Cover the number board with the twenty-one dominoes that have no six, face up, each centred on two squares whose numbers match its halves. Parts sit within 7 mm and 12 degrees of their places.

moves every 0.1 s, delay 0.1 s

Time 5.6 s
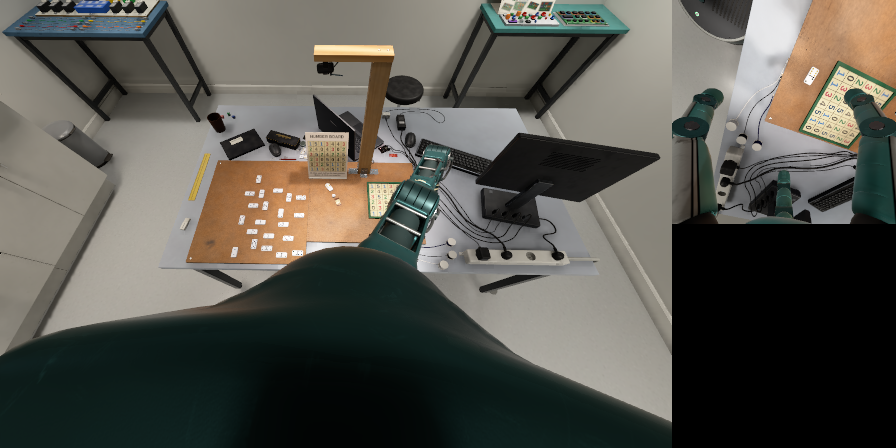C564 R572680346500600500515500599148t500416653i573542653m427542653e542600311

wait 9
R499501501
R492504505501500499500t500506500i495497500m505497500
R484508510503500498500t500512500i490494500m510494500
R472515516504501497500t500511500i490494500m510494500
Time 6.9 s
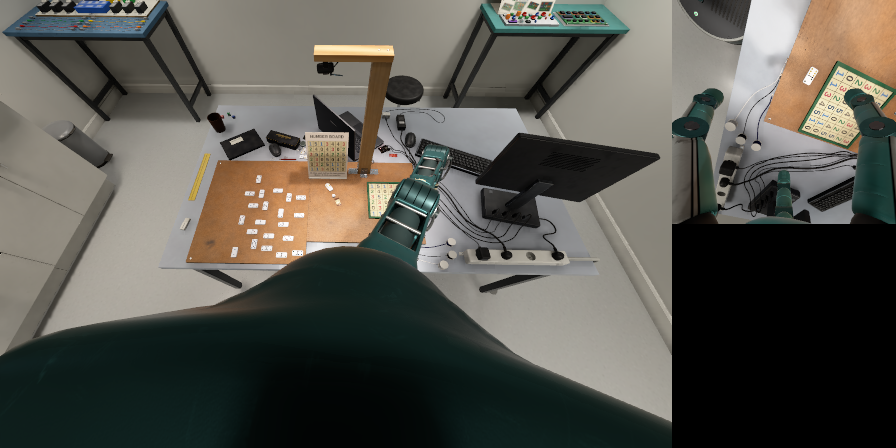C564 R569681348501600501515499599145t500419653i570540653m430540653e539603311

R462519521505501496500t500509500i491495500m509495500
R451523523507501495500t500506500i491495500m509495500
R444525523509502495500t500505500i491495500m509495500
R440524518508503497500t500505500i491495500m509495500
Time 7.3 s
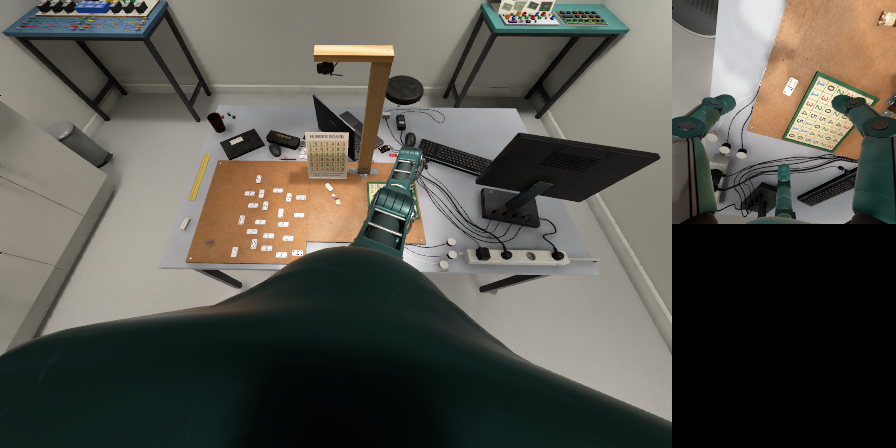C564 R552690357508599510516489598118t500432653i557533653m442533653e525612310

R438523513508503498500t500507500i491495500m509495500
R437522508508503499500t500508500i491495500m510495500
R436521502508504499500t500508500i490494500m510494500
R437520496508505500500t500508500i490494500m510494500
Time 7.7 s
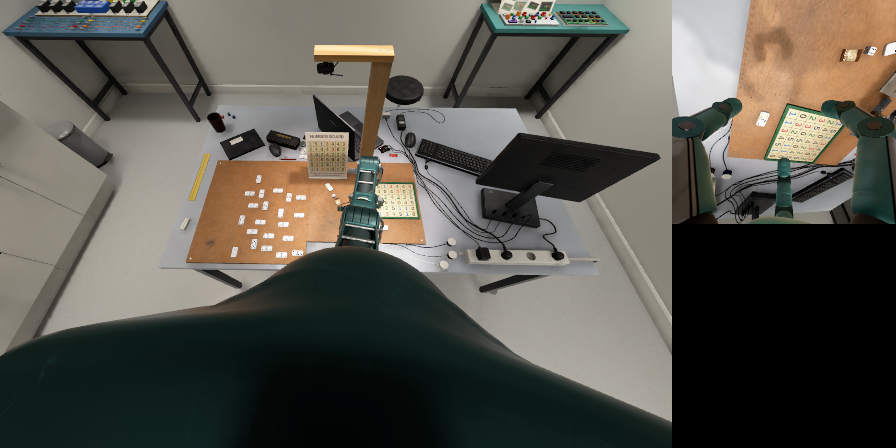C564 R525700363512597521521477595096t500440653i547527653m453527653e510621304

R436519490507505502500t500508500i490494495m510494495
R437517483506505503500t500508500i490494490m510494490
R439516478505505503500t500508500i490494486m510494486
R441515472504505504500t500511494i490494488m510494488
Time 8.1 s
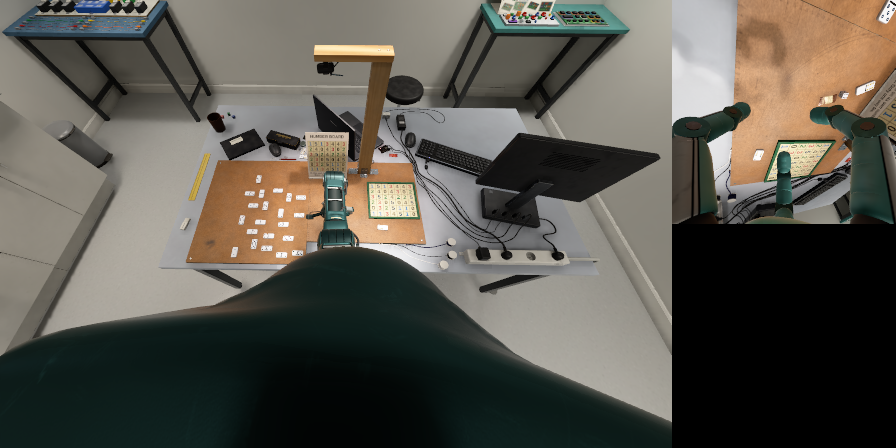C564 R497708358513595529529469590068t500450653i533519646m467519646e498631292

R443514467503505504500t500512490i492495493m508495493
R447512461502505505500t500512487i497498497m503498497
R451510456501506505500t500512489i497498499m502499499
R455509451499506506500t500509494i499500500
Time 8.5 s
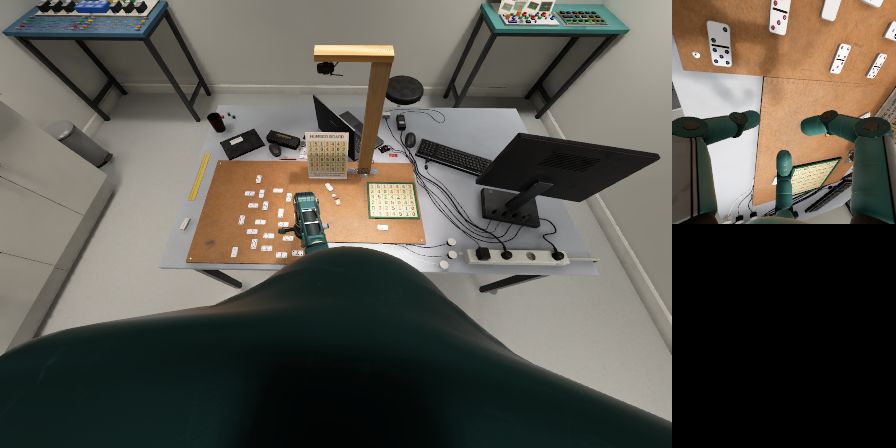C564 R472713343511594532538467586045t500465641i525514637m475514637e493638277

R459508448498506506500t500504502i494497497m506497497
R464506445497506506500t500494505i499500500m501499500
R468504442496506506500t500498498
R474502439494505505500t500502495
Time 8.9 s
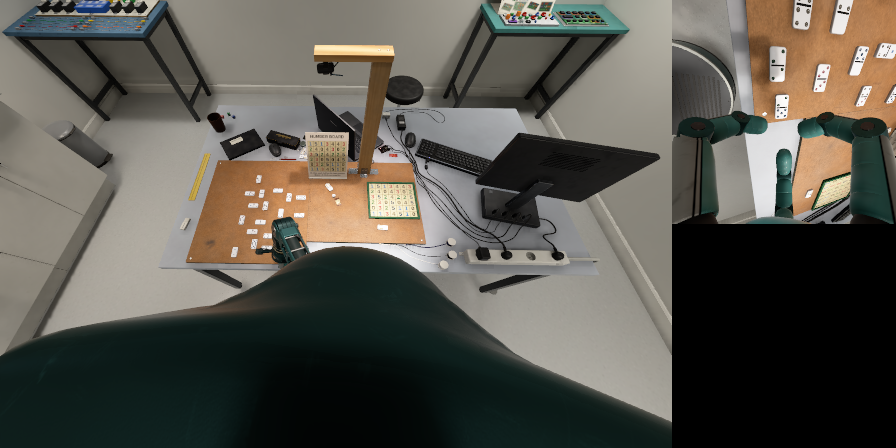C564 R455716319506596528549473583039t500467642i522513636m478513635e494642261

R479501437493505505500
R485499435492505505500t500503498
R490497435491505504500t500502500
R495495437490505503500
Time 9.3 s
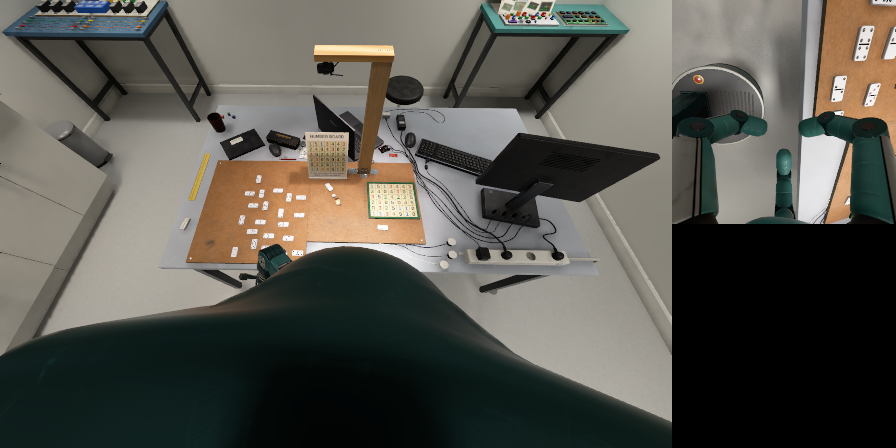C564 R446716291502598518557484581038t500471636i523513636m477513636e502644248

R499493442490505502500
R502493452491504502500
R504494464492502501500
R503496477494501501500
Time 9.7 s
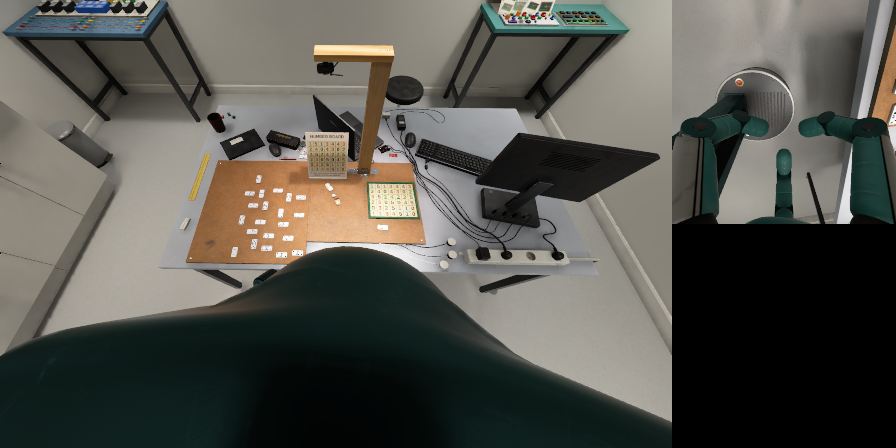C564 R445714268500600505562496578038t500472637i523513636m477513636e511643242

R502498487
R501499495
R500500499499500500500
hold
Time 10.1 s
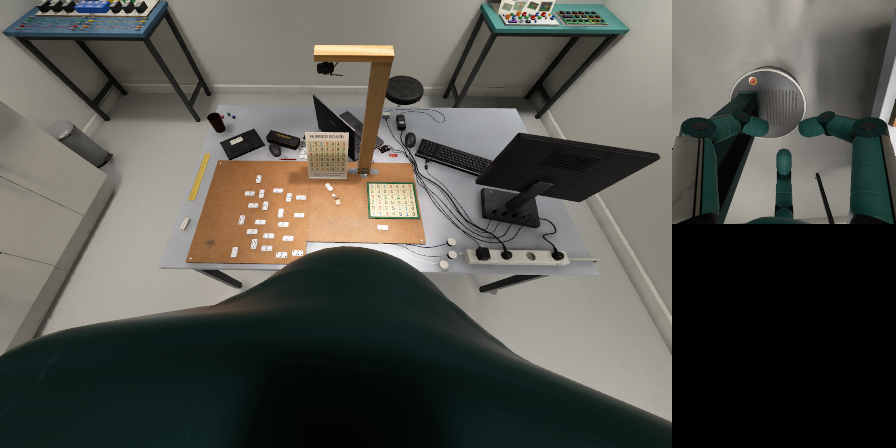C564 R446713262500600501562500578038t500472637i523513636m477513636e512643241

hold
hold
B505500501
B515500503
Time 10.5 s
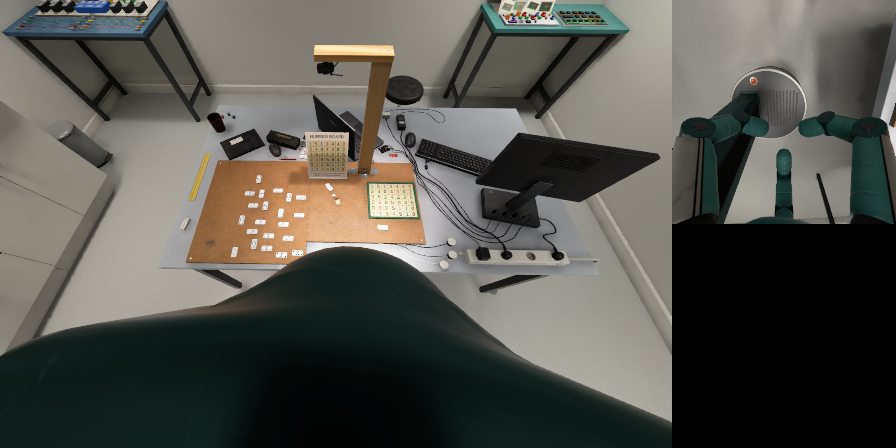C564 R446713262500600500563500578038t500472637i523513636m477513636e512643242

B525500505
B535500507
B544500509
B551501510
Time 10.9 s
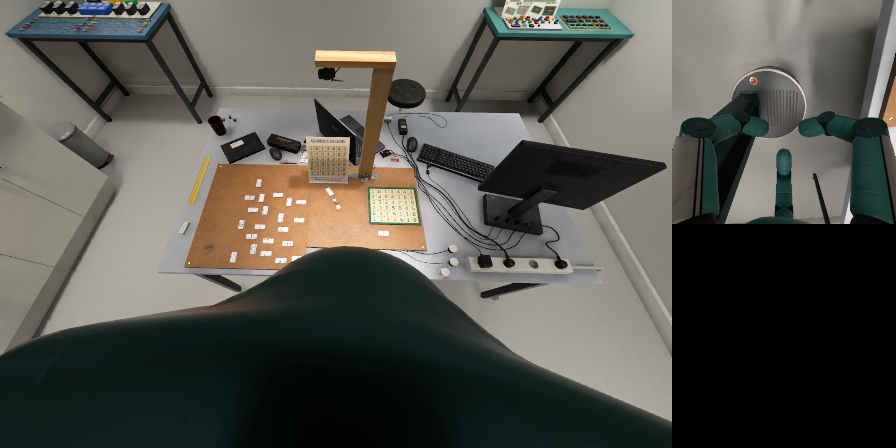C564 R446713263500600500563500578038t500472637i523513636m477513636e513643245

B557501512
R500500500 B563501511
B566501511
B568501512
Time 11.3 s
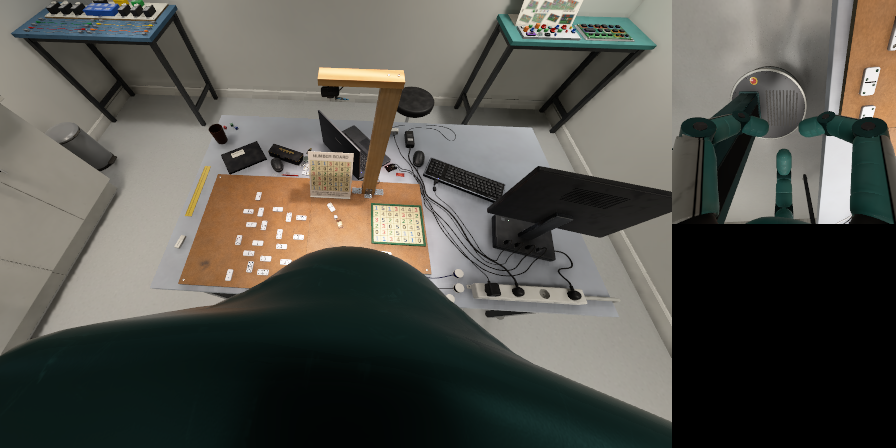C564 R446713263500600500563500578038t500472637i523513636m477513636e513643246

B567501513
B566501512
B563501512
B558501511
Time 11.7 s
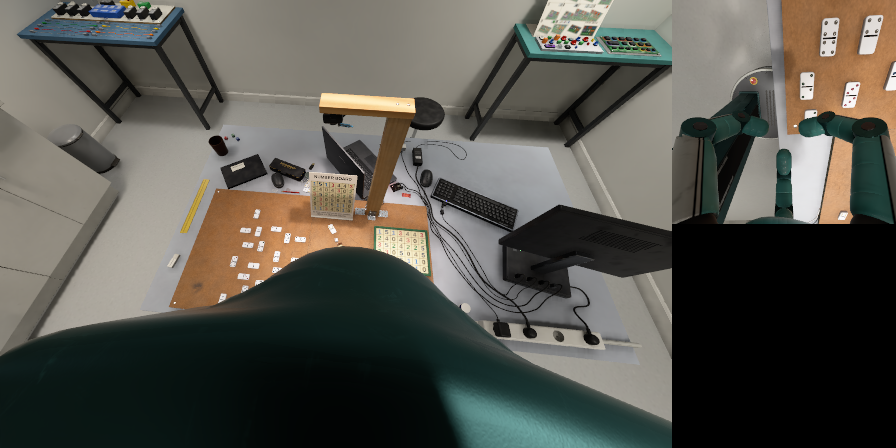C564 R446713262500600500563500578038t500472637i523513636m477513636e512643244

B552500509
B545500507
B536500507
B526500506
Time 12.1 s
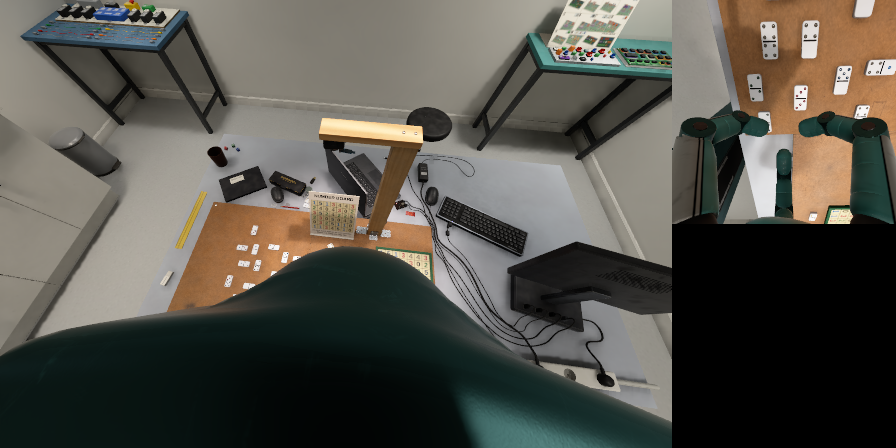C564 R446713262500600500563500578038t500472637i523513636m477513636e512643242

B515500503
B506500502
hold
hold
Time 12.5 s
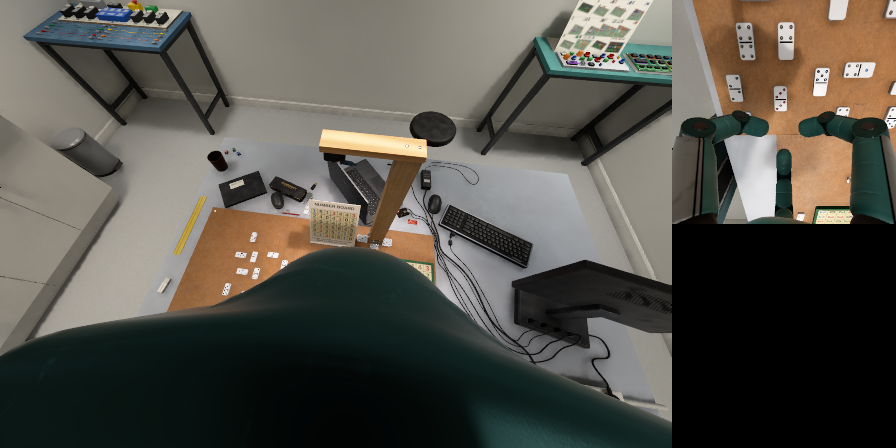C564 R446713262500600500563500578038t500472637i523513636m477513636e512643241

hold
hold
hold
R500503500
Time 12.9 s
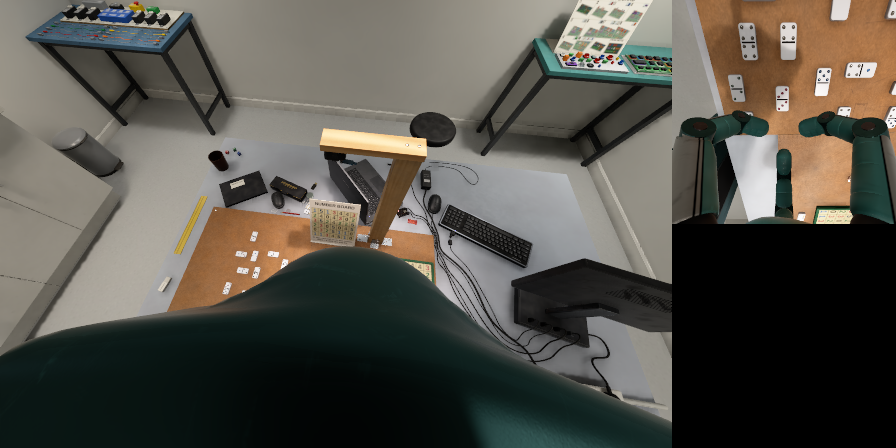C564 R446713262500600500563500578038t500472637i523513636m477513636e512643241

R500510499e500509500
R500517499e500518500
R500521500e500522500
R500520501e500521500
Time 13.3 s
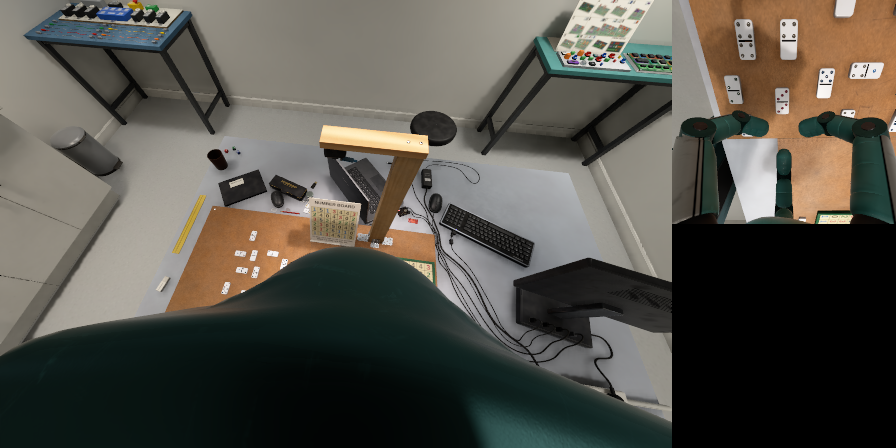C564 R446713262500600500562500578038t500472637i523513636m477513636e512644242

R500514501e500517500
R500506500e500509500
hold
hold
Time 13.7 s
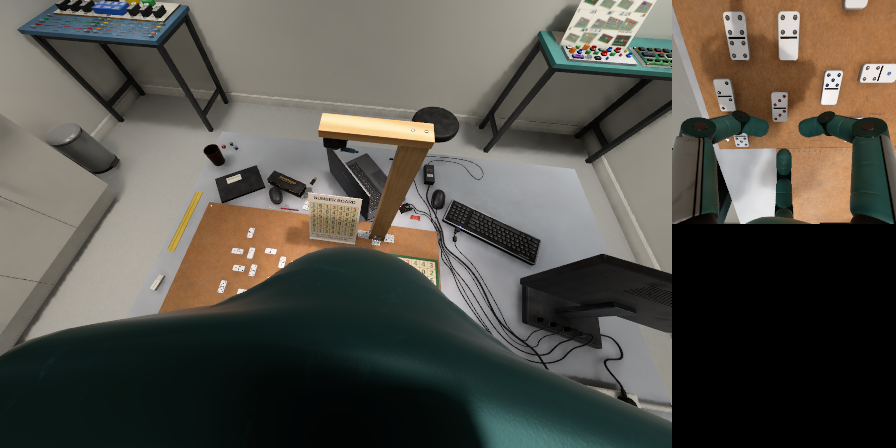C564 R446712262500600500563500578038t500472637i523513636m477513636e512643241

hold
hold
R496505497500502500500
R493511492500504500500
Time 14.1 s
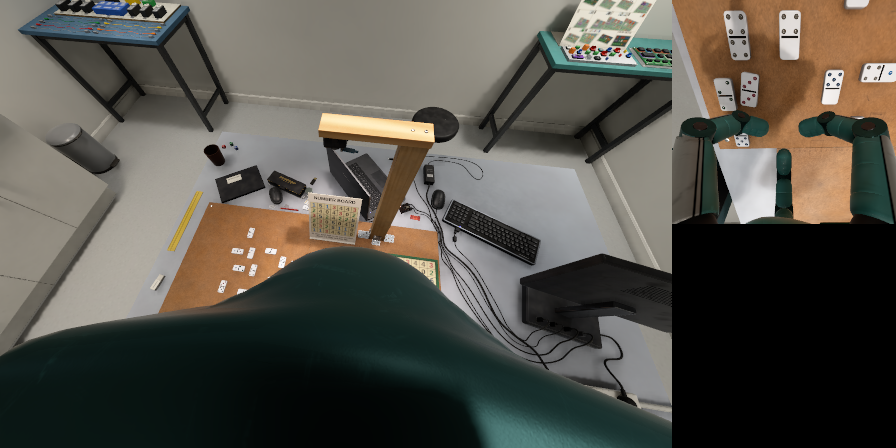C564 R446713262500600500563500578038t500472637i523513636m477513636e512643242

R490515488500506500500
R490516487500507500500
R492513490500505500500
R495507494500503501500
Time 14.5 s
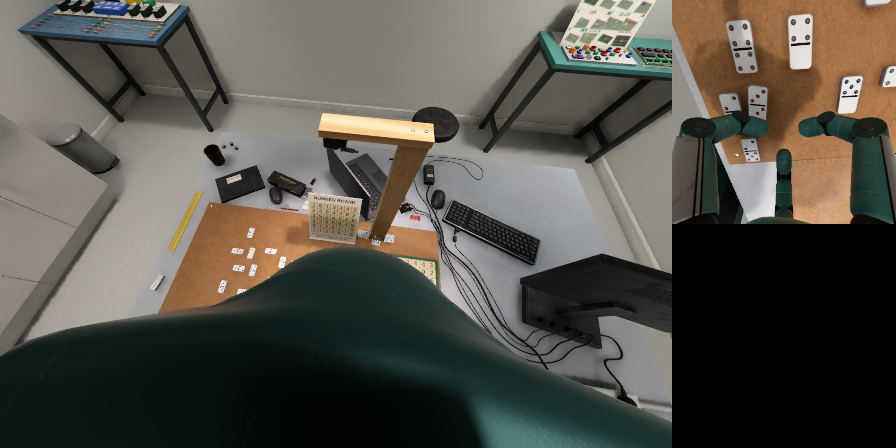C564 R442719257501600500569499572038t500472637i523513636m477513636e511643243

R498503498
R500501499
hold
hold
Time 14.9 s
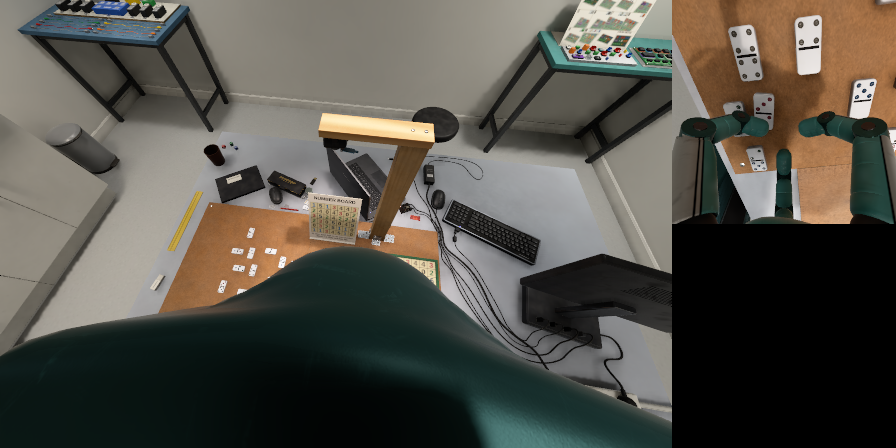C564 R441721256500600500571500571038t500472637i523513636m477513636e511643243

R500493500
R501487500
R506490495499499499500
R512495489499498499500
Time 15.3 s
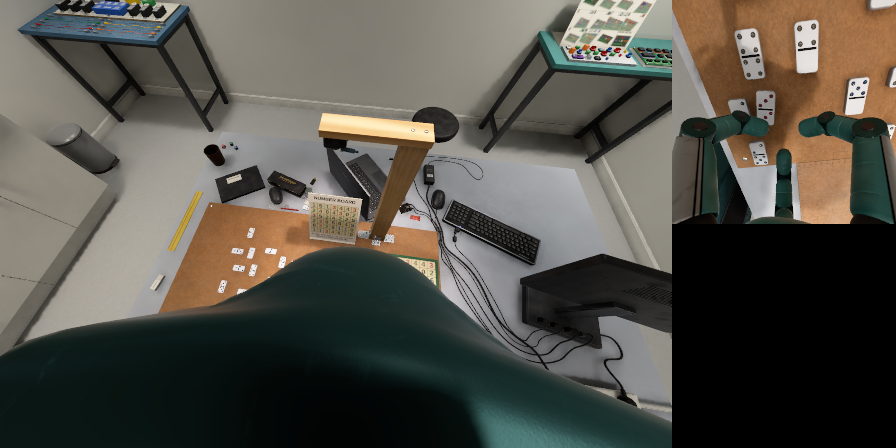C564 R442717255500600500570500571038t500472637i523513636m477513636e513643243

R520500481500496500500
R525503476500495500500
R524507477500495500500
R519509481500496500500
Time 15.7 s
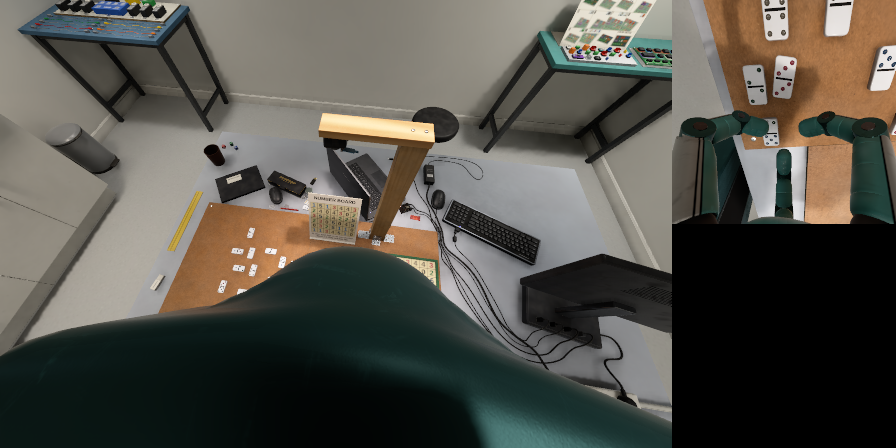C564 R451718246500600500565500576038t500472637i523513636m477513636e523641241

R513508488500497500500
R507505494
R503502497
hold
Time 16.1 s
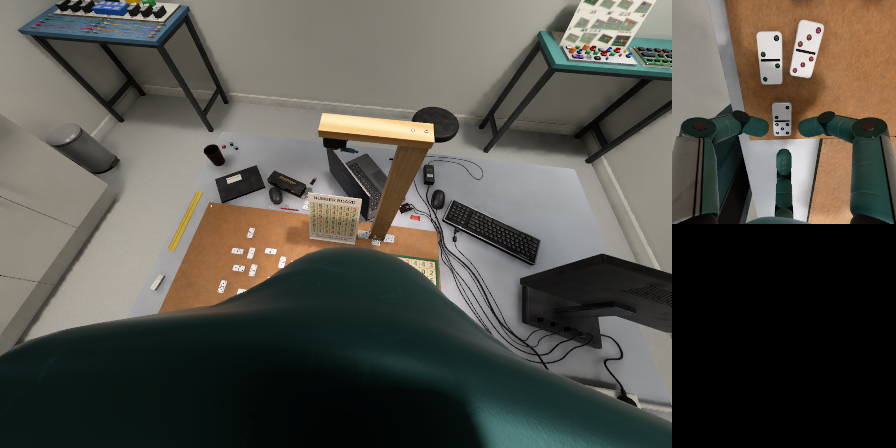C564 R455720243500600500563500577038t500472637i523513636m477513636e527640241

hold
hold
R499501500
R499503500500499500500
R500505500
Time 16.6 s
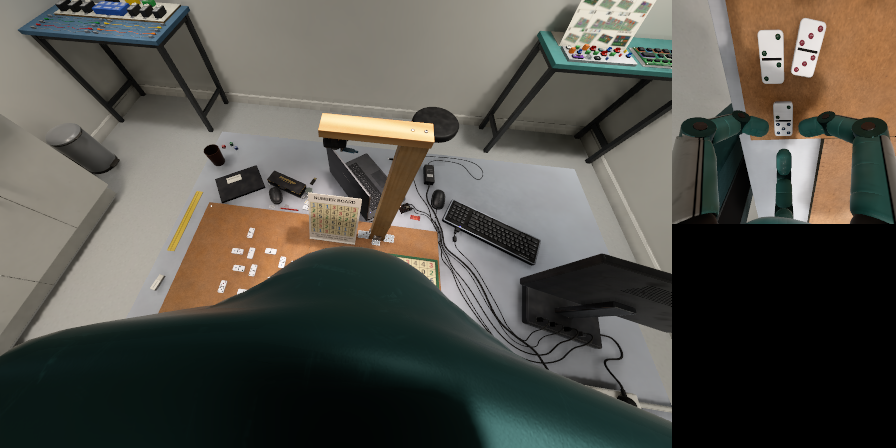C564 R455721243500600500563500578038t500472637i523513636m477513636e526641241

R500505501
R500504501
R500504500
R500505500
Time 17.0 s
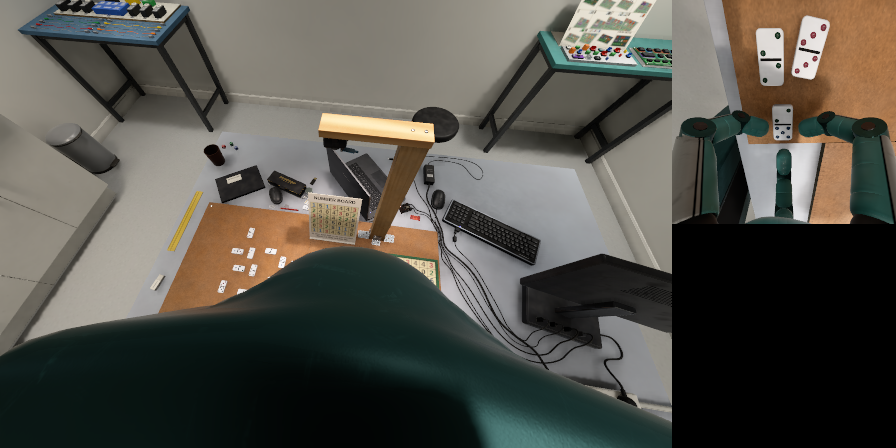C564 R455723243500600500563500578038t500472637i523513636m477513636e525641241

R500505500
R499504500
R499504500
R500504500
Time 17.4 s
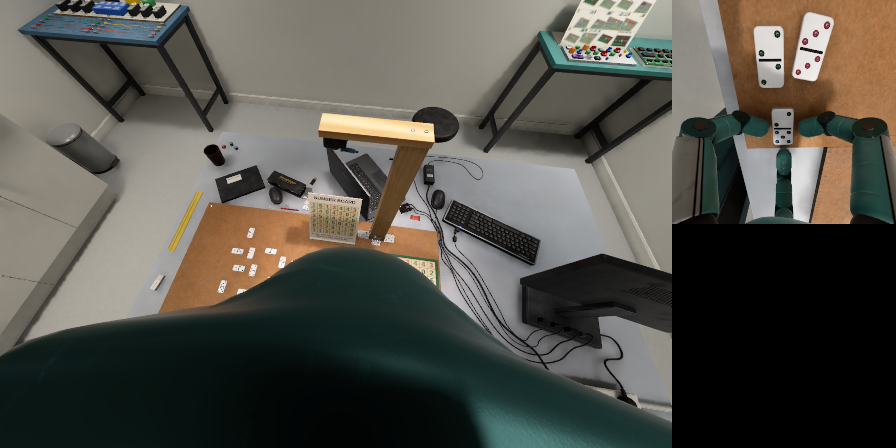C564 R455725243500600500563500578038t500472637i523513636m477513636e525641242

R500505500
R500505500
R500504500
R500500500
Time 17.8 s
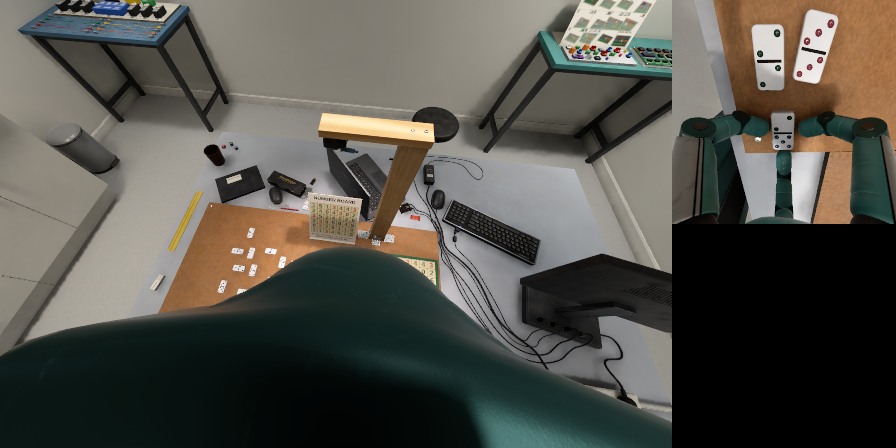C564 R455727243500600500563500578037t500473636i523513636m477513636e524641242

hold
hold
hold
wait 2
R501498500t500502500i498499500m502499500
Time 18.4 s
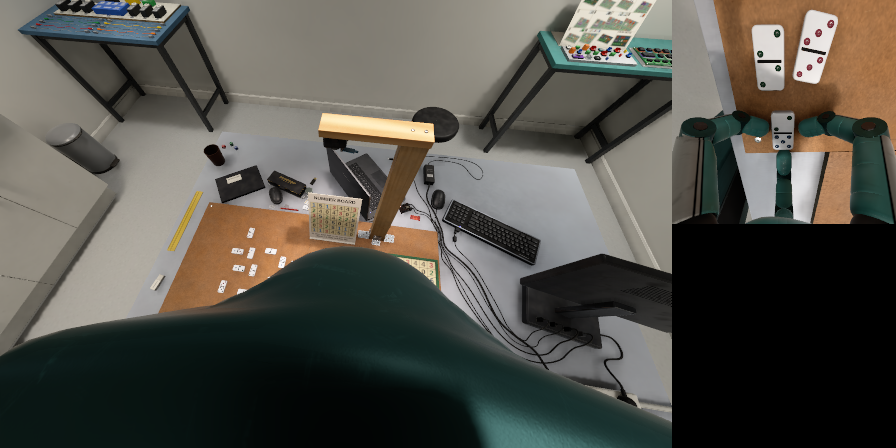C564 R455726243500600500563500578038t500472636i523513636m477514636e524641242

R501495500t500505500i496498500m504498500
Rm504498500
Rt500504500i496498500m504498500
Rt500503500i496498500m504498500
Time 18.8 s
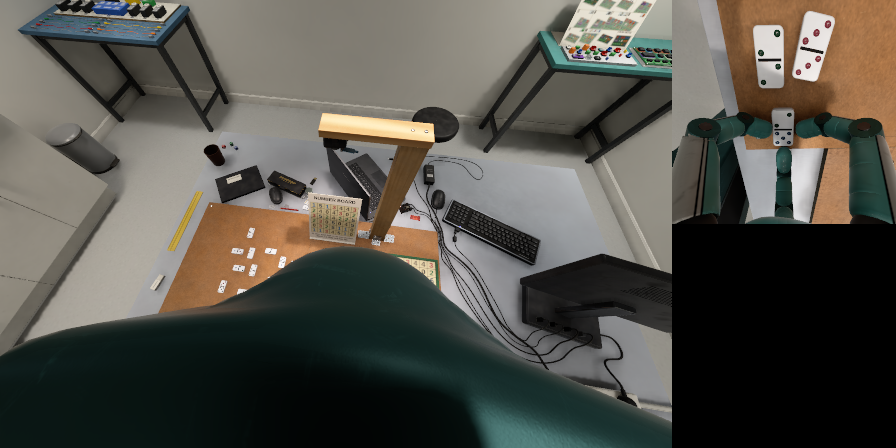C564 R455725243500600500563500578029t500477636i520511636m480511636e525641241

Rt500503500
Rt500499499i499499499m501500499
Rt500501498i496498497m503498498
R500499500i495497496m504498497
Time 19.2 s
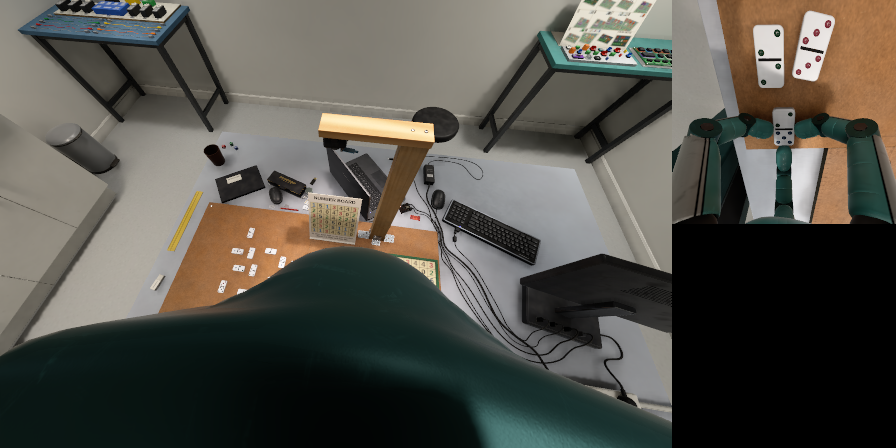C564 R455725243500600500563500578026t500477636i518511636m482510636e525641241

R500493500t500503498i496498497m503498498
R500487501t500504498i496497498
R502486506
R505488513
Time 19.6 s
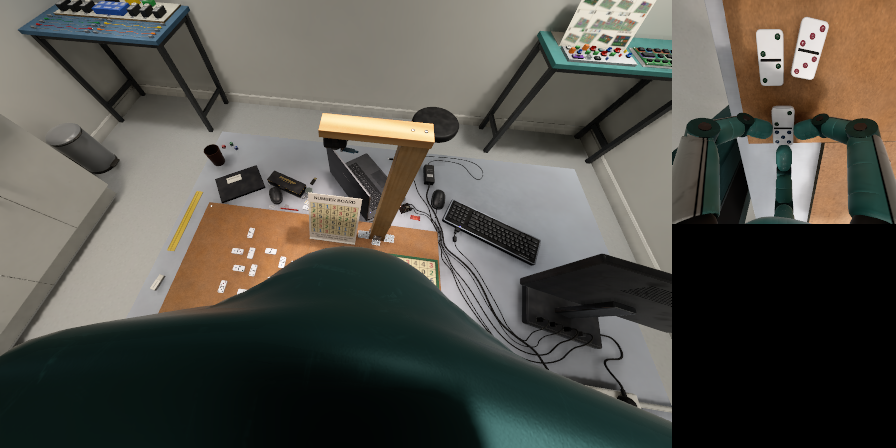C564 R455721244500600500563500578026t500477636i518510636m483510635e526641240

R509487521500499500500i496497498m502498499
R512486528
R516489534500498500500
R520492538t500505498i495496497m503498499
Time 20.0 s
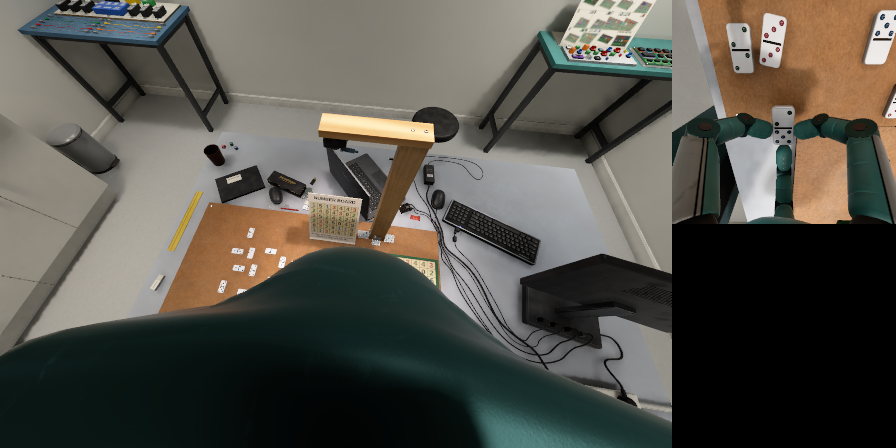C564 R461715255499600499561501579025t500477636i518511636m484509635e523640232

R524495541501498499500t500505497i494496496
R528497543501498499500i494495496m503497498
R533499543500498499500i494495496m503497498
R538499542501498499500i494495496m503497498
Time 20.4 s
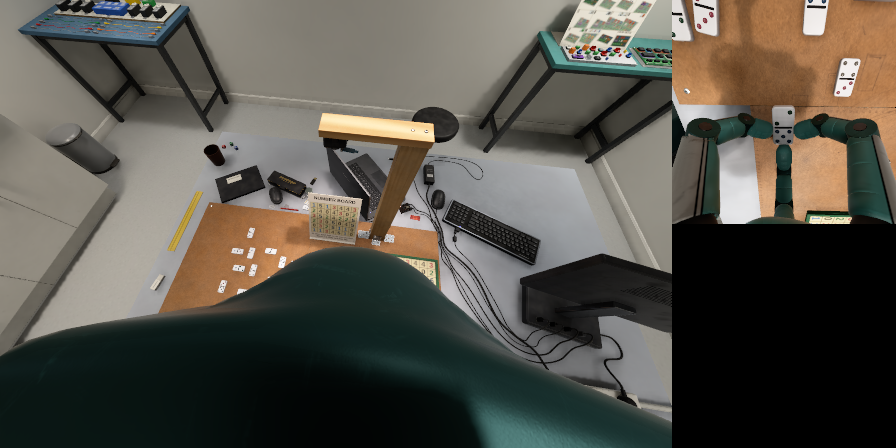C564 R473714273499600499559502581025t500477636i518511636m484509636e512642230

R545499540505500499500i494495496m503497498
R551498537510502498500i494495496m503497498
R557497531513503496500i494495496m503497498
R562497525514503494500i494494496m503497498
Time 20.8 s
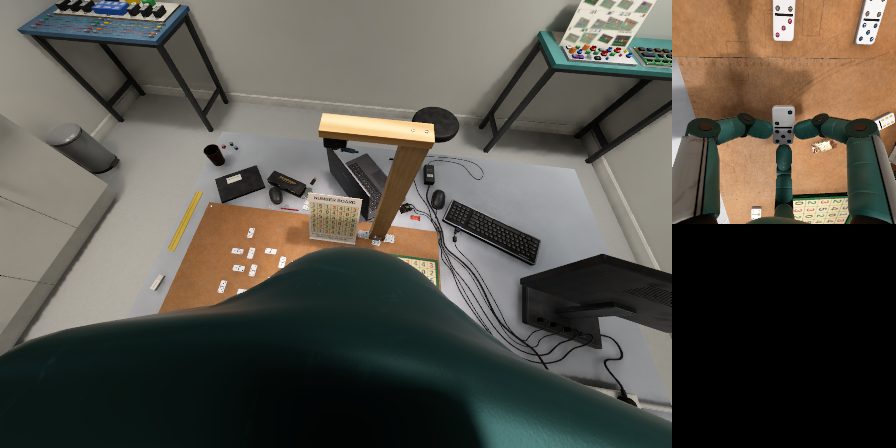C564 R494713289500599511561492579025t500477636i518511636m484509636e503642231

R565498517513502491500i494494496m503497498
R567498511510500489500i494494495m502497498
R568499505506498489500i494494495m502497498
R569499500502498489500i494494496m502497499
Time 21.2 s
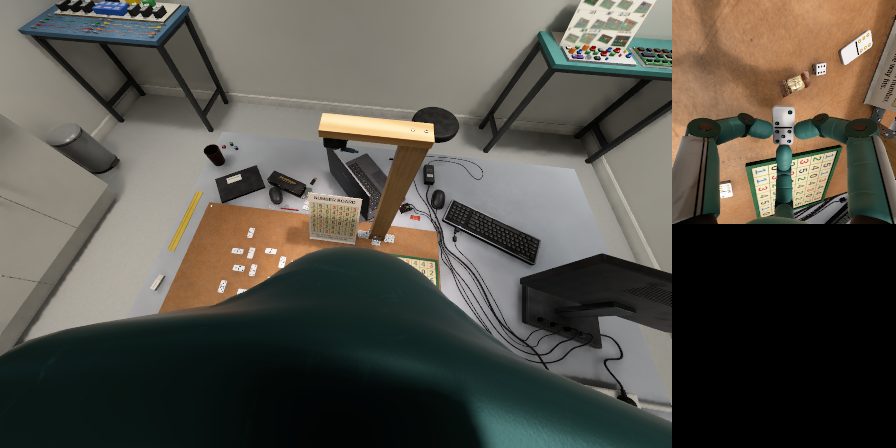C564 R523712294511596525559473576025t500477636i518511636m484509636e497643235

R569501496498498490500i494494496m502497499
R568503492495498493500i494494496m502497499
R565505488493499496500i494494495m502497498
R560506487492500499500i494494495m502497498
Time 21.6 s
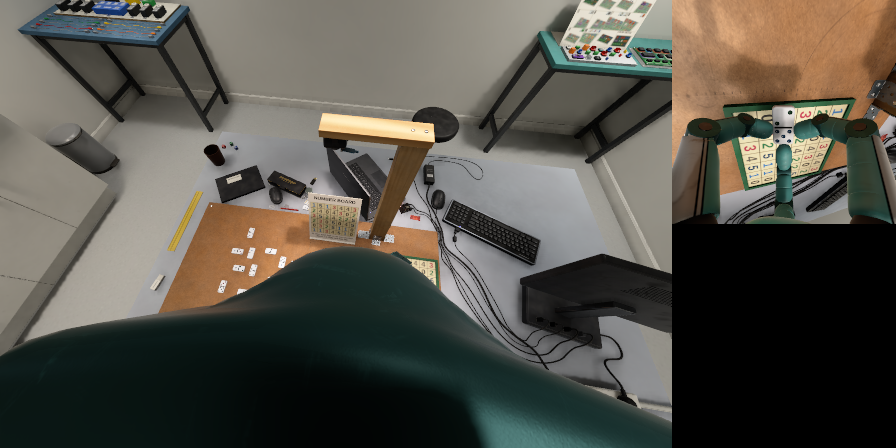C564 R552713290518596521555472579025t500477636i518511636m484509636e504644247

R551506488493501501500i494494495m502497498
R539504490494502502500i494494496m502497499
R525503493496502502500i494494496m502497499
R514501496497501501500i494494495m502497498
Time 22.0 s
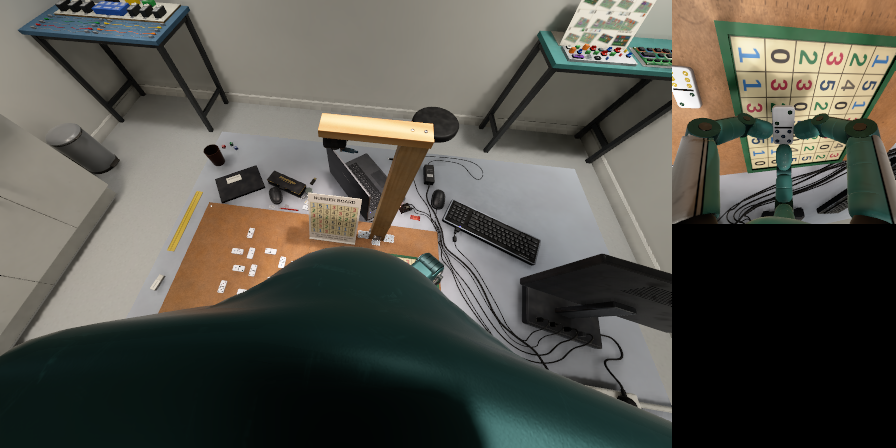C564 R569715285515598513557481580025t500477636i518511637m484509636e516642256

Ri495494496m500498499
R501501500t500504498i496495497m499499500
R500501500i496495497m499499500
Ri496495497m499498500
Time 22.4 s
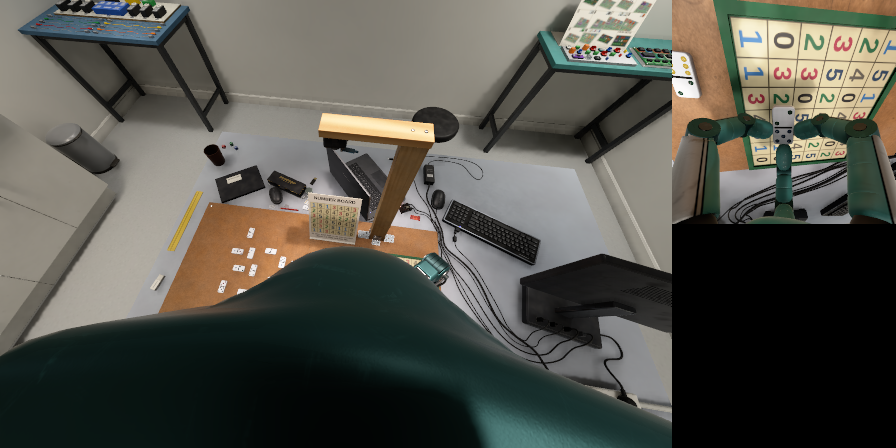C564 R570715285515598511557482580025t500477636i518511637m484509636e518642257

Ri495495497m503498498
Ri495495497
R500501500499500501500i496495496m502499498
R501508501495501507500i496495497m501499499
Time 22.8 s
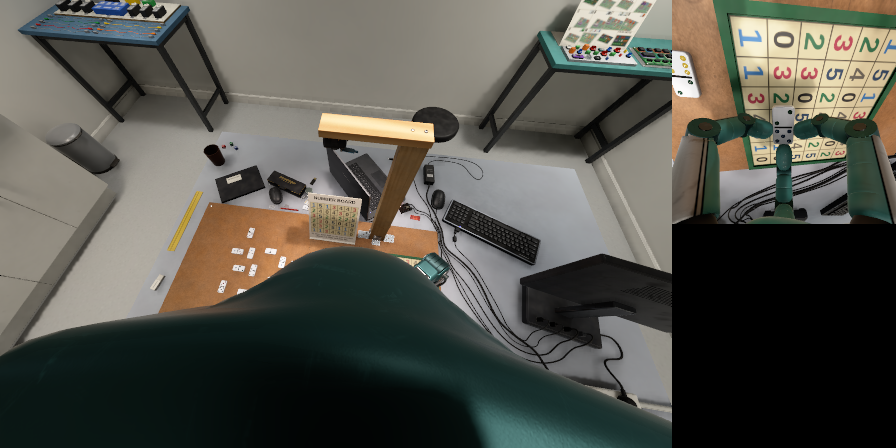C564 R570716285515598511558483580025t500477637i518511637m484509636e518642257

R503516503491501513500i496495497
R503517503491501512500i496495497
R501513502495501506500t500505497i495495496m502499498
R500509500t500502498i498497498m501499499
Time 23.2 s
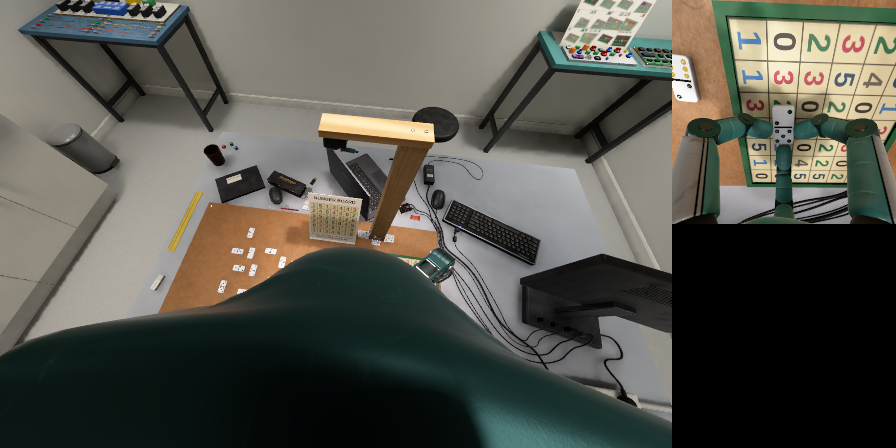C564 R570722285500600500560500580025t500477637i518510636m484509635e531637266

R499505499t500500501i500500501m500500501
R499502499t500499500i501501500m499501500
Rt500498500i502501500m498501500
Rm497502500
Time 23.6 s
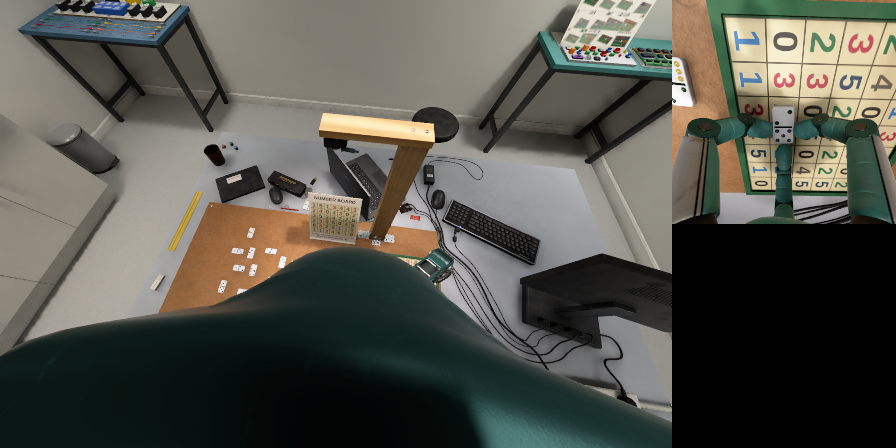C564 R571724286500600500560500580027t500476637i519511637m483510635e533636267

Rt500499500m497502501
hold
R499500500t500501500
Rm499501500
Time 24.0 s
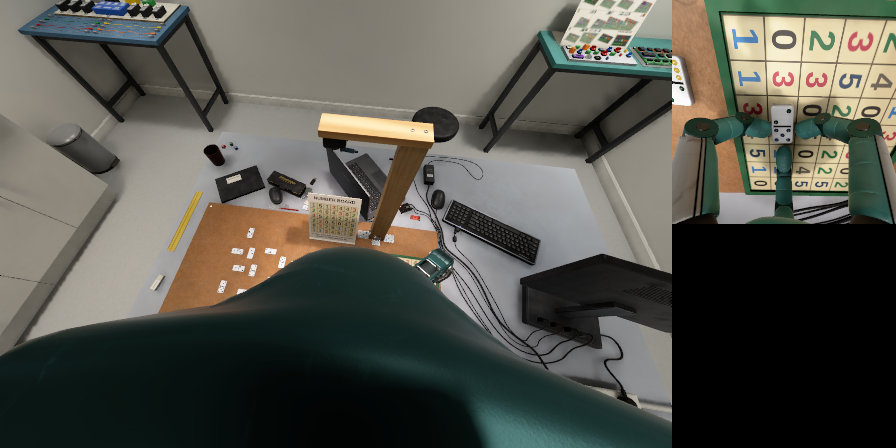C564 R571724285500600500560500580030t500476637i520512637m481511636e532636267

R500497500
R500490500501500499500
R498488500502498498500
R494490501504493495500
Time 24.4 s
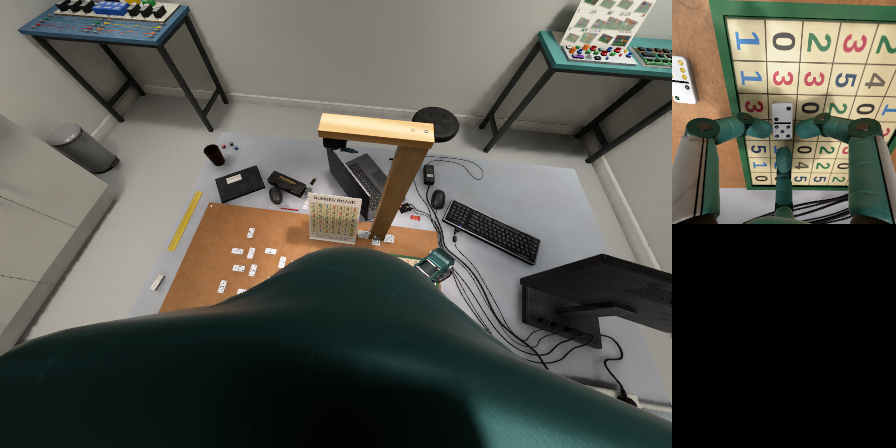C564 R570720285502600501559498581030t500476637i520512637m480512636e529638264

R489492502504488494500t500496500i504502500m497502500
R483491504503483494500
R472491507502475496500t500497500
R458491511500465498500
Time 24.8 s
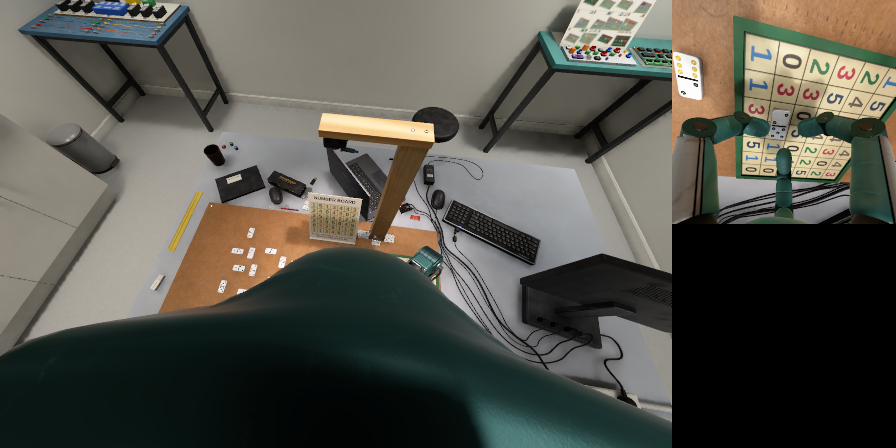C564 R563716288508599508535490593037t500473637i523513637m477513636e516642258

R446493513499460499500
R438496512499461499500
R434498510501466500500
R433498508504473500500
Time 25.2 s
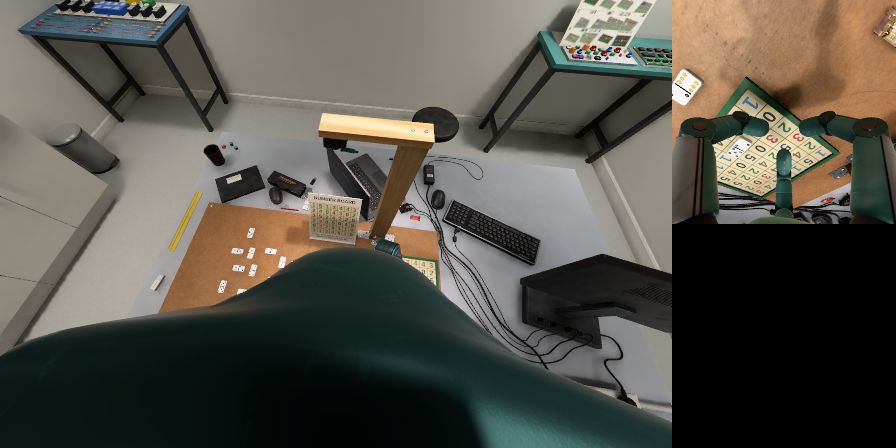C564 R537714293505599510479491597038t500473637i524514637m477513636e503644246

R432499505507481501500
R432499502509488504500
R432499500509496507500
R432499498508505509500
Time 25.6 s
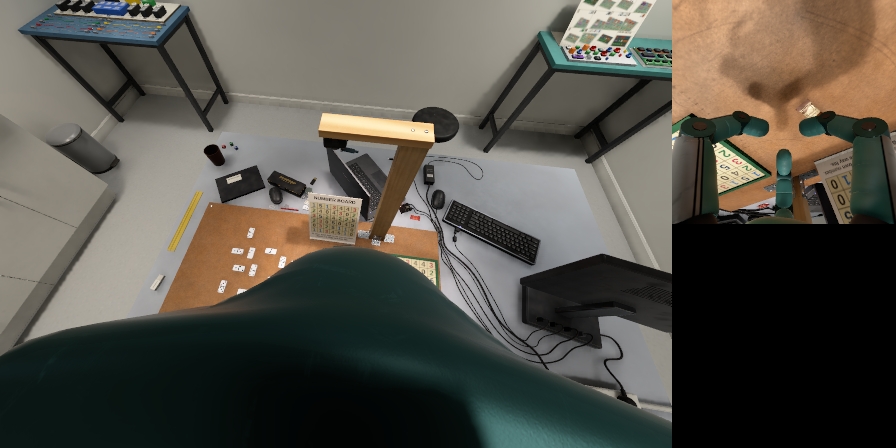C564 R507713295499598522461479590038t500473637i524514637m477513636e504643233

R432499494504512511500
R432500492499516512500
R432502489493518510500
R432503486488518506500
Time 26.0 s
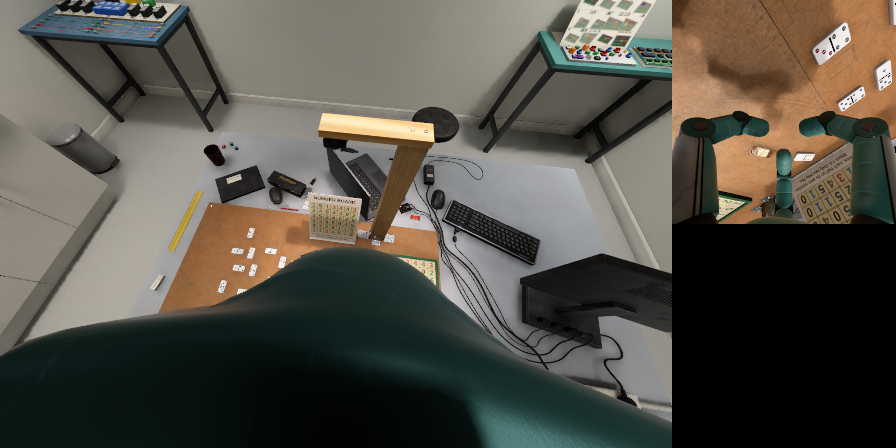C564 R478713291492597523484475596038t500473637i524514637m477513636e509643236

R433503484484515501500
R433504482482510496500
R434503478485508494500
R435501474491509496500
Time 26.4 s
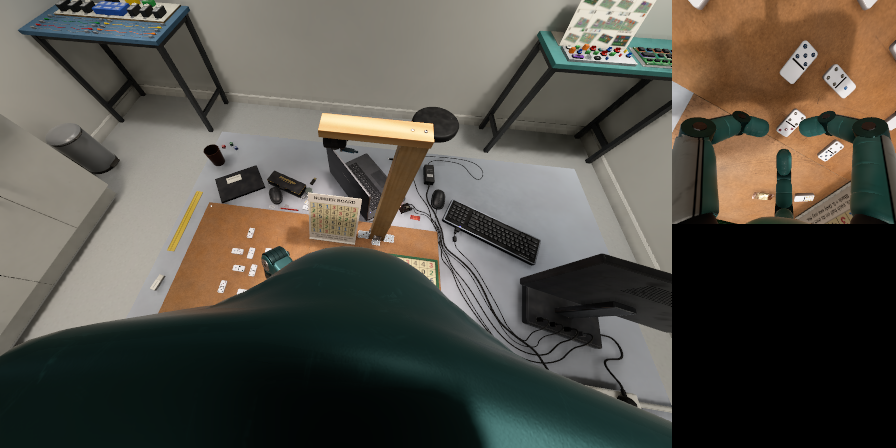C564 R449715282499600504500496600038t500473637i524514637m477513636e497643253

R437500470496510499500
R439500467498510501500
R441500466499508502500
R445503467499506501500
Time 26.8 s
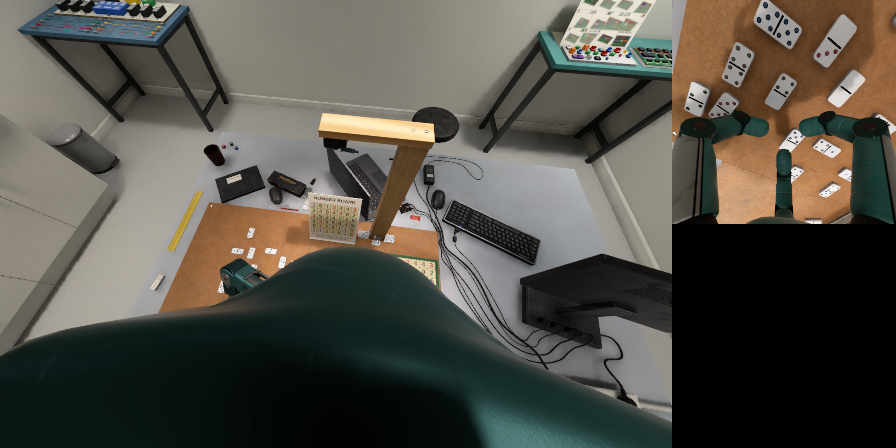C564 R423715269501600501512499599038t500473637i524514637m477513636e482640258

R452505470
R462505475498502501500
R473503482
R484501489
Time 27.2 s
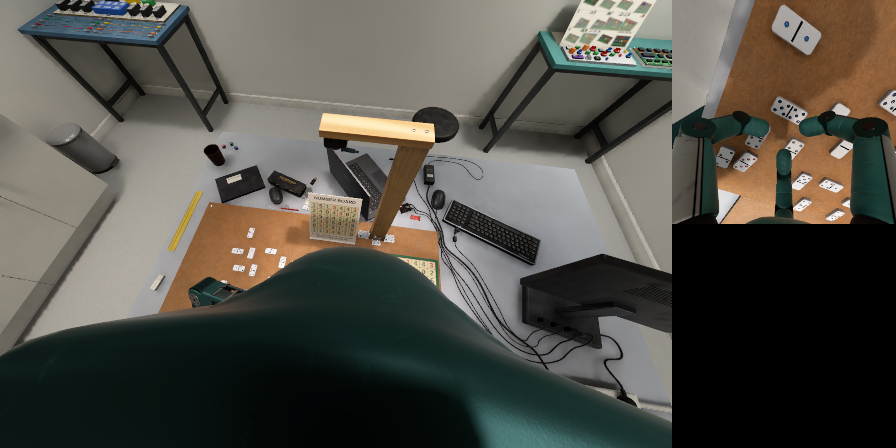C564 R407717258501600500515500599038t500473637i524514637m477513636e468635257

R492500494
hold
hold
hold
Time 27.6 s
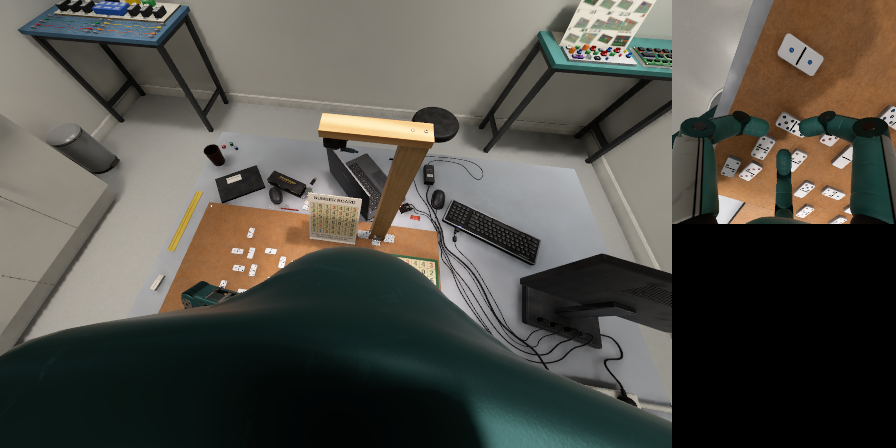C564 R404717256500600500515500599038t500473637i524514637m477513636e466634257

hold
R500510501
R500518501
R500518501500499500500
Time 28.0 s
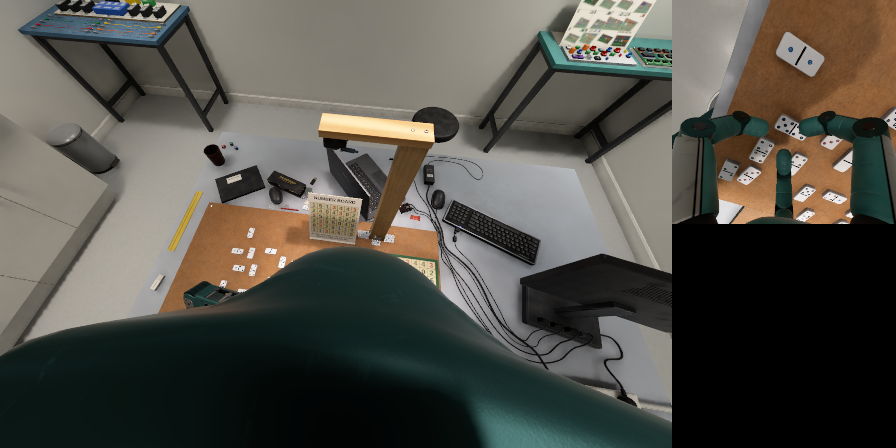C564 R404721257500600500515500599038t500473637i524514637m477513636e463633258

R499513500t500504500i497498500m502499500
R499508500t500507500i495497500m504498500
R500504500
Ri495497500m504498500
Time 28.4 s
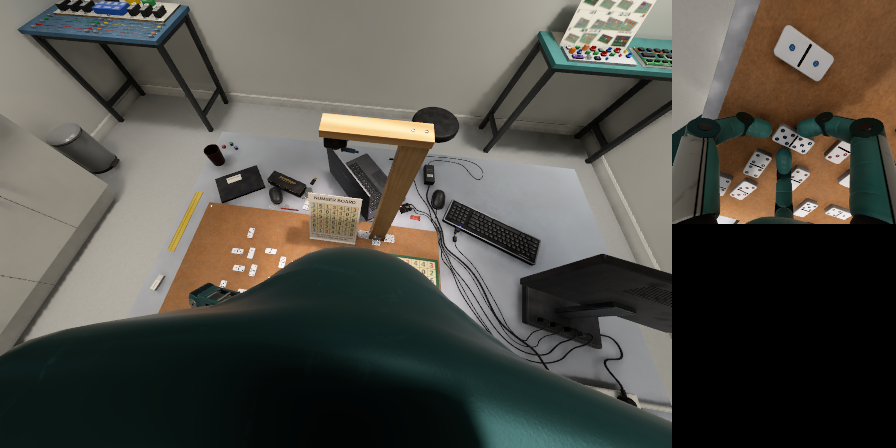C564 R404725257500600500514500599029t500479637i520512637m480512636e459630259

R501500500t500503500m504498500
Rt500500499i497498498m503499499
Rt500501498i495497496m505497497
Rt500502498i494496496m506497496
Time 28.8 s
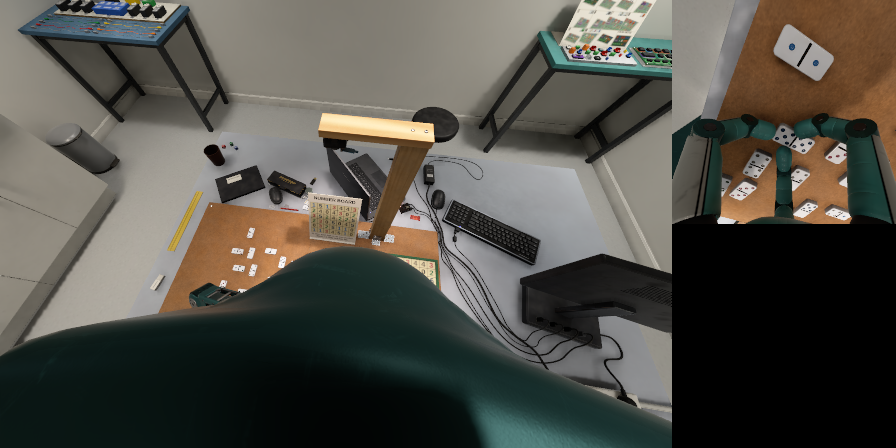C564 R404725257500600500515500599026t500480636i519511637m481511637e459631259

Ri494496496
R500499500t500501499
R500493500
R501487500
R504486503501502500500
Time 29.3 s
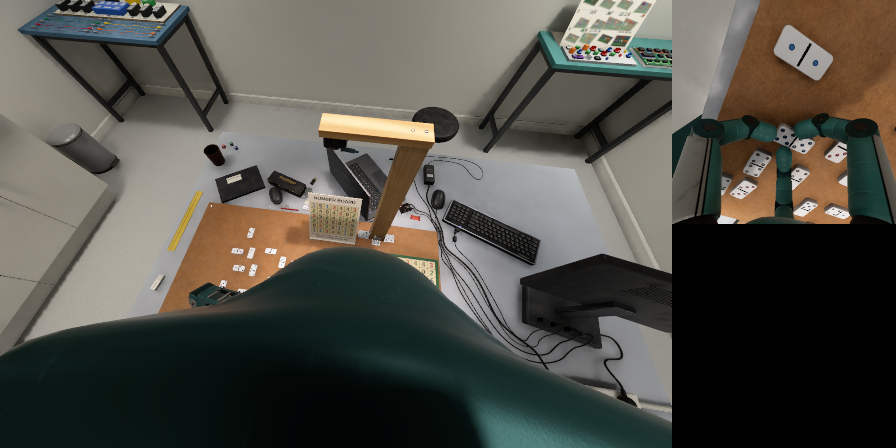C564 R404723257500600500514500599025t500482634i519511637m481511637e462632259

R508488508501505500500
R514487515500508500500
R521485522500511500500
R534487531500518500500
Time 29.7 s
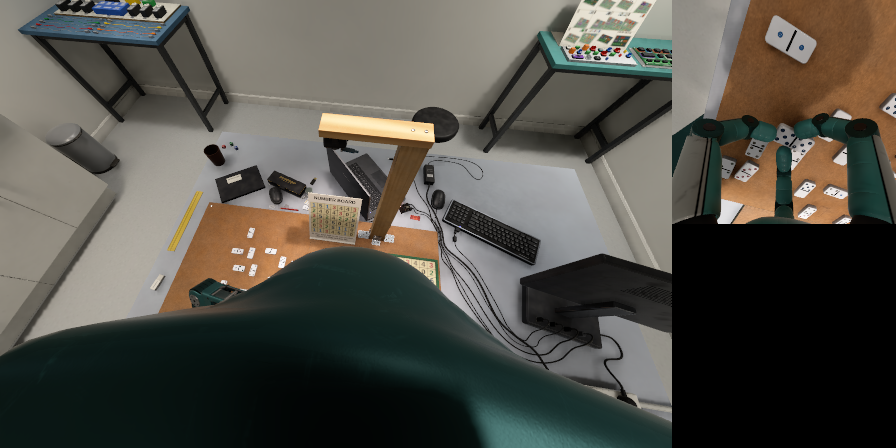C564 R409717262500600500523500597025t500482634i519511637m481511637e474638258

R546491539500524500500
R553495542500527499500
R556497540500529499500
R558500537500530499500
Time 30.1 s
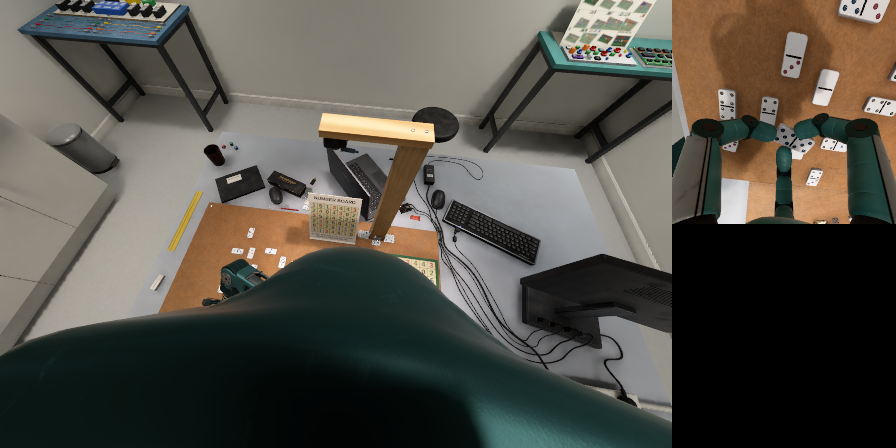C564 R428713278500600499556501583025t500482634i519511637m481511637e493643254

R560501534501530499500
R561501530501530499500
R563501526501531499500
R563501523501531499500
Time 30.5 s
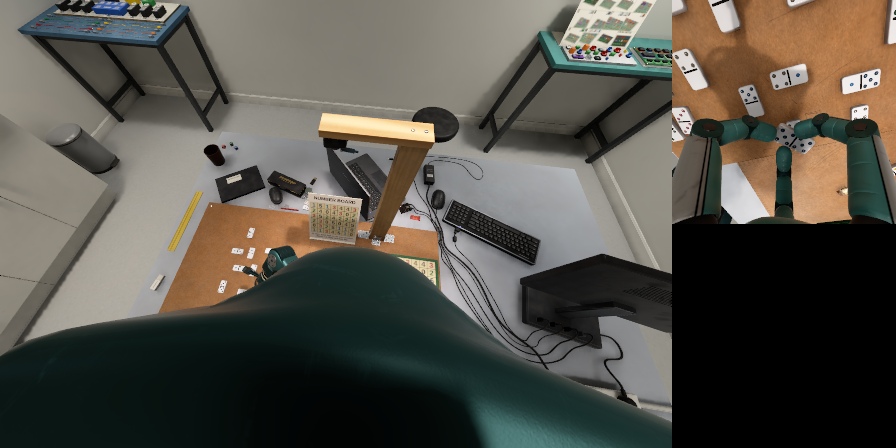C564 R455713292499600499587501550025t500482634i519511637m481511637e505644244

R564501520501530499500
R563501516501529499500
R562501513501529498500
R562501511500529498500
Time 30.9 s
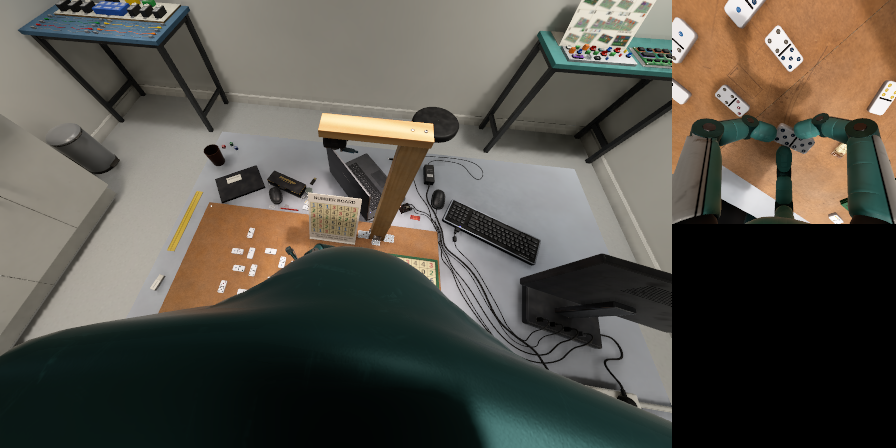C564 R482713299498600500600502508025t500482634i519511637m481511637e503643236

R562501509500529498500
R565501506500529498500
R567501504500530498500
R568501503500530498500
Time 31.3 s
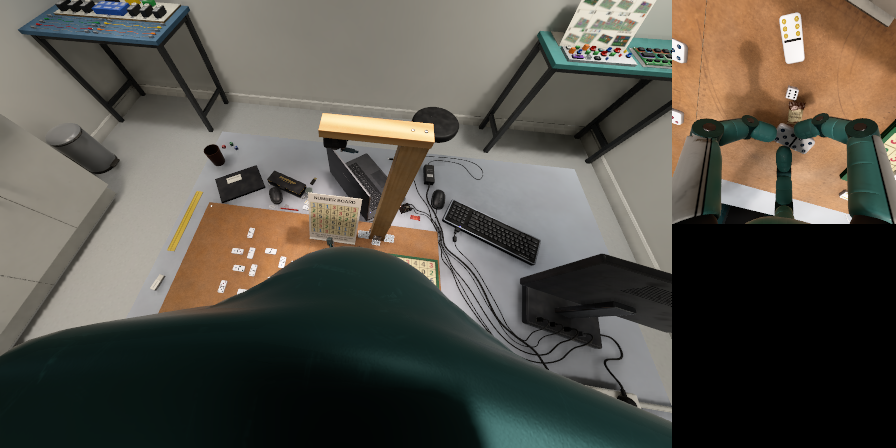C564 R509713302499600500593501464025t500482634i519511637m481511637e499643238

R569501501500530498500
R570501499500530499500
R570500498500531499500
R570500497499531499500
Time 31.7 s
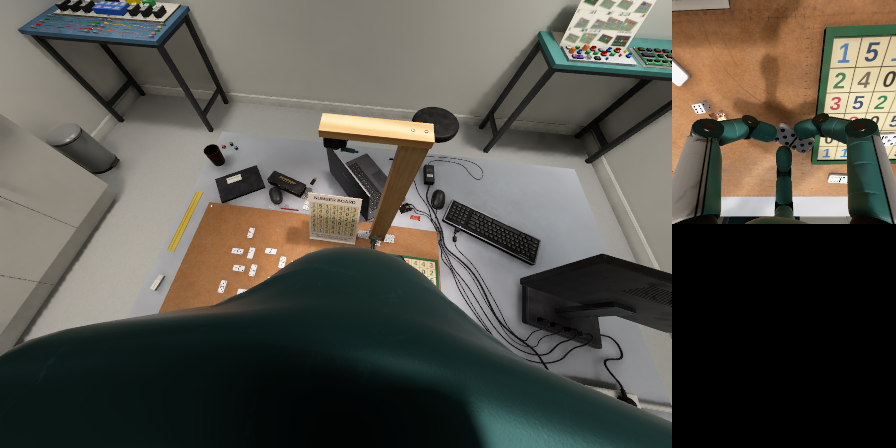C564 R539713302499600500568501427025t500482634i519511637m481511637e504644247

R570501496499530498500
R570501495499530498500
R568501495500530499500
R566503495500529499500
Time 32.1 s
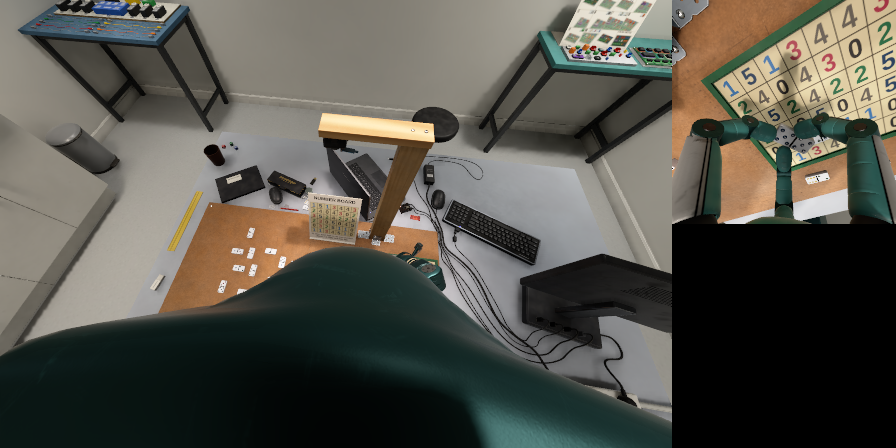C564 R568714300499600500529500404025t500482634i519511637m481511637e519642254

R562506495500527499500
R551507496500522499500
R539507497499517499500
R525505498499511499500
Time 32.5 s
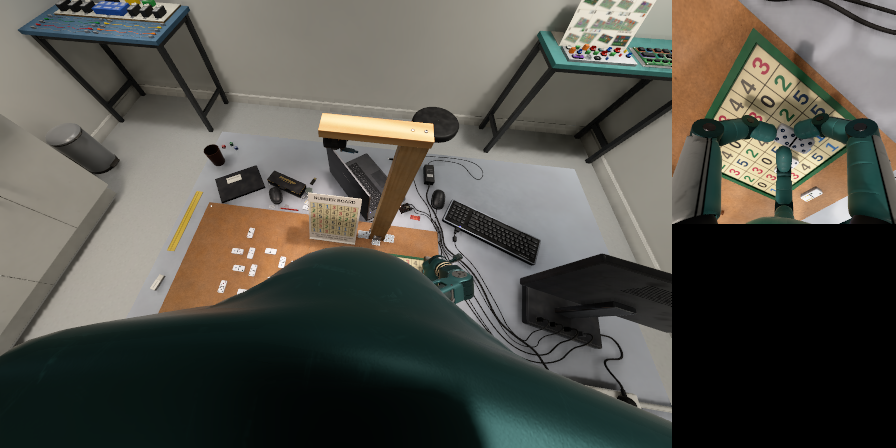C564 R592716298499600500493500400025t500482634i519511637m481511637e534637258

R514503499500506499500
R505501499
hold
R500500500
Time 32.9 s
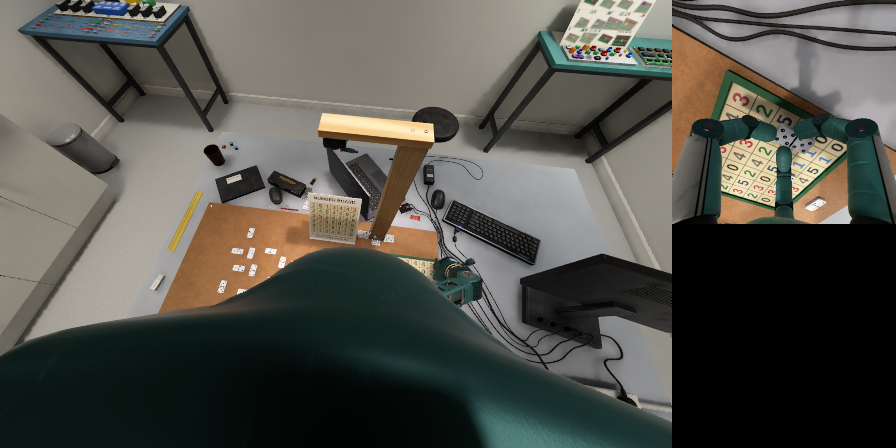C564 R597717297499600500485500401025t500482634i519511637m481511637e537636259

hold
hold
R501506500
R501511499
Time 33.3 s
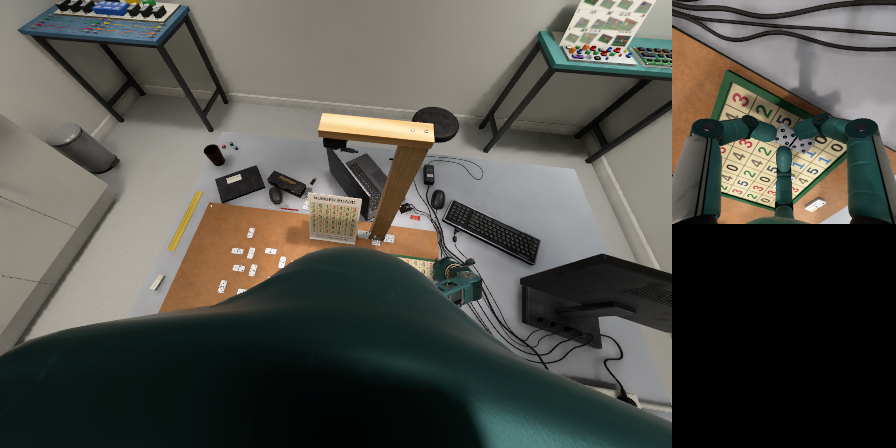C564 R598718297500600500485500401025t500482634i519511637m481511637e538636259

R500513499
R500512499
R500508500t500499501i496497497m504498497
R500504500t500496502i499500499m501499499
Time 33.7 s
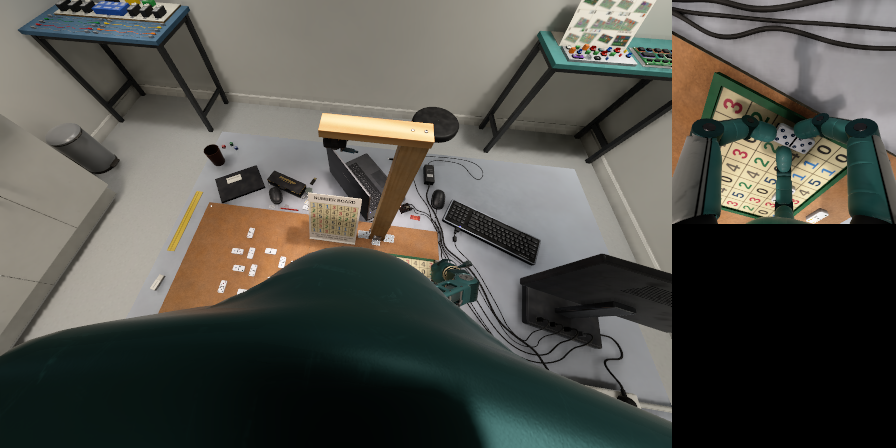C564 R598723297500600500485500401025t500482634i519511637m481511637e541634260

Rt500494503i502501500m499501500
Rt500495502
Ri502501500m498501500
hold
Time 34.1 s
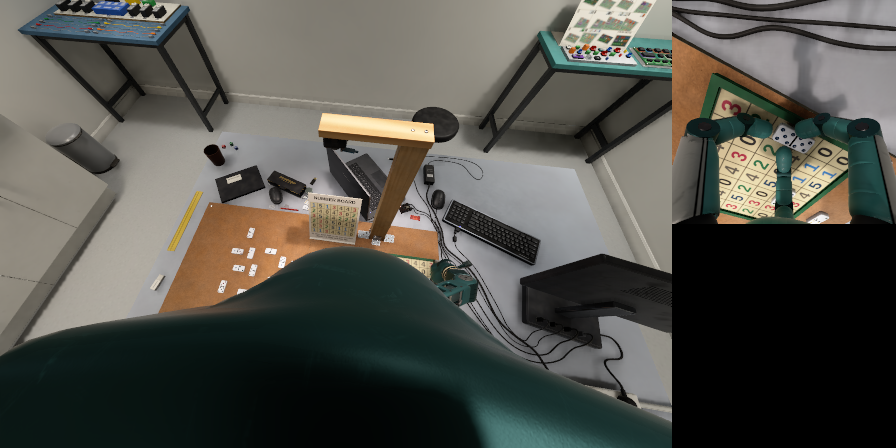C564 R598724297500600500485500401031t500476637i521512637m479512637e541634260

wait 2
R500493500
R499487500
R493487500500498500500
R486489501500496500500t500498500i502501500m498501500
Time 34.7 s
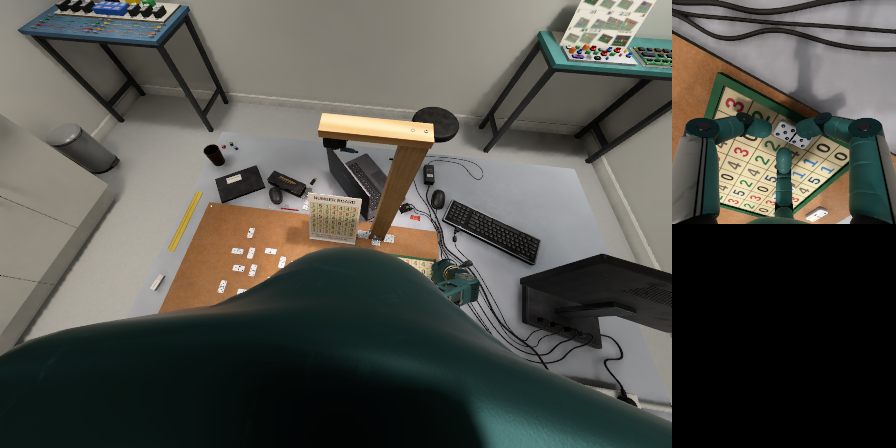C564 R597720297500600500486500401032t500476637i521512637m479512637e537636259

R473489502500492500500t500497500i503502500
R460489503500488500500m498501500
R447493506500485500500
R437496508500483500500
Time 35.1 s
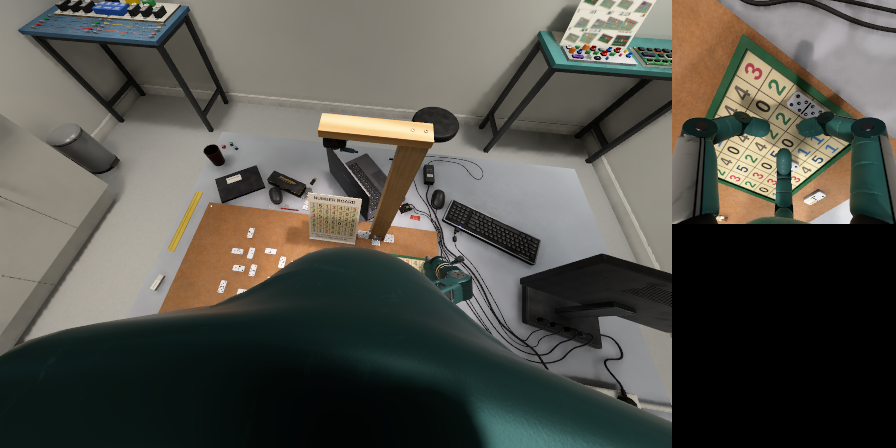C564 R584715298500600500500500400037t500473637i523513637m477513637e522641255

R433498509500482500500
R432500509500482501500
R433501509500483501500
R433501509500483501500
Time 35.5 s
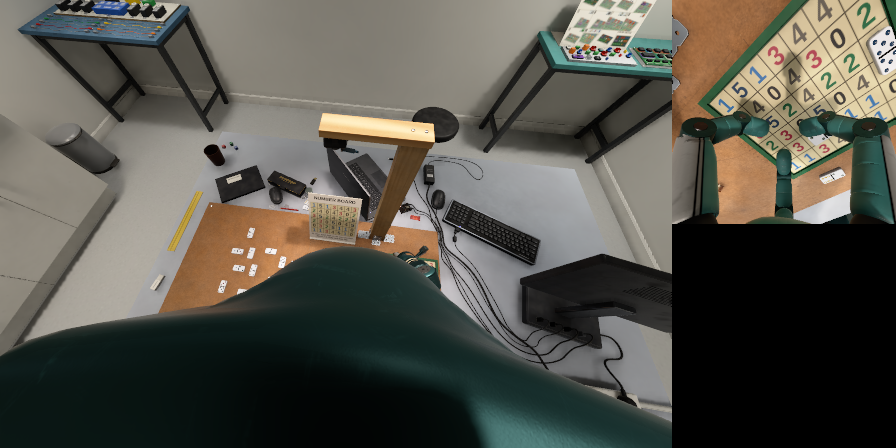C564 R555715302501600500526500403038t500473637i524514637m477513637e504644247

R433500509500484501500
R432500509500484501500
R433500507501485501500
R434501506501486501500
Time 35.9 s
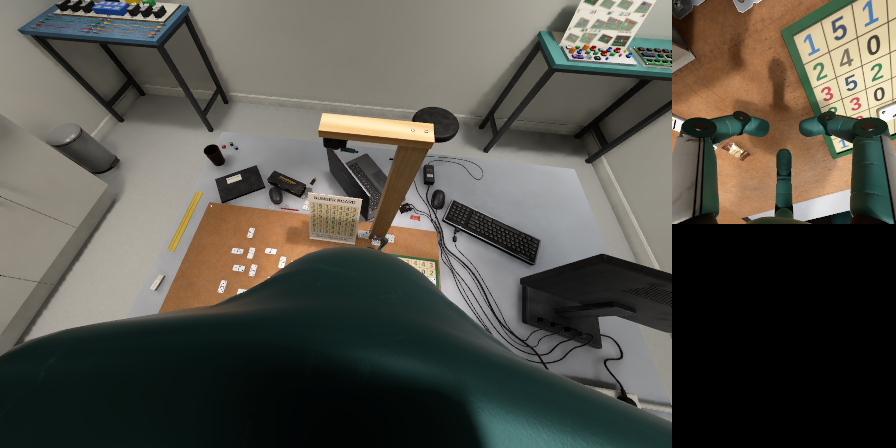C564 R526715306501600499549499413038t500473637i524514637m477513637e497643236

R435501504500486501500
R437500502500486502500
R439500499501486502500
R440501496501487501500
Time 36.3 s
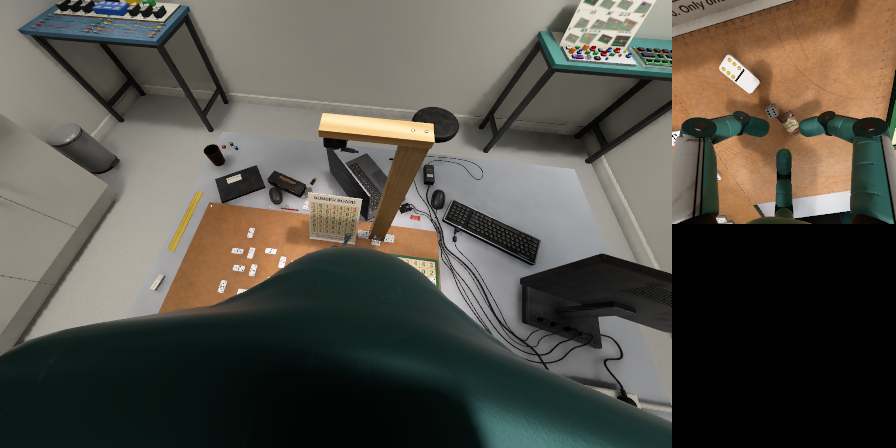C564 R498715307501600499566499425038t500473637i524514637m477513637e502642230

R439501493500487501500
R438500491500486502500
R437500487500485502500
R436500481500484502500
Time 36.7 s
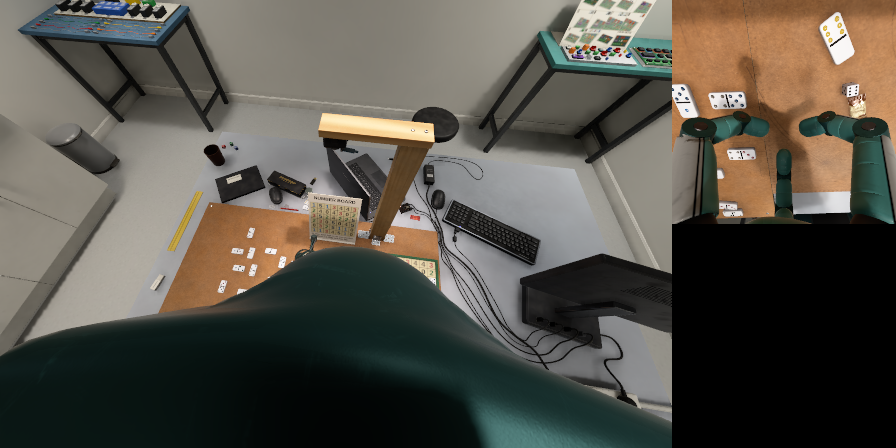C564 R472715304501600500580499440038t500473637i524514637m477513637e509643234

R437500476500484502500
R438501471500485501500
R440501466500485501500
R443501462499485501500
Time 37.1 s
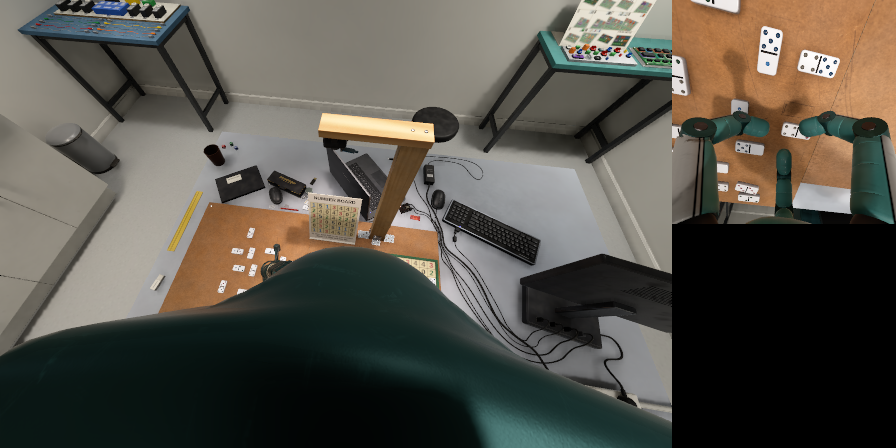C564 R445715292501600501592499461038t500473637i524514637m477513637e508644243

R447503460499486501500
R454505460499488501500
R463505465499490502500
R472504472499493502500
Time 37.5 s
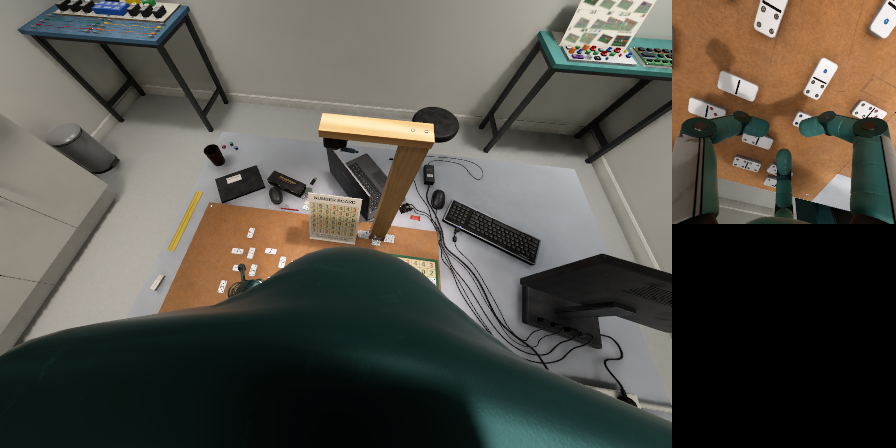C564 R424716275501600501598499480038t500473637i524514637m477513637e500644248

R483503482499495501500
R490502490
R496501495
hold
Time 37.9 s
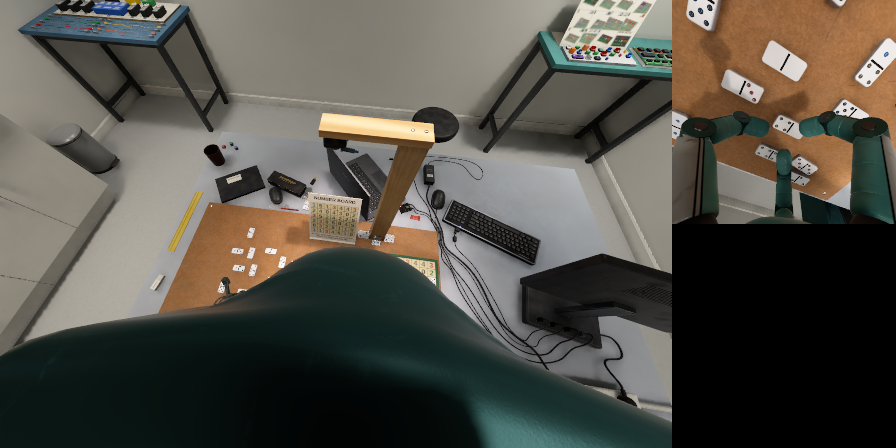C564 R418718269500600500599500486038t500473637i524514637m477513637e497644249

hold
hold
R500509501
R500517501500501500500
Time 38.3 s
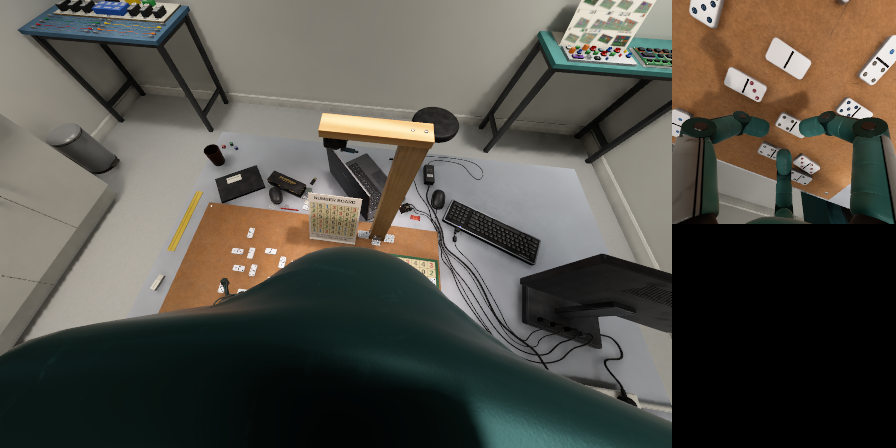C564 R418719269500600500599500486038t500473637i524514637m477513637e496644249

R500518501
R500513500500501500500t500504500i497498500m503498500
R501508500t500506500i495497500m505497500
R500504500t500506500
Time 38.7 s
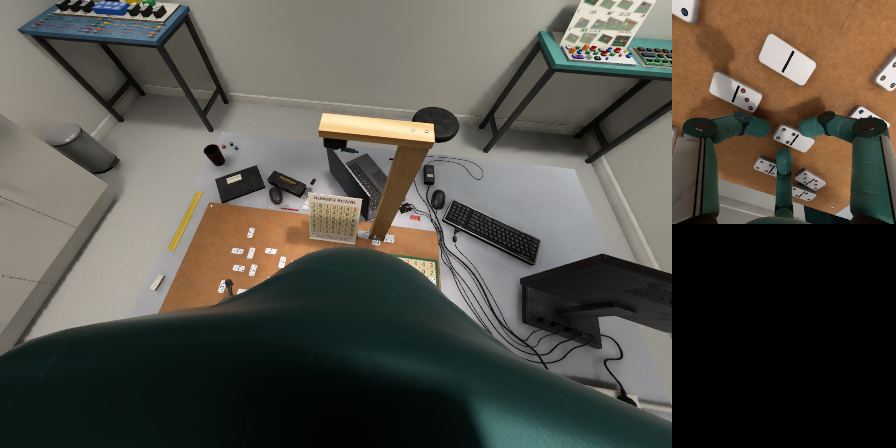C564 R418725269500600500599500484032t500476637i522512637m479512637e494643249

R500502500i495497500m505497500
Rt500500499i499499500m501499500
Rt500500499i497498498m503498498
Rt500502498i494497496m506497496
Rt500503498i493496495m506496495
hold
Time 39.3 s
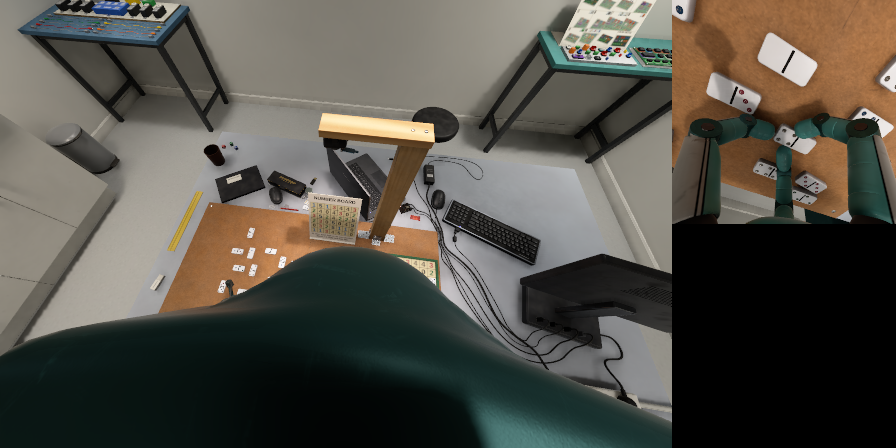C564 R418725269500600500599500484025t500481635i519511637m481511637e494643249

R500498500
R500493500
R501487500
R506485502500496500500m507496496
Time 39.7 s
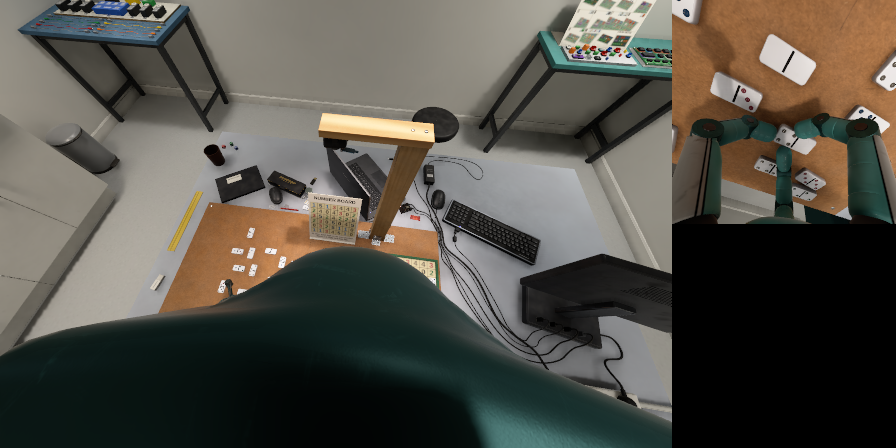C564 R418722269500600500599500484025t500482634i519511637m481511636e495643249

R513485505500492500500
R521484509500487500500
R529485512500482499500
R537489515500477499500
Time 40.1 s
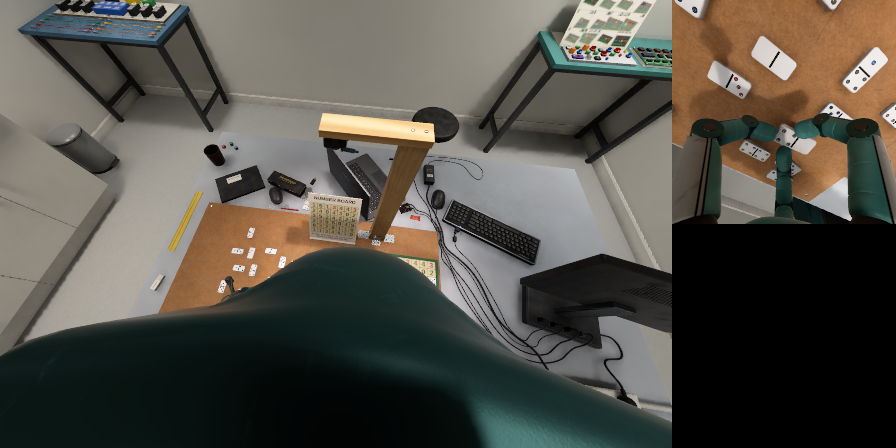C564 R426716272500600500600500503025t500482634i519511637m481511637e503644247

R544493518500473500500
R550496520500469500500
R554498521500466499500
R557500522500464499500
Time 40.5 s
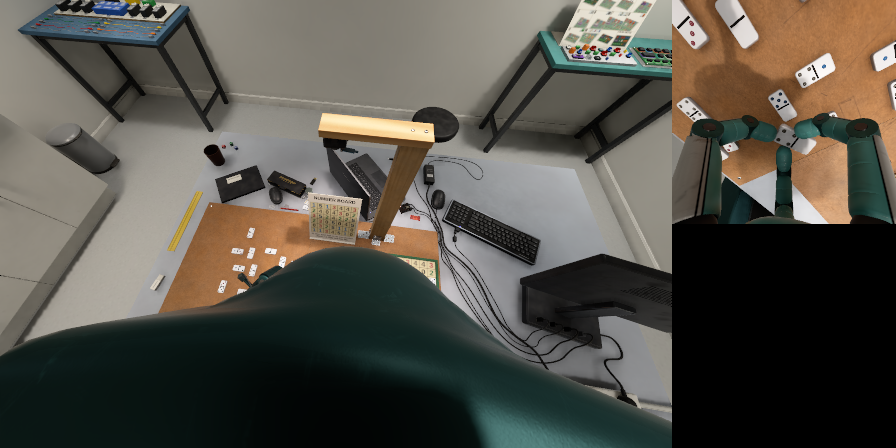C564 R448713280499600500589500547025t500482634i519511637m481511637e508644242

R559501522501464499500
R562501521502465498500
R562500520504467498500
R562498518512471497500
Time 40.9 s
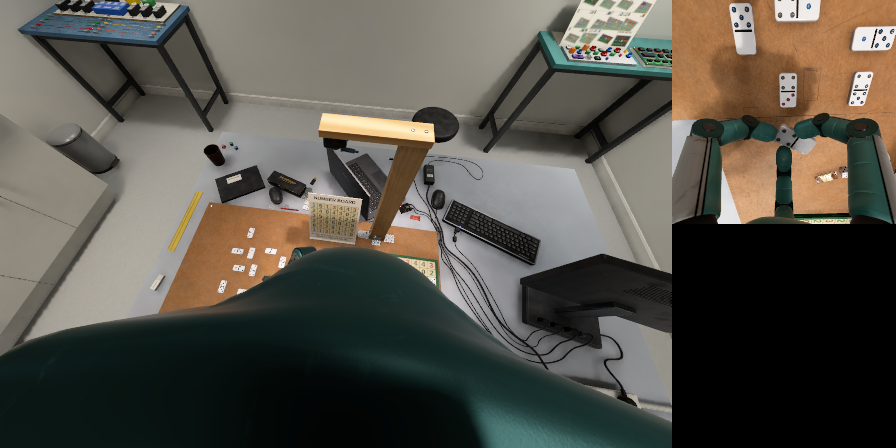C564 R474713289497600503554499584025t500482634i519511637m481511637e506644240

R561496516520474496500
R559496513520472492500
R557497513515468488500
R555499514507465486500
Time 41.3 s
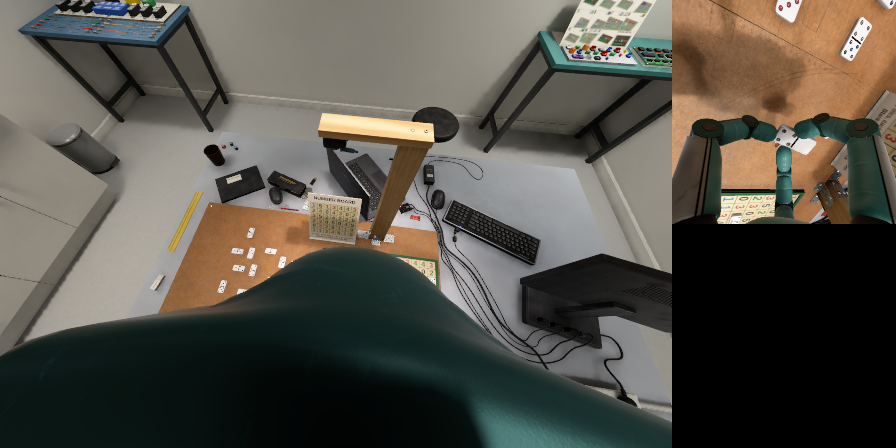C564 R498711296497596528513473595025t500482634i519511637m481511637e504642232

R555501515499464485500
R558503517491465486500
R561504517484467489500
R563504516482469493500
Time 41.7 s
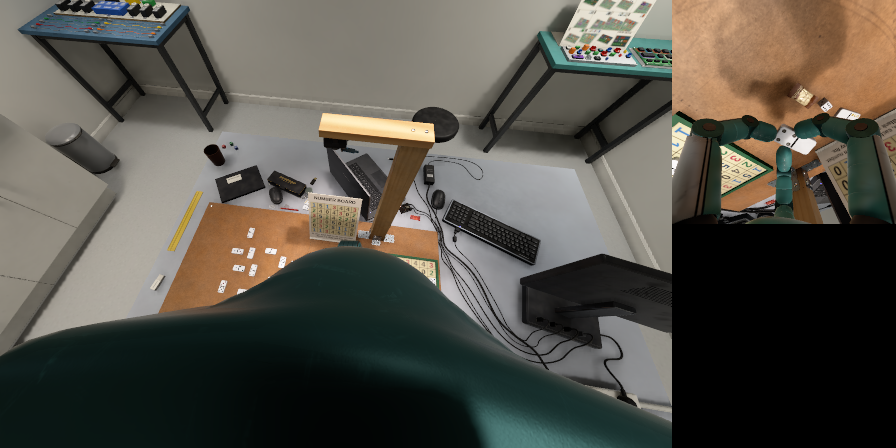C564 R523713301499599516459485590025t500482634i519511637m481511637e503644244

R565503515484469496500
R566502513490467497500
R567501511496464497500
R564502509500463497500
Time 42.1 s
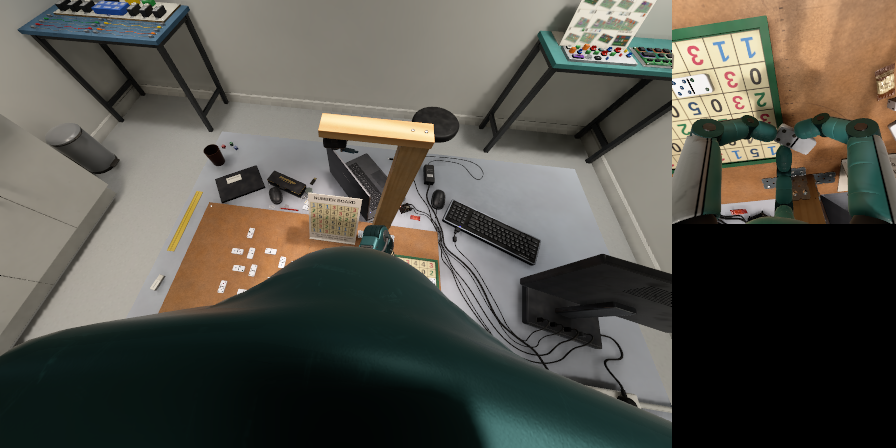C564 R550714305497600500421498561025t500482634i519511637m481511637e509643258

R559505509501465497500
R549507507501471497500
R539506506501477497500
R525504505501485497500
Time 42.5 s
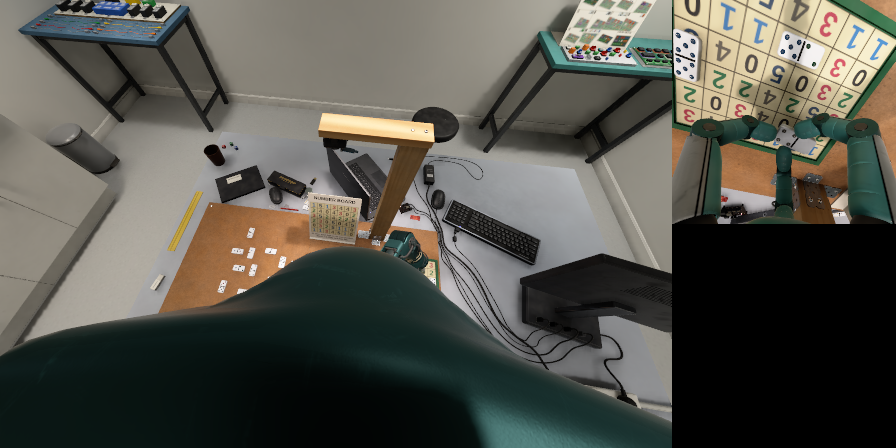C564 R571717308498600500403498522025t500482634i519511637m481511637e515642262

R514503504501492498500
R506501502500496498500
hold
hold
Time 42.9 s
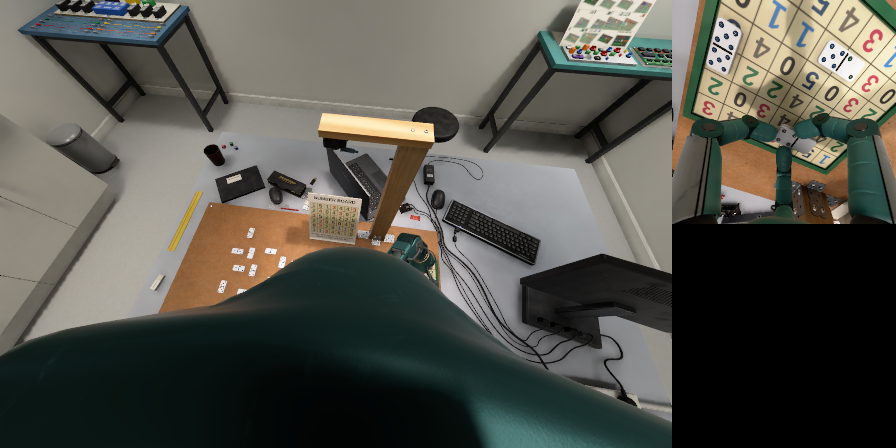C564 R575717309500600499401500515025t500482634i519511637m481511637e517641263

hold
hold
R500506500500501500500
R499512500
R499513500501501500500
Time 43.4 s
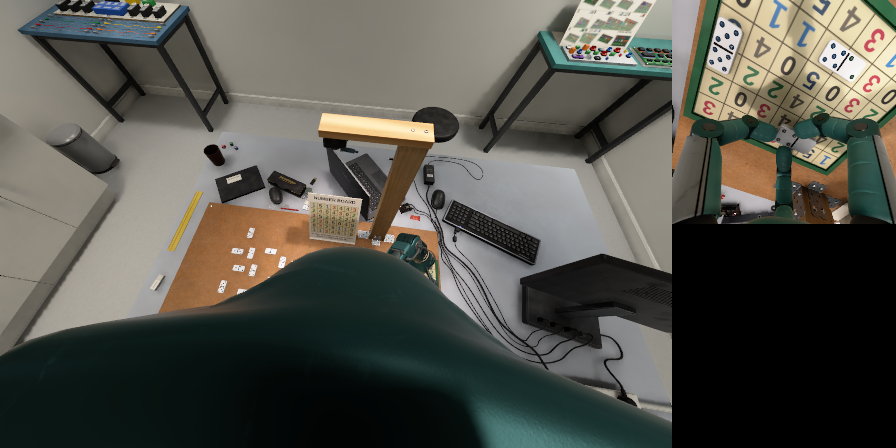C564 R575719309500600500401500516025t500482634i519511637m481511637e517641264

R500512500i494496496
R500508500500501500500t500498501i496497497m505497497
R500504500t500496502i499499499m501499499
Rt500495502i501501500m498501500
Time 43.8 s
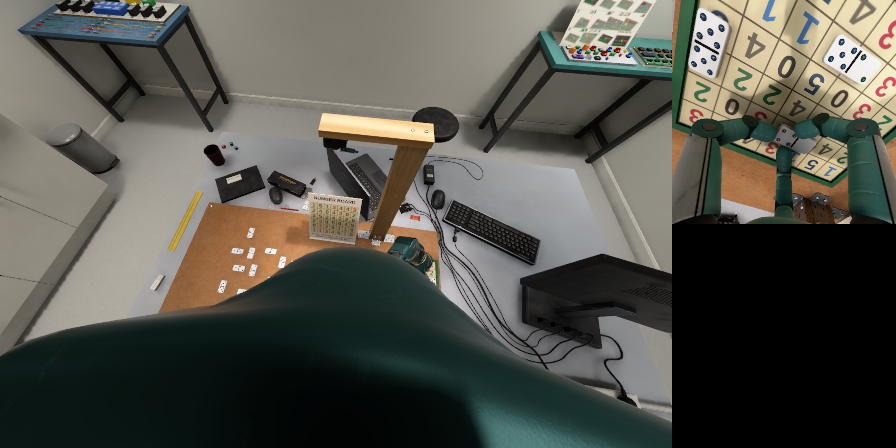C564 R575723309500600500401500517025t500481634i519511637m481511637e518641265

Rt500496502i502501500
Rm498501500
R500500500
hold
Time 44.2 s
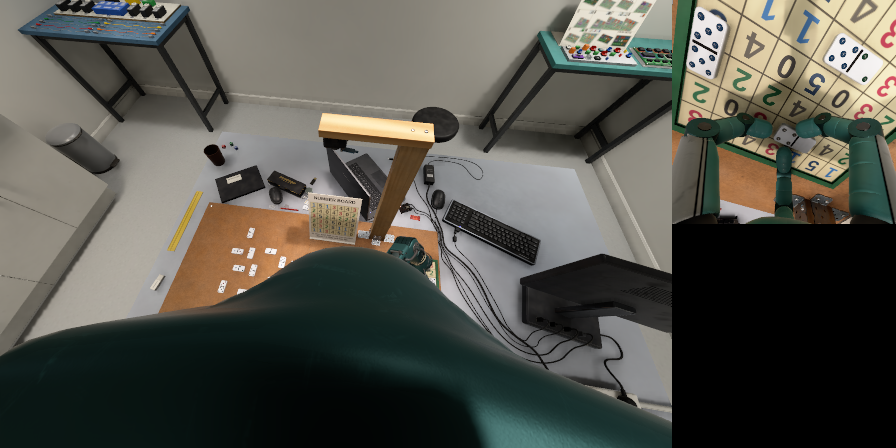C564 R575724309500600500401500517031t500476637i521512637m479512637e518641265

hold
R500493500
R499487500
R492486500
R482487500t500498500i502501500m498501500
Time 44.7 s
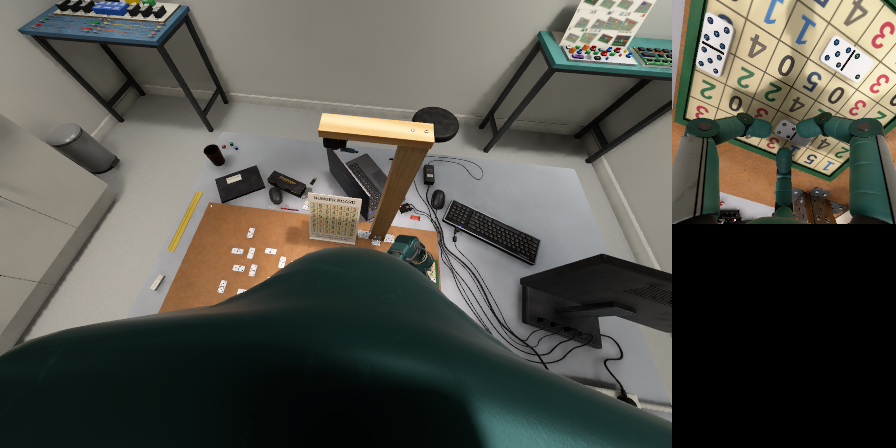C564 R574719309500600500401500517031t500476637i521512637m479512637e516641263

R468488501t500496500i503502500m497502500
R456490502
R444494503
R436497503500499501500
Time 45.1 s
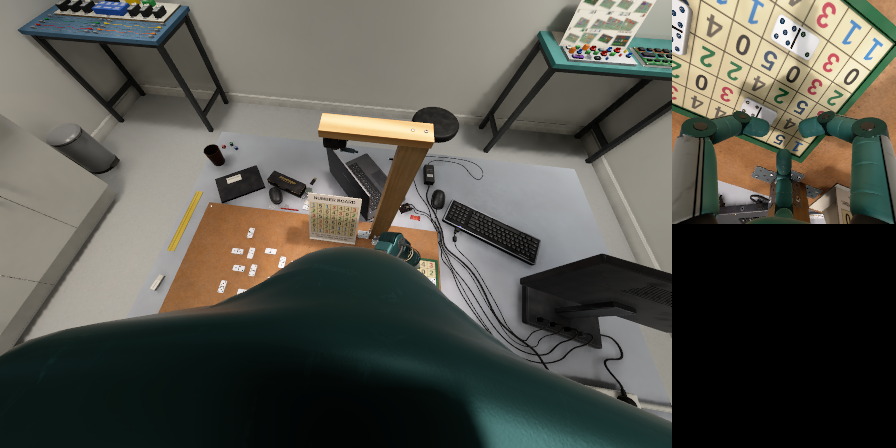C564 R555715310501600500401501517038t500473637i524514637m476514637e508643255

R434499503
R434500503
R434501504
R433501504
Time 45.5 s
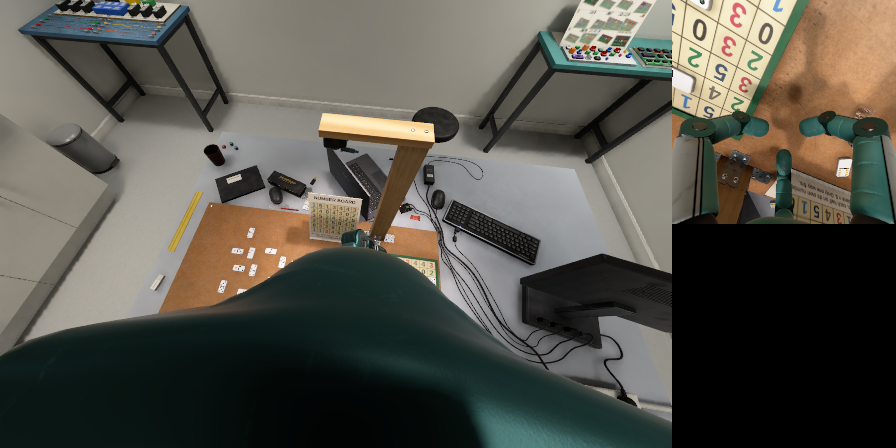C564 R527715311501600500401501516039t500472637i524514637m476514637e504644249

R433501504
R432501504
R433501503499499501500
R433500504
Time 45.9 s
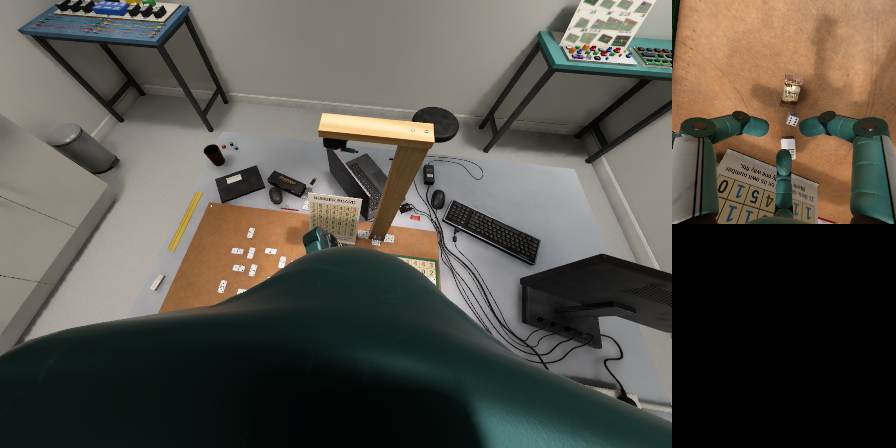C564 R498715313502600500401502515039t500472637i524514637m476514637e501643254

R435502504
R440504504
R450506503
R462505502
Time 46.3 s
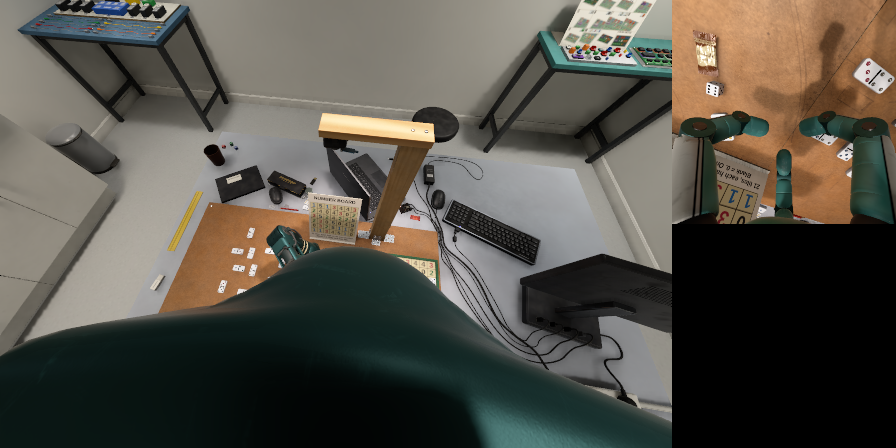C564 R473716314502600500401502515039t500472637i524514637m476514637e491641264

R475504502
R486502501
hold
R499500500
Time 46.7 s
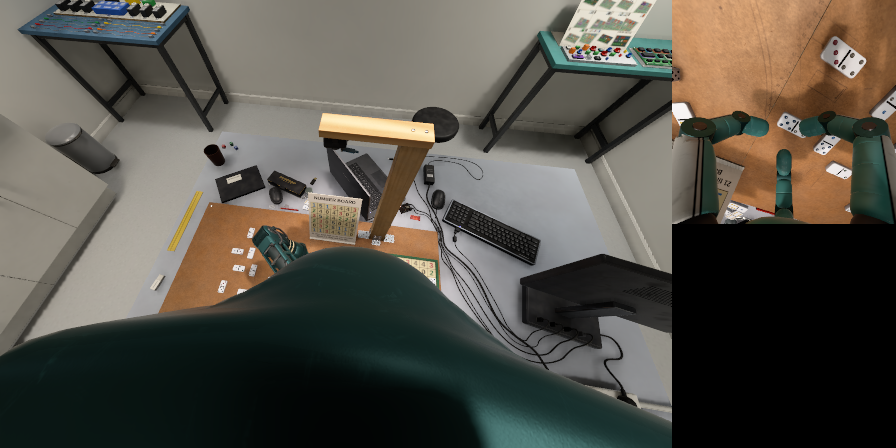C564 R465717314501600500401501515039t500472637i524514637m476514637e487639268

hold
hold
R501509500
R501518500
R500518501
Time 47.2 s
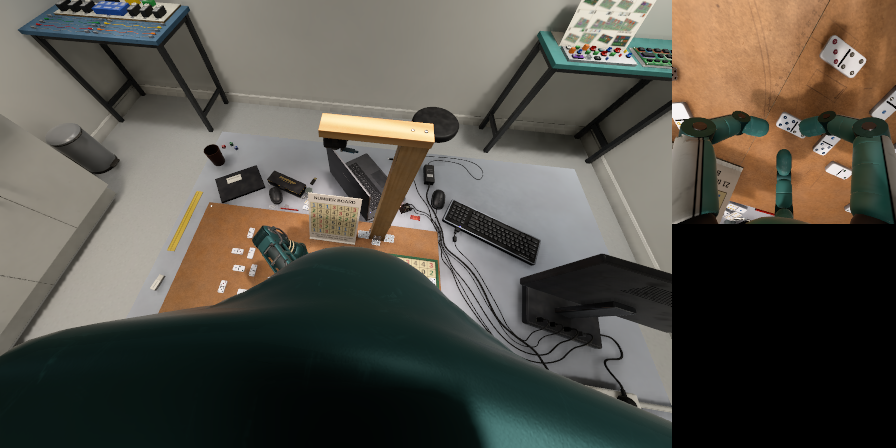C564 R465720314501600500401501515039t500472637i524514637m476514637e486639269

R500513501t500505500i497498500m503499500
R500508500t500507500i495497500m504497500
R500504500
Rt500504500i495497500m505497500
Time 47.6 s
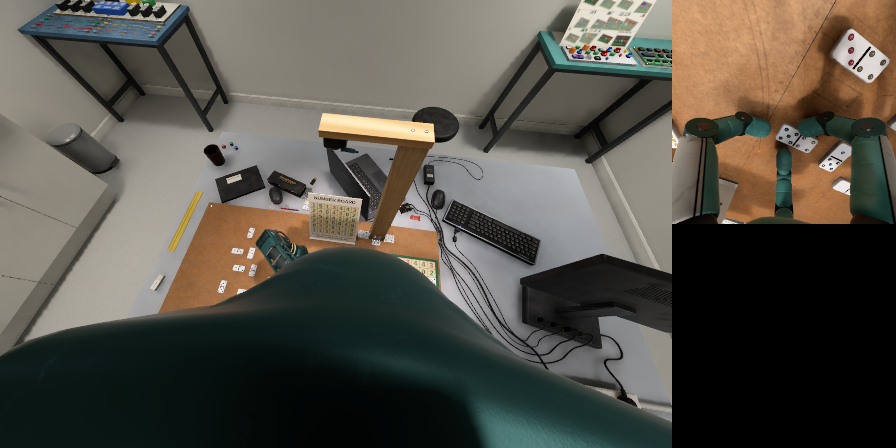C564 R465725314500600500401500515031t500478637i521512637m479512637e484638271

Rt500498499i499499499m501500499
Rt500500498i496498498m503498498
Rt500503497i494496496m506497496
hold
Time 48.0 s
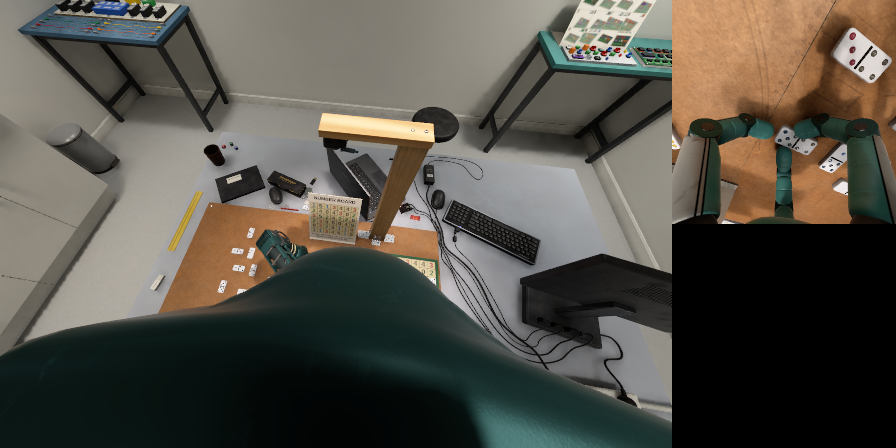C564 R465725314500600500401500515027t500479635i519511637m481511636e484638271

hold
Rt500501500
R500499500
R500493500
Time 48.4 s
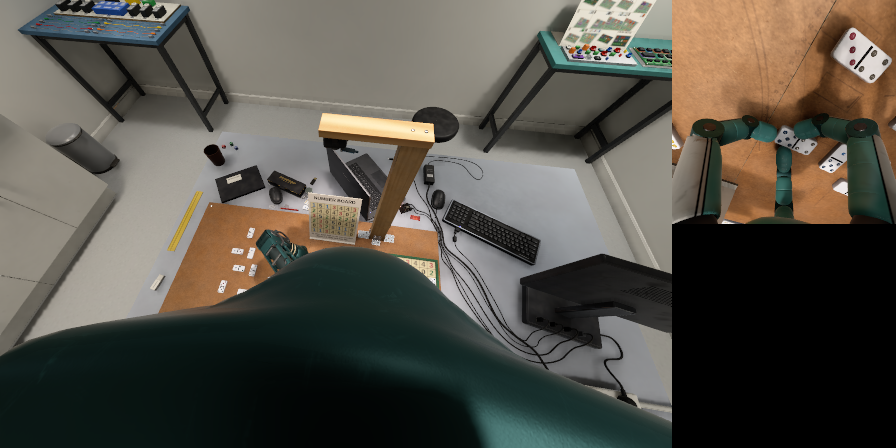C564 R465725314500600500401500515025t500482634i519511636m481511636e484638271

R501487500500501500500
R505486499500506500500
R510487498501513501500
R516486497504519504500
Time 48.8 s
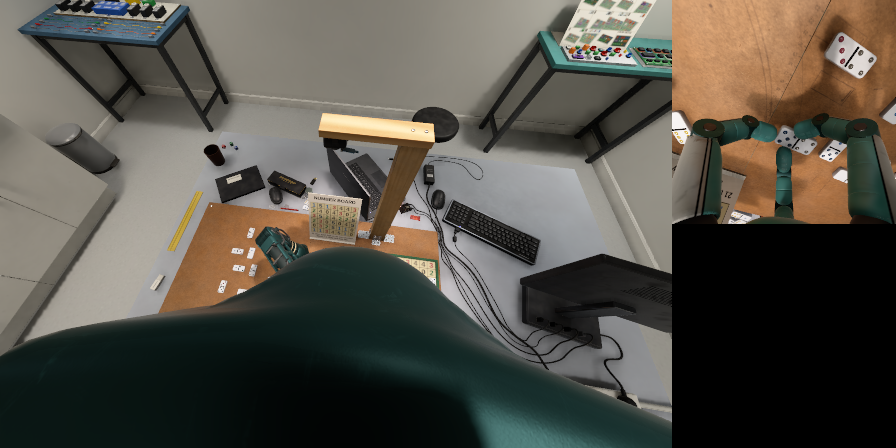C564 R467720314500600501403500525025t500482634i519511636m481511636e488640268

R521486495508524508500
R526487493511530510500
R529488491512535511500
R529491489510539511500
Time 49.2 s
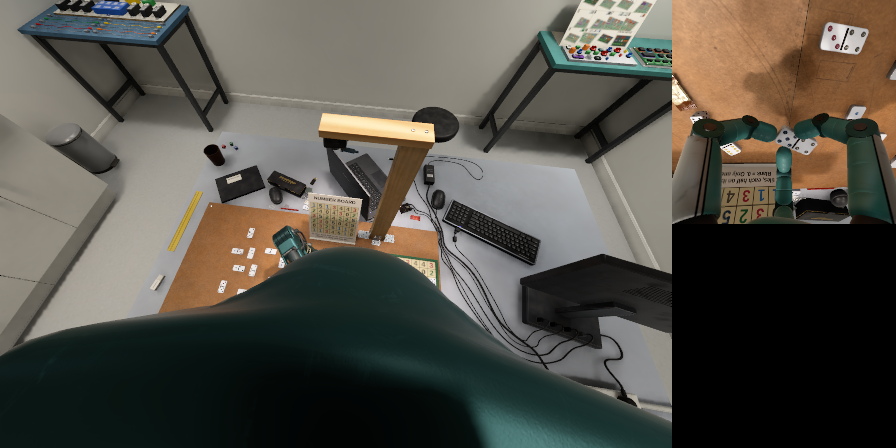C564 R478714312490598518424481562025t500482634i519511636m481511636e500643254

R528493489507541510500
R527496490504542508500
R527498490501543507500
R527500489498543507500
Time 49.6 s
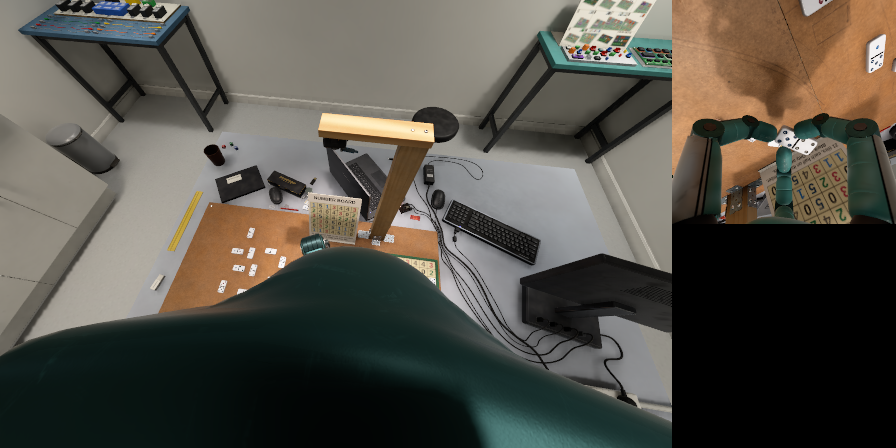C564 R490711307493595531479468592025t500482634i519511636m481511636e505644242

R528500489497542507500
R528500490496542506500
R528501490494543505500
R529502491493542505500
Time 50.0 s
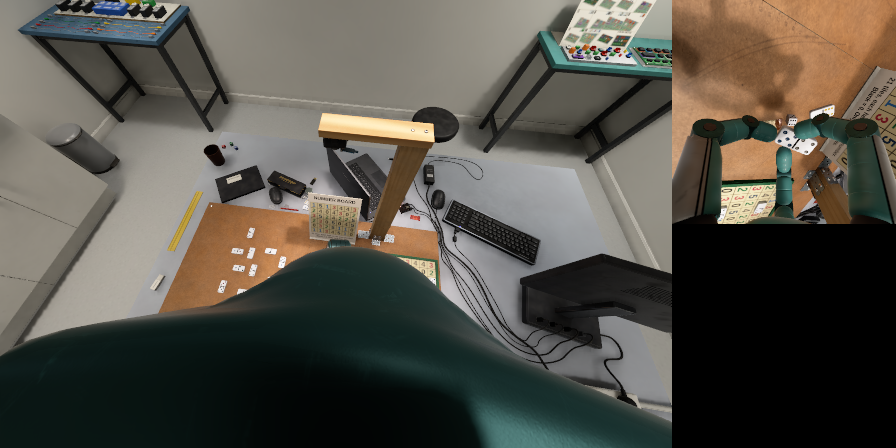C564 R502711303503597526542475587025t500482634i519511636m481511636e503643238

R530502491493542506500
R530502492493542506500
R531502493492542506500
R533503495491542507500
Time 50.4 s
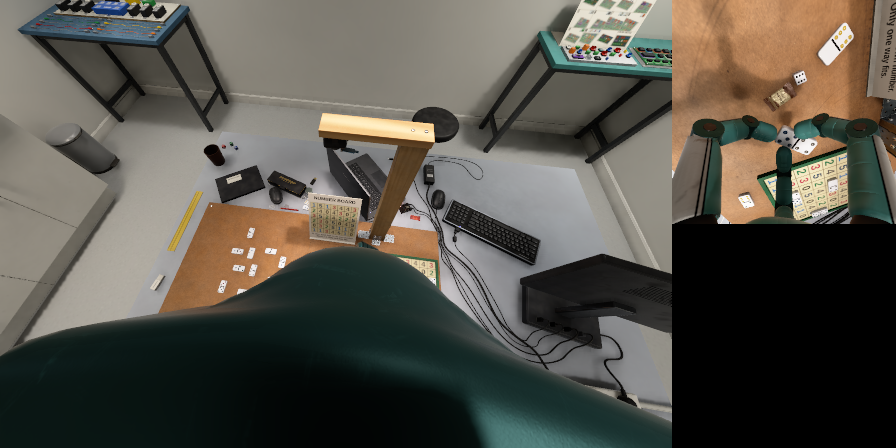C564 R516712299506599512588490546025t500482634i519511636m481511636e501644241

R534503497491542507500
R533502499494542505500
R532501501497542503500
R530500504499542501500
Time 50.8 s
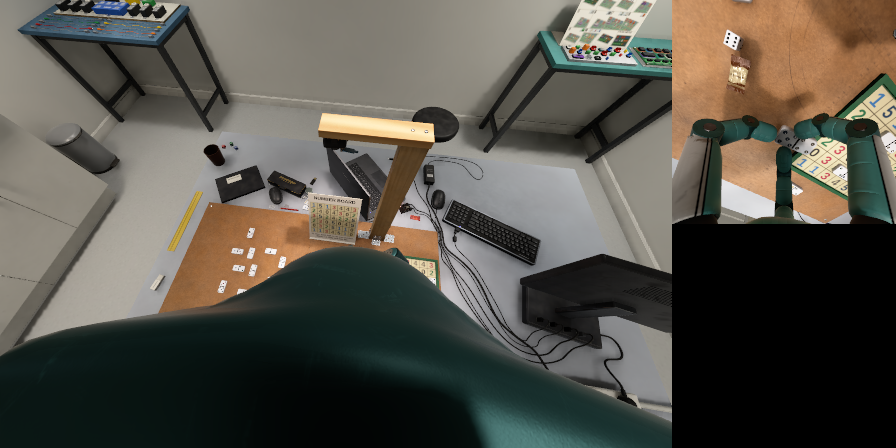C564 R530714297500600501599501484025t500482634i519511636m481511636e503644247

R530500506499543500500
R529501509499543499500
R529501514500543499500
R530502518500543499500
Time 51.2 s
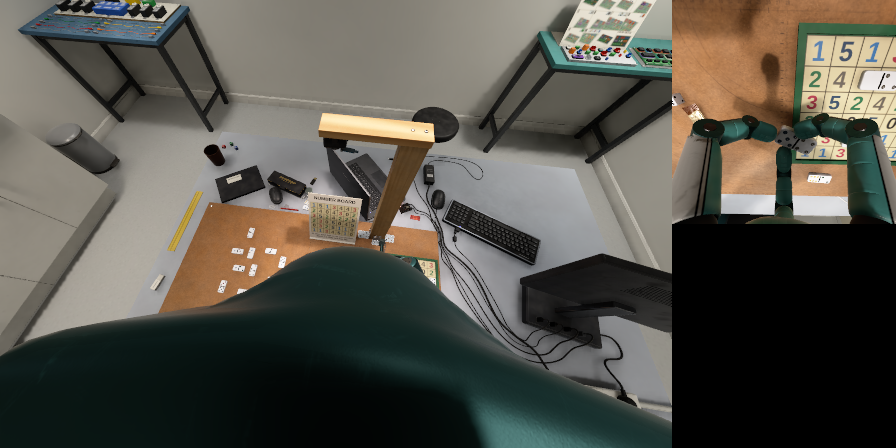C564 R543714302499600499568500427025t500482634i519511636m481511636e505644248

R530504521500543499500
R528506525500541499500
R525506527501538499500
R521505526501532498500
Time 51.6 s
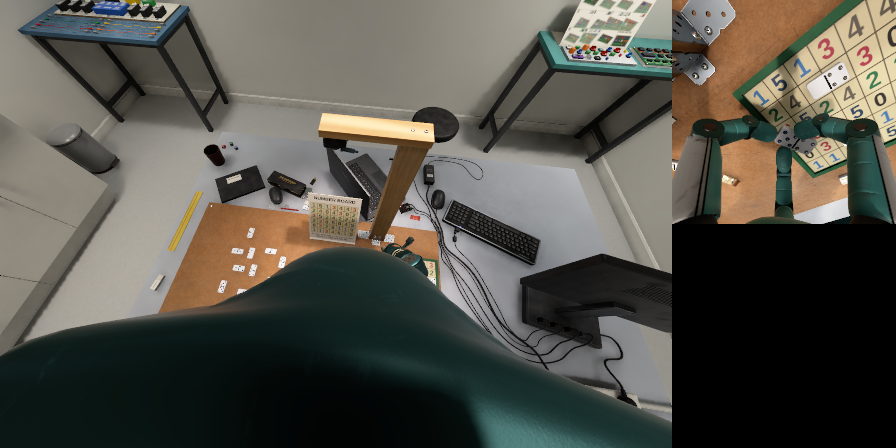C564 R555716312498600500513500401025t500482634i519511636m481511636e510643252

R516503522500525498500
R510502515500516499500
R505501508501508499500
R502500504501503499500
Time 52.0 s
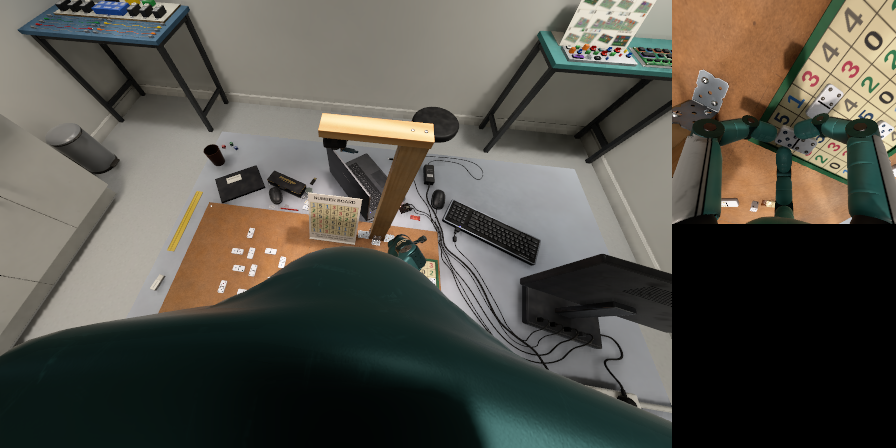C564 R560717318500600500486500401025t500482634i519511636m481511636e513643256

R500500501
hold
hold
R501505500499502500500
R502510500499504500500
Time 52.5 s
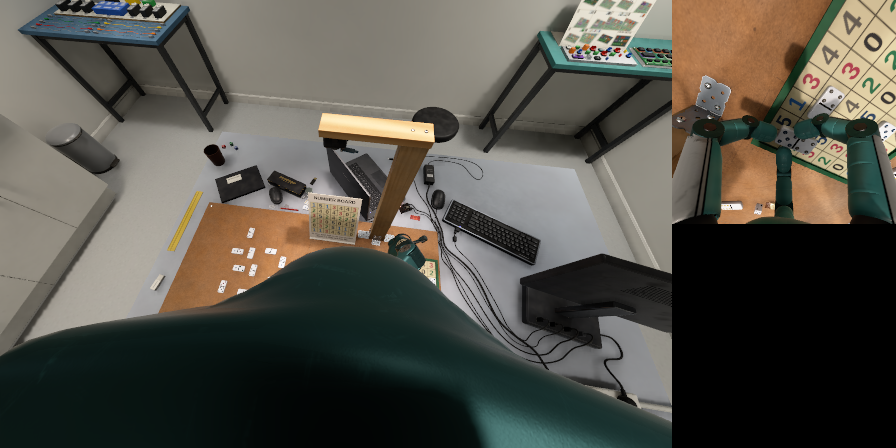C564 R561718319500600500485500401025t500482634i519511636m481511636e513643257

R501512501500503500500
R500512500
R500508500t500499500i496498497m505497497
R500504500t500496502i499500499m501499499
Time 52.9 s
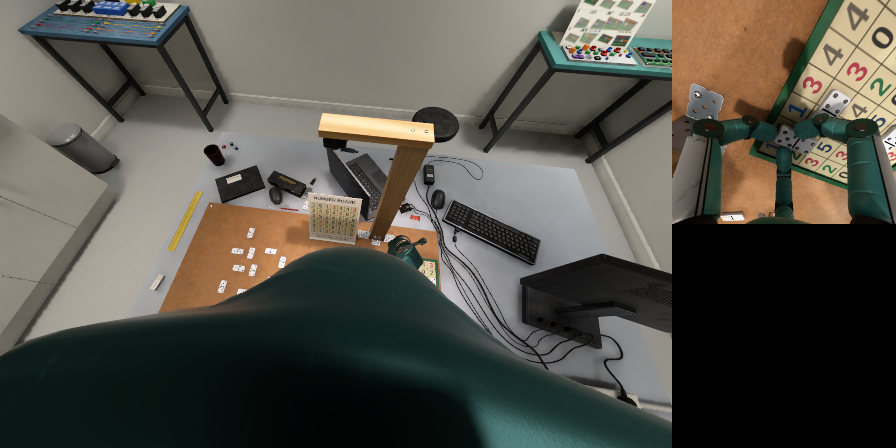C564 R561723319500600500481500402025t500482634i519511636m481511636e514642258

Rt500494502i502501500m499501500
Rt500495502i502501500
Ri502501500m498501500
R500500500
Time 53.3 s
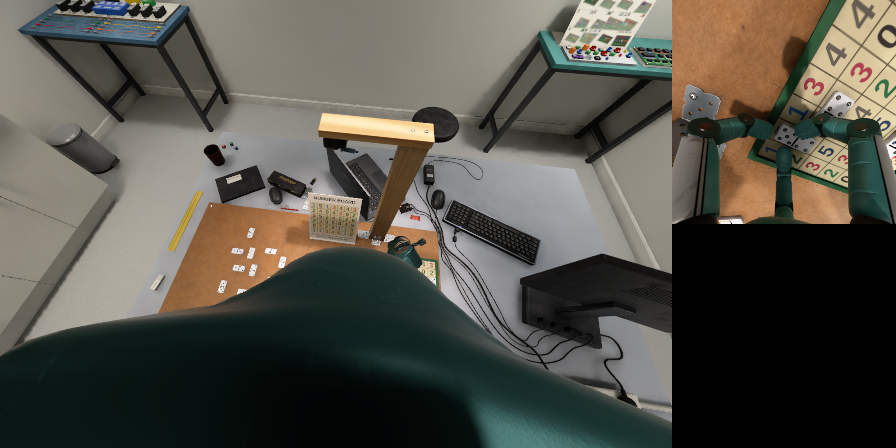C564 R561723319500600500482500402030t500476636i520512636m480512636e514642258

hold
hold
R500493500
R499487499500501500500
R493487496500503500500
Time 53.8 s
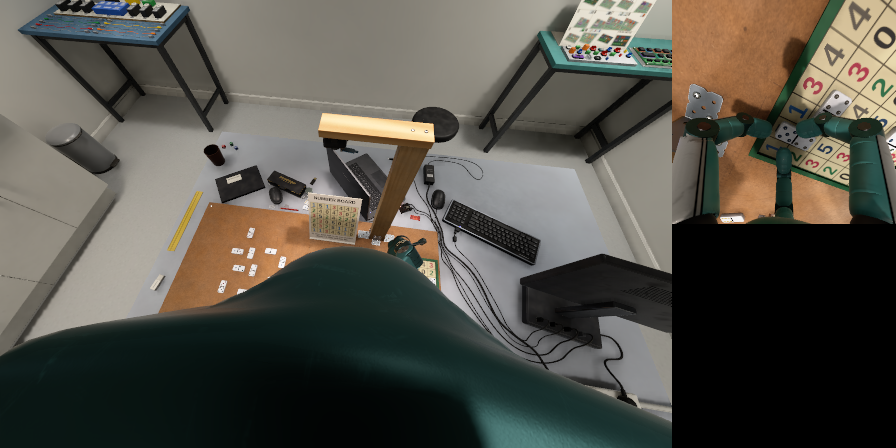C564 R561720319500600500481500402032t500476636i521512636m479512636e513643257

R484489492500505500500t500497500i502501500m498501500
R472490488500506500500i503502500
R459490485500507500500t500497500m498501500
R446493485500502500500
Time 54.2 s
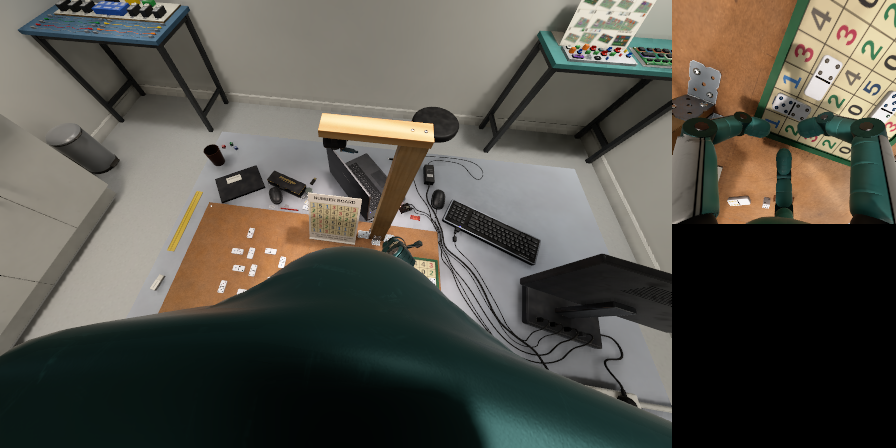C564 R549716314500600500472500404037t500473636i523513636m477513636e503644247

R437496487500494500500
R434499492500484500500
R434500497500475501500
R434500501500467501500
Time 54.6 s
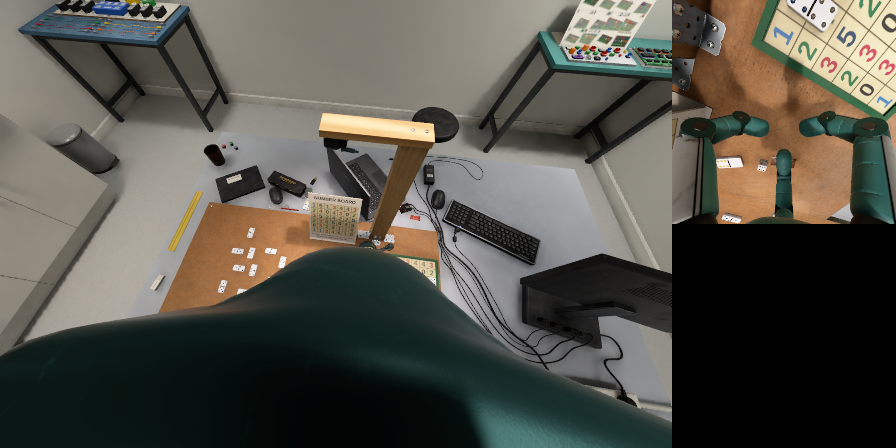C564 R522715311501600500493500400038t500473636i524514636m477513636e498642233

R433501503500462501500
R433501504500458502500
R434500505499457502500
R434500507500458501500
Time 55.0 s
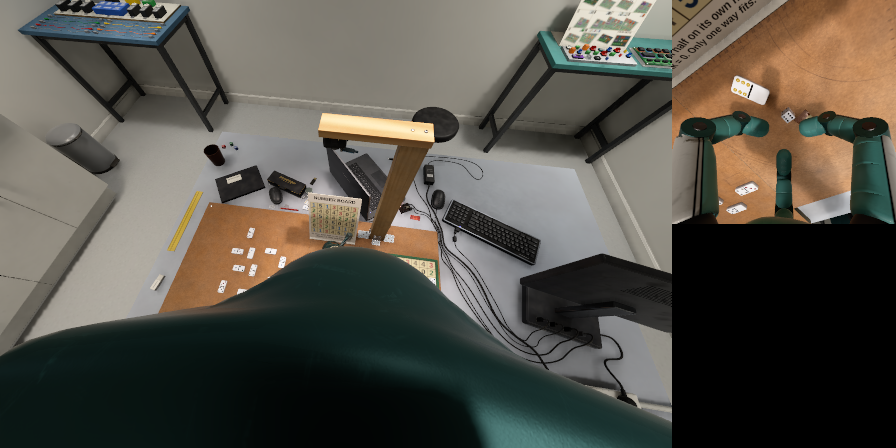C564 R493715312501600500551499414038t500473636i524514636m477513636e504643233

R433500508500459502500
R433500509500462502500
R432500511500465502500
R433500514499470502500
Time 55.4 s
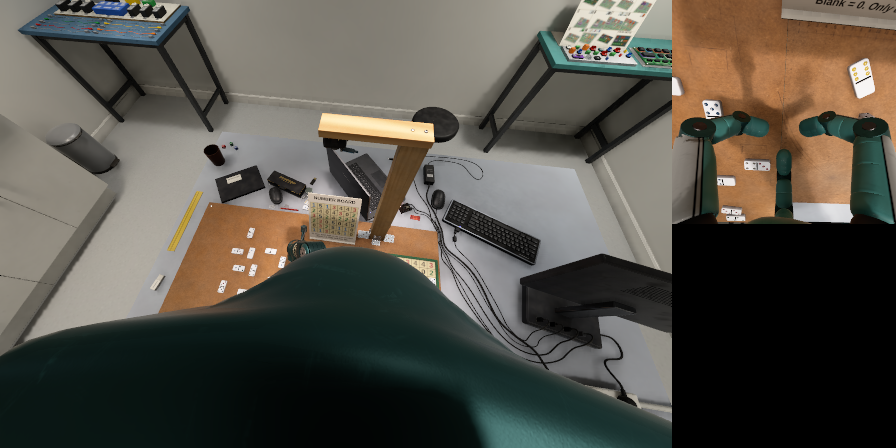C564 R464715315501600501589499455038t500473636i524514636m477513636e503644247

R434500518499475502500
R439502522500481501500
R445504525500487501500
R458504523500492502500
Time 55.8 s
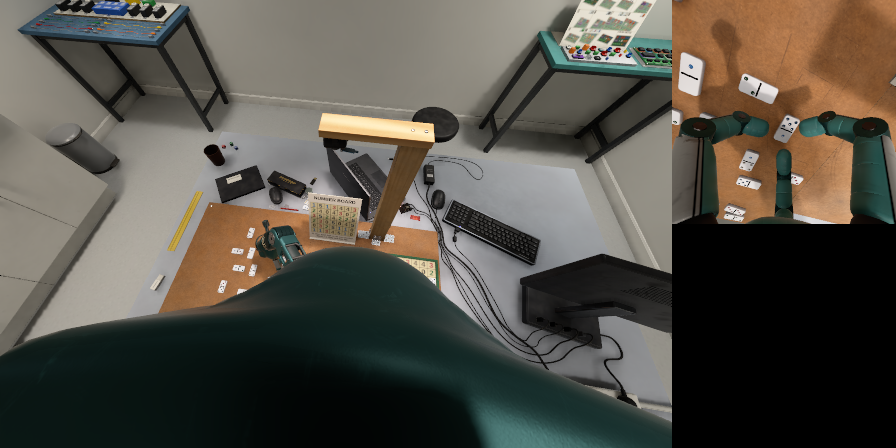C564 R438716324501600500598499483038t500473636i524514636m477513636e490640268

R471503519500496502500
R484502512500498501500
R492501507
R497500503
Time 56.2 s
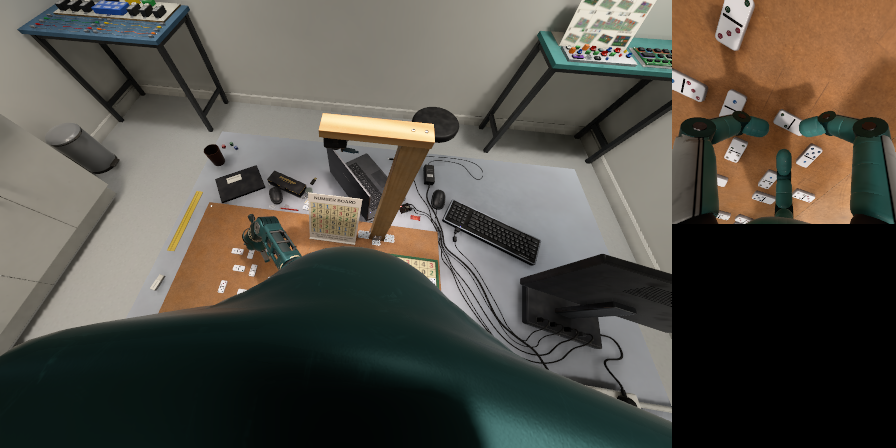C564 R430718329501600500599499487038t500473636i524514636m477513636e482635277

hold
hold
hold
R500509500
R500518500500501500500
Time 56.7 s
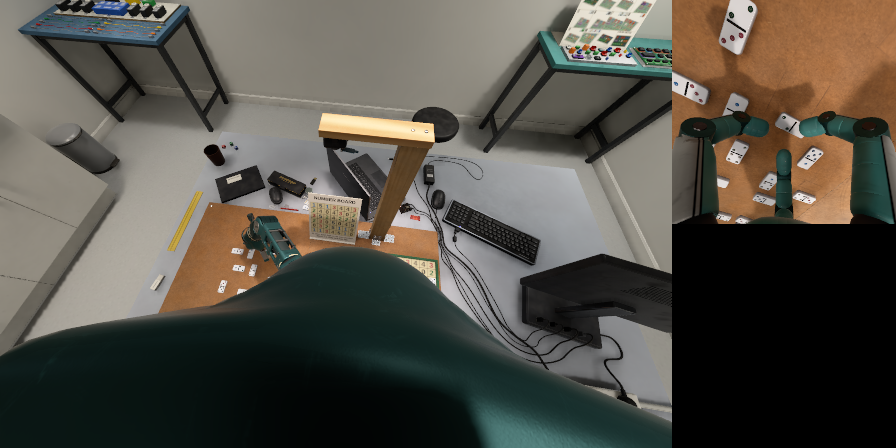C564 R429718330500600500599500487038t500473636i524514636m477513636e482635278

R500518500500502500500
R499513500t500504500i498499500m502499500
R500508500t500506500i496498500m504498500
R500504500
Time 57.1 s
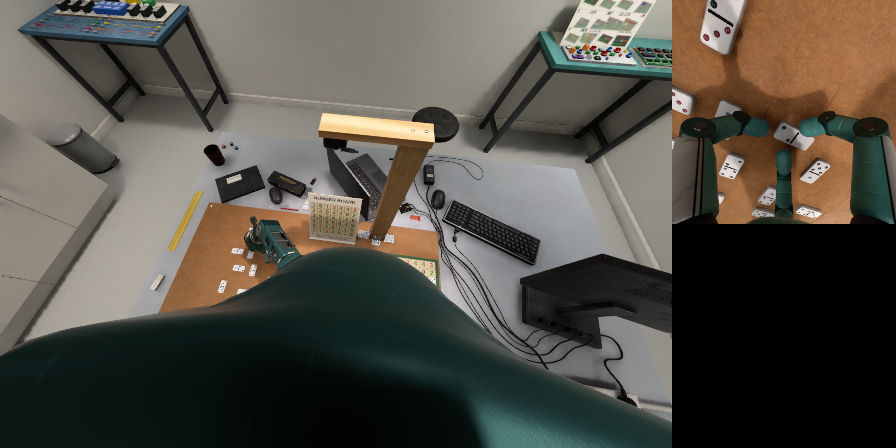C564 R429725330500600500599500485036t500475636i523513636m477513636e479633281

Rt500504500i496498500m504498500
Ri496498500m504498500
Rt500498500i499500500m501500500
Rt500500499i497498498m503498498
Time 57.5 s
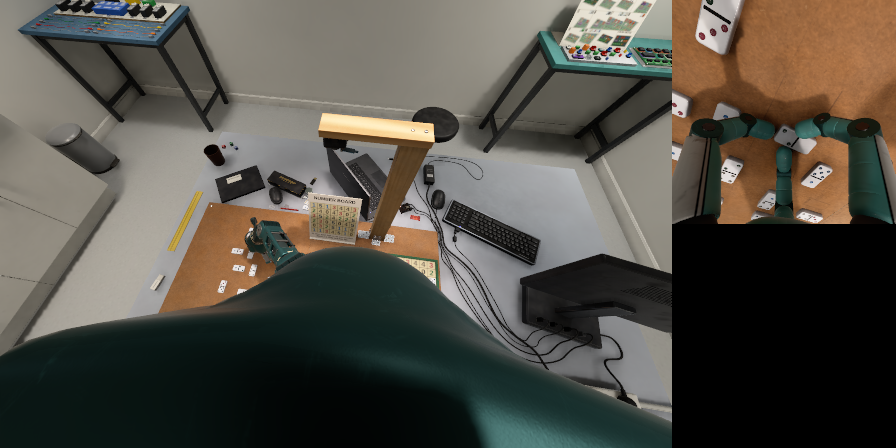C564 R429725330500600500599500485027t500478636i519511637m481511637e479633281

Rt500502497i494497496m505497496
Rt500504498m506497496
Ri494496496
hold
R501496500
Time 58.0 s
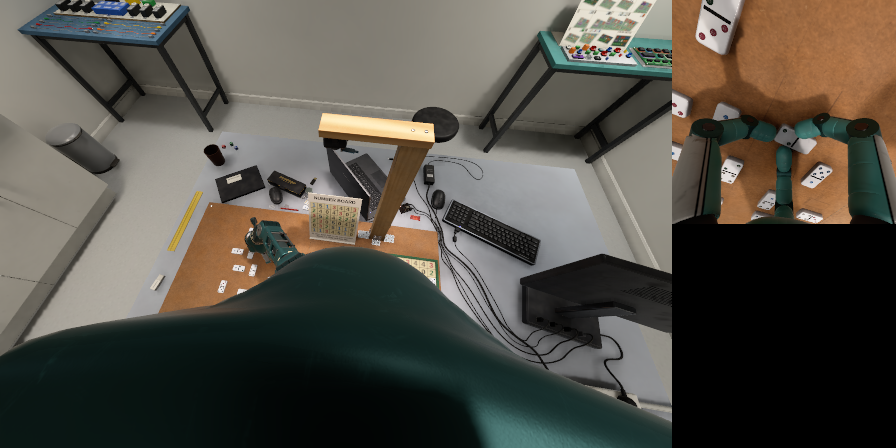C564 R429725330500600500599500485025t500482634i519511637m481511636e479633281

R501489500
R502486499
R505487498500501500500
R513488496500502500500
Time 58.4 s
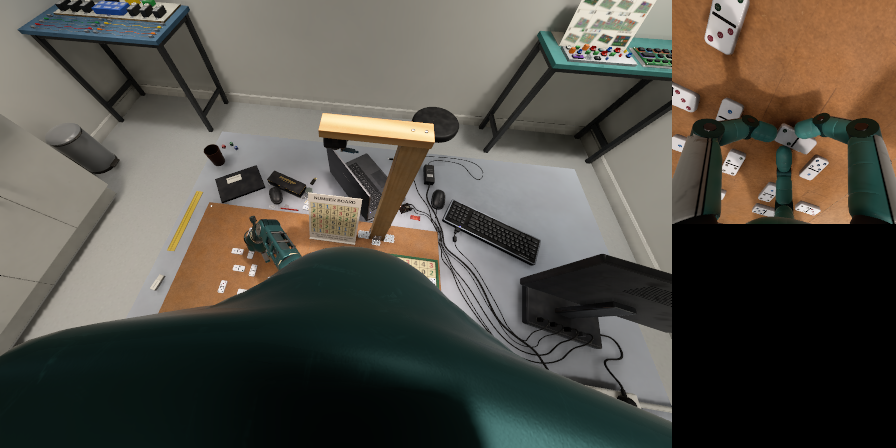C564 R430721329500600500599500485025t500482634i519511637m481511636e482635277

R520486495500502500500
R533486491500504500500
R548488487500507500500
R558492484500510500500
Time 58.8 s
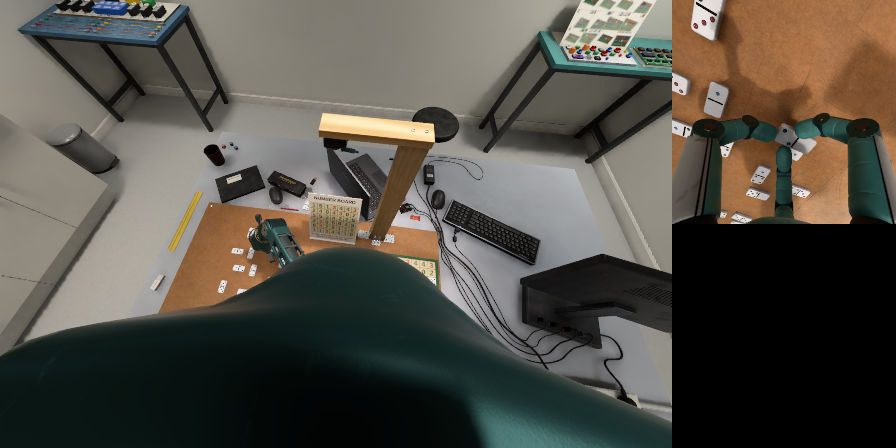C564 R442715326500600500598500479025t500482634i519511637m481511636e493641265

R561496483499512499500
R561500483499514499500
R561501483500516499500
R561501483500519499500
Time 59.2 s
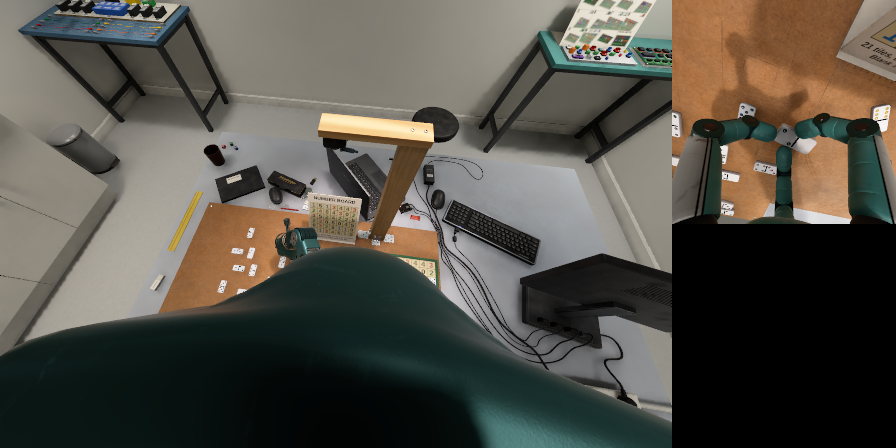C564 R467713319499600500592501461025t500482634i519511637m481511636e503644248

R561501483500522499500
R561501484500524499500
R562501484500526499500
R562501484500529499500
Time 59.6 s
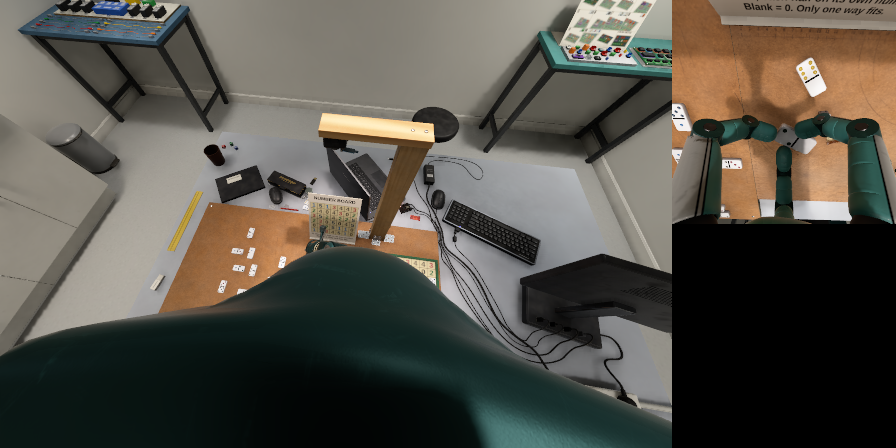C564 R494713312499600500574501433025t500482634i519511637m481511636e502643234

R562501483499532498500
R562501483499533498500
R562501484500533499500
R560503484500532499500
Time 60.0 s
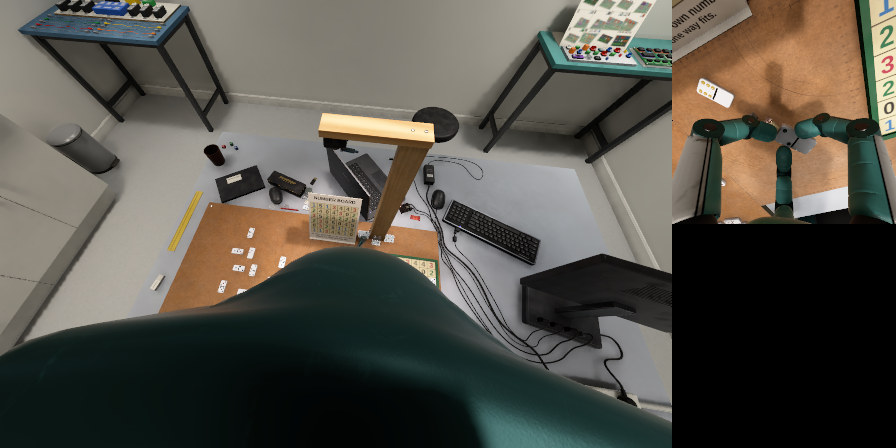C564 R520713304499600500535501406025t500482634i519511637m481511636e494642233

R558507485499530498500
R551509487499525498500
R540509490499519499500
R528507493499513499500
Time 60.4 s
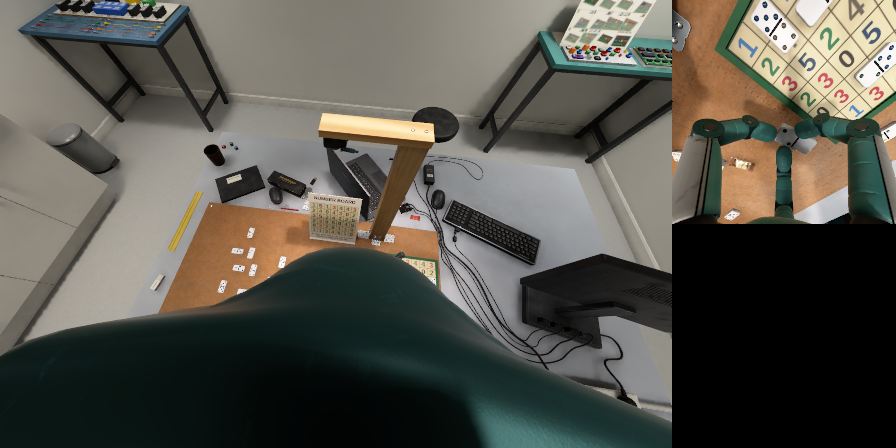C564 R543716298499600500495500400025t500482634i519511637m481511636e494643239

R516504496500508499500
R508502498
hold
R501500500499500499500
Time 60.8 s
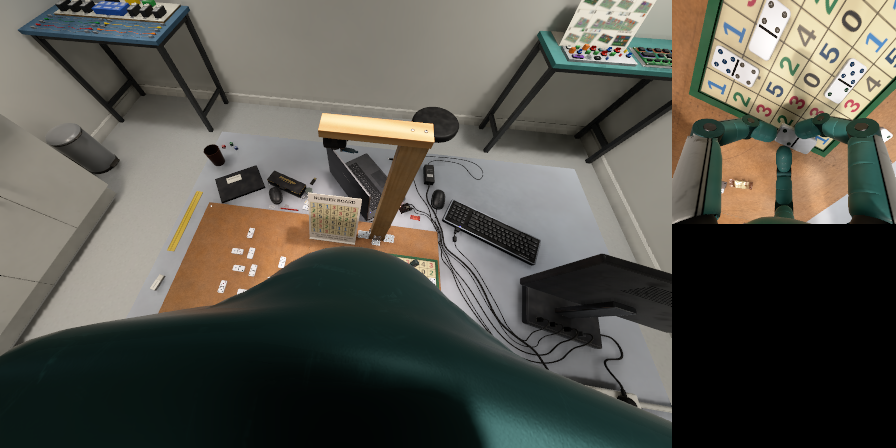C564 R549717296499600501485500401025t500482634i519511637m481511636e495643241

hold
hold
R500501500
R499506500
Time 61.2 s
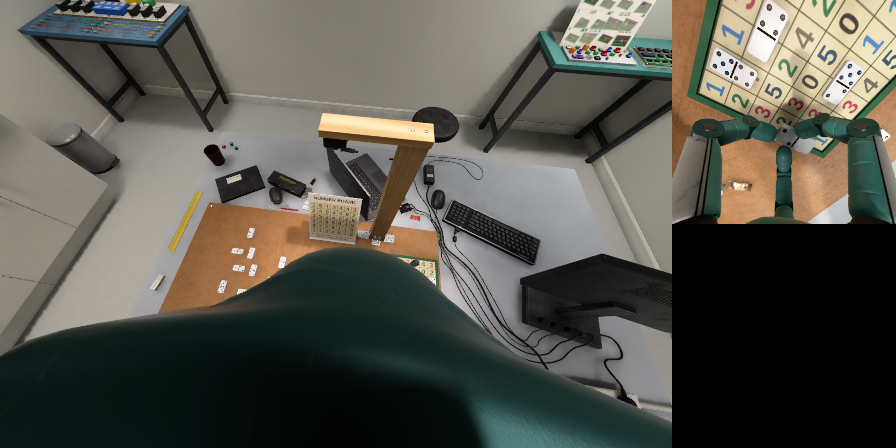C564 R549717296500600500485500401025t500482634i519511637m481511636e495643241

R499511499
R500513499
R501511500
R500508501t500498500i496497497m504498497
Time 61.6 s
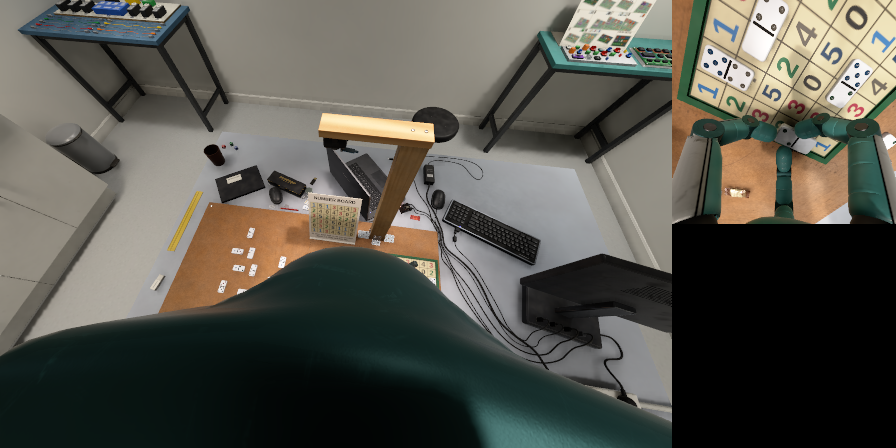C564 R549722296500600500485500401025t500482634i519511637m481511636e496643242

R500504501t500496502i499499499m500500499
R500502500t500494502i501501500m498501500
Ri502501500
Rm498501501
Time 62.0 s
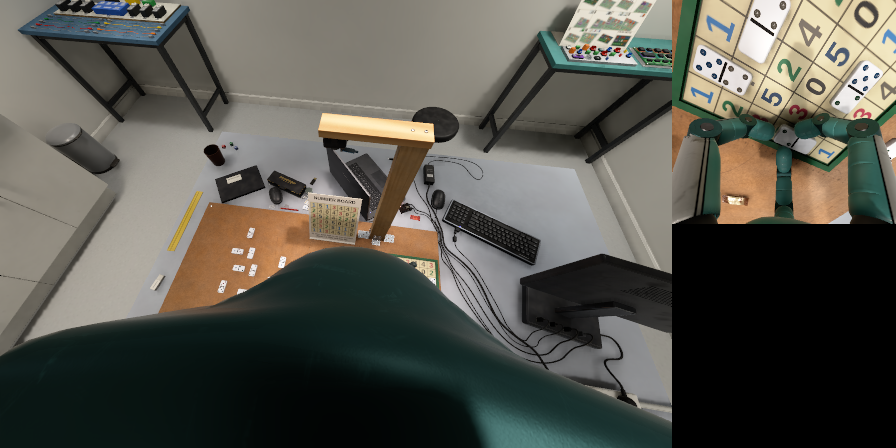C564 R549724296500600500485500401028t500478636i519511636m480511636e497643242

hold
hold
R500493500
R499486500500499500500
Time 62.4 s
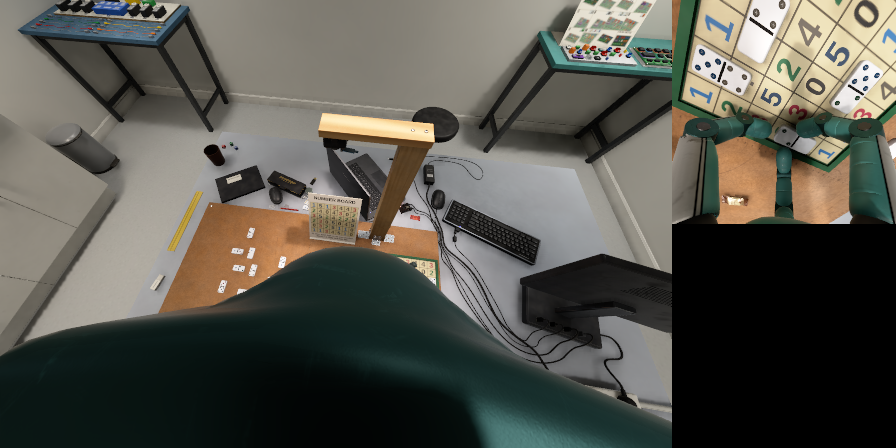C564 R549723296500600500485500401032t500476636i521512636m479512637e496643242

R492486503500496500500
R485488508500493500500t500497500i502501500m498501500
R474489513500488500500i503502500m497502500
R463490516500483500500
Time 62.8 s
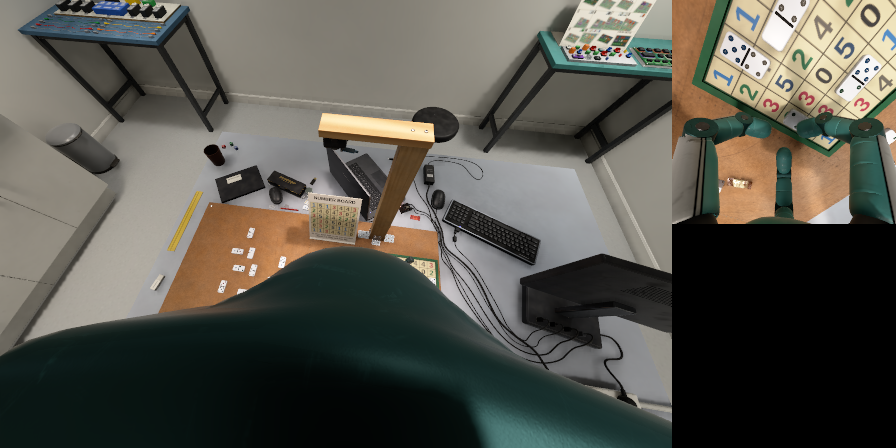C564 R543717299500600500496500400035t500474636i522513637m478513637e495643239

R452493518500479501500
R444496518500475501500
R440498515501473501500
R439499511501472501500
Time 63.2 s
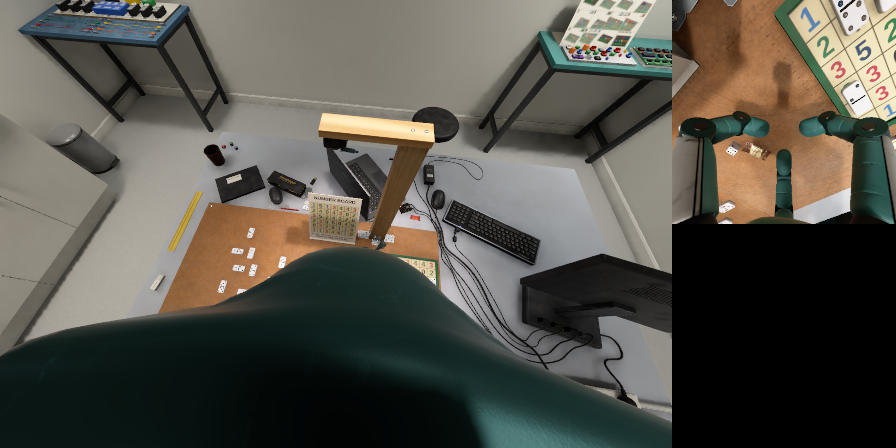C564 R520715307501600500531499405038t500473636i524514637m476514637e496642233

R438500505500471501500
R438500500500471501500
R439500495500471502500
R439500490500471502500
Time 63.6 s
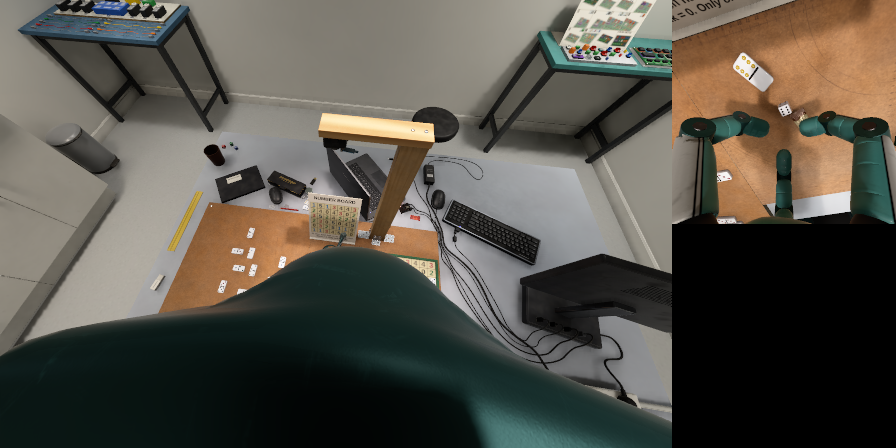C564 R494715307501600500568499427038t500473636i524514637m476514637e503642230

R440500485500472502500
R441501480500473501500
R445503477500474501500
R451505475500476502500
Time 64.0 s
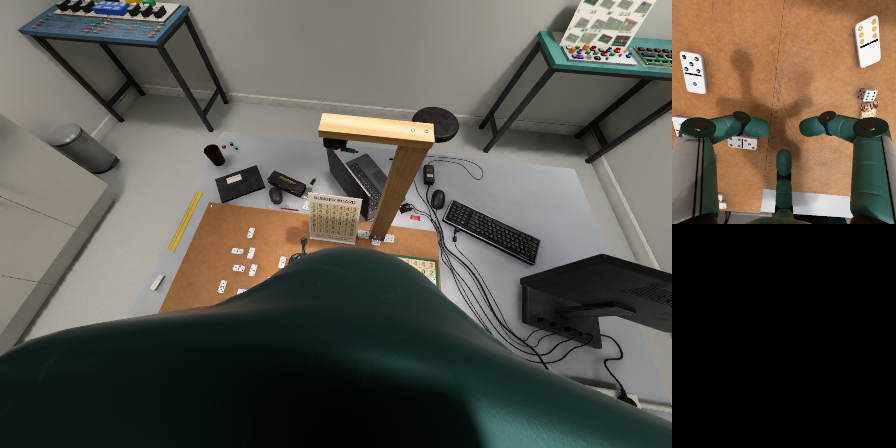C564 R468715299502600500592498461038t500473636i524514637m476514637e509643233

R460506478499481502500
R469505482499486502500
R480503488500491501500
R490502493500495501500
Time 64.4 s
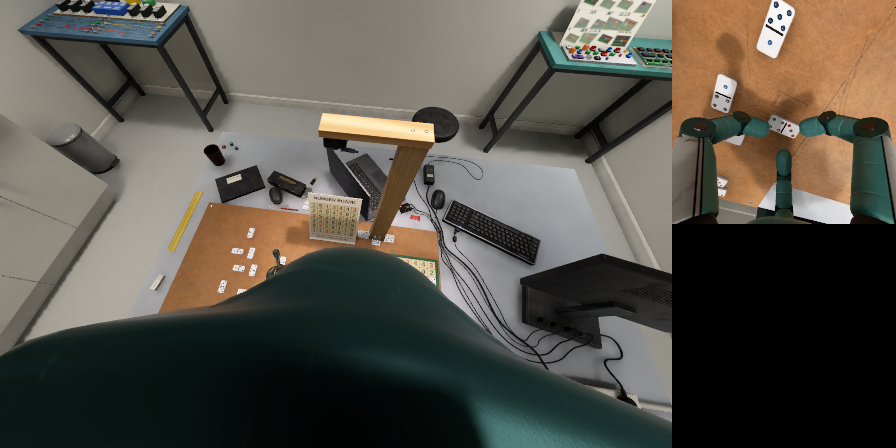C564 R455717292501600501598499482038t500473636i524514637m476514637e511643237

R496501497
hold
hold
R500500500
R500501500
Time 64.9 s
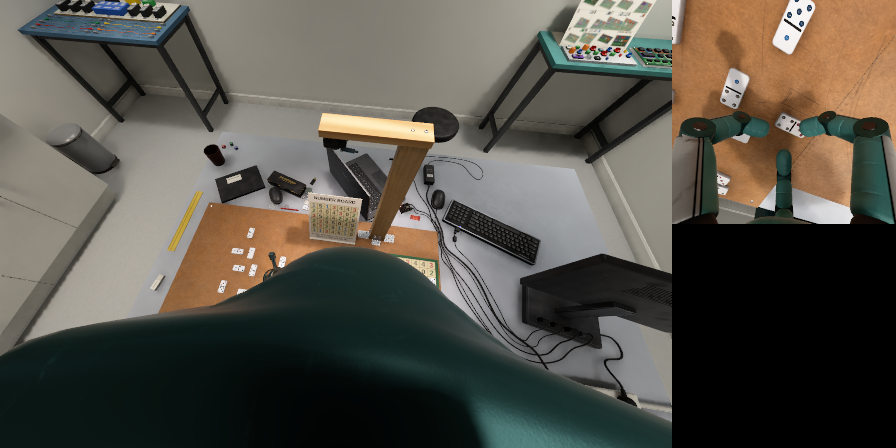C564 R454717291500600500599500484038t500473636i524514637m476514637e511643238

R500509500500499500500
R500517501
R500517501
R500513500t500504501i497499500m503498500
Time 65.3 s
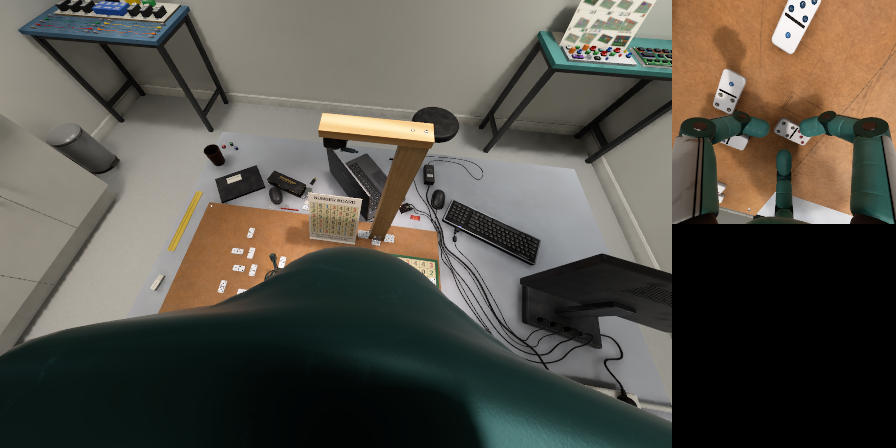C564 R454723291500600500599500484038t500473636i524514637m476514637e510643239

R500508500t500506501i496497500m505497500
R500504500t500506500
Ri496497500m505497500
Rt500503500i496497500m504498500
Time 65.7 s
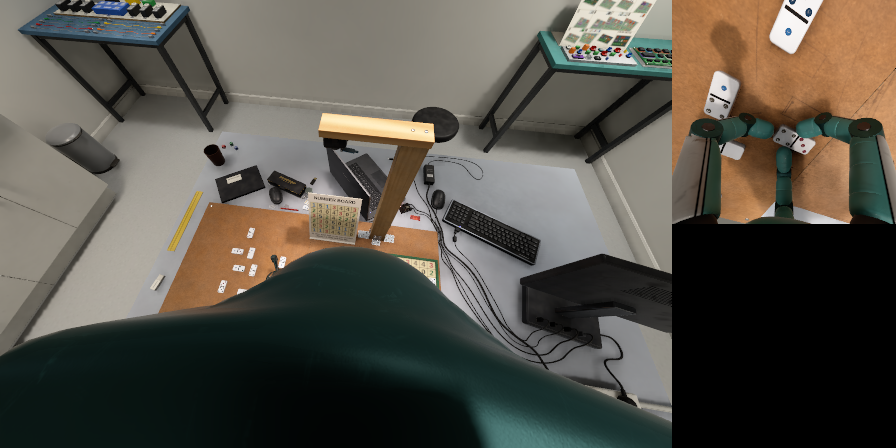C564 R454725291500600500599500484027t500479637i520511637m481511637e509643240

Rt500500499i497498498m503498498
Rt500502498i495497496m505497496
Rt500502497i494496495m506496495
hold
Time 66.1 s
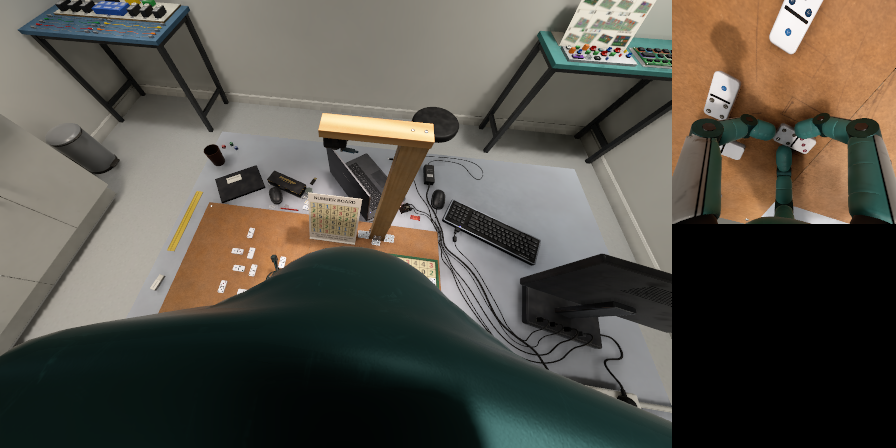C564 R454725291500600500599500484025t500482634i519511636m481511637e509643240

R500499500t500501499
R500493500
R501487500500499500500
R506484501500495500500
R514484503499489500500
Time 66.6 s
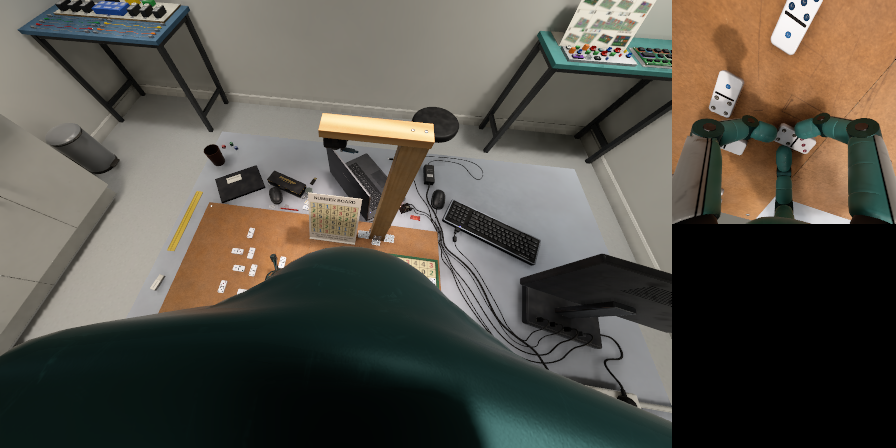C564 R454721291500600500599500486025t500482634i519511636m481511637e510643238

R525484507499482500500
R535485510500474500500
R545489510500466499500
R553493511500461499500
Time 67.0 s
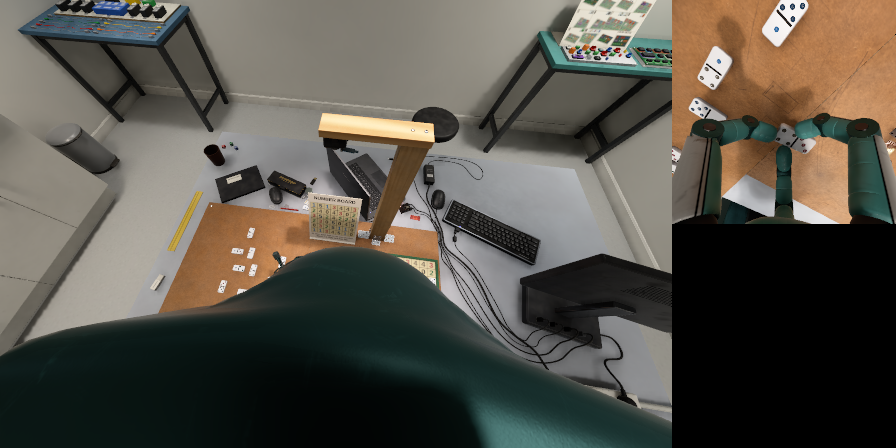C564 R467715294499600500598501518025t500482634i519511636m481511637e507643237

R557497509502459498500
R556498506504459497500
R555497502512462494500
R553496500519465491500
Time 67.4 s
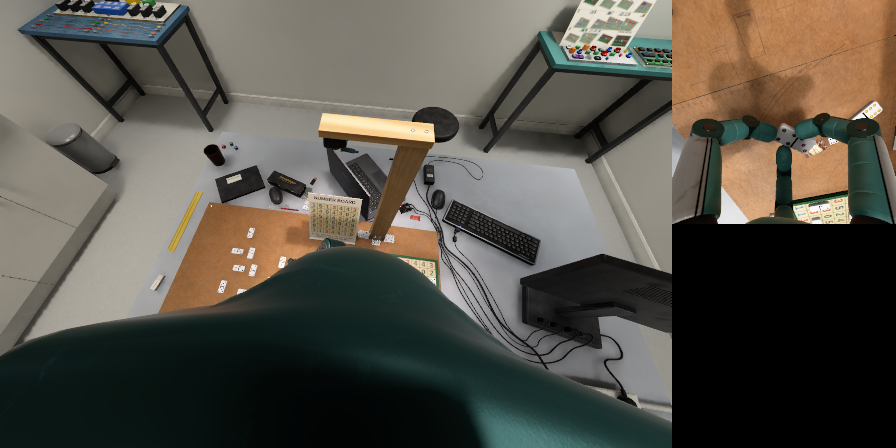C564 R491713297499600507571496570024t500482634i519511636m481511637e503643239

R549496496517464488500
R545497496511461486500
R544499496503459485500
R544501497495460486500
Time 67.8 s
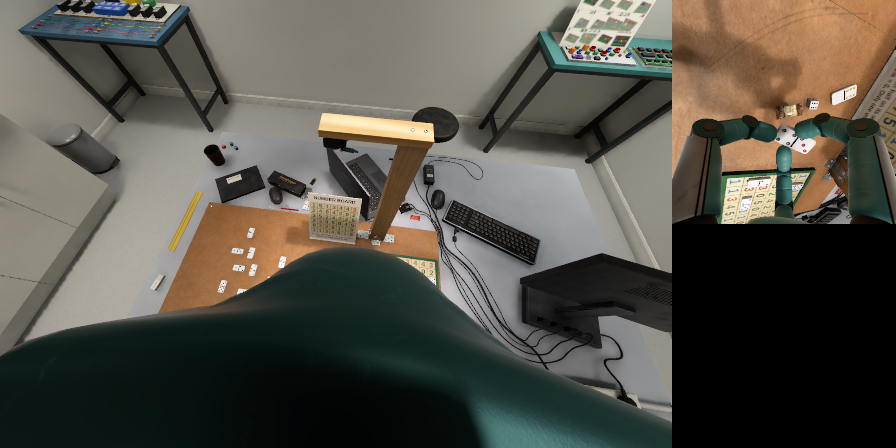C564 R511711297503596529521471593024t500482634i519511636m481511637e500643233

R546503496487461490500
R549504494482462493500
R551504491482464496500
R554504487484463498500
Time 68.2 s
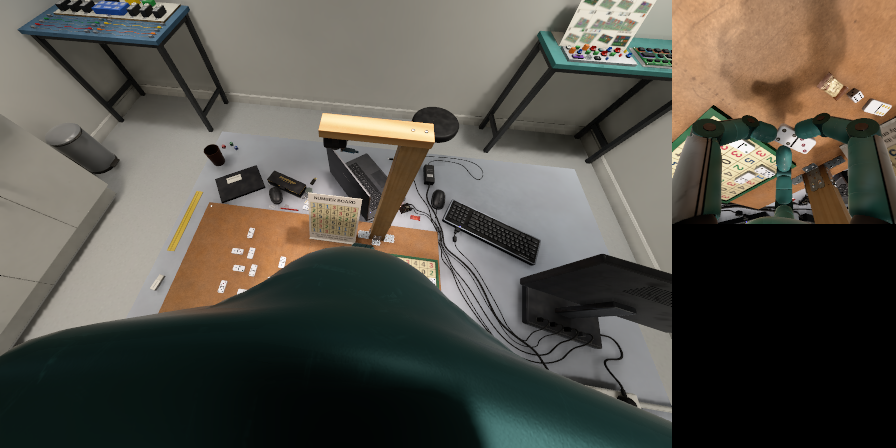C564 R531713293501599512463489592025t500482634i519511636m481511637e502644243

R555503483490461498500
R555502481497459498500
R552504478500459498500
R548507478500461497500
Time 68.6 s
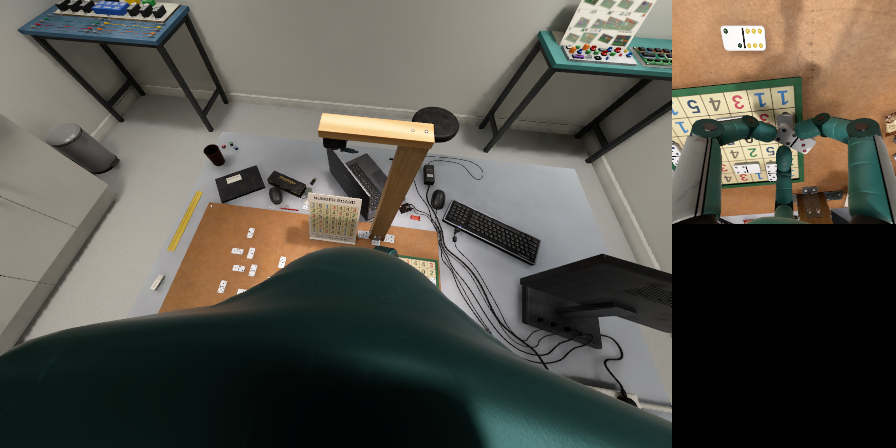C564 R554714285497600500418498557024t500482634i519511636m481511637e501644244

R538507482500469497500
R528506487500477497500
R518504492500486497500
R509502496500492498500
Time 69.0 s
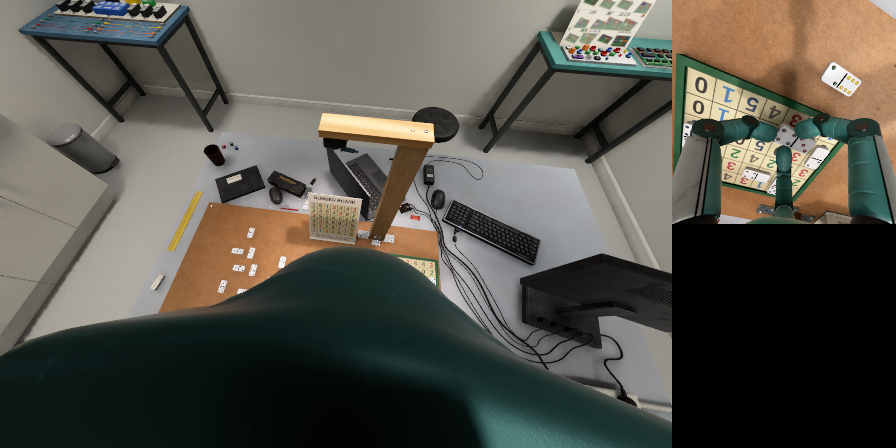C564 R569717278499600500402499519024t500482634i519511636m481511637e500644244

R503501498
hold
hold
hold
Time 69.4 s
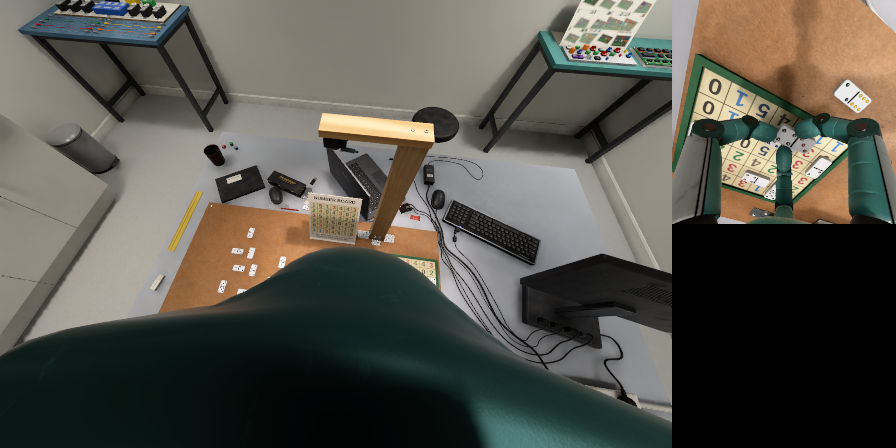C564 R570717277500600500401500515025t500482634i519511636m481511637e500644244

R500504501
R499509501
R499511501
R500511500
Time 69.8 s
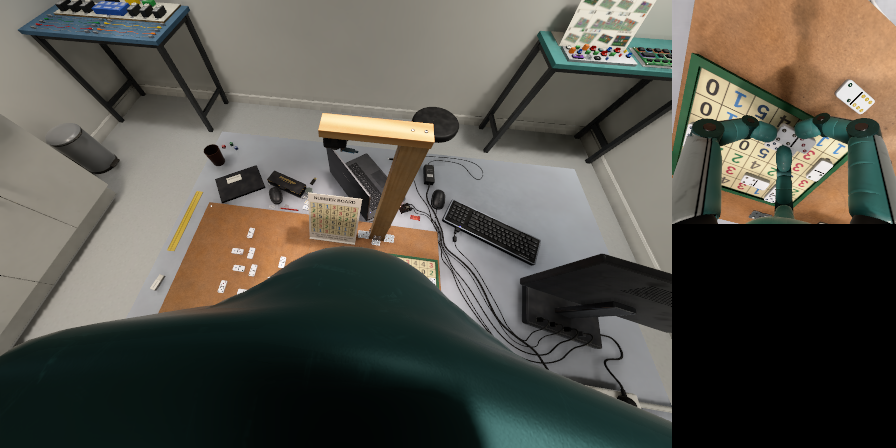C564 R570720277500600499401500515025t500482634i519511636m481511637e500644245

R501508500t500498501i496497497m504498497
R500504500t500496502i499499499m501500499
R500502500t500494503i501501500m498501500
Ri502501500m498501500
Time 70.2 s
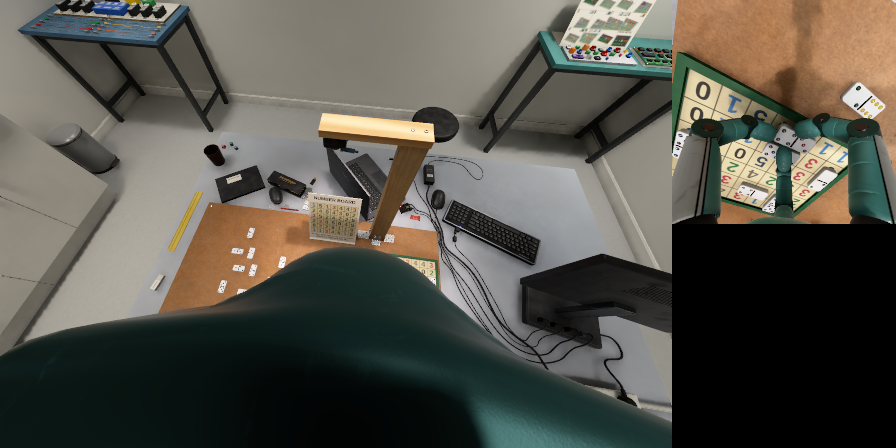C564 R570723277500600500401500515026t500480635i519511636m481511636e501644245

Rm498501500
Rt500499500
hold
hold
R500493500
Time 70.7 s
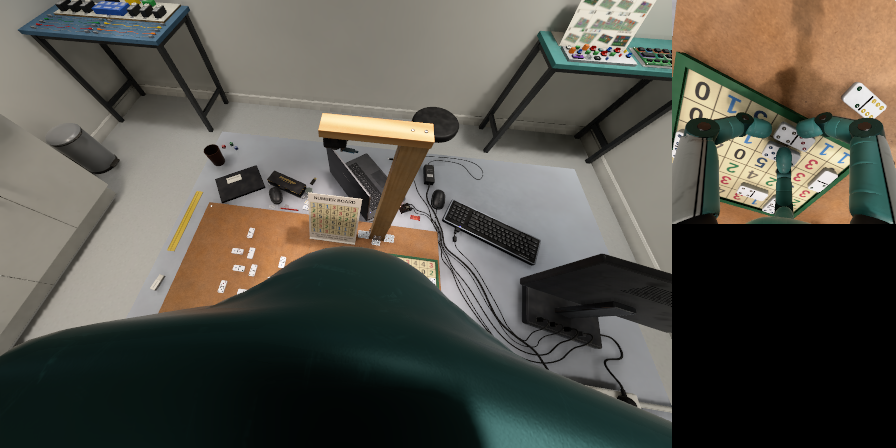C564 R570723277500600500401500515032t500476636i521512636m479512636e501644245

R499486501500499500500
R493486505500497500500
R485489510500495501500t500497500i502501500m498501500
R475491518500491501500i503502500m497502500
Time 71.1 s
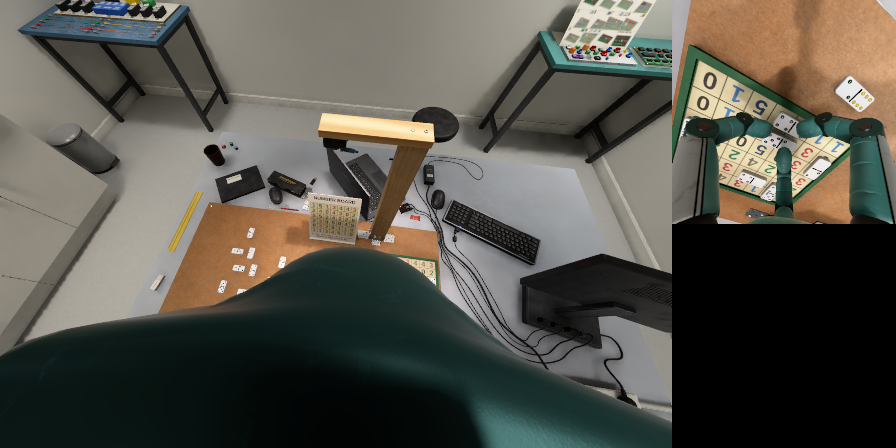C564 R567717279500600500401500511033t500475636i521512636m479512636e498644243

R466492525500487500500t500497500
R456494529500484500500i501501500
R449497530501482501500
R447499529501481501500
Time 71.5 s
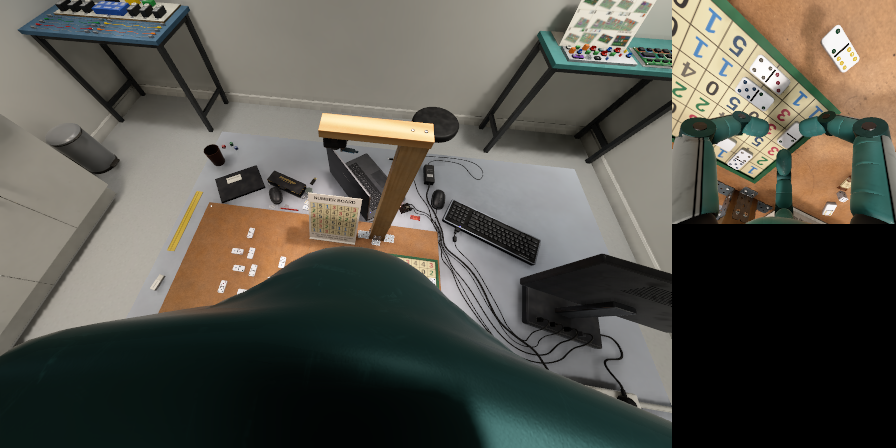C564 R549715291501600499401501488038t500473636i524514636m476514637e496643236

R447500526501482501500
R446500524500482501500
R445500521500481501500
R443501518500480502500
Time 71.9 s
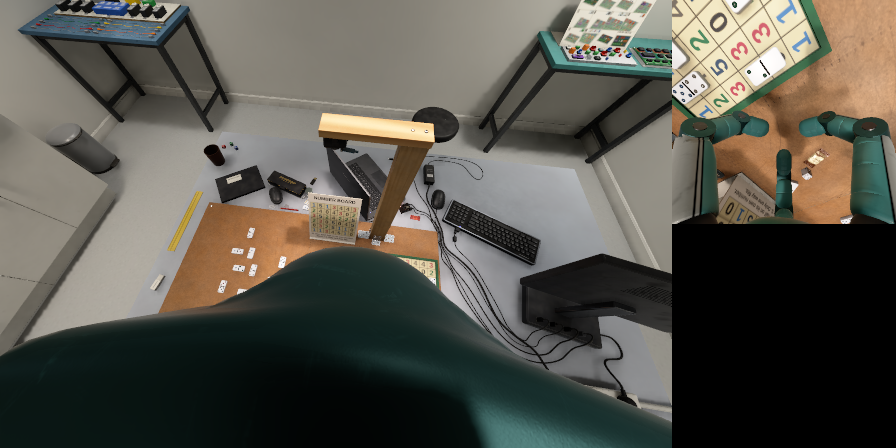C564 R526714302502600499408501461038t500473636i524514636m476514637e502642231

R442501515500480502500
R440500513501480501500
R439500511501480501500
R437501507500479502500
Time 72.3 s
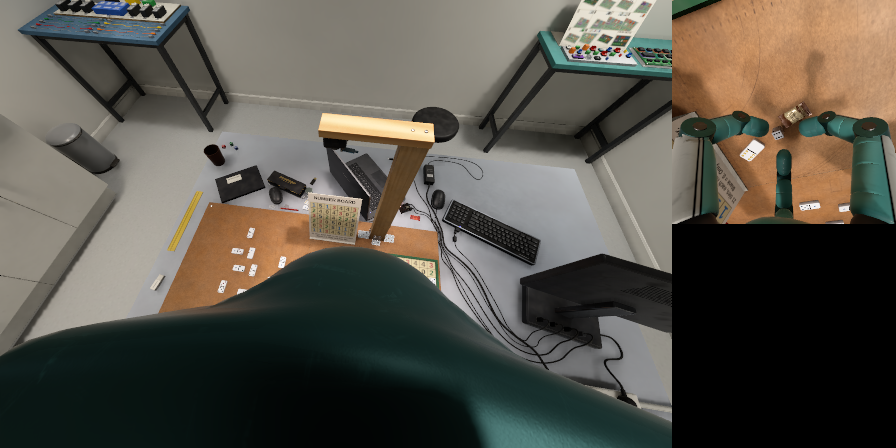C564 R500714308502600501424502435038t500473636i524514636m476514637e508643235

R436501503499479502500
R436500500499480502500
R436500497500480501500
R437501493500480501500
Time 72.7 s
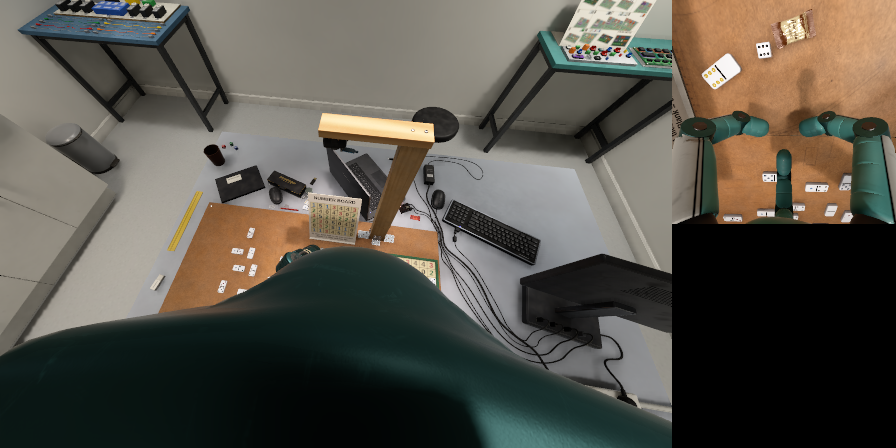C564 R473715308501600501447501415038t500473636i524514636m476514637e506644244

R437501490499480501500
R440502488499481501500
R445504487499483501500
R455506488499486501500
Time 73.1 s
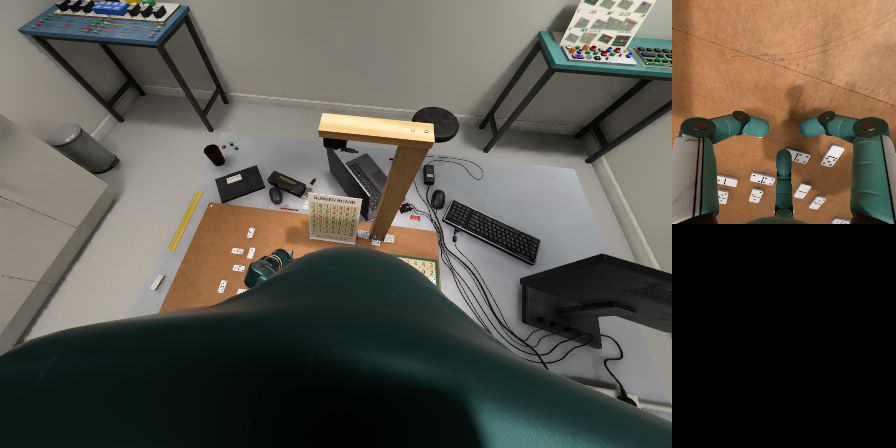C564 R448716303501600500473501404038t500473636i524514636m476514637e496643251

R465505490500489501500
R478503493500493501500
R487501496
R495501499499499501500
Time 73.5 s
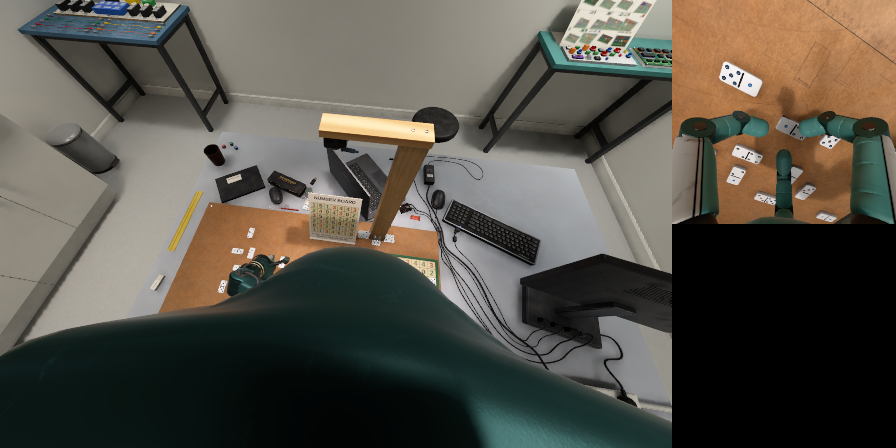C564 R437717300501600500483500401038t500473636i524514636m476514637e490643254

hold
hold
hold
R501509500
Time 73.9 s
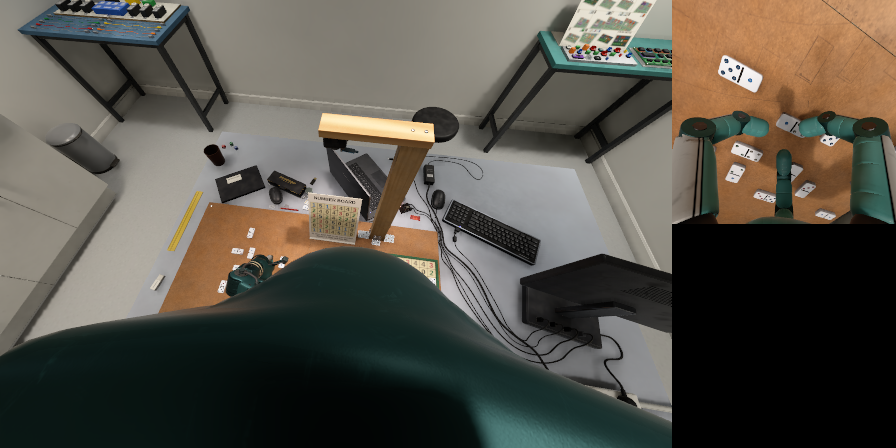C564 R436717300500600500484500401038t500473636i524514636m476514637e490643254

R501517500500499500500
R500517501
R500513501t500504500i498499500m503499500
R500508500t500506500i496498500m504497500
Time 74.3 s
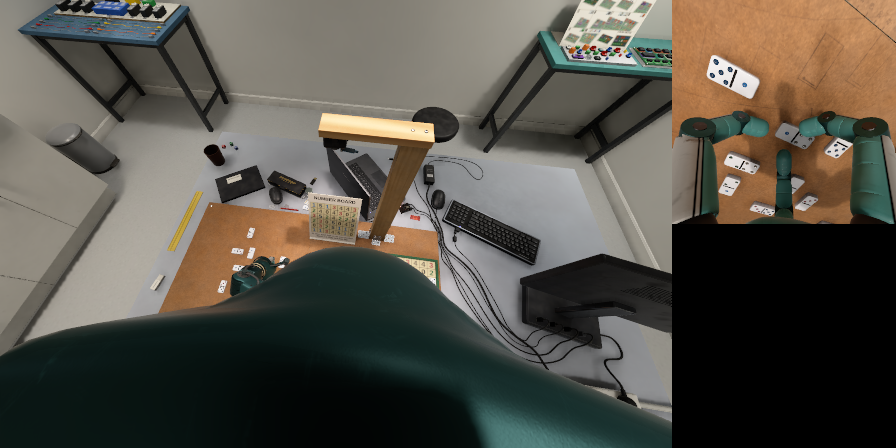C564 R437724300500600500485500401038t500473636i523514636m476514637e488642255

R501504500i496498500
R500502500t500504500i496498500m504497500
Ri496498500m504497500
Rt500503500i496498500
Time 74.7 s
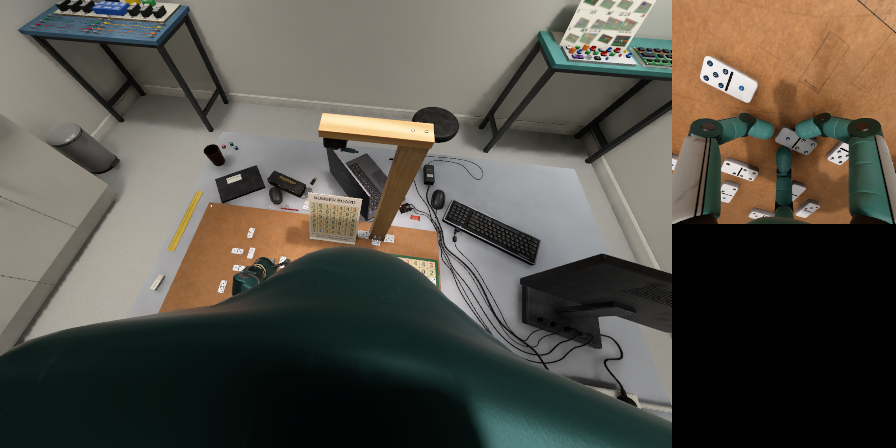C564 R437725300500600500485500401026t500479637i519511637m481511637e488642255

Rt500500499i497499498m503499498
Rt500501498i495497496m505497496
Rt500501497i494496495m506496495
hold
R500498500t500501499
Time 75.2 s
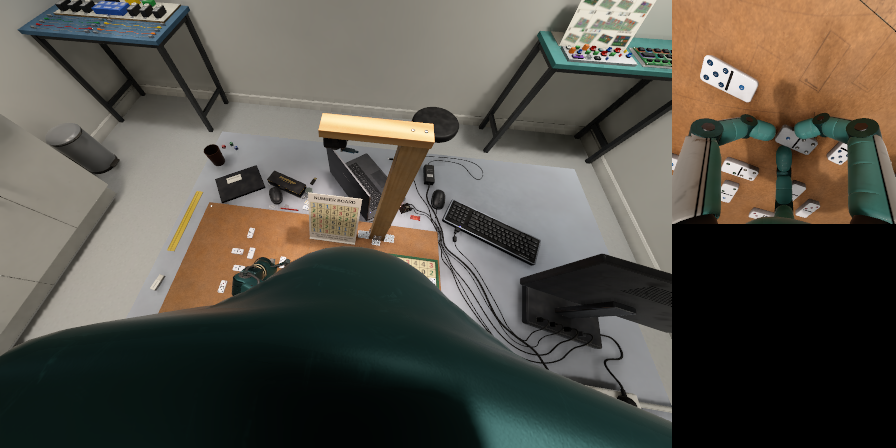C564 R437725300500600500485500401025t500481634i519511637m481511637e488642255

R500493500
R502487500t500500501
R507484502500504500500
R515484504500509500500
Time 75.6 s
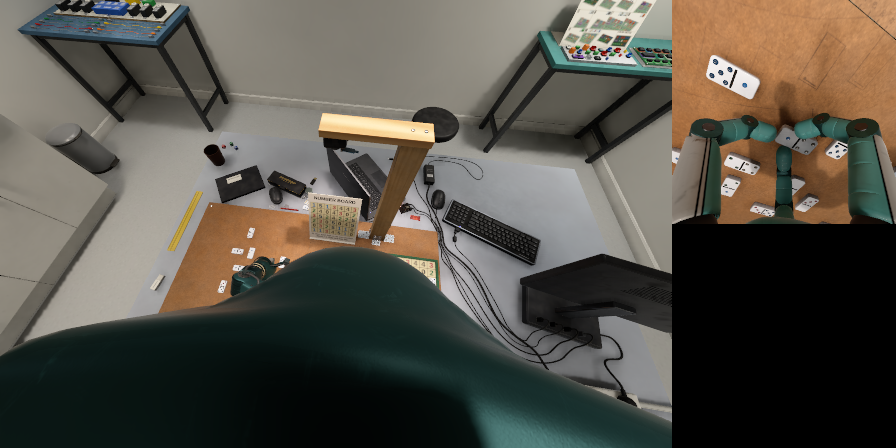C564 R437721300500600500484500401025t500482634i519511637m481511637e490643254

R527484507500515500500
R538485509500521500500
R549488511500528500500
R558493512500534499500
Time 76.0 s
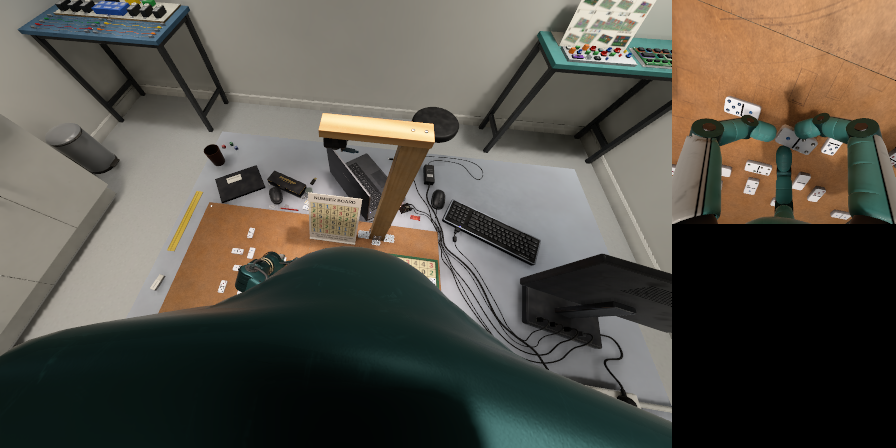C564 R450715303499600500459500409025t500481634i519511636m481511637e498644251

R562497511500536499500
R563499509500536499500
R563500506500537499500
R563501504500537499500
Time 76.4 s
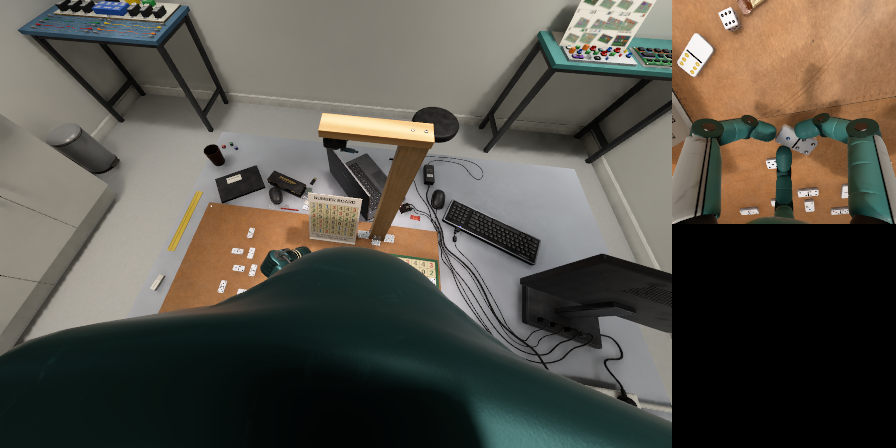C564 R477713307499600500418499443025t500481634i519511636m481511637e504644246

R563500502500538499500
R564500499500538498500
R563501497500537498500
R563501496500537499500
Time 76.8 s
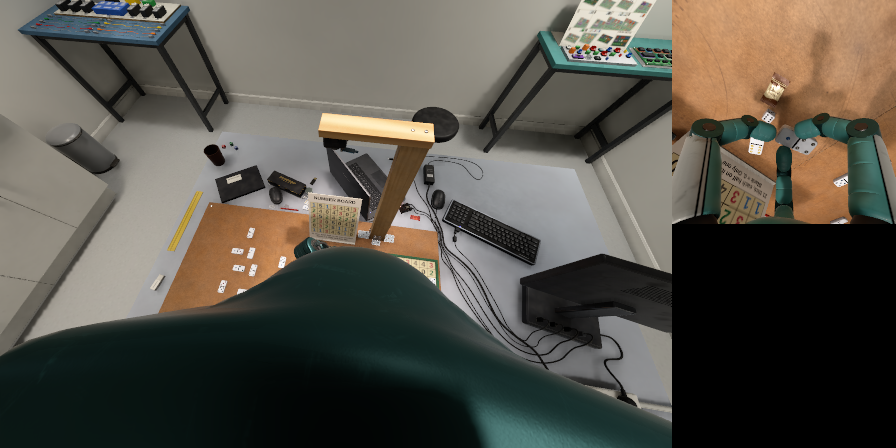C564 R505713307499600500400499496025t500481634i519511636m481511637e504644244

R562500493500537499500
R563500490500537498500
R562500489499537498500
R562500487499537499500
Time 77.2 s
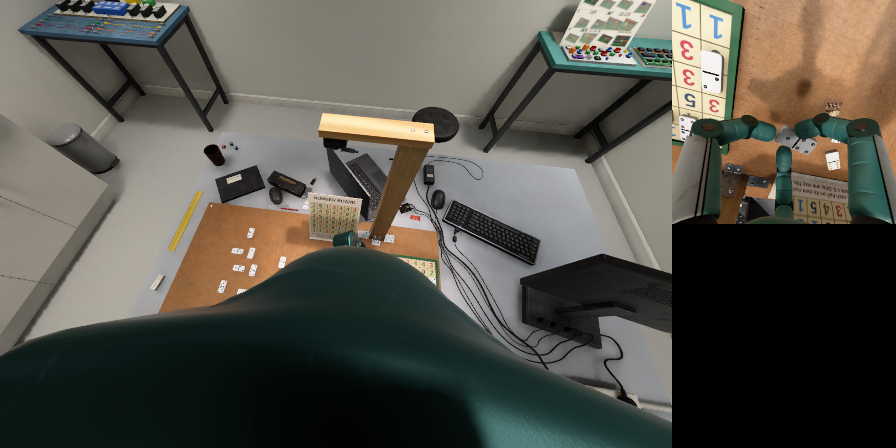C564 R532713304499600500413499550025t500481634i519511636m481511637e504644250

R562500484500538499500
R561500482499537498500
R561500480499537498500
R560501478499536499500
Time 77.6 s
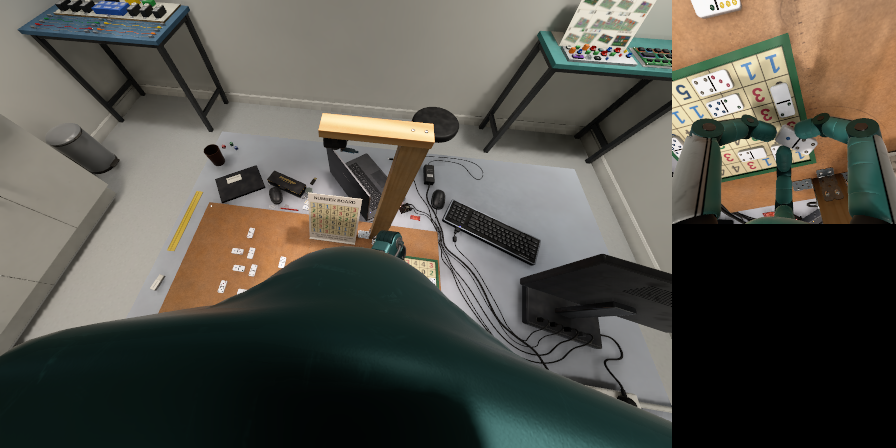C564 R558713296499600501453499588025t500481634i519511636m481511637e514642260

R557505477499534499500
R552507478499531499500
R540507481499525499500
R529506486499518499500
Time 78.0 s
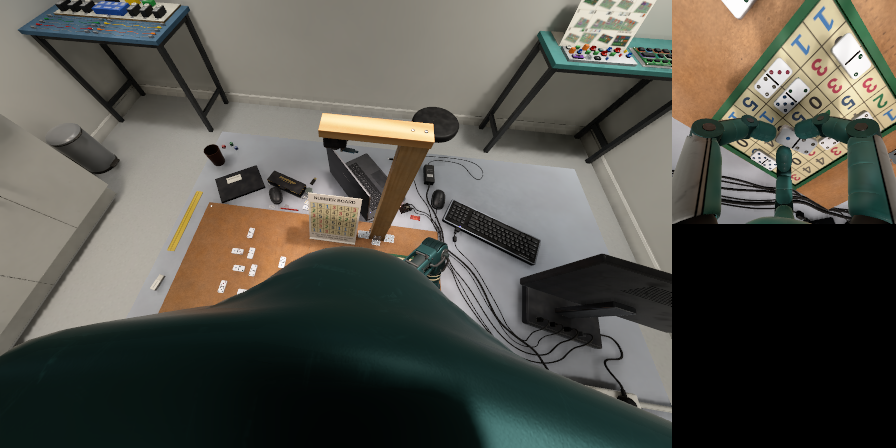C564 R581716286499600500500500600025t500481634i519511636m481511637e532636267

R517504491500510499500
R509501495500505500500
R503500498500502500500
hold
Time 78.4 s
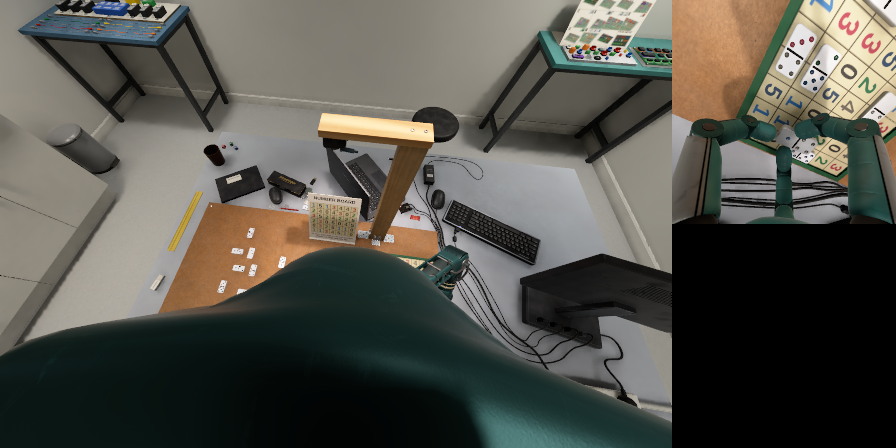C564 R588717283499600500514500599025t500481634i519511636m481511637e539633268

hold
R499506500
R499512499
R500513499
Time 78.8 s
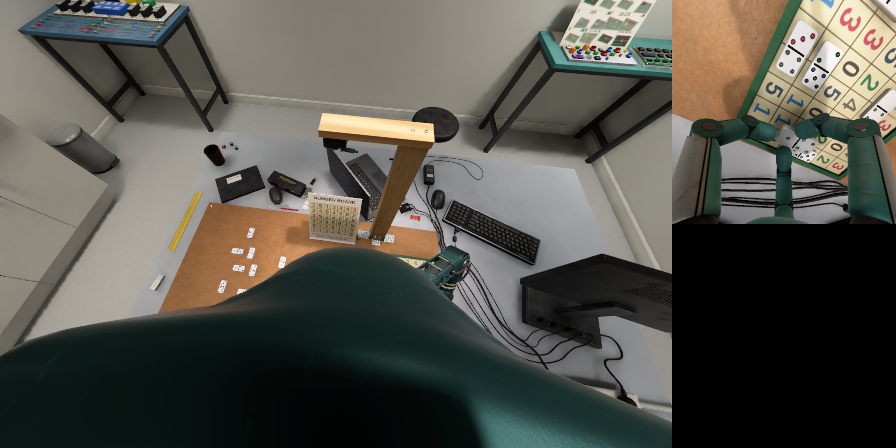C564 R587719283500600500515500599025t500481634i519511636m481511637e540633269

R500512500500501500500
R500508500t500499500i496497497m504497497
R500504500t500496501i499499499m501500499
Rt500495502i501501500m498501500
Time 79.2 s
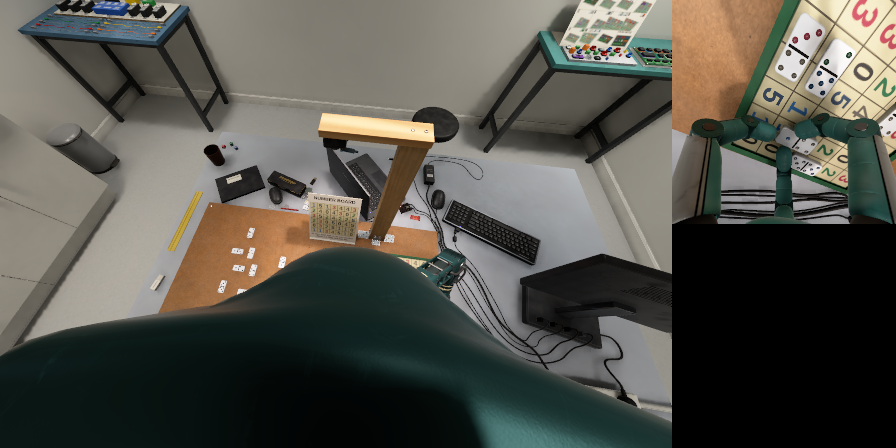C564 R587724282500600500515500599025t500481635i519511636m481511637e542631271

Ri502501500
Rm498501500
hold
hold
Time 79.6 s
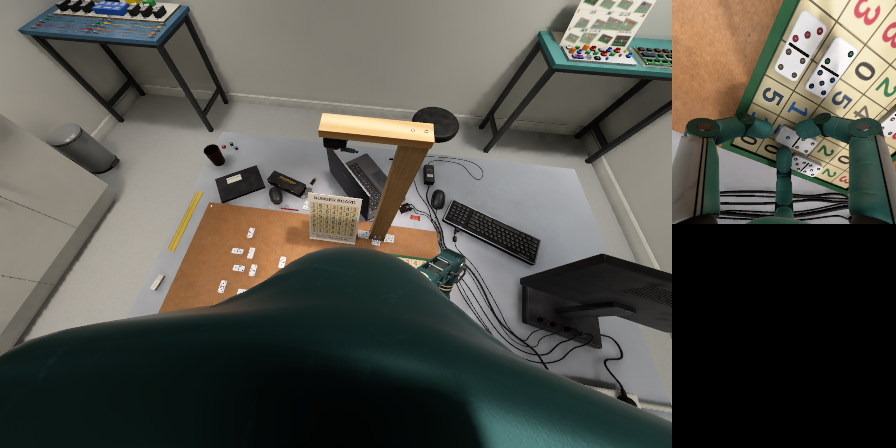C564 R587724282500600500515500599031t500477636i521512636m479512637e543631271

hold
R499493500
R499487500
R495487502
R488490504t500497500i502501500m498501500
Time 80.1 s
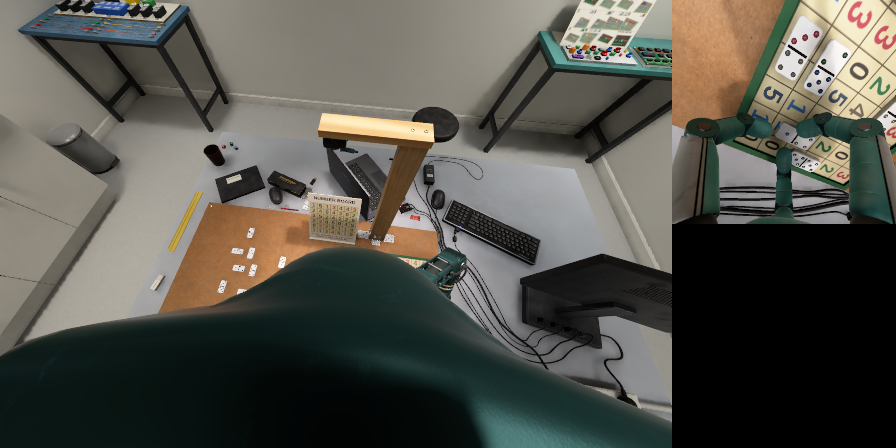C564 R587720283500600500515500599031t500477636i521512636m479512637e539633269

R477490509500499500500t500496500i503502500m497502500
R465489514500498500500
R452491517502497498500
R442494519504496496500
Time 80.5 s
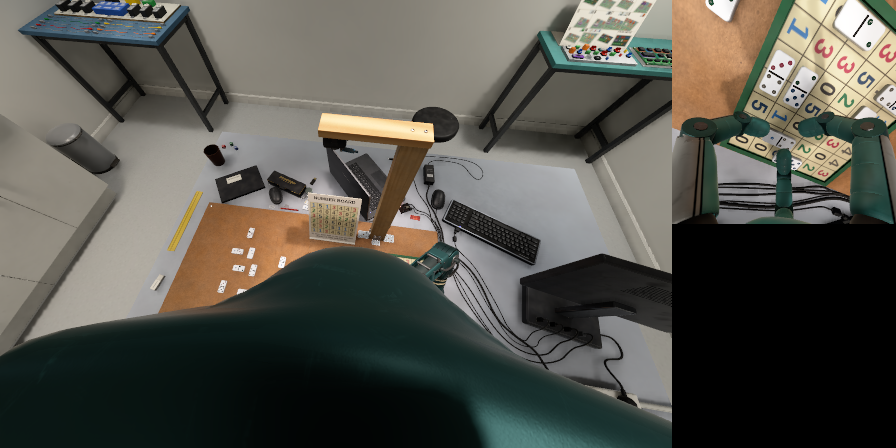C564 R575715287501600501513499599038t500473636i524514636m476514637e524639265

R437496519508495495500
R436497519512495494500
R436498517513497496500
R437498516512500499500
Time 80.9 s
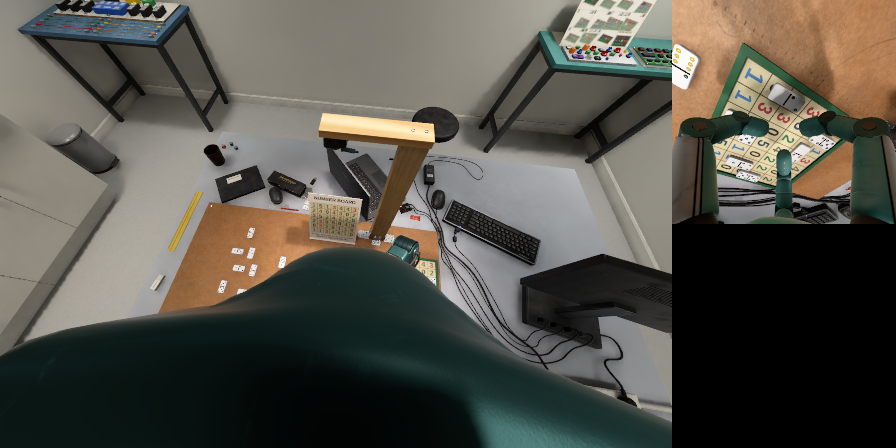C564 R549713296509599513506486599039t500473636i524514637m476514637e506644250

R436498516511502502500
R435499516510504505500
R435500515507506507500
R435500514504506509500
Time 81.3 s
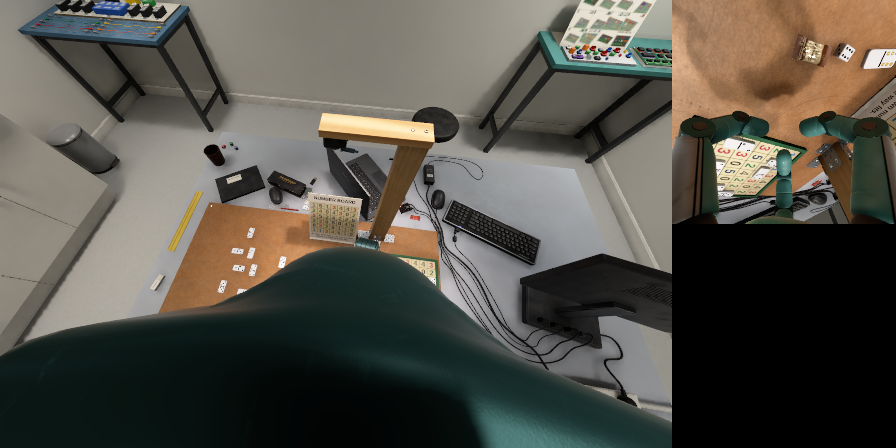C564 R521713303508596527511472595039t500473636i524514637m476514637e502644241

R435501513500506509500
R434502513497506509500
R433502512494504508500
R434502511491502506500
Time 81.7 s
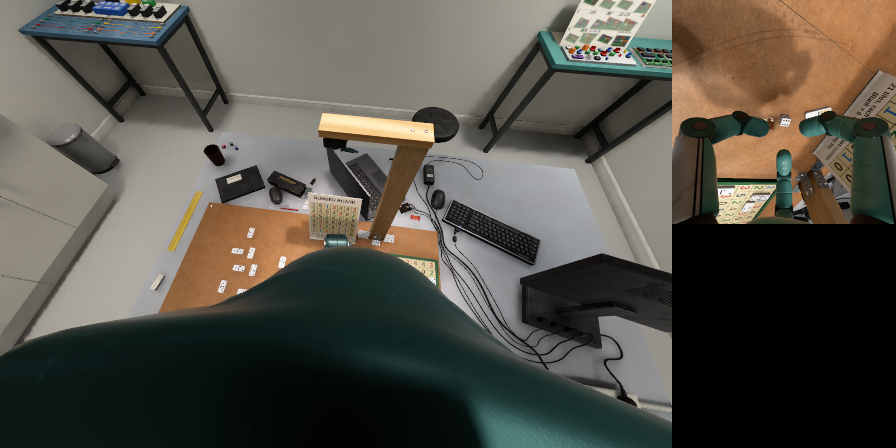C564 R492713309500597525522475594039t500473636i524514637m476514637e503644248

R434503510488499503500
R435504509487496501500
R442505507487495499500
R450506505489495498500
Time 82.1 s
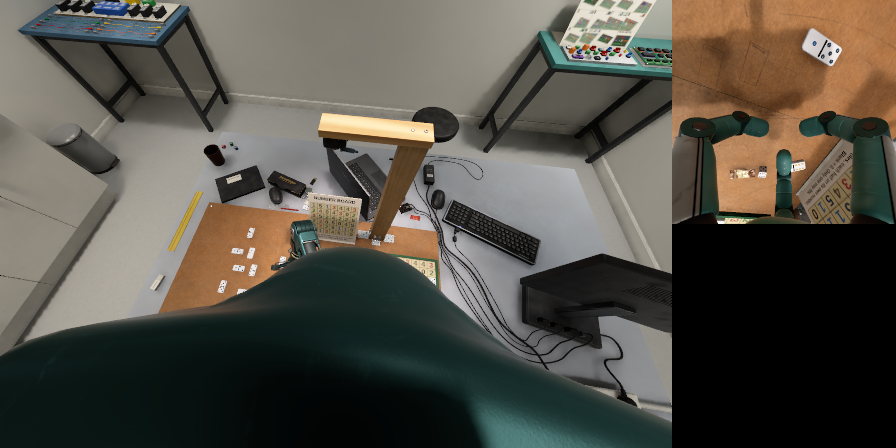C564 R465715312498600509520492598039t500473636i524514637m476514637e493641268

R459506504493497499500
R466505502497498500500
R476503501
R486501500
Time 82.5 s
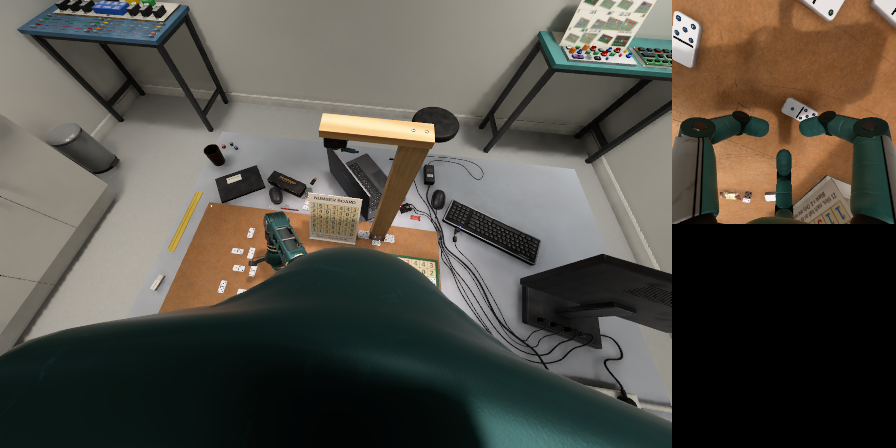C564 R448717313501600500515500599039t500473636i524514637m476514637e483635279

hold
R499500501
hold
R500500500
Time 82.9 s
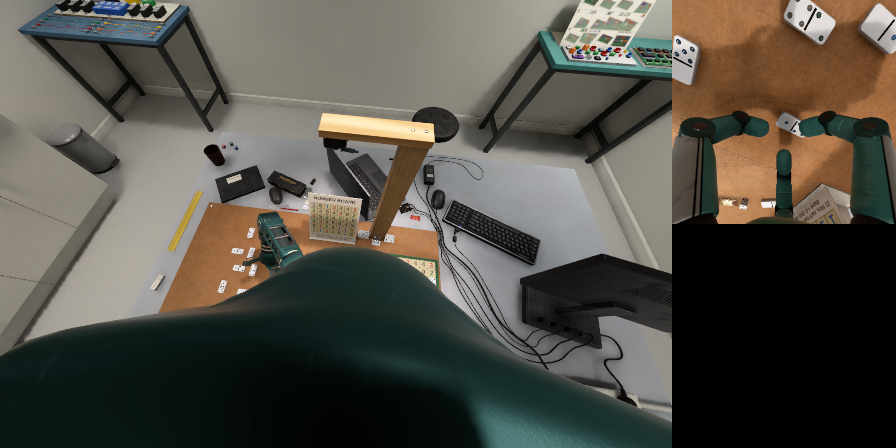C564 R446717313500600500515500599039t500473636i524514637m476514637e482634280

R500501499
R500509500
R500517501
R500517501
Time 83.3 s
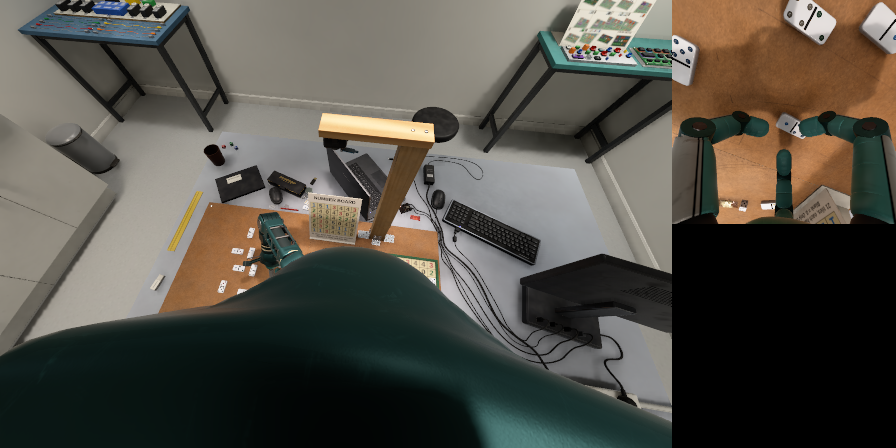C564 R446720313500600500515500599039t500473636i524514637m476514637e480633282

R500513501t500504500i498499500m503499500
R500508501t500507500i496497500m504497500
R501504500t500506500
Rt500504500i496497500m504497500
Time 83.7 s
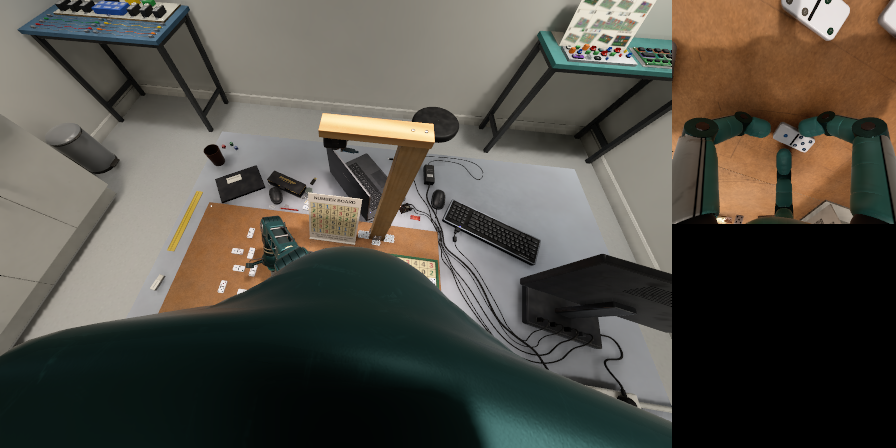C564 R446725313500600500515500599032t500477636i522512637m479512637e479631285

R500500500t500502500i496497500m504497500
Rt500498499i499499499m501499499
Rt500501498i496498497m504498497
Rt500503498i494496496m506496496
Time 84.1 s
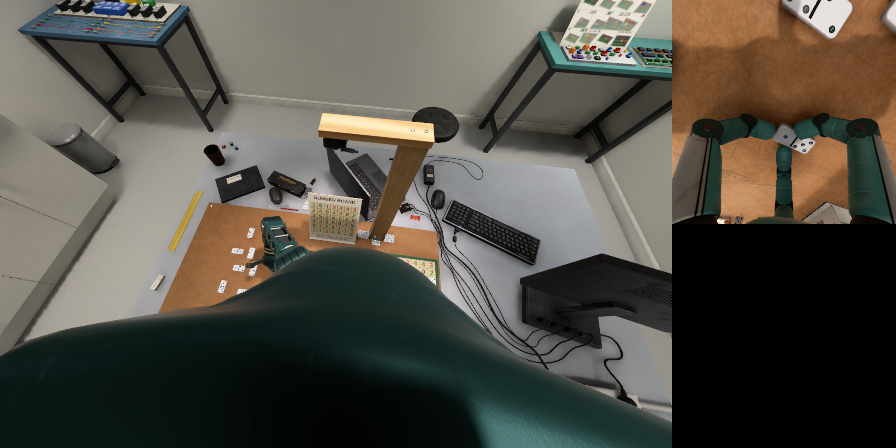C564 R446725313500600500515500599027t500479636i519511637m481511637e478631285

hold
Rt500502499
R500499500
R500493500
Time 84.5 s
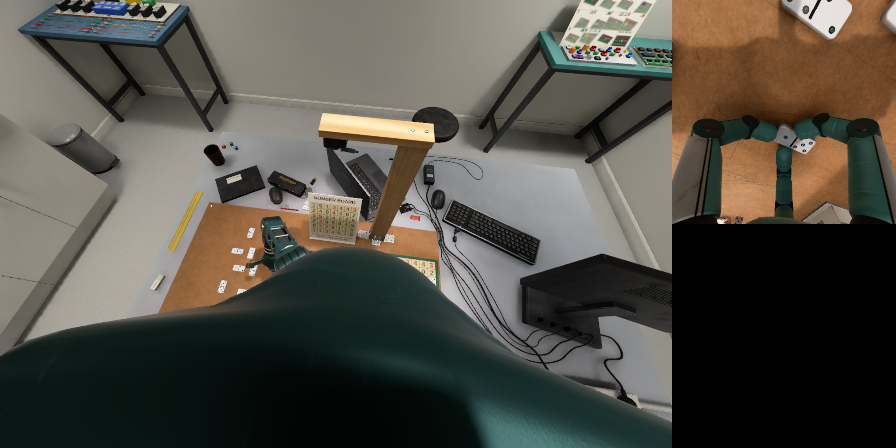C564 R446725313500600500515500599024t500482634i519511636m481511637e479631285

R501487500500499500500
R505486499500498500500
R510488499500497500500
R519486499500495500500
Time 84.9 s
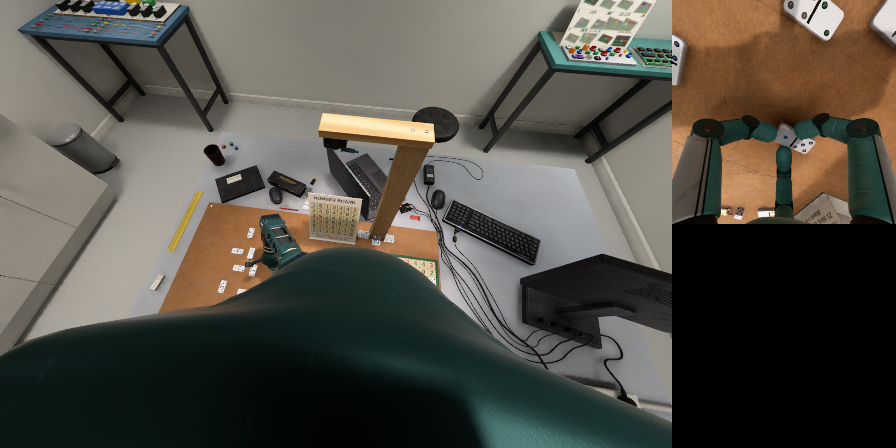C564 R447720313500600500513500599024t500482634i519511636m481511637e482634280

R527485500501494500500
R531487499508495503500
R533490496515496505500
R543492493518492504500
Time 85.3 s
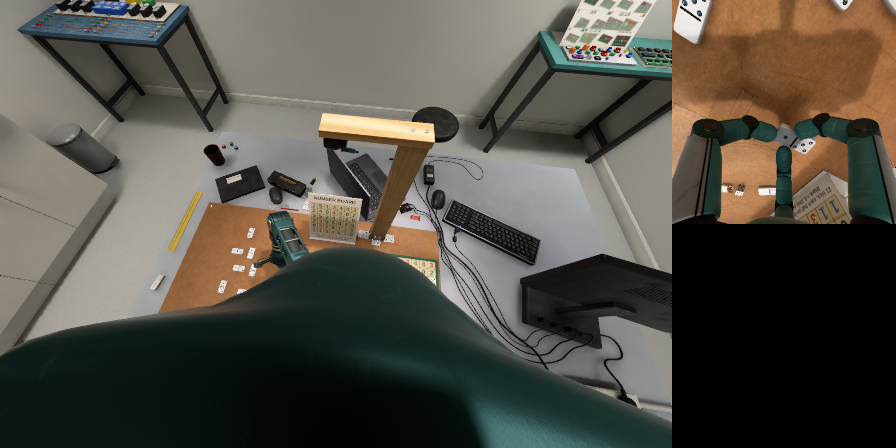C564 R459714313496600508506493600024t500482634i519511636m481511637e494641266

R554493493518486502500
R560495493515480497500
R562497492510476492500
R563500491503473489500
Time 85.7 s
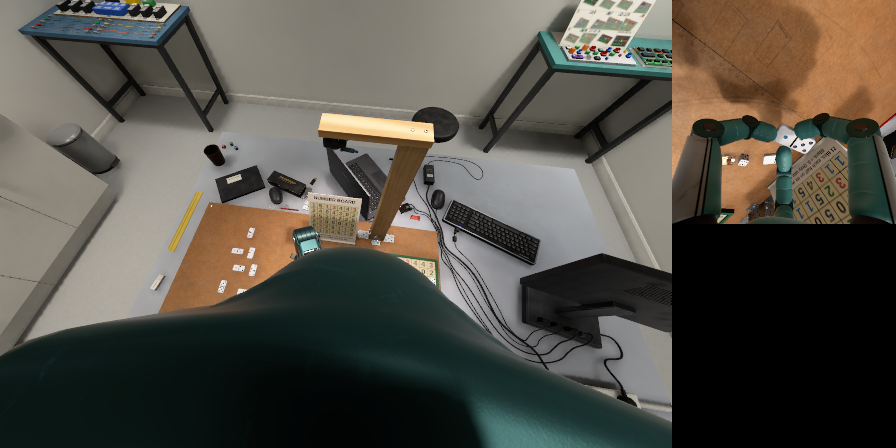C564 R482711311491595529483470594024t500482634i519511636m481511637e503644247

R562502490497473487500
R562503489491476487500
R563504489486479489500
R562505487483482493500
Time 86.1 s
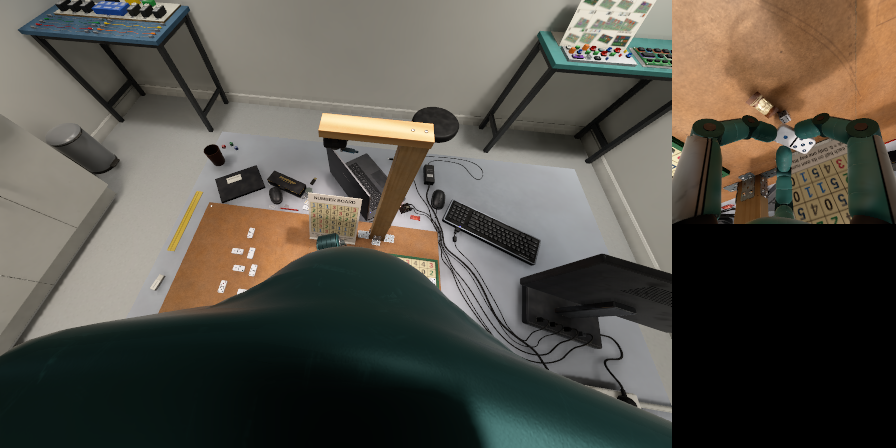C564 R509712305496598519445482582024t500482634i519511636m481511637e503644244

R562504485484484495500
R562503483490483497500
R561501481496481498500
R560500478500479498500
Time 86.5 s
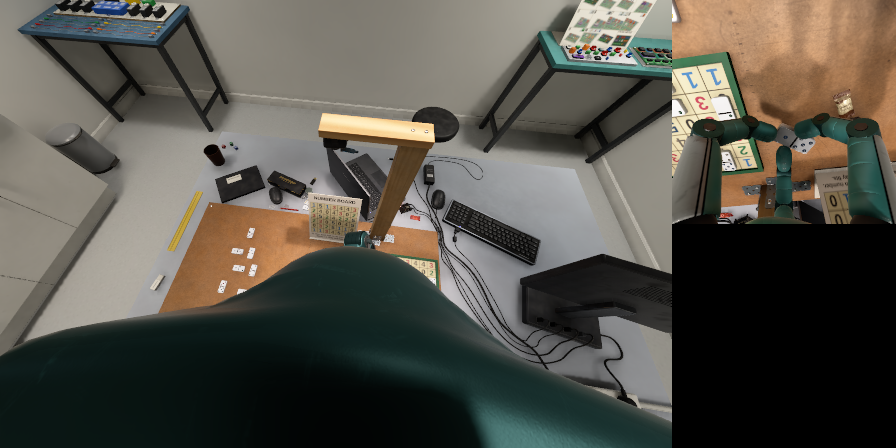C564 R536713298498600500425498566024t500482634i519511636m481511637e503644247

R560500476500479498500
R560500475500480498500
R559501475500480498500
R557504475500482498500
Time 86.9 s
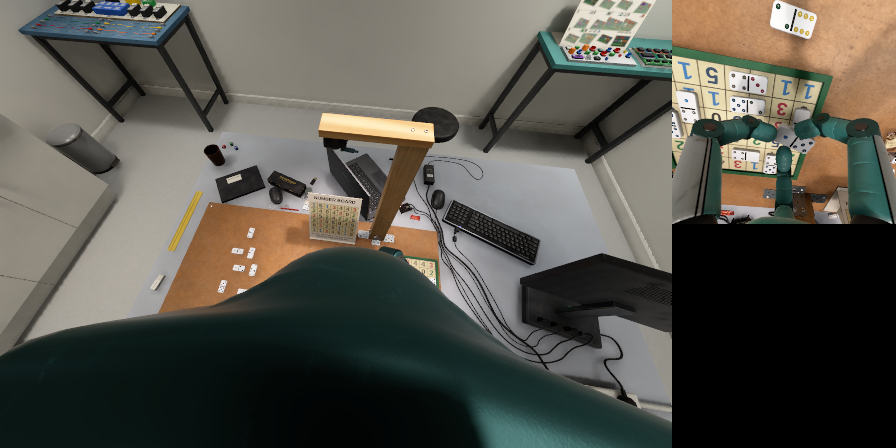C564 R561713287498600500409498541024t500482634i519511636m481511637e503644247

R553507475500483498500
R543508478500486498500
R533507483500490498500
R521505490500493498500
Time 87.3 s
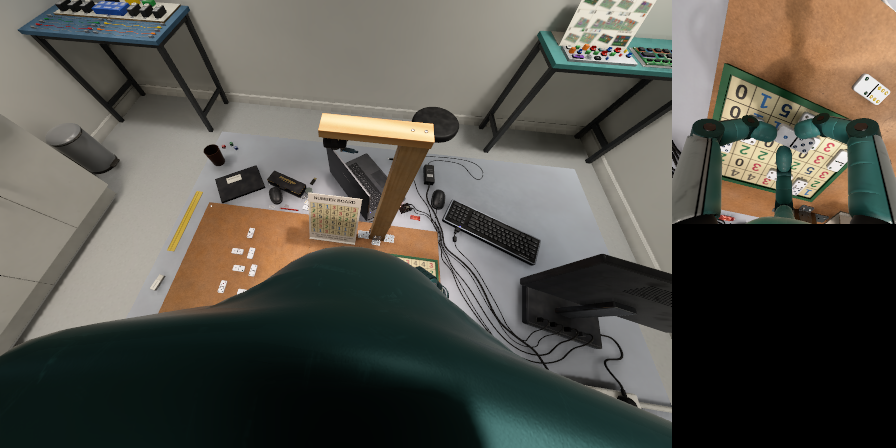C564 R581716277499600500402499520024t500482634i519511636m481511637e509644250

R511503495
R505501498500499499500
hold
hold
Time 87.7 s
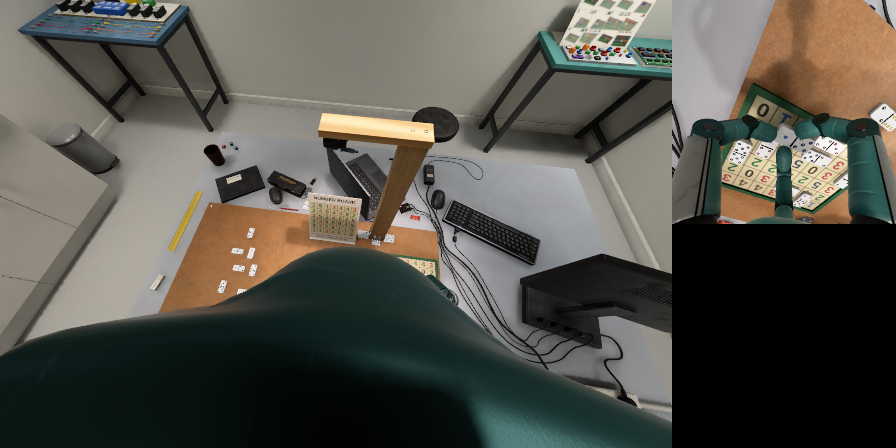C564 R586717275500600500401500515024t500482634i519511636m481511637e511643250

hold
R499506500
R498511500500501500500
R498512500
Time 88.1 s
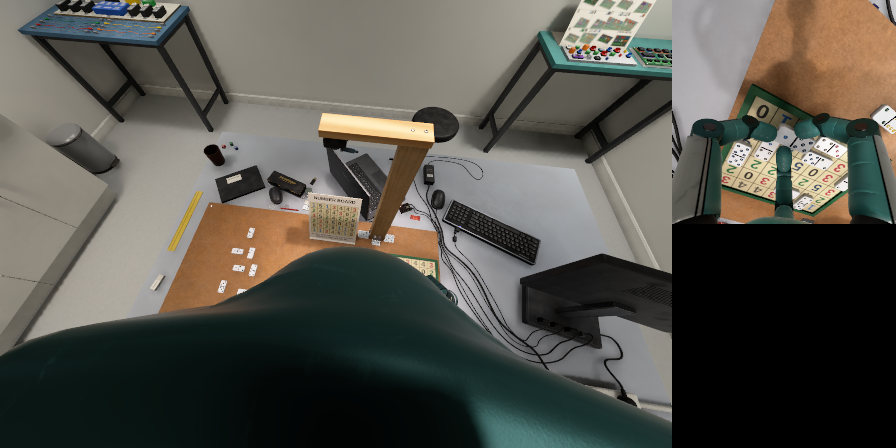C564 R586720275500600500401500516024t500482634i519511636m481511637e511643251

R499511500
R500508500t500498501i496497497m504497497
R500504500t500496502i499500499m501500499
Rt500494503i502501500m498501500
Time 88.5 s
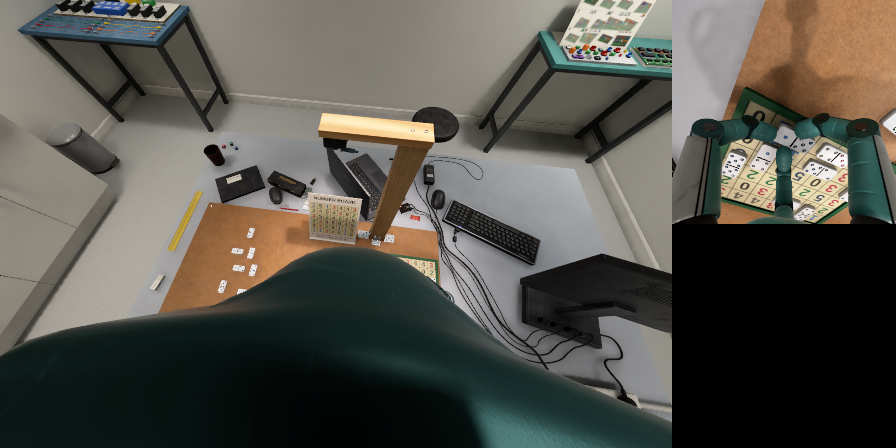C564 R586723275500600500401500516026t500481635i519511636m481511637e512643251

R500500500t500495502
Rm498501500
Rt500499500
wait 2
R500493500
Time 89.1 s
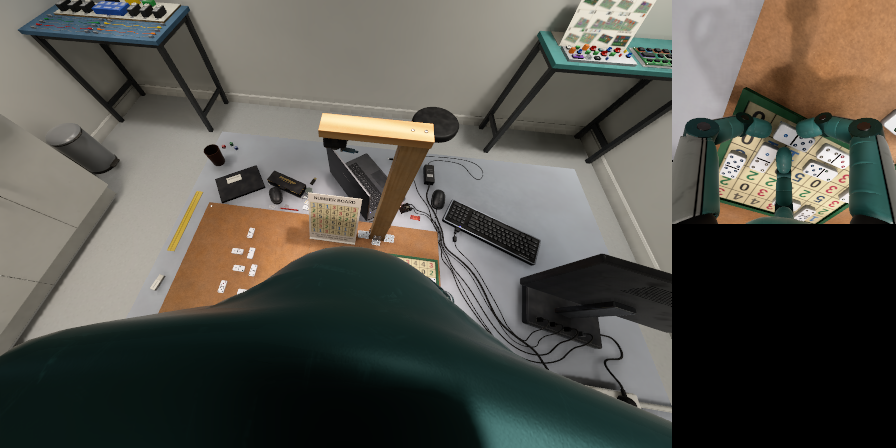C564 R586723275500600500401500516032t500476637i521512637m479512636e512643251

R499487501500501500500
R492487504500503500500
R483489508500505500500t500498500i502501500m498501500
R472489514500508500500t500497500i503502500m497502500
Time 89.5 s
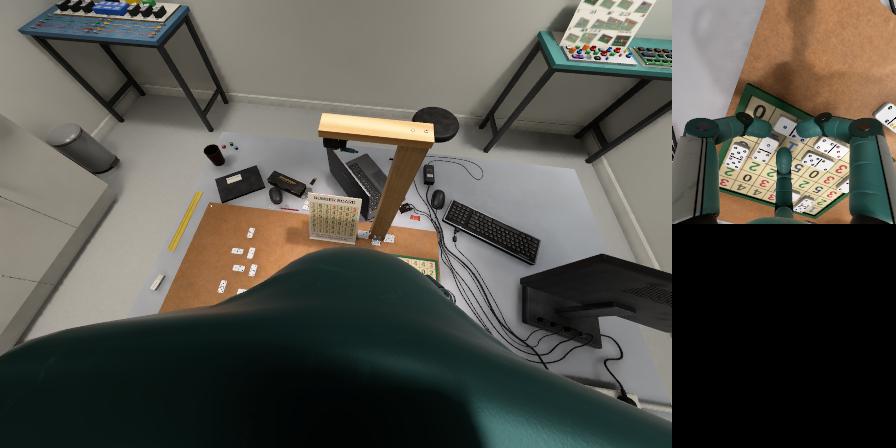C564 R583719276500600500402500519032t500476637i521512637m479512636e508644250

R461490519500511501500
R450494523500513501500
R443497524500513501500
R439499522500512501500
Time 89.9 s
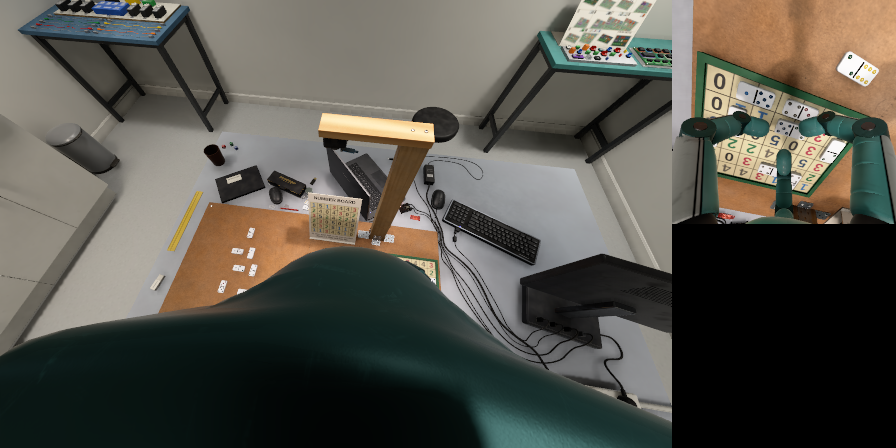C564 R565715285500600500406501535038t500473637i524514637m476514636e502644245

R438500520500511501500
R437501517500509501500
R436501515501508501500
R436501511501506502500
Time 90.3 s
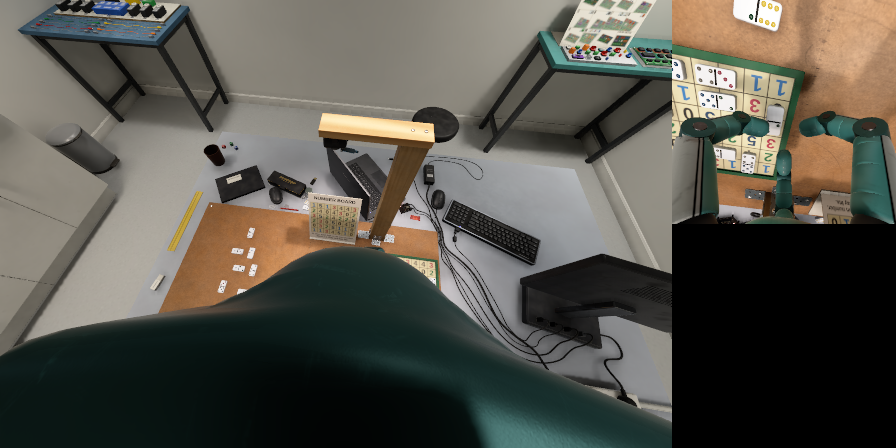C564 R538715293502600500413502549038t500473637i524514637m476514636e502644240

R436501508
R436500504
R435500501502498503500
R434499497506494505500
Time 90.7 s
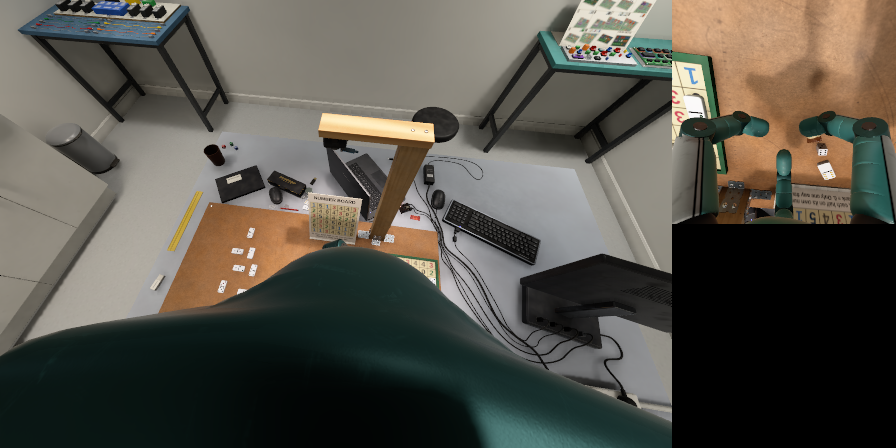C564 R511714296502600501415501552038t500473637i524514637m476514636e505644241

R435498494509491508500
R436498490508489510500
R436499487506489510500
R436500485504488509500
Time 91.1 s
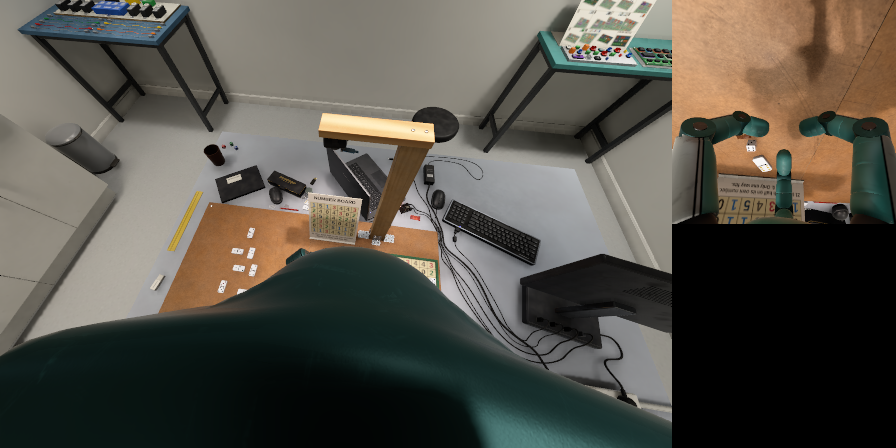C564 R483714293492599513409488539038t500473637i524514637m476514636e509643240

R437501483501488508500
R440504481499487505500
R443507481497487503500
R453508483497489501500
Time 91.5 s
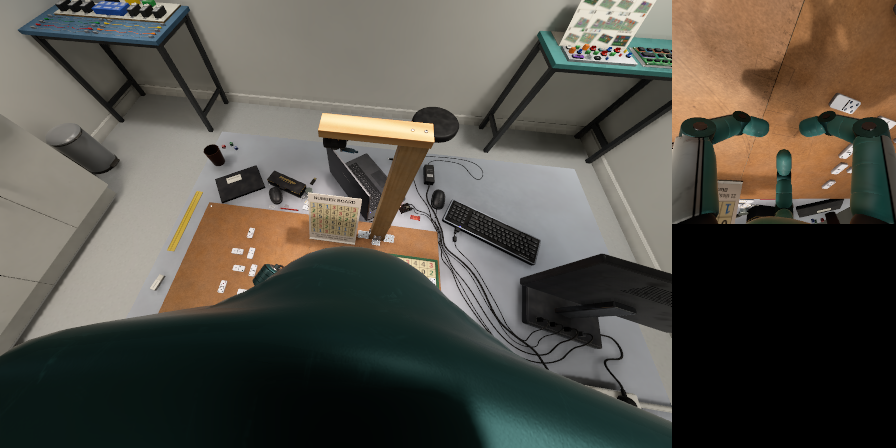C564 R456715286483598513404480522038t500473637i524514637m476514636e502644248

R465507486497492499500
R477505490497494499500
R487502494498496499500
hold
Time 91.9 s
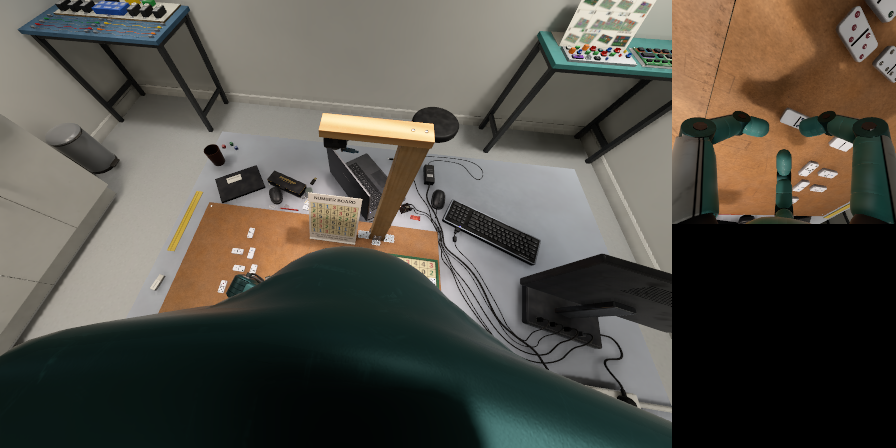C564 R443717280483598507402483512038t500473637i524514637m476514636e494643251

hold
hold
hold
R499510500498501494500
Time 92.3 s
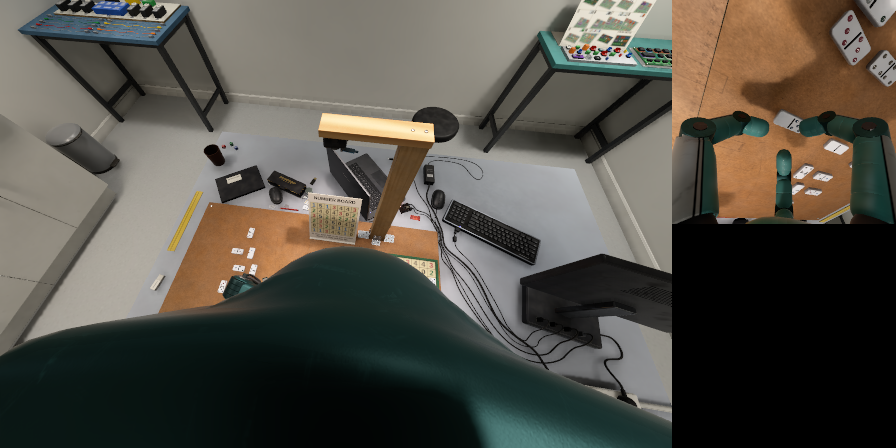C564 R442717280483598507402483511038t500473637i524514637m476514636e493643251

R499519501495502489500
R498518502495503489500
R499513501496503491500t500504500i497499500m502499500
R500507500t500506500i496497500m504497500
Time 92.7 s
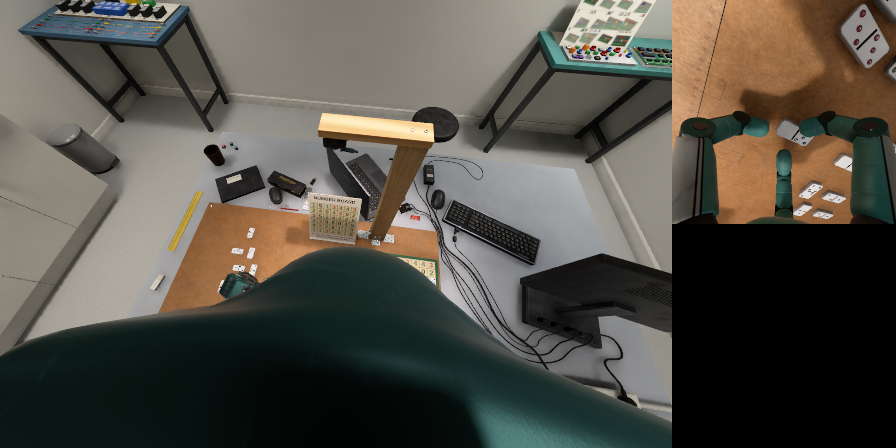C564 R443724280497600501401497515038t500473637i524514637m476514636e481640257

R501503500t500506500
R501501499500500500500i496497500m504497500
Rt500502500i496498500m504497500
R499500500t500499499i499499499m501499499
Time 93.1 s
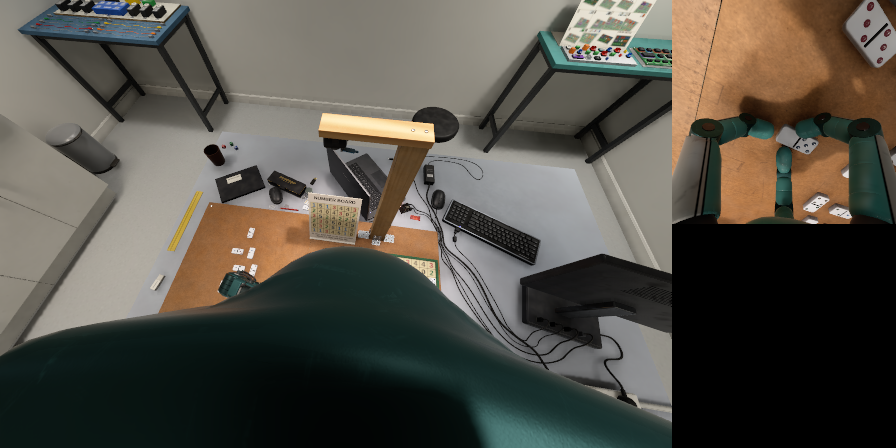C564 R442725280500600500401500516027t500479637i519511637m481511637e479640258

Rt500501498i496498497m504498497
Rt500503498i494496496m506496496
hold
Rt500502499
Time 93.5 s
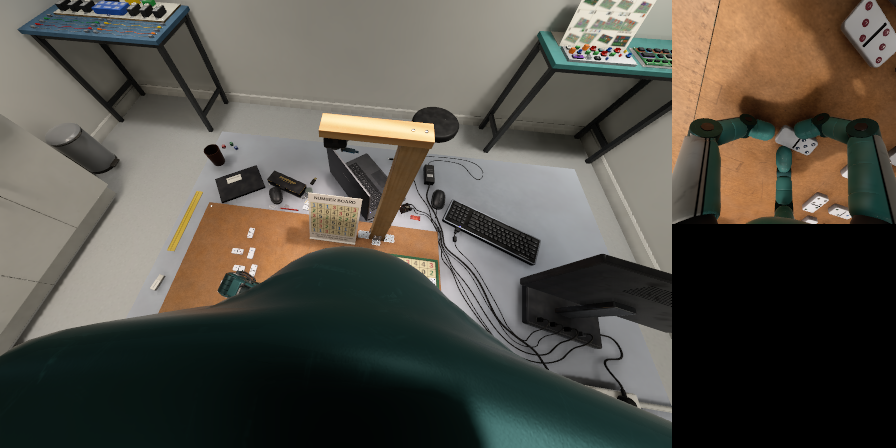C564 R443725280500600500401500516025t500481635i519511636m481511636e480640258

R501498500
R500493500502499504500
R501488500503499507500
R505487503503501508500
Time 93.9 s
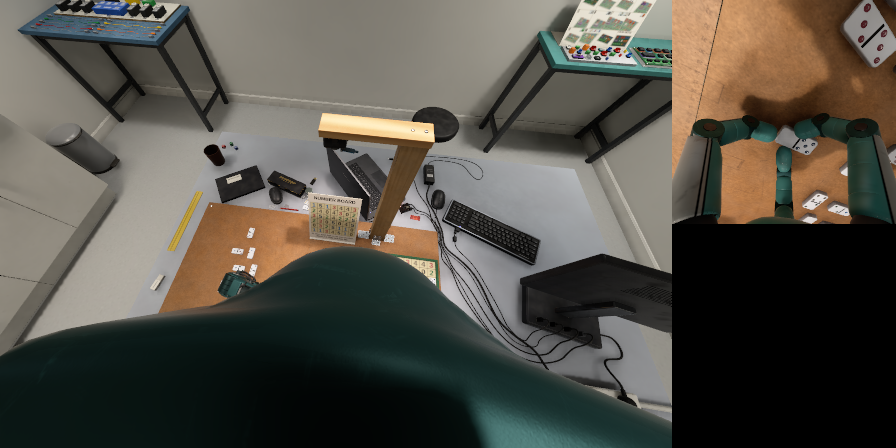C564 R443723280496600502401496515024t500482634i519511637m481511636e485641255

R509488508504505508500
R515486516505511510500
R522483525505518511500
R533483535505528510500
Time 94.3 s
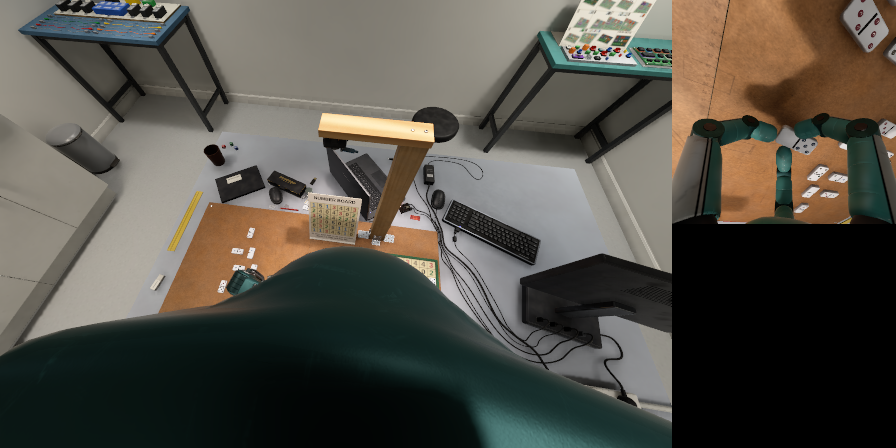C564 R447717285483598509405481526024t500482634i519511637m481511636e497644251

R542486541504537508500
R547491541502541506500
R549495539501543504500
R550498535500543503500
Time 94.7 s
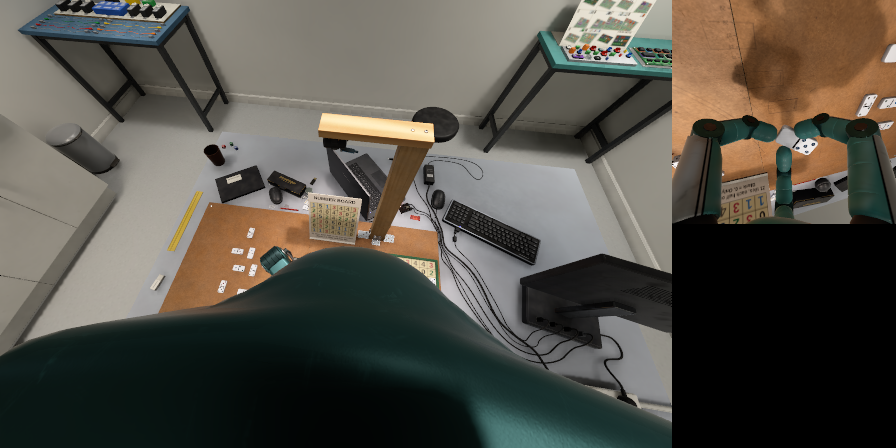C564 R465712303481595524435469570024t500482634i519511637m481511636e503644248

R551500530499543503500
R553500525499543503500
R554500521499542503500
R556500514498542503500
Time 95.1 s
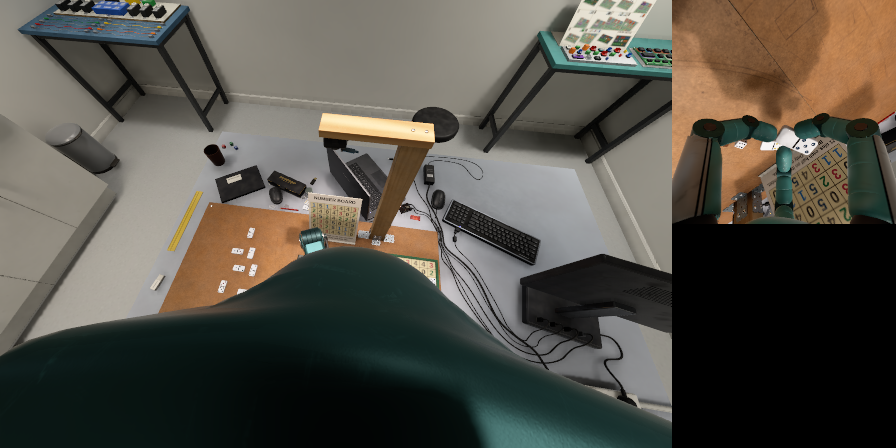C564 R489711315494595531493469595024t500482634i519511637m481511636e503644250

R557501508497542503500
R558501502497542504500
R559501497497542504500
R561501490496542504500
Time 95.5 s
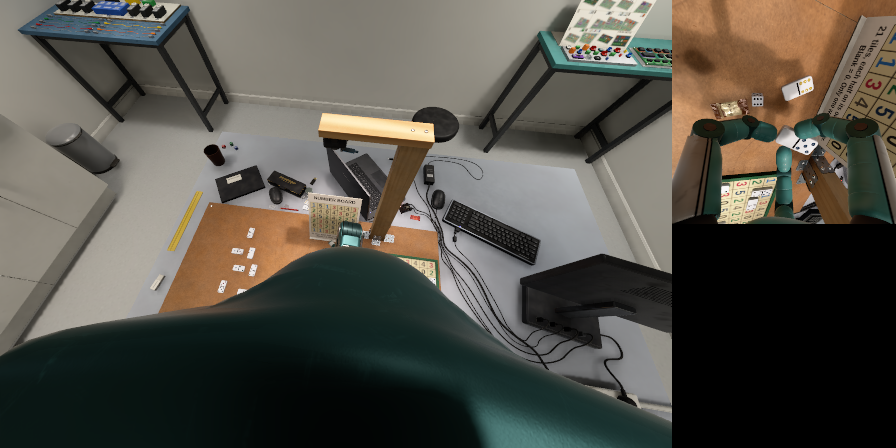C564 R514712318506596526553475581024t500482634i519511637m481511636e505644254

R561501485496542504500
R561503478495541505500
R560505474494539506500
R557507471493536507500
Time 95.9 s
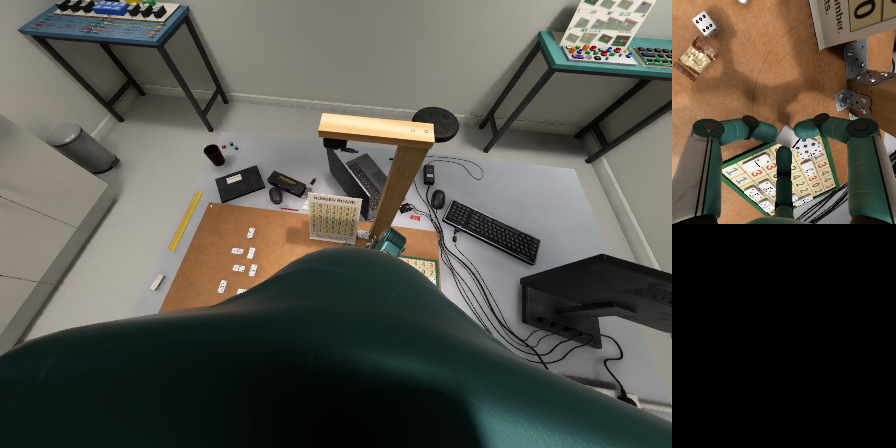C564 R541713309510599513592486535024t500482634i519511637m481511636e513643257

R551509471493531508500
R542509474494524508500
R531507479496517506500
R520504485497511502500
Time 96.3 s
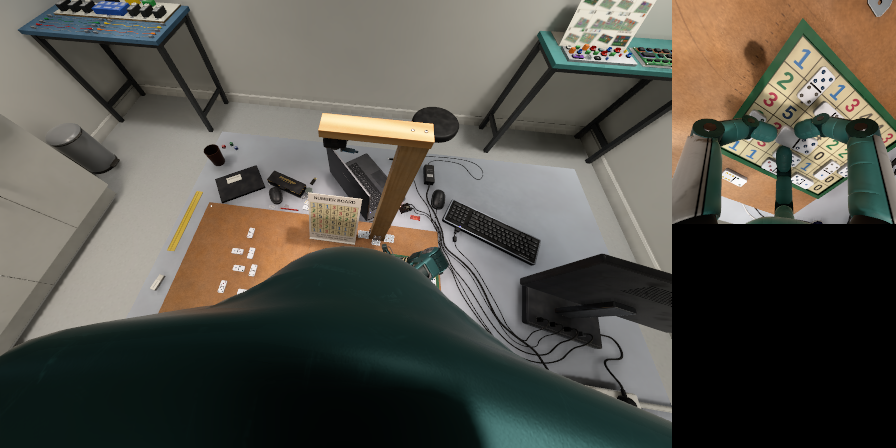C564 R561716297501600502600499494024t500482634i519511637m481511636e526640261

R510502492499507500500
R504501497
hold
hold
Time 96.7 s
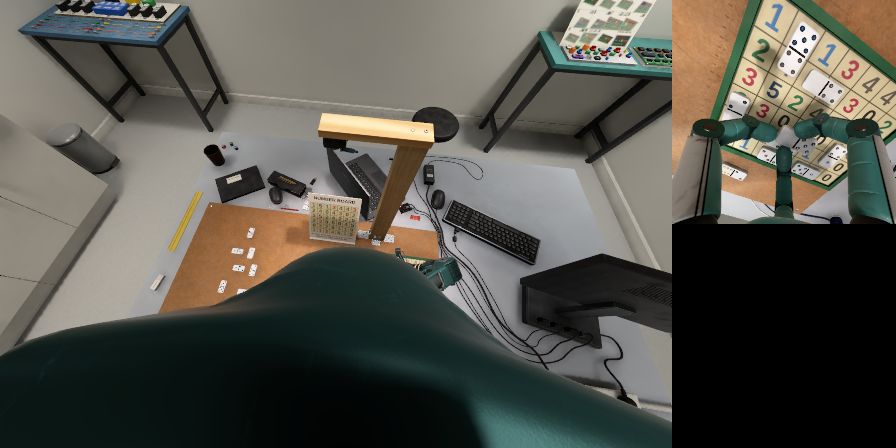C564 R565717294499600500599501485024t500482634i519511637m481511636e528639261

hold
hold
R499504501500502500500
R498508501500503500500
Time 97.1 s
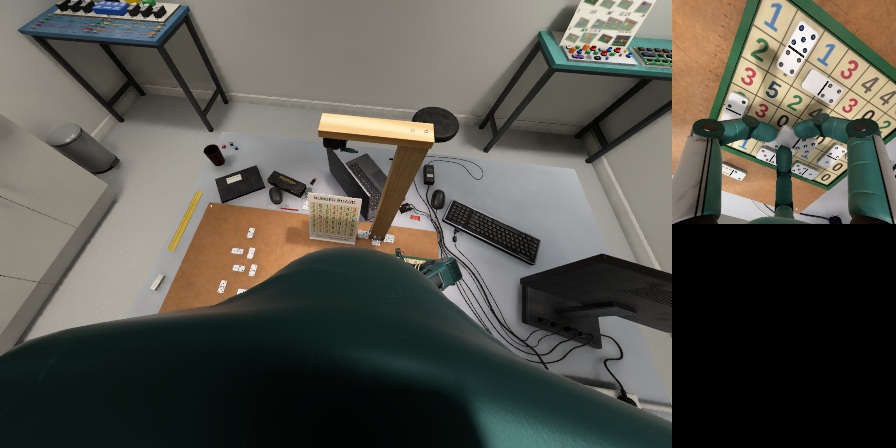C564 R565718294500600500599500485024t500482634i519511637m481511636e528639261

R499511501
R500511501500501500500
R500508500t500498501i496497497m504498497
R500504500t500496502i499500499m501499499
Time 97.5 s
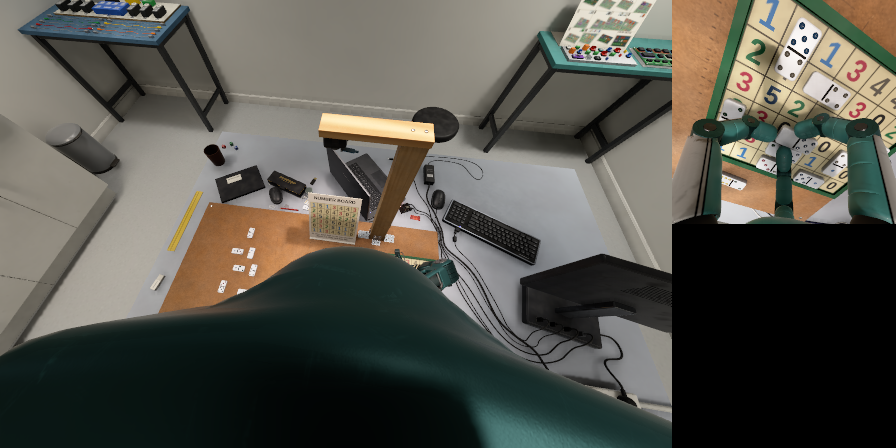C564 R565722294500600500598501482024t500482634i519511637m481511636e530638262

Rt500494502i502501500m499501500
R500500500m498501500
Rt500497501i502501500
hold
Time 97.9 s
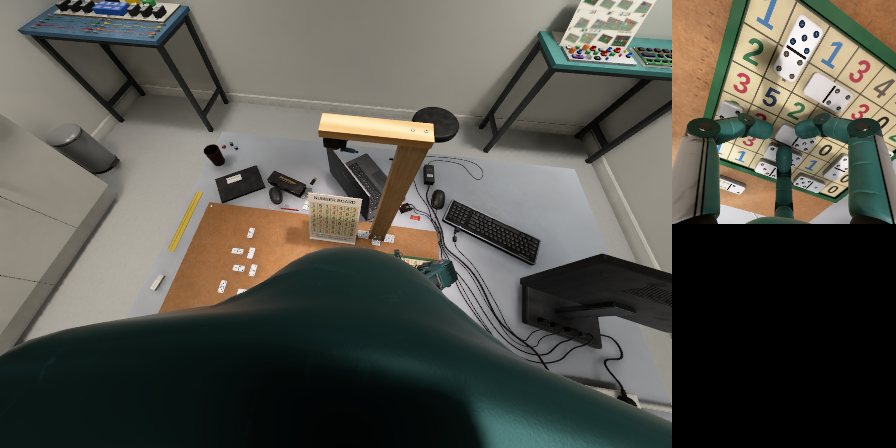C564 R565723294500600500598500482030t500477636i520512636m480512636e530638262

hold
hold
R500493500
R498487500
R492487502
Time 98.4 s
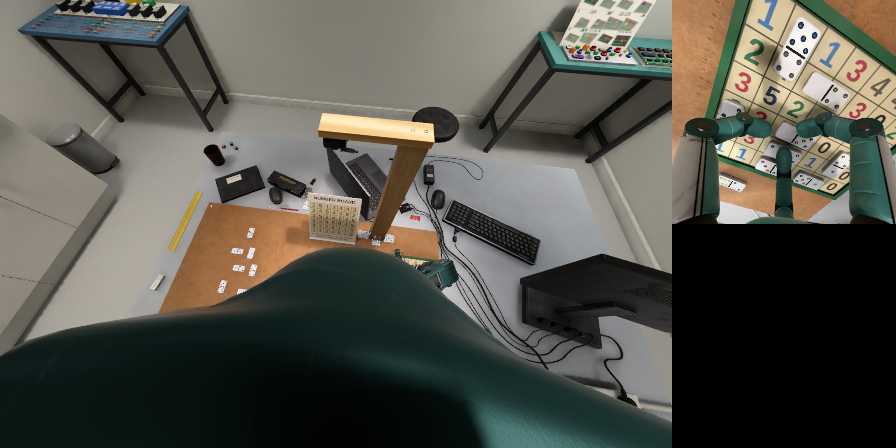C564 R565720294500600500598500482032t500476637i521512636m479512636e528639261

R484489505t500498500i502501500m498501500
R471490509t500497500i503502500m497502500
R459491513
R448494514
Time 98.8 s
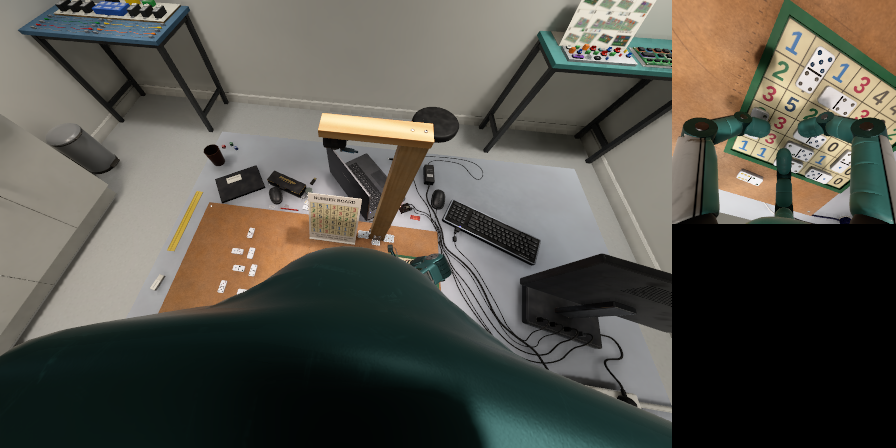C564 R553716298500600500598500482037t500473636i523513636m477513636e518642258

R440497514
R437499513500499500500
R436500512
R437500510
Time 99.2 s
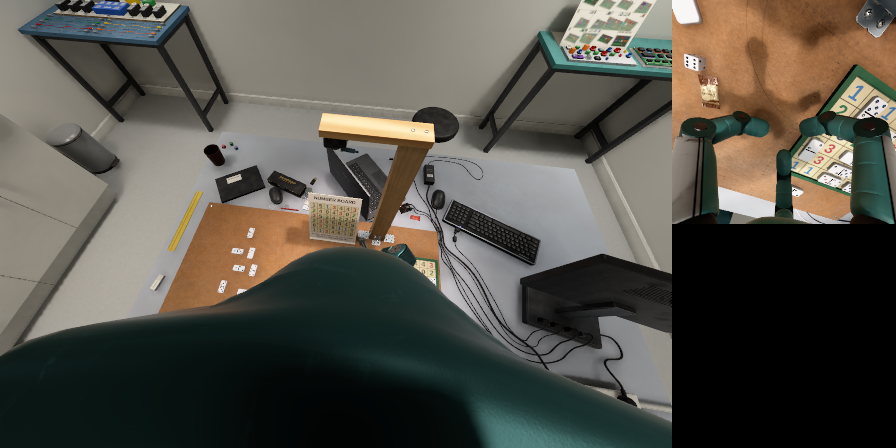C564 R526715304501600499599499483038t500473636i524514636m476514636e505644249

R437500507
R436501505
R436501503501499501500
R437500501
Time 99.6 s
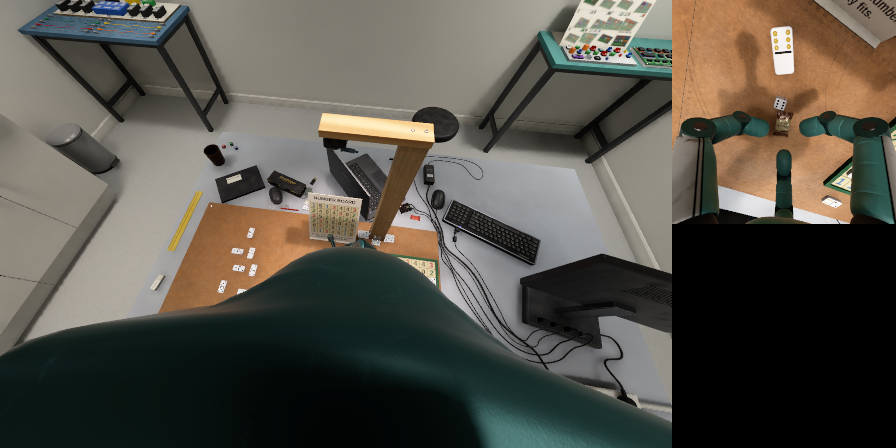C564 R498715306501600499599499484038t500473636i524514636m476514636e502644241

R438500499
R438500497
R438500495
R438501493
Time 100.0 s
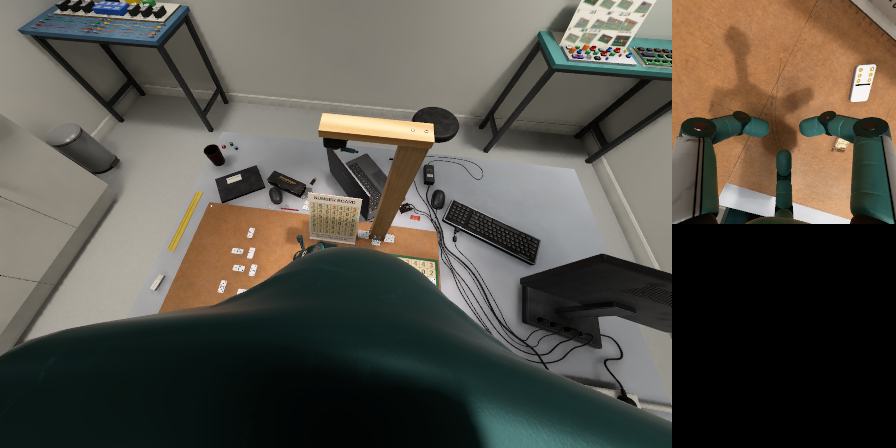C564 R471714305501600499599498484038t500473636i524514636m476514636e505644240

R437501491501499502500
R436500489
R437500486
R437500484500500501500
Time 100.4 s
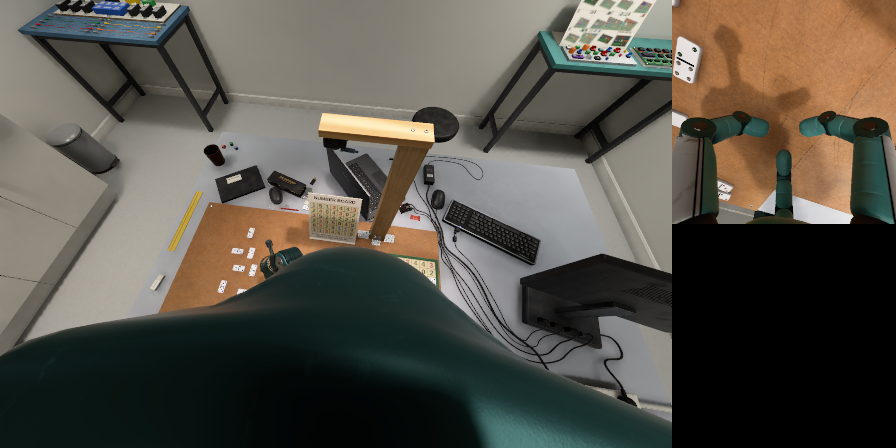C564 R444715300501600500599499485038t500473636i524514636m476514636e503644248

R438500483
R440502482500499501500
R445504481
R455505483
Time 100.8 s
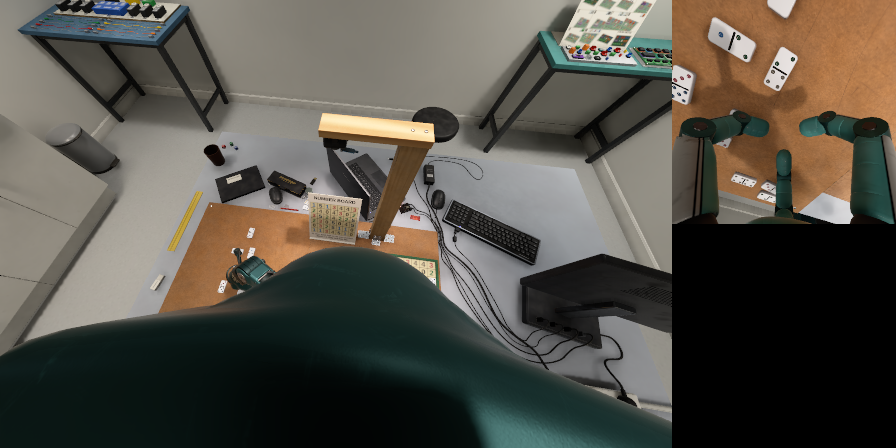C564 R419716292501600500599499486038t500473636i524514636m476514636e490642255

R466505487
R478503492
R488501496
R496501498
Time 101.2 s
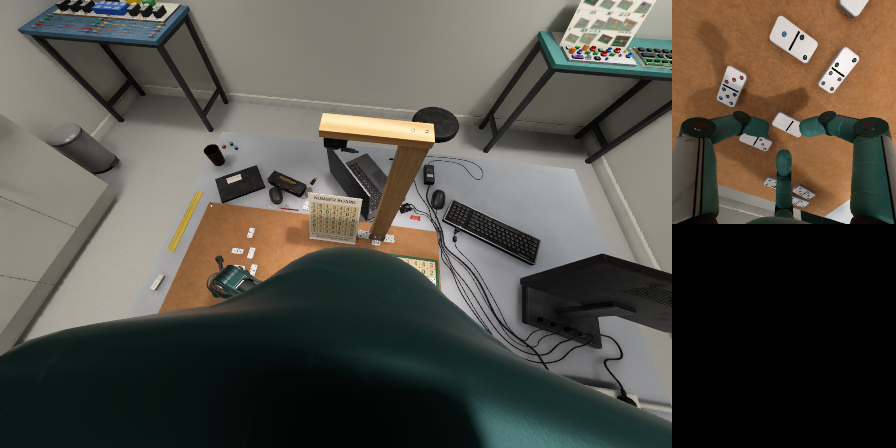C564 R408717287501600500599499486038t500473636i524514636m476514636e482641257

R499500500
hold
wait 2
R500509500
R500518501500501500500
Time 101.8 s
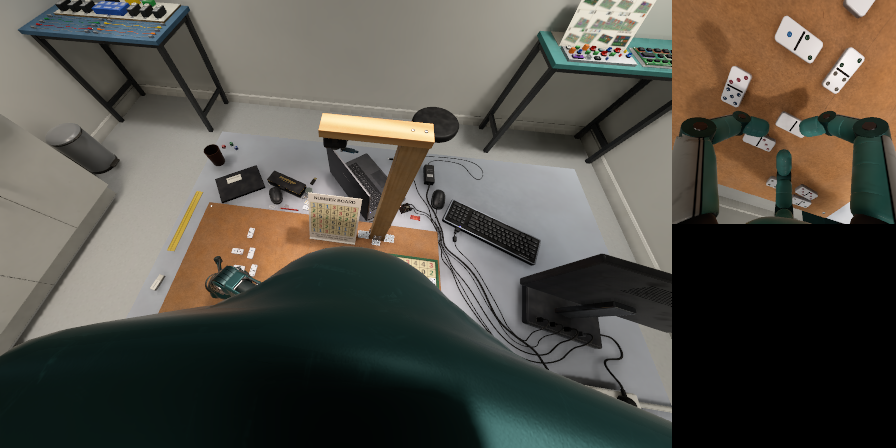C564 R408718287500600500599500486038t500473636i524514636m476514636e482640258

R500518501
R500513500t500504500i498499500m502499500
R500508500t500506500i496497500m504498500
R500504500t500506500m504498500
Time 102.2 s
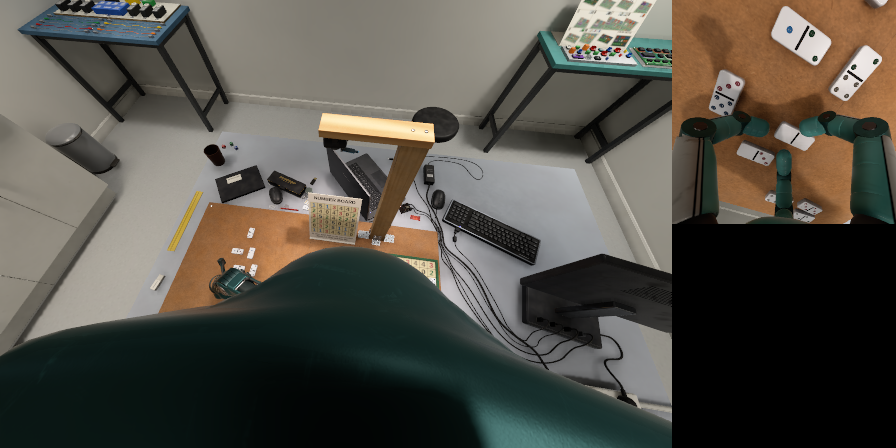C564 R408725287500600500599500485036t500475637i523513636m477513636e479639259

R500502500i496497500m504498500
Rt500503500i496497500m504497500
Rt500498499i499499499m501499499
Rt500501499i497498498m504498498
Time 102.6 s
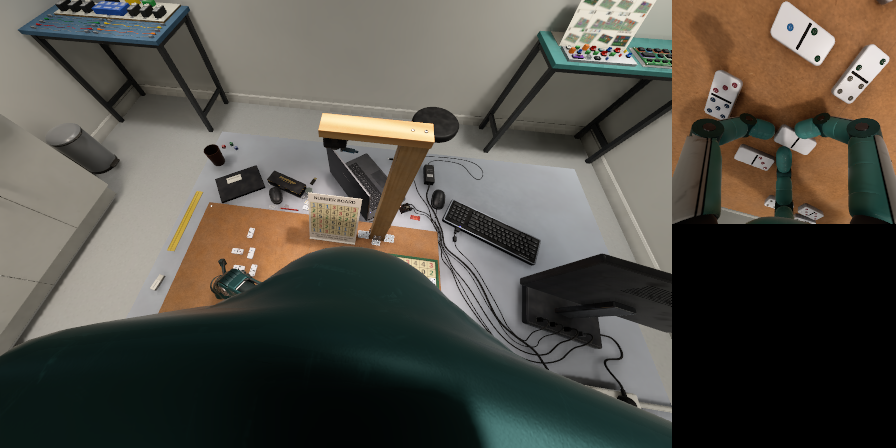C564 R408725288500600500599500485026t500480637i519511637m481511637e479639259

Rt500502498i494497496m506496496
hold
hold
R501493500
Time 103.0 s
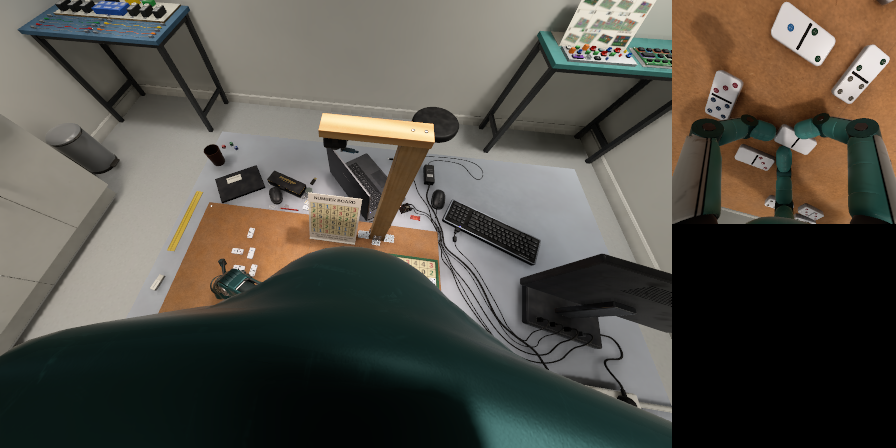C564 R408725288500600500599500485025t500482635i519511636m481511636e479639259

R502486500
R506484503500502500500
R513484507500503500500
R525484512500506500500
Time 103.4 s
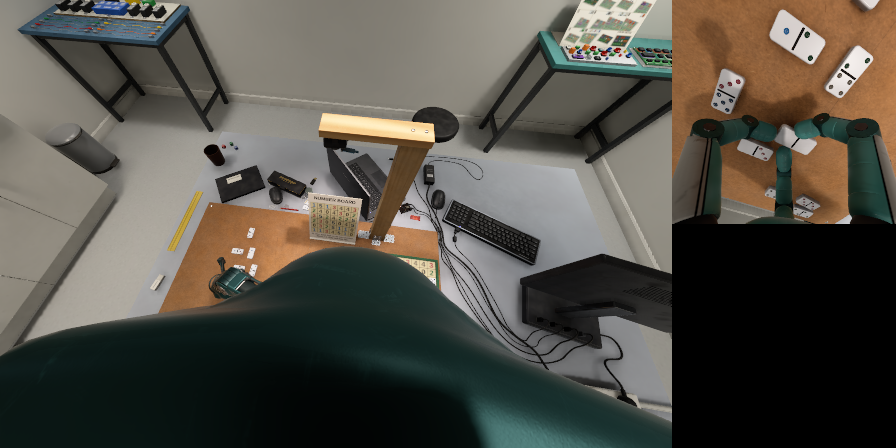C564 R410720289500600500599500483025t500482634i519511636m481511636e484641257

R536484516500509500500
R549488520500511500500
R559493523500513500500
R564497523500515499500
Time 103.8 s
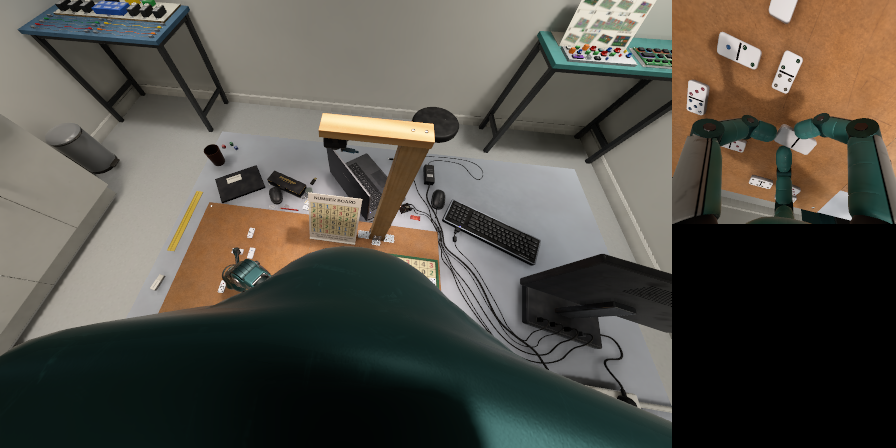C564 R427714296499600500595501470025t500482634i519511636m481511636e499644251

R565499522500516499500
R565501519500516499500
R566501516501516499500
R567501514501516499500
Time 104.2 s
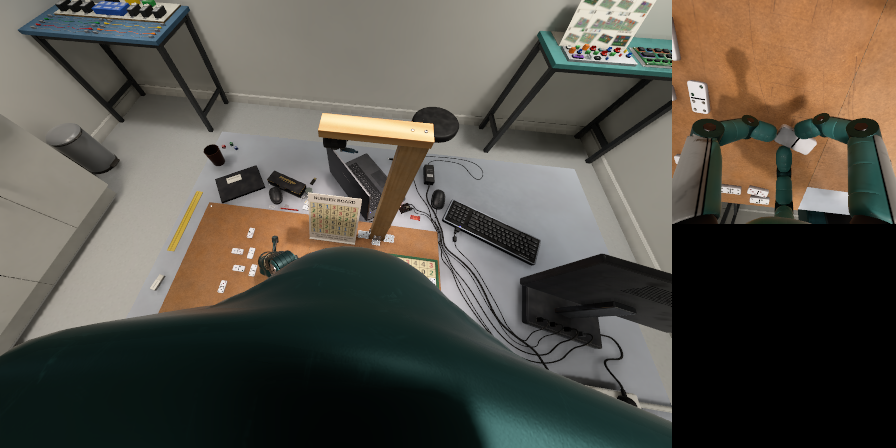C564 R455713305499600499585501448025t500482634i519511636m481511636e507643240

R567501512500516499500
R566501509500515498500
R566501506500515498500
R564501503500515498500
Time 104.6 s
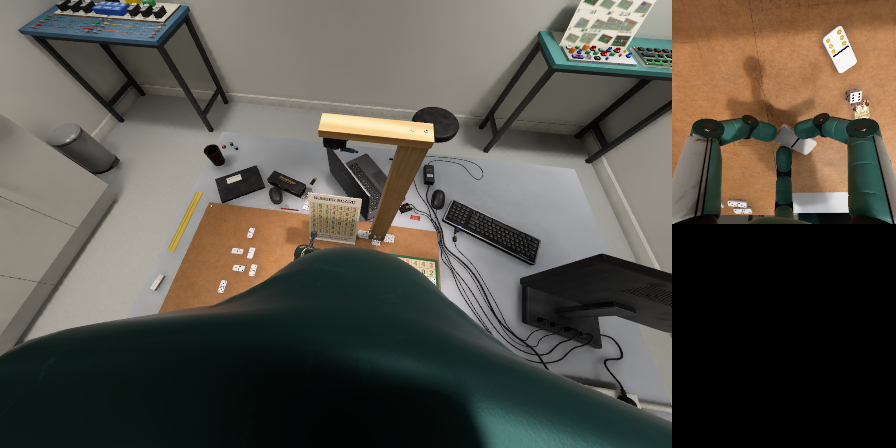C564 R484713309499600500571500430025t500482634i519511636m481511636e504643232

R564501501500515499500
R564501499500516499500
R566501496500516498500
R567501493500516498500
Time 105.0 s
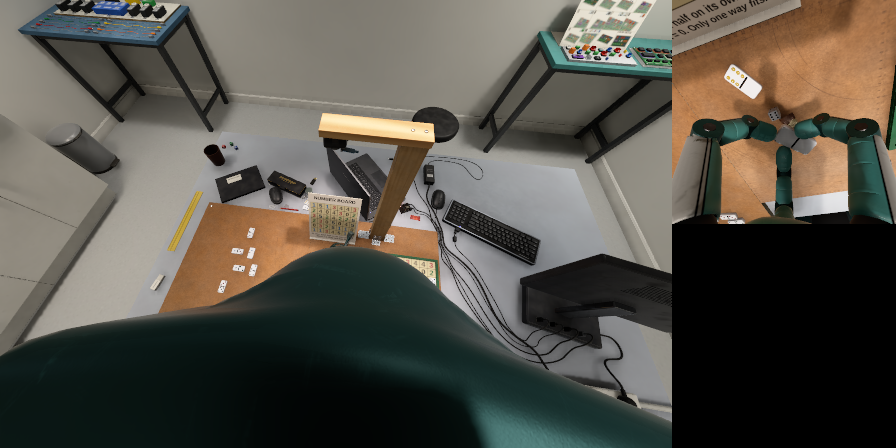C564 R512713309498600500552501415025t500482634i519511636m481511636e498643234

R568501491500516499500
R568501488499516499500
R567501485499516498500
R567501482499516498500
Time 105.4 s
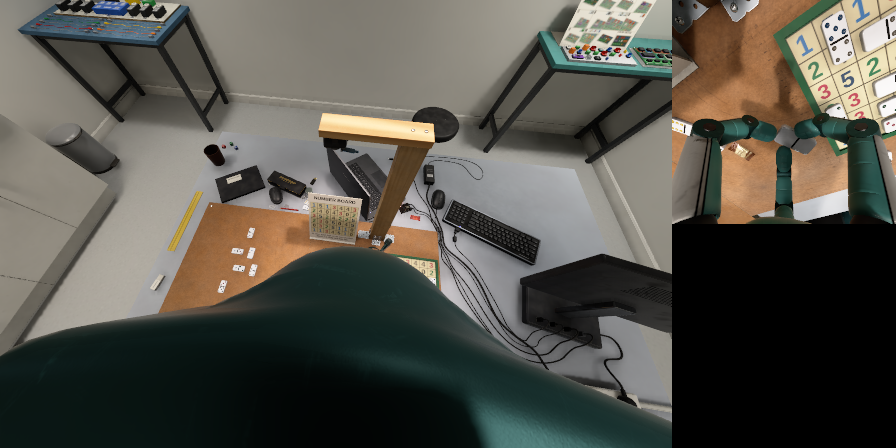C564 R541713304499600501530501405025t500482634i519511636m481511636e500644244

R566500479499516499500
R565500477499515499500
R564501476499515499500
R561504475499515499500
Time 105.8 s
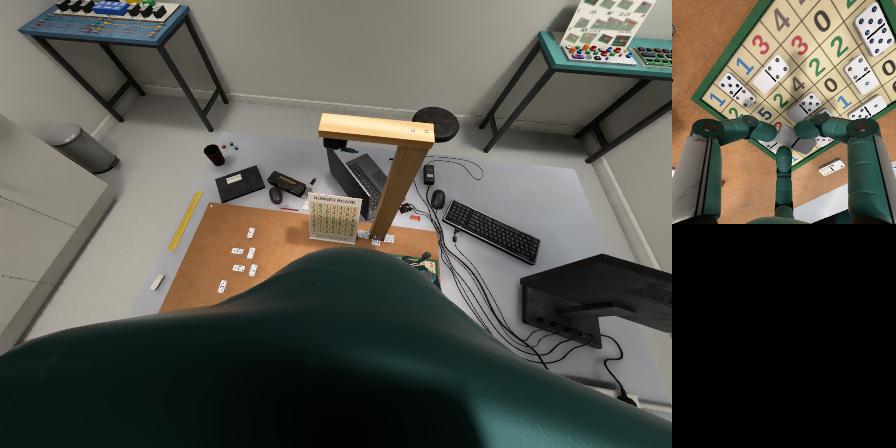C564 R569714294499600501508501400025t500482634i519511636m481511636e513643251

R556506474499513499500
R546507477500511499500
R535507483500508499500
R521505489499505499500
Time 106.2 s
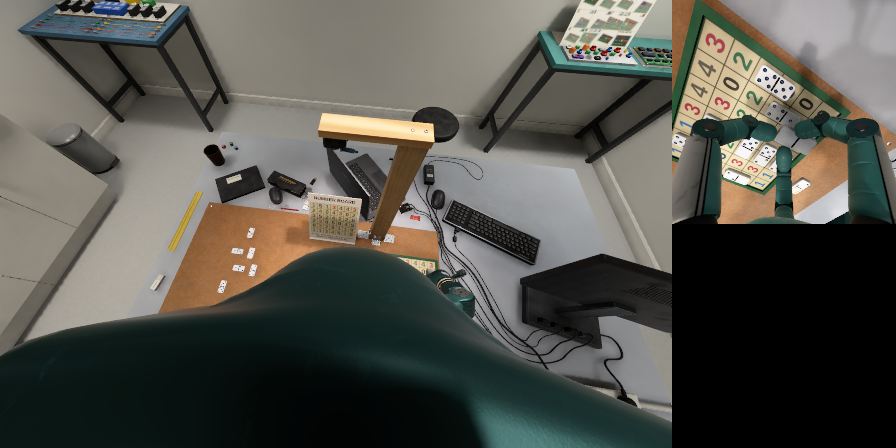C564 R590716284499600501489501401025t500482634i519511636m481511636e528640252

R511502493499503499500
R505501497
hold
hold
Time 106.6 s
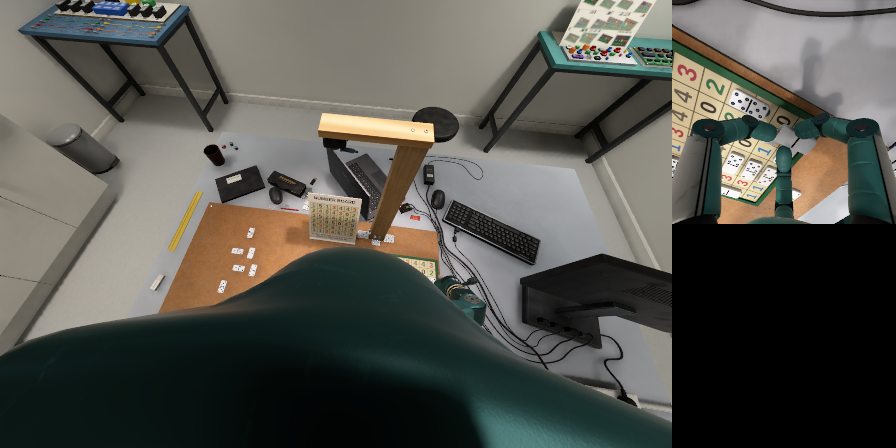C564 R595717281500600500485500401025t500482634i519511636m481511636e531639252

hold
R499505500
R499509500500499500500
R500511501
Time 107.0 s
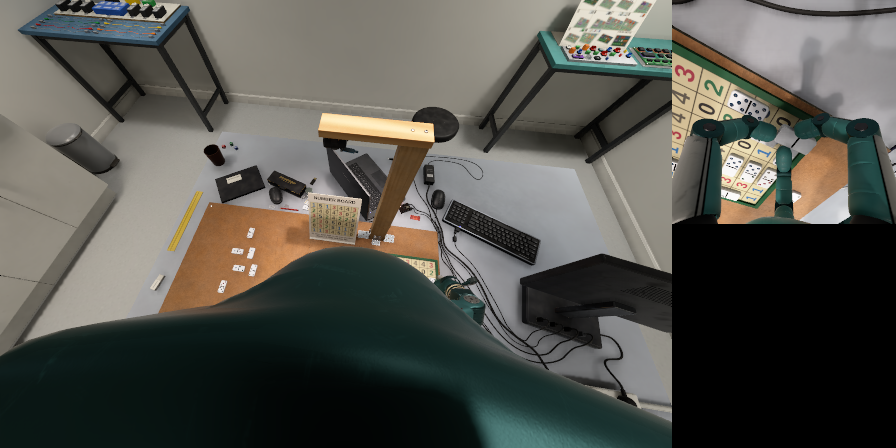C564 R595719281500600500486500401025t500482634i519511636m481511636e532639252

R501511501500499500500
R500508500t500499500i496498497m504498497
R500504500t500496501i499500499m501500499
Rt500494502i502501500m498501500
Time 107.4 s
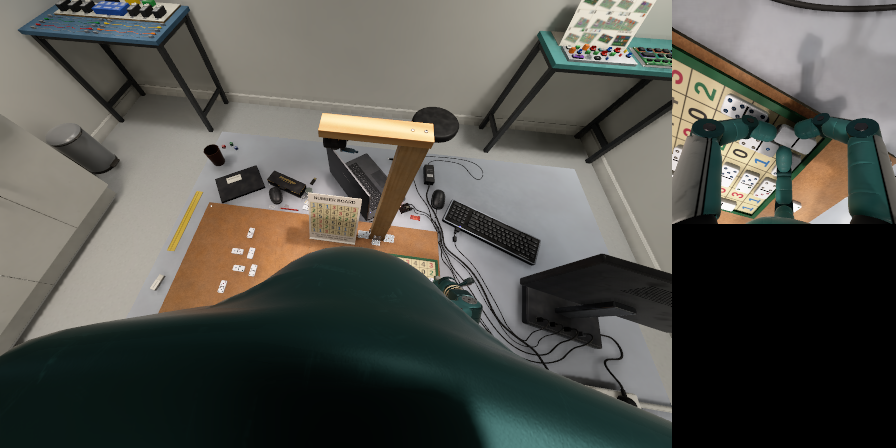C564 R595723281500600500487500401026t500481635i519511636m481511636e534638253

hold
hold
hold
hold
R500493500
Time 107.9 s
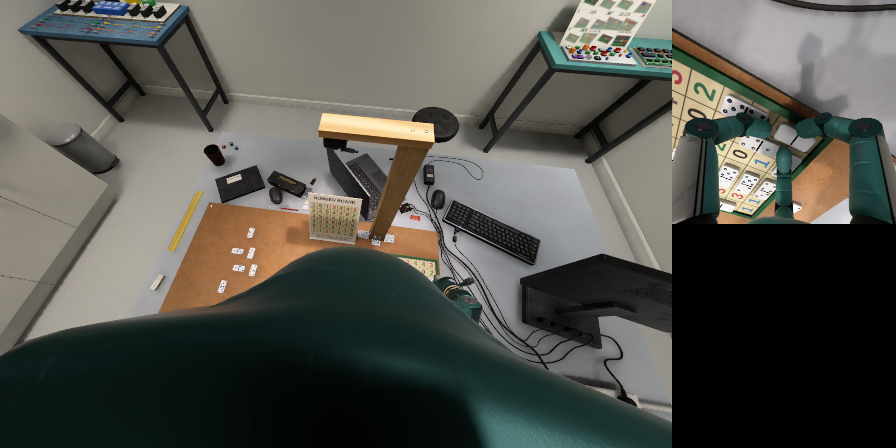C564 R595723281500600500487500401031t500476636i521512636m479512636e534638253

R498487500
R492487503500498500500
R483489508500496500500t500498500i502501500m498501500
R471490514500494500500t500497500i503502500m497502500
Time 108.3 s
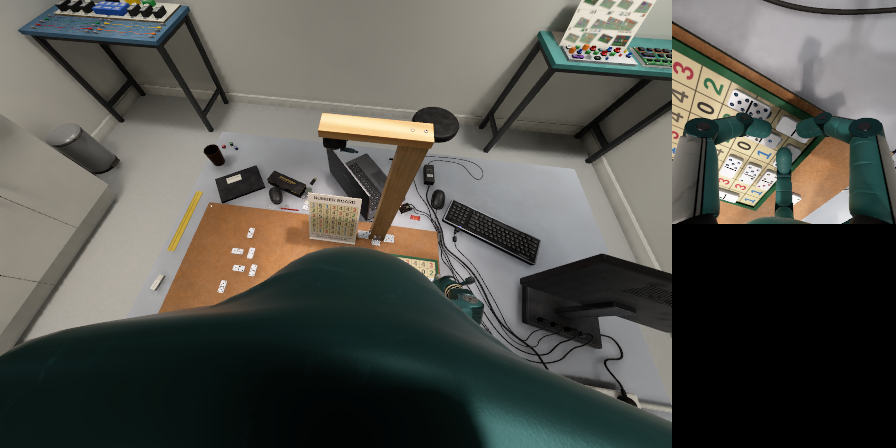C564 R593718282500600500489500401032t500476636i521512636m479512636e528640252

R460492519500491500500
R449494523500489501500
R442497525500487501500
R438499524500486500500
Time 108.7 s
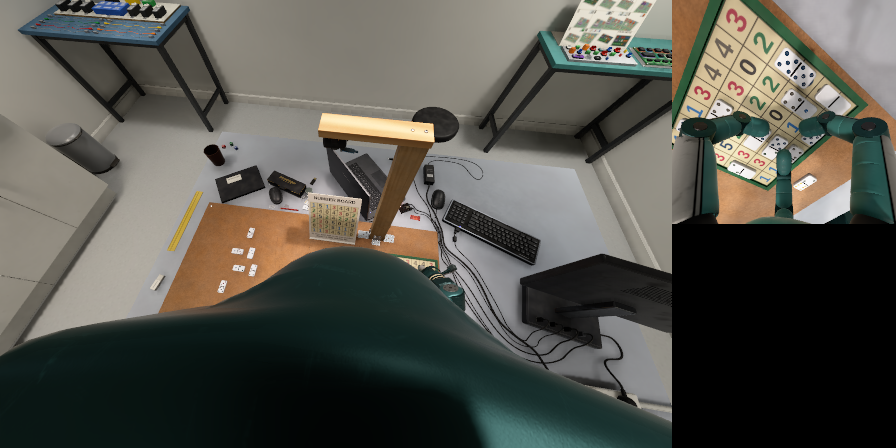C564 R574715291500600500503500400038t500473636i524514636m476514636e512643250

R437500523501486500500
R437500522501486501500
R437500520500486501500
R436500518501486501500
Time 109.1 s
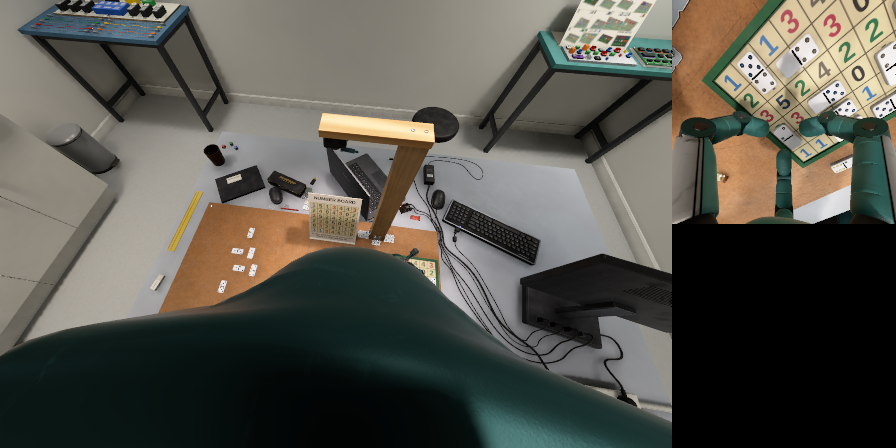C564 R547715301501600499524499403038t500473636i524514636m476514636e499644243

R435501516501485501500
R436501513501485501500
R436500511501486501500
R437500509501486501500
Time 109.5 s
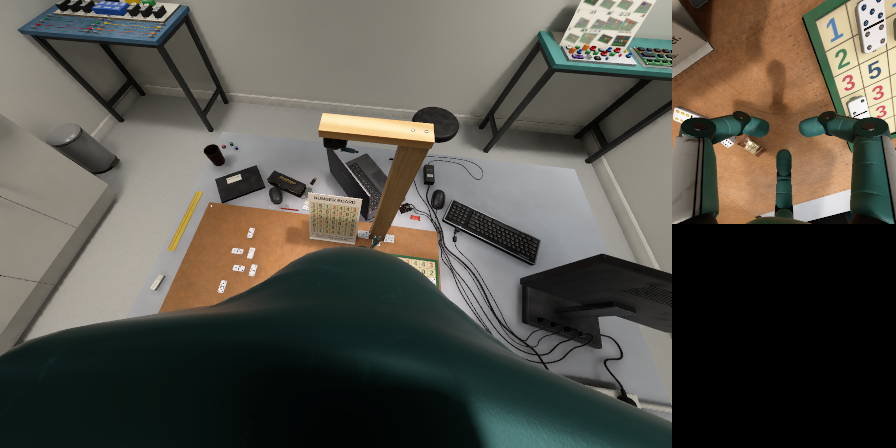C564 R519715308501600500545499411038t500473636i524514636m476514636e498643234

R437500507501486501500
R438501504500486502500
R438501501500486502500
R436500498500486501500
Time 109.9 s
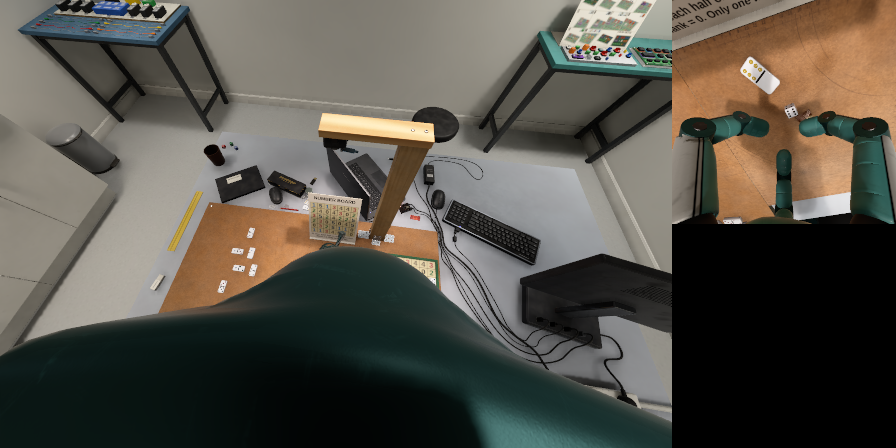C564 R492715310501600499563499422038t500473636i524514636m476514636e505643232

R434500495500486501500
R433500492500485502500
R434500489500485502500
R435500485500485501500
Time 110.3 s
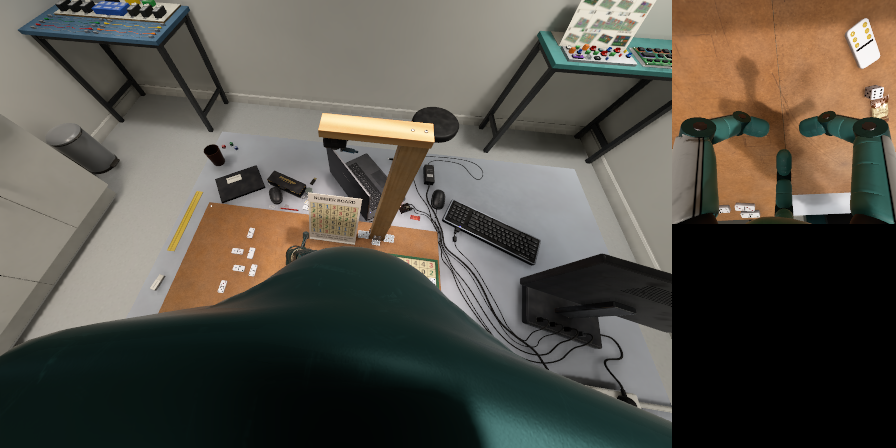C564 R464715307501600500579499438038t500473636i524514636m476514636e507644241

R435500482500486501500
R435500478500486502500
R436500475500486502500
R439500472499486501500
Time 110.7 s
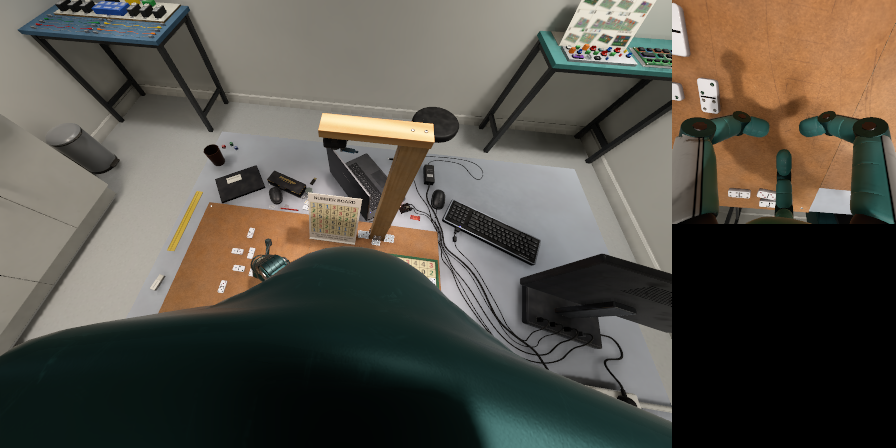C564 R436715298501600501590500457038t500473636i524514636m476514636e500644250

R440500470499486501500
R443502469499487501500
R449505469499489501500
R458505473499491501500
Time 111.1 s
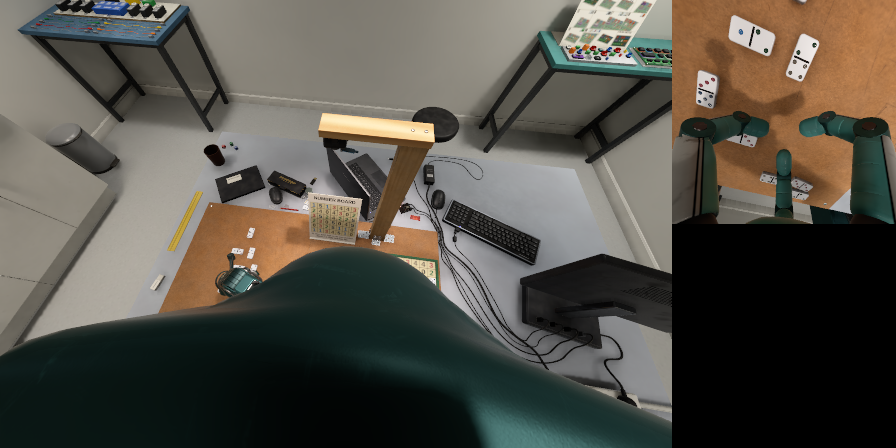C564 R411716285501600500597499475038t500473636i524514636m476514636e485641255

R468504479500493501500
R480502487500496501500
R489501492499498501500
hold
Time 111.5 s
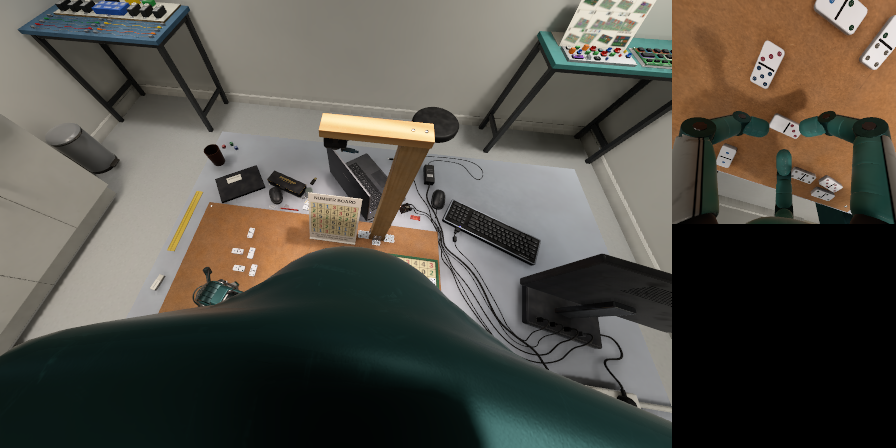C564 R399717277500600500599500484038t500473636i524514636m476514636e477639255

R498500500500499500500
hold
hold
R500509500
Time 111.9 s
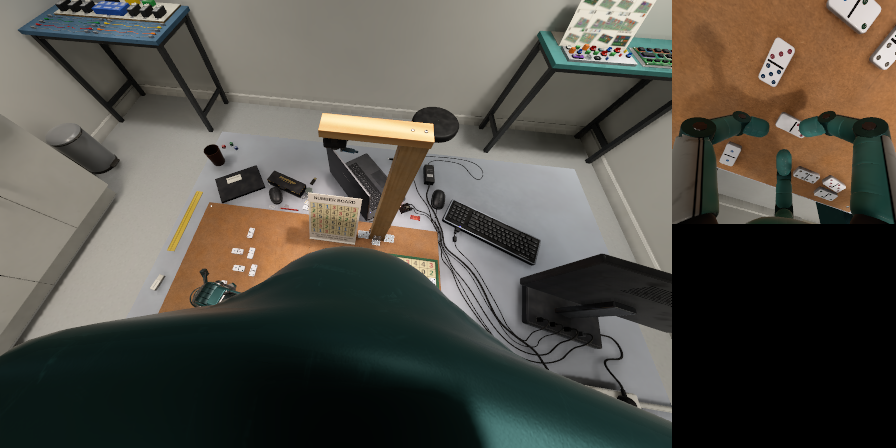C564 R398717276500600500599500485038t500473636i524514636m476514636e476639255

R501518501
R500518501
R499513500500499501500t500504500i498499500m502499500
R500508500t500506500i496498500m504498500
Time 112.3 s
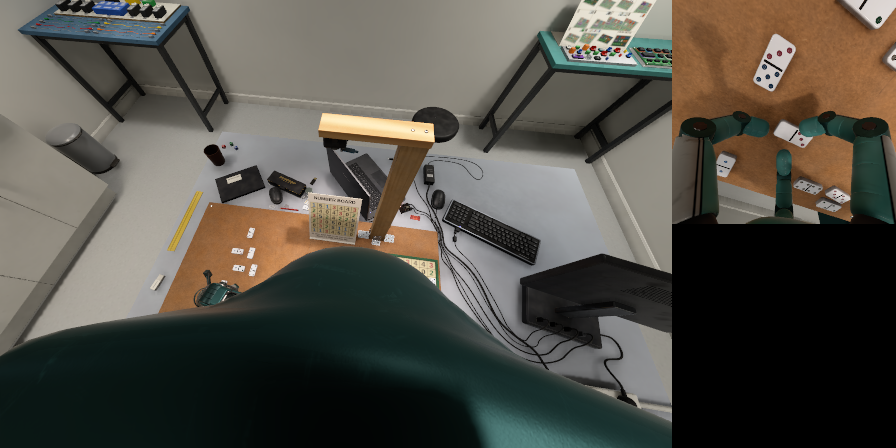C564 R398724277500600500599500485038t500473636i524514636m476514636e472637256

R501504500500500500500
R500501500t500504500i496498500m504498500
Ri496498500m504498500
Rt500498500i499500500m501500500
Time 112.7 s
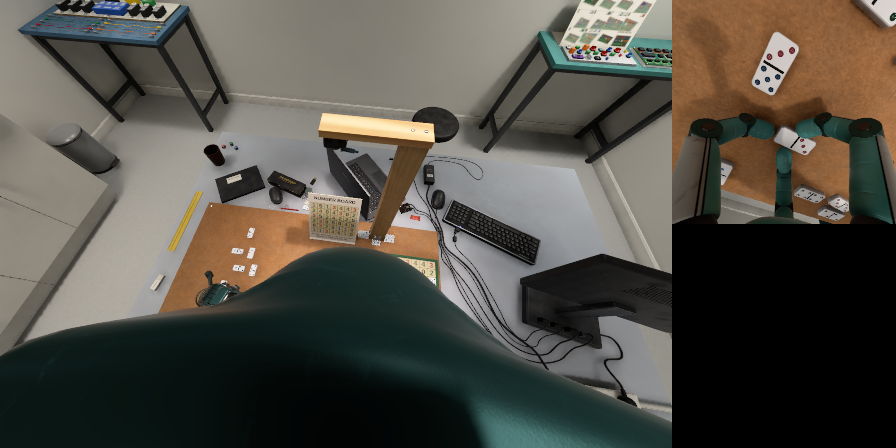C564 R398725277500600500599500486028t500479636i520511636m480511636e472637257

Rt500500499i497498498m503498498
Rt500503498i494497496m506497496
Rt500504498
hold
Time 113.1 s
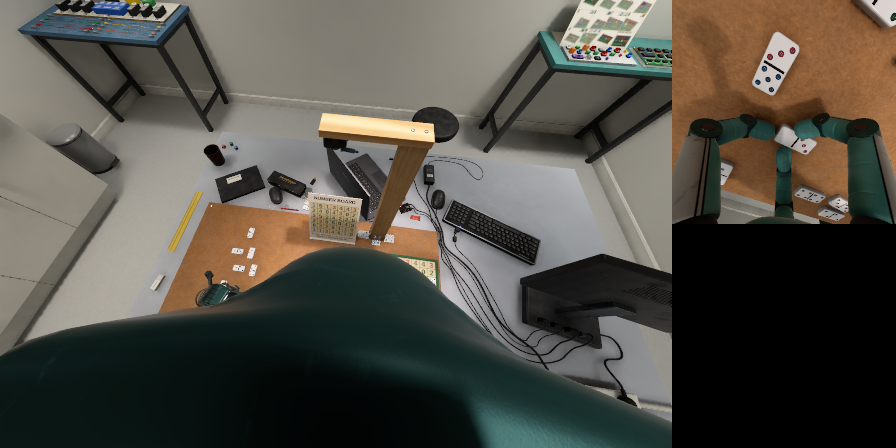C564 R398725277500600500599500486025t500481635i519511636m481511636e472637257

R500499500
R500493500
R501487500
R506485501500497500500
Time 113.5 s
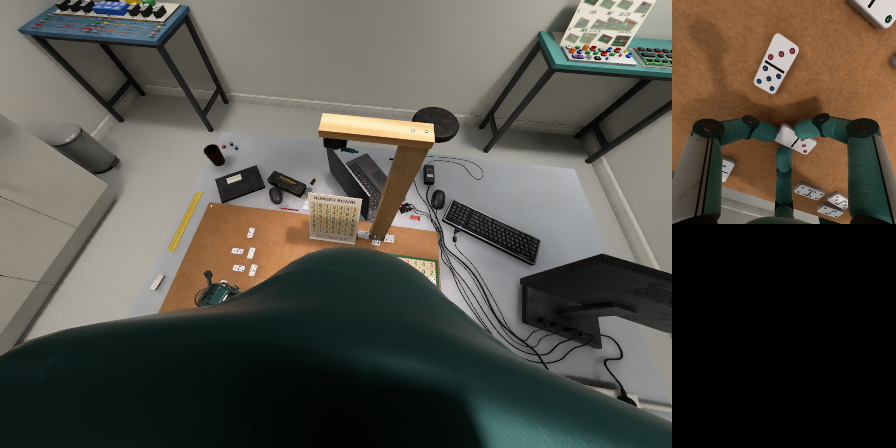C564 R398722277500600500599500486025t500482634i519511636m481511636e474638256

R513486503500494500500
R523484505500488500500
R535484508500482500500
R550488511500475499500
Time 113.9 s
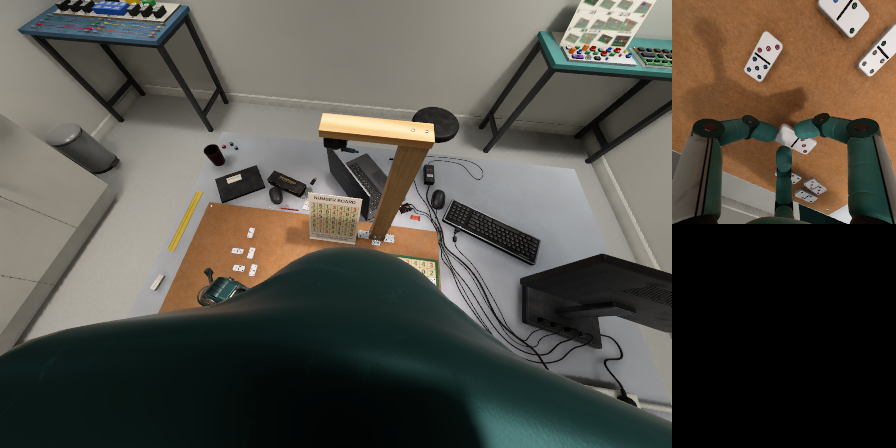C564 R408716279500600500600500503025t500482634i519511636m481511636e485642255

R561493513500469499500
R566497514500466500500
R566499514500466500500
R567500514500466499500
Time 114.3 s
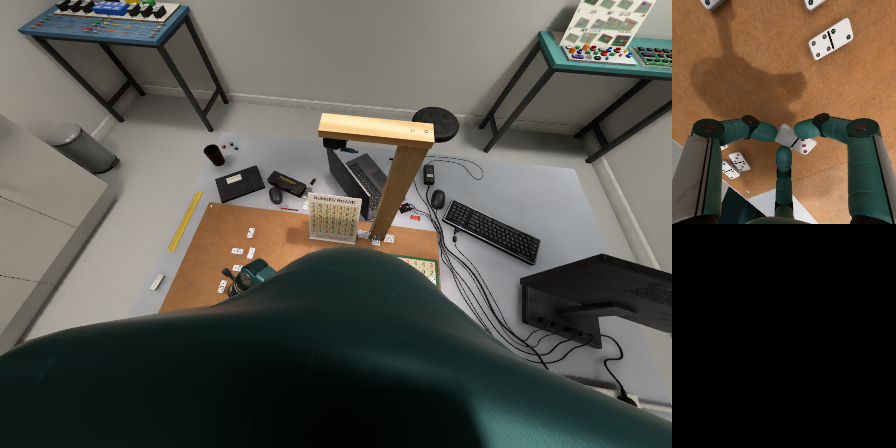C564 R435713284499600501587501549024t500482634i519511636m481511636e500644250

R567501514500467498500
R567501513500468498500
R568501512501469498500
R568499511508474499500
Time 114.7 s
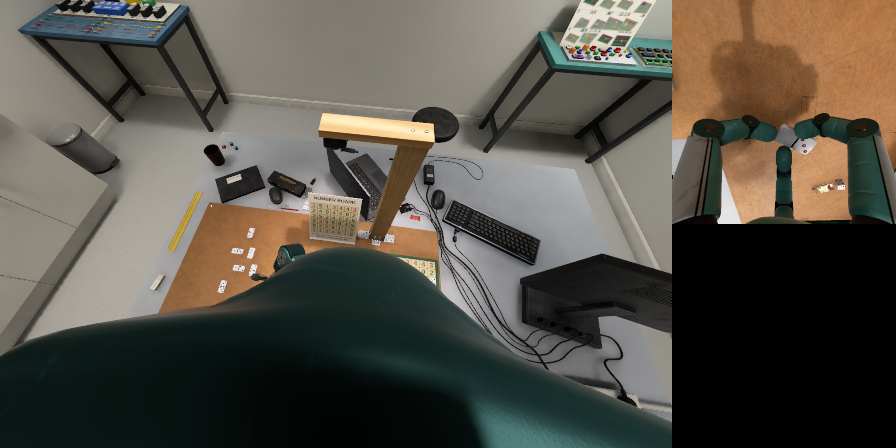C564 R465713290498600502554500584024t500482634i519511636m481511636e504644246

R568497511515478499500
R568497509519476495500
R566497508518473491500
R565498509512469488500
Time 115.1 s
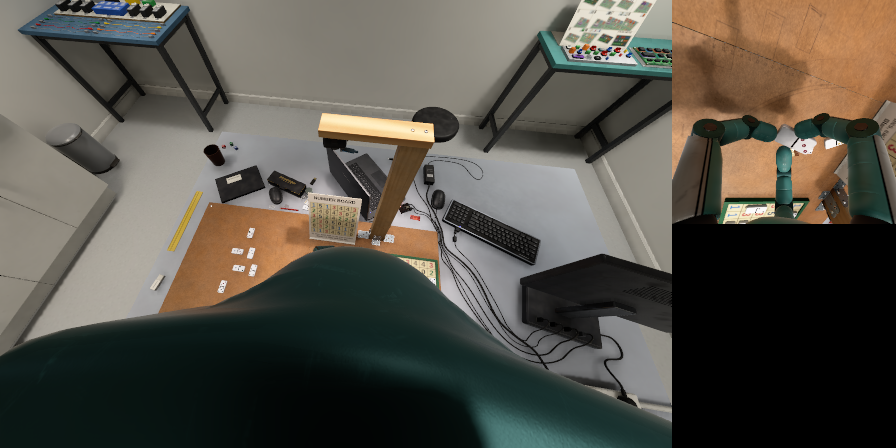C564 R493712295496597525520477595024t500482634i519511636m481511636e505643232

R564500511505467485500
R565502512495467486500
R567504512487468488500
R569505513481472493500
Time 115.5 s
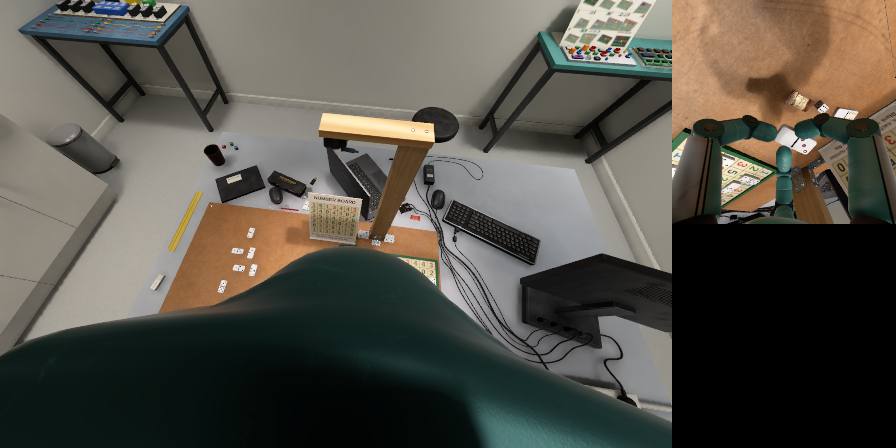C564 R521712299500598520469481593024t500482634i519511636m481511636e502644240

R569505512480476497500
R570502511486474497500
R569500509495470497500
R569500507499468498500
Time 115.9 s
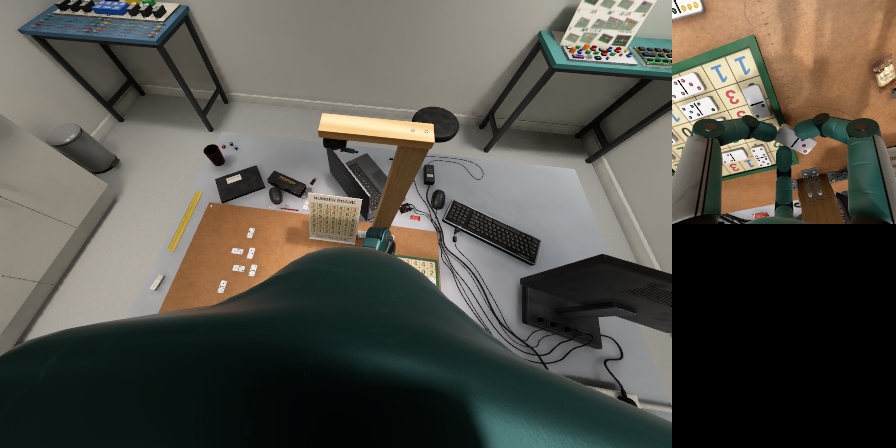C564 R550714302498600500434498575025t500482634i519511636m481511636e509643257

R569500507500466498500
R566502508500467497500
R563506507500469497500
R552508506501474498500
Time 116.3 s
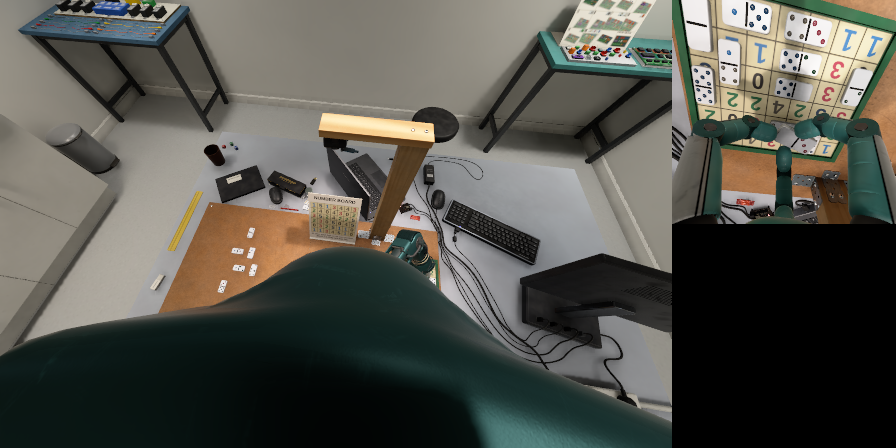C564 R578715305498600499407499536024t500482634i519511636m481511636e520640265

R540507505501480498500
R525505503501487498500
R514502502500493498500
R506501501500497499500
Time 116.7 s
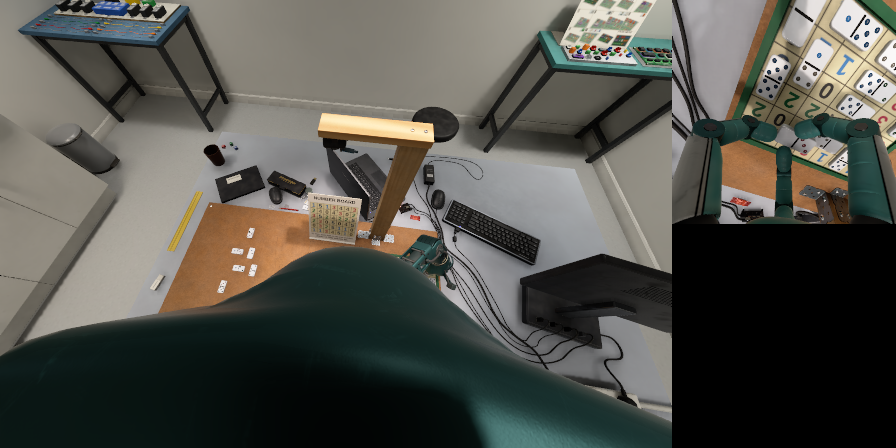C564 R590717306499600500401499516024t500482634i519511636m481511636e526638268

hold
hold
R500500500
R500501500
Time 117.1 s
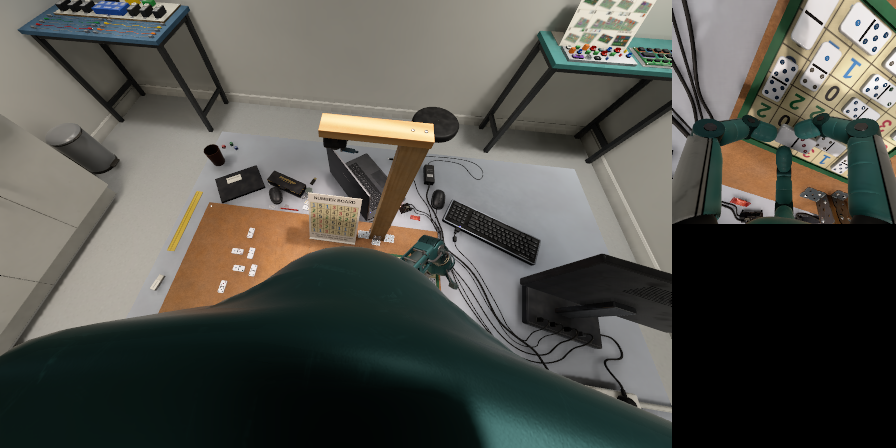C564 R591717306500600500401500515025t500482634i519511636m481511636e527638268

R500506500500499500500
R500511501500498500500
R500513500500498500500
R500511500
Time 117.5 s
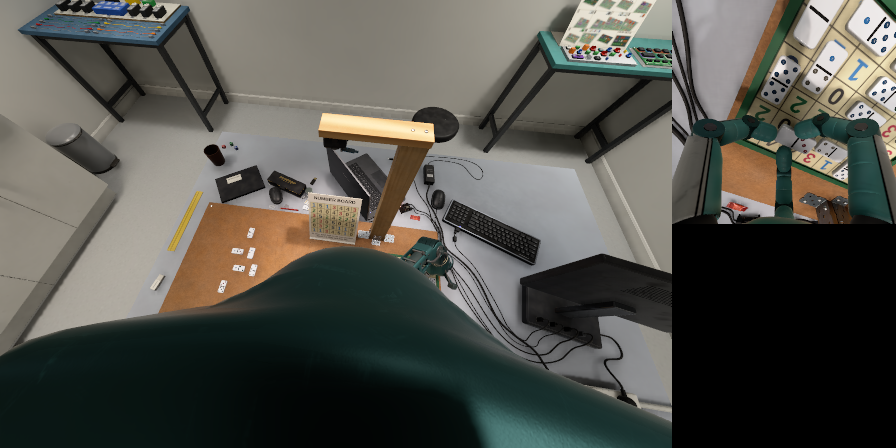C564 R591722306500600500401500513025t500482634i519511636m481511636e528637269

R500507500t500498500i496498497m504498497
R500504500t500496501i499500499m501500499
Rt500494502i502501500m498501500
hold
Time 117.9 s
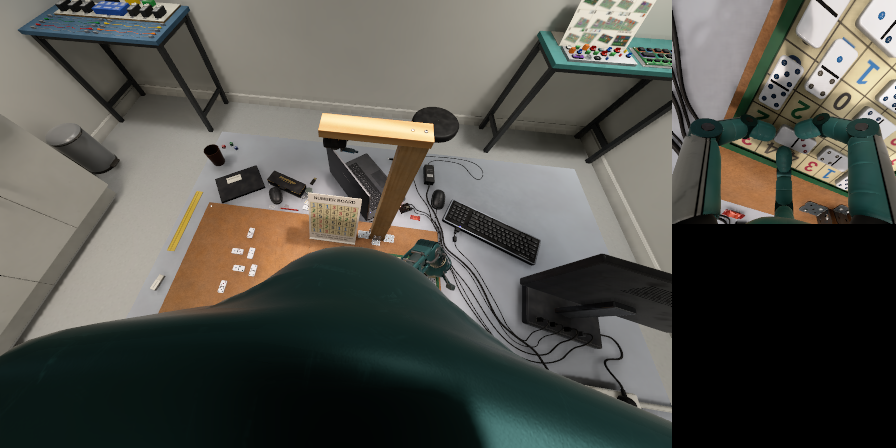C564 R591724306500600500401500512027t500479635i519511636m481511636e529637270

hold
hold
hold
R500493500
R499487500500499500500
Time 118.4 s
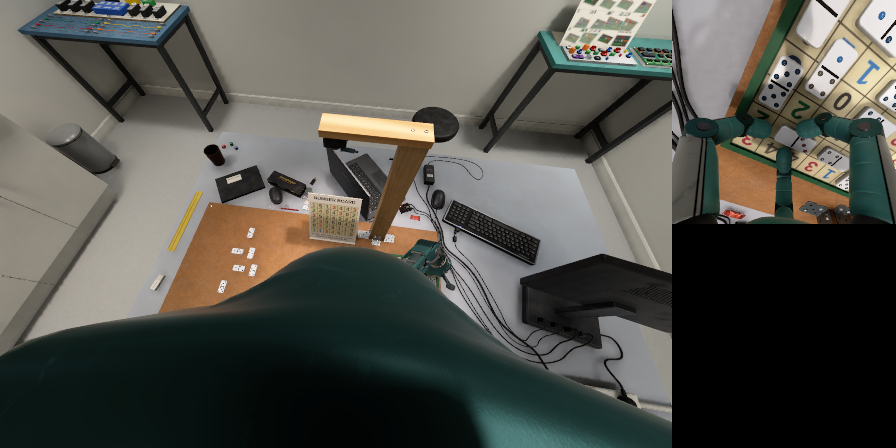C564 R591723306500600500401500512031t500476636i521512636m479512636e528637269

R494487501500498500500
R486489502500497500500t500497500i502501500m498501500
R473489503500493500500i503502500m497502500
R461489503500490500500t500497500
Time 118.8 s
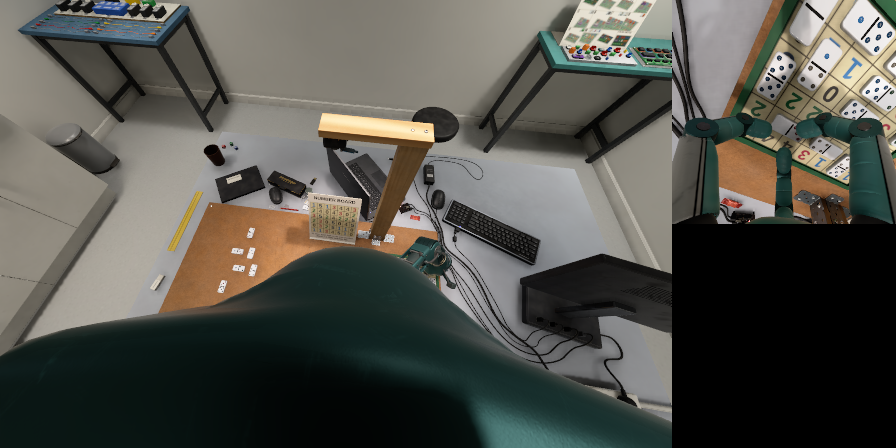C564 R587718307500600500400500508033t500475636i522512636m478512636e521640264

R449492504500487500500
R440496505500485500500
R436499505500484501500
R436500505500483501500
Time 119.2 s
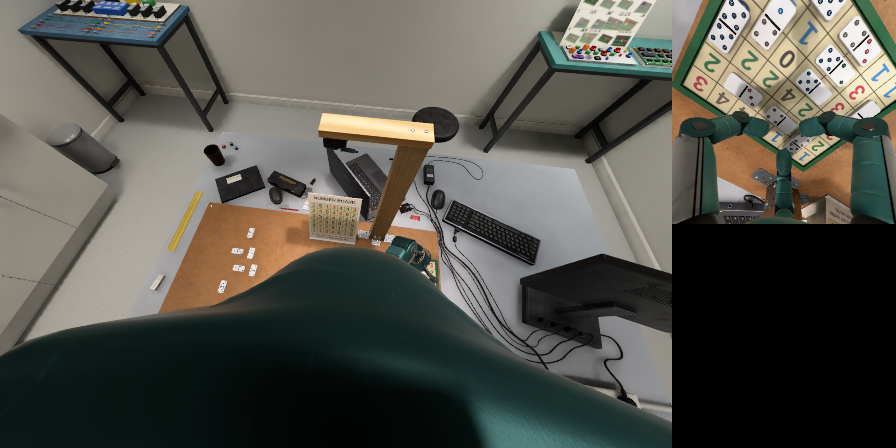C564 R564715309501600500401501488038t500473636i524514636m476514636e507644253

R437501505500483501500
R436501505501484501500
R435501504501484501500
R435501503500483501500
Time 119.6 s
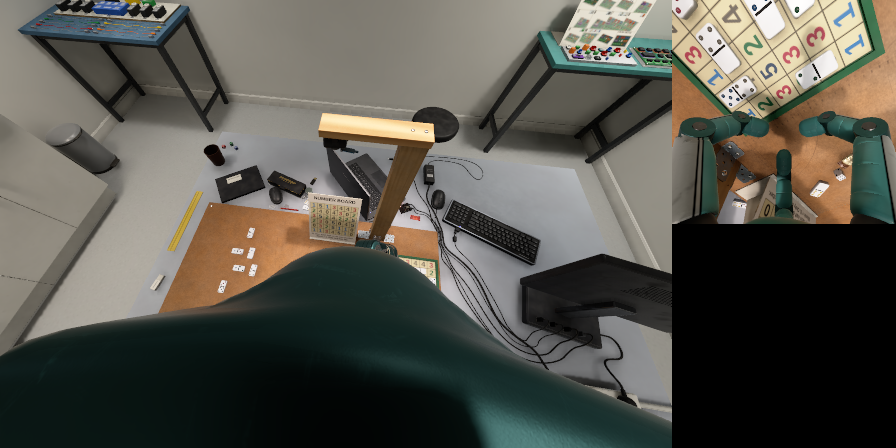C564 R536715311501600500407501464038t500473636i524514636m476514636e502644241

R435501503500483502500
R436501503500484502500
R435501503500484502500
R435500503500483501500
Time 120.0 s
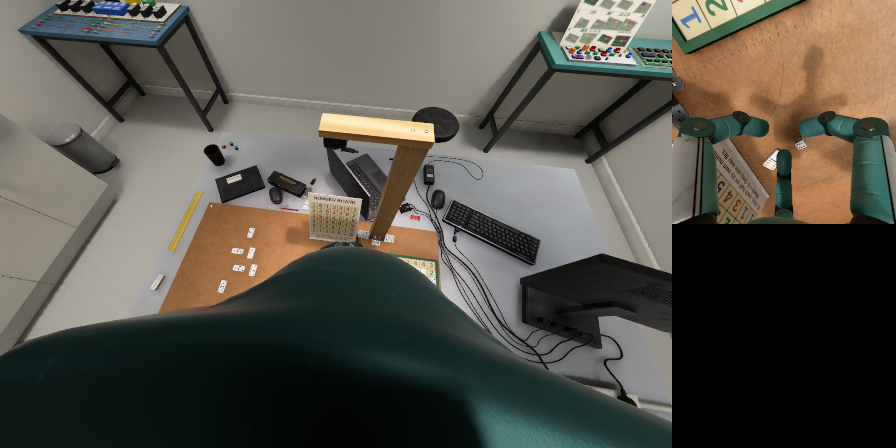C564 R508715312501600500418501442038t500473636i524514636m476514636e505643239

R435500503500483501500
R434501502499483502500
R434501501499484502500
R435500501500484501500
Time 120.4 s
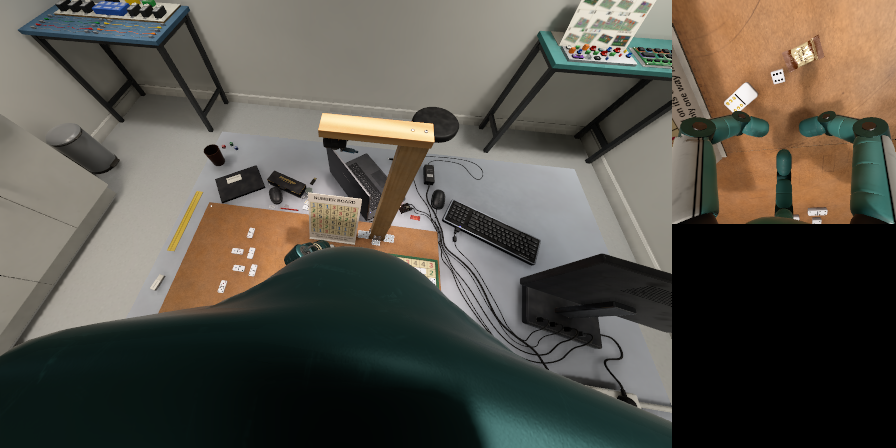C564 R480715313501600500436501423038t500473636i524514636m476514636e503644247

R435500501500483501500
R435500501499483501500
R435500500499484501500
R435500499500484501500
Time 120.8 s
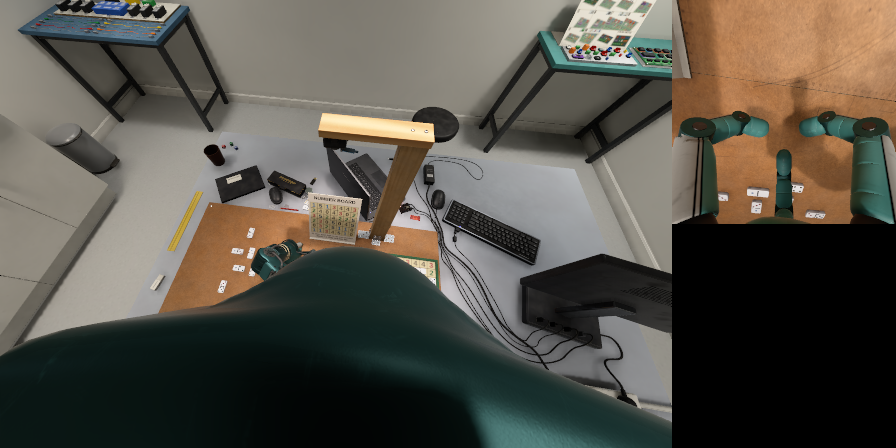C564 R452715313501600500456501410038t500473636i524514636m476514636e491642257

R437502499500484501500
R442504499500485501500
R454505499500488501500
R466505499500491501500
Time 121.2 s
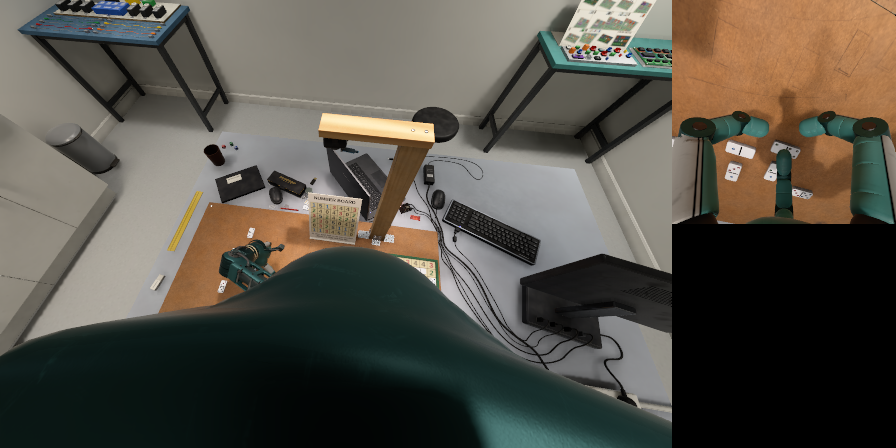C564 R426716313501600500478501402038t500473636i524514636m476514636e474637264

R479503499500495501500
R489501499500497501500
R495500500
R499500500
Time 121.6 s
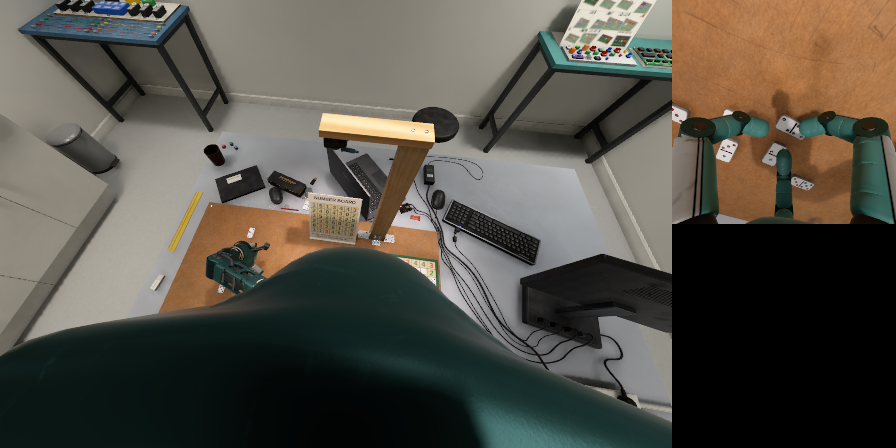C564 R418717313500600500486500401038t500473636i524514636m476514636e469634266

hold
hold
R500509500
R500518500500501500500
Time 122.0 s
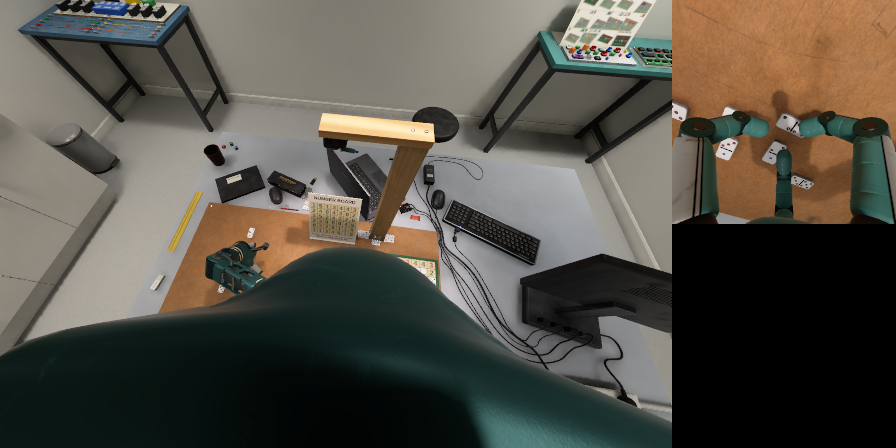C564 R418718313500600500486500401038t500473636i524514636m476514636e468634266

R500518501
R500513501t500504500i498499500m502499500
R500508500t500506500i496498500m504498500
R500504499
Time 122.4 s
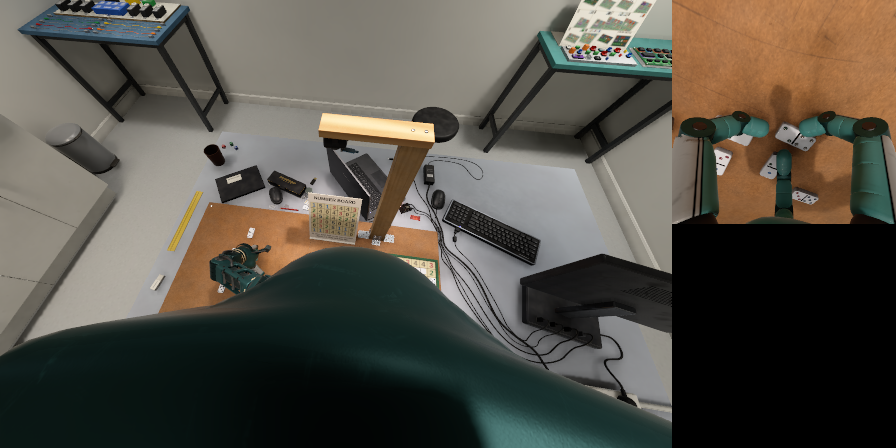C564 R418725313500600500485500401036t500475636i523513636m477513636e464631269

Rt500504500i496498500m504498500
Ri496498500m504498500
Rt500502500i496498500m504498500
Rt500500499i498499499m502499499
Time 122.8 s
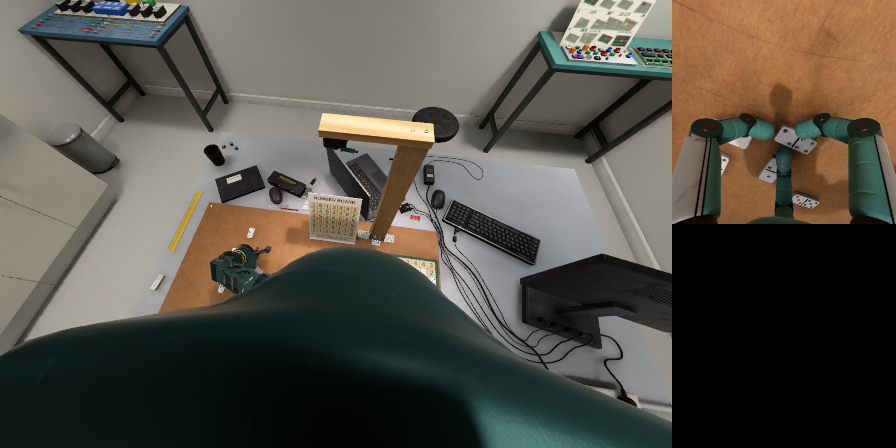C564 R418725313500600500485500401026t500480636i519511637m481511637e463631269

Rt500501498i495497496m505497496
Rt500502498i494496496m506496496
hold
R500499500
R500493500
R501487500500501500500
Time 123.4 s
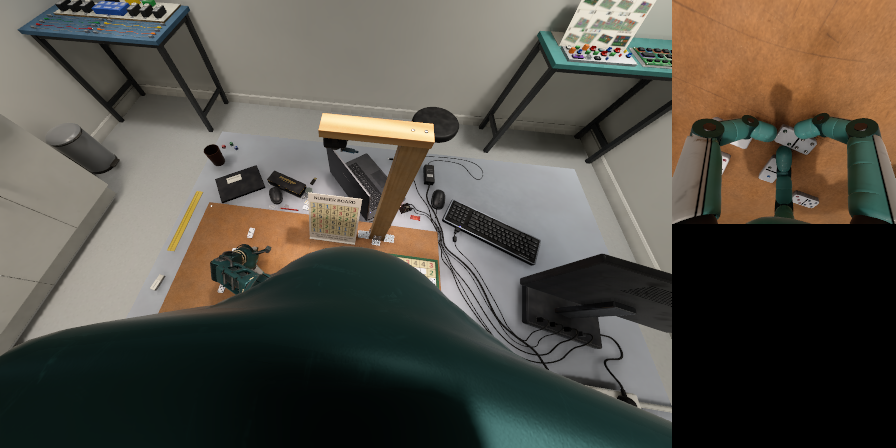C564 R418724313500600500485500401025t500482634i519511637m481511637e464631268

R506485501499505500500
R512486502499510500500
R520486503500518500500
R528485505500526500500
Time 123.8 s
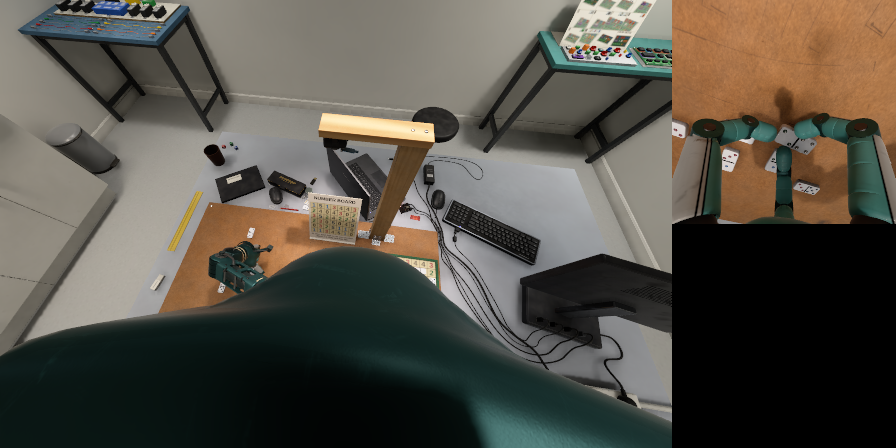C564 R423718313500600500469500405025t500482634i519511637m481511637e471635266

R537488506500533500500
R544492506500538499500
R546495506500541499500
R545497505500541500500
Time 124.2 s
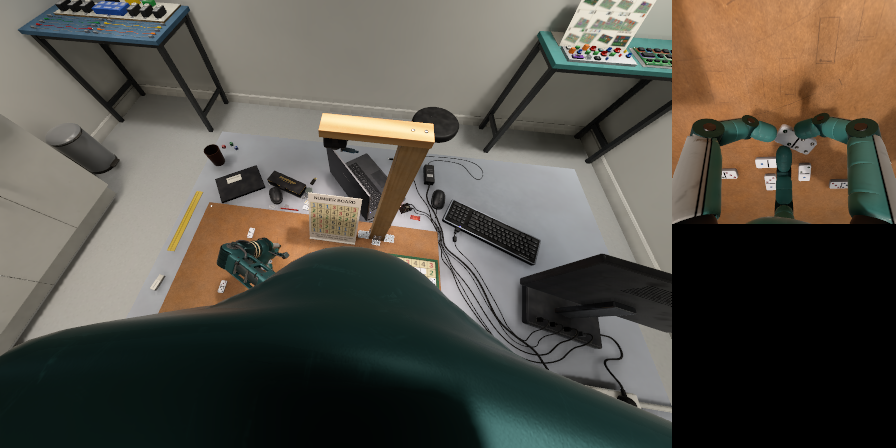C564 R441714316499600500424500435025t500482634i519511637m481511637e478638266

R546500504499541500500
R545500504499541499500
R545500503499541499500
R545500502500541500500
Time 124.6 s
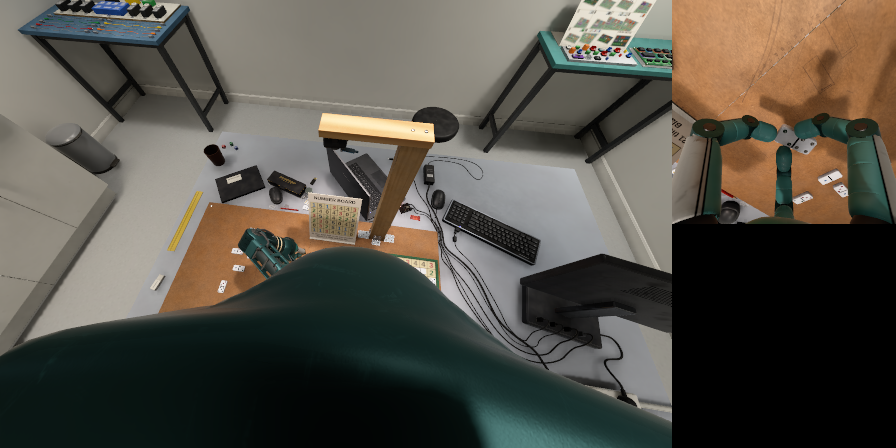C564 R461713317499600500400499492025t500482634i519511637m481511637e485639268

R547499500504539503500
R549498499507538506500
R549497497509538508500
R547497497510539508500
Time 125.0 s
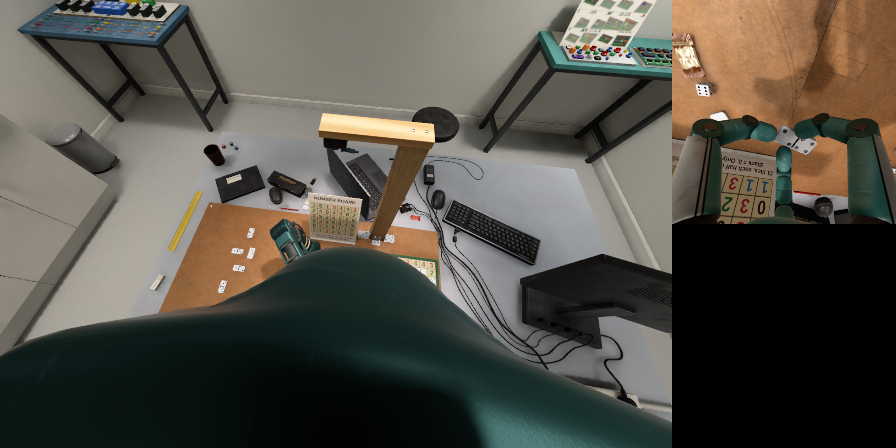C564 R481713317493599511413488549025t500482634i519511637m481511637e497643260

R545498497509539507500
R543498497508539506500
R542498496506540505500
R541499495504540505500
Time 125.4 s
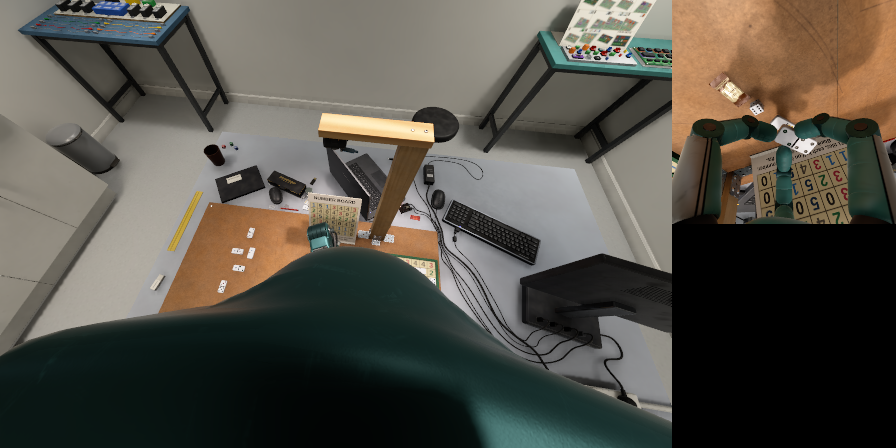C564 R501712316495596527458473587025t500482634i519511637m481511637e503644250

R540499495503540504500
R541500494503541504500
R541500495503541505500
R540500494502540505500
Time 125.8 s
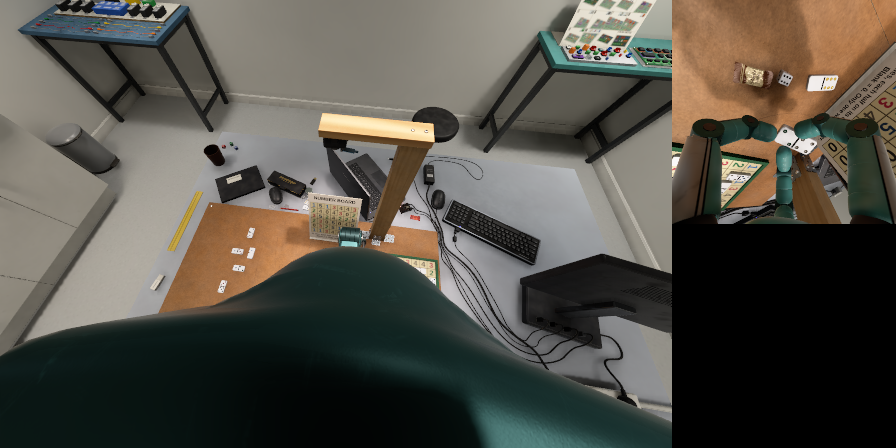C564 R519711314506595531517468593025t500482634i519511637m481511637e504644248

R540500493500540505500
R540500493499540505500
R540501493498540506500
R541503492497540507500
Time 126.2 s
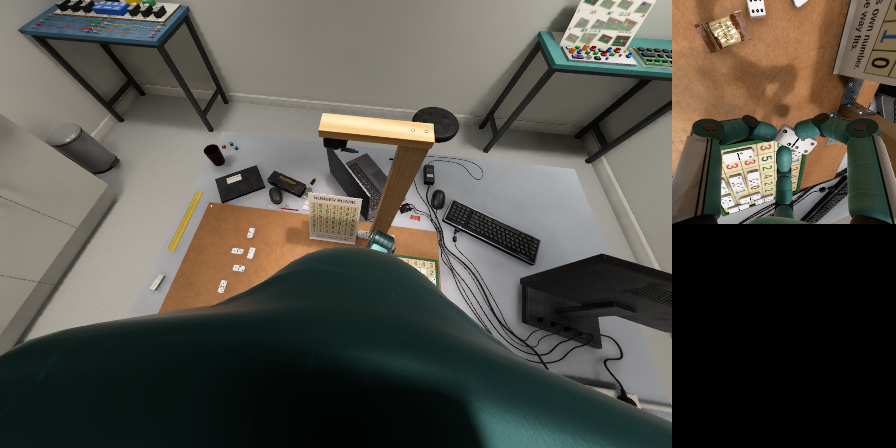C564 R536712310515596524570473566025t500482634i519511637m481511637e507644252

R543504491496539509500
R543506491494538510500
R541508491490533513500
R538509491489528514500
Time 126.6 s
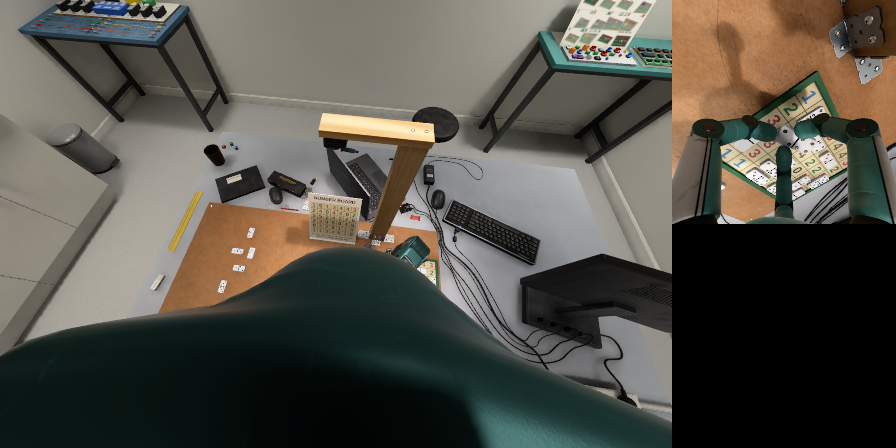C564 R555715306508599507598491519025t500482634i519511637m481511637e520641262

R532507492493524509500
R524506492498521503500
R515504494500515500500
R508501497500508499500
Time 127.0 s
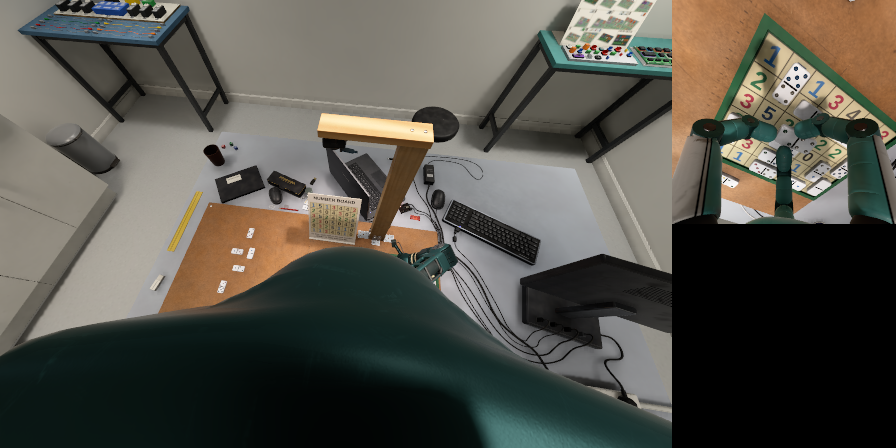C564 R565717302499600500599501488025t500482634i519511637m481511637e531637266

R504500499500503499500
R501501500500501500500
hold
R500500500
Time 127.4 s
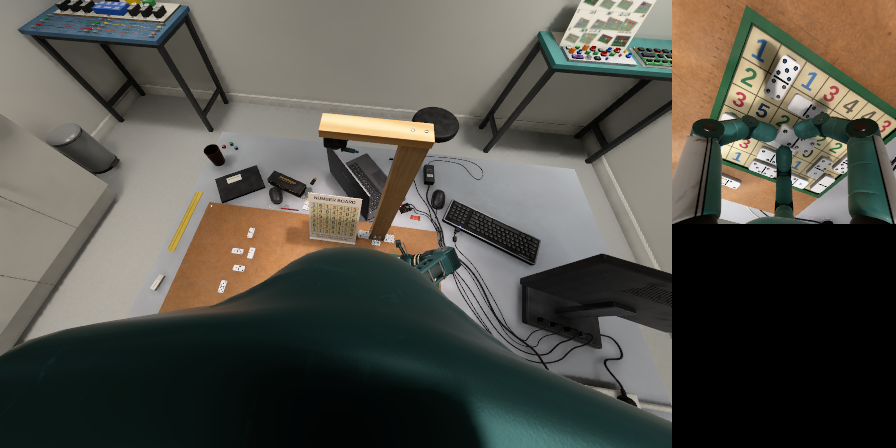C564 R566718302500600500599500485025t500482634i519511637m481511637e532637265

hold
hold
R500503500
R500508501500501500500
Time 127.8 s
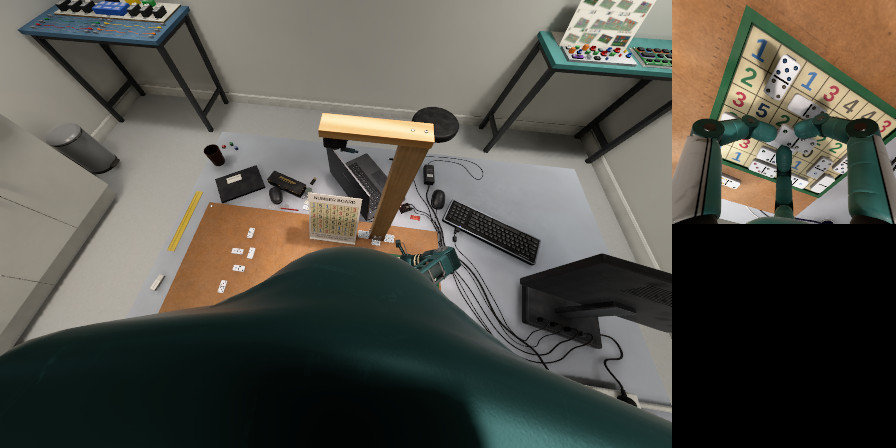C564 R566718302500600500599500485025t500482634i519511637m481511637e532637266

R500511501
R500511500500501500500
R500508500t500499501i495497497m505497497
R500505500t500496501i498499498m502499498
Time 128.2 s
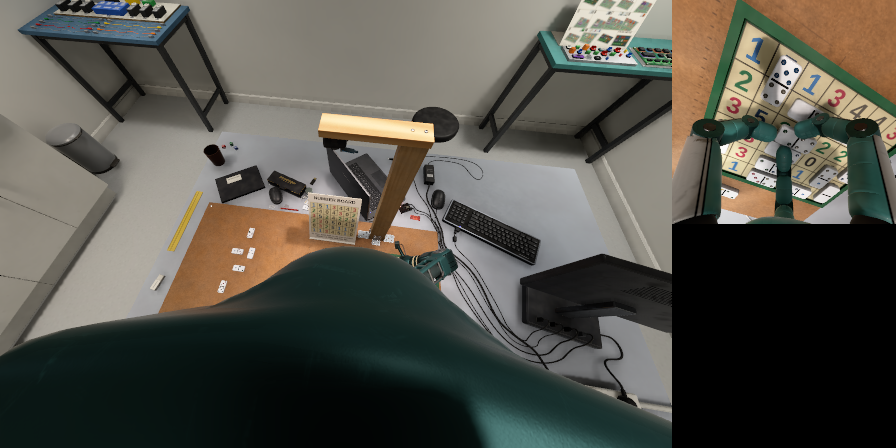C564 R566722302500600500599500484025t500482634i519511637m481511637e534636267

Rt500494502i501501499m499501499
Ri502501500m498501500
hold
hold
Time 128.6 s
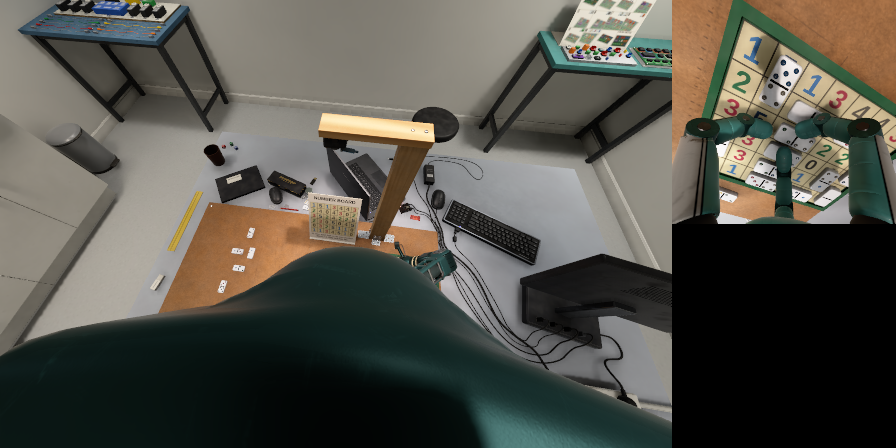C564 R566723302500600500599500484030t500476636i520512636m480512636e534635267

R500493500
R499487500
R493486500500499500500
R484488501500497500500t500498500i502501500m498501500
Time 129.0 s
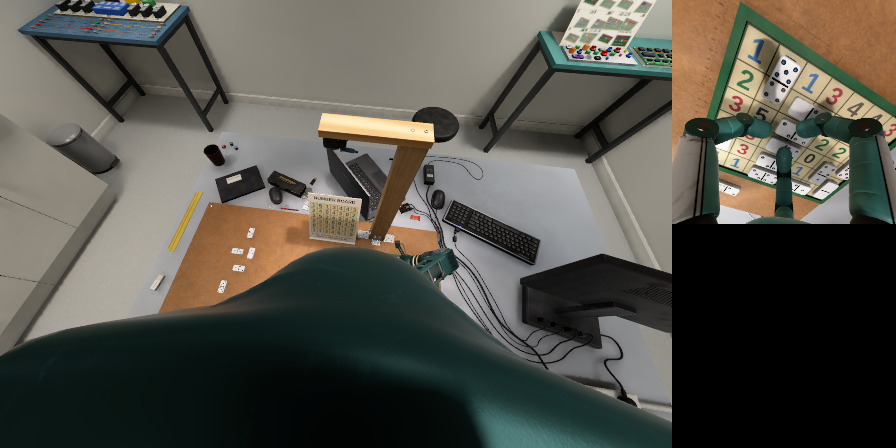C564 R565719302500600500599500484031t500476636i521512637m479512636e531637265

R470490502500493500500t500497500i503502500m497502500
R457491503500490500500
R445492502501488499500
R437493501502487498500
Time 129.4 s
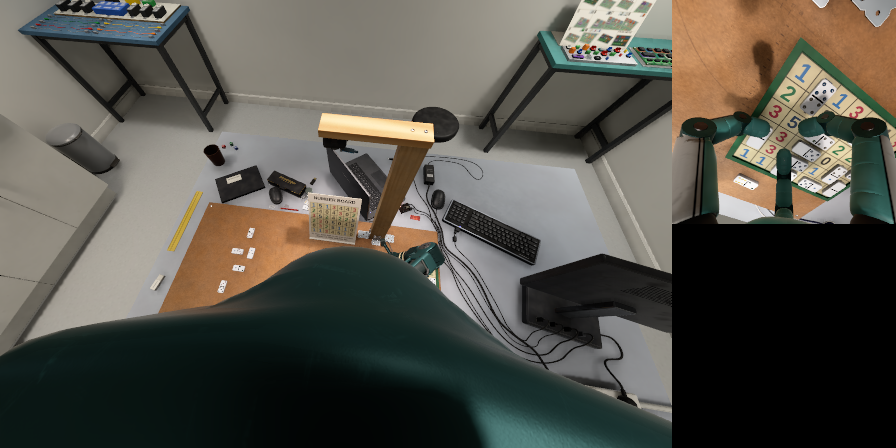C564 R548714303501600500600499498037t500473636i523514637m477514637e517642259

R433491499502487499500
R433488498502486499500
R434487496501485500500
R434487495500484502500
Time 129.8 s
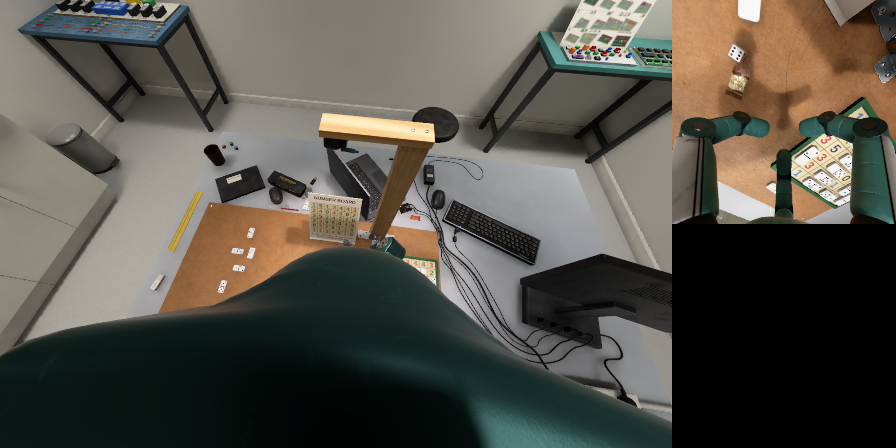C564 R519709303503600503598496519038t500473636i524514637m476514637e503644247

R435488493498483503500
R434488491497482503500
R435488489498483502500
R436487488499484501500
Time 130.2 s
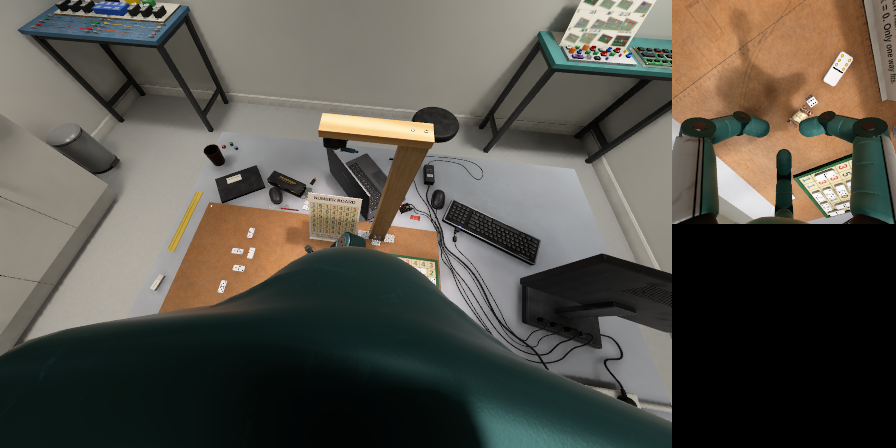C564 R490704299501600500590499544038t500473636i524514637m476514637e503644240

R437487486500484502500
R437487484500485502500
R437487483499485502500
R436486481499484502500
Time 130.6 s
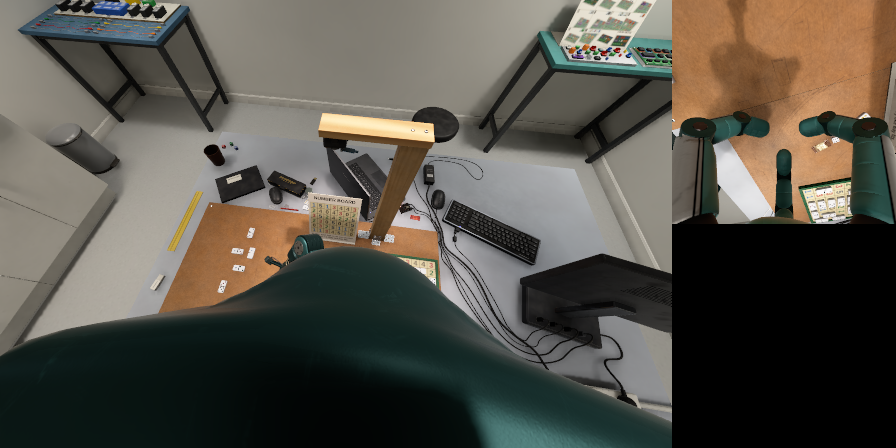C564 R463698292501600501577499563038t500473636i524514637m476514637e505644244

R436486478499484501500
R436487476499484501500
R438487475499484502500
R438486474500485502500
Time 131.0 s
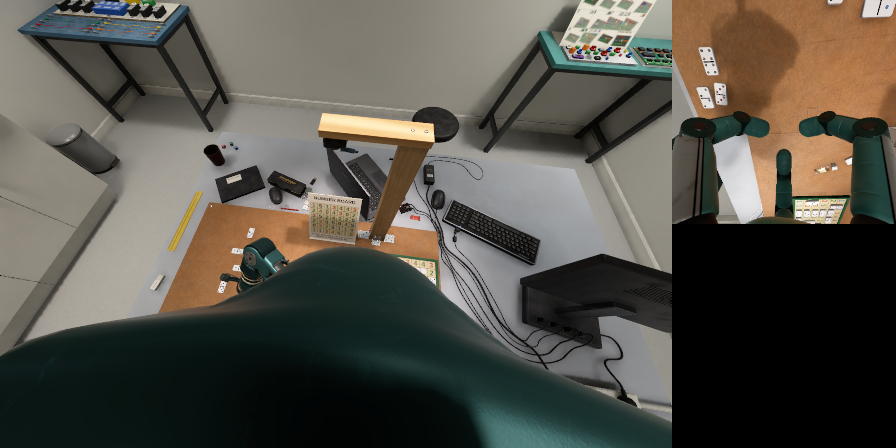C564 R436692281501600500560499580038t500473636i524514637m476514637e496643253

R439486471500485501500
R440486469499484501500
R441486468499485501500
R441486467499485501500
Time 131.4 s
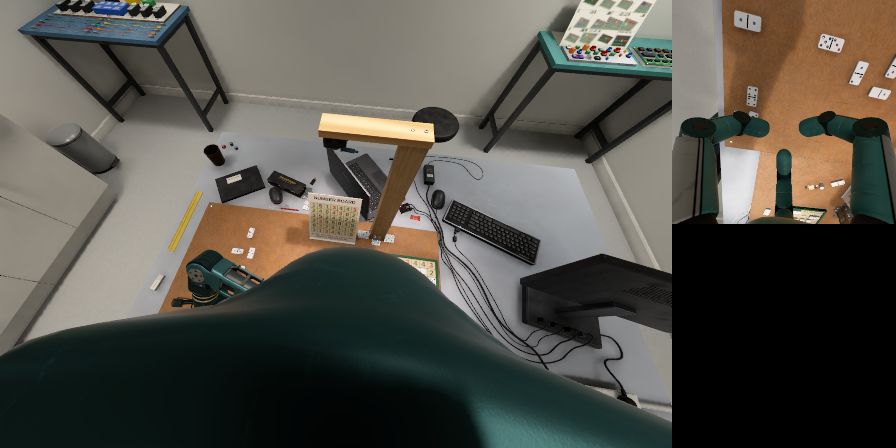C564 R411686268501600501539499592038t500473636i524514637m476514637e477639258

R444487467499485501500
R449487468499486501500
R459489472499489501500
R469492478500492501500
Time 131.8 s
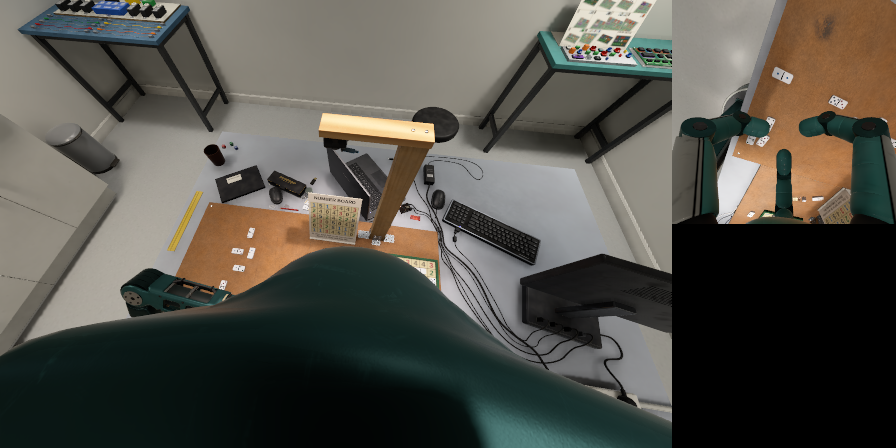C564 R389681254501600500520500598038t500473636i524514637m476514637e457629257

R480495486500495501500
R489496493499497501500
R496498497
hold
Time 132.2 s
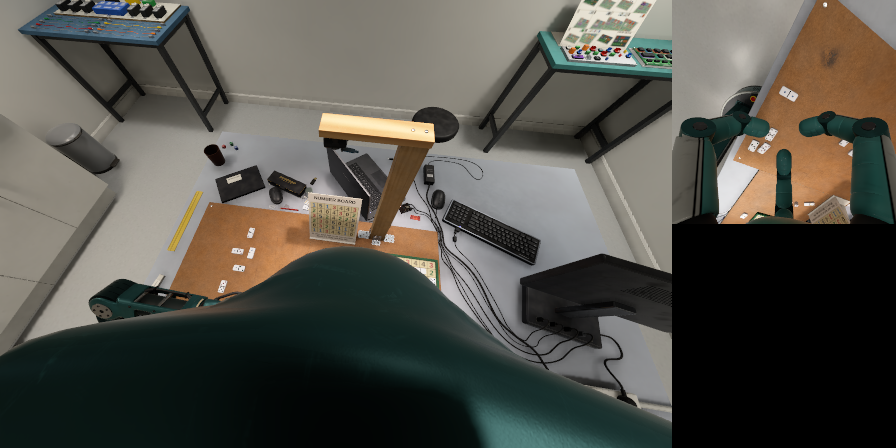C564 R383680250500600500515500599038t500473636i524514637m476514637e451625256

R500500500500500500500
hold
R500501500
R500504500e500504500
R501509501e500510500
R501515501e500516500
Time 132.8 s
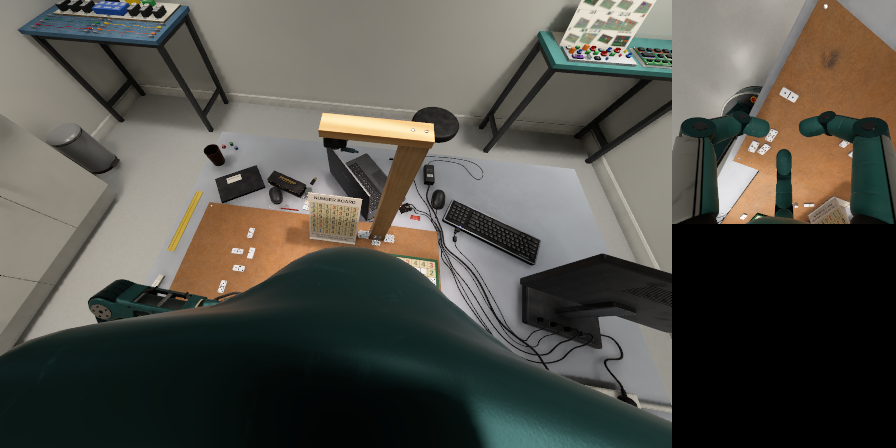C564 R383680249500600500515500599038t500473636i524514637m476514637e451626256

R500521500e500520500
R500526500e500521500
R500525500e500521500
R500522500e500521500
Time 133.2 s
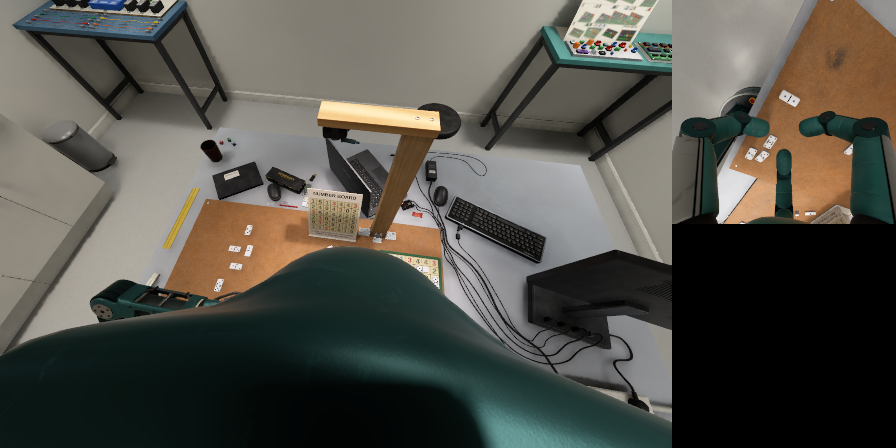C564 R383682250500600500515500599038t500473636i524514637m476514637e451626256

R500520500e500521500
R500519500e500521500
R500521500e500521500
R500521500e500521500
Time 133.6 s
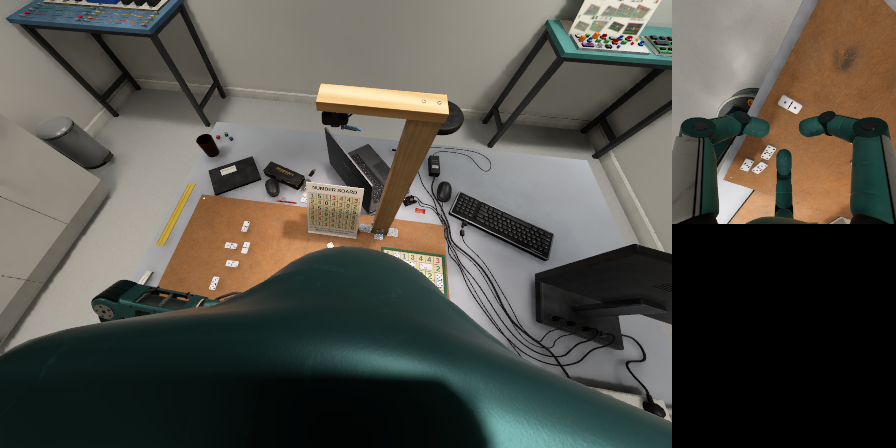C564 R383681250500600500515500599038t500473636i524514637m476514637e451626256

R500520500e500521500
R500520500e500521500
R500521500e500521500
R500521500e500521500
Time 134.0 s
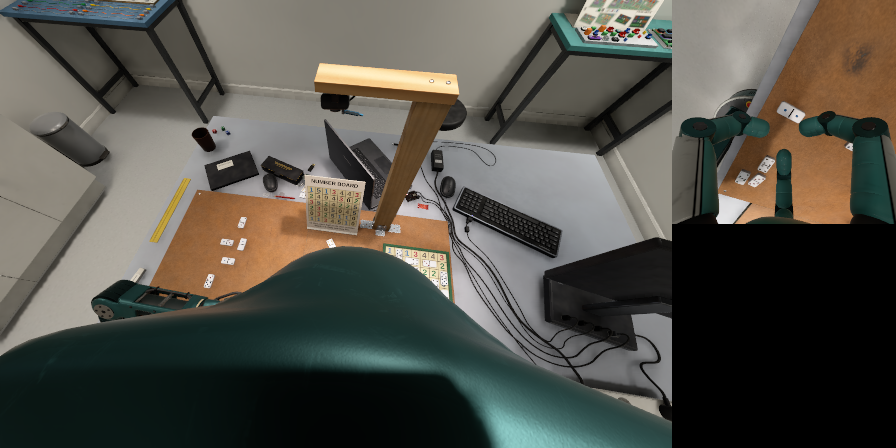C564 R383682250500600500515500599038t500473636i524514637m476514637e451626256

R500519500e500521500
R500515500e500521500
R500509500e500515500
hold
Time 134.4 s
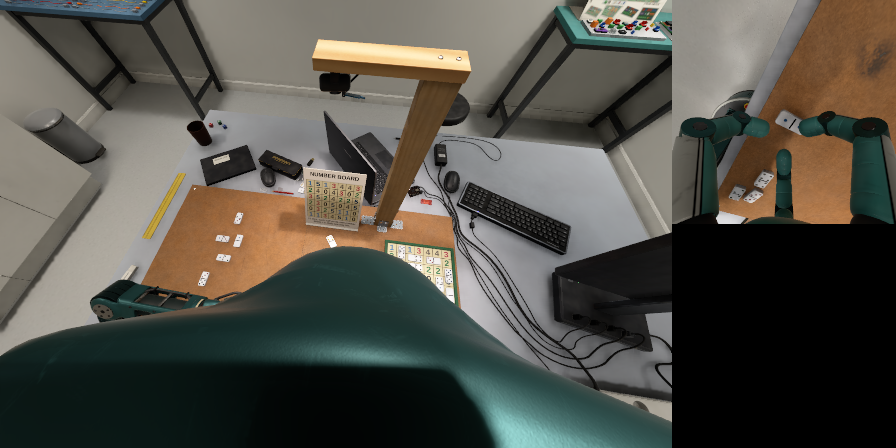C564 R383680250500600500515500599038t500473636i524514637m476514637e451626256

hold
hold
hold
R501511500
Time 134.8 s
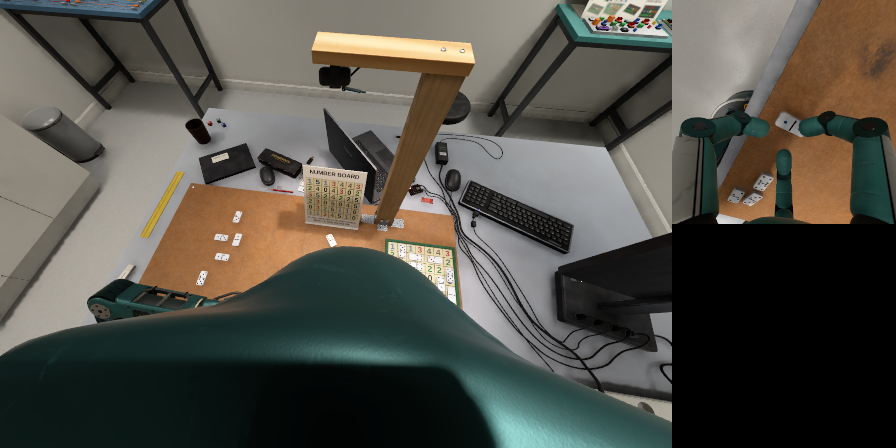C564 R383680250500600500515500599038t500473636i524514637m476514637e451625256

R501519500
R500519500
R499513500t500504500i497499500m503499500
R500508500t500506500i496497500m504497500
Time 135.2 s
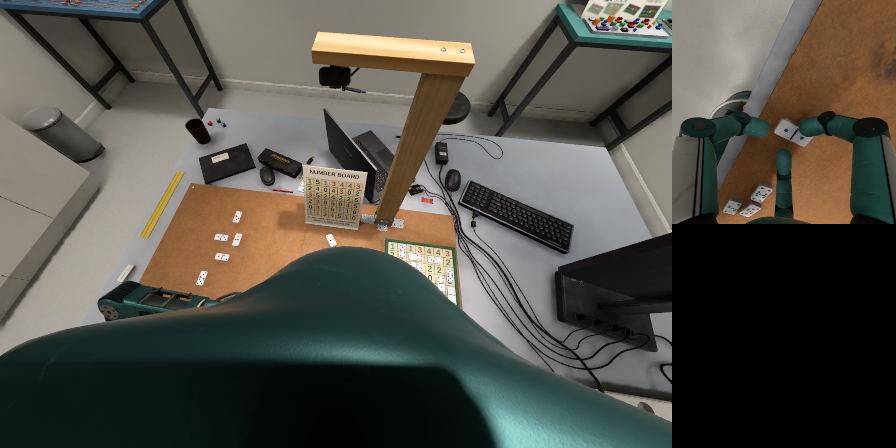C564 R383686250500600500515500599038t500473636i524514637m476514637e451625256

R500504500
Rt500503500i495497500m504497500
Rt500502500m504498500
Rt500499500i499499499m501499499
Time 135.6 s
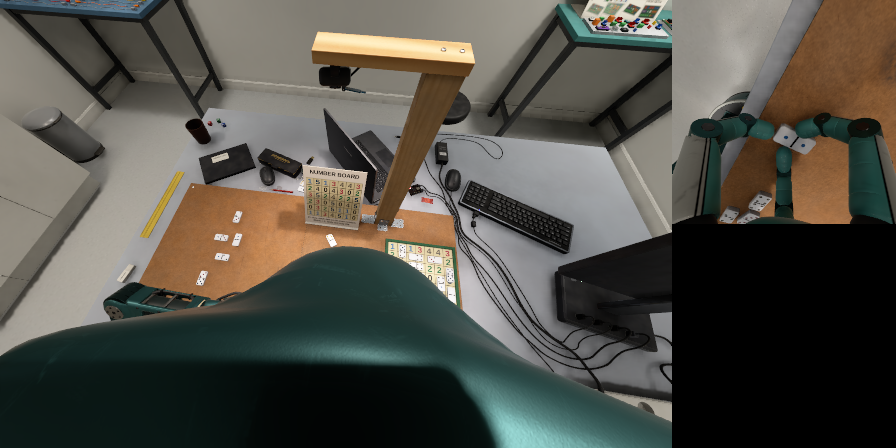C564 R383688250500600500515500599026t500479636i519511637m481511637e451625256

Rt500500499i496498497m504498497
Rt500502498i494496496m506496496
Ri494496496m506496496
hold
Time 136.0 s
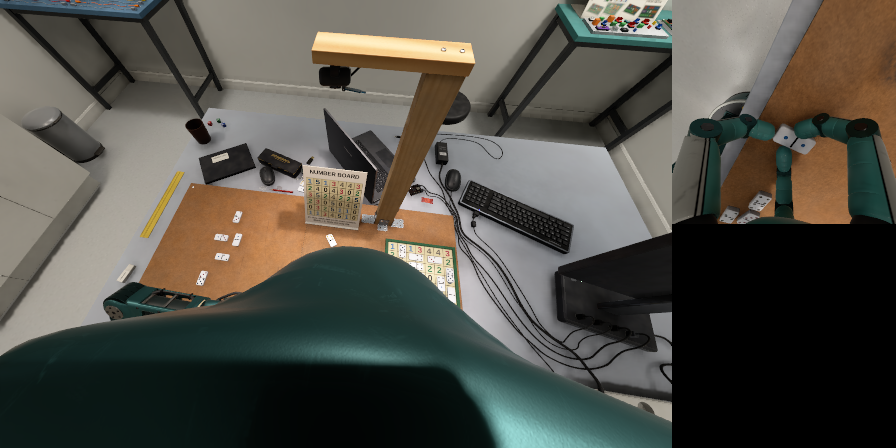C564 R383688250500600500515500599025t500481634i519511637m481511637e451625256

hold
R500494500
R501487501
R506484505500497500500
R512484512500493500500
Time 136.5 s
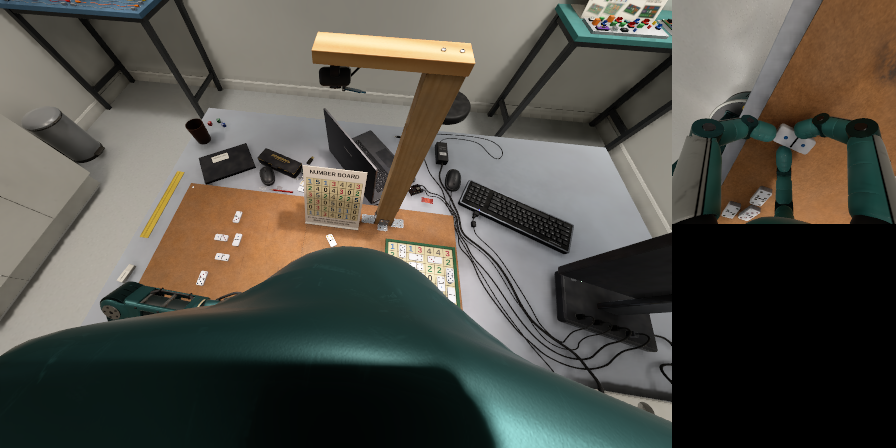C564 R384684250500600500514500599025t500481634i519511637m481511637e452626256

R520484521500489500500
R527484528501487501500
R531488530502492509500
R532492530502499517500
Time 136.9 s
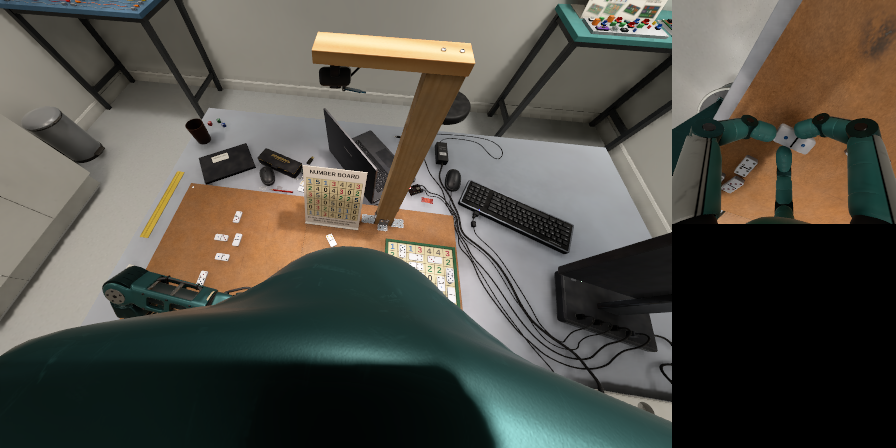C564 R393677260496600501498499600025t500481634i519511637m481511636e461631260

R539493533506501522500
R547492539510500524500
R551493541516498522500
R553494542522495518500
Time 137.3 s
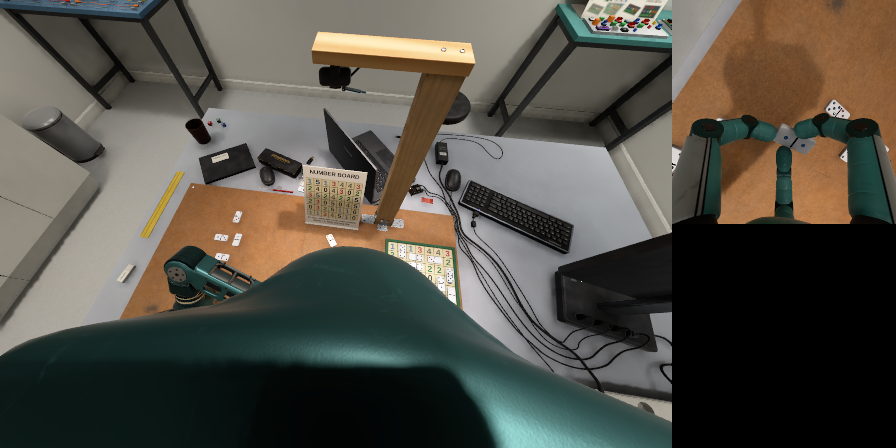C564 R410674275464593511500488599025t500481634i519511637m481511636e488642256

R554494539528491512500
R555495537533488506500
R555497534535484497500
R554498531536481489500
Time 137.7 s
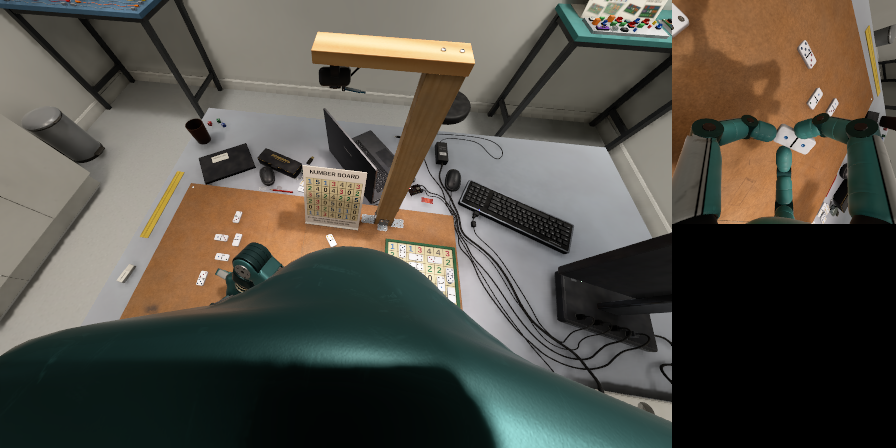C564 R433671293446575539490448585025t500482634i519511637m481511636e508644242

R550499527534479482500
R548501523531479476500
R546501519525479471500
R547501516520480467500
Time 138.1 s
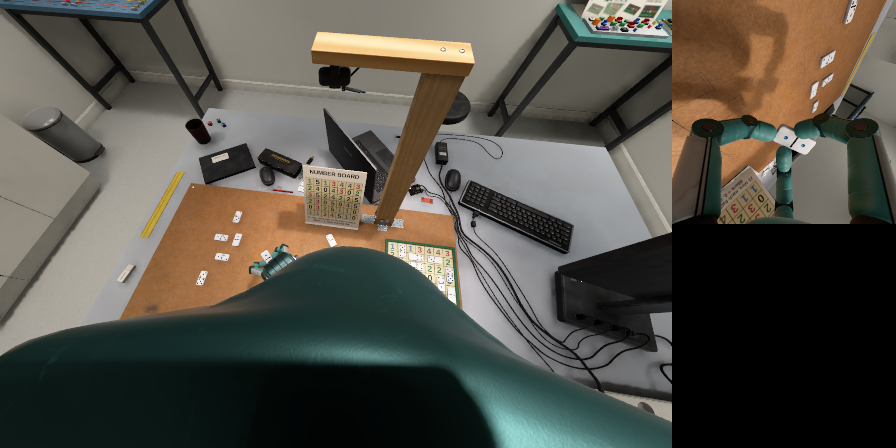C564 R455670304451567555449426544025t500482634i519511637m481511636e516642233

R551502514514481464500
R555502512508483461500
R560502508501487462500
R564503503494491465500
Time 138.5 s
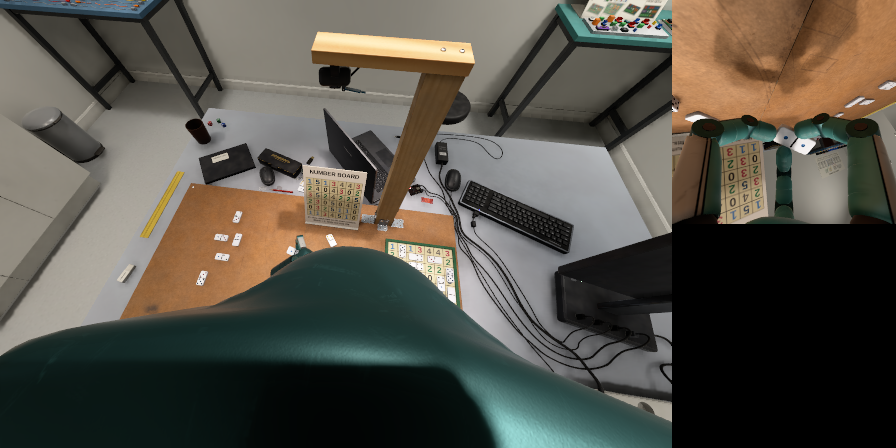C564 R478671309473579556409460514025t500482634i519511637m481511636e516641230

R566505497488497471500
R565505492483501478500
R562505488480505486500
R558505485479508493500
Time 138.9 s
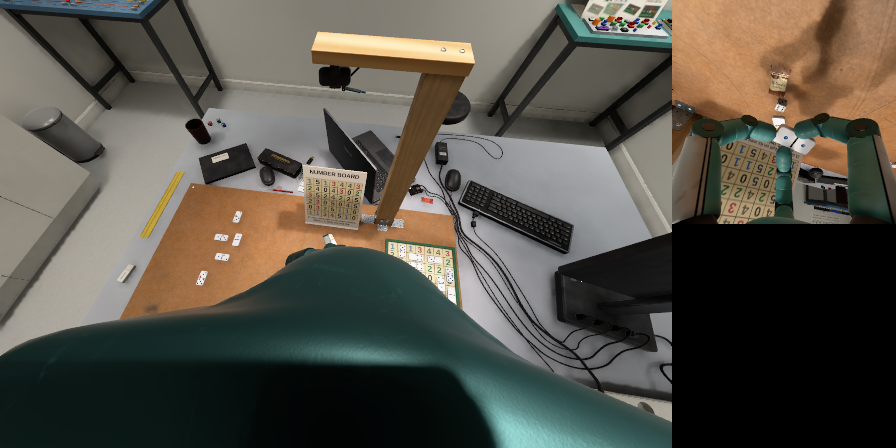C564 R507673306502593537401497513025t500482634i519511637m481511636e509642230

R553505482480508498500
R548505481481508502500
R547506478484506505500
R547506475488503505500
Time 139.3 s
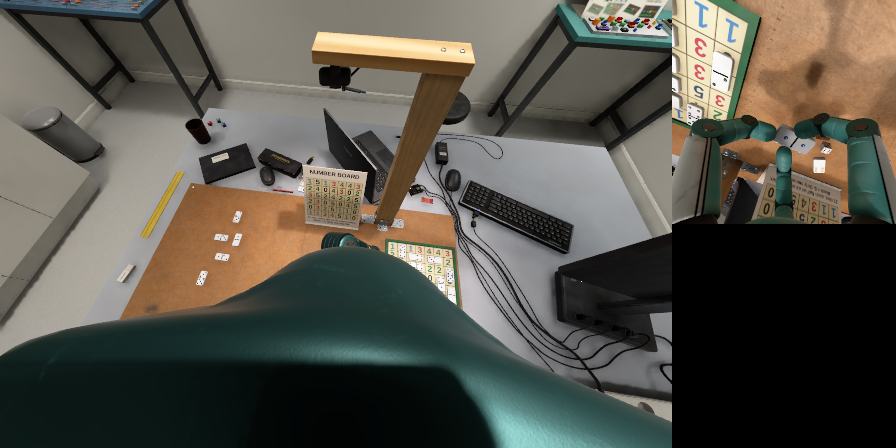C564 R529676297504600508403502524025t500482634i519511637m481511636e501643237

R546507472493498503500
R543507471498494500500
R536507474500493498500
R527505479500494498500
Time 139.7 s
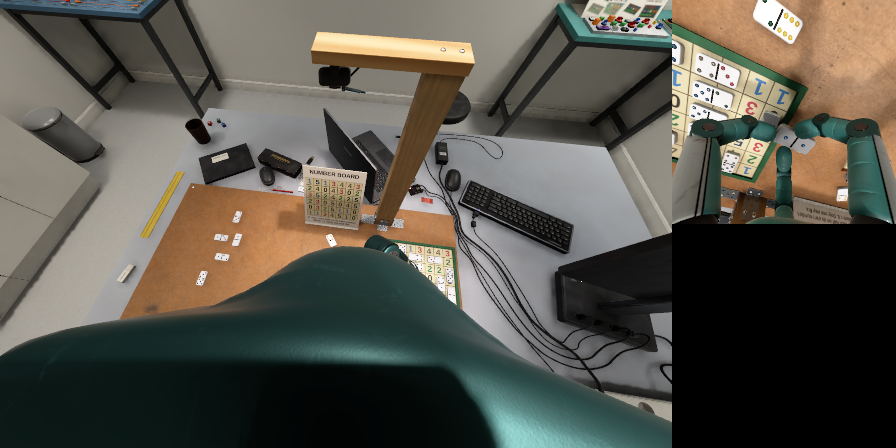C564 R548678285499600500402498521025t500482634i519511637m481511636e496643237

R518504486500496498500
R510503493500497499500
R505501497
hold
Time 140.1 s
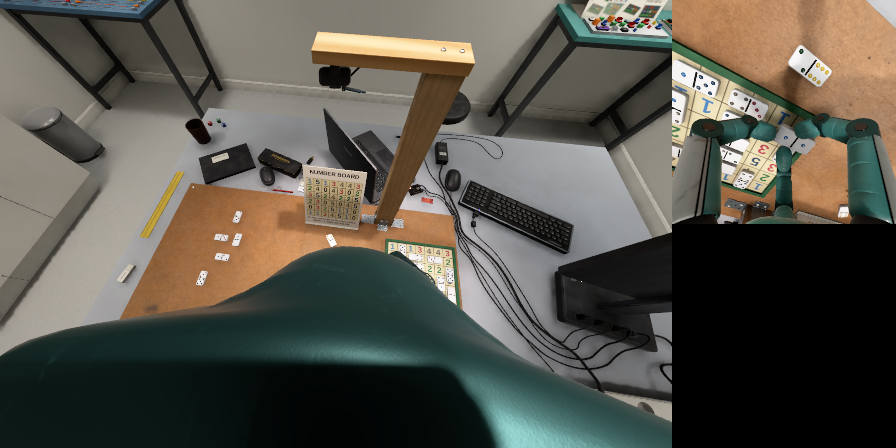C564 R554680279499600501401499515025t500482634i519511637m481511636e494643237

hold
hold
R499505500
R499509500
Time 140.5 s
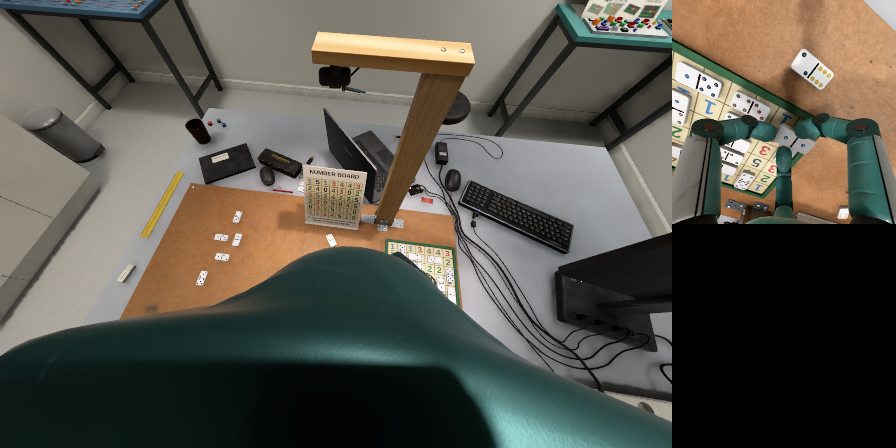C564 R555681279500600501401500515025t500482634i519511637m481511636e493643236

R499511500
R499511500
R499509500t500499500i496498497m504497497
R500504500t500496502i499500499m501500499
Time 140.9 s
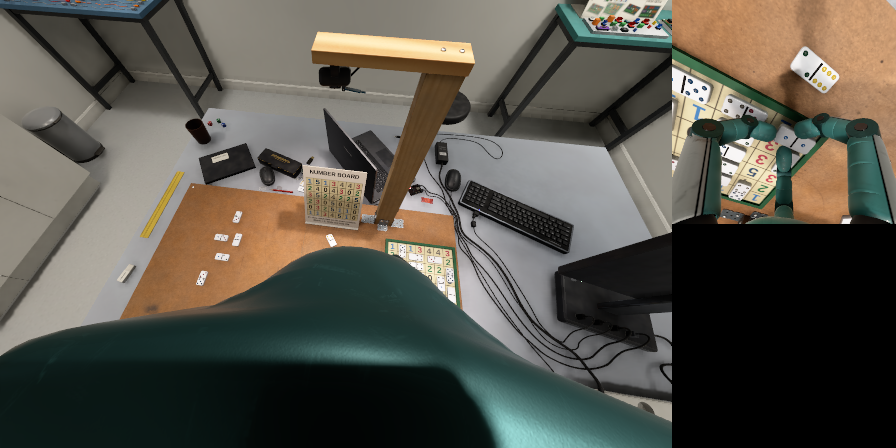C564 R554685279500600500401500515025t500481634i519511637m481511636e492642235

Rt500495502i502501500m498501500
hold
R500500500i502501500
Rt500499500
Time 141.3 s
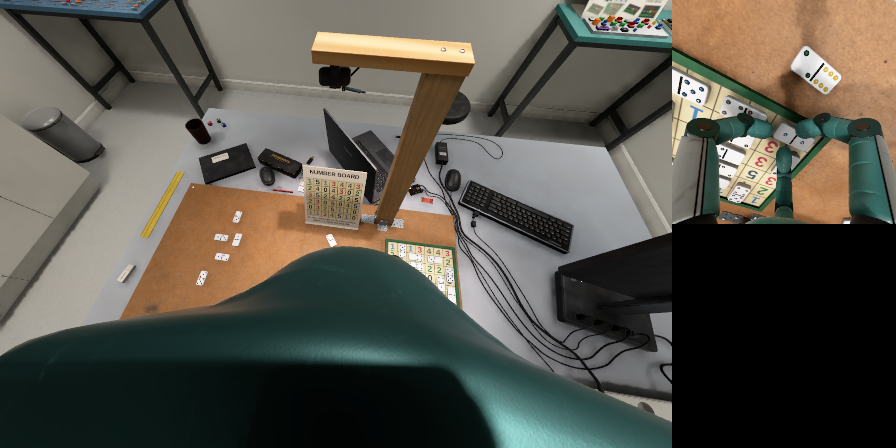C564 R554685279500600500401500515031t500477636i520512636m479512636e492642235

hold
hold
R500494500
R499487501
R494486506500497500500
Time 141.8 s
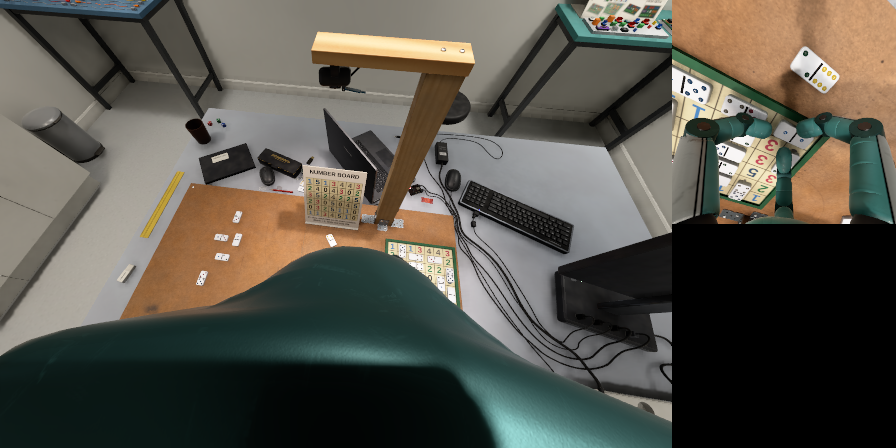C564 R554683280500600501401500515032t500476636i521512636m479512637e493642236

R487489512499494500500t500497500i502501500m498501500
R478491519499490500500i503502500m497502500
R469492525500486500500
R461494529500483500500
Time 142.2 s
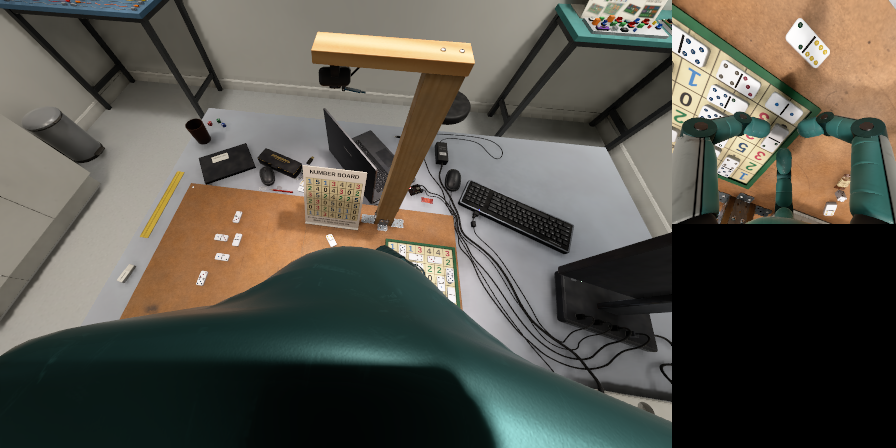C564 R545678287501600500400501500037t500474636i523513636m477513637e496642234

R455496532500480501500
R450498532501478501500
R447500530501477501500
R444500527500476501500
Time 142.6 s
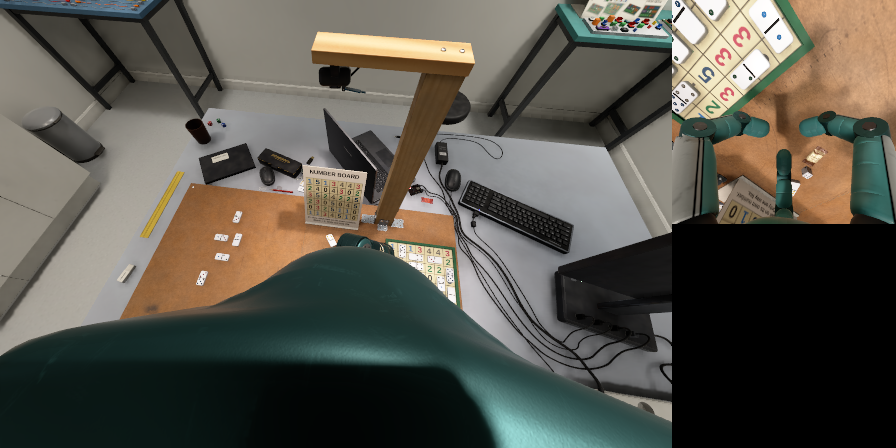C564 R524677301502600500405501469038t500473636i524514636m476514637e503643234

R441500525500475502500
R439500522500475502500
R438501519500475502500
R437501515500475501500
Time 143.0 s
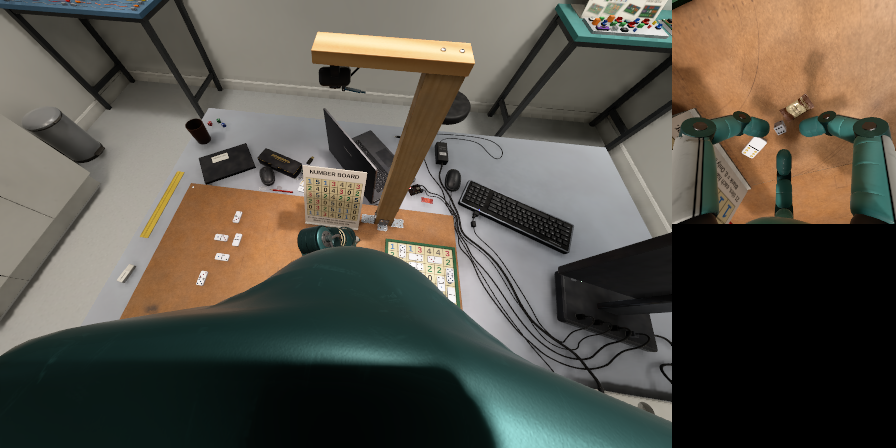C564 R498677310501600500423501436038t500473636i524514636m476514637e505644242

R437500512500475501500
R436500509500474502500
R436500507500474502500
R435500504500474501500
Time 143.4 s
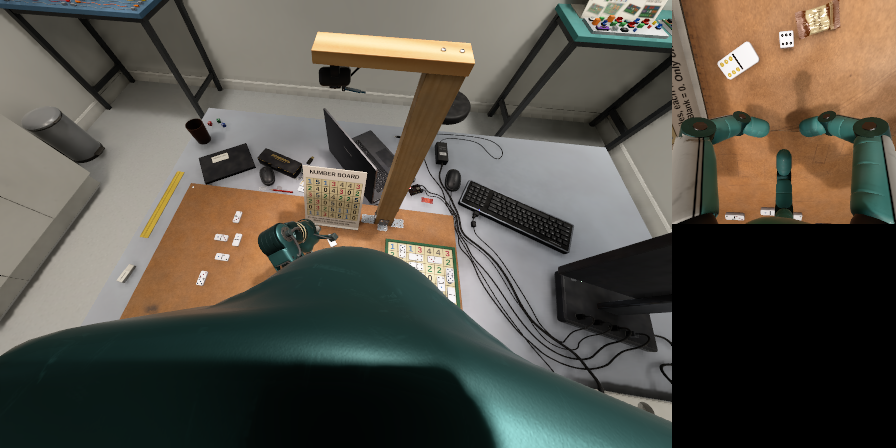C564 R471677314501600500452500412038t500473636i524514636m476514637e500644251

R435500502500475501500
R435500500500475502500
R435500498500475502500
R436500497500476501500
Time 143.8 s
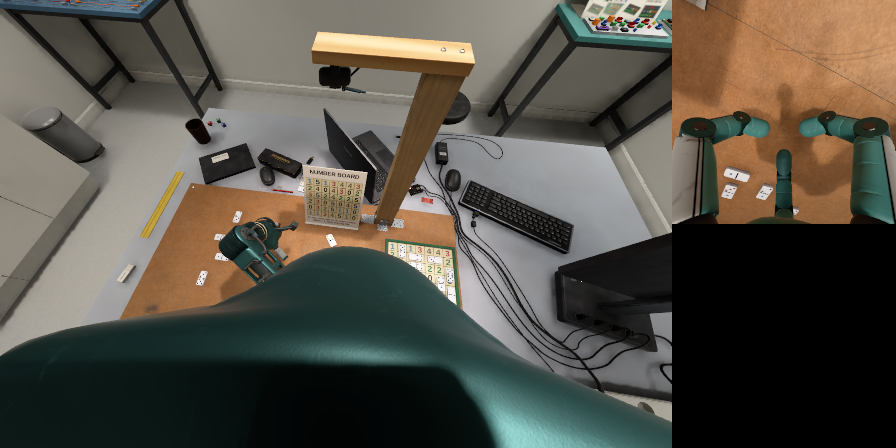C564 R443677315501600500488500401038t500473636i524514636m476514637e489642258

R436500495500476501500
R438502494500476501500
R443505494500478501500
R453505495499482501500
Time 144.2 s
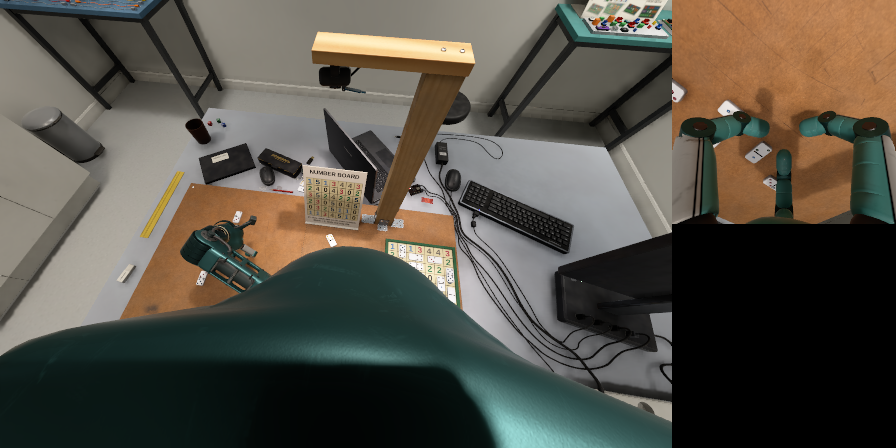C564 R417678312501600500523500403038t500473636i524514636m476514637e475637263

R464505496499486502500
R477503498500491502500
R487502499500496501500
R495501499500498501500
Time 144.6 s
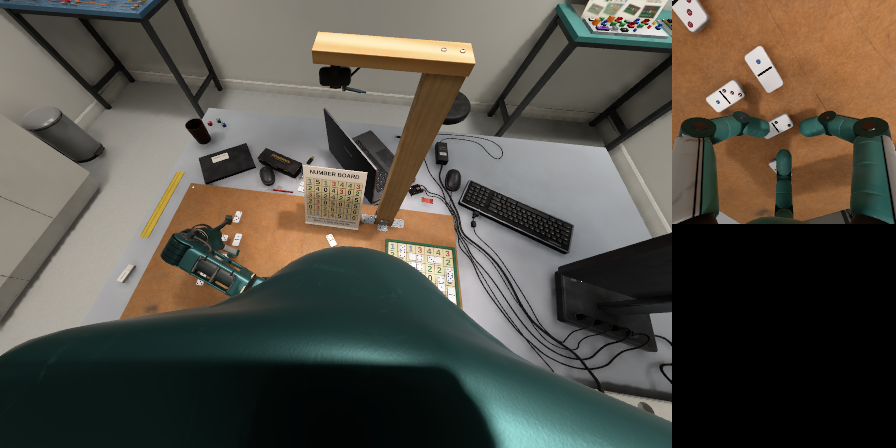C564 R405680311501600500536499407038t500473636i524514636m476514637e469635265

R499500500
hold
hold
R500509500
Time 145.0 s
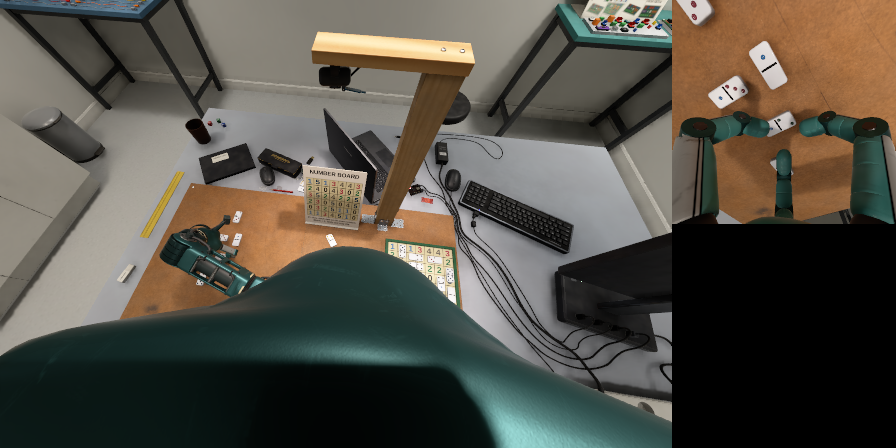C564 R405680311500600500537500407038t500473636i524514636m476514637e469635265

R500517500500501500500
R501518500
R501513500t500504500i498499500m503499500
R500508500t500506500i496498500m504497500
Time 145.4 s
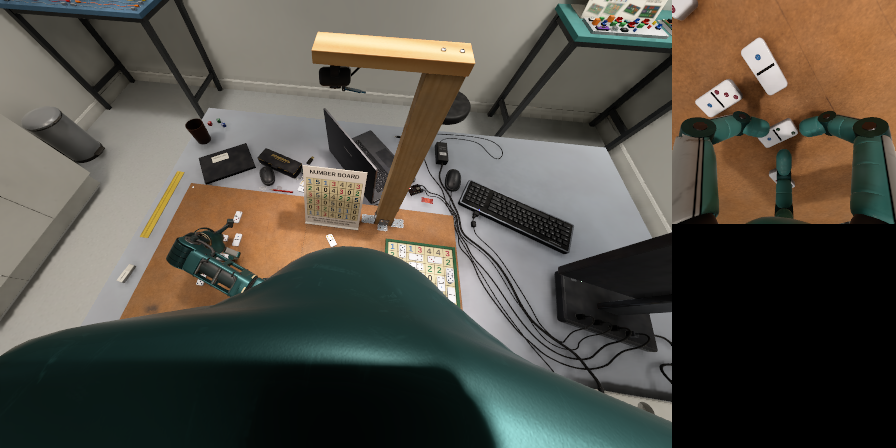C564 R405687311500600500536500407037t500474636i524514636m476514637e470635264

R500504500
Ri496498500m504497500
Rt500502500i496498500m504497500
Rt500498500i499500500m501499499
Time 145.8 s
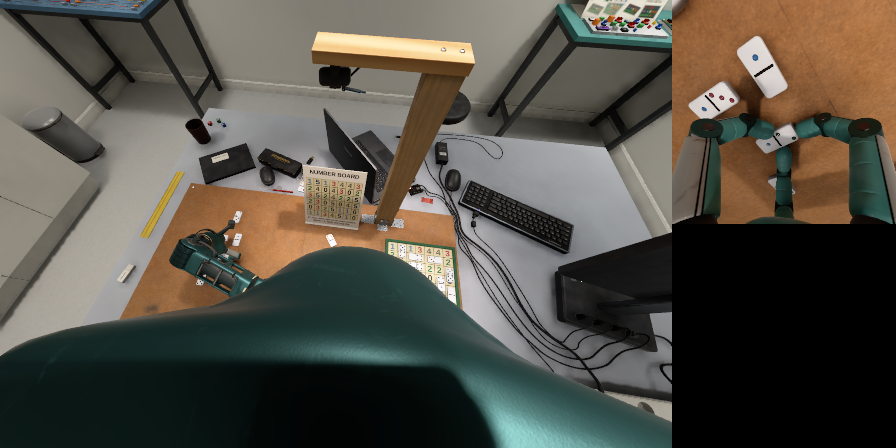C564 R405688311500600500536500407028t500479636i519511636m480511637e470635264

Rt500500499i498499498m503498497
Rt500502498i496498497m506497496
Rt500504498
R500499500t500505497i496498498
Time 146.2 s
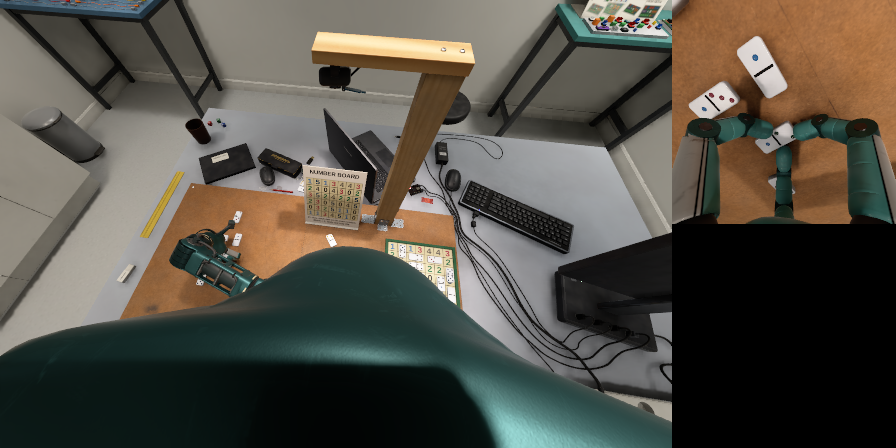C564 R405688311500600500536500407026t500478636i517510635m481511636e470635264

R500493500t500504498i497498499
R501487500i498499499m504498498
R506484500500502500500
R515483501500505500500
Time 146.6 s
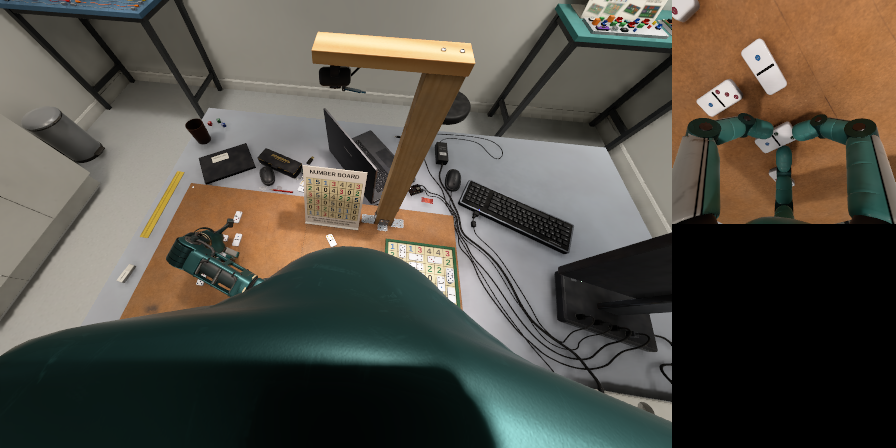C564 R406683311500600500535500406026t500478636i517510635m481511636e470635264

R528483501500509500500m504497498
R541484501500512499500
R552489501500516499500t500504498i498498499m505496497
R560494502500518500500i498498499m505496497
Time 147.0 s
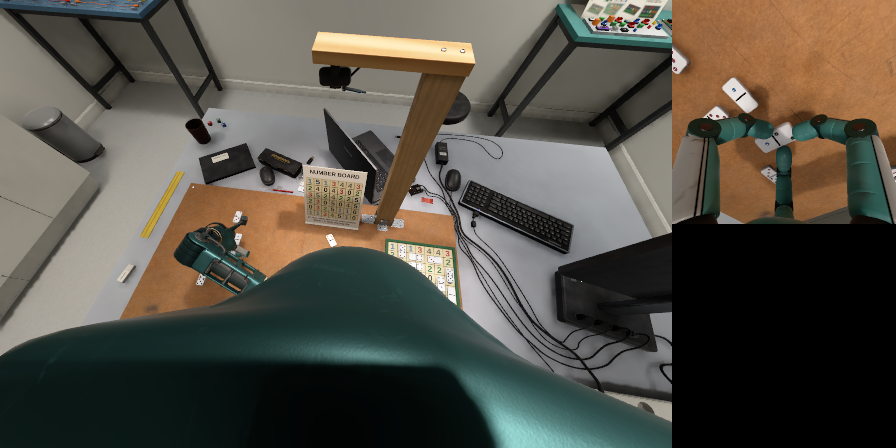C564 R423677311500600500518500402025t500478636i517510635m481511637e480639261

R564498501500519500500t500505497i498497498m506496496
R565499501500520499500i498497498m505495496
R564500502499520499500i498497498m505495496
R564501502499520499500i498497498m505495496
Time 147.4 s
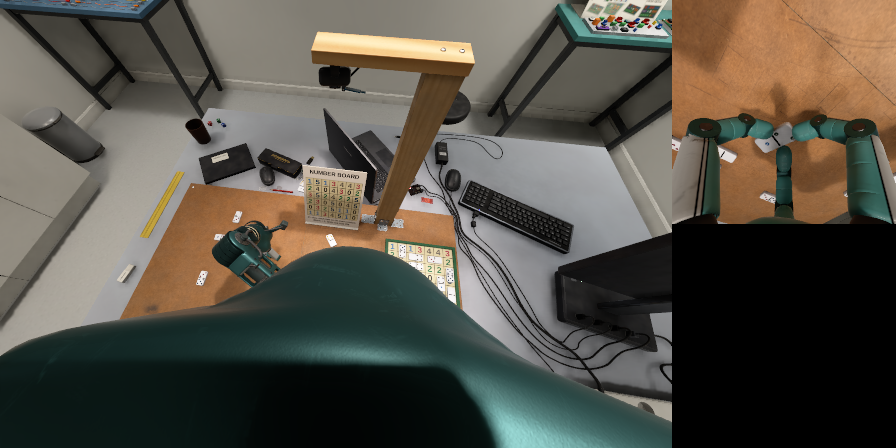C564 R450676312499600500489500401025t500478636i516510635m481511636e495643254

R565501502500520499500i498497499m505495497
R565500502500520499500i498497499m505495497
R564500502500520499500i498497499m505495497
R565501502500520498500i498497498m505495496
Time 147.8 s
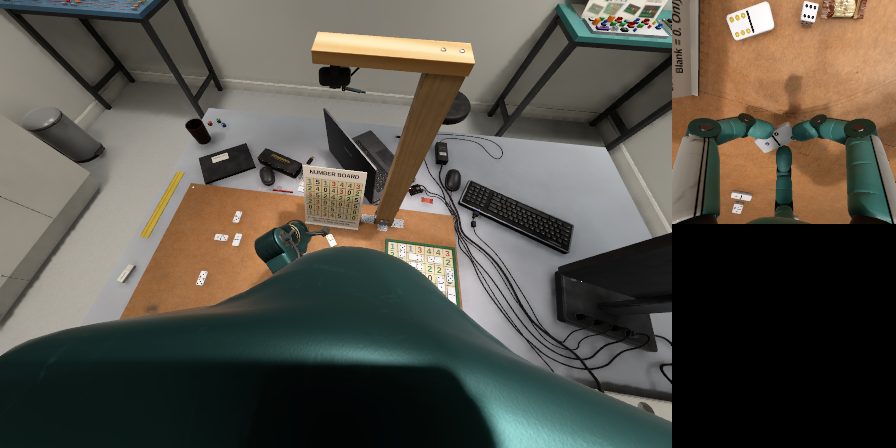C564 R478676312499600500460499408025t500478636i516509635m481511637e505644245

R565501502500520498500i498497498m505495496
R564500502500520499500i498497498m505495496
R565500502500520499500i498497498m505495496
R566501502500520499500i498497498m505495496
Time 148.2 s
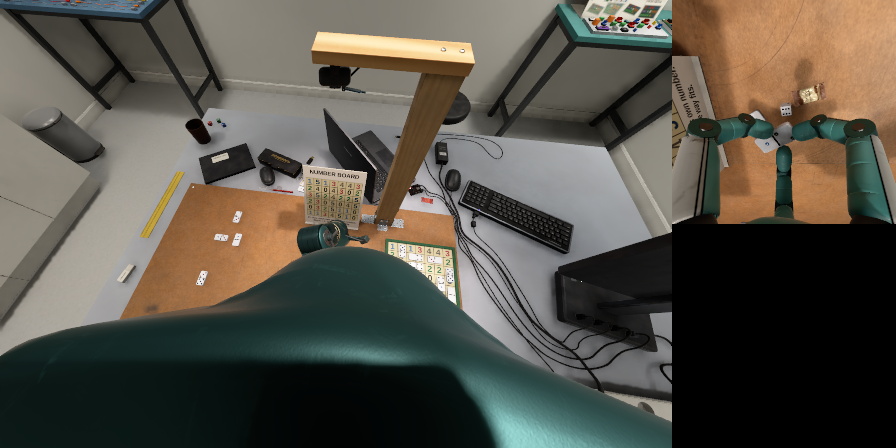C564 R507676313499600500434499425025t500478636i516509635m481511637e505643239

R565501502500519498500i498497498m505495496
R564501502500519498500i498497499m505495497
R562503503500519498500i499497499m505495497
R558506502500518499500i499497499m505495497
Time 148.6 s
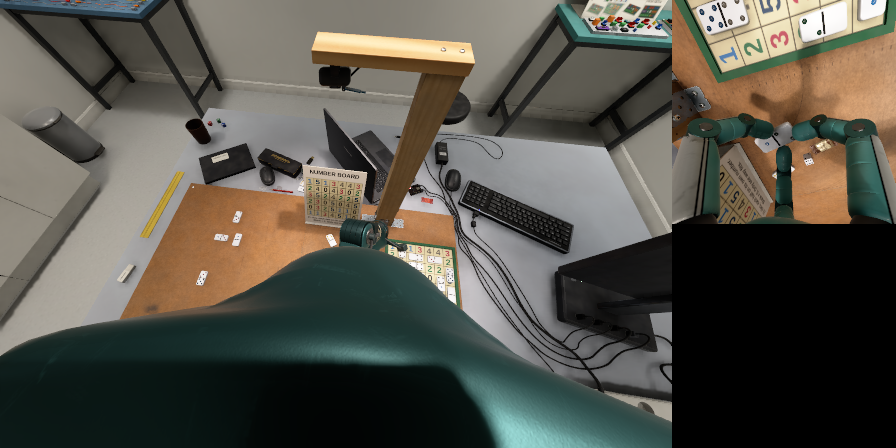C564 R534677313499600500415499447025t500478636i516509635m481511637e503644245

R548508502500514499500i499497498m505495496
R538508502500511498500i499497498m505495496
R524505502500507498500i499497498m505495496
R513503501500504499500i499497499m505494496
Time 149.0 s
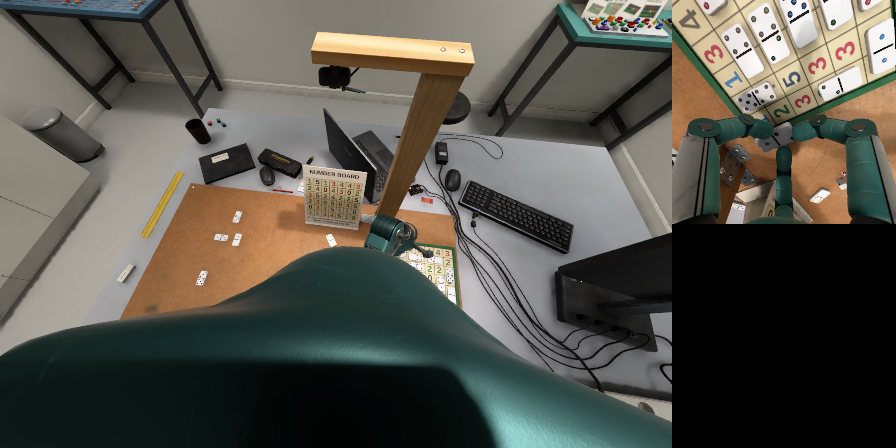C564 R550679313499600500408499462025t500478636i516509635m481511637e506644252

R506501500i500497500m503495497
Rt500504498i501498501m503496498
R500500500501500499500i501498500m503496498
Ri501498500m503496498
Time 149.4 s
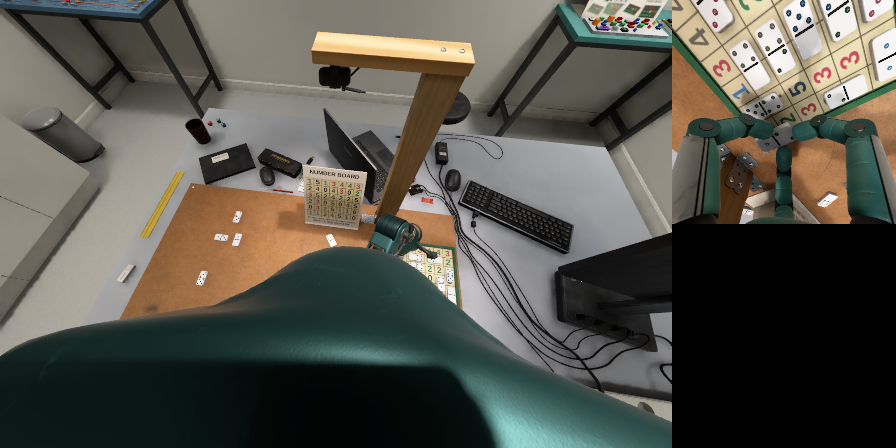C564 R552680313500600500407500463025t500478636i516509635m481511637e506644252

Rt500503498i498499499m503495497
R500501500m504495497
R500505500m504495496
R500508500m504494496
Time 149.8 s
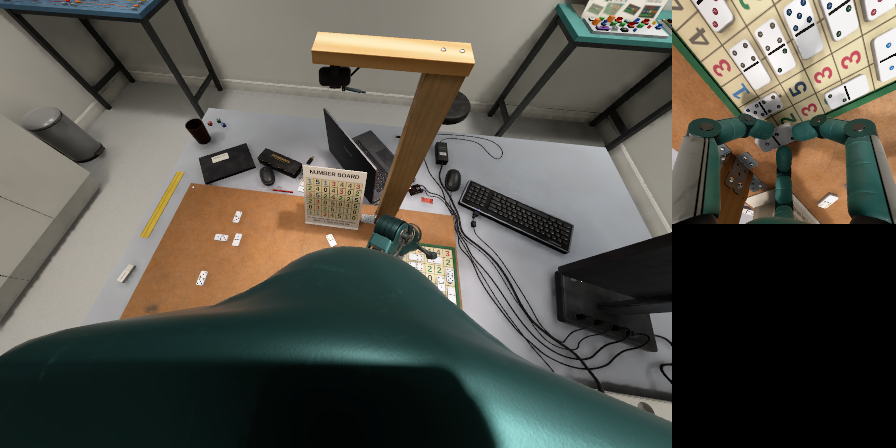C564 R552681313500600500407500463025t500479636i516509635m481511637e506644251

R500511500i499499499m503495496
R500511500t500502499m503496498
R500508500t500501500i499500500m501499500
R500504500t500499500i501500500m499500500
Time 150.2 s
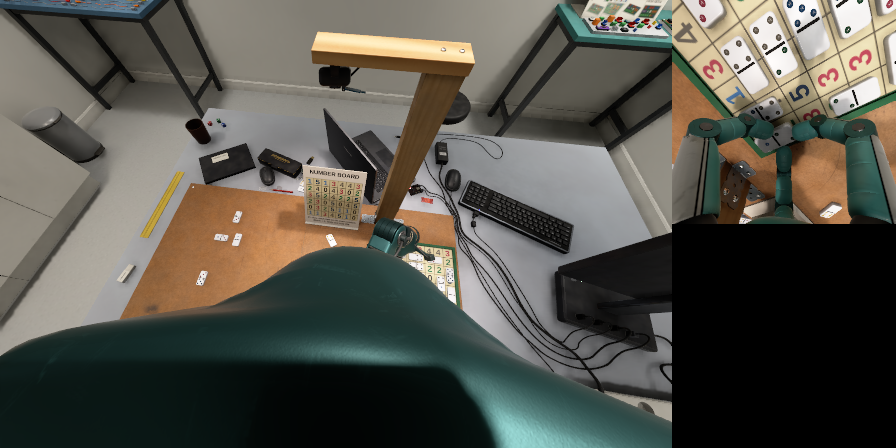C564 R552685313500600500407500463025t500478636i516509635m481511637e505644250

Ri501501500m499501500
Rt500497500i502501500m498501500
Rt500498500i503502501
Ri503502501
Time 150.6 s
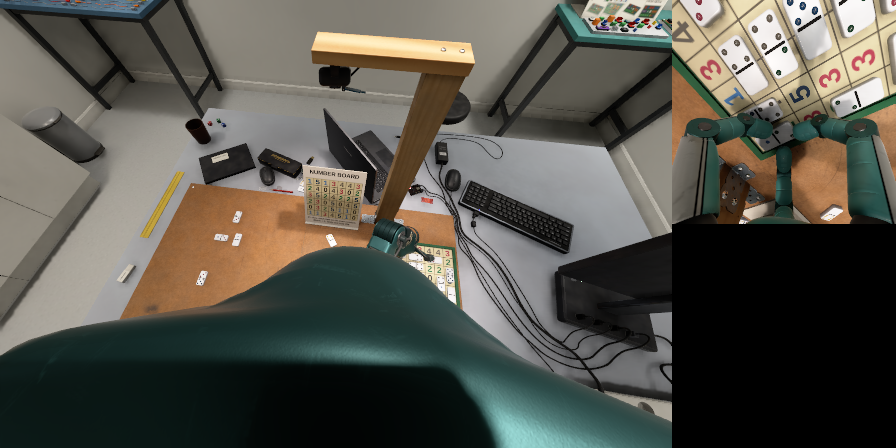C564 R552685313500600500407500463029t500476636i518510635m479512637e505644250

hold
Rm500500499
R500499500
R500494500
R499488500
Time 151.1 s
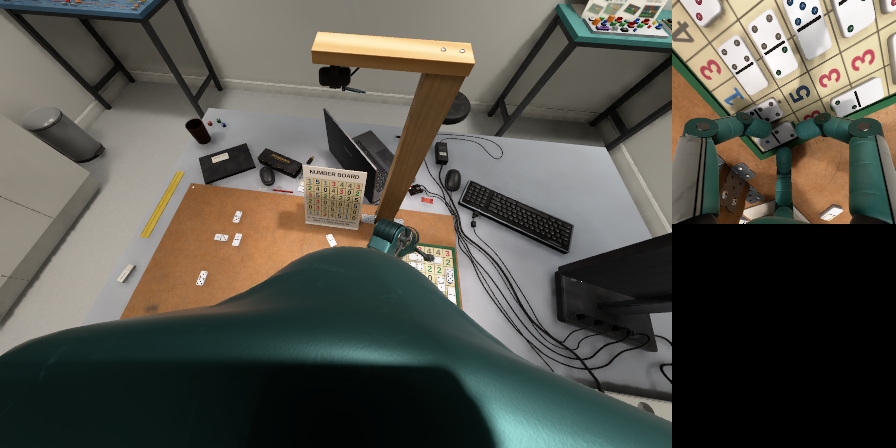C564 R552685313500600500407500463031t500476636i520512636m479512636e505644250

R492486500500506500500
R483488501500513500500t500497500i503502500m497501500
R470490501499521500500
R459491501500527501500
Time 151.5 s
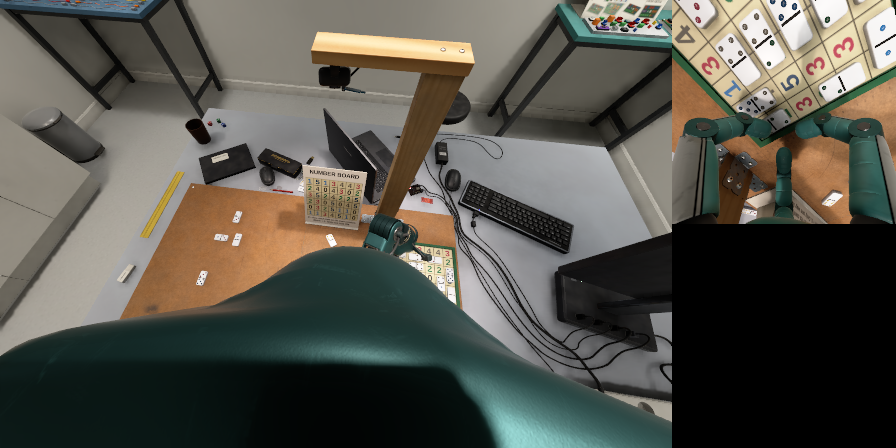C564 R546679314501600501403501476034t500474636i521512636m478513636e505644252

R449493501505529499500
R443495500510527497500
R442495498518518498500
R443494498525509500500
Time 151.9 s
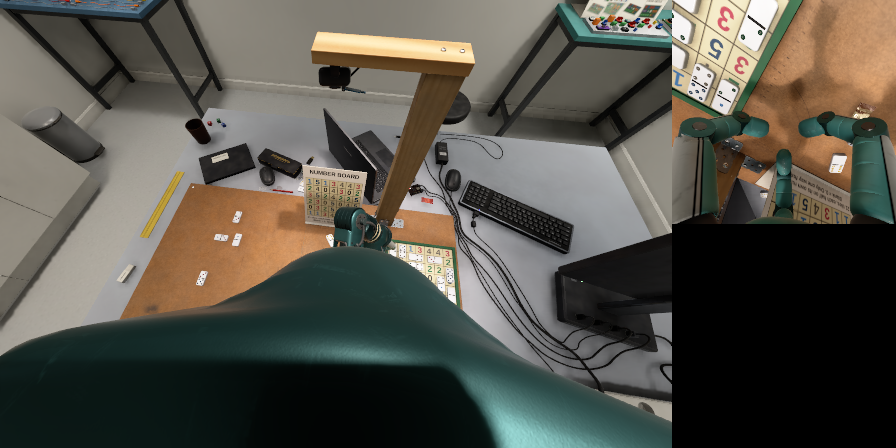C564 R524676314506599512401504516037t500473636i523513636m477513636e503644247

R442494499529506508500
R440495501529508517500
R443495504523513526500
R447496507517517533500
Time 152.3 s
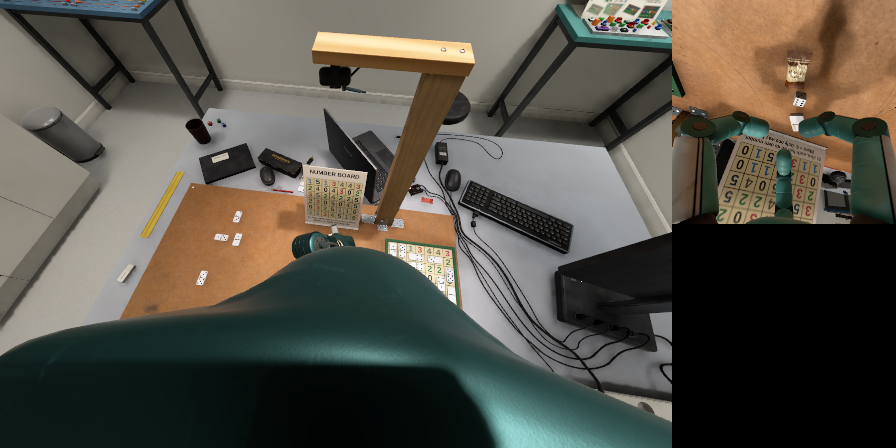C564 R499673316497586551405481527037t500473636i523513636m477514636e509643235

R453498508510519536500
R457498507504521537500
R460498508498523536500
R461499509493524534500
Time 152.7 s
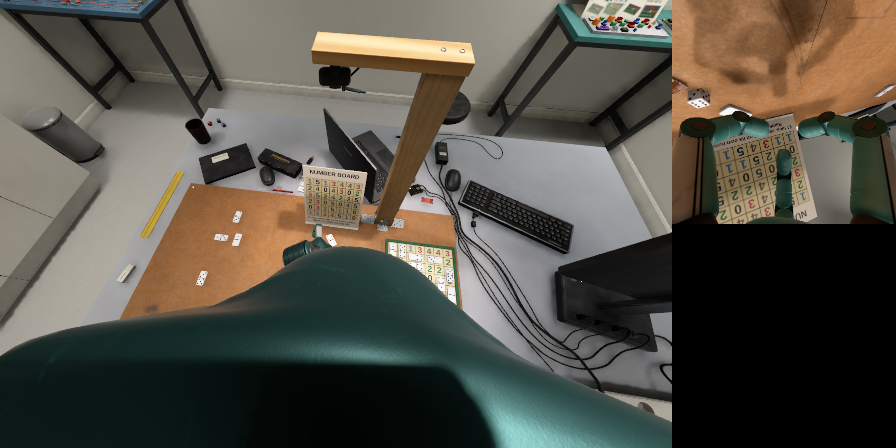C564 R478672319475571566439436546037t500473636i523513636m477514636e509643235

R461499510489525532500
R459500511485525530500
R454501512480525527500
R449502513476525523500
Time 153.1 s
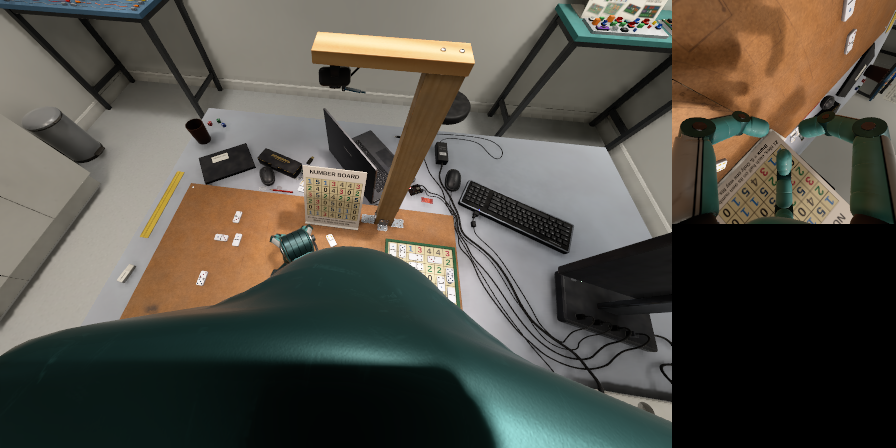C564 R461672324469570565494431572037t500473636i523513636m477514636e504644246

R442504513472522516500
R437507511469518509500
R437509506471512501500
R441510501474506495500
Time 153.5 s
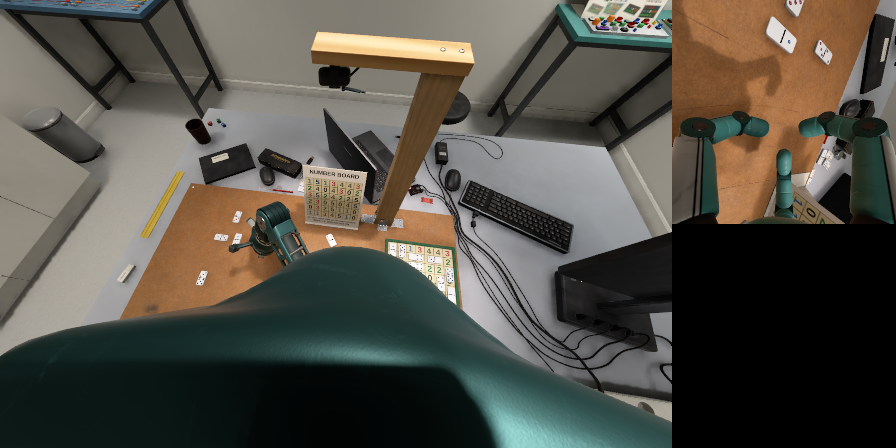C564 R436675328473587542530466589037t500473636i523513636m477514636e488639270

R449509496479501491500
R459508493484498490500
R471506492488496492500
R481503494492496494500
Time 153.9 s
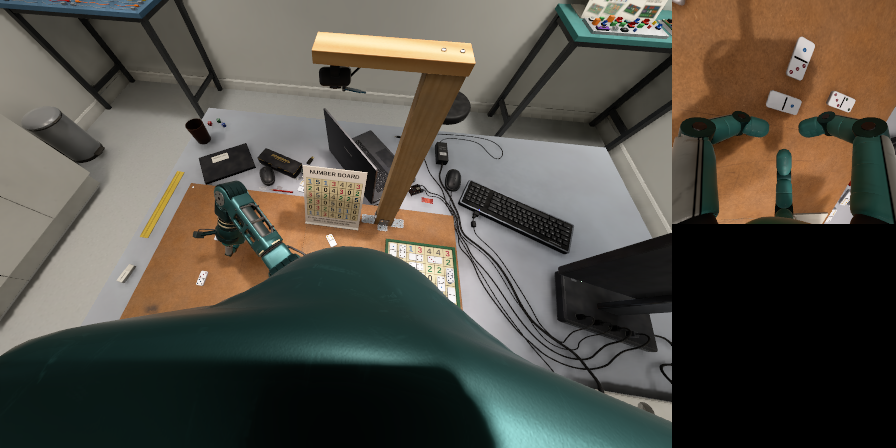C564 R416679325487598516529488595037t500473636i523513636m477514636e471628284

R489501496495497496500
R494500498497498498500
R498500499
hold
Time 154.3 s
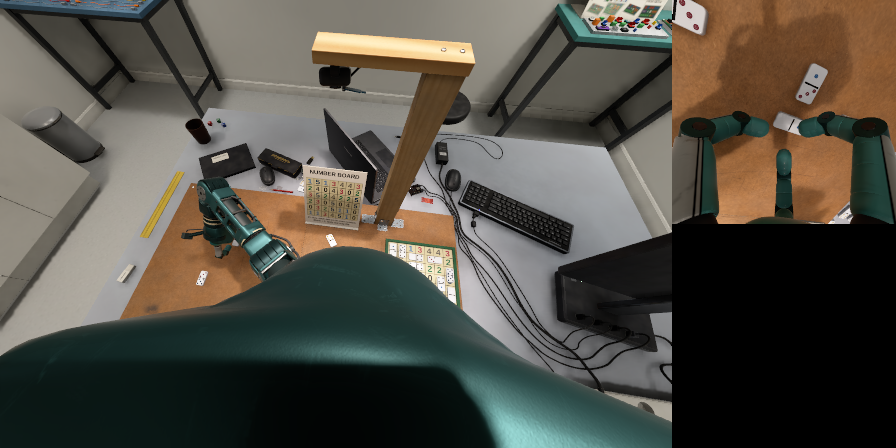C564 R412680324492599509524494597037t500473636i523513636m477514636e466624287

hold
hold
R499509501496497496500
R499517502492493492500
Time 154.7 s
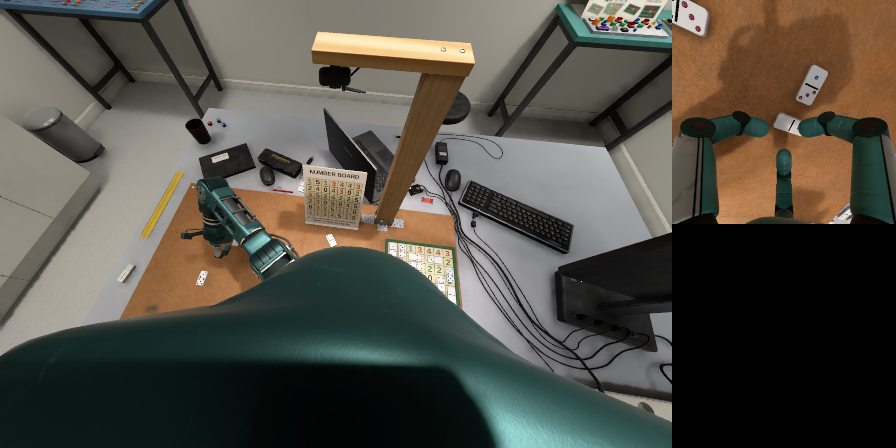C564 R412682324494600506523495597037t500473636i523513636m477514636e464622289

R499516501493493493500
R499513500497496497500t500502500i499500500m501500500
R500509499500498499500t500506500i496498500m504498500
R501504499
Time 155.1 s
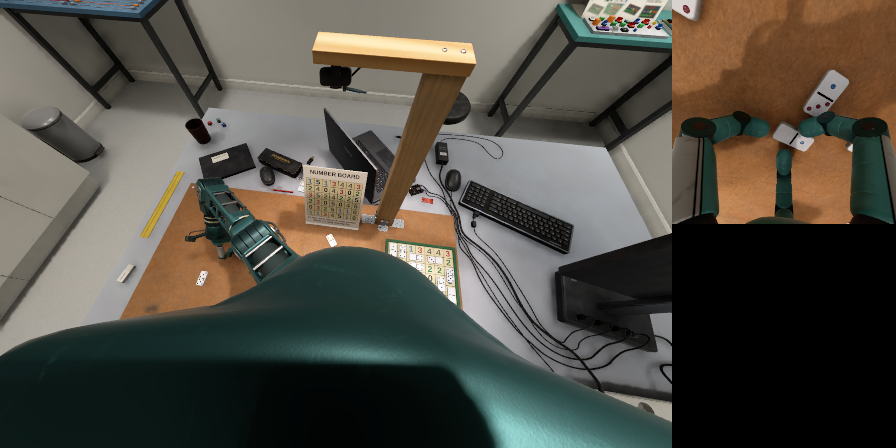C564 R412688323500600500515500599035t500475636i522513636m477513636e459613294

R500501500i496498500m504498500
Rt500503500i496498500m504498500
Rm504498500
Rt500499500i499499499m501499499
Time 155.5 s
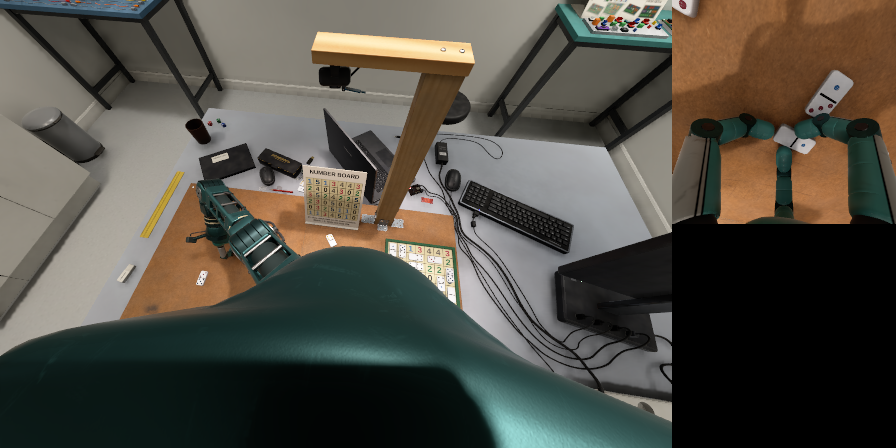C564 R412688324500600500515500599026t500480636i519511637m481511637e458613294

Rt500500499i496498497m504498497
Rt500501498i494497496m506497496
Rt500502498
hold
hold
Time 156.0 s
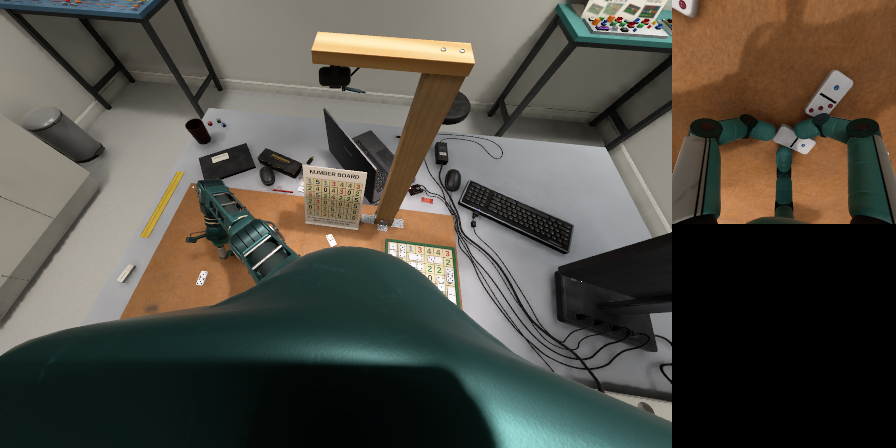C564 R412688323500600500515500599026t500481634i519511636m481511637e458613294

R501495500
R501489500
R501488500500501500500
R503491499500503500500
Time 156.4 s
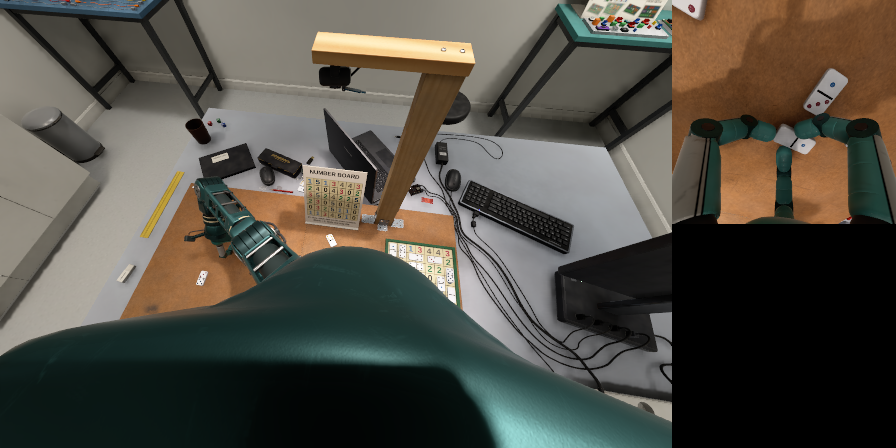C564 R412684324500600500516500599025t500481634i519511636m481511637e459615294

R506492499502508503500
R510491499505514506500
R517489498504519506500
R524487497501523504500
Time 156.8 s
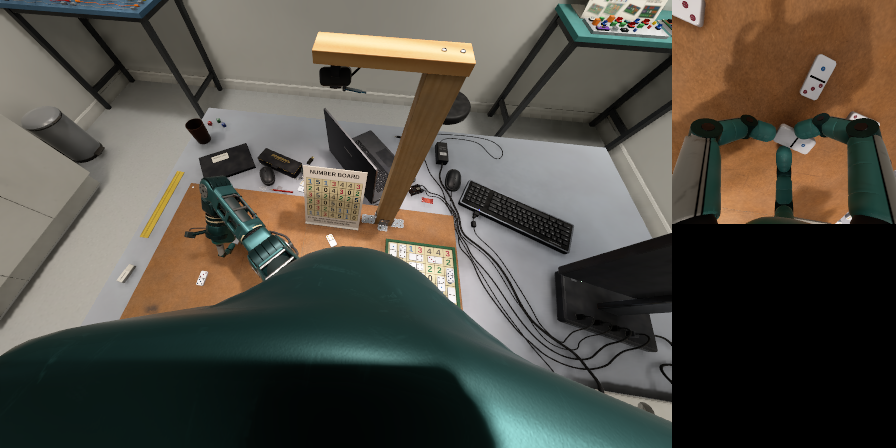C564 R417680323494600506535497594025t500481634i519511636m481511637e469626287

R537488495497529500500
R550492494494536496500
R557495493494541495500
R558498493496542497500
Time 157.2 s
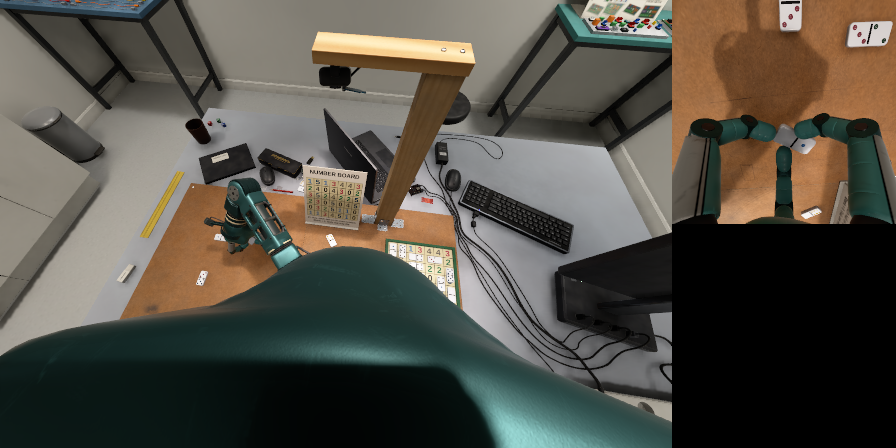C564 R436676320499600501576500565025t500481634i519511636m481511637e484636277

R557500492498542499500
R558500491500543500500
R561500491500543500500
R564500490500542499500
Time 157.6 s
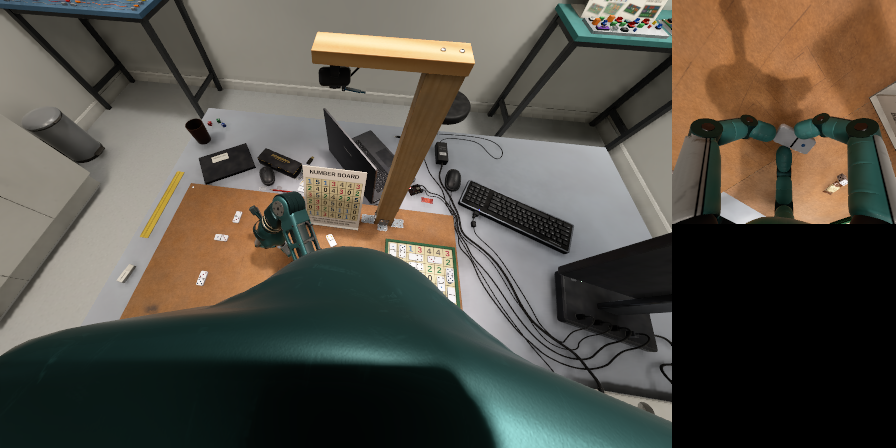C564 R462676317499600500600501506025t500481634i519511636m481511637e499643260

R565501490500540499500
R565501489500538499500
R566501489500536498500
R566501489500534498500
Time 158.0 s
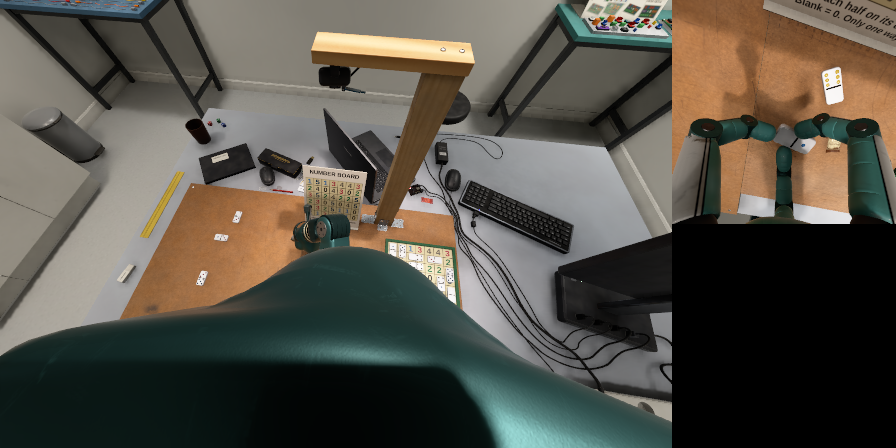C564 R490676312499600500587501450025t500481634i519511636m481511637e503644242

R567501489500531498500
R566501488500528498500
R566501488500526498500
R566501487499525498500
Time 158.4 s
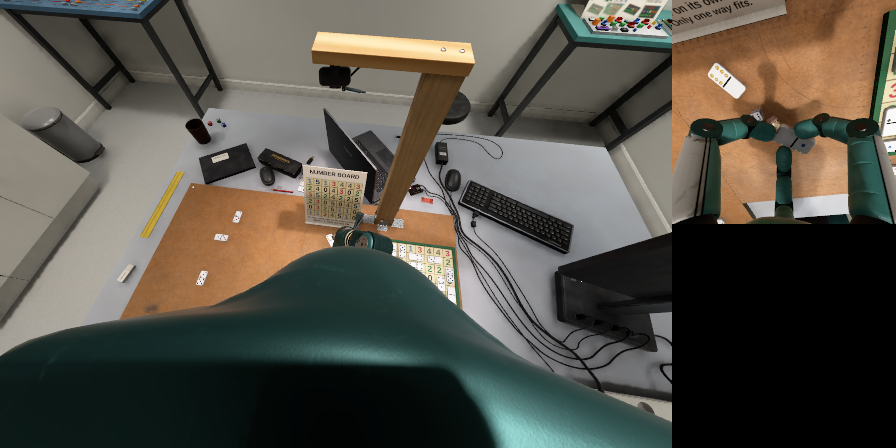C564 R518676306499600501557502418025t500481634i519511636m481511637e498643238

R567501487499524498500
R568501486499524499500
R567501486499523499500
R567500486499522498500
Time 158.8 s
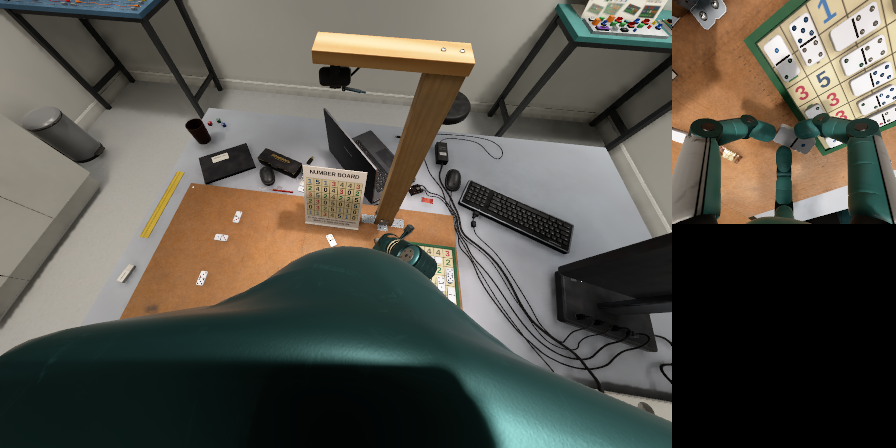C564 R547676300499600501523501403025t500481634i519511636m481511637e503644246

R564502486499520498500
R562505486499519499500
R553508488499517499500
R542508490499513499500
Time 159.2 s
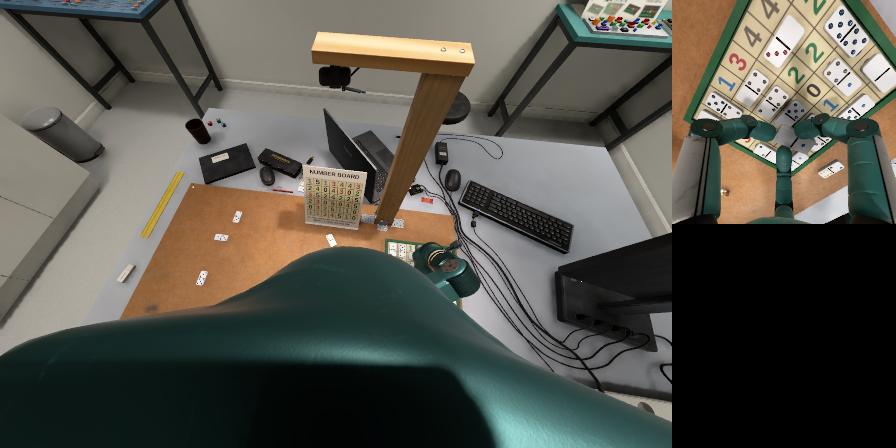C564 R572678294499600500494500400025t500481634i519511636m481511637e515643252

R528506493499508499500
R517504496500504498500
R508502499500502498500
hold
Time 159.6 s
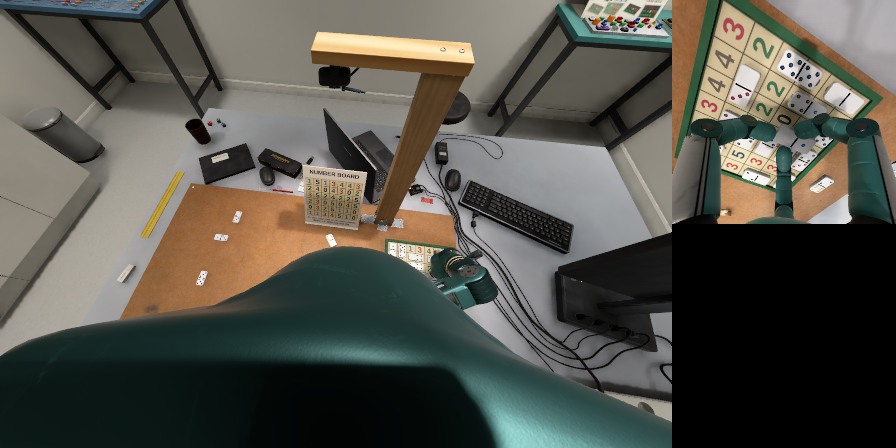C564 R581680291500600500485500401025t500481634i519511636m481511637e519642252

hold
hold
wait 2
R500505500
R500509499
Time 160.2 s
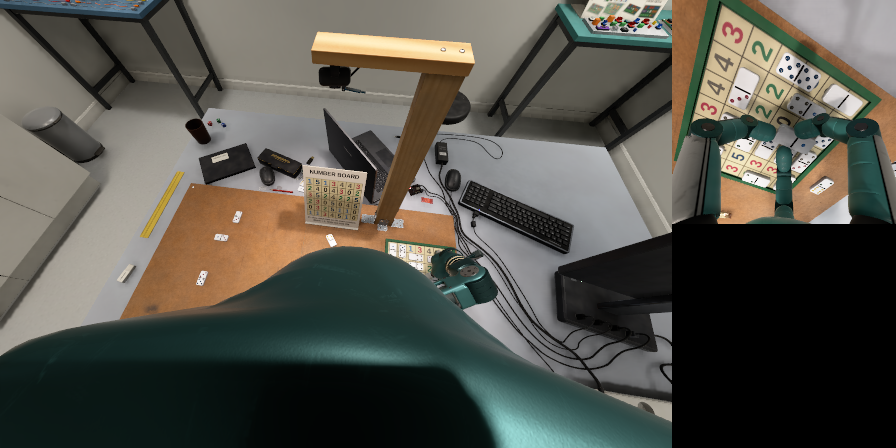C564 R581680292501600500485500401025t500481634i519511636m481511637e519642252

R500511499500501500500
R500511499
R500508500t500499500i496498497m504498497
R500504500t500496502i500500499m501500499
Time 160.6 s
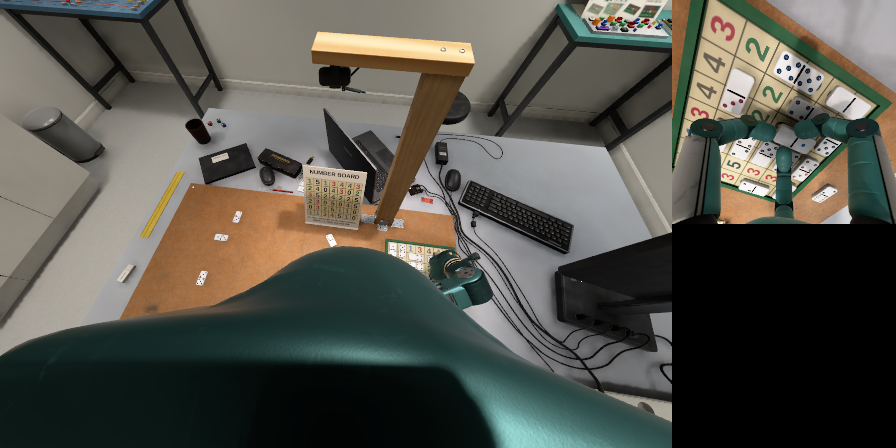C564 R581685291500600500484500401025t500481634i519511636m481511637e517643252

Rt500495502i502501500m498501500
Ri502501500
R500500500i502501501m497501500
hold
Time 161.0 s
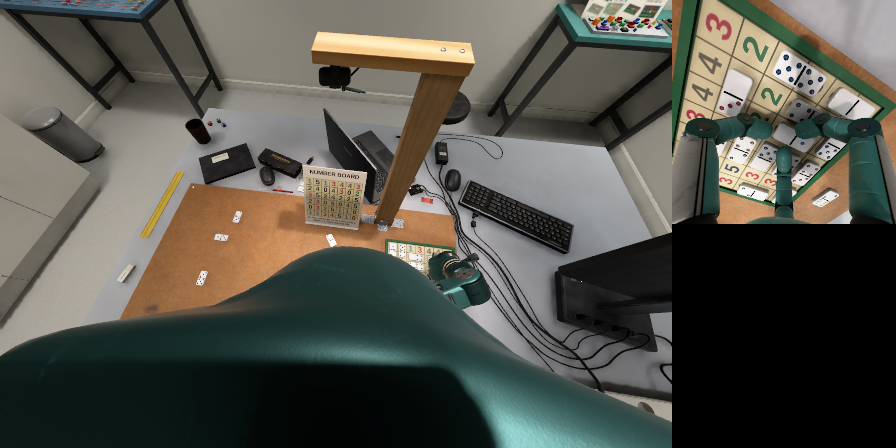C564 R581685291500600500484500401031t500476636i520512636m480512636e517643252

hold
hold
R500493500
R499487501500499500500
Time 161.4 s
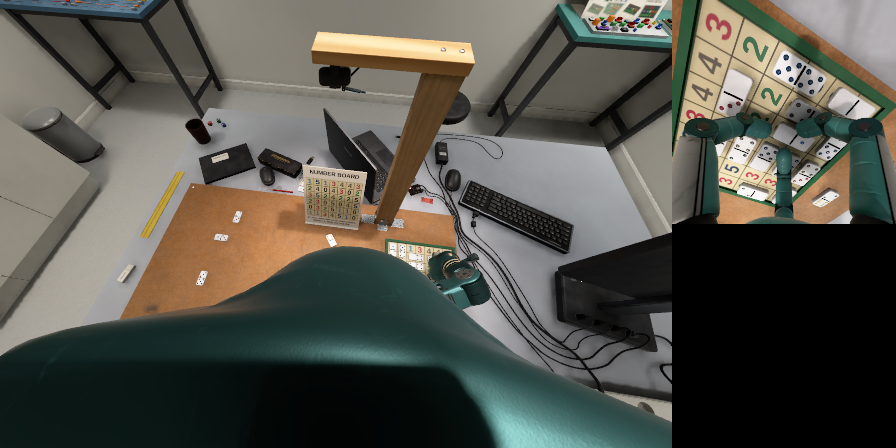C564 R581684291500600500484500401032t500476636i521512637m478513636e517643252

R492486503500496501500
R482488506500492500500t500497501i502501500m498501501
R468490509500485500500i503502500m498501501
R456492512500479500500t500497500m498501500
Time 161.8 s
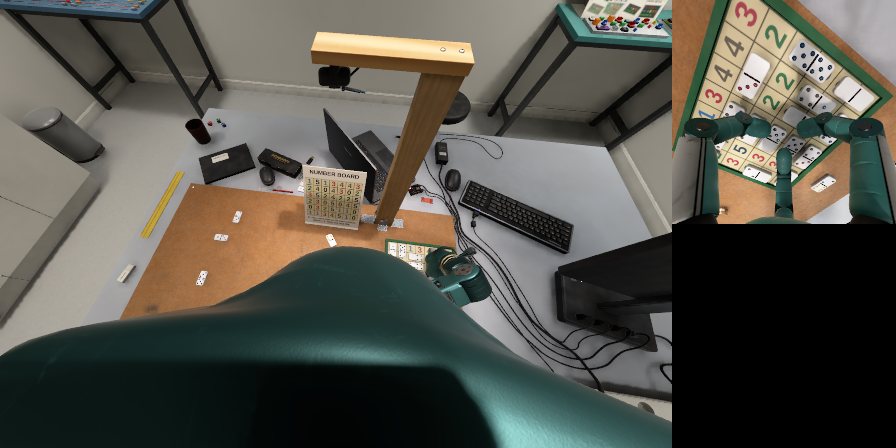C564 R573679294500600500497500400036t500474637i522513637m477513637e515643252

R444494514500474500500i501501500
R437497514500471501500
R434499514500469501500
R433500513500468501500
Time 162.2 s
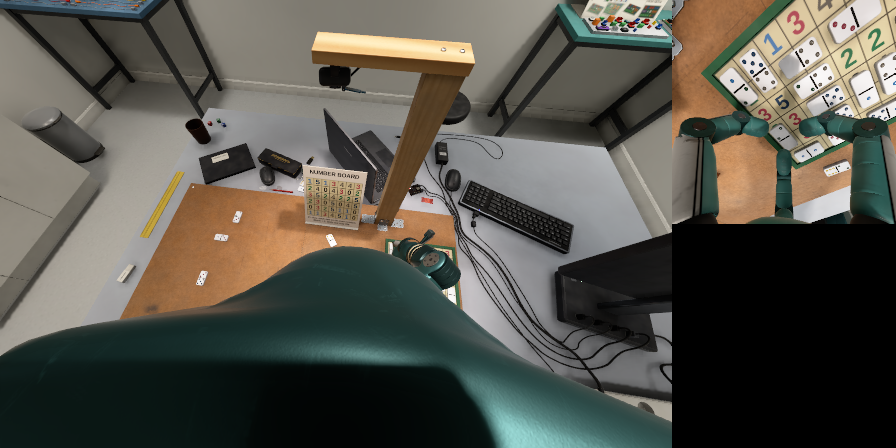C564 R547677300501600500538500408038t500473636i524514637m476514636e504644247

R433500511500468501500
R433500510500468501500
R433501508500469501500
R433501506500469502500
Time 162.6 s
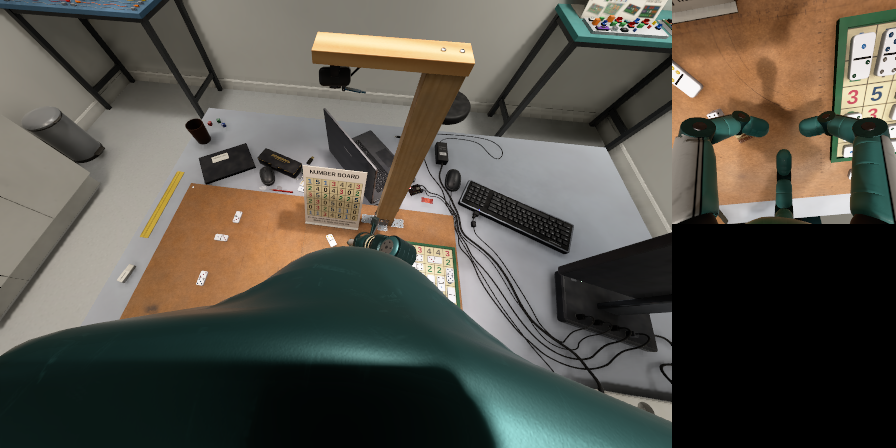C564 R518677304502600500577499436038t500473636i524514637m476514636e500643240

R433500504500469502500
R434500503500469502500
R434500502500469502500
R434500501500469501500
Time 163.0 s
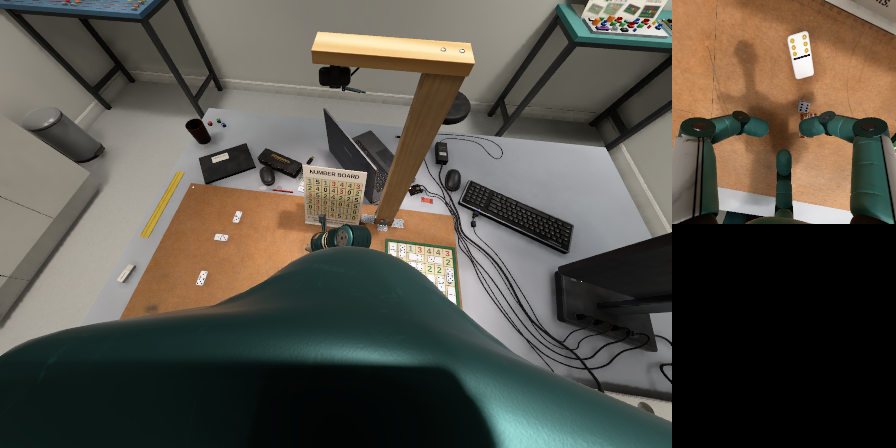C564 R489677306501600500598499478038t500473636i524514637m476514636e503644241

R433500499500469501500
R431501497500468502500
R431501495500468502500
R431500494499468502500
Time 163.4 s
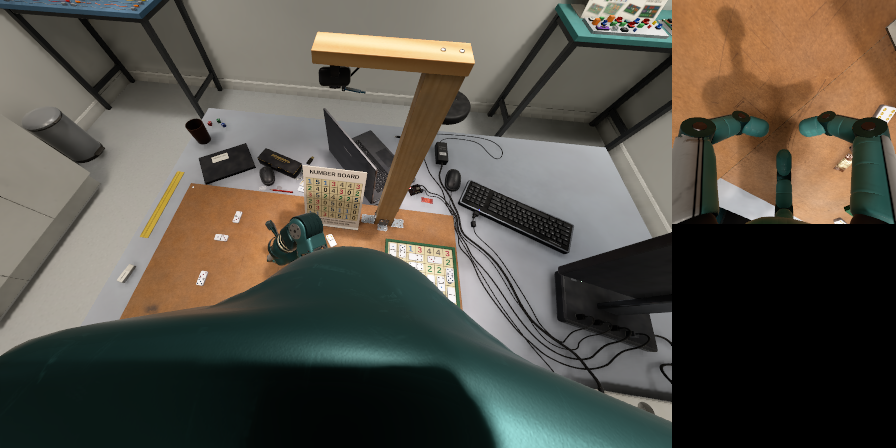C564 R460677304502600501597498525038t500473636i524514637m476514636e501644252

R432499492499468502500
R432500490499468501500
R432500488500468501500
R432499487500468501500
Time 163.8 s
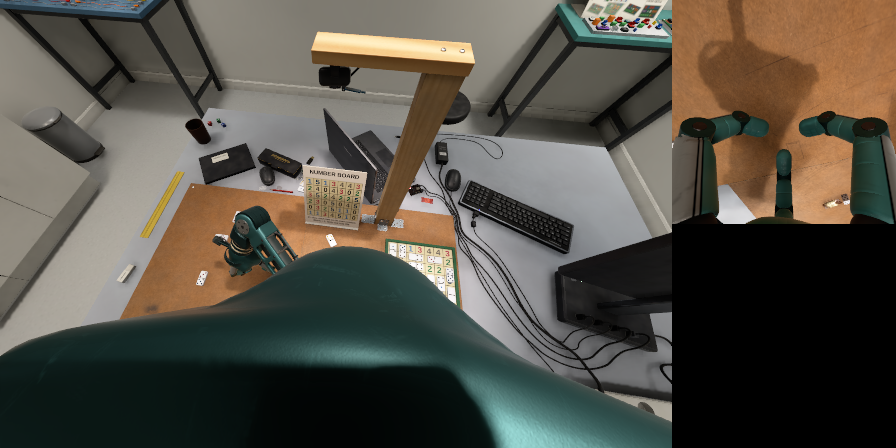C564 R431677300501600501574499567038t500473636i524514637m476514636e486640266

R433500486499469501500
R434500484499470502500
R439502484499472502500
R446505486500475501500
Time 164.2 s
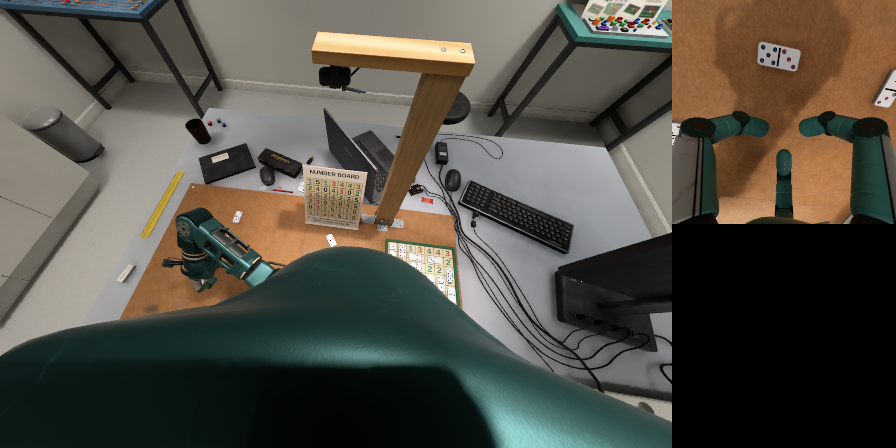C564 R403678293501600500537500593038t500473636i524514637m476514636e464629273

R460505489500481501500
R473503491500487501500
R484502495500493501500
R492500498500496501500
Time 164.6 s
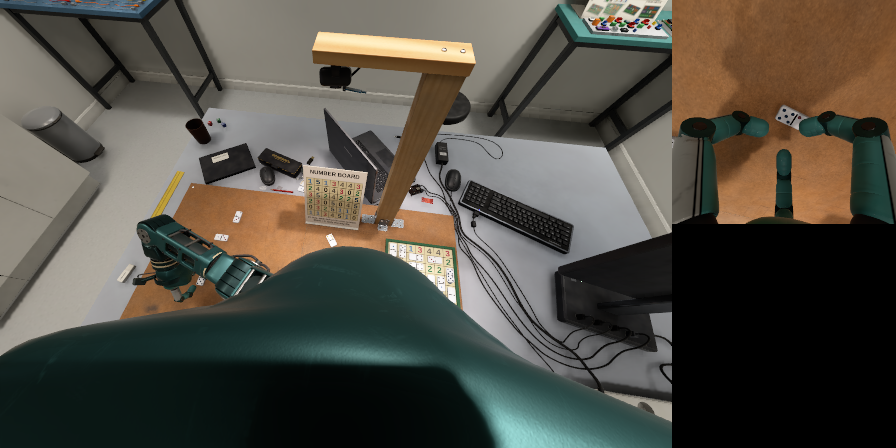C564 R390680289501600500516500599038t500473636i524514637m476514636e451619275

R497500499
hold
hold
hold
R500509501
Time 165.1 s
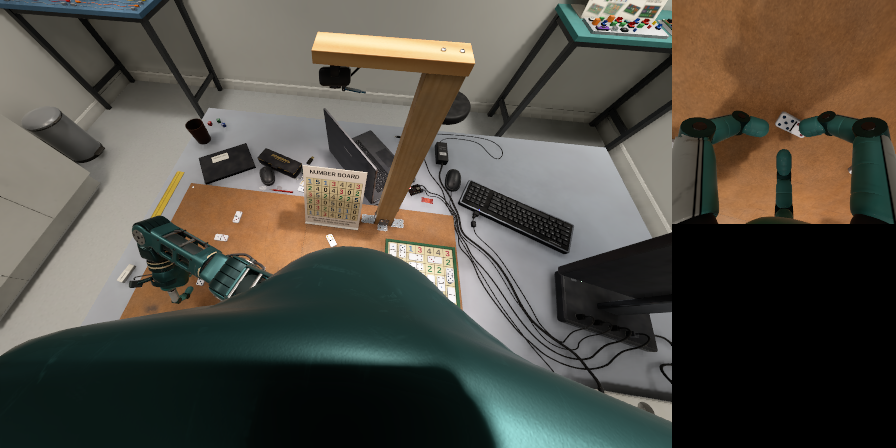C564 R389680289500600500515500599038t500473636i524514637m476514636e450619275

R500517501
R501517500
R500513500500501500500t500503500i497498500m502499500
R500509500t500506500i495497500m504498500
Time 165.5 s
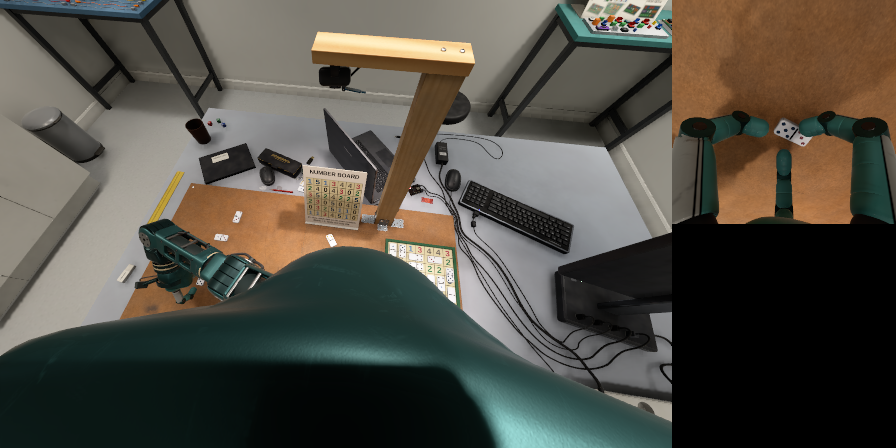C564 R389686289500600500515500599038t500473636i524514637m476514636e449618276

R500504500
Ri495497500m504498500
Rt500502500m504498500
Rt500502500m504498500
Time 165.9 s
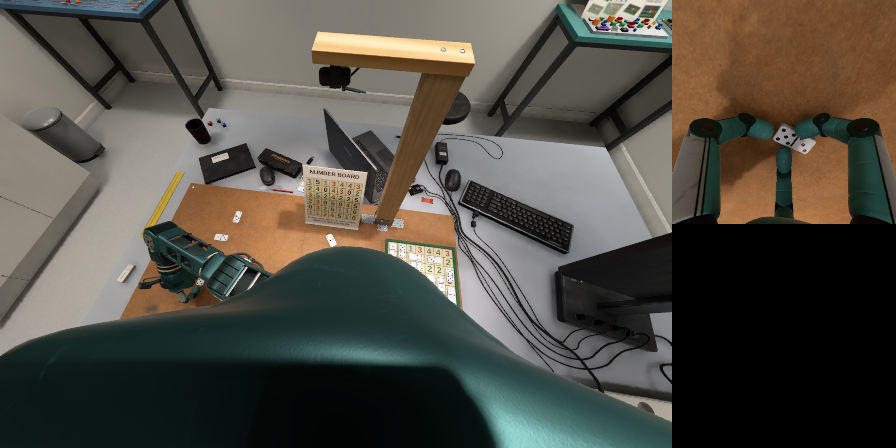C564 R389688289500600500516500599027t500478636i518511637m480511636e449618276

Rt500499500i498499499m501499499
Rt500500499i495497497m504498497
Rt500502498i493496495m506496495
Ri493496495
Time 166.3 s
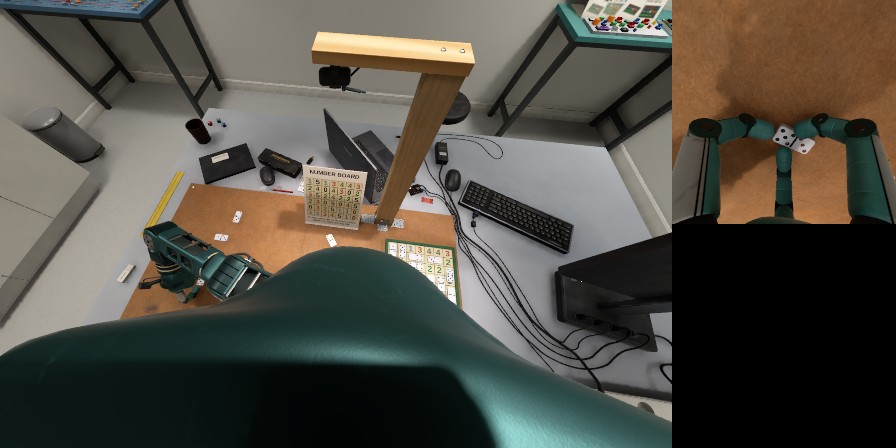C564 R389688289500600500516500599026t500479635i518510637m480511637e449618276

R500499500
R500493500
R501487500
R506485503500498500500
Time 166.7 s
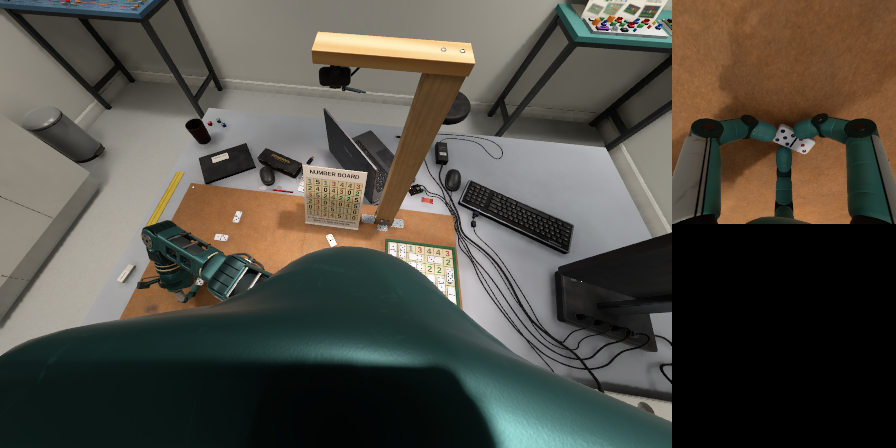C564 R389685289500600500516500599025t500481634i518510637m480511637e450619275

R512485506
R518485509501498502500
R523487511502499504500
R527489513504503509500
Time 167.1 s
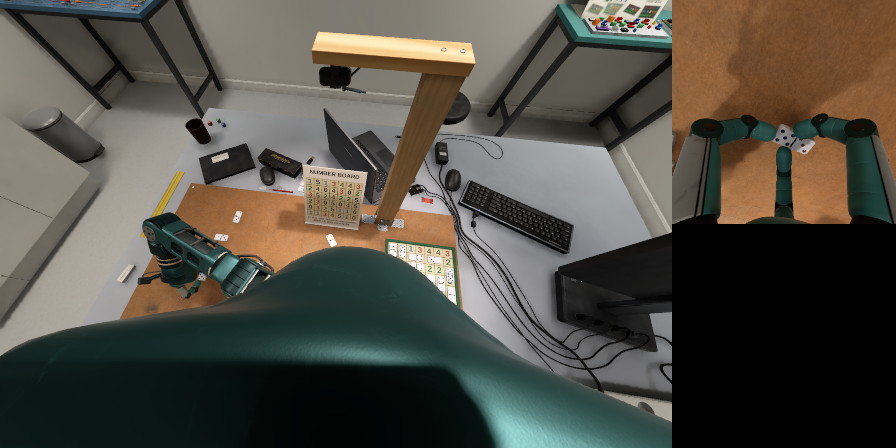C564 R396679293496600502513499599025t500481634i518510637m480511637e457625275

R531491514506506514500
R541492517509507517500
R550492519512505518500
R557492520516502516500
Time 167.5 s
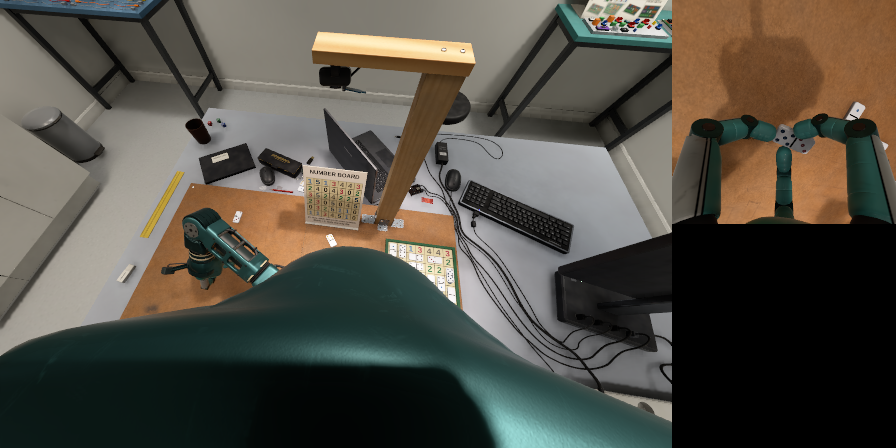C564 R413674300473595516523490597025t500481634i518510637m480511637e480638267

R561493520520500513500
R564495519525496508500
R564496517529492501500
R562497515531487493500
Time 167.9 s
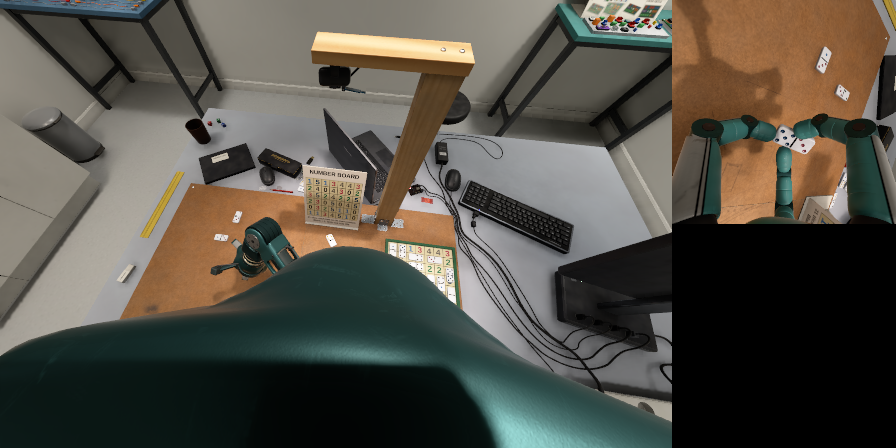C564 R440671309459580544520460590025t500481634i518510637m480511637e501644249

R560498513532482486500
R555499510529480479500
R549500507526479474500
R545501506521478469500
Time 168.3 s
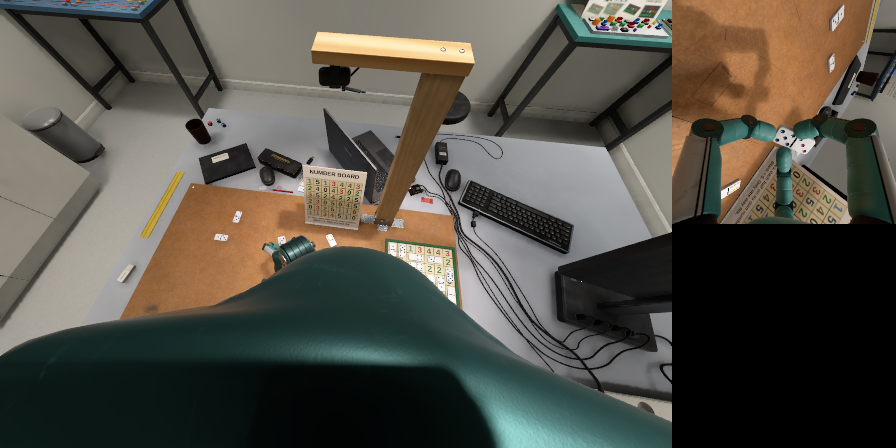C564 R464670314462567564480427565025t500481634i518510637m480511637e510643234

R543501505516478466500
R542501505510478464500
R543502504504479462500
R548503503497481461500
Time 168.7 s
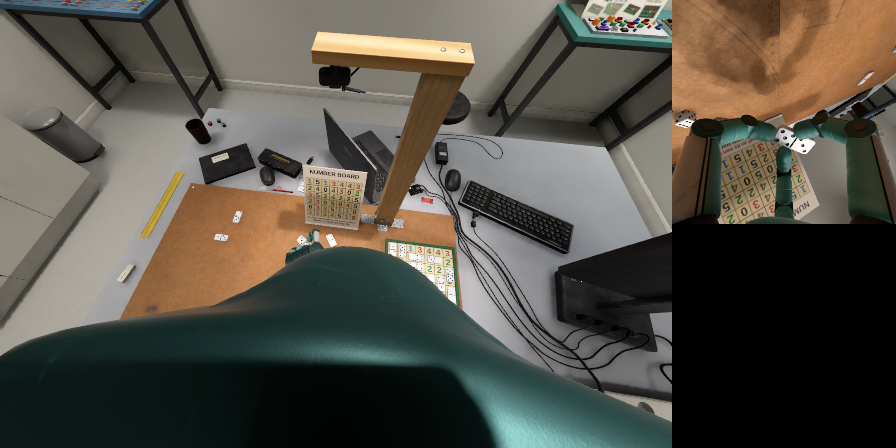C564 R483670315476573564427443538025t500481634i518510637m480511637e512642230

R553504502491483462500
R559504500484487467500
R563505498478492473500
R563506496475497483500
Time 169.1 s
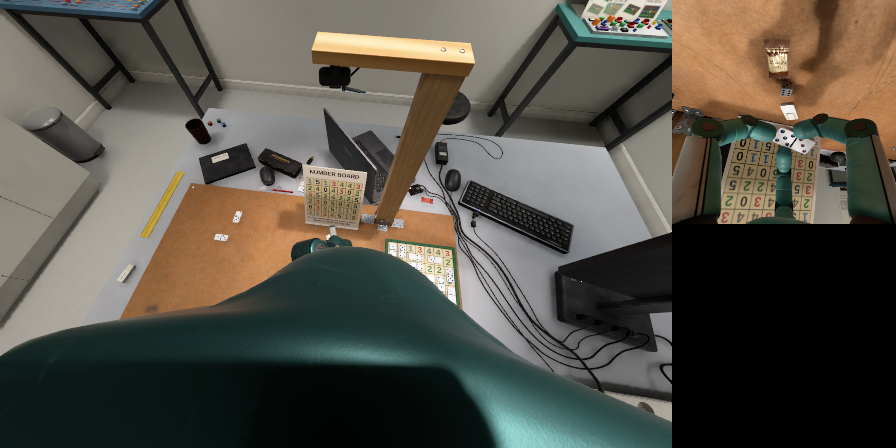C564 R509672314503590543404490527025t500481634i518510637m480511637e507643235

R563507495474501492500
R560507493475503500500
R558506492478502504500
R558507489484498505500
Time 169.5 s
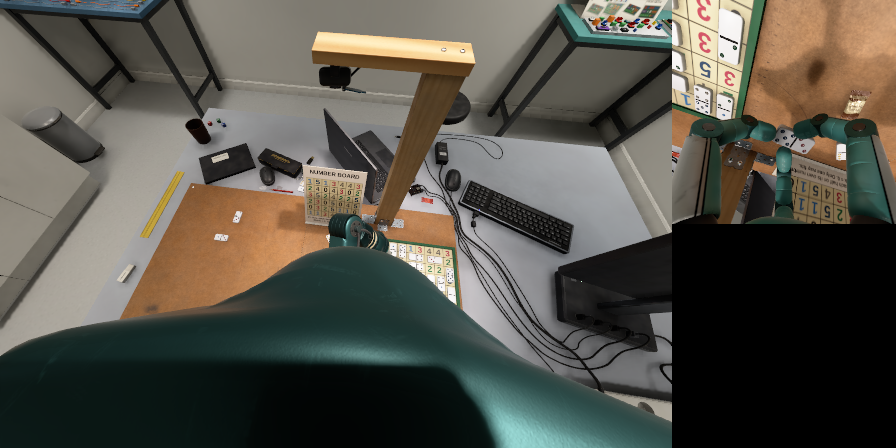C564 R534676310504599509404501530025t500481634i518510637m480511637e504644250

R557508487490493504500
R547509487495491502500
R536508489498491499500
R524505493500493498500
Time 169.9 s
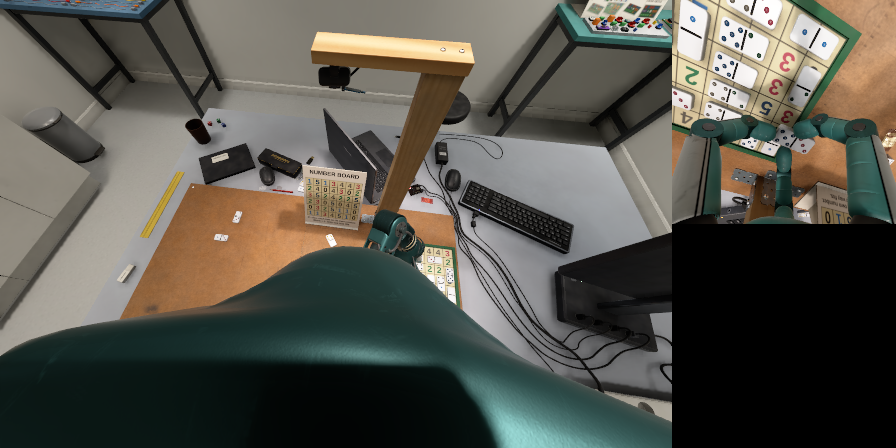C564 R554679304499600500402499519025t500481634i518510637m480511637e507643254

R513503497500496499500
R506502499500498499500
hold
hold
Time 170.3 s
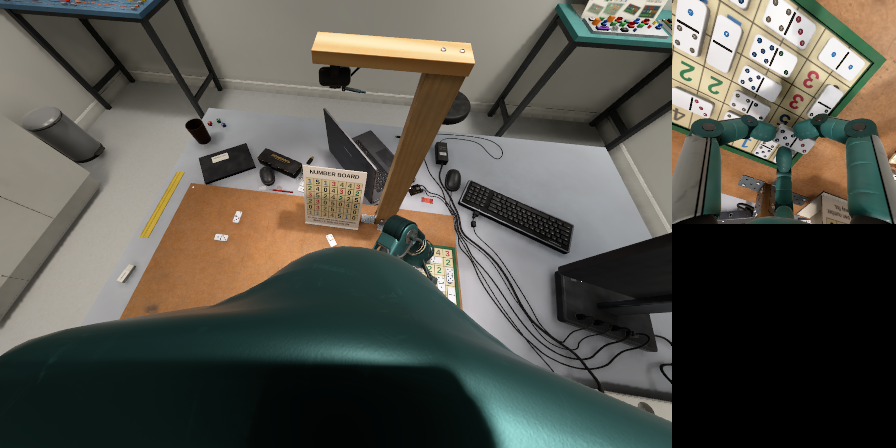C564 R558680303500600500401500515025t500481634i518510637m480511637e507644253

hold
R499504499500502500500
R499509499500503500500
R499511499500502500500
R499511499500501500500
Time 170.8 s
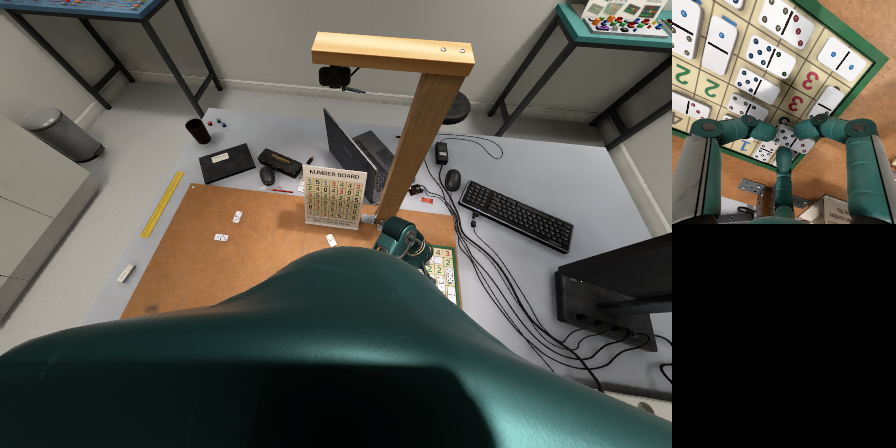C564 R558682303500600500402500517025t500481634i518510637m480511637e507644252

R499508500500501500500t500499501i495497497m505497497
R500505500t500496501i500500498m502499498
Rt500495502i503501500m499500500
hold
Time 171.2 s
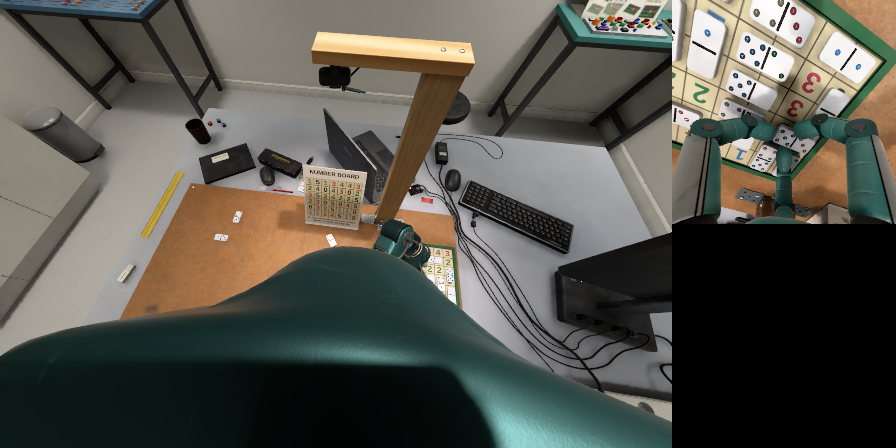C564 R558685303500600500402500518027t500479635i518511636m480511636e506644252

Ri503502500m498501500
Ri501501500
hold
hold
R500493500
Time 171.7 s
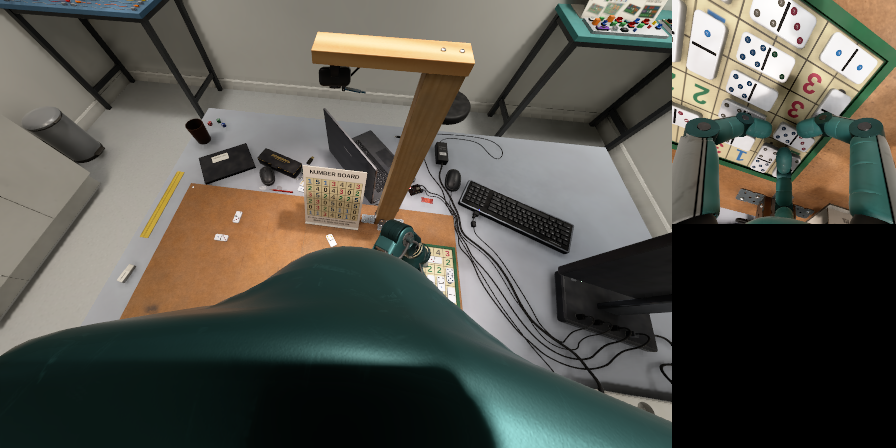C564 R558685303500600500402500518032t500476636i521512636m479512636e506644252

R498487500
R492486501500497500500
R483488503500493500500t500497500i502501500m498501500
R470490505500488500500i503502500
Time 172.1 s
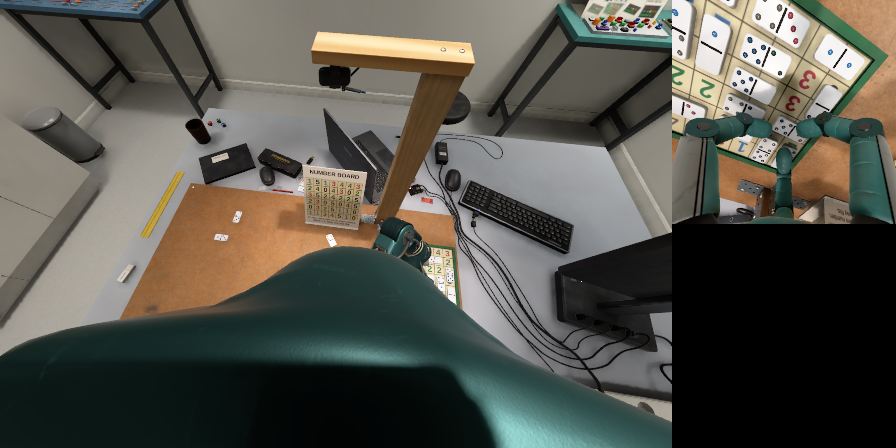C564 R555681303500600500401500515032t500476636i521512636m479512636e506644251

R458491507500484500500t500497500m498501500
R447494508500480500500
R441498510500477501500
R438500510500476501500
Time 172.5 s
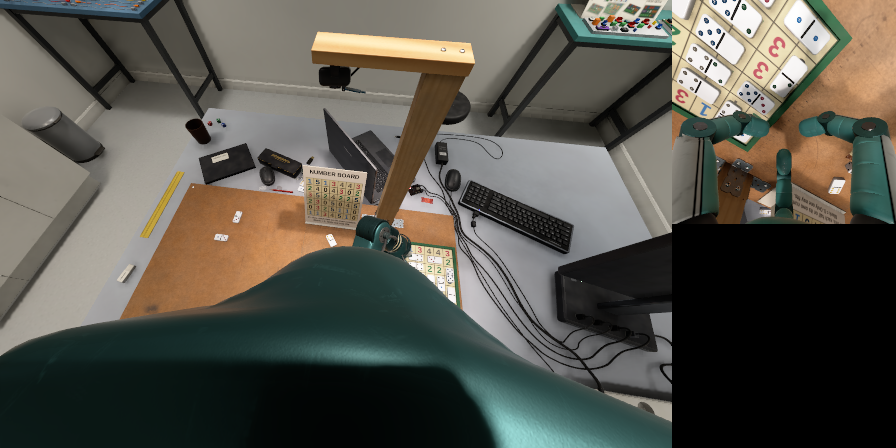C564 R536677306501600500401501489038t500473636i524514637m477513636e503644244

R437500510500476501500
R437500510500475501500
R437500511499475502500
R436501511499476502500
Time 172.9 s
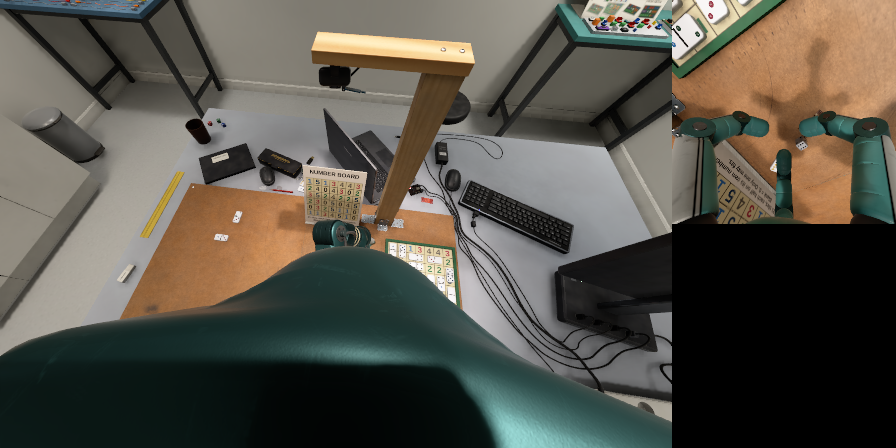C564 R509677311502600500411502454038t500473636i524514637m477514636e504644243

R436501511500476502500
R437500510500475502500
R437500511500475501500
R436500511500475501500
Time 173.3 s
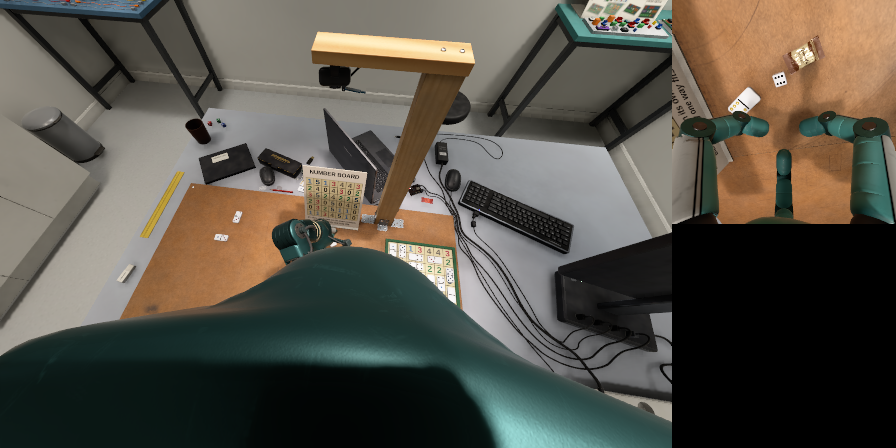C564 R482677315501600500434501425038t500473636i524514637m477514636e500644251

R436500511500476502500
R437500511500476502500
R436500511500475501500
R436500511500475501500
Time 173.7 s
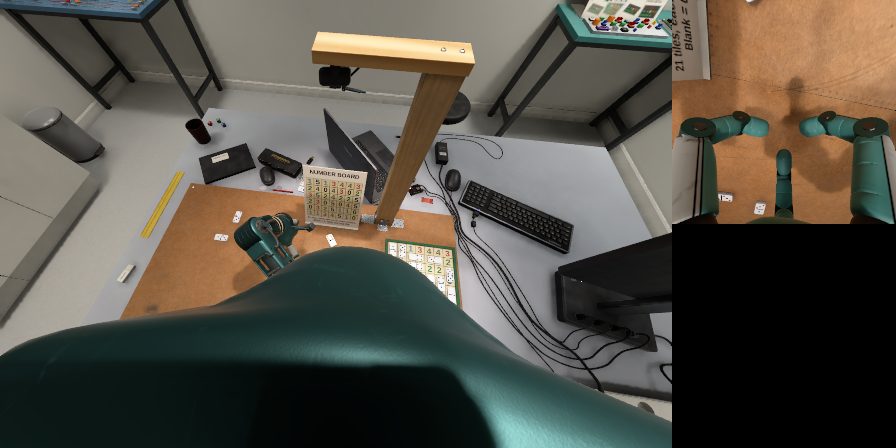C564 R454677320501600500465500406038t500473636i524514637m477514636e490642260

R436500511500476501500
R437500511500476501500
R437500511500476501500
R439501510500476502500
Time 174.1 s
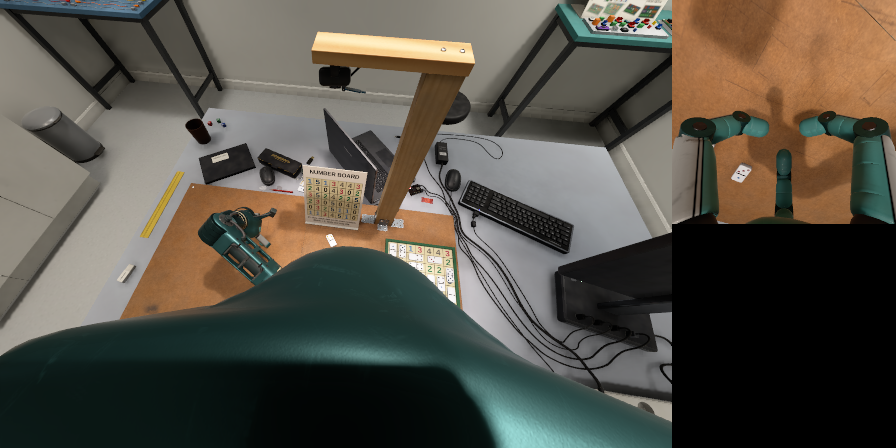C564 R427677325502600500501500400038t500473636i524514637m477514636e475636269

R443503510500478502500
R453505509500482501500
R464505506500486501500
R478504504500491502500
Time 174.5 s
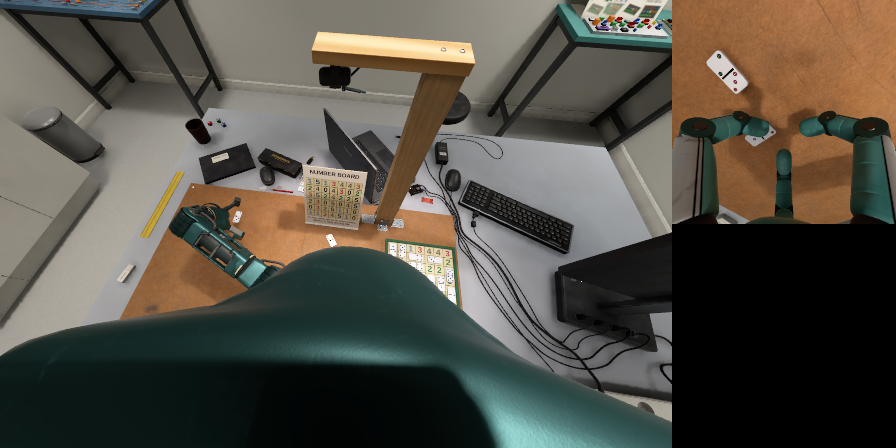C564 R405679328502600499530499405038t500473636i524514637m477514636e463628275

R488502503501495502500
R495500502
hold
R499500500500500500500
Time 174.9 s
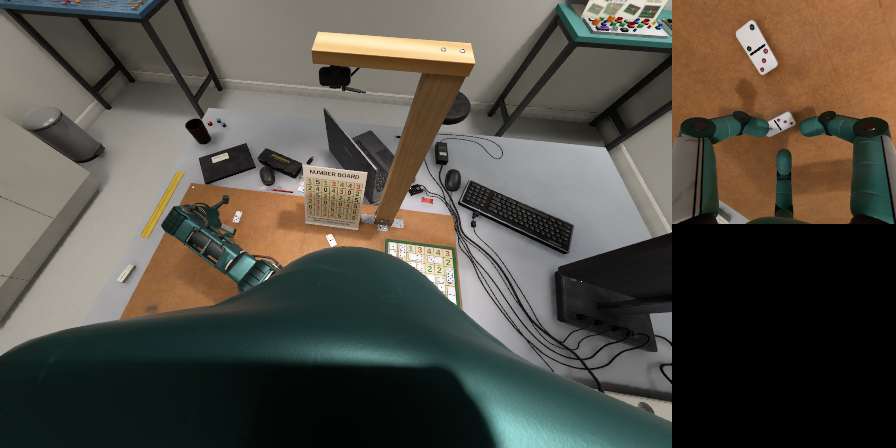C564 R400680329500600500537500407038t500473636i524514637m477514636e461627276

R500500500
R500501500
R500509500
R501517500500501500500
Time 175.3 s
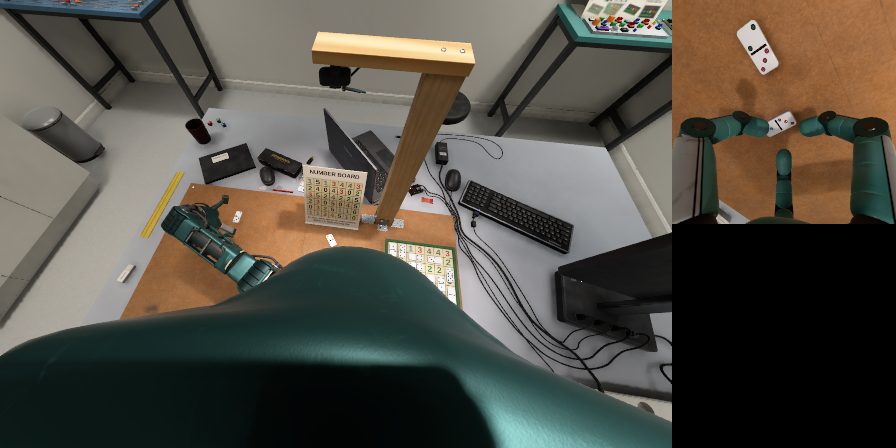C564 R400681329500600500537500407038t500473636i524514637m477514636e461627276

R501517500
R500513500t500504500i498499500m502499500
R500508500t500506500i496497500m504498500
R500504500
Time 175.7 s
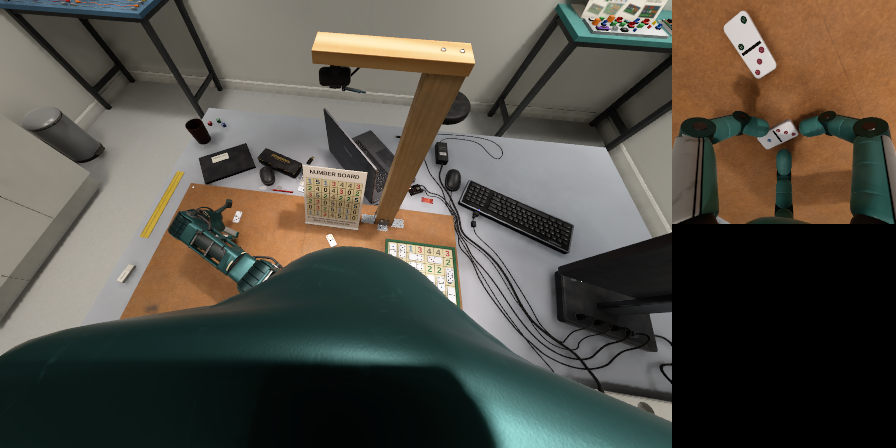C564 R400687329500600500536500407036t500475636i523513637m477513636e461627276

Rt500504500i496497500m504498500
Ri496497500m504498500
R500500500t500498500i499499500m501500500
Rt500500498i498499498m503498498
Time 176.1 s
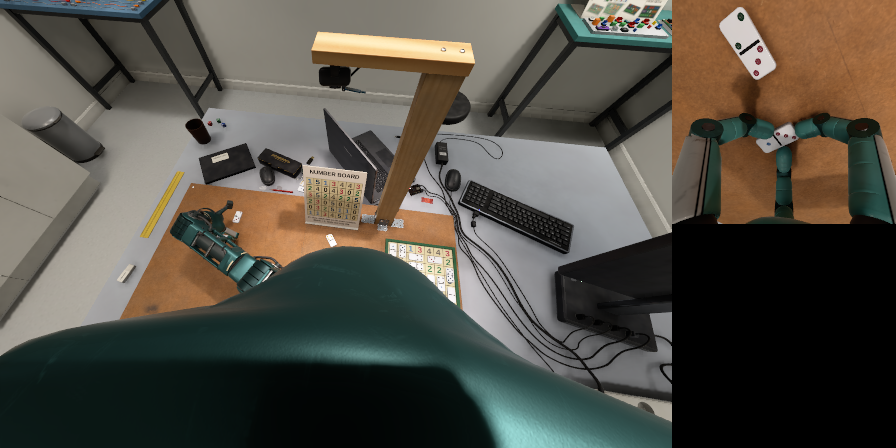C564 R400688329500600500536500407027t500479637i518510637m480511637e461627276

Rt500502497i496498497m505497496
Rt500505497i494497496m507496496
R500499500t500505498
R500493500t500504499i498499499m505497498
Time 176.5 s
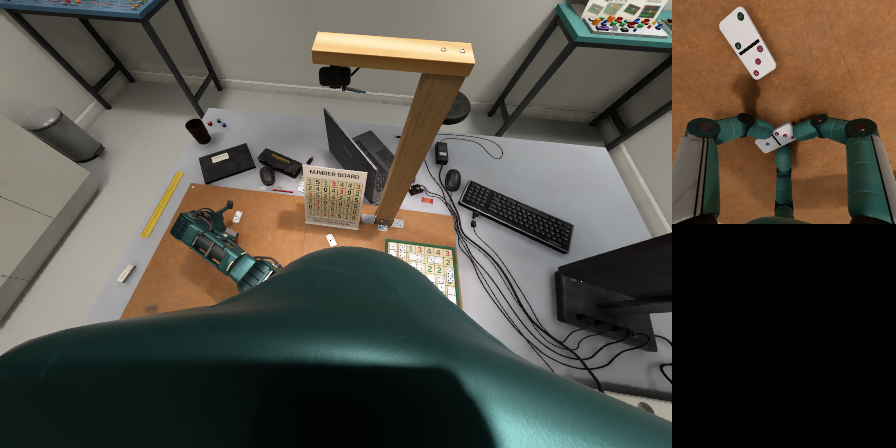C564 R400688329500600500536500407025t500478636i516509635m481511636e461627276

R501487499500501500500
R506484497500506500500
R512484494500513500500i499499500
R520485491500521500500
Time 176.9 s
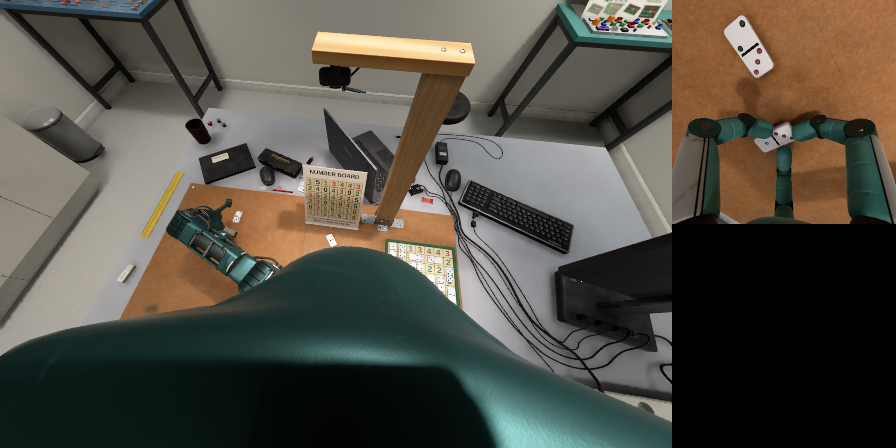C564 R402682328500600500530500404025t500478637i516509635m481511637e462628274

R528485490500528500500t500505497i498499499m505496496
R535489491499535500500i497498499m506496496
R539493494499540499500m506496496
R540496498499542499500m506496496
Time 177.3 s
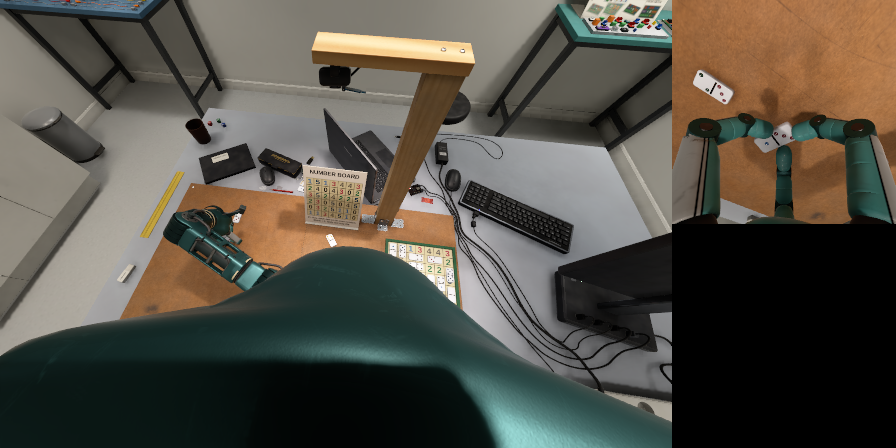C564 R415677324499600500485500401025t500478637i516509635m481511637e467632271

R541498502500543499500i497498498m506496496
R543499505501542501500m506495496
R545498506504540504500
R550496507511536510500
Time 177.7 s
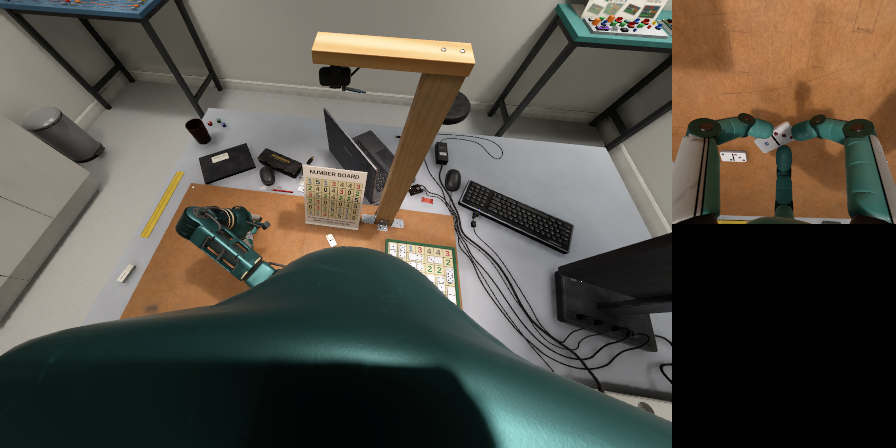C564 R433676325497600502429500429025t500478637i516509636m482511637e474635271

R554495508517533515500
R554495507518533517500
R551495506515533519500
R547496505513534520500i498498499m506495496
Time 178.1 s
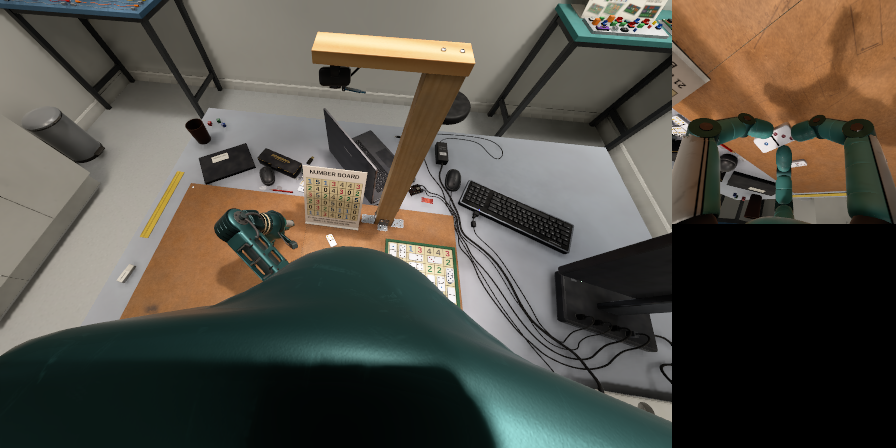C564 R455673329482593531404491472024t500478637i515509635m482511637e492642260

R543497504511534521500m506495496
R539497502508534522500m506495496
R536497499506534522500m506495496
R534497498505534522500m506495496
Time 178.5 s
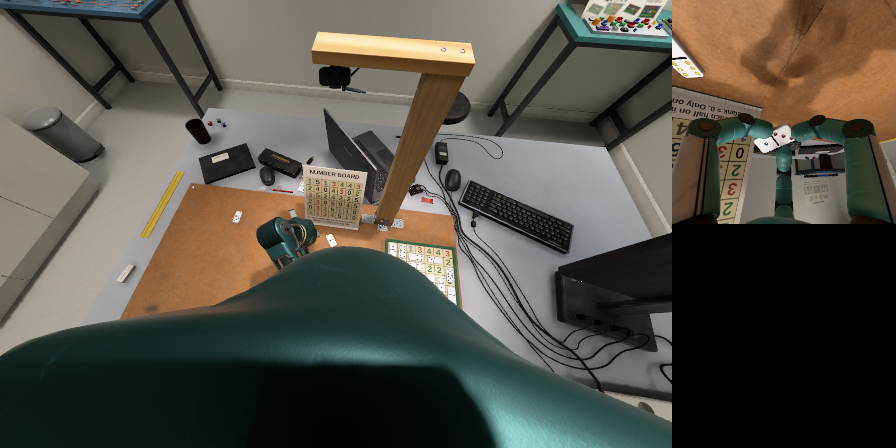C564 R473671331475580555410460518024t500478637i515509635m481511637e503644248

R531497497504534523500t500506496m506495496
R529498496502535523500m506494496
R528499496501535523500i498499499m506494496
R527500495500534524500m506494496
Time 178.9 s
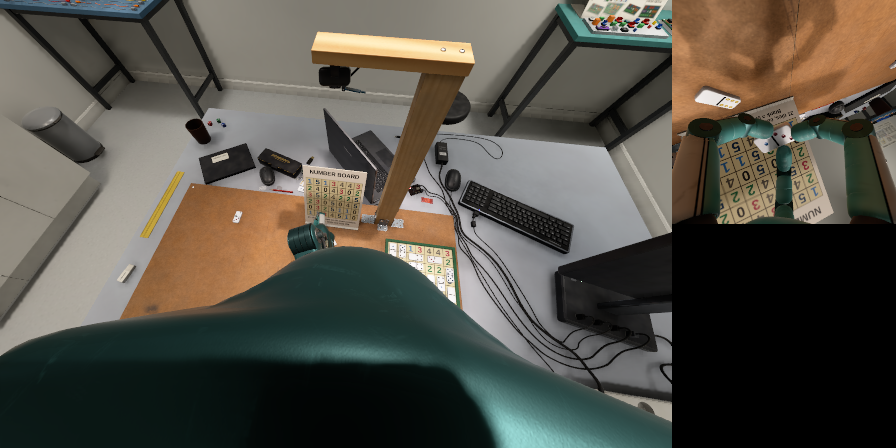C564 R486670329483569570449433554024t500478637i515509635m481511637e506643239

R526500494499534524500m506494496
R525500493498534524500i499499499m506494496
R525500492497534524500i499499499m506494496
R526500492496534523500i499499499m506494496
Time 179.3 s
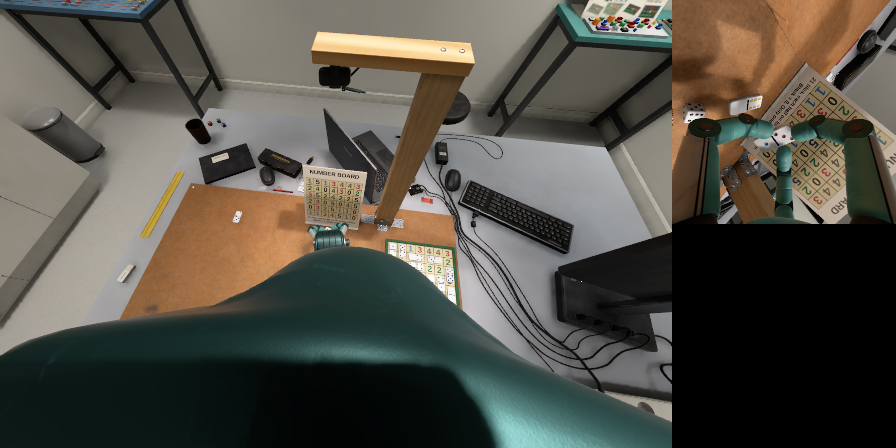C564 R498670327496566575508426567024t500478636i515509635m481511637e503643234

R526501491495534523500m506494496
R527501490495534523500m506494496
R528501490495534522500m506494496
R530502488495535522500m506494496
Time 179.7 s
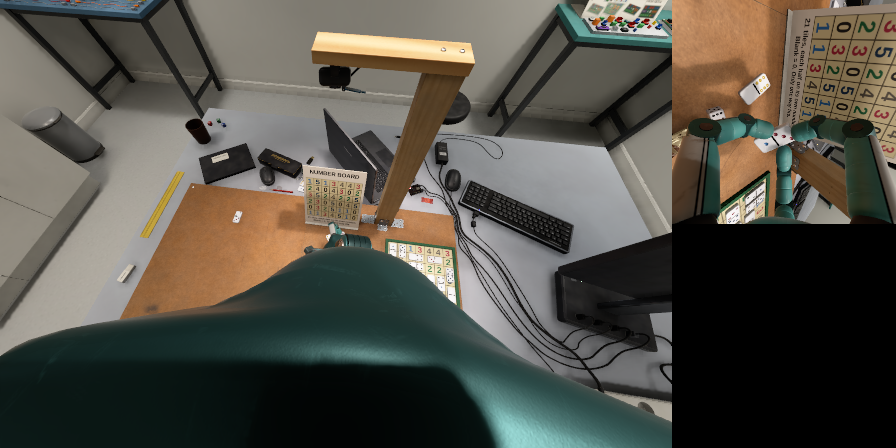C564 R510670322509573568563443552024t500478636i515509635m481511637e499643233

R532502487495536521500m506494495
R534502486494536520500t500505497i499499500m506494495
R537502486494536519500m506494495
R540502485494536518500m506494495
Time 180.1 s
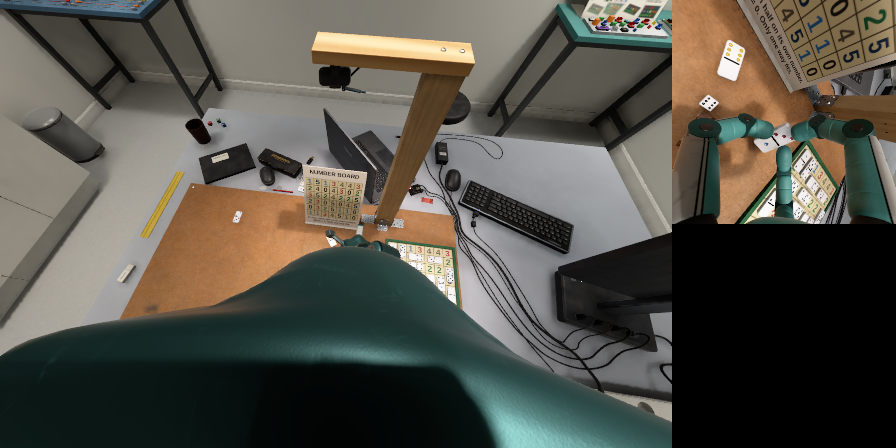C564 R525672316518582554595472511024t500478636i515509635m481511637e496643237

R542503485493537518500m506494495
R545505488491537518500i500499499m506493495
R548506491488535517500m506493495
R552507496484534517500m506493495
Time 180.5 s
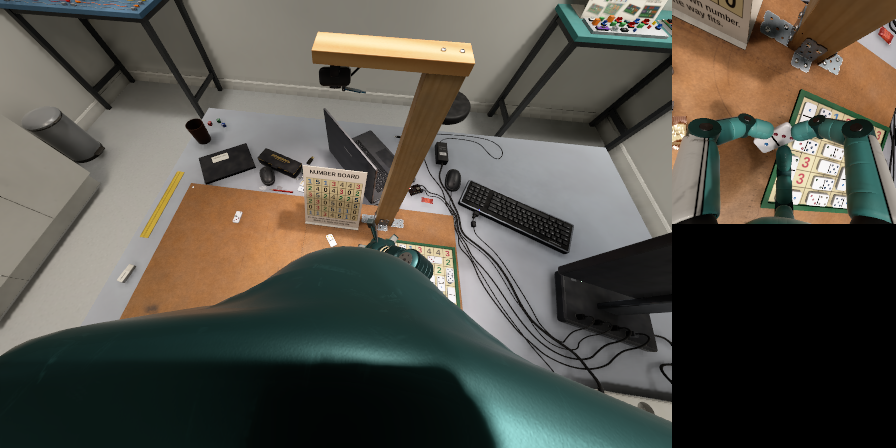C564 R544674310518593533591497460024t500478636i515509635m481511637e504644247

R553508503482533517500m506493495
R549509510484530515500m506493495
R542509515487528511500m506493495
R533507516493525505500m506493495
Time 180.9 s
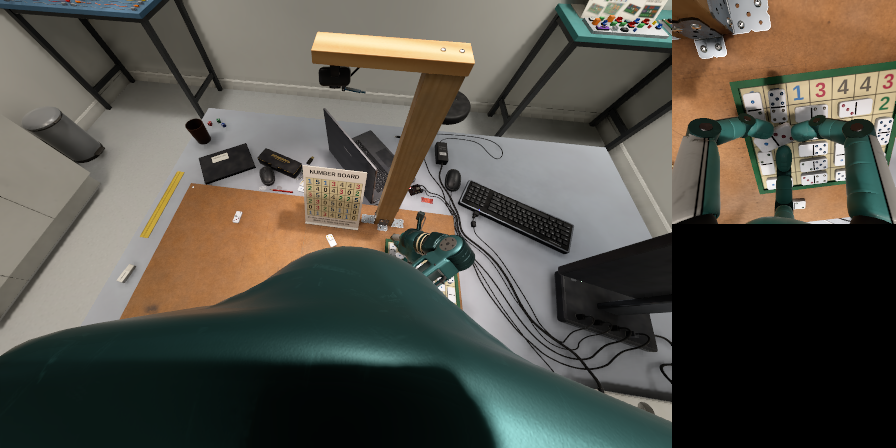C564 R565678311502600504563502422024t500478636i515509635m481511637e524640261

R524505516498522501500i500500501m506493495
R515503511500515499500m506493495
R507502507500508499500i497498497m506494495
R503501504m506494495
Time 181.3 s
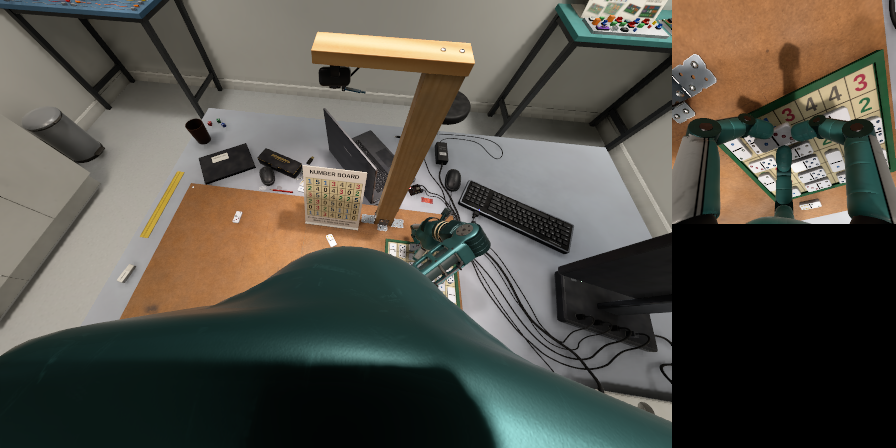C564 R575680316499600500539500408024t500478636i515509636m481511637e529638264

R501500501501501499500i499499498m506494495
R500500500t500504498i499500500m505494496
Ri501500501m504495497
R499501500m504495497
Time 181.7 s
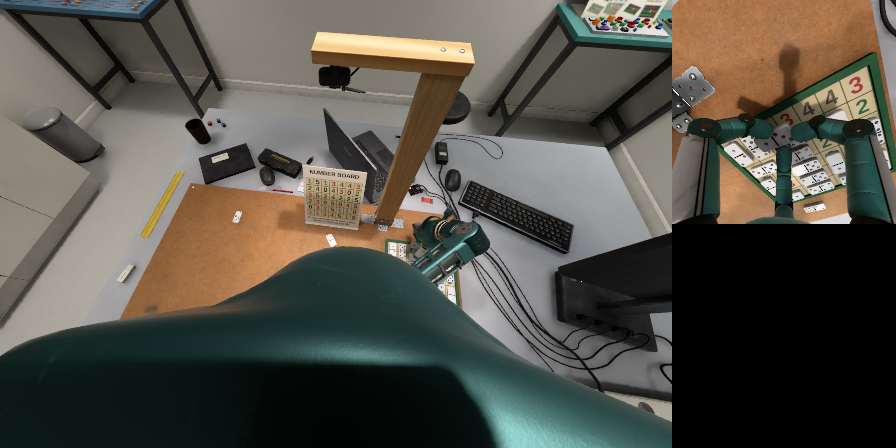C564 R575680317500600500536500407024t500478636i515509635m481511637e529638264

R500505500500499500500i499499499m505495496
R501509500500497500500m505495496
R501511500m505495496
R501511500500499500500t500503498i499500500m504496497
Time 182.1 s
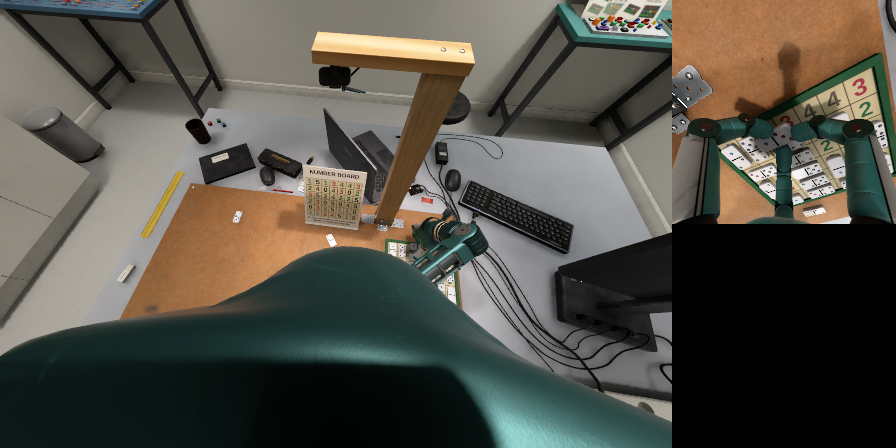C564 R575682317500600500539500408024t500478636i515509635m481511637e529638264

R500508499t500501499m501499499
R500504500t500499500i501500500m499500500
R500501500t500498500i501501500m499501500
Rt500497500i502501500m498501500
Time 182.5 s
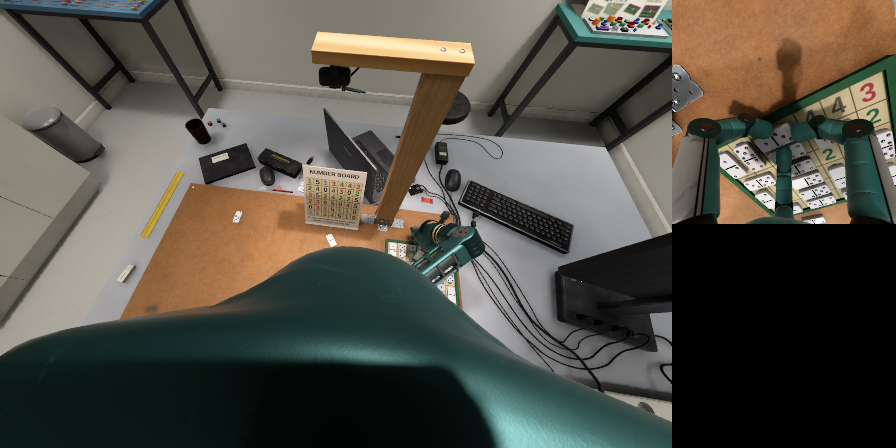C564 R575685317500600500539500408025t500478636i515509635m481511637e529638264

Rt500499500i504502501
Ri504502501
hold
Ri502501501
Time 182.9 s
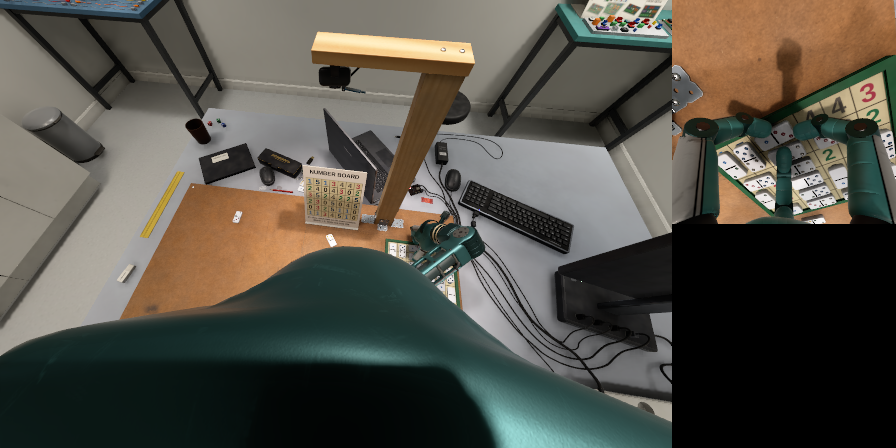C564 R576685317500600500539500408030t500476636i519511635m479512637e528638264

R500499500
R500493500
R499487500
R491487497
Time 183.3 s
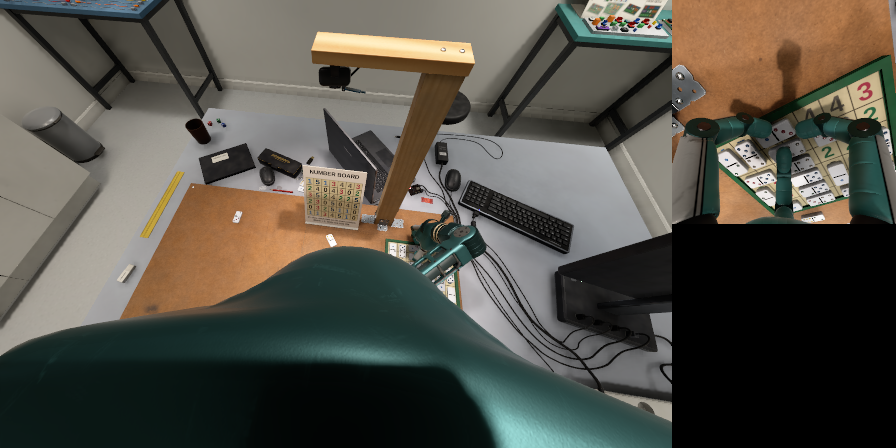C564 R575683317500600500539500408031t500476636i520512636m479512637e529638264

R482489494500501500500t500498500i503502500m498501500
R469491489500502500500t500497500m497502500
R458491486500502500500t500497500i503502500
R446494483
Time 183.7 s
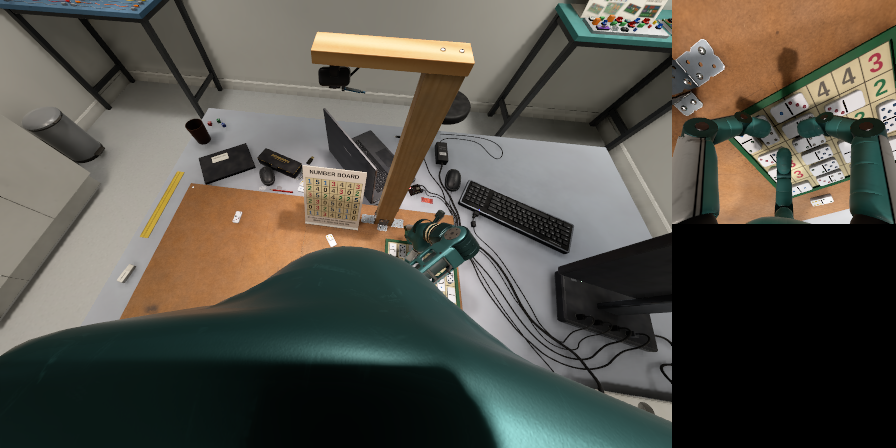C564 R563678312500600500537500407036t500474636i523513636m477513637e519642258

R439497482499498500500
R435499483499494501500
R435500486500490501500
R435501490500485501500
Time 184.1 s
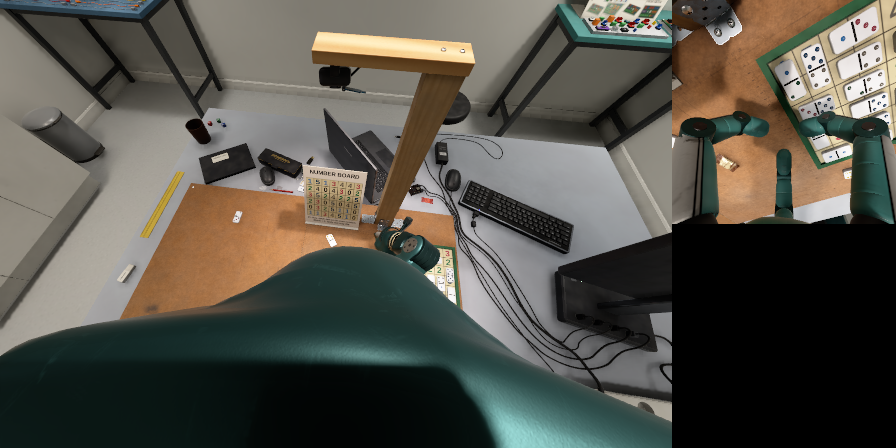C564 R535677305501600500545500411038t500473636i524514636m476514637e501644244

R435501493500480501500
R435500498500476501500
R436500502500473501500
R437501507500473501500
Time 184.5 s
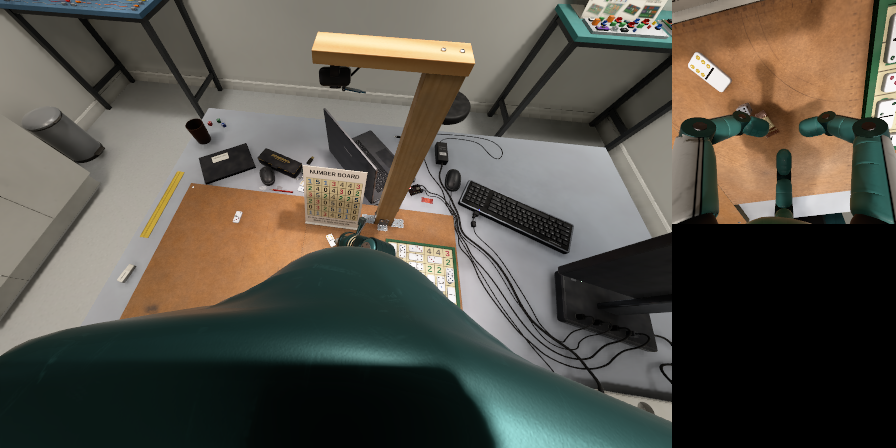C564 R507677304501600500572499431038t500473636i524514636m476514637e499643234

R439501512500476501500
R439500517500479502500
R438500521500483502500
R437501526500489501500
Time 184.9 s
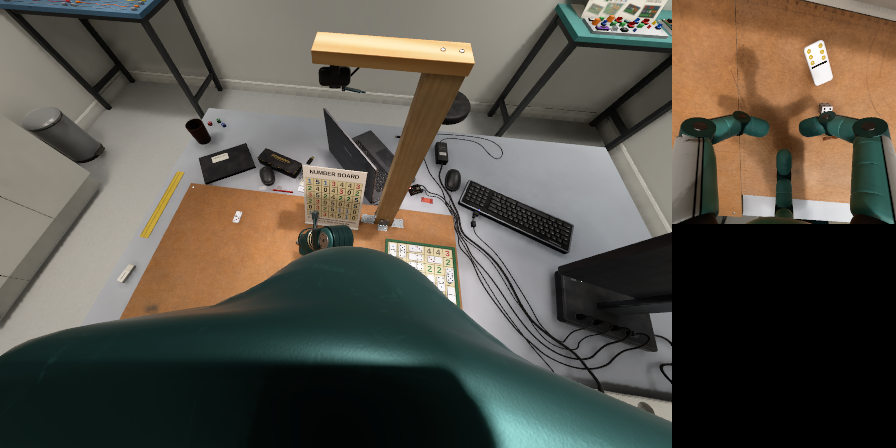C564 R480677310501600500590499457038t500473636i524514636m476514637e504644242

R438501529500494501500
R440500532500499502500
R440499534500502502500
R441499535501505501500
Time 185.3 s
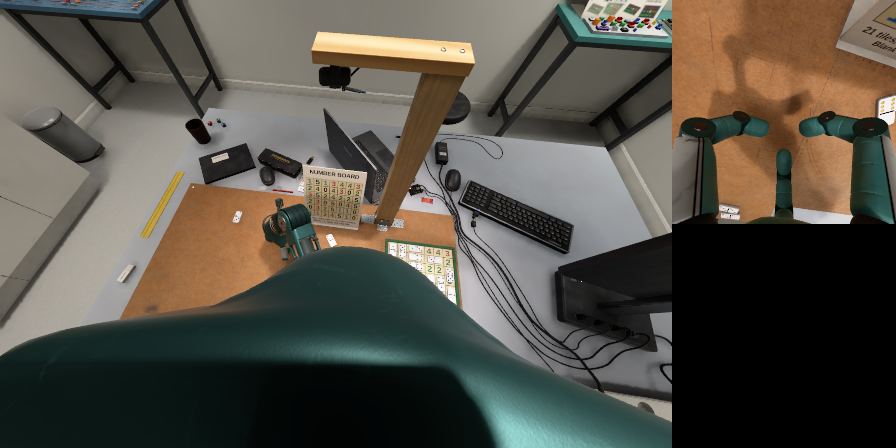C564 R455677323501600499592499460038t500473636i524514636m476514637e497642261

R441499536501507501500
R442500536501509501500
R442500536501510501500
R443502533501510501500
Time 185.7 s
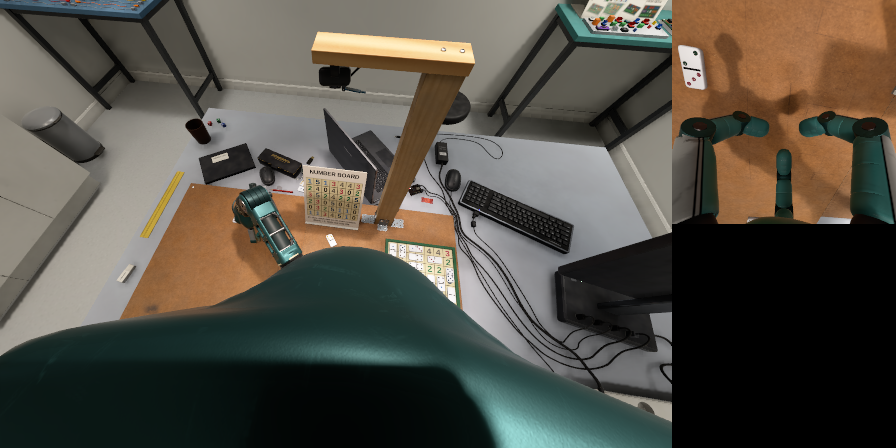C564 R430678338501600499586499449038t500473636i524514636m476514637e482635277

R447503529501510501500
R457504521501508501500
R468503515501506501500
R481502509501504501500
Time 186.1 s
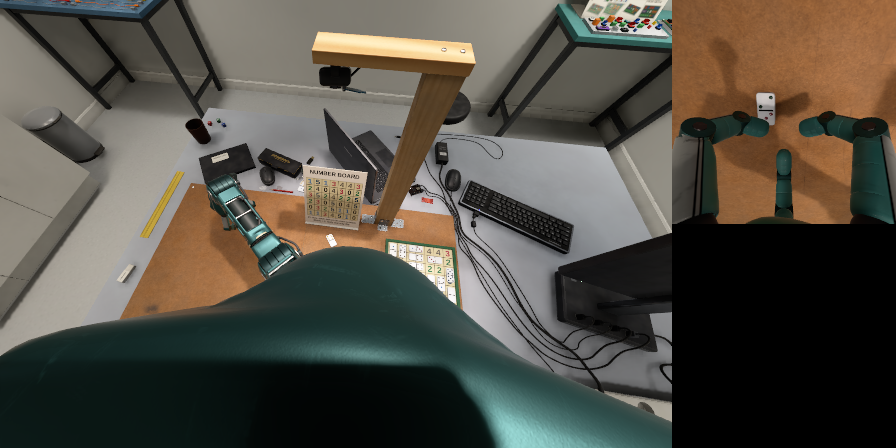C564 R411680347501600499579499439038t500473636i524514636m476514637e468625287

R490501505
R496501502
hold
hold
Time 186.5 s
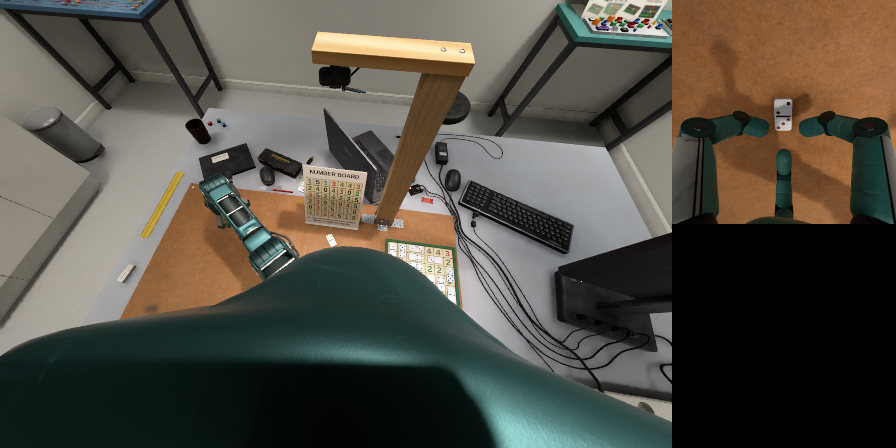C564 R408680348500600500578500438038t500473636i524514636m476514637e466623288

hold
R500509500
R500517500
R500517500500501500500
R499513501t500504500i498499500m503498500
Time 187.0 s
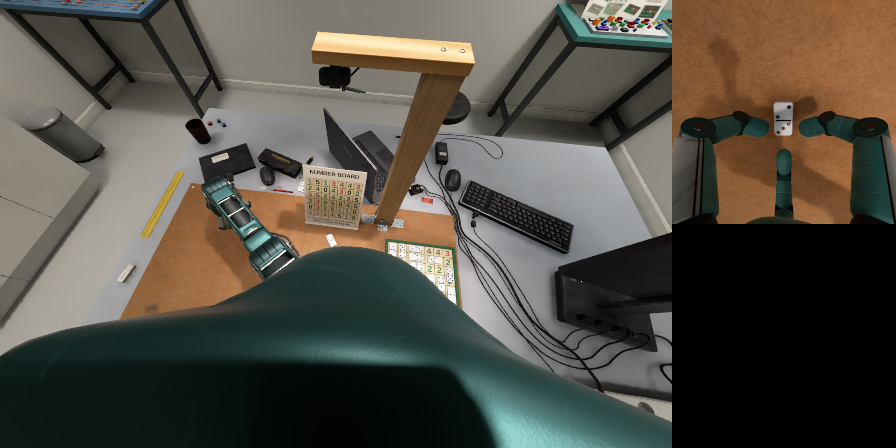C564 R408685348500600500578500438038t500473636i524514636m476514637e466623289

R499508501t500506500i496498500m505497500
R500504500t500506500
Ri496498500m505497499
Rt500503500i496498500
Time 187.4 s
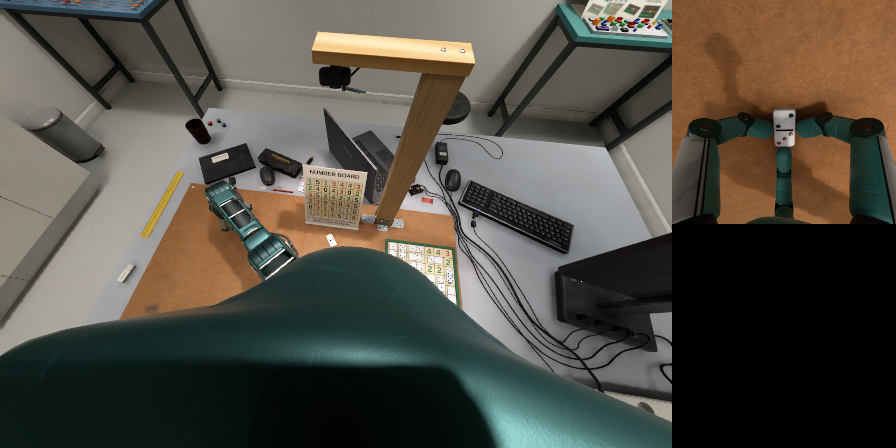C564 R408688349500600500578500437028t500479636i520512636m481511637e466623289

Rt500499499i499499499m502499499
Rt500501498i496498497m503498498
Rt500503497i494496496m505497497
hold
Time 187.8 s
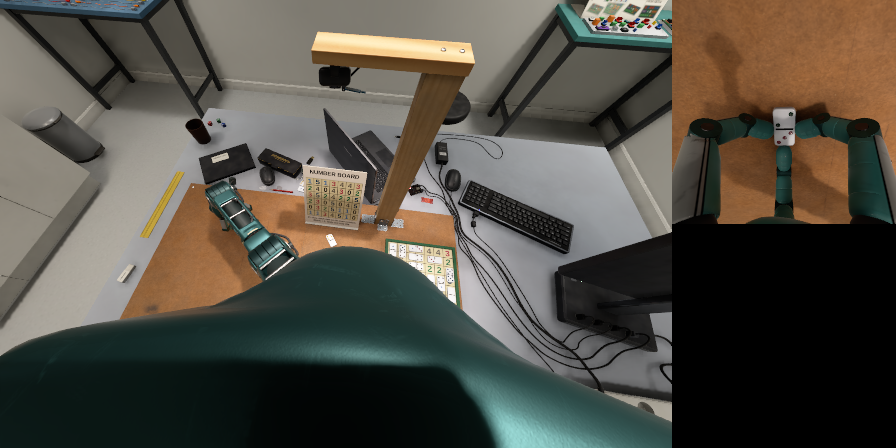C564 R408688348500600500578500437026t500478636i519511636m483510636e466623289

R500499500t500505498i494496497
R500493500
R501487499500499500500m503498499
R504485496500494500500t500505497i494496496
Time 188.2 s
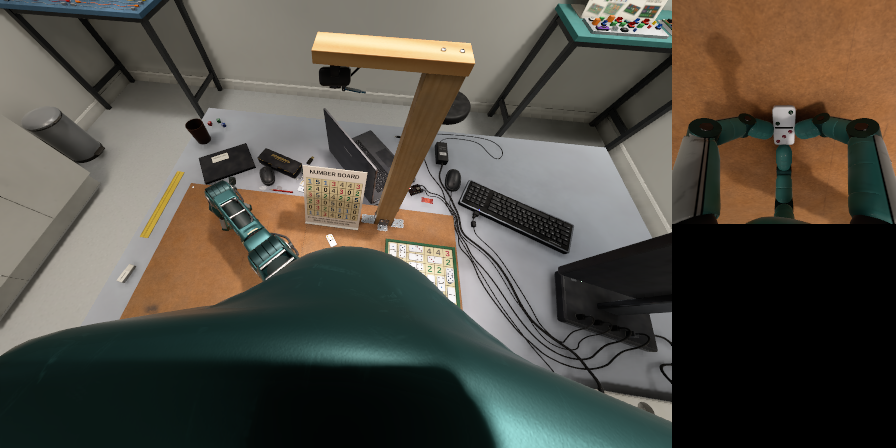C564 R408686348500600500578500437025t500478636i519511636m484509635e466623288

R509486492500487500500
R517486487500479500500
R523485483500472500500i494495496
R530488481500466500500i494495496
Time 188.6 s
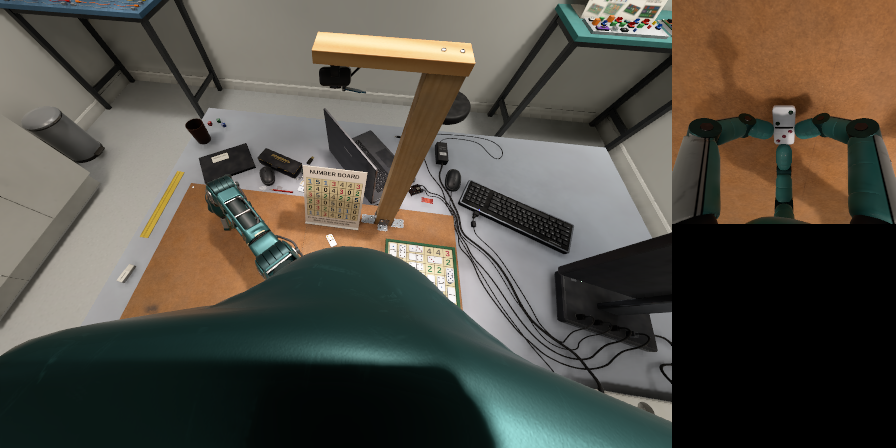C564 R413680344500600500590500457025t500478636i519511636m484509636e473628285

R536492480499461499500i494495496m502498498
R541495482499458499500i494495496m502498499
R544497485499458500500i494494496m502498499
R548499488499458500500i494494496m502498499
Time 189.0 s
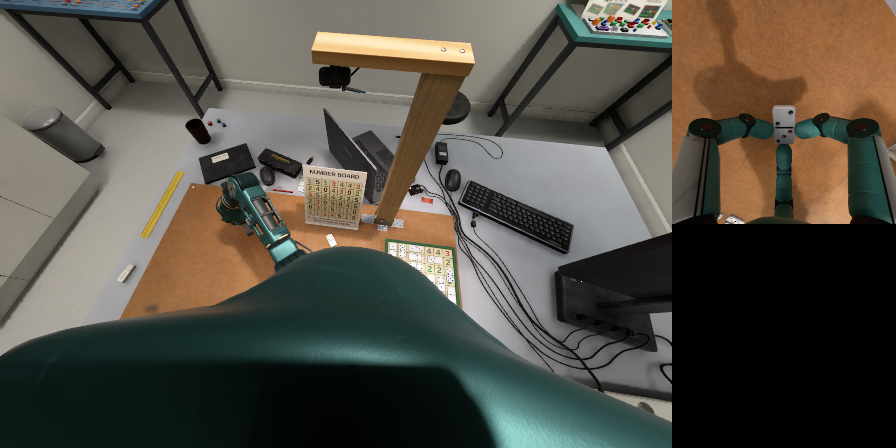C564 R429676336500600501599500514025t500478636i519511636m484509636e482633283

R552500490501460500500i495494496m502498499
R554498492511473505500i495494496m502498499
R556495493521486511500i495494496m502498499
R560494492528490509500i495494496m502498499
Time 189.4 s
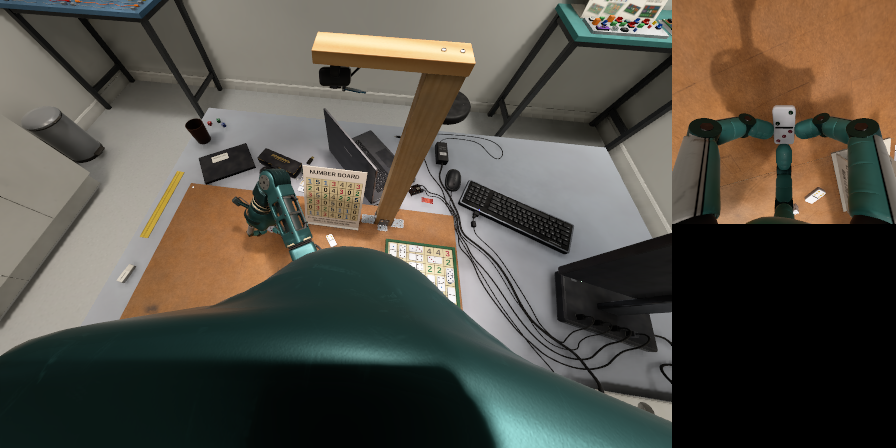C564 R451675332492599512581500559025t500478636i519511636m484509636e495639273

R564493492533489502500i495494496m501498499
R563494493534486492500i495494496m501498499
R559495494532484483500i495493496m501498499
R554497495527482475500i495493496m501498499
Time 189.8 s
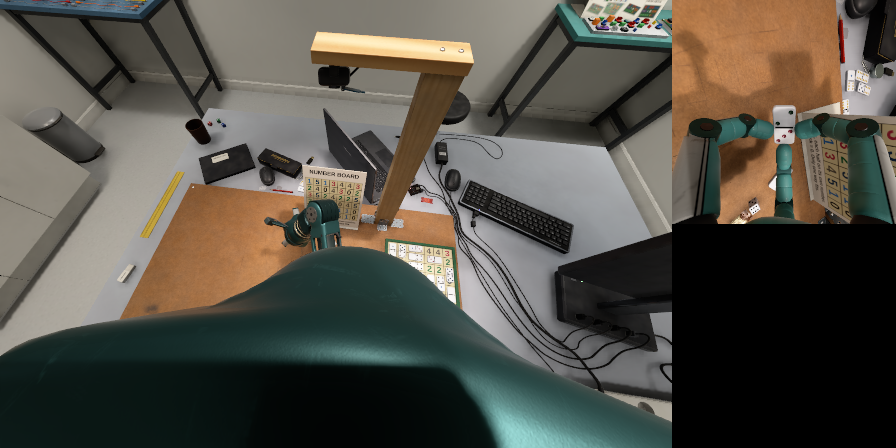C564 R477672330485583554568468567024t500478636i519511636m484509636e503644247

R551498494521480470500i495493496m501498499
R547498494515479466500i495493496m501498499
R546499493509478464500i495493495m500498499
R545500492503478464500i495493495m500498499
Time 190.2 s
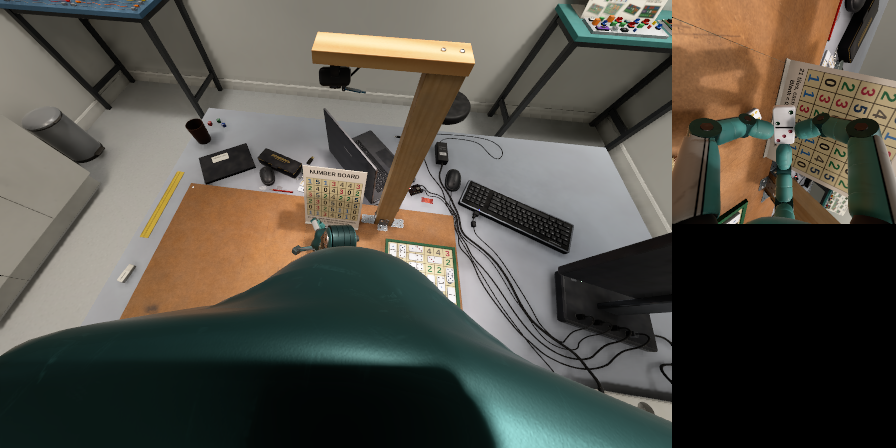C564 R499670328497568574522429566025t500478636i519511636m484509636e503643235

R545501491497479463500i495493496m500498500
R548502490491481464500i495493496m500498500
R552502488485482466500i495493496m500498500
R557502485479486470500i495493496m500498499
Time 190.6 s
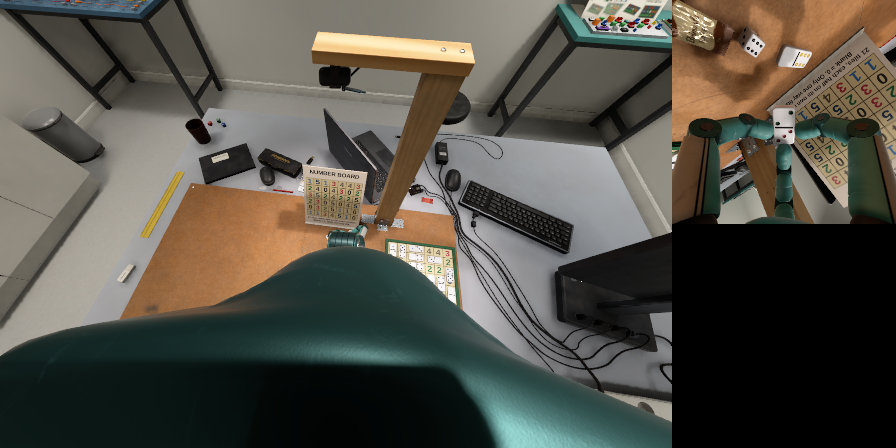C564 R519670323509571569464438569025t500478636i519511636m484509636e502643235

R561503483476490474500i495493496m500498499
R563504483474494483500i495493496m500498499
R564504483474498490500i495493496m500498500
R564505484475500498500i495493496m500498500
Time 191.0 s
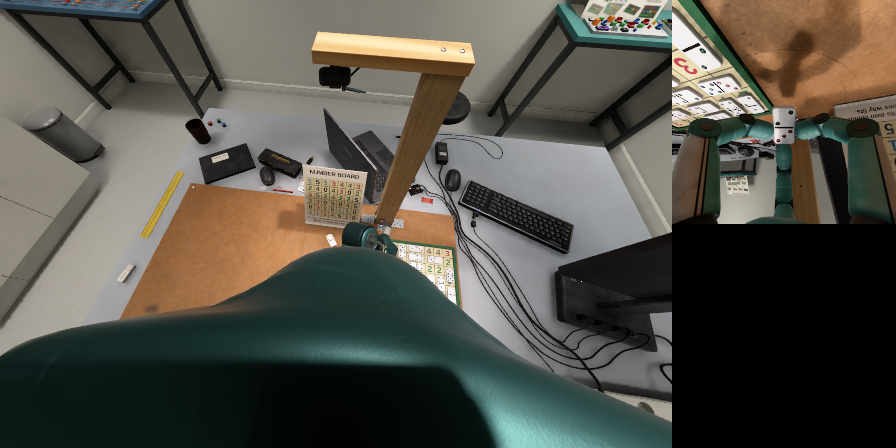C564 R546672315524587543439479576025t500478636i519511636m484509636e504644247

R566506485476501504500i495493496m500498500
R566506490478502510500i495493496m500498500
R564506495480501514500i495494496m499498500
R560507500485496514500i495494496m499498500
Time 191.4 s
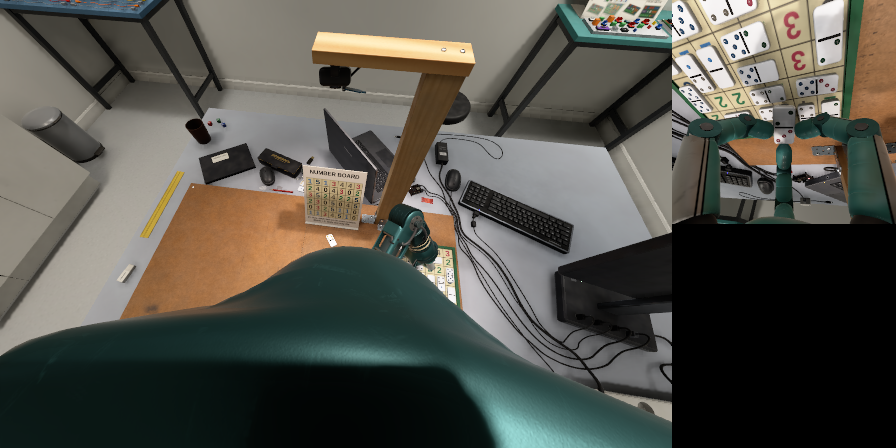C564 R573675309514598512440499580025t500478636i519511636m484509636e520639268

R557507504490490511500i495494496m499498499
R548507507495486505500i495494496m504497496
R537507508498485501500i495494496m502499498
R524505507500488499500i495494496
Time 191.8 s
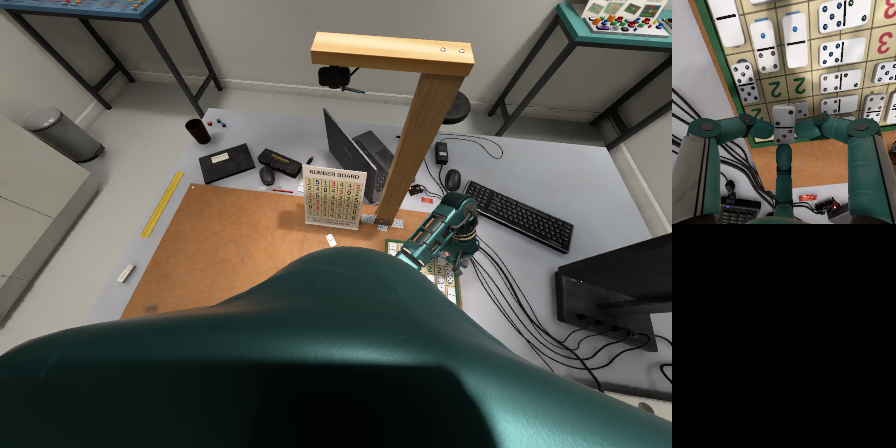C564 R594679310499600500428499570025t500478636i519511636m485509636e536631278

R515502505500492498500i494493496
R507501503i495494496
Ri495494496
R501500501i494493496
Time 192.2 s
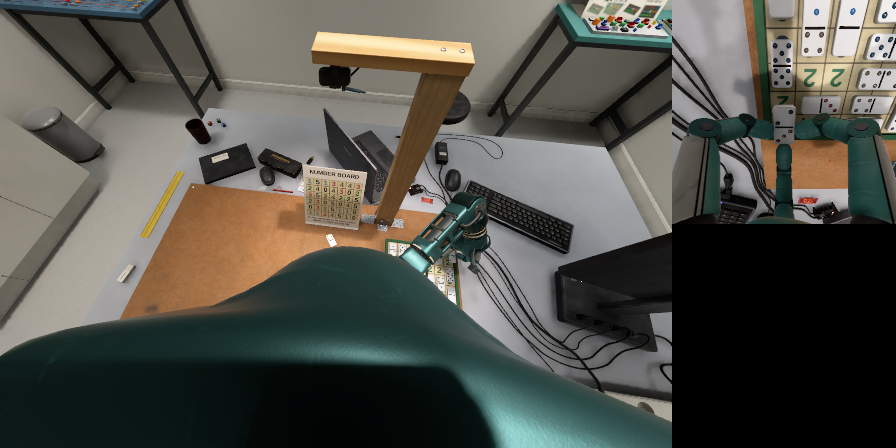C564 R600680312500600500422500562024t500478636i519511636m485509636e538630278

Ri494493496
R500500500i494494496
R500504500i495494496
R500509501500499500500i495494496
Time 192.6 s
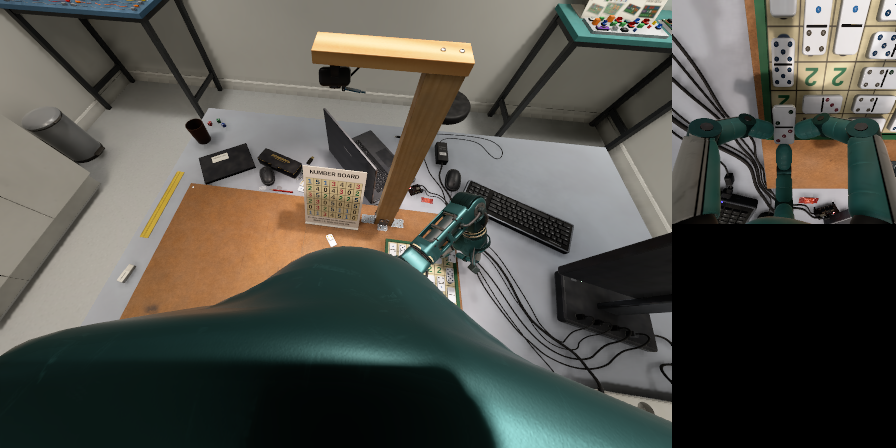C564 R600680312500600500422500562024t500478636i519511636m485509636e538630278

R500511501i494494496
R499511500t500504497i496495496m501499499
R500508500t500502499i498498499m500499500
R500505500t500499500i501500500m499500500
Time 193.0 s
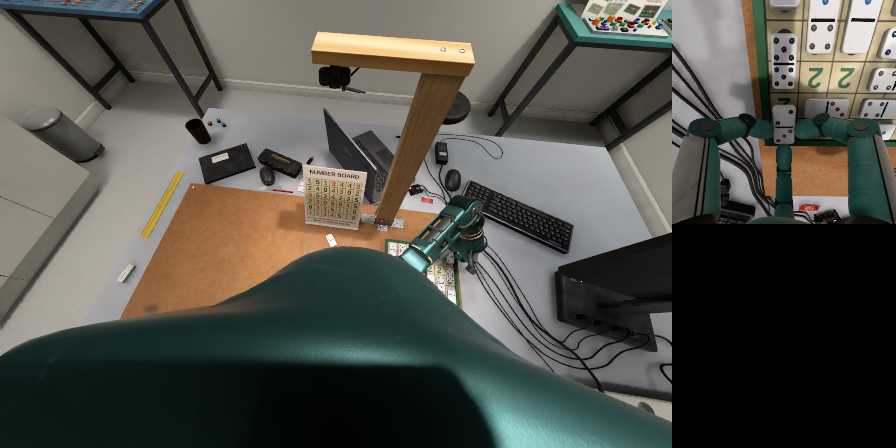C564 R600685312500600500421500562025t500478636i519511636m485509636e537630278

Ri501501500m499501500
Rt500497500i502501500m498501500
Rt500498500m496502500
Rt500499500
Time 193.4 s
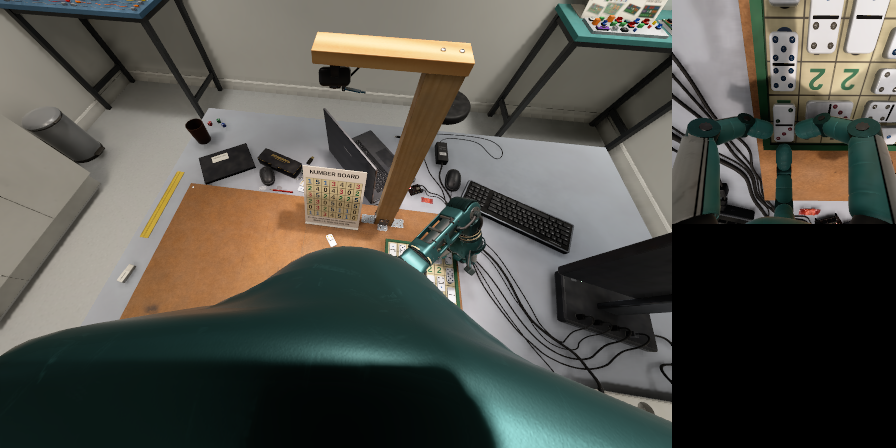C564 R600685312500600500421500562028t500477636i520512636m483510636e537630278

Rm497502501
hold
Ri499500500
R500494500
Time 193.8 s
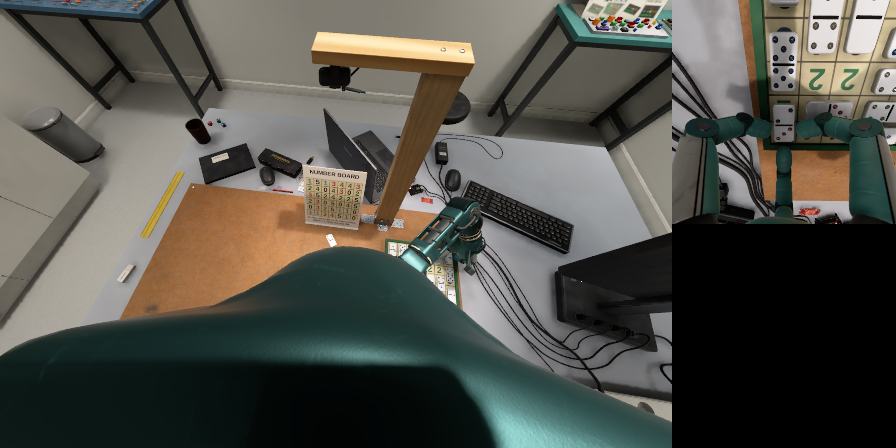C564 R600685312500600500421500562031t500476636i521512637m480512636e537630278

R499488500
R494486499500498500500
R485489498500495500500t500498500i502501500m498501500
R472490498500490500500t500497500i503502500m496502500
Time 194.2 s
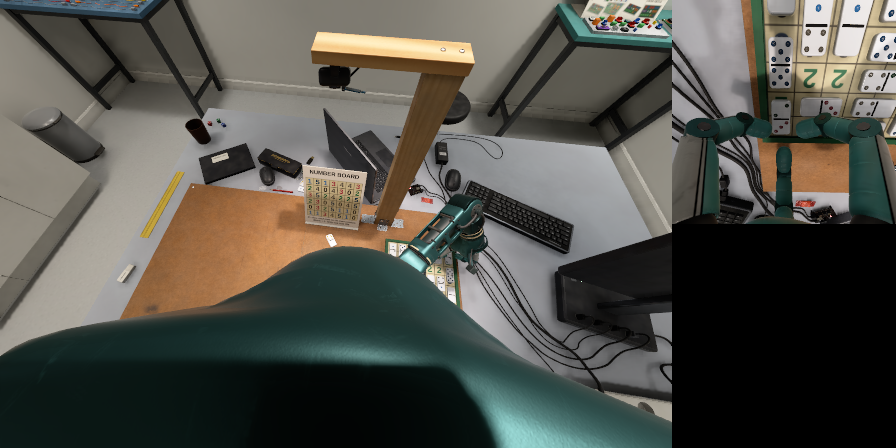C564 R597680312500600500419500559031t500476636i521512637m480512636e535632277

R459491497500485500500t500497500
R447494498500480501500
R438497499500476501500
R434499500500473500500
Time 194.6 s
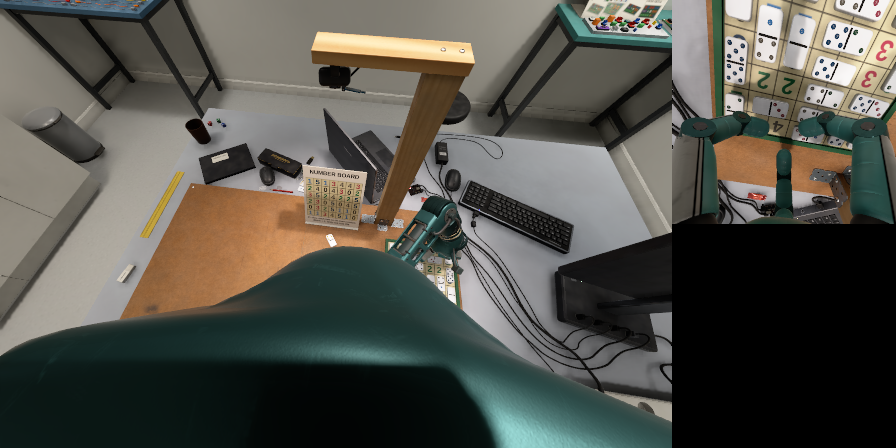C564 R575677311500600500406500534038t500473636i523513637m476514637e519640267

R433500501500472500500
R433500501500471501500
R434501501499469501500
R434501499500467501500
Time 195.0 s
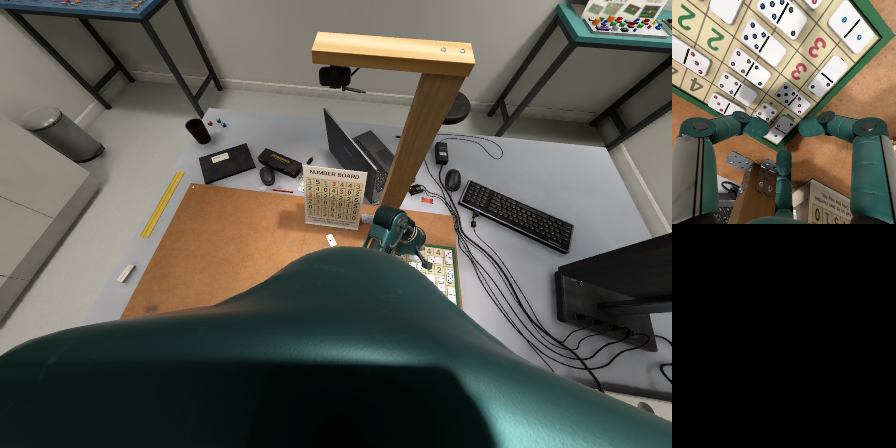C564 R546677311501600500400501490038t500473636i523513637m476514637e506644253

R433501498500466502500
R433500495500464501500
R433501493500463501500
R434501489500461502500
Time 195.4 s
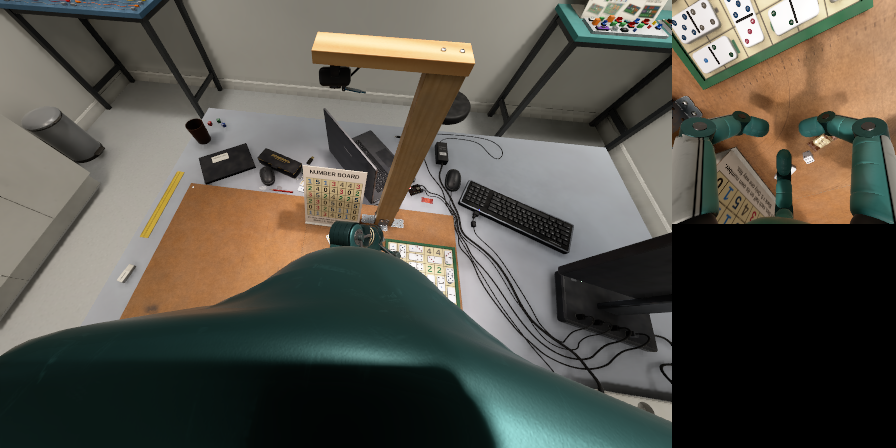C564 R517677309502600500419501441038t500473636i523513637m476514637e504643237

R435501485500460502500
R436501480500459502500
R438501476500458502500
R440501472499457501500
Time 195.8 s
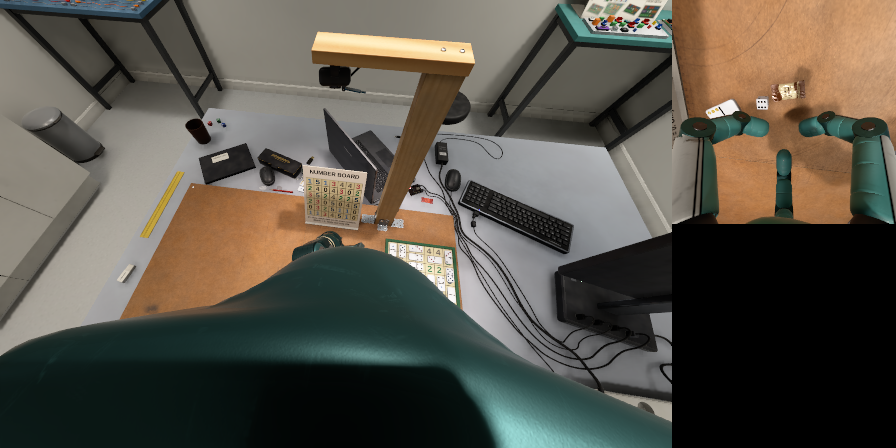C564 R490677301501600501468501405038t500473636i523513637m476514637e513641229

R443501468499457501500
R446501464499457502500
R448501460499457502500
R450501456499458502500
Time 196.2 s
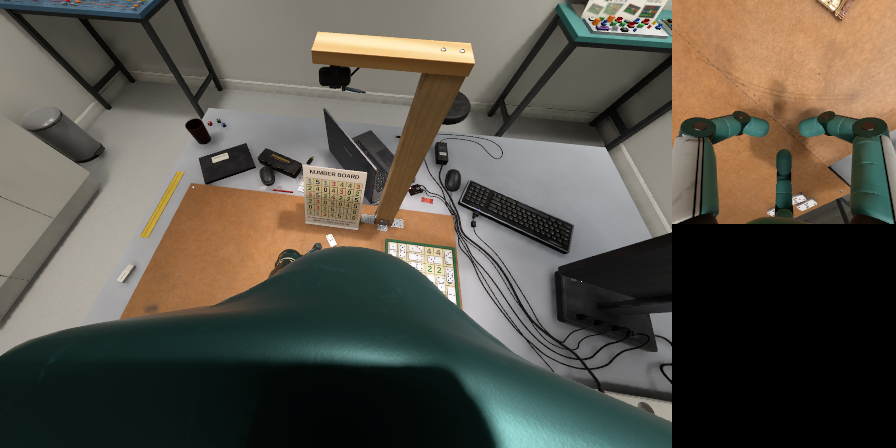C564 R466677286501600501532500405038t500473636i523513637m476514637e523641234

R452501453499458501500
R454501450499459501500
R456501449498461501500
R459503449498463501500
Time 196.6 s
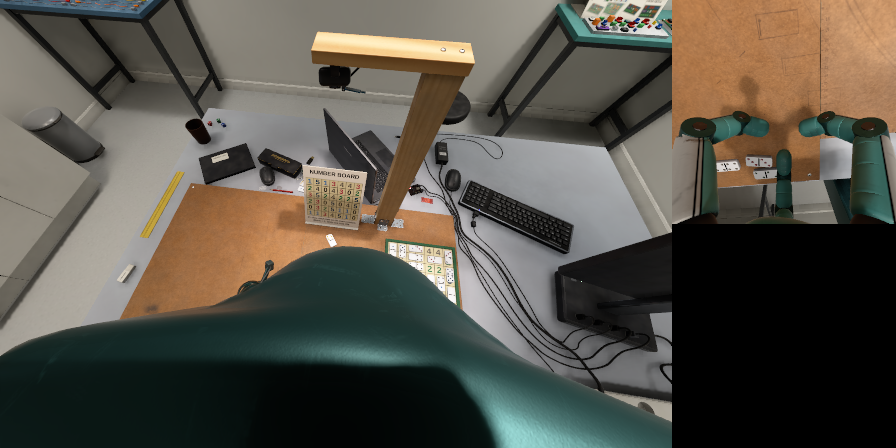C564 R447677265501600501580500441038t500473636i523513637m476514637e522642244

R463505450498467501500
R470506457499474501500
R477506467499480501500
R484504478498487501500
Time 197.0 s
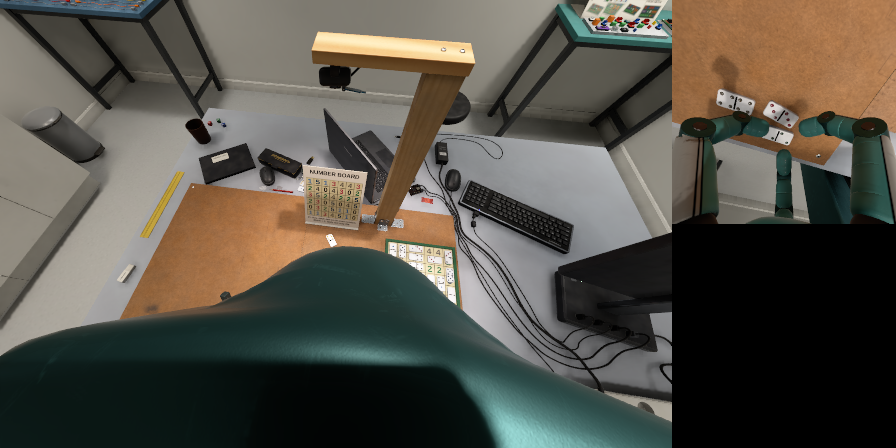C564 R434679247500600501597500478038t500473636i523513637m476514637e513643248

R491502488498493500500
R496501494499497500500
hold
hold
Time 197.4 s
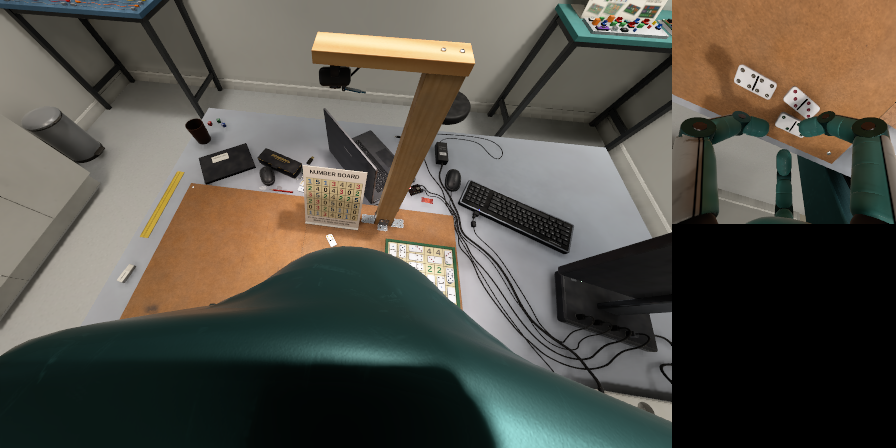C564 R432680243500600500599500484038t500473636i523514637m476514637e511643248

hold
R500509501
R500518501
R500518500
R500513500t500504500i497499500m502499500
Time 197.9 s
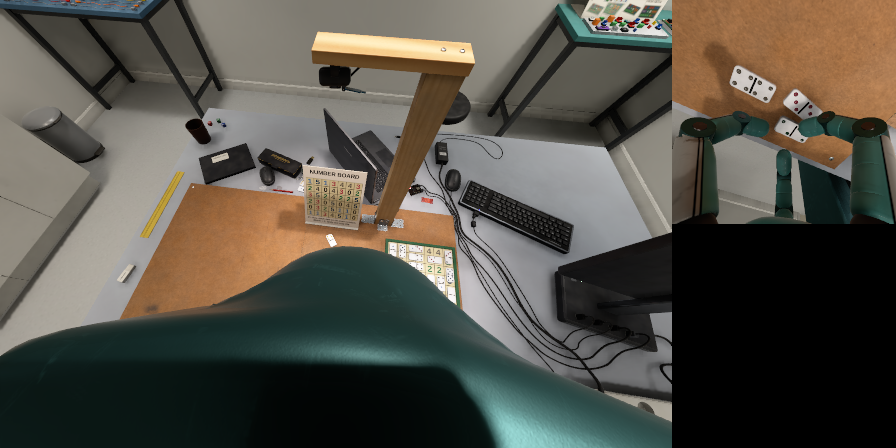C564 R432685244501600500599499484038t500473636i523514637m476514637e513643248

R500508500t500507500i496497500m504497500
R500504500t500506500
Rt500504500i496498501m504497500
R500502500t500503500i497498501m504497500
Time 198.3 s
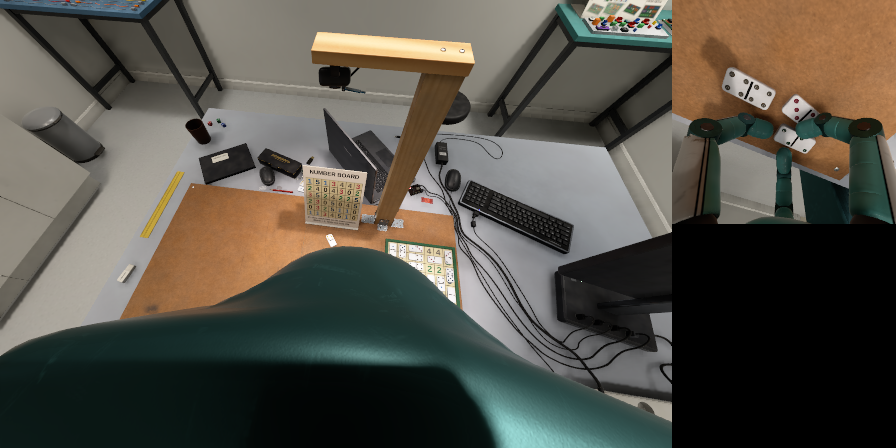C564 R431687244500600500599500484028t500479636i519511635m480512637e513643248

Rt500499499i499499500m502499499
Rt500502498i497498499m505497497
Rt500504497i495497498m506496496
Rt500504498
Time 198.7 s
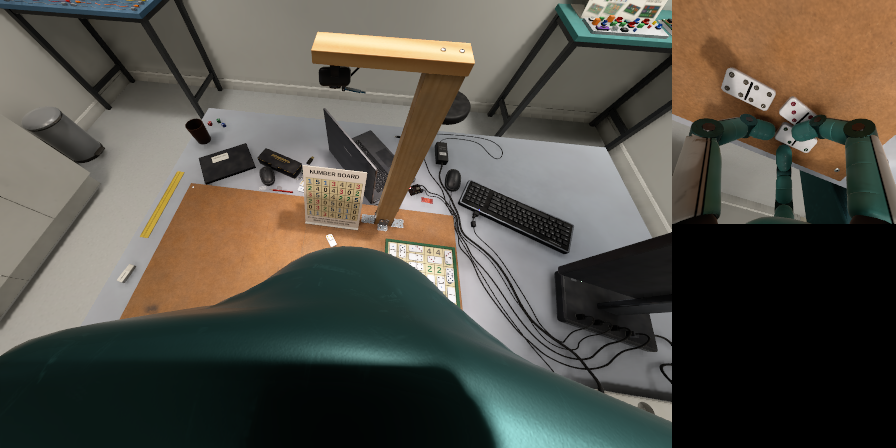C564 R431688244500600500599500484021t500481635i515509634m484509635e513643248

Rt500503499
Rt500498503i504502503m497502503
R500499500
R500493500t500497503
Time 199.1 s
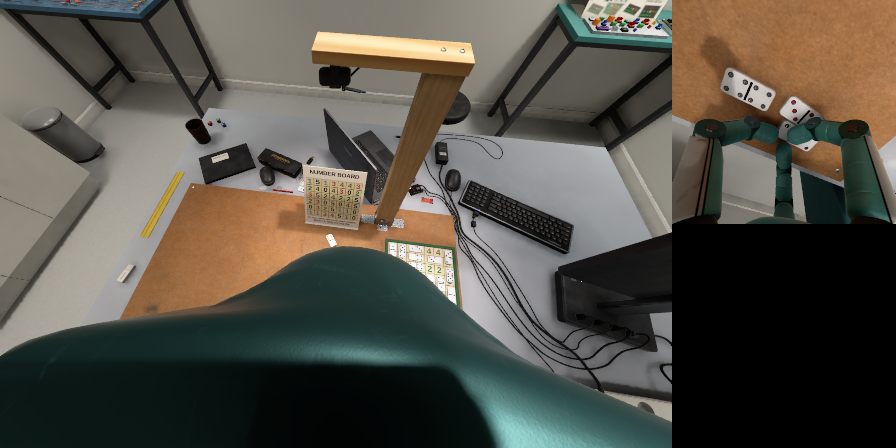C564 R431688244500600500599500484015t500484634i513507634m486508634e513643248

R501488501t500497502i504502503
R503485507500503500500t500499500i502501501
R507485515500506500500
R513485526500511500500i499500500
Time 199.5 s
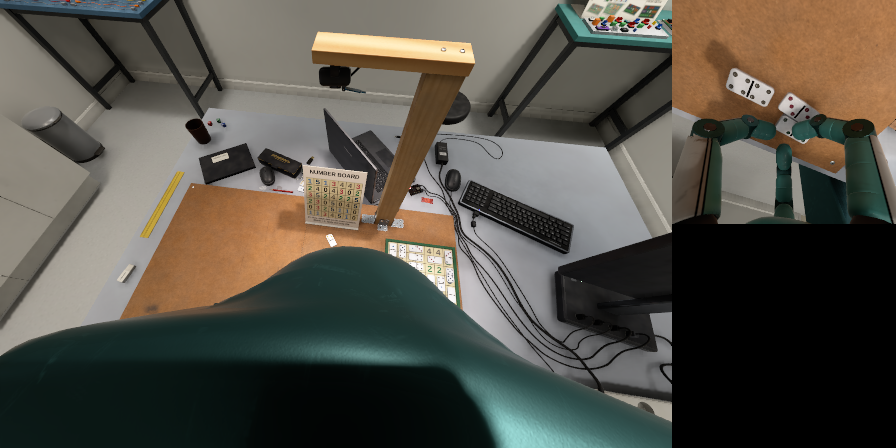C564 R432683246500600500598500481022t500481637i517510637m484509636e514643248

R519485537500516500500
R525488546501521500500
R530492552501525499500
R535496553501527499500
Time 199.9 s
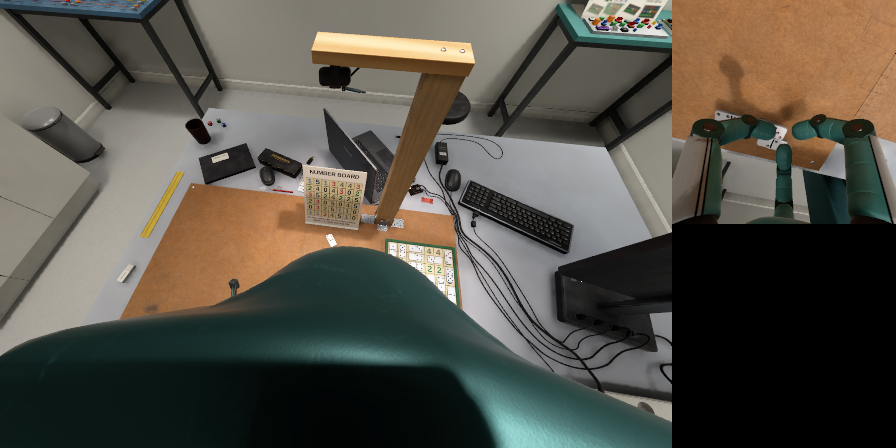C564 R442677263499600500590500456021t500481636i516509637m484509636e519642243

R538498552501528500500
R541499550501530500500
R544500547501531499500
R547500544501532499500
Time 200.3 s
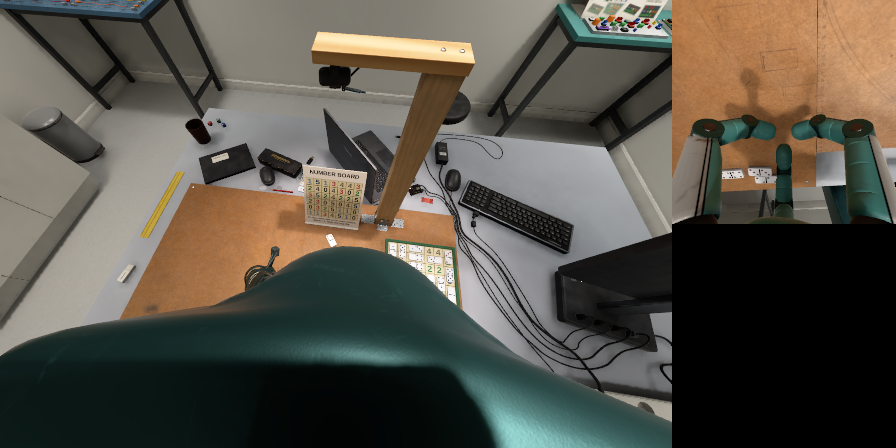C564 R459676285499600499563500422021t500481636i516509637m484509636e519641234

R550500540501532499500
R554500536501533499500
R556501533501534499500
R558501528501535499500
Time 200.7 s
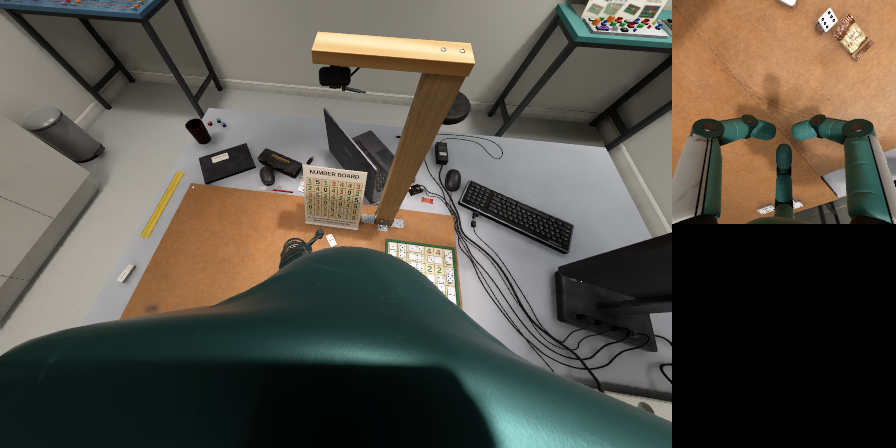C564 R481676301499600499519500402021t500481636i516509637m484509636e511642229

R561500523500535498500
R563500518500535498500
R563500514500535498500
R564500509501534499500
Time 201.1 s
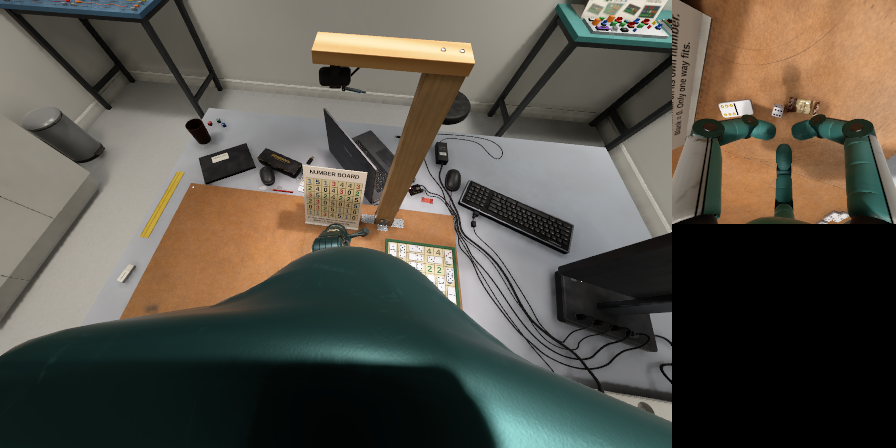C564 R507676310499600499467499406021t500481636i516509637m484509636e503643234

R565500505501533499500
R565500501500533498500
R565500497499533498500
R565500494499532499500
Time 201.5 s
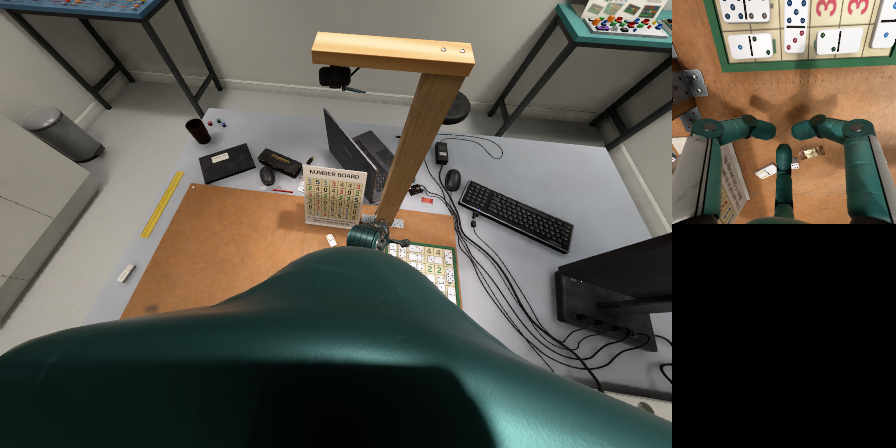C564 R535676311499600500426499433021t500481636i516509637m484509636e502644244

R564500491500531499500
R565501488500530498500
R563502486500529498500
R560504485499527499500
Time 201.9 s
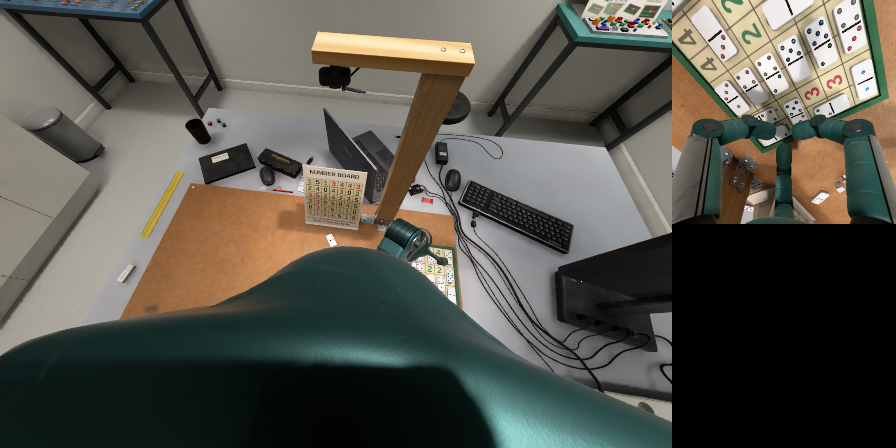C564 R563676306499600500404499473021t500481636i516509637m484509636e510643255

R555506485499525499500
R547507487500521499500
R535506489500516498500
R522504493499510499500
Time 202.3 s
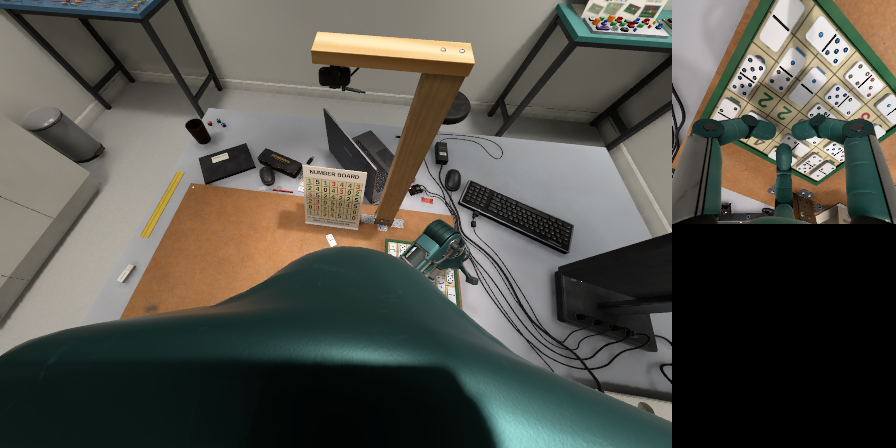C564 R585679300499600501400499507021t500481636i516509637m484509636e520641261

R512502497499505499500
R506501499
R502501500500501499500
R500500500
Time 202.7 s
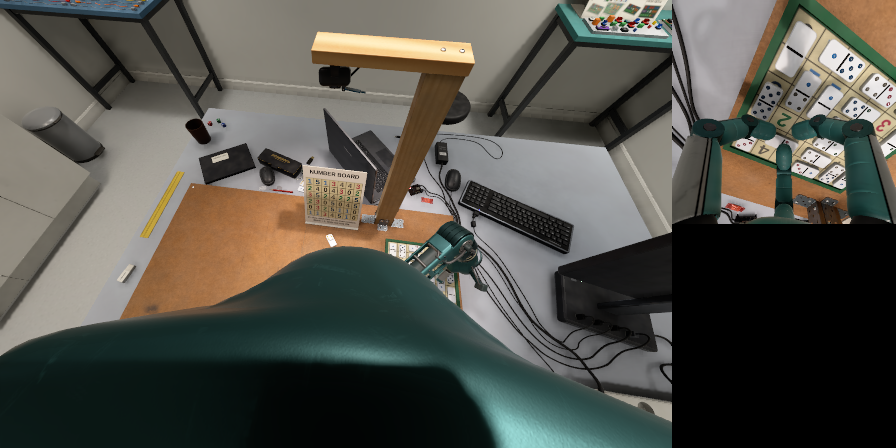C564 R590680298500600500401500515021t500481636i516509637m484509636e523640262

hold
R498499500500499500500t500497500i503502500m498501500
R490499503500496500500t500492500i508504500m493504500
R480498507500493500500m493504500
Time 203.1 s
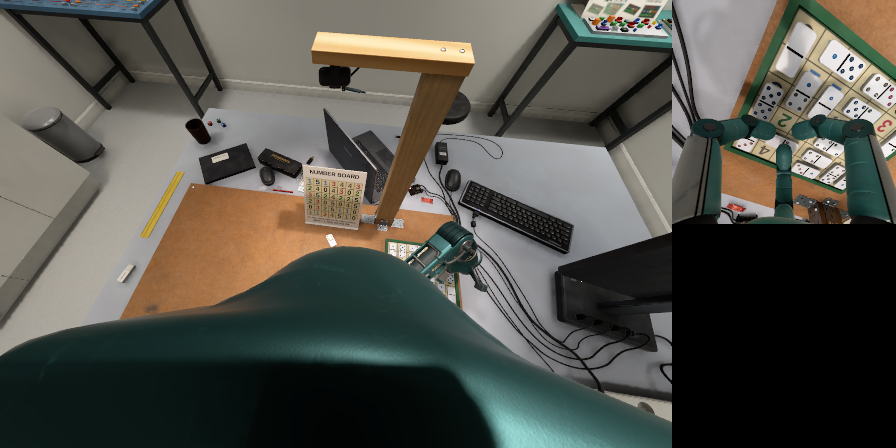C564 R589680299500600500401500514024t500479636i517510637m483510636e521641261

R468496512500488500500
R456496515500483500500t500499500i501500500m499501500
R445495516500478500500t500495500i504502500m496503500
R438494517500475501500t500492505i509505506m491505506
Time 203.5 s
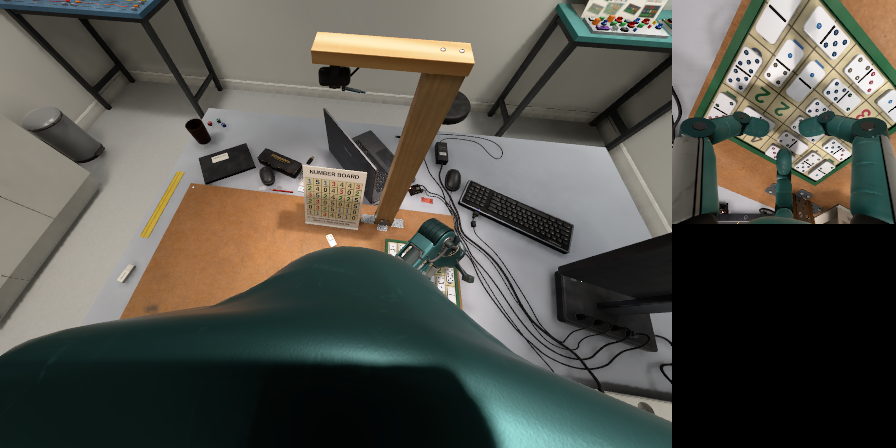C564 R573678304501600500400501493037t500473636i523513637m477513636e511643256

R435494516500473501500t500487511i513508513m490506511
R434495513500471501500t500488513i508505511m489506513
R433496510500470501500t500492509i507504508m493504509
R433496507500469501500
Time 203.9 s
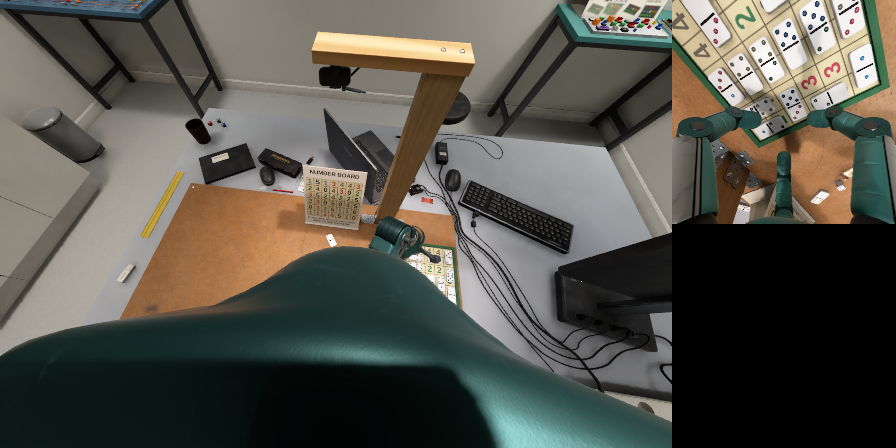C564 R545676310501600499412501453065t500459648i535520648m465520648e503644246

R433497503500468502500t500497502i502501502
R432497499500467502500t500499500
R432498494501466502500
R433498489500465502500
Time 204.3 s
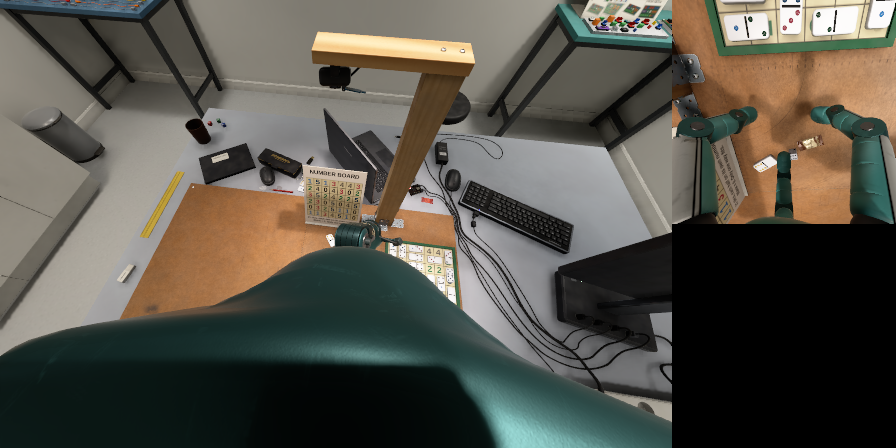C564 R516674311501600500444500417071t500456651i538522651m463522651e504643235

R435499484500464501500
R436500479500463501500
R439501472500463502500
R441501467499463502500
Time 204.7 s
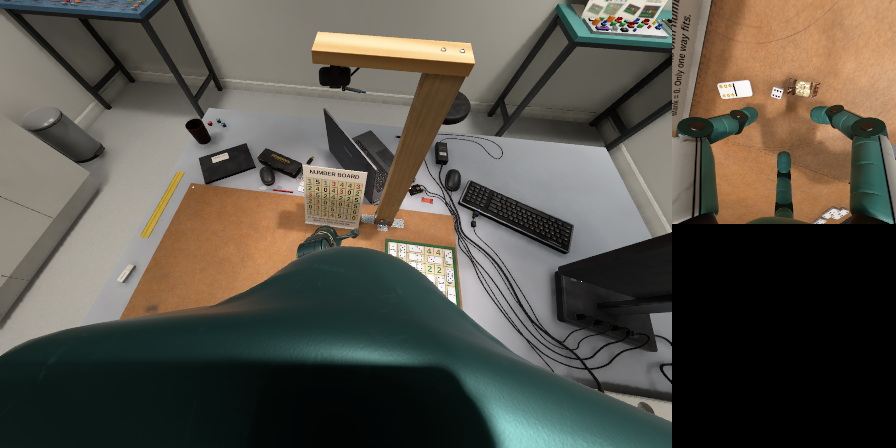C564 R488674303502600501496501400070t500457651i538522651m463522651e513642230

R445502463499464502500
R448503459499464502500
R452503455499465501500
R456503452499466501500
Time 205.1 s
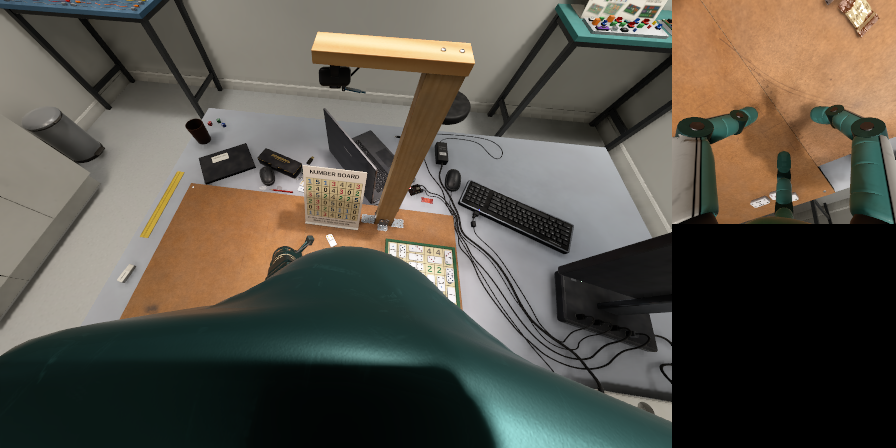C564 R464674287501600501548500412070t500457651i538522651m463522651e522641235

R459504448499466501500
R462505446498467501500
R466504445498469501500
R470504447499472501500
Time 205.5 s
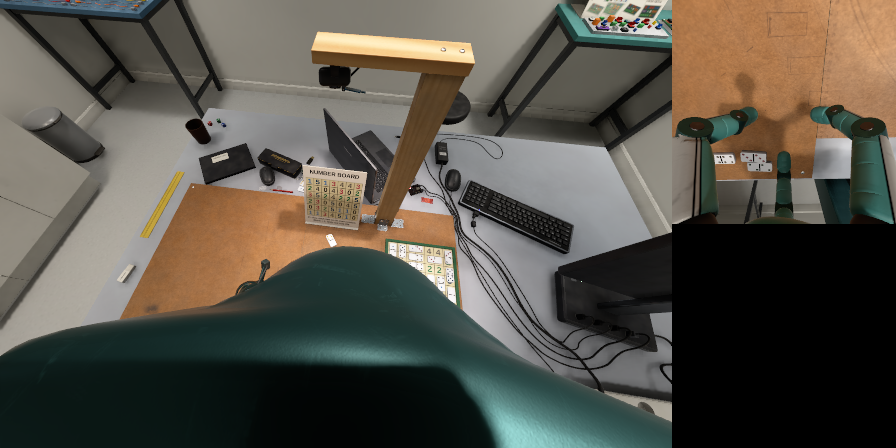C564 R448676264501600501584500446070t500457651i538522651m463522651e522642245

R476504455499477501500
R482503465498483501500
R489502476498490501500
R494501487499495500500
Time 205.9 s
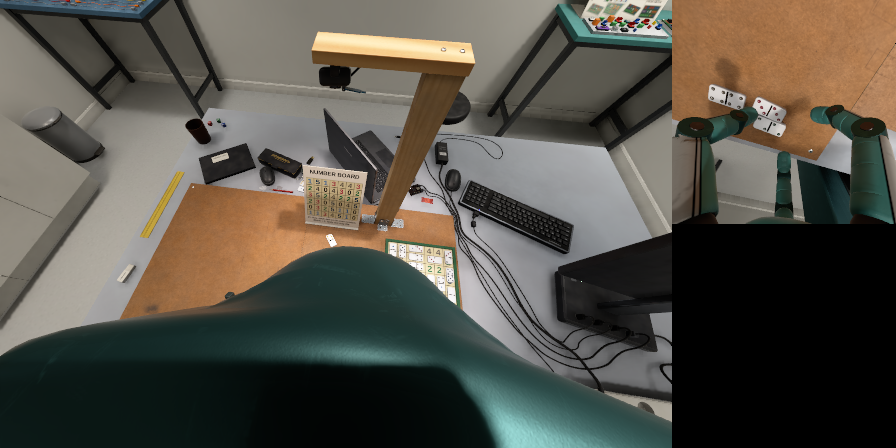C564 R438677247500600501597500475070t500457651i538522651m463522651e517643249

R497500495
R499500498499499500500
hold
hold
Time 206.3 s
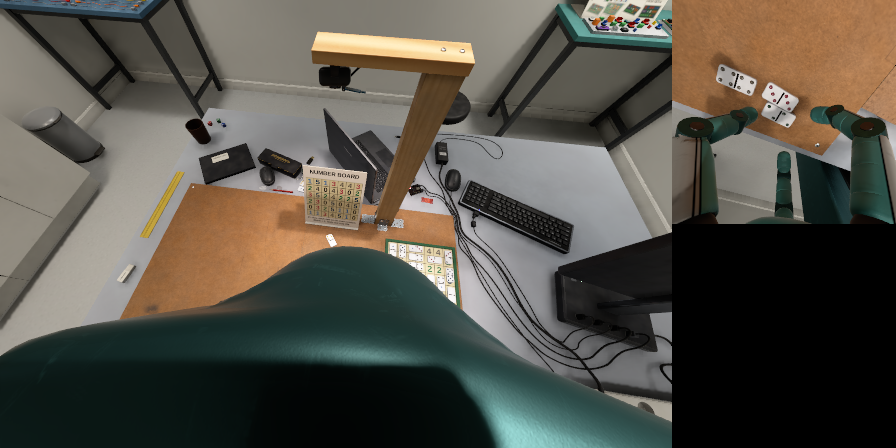C564 R437677244500600500597500478070t500457651i538522651m463522651e516643249

R500507501
R499514501
R499515501
R500513501
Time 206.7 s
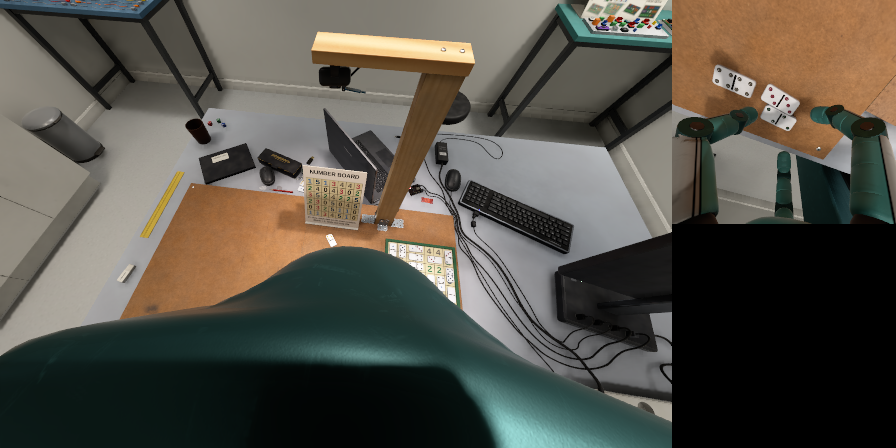C564 R437681245500600500597500478070t500457651i538522651m463522651e517643249

R500508500
R500504500
R502502499
R505501499
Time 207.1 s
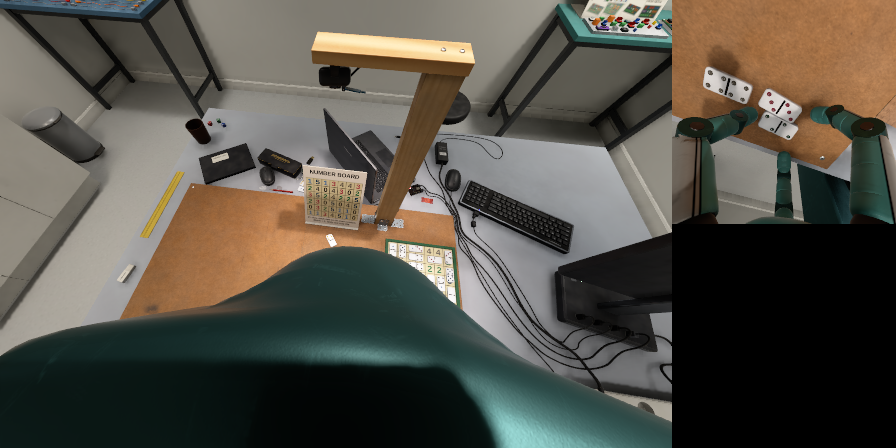C564 R437684245500600500597500478070t500457651i538522651m463522651e518643249

R509499498
R512499498
R512500498
R512500497
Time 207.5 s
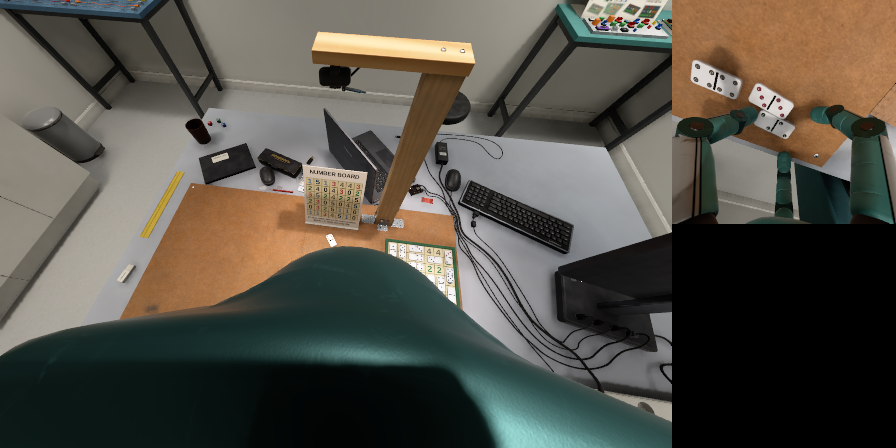C564 R441684244500600500597500478070t500457651i538522651m463522651e522642250

R511500497
R509500498
R506500499
Rt500503496i497498496m502499496
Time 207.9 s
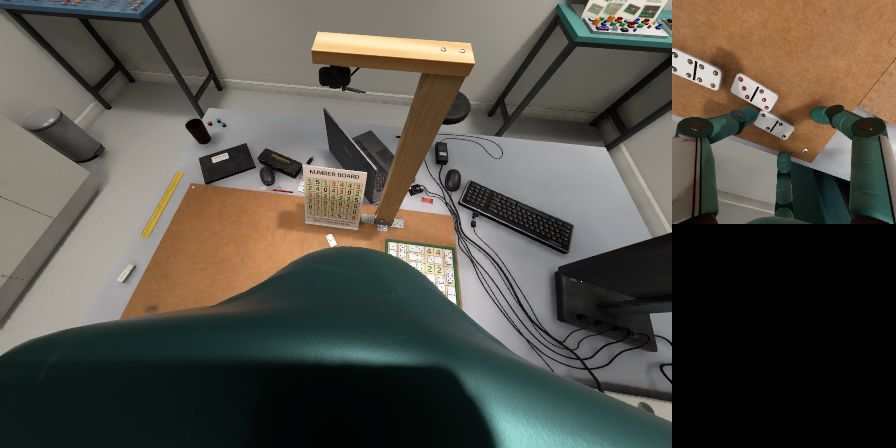C564 R445684243500600500597500478070t500457651i538522651m463522651e526641251

R498500500t500507491i492496489m507496489
R495499501t500512486i490494486m510494486
R492499502t500512490i491495490m510494490
R490498502i500500499m500500499
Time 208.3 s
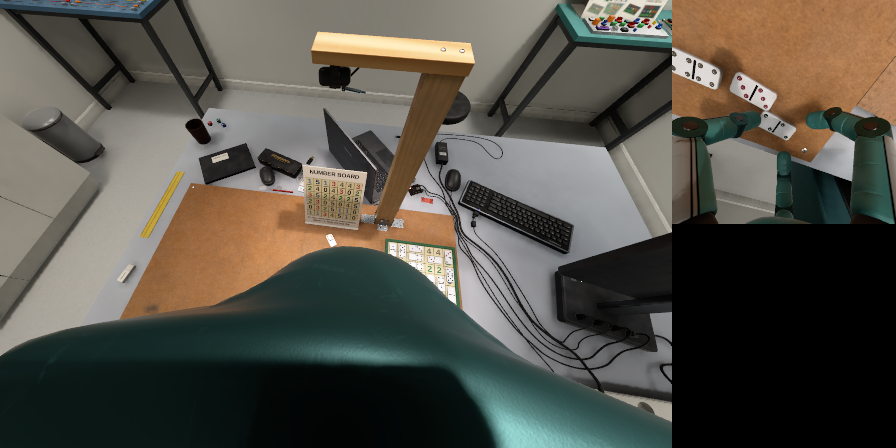C564 R444684243500600500597500478050t500467640i528516639m471516639e524641251

R490498502t500498504i500500501m501500501
R491498501t500492506i498499499m503498499
R493499501t500496499i498499497m502499497
R496499501t500503495i498499498
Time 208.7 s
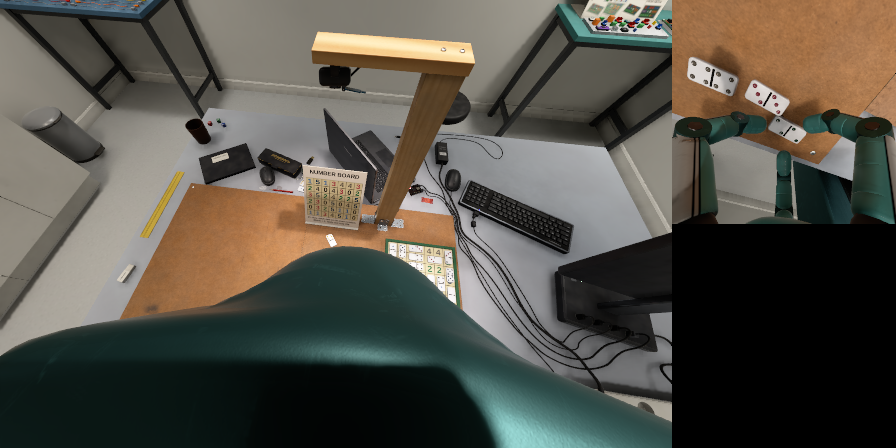C564 R440683244500600500597500478047t500465642i526515638m474515638e520642249

Rt500507495i498499499m501499499
R499500500
R499500500t500502499
Rt500502500
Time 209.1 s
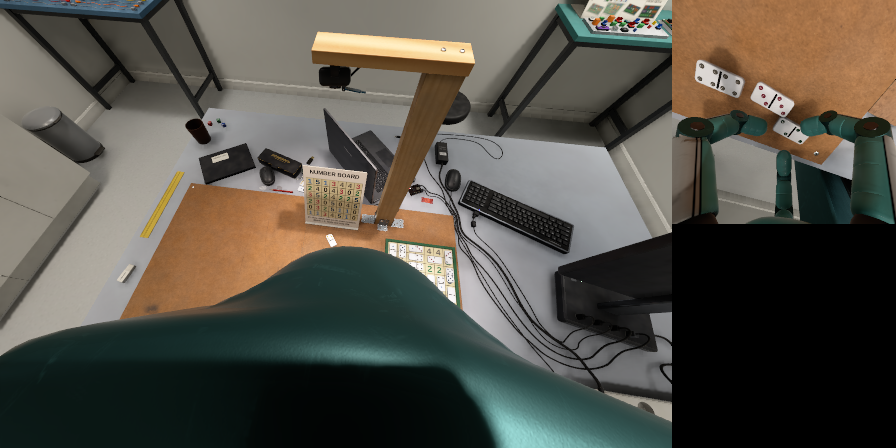C564 R439683244500600500597500478040t500472637i525514637m476514636e520642249

Rt500501500
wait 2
R499503500500502500500
R499506500500504500500
R499509500500504500500
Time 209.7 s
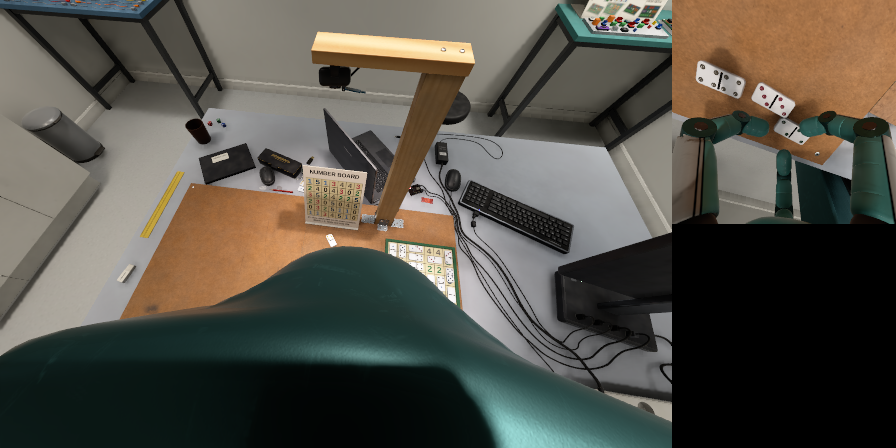C564 R439684244500600500597500476039t500473637i524514637m476514636e519642249

R499510501t500502500i498499500m502499500
R500508500500501500500t500505500i496497500m504498500
R500504500m504498500
Rt500504500i496497500m504498500
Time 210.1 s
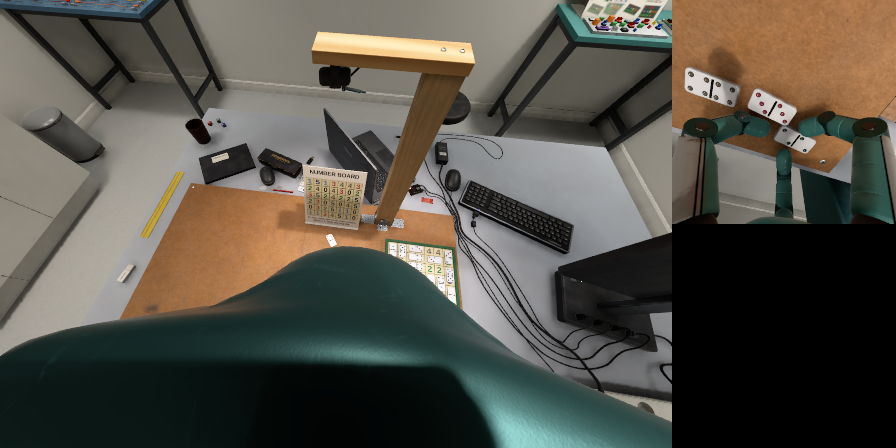C564 R439688244500600500596500473033t500476637i522513637m478513636e520642249

Rt500503500i496497500m504498500
Rt500503500i496498500m504498500
Rt500499499i499499499m501499499
Rt500500498i496498497m504498497
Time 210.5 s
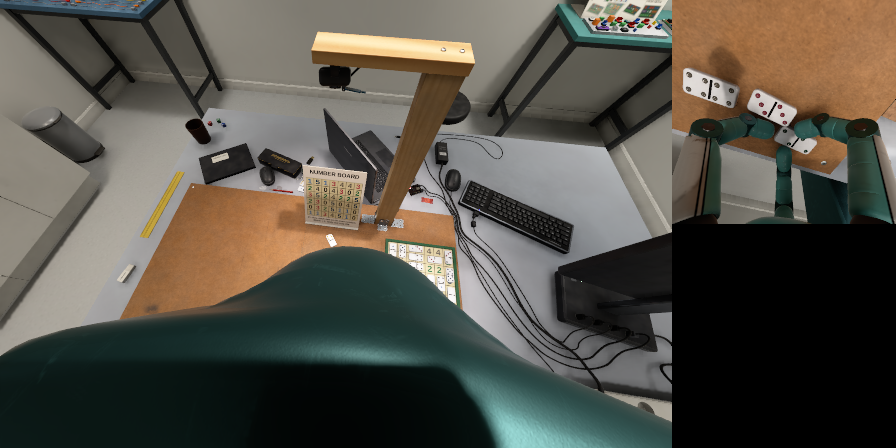C564 R439688244500600500596500473026t500480637i519511637m481511637e520642249

Rt500502497i494496495m506496495
Rt500503498
hold
R500497500
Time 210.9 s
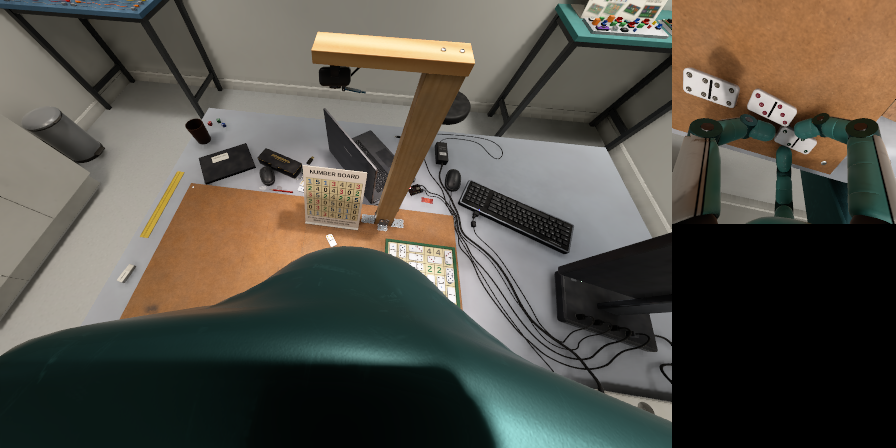C564 R439688244500600500596500473025t500481634i519511637m481511636e520642249

R500490500
R502485504500502500500
R505485512500505500500
R509485523500511500500
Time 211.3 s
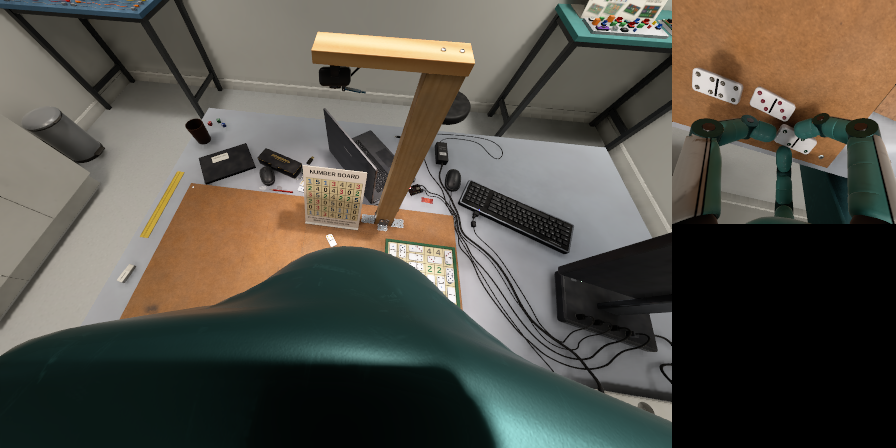C564 R439683245500600500596500470025t500482634i519511637m481511636e520642249

R514484535500517500500
R521486546501524500500
R527491554501530499500
R532494558501533499500
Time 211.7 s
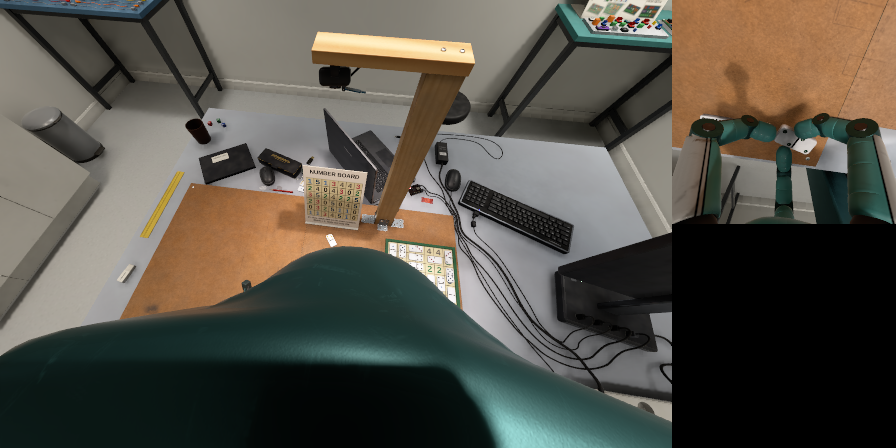C564 R447677262500600500583500444025t500482634i519511637m481511636e523641243

R535497558501535500500
R539499556501536500500
R542500553501536499500
R546500549501536499500
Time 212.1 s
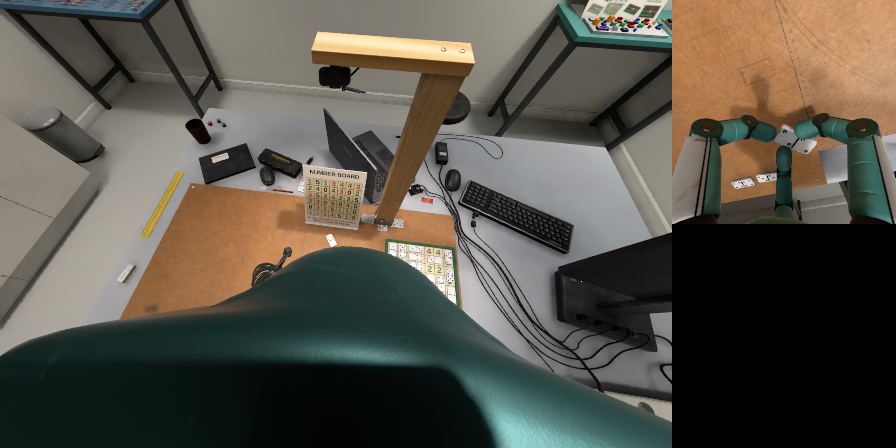C564 R463676286499600499543499410025t500482634i519511637m481511636e519641233

R551500545501537499500
R556500541501537498500
R559500536501537498500
R562501529501536499500
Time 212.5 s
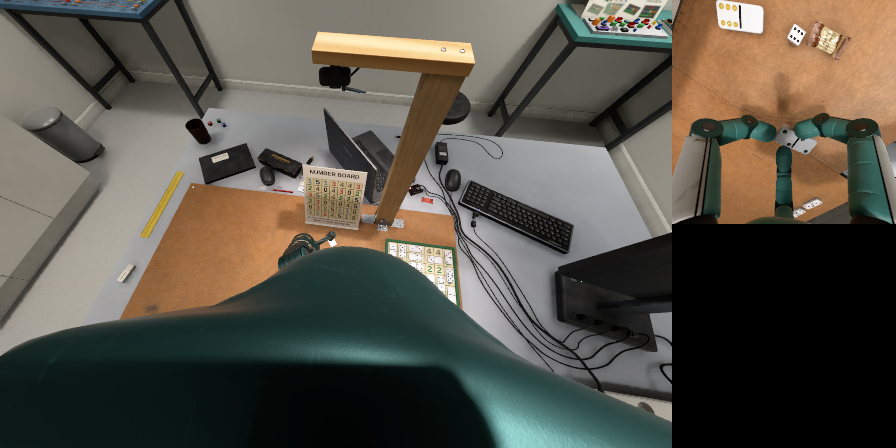C564 R485676305499600499490499401025t500482634i519511637m481511636e509642233

R565501523501535499500
R568500517501535498500
R569500511500534498500
R570500505500533498500
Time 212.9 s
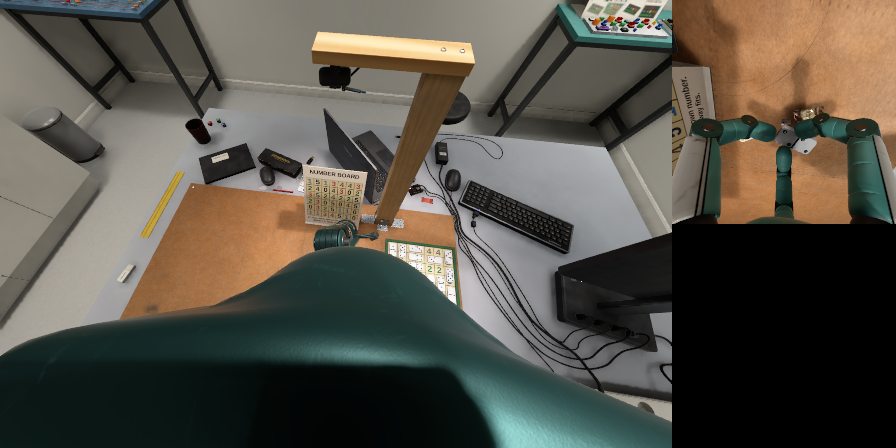C564 R514676314499600500441499419025t500482634i519511637m481511636e503644240

R569500500500532498500
R569500495500531498500
R569500491500530499500
R568500487500529499500
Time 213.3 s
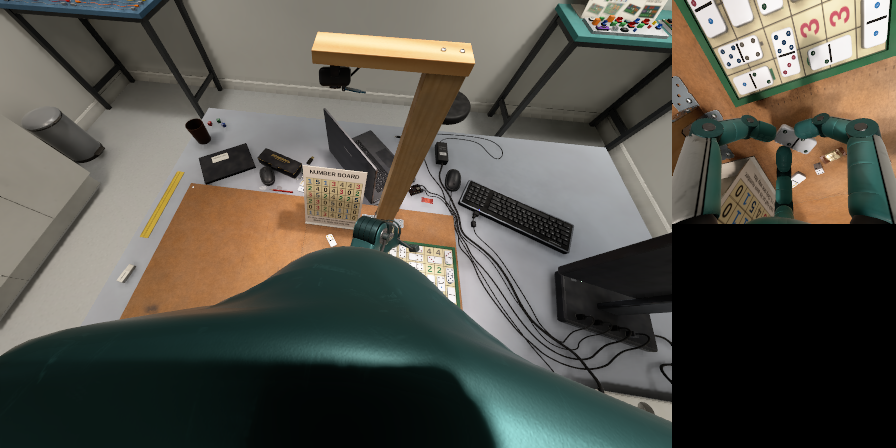C564 R544676312499600500411499455025t500482634i519511637m481511636e505644250

R568500484499527498500
R565503482499525498500
R562506481500523499500
R554507482500519499500
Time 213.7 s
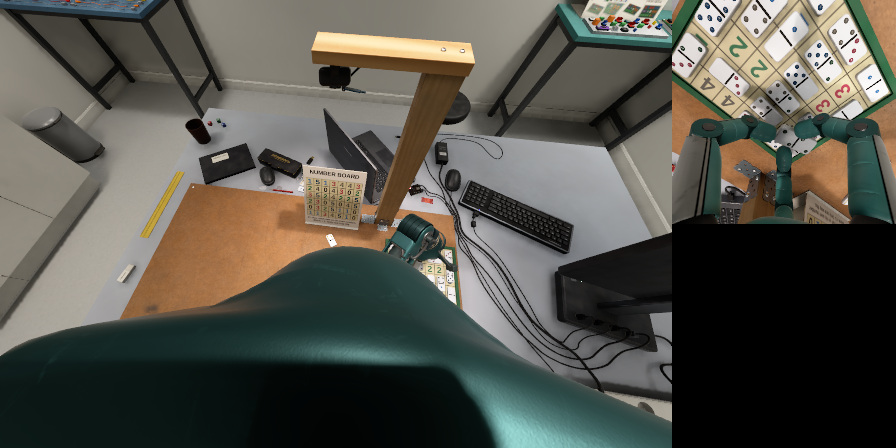C564 R572677305499600500400499493025t500482634i519511637m481511636e515642259

R543507484499515499500
R530505489499511498500
R518503493499506498500
R508502497500503499500
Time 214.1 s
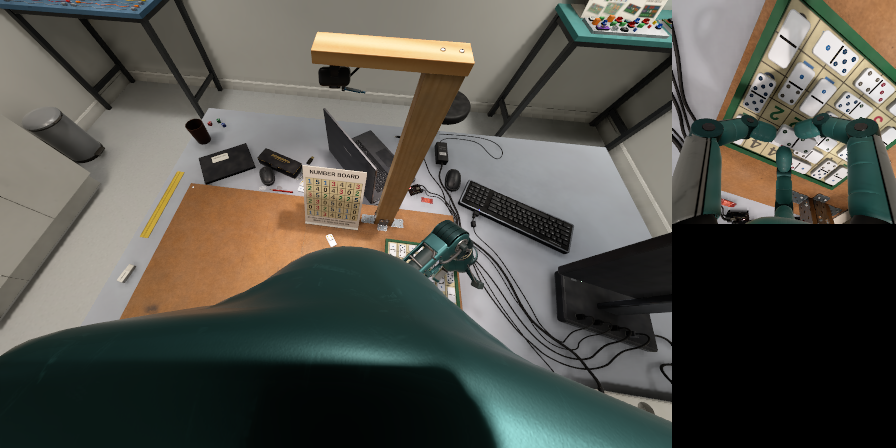C564 R588680299499600500401499513025t500482634i519511637m481511636e522640262

R503500499
hold
hold
hold
R500505500500501500500
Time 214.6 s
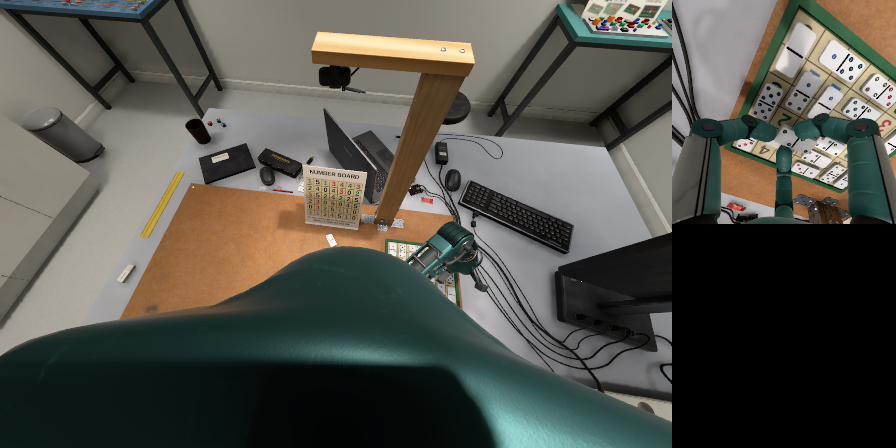C564 R590680298500600500401500515025t500482634i519511637m481511636e522640262

R500510499
R500512499500501500500
R500511500
R500507500t500498501i496498497m504498497
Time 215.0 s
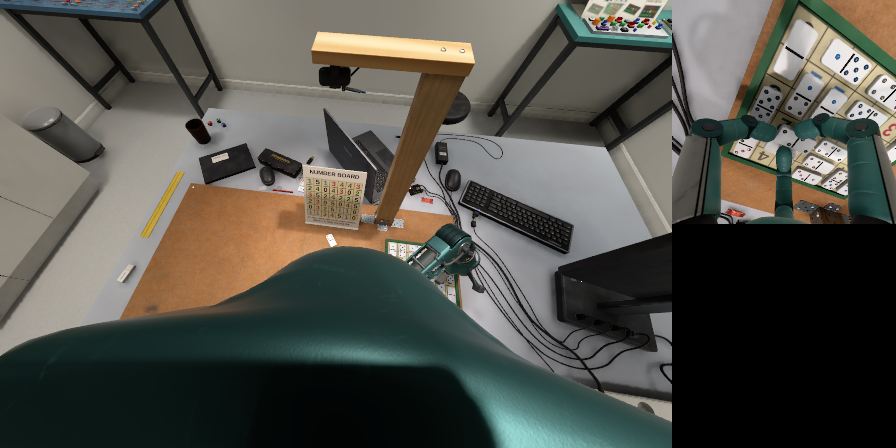C564 R590684298500600500401500516025t500482634i519511637m481511636e522641261

R500504500t500496502i499500499m501500499
Rt500495502i502501500m498501500
Rt500496502
Ri502501500
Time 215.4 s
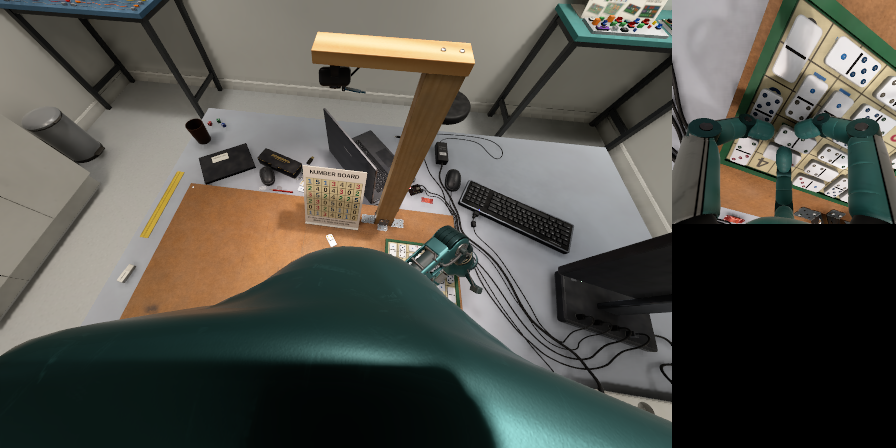C564 R590685298500600500401500516029t500477636i519511636m480511636e521641261

hold
hold
R500493500
R499487501500501500500
R494488502500507500500
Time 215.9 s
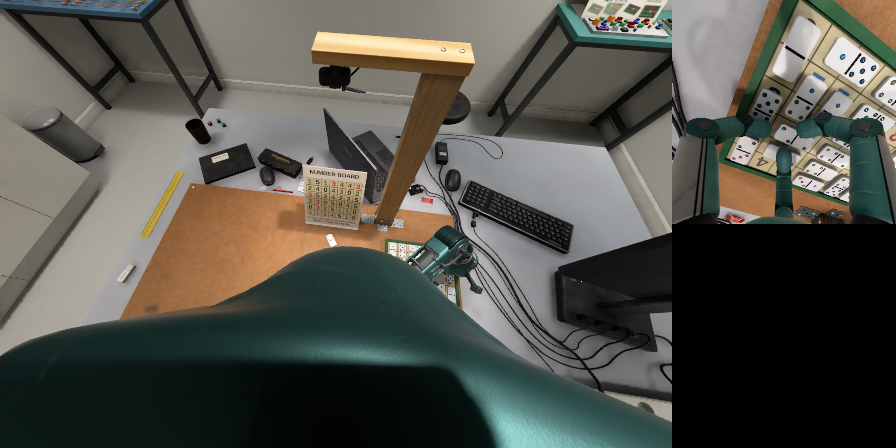C564 R590683298500600500401500516032t500476637i521512636m479512636e522641261

R488491504500514500500t500498500i502501500m498501500
R480492507500522500500t500497500i503502500m497502500
R471491511500529500500t500497500
R459493515503533497500
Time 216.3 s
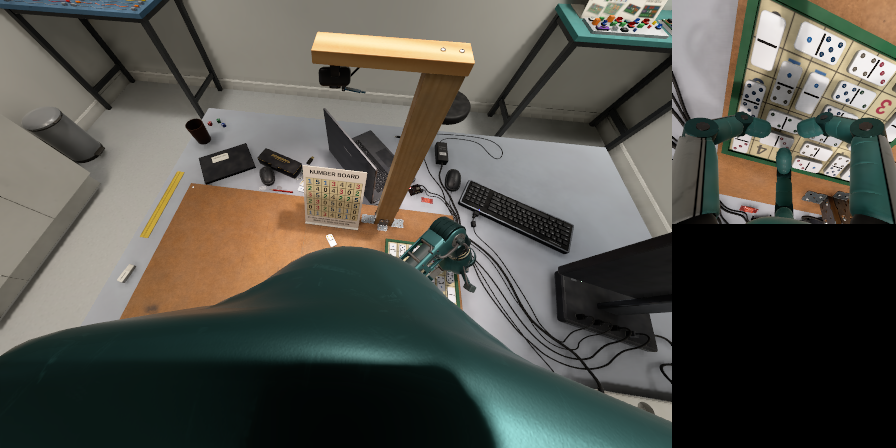C564 R583679301501600501409500541036t500474637i523513636m477513636e520640264

R449494519507534494500
R441493521518525489500
R436492521528516485500
R436492518534513491500
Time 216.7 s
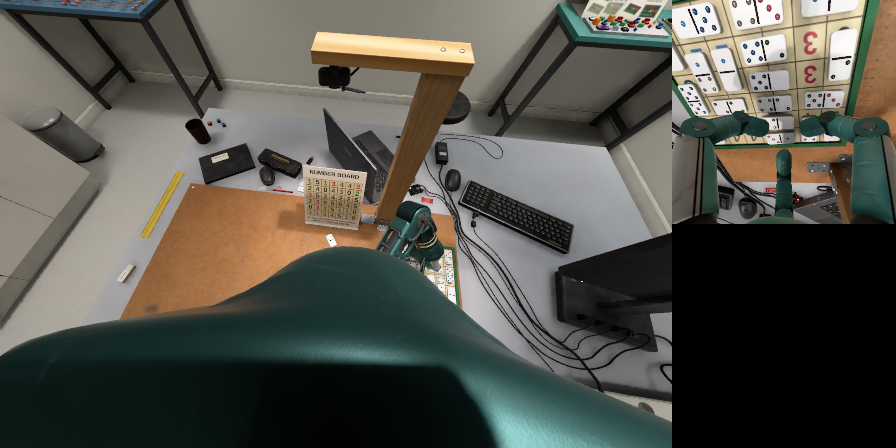C564 R561676309517597518433498575038t500473637i524514636m476514636e507643255

R438493516537514501500
R444494514535517513500
R450496513531520522500
R455498511526522527500
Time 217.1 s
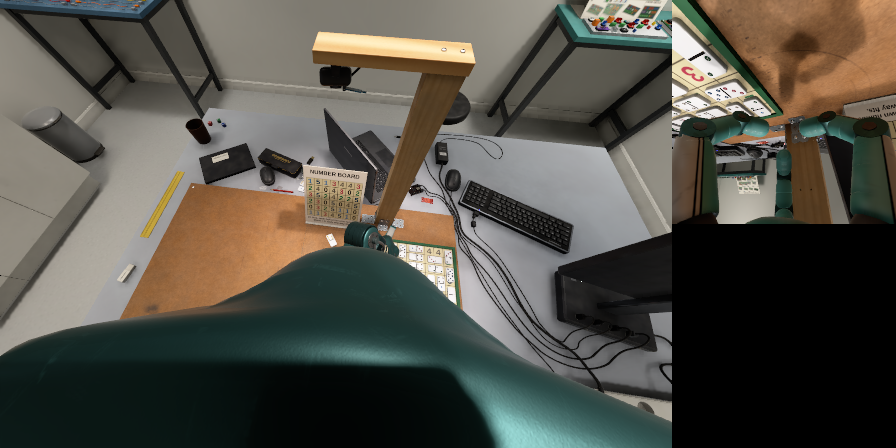C564 R536672318524578558455456578039t500473637i524514636m476514636e502643237

R457499508521523531500
R459500506515523534500
R461500505510523536500
R461500503504524537500
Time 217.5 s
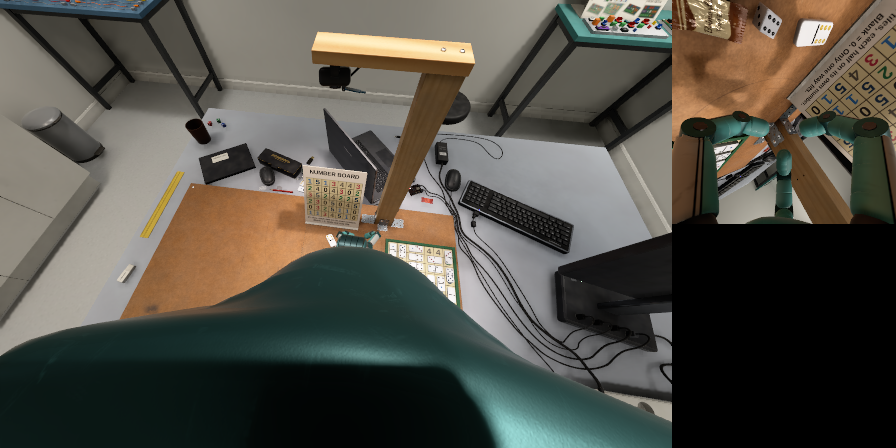C564 R518672322515568571509427568039t500473637i524514636m476514636e501642231

R459500501498523537500
R456501498492521536500
R452503493486520535500
R446504486479517530500
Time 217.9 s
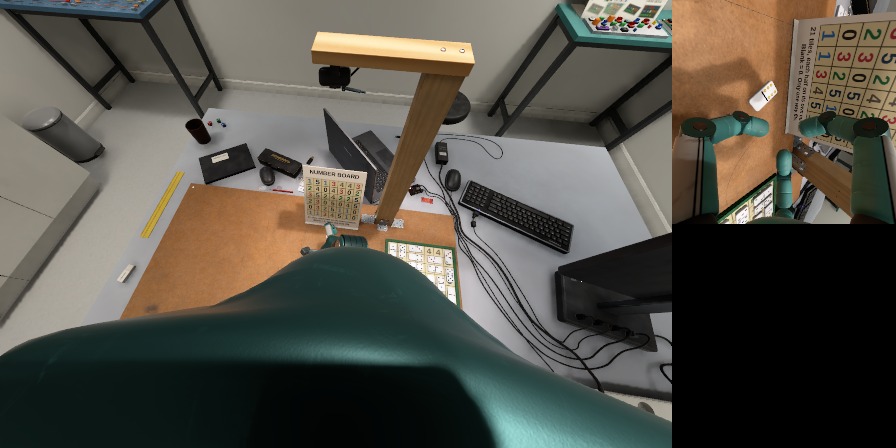C564 R499672321501577564565451558039t500473637i524514636m476514636e502643234

R442504480475511525500
R442504471474505516500
R444504463475500508500
R448504456477496501500
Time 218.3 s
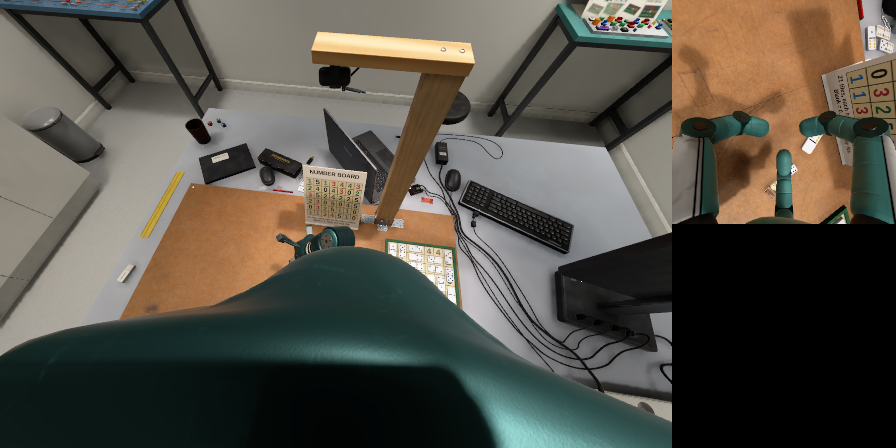C564 R474675310485593534583493556039t500473637i524514636m476514636e505643239

R453504452480492496500
R458504450484489492500
R462504449488488490500
R465504446492490491500
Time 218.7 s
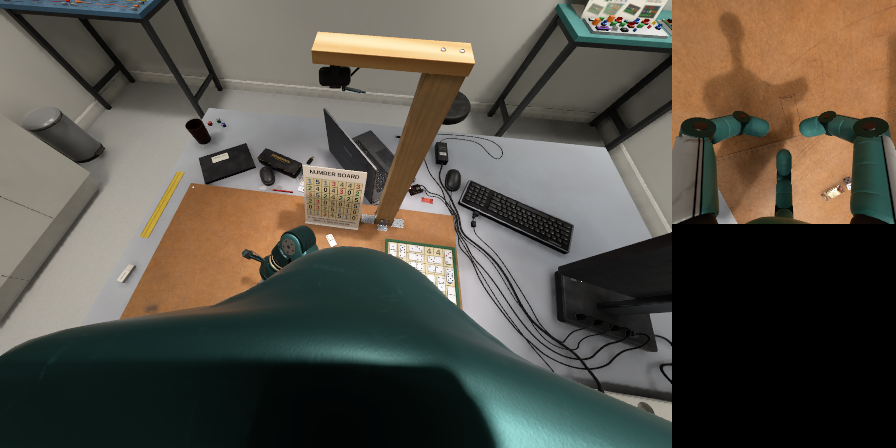C564 R455677288492599507576501565039t500473637i524514636m476514636e505644244

R467504444494492494500
R471504444
R474505446498499500500
R480505455499501501500
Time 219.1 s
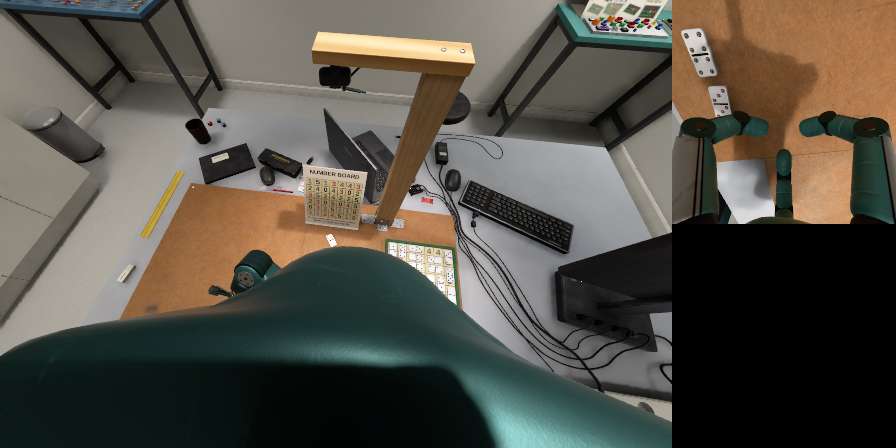C564 R442678265501600501569499572039t500473637i524514636m476514636e507644245

R485504466
R490502478499501501500
R494501487499501501500
hold
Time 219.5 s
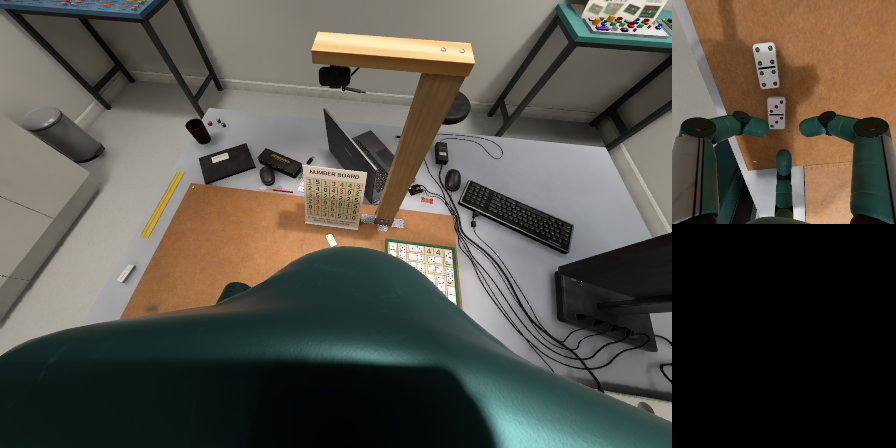C564 R436680252501600501570499571039t500473637i524514636m476514636e508644246

R500501498
hold
R500500500
R500501500
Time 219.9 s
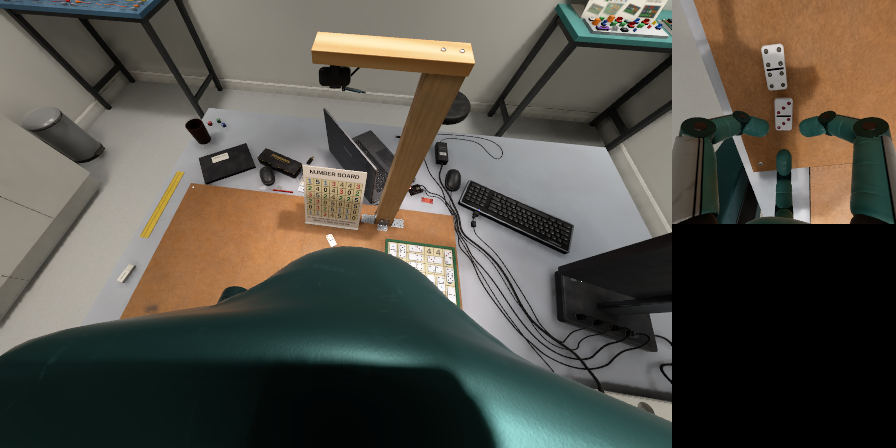C564 R436680251500600500571500571039t500473637i524514636m476514636e508644245

R500509500
R500517500
R500517500
R500513500t500504500i498499500m502499500
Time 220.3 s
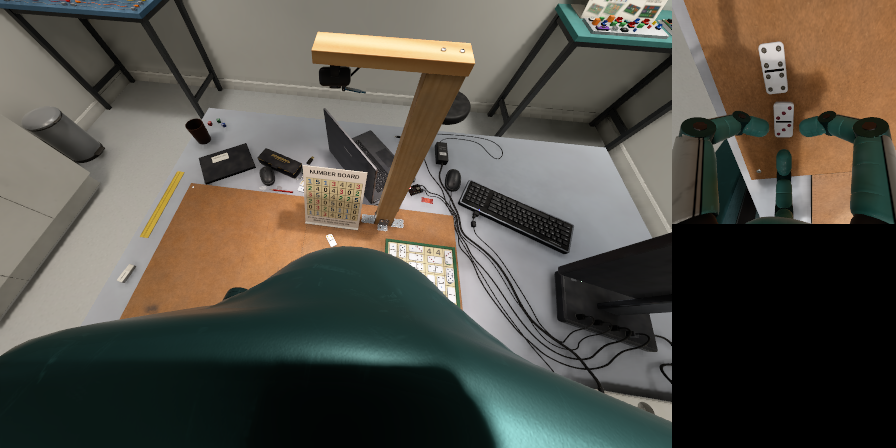C564 R436686251500600500571500571039t500473637i524514636m476514636e510644245

R500508500t500506500i496498500m504498500
R500504500t500506500m504498500
Rt500504500i496498500m504498500
Ri496498500m504497500
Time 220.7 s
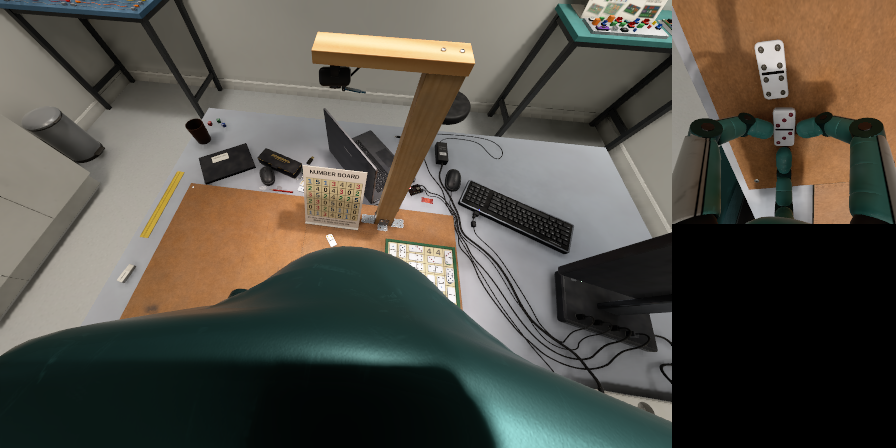C564 R436688251500600500571500571029t500479637i520512636m480512636e510644245

Rt500498500i499500500m501500500
Rt500500498i497498498m502499498
Rt500503497i495497496m504498497
Rt500505497i493496496m506496496
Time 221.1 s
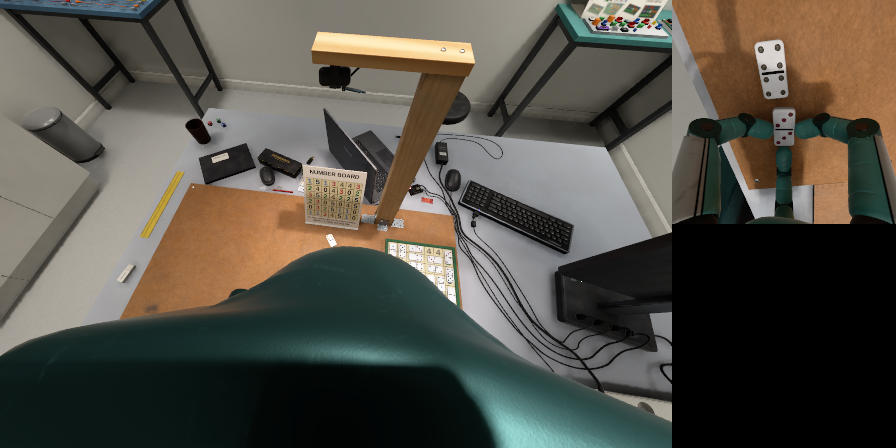C564 R436688251500600500571500571027t500478636i519511636m482510635e510644245

R500499500t500504498i494497497m505497498
R500494500t500504499i495497498m503498499
R500487502
R502485508500495500500t500504498
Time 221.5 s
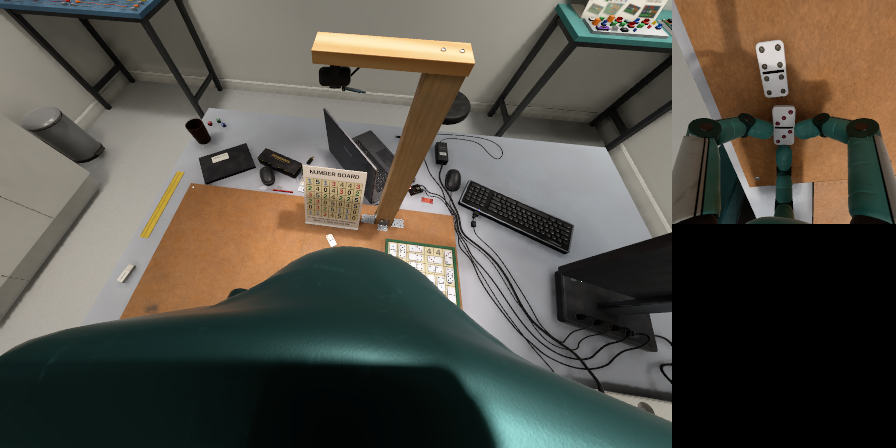C564 R436685251500600500571500571025t500478637i519511637m484509635e510644245

R505486517500489500500m501499499
R509486528500481500500
R513485537501478502500
R516487543505484512500t500505497i495496496m502499499
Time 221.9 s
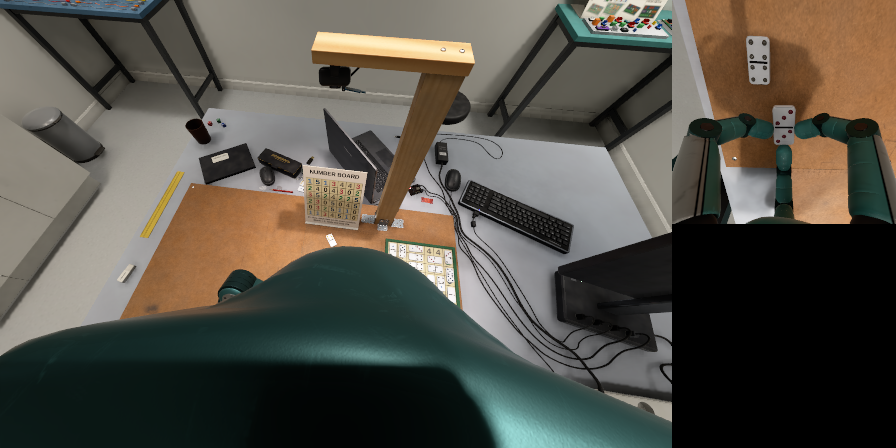C564 R440679262498600500551501586025t500478637i519511637m484509635e504644247

R519489546509492521500i494496496
R524489547515496523500i493495496m503498499
R527489549523496520500i494495496
R529492551530494512500i494495496
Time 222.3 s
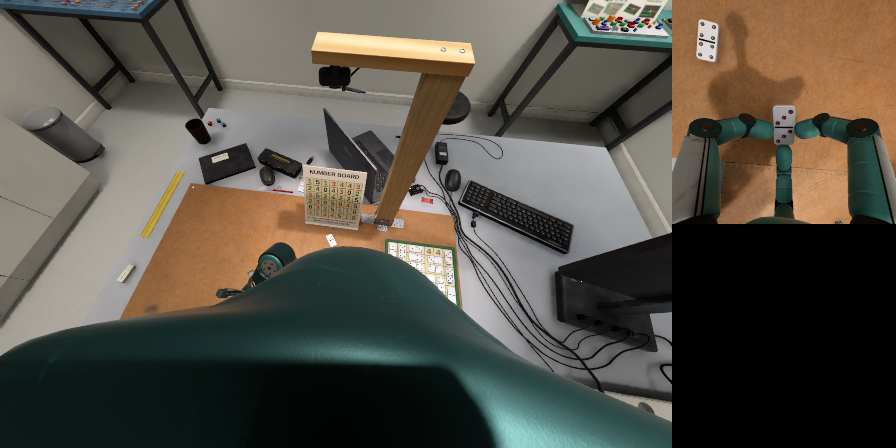C564 R448674283466592519542497590025t500478637i519511637m484509635e510643237

R531494552535492503500i494495496
R534495550536488492500
R538497547535486484500i494495496m502499499
R542498542532485477500i494495496
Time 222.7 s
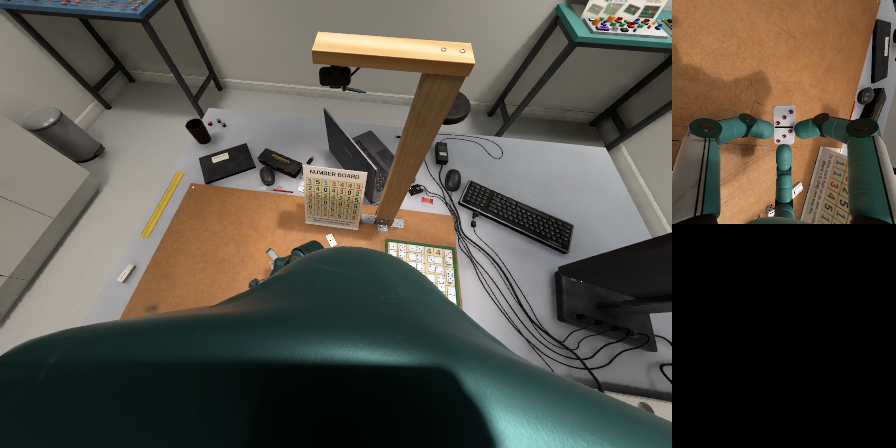C564 R464671306464575556524450583025t500478637i519511637m484509635e510642230

R546499537527485472500i494495496
R552499532521486468500i494495496
R557499525514487465500i494494496
R561500516507487463500i494494496
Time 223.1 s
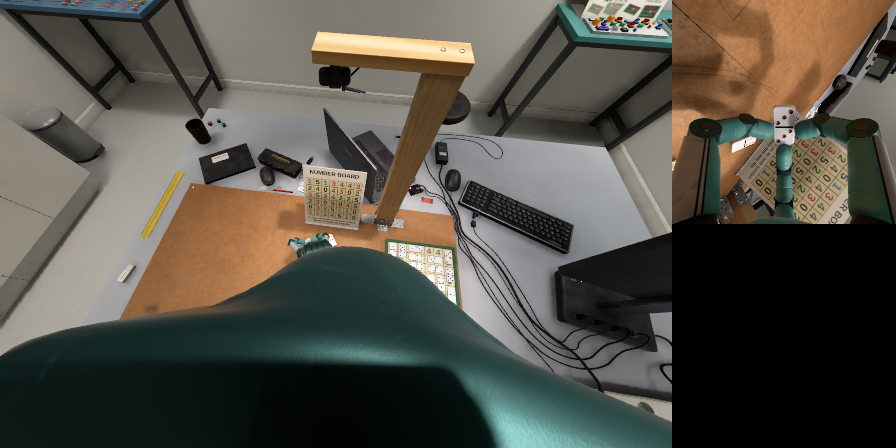C564 R486670320481567572478426563025t500478637i519511637m484509635e508642230

R564501507500487462500i494494496
R564501497492488463500i494494496
R562502490486489465500i494494495
R561504484480490470500i494494495
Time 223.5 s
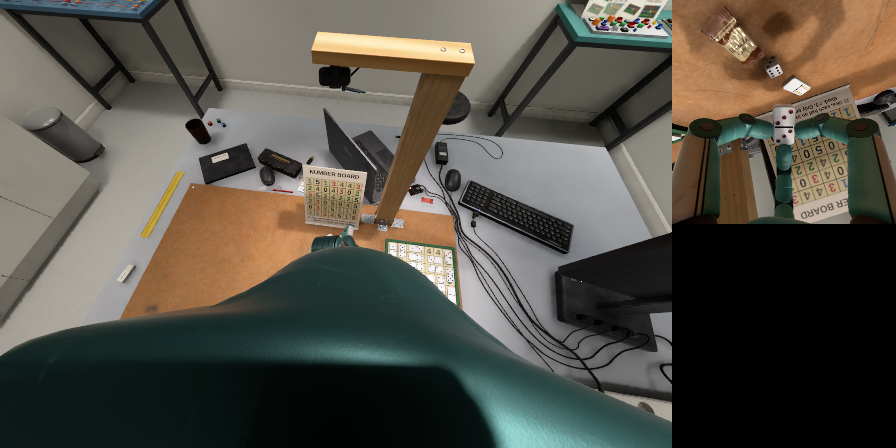C564 R513671319505578563433456560025t500478637i519511637m484509635e505643232

R560507478475492477500i494494495
R557510474472496486500i494494495m501499499
R556512471471498494500i494494495
R551512471474500502500i494494495
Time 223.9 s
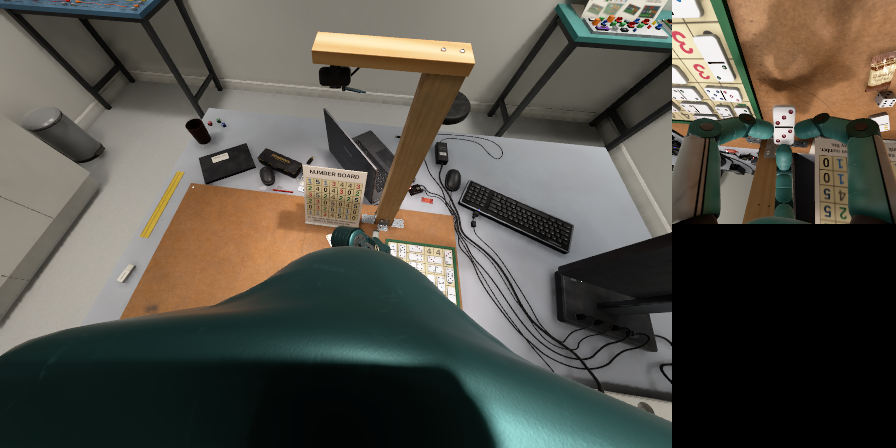C564 R539676307517594530422495562024t500478637i519511636m484509635e502644241

R546511472477501508500i494494496
R537508476482501510500i495494496
R528505481488500509500i495494496
R518503488493500506500i495494496m501500500
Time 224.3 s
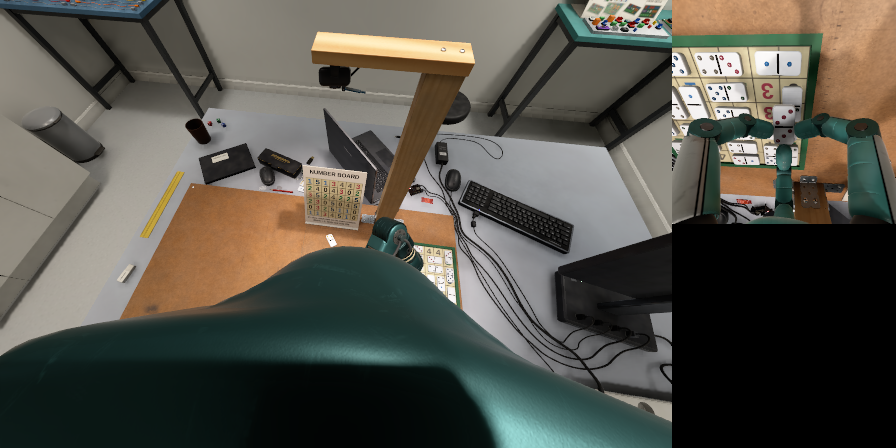C564 R554680296503600504422500563024t500478637i519511636m485509635e506644251

R510501493496500503500i495494496
Ri495494496
Rt500506496i495494496
R500500500i495494496
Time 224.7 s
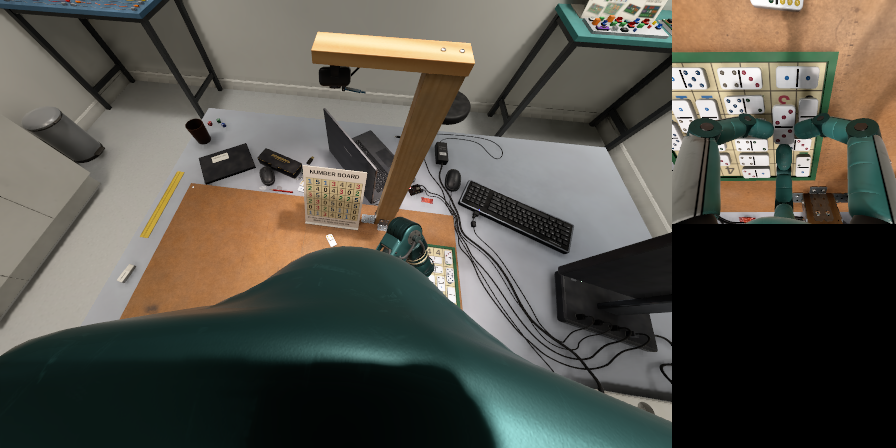C564 R557680294500600500422500563024t500478637i519511636m485509635e508643253

Ri495494496
Ri495494496
R500504501i495493496
R500509501500499500500i495493496
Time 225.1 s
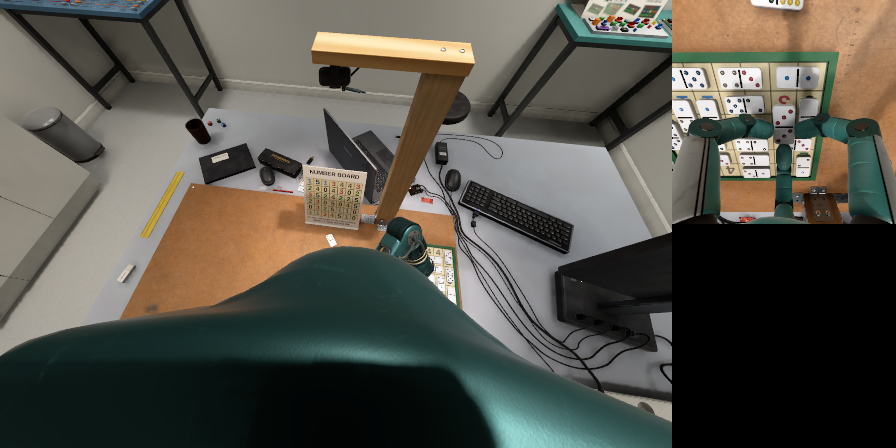C564 R557681294500600500422500563024t500478637i519511636m484509635e508643253

R500511501i495493496
R500511501t500504497i496495497m499500500
R499508500t500501499i499498499
R499505500t500499500i501500500
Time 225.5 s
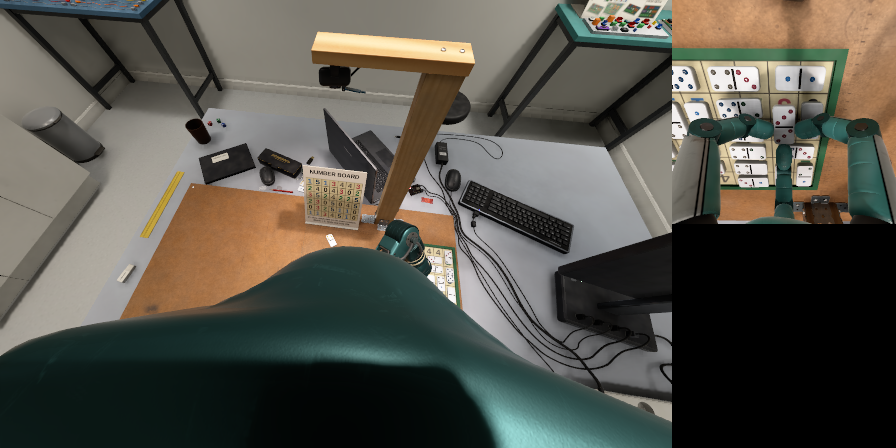C564 R557685294500600500421500562025t500478636i519511636m484509635e507644252

R500502500t500498500i501501500m499501500
Rt500498500i502501500m498501500
Ri501501500m497502500
hold
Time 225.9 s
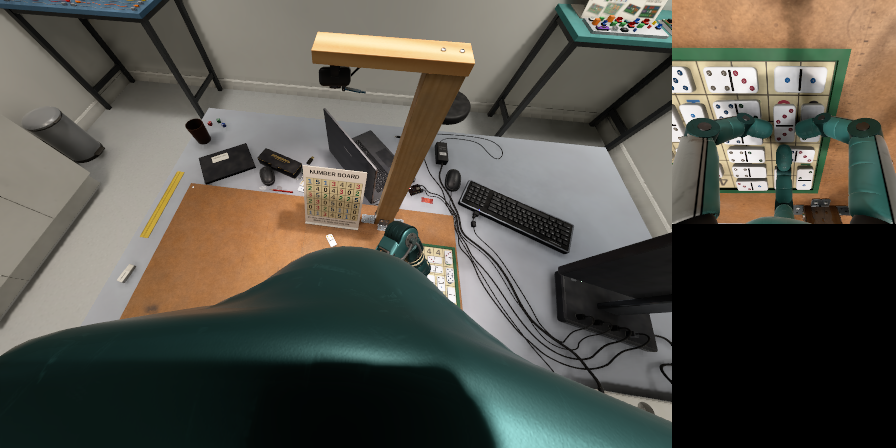C564 R557685294500600500421500562029t500476636i520512636m482510635e507644252

Rm498501501
hold
R500499500m499501501
R500493500
R499487501
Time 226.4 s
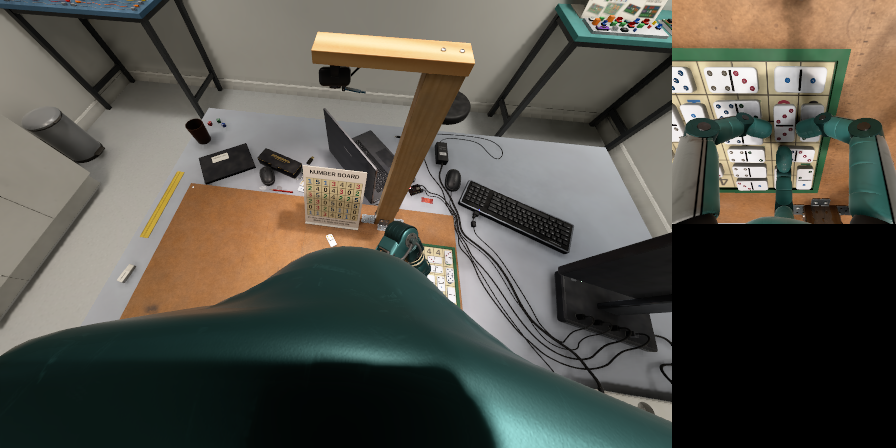C564 R557684294500600500421500562030t500476636i521512637m480511636e507644252

R493487505502500498500
R484490510504500495500t500498500i502501500m497502500
R474491516508499491500t500497500i503502500m496502500
R465491521513497489500t500497500
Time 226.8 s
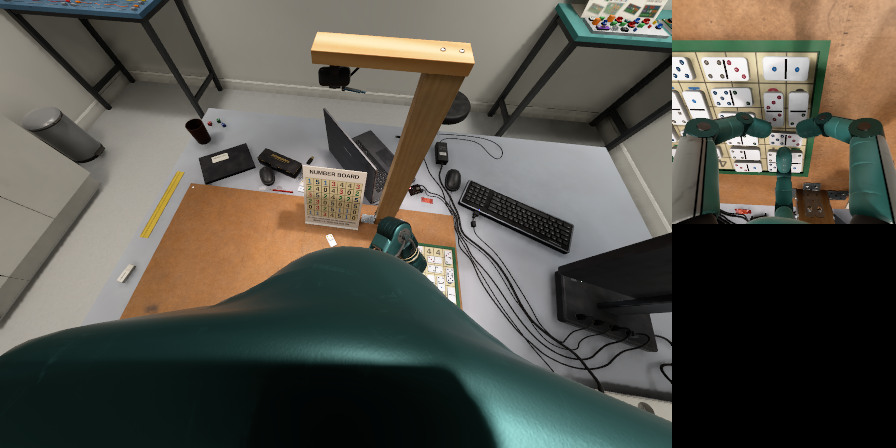C564 R550679299508599507421502561034t500475636i522513637m478513636e504644249

R455491525519497491500
R447490529524497494500
R444491529526498501500
R442492527526500508500
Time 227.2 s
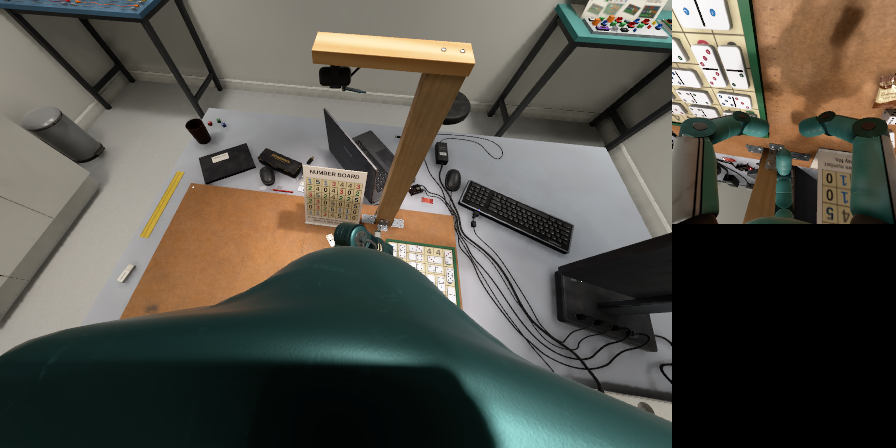C564 R529675312517591538419491558038t500473636i524514637m476514637e503643238

R440493523525503517500
R438495520522506524500
R438497515517510530500
R436498509512513535500
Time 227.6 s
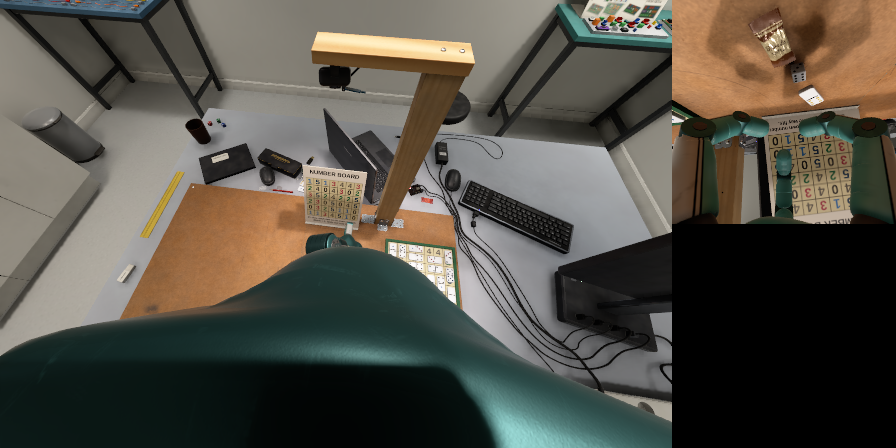C564 R502672321497576565434449556038t500473636i524514637m476514637e507643233

R436498502505515538500
R436499496498517539500
R439500489490518538500
R442500482483518535500
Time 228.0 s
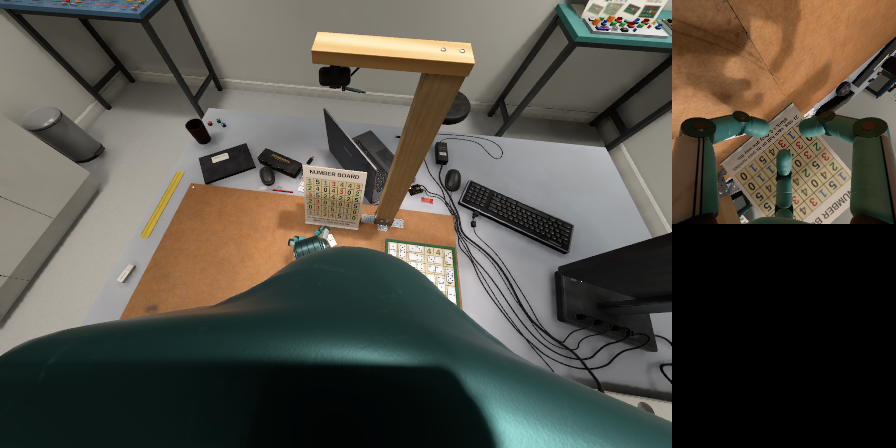C564 R475672320476568569486427567038t500473636i524514637m476514637e508643234

R444501474476518530500
R447502467471517526500
R450503461467515519500
R453504456465512511500
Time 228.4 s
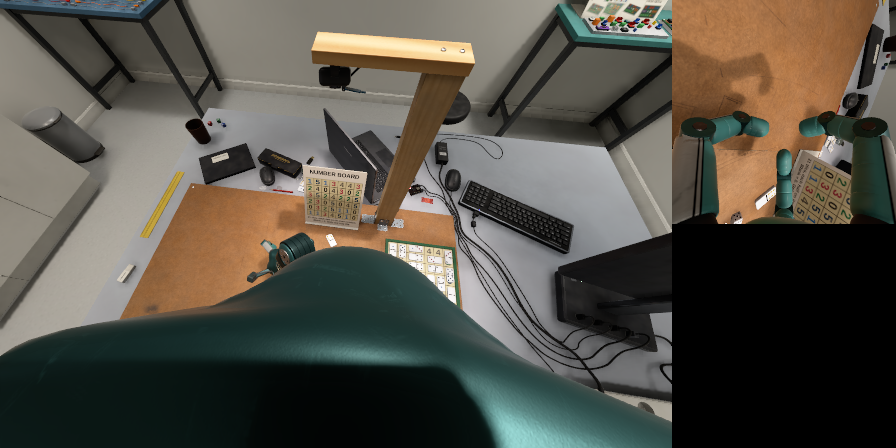C564 R451673305465581547529462588038t500473636i524514637m476514637e507643240

R457505452467509501500
R460506449469506493500
R463507446475504485500
R466508444480503480500
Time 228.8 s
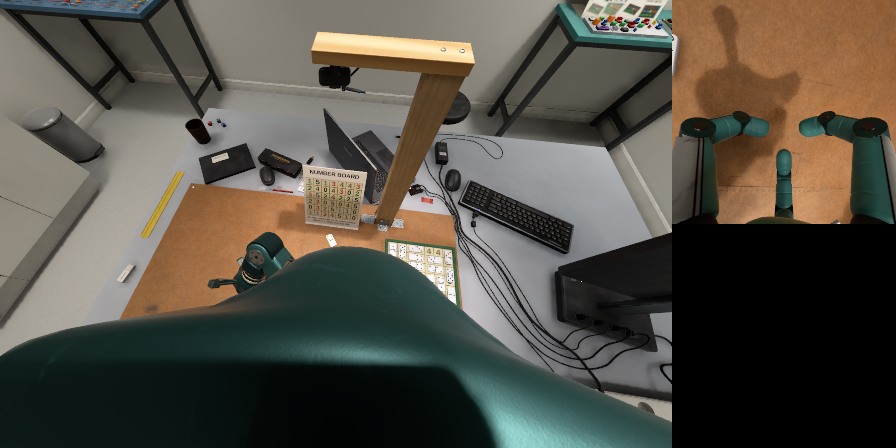C564 R434676282477597512538497592038t500473636i524514637m476514637e499644250

R470508444487507481500
R474507447493512485500
R480505454496515492500
R486503465498516499500
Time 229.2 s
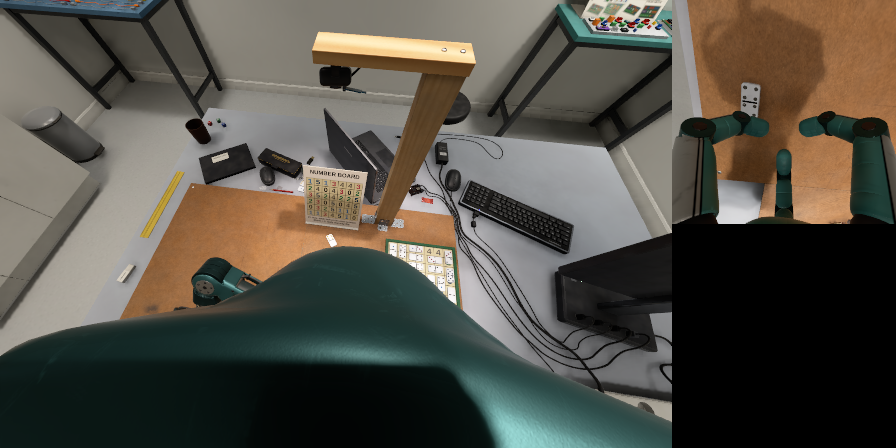C564 R424679260501600501552499586038t500473636i524514637m476514637e491643252

R492502477499512501500
R495501488499507501500
R497501495499504501500
hold
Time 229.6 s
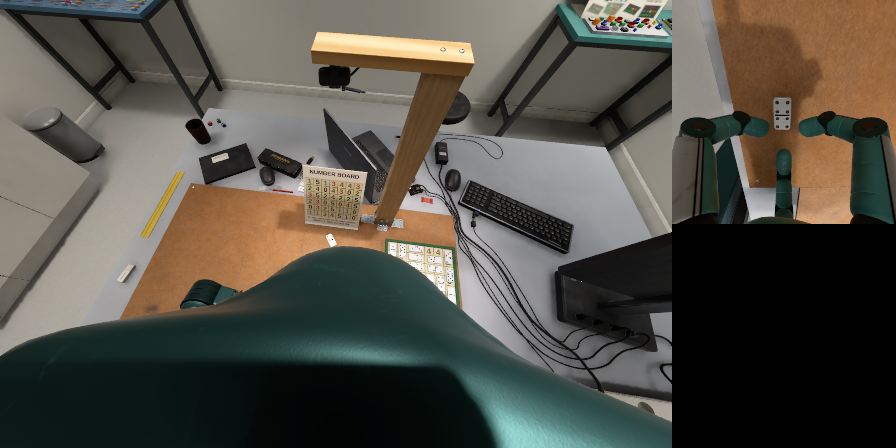C564 R421680253500600500562500578038t500473636i524514637m476514637e492643250

hold
hold
R500509500
R500518501
R500518501
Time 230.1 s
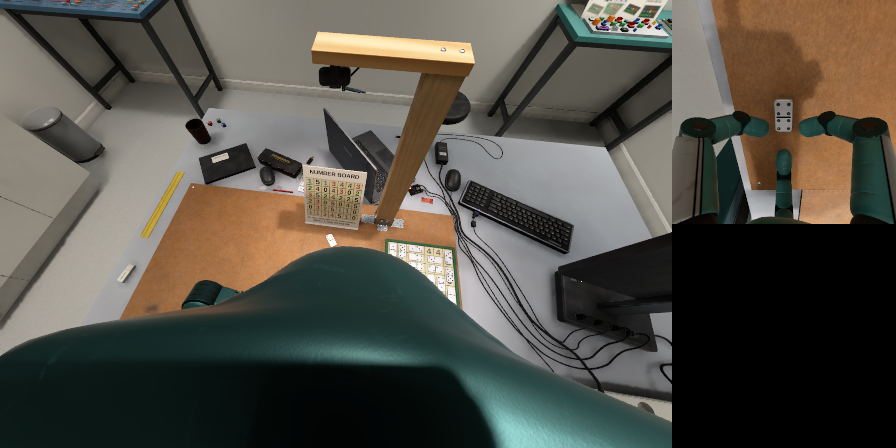C564 R421683253500600500563500578038t500473636i524514637m476514637e493643250

R500513500t500504500i497499500m502499500
R500508500t500507500i496497500m504497500
R500504500t500506500
R500502500t500504500i496497500m504497500
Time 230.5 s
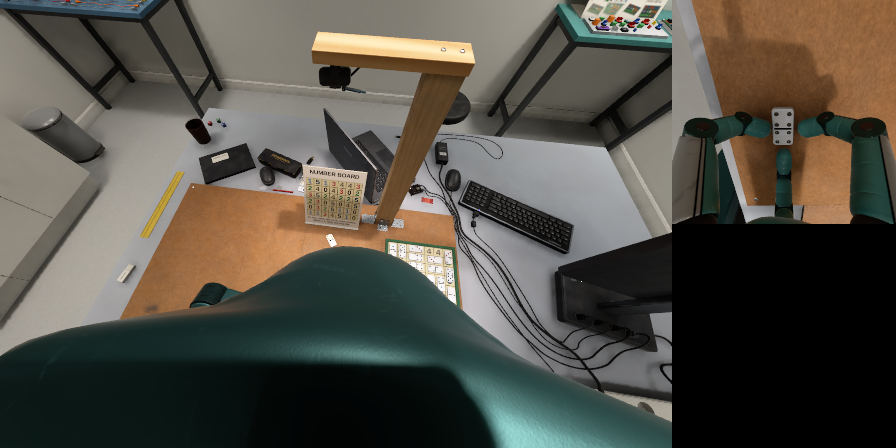C564 R421688253500600500563500578031t500478636i521512637m479512637e494643249

Rt500502500i496498500m504497500
Rt500499499i497498498m502499499
Rt500502497i495497496m504498497
Rt500501497i496498496m502499497
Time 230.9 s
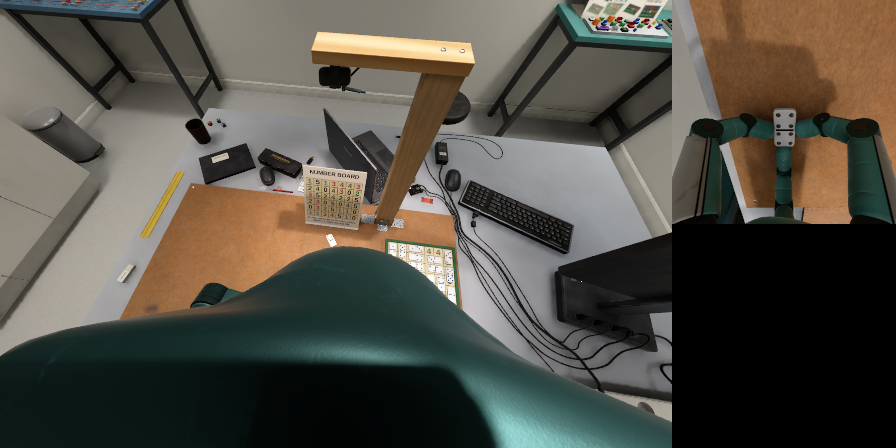C564 R421688253500600500563500578027t500478637i519511637m482511636e494643249

Rt500504498i495497498m503498499
R500499500i496497498m502499500
R500493500i496497498
R501487501i496497497
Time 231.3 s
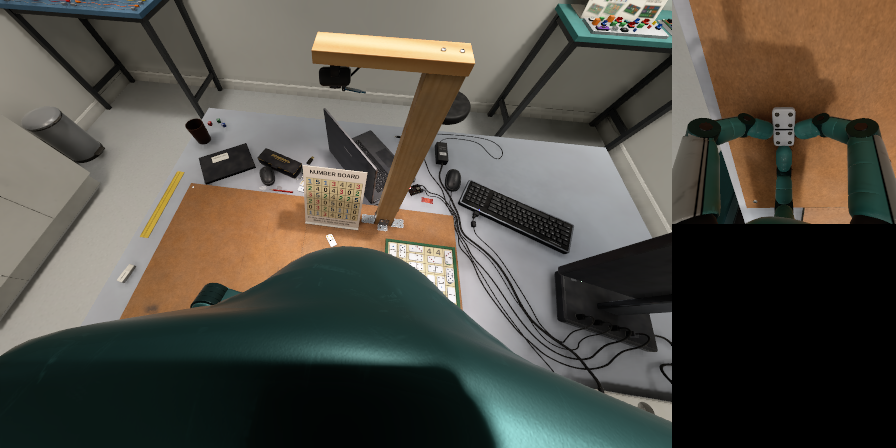C564 R421688253500600500563500578026t500478636i519511637m483510636e494643249

R505484506500503500500
R510483513500507500500
R519483523500512500500i496496497m501498499
R528484533500518500500i496496497m501498499
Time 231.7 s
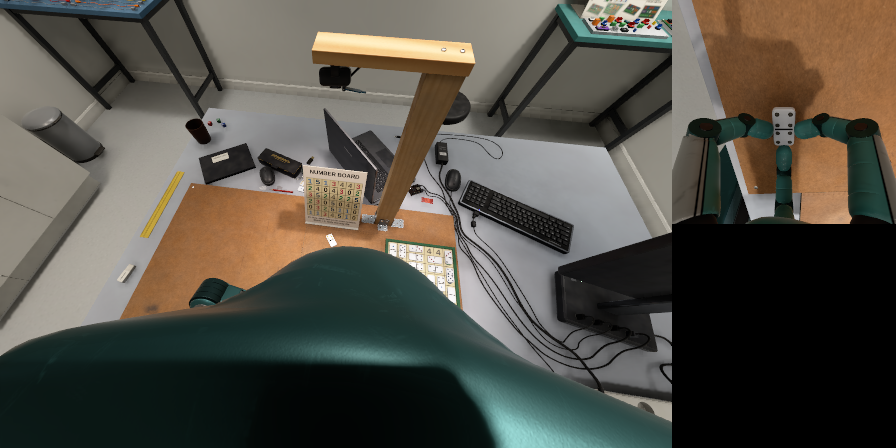C564 R424680257500600500568500573026t500478636i519511636m483510636e497644249

R537488541500525499500i496496497m502498499
R544494547500530499500t500505498i495495497m502497499
R547498548501534499500t500505497i495495496m503497498
R549499547501536499500t500506497i494494496m503497498
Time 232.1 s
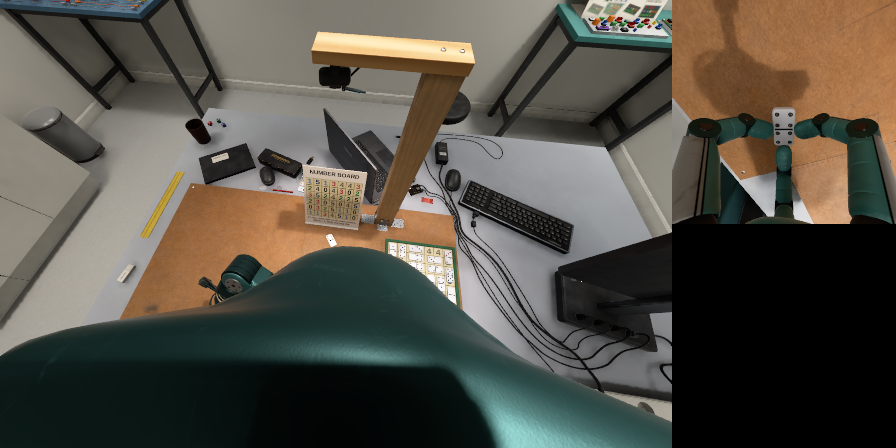C564 R441676275499600499591501542026t500478637i519511637m483510636e506644244

R552500545501538499500i494494496m503497498
R554500542501540499500i494494496m503497498
R556500538501541499500t500505497i494494496m502497498
R559501535501542499500i494494496m502497498
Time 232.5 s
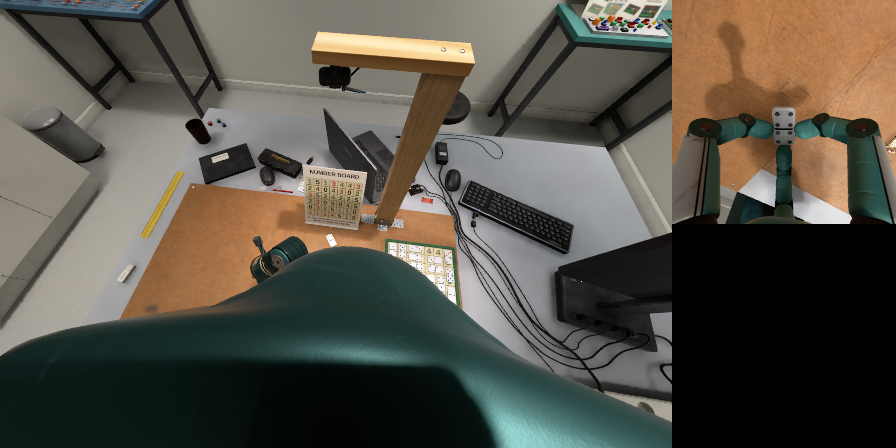C564 R464676294499600499599501485026t500478637i519511637m483510636e508643236

R562501531501542498500i494494496m502497498
R563501526501542498500i494494496m502497499
R565500522501543498500i495494496m502497499
R567500518500542498500i495493496m502497499
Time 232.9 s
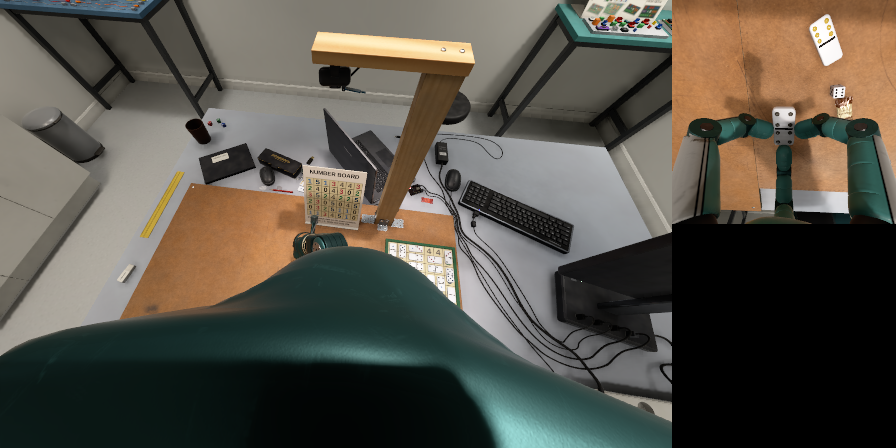C564 R490676306499600500571501430026t500478637i519511637m483510636e503643233

R568500514500541498500t500506496i495493495m502497498
R568501510500539498500i495493496m502497498
R569501507500538498500i495493496m501497499
R569500505501536498500t500505497i495493496m501497499
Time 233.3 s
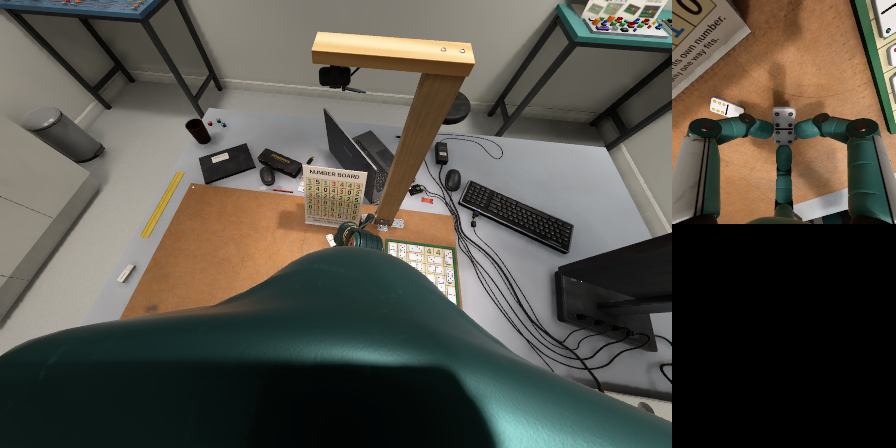C564 R520676311499600499518500402026t500478637i519511637m483510636e500643239

R569500503500533498500i495493496m501497499
R569500502500531499500i495493496m501497499
R569500502500528499500i495493496m501497499
R569501502500525498500i495493496m501497499
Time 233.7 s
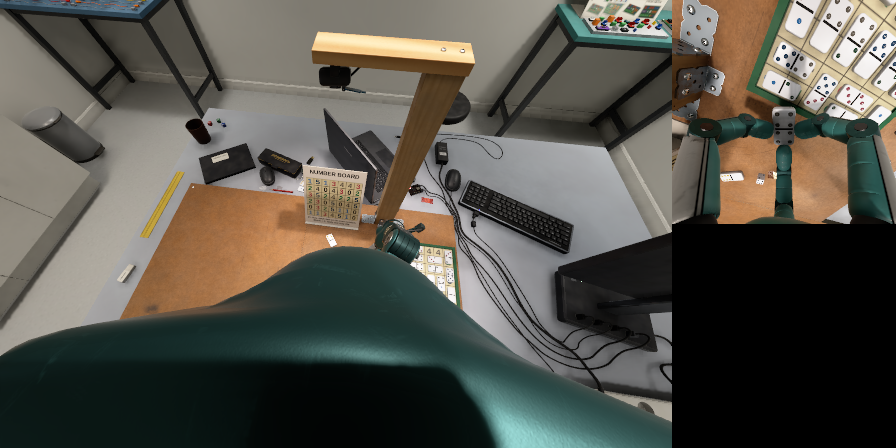C564 R549676312498600500470500405026t500478637i519511637m483510636e507644250

R566503503499521498500i495493496m501497499
R562506505499518499500i495493496m501497499
R551507507500513499500i495493496m501497499
R538507506500508498500i495493496m501497499
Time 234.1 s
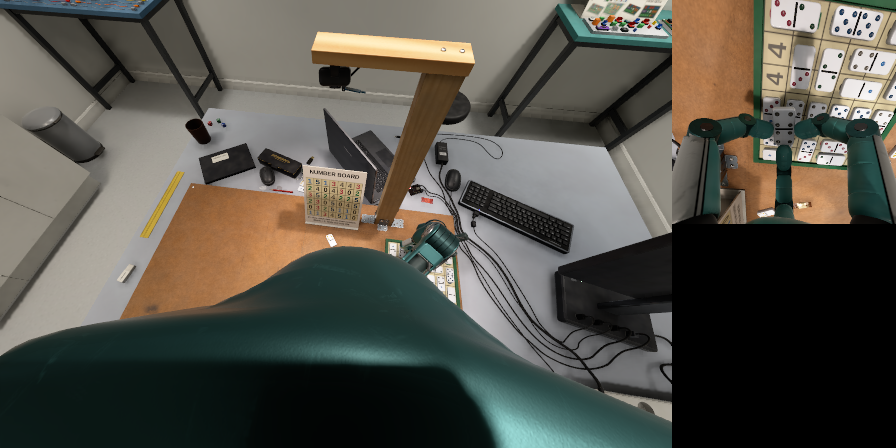C564 R576678313499600500443499418026t500478637i519511637m483510636e520641260

R524506505500505498500i495493496m501497499
R513503503500503499500i495493496m500497499
R506501502i495493496m500497499
Ri495493496m500496499
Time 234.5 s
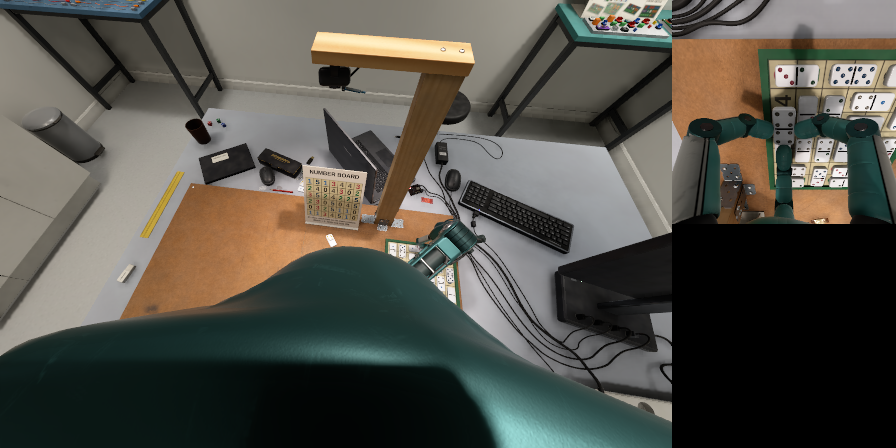C564 R585680315500600500438500422026t500478637i519511637m483510636e524640263

R500500500i495493496m500496499
Ri495494496m500496499
R500501500i495494496m500496499
R500504500i495494496m500496499
R500508500i495494496m500496499
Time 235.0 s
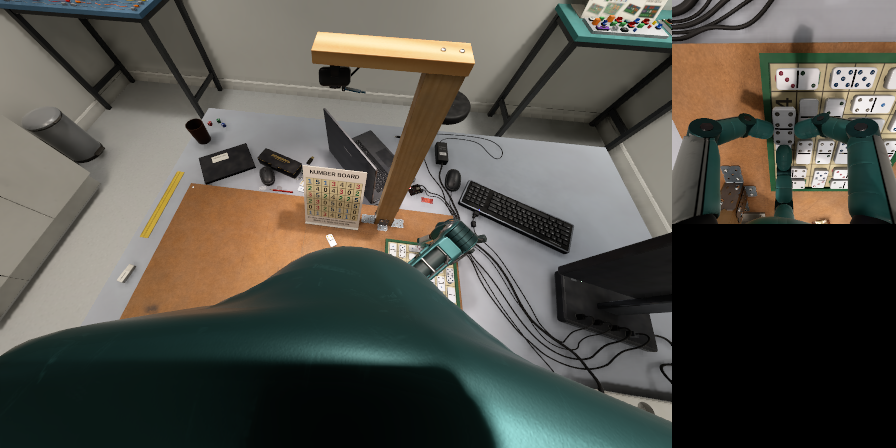C564 R586680315500600500438500422026t500478637i519511637m483510636e524640263

R500511500i495494496m500496499
R500512499t500504497i496495497m500497499
R500508499t500501499i499498499m500499500
R500504500t500499500i501500500m499500500
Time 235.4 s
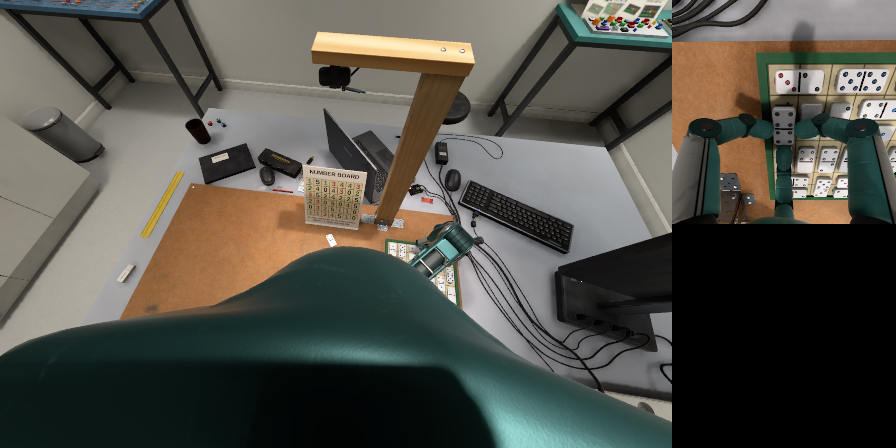C564 R586685315500600500438500422026t500478637i519511637m483510636e523640262

Rt500498500i501501500m499501500
R500501500t500498500i502501500m498501500
Rm497502500
hold
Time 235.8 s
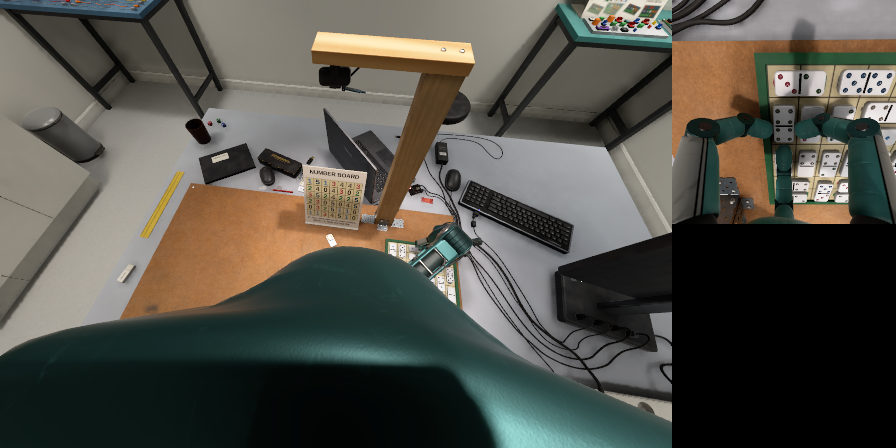C564 R586685315500600500438500422029t500476636i520512637m482510636e523640262

hold
hold
R500493500
R499486500500499500500t500498500i502501500m498501500
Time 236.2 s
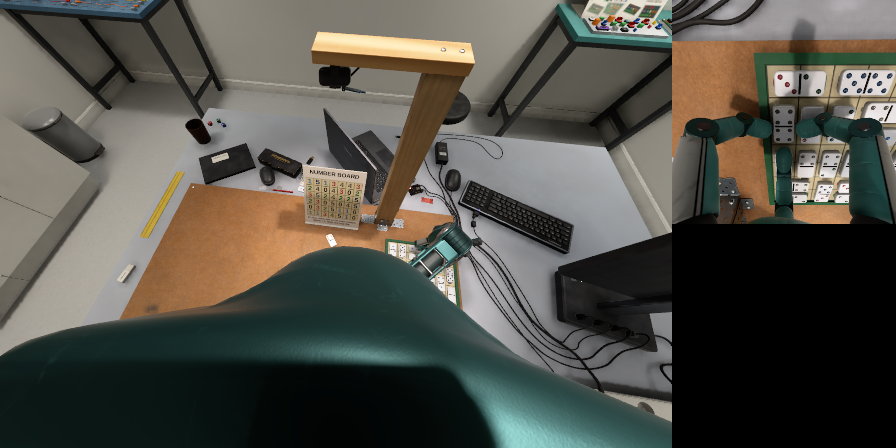C564 R586685315500600500438500422031t500476636i521512637m480512636e523640262

R495484499500496500500t500492500i507504500m493504500
R487486497500492500500t500489505i511506507m488507507
R475487493500485500500t500487510i513507511m487508511
R464487490500479500500t500490510i508505509
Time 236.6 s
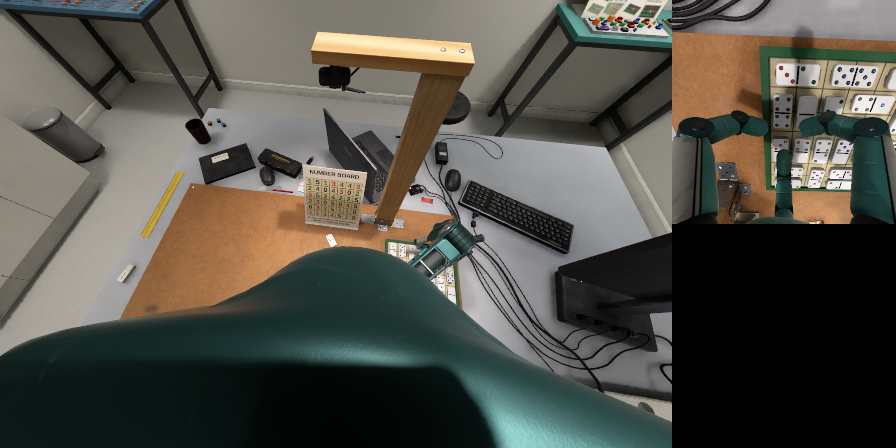C564 R582679314500600500445500416049t500467639i529516640m472516640e520641260

R456487488500473500500i505503505
R450487487500469501500t500496504
R447485487499468501500t500499501m500500501
R447483487499469501500
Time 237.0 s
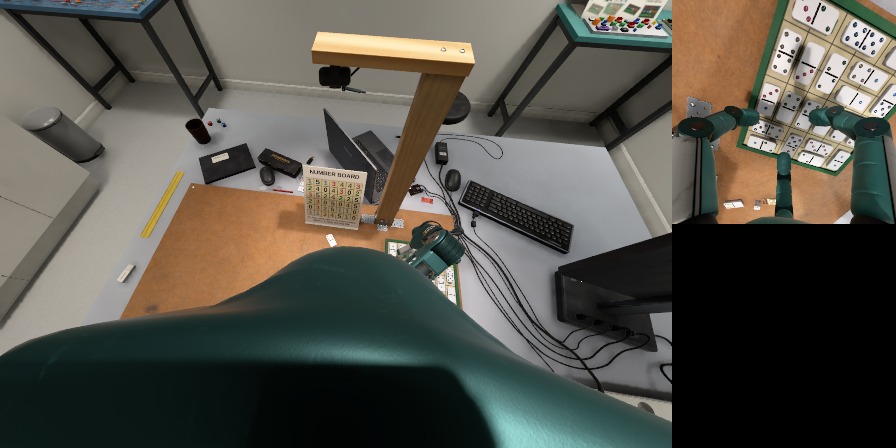C564 R562673309501600500483501401066t500459649i536521648m465520647e511643253

R448482486500469501500t500502498
R448481486500468501500
R450482487500470501500t500499500
R454483488501473501500t500499501
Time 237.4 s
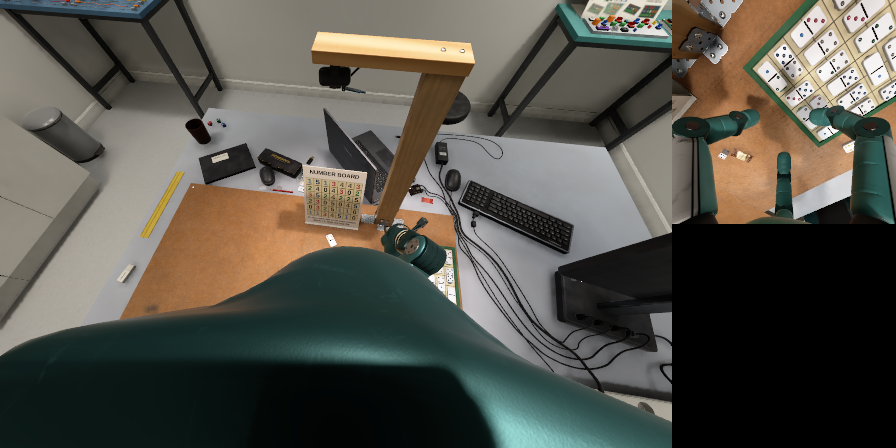C564 R540665303502600501530500405065t500460647i536521648m465520648e504644247

R461486489503479501500
R471489492505485501500
R483494496504492501500
R493499498502497501500
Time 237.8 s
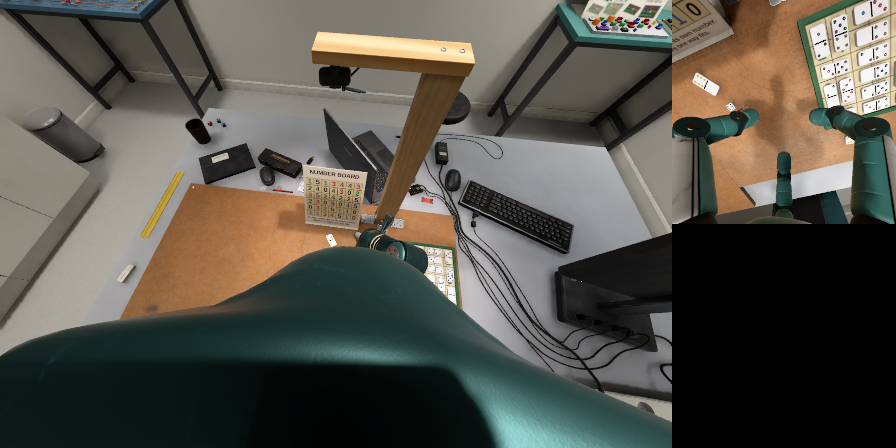C564 R524659299501600507555505417066t500459648i536521648m465520648e499644242

hold
hold
hold
hold
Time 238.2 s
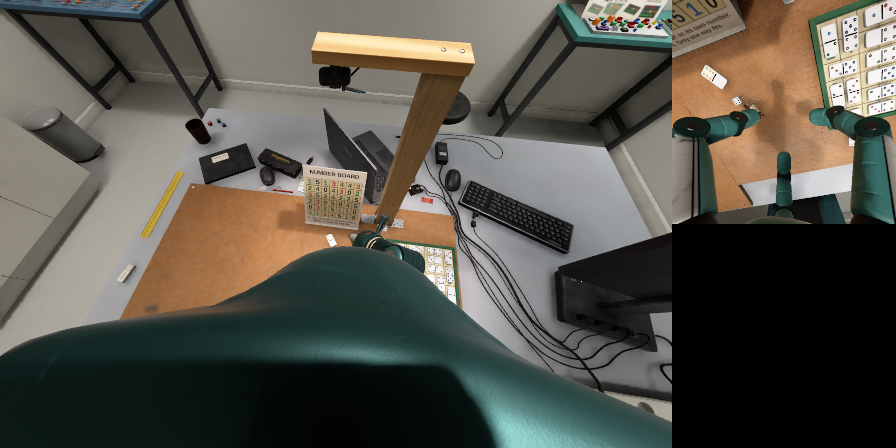C564 R523659299500600508557506418066t500459648i536521648m465520648e498644241

hold
hold
hold
hold
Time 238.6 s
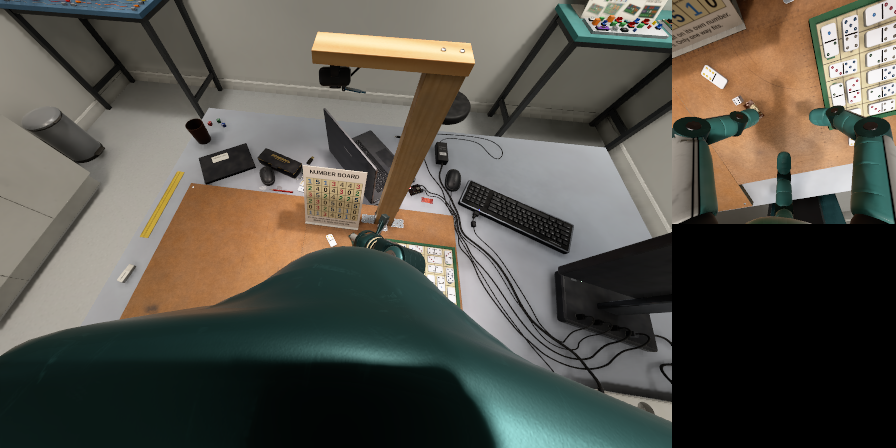C564 R524659299500600508556506418066t500459648i536521648m465520648e498644242

hold
hold
hold
hold
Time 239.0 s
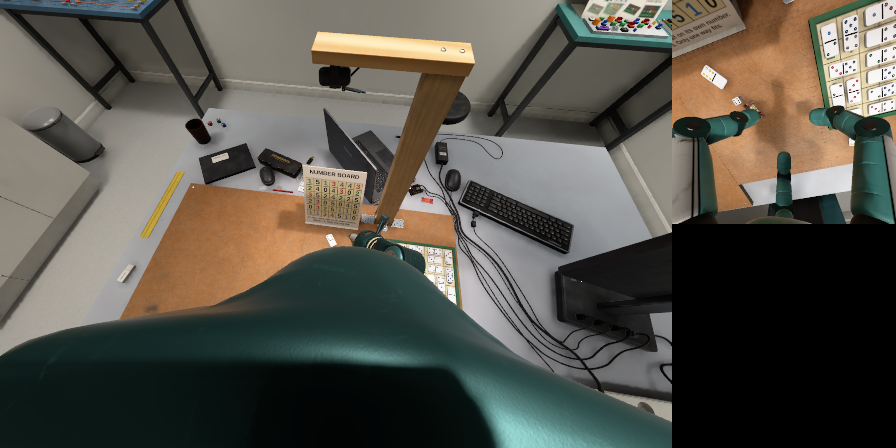C564 R524659299500600508556506418066t500459648i536521648m465520648e498644241

done
